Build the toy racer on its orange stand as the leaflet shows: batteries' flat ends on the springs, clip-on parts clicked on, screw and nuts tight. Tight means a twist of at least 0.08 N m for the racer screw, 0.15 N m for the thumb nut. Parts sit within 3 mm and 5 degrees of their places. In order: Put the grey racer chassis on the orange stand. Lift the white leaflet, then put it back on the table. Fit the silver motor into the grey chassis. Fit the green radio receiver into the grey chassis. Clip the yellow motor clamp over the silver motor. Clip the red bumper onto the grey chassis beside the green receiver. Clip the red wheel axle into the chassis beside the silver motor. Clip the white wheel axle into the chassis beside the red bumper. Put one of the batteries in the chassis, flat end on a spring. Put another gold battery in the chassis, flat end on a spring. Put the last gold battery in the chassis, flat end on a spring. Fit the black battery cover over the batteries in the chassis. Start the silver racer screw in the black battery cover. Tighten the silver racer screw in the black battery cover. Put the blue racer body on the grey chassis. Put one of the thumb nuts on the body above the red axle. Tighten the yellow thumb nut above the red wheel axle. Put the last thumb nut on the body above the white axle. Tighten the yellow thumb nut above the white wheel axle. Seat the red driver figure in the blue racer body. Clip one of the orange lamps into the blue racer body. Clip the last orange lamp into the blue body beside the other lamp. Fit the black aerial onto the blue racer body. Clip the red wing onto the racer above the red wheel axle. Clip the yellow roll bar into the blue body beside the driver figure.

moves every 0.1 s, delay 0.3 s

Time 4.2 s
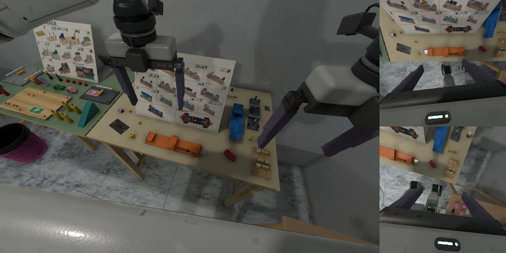C553 R557566286500600500599500487128e616485242 L476569322500600500599500487128e405519303 E508554

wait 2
R499500499499502501500
R496501497499504503500
R493502495498506505500e501499495
R491501493497509507500e500497493
R488500492496512508500e502498492
R485500491494515510500e502500492
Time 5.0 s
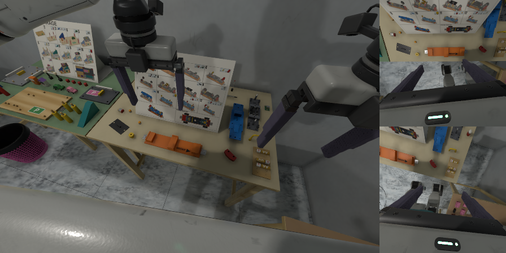C553 R556566285498600499599502483128e617485241 L476569322500600500599500487128e405519303 E508554

R483498492493518512500e503500490
R480496494493521514500e504500488
R477493495492524516500e504500486
R476490498491527517500e504501485
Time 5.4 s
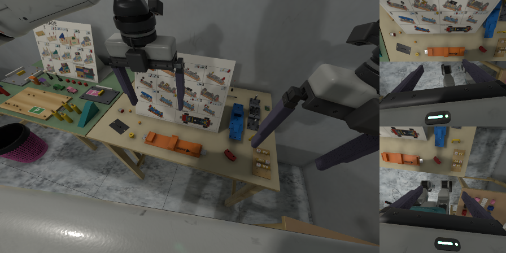C553 R551567281485599494593512465128e617484238 L476569322500600500599500487128e405519303 E508554

R475486503489530519500e505502484
R476482510488533521500e505503484
R478477517486535522500e505503482
R483474523484538524500e505504481
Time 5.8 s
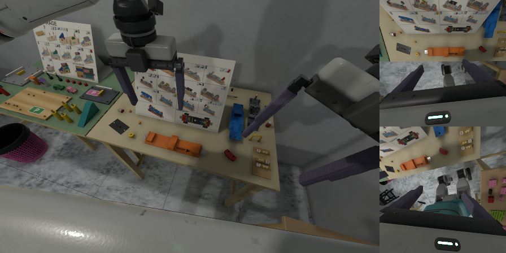C553 R541564279459591492569525432128e619484232 L476569322500600500599500487128e405519303 E508554

R490471531483541526500e507507479
R499469538481542527500e507508480
R510470543479544529500e506509480
R522474547477545531500e506509480
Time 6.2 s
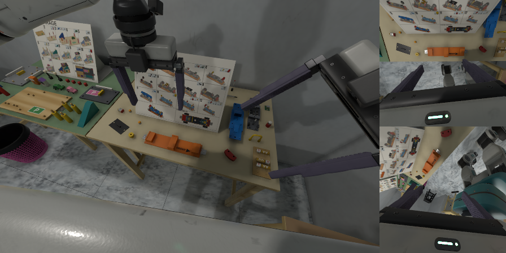C553 R532554286430571506513520403128e621485224 L476569322500600500599500487128e405519303 E508554

R536479548475546533500e507512480
R549488547473547535500e507514480
R559499541472547537500e506515480
R567513532470547538500e506516481
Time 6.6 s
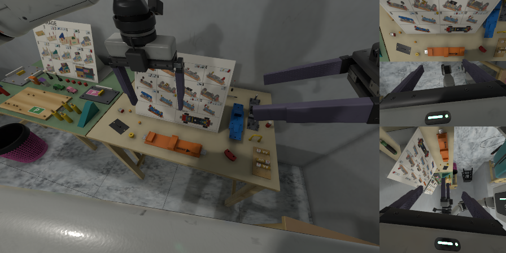C553 R536541305419544540447479418128e624489215 L476569322500600500599500487128e405519303 E508554

R571527522468546540500e506517482
R570540510467546541500e507521483
R566552496467546540500e507522483
R560563482464546541500e507526483
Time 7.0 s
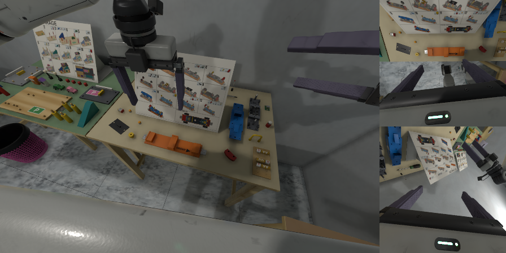C553 R561541324443531576441420488128e627495207 L476569322500600500599500487128e405519303 E508554

R542553476470539533500e506526487
R525542475475530524500e506525489
R515531476480524518500e505526492
R509522478483519514500e505524494
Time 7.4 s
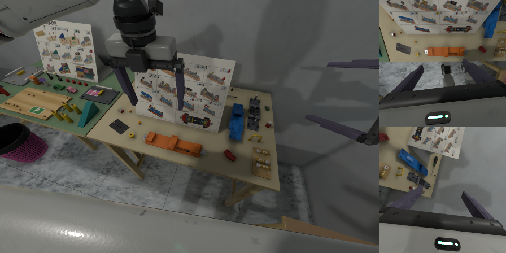C553 R590562323477548584513416552128e629504199 L476570322500600500599500487128e405520303 E508554

R504517479484515510500e505522499
R500514479484512508500e505520502
R496513479485510508500e504518505
R494511478485509507500e505518505
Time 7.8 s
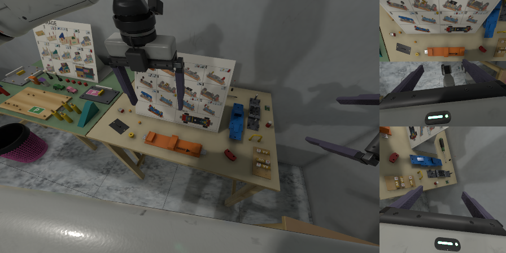C553 R598577312489569571559447561128e631515195 L476569322500600500599500487128e405519303 E508554

R493509477485508506500e504516508
R492507476485507504500e504513510
R492506476486505503500e504513510
R493503476487504502500e503511510
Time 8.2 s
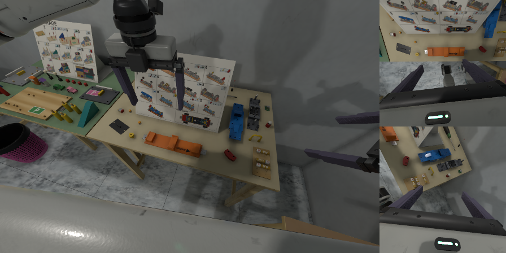C553 R597583302490583555575470559128e633523196 L476570322500600500599500487128e405519303 E508554

R494502476487504501500e503508511
R495501477487503500500e504506512
R497499478488502499500e503504512
R498498479489502499500e503503510
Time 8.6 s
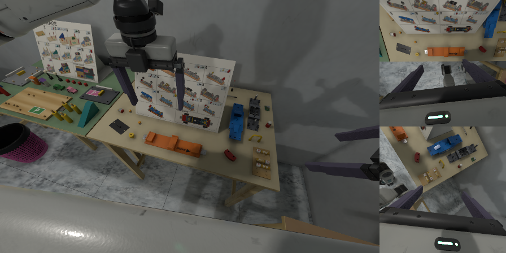C553 R593585292490592537581486557128e635529200 L476570322500600500599500487128e405519303 E508554

R499497480490501498500e503503510
R501496481491501497500e503501510
R501496483492501497500e502500509
R501496485492501498500e501500508
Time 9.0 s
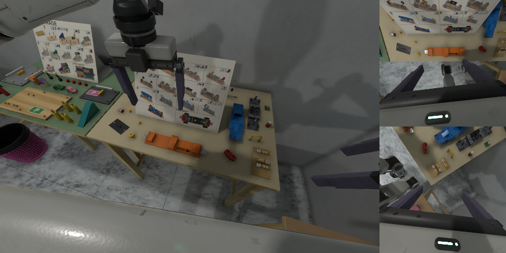C553 R592585281492598520583496555128e636530204 L476569322500600500599500487128e405519303 E508554

R502496487493501498500e501500507
R503496490495500498500e501500506
R502497492496500498500
R502497493497500498500
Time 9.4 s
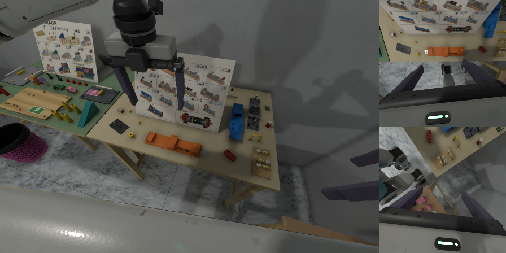C553 R592583274496600508584499554128e636531207 L476569322500600500599500487128e405519303 E508554

R502498495498500498500
hold
R500500499
hold
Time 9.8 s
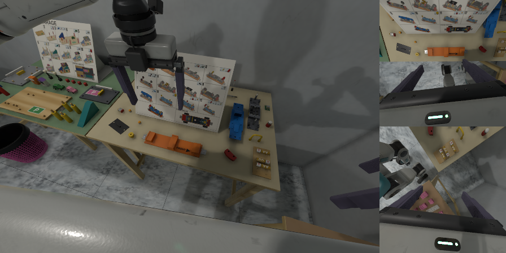C553 R593581270499600501584500554128e636530209 L476569322500600500599500487128e405519303 E508554

R500500500
hold
R500499500499500500460 L499500500
R500494500500500500460 L495501497500499500500
R500486501500500500460 L488503493500498500500
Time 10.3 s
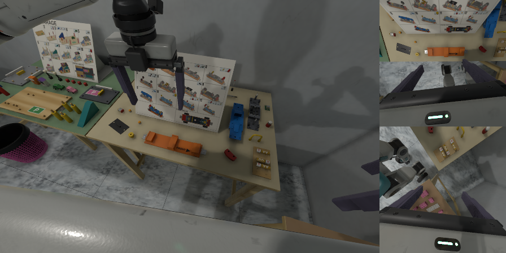C553 R593581269500600500584500554128e636530209 L476569322500600500599500487128e405519303 E508554

R500469500500500500460 L473506486500497500500
R500459500500500500480 L464507482500496500500
R499468499 L472505485500496500500
R500483500 L485504492
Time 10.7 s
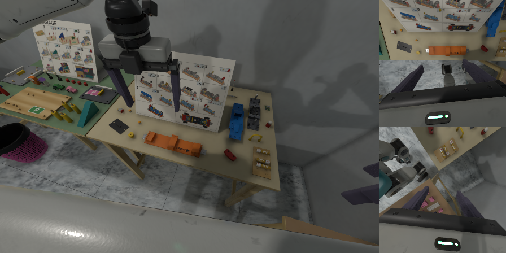C553 R594576269500600500584500554081e636530211 L472570320500600500599500489128e402520301 E508554

R501490501 L491503495499499501500
R500490500 L490502495
R499489500 L490502495500498500500
R499489500e499494502 L490502495
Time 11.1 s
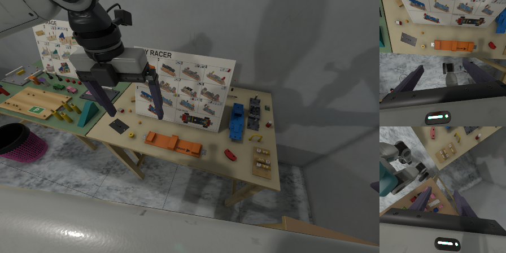C553 R594564269500600500584500554072e637528216 L461572314501600501600500494128e391522294 E508554

R500490500 L491502496500499500500
R500490500 L491502495499499500500
R500490500e498491500 L490502495499499500500
R500489500e497483495 L490502495500499500500
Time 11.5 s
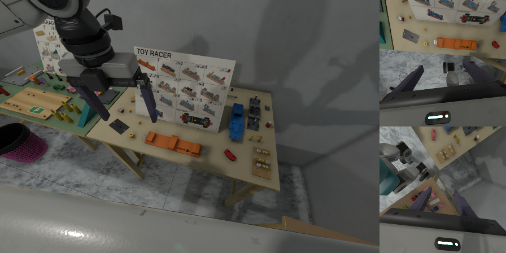C553 R593559269500600500584500554072e637527218 L457574312500600500600500496128e387524291 E508554

R500484500e497479494 L484503491500498500500
R501476500e495473495 L469506484500496501500
R500473499e495474495 L457509478500494501500
R499483499e497485497 L452510475500493500500
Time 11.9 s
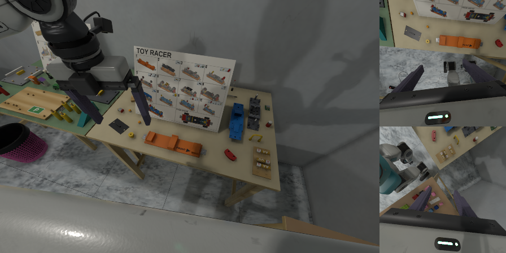C553 R593554269500600500584500554072e636522218 L452574309501600500600499498128e383524287 E508554

R500495500 L452510475499493500500
L456509477499494500500
L464507481500496501500
L479504489500497501500
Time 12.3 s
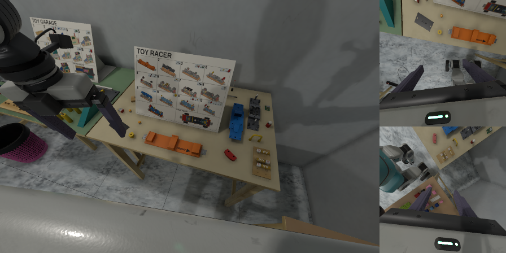C553 R593546269500600500584500554072e635513216 L433578299501600501600499507128e370528268 E508554

L492502496499499501500
hold
hold
hold
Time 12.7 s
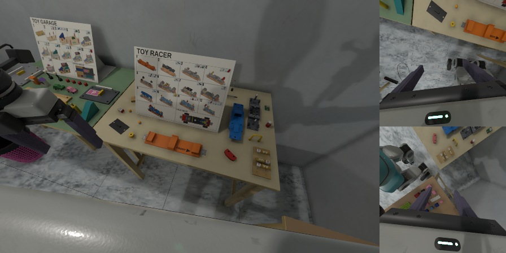C553 R593546269500600500584500554072e635513216 L420581292501600501599499513128e363530247 E508554

B500500501
B500500507
B500500516
B500500528
L499500500 B500500538
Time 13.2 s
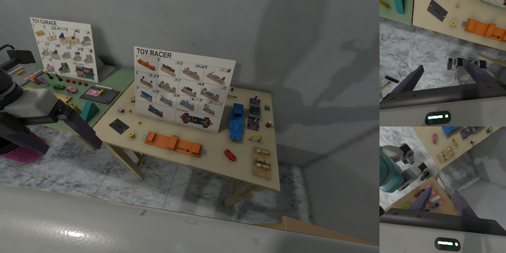C553 R593546269500600500584500554072e634513216 L420581292500600500599500513128e363530247 E508554

R499499501 B500500548
B500500556
B500500563
B500500568
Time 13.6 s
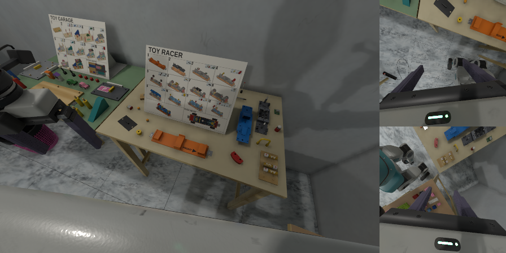C553 R593546269500600500584500554072e634513216 L420581292500600500599500513128e363530247 E508554

L500500499 B500500573
B500500575
L499500500500499500500 B500500576
B500500575
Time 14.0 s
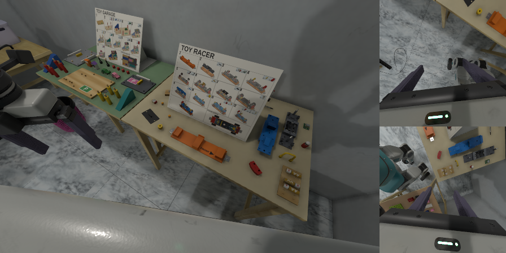C553 R593546269500600500584500554072e634512217 L420581292500600500599500513128e363530247 E508554

B500500573
B500500569
B500500563
B500500556
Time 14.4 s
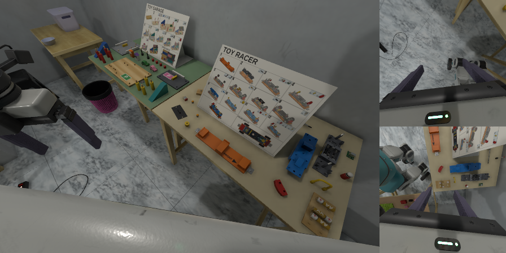C553 R593546269500600500584500554072e634512217 L420581292500600500599500513128e363530246 E508554

L501500500 B500500547
B500500538
B500500528
B500500518
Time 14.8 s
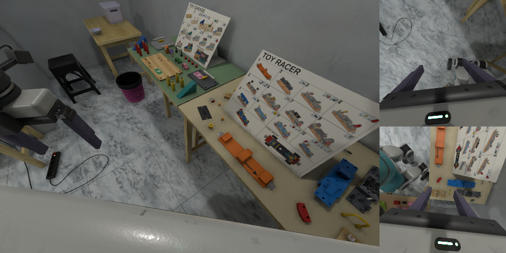C553 R593546269500600500584500554072e634512217 L420581292500600500599500513128e363530246 E508554

R501500499 L501500501500501500500 B501500507
B509500501
B524500499
B539500500
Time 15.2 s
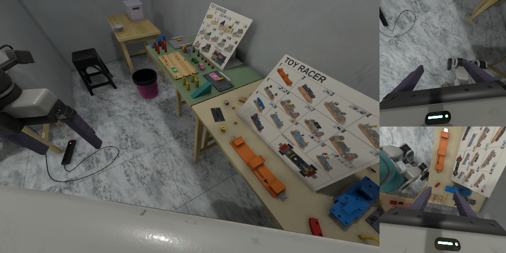C553 R593546269500600500584500554072e634512217 L420581292500600500599500513128e363530246 E508554

B547500500
L500500501 B546500500
B537500500
B523500500
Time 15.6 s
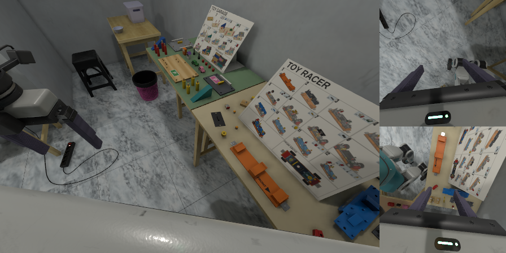C553 R593546269500600500584500554072e635513217 L420581293500600500599500513128e363531247 E508554

hold
hold
B499500500
B502500500
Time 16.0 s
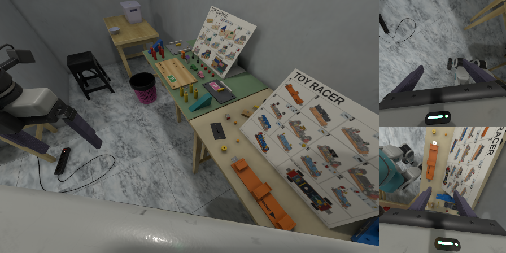C554 R593546269500600500584500554072e634513216 L420581292500600500599500513128e363530246 E508554

B504500500
B505500500
B506500500
B506500500
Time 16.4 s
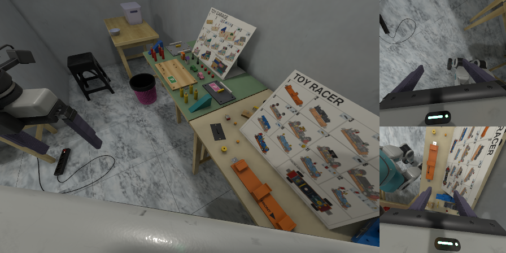C553 R593546269500600500584500554072e634513216 L420581292500600500599500513128e363530247 E508554

B507500500
B507500500
B508500500
B509500500
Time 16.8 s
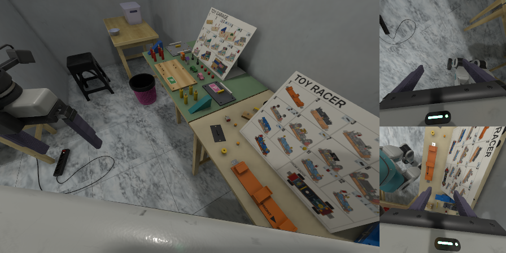C553 R593546269500600500584500554072e634513216 L420581292500600500599500513128e363530247 E508554

B509500500
B509500500
B510500500
B510500500
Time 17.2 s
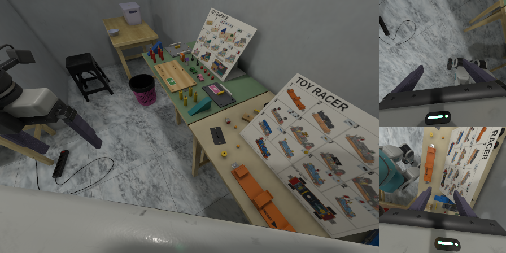C553 R593546269500600500584500554072e634513216 L420581292500600500599500513128e363530247 E508554

B510500500
B510500500
B511500500
B511500500
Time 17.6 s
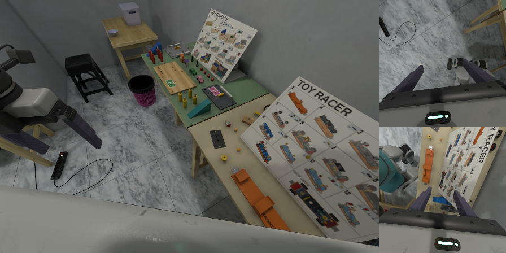C553 R593546269500600500584500554072e634513216 L420581292500600500599500513128e363530247 E508554

B510500500
B510500500
B510500500
B509500500
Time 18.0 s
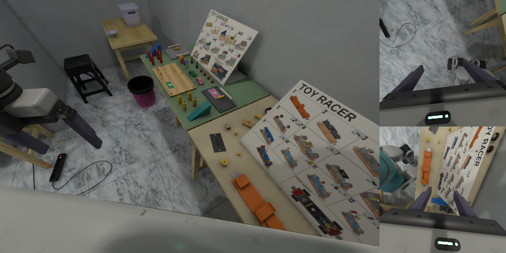C553 R593546269500600500584500554072e634513216 L420581292500600500599500513128e363530247 E508554

B509500500
B509500500
B508500500
B507500500
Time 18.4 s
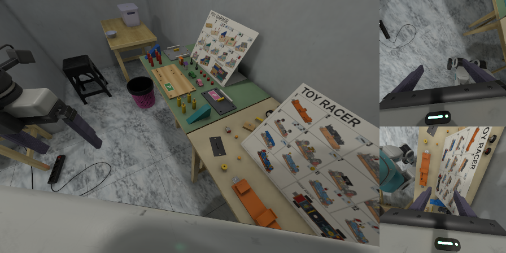C554 R593546269500600500584500554072e634513216 L420581292500600500599500513128e363530247 E508554

B507500500
B506500500
B505500500
B504500500
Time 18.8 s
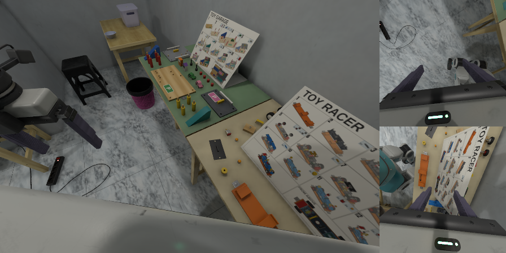C554 R593546269500600500584500554072e634513216 L420581292500600500599500513128e363530247 E508554

B504500500
hold
B502500500
hold
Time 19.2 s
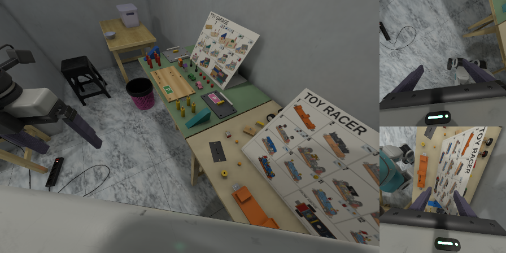C553 R593546269500600500584500554072e634513216 L420581292500600500599500513128e363530247 E508554

hold
hold
hold
hold
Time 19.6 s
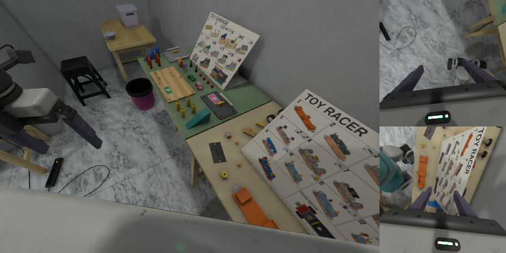C553 R593546269500600500584500554072e634513216 L420581292500600500599500513128e363530247 E508554

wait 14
E490498
E466493
E433487
E401481
E376476
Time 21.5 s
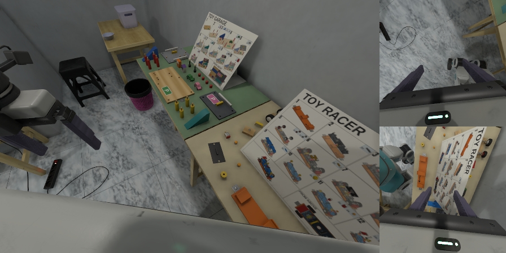C553 R593546271500600500583500556072e635513219 L419581290500600500599500515128e363531243 E507553

E362473
E360472
E371475
E394479
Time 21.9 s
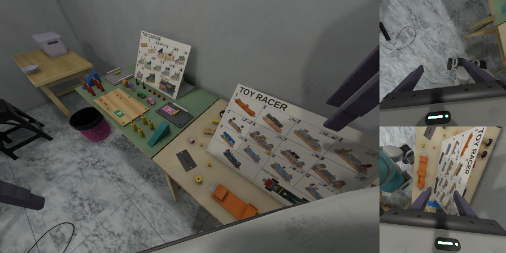C548 R567548305500600500552500586072e627515276 L401583249500600500583500555128e370532183 E482548

E427486
hold
hold
hold
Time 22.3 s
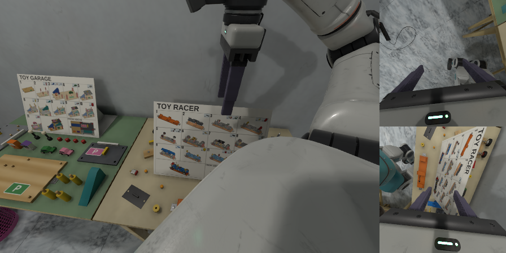C542 R518550327500600500500500600072e584517334 L406585193500600500542500591128e414534121 E450542

hold
hold
hold
hold
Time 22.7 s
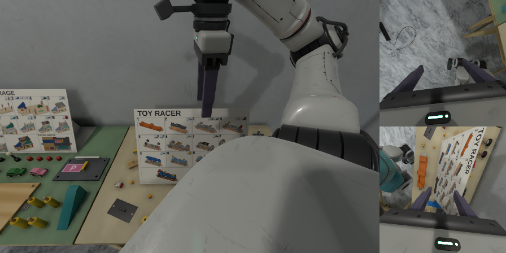C541 R509550328500600500491500600072e574517341 L409585185500600500534500594128e424535113 E445541

B500500498
B500500491
B500500481
B500500470
R501500500 L500500501 B500500459
B500500450
B500500443
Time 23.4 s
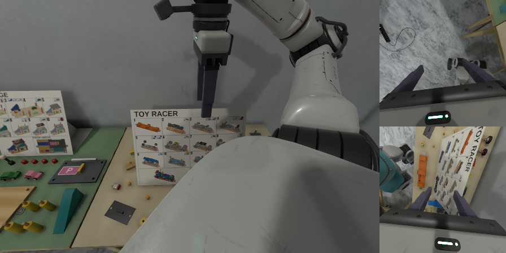C541 R509550328500600500491500600072e574517341 L409585185500600500534500594128e424535113 E445541

B500500437
R501500500 B500500431
L500500501 B500500427
B500500424
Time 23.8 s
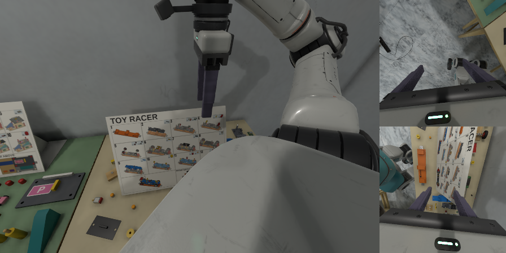C541 R509550328500600500491500600072e575517341 L409585185500600500534500594128e424535113 E445541

B500500423
B500500424
B500500427
B500500431
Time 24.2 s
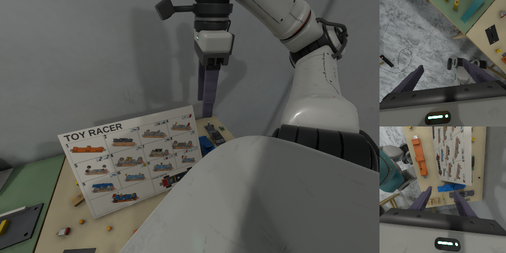C541 R509550328500600500491500600072e575518341 L409585185500600500534500594128e423535113 E445541

B500500436
B500500442
B500500449
R499500500 L500500499 B500500458
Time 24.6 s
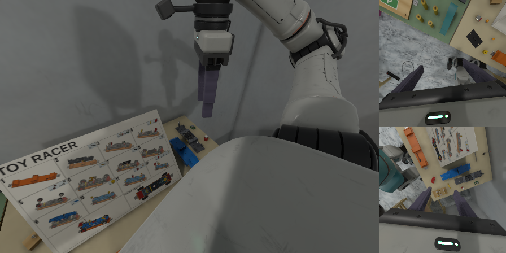C541 R509550328500600500491500600072e575518341 L409585185500600500534500594128e423535113 E445541

B500500469
B500500479
B500500489
R499500500 L500500499
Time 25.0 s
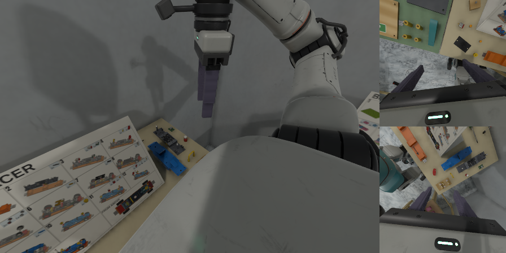C541 R509550328500600500491500600072e575518341 L409585185500600500534500594128e423535113 E445541

hold
hold
hold
hold
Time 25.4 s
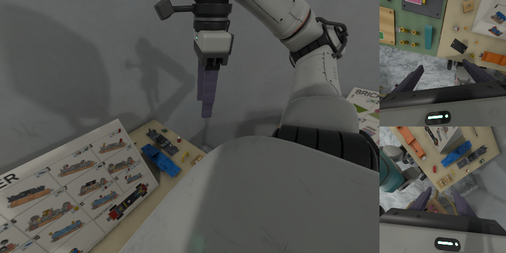C541 R509550328500600500491500600072e574517341 L409585185500600500534500594128e424535113 E445541

E510500
E534500
E566500
E598500
E619500
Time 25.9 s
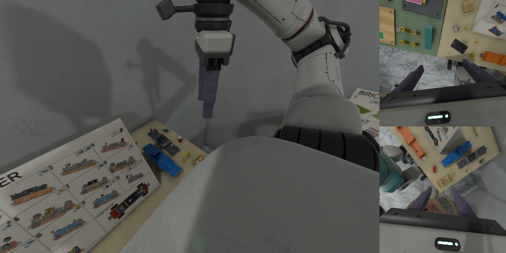C541 R511550328500600500493500600072e577517339 L408585187500600500536500593128e421535115 E446541

E625500
E614500
E589500
E554500
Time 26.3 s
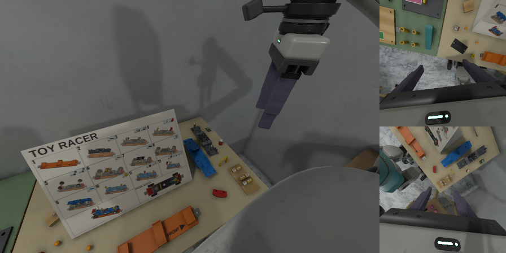C541 R551550315500600500535500594072e616517298 L399585228500600500571500570128e382535157 E471541

hold
hold
hold
hold
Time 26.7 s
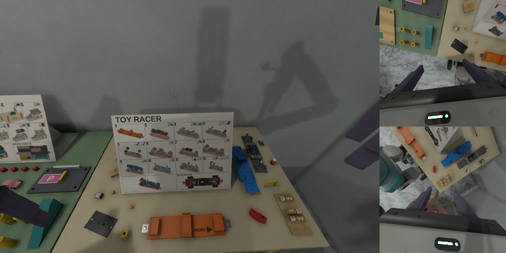C541 R579550290500600500566500575072e633517251 L406585265500600500592500539128e364535205 E492541

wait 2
R500504504500501500500
R500509509500504500500
R500521521500508500500e499507510
R501532533500512500500e498508514
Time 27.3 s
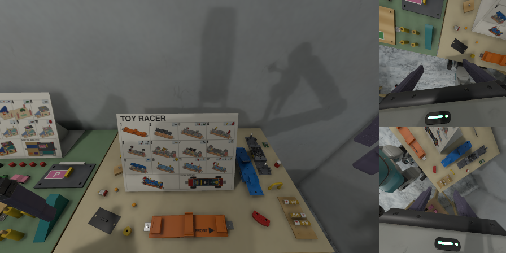C541 R580550289500600500568500574072e634517249 L407585267500600500593500538128e364535207 E493541

R501539539500515500500
R500540541501516500500
R500541542501516500500
R501541543501516500500
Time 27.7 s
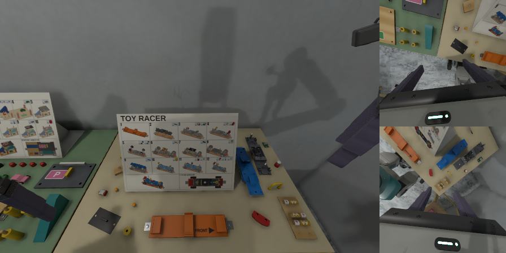C541 R581559298500600499576500565072e633519252 L407585267500600500593500538128e364535208 E493541

R501542543501516500500
R501541543502516500500e489505526
R501541543502516500500e487509528
R501542542501516501500
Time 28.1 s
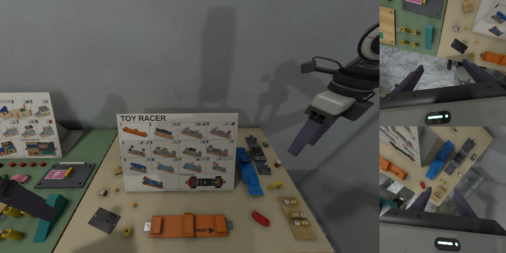C541 R581578316500600499589500545072e630518261 L407585267500600500593500538128e364535207 E493541

R500541543502516500500
R500540542502516500500
R500537537502514500500
R500532530502511500500
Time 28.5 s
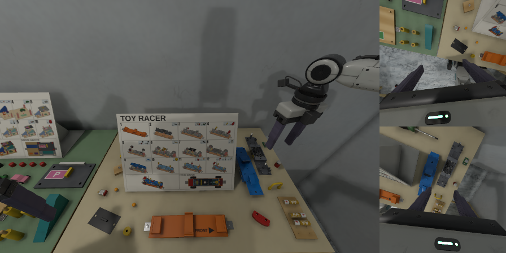C541 R581596335500600498598501521072e623520274 L407585266500600500593500538128e364535207 E493541

R500520518501506500500
R500509507
R500502502
hold
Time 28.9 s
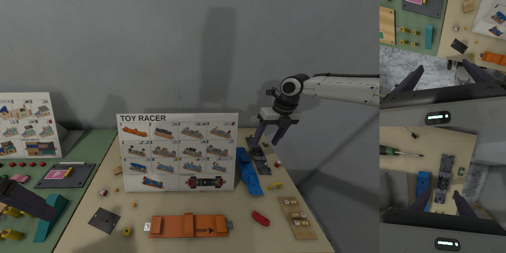C541 R581613351500600499600500501072e613525287 L407585267500600500593500538128e364535207 E493541

R500499501501501500500
Re499495500
R500500500
hold
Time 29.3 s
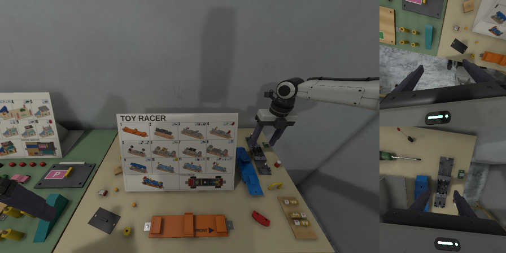C541 R581615352500600499600500499072e612526288 L407585267500600500593500538128e364535208 E493541

hold
R500502500
R500505499
R499512499
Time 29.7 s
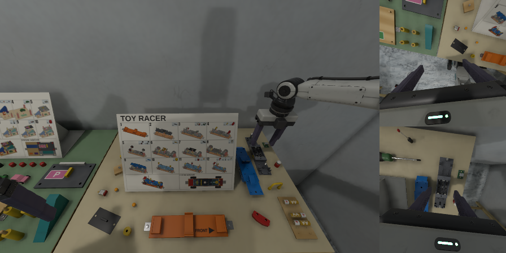C541 R581615353500600500600500498072e612525288 L407585267500600500593500538128e364535208 E493541

R500517499
R500520500
R500519500
R500519500
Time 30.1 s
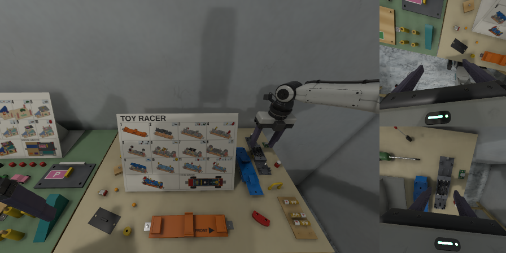C541 R581619352500600500600500498072e612526288 L407585267500600500593500538128e364535208 E493541

R500518500
R500514500
R500509500
R500504500
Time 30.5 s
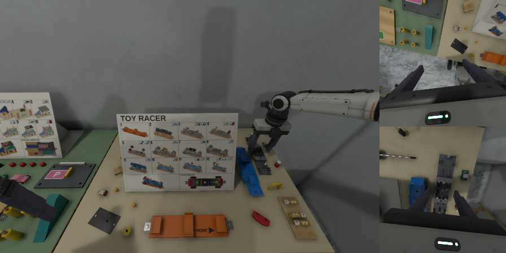C541 R581628352500600500600500498072e611530290 L407585267500600500593500538128e364535208 E493541

R500502500
hold
hold
hold
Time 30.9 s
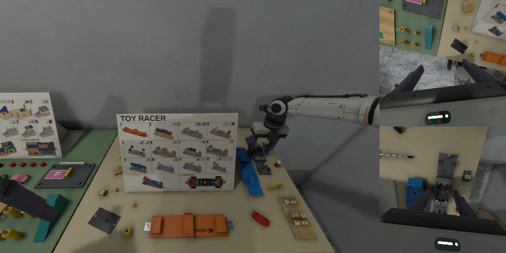C541 R581631352500600500600500498072e610532290 L407585267500600500593500538128e364535207 E493541

R500499500500500500460
R500499500500500500460
R500500500500500500460
hold
R500500500500500500460
R500500500500500500460
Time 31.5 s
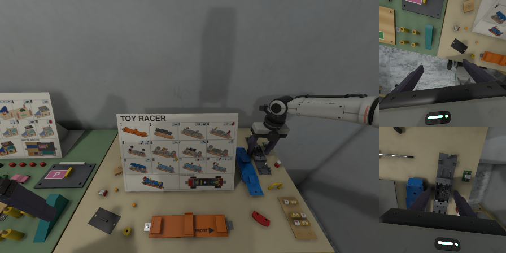C541 R581631352500600500600500498072e610532290 L407585267500600500593500538128e364535207 E493541

R500500500500500500490
R500500500500500500490
R500500500500500500490
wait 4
R500497500
R500492500
R500480500500499500500
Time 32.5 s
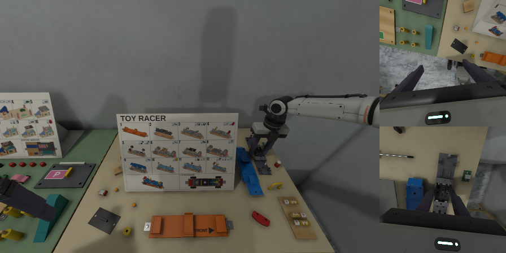C541 R581631352500600500600500498051e610532290 L407585267500600500593500538128e364535207 E493541

R499466500500497500500e504482494
R499453499500495500500
R499444499499494500500
R499441499499493500500
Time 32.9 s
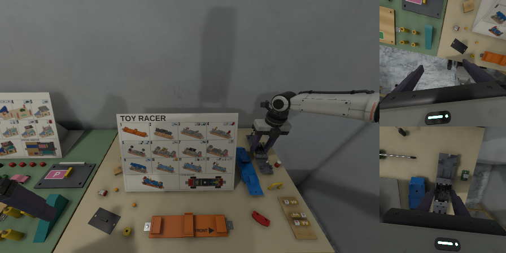C541 R581625352500600500600500500051e611531289 L407585266500600500593500538128e364535207 E493541

R499440499499493500500e501478493
R498440498500493500500e499477494
R498440499500492500500e497479495
R499440499499492500500e494480497
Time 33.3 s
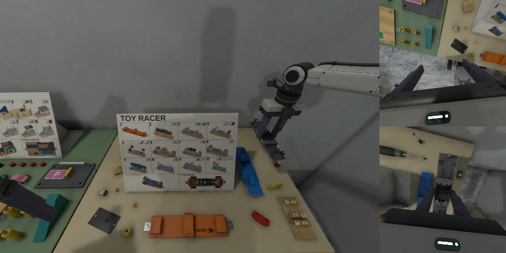C541 R580600352500600500600500509051e613521286 L407585267500600500593500538128e364535207 E493541

R499440499499493500500e491479499
R498441499500493499500e489479500
R498442498500493499500e487479501
R494447495500492500500e487480500
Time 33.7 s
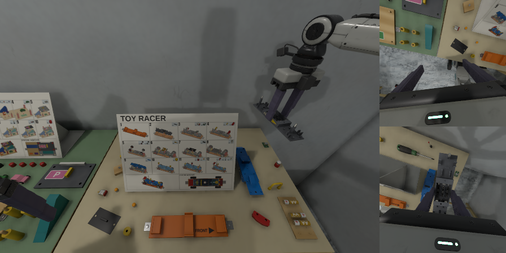C541 R580573351499600500598501521051e612512283 L407585267500600500593500538128e364535207 E493541

R487456489500490500500e489482498
R474473478500488500500e497488494
R462489467500487500500e504493492
R458498462500486500500e505495492
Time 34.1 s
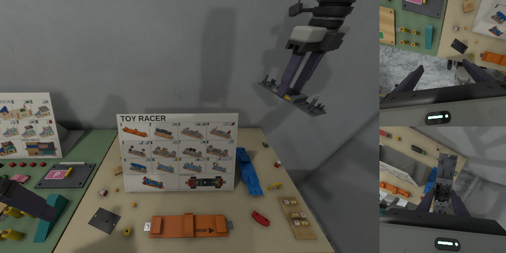C541 R578549349499600500594501533051e607503283 L407586266500600500593500538128e364535207 E493541

R456500461499485500500e501495495
R454500460499485501500e497494498
R453501460499485501500e493492500
R454501460499486501500e489490501
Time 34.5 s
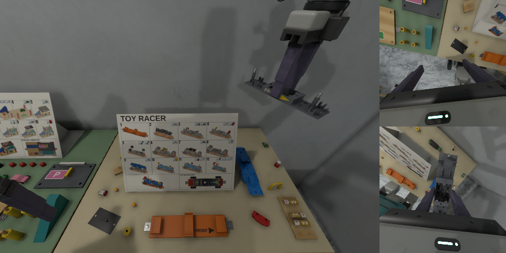C541 R561544335501600501585499552051e608498280 L407585267500600500593500538128e364535208 E493541

R454500460499486501500e486489503
R454500460499485501500e482488505
R454500460499485501500e478487506
R454501460499485501500e474486506
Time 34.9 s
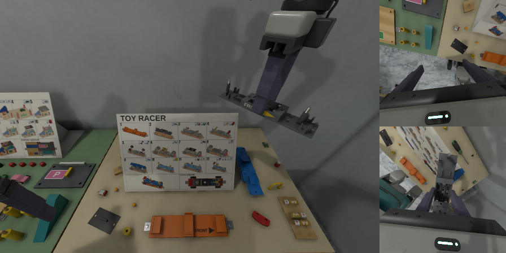C541 R541543317500600500571499570051e605494279 L407585266500600500593500538128e364535208 E493541

R453501460499485501500e470485506
R453500459500486501500e467485506
R455502461500486501500e465487505
R462511467499486501500e468492506
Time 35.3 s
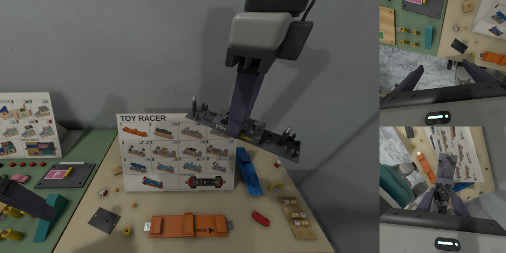C541 R521544299501600500553500585051e595488281 L407585267500600500593500538128e364535208 E493541

R470524474499487501500e474499509
R482540485499490501500e484508514
R492553494499491501500e492516517
R497559499499491501500e494520518
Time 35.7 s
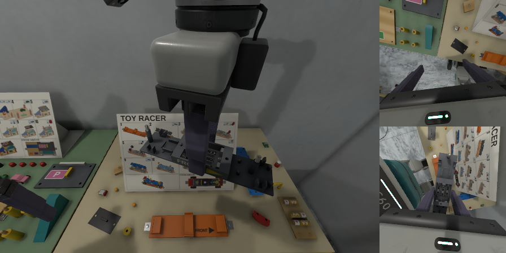C541 R504547283501600500533499594051e580482283 L407585267500600500593500538128e364535208 E493541

R498560499500492501500e491521519
R498560498500492501500e488521519
R499559498500492501500e485522517
R499559499500492500500e483524517
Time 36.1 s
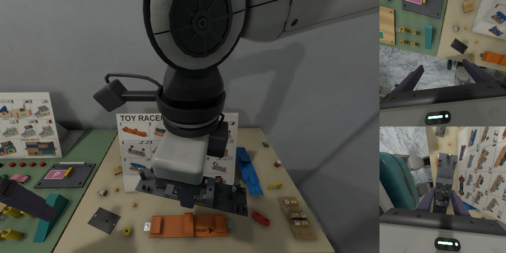C541 R500570280501600500519500598051e573488290 L407585266500600500593500538128e364535207 E493541

R499559499500492500500e480526516
R498557499500492501500e480527514
R499552499500493501500
R499537500501495500500
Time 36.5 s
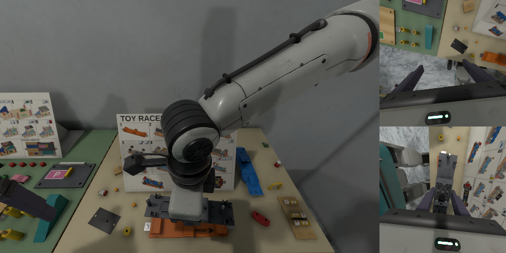C541 R500598280501600499507501600051e566498298 L407585267500600500593500538128e364535207 E493541

R499522500
R500510500
hold
hold
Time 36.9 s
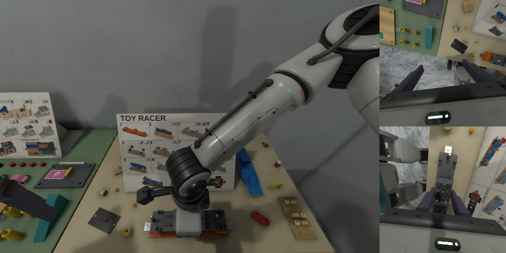C541 R499618279501600500497500600051e558510304 L407585266500600500593500538128e364535207 E493541

hold
hold
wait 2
R500502500
R500504500
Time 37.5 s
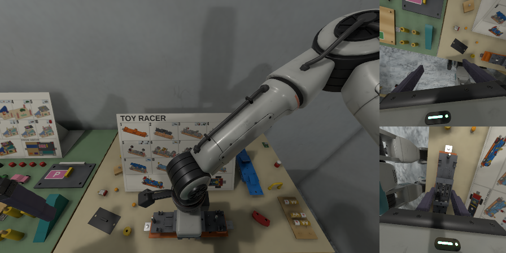C541 R499619279500600500498500600051e557511304 L407585267500600500593500538128e364535208 E493541

R499507499500500501500
R499509499500501501500
R500507499
R500503500
hold
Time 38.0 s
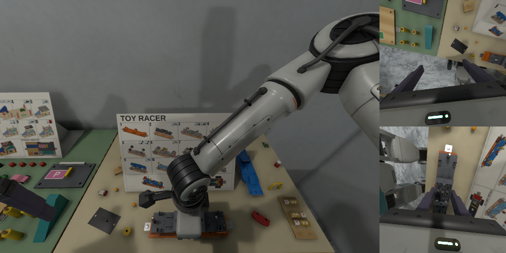C541 R499621279500600500498500600051e557512305 L407585267500600500593500538128e364535208 E493541

hold
R500501500
R500502500
R500504500
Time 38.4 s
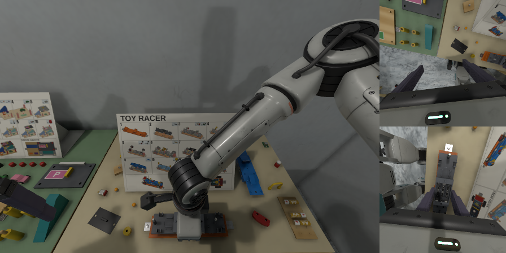C541 R499623279500600500499500600051e556514305 L407585267500600500593500538128e364535208 E493541

R500505500
R500505500
hold
R500502501
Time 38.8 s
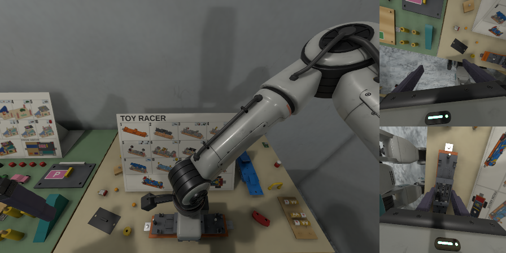C541 R499625279500600500499500600051e556514305 L407585267500600500593500538128e364535208 E493541

hold
hold
R500502501500500501511
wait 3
R500500500500500500500
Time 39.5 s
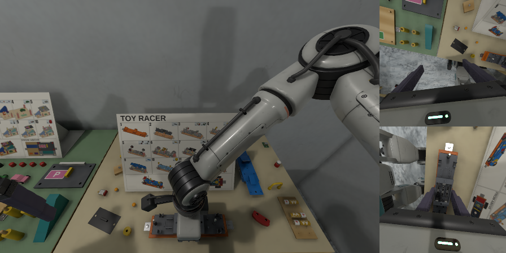C541 R499625279500600500499500600051e556515306 L407585267500600500593500538128e364535208 E493541

hold
hold
R500497500 L504502503500503500460
R501492500 L510505506500509500460
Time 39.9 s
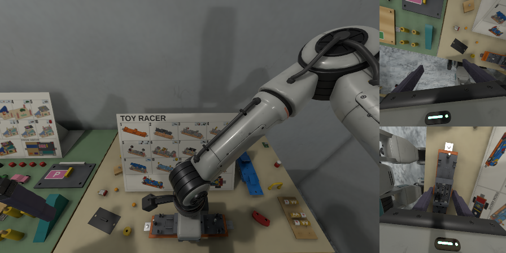C541 R499626279499600500498500600062e556516306 L407585267500600500593500538128e364535208 E493541

R503481500500501500500e508485496 L521512514500520500460
R506470500500502500500e514477493 L531518522500531500460
R513459502500506500500e527473490 L531522527500538500460
R520452503500509500500e538471486 L525524528500542500460
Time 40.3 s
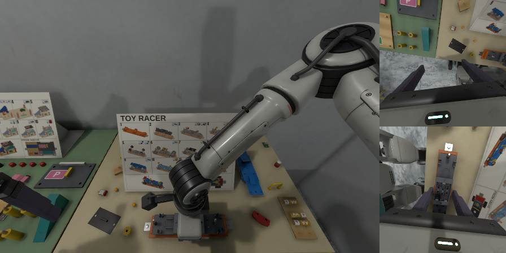C541 R500623279499600500499500600062e556515305 L410587269500600500596500528111e363535210 E493541

R525449503500510500500e544472481 L516525528501543499460
R527449502499511499500e546476477 L509525528501544499475
R530453502499513499500e547482474 L506525528501545500500
R534459504499514499500e549488473 L506525528501545500500
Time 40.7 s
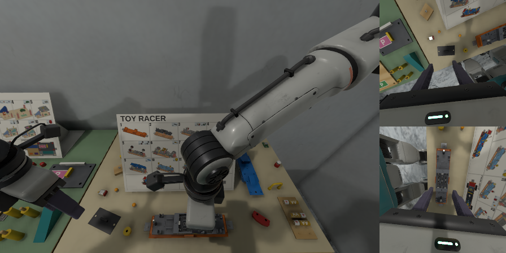C541 R506604280499600501509499600062e568503301 L422598281500600499595500468052e365536231 E493541

R544474505499518499500e554498471 L502525528501544500500
R553489506499522499500e559510468 L495525527501544500500
R558497506500525499500e561520463 L485525524501542500500
R560499507500526499500e559529458 L477524521501538500500
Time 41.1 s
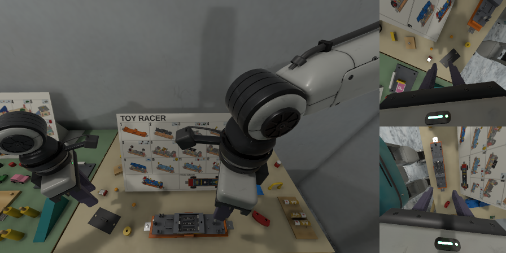C541 R521584282499600500529500596062e590494289 L425609293500600499553499415038e368540243 E493541

R561500507499526499500e554538454 L479520515501527500500
R561502507499525499500 L487514509501516500500
R560504507500525498500 L494508504501507501500
R558505506500525498500
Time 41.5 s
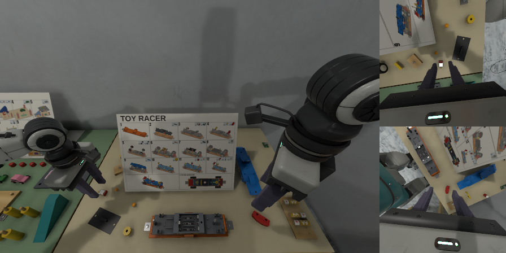C541 R546583285498600500563501578062e617504272 L418620303500600499495499400038e370543247 E493541

R551506506500521498500 L499500500500500500500
R541506505499517498500
R525504503499510498500
R510502501500504498500
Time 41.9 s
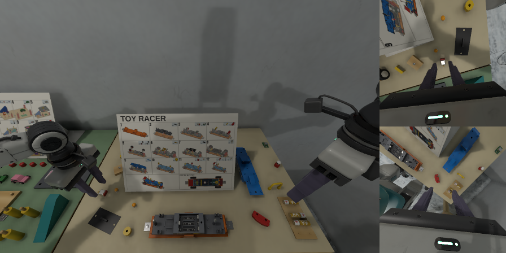C541 R571584288497600500587502550062e635528251 L416623305500600500485500401038e370544247 E493541

hold
hold
R499496501499502498497 L499496496
R496489503499505497500 L498491490
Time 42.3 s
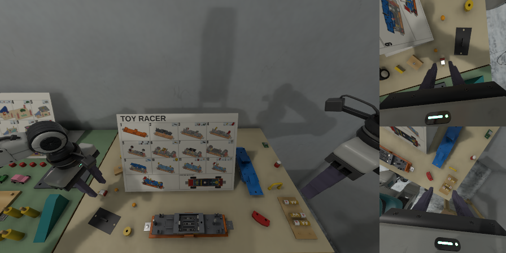C541 R580585289499600500592501538062e637538243 L416623305500600500485500401038e370544246 E493541

R489474508498510496500 L495480479
R482459512496514494500 L492469468
R478451514495517493500 L490462462500499500500
R477449515494518493500 L490460459
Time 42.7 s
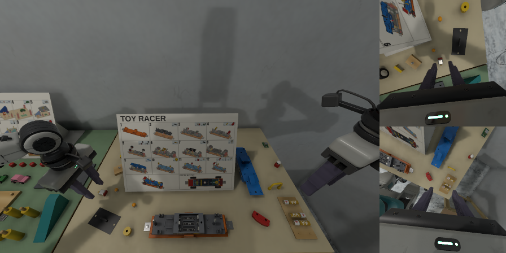C541 R579582290502600499594498533059e637534246 L415620301500600500485500401038e369543244 E493541

R477449515493519493500e463447530 L490460458
R475452515492520493500e459452526 L490461459
R470462516491523493500 L490463461
R465474519488526494500 L491467465499499500500
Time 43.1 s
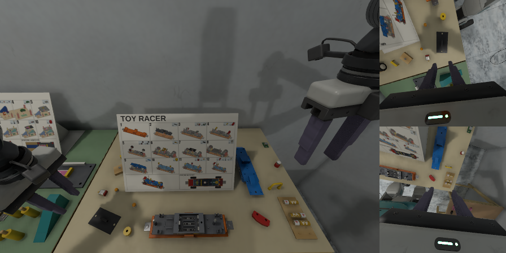C541 R569560296512599489599489508059e626509263 L411603284500600501486501401038e364538228 E493541

R459487523485530495500 L495478477
R454496525484533496500 L498489489
R452499526483534498500e451505534
R451499527483534501500e454509529 L500499499
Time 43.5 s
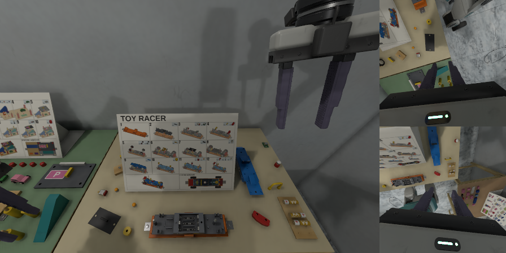C541 R554544304514594467594477474059e605492276 L407587268499600502487502401038e364535210 E493541

R449499528483534505500e462515525
R447499529484535507500e476529525
R448499531485535509500e493541524
R449501533487534512500e506543518
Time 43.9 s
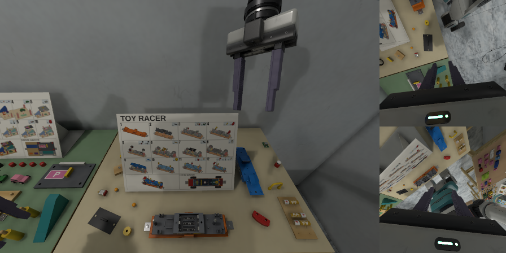C541 R532543315492581442570463439059e582492291 L407585266500600501487500401038e364535207 E493541

R451510533489533513500e516539511 L500500500
R454520532491532514500e526538506
R457529532493531514500e531542503
R461534532495529514500e531551500
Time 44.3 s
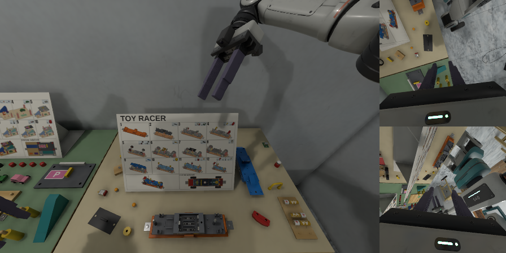C541 R508543328450563441538455420059e575507301 L407585267500600500487500401038e364535207 E493541

R467532529498525513500e525548498
R475525524500521511500e519539496 Le500500500
R486515515500513506500e512525495
R496507507501506502500e505514498
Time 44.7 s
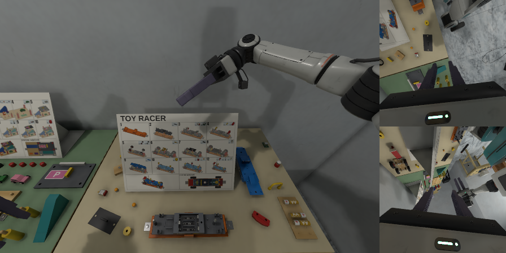C541 R489555341418544463512450414059e585526304 L407585267500600500487500401038e364535207 E493541

R500503503501502501500e504505498
Re502501499
hold
hold
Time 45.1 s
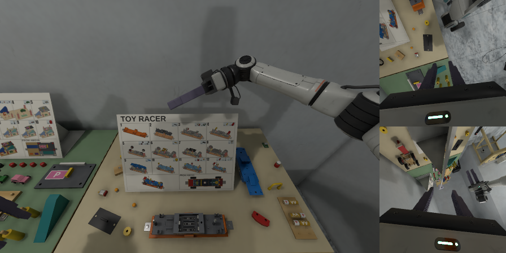C541 R483561346410537477502451413059e590539303 L407586267500600500487500401038e364535207 E493541

R501501500
hold
hold
R500501499
R499504498e501508499
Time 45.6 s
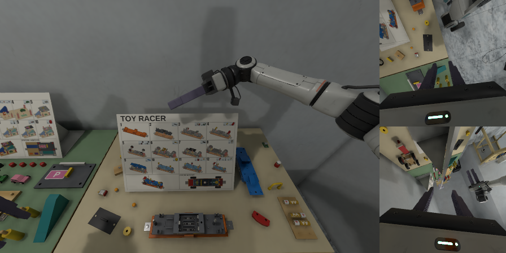C541 R483561347410537477502451413059e590538303 L407586267500600500487500401038e364535207 E493541

R498509496500501500500e503514498
R497513493e504516497
R497515492500501500500e505516496
R497515492500502500500
R497511494
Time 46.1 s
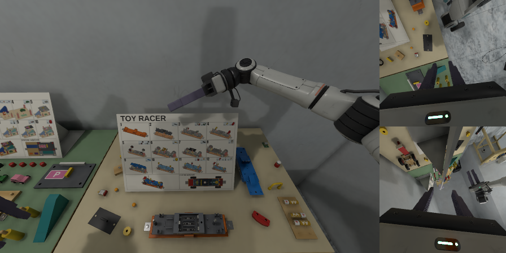C541 R483563345410537478501451413059e591541302 L407586266500600500487500401038e364535207 E493541

R498507496
hold
hold
hold
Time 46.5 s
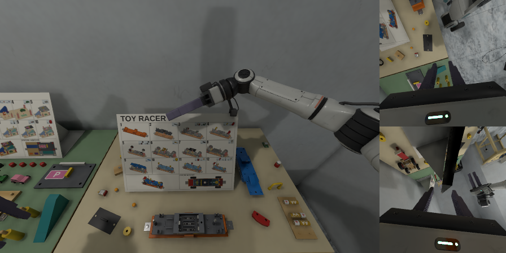C541 R481569342409537480499451413059e593547300 L407586266500600500487500401038e364535207 E493541

R500500500500500500460
R500500500500500500460
R500500500500500500460
R500500500500500500460
R500500500500500500466
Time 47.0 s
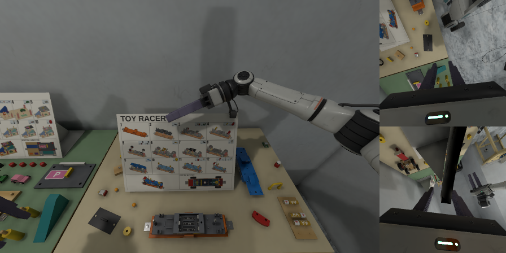C541 R481570342409537480499451413059e593547300 L407586267500600500487500401038e364535207 E493541

hold
hold
hold
hold
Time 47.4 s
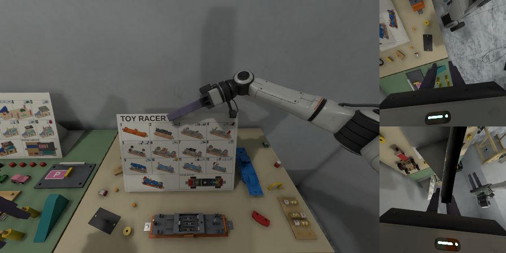C541 R481570342409537480499451413011e593547300 L407586267500600500487500401038e364535207 E493541

hold
hold
hold
R499499500
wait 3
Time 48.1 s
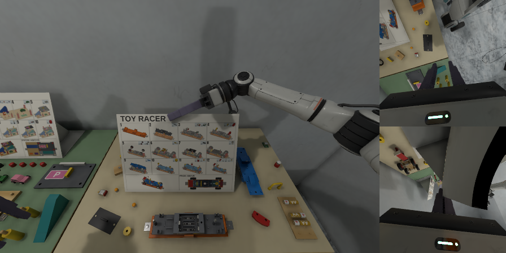C541 R481570342409537479500451413003e593547300 L407586266500600500487500401038e364535207 E493541

hold
R500498500
R500494500
R501490500
R501484500
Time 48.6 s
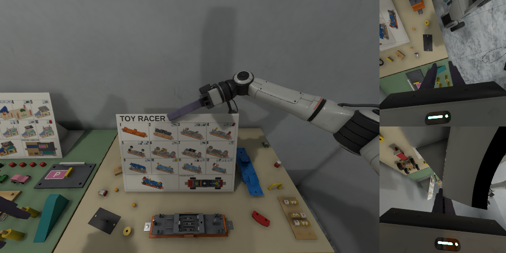C541 R481570342409537479500451413003e593547300 L407586266500600500487500401038e364535207 E493541

R500477500
R500471500
R500469499
R502469499
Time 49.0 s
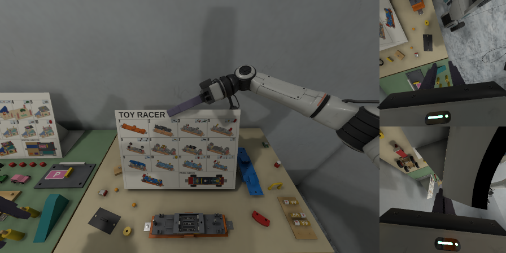C541 R481564342409537480499451413003e593545300 L407586266500600500487500401038e364535207 E493541

R505471498
R515478497e512488495
R526486493
R536493491
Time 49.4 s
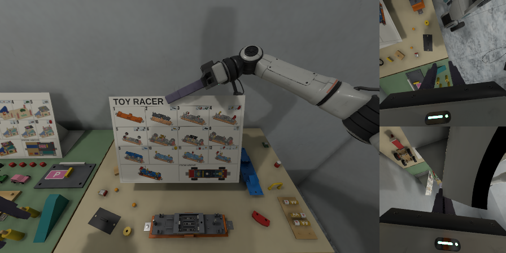C541 R482551342410537480499451413003e593539301 L407586266500600500487500401038e364535207 E493541

R541497489
R542500489
R541500489
R538500489
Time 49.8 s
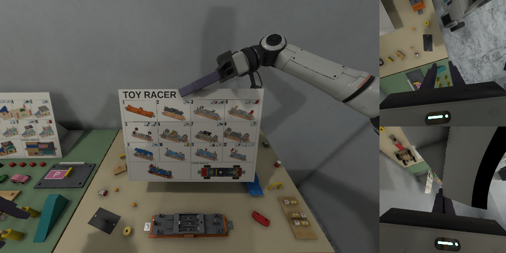C541 R495545339409537480499451413003e601536297 L407585266500600500487500401038e364535207 E493541

R534500491
R523500494
R512499497
R504499499
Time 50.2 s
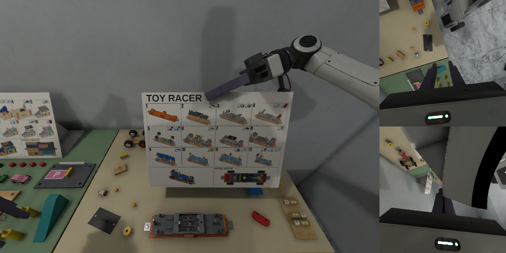C541 R512546334409537480499451413003e613538288 L407585267500600500487500401038e364535207 E493541

hold
hold
L503503503
L507507508500499500500
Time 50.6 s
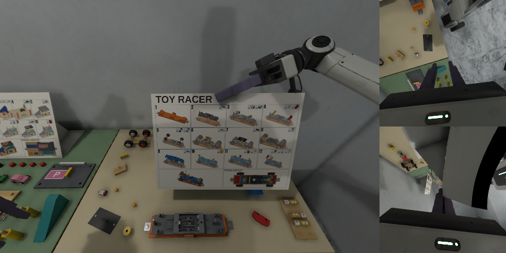C541 R517545333409537480499451413003e617538284 L407585266500600500487500401038e364535207 E493541

R500500500 L515516519499498500500
L523524530500497500500
R500500500499500500500 L529530536500496500500
L531532538501496500500e508505555
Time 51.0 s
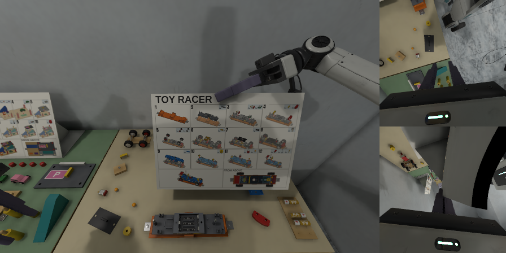C541 R517545333409537480499451413003e617538284 L409588269500600500488500401038e363535210 E493541

L532532538501496499500
L531531539501496499500
L531532539501496500500
L531532538501496500500
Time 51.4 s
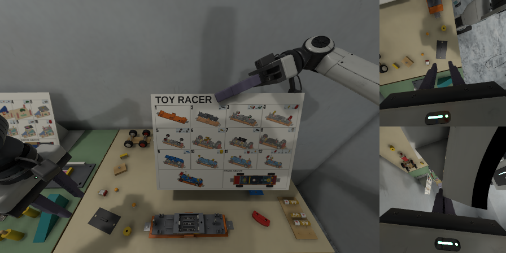C541 R517546333409537480499451413003e617538284 L422601285500600499493499400038e365537233 E493541

L528530534501496500500
L522527528502496500500
L513518517
L505509507
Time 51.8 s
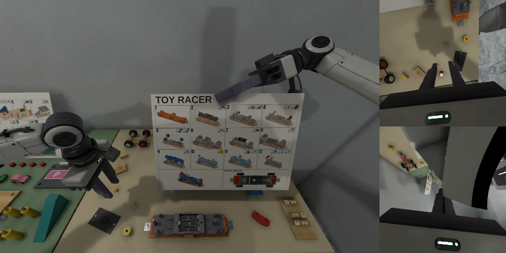C541 R517546333409537480499451413003e617538284 L436616302500600499500499400038e375543255 E493541

L501503503
hold
hold
hold
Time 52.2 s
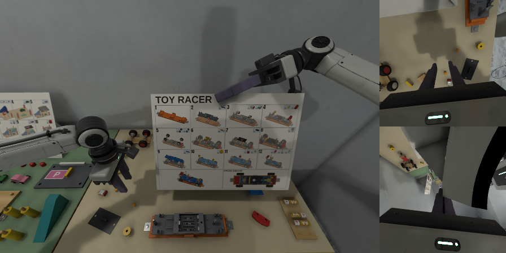C541 R517546333409537480499451413003e617538284 L440623309500600500502500400038e381548264 E493541

hold
L495500499500501500500
L487499498500502500500
L471497495500505500500
L457496493500507500500e478489470
Re501497499 L455498493500508499500
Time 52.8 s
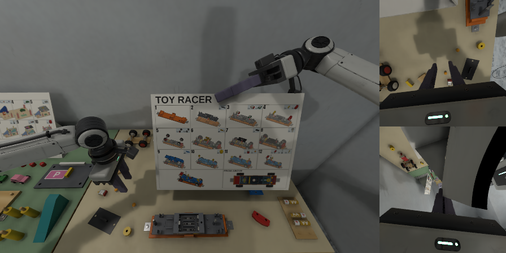C541 R517546333409537480499451413003e617538284 L440623309500600500502500400038e381548263 E493541

L460501493499507500500
L475503495499504500500
L490503498500502500500
L497502500
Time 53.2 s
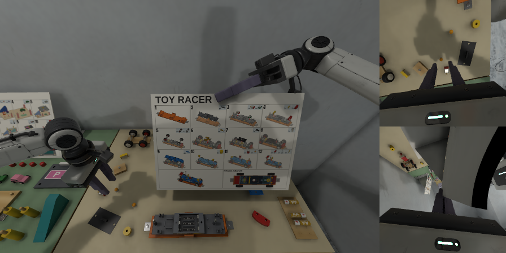C541 R517546333409537480499451413003e617538284 L424621306500600501492501400038e373544251 E493541

L499501500500500501500
L500500500
hold
hold
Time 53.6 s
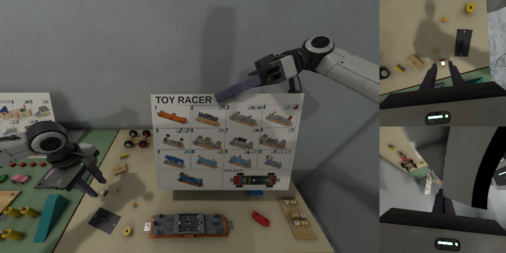C541 R517546333409537480499451413003e617538284 L417623305501600500488500401038e370544246 E493541

L500502500
L499505500
L498511500
L498516500500501500500
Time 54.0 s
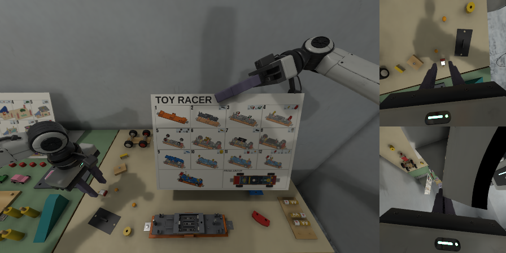C541 R517546333409537480499451413003e617538284 L417623305500600500488500401038e370544247 E493541

L499516500
L500513500
L500507500
L500503500
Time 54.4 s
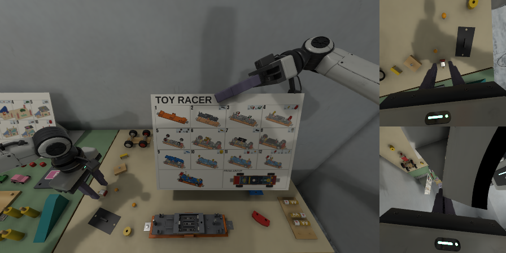C541 R517546333409537480499451413003e617538284 L416628305500600500487500401038e371545247 E493541

hold
hold
hold
L500499500500500500462
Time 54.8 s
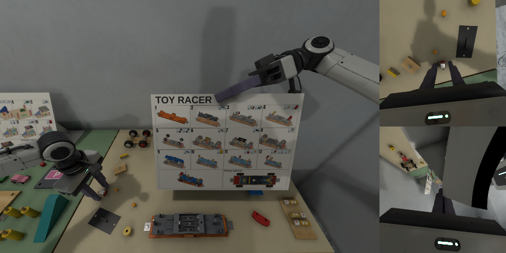C541 R517546333409537480499451413003e617538284 L416631305500600500487500401038e371547247 E493541

hold
hold
hold
hold
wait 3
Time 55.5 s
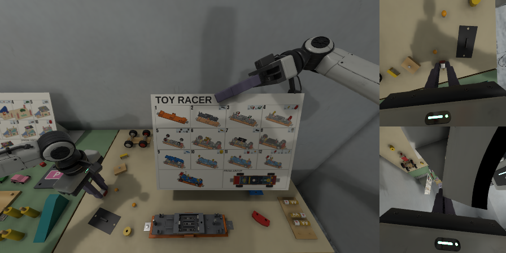C541 R517546333409537480499451413003e617538284 L416631305500600500487500401019e371547247 E493541

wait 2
L500498500
L500493499
L498483494
L497473487
L495466477
L492462468
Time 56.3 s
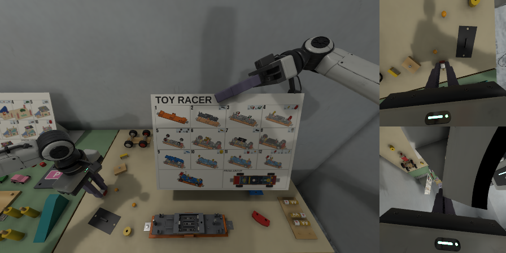C541 R517546333409537480499451413003e617538284 L416630305500600500487500401019e371546247 E493541

L491460462
L490459460
L490459460
L491459460
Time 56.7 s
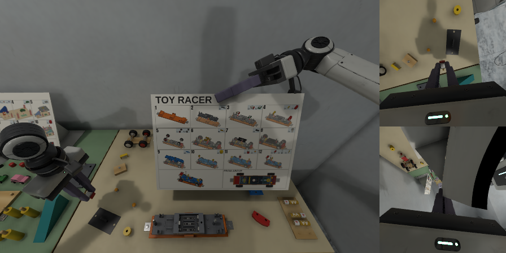C541 R517546333409537480499451413003e617538284 L414615295500600501487501401019e366541237 E493541

L491461462
L492466467
L494477477
L497488488
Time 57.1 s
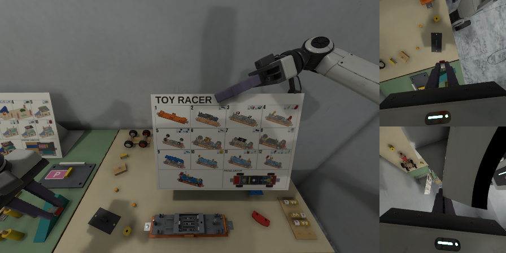C541 R517546333409537480500451413003e617538284 L410597277500600501487501401019e363536218 E493541

L499495495
hold
hold
hold
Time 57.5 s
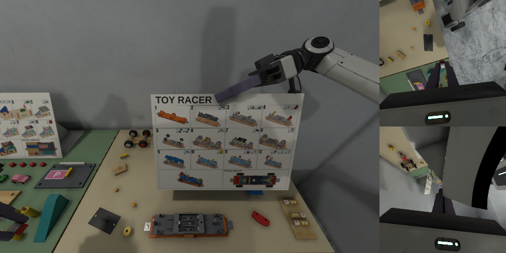C541 R517546333409537480499451413003e617538284 L407586267500600500487500401019e364535208 E493541

R498499500
R495499501
R485500504
R474500507
R465499509
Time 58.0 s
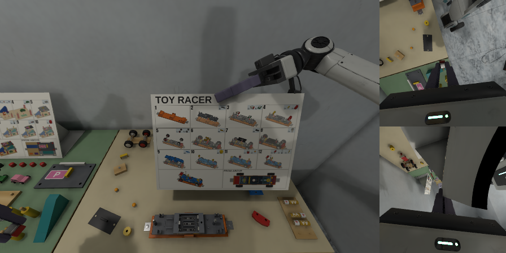C541 R517546333409537480499451413003e617538284 L407586266500600500487500401019e364535208 E493541

R460499511
R458500511
R458500511e473495520
R461501510
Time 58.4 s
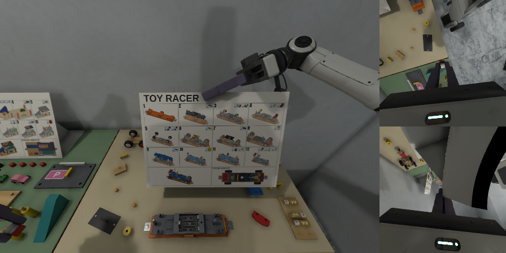C541 R506546335409537480500451413003e611538290 L407586267500600500487500401019e364535208 E493541

R467505508
R478515506
R489523504
R496528501
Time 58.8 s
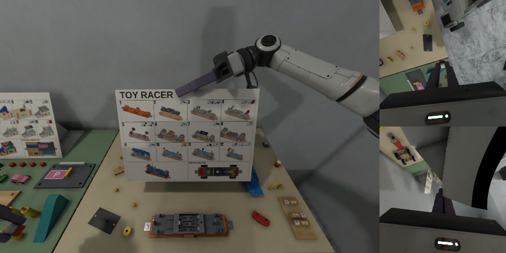C541 R488546340409537479500451413003e598536299 L407585267500600500487500401019e364535208 E493541

R499530499
R501529499
R501525500
R500518500e500506499
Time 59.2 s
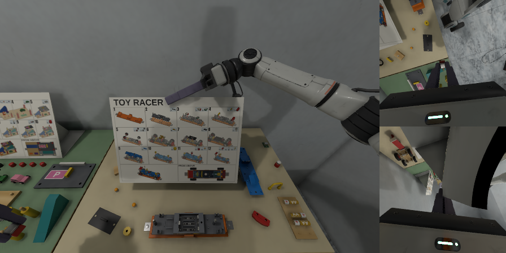C541 R481556342409537480499451413003e593541301 L407585267500600500487500401019e364535208 E493541

R500512500e500500500
R501507500e500500500
R501504500
hold
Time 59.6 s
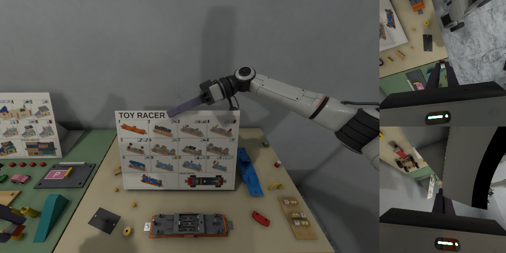C541 R481567342409537480500451413003e593546300 L407585267500600500487500401019e364535208 E493541

hold
hold
hold
hold
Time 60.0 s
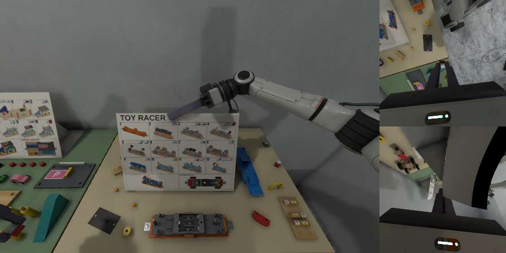C541 R481569342409537480500451413003e593547300 L407585267500600500487500401019e364535208 E493541

R500501499
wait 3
R500500499500500499540
R500500499500500499540
R500500500500500499540
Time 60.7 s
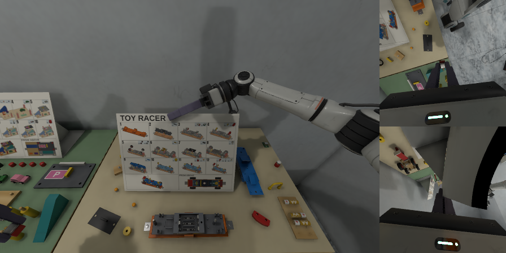C541 R481569342409536480500451413003e594547300 L407585267500600500487500401019e364535208 E493541

R500501500500500499540
R500501500500500499523
hold
hold
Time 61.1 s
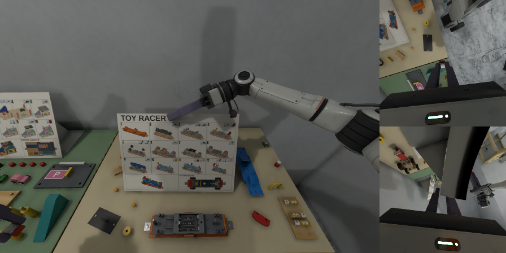C541 R481569342409537480499451413032e594547300 L407585267500600500487500401019e364535208 E493541

hold
hold
hold
R500497501
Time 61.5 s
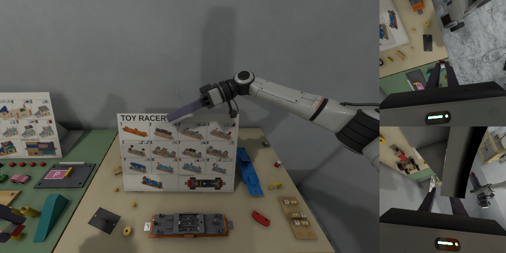C541 R481569342409537480499451413044e594547300 L407585267500600500487500401019e364535208 E493541

R501494502
R503488503
R505483505
R505482505
R504486504
R502492502
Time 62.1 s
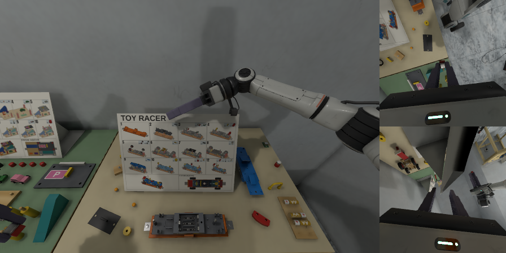C541 R482567342409537480499451413044e594545300 L407585267500600500487500401019e364535208 E493541

hold
R500499500
hold
R500500500
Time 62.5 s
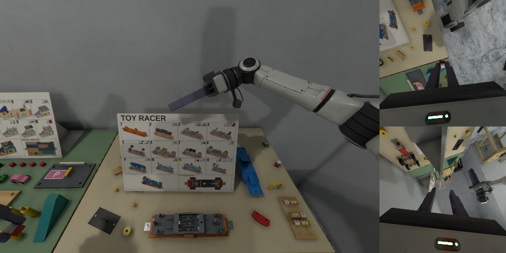C541 R484561344409537480499451413044e593543301 L407585267500600500487500401019e364535208 E493541

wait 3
R504499500500497498500 L500497500
R511497500501493496500 L501493500
R525493500502485491500 L508488502
R539490498503477485500 L517484503500499500500
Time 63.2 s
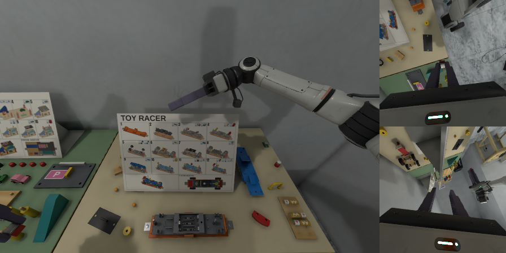C541 R484560344410538479499451413044e593543301 L407585267500600500487500401019e364535208 E493541

R548490493505473482500 L533486505500498500500
R553493486507471481500 L547490507500497500500e504487553
R553497480509472483500 L551494508500497500500e509486559
R549500475510474486500e504471495 L549497507500498499500e515488556
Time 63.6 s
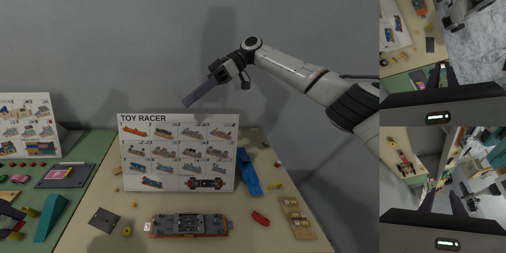C541 R497557344425553459515453413044e584535305 L413579268500600500488500401019e363534213 E493541

R550502472512473487500e520466488 L550500507500498498500e521488556
R555503470515472488500e532467483 L554500508500497499500e528486562
R558504469516470490500e541475478 L557500509500496499500e538485562
R559503470518470492500e545476472 L558501509500497499500e544486556
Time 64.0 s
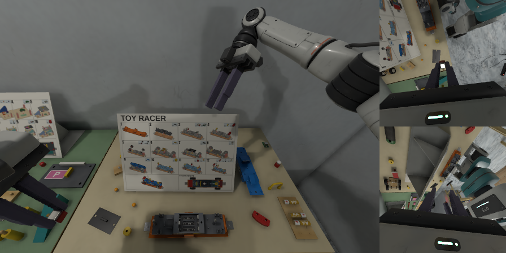C541 R519556335460574445540460417044e576523305 L435577271499600500492500400019e367529239 E493541

R556503471519470494500e547474463 L553509508500497499500e543492546
R553505471519471497500e550485459 L544523506
R548512470516473500500e552503459 L536536506501498499500
R540523469513478501500 L529546506501498499500
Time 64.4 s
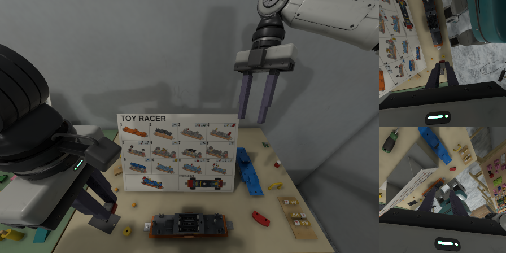C541 R545558321494591458569473433044e594510296 L460578275499600500497499400019e384522266 E493541

R533531467511481502500 L525552505
R529534466510483503500 L523554504501499499500
R528535466509484504500 L521550503501499499500
R527536466508485505500 L515541503
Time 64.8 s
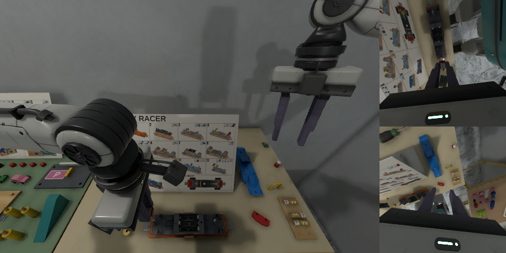C541 R564565308506598481590487458044e617510278 L475595277499600499500499400019e399527280 E493541

R523531471507487504500 L509529502500499499500
R515520480505491503500 L503515501
R508511488502495502500 L500505501
R504505495
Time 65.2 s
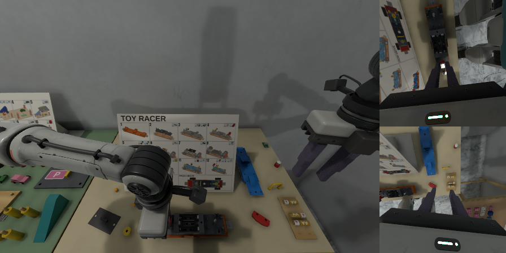C541 R577581293502600497598498480044e634527255 L483615279499600500501500400019e409539286 E493541

hold
hold
hold
hold
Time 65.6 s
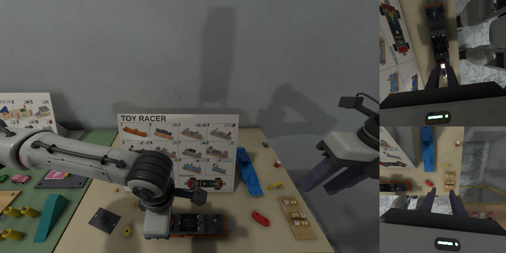C541 R580586289499600501599501487044e637537242 L484618279500600500502500400019e409542286 E493541

L500502500
L500504500
L500507500501500500500
L500509500
L500506500
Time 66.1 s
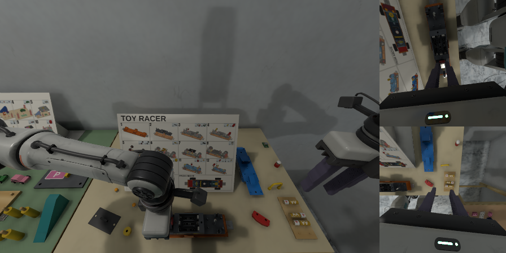C541 R580586289500600500599500487044e637536243 L484618279500600500502500400019e409542286 E493541

L500502500
L500501500
hold
hold
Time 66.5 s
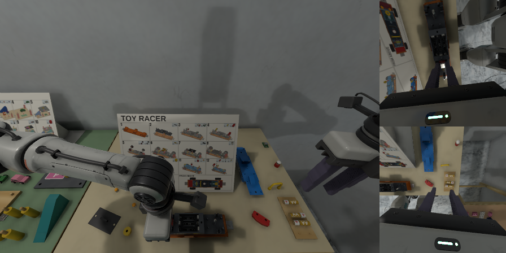C541 R580586289500600500599500487044e637536243 L484621279500600501502501400019e410544286 E493541

hold
L500501500
L500502500
L500504500
L500505500
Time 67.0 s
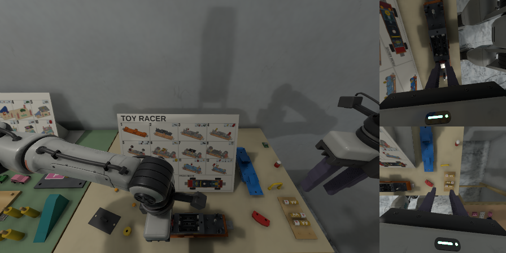C541 R580586289500600500599500487044e637536243 L484622279500600501502501400019e410544286 E493541

hold
L500501500
hold
hold
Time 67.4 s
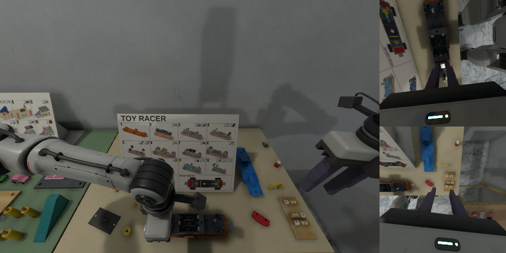C541 R580586289500600500599500487044e637536243 L483623279500600501502501400019e410545286 E493541

hold
L500501500
L500502500
L500504500
L500506500
L500508500
L500510500
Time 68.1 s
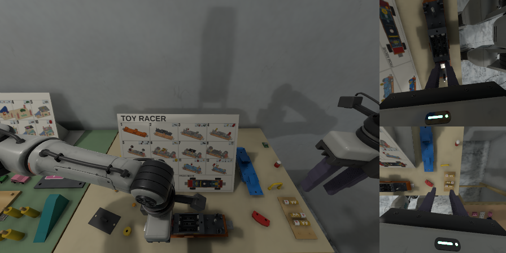C541 R580586289500600500599500487044e637536243 L483624279500600501502501400019e410545286 E493541

L500510500
hold
hold
hold
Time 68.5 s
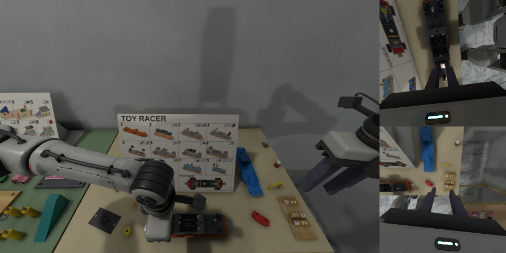C541 R580586289500600500599500487044e637537243 L483624279500600501502501400019e410546286 E493541

hold
L500508500
L500506500
L500502500
L500499500
L500498500
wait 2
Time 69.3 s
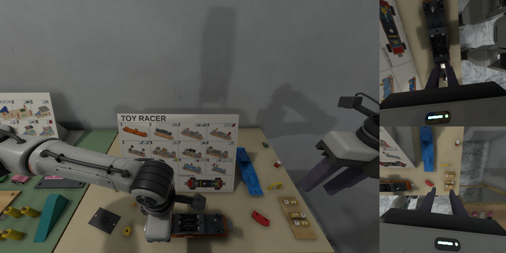C541 R580586289500600500599501487044e637536243 L483624279500600501502501400019e410546286 E493541

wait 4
L500501500
L500502500
L500502500
L500501500500500500511
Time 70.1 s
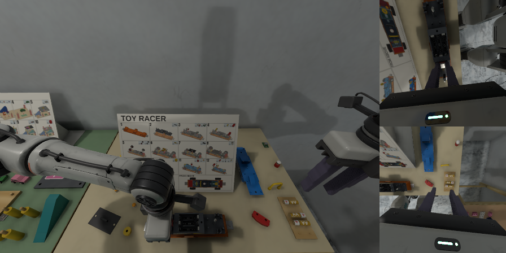C541 R580586289500600500599500487044e637536243 L483624279500600501502501400019e410545286 E493541

hold
hold
hold
hold
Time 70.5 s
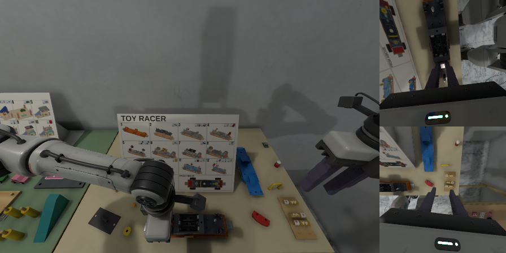C541 R580586289500600500599500487044e637536243 L483624279500600501502501400019e410546286 E493541

hold
R501502505500497500486 L500497500
R502505512500493500500 L500493500
R506512526500484500500 L497482499500499500500e496486500
R509518540500475500500 L493470499500496500500
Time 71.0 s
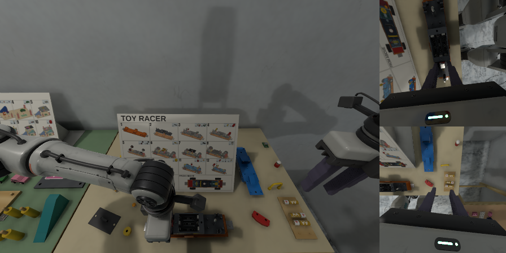C541 R580586289500600500599500487044e637536243 L483624279500600501502501400030e410546286 E493541

R511522548501470500500 L486459498500492500500
R512523551502467500500 L478451497499489500500
R512524553501466500500 L475448496499487500500
R512524554501467499500 L473449496500486500500
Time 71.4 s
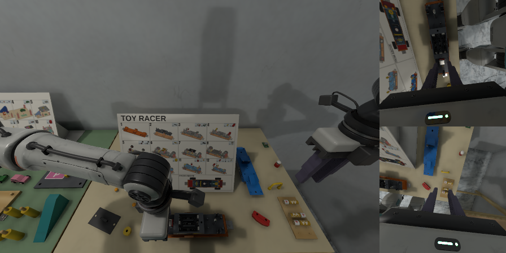C541 R583590300499600499599501511030e636534248 L482616279500600501504501400030e408540286 E493541

R512524554502467500500e484492534 L469455495500484501500
R512524553502466500500e481493535 L463464494499481501500
R512523554502466500500 L454479493499476500500
R512523554502467500500 L446492492499471500500e455501447
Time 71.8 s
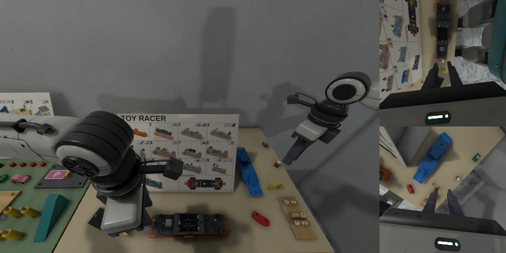C541 R588601323499600498582502558030e631530262 L471593277501600501523501403030e396528278 E493541

R511523553502467500500 L442499490499469501500e457505439
R511523551502468499500 L442500490499469501500
R509522543502473499500 L442501491499469501500
R507520533502480500500 L441502491499469501500
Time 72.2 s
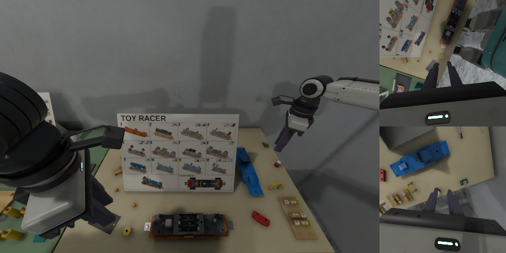C541 R593612347499600498543502590030e621529279 L452583274501600501556501417030e378524259 E493541

R504512519502489500500 L442504491499469501500
R501505507 L446506491499471501500
R500501502501499499500 L459506493500478501500
R500501501 L473504496500486501500
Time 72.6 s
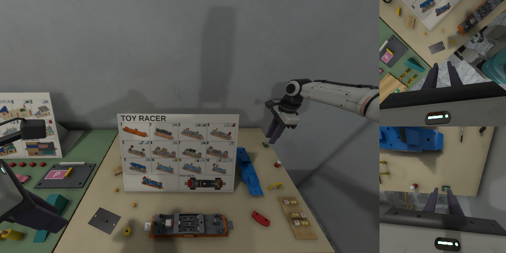C541 R597622365499600499503502600030e606536294 L426583270500600501588500453030e365530228 E493541

L487502499
L496501500500498501500
hold
hold
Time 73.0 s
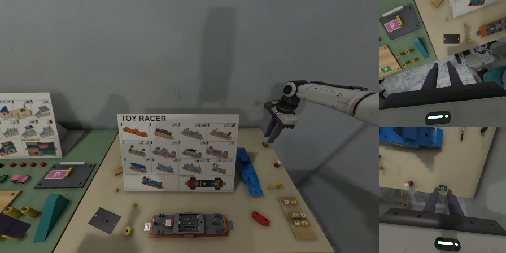C541 R597623367500600499499501600030e604537295 L408585267500600500599500485030e364535208 E493541

R500502500
R501505500
R501512500500499500500
R500517499
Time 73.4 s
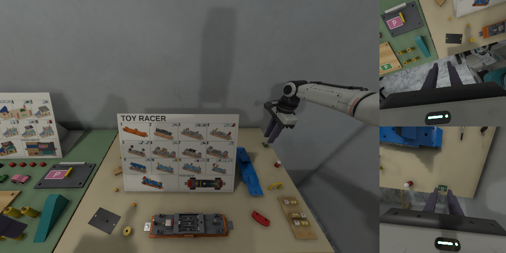C541 R597623367500600500499500600030e604537295 L407585266500600500599500487030e364535207 E493541

R500516500
R501513500501500500500
R500507500
R500503500
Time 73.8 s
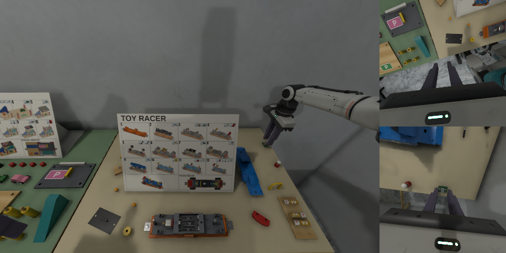C541 R598628367500600499498501600030e604540295 L407585266500600500599500486030e364535208 E493541

hold
hold
hold
hold
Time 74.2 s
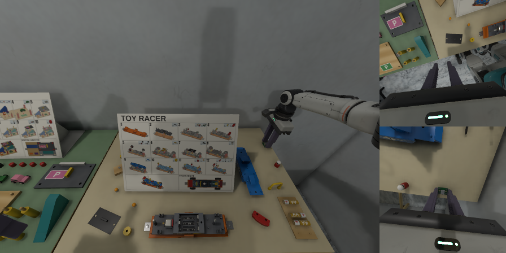C541 R598632367500600500498500600030e603542295 L407585266500600500599500486030e364535208 E493541

hold
R501499501
hold
R500500500
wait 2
R500500500500500500470
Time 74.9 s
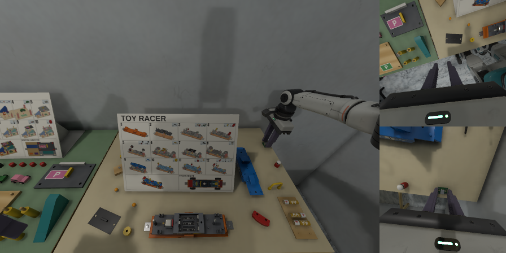C541 R598631367500600500498500600030e603542295 L407585266500600500599500486030e364535208 E493541

hold
hold
hold
hold
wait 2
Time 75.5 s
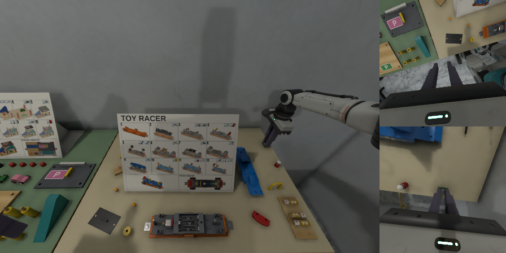C541 R598631367500600500498500600011e603542295 L407585266500600500599500486030e364535208 E493541

hold
R500498500
R500493499
R497481497e507486496
R493469493e512480493
R487459487e516476487
R482453481e517474485
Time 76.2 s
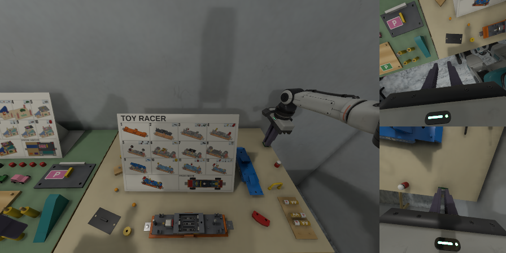C541 R598630367500600500498500600011e604541295 L407585266500600500599500486030e364535207 E493541

R480450478e515474484
R479449477
R478449477
R477451477
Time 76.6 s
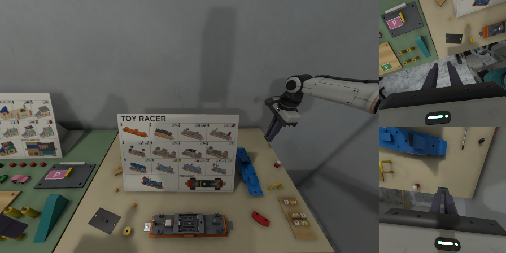C541 R592613362500600501498499600011e611530289 L407586266500600500599500486030e364535208 E493541

R475458474
R471468470
R465482464e504490492
R460494460e503493494
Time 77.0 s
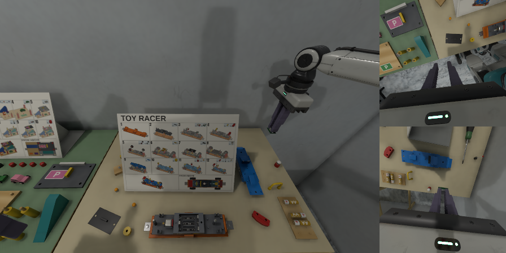C541 R583590352500600502498498600011e616522283 L407585266500600500599500486030e364535208 E493541

R458500458e501495497
R458500457e498494500
R458500456e495493503
R458500457e491492507
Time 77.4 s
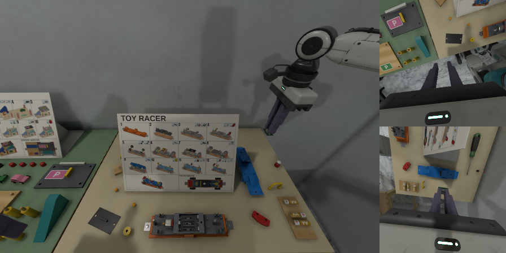C541 R568581336501600501498499600011e618517280 L407585266500600500599500486030e364535208 E493541

R457501457e487489510
R457502457
R459507459
R462515462
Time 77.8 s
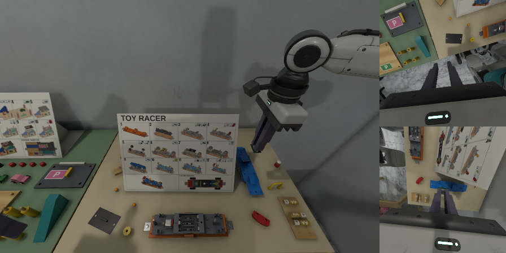C541 R550581317501600501499499600011e616514281 L407585266500600500599500486030e364535208 E493541

R466527466
R469538469e470503523
R470544470e465506525
R471545471
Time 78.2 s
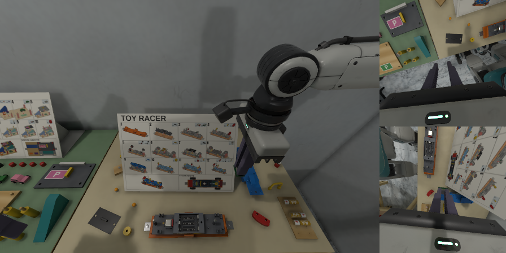C541 R533584299501600501499499600011e606509288 L407585266500600500599500486030e364535208 E493541

R475543475
R480540480
R488532488
R495523496
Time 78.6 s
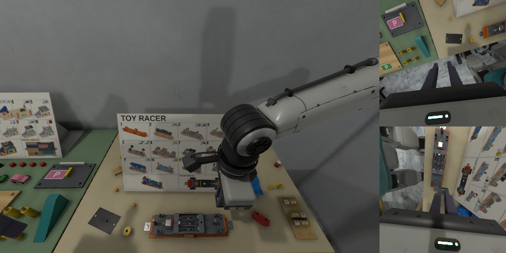C541 R520603285501600501498499600011e589512299 L407585267499600500599501486030e364535208 E493541

R499512499
R500504500
hold
R500500500
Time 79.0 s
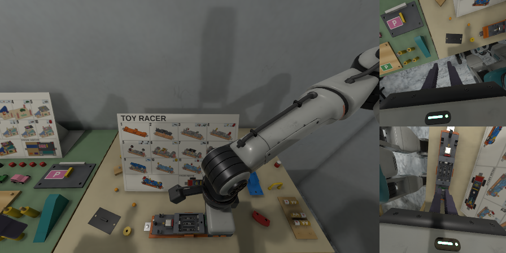C541 R514617280500600500498500600011e579520305 L407585266500600500599500486030e364535208 E493541

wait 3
R500502500
R500504499
R500508498
R500511498e497505502
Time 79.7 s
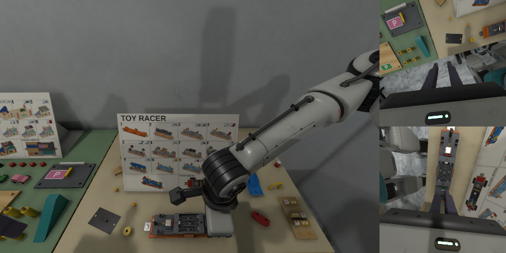C541 R514618280500600500498500600011e579521305 L407585266500600500599500486030e364535208 E493541

R500511499500500501500e497504501
R499509500
R500507500
R500505500
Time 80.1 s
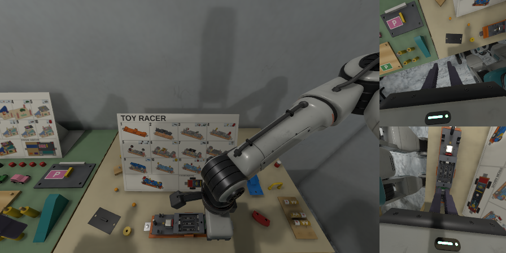C541 R514622279500600500498500600011e578523305 L407585266500600500599500486030e364535208 E493541

R500503500
hold
hold
R500503500500500500510
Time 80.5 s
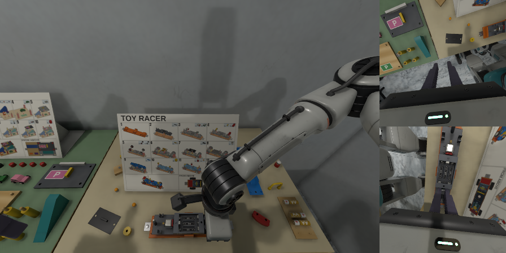C541 R514624279500600500499500600011e577525306 L407585267500600500599500486030e364535208 E493541

R500503500500500500509
hold
hold
hold
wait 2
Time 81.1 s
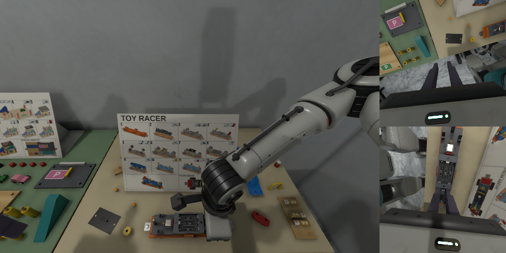C541 R514625279500600500498500600021e577525306 L407585266500600500599500486030e364535208 E493541

hold
R500499500 L500501505500502500520
R500494500 L500503513500506500500
R500483500 L501507529501514500500
R501474501500502500500 L502510544501522500500
R504470509500507500500 L503512553502526499500
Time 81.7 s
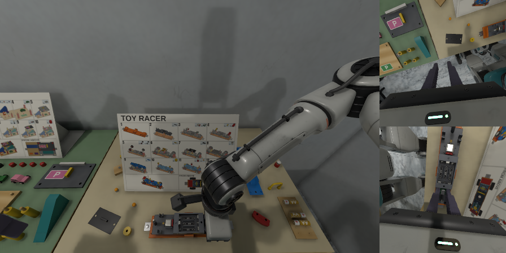C541 R514624279500600500498500600020e577525306 L407586267500600500599500485030e364535208 E493541

R509470516499514500500 L503513557502527499500e506497544
R521471521499522500500 L504515556502531499500e508497543
R534474523500529500500 L506516555503535499500e510499540
R545476517500530499500 L508518552503539498500
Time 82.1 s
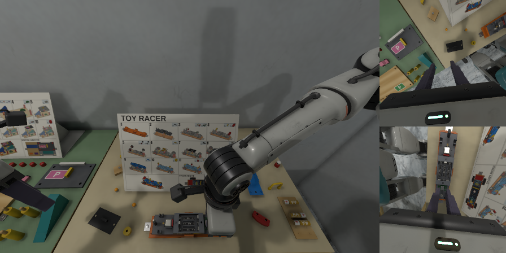C541 R515614281499600500504500600020e581519304 L408590285501600501590500457050e364534224 E493541

R552477510500529499500 L509519551503543497500
R555478508500529499500 L509521551503544497500
R556479507500528499500e552508447 L509521551503544497500
R556480503500526499500 L509520550502545497500
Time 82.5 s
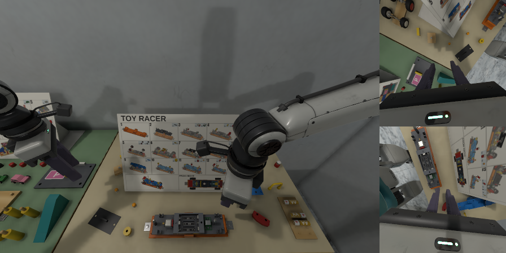C541 R529602290499600500542500591020e602514293 L410597309505600502556499417050e368534243 E493541

R556482499500523499500 L509520548501545497500e536508545
R556485495499520499500 L510521542501544497500e539507541
R554488492499517498500 L511521534500544498500e543508537
R545490492500513498500 L511520522500543498500
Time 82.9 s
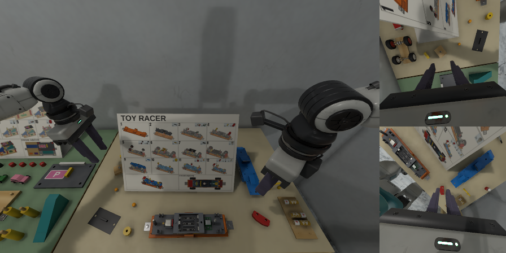C541 R554592292499600501576501564020e626519269 L414606331511599498490499400050e379538263 E493541

R532493494500509498500 L510518512500540498500
R517496497499505498500 L507513506500529499500
R507499499 L504508503500517500500
R502500500 L501503502500508500500
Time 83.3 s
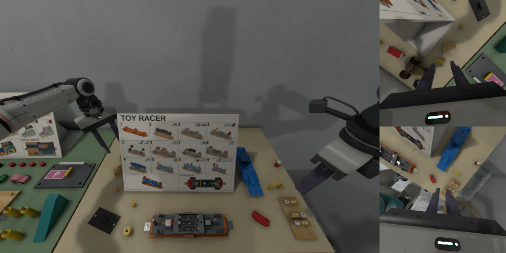C541 R576586289498600501591501542020e637534246 L419615346512599488430500428050e398542280 E493541

hold
hold
hold
hold
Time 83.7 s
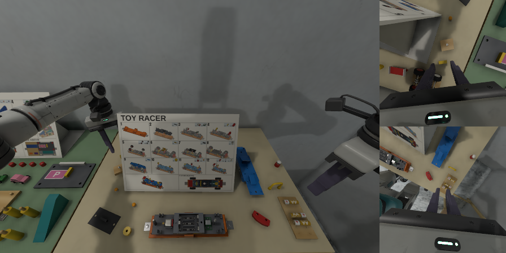C541 R580585289499600500593501538020e637537243 L421619348509598484412500453050e405544284 E493541

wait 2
L500503500
L501506499
L502512498500501500500
L501517498500502501500
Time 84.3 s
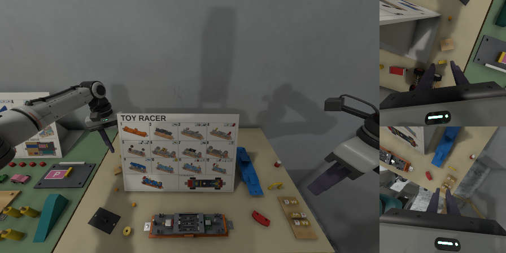C541 R581585289500600500593500538020e637537243 L421619348509598485412501453050e405544284 E493541

L501519498
L502518497
L502515497
L501510499
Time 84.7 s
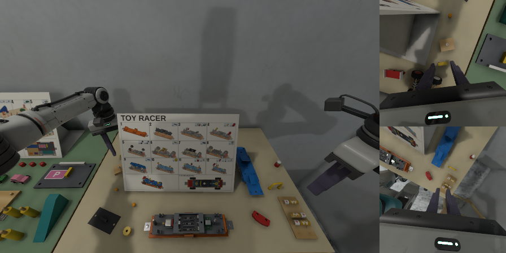C541 R581585289500600500593500538020e637537243 L421625347508599485411500455050e406547284 E493541

L500506500
hold
L500500500
hold
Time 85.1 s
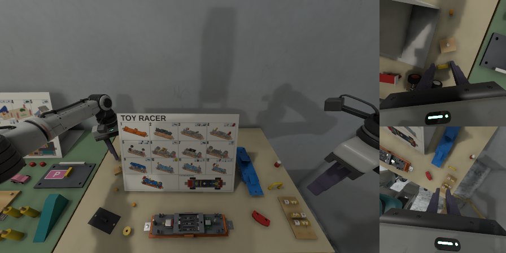C541 R581585289500600500593500538020e637537243 L422631346508599484411500455050e406550284 E493541

hold
L500500500500500500460
L500500500500500500460
L500500500500500500460
L500500500500500500460
L500500500500500500468
hold
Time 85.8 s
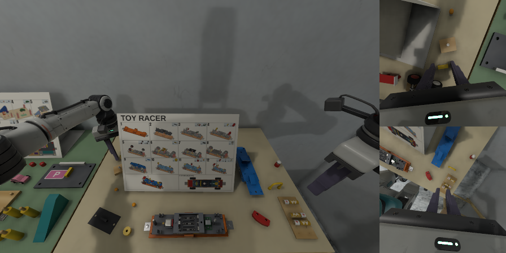C541 R581585289500600500593500538020e637537243 L422631346508599485411500455049e406550284 E493541

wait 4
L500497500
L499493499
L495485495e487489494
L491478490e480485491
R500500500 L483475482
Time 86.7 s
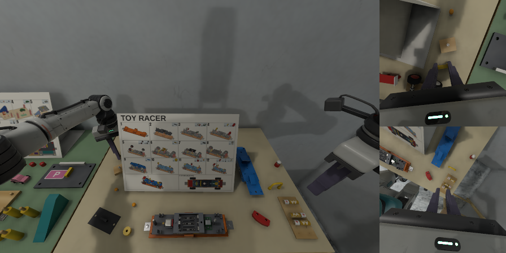C541 R581585289500600500593500538020e637537243 L422631346508599485411500455031e406550283 E493541

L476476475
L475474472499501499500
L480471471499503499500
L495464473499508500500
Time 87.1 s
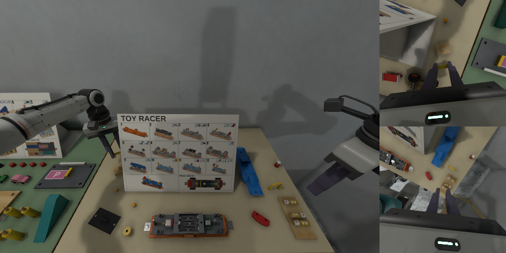C541 R581586289500600500592500538020e637537243 L418622341507599485411500455032e397545279 E493541

L509457475499514500500e487481488
L517452477499517500500e493479492
L522451476499518500500e497480496
L525456475499520500500e499482497
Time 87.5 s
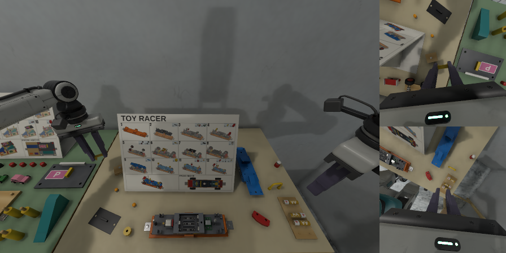C541 R581586289500600500593500538020e637537243 L410609329507599485408500460032e384539268 E493541

L528463473498523500500
L533477467498528499500
L539490462499532499500e503492502
L541498459499534500500e505488504
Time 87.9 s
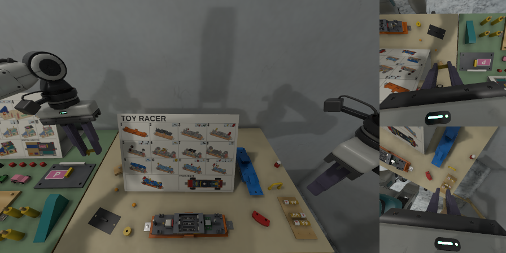C541 R581585289500600500593500538020e637537243 L419588319502599485401500487031e381530264 E493541

L542500459499534500500e510488509
L542500459498534499500e515491514
L542502459498534499500
L541508461499533499500
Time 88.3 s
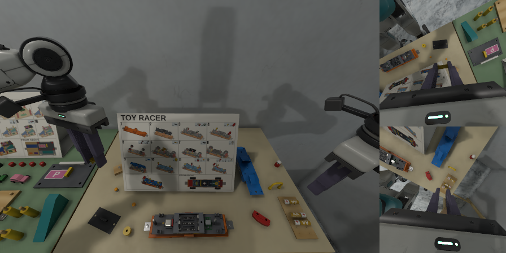C541 R581585289500600500593500538020e637537243 L435582302493599485406499534031e382525265 E493541

L538517464499531499500
L535529468499528499500
L531537472499524499500
L527537475499521499500e529515520
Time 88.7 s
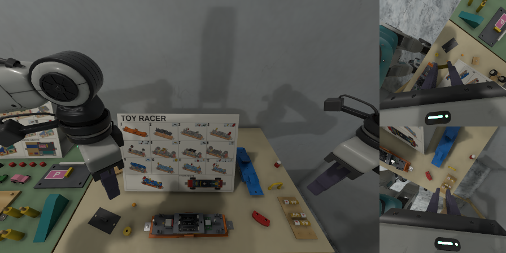C541 R581585289500600500593500538020e637537243 L453583285486599490435499576031e390523273 E493541

L522531479499517499500e527514516
L513519488500510499500
L506508495500504499500
hold
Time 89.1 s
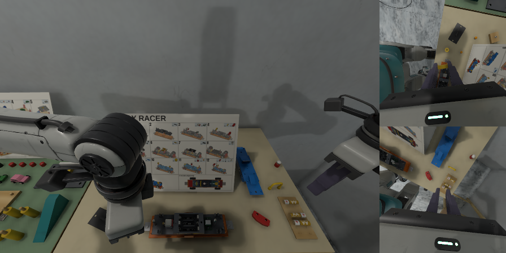C541 R581585289500600500592500538020e637537243 L467598272483598495468500595031e404529283 E493541

hold
L500500501500500500500
hold
B500500499
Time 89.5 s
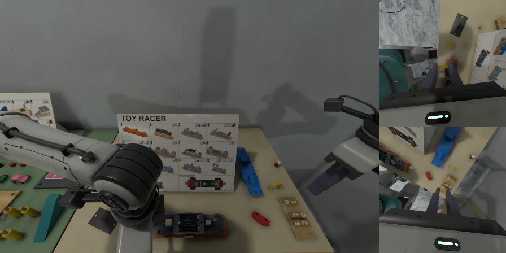C541 R581585289500600500593500538020e637537243 L471603268484599496478500597031e408532286 E493541

B502500489
B505500472
R501500500 B507500456
B509500447
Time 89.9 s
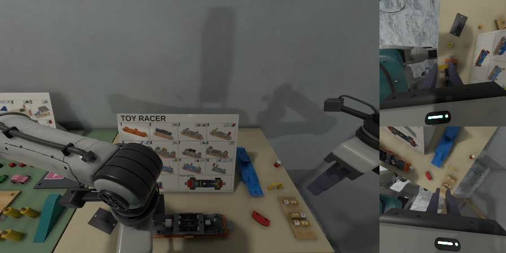C541 R581585289500600500593500538020e637537243 L471603269484599496478500597031e408532285 E493541

B509499448
B507499457
B504500473
hold
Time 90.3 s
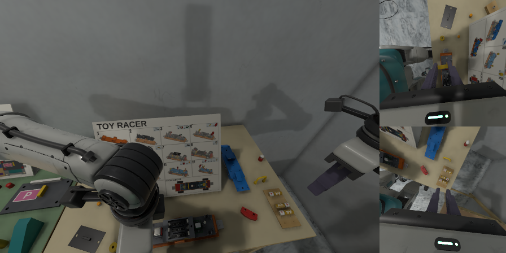C541 R581585289500600500593500538020e637537245 L471603269483599496478500597031e407532283 E493541

R499500500 L499500499
hold
R500500500
hold
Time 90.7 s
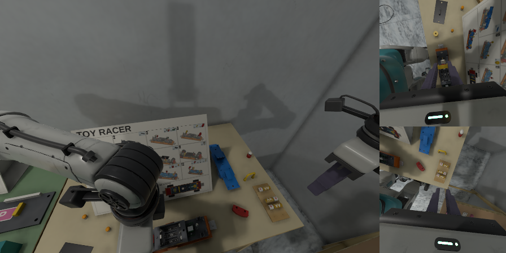C541 R581585289500600500592500538020e637537243 L471603269483599496478500597031e409532286 E493541

hold
L500505500
L500513500
L500526500
L500536500
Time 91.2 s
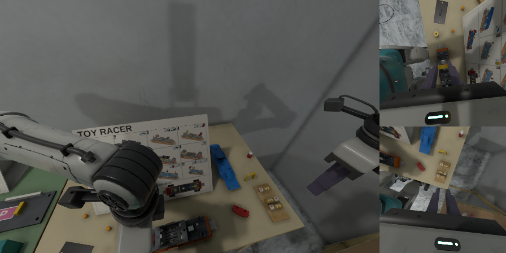C541 R581585289500600500593500538020e637537243 L471603268484599496478500597031e408532286 E493541

L500529500
L500515500
L501506500
hold
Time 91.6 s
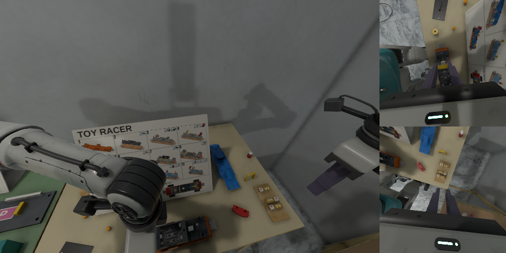C541 R581585289500600500593500538020e637537243 L471614268483598496478500597031e409539286 E493541

L500500500
hold
hold
hold
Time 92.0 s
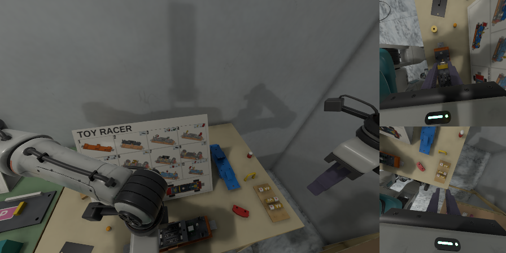C541 R581585289500600500593500538020e637537243 L471618268483599496478500597031e409542286 E493541

hold
L500502501
L500504501
L500507500
L500508500
L500505501
L500502500
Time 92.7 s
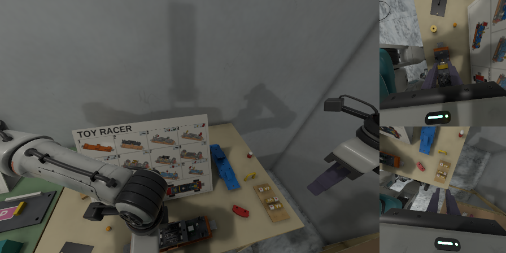C541 R581585289500600500593500538020e637537243 L471620269483599496478500597031e409542286 E493541

hold
hold
hold
L500501500
L500502500
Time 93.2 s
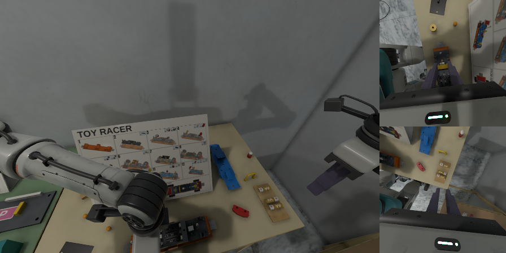C541 R581585289500600500593500538020e637537243 L471622269483599496478500597031e409544286 E493541

L500504500
L500505500
hold
L500501500
hold
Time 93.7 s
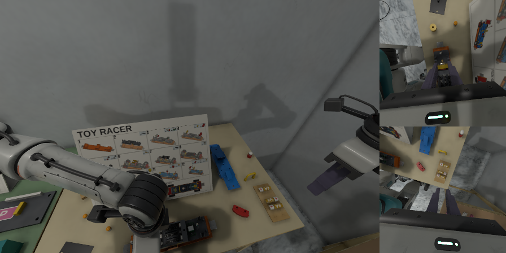C541 R581585289500600500593500538020e637537243 L471623269483599496478500597031e409544286 E493541

hold
L500501500
L500503500
L500504500
L500505500
L500508500
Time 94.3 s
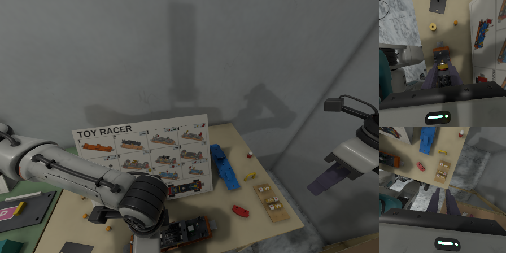C541 R581585289500600500593500538020e637537243 L471624269483599496478500597031e409545286 E493541

L500510500
hold
L500510500
hold
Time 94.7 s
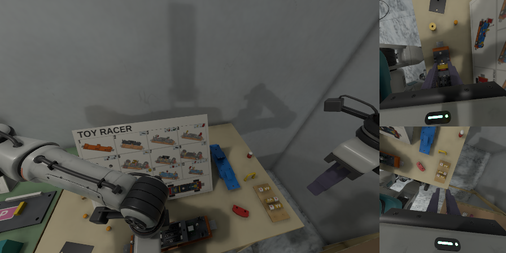C541 R581585289500600500593500538020e637537243 L471625269483598496478500597031e409545286 E493541

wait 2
L500508500
L500505500
L500502500
L500499500
L500498500
hold
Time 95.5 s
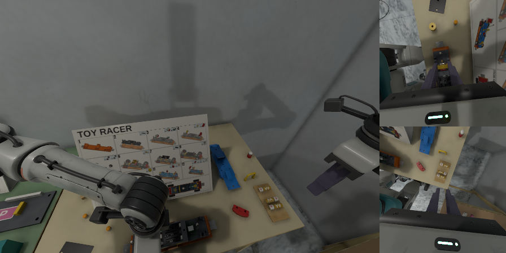C541 R581585289500600500593500538020e637537243 L471624269483599496478500597031e409545286 E493541

hold
hold
hold
hold
hold
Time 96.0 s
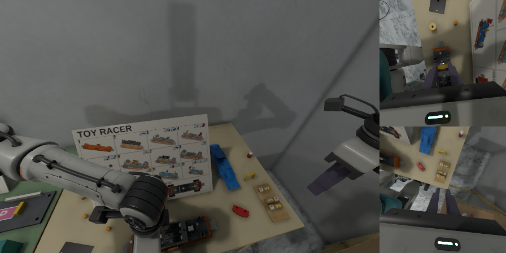C541 R581585289500600500593500538020e637537243 L471624269483599496478500597031e409545286 E493541

L500501500
L500502500
L500502500
L500501500500500500510
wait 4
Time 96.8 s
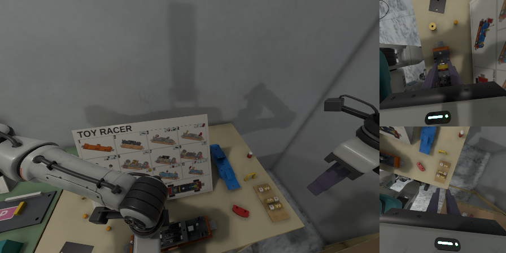C541 R581585289500600500593500538020e637537243 L471624269483599496478500597031e409545286 E493541

hold
R496504500500502500540 L500497500
R491509500500506500540 L500493500
R480520501500513500540 L497482500500498500500
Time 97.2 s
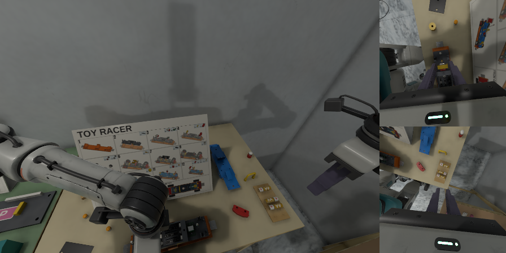C541 R581585289500600500593500538020e637537243 L471625269483599496478500597041e409545286 E493541

R469531501500520500540 L494469500500495500500
R462537502500524500540 L488458499500490499500
R459540502501526501527 L482451499500486499500
R458541501501526501500e474483553 L479448499500484499500
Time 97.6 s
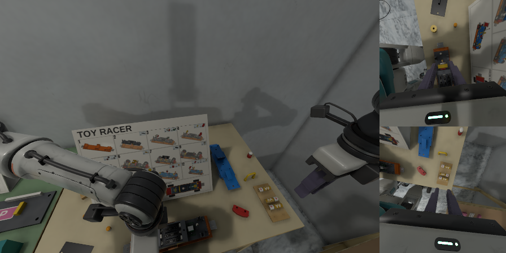C541 R574592289500600500597500524036e636534246 L470618269484599496476500597041e408543286 E493541

R458540501500526501500e467487557 L478448498500483499500
R462538501501524501500e466497551 L473454498501479499500
R467535501501520501500e468507542 L467463499501474499500
R478524501500513502500e478507525 L457478498501466498500
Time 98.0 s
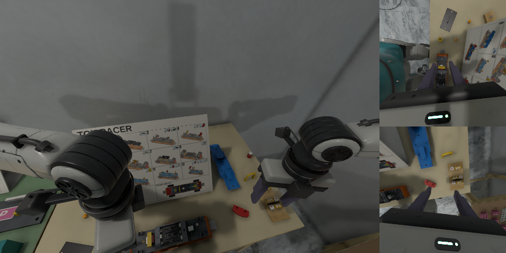C541 R556610289501600499599499485074e628525268 L462596268487599494455500589041e397531280 E493541

R490513501500506502500e492505509 L448492498502459498500
R497505500501502501500e498503502 L445499498504456498500
Re500501500 L444501499504456499500
L442503499504455500500
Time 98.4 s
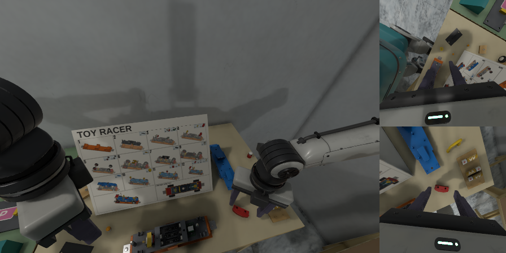C541 R545623289500600499592499460074e614526286 L445583267494600492420500561041e379524261 E493541

L443505500504456501500
L452506500503463502500
R500500501 L463506500502472502500
L479504500501484502500
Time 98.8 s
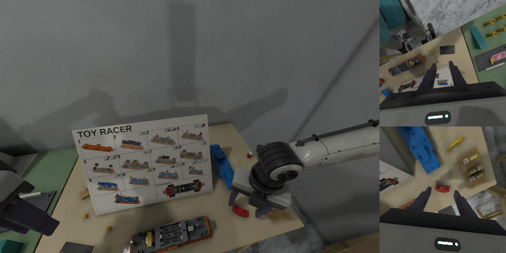C541 R544624290500600500591500459074e613527287 L420584267501600497400501496041e364531225 E493541

L492501500
hold
hold
hold
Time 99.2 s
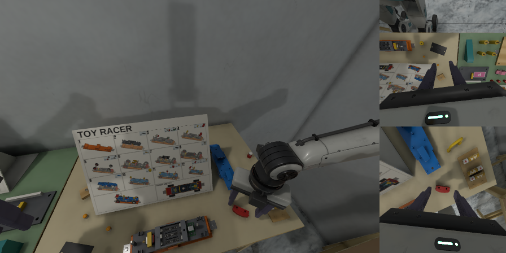C541 R544624290500600500591500459074e613527287 L407585267501600500407500462041e364535208 E493541

R500502500
R500505500
R500511499
R499517499e499516503
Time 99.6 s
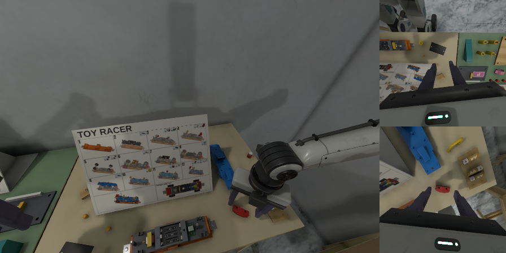C541 R544624290500600500591500459074e613527287 L407585267500600500407500462041e364535208 E493541

R499517499e500518502
R500514500e500513501
R500508500
R500503500
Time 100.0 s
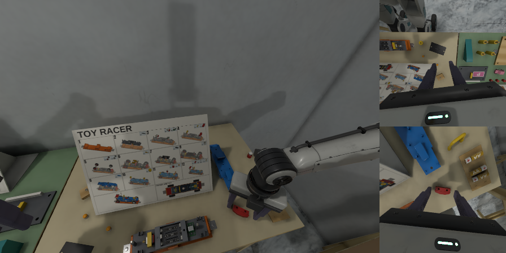C541 R544630289500600500591500459074e613530288 L407585267500600500407500462041e364535208 E493541

hold
hold
hold
R500500500500500500460
R500500500500500500460
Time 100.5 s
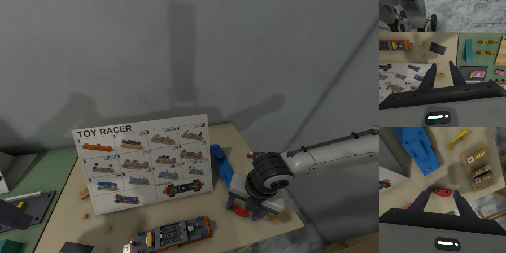C541 R544632289500600500591500459074e613534288 L407585267500600500407500462041e364535208 E493541

R500500500500500500460
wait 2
R500500500500500500460
R500500500500500500490
R500500500500500500490
R500500500500500500490
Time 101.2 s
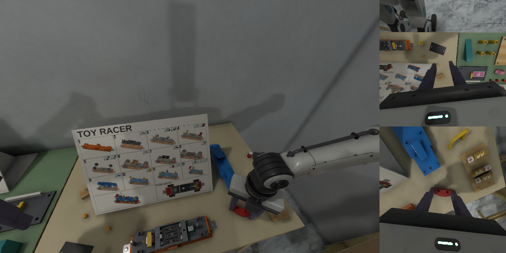C541 R544632289500600500591500459055e613534288 L407585267500600500407500462041e364535208 E493541

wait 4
R500497500
R499493500500499500500
R497483499500493500500
R493472498500486500500
R487466495500474500500
R481466493500462499500
R478476493500457499500e479480515
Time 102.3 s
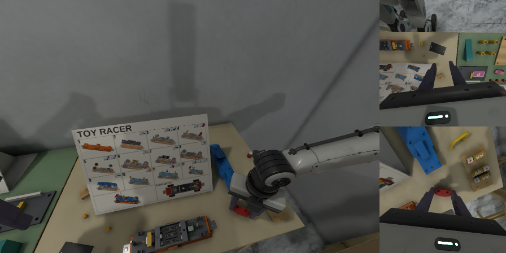C541 R543628289500600500593500464055e613532288 L407585267500600500407500462041e364535208 E493541

R478487493499456500500e477486515
R478495493499456500500e475493516
R478499493500456500500e474496516
R478501492500456501500e474497514
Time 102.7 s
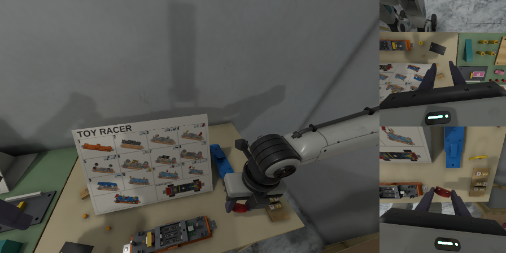C541 R536615287500600501599500515054e607523292 L407585267500600500407500462041e364535208 E493541

R479501492500456501500
R478501492500456500500
R478502493500456500500
R479506493500457500500
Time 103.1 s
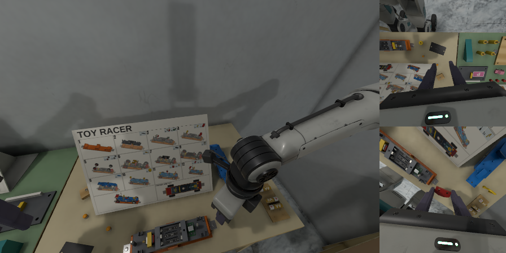C541 R526614283500600500566500575054e595521299 L407586267500600500407500462041e364535208 E493541

R481509494500461501500e474503507 L500500500
R487510495500474501500
R494510498500486501500
R498507499
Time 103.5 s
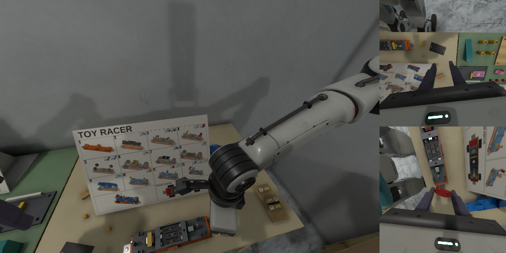C541 R517616280501600500505500600054e582522304 L407586267500600500407500462041e364535208 E493541

R499502500500499500500
hold
R500500500
hold
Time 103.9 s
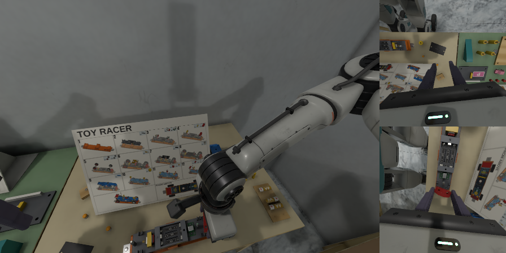C541 R513619278500600500478500597054e577523306 L407585267500600500407500462041e364535208 E493541

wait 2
R500497500
R501494501
R507492503500498500500
R515492506500496500500
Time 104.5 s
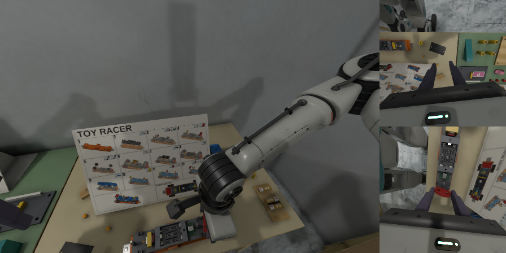C541 R513619278500600500478500597054e577523306 L407585267500600500407500462041e364535208 E493541

R529501512501493501500
R542512517501491501500
R547518519501490502500e556509473
R545519518501490501500
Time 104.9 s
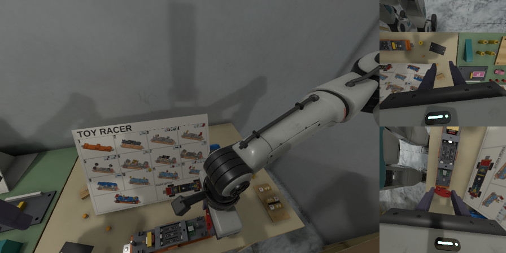C541 R516616280500600500475500597054e582521304 L407585267500600500407500462041e364535208 E493541

R533519513501492501500e536514476
R520518508501495500500e522519485
R509516505
R502514502
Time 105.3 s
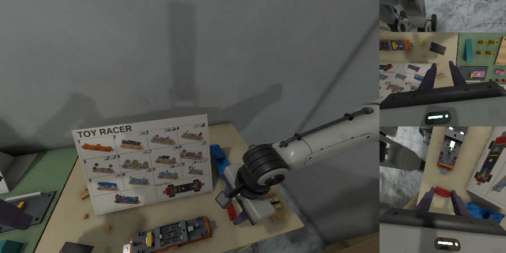C541 R535623288496600501461498592054e606525293 L407585267500600500407500462041e364535208 E493541

R500511500
R500507500
hold
R500501500
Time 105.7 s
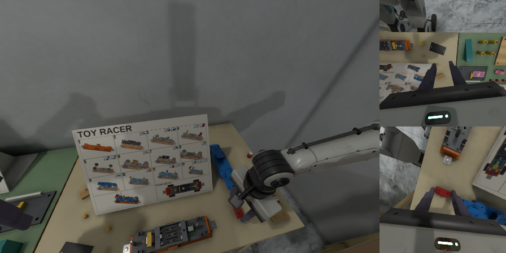C541 R541630290496600501457497590054e611531289 L407585267500600500407500462041e364535208 E493541

hold
hold
R500501500500500500520
hold
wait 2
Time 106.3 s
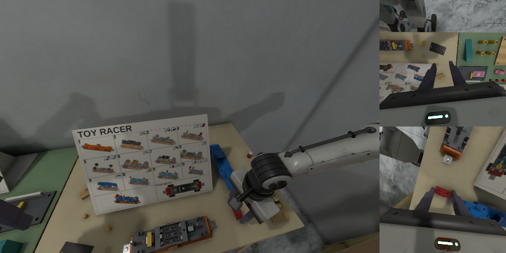C541 R541632290496600502457497590054e611533290 L407585267500600500407500462041e364535208 E493541

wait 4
R500497500
R500493500500501500500
R500485500500504500500
R500479500499508499500
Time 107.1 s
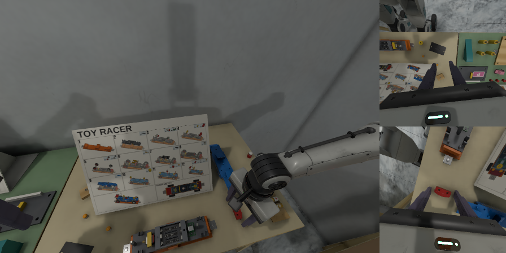C541 R541633290496600502457497590074e611533290 L407585267500600500407500462041e364535208 E493541

R500482500499514498500
R500489499498516497500
R500496499498511498500
hold
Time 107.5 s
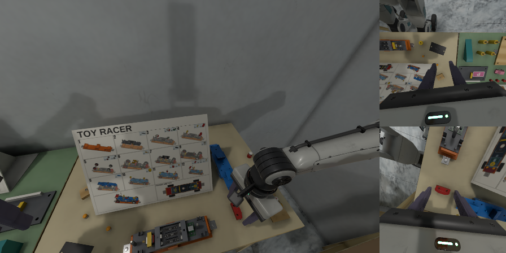C541 R541626290497600501462498593074e612530289 L407585267500600500407500462041e364535208 E493541

R500501500
hold
hold
hold
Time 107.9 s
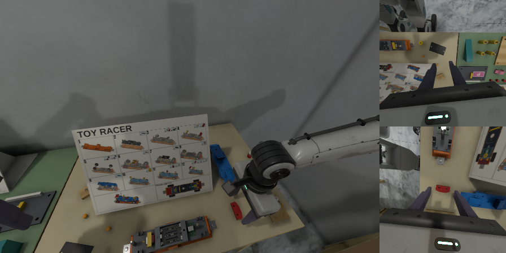C541 R540624290500600500478500598074e611529289 L407585267500600500407500462041e364535208 E493541

hold
R500502500
R500506500
R500512500500501499500
R500517501
R500517501501501500500
R500514500
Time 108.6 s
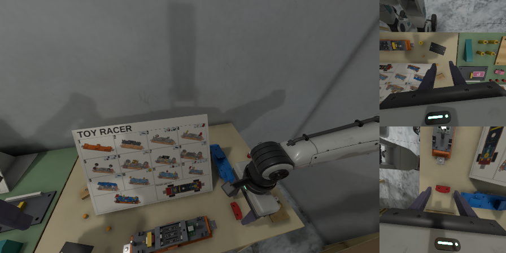C541 R541625290500600500478500598074e611530290 L407585267500600500407500462041e364535208 E493541

R500508500e498502502
R500503500e499499501
Re501498500
hold
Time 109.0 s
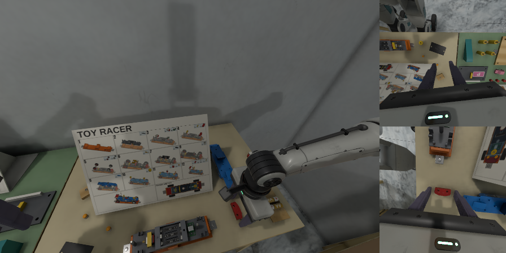C541 R541632290501600500479500598074e609534292 L407585267500600500407500462041e364535208 E493541

hold
hold
R500500501500500500460
R500500501500500500460
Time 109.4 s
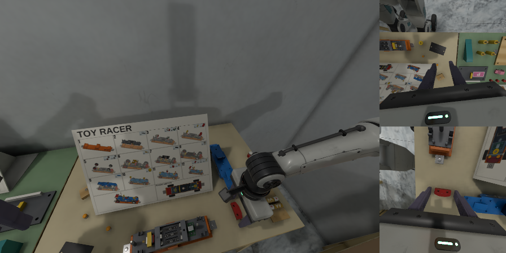C541 R541633290500600500479500598074e608533292 L407585267500600500407500462041e364535208 E493541

R500500500500500500460
R500500500500500500460
R500500500500500500490
R500500500500500500490
R500500500500500500490
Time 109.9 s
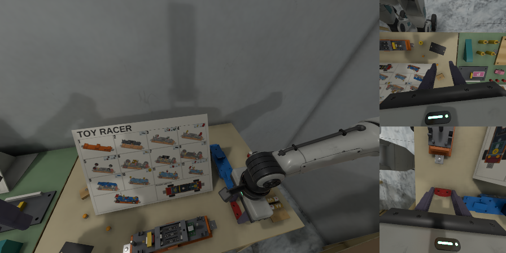C541 R541632290500600500479500598055e608533292 L407585267500600500407500462041e364535208 E493541

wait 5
R500498500
R499494499
R493486497
R485480494
R471479487
R459480482500499500500
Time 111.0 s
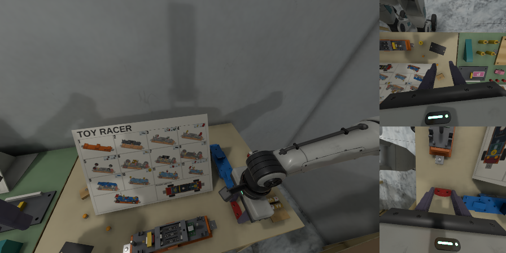C541 R540630290500600500480500598055e608532292 L407585267500600500407500462041e364535208 E493541

R454482480e447491526
R455486481
R467493486
R480501491
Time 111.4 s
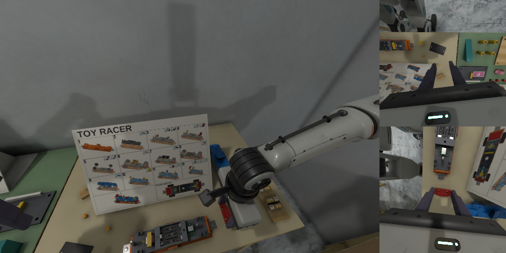C541 R526621284501600501479499598055e597529299 L407585267500600500407499462041e364535208 E493541

R491504496
R497502499
hold
R500500500
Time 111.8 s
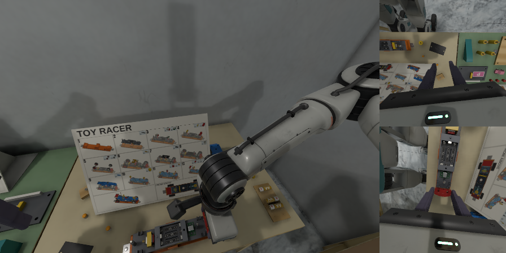C541 R513619278501600501479500598055e579527306 L407585267500600500407500463041e364535208 E493541

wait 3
R500502500
R500505500500499500500
R500509500
R500511500499499500500
R500510500
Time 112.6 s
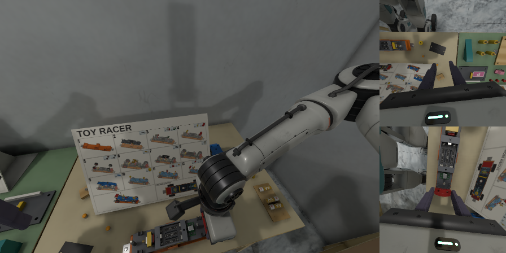C541 R513619278500600501479500598055e578528306 L407585267500600500407500462041e364535208 E493541

R499507501
R499504500
R500502500
hold
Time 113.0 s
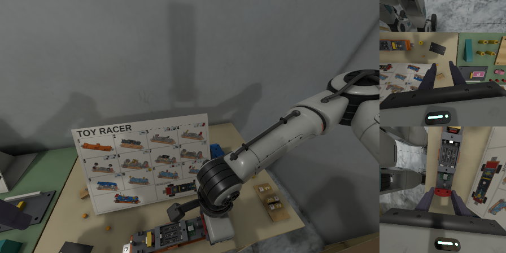C541 R513623278500600499477501597055e578531306 L407585267500600500407500462041e364535208 E493541

hold
hold
hold
R500502500
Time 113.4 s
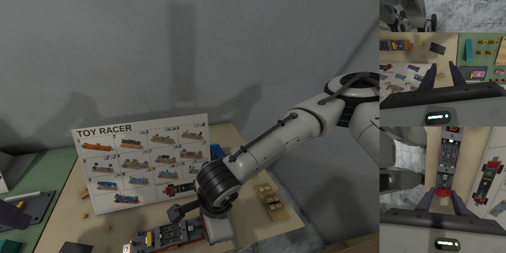C541 R512625278500600500477500597055e577531306 L407585267500600500407500462041e364535208 E493541

R500504500
R500506500
R500509500
R500510500
R500510500
hold
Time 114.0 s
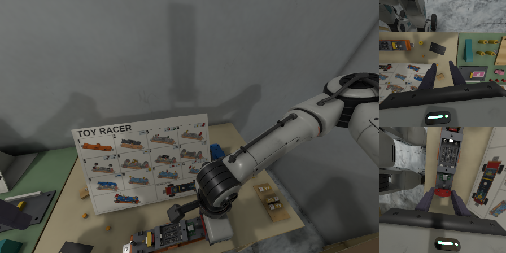C541 R512625278500600500477500597055e577532307 L407585267500600500407500462041e364535208 E493541

hold
hold
hold
R500506500
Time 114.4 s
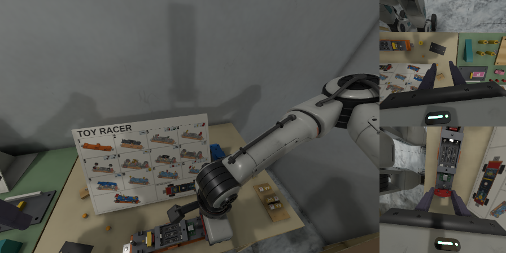C541 R512626278500600500477500597055e577532307 L407585267500600500407500462041e364535208 E493541

R500504500
R500501500
R500499500
hold
R500499500
R500499500
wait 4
R500501500
R500502500
R500502500
R500501500500500500510
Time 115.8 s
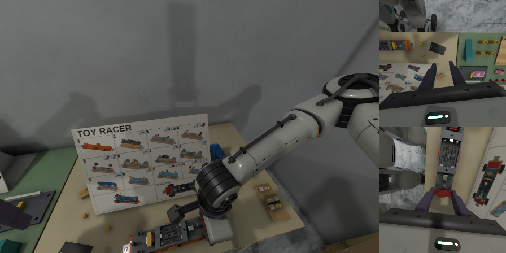C541 R513625278501600500477500597055e577532307 L407585267500600500407500462041e364535208 E493541

hold
hold
hold
hold
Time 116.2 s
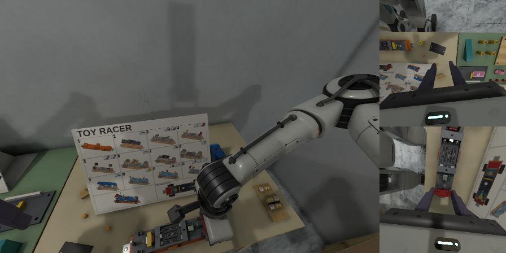C541 R513625278500600500477500597055e577532307 L407585267500600500407500462041e364535208 E493541

hold
R500498500 L500495502500500500540
R500493500 L500487504500500500540
R502481500500502500500 L500472509500500500540
R505471501500503500500e509479496 L500458514500500500540e501487525
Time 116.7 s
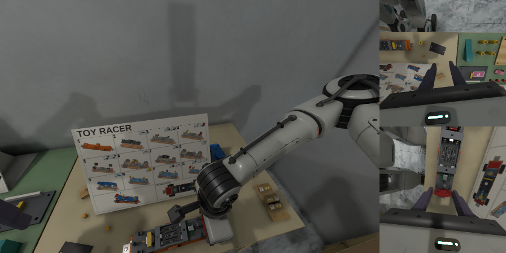C541 R513626278500600500477500597065e577532307 L407584267500600500407500462041e364535208 E493541

R507471501500504500500e513478495 L501460513500500500540
R508474501500505500500 L500470510500500500539
R509476501500505500500 L500475508
R508475501500505500500 L500474509e503485514
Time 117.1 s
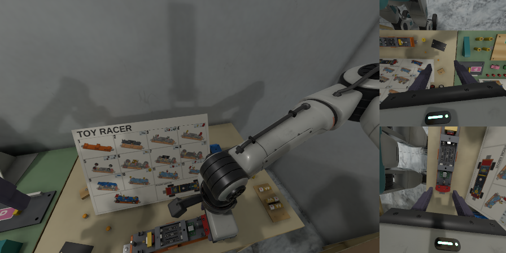C541 R514617278500600500480500598065e580528305 L407571271500600500407500463081e363532215 E493541

R509473501500505499500 L500471510e505474510
R511469502500506499500 L500468510e507469508
R512467502499507500500 L500466511e508467505
R515464502499509500500 L500461513500499500500e512462505
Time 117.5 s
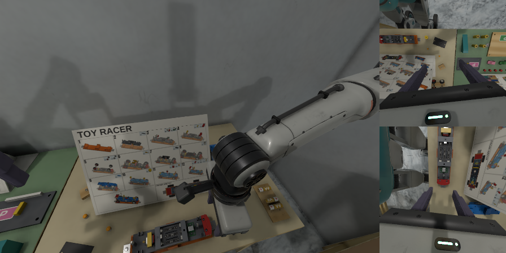C541 R518605279500600500488500599065e586521302 L407559275500600500407500463112e364527223 E493541

R518456503500511499500 L500453516e517454505
R526458504500515499500 L500453522501494501500e522453507
R538472506500522500500 L500464531502484501500e523461514
R549486507499528500500 L501478541502473502500e523471522
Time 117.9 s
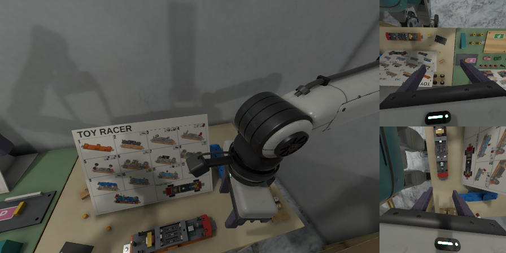C541 R524589280500600500501500600065e596513296 L407542281501600500408500462112e368511226 E493541

R555494509499533499500 L500491549502464503500e524476528
R558500510500535499500 L499500553503458503500e526480531
R559503509500535499500 L499502553503456503500e529483534
R558507508500534499500 L500502553502456504500e535486539
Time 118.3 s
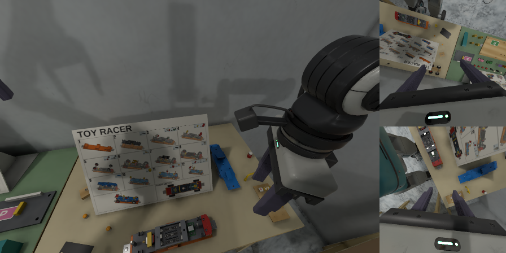C541 R542578283499600500537501593065e615512281 L407528296499600501424500435112e378494232 E493541

R555514509500532499500 L500502553502455504500e539491544
R548518508499528498500 L499507548502455504500e538499543
R535515505499521498500 L499517537501456504500e531507537
R521510503500512498500 L499528526500456504500e522512529
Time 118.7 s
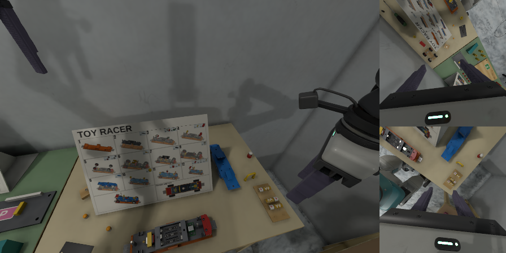C541 R567580287498600500579501562065e633526257 L406527320493600500481499402112e392485248 E493541

R509505502 L499537515499455504500e508517523
R503502501500502499500 L500542509499455504500
L501543507498456503500
L502542507498456502500
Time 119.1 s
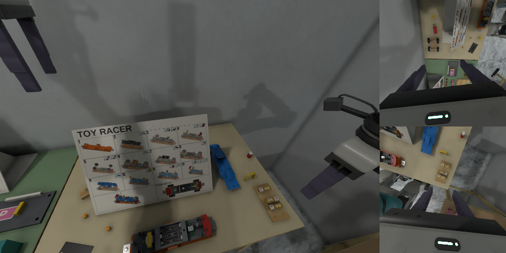C541 R580585289499600500592501539065e637536243 L406536334489599493548499412112e406487265 E493541

R500500501 L502542508498456501500
L502542508497455501500e500532518
L502541508497455500500e498533516
L503541508497456500500
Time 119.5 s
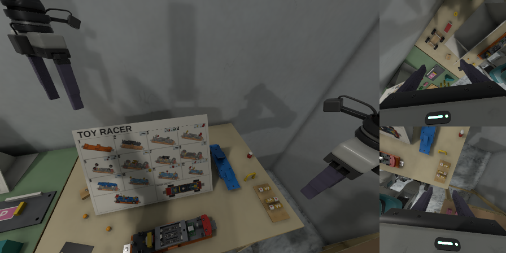C541 R581586289500600500593500538065e637536243 L407555337493598483593500464112e407497273 E493541

L504541509497456499500
L504541510497456499500
L503541510498455498500
L503541511499455498500
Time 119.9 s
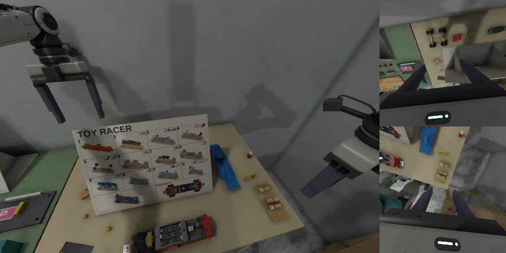C541 R580586289500600500592500538065e637536243 L408573341507597478595500532112e407511281 E493541

L502541511499455497500
L503541512499456497500
L502541513499456497500
L501538512500459497500
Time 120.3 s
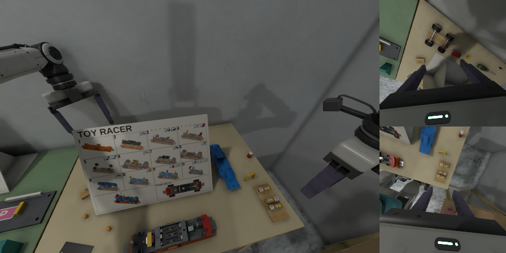C541 R581585289500600500592500538065e637536243 L409592346524596485552500585112e403522282 E493541

L500534510501466497500
L500525507501477498500
L500513504501489499500
L500504502
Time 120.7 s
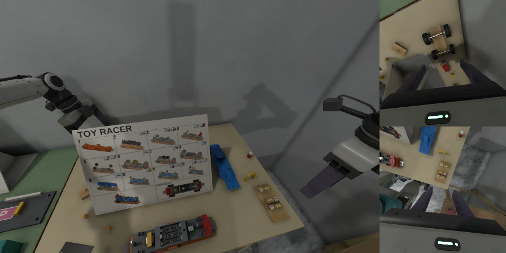C541 R580586289500600500592500538065e637536243 L410610351533594502491501600112e394529277 E493541

hold
hold
hold
hold
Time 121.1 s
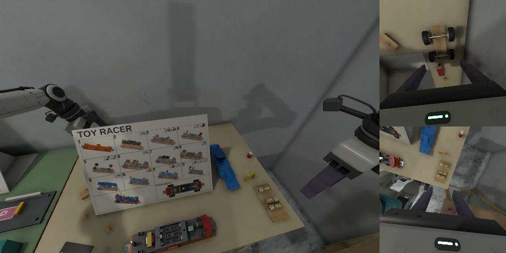C541 R580586289500600500592500538065e637536243 L410615352533594508475500597112e391532275 E493541

hold
L500502499
L500506499
L500512499
L500517500500501500500
L500520500
L500520500
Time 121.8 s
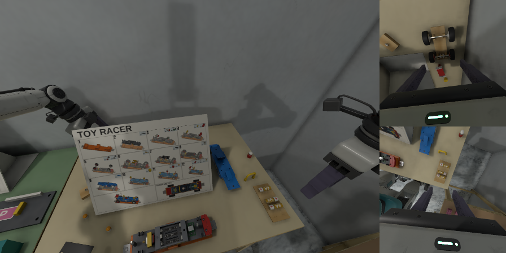C541 R580586289500600500592500538065e637536243 L410616352533594508476500597112e391532274 E493541

L500519500
L500517500
L500511500
L500505500
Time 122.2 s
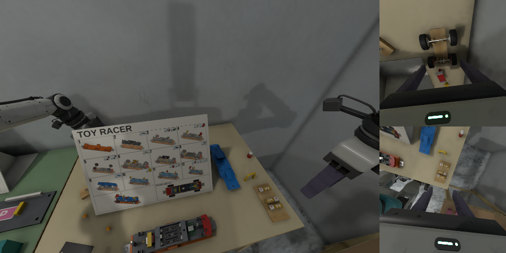C541 R580586289500600500592500538065e637536243 L410625352533594508476500597112e392537276 E493541

hold
hold
hold
L500500500500500500460
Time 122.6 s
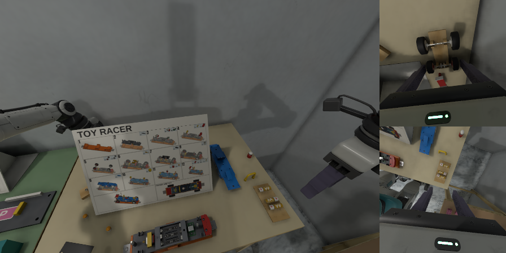C541 R580586289500600500592500538065e637536243 L410630352533594508476500597112e393540276 E493541

L500500500500500500460
L500500500500500500460
hold
L500500500500500500460
L500500500500500500490
L500500500500500500490
L500500500500500500490
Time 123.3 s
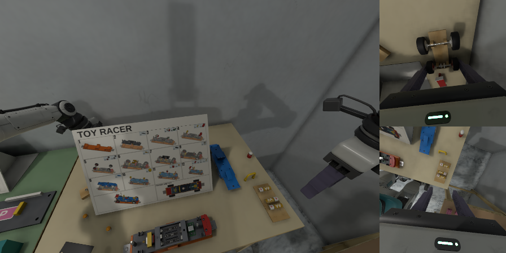C541 R580586289500600500592500538065e637536243 L410630352533594508476500597093e393540276 E493541

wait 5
L500497500
L500492500
L500483500
L500472500
L500460499e494474494
L501451499
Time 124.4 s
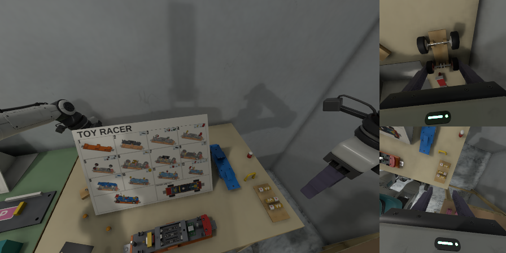C541 R580586289500600500592500538065e637536243 L410628352533594508476500597093e393540276 E493541

L501444499
L501441498
L501440498e501472494
L501440498e505472496
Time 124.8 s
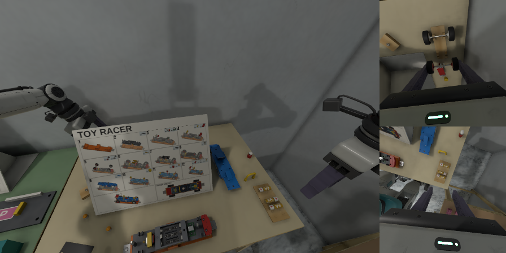C541 R580586289500600500592500538065e637536243 L410612352533594509476499597093e390530273 E493541

L502440499e508475498
L502441499e510478500
L502442498e512478501
L504445495500502500500e513479500
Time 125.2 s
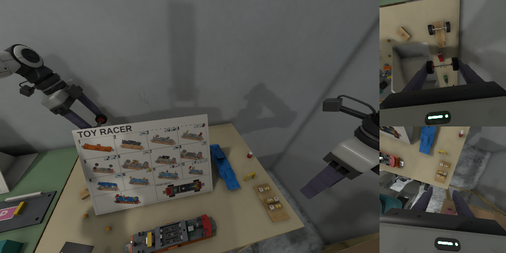C541 R580586289500600499592500538065e637536243 L410584351533594509476500597093e390517270 E493541

L511459483500506501500
L520475470500509500500
L527488459500513500500
L532497451499516499500e479492472
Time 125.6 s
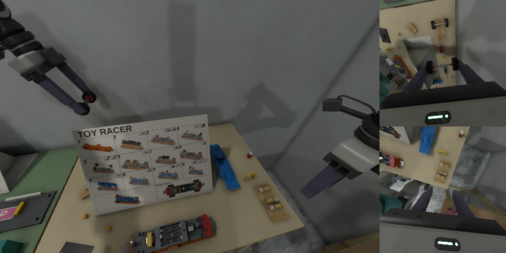C541 R580586289500600499592500538065e637536243 L411559350534594508478500597093e394507270 E493541

L535500449499517499500
L535501448499517499500
L535501448499517499500
L535500448498517499500e492498484
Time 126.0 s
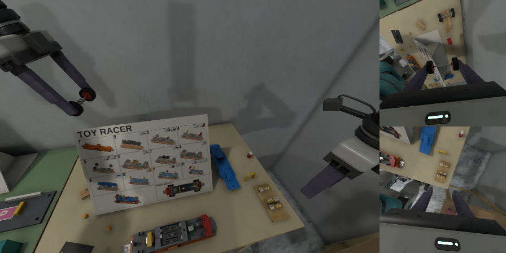C541 R581585289500600499592500538065e637536243 L423552333533594502496499600093e387501259 E493541

L534500448498517500500e495496487
L535500448499517499500e496497490
L535501449499517499500e498496493
L534501449499517499500e501495496
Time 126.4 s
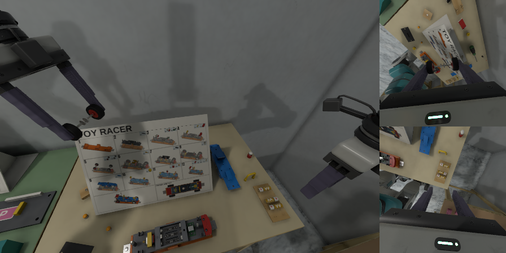C541 R581586289500600499592500538065e637536243 L439552310533594494522499598093e381501249 E493541

L534500448499517499500e504493498
L533501450499518499500e507492502
L528507457499522499500e510493510
L521515467499528499500e512497518
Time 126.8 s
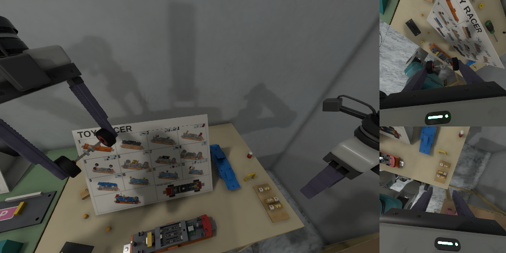C541 R581586289500600499592500538065e637536243 L454552287530594485546499589093e380499246 E493541

L511527480498535499500e515505528
L502536491498541499500e517511535
L498539496499543499500e519514536
L497540497500544500500e522515535
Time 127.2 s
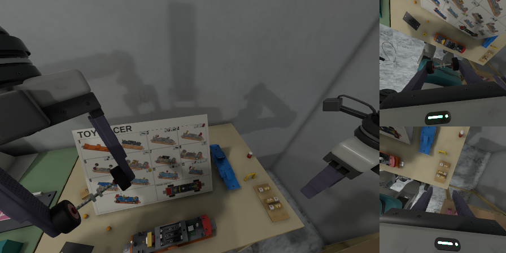C541 R580586289500600500592500538065e637536243 L466555269523594476574500568093e384495250 E493541

L497540498501544500500e524516533
L497539499501544500500e525516531
L496539500501544500500e526517528
L496539501500544499500e526518525
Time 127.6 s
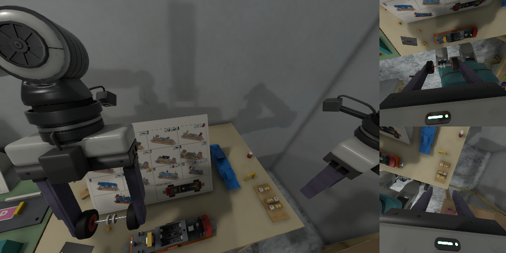C541 R581586289500600500592500538065e637536243 L466572266503594465600500508093e393501265 E493541

L497539502500544499500e526518522
L498539503501544499500
L499539502501541500500
L500538502500536500500
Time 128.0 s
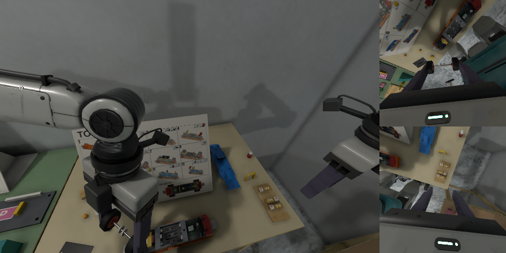C541 R580586289500600500592500538065e637536243 L464590265480594471582500443093e404509278 E493541

L500535502500524499500
L500531501500511499500
L500524500500504500500
L500517500
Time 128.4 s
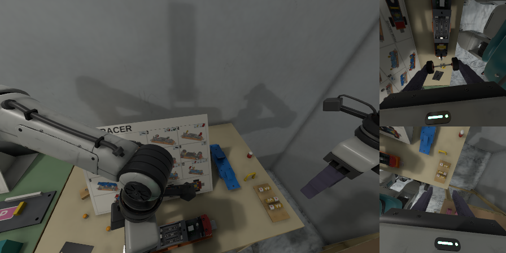C541 R580585289500600500592500538065e637536243 L463608267467594488532500405093e416519287 E493541

L500509500
hold
hold
hold
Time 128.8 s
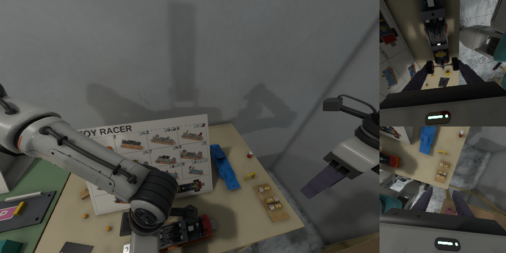C541 R580585289500600500592500538065e637536243 L463619267466594492522500402093e419526289 E493541

hold
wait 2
L500502500
L501505500
L501509500e502502502
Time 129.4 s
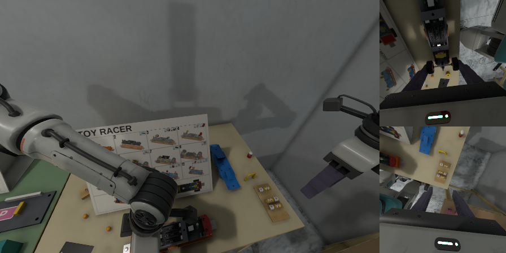C541 R580585289500600500592500538065e637536243 L463620267466594492522500403093e419526289 E493541

L501511501501500499500
L501510501
L500507500500500500500
L500503500
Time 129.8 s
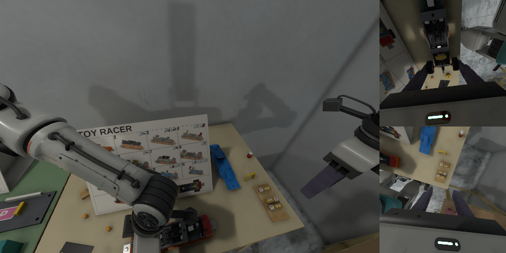C541 R580586289500600500592500538065e637536243 L463623267467594492522500403093e420527290 E493541

hold
hold
L500501500
L500502500
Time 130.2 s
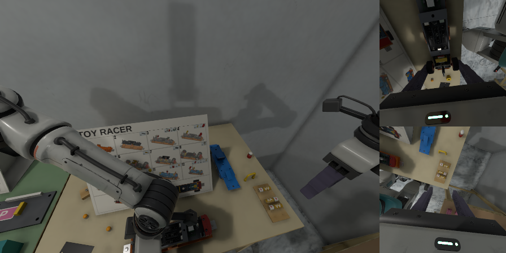C541 R580586289500600500592500538065e637536243 L464626267467594492522500403093e421529290 E493541

L500504500
L500506500
L500506500
L500509500
hold
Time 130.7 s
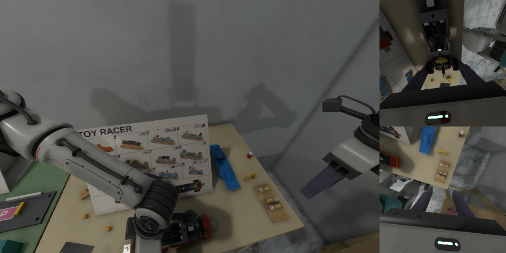C541 R580586289500600500592500538065e637536243 L464627267467594492522500403093e421530290 E493541

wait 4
L500507500
L500505500
L500502500
L500499500
hold
L500499500
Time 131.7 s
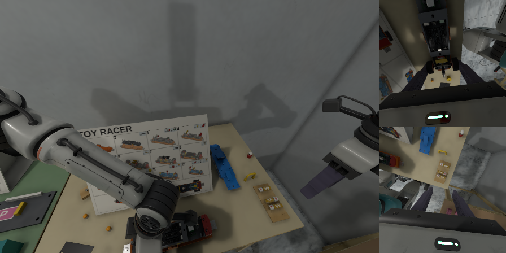C541 R580586289500600500592500538065e637536243 L464626267466594492522500403093e421530290 E493541

hold
hold
L501499500
hold
hold
L500500501
L500500501500501499500
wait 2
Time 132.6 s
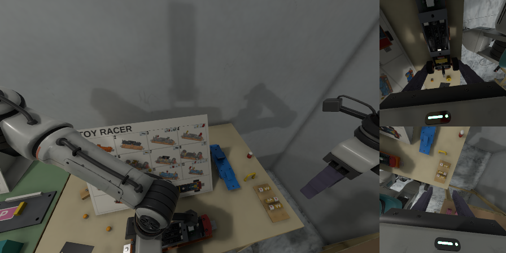C541 R580586289500600500592500538065e637536243 L464626267467594492522500403093e421530290 E493541

L500501500
L500502500
hold
L500501500500500500511
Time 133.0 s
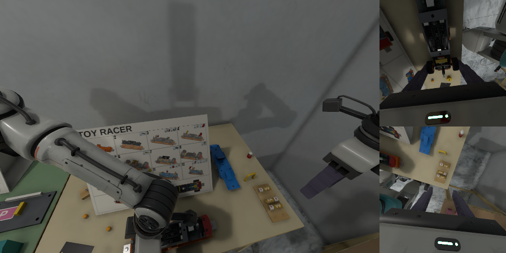C541 R580586289500600500592500538065e637536243 L464626267467594493522500402093e421530290 E493541

hold
hold
L500501500
hold
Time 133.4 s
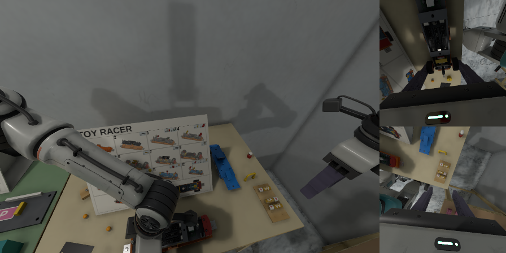C541 R580586289500600500592500538065e637536243 L464626267466594493522500402093e421530290 E493541

hold
L500497500
L500493500
L500483500
L499472501500499500500
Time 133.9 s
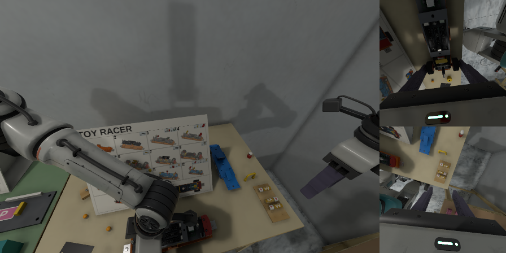C541 R580586289500600500592500538065e637536243 L464627267467594493522500402104e421530290 E493541

L496463504500495500500
L492457508500491499500
L489452511500486499500e470470481
L487448513501482499500e469469476
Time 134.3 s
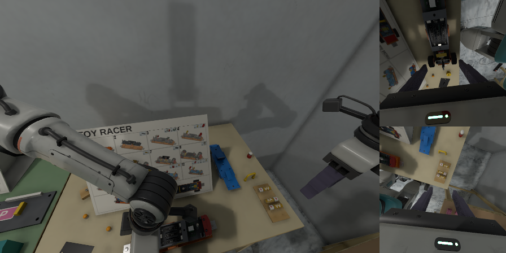C541 R580586289500600500592500538065e637536243 L463617268467594492523500403104e419525289 E493541

L486446515501481499500e470473474
L486445516500481499508e473477474
L486446516500481499500e478479475
L486446516501481499500
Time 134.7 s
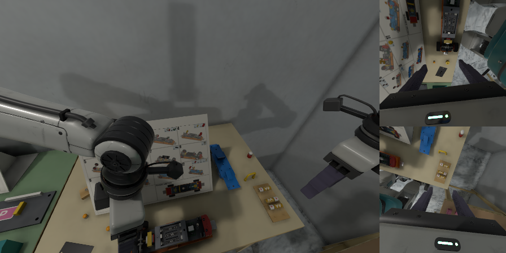C541 R580585289500600499592500538065e637536243 L458594273472595487545501410104e406512281 E493541

L485447516502480499500
L484451518502478499500
L480465524502472499500
L474480531503465499500e486499485
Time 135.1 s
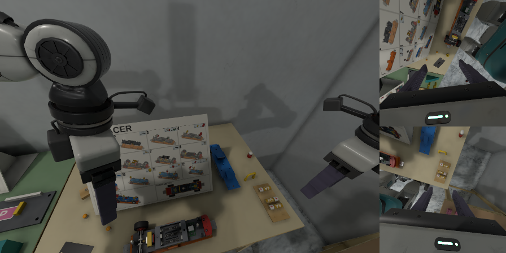C541 R580585289500600500592500538065e637536243 L452570280480596481568500427107e396503269 E493541

L469492536504460499500e485503486
L467498539505457499500e487504488
L467501540505456500500e490504491
L466501540505456501500e493504494
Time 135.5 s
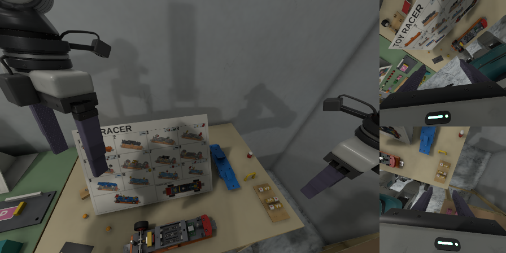C541 R580586289500600500592500538065e637536243 L442556291492597478594500466112e389500261 E493541

L465501541505456503500e497502497
L465501542505456503500e500501500
L465502542505456504500e503500504
L465505540504457504500e505500507
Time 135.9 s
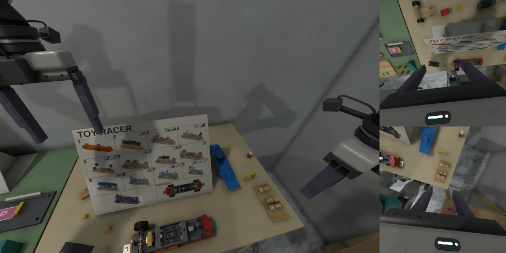C541 R580586289500600500592500538065e637536243 L427556309506599484594500533112e385502257 E493541

L469515535504463504500
L474529530503469504500
L478542525502474504500
L482551520501479503500
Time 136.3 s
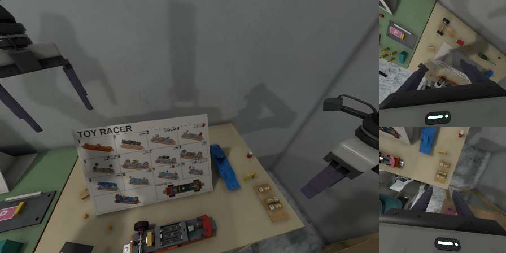C541 R580585289500600500592500538065e637536243 L412558326508599494554500584112e386502258 E493541

L483556518501481503500e500518510
L484556518501481503500
L485555518501481503500
L484555517501482503500
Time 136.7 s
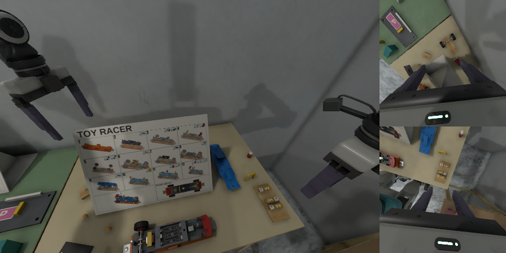C541 R580585289500600500592500538065e637536243 L402577336505600498519501598112e386509263 E493541

L484554516501483502500e509525516
L487550515501484502500
L491537511501489502500
L495523506501494501500
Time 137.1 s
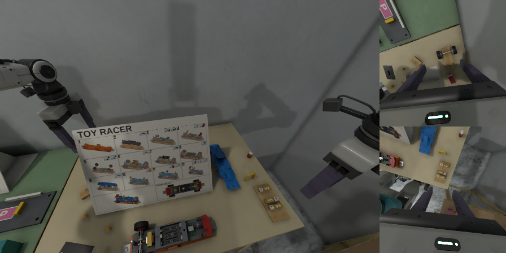C541 R580586289500600500592500538065e637536243 L395602344502600499490501599112e388519270 E493541

L498511502
hold
hold
hold
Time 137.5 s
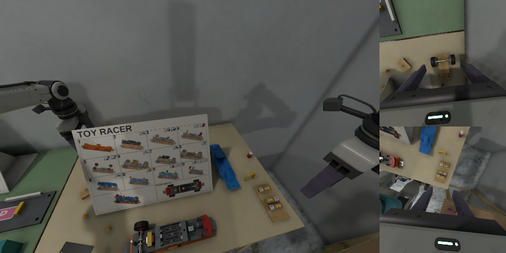C541 R580585289500600500592500538065e637536243 L391616347500600499475501597112e392528275 E493541

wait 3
L500502500
L500505500
L500512501500501500500
L501517501
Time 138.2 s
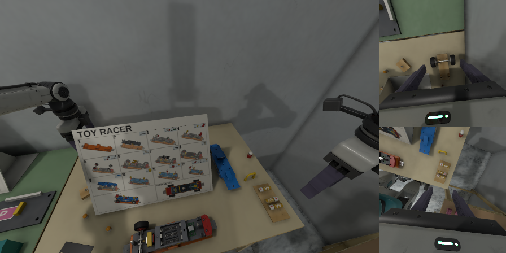C541 R580585289500600500592500538065e637536243 L391616348500600500475500597112e392529275 E493541

L501520500
L500520500
L500519500
L500517500
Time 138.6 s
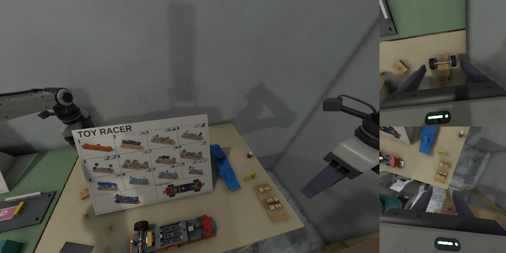C541 R580585289500600500592500538065e637536243 L391622348500600500476500597112e393532276 E493541

L500511500
L500505500
hold
hold
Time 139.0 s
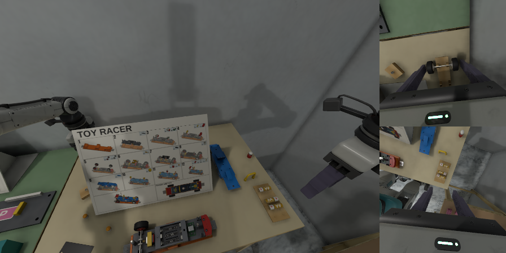C541 R580585289500600500592500538065e637536243 L391630348500600500476500597112e394537277 E493541

hold
L500500500500501500460
L500500500500501500460
L500500500500500500460
hold
L500500500500500500460
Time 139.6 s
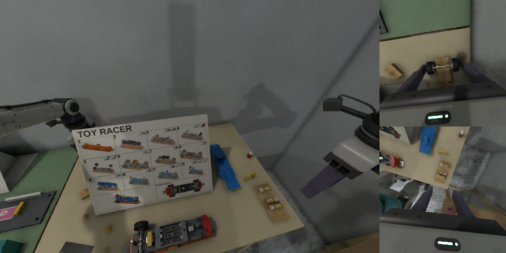C541 R580585289500600500592500538065e637536243 L391631348500600500477500597112e394538277 E493541

L500500500500500500490
L500500500500500500490
L500500500500500500490
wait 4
L500497500e500494500
L500493500
L500483500500501500500
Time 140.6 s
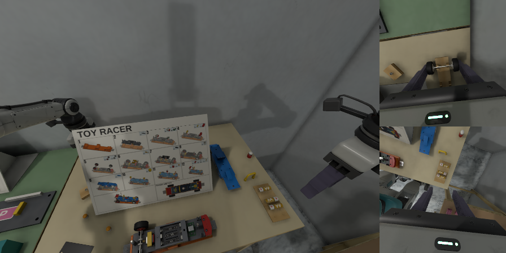C541 R580585289500600500592500538065e637536243 L391631348500600500477500597093e394538277 E493541

L501474499500504500500
L506464500500516500500
L511458500499528500500
L514454499499537500500e499476495
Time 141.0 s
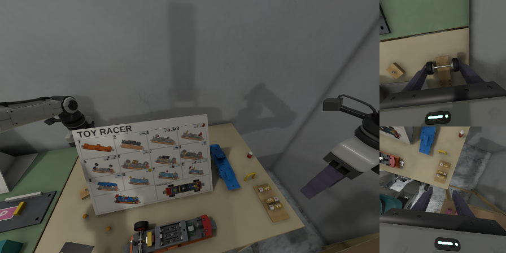C541 R580586289500600500592500538065e637536243 L391627348500600500477500597093e394535277 E493541

L515453499500542500500e500474495
L516452499500543500500
L517453499499544500500
L517453500499544500500
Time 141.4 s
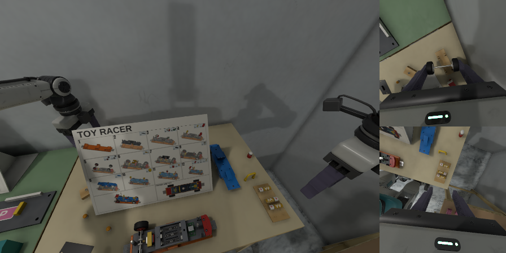C541 R580586289500600499592500538065e637536243 L396609348500600500517500599093e392525274 E493541

L517453500499544500500
L517452499499544500500e511481501
L517452499500544500500e513479503
L517452500500544500500e514482503
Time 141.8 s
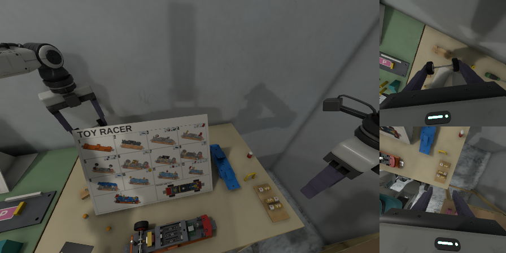C541 R581586289500600499592500538065e637536243 L403587347500600501575500566093e393516273 E493541

L518455499499544500500e517484503
L522462494500540500500
L529471488500535500500
L539484479500530500500
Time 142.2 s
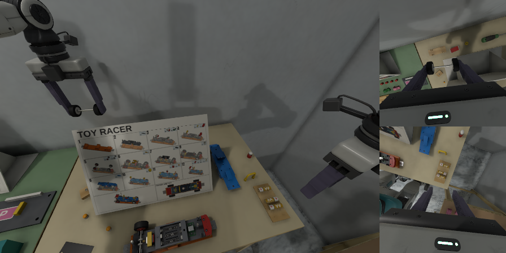C541 R580586289500600500592500538065e637536243 L411566347500600501600500503093e398508274 E493541

L547495473500524500500
L550499469499521500500e498491493
L551500468499521499500e502491496
L552501468499521499500e505494500
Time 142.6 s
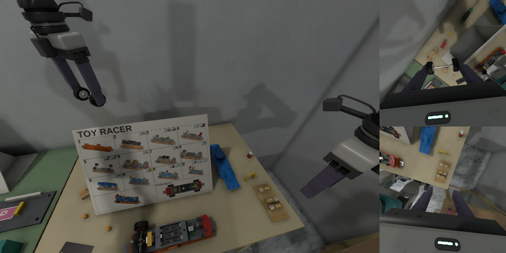C541 R580586289500600499592500538065e637536243 L424553342500600501587500450093e400502272 E493541

L552501469499521499500e509494502
L552501469499521499500
L552500469499521499500
L551501469499520499500
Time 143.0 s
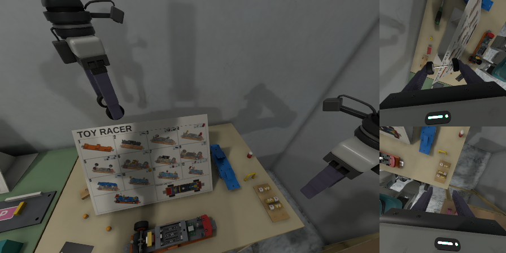C541 R580586289500600499592500538065e637536243 L447553328500600501565501424093e400499270 E493541

L549505469499519500500e522494508
L542516470500515500500e519496507
L535527472500509499500e514502508
L528538474e511508510
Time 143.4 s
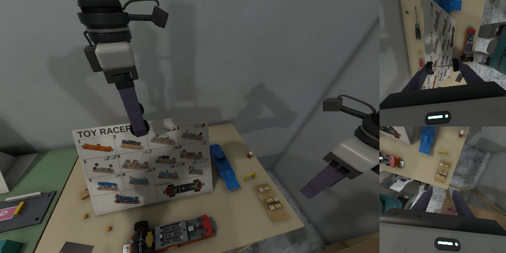C541 R580586289500600499592500538065e637536243 L470553314500600500537500407093e408496273 E493541

L524546475499501499500e511511512
L523548474e514513513
L523548474e518513513
L523548474e522513513
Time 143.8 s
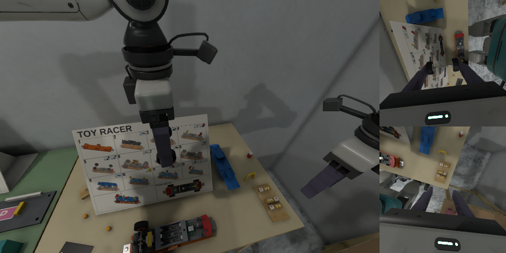C541 R580585289500600500592500538065e637536243 L486564302500600500522500403093e415496277 E493541

L523548474e526514513
L523548474e529516513
L522547476e530518512
L519544480e529519510
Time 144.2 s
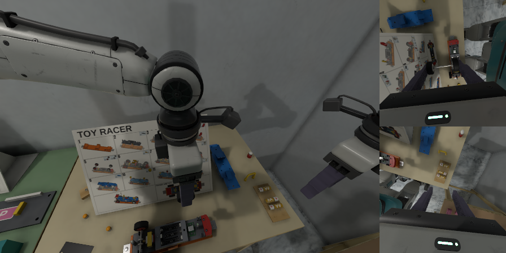C541 R580586289500600499592500538065e637536243 L497586290500600500522500402093e424502283 E493541

L514540484e525518507
L508534491
L503528497
L500518500
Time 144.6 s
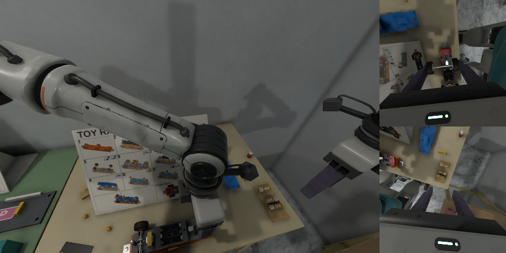C541 R580586289500600500592500538065e637536243 L506607280500600500522500402093e438510289 E493541

L500509501
L500503500
L500501500
hold
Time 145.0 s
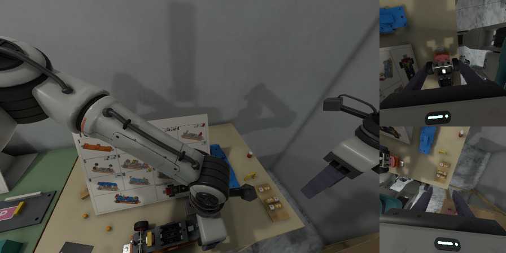C541 R580585289500600500592500538065e637536243 L508620277500600500522500402093e444516290 E493541

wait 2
L500501500
L500504500
L500508500
L499511500501500500500
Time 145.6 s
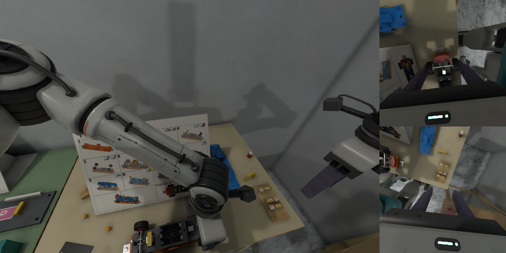C541 R580585289500600500592500538065e637536243 L508621277500600500522500402093e444517291 E493541

L499510500
L500507499
hold
L500501500
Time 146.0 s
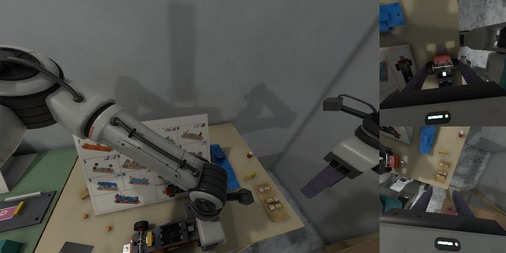C541 R580585289500600500592500538065e637536243 L508625277500600501522501402093e445519291 E493541

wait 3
L500501500
L500502500
L500504500
L500506500
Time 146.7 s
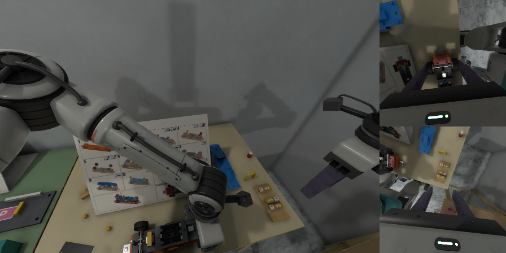C541 R580585289500600500592500538065e637536243 L508626277500600501522501402093e445520291 E493541

L500507500
L500509500
hold
hold
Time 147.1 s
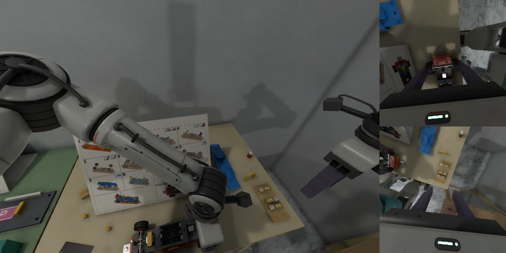C541 R581585289500600500592500538065e637536243 L508627277500600500522500402093e445521292 E493541

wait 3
L500507500
L500505500
L500502500
L500499500e503496499
L500498500
hold
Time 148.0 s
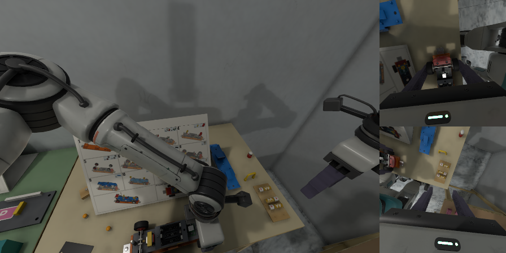C541 R581585289500600500592500538065e637536243 L508627277500600500522500402093e445521292 E493541

hold
hold
hold
hold
hold
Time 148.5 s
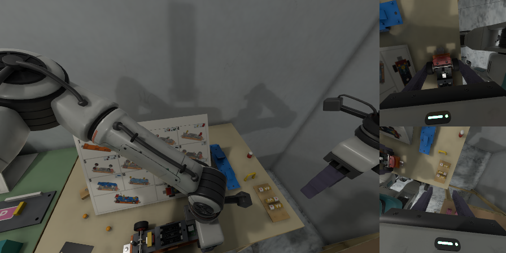C541 R580585289500600500592500538065e637536243 L508626277501600501522501402093e445520291 E493541

L500501500
L500502500
hold
L500501500500500500511
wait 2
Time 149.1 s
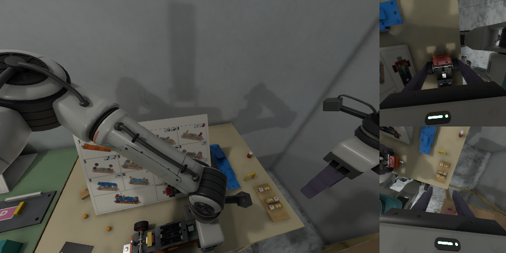C541 R580585289500600500592500538065e637536243 L508627277500600500522500402093e446520291 E493541

hold
hold
hold
hold
hold
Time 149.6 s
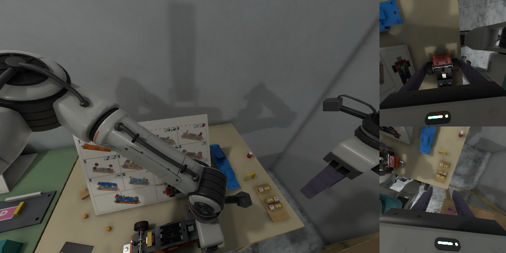C541 R580586289500600500592500538065e637536243 L508627277500600500522500402104e446520291 E493541

R499503501500503500462 L500497500
R497506503500509500500 L500492500
R494514508500521500500 L500483500
R491521512500532500500 L498473500500498500500
R489525515501539500500 L492465499500488500500
R489527516501542500500 L485460499500477500500e478472491
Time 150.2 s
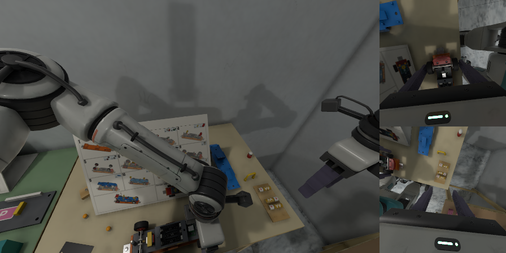C541 R580587290500600500595500532065e637536244 L508625277500600501522501402104e445519291 E493541

R488528516501543500500 L479456498499467500500e473466486
R488528516501544501500 L474454497499459500500
R488527516501544501500 L472453497500456501500
R488527516500543500500e492497523 L471453497499456501500
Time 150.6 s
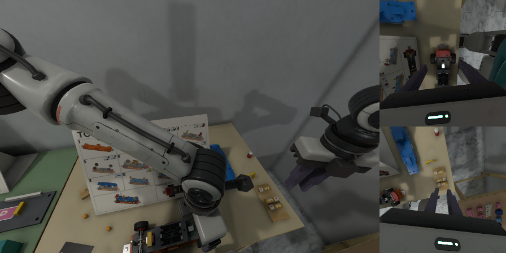C541 R575598296500600500597500476027e635533251 L505610277500600501540501408104e438510288 E493541

R489527516500541500500e491497523 L469456497499459500500
R490526515501538500500e491499520 L465463497499464500500
R492523510501527500500e494502514 L456476495499477501500
R496518506501515501500e495504508 L447489495499490501500
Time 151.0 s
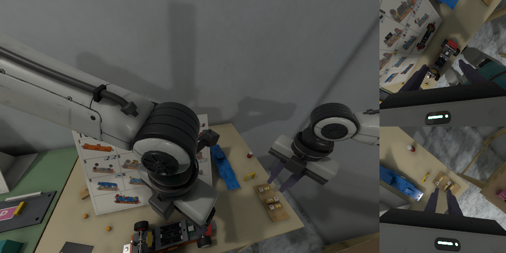C541 R570611303500600499561499421027e631532262 L493590276500600501587500451104e423495279 E493541

R498511502501507501500e499502502 L443497495
L441500494
R500500500 L440501494
R500500500 L440501494e452531450
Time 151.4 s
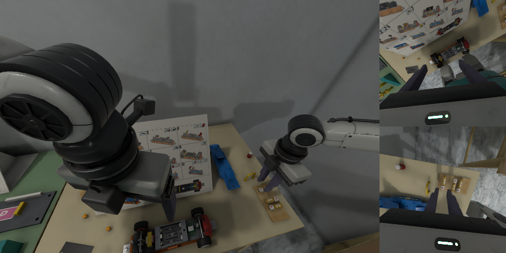C541 R567621307500600499523499403027e628532269 L473578274500600500599500486104e401490264 E493541

L440501494e459535447
L441502494e465542447
L442508495e474546450
L443513495
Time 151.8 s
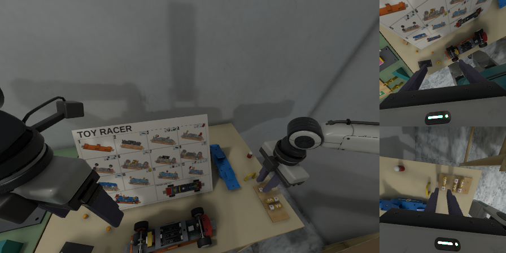C541 R567622308499600500521500402027e628533269 L447578271501600500599499487104e377503244 E493541

L446515495
L452515496
L468511498
L484506498
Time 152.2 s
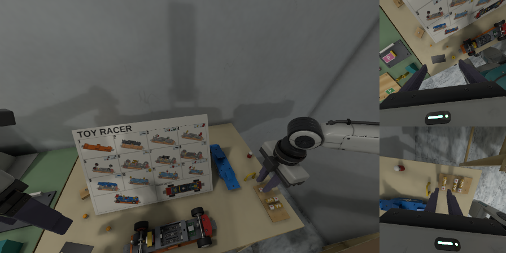C541 R567622308499600500521500402027e628533269 L422581268501600500599499487104e364524220 E493541

L493502499
hold
hold
hold
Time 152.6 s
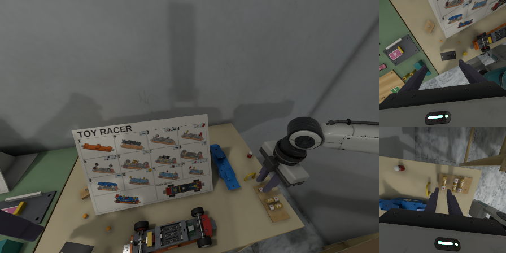C541 R567622308499600500521500402027e628533269 L408585266501600500599499487104e364536208 E493541

R500502500
R500505499
R500512499
R500517499500500499500
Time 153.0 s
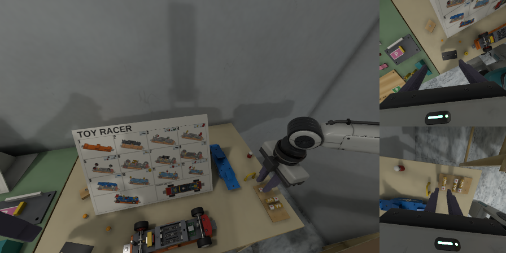C541 R566622308500600500521500402027e628533269 L407585266500600500599500487104e364537208 E493541

R500517500
R500514500
R500509499
R501503500
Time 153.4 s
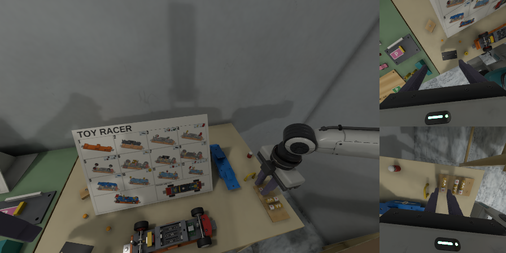C541 R566628307500600500521500402027e627534271 L407585266500600500599500487104e364536208 E493541

hold
R500500500
hold
hold
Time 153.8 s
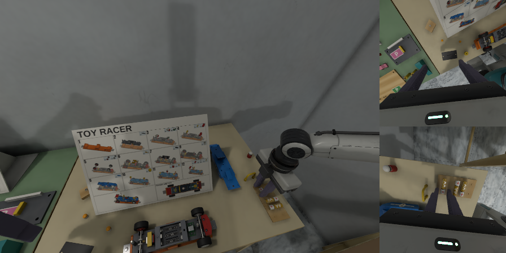C541 R567631307500600500521500402027e626535272 L407585266500600500599500487104e364536208 E493541

R500500500500500500473
hold
hold
hold
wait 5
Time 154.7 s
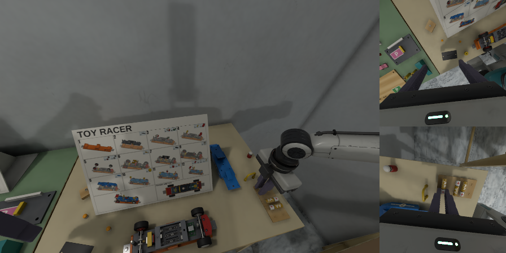C541 R567631307500600500521500402013e627535272 L407585266500600500599500487104e364536208 E493541

hold
R500497500
R499493500
R494483498500494501500
R487473495499485502500
R476466491498473502500e496485507
R466463487498463503500
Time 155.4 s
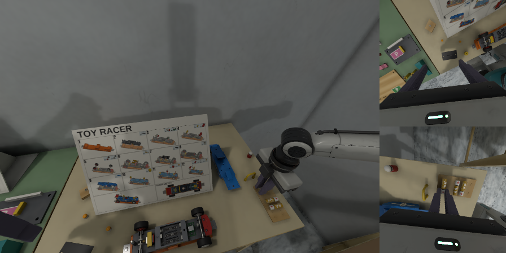C541 R566629307500600500521500402013e627535271 L407585266500600500599500487104e364536208 E493541

R462466485497457503500
R462474483496456503500
R462485483496456503500
R462494484496456502500e469490532
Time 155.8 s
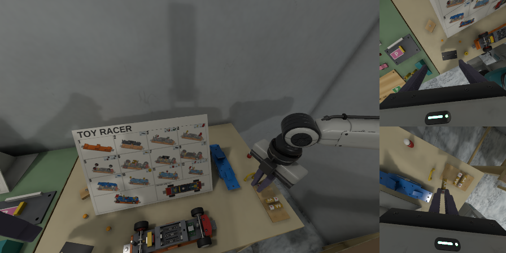C541 R556615303497600498557500418013e625530274 L407585266499600500599500487104e364537208 E493541

R463499484495456501500e462491534
R463500484495455501500
R464500484495455500500
R465500485496456499500
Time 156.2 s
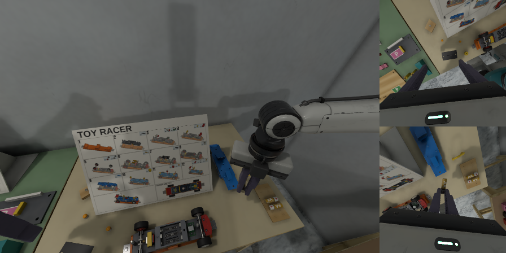C541 R539607296498600490596499473013e613525287 L407585266499600500599501487104e364536208 E493541

R464500486496456499500
R464500486496456498500e440498519
R465502486497456497500
R465504487498456497500
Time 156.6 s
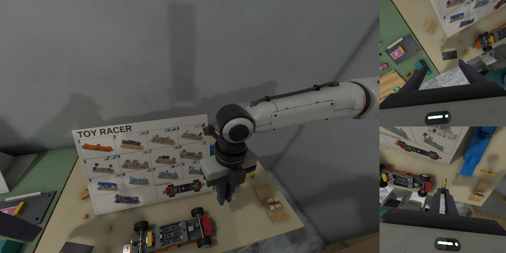C541 R523607289508598484591499541013e591524301 L407585266499600500599501487104e364536208 E493541

R464509488498456497500
R464514489498457497500
R468517490499461497500e445509493
R473517492501467498500e456505491
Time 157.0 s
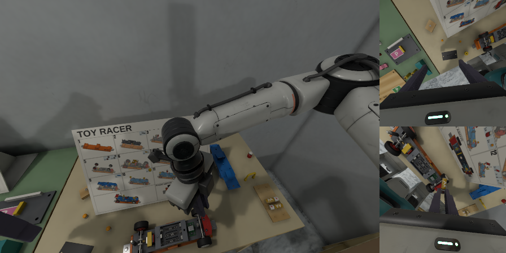C541 R508608282523597490544499590013e563525308 L407585266499600500599501487104e364536208 E493541

R483513496501480499500
R494509499500492500500
R499505500
hold
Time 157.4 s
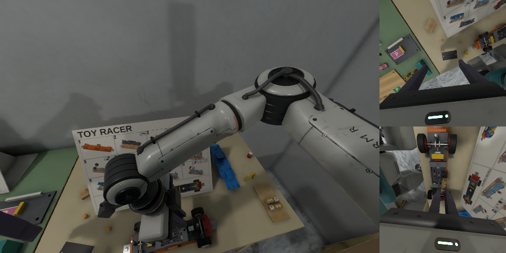C541 R493615278530595505485500599013e538529305 L407585266499600500599501487104e364536208 E493541

hold
hold
hold
hold
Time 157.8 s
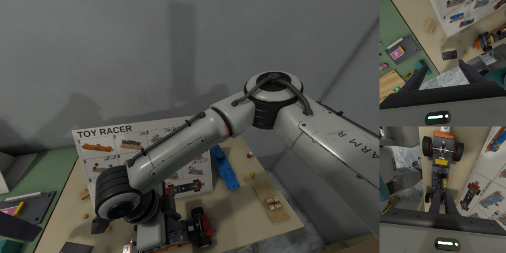C541 R492618277530595507478500598013e536530304 L407585266500600500599500487104e364536208 E493541

hold
R500501500
R500502500
R499505499
R499508499
R498508499
R498505499
R498503499
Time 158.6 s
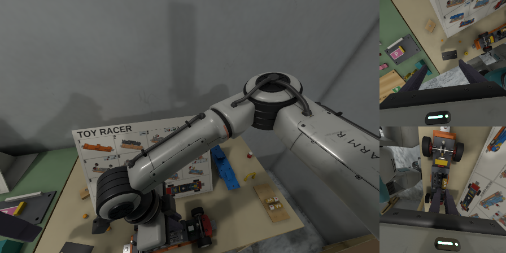C541 R491619277530595507478500598013e536531304 L407585266500600500599500487104e364537208 E493541

R497502499
hold
R499500500
hold
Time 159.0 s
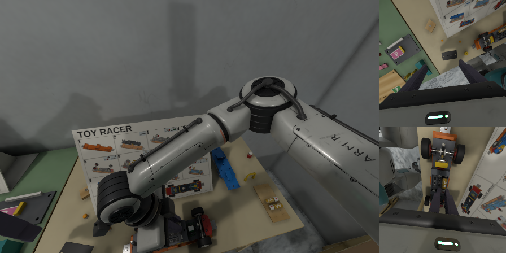C541 R491621277530595507479500598013e534533304 L407585266500600500599500487104e364537208 E493541

hold
hold
R500500500500500499510
R500500500500500499508
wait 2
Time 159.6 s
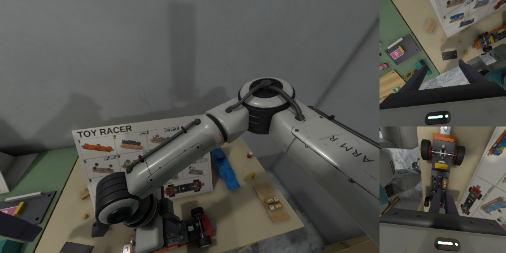C541 R490621277530595507478500598013e534533304 L407585266500600500599500487104e364537208 E493541

hold
hold
hold
hold
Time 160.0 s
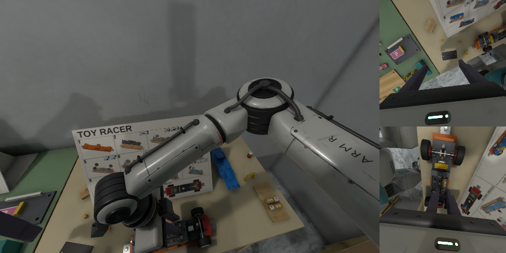C541 R490622277531595507478500598021e533533303 L407585266500600500599500487104e364537208 E493541

R500499500500500503500
R500498500499500506500
R500495500497500512500
R500493500496500518500
R500493500496500517500
R500494500497500513500
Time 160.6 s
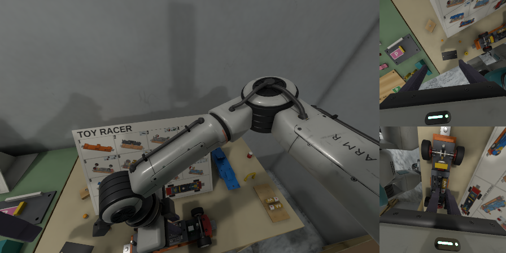C541 R490621277526596506478500598021e536533305 L407585266500600500599500487104e364537208 E493541

R500497500498500507500
R500499500499500503479
hold
hold
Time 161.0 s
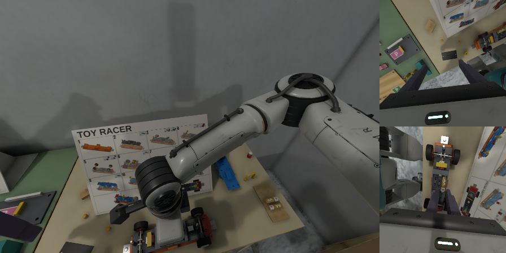C541 R490618277502600501478500598021e554532308 L407585266500600500599500487104e364537208 E493541

hold
hold
hold
R500501500
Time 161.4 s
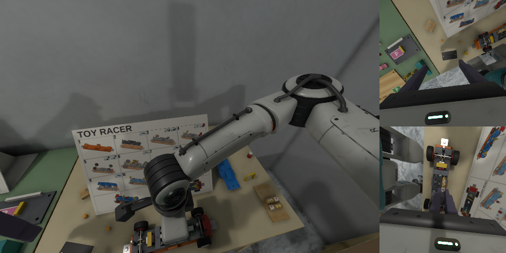C541 R490618277500600500478500598000e556533308 L407585266500600500599500487104e364537208 E493541

R499503500
R499504500
R498504499
R497504499
R497504499
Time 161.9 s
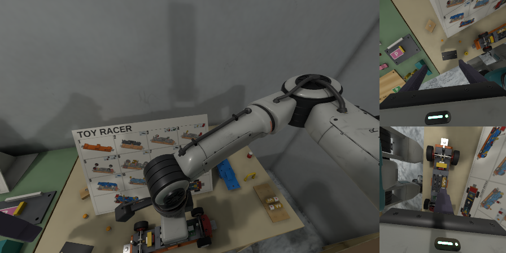C541 R490618277500600500478500598000e556533308 L407585266500600500599500487104e364537208 E493541

R498505500
R499505500
R499505500
R499505500
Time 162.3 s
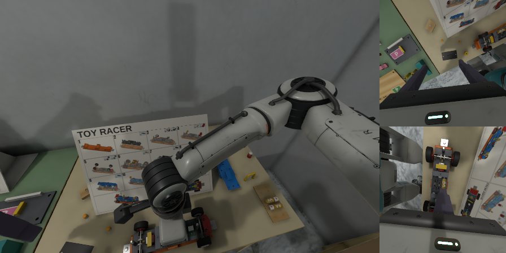C541 R489620277500600500478500598000e555534308 L407585266500600500599500487104e364537208 E493541

R499505500
hold
R500502500
hold
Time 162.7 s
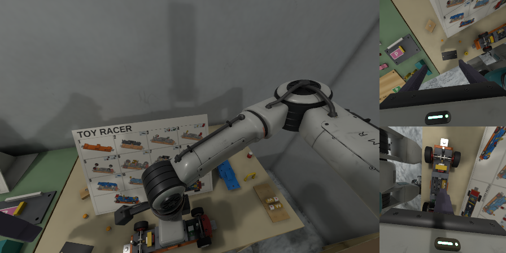C541 R488623277500600500478500598000e554536308 L407585266500600500599500487104e364537208 E493541

hold
R500499500
R501494500
R507482502500504500500
R515470504500508500500e519480500
R526463506500513500500e531474498
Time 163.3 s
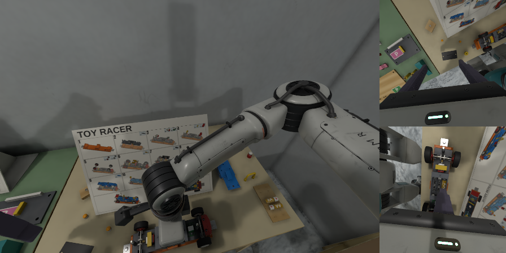C541 R488623276500600500478500598000e554536308 L407585266500600500599500487104e364537208 E493541

R534460508500518499500e542474496
R540463510500521499500e547477491
R544469511500523499540
R550481512499526499540
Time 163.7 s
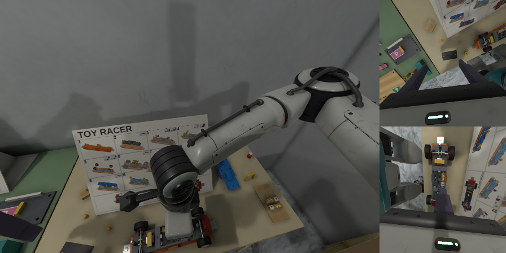C541 R495611278500600500490500600000e563528308 L407586266500600500599500487104e364537208 E493541

R555492513499529500540
R558498515500530499540
R558500515500530499540e560506461
R558501514499530499540e557508454
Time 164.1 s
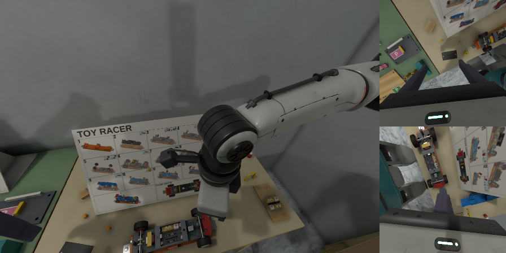C541 R515597283500600500526500597000e587520302 L407585266500600500599500487104e364537208 E493541

R558503514499530499522e551513450
R554511513500529499500e540516452
R550520512500526498500
R544531512500523498500
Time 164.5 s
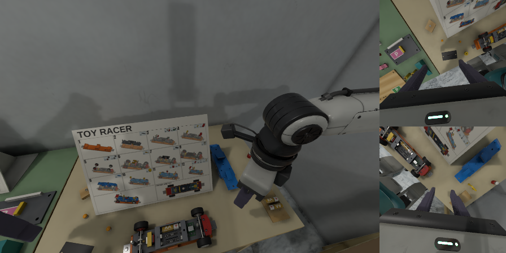C541 R540597290499600500567501575059e615524284 L407585266500600500599500487104e364537208 E493541

R539540511500520499500
R534541508500517499500
R528537507501514499500
R517525504501509499500
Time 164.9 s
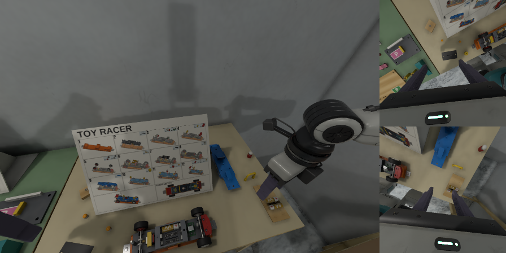C541 R562605295500600499591501542062e630532265 L407585266500600500599500487104e364537208 E493541

R507512502
hold
hold
hold
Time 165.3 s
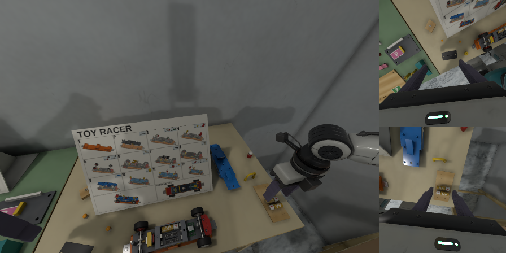C541 R574621298500600499598500522062e634536257 L407585266500600500599500487104e364537208 E493541

R500500500
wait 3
R500502500
R499505500
R499512499500501501500
R499517499
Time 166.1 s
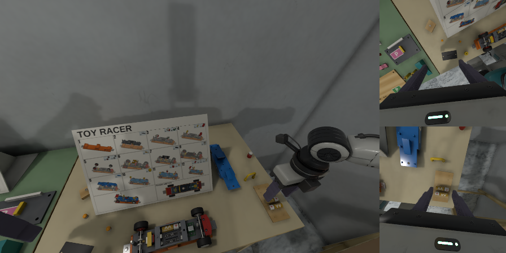C541 R574622299500600500598500522062e634537257 L407585266500600500599500487104e364536208 E493541

R500517499
R500515500
R500509500
R500503500
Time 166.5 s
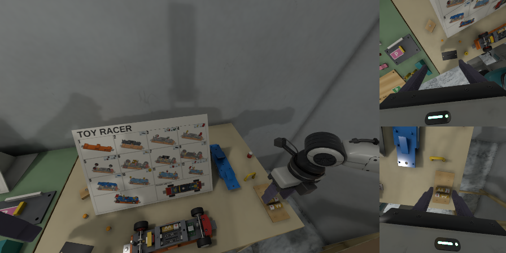C541 R574626298500600500598500521062e633538258 L407585266500600500599500487104e364536208 E493541

hold
R500500500
hold
hold
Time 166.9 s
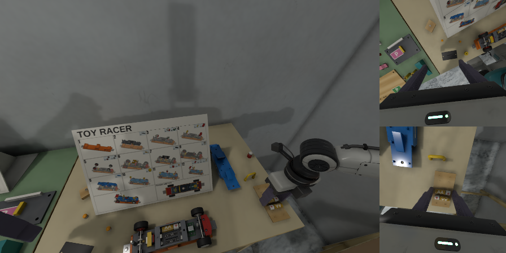C541 R574631298500600500598500521062e633538259 L407585266500600500599500487104e364536208 E493541

R500500500500500500460
R500500500500500500460
R500500500500500500460
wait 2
R500500500500500500460
R500500500500500500490
R500500500500500500490
R500500500500500500490
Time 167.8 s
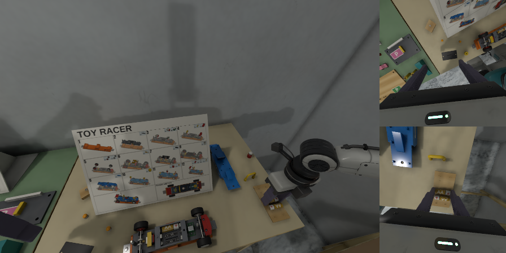C541 R574631298500600500598501521049e633538259 L407585266500600500599500487104e364536208 E493541

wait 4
R500497500
R499493500
R494487499500497500500
R486483497500492500500
R471488492500483500500e490494524
R457496490500475500500
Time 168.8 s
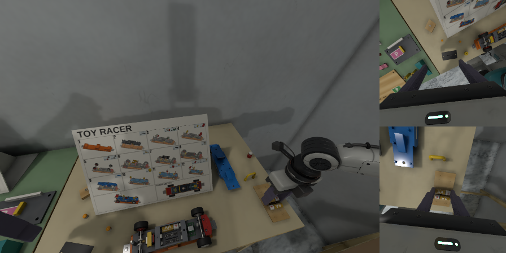C541 R573629298499600500598501522049e633538258 L407585266500600500599500487104e364536208 E493541

R454501489500472500500
R457505489499474500500
R471509492500483501500
R486513497500492501500
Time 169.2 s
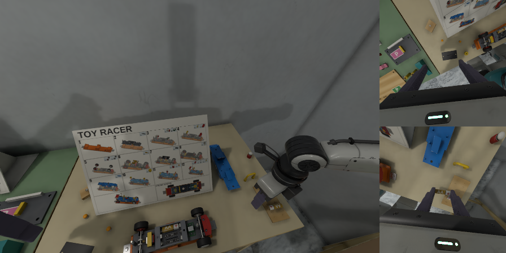C541 R559625295500600500587500549049e629537268 L407586266499600500599500487104e364537208 E493541

R496514499e493503507
R499512500
R500508500
R501505500
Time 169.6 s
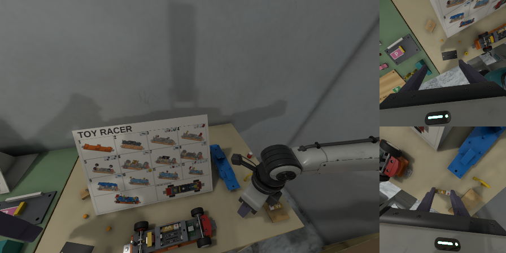C541 R548630292500600499574500568049e619539282 L407586266499600500599501487104e364537208 E493541

hold
hold
hold
hold
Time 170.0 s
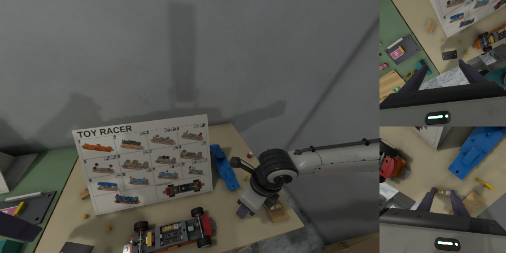C541 R548632292500600500574501567049e618539283 L407585266500600500599500487104e364537208 E493541

hold
R500501500
hold
hold
R500501499500500500519
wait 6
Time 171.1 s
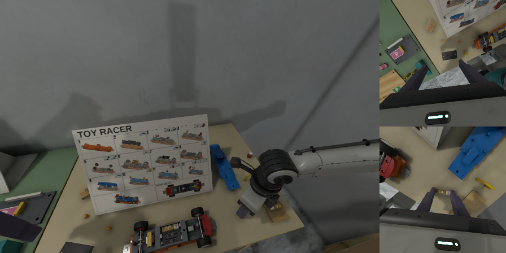C541 R548632292500600500574500567057e618540282 L407585266500600500599500487104e364537208 E493541

hold
R500497501
R500493501500501500500
R500487500500505500500
R501483501500512500500
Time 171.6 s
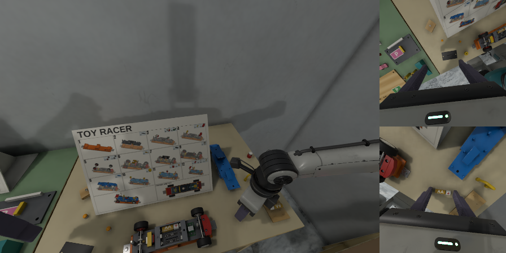C541 R548633291500600500574500567068e618540282 L407585266500600500599500487104e364537208 E493541

R502486502500524500500
R503491502500536500500
R503494503500541500500e503500496
R504496504500543500460e502498497
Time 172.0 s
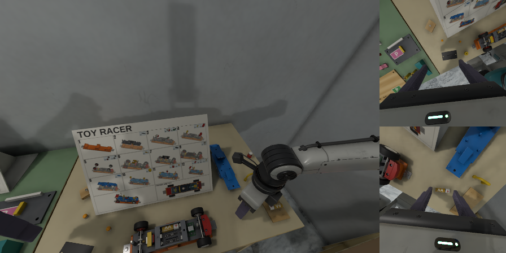C541 R548627292500600500580500560068e620538281 L407585266500600500599500487104e364537208 E493541

R504496504500544500460
R504495503500543500460
R504495503500543500464
R503497503500542500500
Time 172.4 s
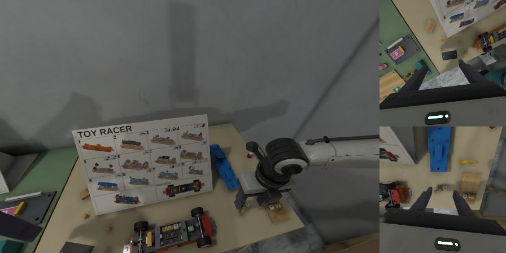C541 R550624293500600500600500504068e621537279 L407585266500600500599500487104e364537208 E493541

R502501503500533500500
R502503502500521500500e501500499
R501503501500511500500
R500502500
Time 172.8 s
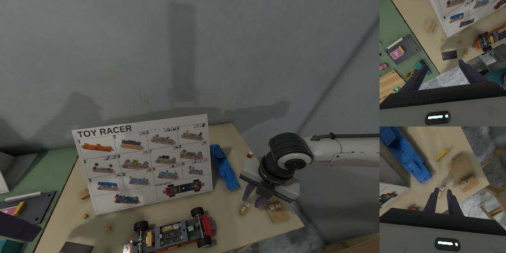C541 R551622295500600500581500441028e623538277 L407585266500600500599500487104e364536208 E493541

hold
hold
hold
hold
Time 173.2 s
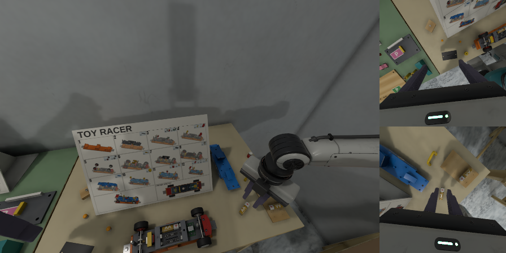C541 R552624295500600500567500426027e623539277 L407586266500600500599500487104e364537208 E493541

hold
R500502500
R500505500
R500511500
R500516501
R500517501500499500500
R500514500
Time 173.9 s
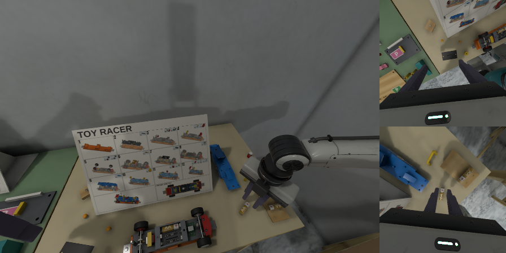C541 R552625295500600500567500426027e623539277 L407586266500600500599500487104e364537208 E493541

R500509500
hold
hold
hold
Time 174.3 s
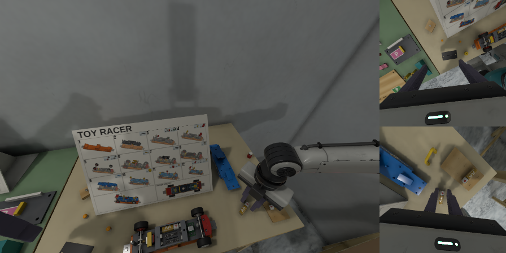C541 R552632295500600500568500427027e622542278 L407586266500600500599500487104e364537208 E493541

hold
hold
R500500500500500500473
hold
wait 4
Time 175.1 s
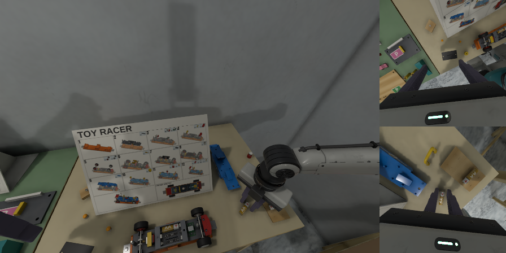C541 R552632295500600500568500427026e622542278 L407586266500600500599500487104e364537208 E493541

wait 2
R500498500
R499493499500499500500
R495482498500495500500
R489471497501488499500e496485508
R479462493502476498500
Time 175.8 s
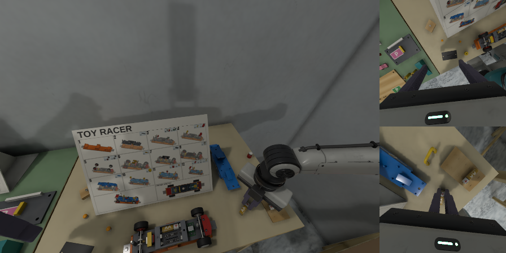C541 R552632295500600500568500427013e622542278 L407586266500600500599500487104e364537208 E493541

R470459491503467497500
R464464489504462498500
R462472489504459499500
R461484489504458499500e462486528
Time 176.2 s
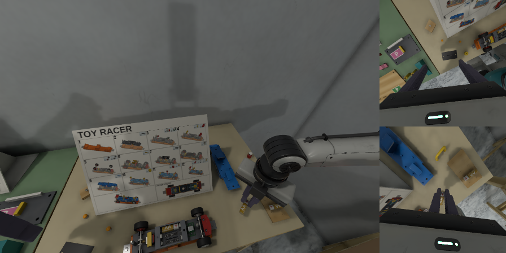C541 R546620294501600502582501442013e619537282 L407586266499600500599501487104e364537208 E493541

R459495488505457500500e460491526
R458500487505457502500e463497521
R457500487504457503500e466499517
R457500487504457503500e467500514
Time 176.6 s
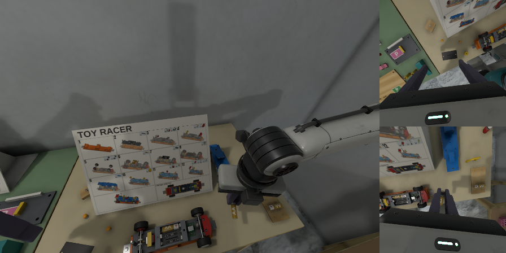C541 R530607289500600510600500501013e603530295 L407585266499600500599501487104e364536208 E493541

R457500486504457504500e471500511
R457501485503456505500
R457503485503456505500
R458509485502457506500
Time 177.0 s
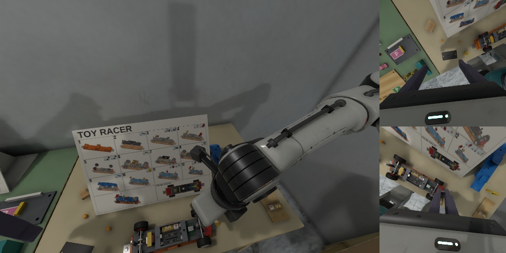C541 R511607283489599513577500563013e586529304 L407586266499600500599501487104e364537208 E493541

R460515484501458506500
R466518486500464505500
R475519490500473504500e483512502
R486514495500485503500
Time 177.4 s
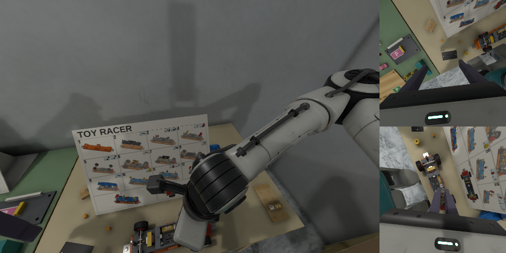C541 R492609276475597505520500598013e574531307 L407585266499600500599501487104e364536208 E493541

R496507498
hold
hold
hold
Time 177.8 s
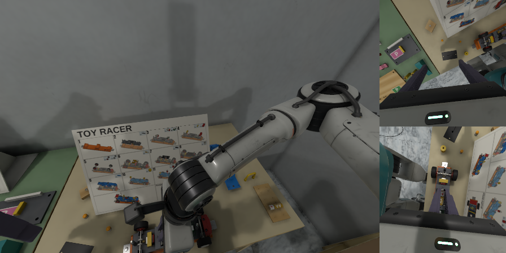C541 R480617271470595494478500598013e566536308 L407585266500600500599500487104e364536208 E493541

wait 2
R500501501
R500503501
R500506500
R500508500
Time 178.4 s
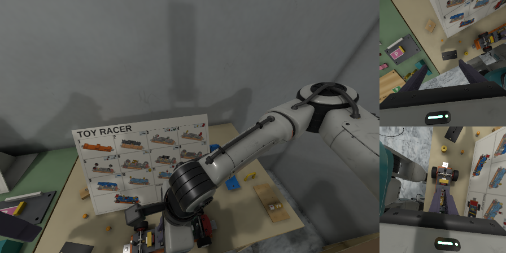C541 R480617271470595494478500598013e566537308 L407585266500600500599500487104e364536208 E493541

R500507500
R501506501
R502504501
R503502500
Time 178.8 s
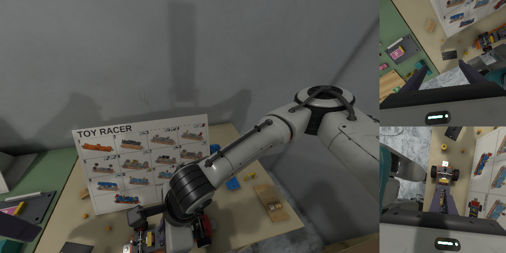C541 R480620271470595493479500598013e566538308 L407585266500600500599500487104e364536208 E493541

hold
R501500500
hold
hold
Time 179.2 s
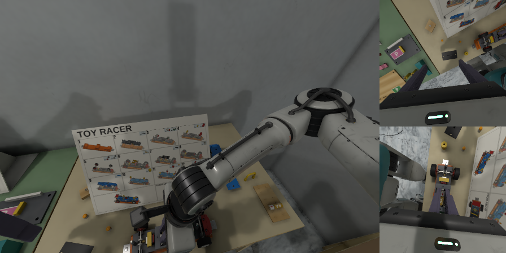C541 R481621271470595494479500598013e567540308 L407585266500600500599500487104e364536208 E493541

R501500500500499499500
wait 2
R500500501500501500510
R500500501500501500508
R500500500500500500500
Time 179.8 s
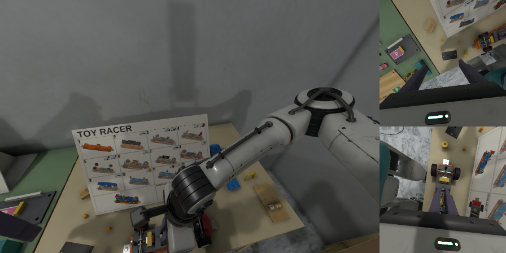C541 R481621271470595493478500597013e567539308 L407585266500600500599500487104e364536208 E493541

hold
hold
hold
hold
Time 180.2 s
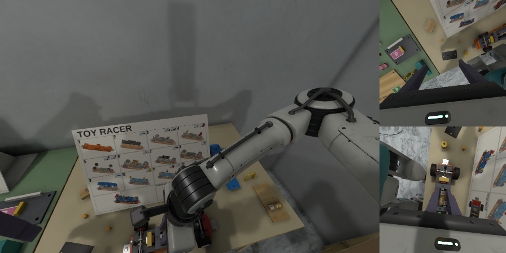C541 R481621271470595493478500598022e567540308 L407585266500600500599500487104e364536208 E493541

hold
R500499500500500498500
R500498500501500494500
R500496501503500487500
R500494501504500482500
R500493499504500483500
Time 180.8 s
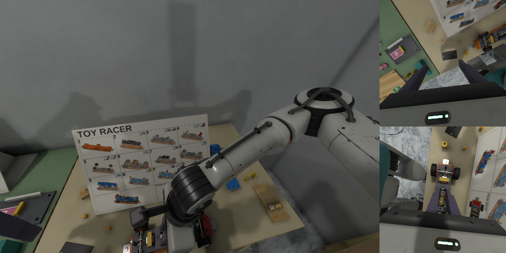C541 R481621271471596493478500598021e566539308 L407585266500600500599500487104e364536208 E493541

R501494499503500487500
R501496500501500493500
R500499500500500497479
hold
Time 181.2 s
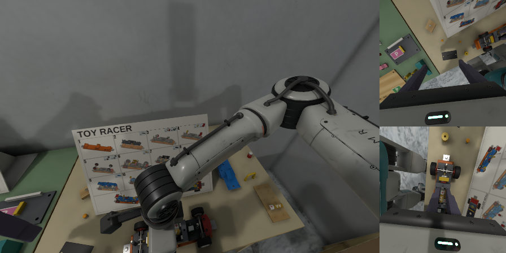C541 R481619271494600498478500598021e550533308 L407585266499600500599500487104e364536208 E493541

hold
hold
hold
hold
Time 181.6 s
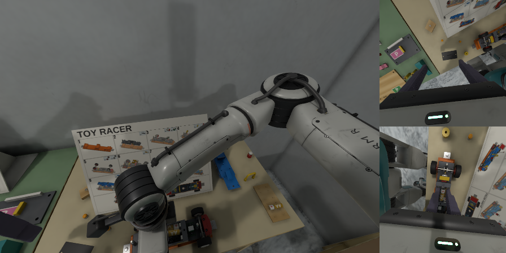C541 R482618271501600499478501598021e545532307 L407585266499600500599500487104e364536208 E493541

hold
R500502500
R501504500
R502504501
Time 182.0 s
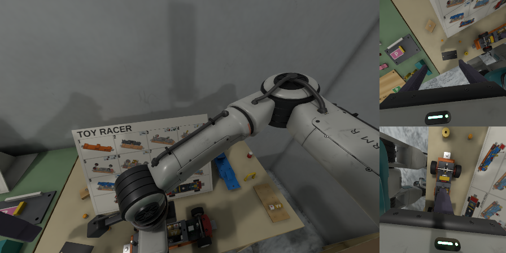C541 R482618271501600500478501598000e545532307 L407585266500600500599500487104e364536208 E493541

R503504501
R503504500
R502505500
R501506501
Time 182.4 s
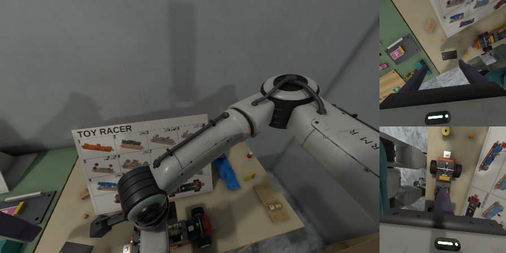C541 R482619271501600499478501598000e545533307 L407585266500600500599500487104e364536208 E493541

R501505501
R501505500
R501504500
R500502500
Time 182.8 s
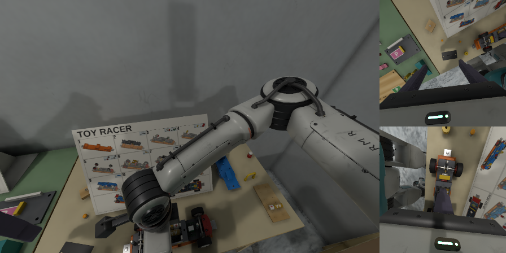C541 R483622272501600499478501598000e546534307 L407585266500600500599500487104e364536208 E493541

R500502500
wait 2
R500499500
R500495501500501500500
R500489505500508500500e503489500
R500485510500516500500e505488500
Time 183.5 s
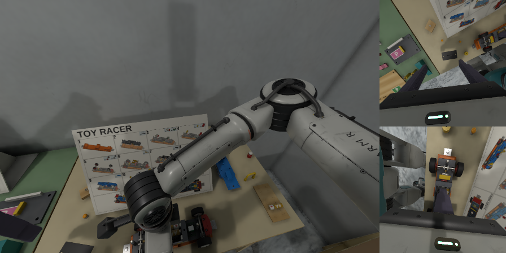C541 R483623272501600499478501598000e546535307 L407585266500600500599500487104e364536208 E493541

R499487518500528500500
R501492524500538500500
R508495525500540500500
R518497523500540500526
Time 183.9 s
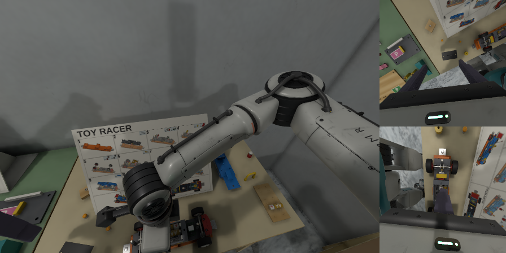C541 R483618274501600499491501600000e547531307 L407585266500600500599500487104e364536208 E493541

R535498519500539500500
R550499515500537500500e552493497
R557500514500536500500
R558501514500535499500
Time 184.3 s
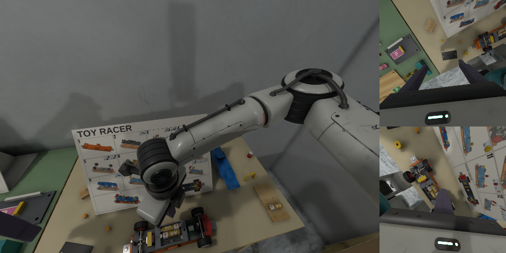C541 R487616284500600499549501587000e556530308 L407585266500600500599500487104e364536208 E493541

R558501513500535499500
R558500513500535499500e562498474
R558500514500535499500e559498468
R558500514500536499500e556501462
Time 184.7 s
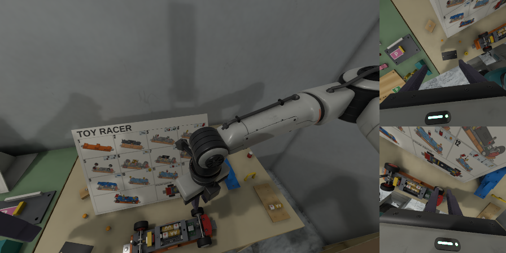C541 R511615291499600499588501547026e583528305 L407585266500600500599500487104e364536208 E493541

R559500513500536499500e551504457
R558500513500535499500e545506454
R556501512500535499500e536507455
R551501509500536499500e528507458
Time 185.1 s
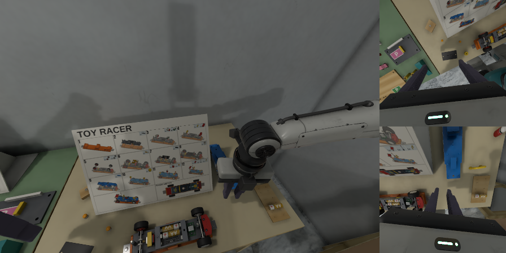C541 R537616297499600500600501493026e610529290 L407585266500600500599500487104e364537208 E493541

R538503498500538499500e522506464
R524506487500540499500e515507472
R514508481500541499500e510506478
R509509479499538500500 L500501500
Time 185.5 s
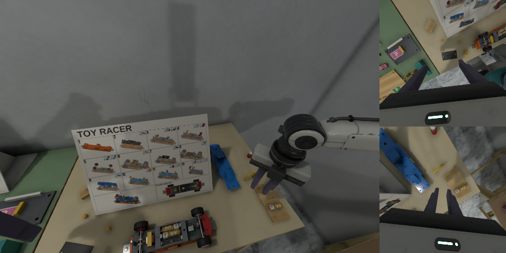C541 R561616302499600500581501442026e628532269 L407585266500600500599500487104e364536208 E493541

R505509484500527500500
R503509491500516499500
R501506496499507500500
R500502499500502500500
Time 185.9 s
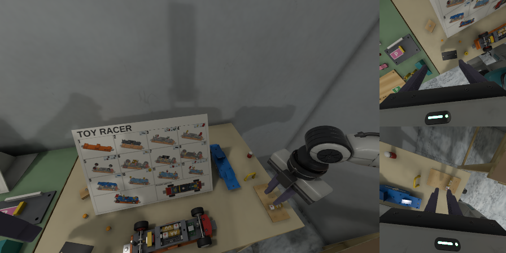C541 R569619295499600500533501405026e633535258 L407585266500600500599500487104e364536208 E493541

hold
hold
hold
hold
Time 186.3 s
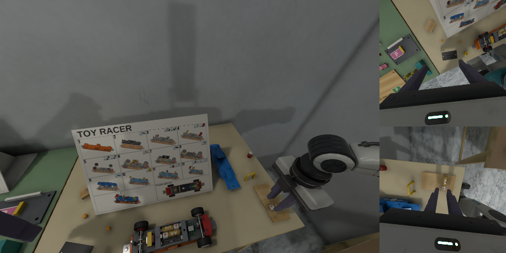C541 R570622293499600501518501402026e634536256 L407585266500600500599500487104e364536208 E493541

hold
R500502499
R500505499499499500500
R500511499
R499516499
R500517499
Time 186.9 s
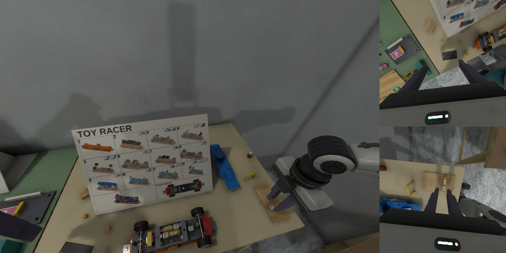C541 R570622292500600500518500402026e634536256 L407585266500600500599500487104e364536208 E493541

R500514500
R500509499
hold
hold
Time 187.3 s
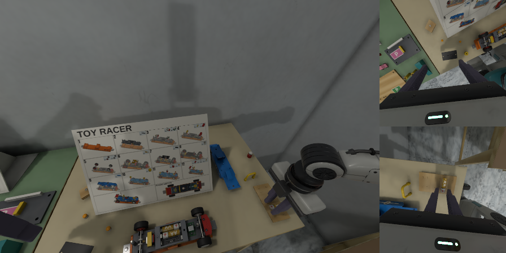C541 R570629292500600500519500402026e633537259 L407585266500600500599500487104e364536208 E493541

hold
R500500501
hold
hold
hold
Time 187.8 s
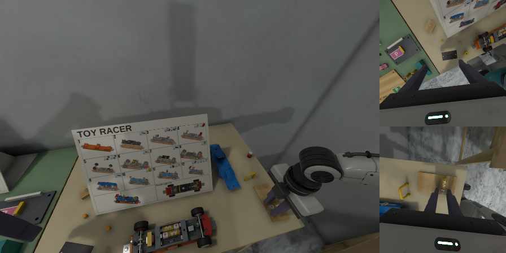C541 R570630292500600500519500402026e633537259 L407585266500600500599500487104e364536208 E493541

R500500500500500500474
hold
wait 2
R500500500
hold
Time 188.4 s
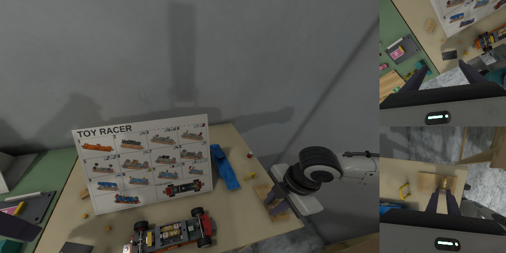C541 R570630292500600500519500402014e633537259 L407585266500600500599500487104e364536208 E493541

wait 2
R500497500
R499493500500499500500
R494483498500493500500
R487474496499486501500
R477467494499475502500
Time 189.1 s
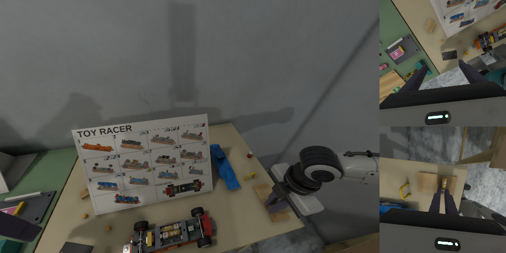C541 R570629292500600500519500402013e633537259 L407585266500600500599500487104e364536208 E493541

R468464491498464503500e491486521
R463467488497459503500e484483532
R462473488496457503500e479482537
R462484488496456503500e473485540
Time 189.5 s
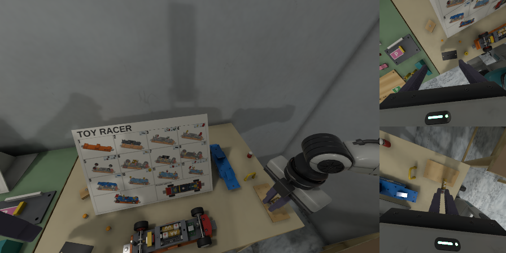C541 R562617290497600499547500412013e632535261 L407585266499600500599500487104e364536208 E493541

R462493488496457503500e466490542
R463498488495457502500e460492543
R463500488495456501500
R463500488496456500500
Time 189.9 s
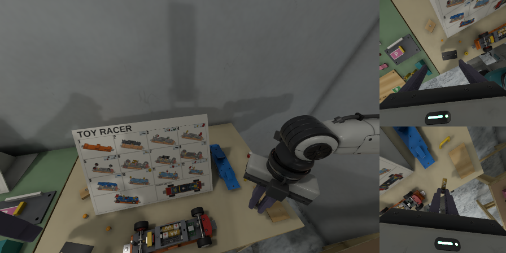C541 R545607284497600491592499461013e623528277 L407585266499600500599501487104e364536208 E493541

R464500489496457500500 L500500500
R464500489495457499500
R465500489496457498500e438499524
R464501490497456498500e434497517
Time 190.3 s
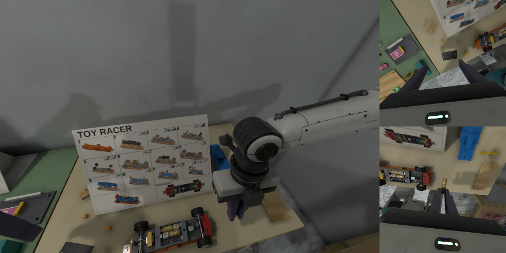C541 R529607279506599485596499528013e601525296 L407586266499600500599501487104e364536208 E493541

R464503491497456498500
R465507492498457497500
R465511493499458497500
R466514493499460497500
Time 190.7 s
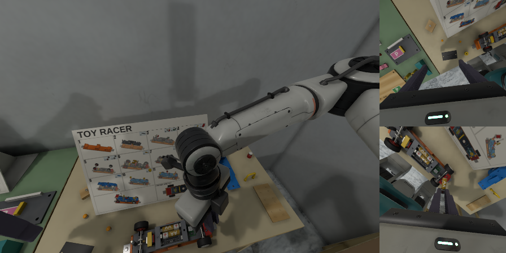C541 R513608274520597487557499582013e572525307 L407586266499600500599501487104e364536208 E493541

R469516494500463497500
R479515496501474499500
R489513498500487500500
R496508500500495500500
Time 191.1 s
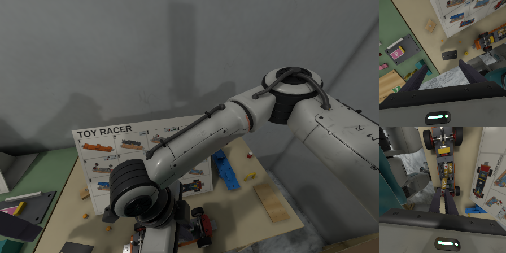C541 R498613271530595501497500600013e544529306 L407585266499600500599501487104e364536208 E493541

R499503500
hold
hold
hold
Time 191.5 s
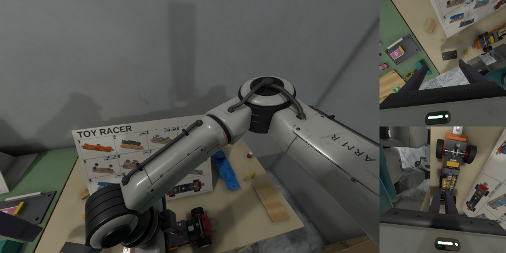C541 R493617270531595507478500597013e533532303 L407585266499600500599500487104e364536208 E493541

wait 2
R500501500
R500502500
R500505500
R500508500499500501500
R499508500
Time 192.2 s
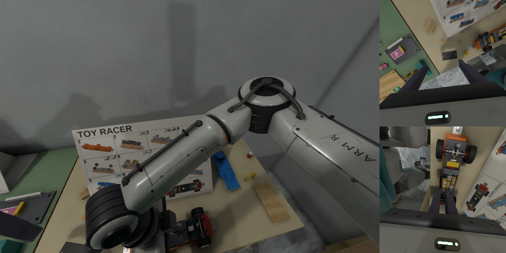C541 R493618270531595507478500598013e533532303 L407585266500600500599500487104e364536208 E493541

R499506500
R498503499
R498501499
R498501500
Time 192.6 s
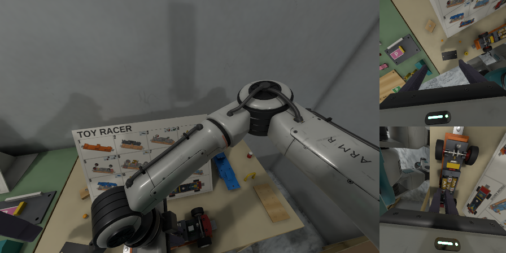C541 R493621270530595506478500598013e534534304 L407585266500600500599500487104e364536208 E493541

hold
hold
hold
R500500499500500500510
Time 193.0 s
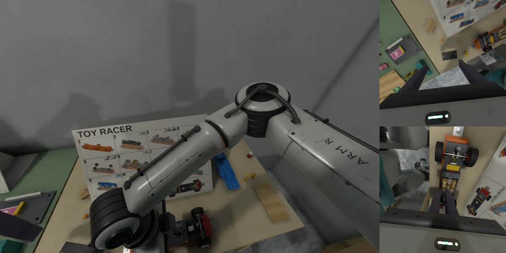C541 R492622270530595506478500598013e533535303 L407585266500600500599500487104e364536208 E493541

R500500499500500500508
hold
hold
hold
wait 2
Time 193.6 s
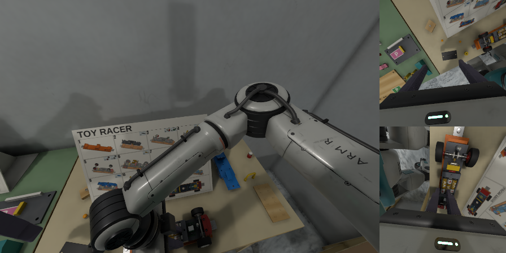C541 R492622269530595506478500598021e533535303 L407585266500600500599500487104e364536208 E493541

hold
R500499501500500502500
R500498501499500506500
R500495500497500513500e530493509
R500493500496500519500
R500492500496500518500
R500494500497500512500
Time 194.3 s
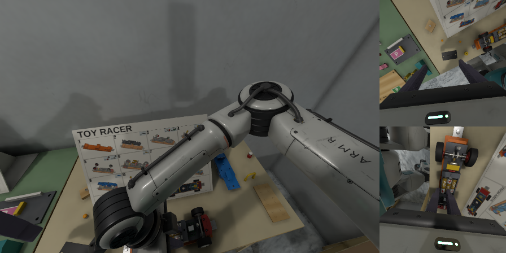C541 R492621270526596506478500598021e536535304 L407585267500600500599500487104e364536208 E493541

R499498500498500506500
R499500500499500502479
hold
hold
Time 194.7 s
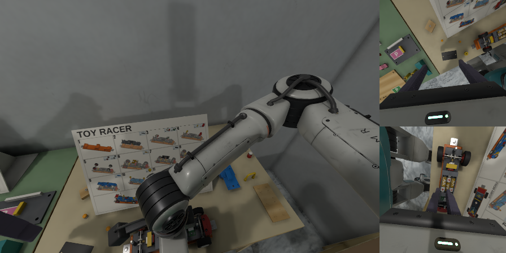C541 R492618269502600500478500598021e553533308 L407585266500600500599500487104e363536208 E493541

hold
hold
hold
hold
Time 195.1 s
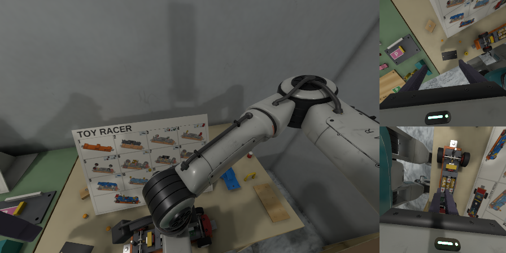C541 R492618269500600500478500598002e554533308 L407585267500600500599500487104e364536208 E493541

R500502500
R499504500
R498504499
R497504499
R497504500
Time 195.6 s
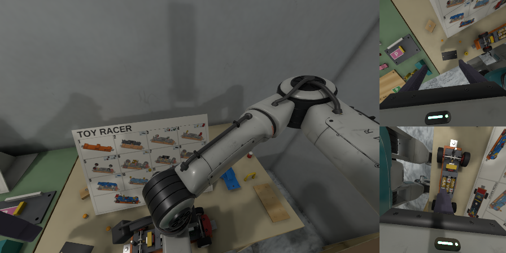C541 R492619269500600500478500598000e554534308 L407585266500600500599500487104e364536208 E493541

R498505500
R499505499
R499505499
R499505500
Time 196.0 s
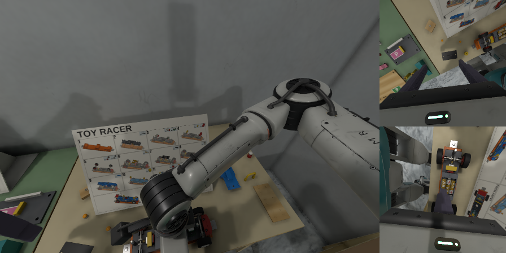C541 R491620269500600500478500598000e553535308 L407585266500600500599500487104e364536208 E493541

R499505500
hold
hold
R500499500
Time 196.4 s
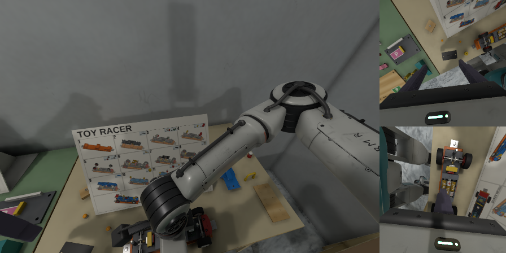C541 R490623269500600500478500598000e552536308 L407585266500600500599500487104e364536208 E493541

R500494501
R503481504500503500500
R508468508500505500500
R514458514500508500500
R518452519500511500500
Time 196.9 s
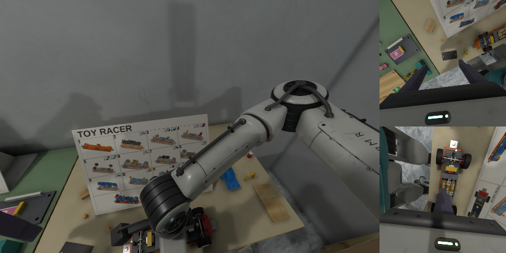C541 R490620269500600499479501598000e552536308 L407585266500600500599500487104e364536208 E493541

R519450521500513500500e534470494
R521451522500513499500e534472492
R526457521500514499500e535477489
R532466519500517499500
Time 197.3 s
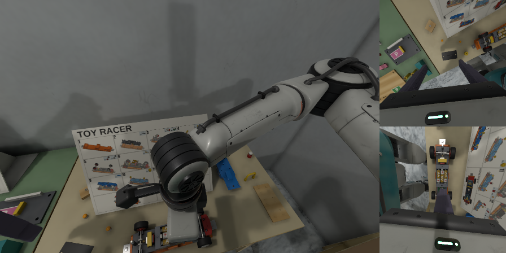C541 R497601276499600500493500600000e563526308 L407585266500600500599500487104e364536208 E493541

R543480516500521499500
R553493513500524500500
R557499513500525500500
R558500512499526499500
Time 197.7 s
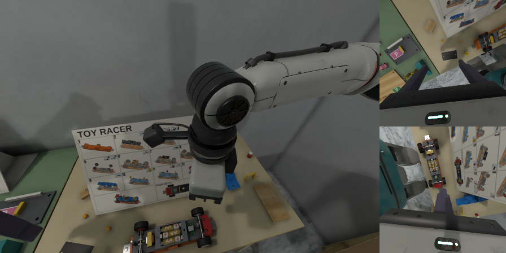C541 R510584285499600500517500598000e581516303 L407585266500600500599500487104e364536208 E493541

R558501512499526499500e553510459
R559501511500525499500
R559501508500525499500
R558503503500523498500
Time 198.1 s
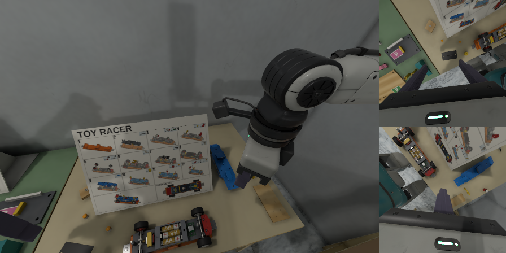C541 R535583291499600500554501584000e608519290 L407585266500600500599500487104e364537208 E493541

R557504496500521498500
R555505489500519499500
R548505488500516499500
R538504491500513499500
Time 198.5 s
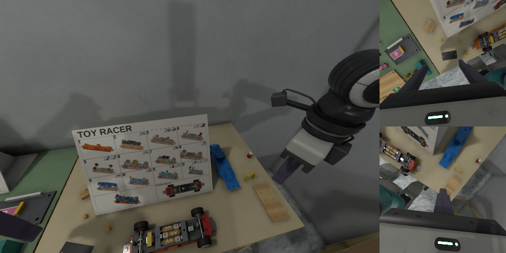C541 R561584293499600500581501559000e628527268 L407585266500600500599500487104e364537208 E493541

R522503495499508498500
R509501498
R502500500500500499500
R500500501
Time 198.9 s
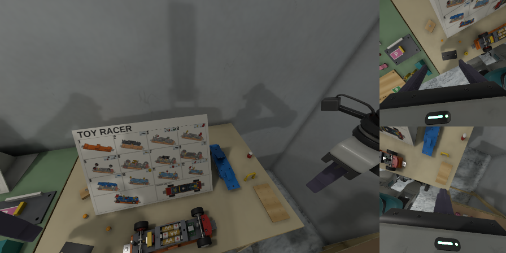C541 R579585289499600500592501539000e637535244 L407585267500600500599500487104e364537208 E493541

hold
hold
hold
hold
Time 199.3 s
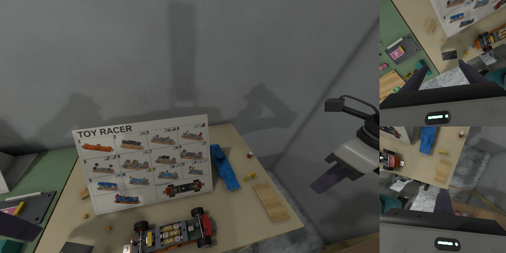C541 R581585289500600500592500538000e637536242 L407585267500600500599500487104e364536208 E493541

B495500500
B483500500
B468500500
B459500500
B460500500
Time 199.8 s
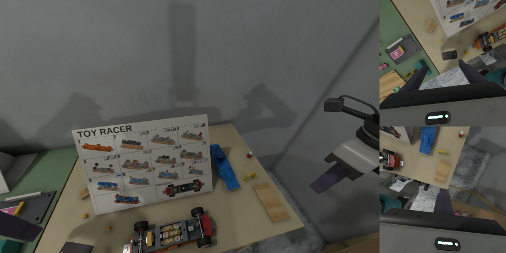C541 R581586289500600500592500538000e637535242 L407586266500600500599500487104e364536208 E493541

B470500500
B486500500
hold
hold
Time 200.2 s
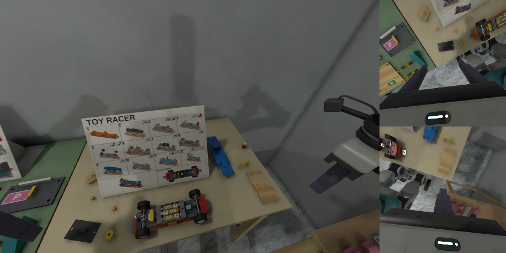C541 R581585289500600500592500538000e637536243 L407585267500600500599500487104e364537209 E493541

hold
hold
hold
hold
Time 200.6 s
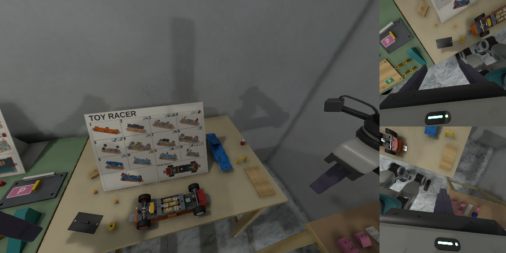C541 R581586289500600500592500538000e637536242 L407585266500600500599500487104e364536208 E493541

L500503501500496500460
L501507503500491500460
L503517507500479500460
L505526510500468500500
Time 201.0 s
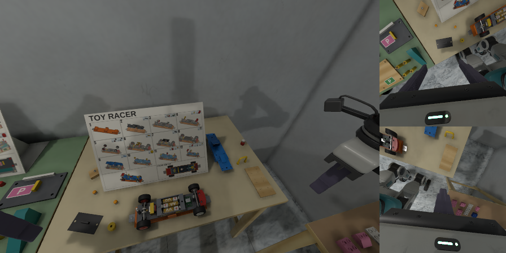C541 R581586289500600500592500538000e637536242 L407585266500600500599500487104e364536208 E493541

L505531512501461500460
L505533513501458500460
L506534513501456500500
L506534514501456500500
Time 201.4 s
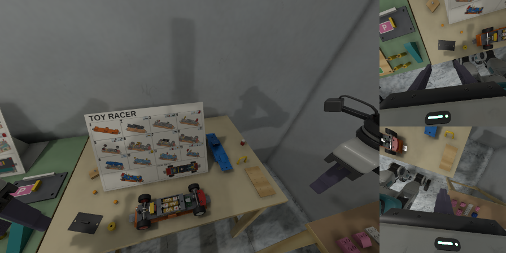C541 R581586289500600500592500538000e637536242 L408593269500600499598501518064e363535211 E493541

L506534514501456500500
L506533513501458499500
L505530511501464499500
L504526509501472500500
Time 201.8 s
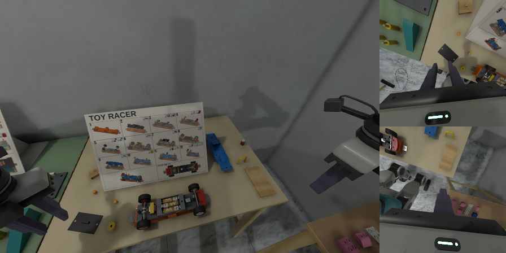C541 R581585289500600500592500538000e637536242 L410608275499600499566501575024e363533218 E493541

L502517505501483500500
L501508502
hold
L500500500500500500500
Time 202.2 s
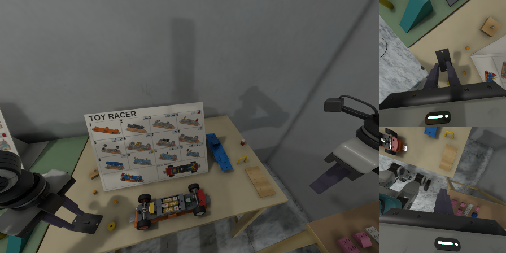C541 R581585289500600500592500538000e637536242 L413622280500600499517501599024e364532228 E493541

hold
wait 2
L500502501
L500505501501500500500
L500511501e500506502
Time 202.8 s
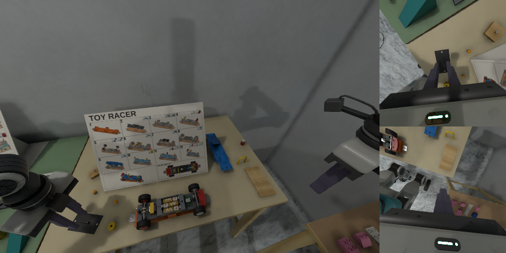C541 R581585289500600500592500538000e637536242 L413624281500600499511501599024e365533229 E493541

L501517500500499500500e499508503
L501517500e500507505
L501513501
L500507500501500500500
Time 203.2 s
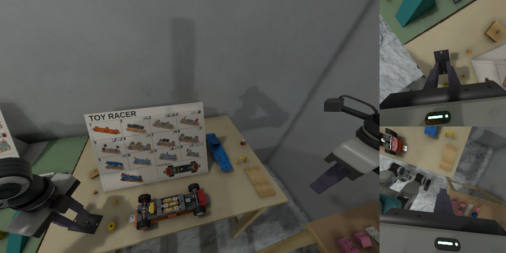C541 R581585289500600500592500538000e637536242 L413628281500600500511500599024e365534229 E493541

L500503500
hold
hold
hold
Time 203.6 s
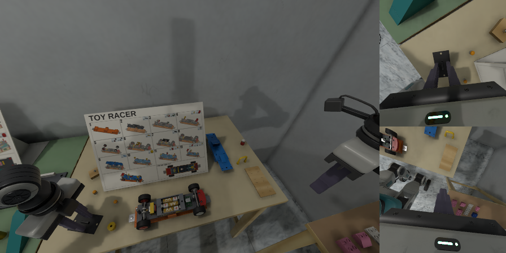C541 R581585289500600500592500538000e637536242 L413632281500600500510500599024e365536231 E493541

L500499500500500500476
hold
L500500500
hold
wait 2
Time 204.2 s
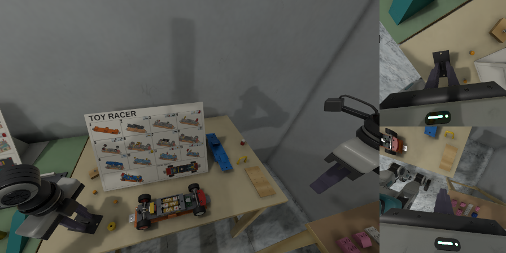C541 R581585289500600500592500538000e637536242 L413632281500600501510499599010e365536231 E493541

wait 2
L500498500
L500493500500501500500
L505482501500507500500
L513472502500514500500
L524465503500526500500
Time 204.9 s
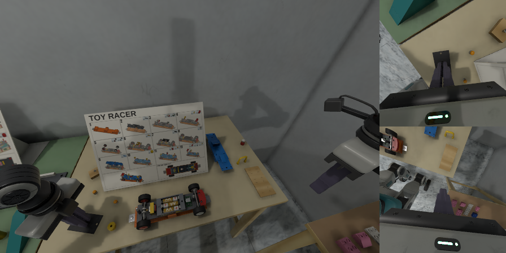C541 R581585289500600500592500538000e637536242 L413632281500600501510499599005e365536231 E493541

L533463505499538500500
L537469506499543500500e512481535
L538477506499543500500
L538488505500544500500
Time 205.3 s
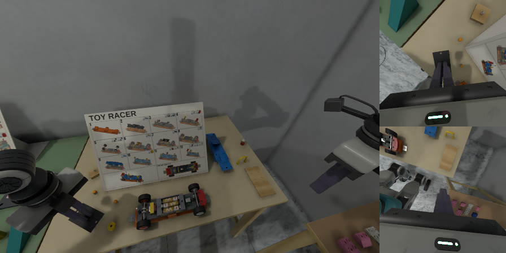C541 R581585289500600500592500538000e637536242 L421618282500600501541499591005e365533233 E493541

L538497505500544499500
L538500506500544499500e523493537
L539500506500544499500e527492537
L539500506500543500500
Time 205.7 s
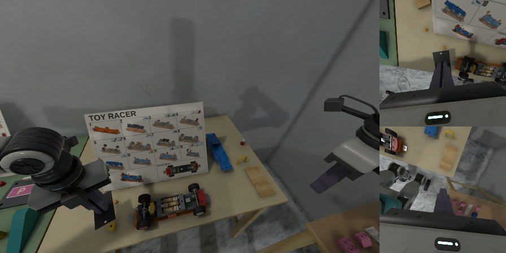C541 R581585289500600500592500538000e637536242 L438610285500600500589500545005e372526249 E493541

L538500506500543500500
L537500506500544499500
L538501506500544499500e533499527
L539503506500544499500e536500526
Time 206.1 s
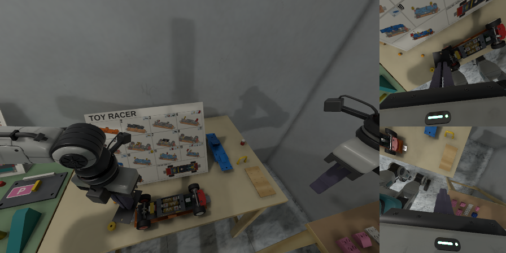C541 R581585289500600500592500538000e637536242 L455610288500600500598500479005e384523267 E493541

L538504506500544500500e533503523
L534507505500540499500e533506519
L529509504500534499500
L519509503501522499500
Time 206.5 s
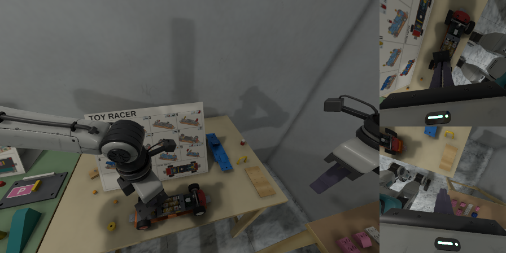C541 R581585289500600500592500538000e637536242 L472611290500600499562499422005e399523280 E493541

L509508502501510499500
L502505501
L500502500500501500500
hold
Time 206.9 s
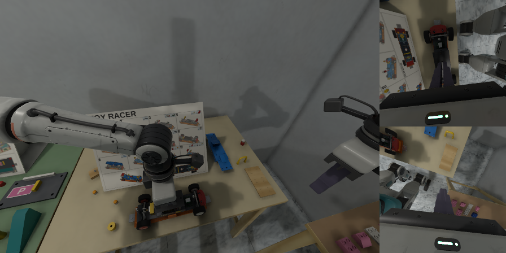C541 R581586289500600500592500538000e637536242 L483615292500600499523499403005e411526286 E493541

hold
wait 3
L500502500
L500504500500499500500
L500508500
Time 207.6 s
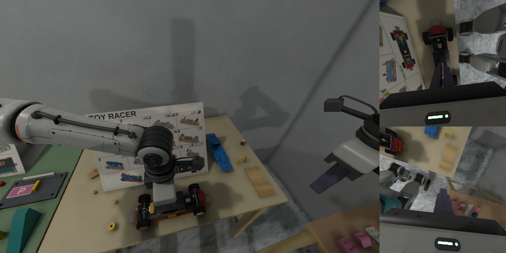C541 R581586289500600500592500538000e637536242 L484616292500600499521499402005e412527287 E493541

L500511500501499500500
L500510500
L500507500
L500504501
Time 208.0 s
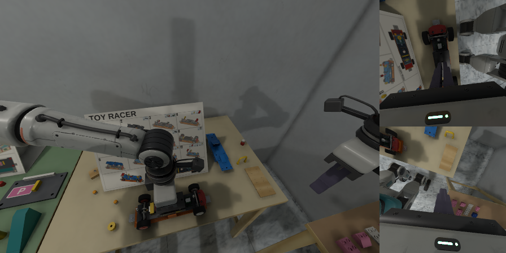C541 R581586289500600500592500538000e637536242 L484618292500600499522499403005e412528287 E493541

L500502500
hold
hold
L500501500
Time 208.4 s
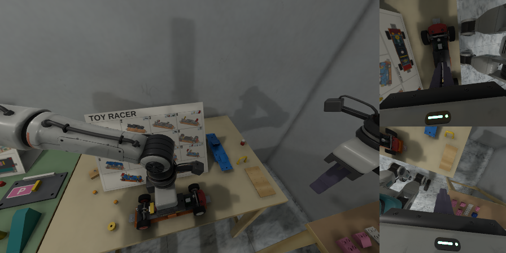C541 R581586289500600500592500538000e637536242 L484621292500600500523500403005e412530287 E493541

L500502500
L500504500
L500507500
L500509500
L500510500
L500510500
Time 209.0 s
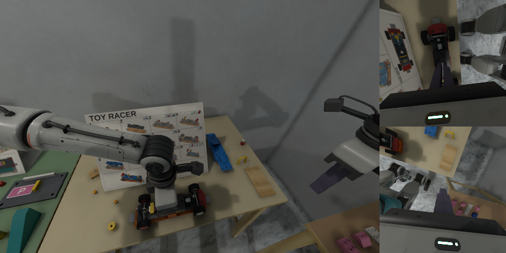C541 R581586289500600500592500538000e637536243 L484622292500600500523500403005e412531288 E493541

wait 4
L500509500
L500506500
L500503500
L500499500
L500498500
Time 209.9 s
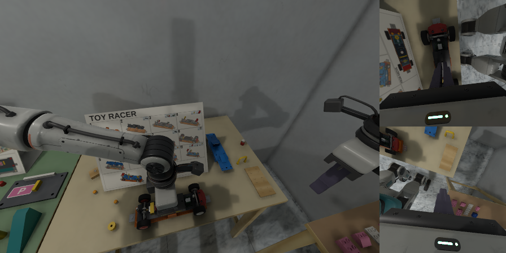C541 R581586289500600500592500538000e637536243 L484622293500600501523501403005e412531288 E493541

hold
hold
hold
hold
hold
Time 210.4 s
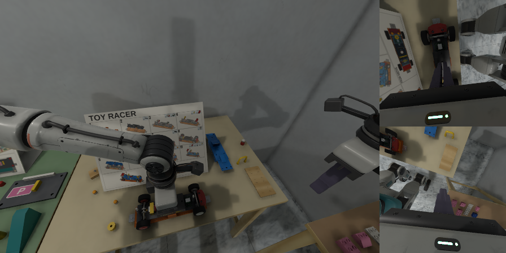C541 R581585289500600500592500538000e637536242 L484621292500600500523500403005e412531287 E493541

hold
L500500500
L500502500
hold
L500501499500500500513
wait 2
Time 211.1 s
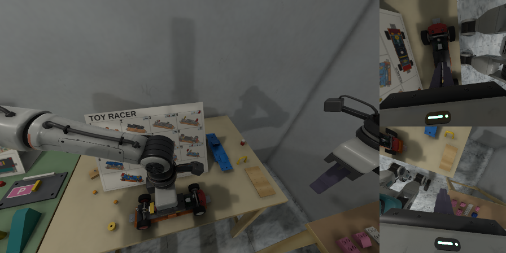C541 R581586289500600500592500538000e637536242 L484622292500600501523500403005e412531287 E493541

hold
hold
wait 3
L500497501
L500493501500499500500
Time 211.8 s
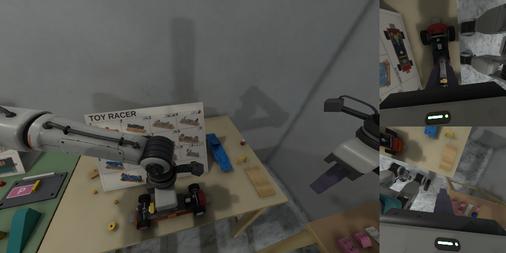C541 R581586289500600500592500538000e637536242 L484622292500600500523500403018e412531287 E493541

L500484500500492500500
L499475500500483500500e498483497
L499471500500471500500e497479496
L499470500499461500500
L498470500499457500500
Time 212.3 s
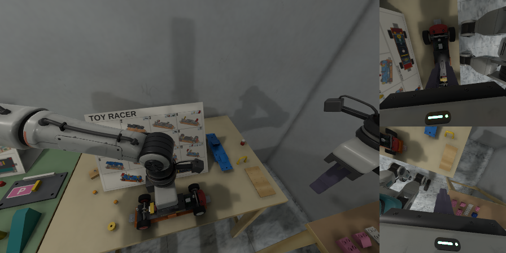C541 R581586289500600500592500538000e637536242 L484618292500600500528500404018e412529287 E493541

L498469501500455500505
L499469501500455501500e499478494
L499470501500455501500e500476493
L499470500500455500500e499477492
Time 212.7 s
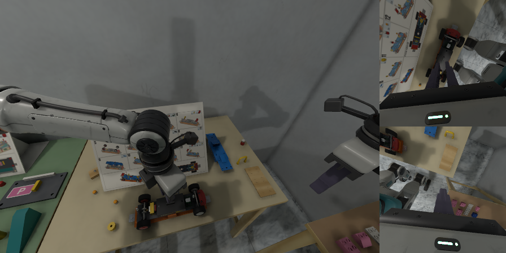C541 R581585289500600500592500538000e637536242 L483605292500600500574500433018e410521285 E493541

L499469500500456500500e498478491
L499469501499456500500e499478490
L497470502499456500500e498478489
L491474504500459500500e493481487
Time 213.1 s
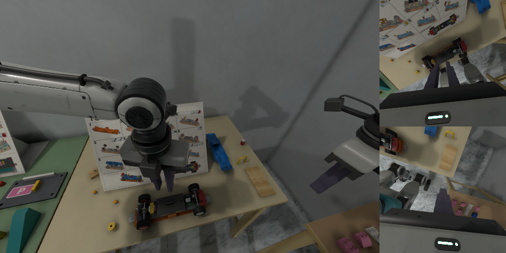C541 R581585289500600500592500538000e637536242 L483591292500600501600500496023e409511282 E493541

L481480507500464500500e486487485
L466489513500472500500e474496482
L453496519500478500500
L446499521500481500500
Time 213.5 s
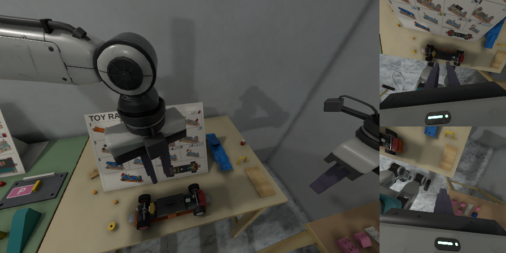C541 R581586289500600500592500538000e637536242 L481578294500600500581500559023e408501277 E493541

L445500522500483500500
L445500522500483501500
L445501522500483501500e477508479
L445500522500483501500
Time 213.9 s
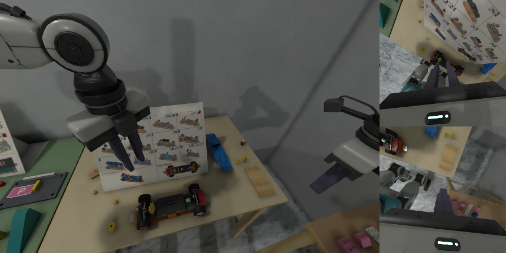C541 R581586289500600500592500538000e637536242 L461574301501600500553500585023e394502267 E493541

L445499522500483501500
L445500522501482501500
L445501522501482501500
L446501522500483501500e495503494
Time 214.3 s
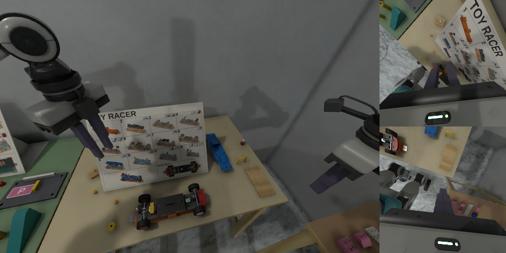C541 R581586289500600500592500538000e637536242 L437574310501600499529500596023e383507258 E493541

L449505521500484501500
L462518516501488501500
L475535510501493501500
L487548506
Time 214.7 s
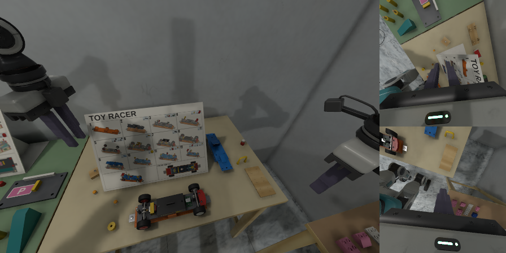C541 R581586289500600500592500538000e637536242 L412575320501600499502501600023e378511253 E493541

L495556503500499501500
L498559502e499519506
L499558501e500518506
L499551501e501516506
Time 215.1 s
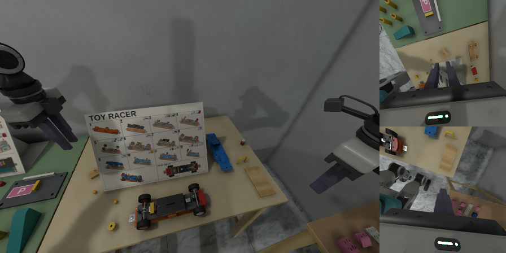C541 R581585289500600500592500538000e637536242 L399589325501600500489501599023e376517254 E493541

L499541501e501515505
L500524500e501510504
L500509500e500502500
hold
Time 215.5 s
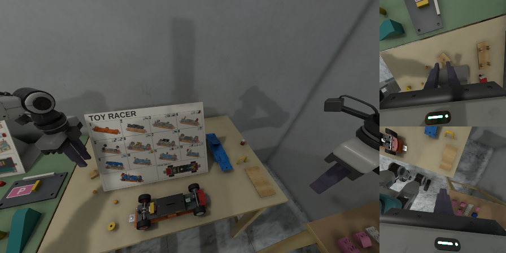C541 R581585289500600500592500538000e637536242 L398614325500600499488501599023e376526257 E493541

L500500501
hold
L500500500
hold
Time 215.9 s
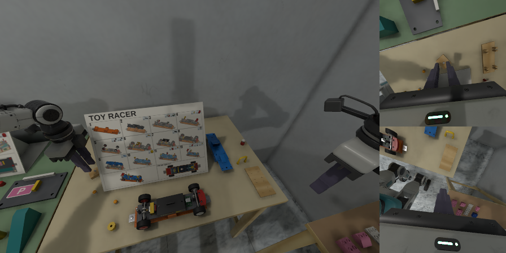C541 R581585289500600500592500538000e637536242 L398620325500600499489501599023e377528258 E493541

hold
L500502500
L501505501
L502511501501501500500
L502516501
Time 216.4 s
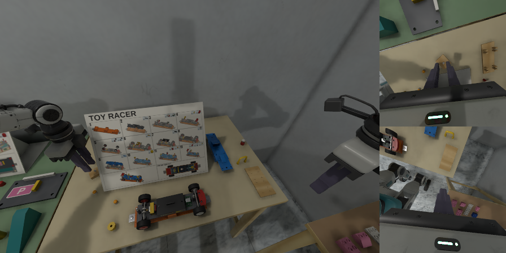C541 R581585289500600500592500538000e637536242 L398620325500600500489500599023e377528258 E493541

L501516500
L500513501
L500509500
hold
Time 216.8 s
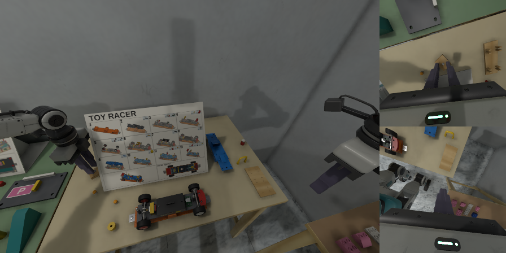C541 R581585289500600500592500538000e637536242 L399626326500600500489500599023e377530259 E493541

hold
L500500500
hold
hold
L500500500500500500477
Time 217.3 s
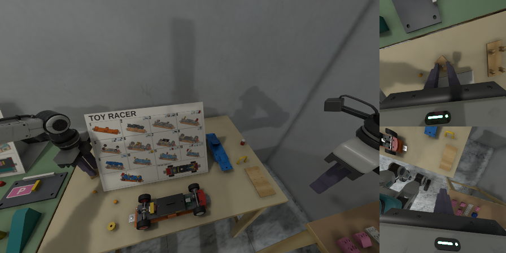C541 R581585289500600500592500538000e637536242 L399629326500600500489500599023e377532260 E493541

hold
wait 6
L500497500
L500492500
L501480500
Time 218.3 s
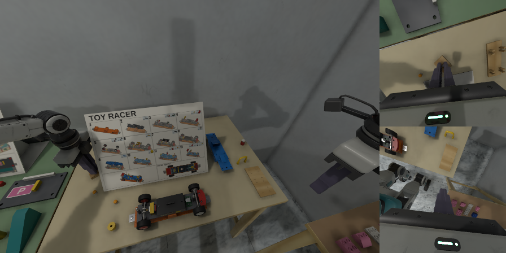C541 R581585289500600500592500538000e637536242 L399629326500600500489500599008e378532260 E493541

L501467500
L501455500e498480493
L502447499e499477493
L503443499e500478493
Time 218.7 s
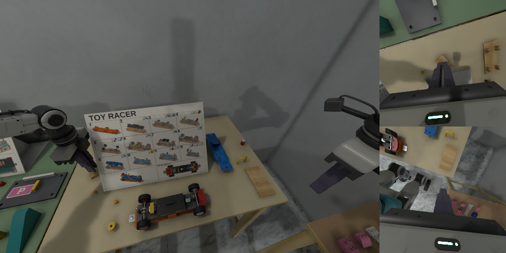C541 R581585289500600500592500538000e637536242 L399622326500600501489499599008e377530259 E493541

L504443498
L509449497
L517458494499501500500
L533474489499502500500
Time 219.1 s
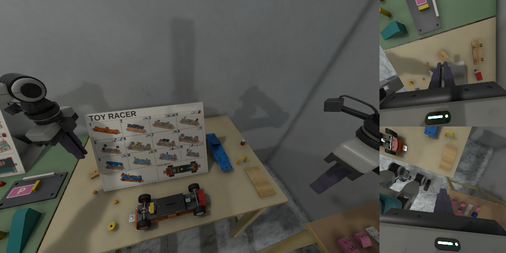C541 R581586289500600500592500538000e637536242 L400599326500600501489499599008e376521255 E493541

L547490484500502500500e507488505
L554498482500503500500e510487508
L556500481499503500500
L557500481499503499500
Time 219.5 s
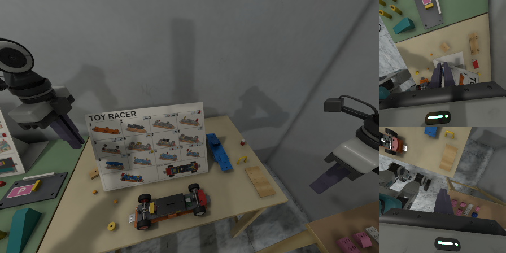C541 R581586289500600500592500538000e637536242 L411583322500600501491499600008e377515254 E493541

L557500481500503499500
L557501480500503499500
L557501480500503499500e525488520
L557500481500503499500e530486521
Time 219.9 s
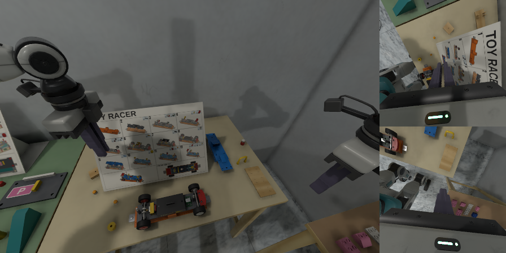C541 R581585289500600500592500538000e637536242 L436583313499600500496500600008e383509259 E493541

L556500481500503499500e534489522
L556500481499503499500e538490521
L556501481499503499500
L552505483500504499500
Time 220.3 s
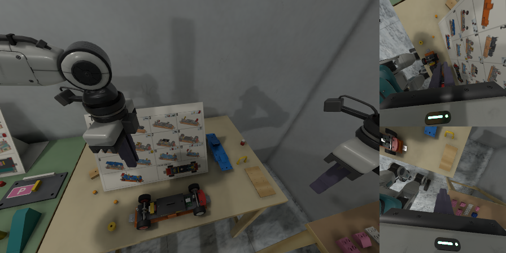C541 R581586289500600500592500538000e637536242 L462583305499600501500499600008e395504269 E493541

L545513485500507499500
L530529490500512499500
L515545495500517499500
L506554498500520499500e510527515
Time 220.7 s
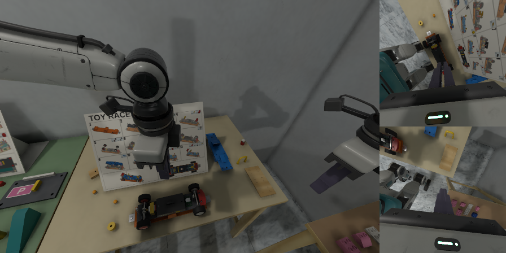C541 R581585289500600500592500538000e637535243 L486584297499600500507500600008e413500278 E493541

L503554499500519499500e510527513
L503542499501514499500e508522509
L501529500501508499500e505514505
L500515500e502509503
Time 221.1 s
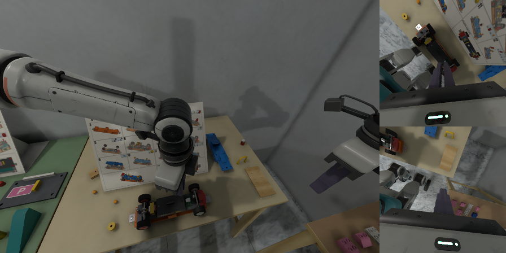C541 R581585289500600500592500538000e637536242 L493605294500600500532500595008e423509286 E493541

Le500504501
hold
hold
L500500500
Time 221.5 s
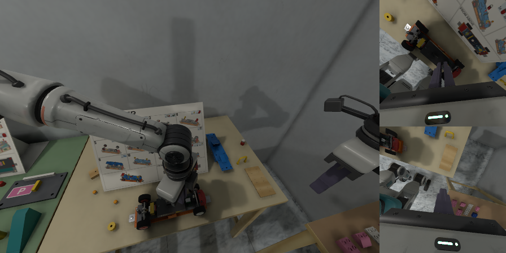C541 R581586289500600500592500538000e637536242 L493616294501600500542499591008e425517289 E493541

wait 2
L500502500
L500504500
L500507501499500501500
L500508501
hold
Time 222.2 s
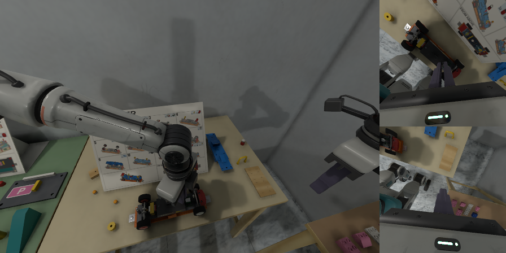C541 R581585289500600500592500538000e637536242 L493616294501600501542499591008e425517289 E493541

hold
hold
L500501500
L500503500
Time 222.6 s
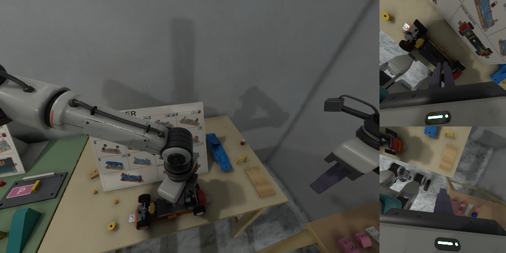C541 R581585289500600500592500538000e637536242 L493619295500600500542501591008e426519290 E493541

L500505500
L500506500
L500506500
L500506500
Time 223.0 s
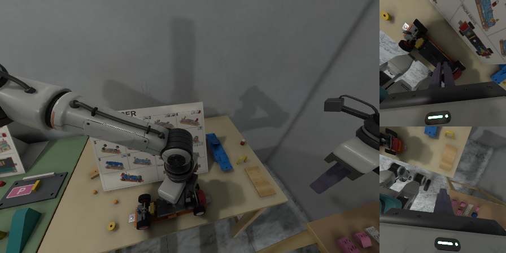C541 R581585289500600500592500538000e637536242 L493620295500600500542501591008e426519290 E493541

hold
hold
hold
L500504500
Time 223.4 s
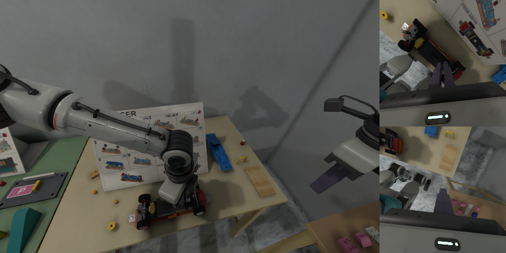C541 R581585289500600500592500538000e637536243 L493620295500600500542500591008e426520290 E493541

L500502500
hold
L500502501
hold
L501502500
L501502499
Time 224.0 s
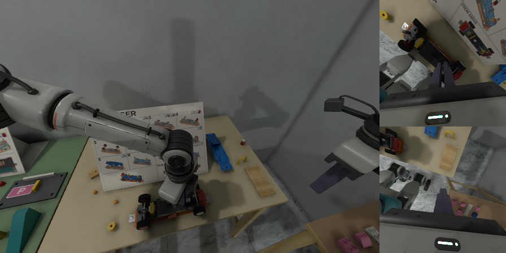C541 R581585289500600500592500538000e637536242 L493620295500600500542501591008e426520290 E493541

L500502498
L499502498
L498502500
L499500502
L500500502
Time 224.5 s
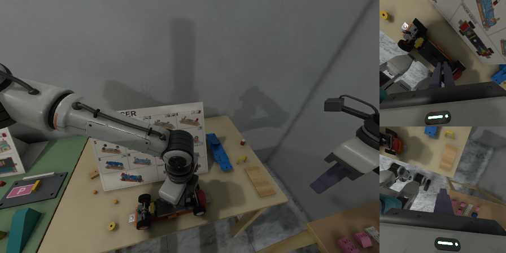C541 R581585289500600500592500538000e637536242 L494620294500600500542500591008e427520290 E493541

L501500501
L501501500
L501502499
L500503499
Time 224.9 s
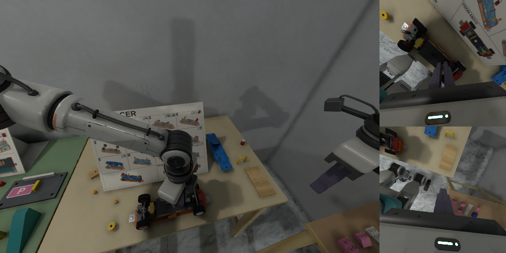C541 R581585289500600500592500538000e637536242 L493621295500600499542501591008e426520290 E493541

hold
L500502500
hold
hold
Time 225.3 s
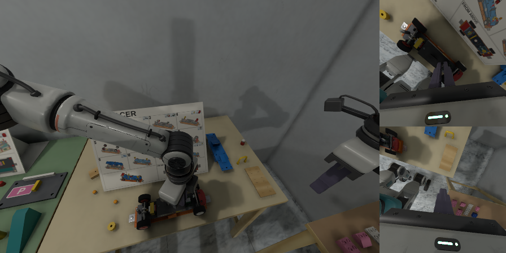C541 R581585289500600500592500538000e637536242 L493621295500600500542500591008e427521290 E493541

L500502500500522500500e501500500
L500502500500543500500
L500502500500550500500
L500502500500551500500e500505501
L500502500500551500500
L500502500500551500500e499502500
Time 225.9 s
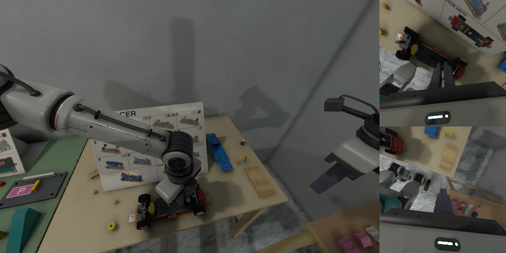C541 R581585289500600500592500538000e637536242 L493621295499600500569500573008e426521290 E493541

L500502500500551500500
L500502500500551500500
L500502500499551500500e501504501
L500502500500551500500
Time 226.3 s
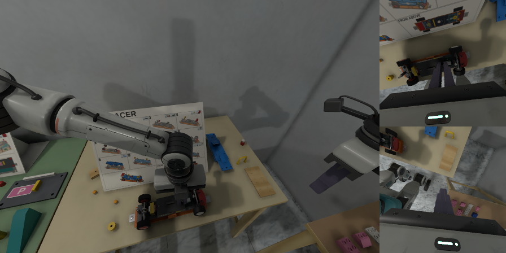C541 R581586289500600500592500538000e637536242 L493621295500600501600500503008e426522290 E493541

L500502500500551500500
L500502500500551500500e500502500
L501502500500551500500
L501502500500551500500
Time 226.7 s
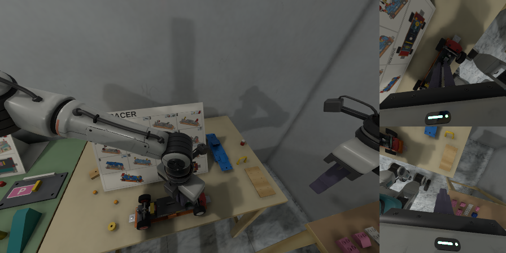C541 R581586289500600500592500538000e637536242 L493622295500600501574500432008e425524290 E493541

L500502500500551500500
L501502500500551500500e499500500
L501502500500550500500
L501502500500550500500
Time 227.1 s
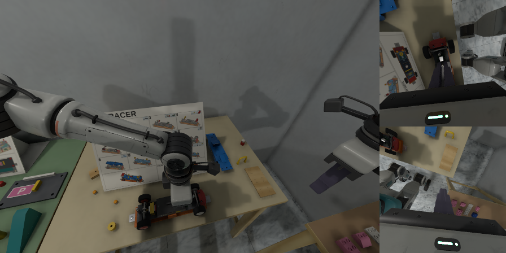C541 R581586289500600500592500538000e637536242 L493622295500600500505500400008e424525290 E493541

L501502500500551500500
L501501500499551500500e499500500
L500501500499551500500
L500501499500551500500
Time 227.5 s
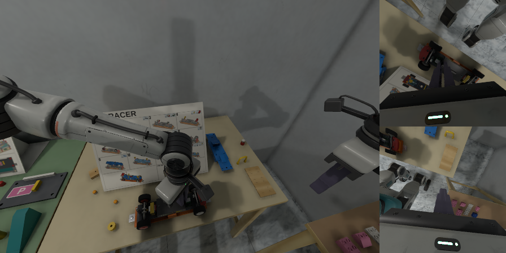C541 R581585289500600500592500538000e637536242 L493622295500600501434500425008e424525290 E493541

L500501499500551500500e499501500
L500501499500551500500
L500501500499550500500
L500501500499550500500e499501500
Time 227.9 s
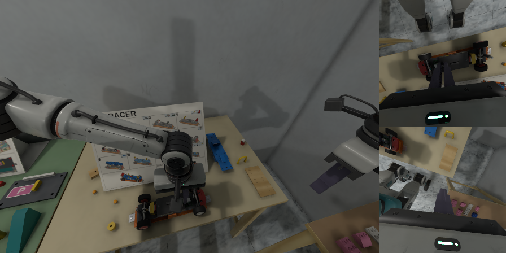C541 R581585289500600500592500538000e637535242 L493621295500600500400500494008e424526290 E493541

L500501500500550500500
L500501500500547500500
L500501500500529500500
hold
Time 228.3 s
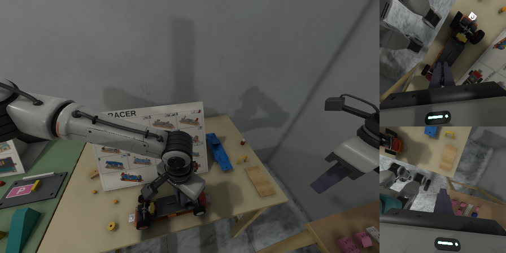C541 R581585289500600500592500538000e637535243 L493621294500600499425500566008e424526290 E493541

hold
hold
L500501500499500500510
L500501500499500500508
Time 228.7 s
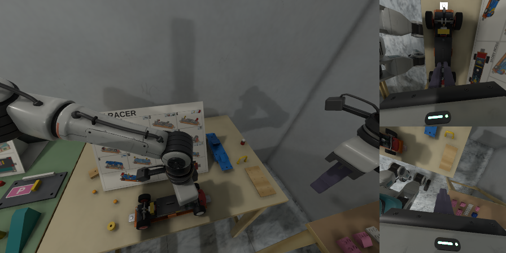C541 R581585289500600500592500538000e637535243 L493621294500600500462500592008e424527291 E493541

hold
hold
hold
hold
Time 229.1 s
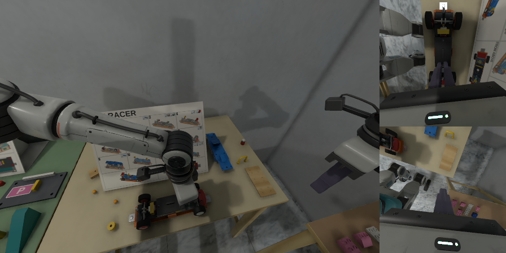C541 R581585289500600500592500538000e637535243 L493621294500600499462501593008e424527291 E493541

L500500500501488500500e501496500
L500499500501467500500
L500499501500454500500
L500500501500450500500e500498500
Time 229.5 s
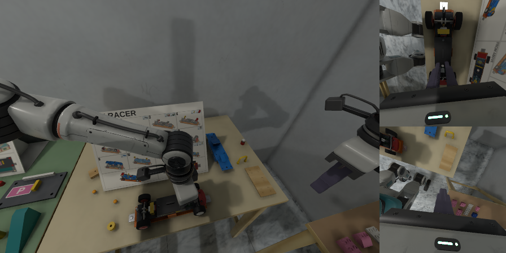C541 R581585289500600500592500538000e637536243 L493621294500600499459501591016e424527291 E493541

L500500500500450500500
L500500499500450500500e500498500
L500500500500449500500
L500500501501450500500e502498500
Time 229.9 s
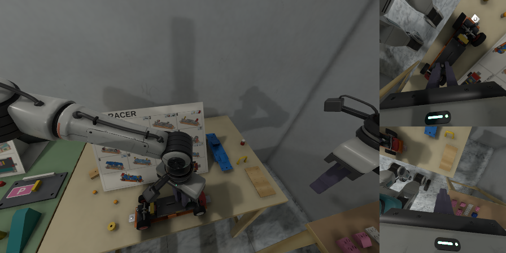C541 R581586289500600500592500538000e637536242 L493622295500600500410500544016e424527290 E493541

L500500500501450500500
L500500500500450500500e502498500
L500500500500449500500
L500500500500449500500e502498500
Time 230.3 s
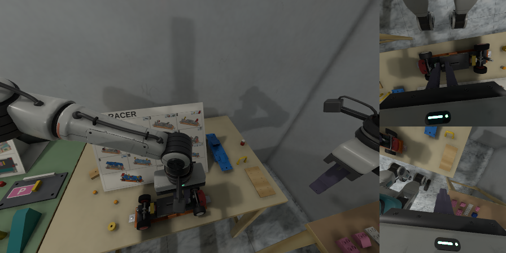C541 R581586289500600500592500538000e637536242 L493622295500600500405500469016e424526290 E493541

L500500500500450500500
L500500500500450500500e502498500
L500500500500450500500
L500500500500450500500e503498500
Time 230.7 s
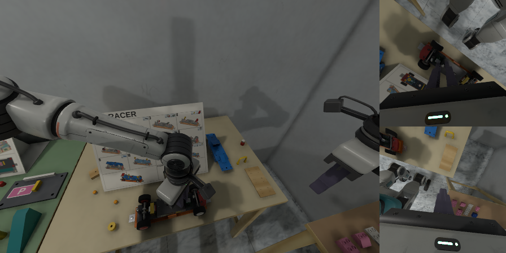C541 R581586289500600500592500538000e637536242 L493622295500600500455500411016e424525290 E493541

L500500500500450500500
L500500500500450500500e502497500
L499500500500449500500
L499500500500449500500e501496499
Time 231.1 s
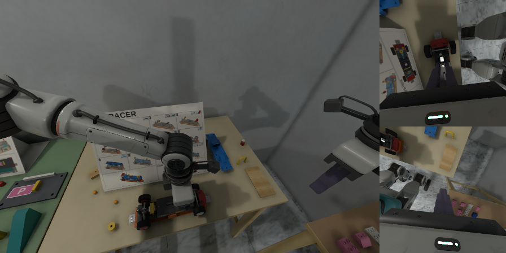C541 R581586289500600500592500538000e637536242 L493622294500600500530500405016e425524290 E493541

L500500500500450500500
L501500500500450500500
L500500500500450500500
L500500500500450500500e502496500
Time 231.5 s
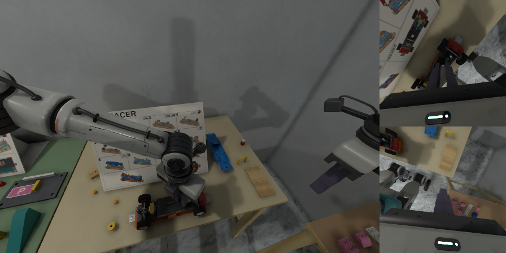C541 R581585289500600500592500538000e637535242 L493621295500600500589500454016e425522290 E493541

L500500500500450500500
L500500500501450500500
L500500500500449500500e501495499
L500500500500450500500
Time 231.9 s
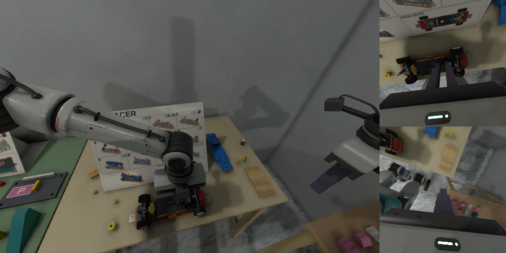C541 R581585289500600500592500538000e637536242 L493622295500600500596501529016e426522290 E493541

L500500500500462500484
L500500500500482500500
hold
hold
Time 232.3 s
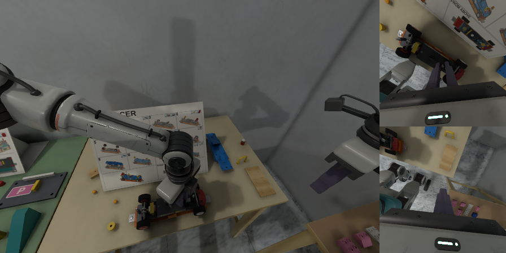C541 R581585289500600500592500538000e637535242 L493621294499600500550501586016e427520290 E493541

hold
hold
L500500500500511500500
L500500500500532500500
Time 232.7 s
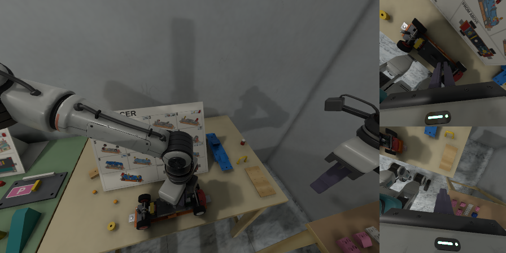C541 R581585289500600500592500538000e637535242 L493621295499600499542501591008e427520290 E493541

L500500500500546499500e499501500
L500500500500550500500
L500500500500550500500
L501500500500550500500
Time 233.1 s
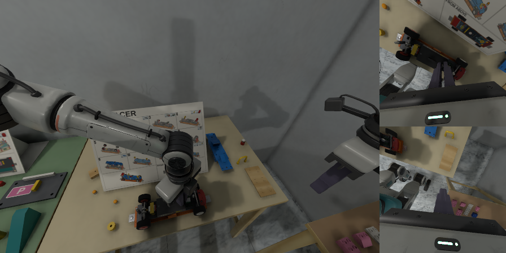C541 R581585289500600500592500538000e637536242 L493621295499600500569501572008e427521290 E493541

L500500500500551500500e499501500
L500500500500551500500
L500500500500550500500
L500500500500550500500e499501500
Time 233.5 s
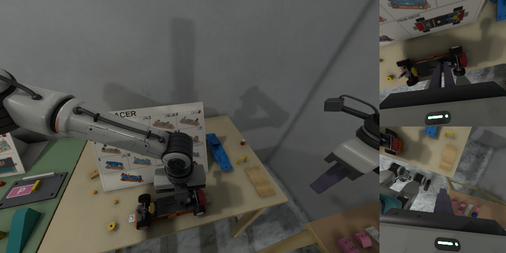C541 R581585289500600500592500538000e637536242 L493622295500600500600500503008e426522290 E493541

L500500500500550500500
L500500500500550501500
L500500500500550500500
L500500500500550500500e499500500
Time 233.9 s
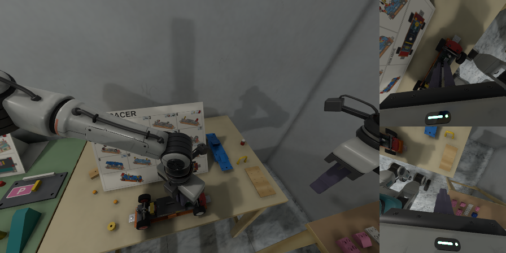C541 R581585289500600500592500538000e637536242 L493622295500600501573500432008e425523290 E493541

L500499500500550500500
L500499500500551500500
L500500501500551500500e500502500
L500500500500550500500
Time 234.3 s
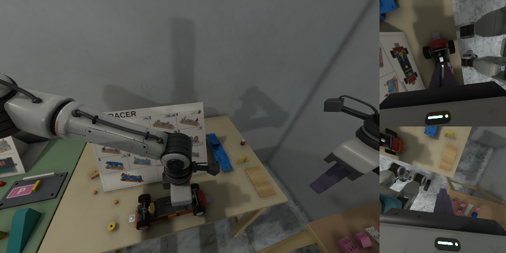C541 R581586289500600500592500538000e637536242 L493622294500600500505500400008e424524290 E493541

L500499500500550500500
L500499500500550500500e500500500
L500499500500550500500
L500499500500551500500
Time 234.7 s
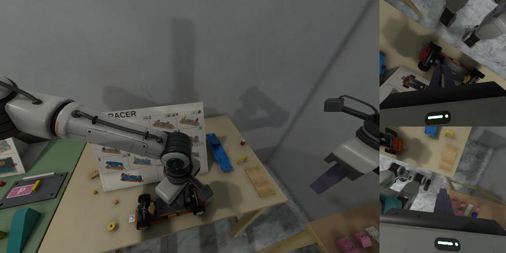C541 R581586289500600500592500538000e637536242 L493622295501600500433500426008e424525290 E493541

L500500500500551500500e500500500
L500500500500550500500
L500499500500550500500
L500499500500550500500e500500500
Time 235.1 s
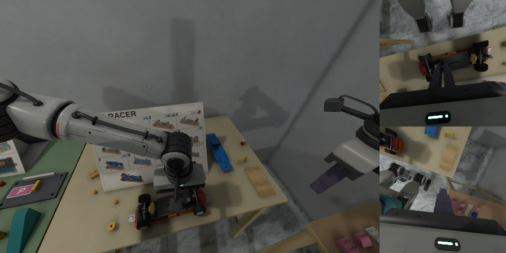C541 R581586289500600500592500538000e637536242 L493622294500600500400500495008e423526290 E493541

L501499500500550500500
L501499500500550500500
L501499500500539500500
L501499500500518499500
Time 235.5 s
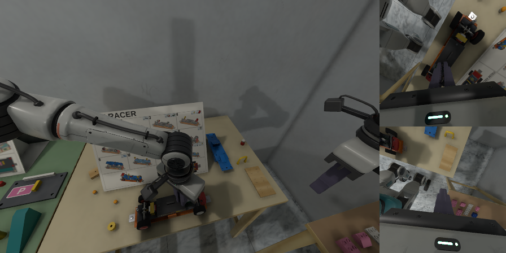C541 R581585289500600500592500538000e637536242 L493622294500600500425500566008e424527290 E493541

Le500496499
L501499500500501500500
hold
hold
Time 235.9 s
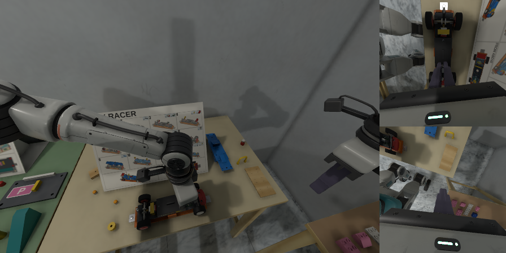C541 R581585289500600500592500538000e637535242 L493622295500600500461500592008e423527291 E493541

hold
L501499500500499499510
L501499500500499499508
hold
hold
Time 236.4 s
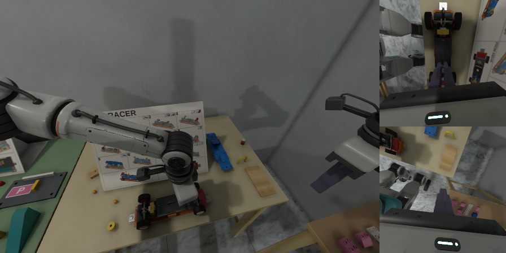C541 R581585289500600500592500538000e637535243 L493621295500600500462500593008e424526290 E493541

hold
hold
L499501500499488500500
L499501500500468500500
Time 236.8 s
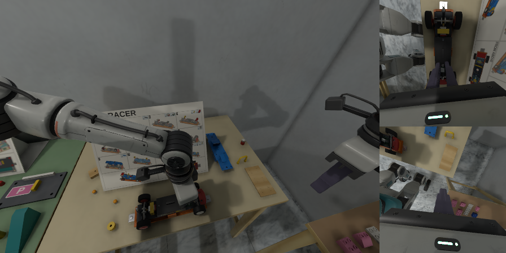C541 R581585289500600500592500538000e637535243 L493621295500600500462500592016e424526290 E493541

L500500500500454500500
L500500499500450500500e500497500
L500500500500450500500
L500500500500450500500
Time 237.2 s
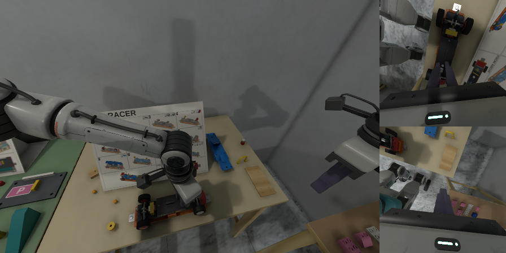C541 R581585289500600500592500538000e637535243 L493621295500600500434500575016e423526290 E493541

L500500500500449500500e502498500
L500500500500450501500
L500500500500450500500
L500500500500449500500e500498500
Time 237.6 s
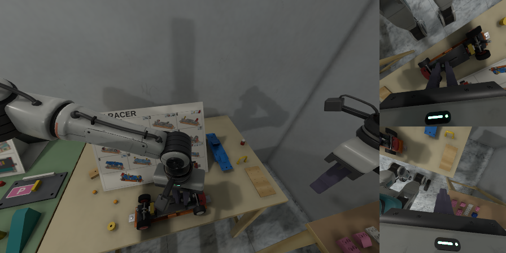C541 R581585289500600500592500538000e637535242 L493622294501600500400501507016e423526290 E493541

L500500500500450500500
L500500500500450500500
L500500500500450500500e503498500
L500500500500450500500
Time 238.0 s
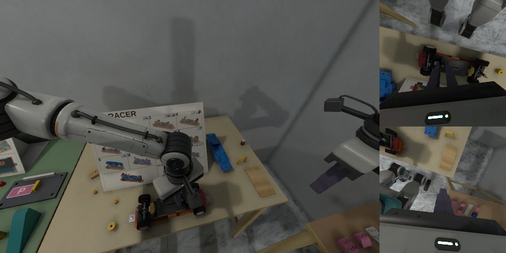C541 R581586289500600500592500538000e637536242 L493622295500600500424500435016e424526290 E493541

L500500500500449500500e503498500
L500500500500449500500
L500500500500450500500e503497500
L500500500500450500500
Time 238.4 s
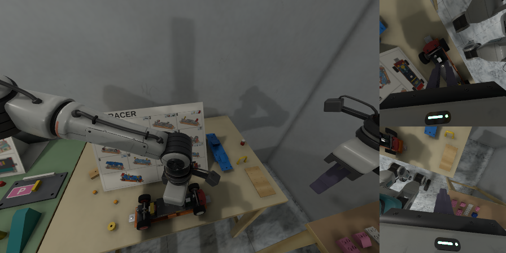C541 R581586289500600500592500538000e637536242 L493622295500600500492500400016e424525290 E493541

L500500500500450500500
L500500500500450500500e502497500
L499500500500450500500
L500500500500450500500
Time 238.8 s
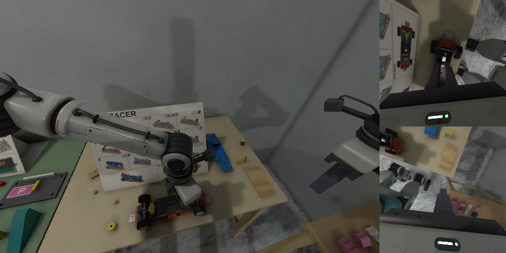C541 R581586289500600500592500538000e637536242 L493622295500600500564500423016e425524290 E493541

L500500500500449500500e503498500
L500500500500449500500
L500500500500450500500e501495499
L500500500500450500500
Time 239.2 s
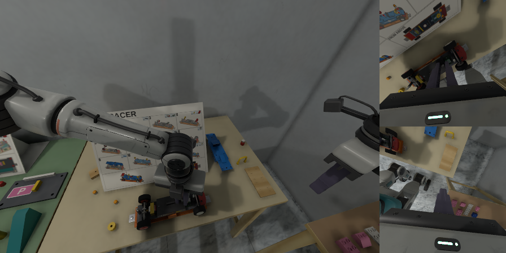C541 R581586289500600500592500538000e637536242 L493622294500600500600500490016e425523290 E493541

L500499500500450500500
L500499500500450500500e502497500
L500500500500461500500
L500501499500482500500
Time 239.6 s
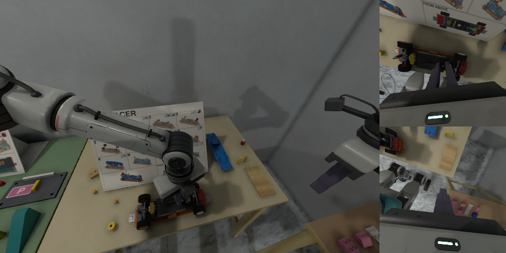C541 R581585289500600500592500538000e637535242 L493621295499600500577501563016e426521290 E493541

hold
L500500500
L500499500500500500484
hold
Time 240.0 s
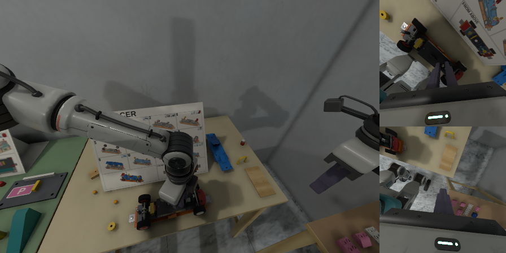C541 R581586289500600500592500538000e637536242 L493622294499600499542501591016e427521290 E493541

L500500500
hold
hold
hold
L500500500500512500500
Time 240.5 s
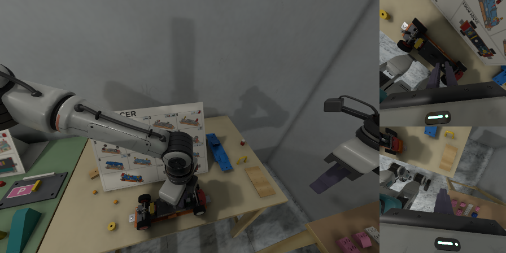C541 R581586289500600500592500538000e637536242 L493622294499600499542501591013e427520290 E493541

L500500500500533500500
L500500500500546500500e499501500
L500500500500550500500
L500500500500550500500
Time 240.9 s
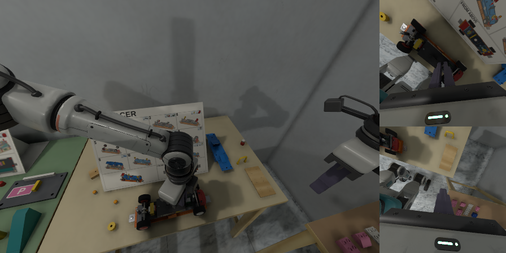C541 R581586289500600500592500538000e637536242 L493622294499600500549501587008e427521290 E493541

L500500500500550500500e498501500
L500500500500550500500
L500500500500550500500
L500500501499550500500e499502500
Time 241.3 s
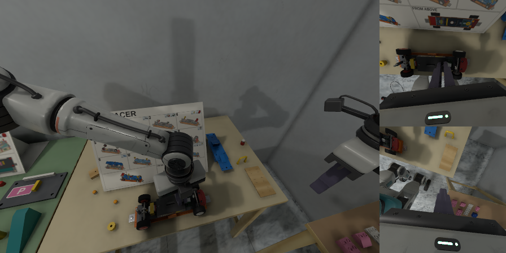C541 R581585289500600500592500538000e637536242 L493622294499600500595500532008e426522290 E493541

L500500501500551500500
L500500500500551500500
L501500500500550500500e499500500
L500500500500550500500
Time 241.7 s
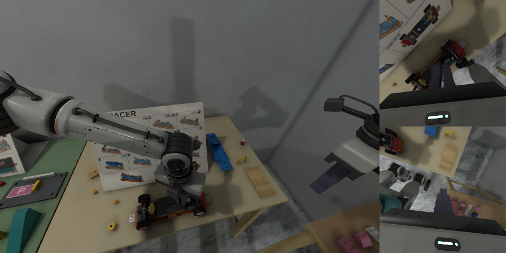C541 R581585289500600500592500538000e637536242 L493622294500600500590500456008e425523290 E493541

L500500500500550500500
L500500500500550500500
L500500500500550500500e500500500
L500500500500550500500
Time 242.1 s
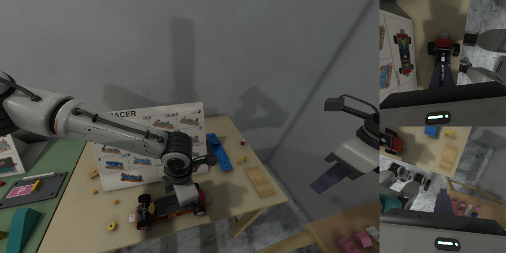C541 R581585289500600500592500538000e637535242 L493621295500600500533500406008e425524290 E493541

L500500500500551500500
L500500500500551500500e500500500
L500500500500550500500
L500500500500550500500
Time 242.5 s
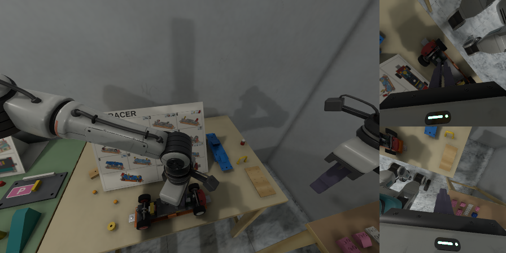C541 R581585289500600500592500538000e637535242 L493622295500600500457500410008e424525290 E493541

L500500500500550500500
L500500500500550500500e500500500
L500500500500550500500
L500500500500551500500
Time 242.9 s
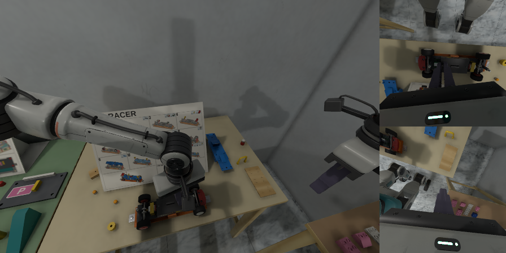C541 R581585289500600500592500538000e637536242 L493622294500600500406500466008e424526290 E493541

L500500500500551500500e501500500
L500500500500550500500
L500500500500550500500
L500500500499539500500
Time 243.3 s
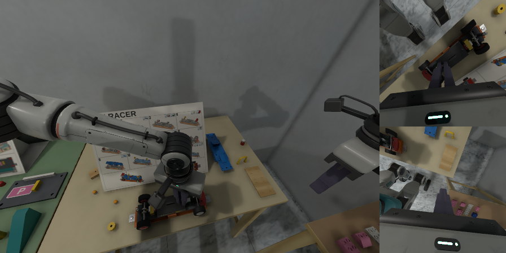C541 R581586289500600500592500538000e637536242 L493622294500600500409500542008e423527290 E493541

L500500500500518500500
L500500500500504500500
hold
hold
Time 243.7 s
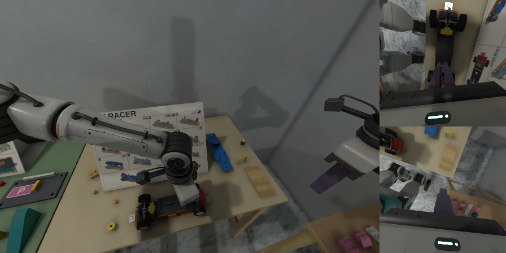C541 R581585289500600500592500538000e637536242 L493622294500600499458501591008e423527290 E493541

L500500500500500500510
L500500500500500500508
hold
hold
L500500500500488500500e502496500
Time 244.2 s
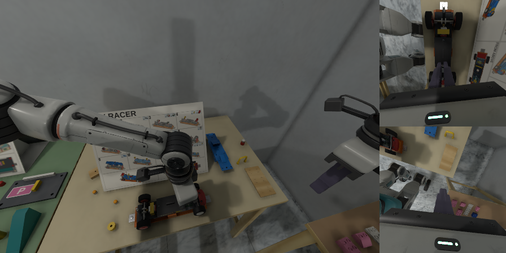C541 R581585289500600500592500538000e637536242 L493622294500600500462500592008e423527291 E493541

L500500500500467500500
L500500500500454500500
L500500500500451500500e502499500
L500500500500450500500
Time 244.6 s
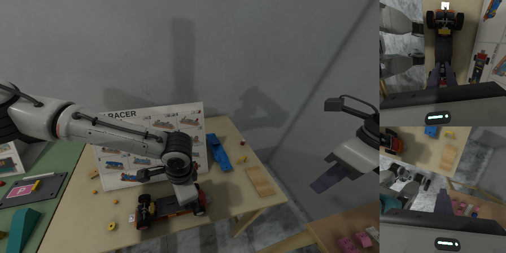C541 R581585289500600500592500538000e637536242 L493622294500600500455500589016e423527290 E493541

L500500500500449500500
L500500500500449500500e502498500
L500500500500450500500
L500499500500450500500
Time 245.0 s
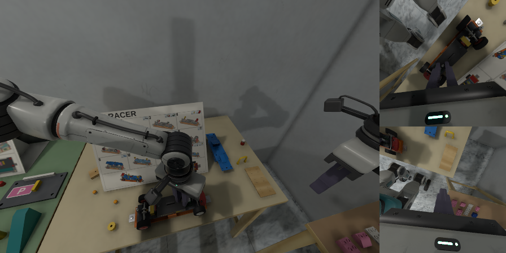C541 R581586289500600500592500538000e637536242 L493622295500600500407501536016e423526290 E493541

L500500500500450500500e502497500
L500500500500450501500
L500500500500450500500
L500500500500450500500e502499500
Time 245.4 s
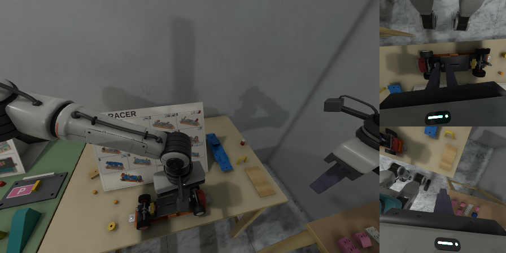C541 R581586289500600500592500538000e637536242 L493622295501600500409501459016e423526290 E493541

L500500500500449500500
L501500500500449500500e502497500
L500500500500450500500
L499500500500450500500
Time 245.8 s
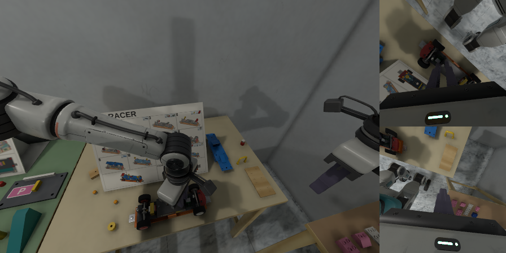C541 R581586289500600500592500538000e637536242 L493622295500600500463500407016e424525290 E493541

L499500500500450500500e503498500
L500500500500450500500
L500500500500450500500
L500500500500450500500e504497500
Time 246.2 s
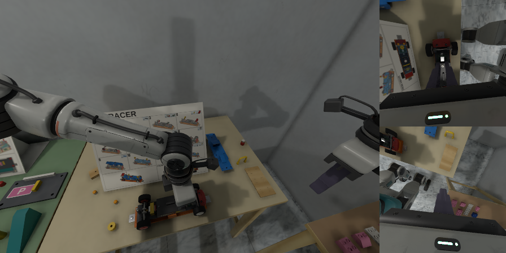C541 R581586289500600500592500538000e637536242 L493622295500600500539500408016e424525290 E493541

L500500500500449500500
L500500500500449500500
L500500500500450500500e502495499
L500500500500450500500
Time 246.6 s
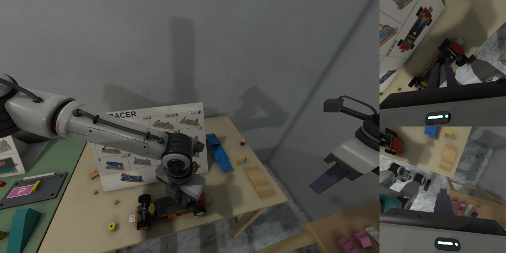C541 R581586289500600500592500538000e637536242 L493622294500600500592500462016e425523290 E493541

L500499500500450500500
L500500500500450500500
L500500500500450500500e502496500
L500500499500461500500
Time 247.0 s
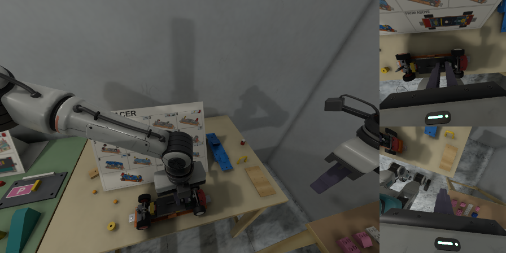C541 R581585289500600500592500538000e637535242 L493621295499600500592500538016e426521290 E493541

L500500500500482500500
L500501500500496500500
L500500500
L500500500500500500484
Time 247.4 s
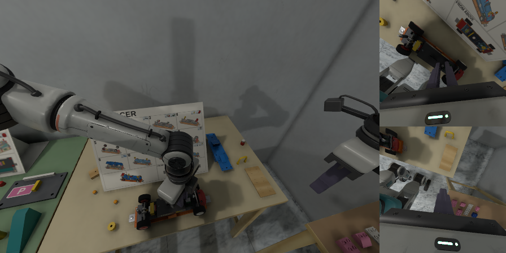C541 R581586289500600500592500538000e637536242 L493622295499600500545501589016e427520290 E493541

hold
L500500500
hold
hold
hold
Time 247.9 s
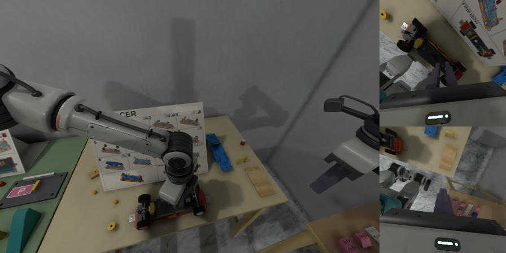C541 R581586289500600500592500538000e637536242 L493622295499600499542501591016e427520290 E493541

L500500500500512500500
L500500500500533500500
L500500500500546500500e499502500
L500500500500550500500
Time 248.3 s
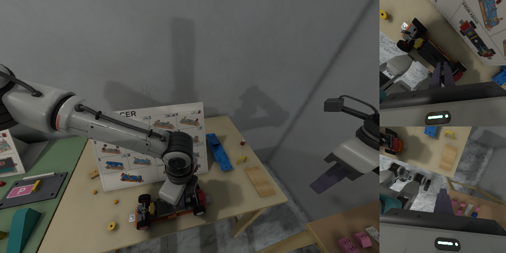C541 R581586289500600500592500538000e637536242 L493622295499600500544501590008e427520290 E493541

L500500500500550500500
L500500500500550500500e498501500
L500500500500550500500
L500500500499550500500
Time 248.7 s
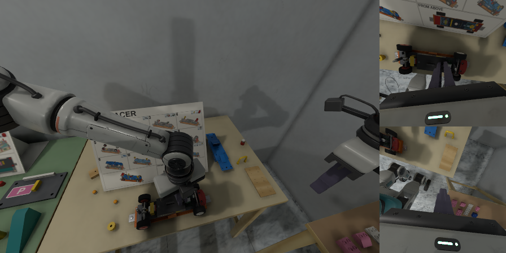C541 R581585289500600500592500538000e637536242 L493622295499600500591501541008e426522290 E493541

L500500500499551500500e498501500
L500500500500551500500
L500500500500550500500
L500499500500550500500e499502500
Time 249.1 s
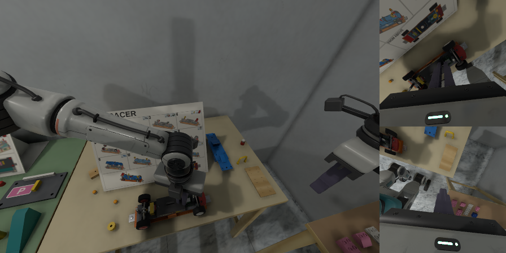C541 R581585289500600500592500538000e637536242 L493622294500600500594500465008e425523290 E493541

L500499500500550500500
L500500500500550500500
L500500500500550500500e500500500
L500499501500550500500
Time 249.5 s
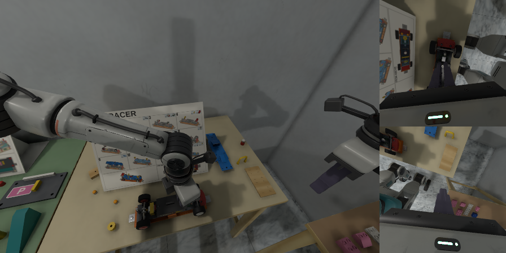C541 R581585289500600500592500538000e637536242 L493622294500600500542500409008e425524290 E493541

L500499500500551500500
L500499500500551500500e499501500
L501500500500550500500
L501500500500550500500
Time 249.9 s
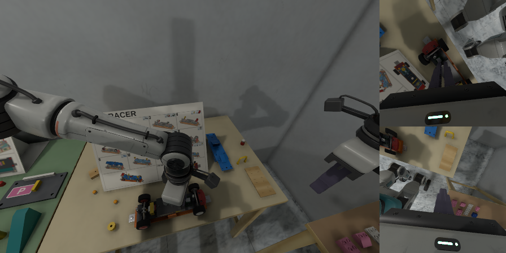C541 R581585289500600500592500538000e637536242 L493622295500600500466500406008e424525290 E493541

L500499500500550500500e501501500
L500499500500550500500
L500499500500551500500e501500500
L500499500500551500500
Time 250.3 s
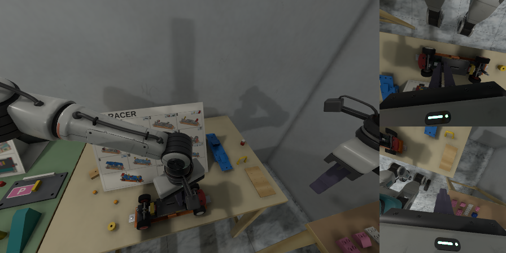C541 R581586289500600500592500538000e637536242 L493622294500600500410500457008e424526290 E493541

L500499500500550500500
L500499500500550500500e500500500
L500499500499550500500
L501499500499550500500
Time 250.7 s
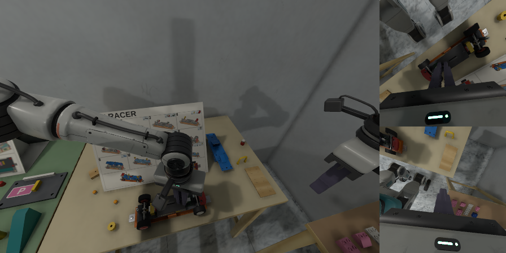C541 R581585289500600500592500538000e637536242 L493622294500600500406500533008e424526290 E493541

L501500500500539500500e501499500
L501500500500518500500
L501499500500504500500
hold
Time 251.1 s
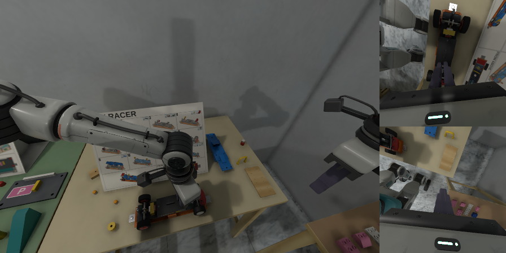C541 R581586289500600500592500538000e637535242 L493622295500600499453500588008e424528291 E493541

L501499500500500499500
hold
hold
L501499500500500500510
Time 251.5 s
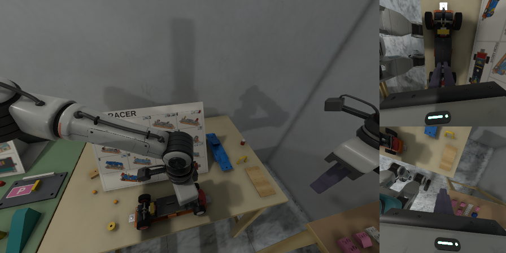C541 R581585289500600500592500538000e637536242 L493622295499600499462500592008e424527291 E493541

L501499500500500500508
hold
hold
L499500499500488500500
L499500499500467500500
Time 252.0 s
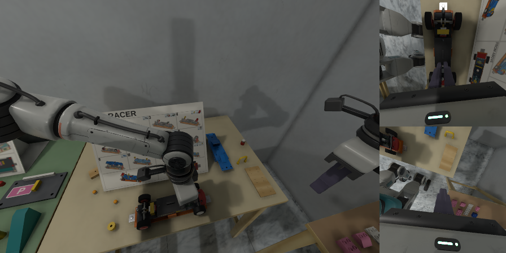C541 R581585289500600500592500538000e637535242 L493622295499600499462500592016e424527291 E493541

L500501500500454500500
L500501500500450500500e501498500
L500500500501450500500
L500500500501450500500
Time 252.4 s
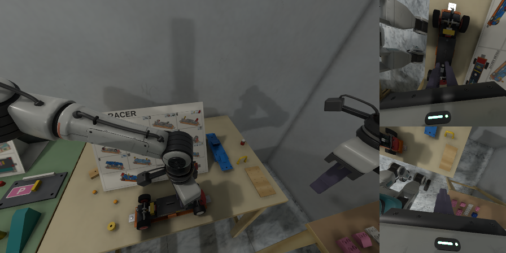C541 R581585289500600500592500538000e637536242 L493621294500600499441500581016e424527291 E493541

L500500500500450500500e501499500
L500500500500449500500
L500500500500449500500e502498500
L499500500500450500500
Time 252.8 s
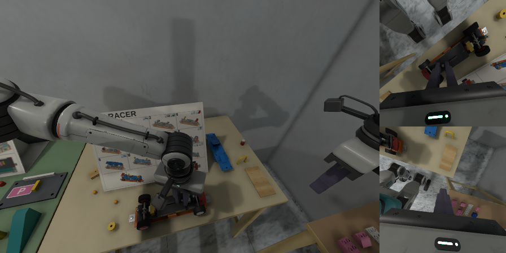C541 R581586289500600500592500538000e637536242 L493622294500600500401500517016e424527291 E493541

L500500501500450500500e502498500
L500500500500450500500
L500499500500450500500
L500500500500450500500e503498500
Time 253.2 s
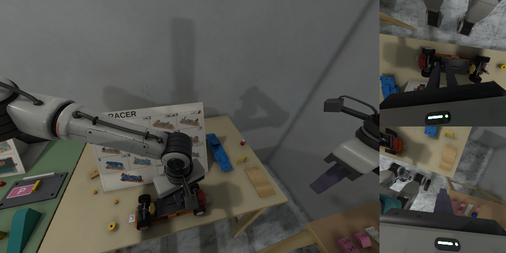C541 R581586289500600500592500538000e637536242 L493622295500600500418500442016e424526290 E493541

L500500500500450500500
L500500500500449500500
L500500500500449500500e503497500
L500500500500450500500
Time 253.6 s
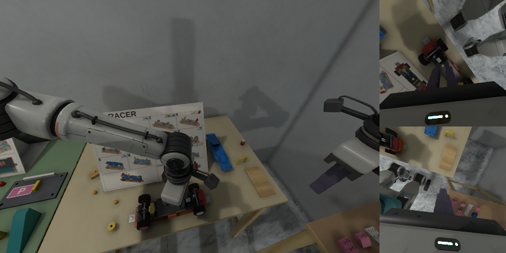C541 R581586289500600500592500538000e637536242 L493622295500600500482500402016e424525290 E493541

L500500500500450500500
L499500500500450500500e503498500
L499500500500450500500
L500500500500450500500e503497500
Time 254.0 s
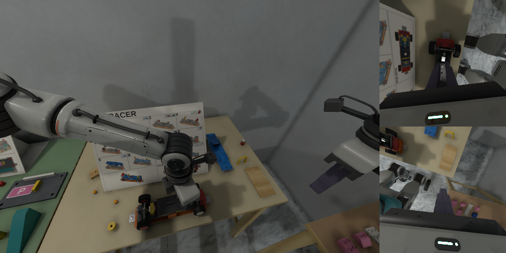C541 R581586289500600500592500538000e637536242 L493622295500600500556500417016e425524290 E493541

L500500500500449500500
L500500500500449500500
L500500500500450500500e501495499
L501500500500450500500
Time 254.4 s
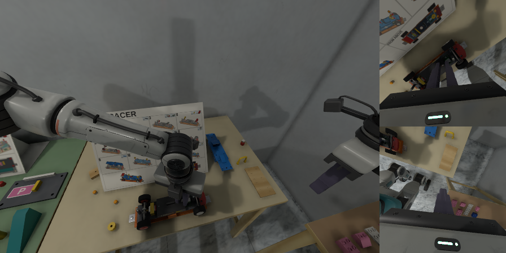C541 R581586289500600500592500538000e637536242 L493622294500600500598500481016e425523290 E493541

L501500500500450500500
L500500500500450500500
L499500499500461500500e501496500
L499500499500482500500
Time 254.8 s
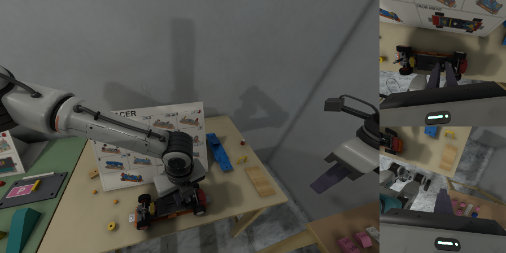C541 R581585289500600500592500538000e637536242 L493621295499600500583501555016e426521290 E493541

L500500500
hold
L500500500500500500484
hold
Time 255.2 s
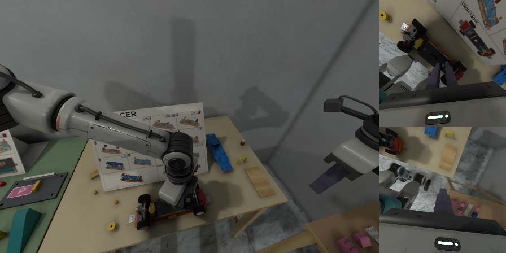C541 R581586289500600500592500538000e637536242 L493622294499600500542501591016e427521290 E493541

hold
hold
hold
hold
L501500500500512500500
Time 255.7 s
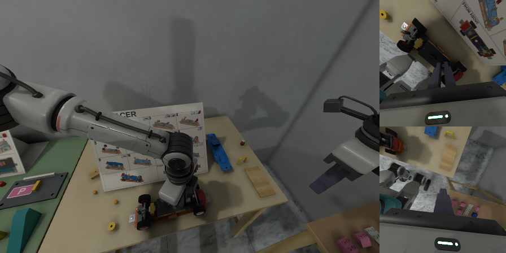C541 R581586289500600500592500538000e637536242 L493622294499600500542501591008e427521290 E493541

L501500500500532500500
L500500500500546500500e498502500
L500500500500550500500
L500500500500550500500
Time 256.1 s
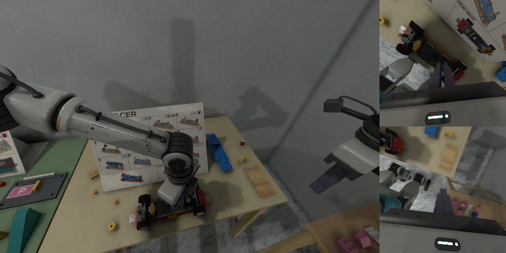C541 R581586289500600500592500538000e637536242 L493622294499600500555501584008e427521290 E493541

L500500500499550500500e498502500
L500500500499550500500
L500499500500550500500
L500499500500550500500e499501500
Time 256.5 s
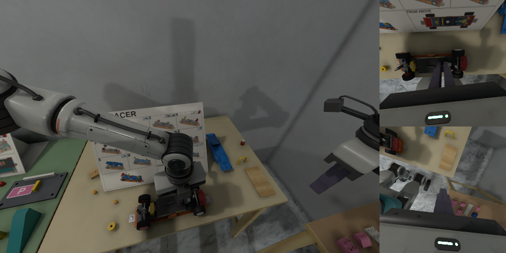C541 R581586289500600500592500538000e637536242 L493622294500600500597500522008e426523290 E493541

L500500500500550500500
L500500500500551500500
L500499500500551500500e500501500
L500499500500550500500
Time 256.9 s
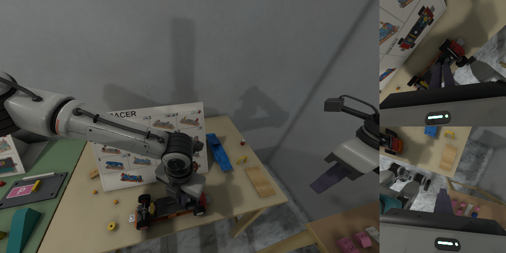C541 R581585289500600500592500538000e637536242 L493622294500600500585500448008e425523290 E493541

L500499501500550500500
L500500501500550500500e500500500
L500500500500550500500
L500499499500550500500
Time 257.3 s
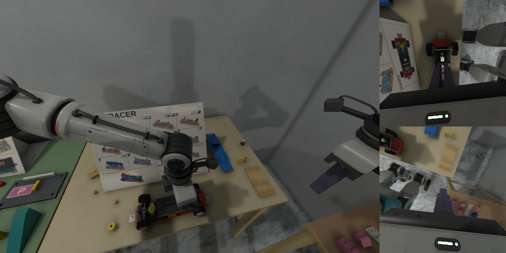C541 R581586289500600500592500538000e637536242 L493622294500600500524500403008e424525290 E493541

L500499500500550500500e500502500
L500499501500551500500
L501500501500551500500e500500500
L501500500500550499500
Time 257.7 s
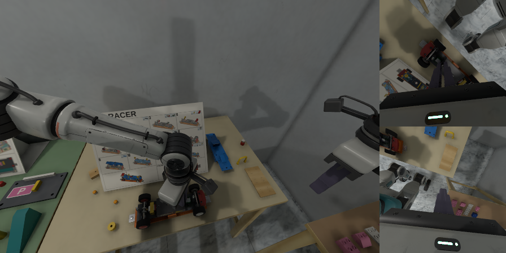C541 R581586289500600500592500538000e637536242 L493622294500600500449500414008e424526290 E493541

L501499500500550499500
L500499501500551500500e499499500
L500500501501551500500
L501500500501539500500
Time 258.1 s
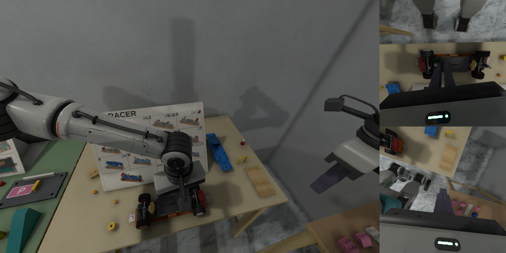C541 R581585289500600500592500538000e637536242 L493622294500600499403500474008e424526290 E493541

L500500500500518500500
hold
hold
L500500500500522500500
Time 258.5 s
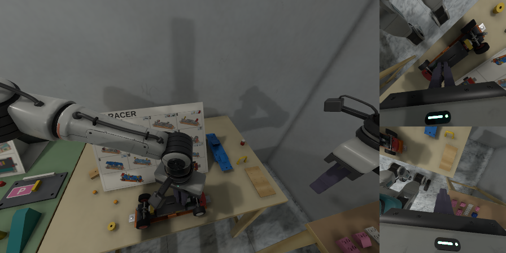C541 R581586289500600500592500538000e637536242 L493622295500600500407500537007e424527291 E493541

L500500500499544500500e500499500
L500500500499551500500
L500500500500547500500
L500500500500529500500
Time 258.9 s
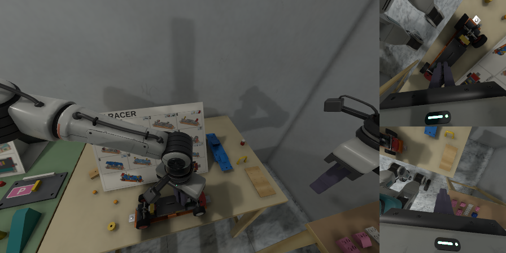C541 R581586289500600500592500538000e637536242 L493622295500600500419500558007e424527291 E493541

L499500500500510500500
hold
hold
L499500500500500500510
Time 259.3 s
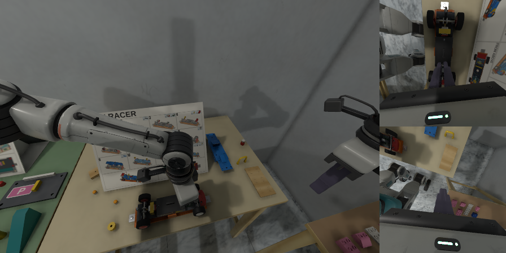C541 R581586289500600500592500538000e637536242 L493622294500600499461500592007e424527291 E493541

L499500500500500500509
hold
L500500500
L501500500500488500500e502496500
L501500500500467500500
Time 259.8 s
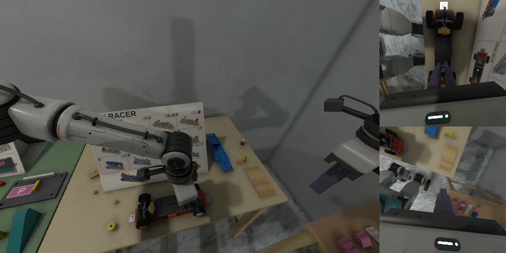C541 R581586289500600500592500538000e637536242 L493622294500600499462501592017e423528291 E493541

L500500500500454500500
L500500500500450500500e501499500
L500500500500449500500
L500500500500449500500
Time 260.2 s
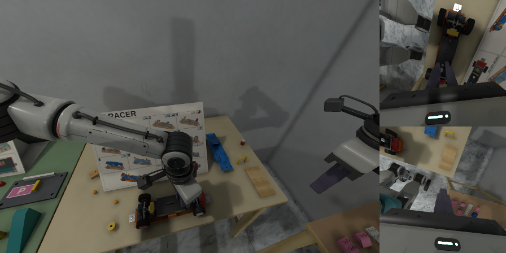C541 R581585289500600500592500538000e637536242 L493622295500600499433501575016e424527291 E493541

L500500500500450500500e502498500
L500500500500450500500
L500500500500449500500
L500500500500449500500e503497500
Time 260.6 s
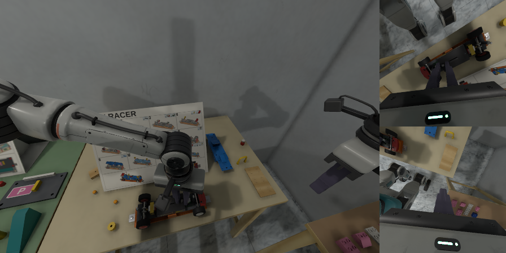C541 R581586289500600500592500538000e637536242 L493622295501600499400501506016e423527290 E493541

L500500500500449501500
L500500500500449501500
L500500500500461500500
L500500500500482500500
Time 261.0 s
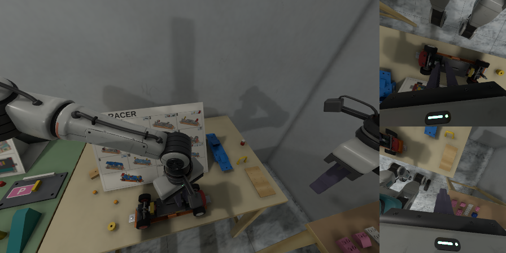C541 R581586289500600500592500538000e637536242 L493622295501600500425500434016e424526290 E493541

L500500500500496500500
hold
L500500500500500500484
Le502497500
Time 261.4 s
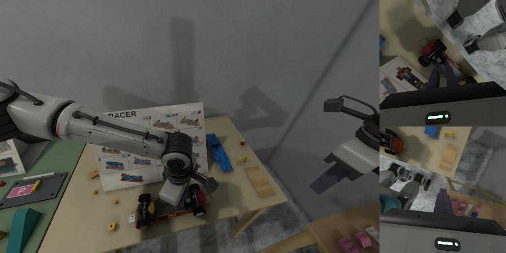C541 R581586289500600500592500538000e637536242 L493622295500600500462500407016e424526291 E493541

hold
hold
hold
hold
hold
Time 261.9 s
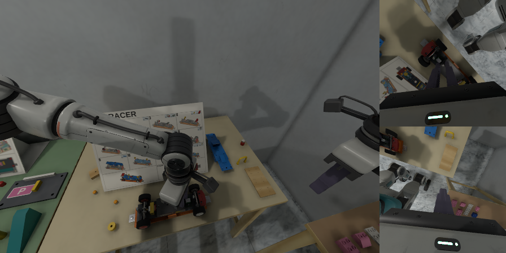C541 R581586289500600500592500538000e637536242 L493622295500600500462500407010e424525291 E493541

hold
L500500500500522500500
L500500500500544500500
L500500500500551499500e499499499
L500500501500547499500
L500500501500529500500
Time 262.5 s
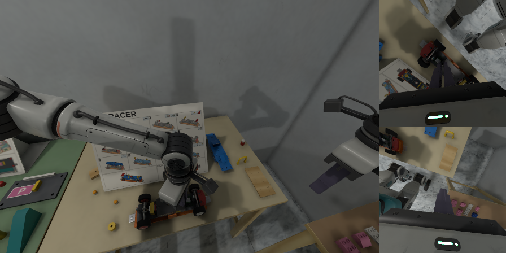C541 R581586289500600500592500538000e637536242 L493622294500600500450500413008e424526291 E493541

hold
L501500500501502500500
hold
hold
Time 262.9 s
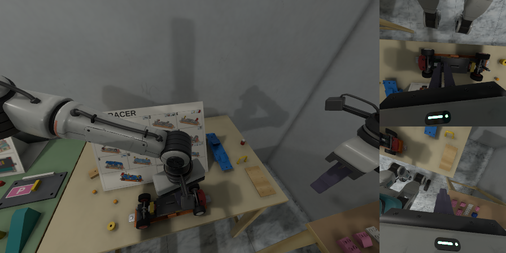C541 R581585289500600500592500538000e637535242 L493621294500600499408500460007e424525290 E493541

L500500500500500500510
hold
hold
hold
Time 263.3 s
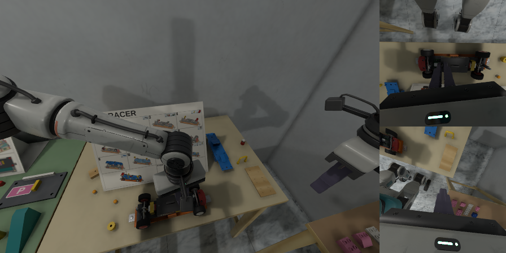C541 R581585289500600500592500538000e637535243 L493621294500600500408500462007e424525290 E493541

hold
hold
R498501503500496500540 L500497500
R495503507499490499540 L499493500
R488507517498478498540 L494486498500498500500
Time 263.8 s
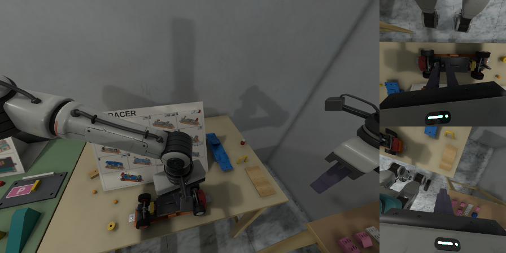C541 R581585289500600500592500538000e637535243 L493621295500600500408500462017e424525290 E493541

R482510526497466498540 L486480496500495500500
R479512530496459497540 L470479491499490500500
R478513532497456496540e479489550 L456480486499485500500e455483480
R477513533498456495540 L449481484500482500500e449483473
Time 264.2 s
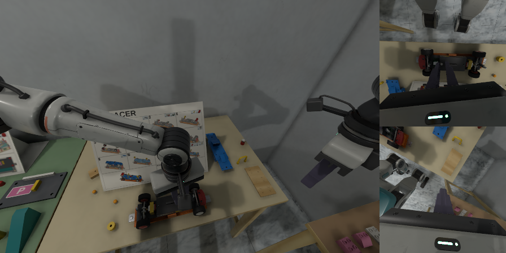C541 R577587294502600498580500560006e636534249 L491616294500600501409500460017e422523290 E493541

R477513534500456495522 L447482483500481500500e448487466
R478514535500456496500 L446482482499481501500e448491460
R478513535501456496500 L445482482499481501500e449494453
R477512536502456495500 L445482482499482501500e451499446
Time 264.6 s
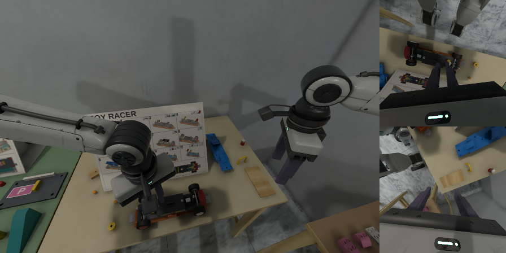C541 R567594309511599496525501597079e626530271 L472608288501600501421501439017e404516281 E493541

R477512536503456495500 L446482482499482501500e454505440
R476512537504456496500 L446482483499481501500e459512435
R476513537505456497500 L446481483499481501500e466520432
R475513537505456498500 L445482483499481501500e475526432
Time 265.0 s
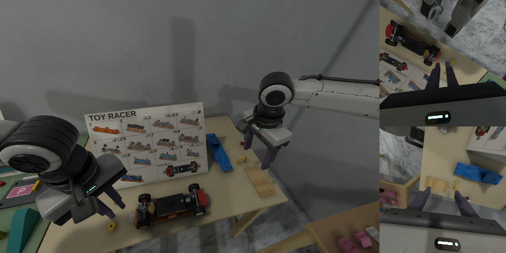C541 R556600324517598506458501591079e614530287 L448600280501600501441501419017e381514259 E493541

R474512537506456498500 L446482483499482501500
R474512536506456499500 L449483484499483501500
R474512535506457500500 L455485486499485502500
R478513530506464500500 L470490490499490502500
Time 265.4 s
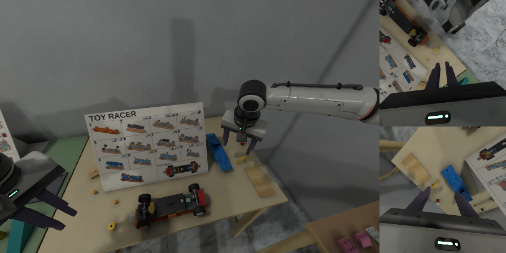C541 R545606341512597522410501544079e606532294 L424592272502600501467502406017e365523228 E493541

R483512523505473501500 L484495495499495501500
R491508513503484501500 L493499499499498501500
R497504505501494501500 L498500500499499501500
hold
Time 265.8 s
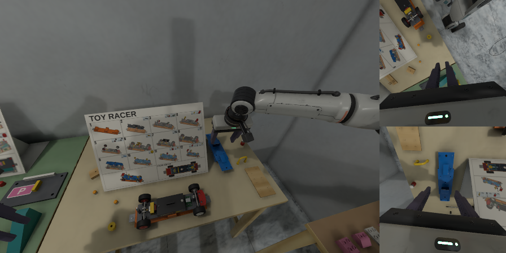C541 R534612354496595532401501486079e602535297 L408586267501600501485502401017e364537208 E493541

hold
hold
hold
hold
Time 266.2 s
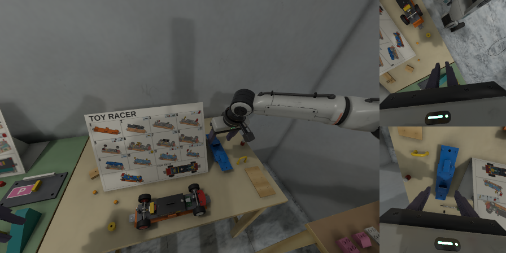C541 R533614356492594533403500476079e601537297 L407586267500600500486500401017e364537207 E493541

hold
R500502500e500497501
R500505499
R500511499501501500500
R500517499
R500520499
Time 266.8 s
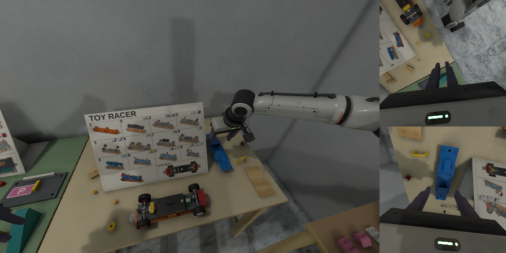C541 R533614356492594533403500476079e602536297 L407586266500600500486500401017e364537208 E493541

R500520500
R500520500
R500519500
R500516500
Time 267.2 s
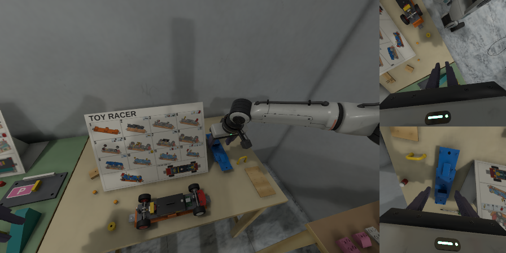C541 R533621356492594534403500477079e601539297 L407586267500600500486500401017e364537208 E493541

R500511500
R500506500
R500502500
hold
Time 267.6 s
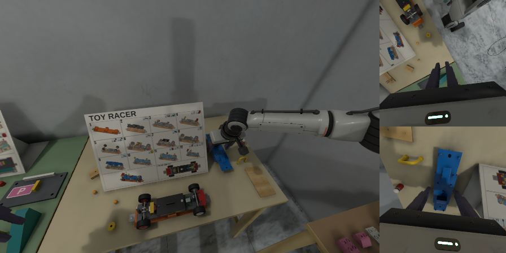C541 R533629356493594534403500477079e600543297 L407586267500600500486500401017e364537208 E493541

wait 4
R500499501
hold
hold
hold
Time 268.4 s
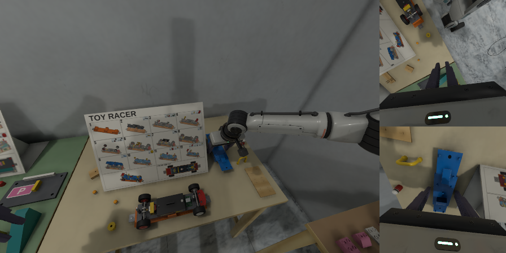C541 R533630356492594534403500477079e600544297 L407586267500600500486500401017e364537208 E493541

R500500500500501500460
R500500500500501500460
R500500500500500500460
R500500500500500500460
R500500500500500500490
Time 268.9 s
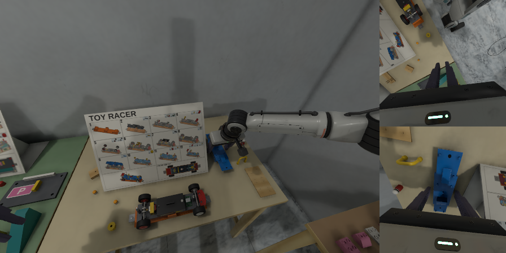C541 R533630356493594534402500478079e600544297 L407586267500600500486500401017e364537208 E493541

R500500500500500500490
R500500500500500501490
hold
hold
hold
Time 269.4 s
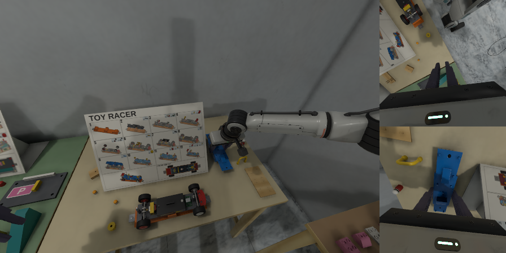C541 R533630356493594534402500478058e600544297 L407586267500600500486500401017e364537208 E493541

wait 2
R500498500
R500494499
R501484493500502500500
R502476483500505500500
R505473468500509499500e512486493
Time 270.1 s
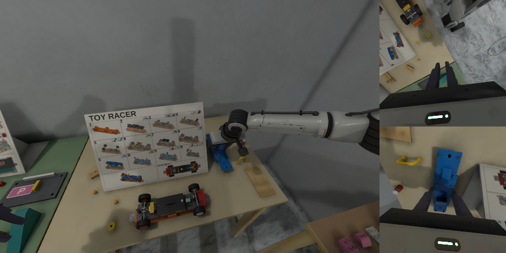C541 R533629356492594534403500478058e600544297 L407586266500600500486500401017e364537208 E493541

R506473456499512499500e514483492
R507473450499514500500
R507474448499515500500
R503475448499516500500
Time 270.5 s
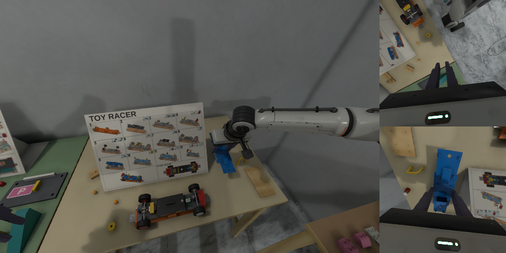C541 R534619345496594535401500488058e604540295 L407586267500600500486500401017e364537208 E493541

R497480448499519499500
R484488451499525499500
R472496453499531499500
R466500453498533500500e429499533
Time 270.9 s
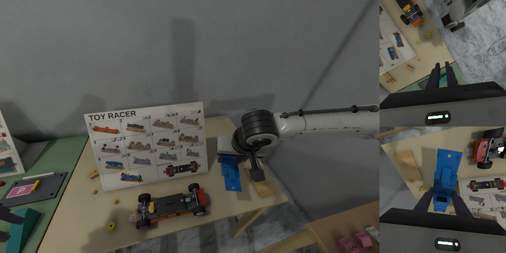C541 R536607323503594535401499512058e608534292 L407585267500600500486500401017e364537208 E493541

R464500452499533500500e425482526
R464500454499533500500e425480516
R463501459499532500500e430481506
R458503475499529500500e439490500
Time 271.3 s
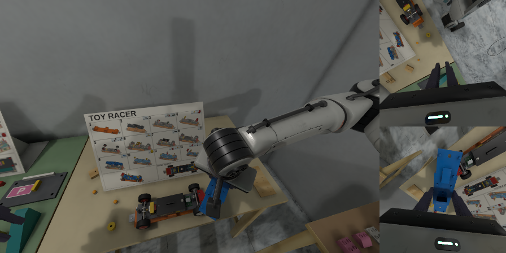C541 R524605301519594529417500555058e586533304 L407585267500600500486500401017e364537208 E493541

R453504493500526501500
R449505506500523501500
R450506513500519501500
R460509513500514502500
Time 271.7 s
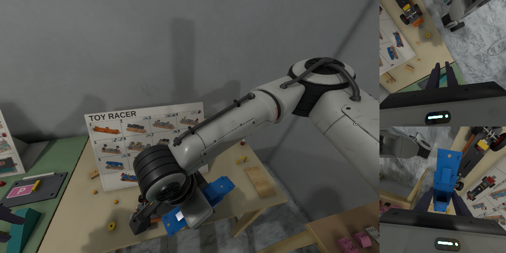C541 R506606288531593517450500587058e555526308 L407586267500600500486500401017e364537208 E493541

R473511509500510502500
R486508505
R495504502501501501500
R499502501
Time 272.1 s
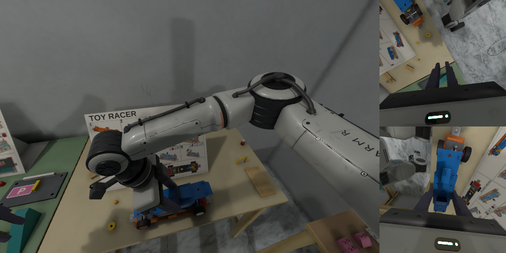C541 R488609292534594508475501597058e537531305 L407586267500600500486500401017e364537208 E493541

hold
hold
hold
hold
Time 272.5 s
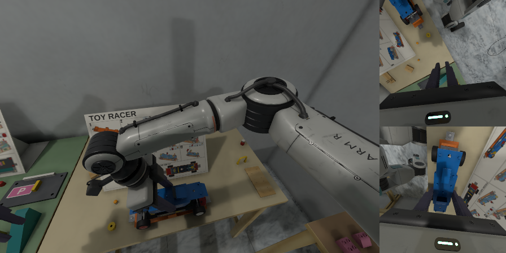C541 R485611293534594508478500598058e534533304 L407586267500600500486500401017e364537208 E493541

R500502500
R500505500499500500500
R500509500499501499500
R500512500499501499500
R499512499
R499510499499500500500
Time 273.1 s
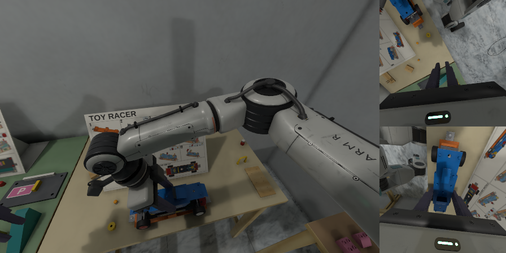C541 R485612293534594507478500598058e534533304 L407586267500600500486500401017e364537208 E493541

R500506500
R500502500
hold
hold
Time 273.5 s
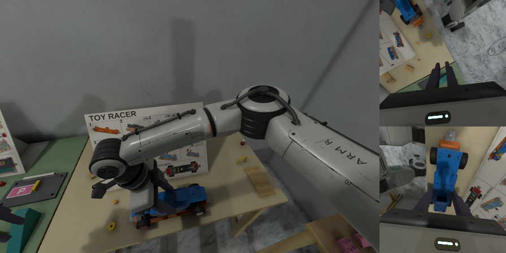C541 R485617292535594506479502598058e533537303 L407586267500600500486500401017e364537208 E493541

R500502500
R500504500
R500505500
R500505500
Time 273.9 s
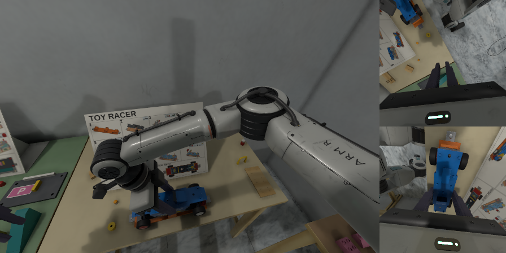C541 R485618292535594505479502598058e533537303 L407586267500600500486500401017e364537208 E493541

R500504500
Re499498500
hold
hold
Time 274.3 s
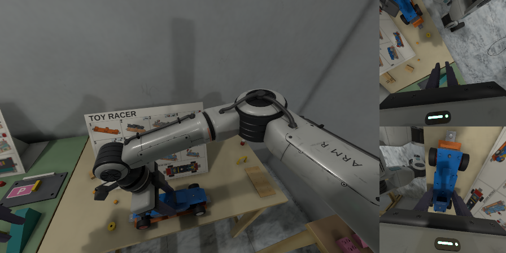C541 R485620292535594505479502598058e533538303 L407586267500600500486500401017e364537208 E493541

hold
hold
R500501500
R500502500
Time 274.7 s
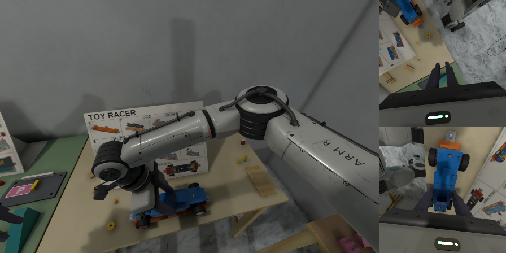C541 R485619292535594505479502598058e533537303 L407584267500600500486500401017e364536208 E493541

R500504500
R500505500
hold
R500502500
hold
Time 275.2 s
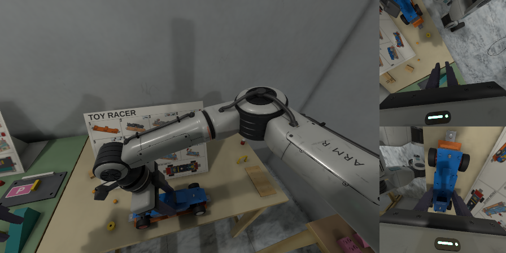C541 R485620292535594505479502598058e533537303 L407585267500600500486500401017e364536208 E493541

hold
R500502500499500499511
hold
R500502500500500500500
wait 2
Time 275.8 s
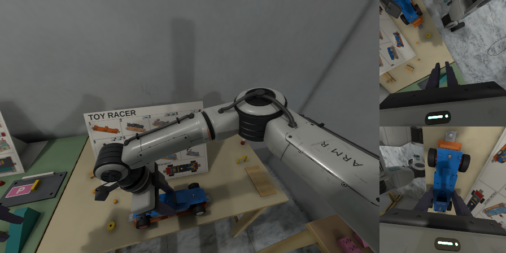C541 R485620292535594505479503598058e532538303 L407585267500600500486500401017e364536208 E493541

hold
hold
hold
R500497500 L503503501500497500522
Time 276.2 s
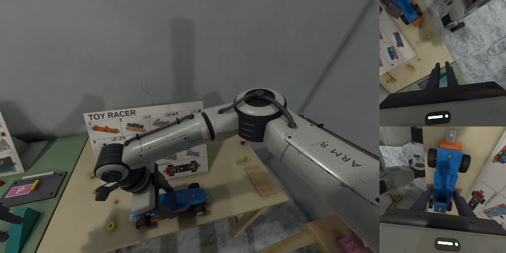C541 R485621292535594505479503598069e533538303 L407585266500600500486500401017e364536208 E493541

R500492500 L507508503500491500500
R501482501500501500500 L515518506500479500500
R503472502500502500500 L524527508500468500500
R509462505500504501500 L529533510500461500500
R516455509499506503500 L532535512501457500500
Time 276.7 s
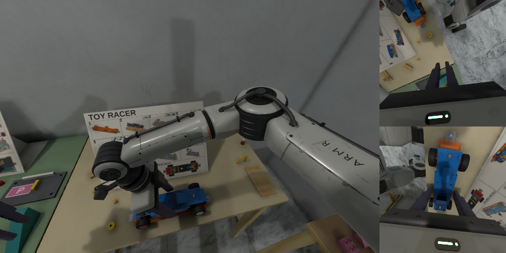C541 R485618292535594505479503598069e533537303 L409587268500600500498500400021e364536209 E493541

R520451513499508504500e532462504 L533536512501455500500e507483546
R523451514500510503500e533457500 L533536511501455499500e512486549
R528456511500511503500e539469499 L531536511501457499500
R534465508499511504500 L528533510501462499500
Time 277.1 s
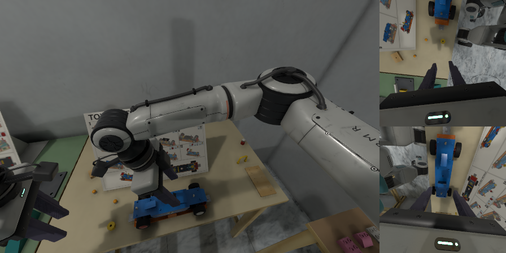C541 R490600296532595502486502599069e540529305 L422602272499600500556501417039e364529223 E493541

R544480504500512505500 L521526508501473499500
R553493500501514505500 L512518505501484499500
R557499498501515505500e572501486 L505509502500493499500
R558500497501516505500
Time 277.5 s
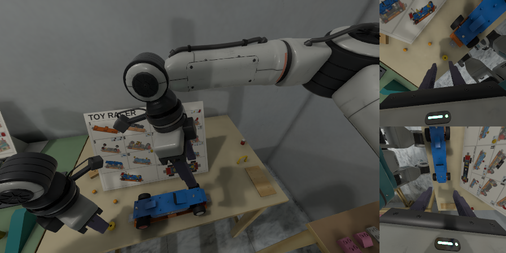C541 R504583300525597498503502600069e559515305 L435618277499600500593501464039e370526246 E493541

R558501497501516505500
R558501497501515505500
R558501496502514505500
R558502494503514504500
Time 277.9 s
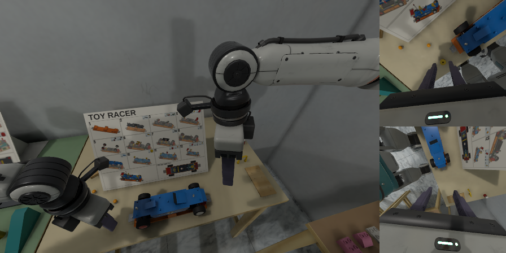C541 R529582299515599495526501596069e590515299 L437621278500600500596500473039e372527251 E493541

R557503489502513503500
R555504485502511503500
R553505483502510502500
R549505483502509502500
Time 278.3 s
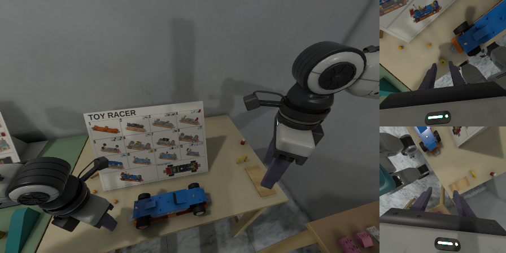C541 R555582297505600497547501588069e620523279 L437621278500600500596500473039e372527250 E493541

R535504488501506501500
R521502494500503500500
R510501498
R503501500500501499500
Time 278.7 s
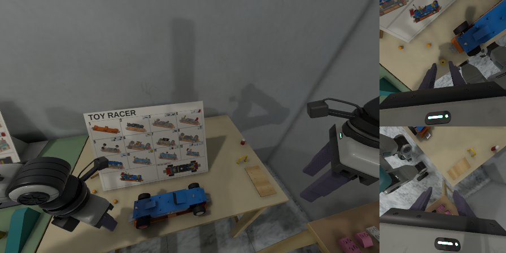C541 R577584290499600500559501580069e636533250 L437621278500600500596500473039e372527250 E493541

hold
hold
R500500500
hold
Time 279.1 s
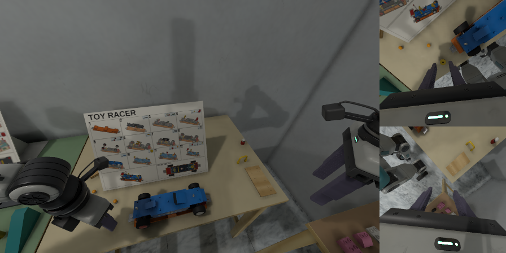C541 R581585289500600500561500579069e637535243 L437621278500600500596500473039e372527250 E493541

hold
L500502500
L501505500
L501511501500499500500
L501517501
L500517501
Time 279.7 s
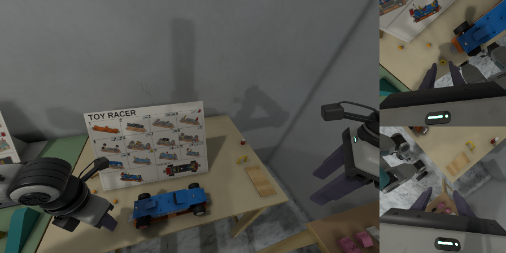C541 R581585289500600500561500579069e637535243 L437622278500600500596500473039e372528251 E493541

L500514501
L500508500e500510500
L500503500e499509498
L500501500
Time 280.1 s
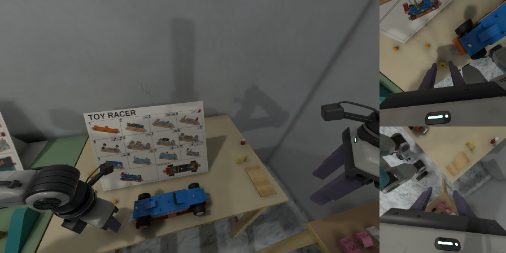C541 R581584289500600500561500579069e637535243 L437628278500600500596500474039e373531253 E493541

hold
hold
L500500500501500500461
hold
hold
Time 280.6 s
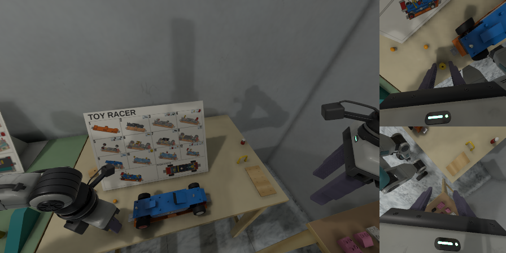C541 R581584289500600500561500579069e637535243 L438630278500600500596500473039e373533253 E493541

hold
hold
hold
hold
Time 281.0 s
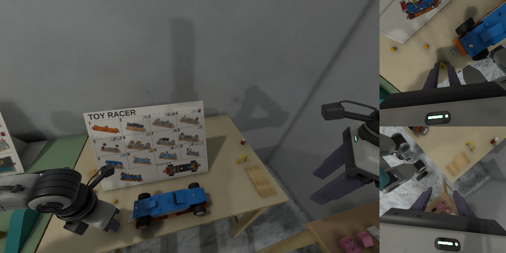C541 R581584289500600500561500579069e637535243 L438630278500600501596500474021e373533253 E493541

hold
L500497500
L500493500500498500500
L501485500499493500500
L502477501499486500500
L503472502500474500500
L505471502500463500500
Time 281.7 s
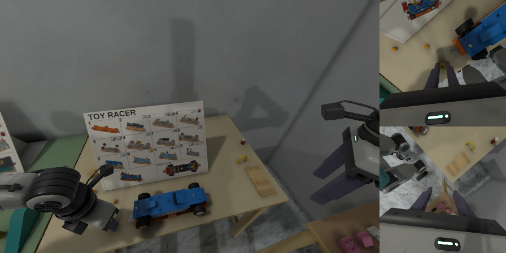C541 R581584289500600500561500579069e637535243 L438628278500600501597500475021e373533252 E493541

L506471502500458500500e503487502
L507471503500456500500e503485503
L509474504499456500500e506486507
L513478505499456500500
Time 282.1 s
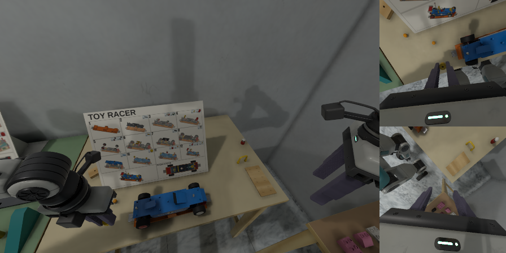C541 R581584289500600500561500579069e637535243 L439616279500600501599500513021e372529251 E493541

L521486509500457500500
L529496512500460500500
L532506513500469500500
R500500500 L528512512501481499500e526499528
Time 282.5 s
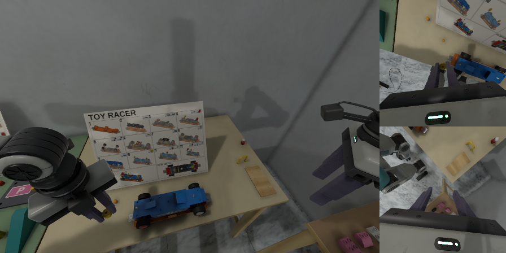C541 R581585289500600500561500579069e637535243 L443605281500600500569500573021e375523254 E493541

L517512507501491499500
L507508503
L502505501
hold
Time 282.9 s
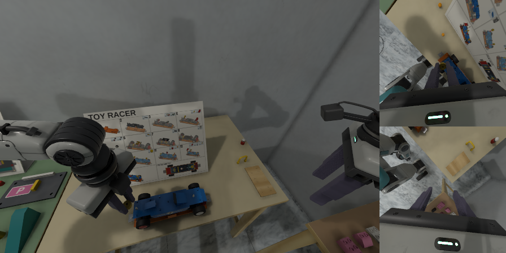C541 R581585289500600500561500579069e637535243 L456606286499600499528501596021e386521268 E493541

hold
hold
hold
hold
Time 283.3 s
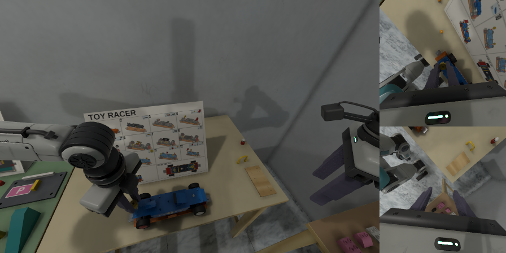C541 R581585289500600500561500579069e637535243 L458609287500600500526500597021e388522270 E493541

hold
L500502500
L500505500
L500508500
L499511501
L499510501
L500508500
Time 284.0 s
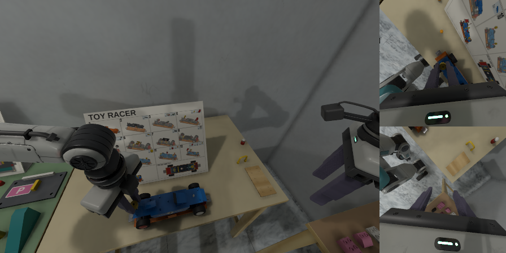C541 R581585289500600500561500579069e637535243 L458610287500600500526500597021e388523270 E493541

L500505500
L500502500
hold
hold
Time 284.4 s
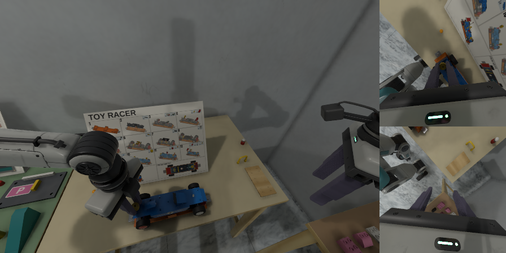C541 R581585289500600500561500579069e637535243 L458614287500600500526500596021e388525271 E493541

L500502500500521500500
L500502500500543500500
L500502500500550500500e502498501
L500501500500551500500
L500501500500552500500
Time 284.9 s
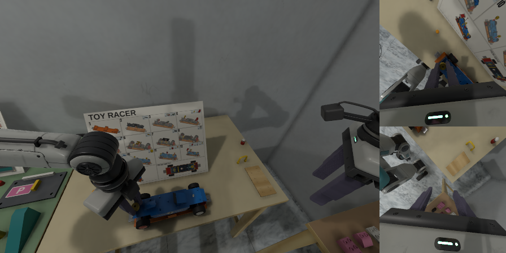C541 R581585289500600500561500579069e637535243 L458614287500600500547500588020e388525271 E493541

L500501500500552500500
L500501500500551500500e501498500
L500501500500551500500
L500501500500551500500
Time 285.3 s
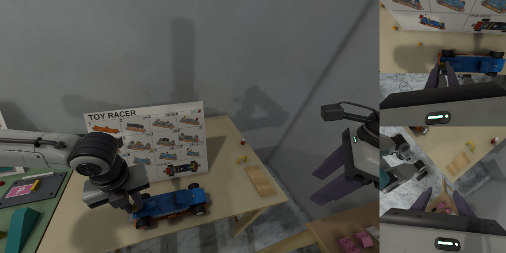C541 R581585289500600500561500579069e637535243 L458614287500600500596500529020e388525271 E493541

L499501500500551500500e501499500
L499501500500552500500
L499501500500552501500
L499501500500551501500e501498501
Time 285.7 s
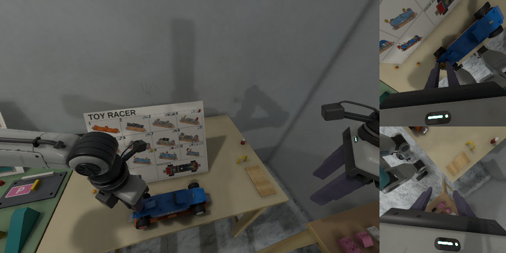C541 R581584289500600500561500579069e637535243 L458614287500600501589500454020e388524271 E493541

L499501500500551500500
L499501500500551500500
L499501500500551501500e501498501
L499501500500551501500
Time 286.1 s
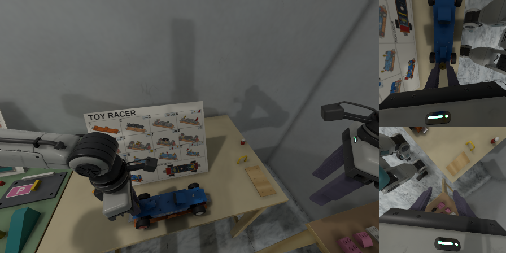C541 R581585289500600500561500579069e637535243 L458615287500600501529500404020e388524271 E493541

L499501501500551500500
L499501501500550500500e501499500
L499501501500550501500
L499501500500551500500
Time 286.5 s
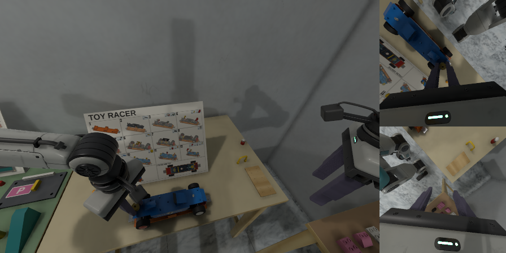C541 R581585289500600500561500579069e637535243 L458615287501600500453501412020e388524271 E493541

L499501500500551500500e501499500
L499501500500550500500
L499501500500550500500
L500501500500551500500e501499501
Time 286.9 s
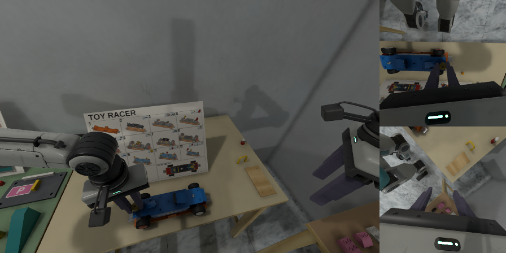C541 R581585289500600500561500579069e637535243 L458615287501600500404501471020e388524271 E493541

L500501500500547500500
L500501500500529500500
L500501500500510500500
hold
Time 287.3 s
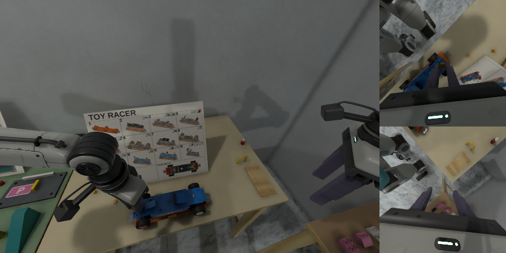C541 R581585289500600500561500579069e637535243 L458615287500600500411500546020e388523271 E493541

hold
L500501500500499500510
hold
hold
L500500500500500500500
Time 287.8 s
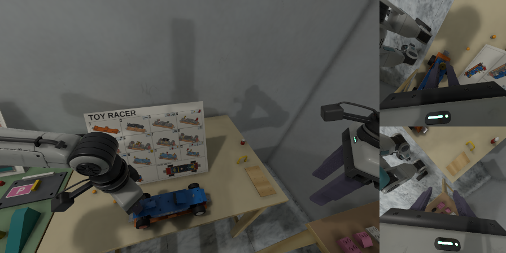C541 R581585289500600500561500579069e637535243 L458615287500600500420500560020e388523271 E493541

L500499500500488500500
L500500501500467500500
L500500501500454500500e501499500
L500500500500450500500
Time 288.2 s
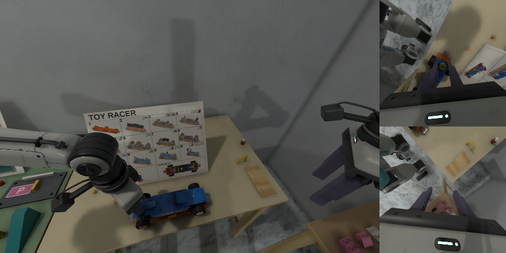C541 R581585289500600500561500579069e637535243 L458615287500600500419500558030e388523271 E493541

L501500500500449500500
L500500500500449500500e500499500
L500500500500449500500
L500500500500449501500
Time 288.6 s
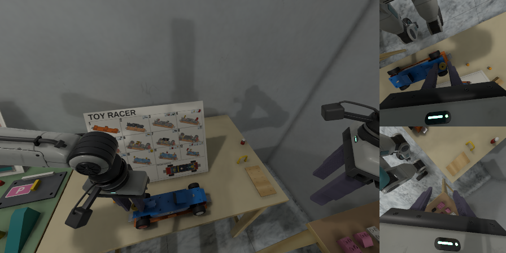C541 R581584289500600500561500579069e637535243 L458615287501600500400500492030e388523271 E493541

L500500500500450501500
L500500500500450500500e500499500
L500500500500449500500
L500500500500449500500
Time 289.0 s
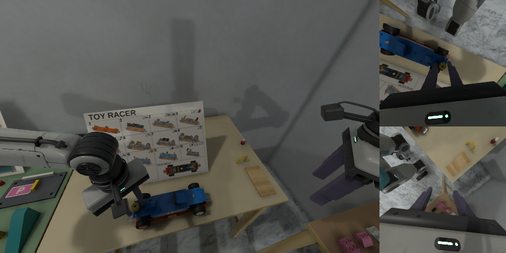C541 R581585289500600500561500579069e637535243 L458615287500600500435500424030e388524271 E493541

L500501500500449500500e500500500
L500500500500449500500
L500500500500450500500
L500500500500450500500
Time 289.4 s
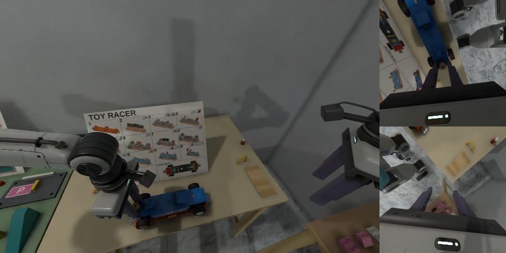C541 R581585289500600500561500579069e637535243 L458615287500600500508500400030e388524271 E493541

L500500500500449500500e500499500
L500500500500449500500
L500500500500449500500
L500500500500449500500e500499500
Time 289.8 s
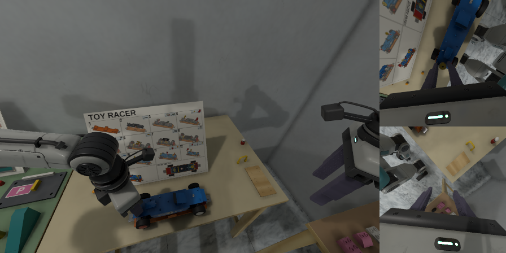C541 R581585289500600500561500579069e637535243 L458615287500600500576500435030e388525271 E493541

L500500500500450500500
L500500500500450500500
L500500500500449500500
L500500500500449500500e500500500
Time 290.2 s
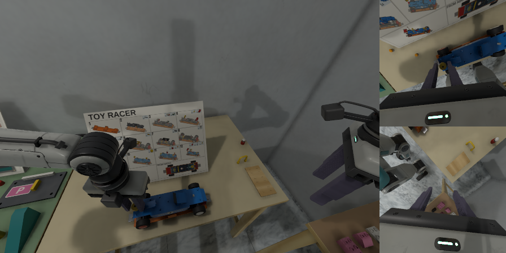C541 R581584289500600500561500579069e637535243 L458615287500600500600500508030e388524271 E493541

L500500500500461500469
L500500500500482500500
hold
hold
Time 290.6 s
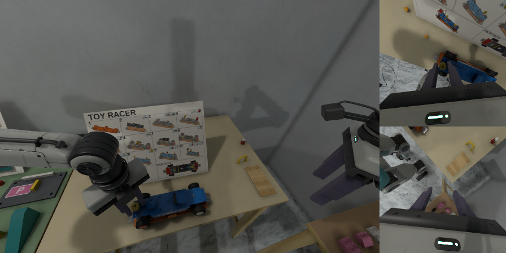C541 R581584289500600500561500579069e637535243 L458615287500600500567500574030e388525271 E493541

hold
hold
L500500500500512500500
L500500500500532500500
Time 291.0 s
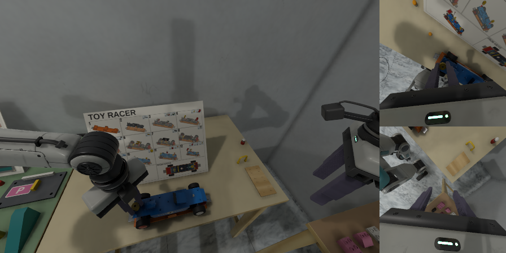C541 R581584289500600500561500579069e637535243 L458615287500600500560500580021e388525271 E493541

L500500500500546500500e500497500
L500500500500550500500
L500500500500551500500
L500500500500551500500
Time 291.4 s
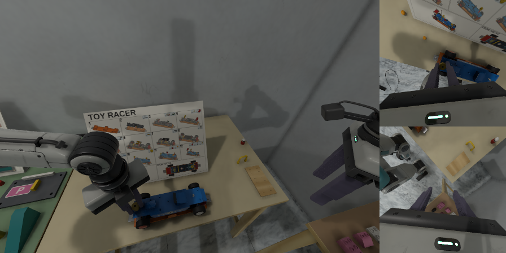C541 R581584289500600500561500579069e637535243 L458615287500600500583500556020e388525271 E493541

L500500500500551500500e501496500
L500500500500551500500
L500500500500551500500
L500500500500550500500
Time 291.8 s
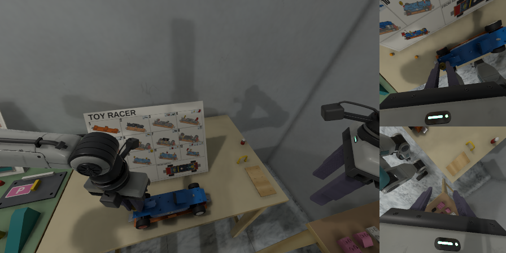C541 R581584289500600500561500579069e637535243 L458615287500600500598500481020e388525271 E493541

L500500500500550500500e500498500
L499500500500551500500
L499500500500551500500
L499500500500551500500e502498500
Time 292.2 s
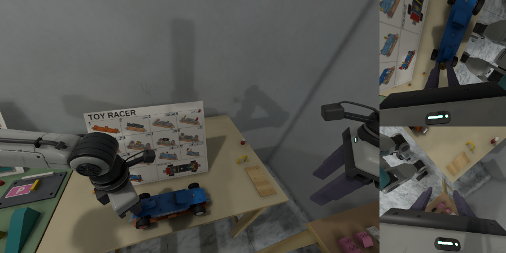C541 R581584289500600500561500579069e637535243 L458615287500600500556500417020e388524271 E493541

L499500500500551500500
L499500500500551500500
L499500500500551500500
L500500500500550500500e502497501
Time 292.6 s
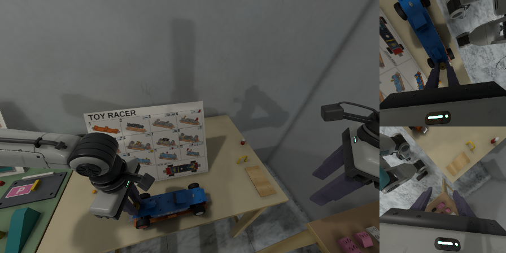C541 R581585289500600500561500579069e637535243 L458615287501600500481500402020e388524271 E493541

L500500500500550500500
L500499500500551500500
L500499500500551500500
L500500500500551500500e500498500
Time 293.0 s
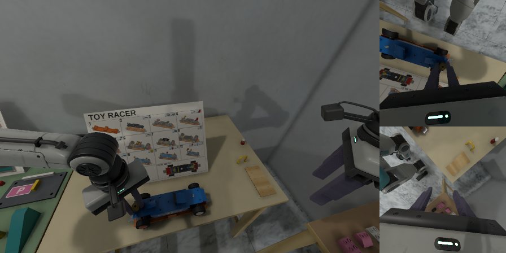C541 R581585289500600500561500579069e637535243 L458615287501600500417501444020e388524271 E493541

L500500500500551500500
L500499500500551500500
L500499500500539500500
L500500500500518500500e500498500
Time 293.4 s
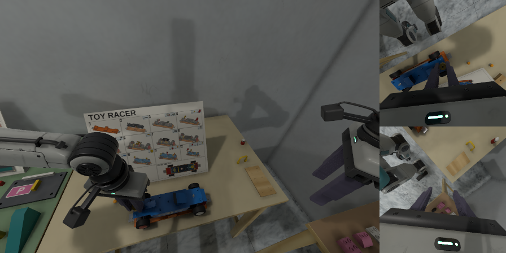C541 R581585289500600500561500579069e637535243 L458615287501600500402501519020e388523271 E493541

hold
hold
L500499500500500500510
hold
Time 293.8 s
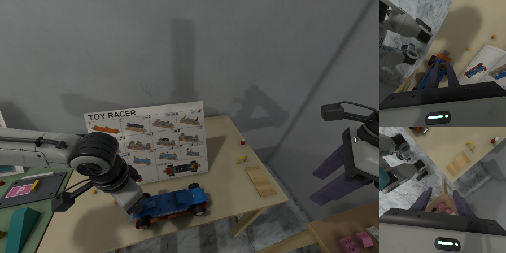C541 R581585289500600500561500579069e637535243 L458615287500600500420501560020e389523271 E493541

hold
hold
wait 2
L500500500500496500500
L500500500500478500500
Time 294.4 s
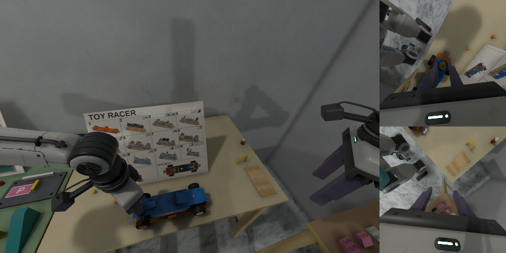C541 R581585289500600500561500579069e637535243 L458615287500600500420500560030e389523271 E493541

L500500500500459500500e501499500
L500501500500451500500
L500500500500449500500
L500500500500449500500
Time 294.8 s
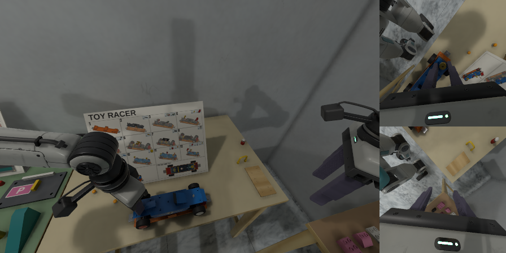C541 R581585289500600500561500579069e637535243 L458615287500600500408501540030e388523271 E493541

L500500500500450501500e500498501
L500500500500449501500
L500500500500449500500
L500500500500450500500e500500500
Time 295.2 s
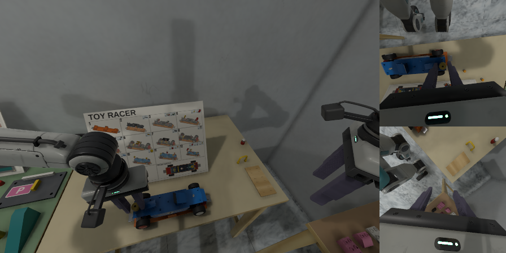C541 R581584289500600500561500579069e637535243 L458615287501600500407501464030e388524271 E493541

L500500500500449500500
L500500500500449500500
L500500500500450500500e500500500
L500500500500449500500
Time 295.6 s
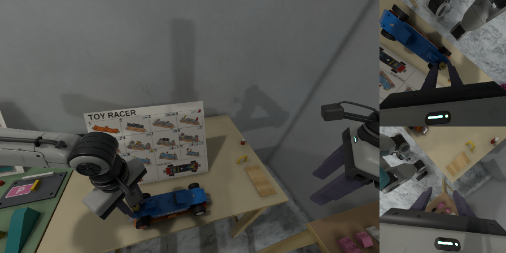C541 R581584289500600500561500579069e637535243 L458615287500600500460500409030e388523271 E493541

L500500500500449500500
L500501500500450500500e502499501
L500500500500450500500
L500500500500449500500
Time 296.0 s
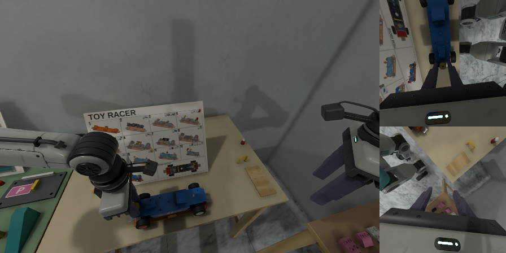C541 R581584289500600500561500579069e637535243 L458614287500600500537500407030e388524271 E493541

L500500499500449500500
L500500500500449500500e499501500
L500500500500449500500
L500500500500449500500e500499500
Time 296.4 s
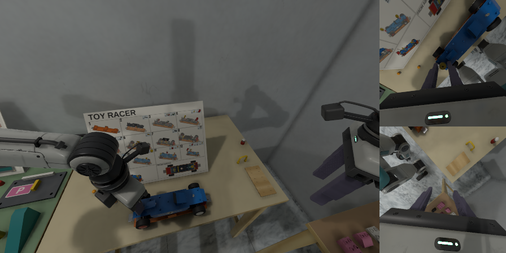C541 R581584289500600500561500579069e637535243 L458615287500600500592500460030e388524271 E493541

L500500500500450500500
L500500501500450500500
L500500500500453500500e500500500
L500500500500471500500
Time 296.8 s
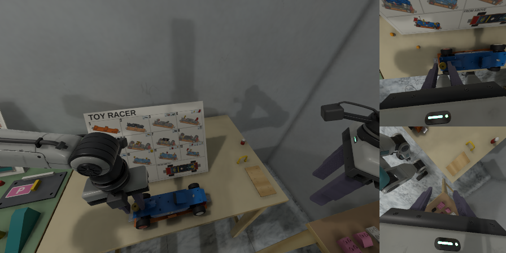C541 R581585289500600500561500579069e637535243 L458615287500600500593500537030e388525271 E493541

L500500500500490500500
hold
L500500500500500500469
hold
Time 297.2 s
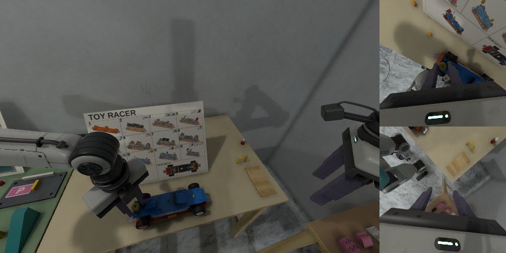C541 R581585289500600500561500579069e637535243 L458615287500600500560500580030e388525271 E493541

hold
hold
hold
hold
L500500500500504500500
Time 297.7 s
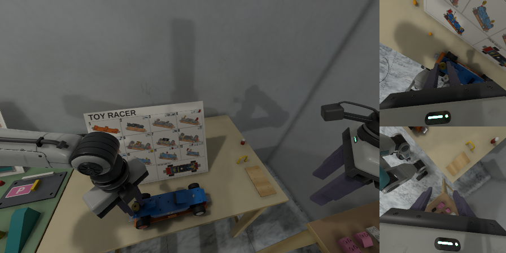C541 R581585289500600500561500579069e637535243 L458615287500600500560500580021e388525271 E493541

L500500500500522500500
L500500500500541500500
L500500500500549500500e500498500
L500500500500551500500
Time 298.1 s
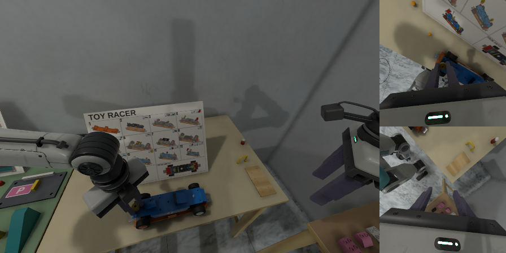C541 R581585289500600500561500579069e637535243 L458615287500600500566500576020e388525271 E493541

L500500500500551500500
L500500500500551500500e501498500
L500500500500551500500
L500500500500550500500
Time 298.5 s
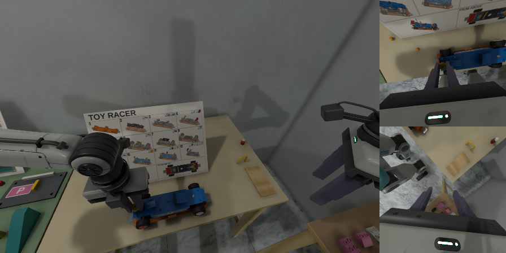C541 R581585289500600500561500579069e637535243 L458615287500600500599500510020e388525272 E493541

L500500500499550500500e500498500
L500500500499551500500
L500500500500551500500
L500500500500551500500e500498500
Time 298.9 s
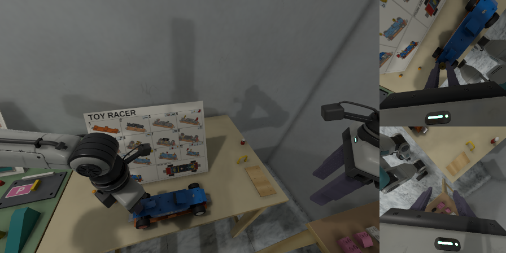C541 R581584289500600500561500579069e637535243 L458615287500600501578500437020e388524271 E493541

L500500500500551500500
L500500500500551500500
L500500500500551500500e500498500
L500499500500550501500
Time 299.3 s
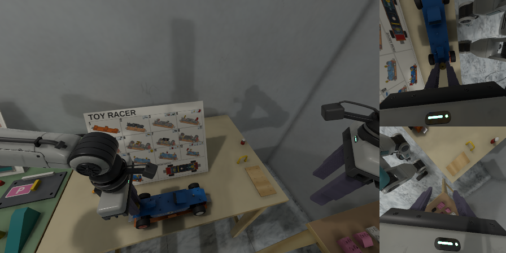C541 R581584289500600500561500579069e637535243 L458615287500600500510500401020e388524271 E493541

L500499500500550501500
L499500500500551500500e502497500
L499500500500551500500
L500499500500551501500
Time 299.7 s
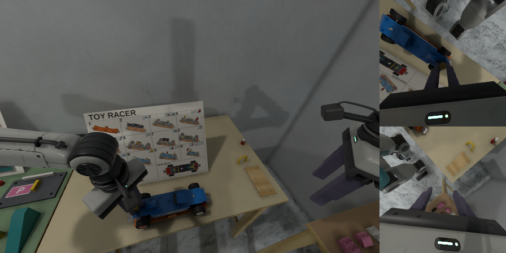C541 R581585289500600500561500579069e637535243 L458615287500600500437500422020e388523271 E493541

L500499500500551501500
L500500500500551500500
L500500500500551500500e500498500
L500500500500547500500
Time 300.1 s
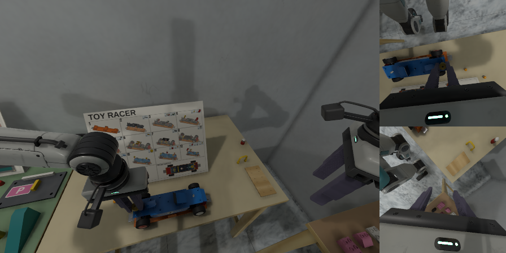C541 R581584289500600500561500579069e637535243 L458615287500600500401500490020e389523271 E493541

L500499500500529500500
hold
hold
L500500500500500500500
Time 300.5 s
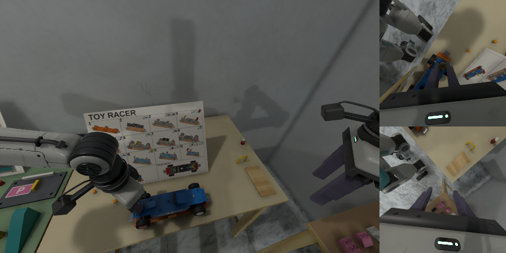C541 R581584289500600500561500579069e637535243 L458615287500600500418501557020e389523271 E493541

L500500500500500500510
hold
hold
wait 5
L500500500500497500500
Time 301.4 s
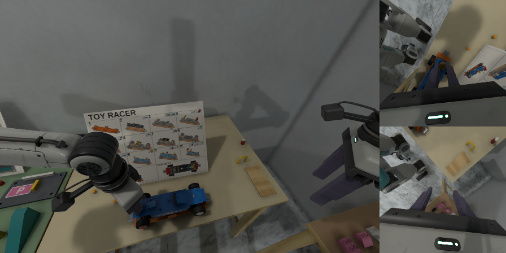C541 R581584289500600500561500579069e637535243 L458615287500600500420501560020e389523271 E493541

L500500500500478500500
L500500500500459500500e501498500
L500500500500451500500
L500500500500449500500
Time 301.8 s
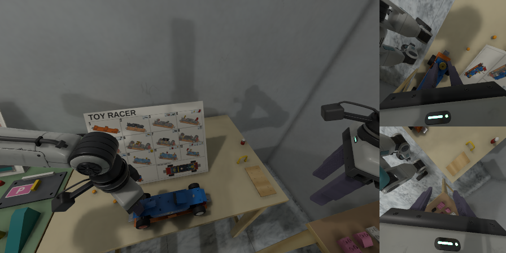C541 R581584289500600500561500579069e637535243 L458615287500600500419501559030e389523271 E493541

L500500500500449500500
L500500500500449501500e500498501
L500500500500449501500
L500500500500450500500
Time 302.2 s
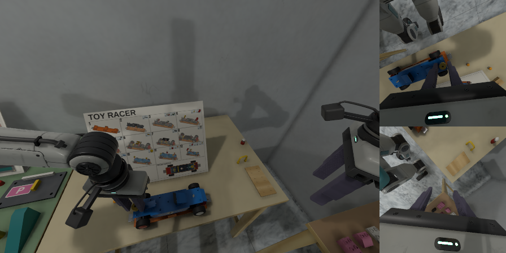C541 R581584289500600500561500579069e637535243 L458615287501600500400501492030e388523271 E493541

L500500500500450500500e500499500
L500500500500449500500
L500500500500449500500
L500500500500449500500
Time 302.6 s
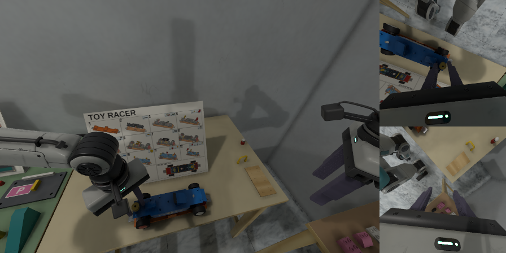C541 R581585289500600500561500579069e637535243 L458615287500600500435500424030e388524271 E493541

L500500500500449500500e502500501
L500500500500450500500
L500500500500450500500
L500500500500449500500e502499501
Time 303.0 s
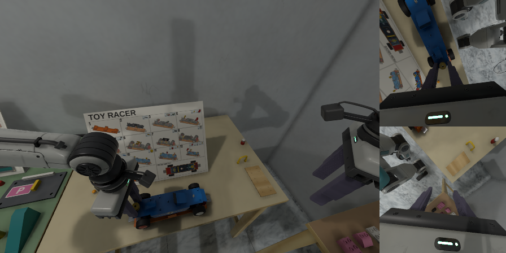C541 R581585289500600500561500579069e637535243 L458615287500600500508500400030e388524271 E493541

L500500500500449500500
L500500500500449500500
L500500500500449500500
L500500500500450500500e500499500
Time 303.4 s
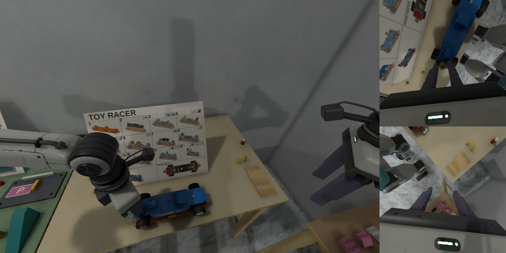C541 R581585289500600500561500579069e637535243 L458615287500600500576500435030e389524271 E493541

L500500500500450500500
L500500500500449500500
L500500500500449500500e500500500
L499500500500453500500
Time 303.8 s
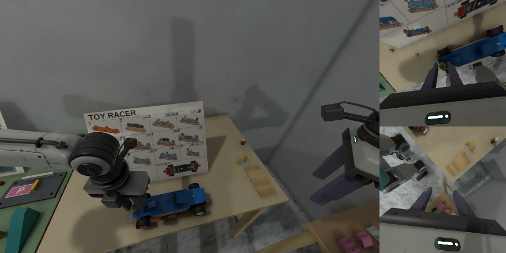C541 R581585289500600500561500579069e637535243 L458615287500600500600500508030e388525271 E493541

L500500500500471500500
hold
L500500500500499500500
L500500500500500500470
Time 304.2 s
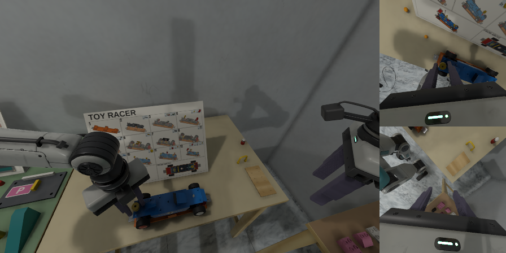C541 R581584289500600500561500579069e637535243 L458615287500600500567500575030e388525271 E493541

hold
hold
hold
hold
hold
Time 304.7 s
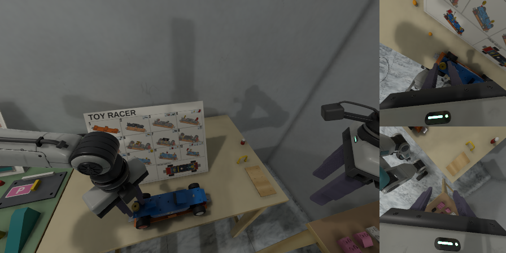C541 R581584289500600500561500579069e637535243 L458615287500600500560500580030e388525271 E493541

L500500500500504500500
L500500500500522500500
L500500500500541500500e500498500
L500500500500549500500
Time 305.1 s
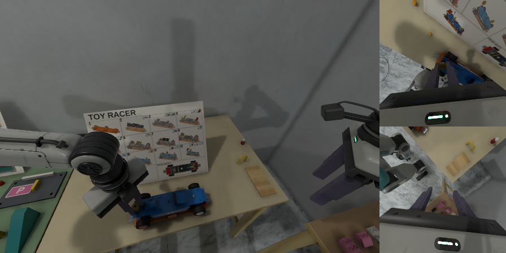C541 R581584289500600500561500579069e637535243 L458615287500600500561500580020e388525271 E493541

L500500500500551500500
L500500500500551500500e500498500
L500500500500550500500
L500500500500551500500
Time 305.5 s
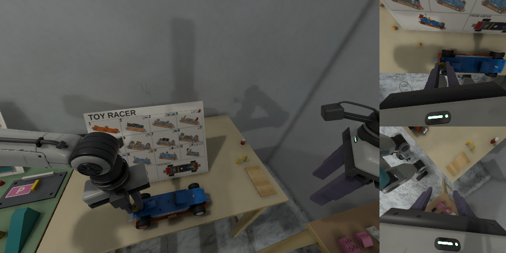C541 R581584289500600500561500579069e637535243 L458615287500600500595500530020e388525271 E493541

L500500500500551500500e501498500
L500500500500551500500
L499500500500551500500
L499500500499550500500
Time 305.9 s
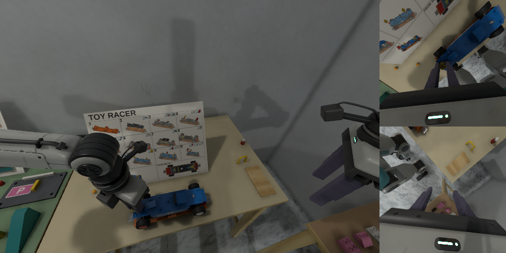C541 R581585289500600500561500579069e637535243 L458615287500600501588500453020e388525271 E493541

L499500500500550500500e502498500
L499500500500551500500
L499500500500551500500
L499500500500551501500e501497501
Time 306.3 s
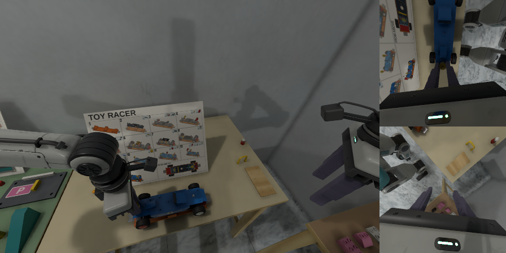C541 R581585289500600500561500579069e637535243 L458615287500600500530500405020e388525271 E493541

L499500500500551501500
L499500500500550500500
L499500500500550500500e501498500
L500500500500551500500
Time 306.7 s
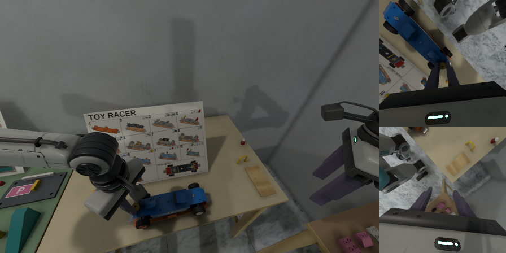C541 R581585289500600500561500579069e637535243 L458615287501600500453500412020e388524271 E493541

L500500500500551500500
L500499500500551500500
L500499500500551500500e503497501
L500500500500551500500
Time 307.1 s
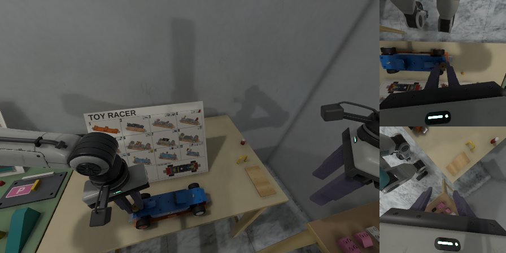C541 R581585289500600500561500579069e637535243 L458615287501600500405501470020e388523271 E493541

L500500500500547500500
L500500500500529500500
L500499500500510500500
hold
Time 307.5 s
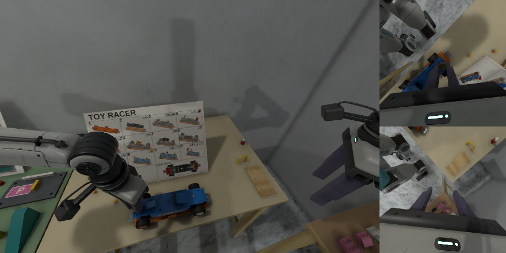C541 R581584289500600500561500579069e637535243 L458615287501600500411501545020e388523271 E493541

hold
L500499500500501500500
L500499500500503500500
L500499500500511500500
L500500500500517500500e503495501
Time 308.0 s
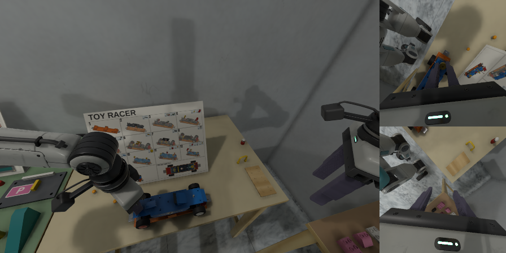C541 R581584289500600500561500579069e637535243 L458615287500600500420501559020e388523271 E493541

L500500500500513500500
hold
hold
L500499500500501500512
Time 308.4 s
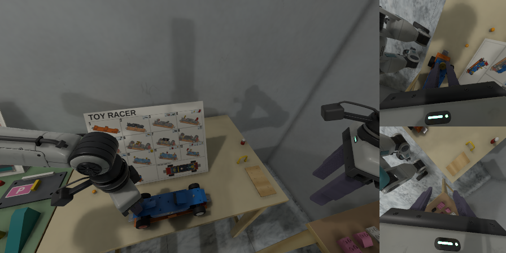C541 R581584289500600500561500579069e637535243 L458615287500600500430501571020e389523271 E493541

hold
hold
hold
hold
hold
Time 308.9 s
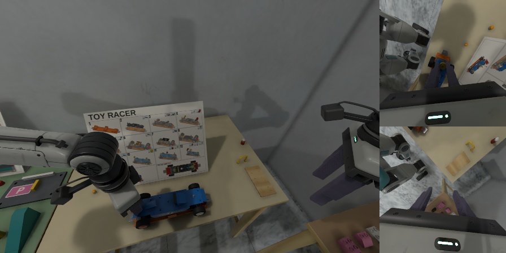C541 R581585289500600500561500579069e637535243 L458615287500600500431501573021e389522271 E493541

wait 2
L500498500
L500493500
L500483500
L500476499
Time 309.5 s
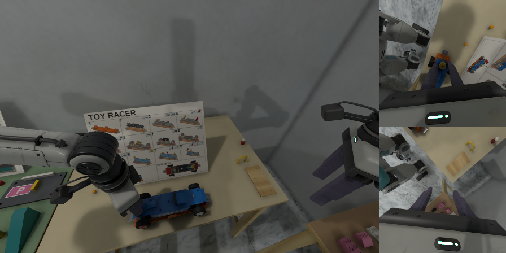C541 R581585289500600500561500579069e637535243 L458615287500600500432501573032e389522271 E493541

L500480500
L500489500
L500495500
L500498500500500500507
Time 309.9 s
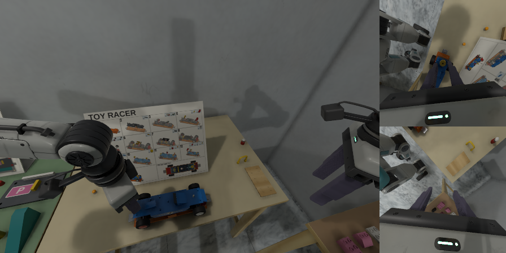C541 R581585289500600500561500579069e637535243 L458607287501600500432500573032e388519269 E493541

L500500500
hold
hold
hold
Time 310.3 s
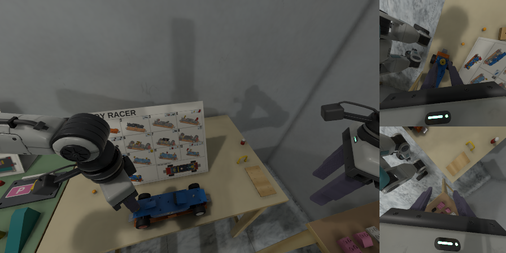C541 R581585289500600500561500579069e637535243 L458605287501600500432500573032e388517269 E493541

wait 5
B502500496
B506500483
B511500466
L501500501 B516499451
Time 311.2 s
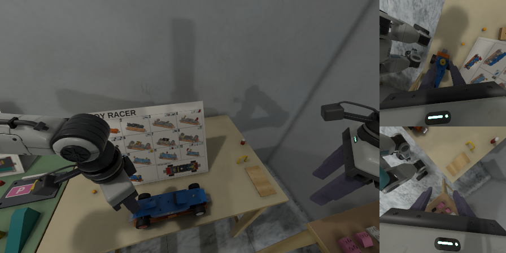C541 R581584289500600500561500579069e637535243 L458605287501600500432500573039e388518269 E493541

R501500500 B520499442
B521499438
B520499441
R500500499 B517499449
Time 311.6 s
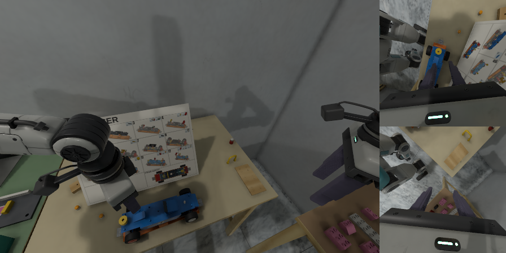C541 R581584289500600500561500579069e637535245 L458605287501600500432500573039e387518265 E493541

B513499462
R500500500 B507500478
hold
R499500500 L499500499
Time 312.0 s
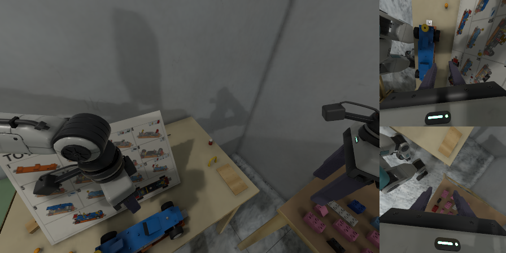C541 R581584289500600500561500579069e637535244 L458605287500600500432501573039e387517266 E493541

R499500500
hold
hold
hold
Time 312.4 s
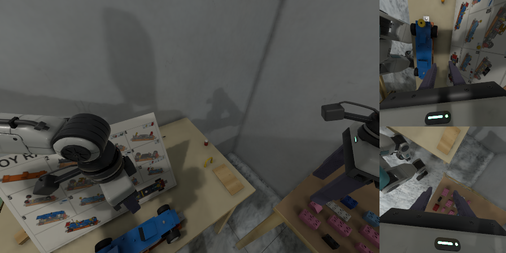C541 R581585289500600500561500579069e637535243 L458605287500600500432500573039e388518269 E493541

L500495500500498500500
L500487500500495500500
L499470501500488500500
L499453501500481500500
L499444501500477500500e500472485
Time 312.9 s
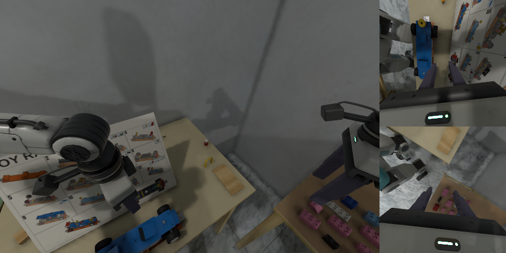C541 R581585289500600500561500579069e637535243 L458604287501600500431501572039e388517268 E493541

L498442501500476501500e502470485
L499441502499476501500e503472486
L499441502499475500500e505473486
L498443502500475500500e506475486
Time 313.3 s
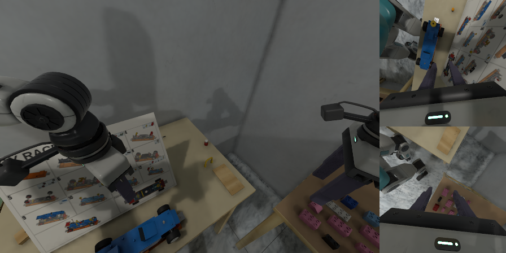C541 R581585289500600500561500579069e637535243 L458585287501600501414501552039e386508263 E493541

L495447505500474500500e507478487
L485462515499469501500e503486489
L474479526499463501500e499493491
L465491534500459500500e495499493
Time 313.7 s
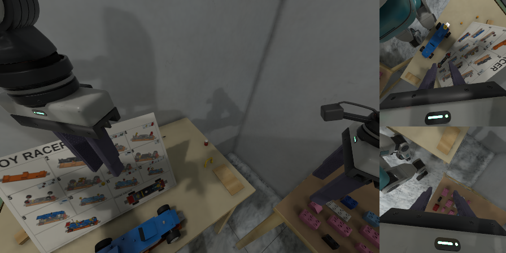C541 R581585289500600500561500579069e637535243 L457559288501600501401501516039e388497256 E493541

L460498538500457500500e495503496
L459501540500456501500e498503500
L459501540501456501500e501501503
L459500540501456501500e504500506
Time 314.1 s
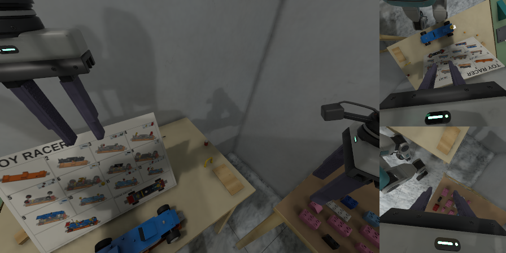C541 R581585289500600500561500579069e637535243 L446547298501600500408501462039e388493252 E493541

L459500540501455501500e507500510
L459501541501455502500e510500514
L459502540501456502500e513501518
L460503539501457501500e516504521
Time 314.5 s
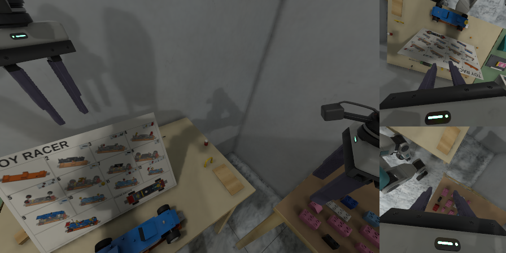C541 R581584289500600500561500579069e637535243 L428547315501600500453501412039e388494253 E493541

L463507537501459501500e517507523
L473522527501465501500e508511518
L484539516501471501500e497514509
L492552508501477501500e488521504
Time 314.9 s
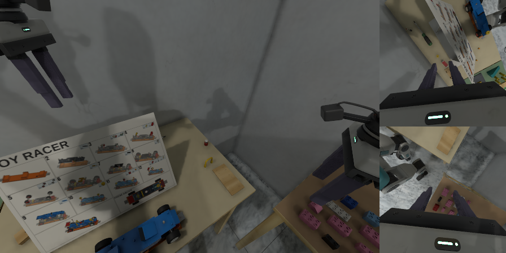C541 R581585289500600500561500579069e637535243 L410547333501600500519500402039e394495261 E493541

L497557503500480501500e485524502
L500559502500481501500e485528502
L500559501501481500500
L499559501501481500500
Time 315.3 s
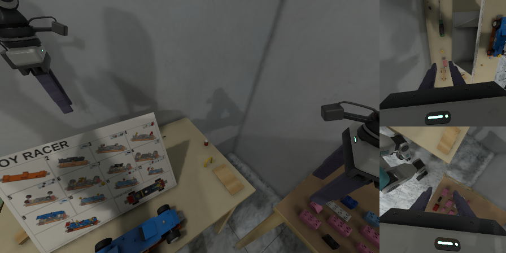C541 R581584289500600500561500579069e637535243 L402563341500600500562500421039e394502266 E493541

L499558501501481500500
L499559501500481500500
L499558501500481500500
L499551501501484500500
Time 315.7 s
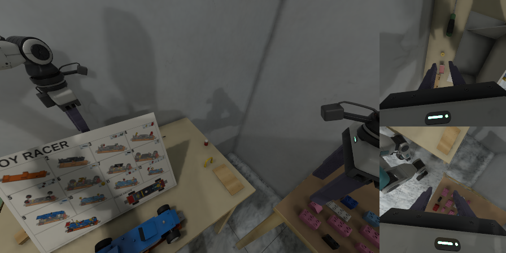C541 R581585289500600500561500579069e637535243 L401589341499600500582500443039e388514268 E493541

L500541500501489500500
L500524500501494500500
L500509500
hold
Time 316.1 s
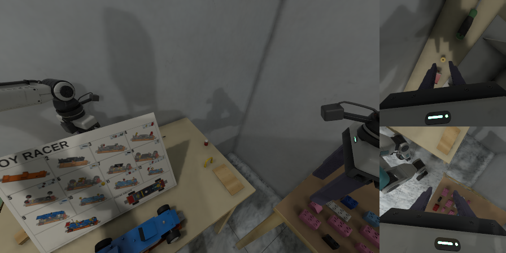C541 R581585289500600500561500579069e637535243 L401614341499600499595500468039e388525271 E493541

L500500500
hold
hold
hold
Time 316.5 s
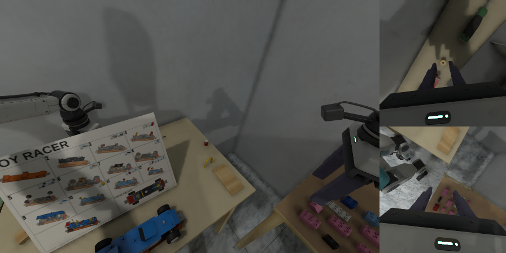C541 R581585289500600500561500579069e637535243 L401621342499600500596501474039e388528272 E493541

L500502500500496500500
L500505500500491500500
L500511499499484499500
L501516499500480499500
L501517500500485500500
L500515500500493500500
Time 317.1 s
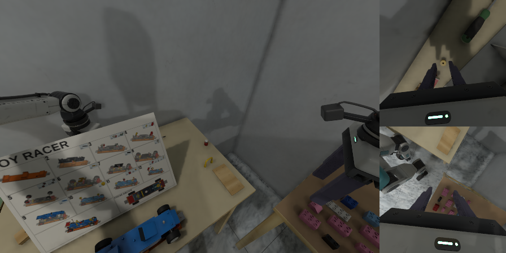C541 R581585289500600500561500579069e637535243 L401622342499600500598501480039e388529272 E493541

L500509501
L500504500
hold
hold
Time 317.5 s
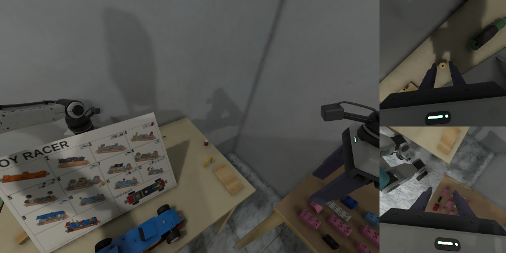C541 R581585289500600500561500579069e637535243 L401629341500600499600500502039e389533273 E493541

hold
L500500500500500500461
hold
hold
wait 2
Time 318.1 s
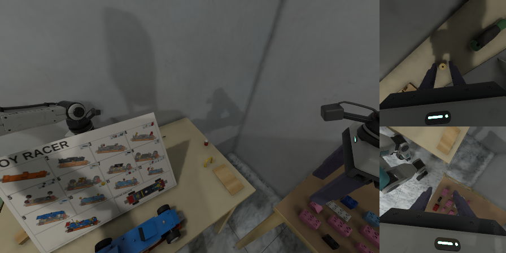C541 R581585289500600500561500579069e637535243 L401630341500600500600500502039e389533273 E493541

hold
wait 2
L500498500
L500495501
L498488503
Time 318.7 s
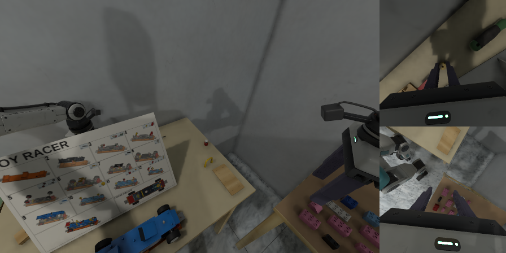C541 R581585289500600500561500579069e637535243 L401630341500600500600500502022e389533273 E493541

L497481505
L495476507e503489502
L494471508e504486502
L493463504
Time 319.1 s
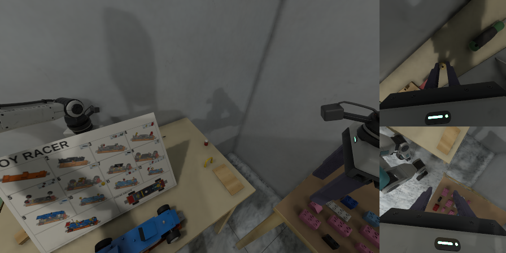C541 R581585289500600500561500579069e637535243 L401626342500600500600500502022e389532273 E493541

L493456500
L494451496
L495449494e497475491
L495449493
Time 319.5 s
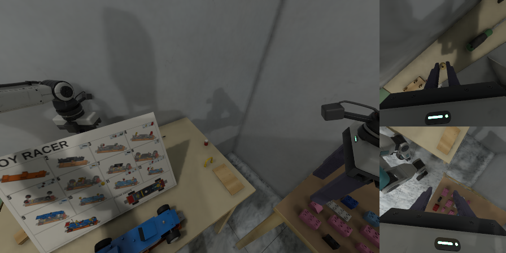C541 R581584289500600500561500579069e637535243 L398611345500600500600500502022e390526273 E493541

L496449492
L497451488
L499453484
L502457476e493479480
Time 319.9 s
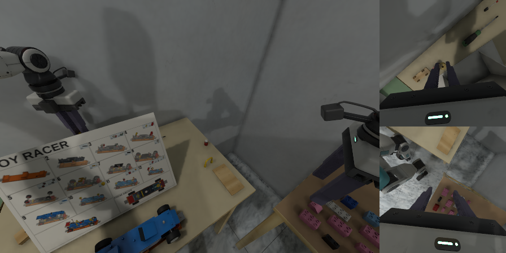C541 R581585289500600500561500579069e637535243 L396588342500600500600500502022e387516268 E493541

L505461468
L508465464499500500500
L511469463
L517479460
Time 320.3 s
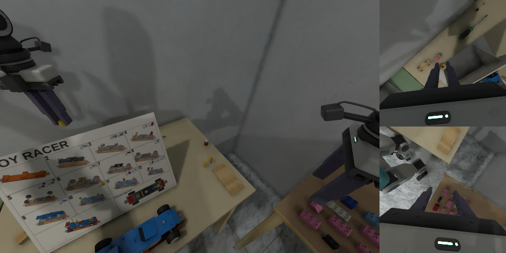C541 R581585289500600500561500579069e637535243 L396568333500600501600500502022e385507260 E493541

L523488457e488496473
L526493456e489498474
L527495456e490501477
L529500459499498499500e492502482
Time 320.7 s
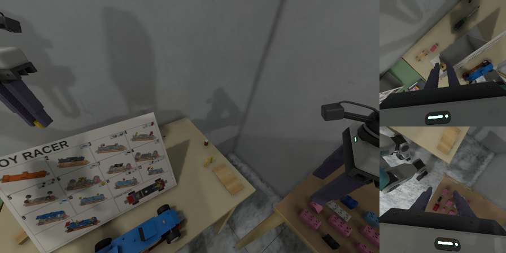C541 R581584289500600500561500579069e637535243 L402556316500600501600500502022e378503247 E493541

L533506464499494499500e496500488
L538519473499489499500e501498498
L543530482499484499500e506495509
L546536487499481499500e510492517
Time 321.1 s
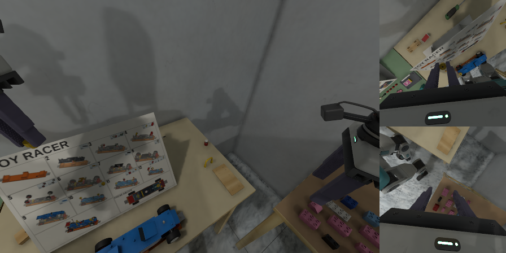C541 R581585289500600500561500579069e637535243 L415555297500600501600500504022e374503237 E493541

L547538488499481499500e514490522
L547538489500481498500e518489525
L547537489500480498500e523488529
L547537489500480498500e529488533
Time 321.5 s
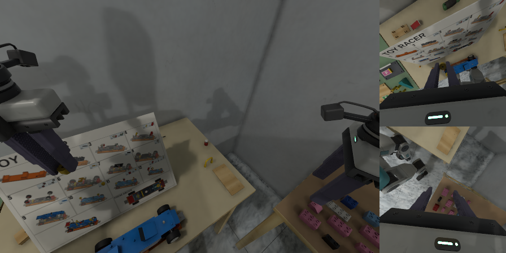C541 R581585289500600500561500579069e637535243 L433568289499600500596501529022e376500239 E493541

L547538489500480498500e535489537
L547538488500480499500
L547538488500480499500
L546538488501481498500
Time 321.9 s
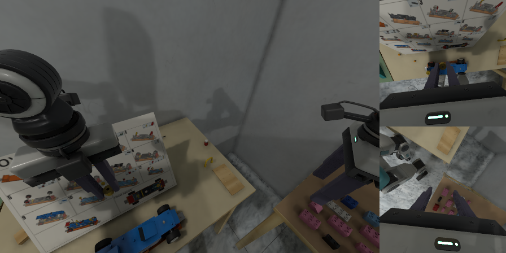C541 R581584289500600500561500579069e637535243 L454584285499600500583501556022e387494253 E493541

L543536489500482498500
L532530491500487498500e542505523
L519523495500493498500e528505513
L509513498500497498500e513504506
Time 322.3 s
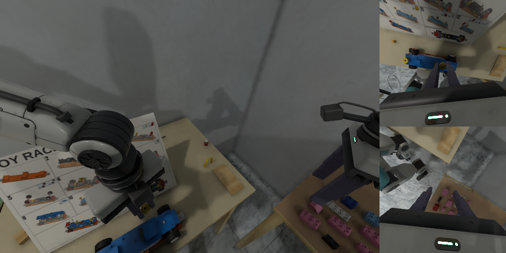C541 R581585289500600500561500579069e637535243 L473601280499600500563501577022e409491270 E493541

L503505499e503503503
hold
hold
hold
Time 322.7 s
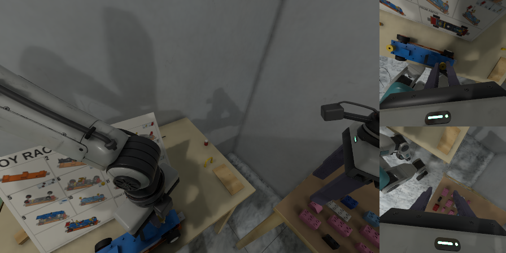C541 R581584289500600500561500579069e637535243 L480608278500600500555500583022e422493277 E493541

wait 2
L501502500
L501505500
L501509500500500501500
L502511500
L502510500
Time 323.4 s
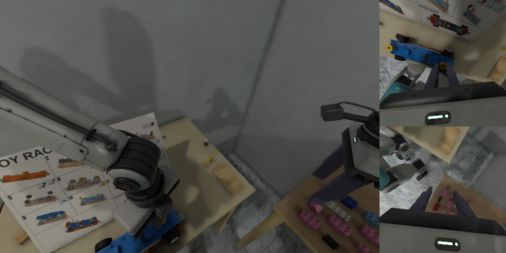C541 R581585289500600500561500579069e637535243 L481609278501600500555500583022e423494278 E493541

L500508500
L500506500
L501503500
L501502500
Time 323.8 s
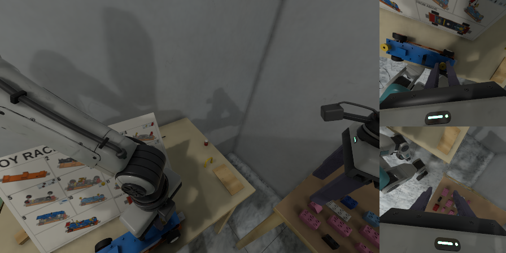C541 R581585289500600500561500579069e637535243 L481613278499600500555501583022e426496280 E493541

hold
hold
L501502500500522500500
L501502500500544500500e496507503
L501502500500551500500
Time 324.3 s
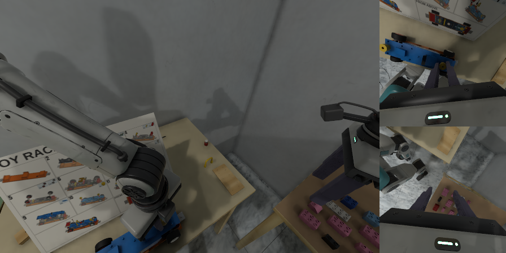C541 R581585289500600500561500579069e637535243 L481614278500600500555500583022e426496280 E493541

L501502500500551500500
L501502500500551500500e495508503
L501502500499552500500
L501502500499552500500e496507503
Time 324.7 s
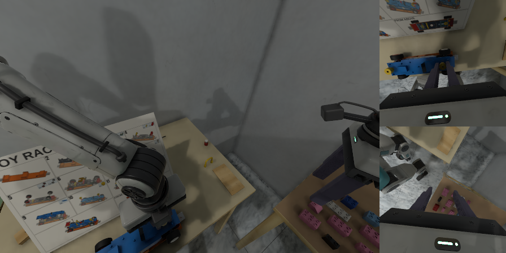C541 R581585289500600500561500579069e637535243 L481614278499600500590500544022e424498281 E493541

L501502500500551500500
L501502500500551500500
L501502500499552500500e496508503
L501502500499552500500
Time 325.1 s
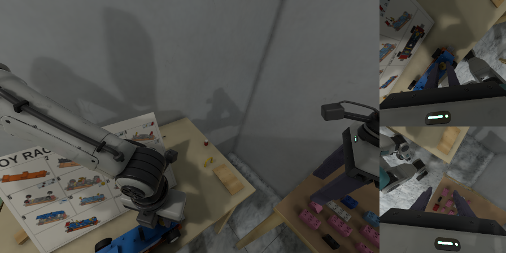C541 R581584289500600500561500579069e637535243 L481614278500600500595500468022e422501282 E493541

L501502500500551500500e497506502
L501502500500551499500
L501502500500551499500e497505501
L501502500500551500500
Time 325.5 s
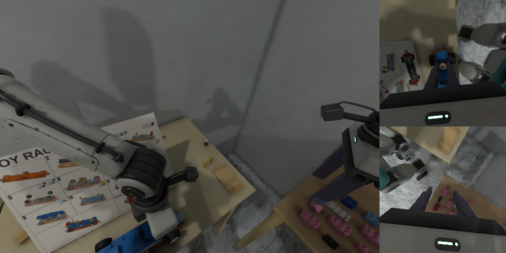C541 R581585289500600500561500579069e637535243 L481615278500600500544500410022e420505283 E493541

L501502500499552500500
L501502500499552500500e497507502
L501502500500551499500
L501502500500551499500e498505501
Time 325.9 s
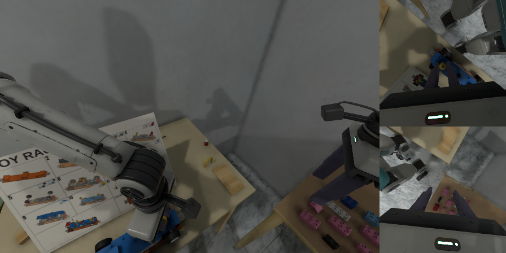C541 R581585289500600500561500579069e637535243 L481615278500600501469500405022e419506284 E493541

L501502501499552500500
L501501501499552500500
L501501501500551499500e498503500
L501501501500551499500
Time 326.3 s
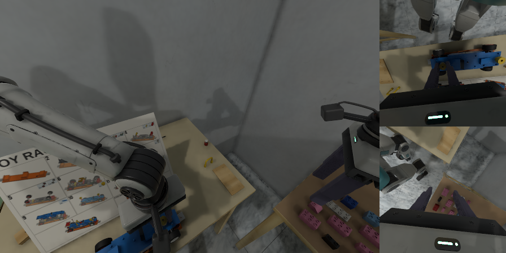C541 R581585289500600500561500579069e637535243 L481615278500600500411500455022e417509284 E493541

L501501501500551500500
L501501501500552499500e499503500
L501501501500548499500
L501501500500529500500
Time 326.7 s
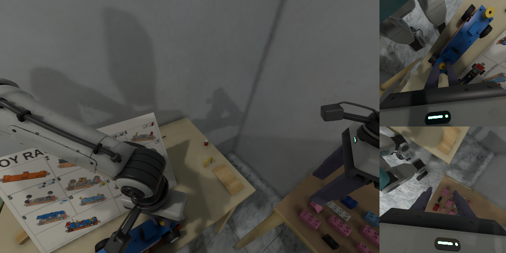C541 R581585289500600500561500579069e637535243 L481615278500600500405500531022e416510284 E493541

L502501500500510500500
hold
hold
L501501501499501500510
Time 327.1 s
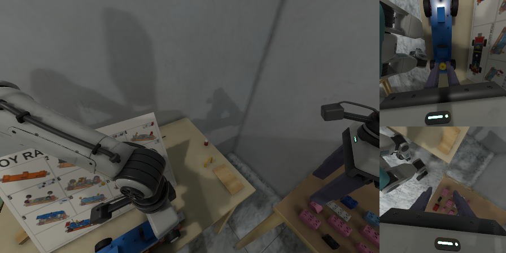C541 R581584289500600500561500579069e637535243 L481614278500600500442500582022e416511284 E493541

L501501501499501499509
L502501500500500499500
hold
L500500500
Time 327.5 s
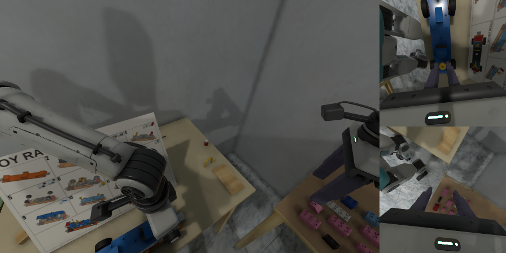C541 R581584289500600500561500579069e637535243 L481615278499600500444500583022e416511285 E493541

hold
L499500500500488500500
L500500500500467500500
L500500500500454500500e503495499
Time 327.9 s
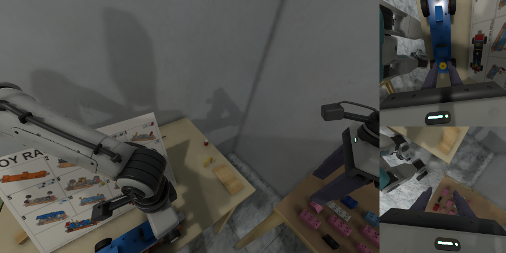C541 R581584289500600500561500579069e637535243 L481615278500600500444500583031e416511285 E493541

L500500501500450500500
L500500500500449501500
L500500500500449500500
L500500500500450500500e502495499
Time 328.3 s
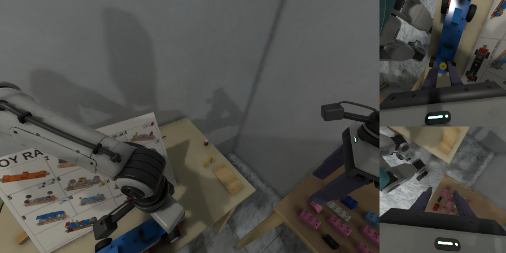C541 R581584289500600500561500579069e637535243 L481615278500600500415501552031e416511284 E493541

L500500500500450500500
L500500500500449500500
L499501500500449500500e503496499
L499500500500449501500
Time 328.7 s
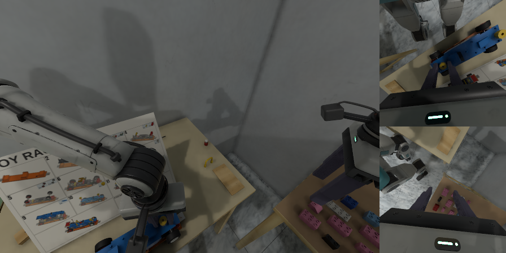C541 R581585289500600500561500579069e637535243 L481615278500600499403500477031e417509284 E493541

L501500500500449501500
L501500500500450500500e504495499
L500500500500450500500
L499500500500449500500
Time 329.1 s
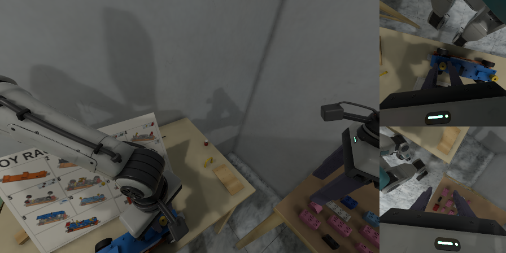C541 R581585289500600500561500579069e637535243 L481615278500600500448500414031e418508284 E493541

L500500500500449500500e504494498
L500500500500449500500
L500500500500449500500
L500500500500450500500e505494499
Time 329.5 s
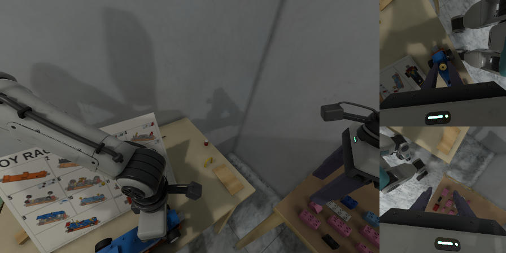C541 R581585289500600500561500579069e637535243 L481615278500600500524500403031e419506283 E493541

L500500500500450500500
L500500500500449500500
L500500500500449500500e506493497
L500500500500449500500
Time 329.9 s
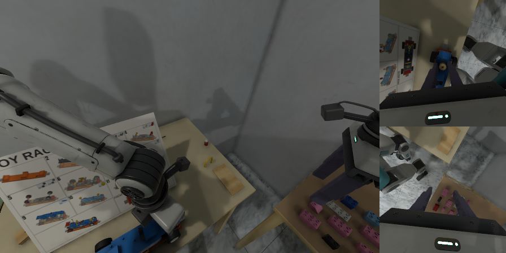C541 R581585289500600500561500579069e637535243 L481615278500600500585500448031e421503283 E493541

L500500500500449500500
L500500500500461500469e505494498
L500500500500482500500
hold
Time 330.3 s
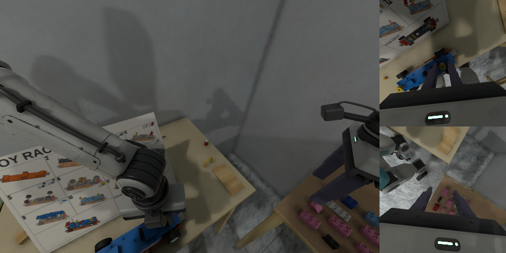C541 R581584289500600500561500579069e637535243 L481615278500600500597500524031e423500282 E493541

hold
hold
hold
L500500501500512500500
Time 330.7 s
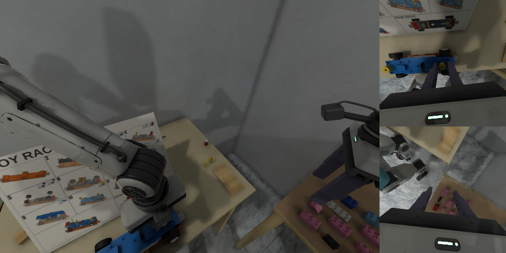C541 R581584289500600500561500579069e637535243 L481615278500600500583500556025e424498281 E493541

L501500501500533500500
L501500501500547500500e495507503
L501500500500550500500
L501500500500551500500e495505502
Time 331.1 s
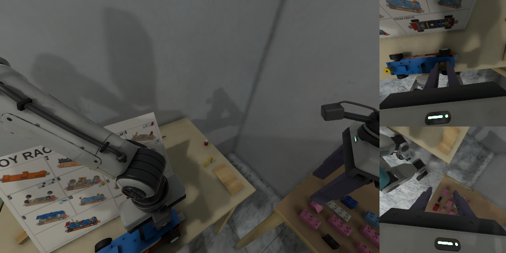C541 R581584289500600500561500579069e637535243 L481615278500600500587500550022e424499281 E493541

L501500500500551500500
L501500500500551500500
L501500500499551500500e496504501
L501500500499551500500
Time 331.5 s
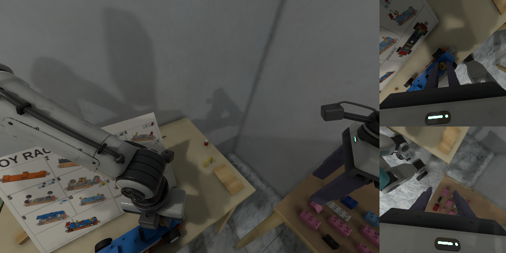C541 R581585289500600500561500579069e637535243 L481615278500600500598500478022e422502282 E493541

L501500500500551500500
L501500500500551500500e496505502
L501500500500551500500
L501500500500551500500e497504501
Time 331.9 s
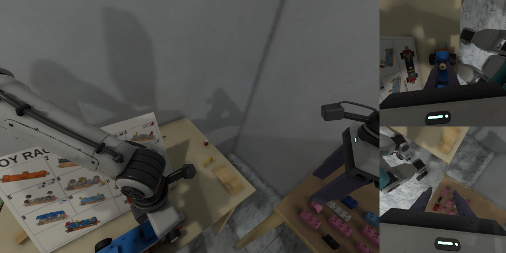C541 R581584289500600500561500579069e637535243 L481615278500600500553500415022e420504283 E493541

L501500500499551500500
L501500500499550500500e497504501
L501500500499550500500
L501500500500551500500e497503501
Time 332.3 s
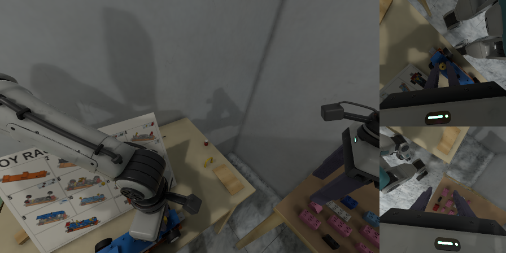C541 R581585289500600500561500579069e637535243 L481615278500600501477501403022e418507284 E493541

L501499500500551500500
L501499500499551500500
L501499500499551500500e498504501
L501499500499551500500
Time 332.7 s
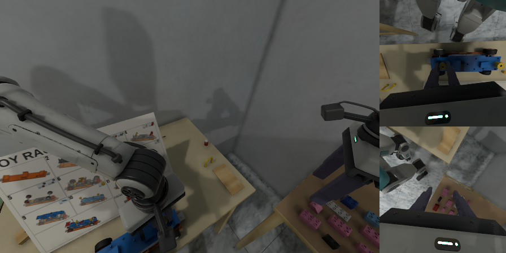C541 R581584289500600500561500579069e637535243 L481615278500600500415500447022e417509284 E493541

L501499500500551500500e499501500
L501499500500551499500
L501499500499551500500e498503501
L501499500499539500500
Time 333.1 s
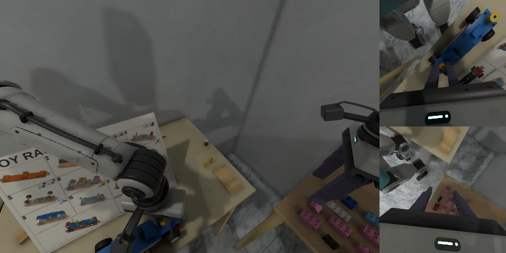C541 R581585289500600500561500579069e637535243 L481615278500600500403500522022e416511285 E493541

L501499500500518500500
hold
hold
L501499500500500499510
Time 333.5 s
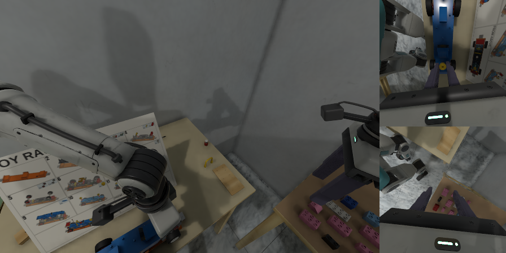C541 R581585289500600500561500579069e637535243 L481615278499600500441500581022e416512285 E493541

L501499500500500499509
hold
L500500500500499500500
L499500500500496500500
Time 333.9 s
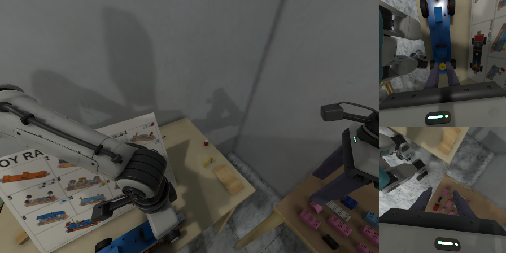C541 R581585289500600500561500579069e637535243 L481615278499600500444500583022e416512285 E493541

L499500500500478500500e502496499
L500500500500459500500
L500500500500451500500
L500500500500449500500e502496499
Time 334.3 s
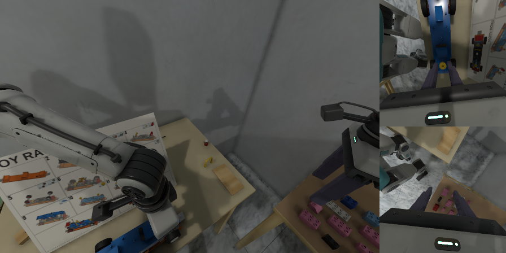C541 R581585289500600500561500579069e637535243 L481615278500600500442500582031e415512285 E493541

L500500500500449500500
L500500500500449500500
L500500500500449500500e503495499
L500500500500449500500
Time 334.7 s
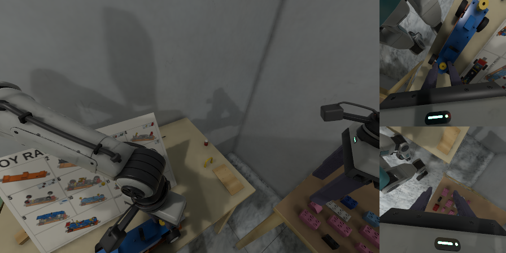C541 R581585289500600500561500579069e637535243 L481615278500600500403500525031e416510284 E493541

L500500500500450500500
L500500500500450500500e504495499
L500500500500449501500
L500500500500449501500
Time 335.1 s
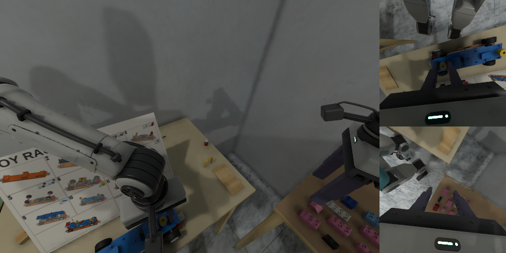C541 R581585289500600500561500579069e637535243 L481615278501600500414500449031e417509284 E493541

L500500500500449500500e503496499
L500500500500449500500
L500500500500450500500
L500500500500450500500e504494498
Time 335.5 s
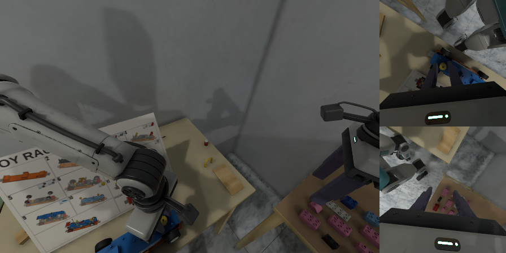C541 R581585289500600500561500579069e637535243 L481615278500600500475500403031e418507284 E493541

L500500500500449500500
L500500500500449500500
L500500500500449500500e505493498
L500500500500450500500
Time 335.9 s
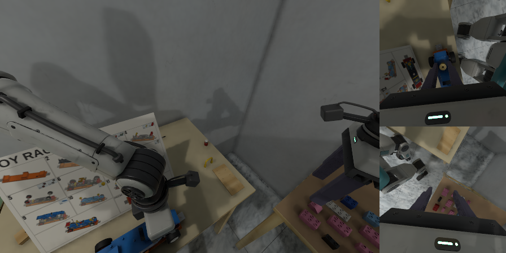C541 R581585289500600500561500579069e637535243 L481615278500600500551500414031e420505283 E493541

L500500500500450500500
L500500500500449500500e505493498
L500500500500449500500
L500500500500453500500
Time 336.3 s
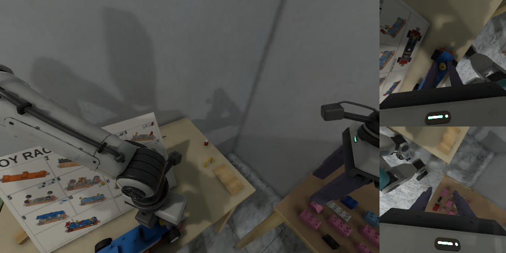C541 R581584289500600500561500579069e637535243 L481615278500600500597500475031e422502282 E493541

L500500500500471500500
hold
L500500500500499500500
L500500500500500500469
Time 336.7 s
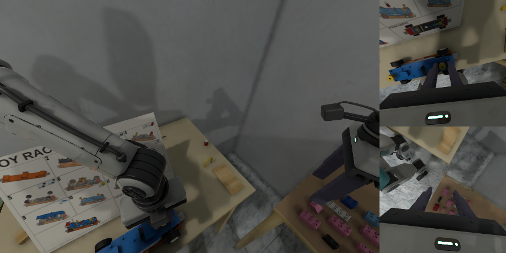C541 R581585289500600500561500579069e637535243 L481615278500600500587500549031e423500282 E493541

hold
hold
hold
hold
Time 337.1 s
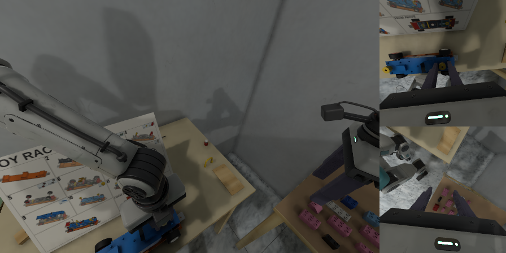C541 R581585289500600500561500579069e637535243 L481615278500600500583500556031e424499282 E493541

hold
L501500500500504500500
L501500500500522500500e499502501
L501500500500541499500
L501500500500550499500e495505501
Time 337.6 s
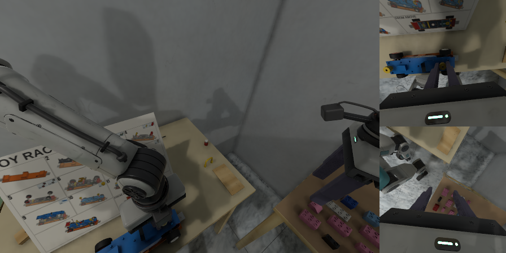C541 R581585289500600500561500579069e637535243 L481615278499600500583501556022e424499282 E493541

L501500500500551500500
L501500500500551500500
L501500500500550499500
L501500500499550500500e495505502
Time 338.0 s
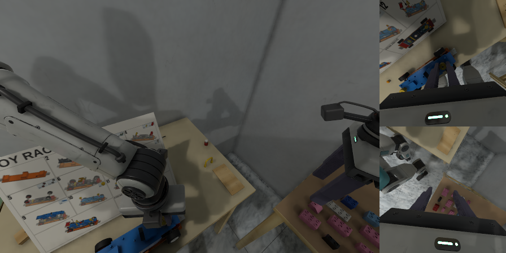C541 R581584289500600500561500579069e637535243 L481615278500600500600501497022e423501282 E493541

L501500500500551500500
L501499500500551499500e496504500
L501499500499551499500
L501500500500551500500
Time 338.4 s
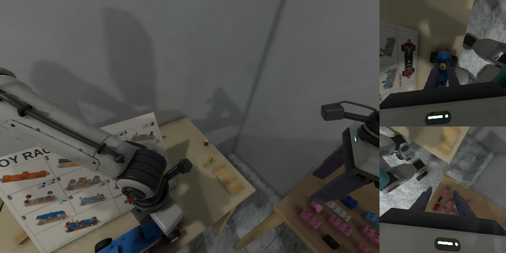C541 R581584289500600500561500579069e637535243 L481615278500600500569500427022e420504283 E493541

L501500500500551500500e498503501
L501499500500551500500
L500499500499550500500
L500499500499550500500e496504501
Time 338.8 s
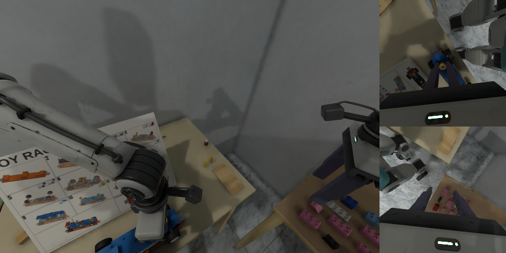C541 R581584289500600500561500579069e637535243 L481615278500600501497501400022e419506284 E493541

L501499500500551500500
L501500500500551500500
L501499501499551500500e498502500
L501499501499551500500
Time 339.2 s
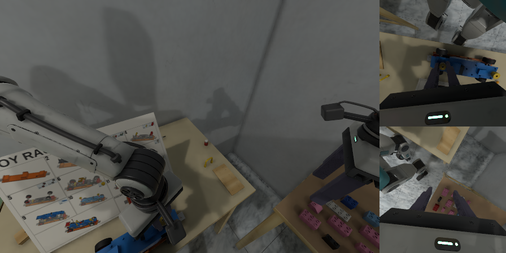C541 R581585289500600500561500579069e637535243 L481615278500600500427500431022e417508284 E493541

L501499500500551500500
L501500500500551500500e499501501
L501499500500551500500
L501499501500550500500
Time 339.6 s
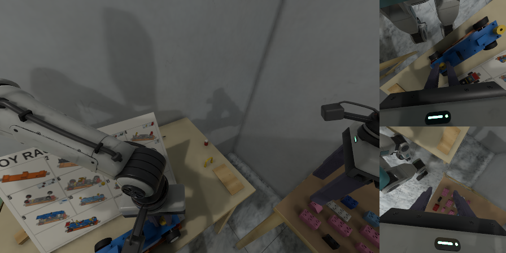C541 R581584289500600500561500579069e637535243 L481615278500600500400500503022e416510284 E493541

L501499501500547500500e498502500
L501499501500529500500
L501499501500510500500
hold
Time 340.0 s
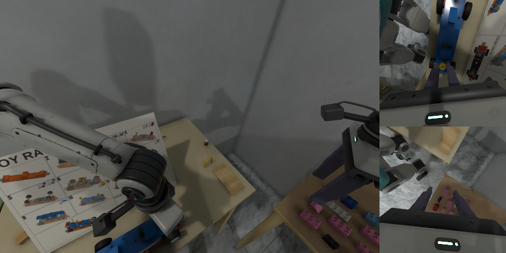C541 R581585289500600500561500579069e637535243 L481615278500600500431500572022e416511285 E493541

hold
L501499501500499500510
L501499501500499500509
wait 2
L499500499500496500500
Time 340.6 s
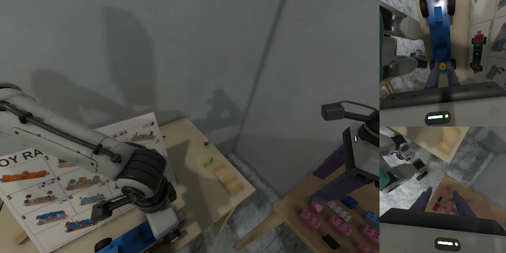C541 R581584289500600500561500579069e637535243 L481615278500600500444500583022e416512285 E493541

L499500499500478500500
L500500500500459500500e501497500
L500500500500451500500
L500501500500449500500e502495499
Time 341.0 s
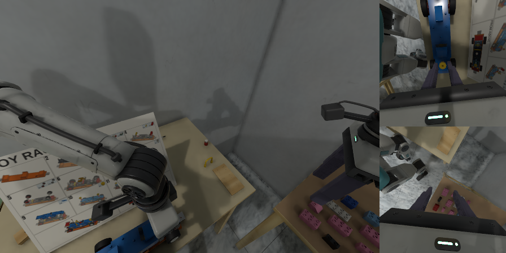C541 R581584289500600500561500579069e637535243 L481615278500600500442500582031e416511285 E493541

L500501500500449500500
L500499500500449500500
L500499500500449500500e502496499
L500500500500450500500
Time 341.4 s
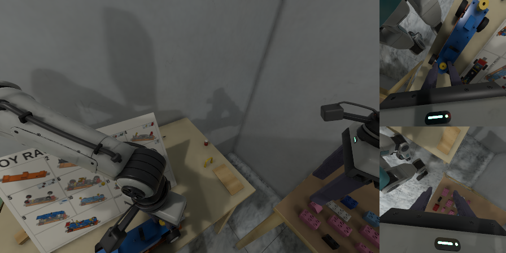C541 R581585289500600500561500579069e637535243 L481615278500600500403500525031e416510284 E493541

L500501500500450500500
L500500500500449500500e504495499
L500500500500449500500
L500500500500449500500
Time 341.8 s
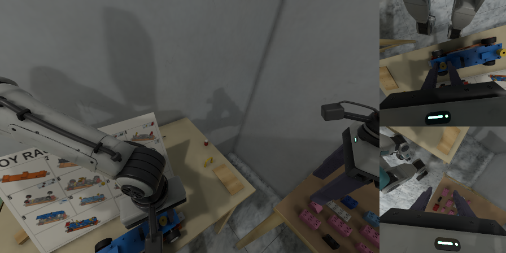C541 R581584289500600500561500579069e637535243 L481615278500600500414500449031e417509284 E493541

L500500500500449501500e504496500
L500500500500450501500
L500500500500450500500e504494498
L499500500500449500500
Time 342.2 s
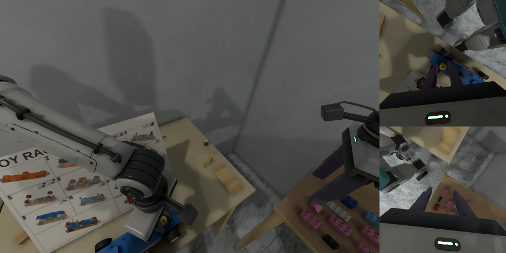C541 R581585289500600500561500579069e637535243 L481615278501600500475500403031e417508284 E493541

L500500500500449500500
L500500500500449500500e504494499
L500500500500449500500
L500500500500450500500
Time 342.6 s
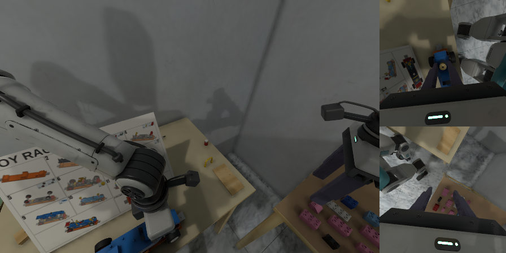C541 R581584289500600500561500579069e637535243 L481615278500600500551500414031e419505283 E493541

L500500500500450500500e505493498
L500500500500449500500
L500500500500449500500
L500500500500453500500e506493497
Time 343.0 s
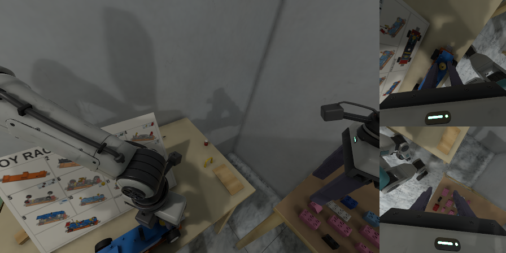C541 R581585289500600500561500579069e637535243 L481615278500600500597500475031e421503283 E493541

L500500500500471500500
hold
L500500500500499500500
L500500500500500500469
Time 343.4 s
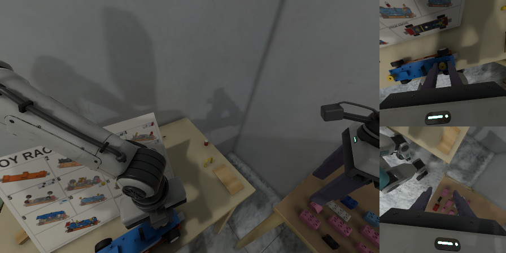C541 R581585289500600500561500579069e637535243 L481615278500600500587500549031e424500282 E493541

hold
hold
hold
hold
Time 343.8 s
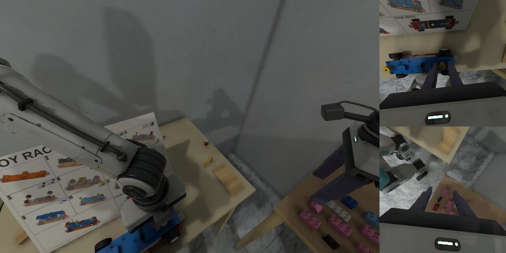C541 R581584289500600500561500579069e637535243 L481615278500600500583500556031e424499281 E493541

hold
L501500500500504500500
L501500500500522500500
L501500500500541500500
L501500500500550500500e495507503
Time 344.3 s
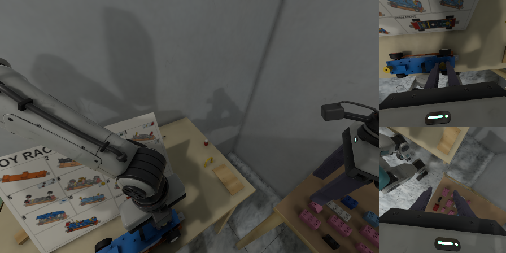C541 R581584289500600500561500579069e637535243 L481615278500600500583501556022e424499282 E493541

L501500500500551499500
L501500500500551499500e495505501
L501500500500551500500
L501500500500551500500
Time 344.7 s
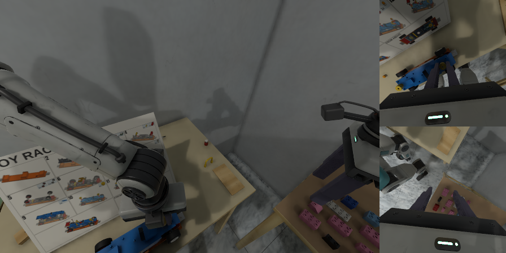C541 R581584289500600500561500579069e637535243 L481615278499600500600501507022e422502282 E493541

L501500500499551500500e495505501
L501500500499551500500
L501500500500550500500
L501499500500550499500e496504501
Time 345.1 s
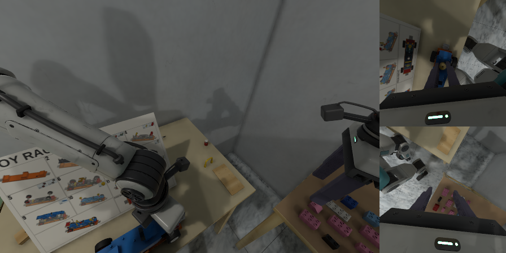C541 R581585289500600500561500579069e637535243 L481615278500600501575501434022e420504283 E493541

L501499500499551499500
L501500500500551500500
L501500500500551500500e498502500
L501499501499551500500
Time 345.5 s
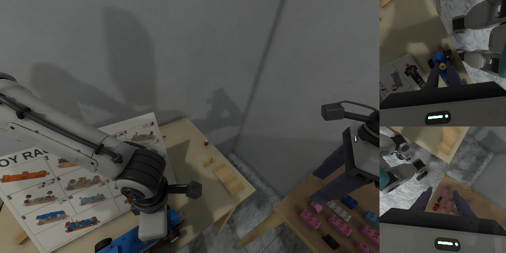C541 R581584289500600500561500579069e637535243 L481615278500600500507500400022e419506284 E493541

L501499501499550500500
L501500500500550500500e498502501
L501500500500551499500
L501499500500551500500
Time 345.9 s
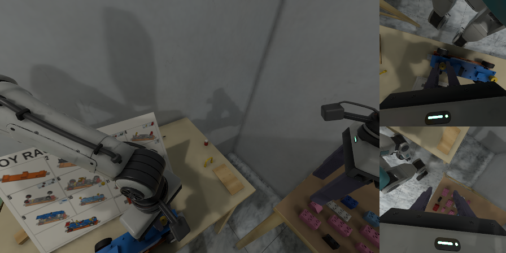C541 R581584289500600500561500579069e637535243 L481615278500600500434500425022e417508284 E493541

L501499501499551500500e499503501
L501499501499551500500
L501499500500550500500
L501499500500551500500e499501500
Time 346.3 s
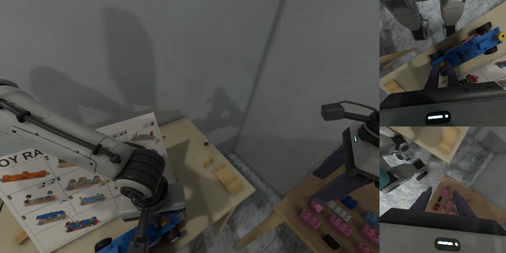C541 R581584289500600500561500579069e637535243 L481615278500600500400500493022e416510284 E493541

L501499501500548500500
L501499501500529500500
L501499501500510499500
hold
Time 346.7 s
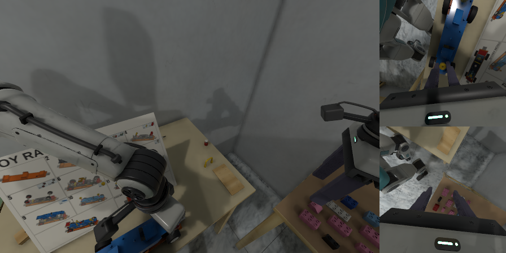C541 R581584289500600500561500579069e637535243 L481615278500600500424500566022e416511285 E493541

hold
L501499500500511500500
L501499500500519500500
L500499500500514500500
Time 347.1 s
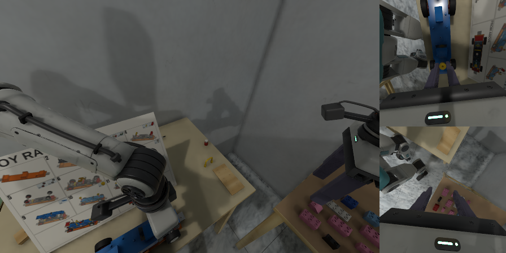C541 R581584289500600500561500579069e637535243 L481615278500600500444500583022e415512285 E493541

hold
hold
hold
hold
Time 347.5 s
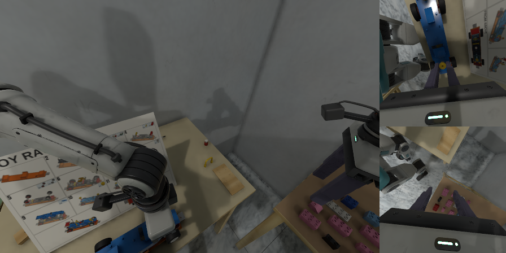C541 R581584289500600500561500579069e637535243 L481615278500600500460500592021e415512285 E493541

hold
hold
L499499499
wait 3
L499500500500500500510
hold
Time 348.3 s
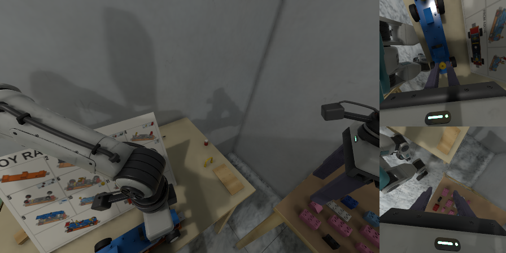C541 R581584289500600500561500579069e637535243 L481614278500600500460500592021e415512285 E493541

hold
hold
hold
hold
L501500500500488500500e503496500
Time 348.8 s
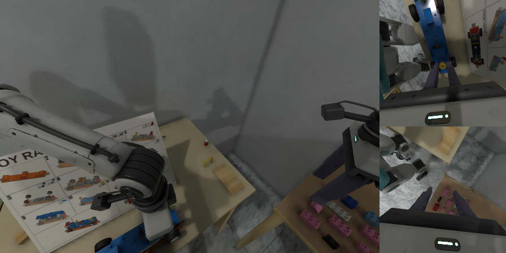C541 R581584289500600500561500579069e637535243 L481615278500600500460500592031e414512284 E493541

L501500500500467500500
L500500500500454500500
L500500500500450500500e502495499
L500500500500449500500
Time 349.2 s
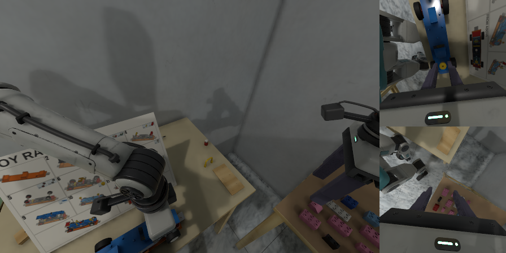C541 R581584289500600500561500579069e637535243 L481615278500600500447500585031e415512284 E493541

L500500500500449500500
L500500500500450500500e502497500
L500500500500450500500
L500500500500449500500e502495499
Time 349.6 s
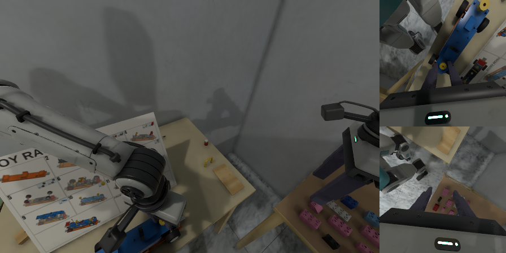C541 R581584289500600500561500579069e637535243 L481615278500600500403500524031e416510284 E493541

L500500500500449500500
L500499500500449500500
L500500500500449500500e503495499
L500500500500461500500
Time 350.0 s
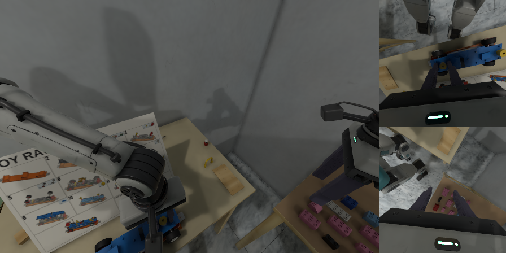C541 R581585289500600500561500579069e637535243 L481615278500600500414500448031e416509284 E493541

L500500500500482500500
hold
L500500500
L500500500500501500469
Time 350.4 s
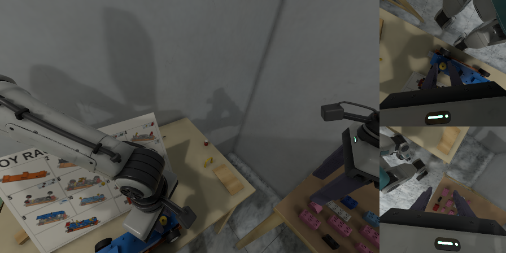C541 R581585289500600500561500579069e637535243 L481615278500600500462500407031e417507284 E493541

hold
hold
hold
hold
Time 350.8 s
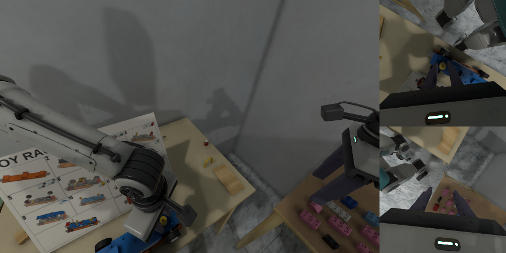C541 R581585289500600500561500579069e637535243 L481615278501600500463500407031e417507284 E493541

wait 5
L501500500
hold
hold
L501501500500511500500
L501501500500523500500
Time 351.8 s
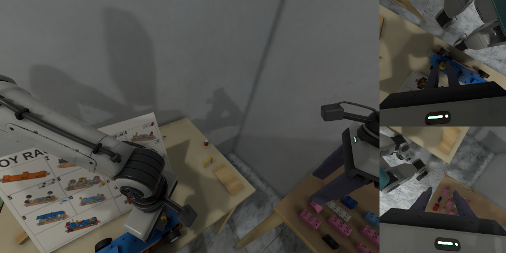C541 R581585289500600500561500579069e637535243 L481615278500600500463500407021e417507284 E493541

L500501500500527500500
L500501500500526500500e500500500
L500501501500517500500
hold
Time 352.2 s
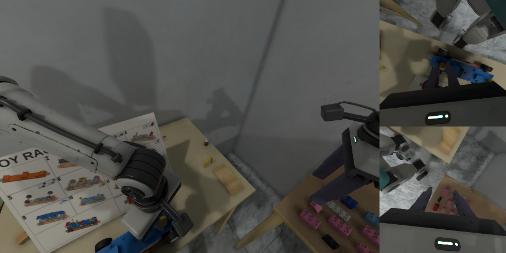C541 R581585289500600500561500579069e637535243 L481615278500600500444500417021e417508284 E493541

hold
L500501501501501500512
hold
hold
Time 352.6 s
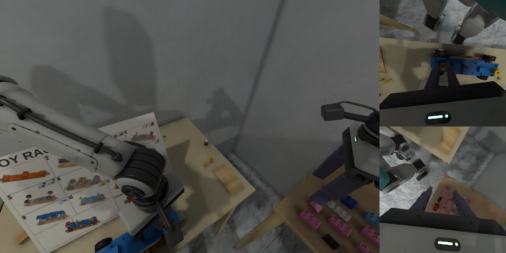C541 R581584289500600500561500579069e637535243 L481615278500600499429500429020e417508284 E493541

L499500501500501500500
hold
L500500500
hold
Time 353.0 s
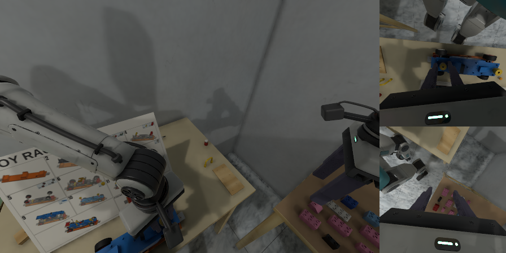C541 R581584289500600500561500579069e637535243 L481615278500600500429500430032e418508284 E493541

hold
hold
R497502504500500500469 L500497500
R492504510500501500500 L500492500
R483509523500502500500 L497482500500499500500
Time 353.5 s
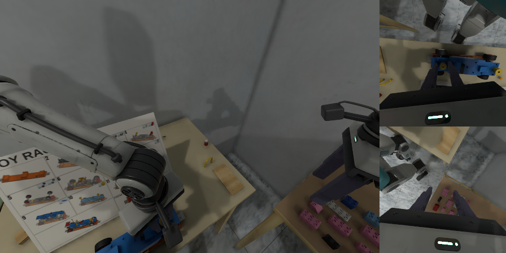C541 R581584289500600500561500579069e637535243 L481615278500600500428500430032e417508284 E493541

R473513535500503500500 L492471499500496500500
R467516542500504500500 L485460498500493500500
R466517545501504500500 L478453497499490500500e467476470
R465517546501504500500 L474450496499488500500e464477464
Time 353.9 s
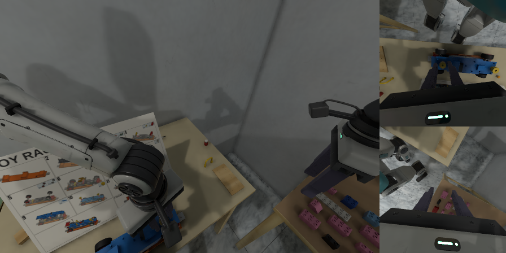C541 R576587294500600500562500578048e636533250 L481611278500600500429500430032e415506282 E493541

R465518546501504501500 L472451496500487500500e464483461
R465518546501504501500 L466460495500484501500e463492460
R465517546502504500500e463500539 L459471493499481501500e461501458
R465517547502503500500e461501536 L450485493499478500500e457512454
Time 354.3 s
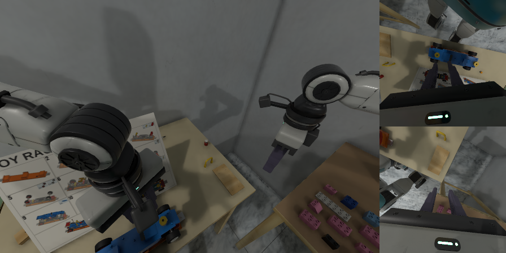C541 R561594313501600499567501574038e625531274 L472591277501600500440501420032e402496269 E493541

R465517547501503500500e458505532 L444495492499475501500e456523452
R465518546501504501500e456508529 L442500491499473501500e459533449
R466517546502504501500 L441501492499473501500e464540447
R466517546502504500500 L442504491500473501500e472547449
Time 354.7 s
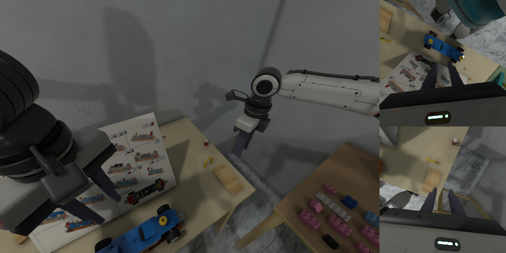C541 R546602334500600499571500571038e608531292 L454577274501600501465501406032e383497249 E493541

R466517545502504500500 L443508492500474502500e480550454
R472517538501503500500 L446514493499475502500
R479516530501502500500 L453518493499478501500
R488510517 L468515495499485501500
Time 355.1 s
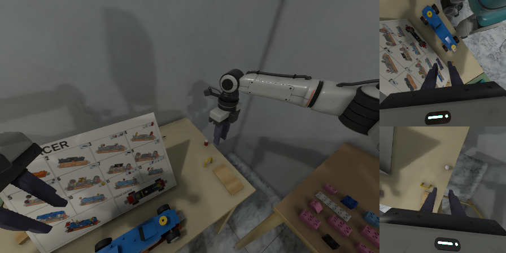C541 R530610354500600499575501566038e585535304 L428577270502600501505501400032e367515225 E493541

R496504506502501501500 L482508497499492502500
R501501503 L492503499
hold
L499501500500499501500
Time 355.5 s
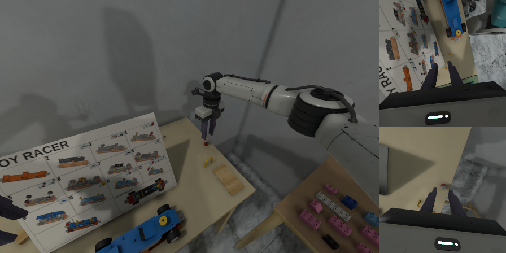C541 R520617366500600499577501564038e566540308 L409584267502600500535500406032e364536209 E493541

hold
hold
R500502500
R500505500500500499500
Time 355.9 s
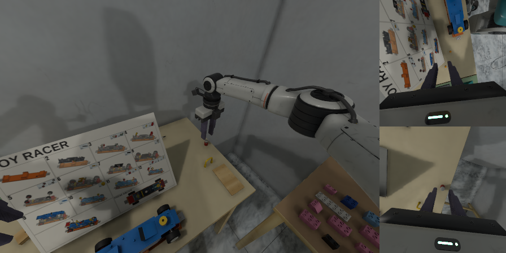C541 R520617367499600500578500563038e567540308 L407585266500600500538500408032e364537208 E493541

R500511500
R500517499
R501520499
R500519500
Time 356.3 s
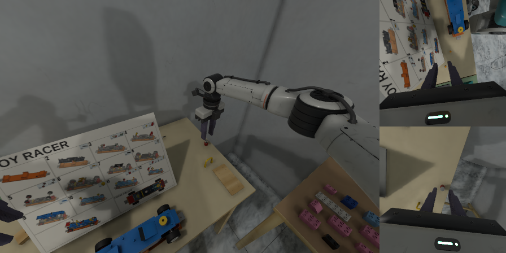C541 R520618367500600500578500563038e566541308 L407585266500600500539500408032e364537208 E493541

R500518500
R500516500
R499511500
R500505500
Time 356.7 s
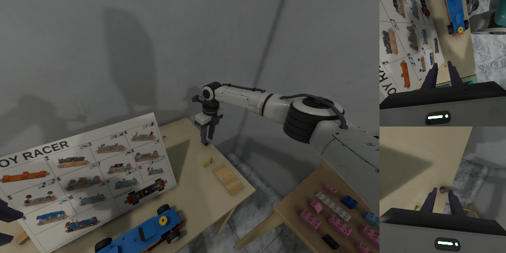C541 R521626367500600500578500563038e565545308 L407585266500600500539500408032e364537208 E493541

hold
hold
hold
R500500501500500500462
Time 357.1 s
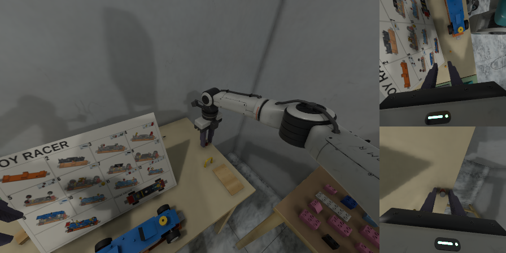C541 R520631367500600500577500563038e564548307 L407585266500600500539500408032e364537208 E493541

hold
hold
hold
hold
hold
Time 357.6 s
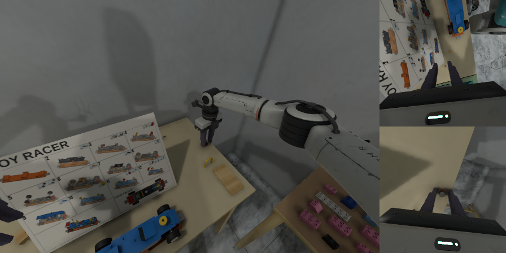C541 R521631367500600500578500563038e564548307 L407585266500600500539500408032e364537208 E493541

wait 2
R500497500
R498493499500499500500
R493484498500494500500
R486477496500488500500
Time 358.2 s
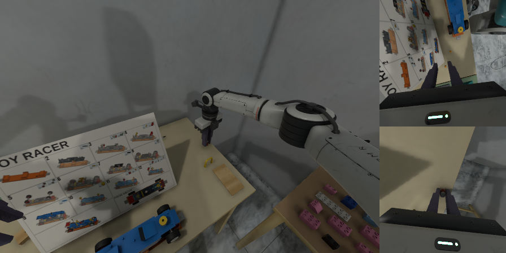C541 R521631367500600500577500563019e564548307 L407585266500600500539500408032e364537208 E493541

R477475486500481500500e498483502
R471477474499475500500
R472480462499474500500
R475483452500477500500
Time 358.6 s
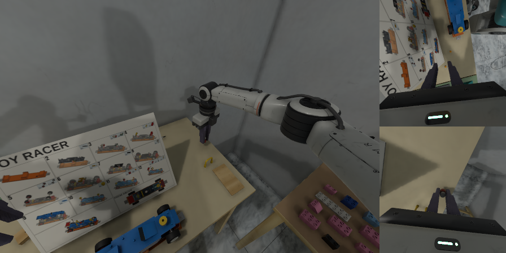C541 R516623365500600500568500573019e564545308 L407585266500600500539500408032e364537208 E493541

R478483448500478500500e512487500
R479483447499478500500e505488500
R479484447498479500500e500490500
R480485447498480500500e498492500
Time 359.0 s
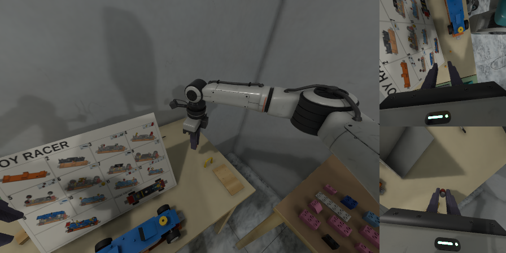C541 R504615347500600502536498593020e567539308 L407585266500600500539500408032e364537208 E493541

R484487445499482500500e498493500
R487489443499485500500e496492500
R489490443499487500500
R490491446499488500500
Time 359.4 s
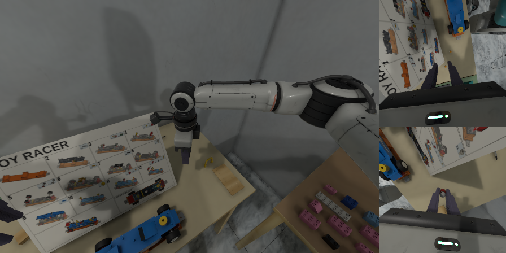C541 R495608323500600501505499600019e569534308 L407585266500600500539500408032e364537208 E493541

R493493458499491500500
R496495472499494500500
R497498485
R498499495499499500500
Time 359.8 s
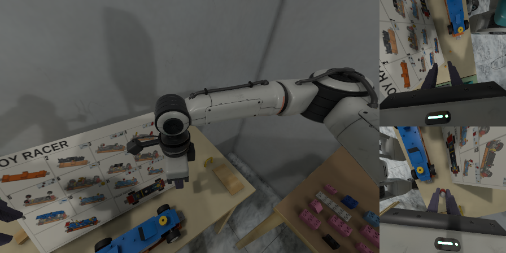C541 R491603299500600501485499599019e566530308 L407584266500600500539500408032e364537209 E493541

hold
hold
B499500501
B498500509
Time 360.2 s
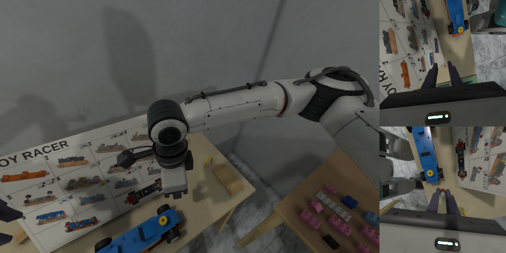C541 R490602293500600500480500598019e564530308 L407584266500600500539500408032e364537208 E493541

B494500523
B490500539
B487499552
L500500498 B485499561
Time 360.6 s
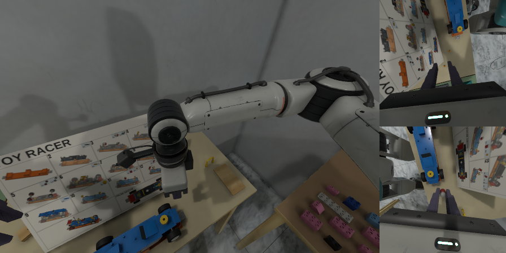C541 R490602293500600500481500598019e564530308 L407584266500600500539500408032e363537210 E493541

L500500499 B484499566
R499500500 B483499567
B484499564
B486499557
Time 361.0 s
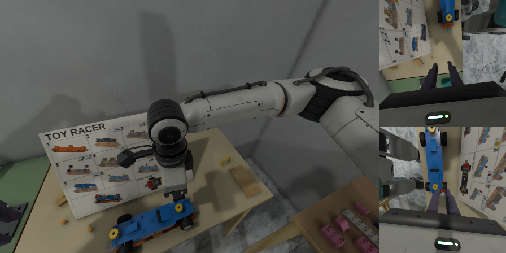C541 R490602293500600500481500598019e566530307 L407584266500600500539500408032e363537213 E493541

B489499546
B492500532
R501500500 B496500516
L501500502
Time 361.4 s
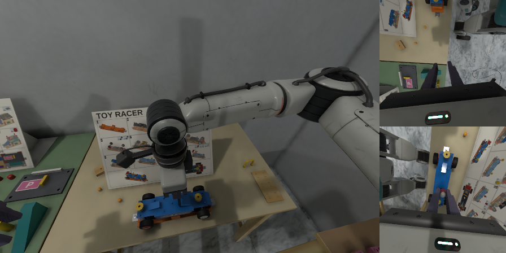C541 R490602293500600500481500598019e565530308 L407584266500600500539500408032e364537211 E493541

R501500501 L501500502
hold
R500500500
hold
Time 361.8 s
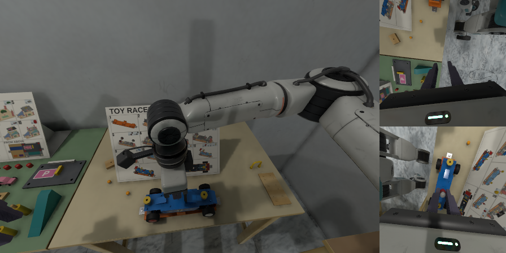C541 R490602293500600500481500598019e563530308 L407584267500600500539500408032e364537208 E493541

hold
R500504500500502500500
R500509500500504500500
R500515500500506500500
R501519500500506500500
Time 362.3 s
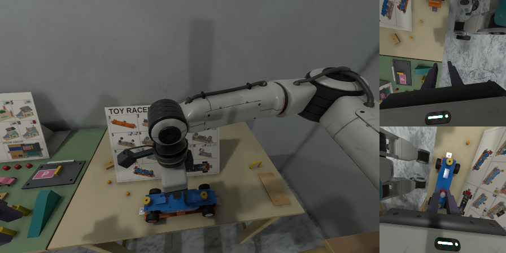C541 R490602293500600500481500598019e564530308 L407584266500600500539500408032e364537209 E493541

R500513500
R500505501
hold
R500500500500501500500
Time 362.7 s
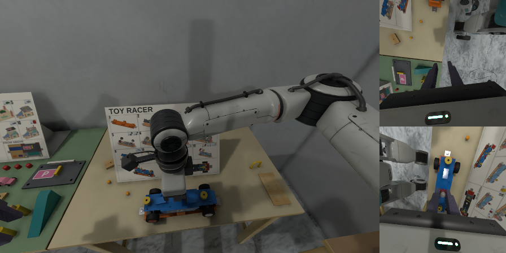C541 R490608293500600500488500599019e563533308 L407584267500600500539500408032e364537209 E493541

R500500500
hold
hold
R500502500
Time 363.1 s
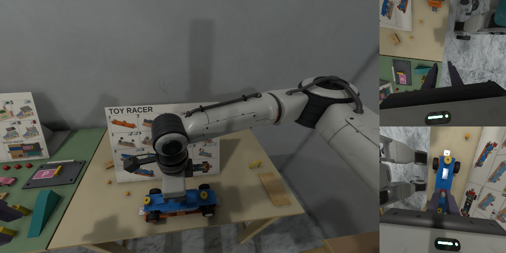C541 R490609294500600500490500599019e564534308 L407584267500600500539500408032e364536209 E493541

R500505500
R499508500
R499511500500501500500
R499510500
R499508499
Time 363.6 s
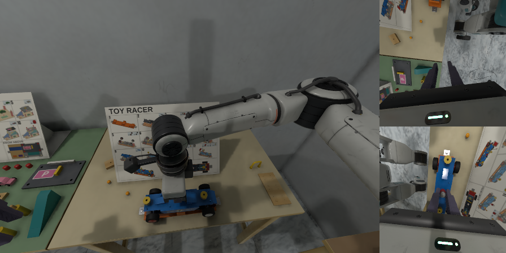C541 R490611293500600500490500599019e563535308 L407584267500600500539500408032e364536209 E493541

R500505500
R500503500
hold
hold
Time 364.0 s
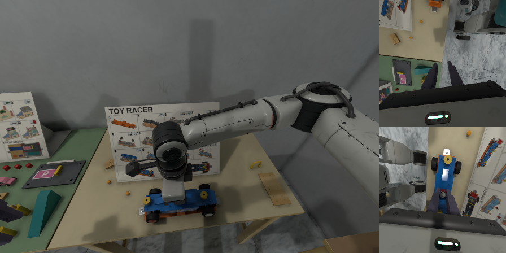C541 R490614293500600500491500600019e563537308 L407584267500600500539500408032e364536209 E493541

hold
R500500500
R500502500
R500504500
R500506500
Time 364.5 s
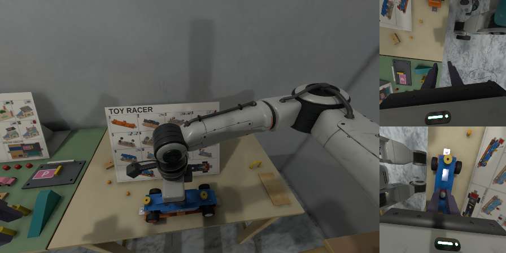C541 R490615293500600500491500600019e563537308 L407584267500600500539500408032e364537209 E493541

R500508500
R500509500
hold
R500510500
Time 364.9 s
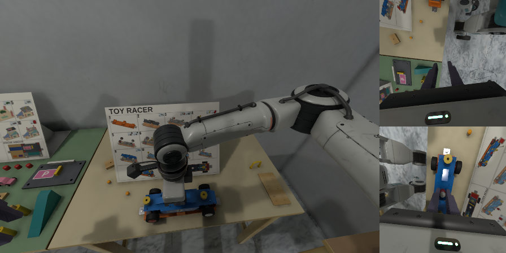C541 R490616294500600500491500600019e563538309 L407584267500600500539500408032e363537209 E493541

hold
hold
hold
R500507500
R500505500
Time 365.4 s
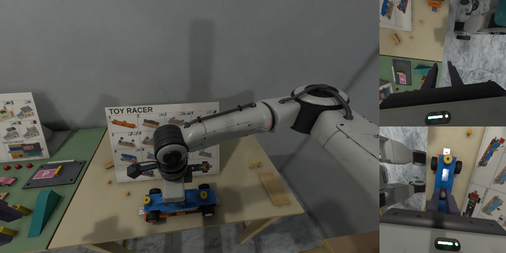C541 R490616294500600500491500600019e563538309 L407585267500600500539500408032e363537209 E493541

R500502500
R500499500
hold
R499498500
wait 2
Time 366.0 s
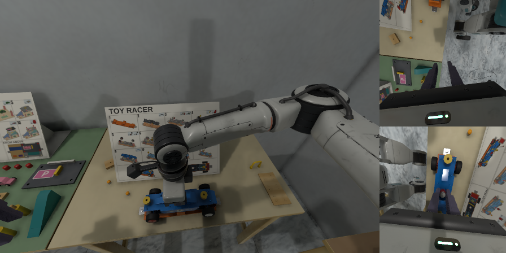C541 R490616293500600500491500600019e563538308 L407584266500600500539500408032e364536209 E493541

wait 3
R500500500
R500502499
hold
R500501500500500500511
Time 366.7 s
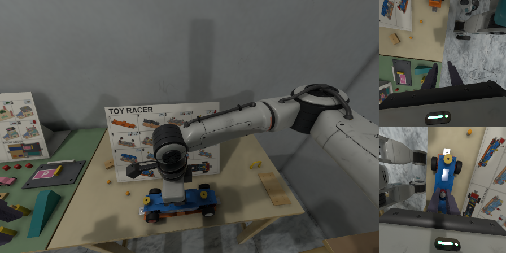C541 R490616293500600500491500600019e563538308 L407584267500600500539500408032e364536209 E493541

hold
hold
hold
hold
hold
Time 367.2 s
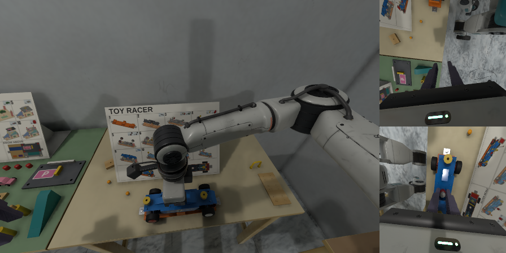C541 R490616294500600500491500600019e563538308 L407584267500600500539500408032e364537209 E493541

R500497500 L501503504
R500493500 L502508511500501500500
R500483500 L505518523500502500500
R501473501500501500500e504483500 L509527536500503500500
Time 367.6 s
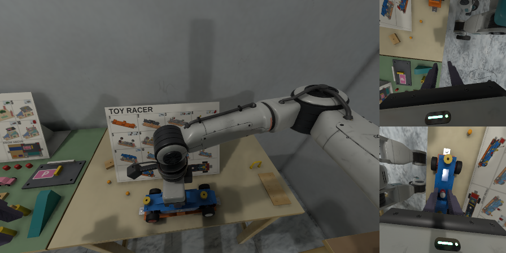C541 R490616293500600500491500600030e563538308 L407585267500600500539500408032e364537209 E493541

R506464504500505500500e508477499 L510531543500503500500e504477543
R512458507500509500500e514476497 L511533546501503500500e507487548
R517454510499513500500e520476496 L512534547501504499500e511491549
R522453511499517500500 L511534547501504499500e514493548
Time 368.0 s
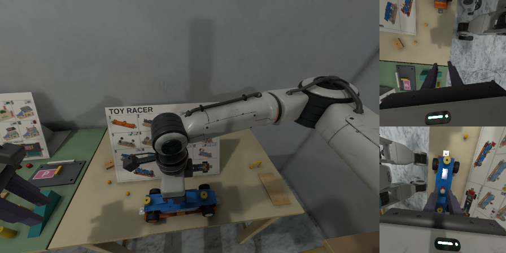C541 R490607294500600501492499600030e564534308 L410594279500600499535499406032e364528218 E493541

R531462509500520500500 L511534547502503500500e518498548
R541475505500521499500 L511533545502503500500e520503545
R551488501499522499500 L509529537502503500500e518506536
R557497498499523500500 L506524527
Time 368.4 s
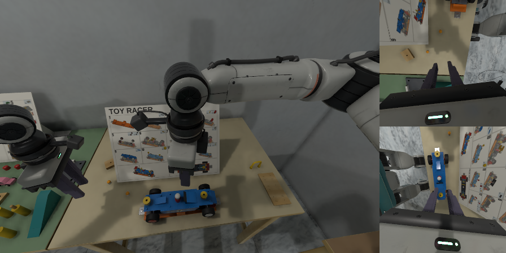C541 R499586298499600500515500599030e573523306 L415609300500600498530498405032e369523241 E493541

R559500496500524499500 L503514515501501500500
R560501496500524499500 L501505505
R560501496499524499500
R560501495499523499500 L500500500
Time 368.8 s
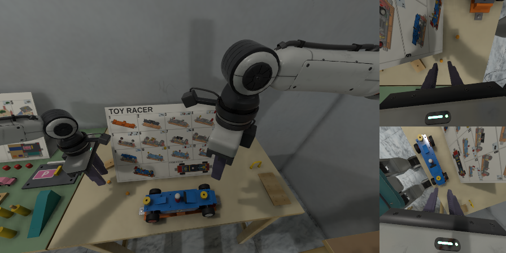C541 R522582298499600500548500588030e595521299 L418621314500600499527499404032e377525257 E493541

R558502492500521499500
R557503489500518499500
R557504487499516499500
R555505485499515499500
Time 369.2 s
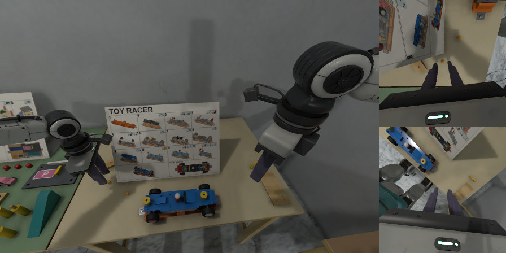C541 R549582296499600500576500565030e619525281 L418622315500600500527500404032e377526259 E493541

R546505487500512499500
R535504491500508499500
R520502496499505499500
R508501499
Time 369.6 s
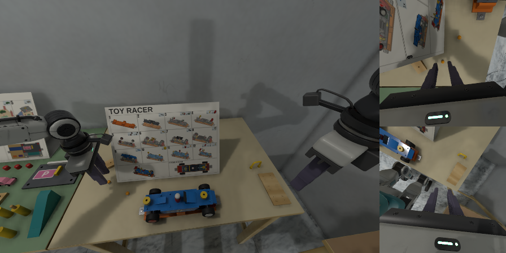C541 R573584291499600500590501544030e634532254 L418622315500600500527500404032e377526259 E493541

hold
R500500500500500499500
hold
hold
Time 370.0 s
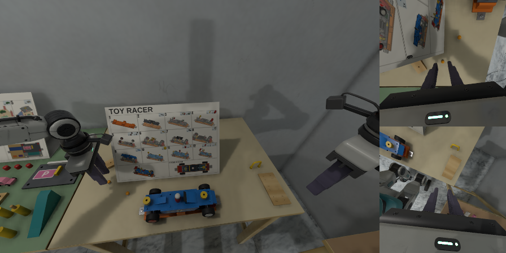C541 R581584289499600500592501538030e637535242 L418622315500600500527500404032e377526259 E493541

L500502500
L501505500
L502511500501500499500
L502517500
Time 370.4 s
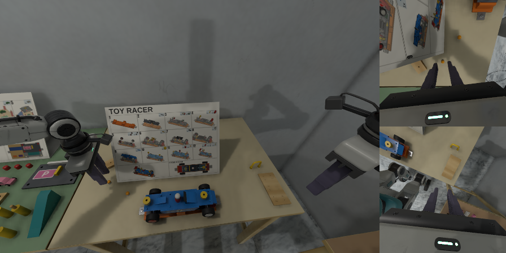C541 R581584289500600500592500538030e637535243 L418622315500600500527500404032e377526259 E493541

L501518500500501500500
L500516500
L501511500
L500505500
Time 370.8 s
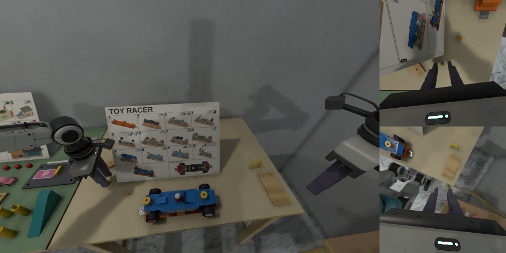C541 R581584289500600500592500538030e637535243 L419628314500600500526500404032e377528259 E493541

hold
hold
hold
L500500500500500500468
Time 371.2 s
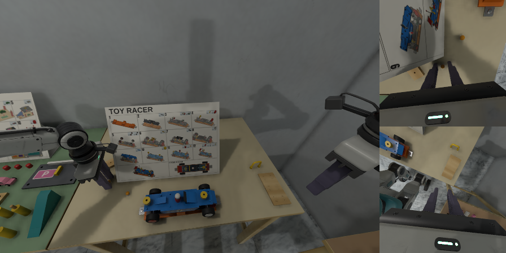C541 R581584289500600500592500538030e637535243 L419632315500600500526500403032e378530261 E493541

hold
hold
hold
hold
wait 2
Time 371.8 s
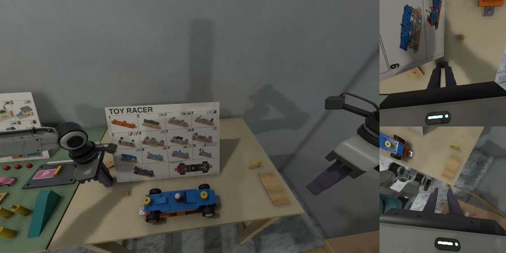C541 R581584289500600500592500538030e637535243 L419632315500600500526500403012e378530261 E493541

hold
L500497500
L501492500
L504481497500503500500e499489497
L508470493500508500500
L514461487500515500500
L520455481499522500500
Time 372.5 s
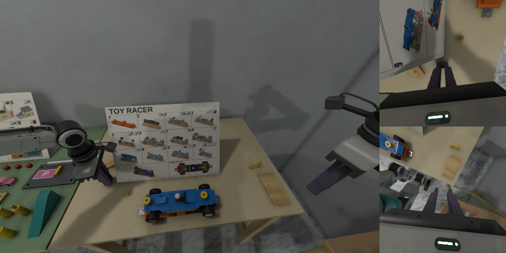C541 R581584289500600500592500538030e637535243 L419629314500600500525500403012e378530260 E493541

L522452478499525500500e499480491
L524453478499526500500e501479493
L528459480499528500500e506481500
L534467482499531500500
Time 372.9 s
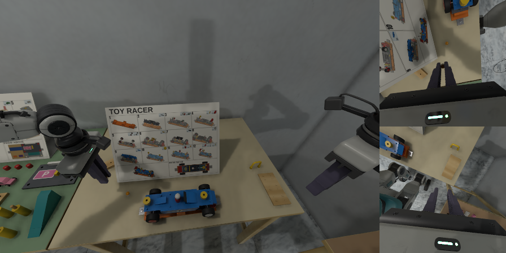C541 R581585289500600500592500538030e637535243 L426611308500600501499501400012e376523256 E493541

L543481486499537500500
L550493490499542500500
L554499491499543500500e532492534
L556500491499543499500e536493533
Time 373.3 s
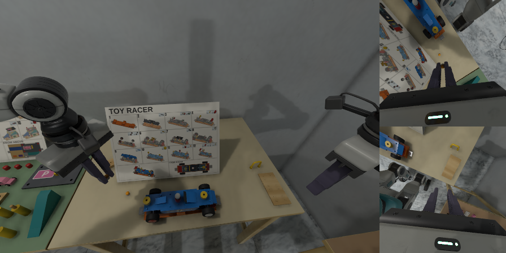C541 R581584289500600500592500538030e637535243 L440594300500600501454501411012e378514256 E493541

L555501491500544499500e539497532
L555501492500544499500e541500530
L555501493500543499500e544503528
L554503495500542499500e546506525
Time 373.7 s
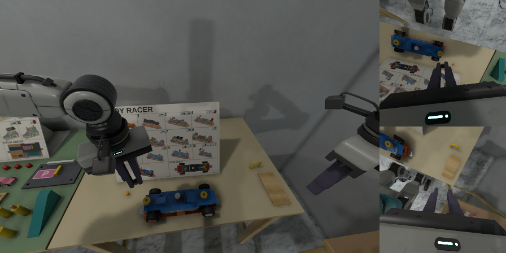C541 R581584289500600500592500538030e637535243 L464593296499600500408499460012e393510271 E493541

L553510501500539499500e546510522
L551518508500536499500e548518520
R500500500 L550523513500533499500e548521516
L548525514500530499500e547523512
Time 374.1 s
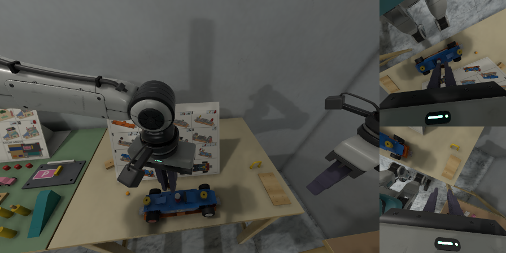C541 R581584289500600500592500538030e637535243 L489594293499600500403499525012e413511284 E493541

L538525512501524499500e537520507
L527522510501518499500e525515503
L514514506501509499500
L504507503501502499500
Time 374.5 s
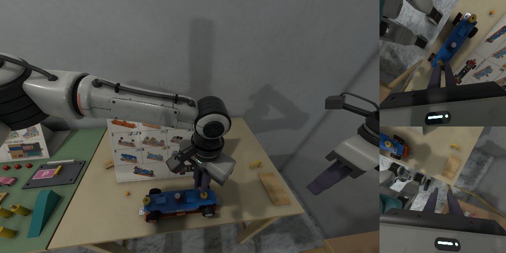C541 R581584289500600500592500538030e637535243 L510604298499600498427500568012e436520291 E493541

hold
hold
hold
hold
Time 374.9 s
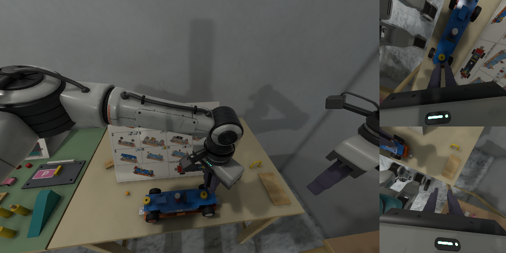C541 R581584289500600500592500538030e637535243 L516609300500600500436500577012e444524292 E493541

hold
L499502501
L499505501
L500509501
L500511501500499500500
L500511501
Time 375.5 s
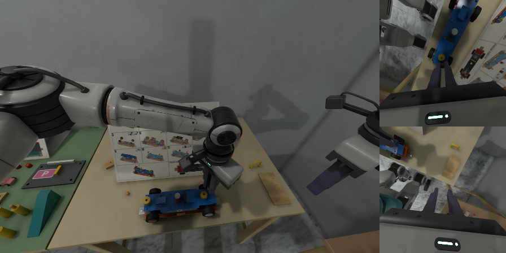C541 R581584289500600500592500538030e637535243 L516610300500600500435500576012e443525292 E493541

L500509501
L500505500
L500502500
hold
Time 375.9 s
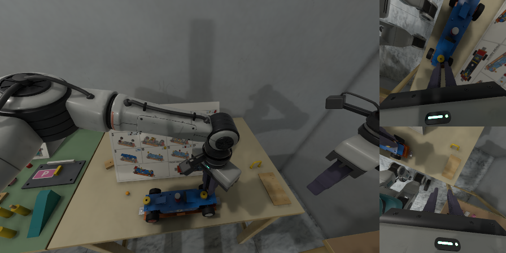C541 R581584289500600500592500538030e637535243 L516614300500600500435500576012e444527293 E493541

hold
hold
L500501500
L500502501
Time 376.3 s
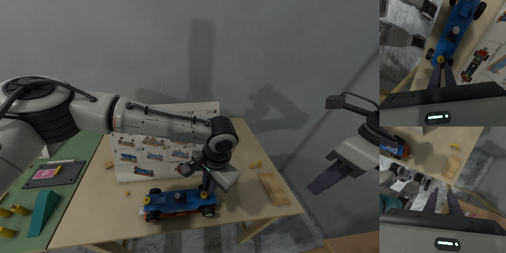C541 R581584289500600500592500538030e637535243 L516616300500600500435500576012e444528293 E493541

L500504500
L500506500
L500508500
L499510500
L500510500
hold
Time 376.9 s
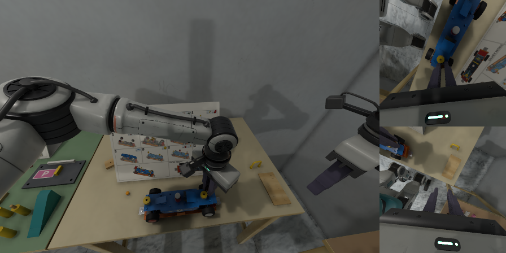C541 R581584289500600500592500538030e637535243 L516616301500600500435500576012e444529293 E493541

hold
hold
hold
L500508500
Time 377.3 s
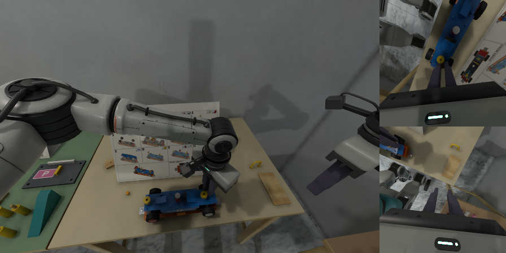C541 R581584289500600500592500538030e637535243 L516616301500600500435500576012e444529293 E493541

L500505500
L500502500
L500499500
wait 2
L500499500
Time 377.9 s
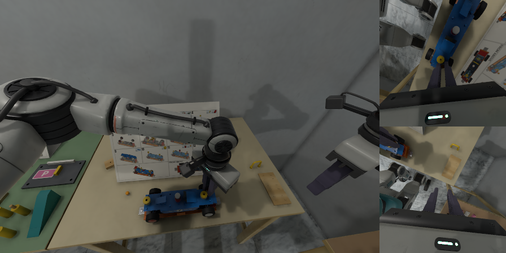C541 R581584289500600500592500538030e637535243 L516616300500600500435500576012e444529293 E493541

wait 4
L500500500
L500502500
hold
L500501500500500500510
L500501500500500500507
hold
hold
L500501500
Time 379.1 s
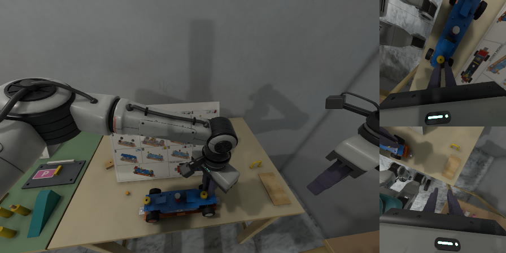C541 R581584289500600500592500538030e637535243 L516616300500600500435500576012e444529293 E493541

hold
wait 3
L500497500
L500492500500499500500
L498481500500497500500e498488499
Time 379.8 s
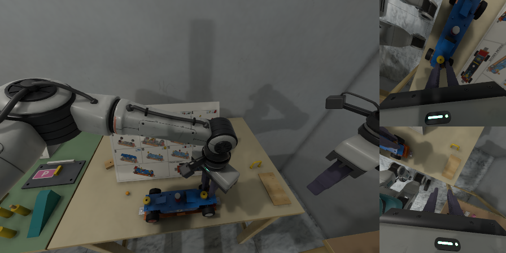C541 R581584289500600500592500538030e637535243 L516617300500600500435500576019e444529293 E493541

L495472500500495500500e494481498
L484471500500491500500
L470475501500487500500
L455485503499488500500
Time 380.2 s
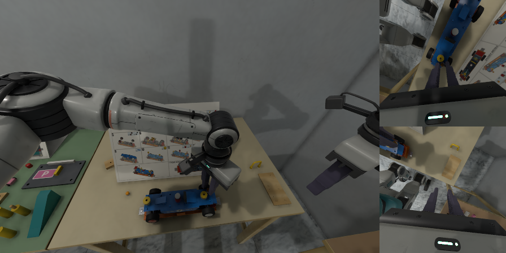C541 R581584289500600500592500538030e637535243 L515611300500600500432500573019e443527292 E493541

L445495503499491500512e449493490
L441500503499492501500e448494486
L441500502500492501500e448497482
L440500502500492501500e449501478
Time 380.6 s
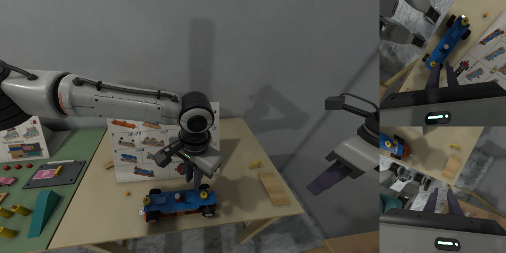C541 R581584289500600500592500538030e637535243 L499602301501600500421501561019e429520291 E493541

L440500503499492501500e451501474
L441501503499493501500e455502471
L442501503500493501500e457505468
L445505502500492501500e463506468
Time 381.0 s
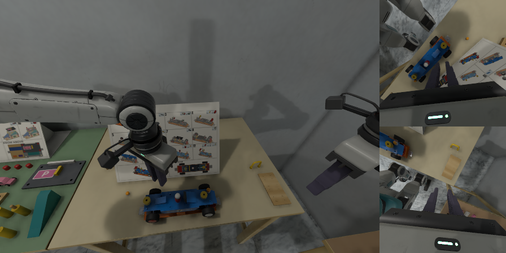C541 R581584289500600500592500538030e637535243 L473602302500600500414500551019e405519282 E493541

L452512502499491500500e471508472
L469528502499490500500e483515485
L484541501500490501500e496518499
L493539500500492501500
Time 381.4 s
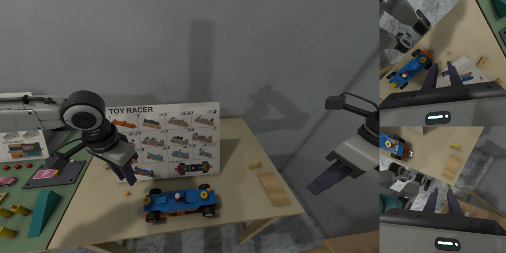C541 R581584289500600500592500538030e637535243 L447603303501600500408501540031e385521267 E493541

L498529500501495501500
L499516500
L500505501500499500500
hold
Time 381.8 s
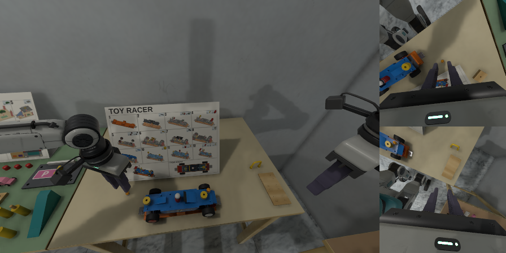C541 R581584289500600500592500538030e637535243 L440619303500600499404501527031e381528264 E493541

hold
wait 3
L500502500
L501505500
L502511499
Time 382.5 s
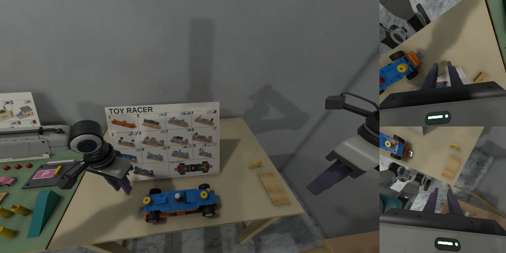C541 R581584289500600500592500538030e637535243 L440622304500600499403500526031e381530265 E493541

L502516499501500500500
L501518500
L500516500
L500510500
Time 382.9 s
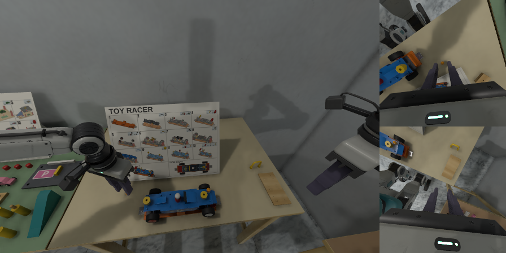C541 R581584289500600500592500538030e637535243 L441624304500600499403500526031e382531265 E493541

L500504500
L500502500
hold
hold
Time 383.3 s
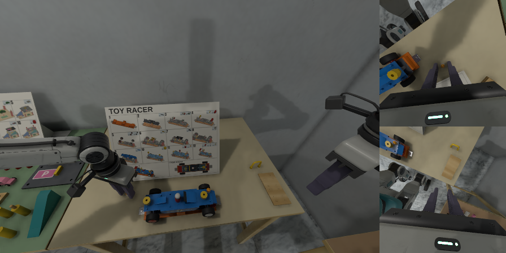C541 R581584289500600500592500538030e637535243 L441631303500600500403500526031e383534266 E493541

hold
L500500500500500500469
hold
hold
hold
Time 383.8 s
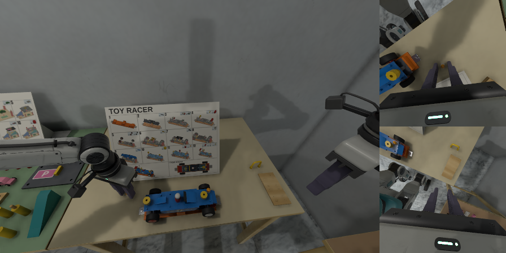C541 R581584289500600500592500538030e637535243 L441631304500600500403500526031e383534267 E493541

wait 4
L500497500
L501492499
L505482499500498500500e502490501
L512471498500495500500e504484503
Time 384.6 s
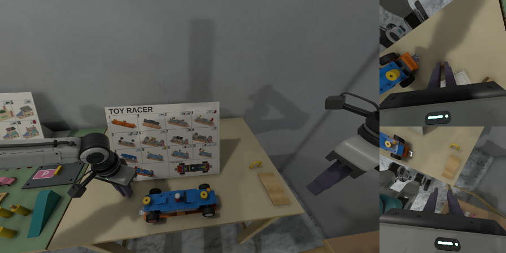C541 R581584289500600500592500538030e637535243 L441631304500600500403500526012e383534267 E493541

L522462497500490500500e510481508
L530458495500485500500e515479512
L536460494499483500500e520481516
L541466494499481500500e527481520
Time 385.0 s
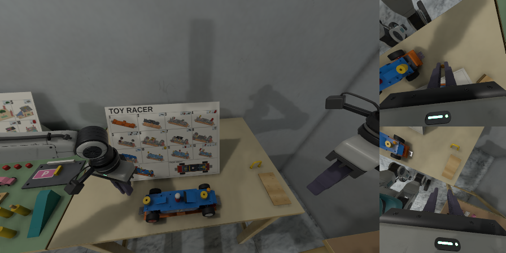C541 R581584289500600500592500538030e637535243 L444623303500600501402500522012e383530267 E493541

L548480493500477500500e536485525
L554492492500474500500e543491528
L557498491500473500500e548495527
L558500491500472499500e552495523
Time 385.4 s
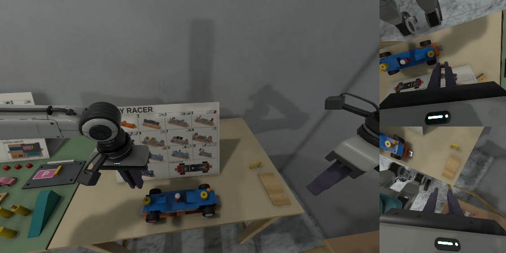C541 R581584289500600500592500538030e637535243 L460606301500600500400500496012e392521274 E493541

L559501492500472499500
L559502492501472499500
L557505491501473499500
L552508491500475499500e550503506
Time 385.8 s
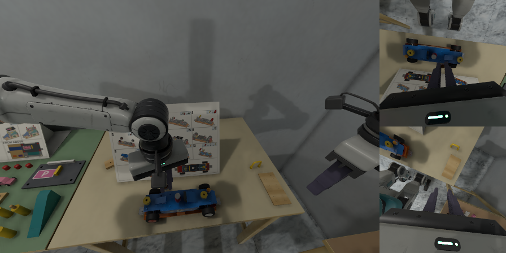C541 R581584289500600500592500538030e637535243 L485604297499600500410499456012e414517286 E493541

L539510494500481499500
L524511498501488499500
L511508499501494499500
L503504500
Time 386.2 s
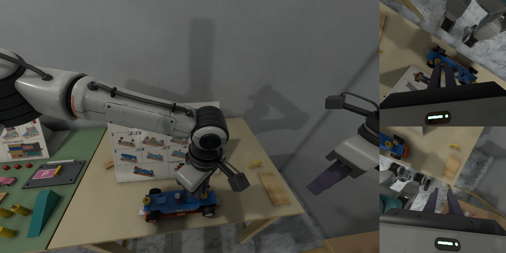C541 R581584289500600500592500538030e637535243 L510606293499600499435499424012e438518291 E493541

hold
hold
L499500500
hold
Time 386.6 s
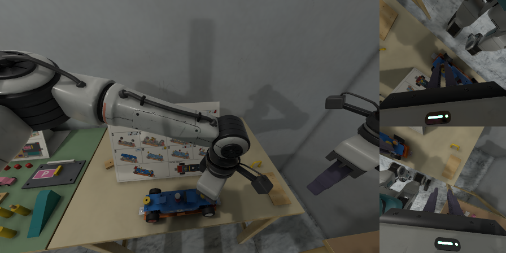C541 R581584289500600500592500538030e637535243 L517609292500600500444500417012e445520291 E493541

hold
L500502500
L500505500
L500509500
L500511500500501499500
L500511500
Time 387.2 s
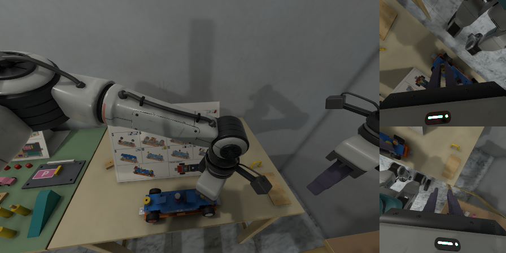C541 R581584289500600500592500538030e637535243 L516610292500600500444500417012e445520291 E493541

L500509500
L500505500
hold
L500501500
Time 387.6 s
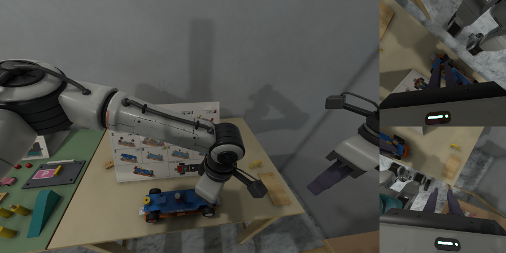C541 R581584289500600500592500538030e637535243 L516614292500600500443500418012e445523292 E493541

hold
hold
hold
hold
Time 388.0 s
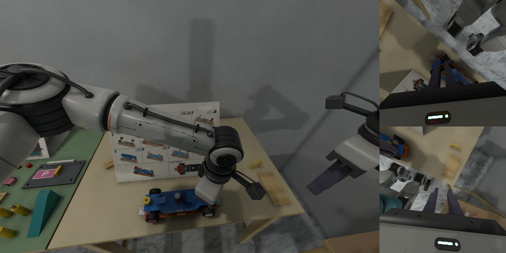C541 R581584289500600500592500538030e637535243 L516615292500600500443501418012e445524292 E493541

L500502500
L500504500
L500506500
L500509500
L499510500
L499510500
hold
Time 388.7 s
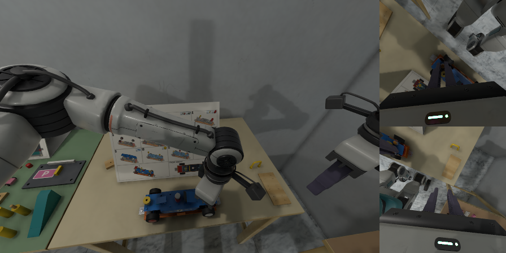C541 R581584289500600500592500538030e637535243 L517616293500600501443501418012e445524292 E493541

L499510500499500501500
hold
hold
L499508500
L499506500
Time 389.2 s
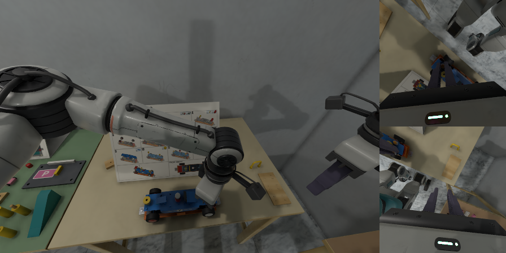C541 R581584289500600500592500538030e637535243 L517616293500600500443500418012e446525292 E493541

L499502500e499498500
L499499500e501495499
Le499498500
hold
L499499500
hold
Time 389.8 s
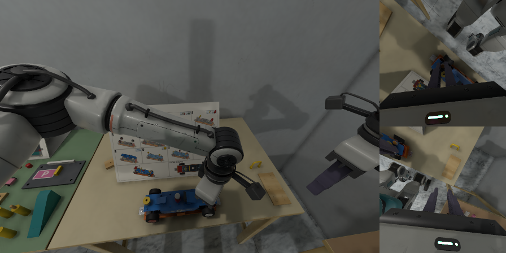C541 R581584289500600500592500538030e637535243 L516616292500600500443500418012e446524292 E493541

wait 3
L499500500
L499502500
hold
L499501500500500500510
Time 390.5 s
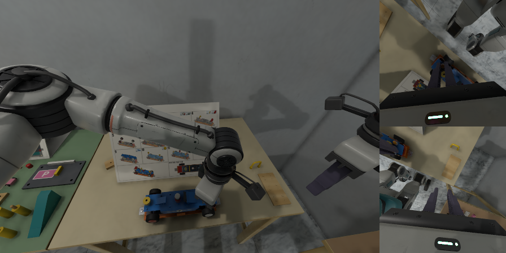C541 R581585289500600500592500538030e637535243 L516616292500600500443500418012e445524292 E493541

L499501500500500500507
hold
hold
hold
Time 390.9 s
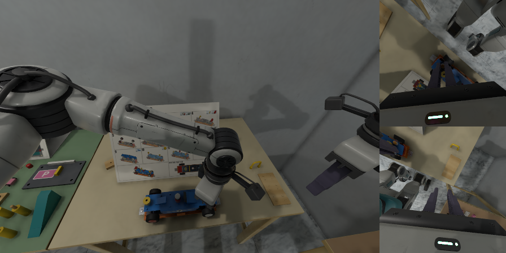C541 R581585289500600500592500538030e637535243 L517617292501600500443500418012e445525292 E493541

hold
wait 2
L500497500
L500492500
L497482499500499500500
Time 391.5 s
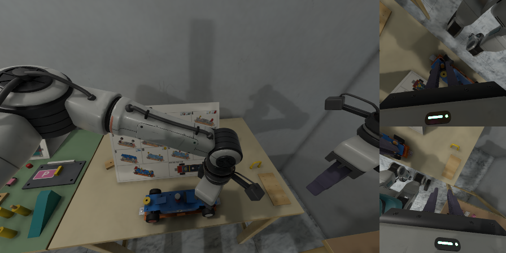C541 R581585289500600500592500538030e637535243 L516617292500600500443500418019e445525292 E493541

L492472498500498500500
L480464495500495500500e478475494
L470460493500492500500e467471491
L464458492499491500500e461474489
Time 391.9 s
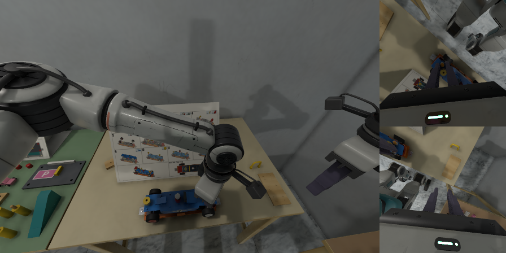C541 R581585289500600500592500538030e637535243 L516613292500600500444500417019e444522292 E493541

L461458491499490501500
L458463490499489501500
L455471490499488501500
L449483489499487501500e450490475
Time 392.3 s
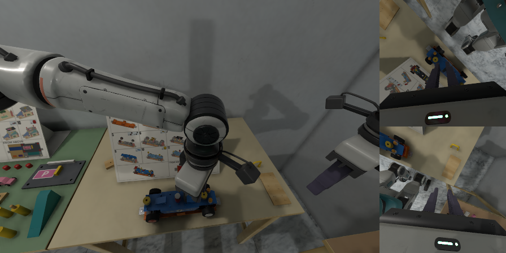C541 R581584289500600500592500538030e637535243 L504595289501600500453501412019e430511288 E493541

L444494487499486501500e446495470
L441499486499485501500
L441500486499484501500
L441500486500484501500
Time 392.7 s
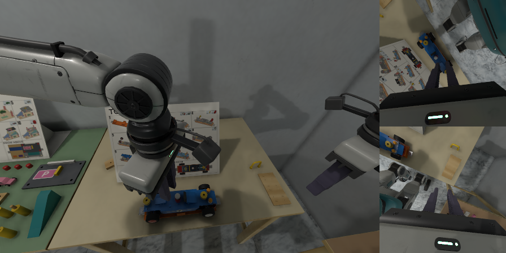C541 R581584289500600500592500538030e637535243 L484582285501600500470501405019e409504278 E493541

L441501487500485501500
L441501487499485501500e456520444
L441501486499485501500e463523439
L441502486499485501500
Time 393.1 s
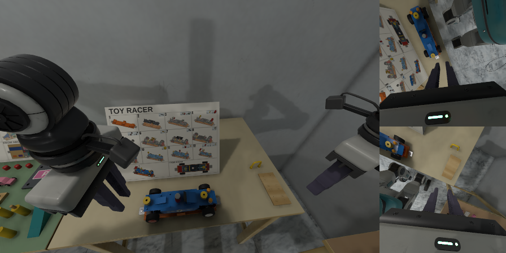C541 R581584289500600500592500538030e637535243 L458581278501600501493501400019e385508261 E493541

L442503486499485501500
L443505487499485502500
L446506488499486502500
L459505491499490501500
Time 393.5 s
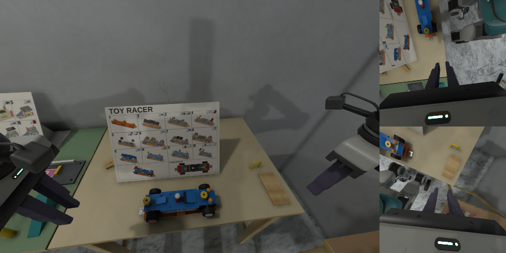C541 R581584289500600500592500538030e637535243 L432582272502600501516500401019e367520233 E493541

L474503494500494501500
L487501498500496502500
hold
hold
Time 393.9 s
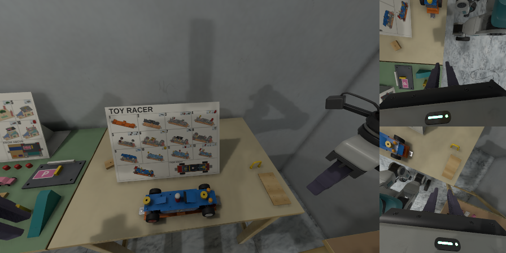C541 R581584289500600500592500538030e637535243 L410584267502600500535500406019e364534210 E493541

hold
hold
B500500507
B499500521
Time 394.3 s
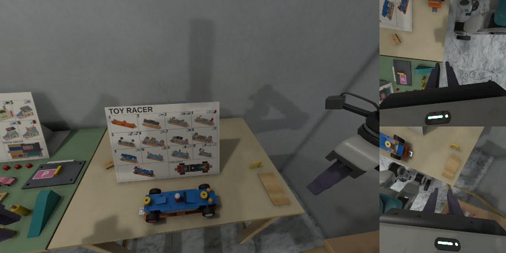C541 R581584289500600500592500538030e637535243 L407584267500600500538500408019e364536208 E493541

B498500535
R499500500 L499500499 B497500547
B496500557
L500500499 B495500565
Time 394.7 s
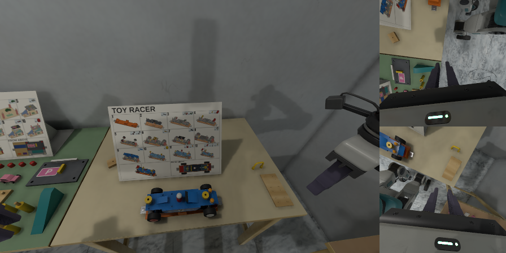C541 R580584289500600500592500538030e637535243 L407584266500600500538500408019e363536208 E493541

B495500570
R499500500 B495499571
B496499569
L500500500 B496500564
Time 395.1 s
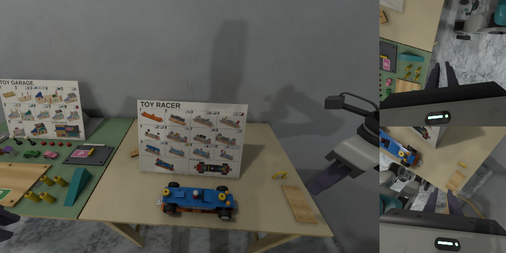C541 R580584289500600500592500538030e637535243 L407584266500600500538500408019e364536208 E493541

B497500556
R500499500 B497500546
R501500500 B498500534
L501500501 B499500520
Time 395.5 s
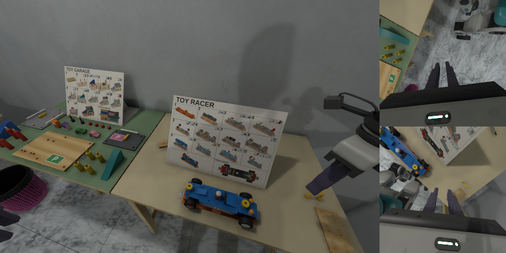C541 R580584289500600500592500538030e637535244 L407584266500600500538500408019e364536207 E493541

R501500500
R501500500
hold
hold
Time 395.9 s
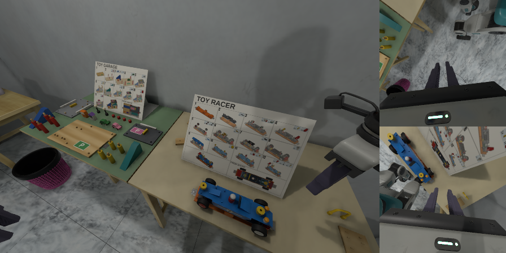C541 R580584289500600500592500538030e637535244 L407584266500600500538500408019e364536208 E493541

hold
R501496503
R504489507501502500500
R508475515502504501500
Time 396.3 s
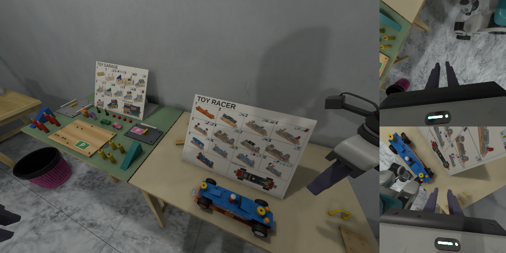C541 R580584289500600500592500538030e637535243 L407584266500600500538500408019e364536208 E493541

R513461524503505501500
R515454529503506501500
R516454531503507501500
R517462532504507500500e494485518 Le500500501
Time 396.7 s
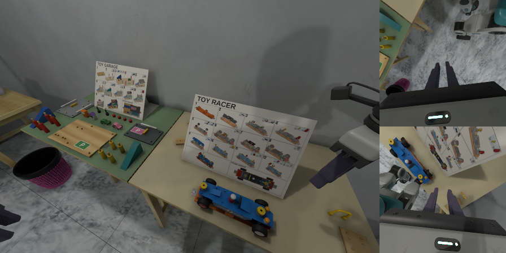C541 R582578293499600502594500535030e637534245 L407584266500600500538500408019e364536208 E493541

R518471534504508500500e495482511
R522481541505510500500
R527492549506511500500
R529500553507512500500
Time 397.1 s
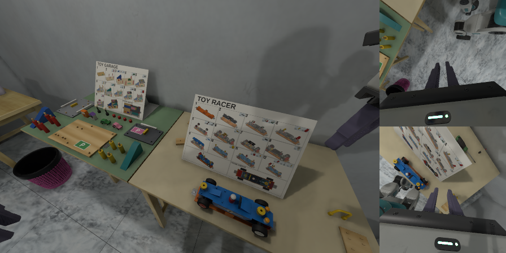C541 R589559306498600507597500526030e635529253 L407584266500600500538500408019e364536208 E493541

R530501555508512500500
R530500555508512500500
R530501555507512499500
R527510550507511498500e491494515
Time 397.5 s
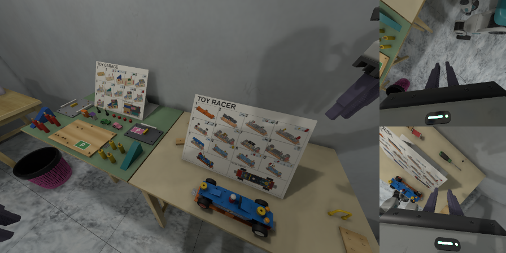C541 R600554326498599514600501510030e632525259 L407584266500600500538500408019e364536208 E493541

R523522542507510498500
R519535533506508499500
R515549526504506499500
R513555522503505499500
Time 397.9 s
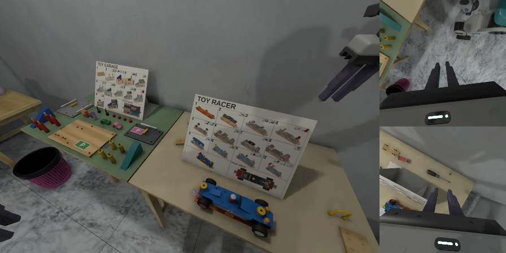C541 R613555350501597523600501492030e627522268 L407584266500600500538500408019e364536208 E493541

R512556520503504499500
R511557520504504499500
R511557520504504499500e497513507
R510552517503504499500e495511510
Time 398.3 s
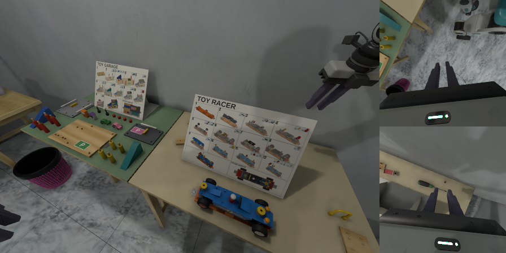C541 R620574362505596528598500482030e626526271 L407584266500600500538500408019e364536208 E493541

R507544514502503499500e494512509
R504531508502502500500e496508507
R502515503501501500500e499504502
hold
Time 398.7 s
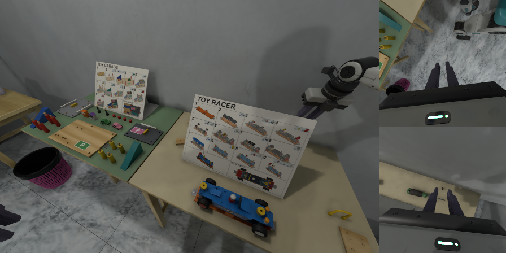C541 R624598371508595532597500476030e625532274 L407584266500600500538500408019e364536208 E493541

R500501500
hold
hold
hold
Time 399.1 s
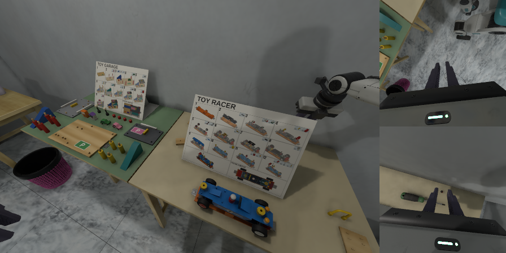C541 R626606373509594533597500474030e623535276 L407584266500600500538500408019e364536208 E493541

hold
hold
R500501499
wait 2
R500502500
R500505499
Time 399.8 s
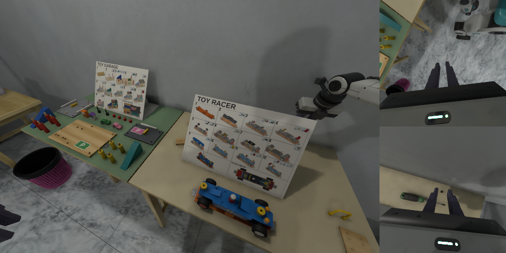C541 R626607373509594533597500474030e624535276 L407584266500600500538500408019e364536208 E493541

R500511498
R500517497
R500520498
R500520499
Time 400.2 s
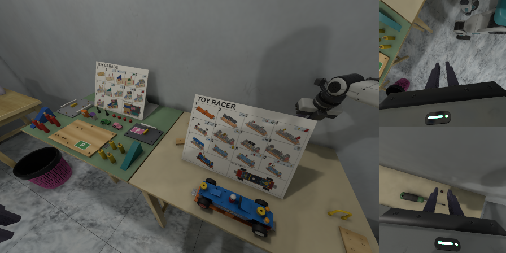C541 R626608373509594533597500474030e624535276 L407584266500600500538500408019e364536208 E493541

R500519500
R499519500
R499520500
R500520500
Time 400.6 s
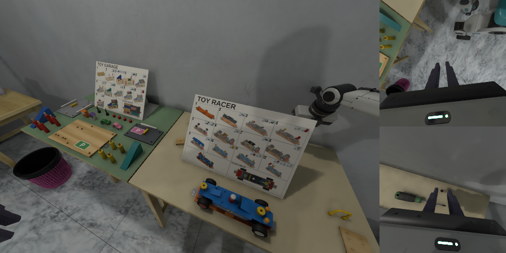C541 R626616372509594533597500474030e624538276 L407584266500600500538500408019e364536208 E493541

R500518500
R500516500
R500511500
R500505500
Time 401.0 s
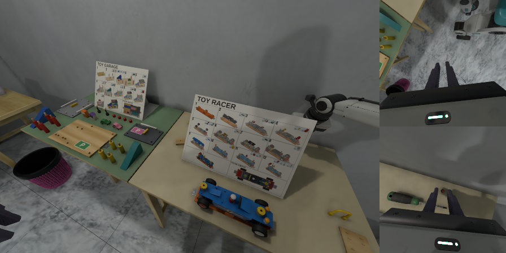C541 R626625372509594533597500474030e622541277 L407584266500600500538500408019e364536208 E493541

R500501500
hold
hold
R500500500500500500470
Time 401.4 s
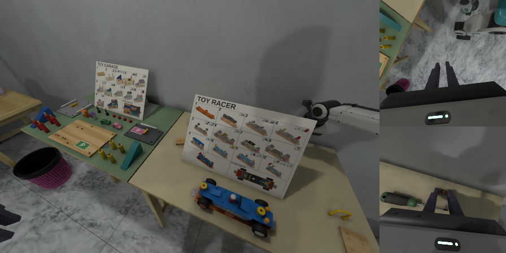C541 R626630372509594533597500474030e622543278 L407584266500600500538500408019e364536208 E493541

hold
hold
hold
hold
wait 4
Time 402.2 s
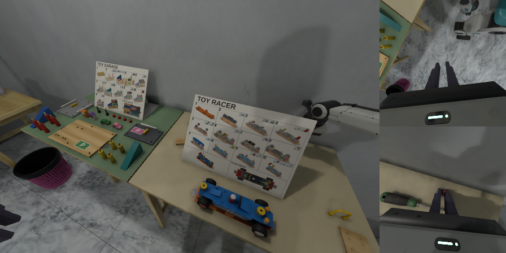C541 R626630372509594533597500474011e622543278 L407584266500600500538500408019e364536208 E493541

hold
R500497500
R500493500
R497481499500497500500
R494467497500494500500e508486490
R489455493500490500500e511483486
R484448491500486501500e510485484
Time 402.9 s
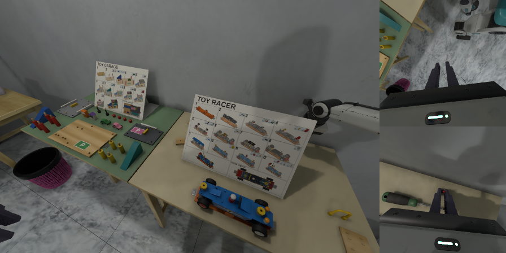C541 R625628372509594533597500475010e622543278 L407584266500600500538500408019e364536208 E493541

R482445491499484501500e508486485
R481444490499483500500e505486491
R481443490499483500500e503487493
R481443490499483500500e501487496
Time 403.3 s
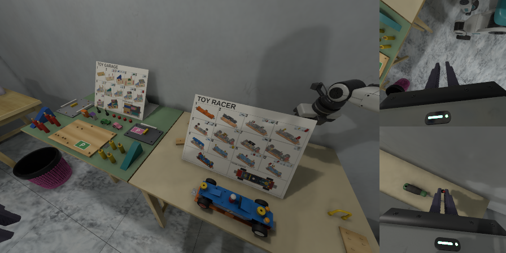C541 R620607369503594535600500492010e626536272 L407584266500600500538500408019e364536208 E493541

R481443490500483500500
R481444489500482500500
R481444489499482501500
R481445489499482500500
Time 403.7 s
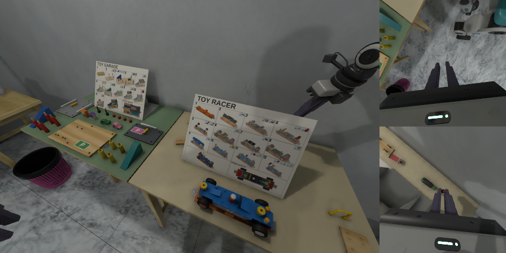C541 R612581364494594534598500518010e628530268 L407584266500600500538500408019e364536208 E493541

R477452487499479500500
R471461484499475500500e492484507
R463478478500467500500e496490503
R457492473500460500500e498498502
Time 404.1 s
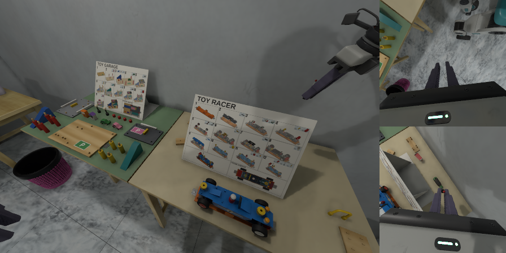C541 R603556359485594531589500545010e627524270 L407584266500600500538500408019e364536208 E493541

R455499471499457501500e496500506
R454500470499455501500e493499510
R454501469500455500500e491499513
R455500469500456500500e488498516
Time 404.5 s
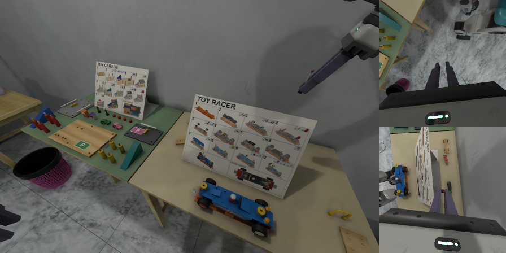C541 R586548348471594519553499585010e624520272 L407584266500600500538500408019e364536208 E493541

R456500468499456500500e485496518
R456500469499455501500e481495521
R457501470499455501500e479495521
R459503470500457500500e477491520
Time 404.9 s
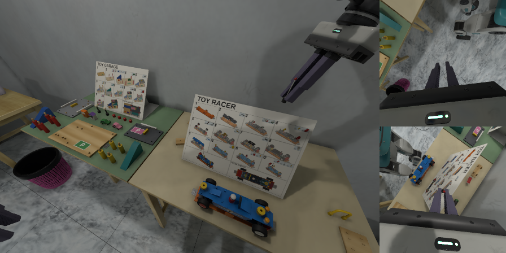C541 R566548334467594496487500599010e621520277 L407584266500600500538500408019e364536208 E493541

R464512473500461500500e480493516
R469524478500466501500e483501515
R475539482499472501500
R479550485500477500500
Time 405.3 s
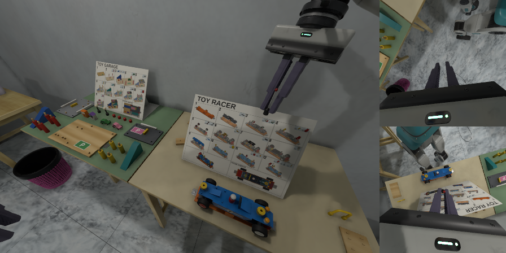C541 R547549320477594475427500568010e611516286 L407584266500600500538500408019e364536208 E493541

R480553487500479500500
R481553487500479501500e488519512
R481554487500479501500e486519512
R481554487501479500500e483522513
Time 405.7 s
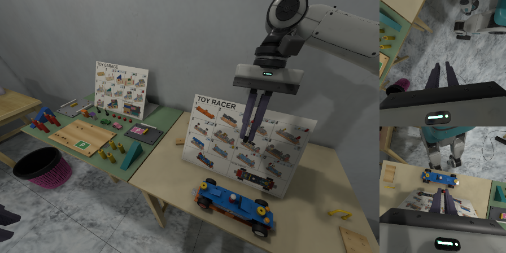C541 R536568312490594467405501532010e605521293 L407584266500600500538500408019e364536208 E493541

R482554488501480500500e480523513
R483551489500481501500e481522511
R488540492500486501500e486517507
R493528496501493500500
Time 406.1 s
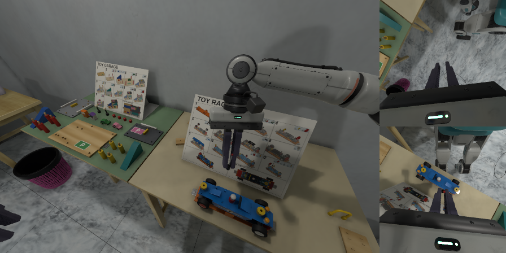C541 R528592306501594466400501499010e597530299 L407584266500600500538500408019e364536208 E493541

R496514498
R499504499500499500500
hold
hold
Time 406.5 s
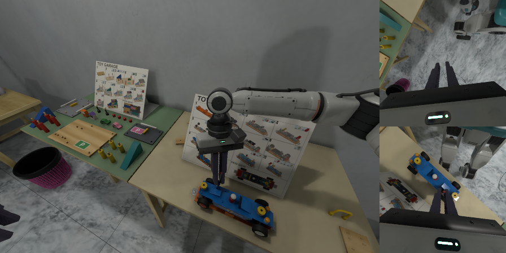C541 R523608303507594466402501482010e590538303 L407584266500600500538500408019e364536208 E493541

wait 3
R500502500
R500505500
R500509500500501501500
R499511500
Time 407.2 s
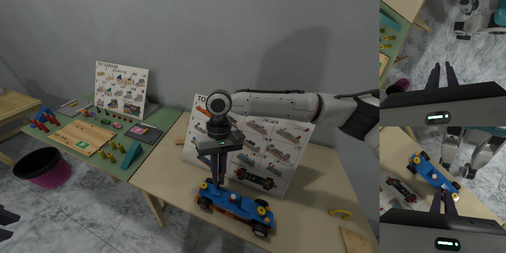C541 R523608303507594466402501481010e590538303 L407584266500600500538500408019e364536208 E493541

R500510500
R500507500
R500504500
R500503500
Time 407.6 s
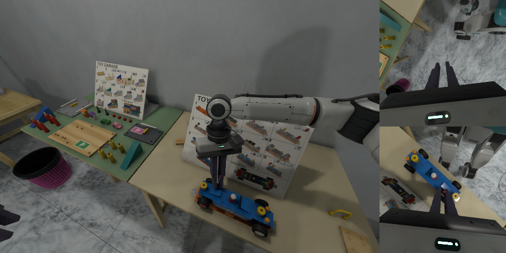C541 R523612303506594466402500482010e590540302 L407584266500600500538500408019e364536208 E493541

hold
hold
R500501500
R500502500
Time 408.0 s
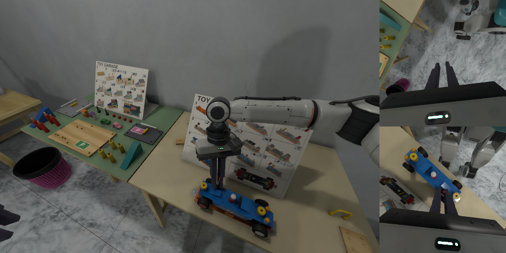C541 R523614303506594466402500482010e590541302 L407584266500600500538500408019e364536208 E493541

R500504500
R500506500
R500508500
R500510500
hold
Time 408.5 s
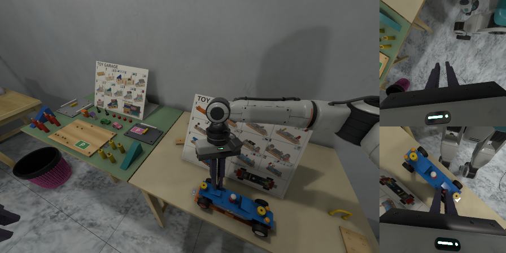C541 R523614303506594466402500482010e590542303 L407584266500600500538500408019e364536208 E493541

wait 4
R500508500
R500505500
R500502500
R500499500
hold
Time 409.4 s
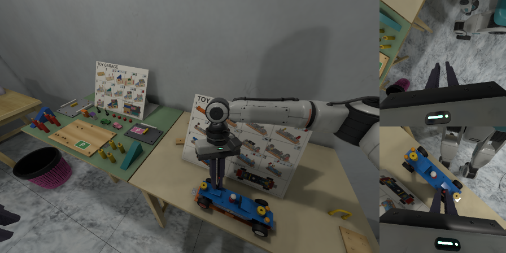C541 R523615304506594466402500482010e589542303 L407584266500600500538500408019e364536208 E493541

R500498500
hold
hold
hold
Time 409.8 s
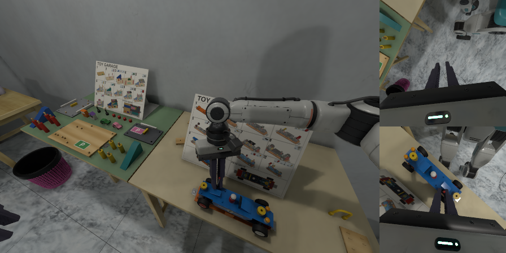C541 R523614303506594466402500482010e590542302 L407584266500600500538500408019e364536208 E493541

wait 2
R500501500
R500502500
R500502500500500500500
R500501500500500500510
R500501500500500500509
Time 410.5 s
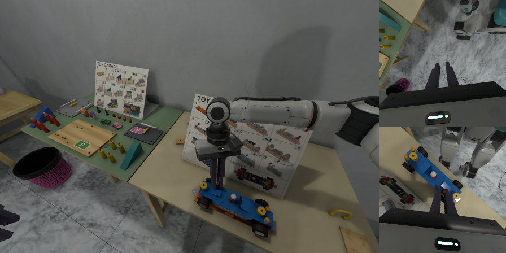C541 R523614303506594466402500482010e590542302 L407584266500600500538500408019e364536208 E493541

hold
hold
hold
hold
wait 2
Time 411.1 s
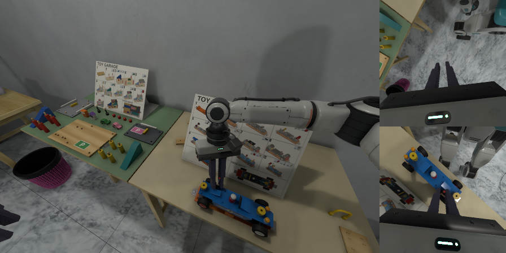C541 R523615303506594466402500482019e590542303 L407584266500600500538500408019e364536208 E493541

R500498500e500495500 L500498500e500496499
R500492500e500489500 L500492500e500490499
R500484500e500482500 L500484500e500483500
R500478500e501478500 L500478500e500479500
R500474500e501476500 L500474500e500477501
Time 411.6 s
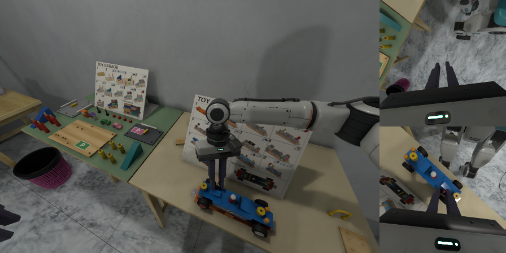C541 R523615303506594466402500482019e590543302 L407584266500600500538500408019e364537208 E493541

R501474500e501477500 L500475500e500478501
R500478500e501479500 L500477500e500479501
R500482500e500481500 L500481500e500480500
R500487500e500483500 L500487500e500482498
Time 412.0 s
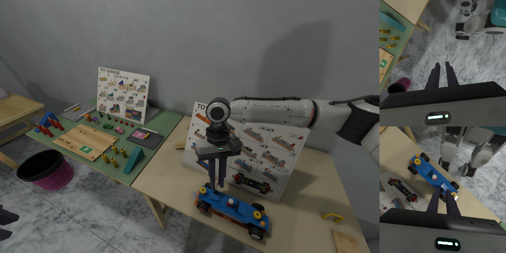C541 R523614303506594466402500482019e590542303 L407583266500600500538500408019e364537208 E493541

hold
hold
hold
hold
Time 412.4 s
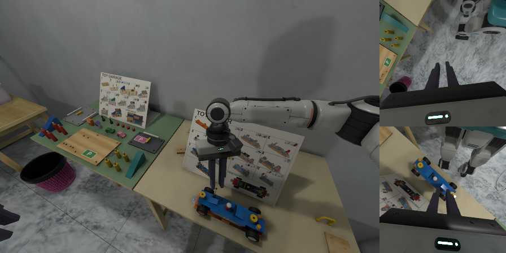C541 R523615303506594466402500482019e590542303 L407584266500600500538500408019e364536208 E493541

hold
R501498499500502500500
R503497499501506500500
R509495497502518500500
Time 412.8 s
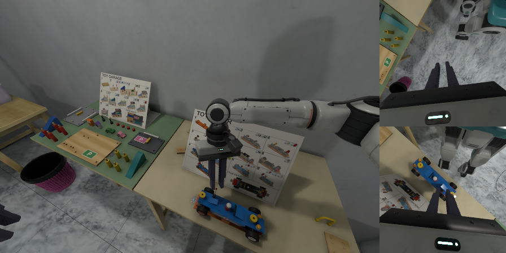C541 R523615303506594466402500482019e590542303 L407584266500600500538500408019e364536208 E493541

R515494495503530500500
R519494495504538500500
R521494495504543499500e545492469
R523495495503545498500
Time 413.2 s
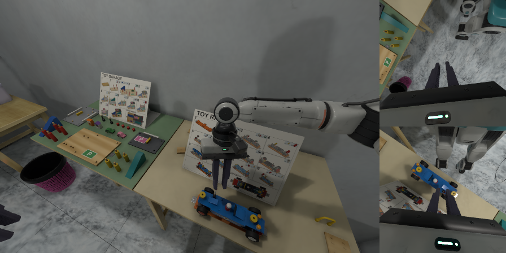C541 R526613302499595468400500502019e595541300 L407584266500600500538500408019e364536208 E493541

R524495495503544497500
R525495495503544496500
R525496495502545496500
R525496495501545496500
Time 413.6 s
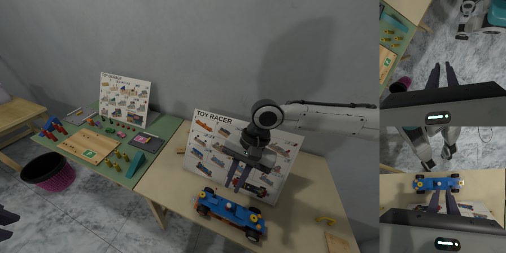C541 R536611300483597481423500563019e614538287 L407584266500600500538500408019e364536208 E493541

R526495495500544496500
R527495495500544495500e515495473
R528495494499544495500e512495475
R528495494498544495500e510497476
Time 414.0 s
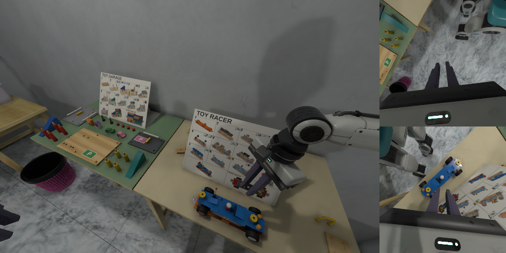C541 R547609298481598497481499598019e627537271 L407584266500600500538500408019e364536208 E493541

R528496493497545496500
R527495493497545496500
R527495492496544496500
R527495491496544497500
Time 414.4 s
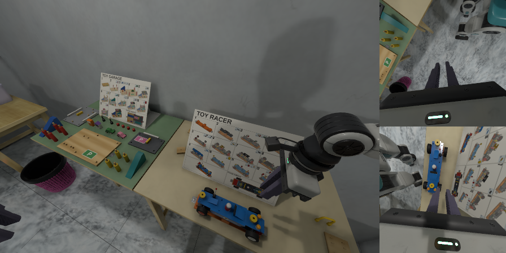C541 R559607296489599506547500588019e633536259 L407584266500600500538500408019e364536208 E493541

R527496491496544498500
R526496491495543499500
R523496492495539499500
R515497495497526499500
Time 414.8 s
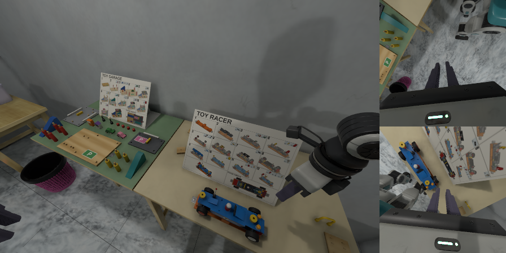C541 R572605292498600505593500538019e636536249 L407584266500600500538500408019e364536208 E493541

R508498497498513500500
R503499499499506500500
hold
hold
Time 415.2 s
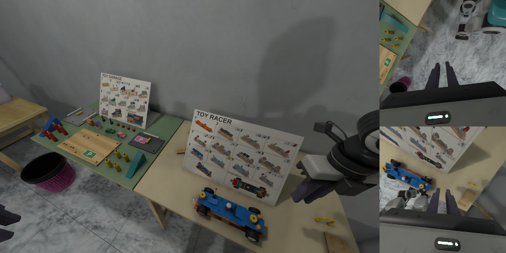C541 R580603289500600500599500489019e637536241 L407584266500600500538500408019e364536208 E493541

B500500499
B502500493
B504500482
B507500469
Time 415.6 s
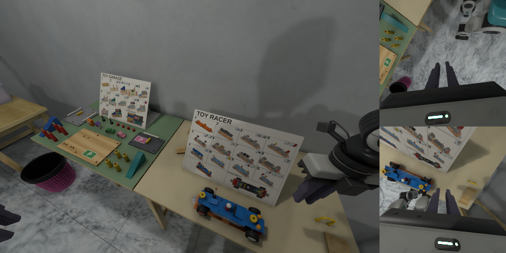C541 R581603289500600499599500486019e638536240 L407584266500600500538500408019e364536208 E493541

R501500500 L501500501 B509500457
B512499447
B514499438
R501501500 L500500501 B515499432
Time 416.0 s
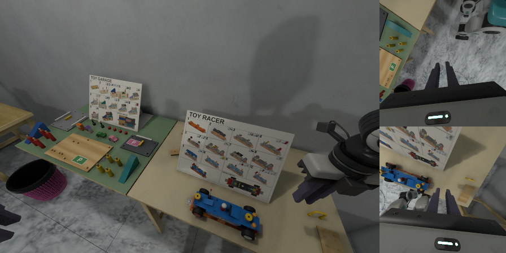C541 R581603289500600500599500486019e637536242 L407584266500600500538500408019e364536205 E493541

L500500501 B516499428
R500500499 B516499427
B516499428
B515499431
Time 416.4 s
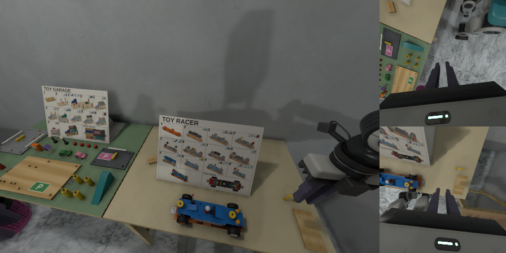C541 R581603289500600500599500486019e637536243 L407584267500600500538500408019e364536204 E493541

B514499437
B512499445
B510499454
B508500464
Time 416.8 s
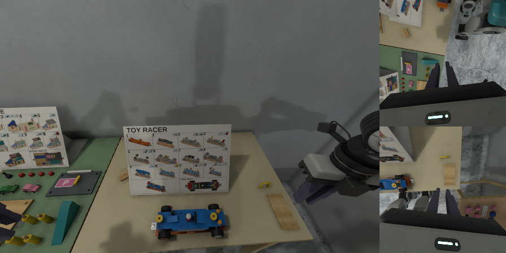C541 R581603289500600500599500486019e637536242 L407584267500600500538500408019e364536204 E493541

L500500499 B505500477
R499500500 L499500499 B502500490
R499500501
hold
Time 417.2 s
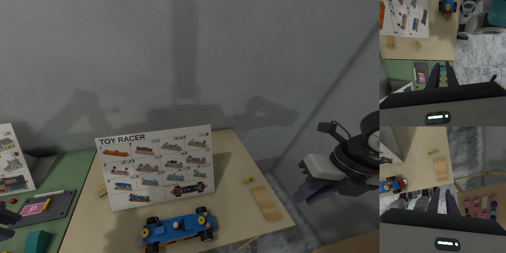C541 R581603289500600500599500486019e637536241 L407584267500600500538500408019e364536207 E493541

R500500500 L500500500
hold
hold
L501498505500500500540
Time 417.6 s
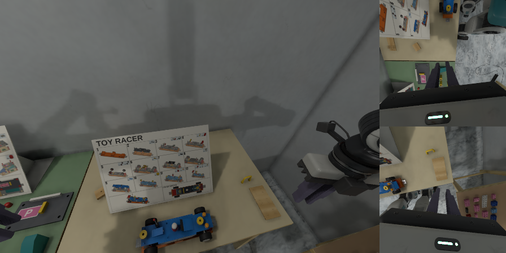C541 R581603289500600499599500486019e638536240 L407584266500600500538500408019e364536208 E493541

L501495513500500500540
L503489528500500500540
L505483543500500500540
L506480552500500500540
L506479555500500500528
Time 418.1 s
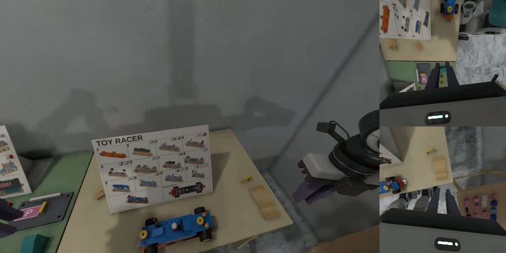C541 R581603289500600499599500486019e638536240 L407583269500600500538500408019e363534211 E493541

L507481556501502500500e516474547
L509486557501505500500e520475545
L512492557501509501500
L514497557501513501500
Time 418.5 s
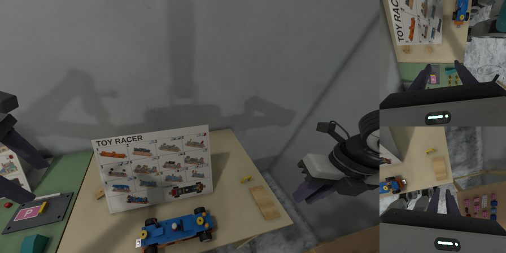C541 R581603289500600499599500486019e638536240 L409575291500600499538499408076e366522232 E493541

L515499558501515501500
L515500558502516501500e534494544
L515501558502516501500e538496541
L515502556502516501500e542500540
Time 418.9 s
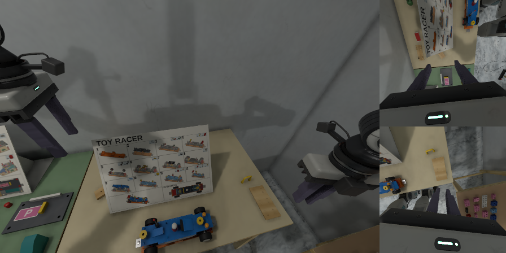C541 R581603289500600500599500486019e638536240 L415570316500600498526499403076e377514253 E493541

L514509550501517501500e541507535
L512519541501520501500e536512529
L509536527502525501500e519519518
L506551514502528502500e503525508
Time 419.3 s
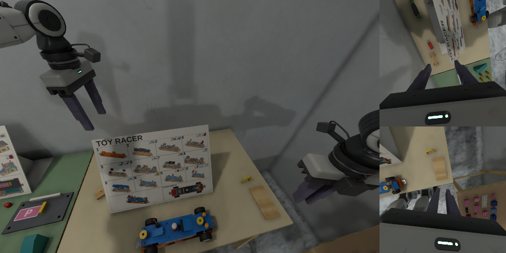C541 R581603289500600499599500486019e638536240 L421571341499600499502499400076e395512273 E493541

L505558507502530502500e496526503
L506560506502531501500e497527503
L506559506501530501500e501528503
L507559505501530501500e503529503
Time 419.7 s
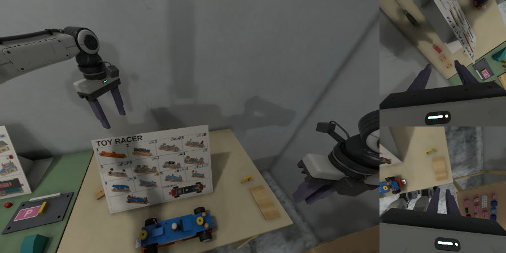C541 R581603289500600499599500486019e637536240 L426586354497600500466499406076e405521282 E493541

L507559506502530500500e505529503
L507556506502528500500
L505547504501522501500
L504534503501515500500
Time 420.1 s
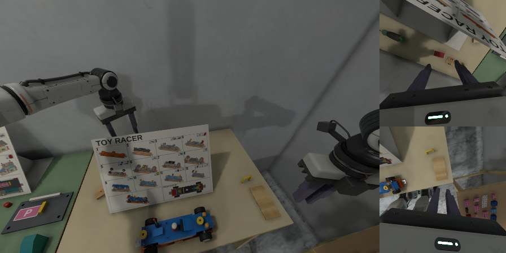C541 R581603289500600499599500486019e638536240 L429612356496600503426499432076e406533285 E493541

L501518502501507500500
L500506500501502500500
L500501500
hold
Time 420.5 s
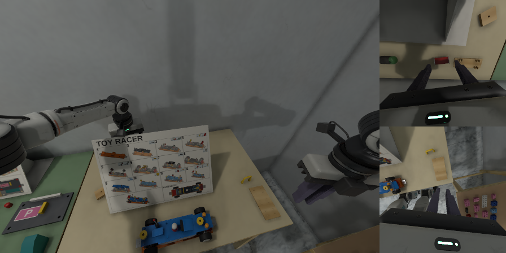C541 R581603289500600499599500486019e638536240 L431634358498600506408500461076e410545286 E493541

hold
hold
hold
L500502500
L500505501
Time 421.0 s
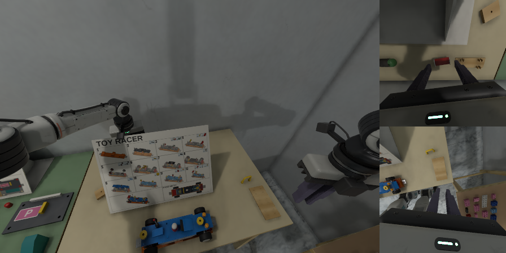C541 R581603289500600499599500486019e638536240 L432635358498600507407500463076e410546286 E493541

L501511501
L501516501
L501517501
L501516501
L500511501
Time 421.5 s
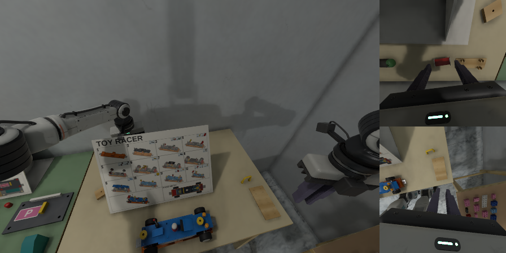C541 R581603289500600499599500486019e638536240 L432638359498600506407500463076e411548286 E493541

L500506500
L500502500
hold
hold
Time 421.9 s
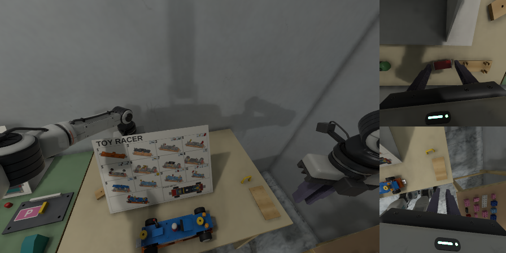C541 R581603289500600499599500486019e638536240 L432645359498600506407500463076e414552287 E493541

L500500500500500500460
L500500500500500500460
L500500500500500500460
hold
L500500500500500500460
L500500500500500500490
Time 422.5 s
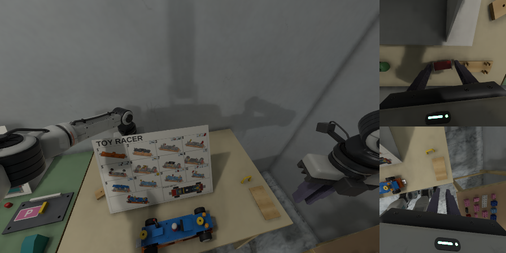C541 R581603289500600499599500486019e638536240 L432645359498600506407500463076e414553287 E493541

L500500500500500500490
L500500500500500500490
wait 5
L500497500
L500492500
L500480500500499500500e494485502
L500467499500498500500
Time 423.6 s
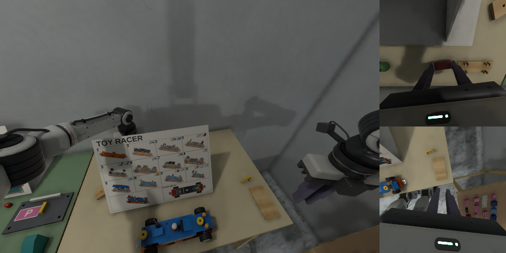C541 R581603289500600499599500486019e638536240 L432645359498600506407500463057e414553287 E493541

L500453499500496500500
L500445499499494500500
L500442498499493500500
L501441498499493500500e495469497
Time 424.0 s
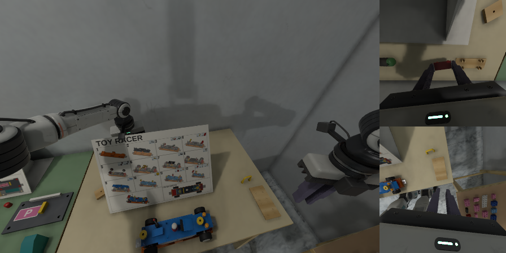C541 R581603289500600499599500486019e638536240 L432634359497600507408500461057e411546286 E493541

L501440498499493500500e499466497
L500440498499493500500
L500441499500493500500
L500441499500493500500
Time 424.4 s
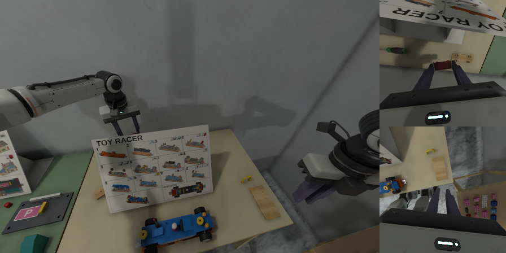C541 R581603289500600499599500486019e638536240 L432607358497600507413500452057e407533285 E493541

L500441498499493500500
L502444496499493500500e513472498
L506455487500492501500
L509467474500490501500
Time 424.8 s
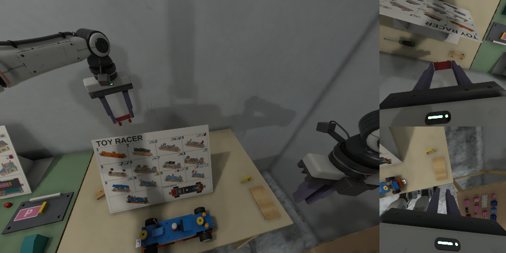C541 R581603289500600499599500486019e638536240 L432580358496600506418501442057e407520284 E493541

L513483459500487500500
L518495449499485499500e471490478
L520500444499485499500e475491479
L520501442499485499500e479492481
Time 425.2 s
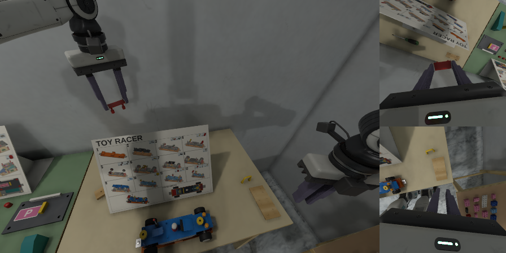C541 R581603289500600499599500486019e637536240 L435562349495600506428500431057e408510280 E493541

L521501442498484499500e484492483
L521501443498484499500e489491485
L521501443498484500500e492491487
L521501442499484500500e495490488
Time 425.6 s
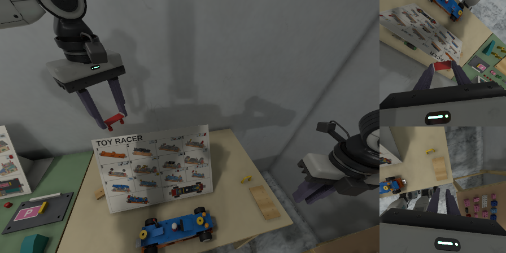C541 R581603289500600499599500486019e638536240 L444562324494600506446501416057e396505270 E493541

L521501442499485499500e497488488
L521501443498485499500e500487490
L519504446498485499500e504487493
L518511452499485499500e505489496
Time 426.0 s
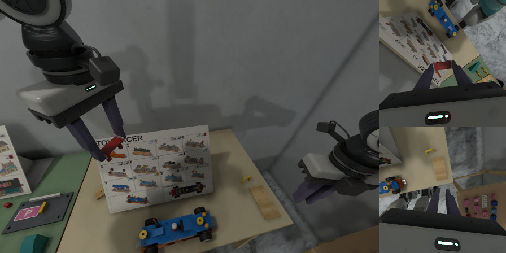C541 R581603289500600499599500486019e638536240 L454562299492600504468501405057e392500264 E493541

L513528467499487499500e505497503
L507544483498489499500e505508511
L503555493498490499500e505516517
L502558497500491499500e506519520
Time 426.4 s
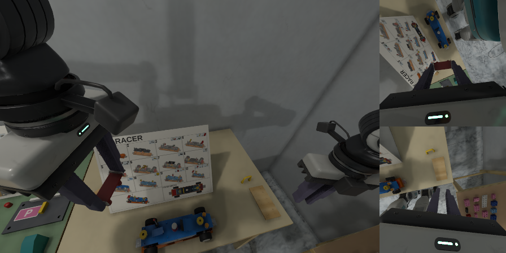C541 R581603289500600499599500486019e638536241 L461565277492600502490502400057e393495260 E493541

L502559497501492499500e508521522
L501559498501491499500e510524522
L501558498500491499500e511528522
L501555498500492500500e512531522
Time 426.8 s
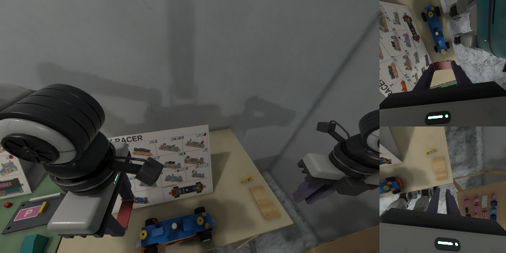C541 R581603289500600500599500486019e638536240 L463590274492600499506500400057e396500267 E493541

L501546499501494500500e509527517
L501533499501496499500e506520510
L500517500
L499506500
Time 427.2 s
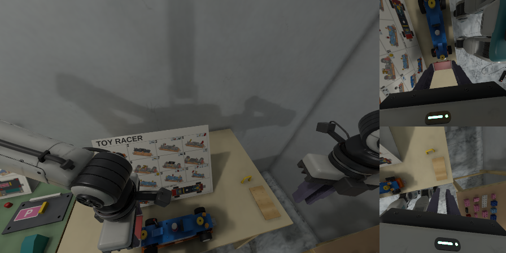C541 R581603289500600499599500486019e638536240 L463616273492600498518499402057e401513278 E493541

L500501500
hold
hold
hold
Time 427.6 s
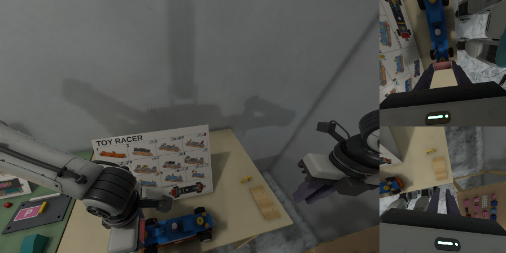C541 R581603289500600499599500486019e638536240 L463622273493600499521500402057e403518280 E493541

hold
L500502500
L501505500
L501509500
L501512500
L501512501
L500509500
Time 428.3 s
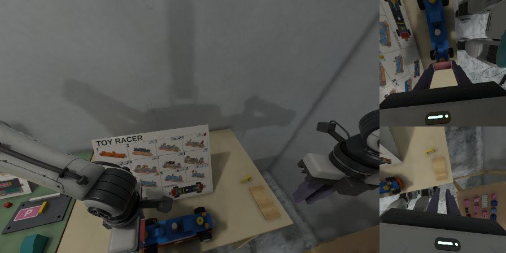C541 R581603289500600499599500486019e638536240 L463623273493600499521500402057e403519281 E493541

L500506500
hold
L500503500
hold
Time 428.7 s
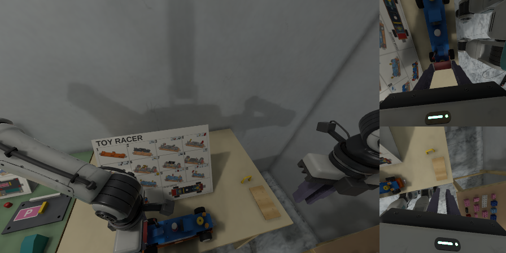C541 R581603289500600499599500486019e638536240 L464628273493600499521500402057e404522282 E493541

hold
L500502500
hold
L500501501
hold
L501502501
L502502500
L501501499
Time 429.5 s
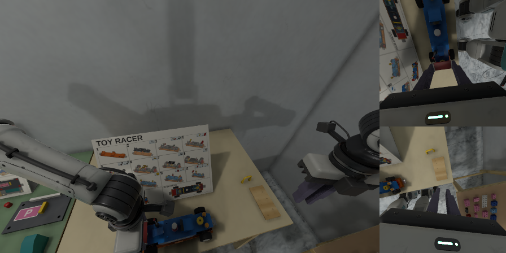C541 R581603289500600499599500486019e638536240 L464628273493600499521500402057e404523283 E493541

L500501498
L499501499
hold
L499501501
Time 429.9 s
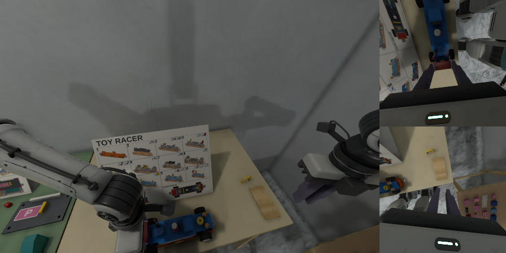C541 R581603289500600499599500486019e638536240 L464628273493600499521500402057e405523283 E493541

L500501502
L501501501
L501501499
hold
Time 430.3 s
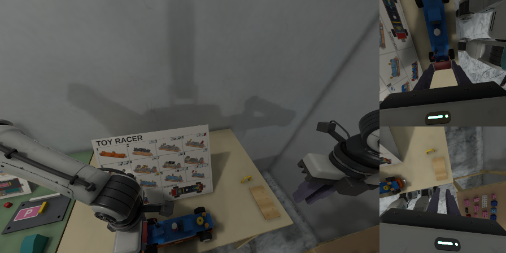C541 R581603289500600499599500486019e638536240 L463628273493600499521500402057e404523282 E493541

hold
hold
L501501500
L501503500
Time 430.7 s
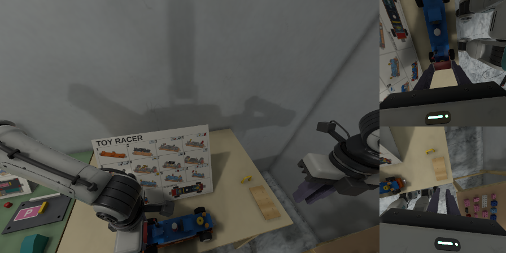C541 R581603289500600499599500486019e638536240 L463629273493600499521500402057e404523283 E493541

L501505500
L501506500
L501508500
L501509500
L501509500
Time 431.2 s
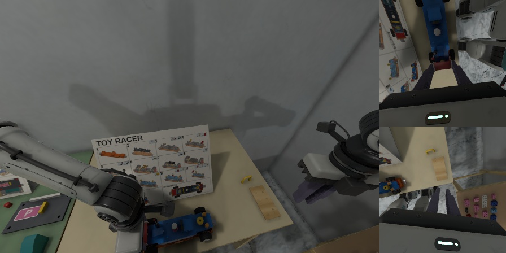C541 R581603289500600499599500486019e638536240 L464630273493600499521500402057e405524283 E493541

hold
hold
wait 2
L501507500
L501505500
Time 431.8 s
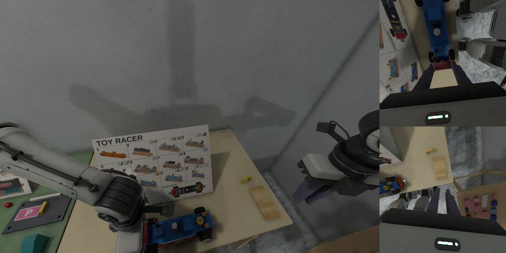C541 R581603289500600500599500486019e638536241 L463630273493600499521500402057e405524283 E493541

L501502500
L501499500
L501498500
hold
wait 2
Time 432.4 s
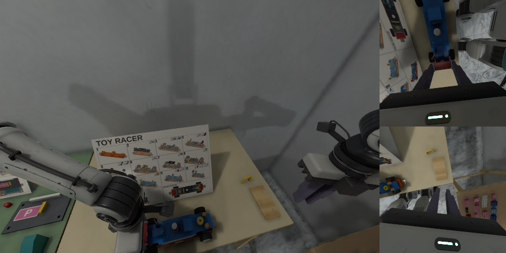C541 R581603289500600499599500486019e638536240 L464630273493600499521500402057e404524283 E493541

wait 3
L501499500500500500500
L501499499500499500500
hold
hold
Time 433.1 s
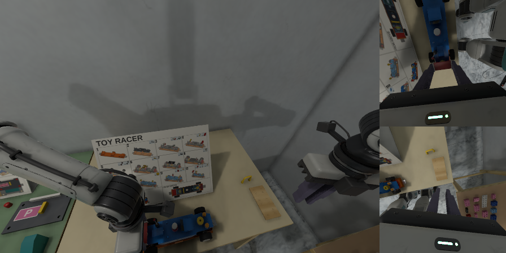C541 R581603289500600499599500486019e638536240 L464629273493600498521500402057e405524283 E493541

hold
L501501499
L501503499
hold
L501501500500500500511
hold
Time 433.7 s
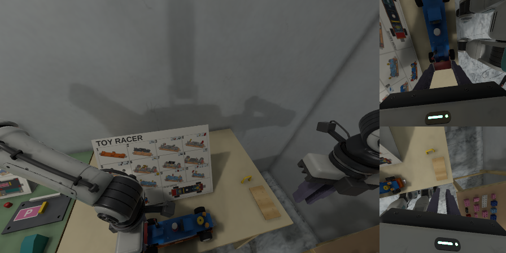C541 R581603289500600499599500486019e638536240 L464629273493600499522500402057e405524283 E493541

hold
hold
hold
hold
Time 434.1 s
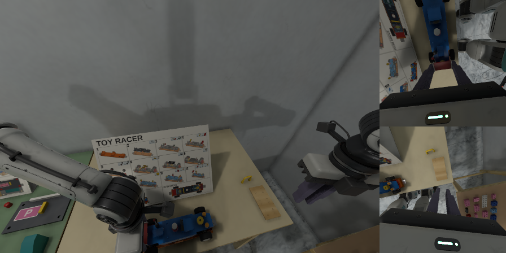C541 R581603289500600499599500486019e638536240 L464630273493600499522500402067e404524283 E493541

R499501502500496500540 L499497500
R499503504500490500540 L499493500500499500500
R497506508500478500540 L499484502500496500500e496487495
R494509512500466500540 L497477506500490500500e491482491
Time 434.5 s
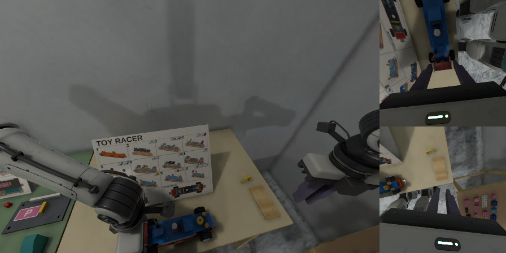C541 R581603289500600499599500487019e638536240 L464630273493600499522500402068e405524283 E493541

R494511515500459500540 L491477512500478499500e482485485
R494512516500457500531 L484480516500466499500e473489480
R493512516500456500500 L472482511501459499500e463493470
R493511516501456500500 L460483503501456499500e454494457
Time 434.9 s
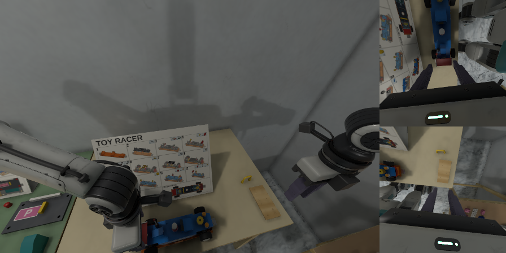C541 R579606293500600499596500527047e637536245 L462622274494600498534500406068e402519281 E493541

R493511516501456500500 L453483498501456499500
R493511516501455500500 L451482495502456499500e451511436
R493512516500455500500 L450483493502458500500e458520432
R493512516500456500500 L449485491501461501500e466530431
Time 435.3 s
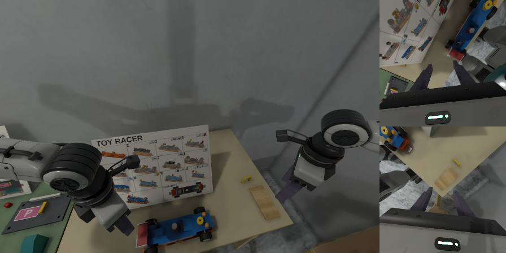C541 R576612300500600500558500582067e635537254 L448614278498600497584500445068e386516266 E493541

R494511517501456500500 L448487486501466501500
R494511517501455500500 L448490481500472501500
R493512515500455500500 L455491482500478502500
R493512516500456500500 L464493486500483502500
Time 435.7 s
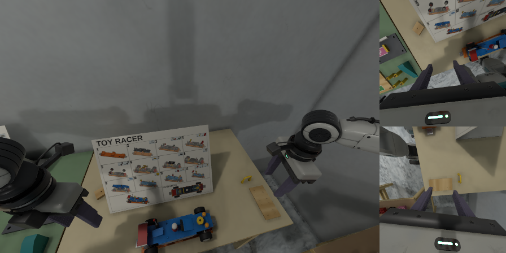C541 R573617308500600500492500600067e632539262 L426607274501600499600499505068e367525235 E493541

R494512517501456500500e492500515 L479496492500490502500
R493512516501455500500 L491499497
R493511517501456501500
R494512516500456500500 L499500500500500501500
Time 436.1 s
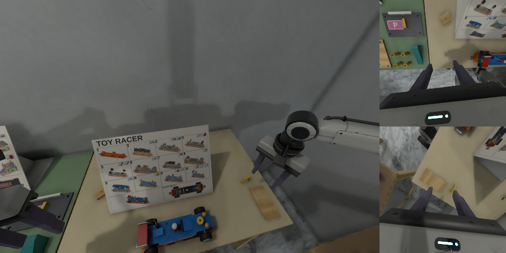C541 R570622315500600500430500572067e628541269 L408603267501600500593499537068e364538207 E493541

R494512516500457500500
R494512515500459500500
R495511511501469500500
R497510507501481501500
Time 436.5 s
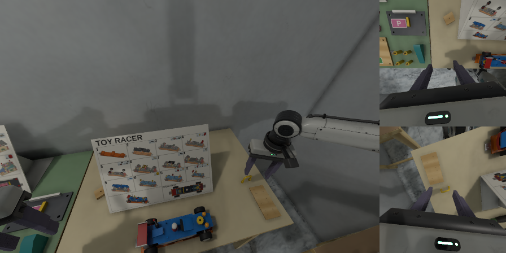C541 R566627322500600500401500511067e624541275 L407602266500600500593500538068e364539205 E493541

R499506503500491500500
hold
R500501500
hold
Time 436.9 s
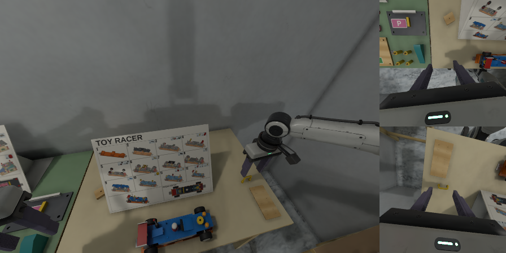C541 R565632327500600500404500471067e620543280 L407602266500600500593500538068e364539205 E493541

hold
hold
hold
R500502500
R500505500
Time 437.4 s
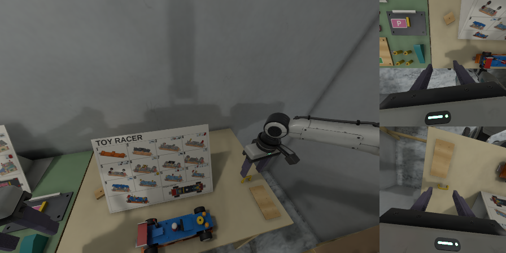C541 R565632327500600500405500470067e620544280 L407602266500600500593500538068e364539205 E493541

R499511499500501501500
R499517499
R500520499
R500520500e496505503
R500519500e495505504
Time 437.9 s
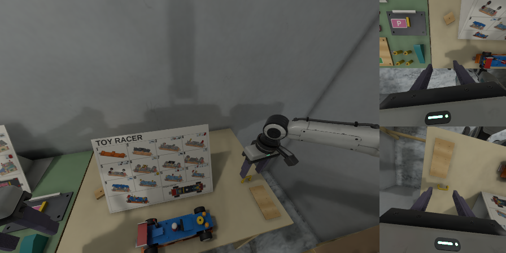C541 R565635326499600500404499471067e620545280 L407602266500600500593500538068e364539205 E493541

R500518500e496505503 L500500500
R500516499
R500512500501500500500
R500507500
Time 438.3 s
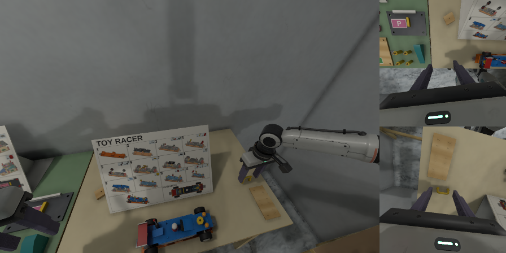C541 R564644326499600500404499471067e618548282 L407603267500600500593500538068e364539205 E493541

hold
hold
hold
hold
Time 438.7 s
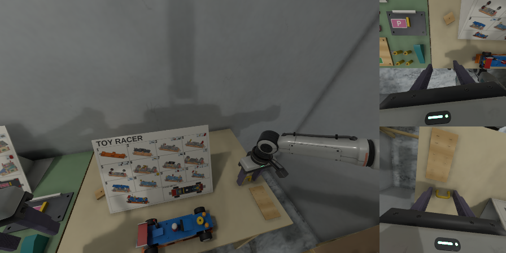C541 R565650326499600500404500471067e617550282 L407603266500600500593500538068e364539205 E493541

hold
hold
R500500501
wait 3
R499500500500500500460
R499500500500500500460
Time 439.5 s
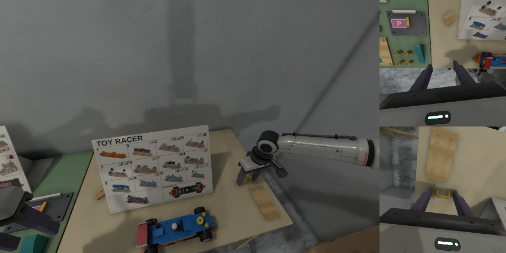C541 R564650326499600501404499471067e617550282 L407603267500600500593500538068e364539205 E493541

R500500500500500500460
hold
R500500500500500500460
R500500500500500500490
R500500500500500500490
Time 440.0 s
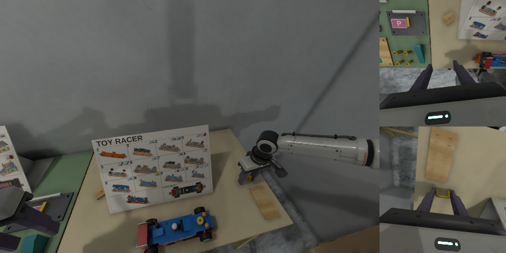C541 R564650326499600501404500471048e617550282 L407603267500600500593500538068e364539205 E493541

R500500500500500500490
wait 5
R500497500
R500492499500501500500
R497482498500507500500
R492472495500515500500
R485463491499527500500
R479459488499537500500
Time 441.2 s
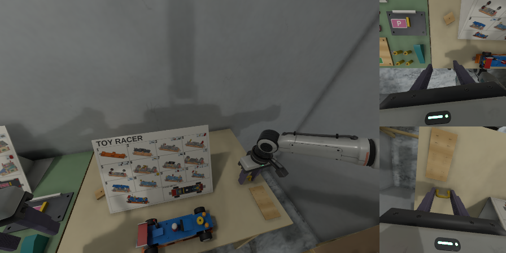C541 R564648326499600501404500472048e617550282 L407603266500600500593500538068e364539205 E493541

R476457486499542500500e498487505
R475457485499544500500e495486508
R473459484499543500500
R470464483499540500500
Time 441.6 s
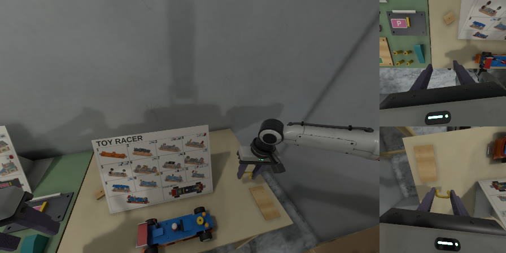C541 R558633323499600501401499511048e619546281 L407603267500600500593500538068e364539205 E493541

R463477479499532500500
R455489474499524500500
R451496471499520500500e462499529
R449499470500517500500
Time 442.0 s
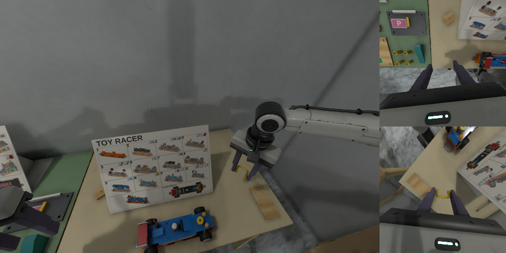C541 R546614315500600501427499569048e615540286 L407603267500600500593500538068e364539205 E493541

R448500469500516500500
R448501469499516501500
R448503470499515501500
R450506471500513501500
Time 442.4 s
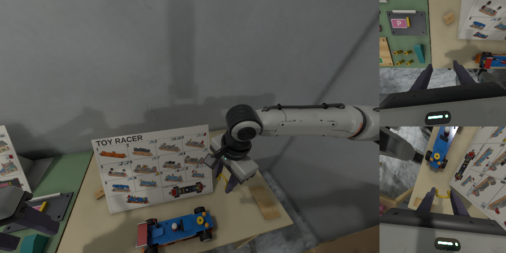C541 R525611303501600501453499588048e599540298 L407603266500600500593500538068e364539205 E493541

R452514472500509501500
R455524474500505501500
R460529477
R467529481e461516495
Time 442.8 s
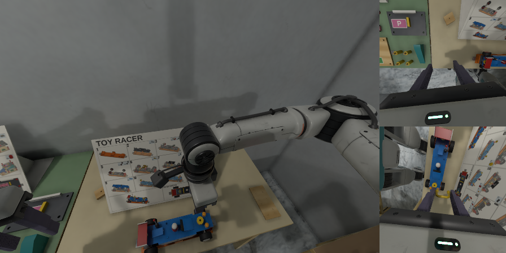C541 R502613289501600501474500597048e574544307 L407603266500600500593500538068e364539205 E493541

R479522488
R491514495
R497507499
hold
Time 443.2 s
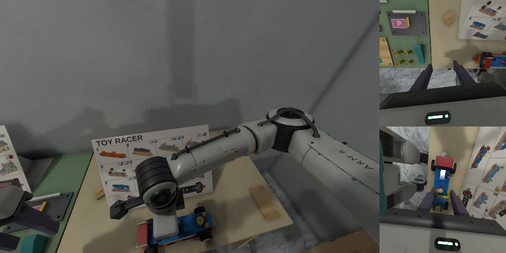C541 R484624278501600501478500598048e553551306 L407603267500600500593500538068e364539205 E493541

hold
hold
hold
hold
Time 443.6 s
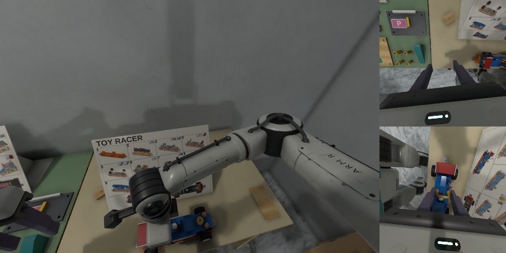C541 R481628277500600501478500598048e550554306 L407603267500600500593500538068e364539205 E493541

hold
R501502500
R501505500
R500509499
R500512498
R500510498
R500507500
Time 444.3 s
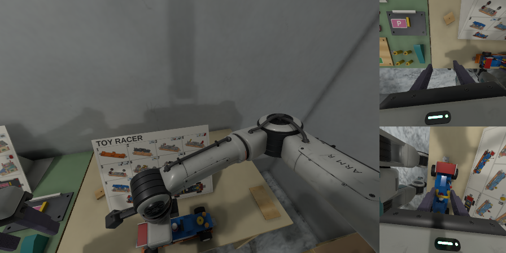C541 R482629277500600501478500598048e550554306 L407603267500600500593500538068e364539205 E493541

R500505500
R500502500499500500500
hold
hold
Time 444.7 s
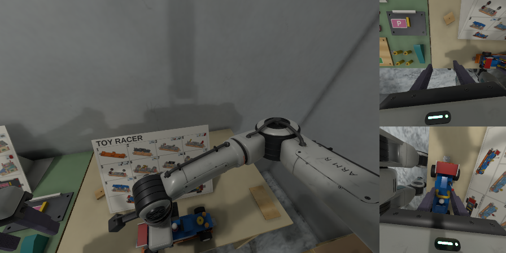C541 R482634277500600501478500598048e550557305 L407603267500600500593500538068e364539205 E493541

hold
R500501500
R500502500
R500504500
R500506500
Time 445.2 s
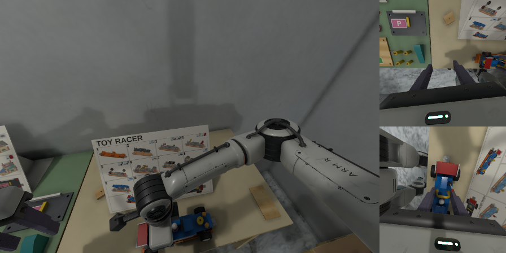C541 R482634277500600500478500598048e550557305 L407603267500600500593500538068e364539205 E493541

R500508500
R501510500
hold
R501510500
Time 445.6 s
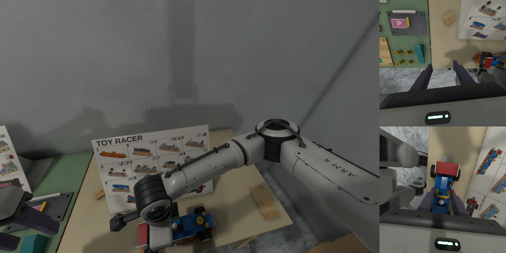C541 R482635277500600500478500598048e550557305 L407603267500600500593500538068e364539205 E493541

R501510500500500500500
hold
R501509500
hold
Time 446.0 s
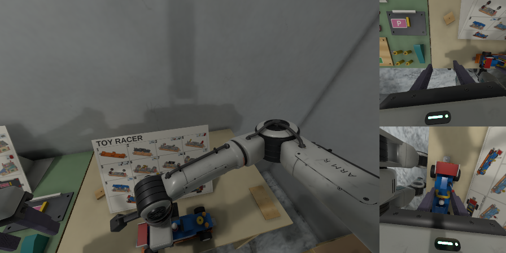C541 R481635277500600500478500598048e550558305 L407603267500600500593500538068e364539205 E493541

hold
R501507500
R501504500
R501502500
R501499500
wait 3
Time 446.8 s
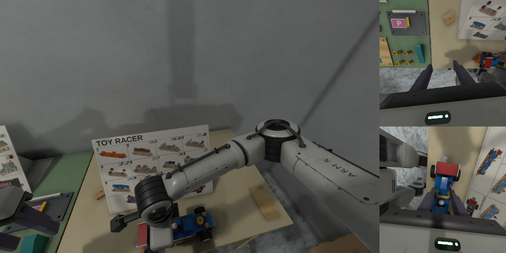C541 R482635276500600500478500598048e551557305 L407603266500600500593500538068e364539205 E493541

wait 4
R501498500
hold
R501498500
hold
hold
hold
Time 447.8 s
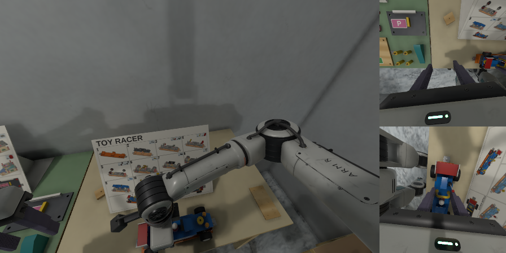C541 R482635276500600500478500598048e551557305 L407603266500600500593500538068e364539205 E493541

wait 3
R500500500
R500501500
R500502500
R501503500
hold
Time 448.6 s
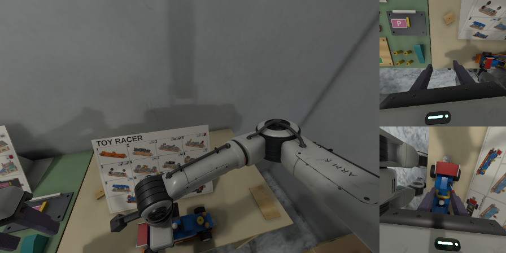C541 R482635277500600500478500598048e551557305 L407603266500600500593500538068e364539205 E493541

hold
hold
R501502500500500500511
hold
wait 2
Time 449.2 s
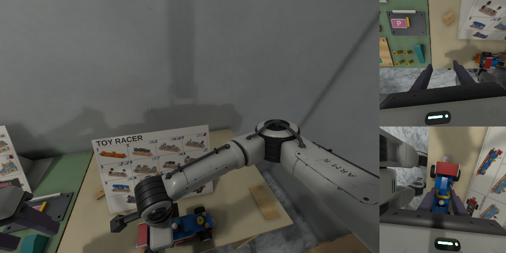C541 R482635277500600500478500598048e551558305 L407603267500600500593500538068e364539205 E493541

hold
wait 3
R500497500
R500493500
R500483500
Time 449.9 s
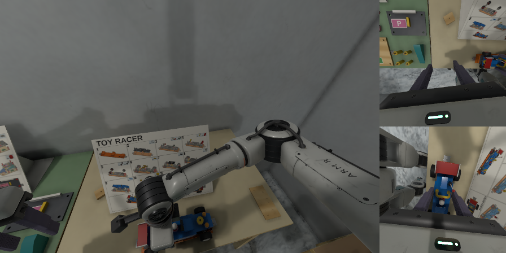C541 R482636277500600500478500598059e551558305 L407603266500600500593500538068e364539205 E493541

R501474501
R503471503500503500500
R509473508499507499500
R522479518499516499500
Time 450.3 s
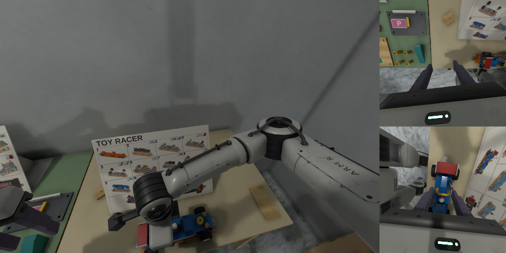C541 R482630277500600500478500598059e551556305 L407603266500600500593500538068e364539205 E493541

R535485528500525500500e544488503
R544488529500530500500
R549489524500532500500
R554490517500532499500
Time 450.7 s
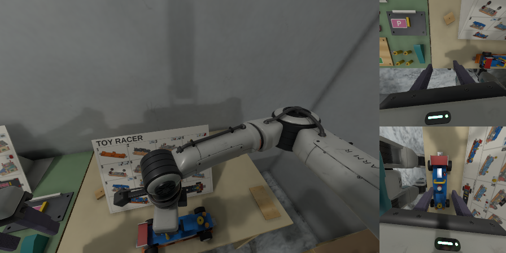C541 R489619283500600500496500600059e557550307 L407603267500600500593500538068e364539205 E493541

R558490511500532499500
R558490507500533499500
R558490506499533499500
R559490507499533499500e558487462
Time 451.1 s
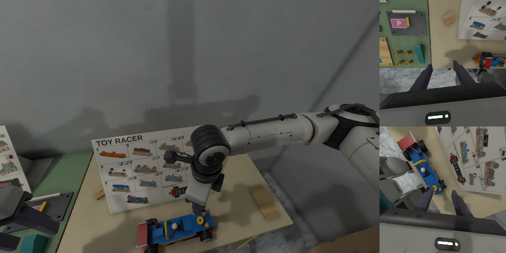C541 R512614292500600500544500590059e583547304 L407603266500600500593500538068e364539205 E493541

R559490506500532499500
R558490504500531499500
R557491500500530499500
R556492493500528499500
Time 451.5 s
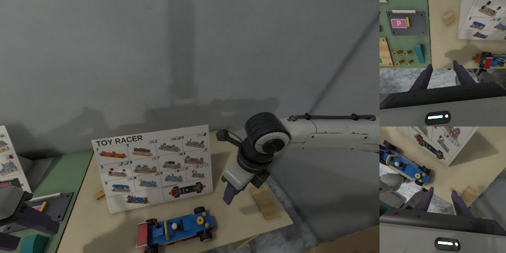C541 R538609296499600500583500556059e610543290 L407603267500600500593500538068e364539205 E493541

R555492487499526500500
R552493484499524500500
R545494485500520499500
R529496490500513498500
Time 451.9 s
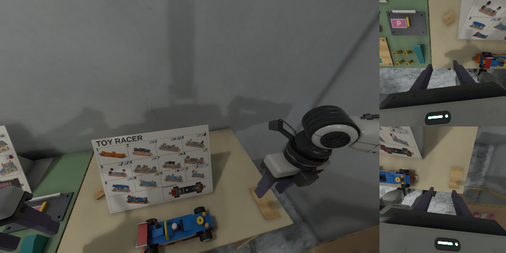C541 R563605294499600500599501514059e630539265 L407603266500600500593500538068e364539205 E493541

R514498496499507499500
R505499499
R502500500
hold
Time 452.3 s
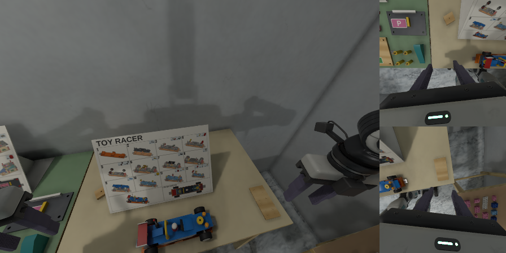C541 R580603289499600500599501488059e637535241 L407603267500600500593500538068e364539205 E493541

hold
hold
hold
hold
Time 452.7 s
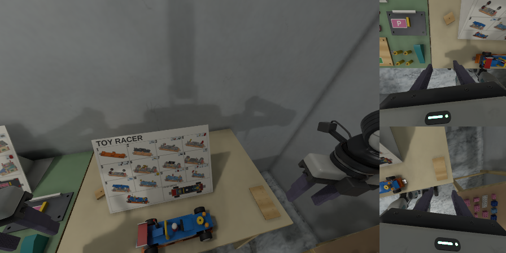C541 R581603289500600500599500487059e638535240 L407603267500600500593500538068e364539205 E493541

hold
hold
hold
hold
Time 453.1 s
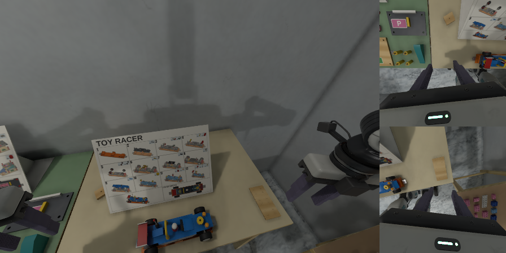C541 R581603289500600500599500487059e638535240 L407603267500600500593500538068e364539205 E493541

done
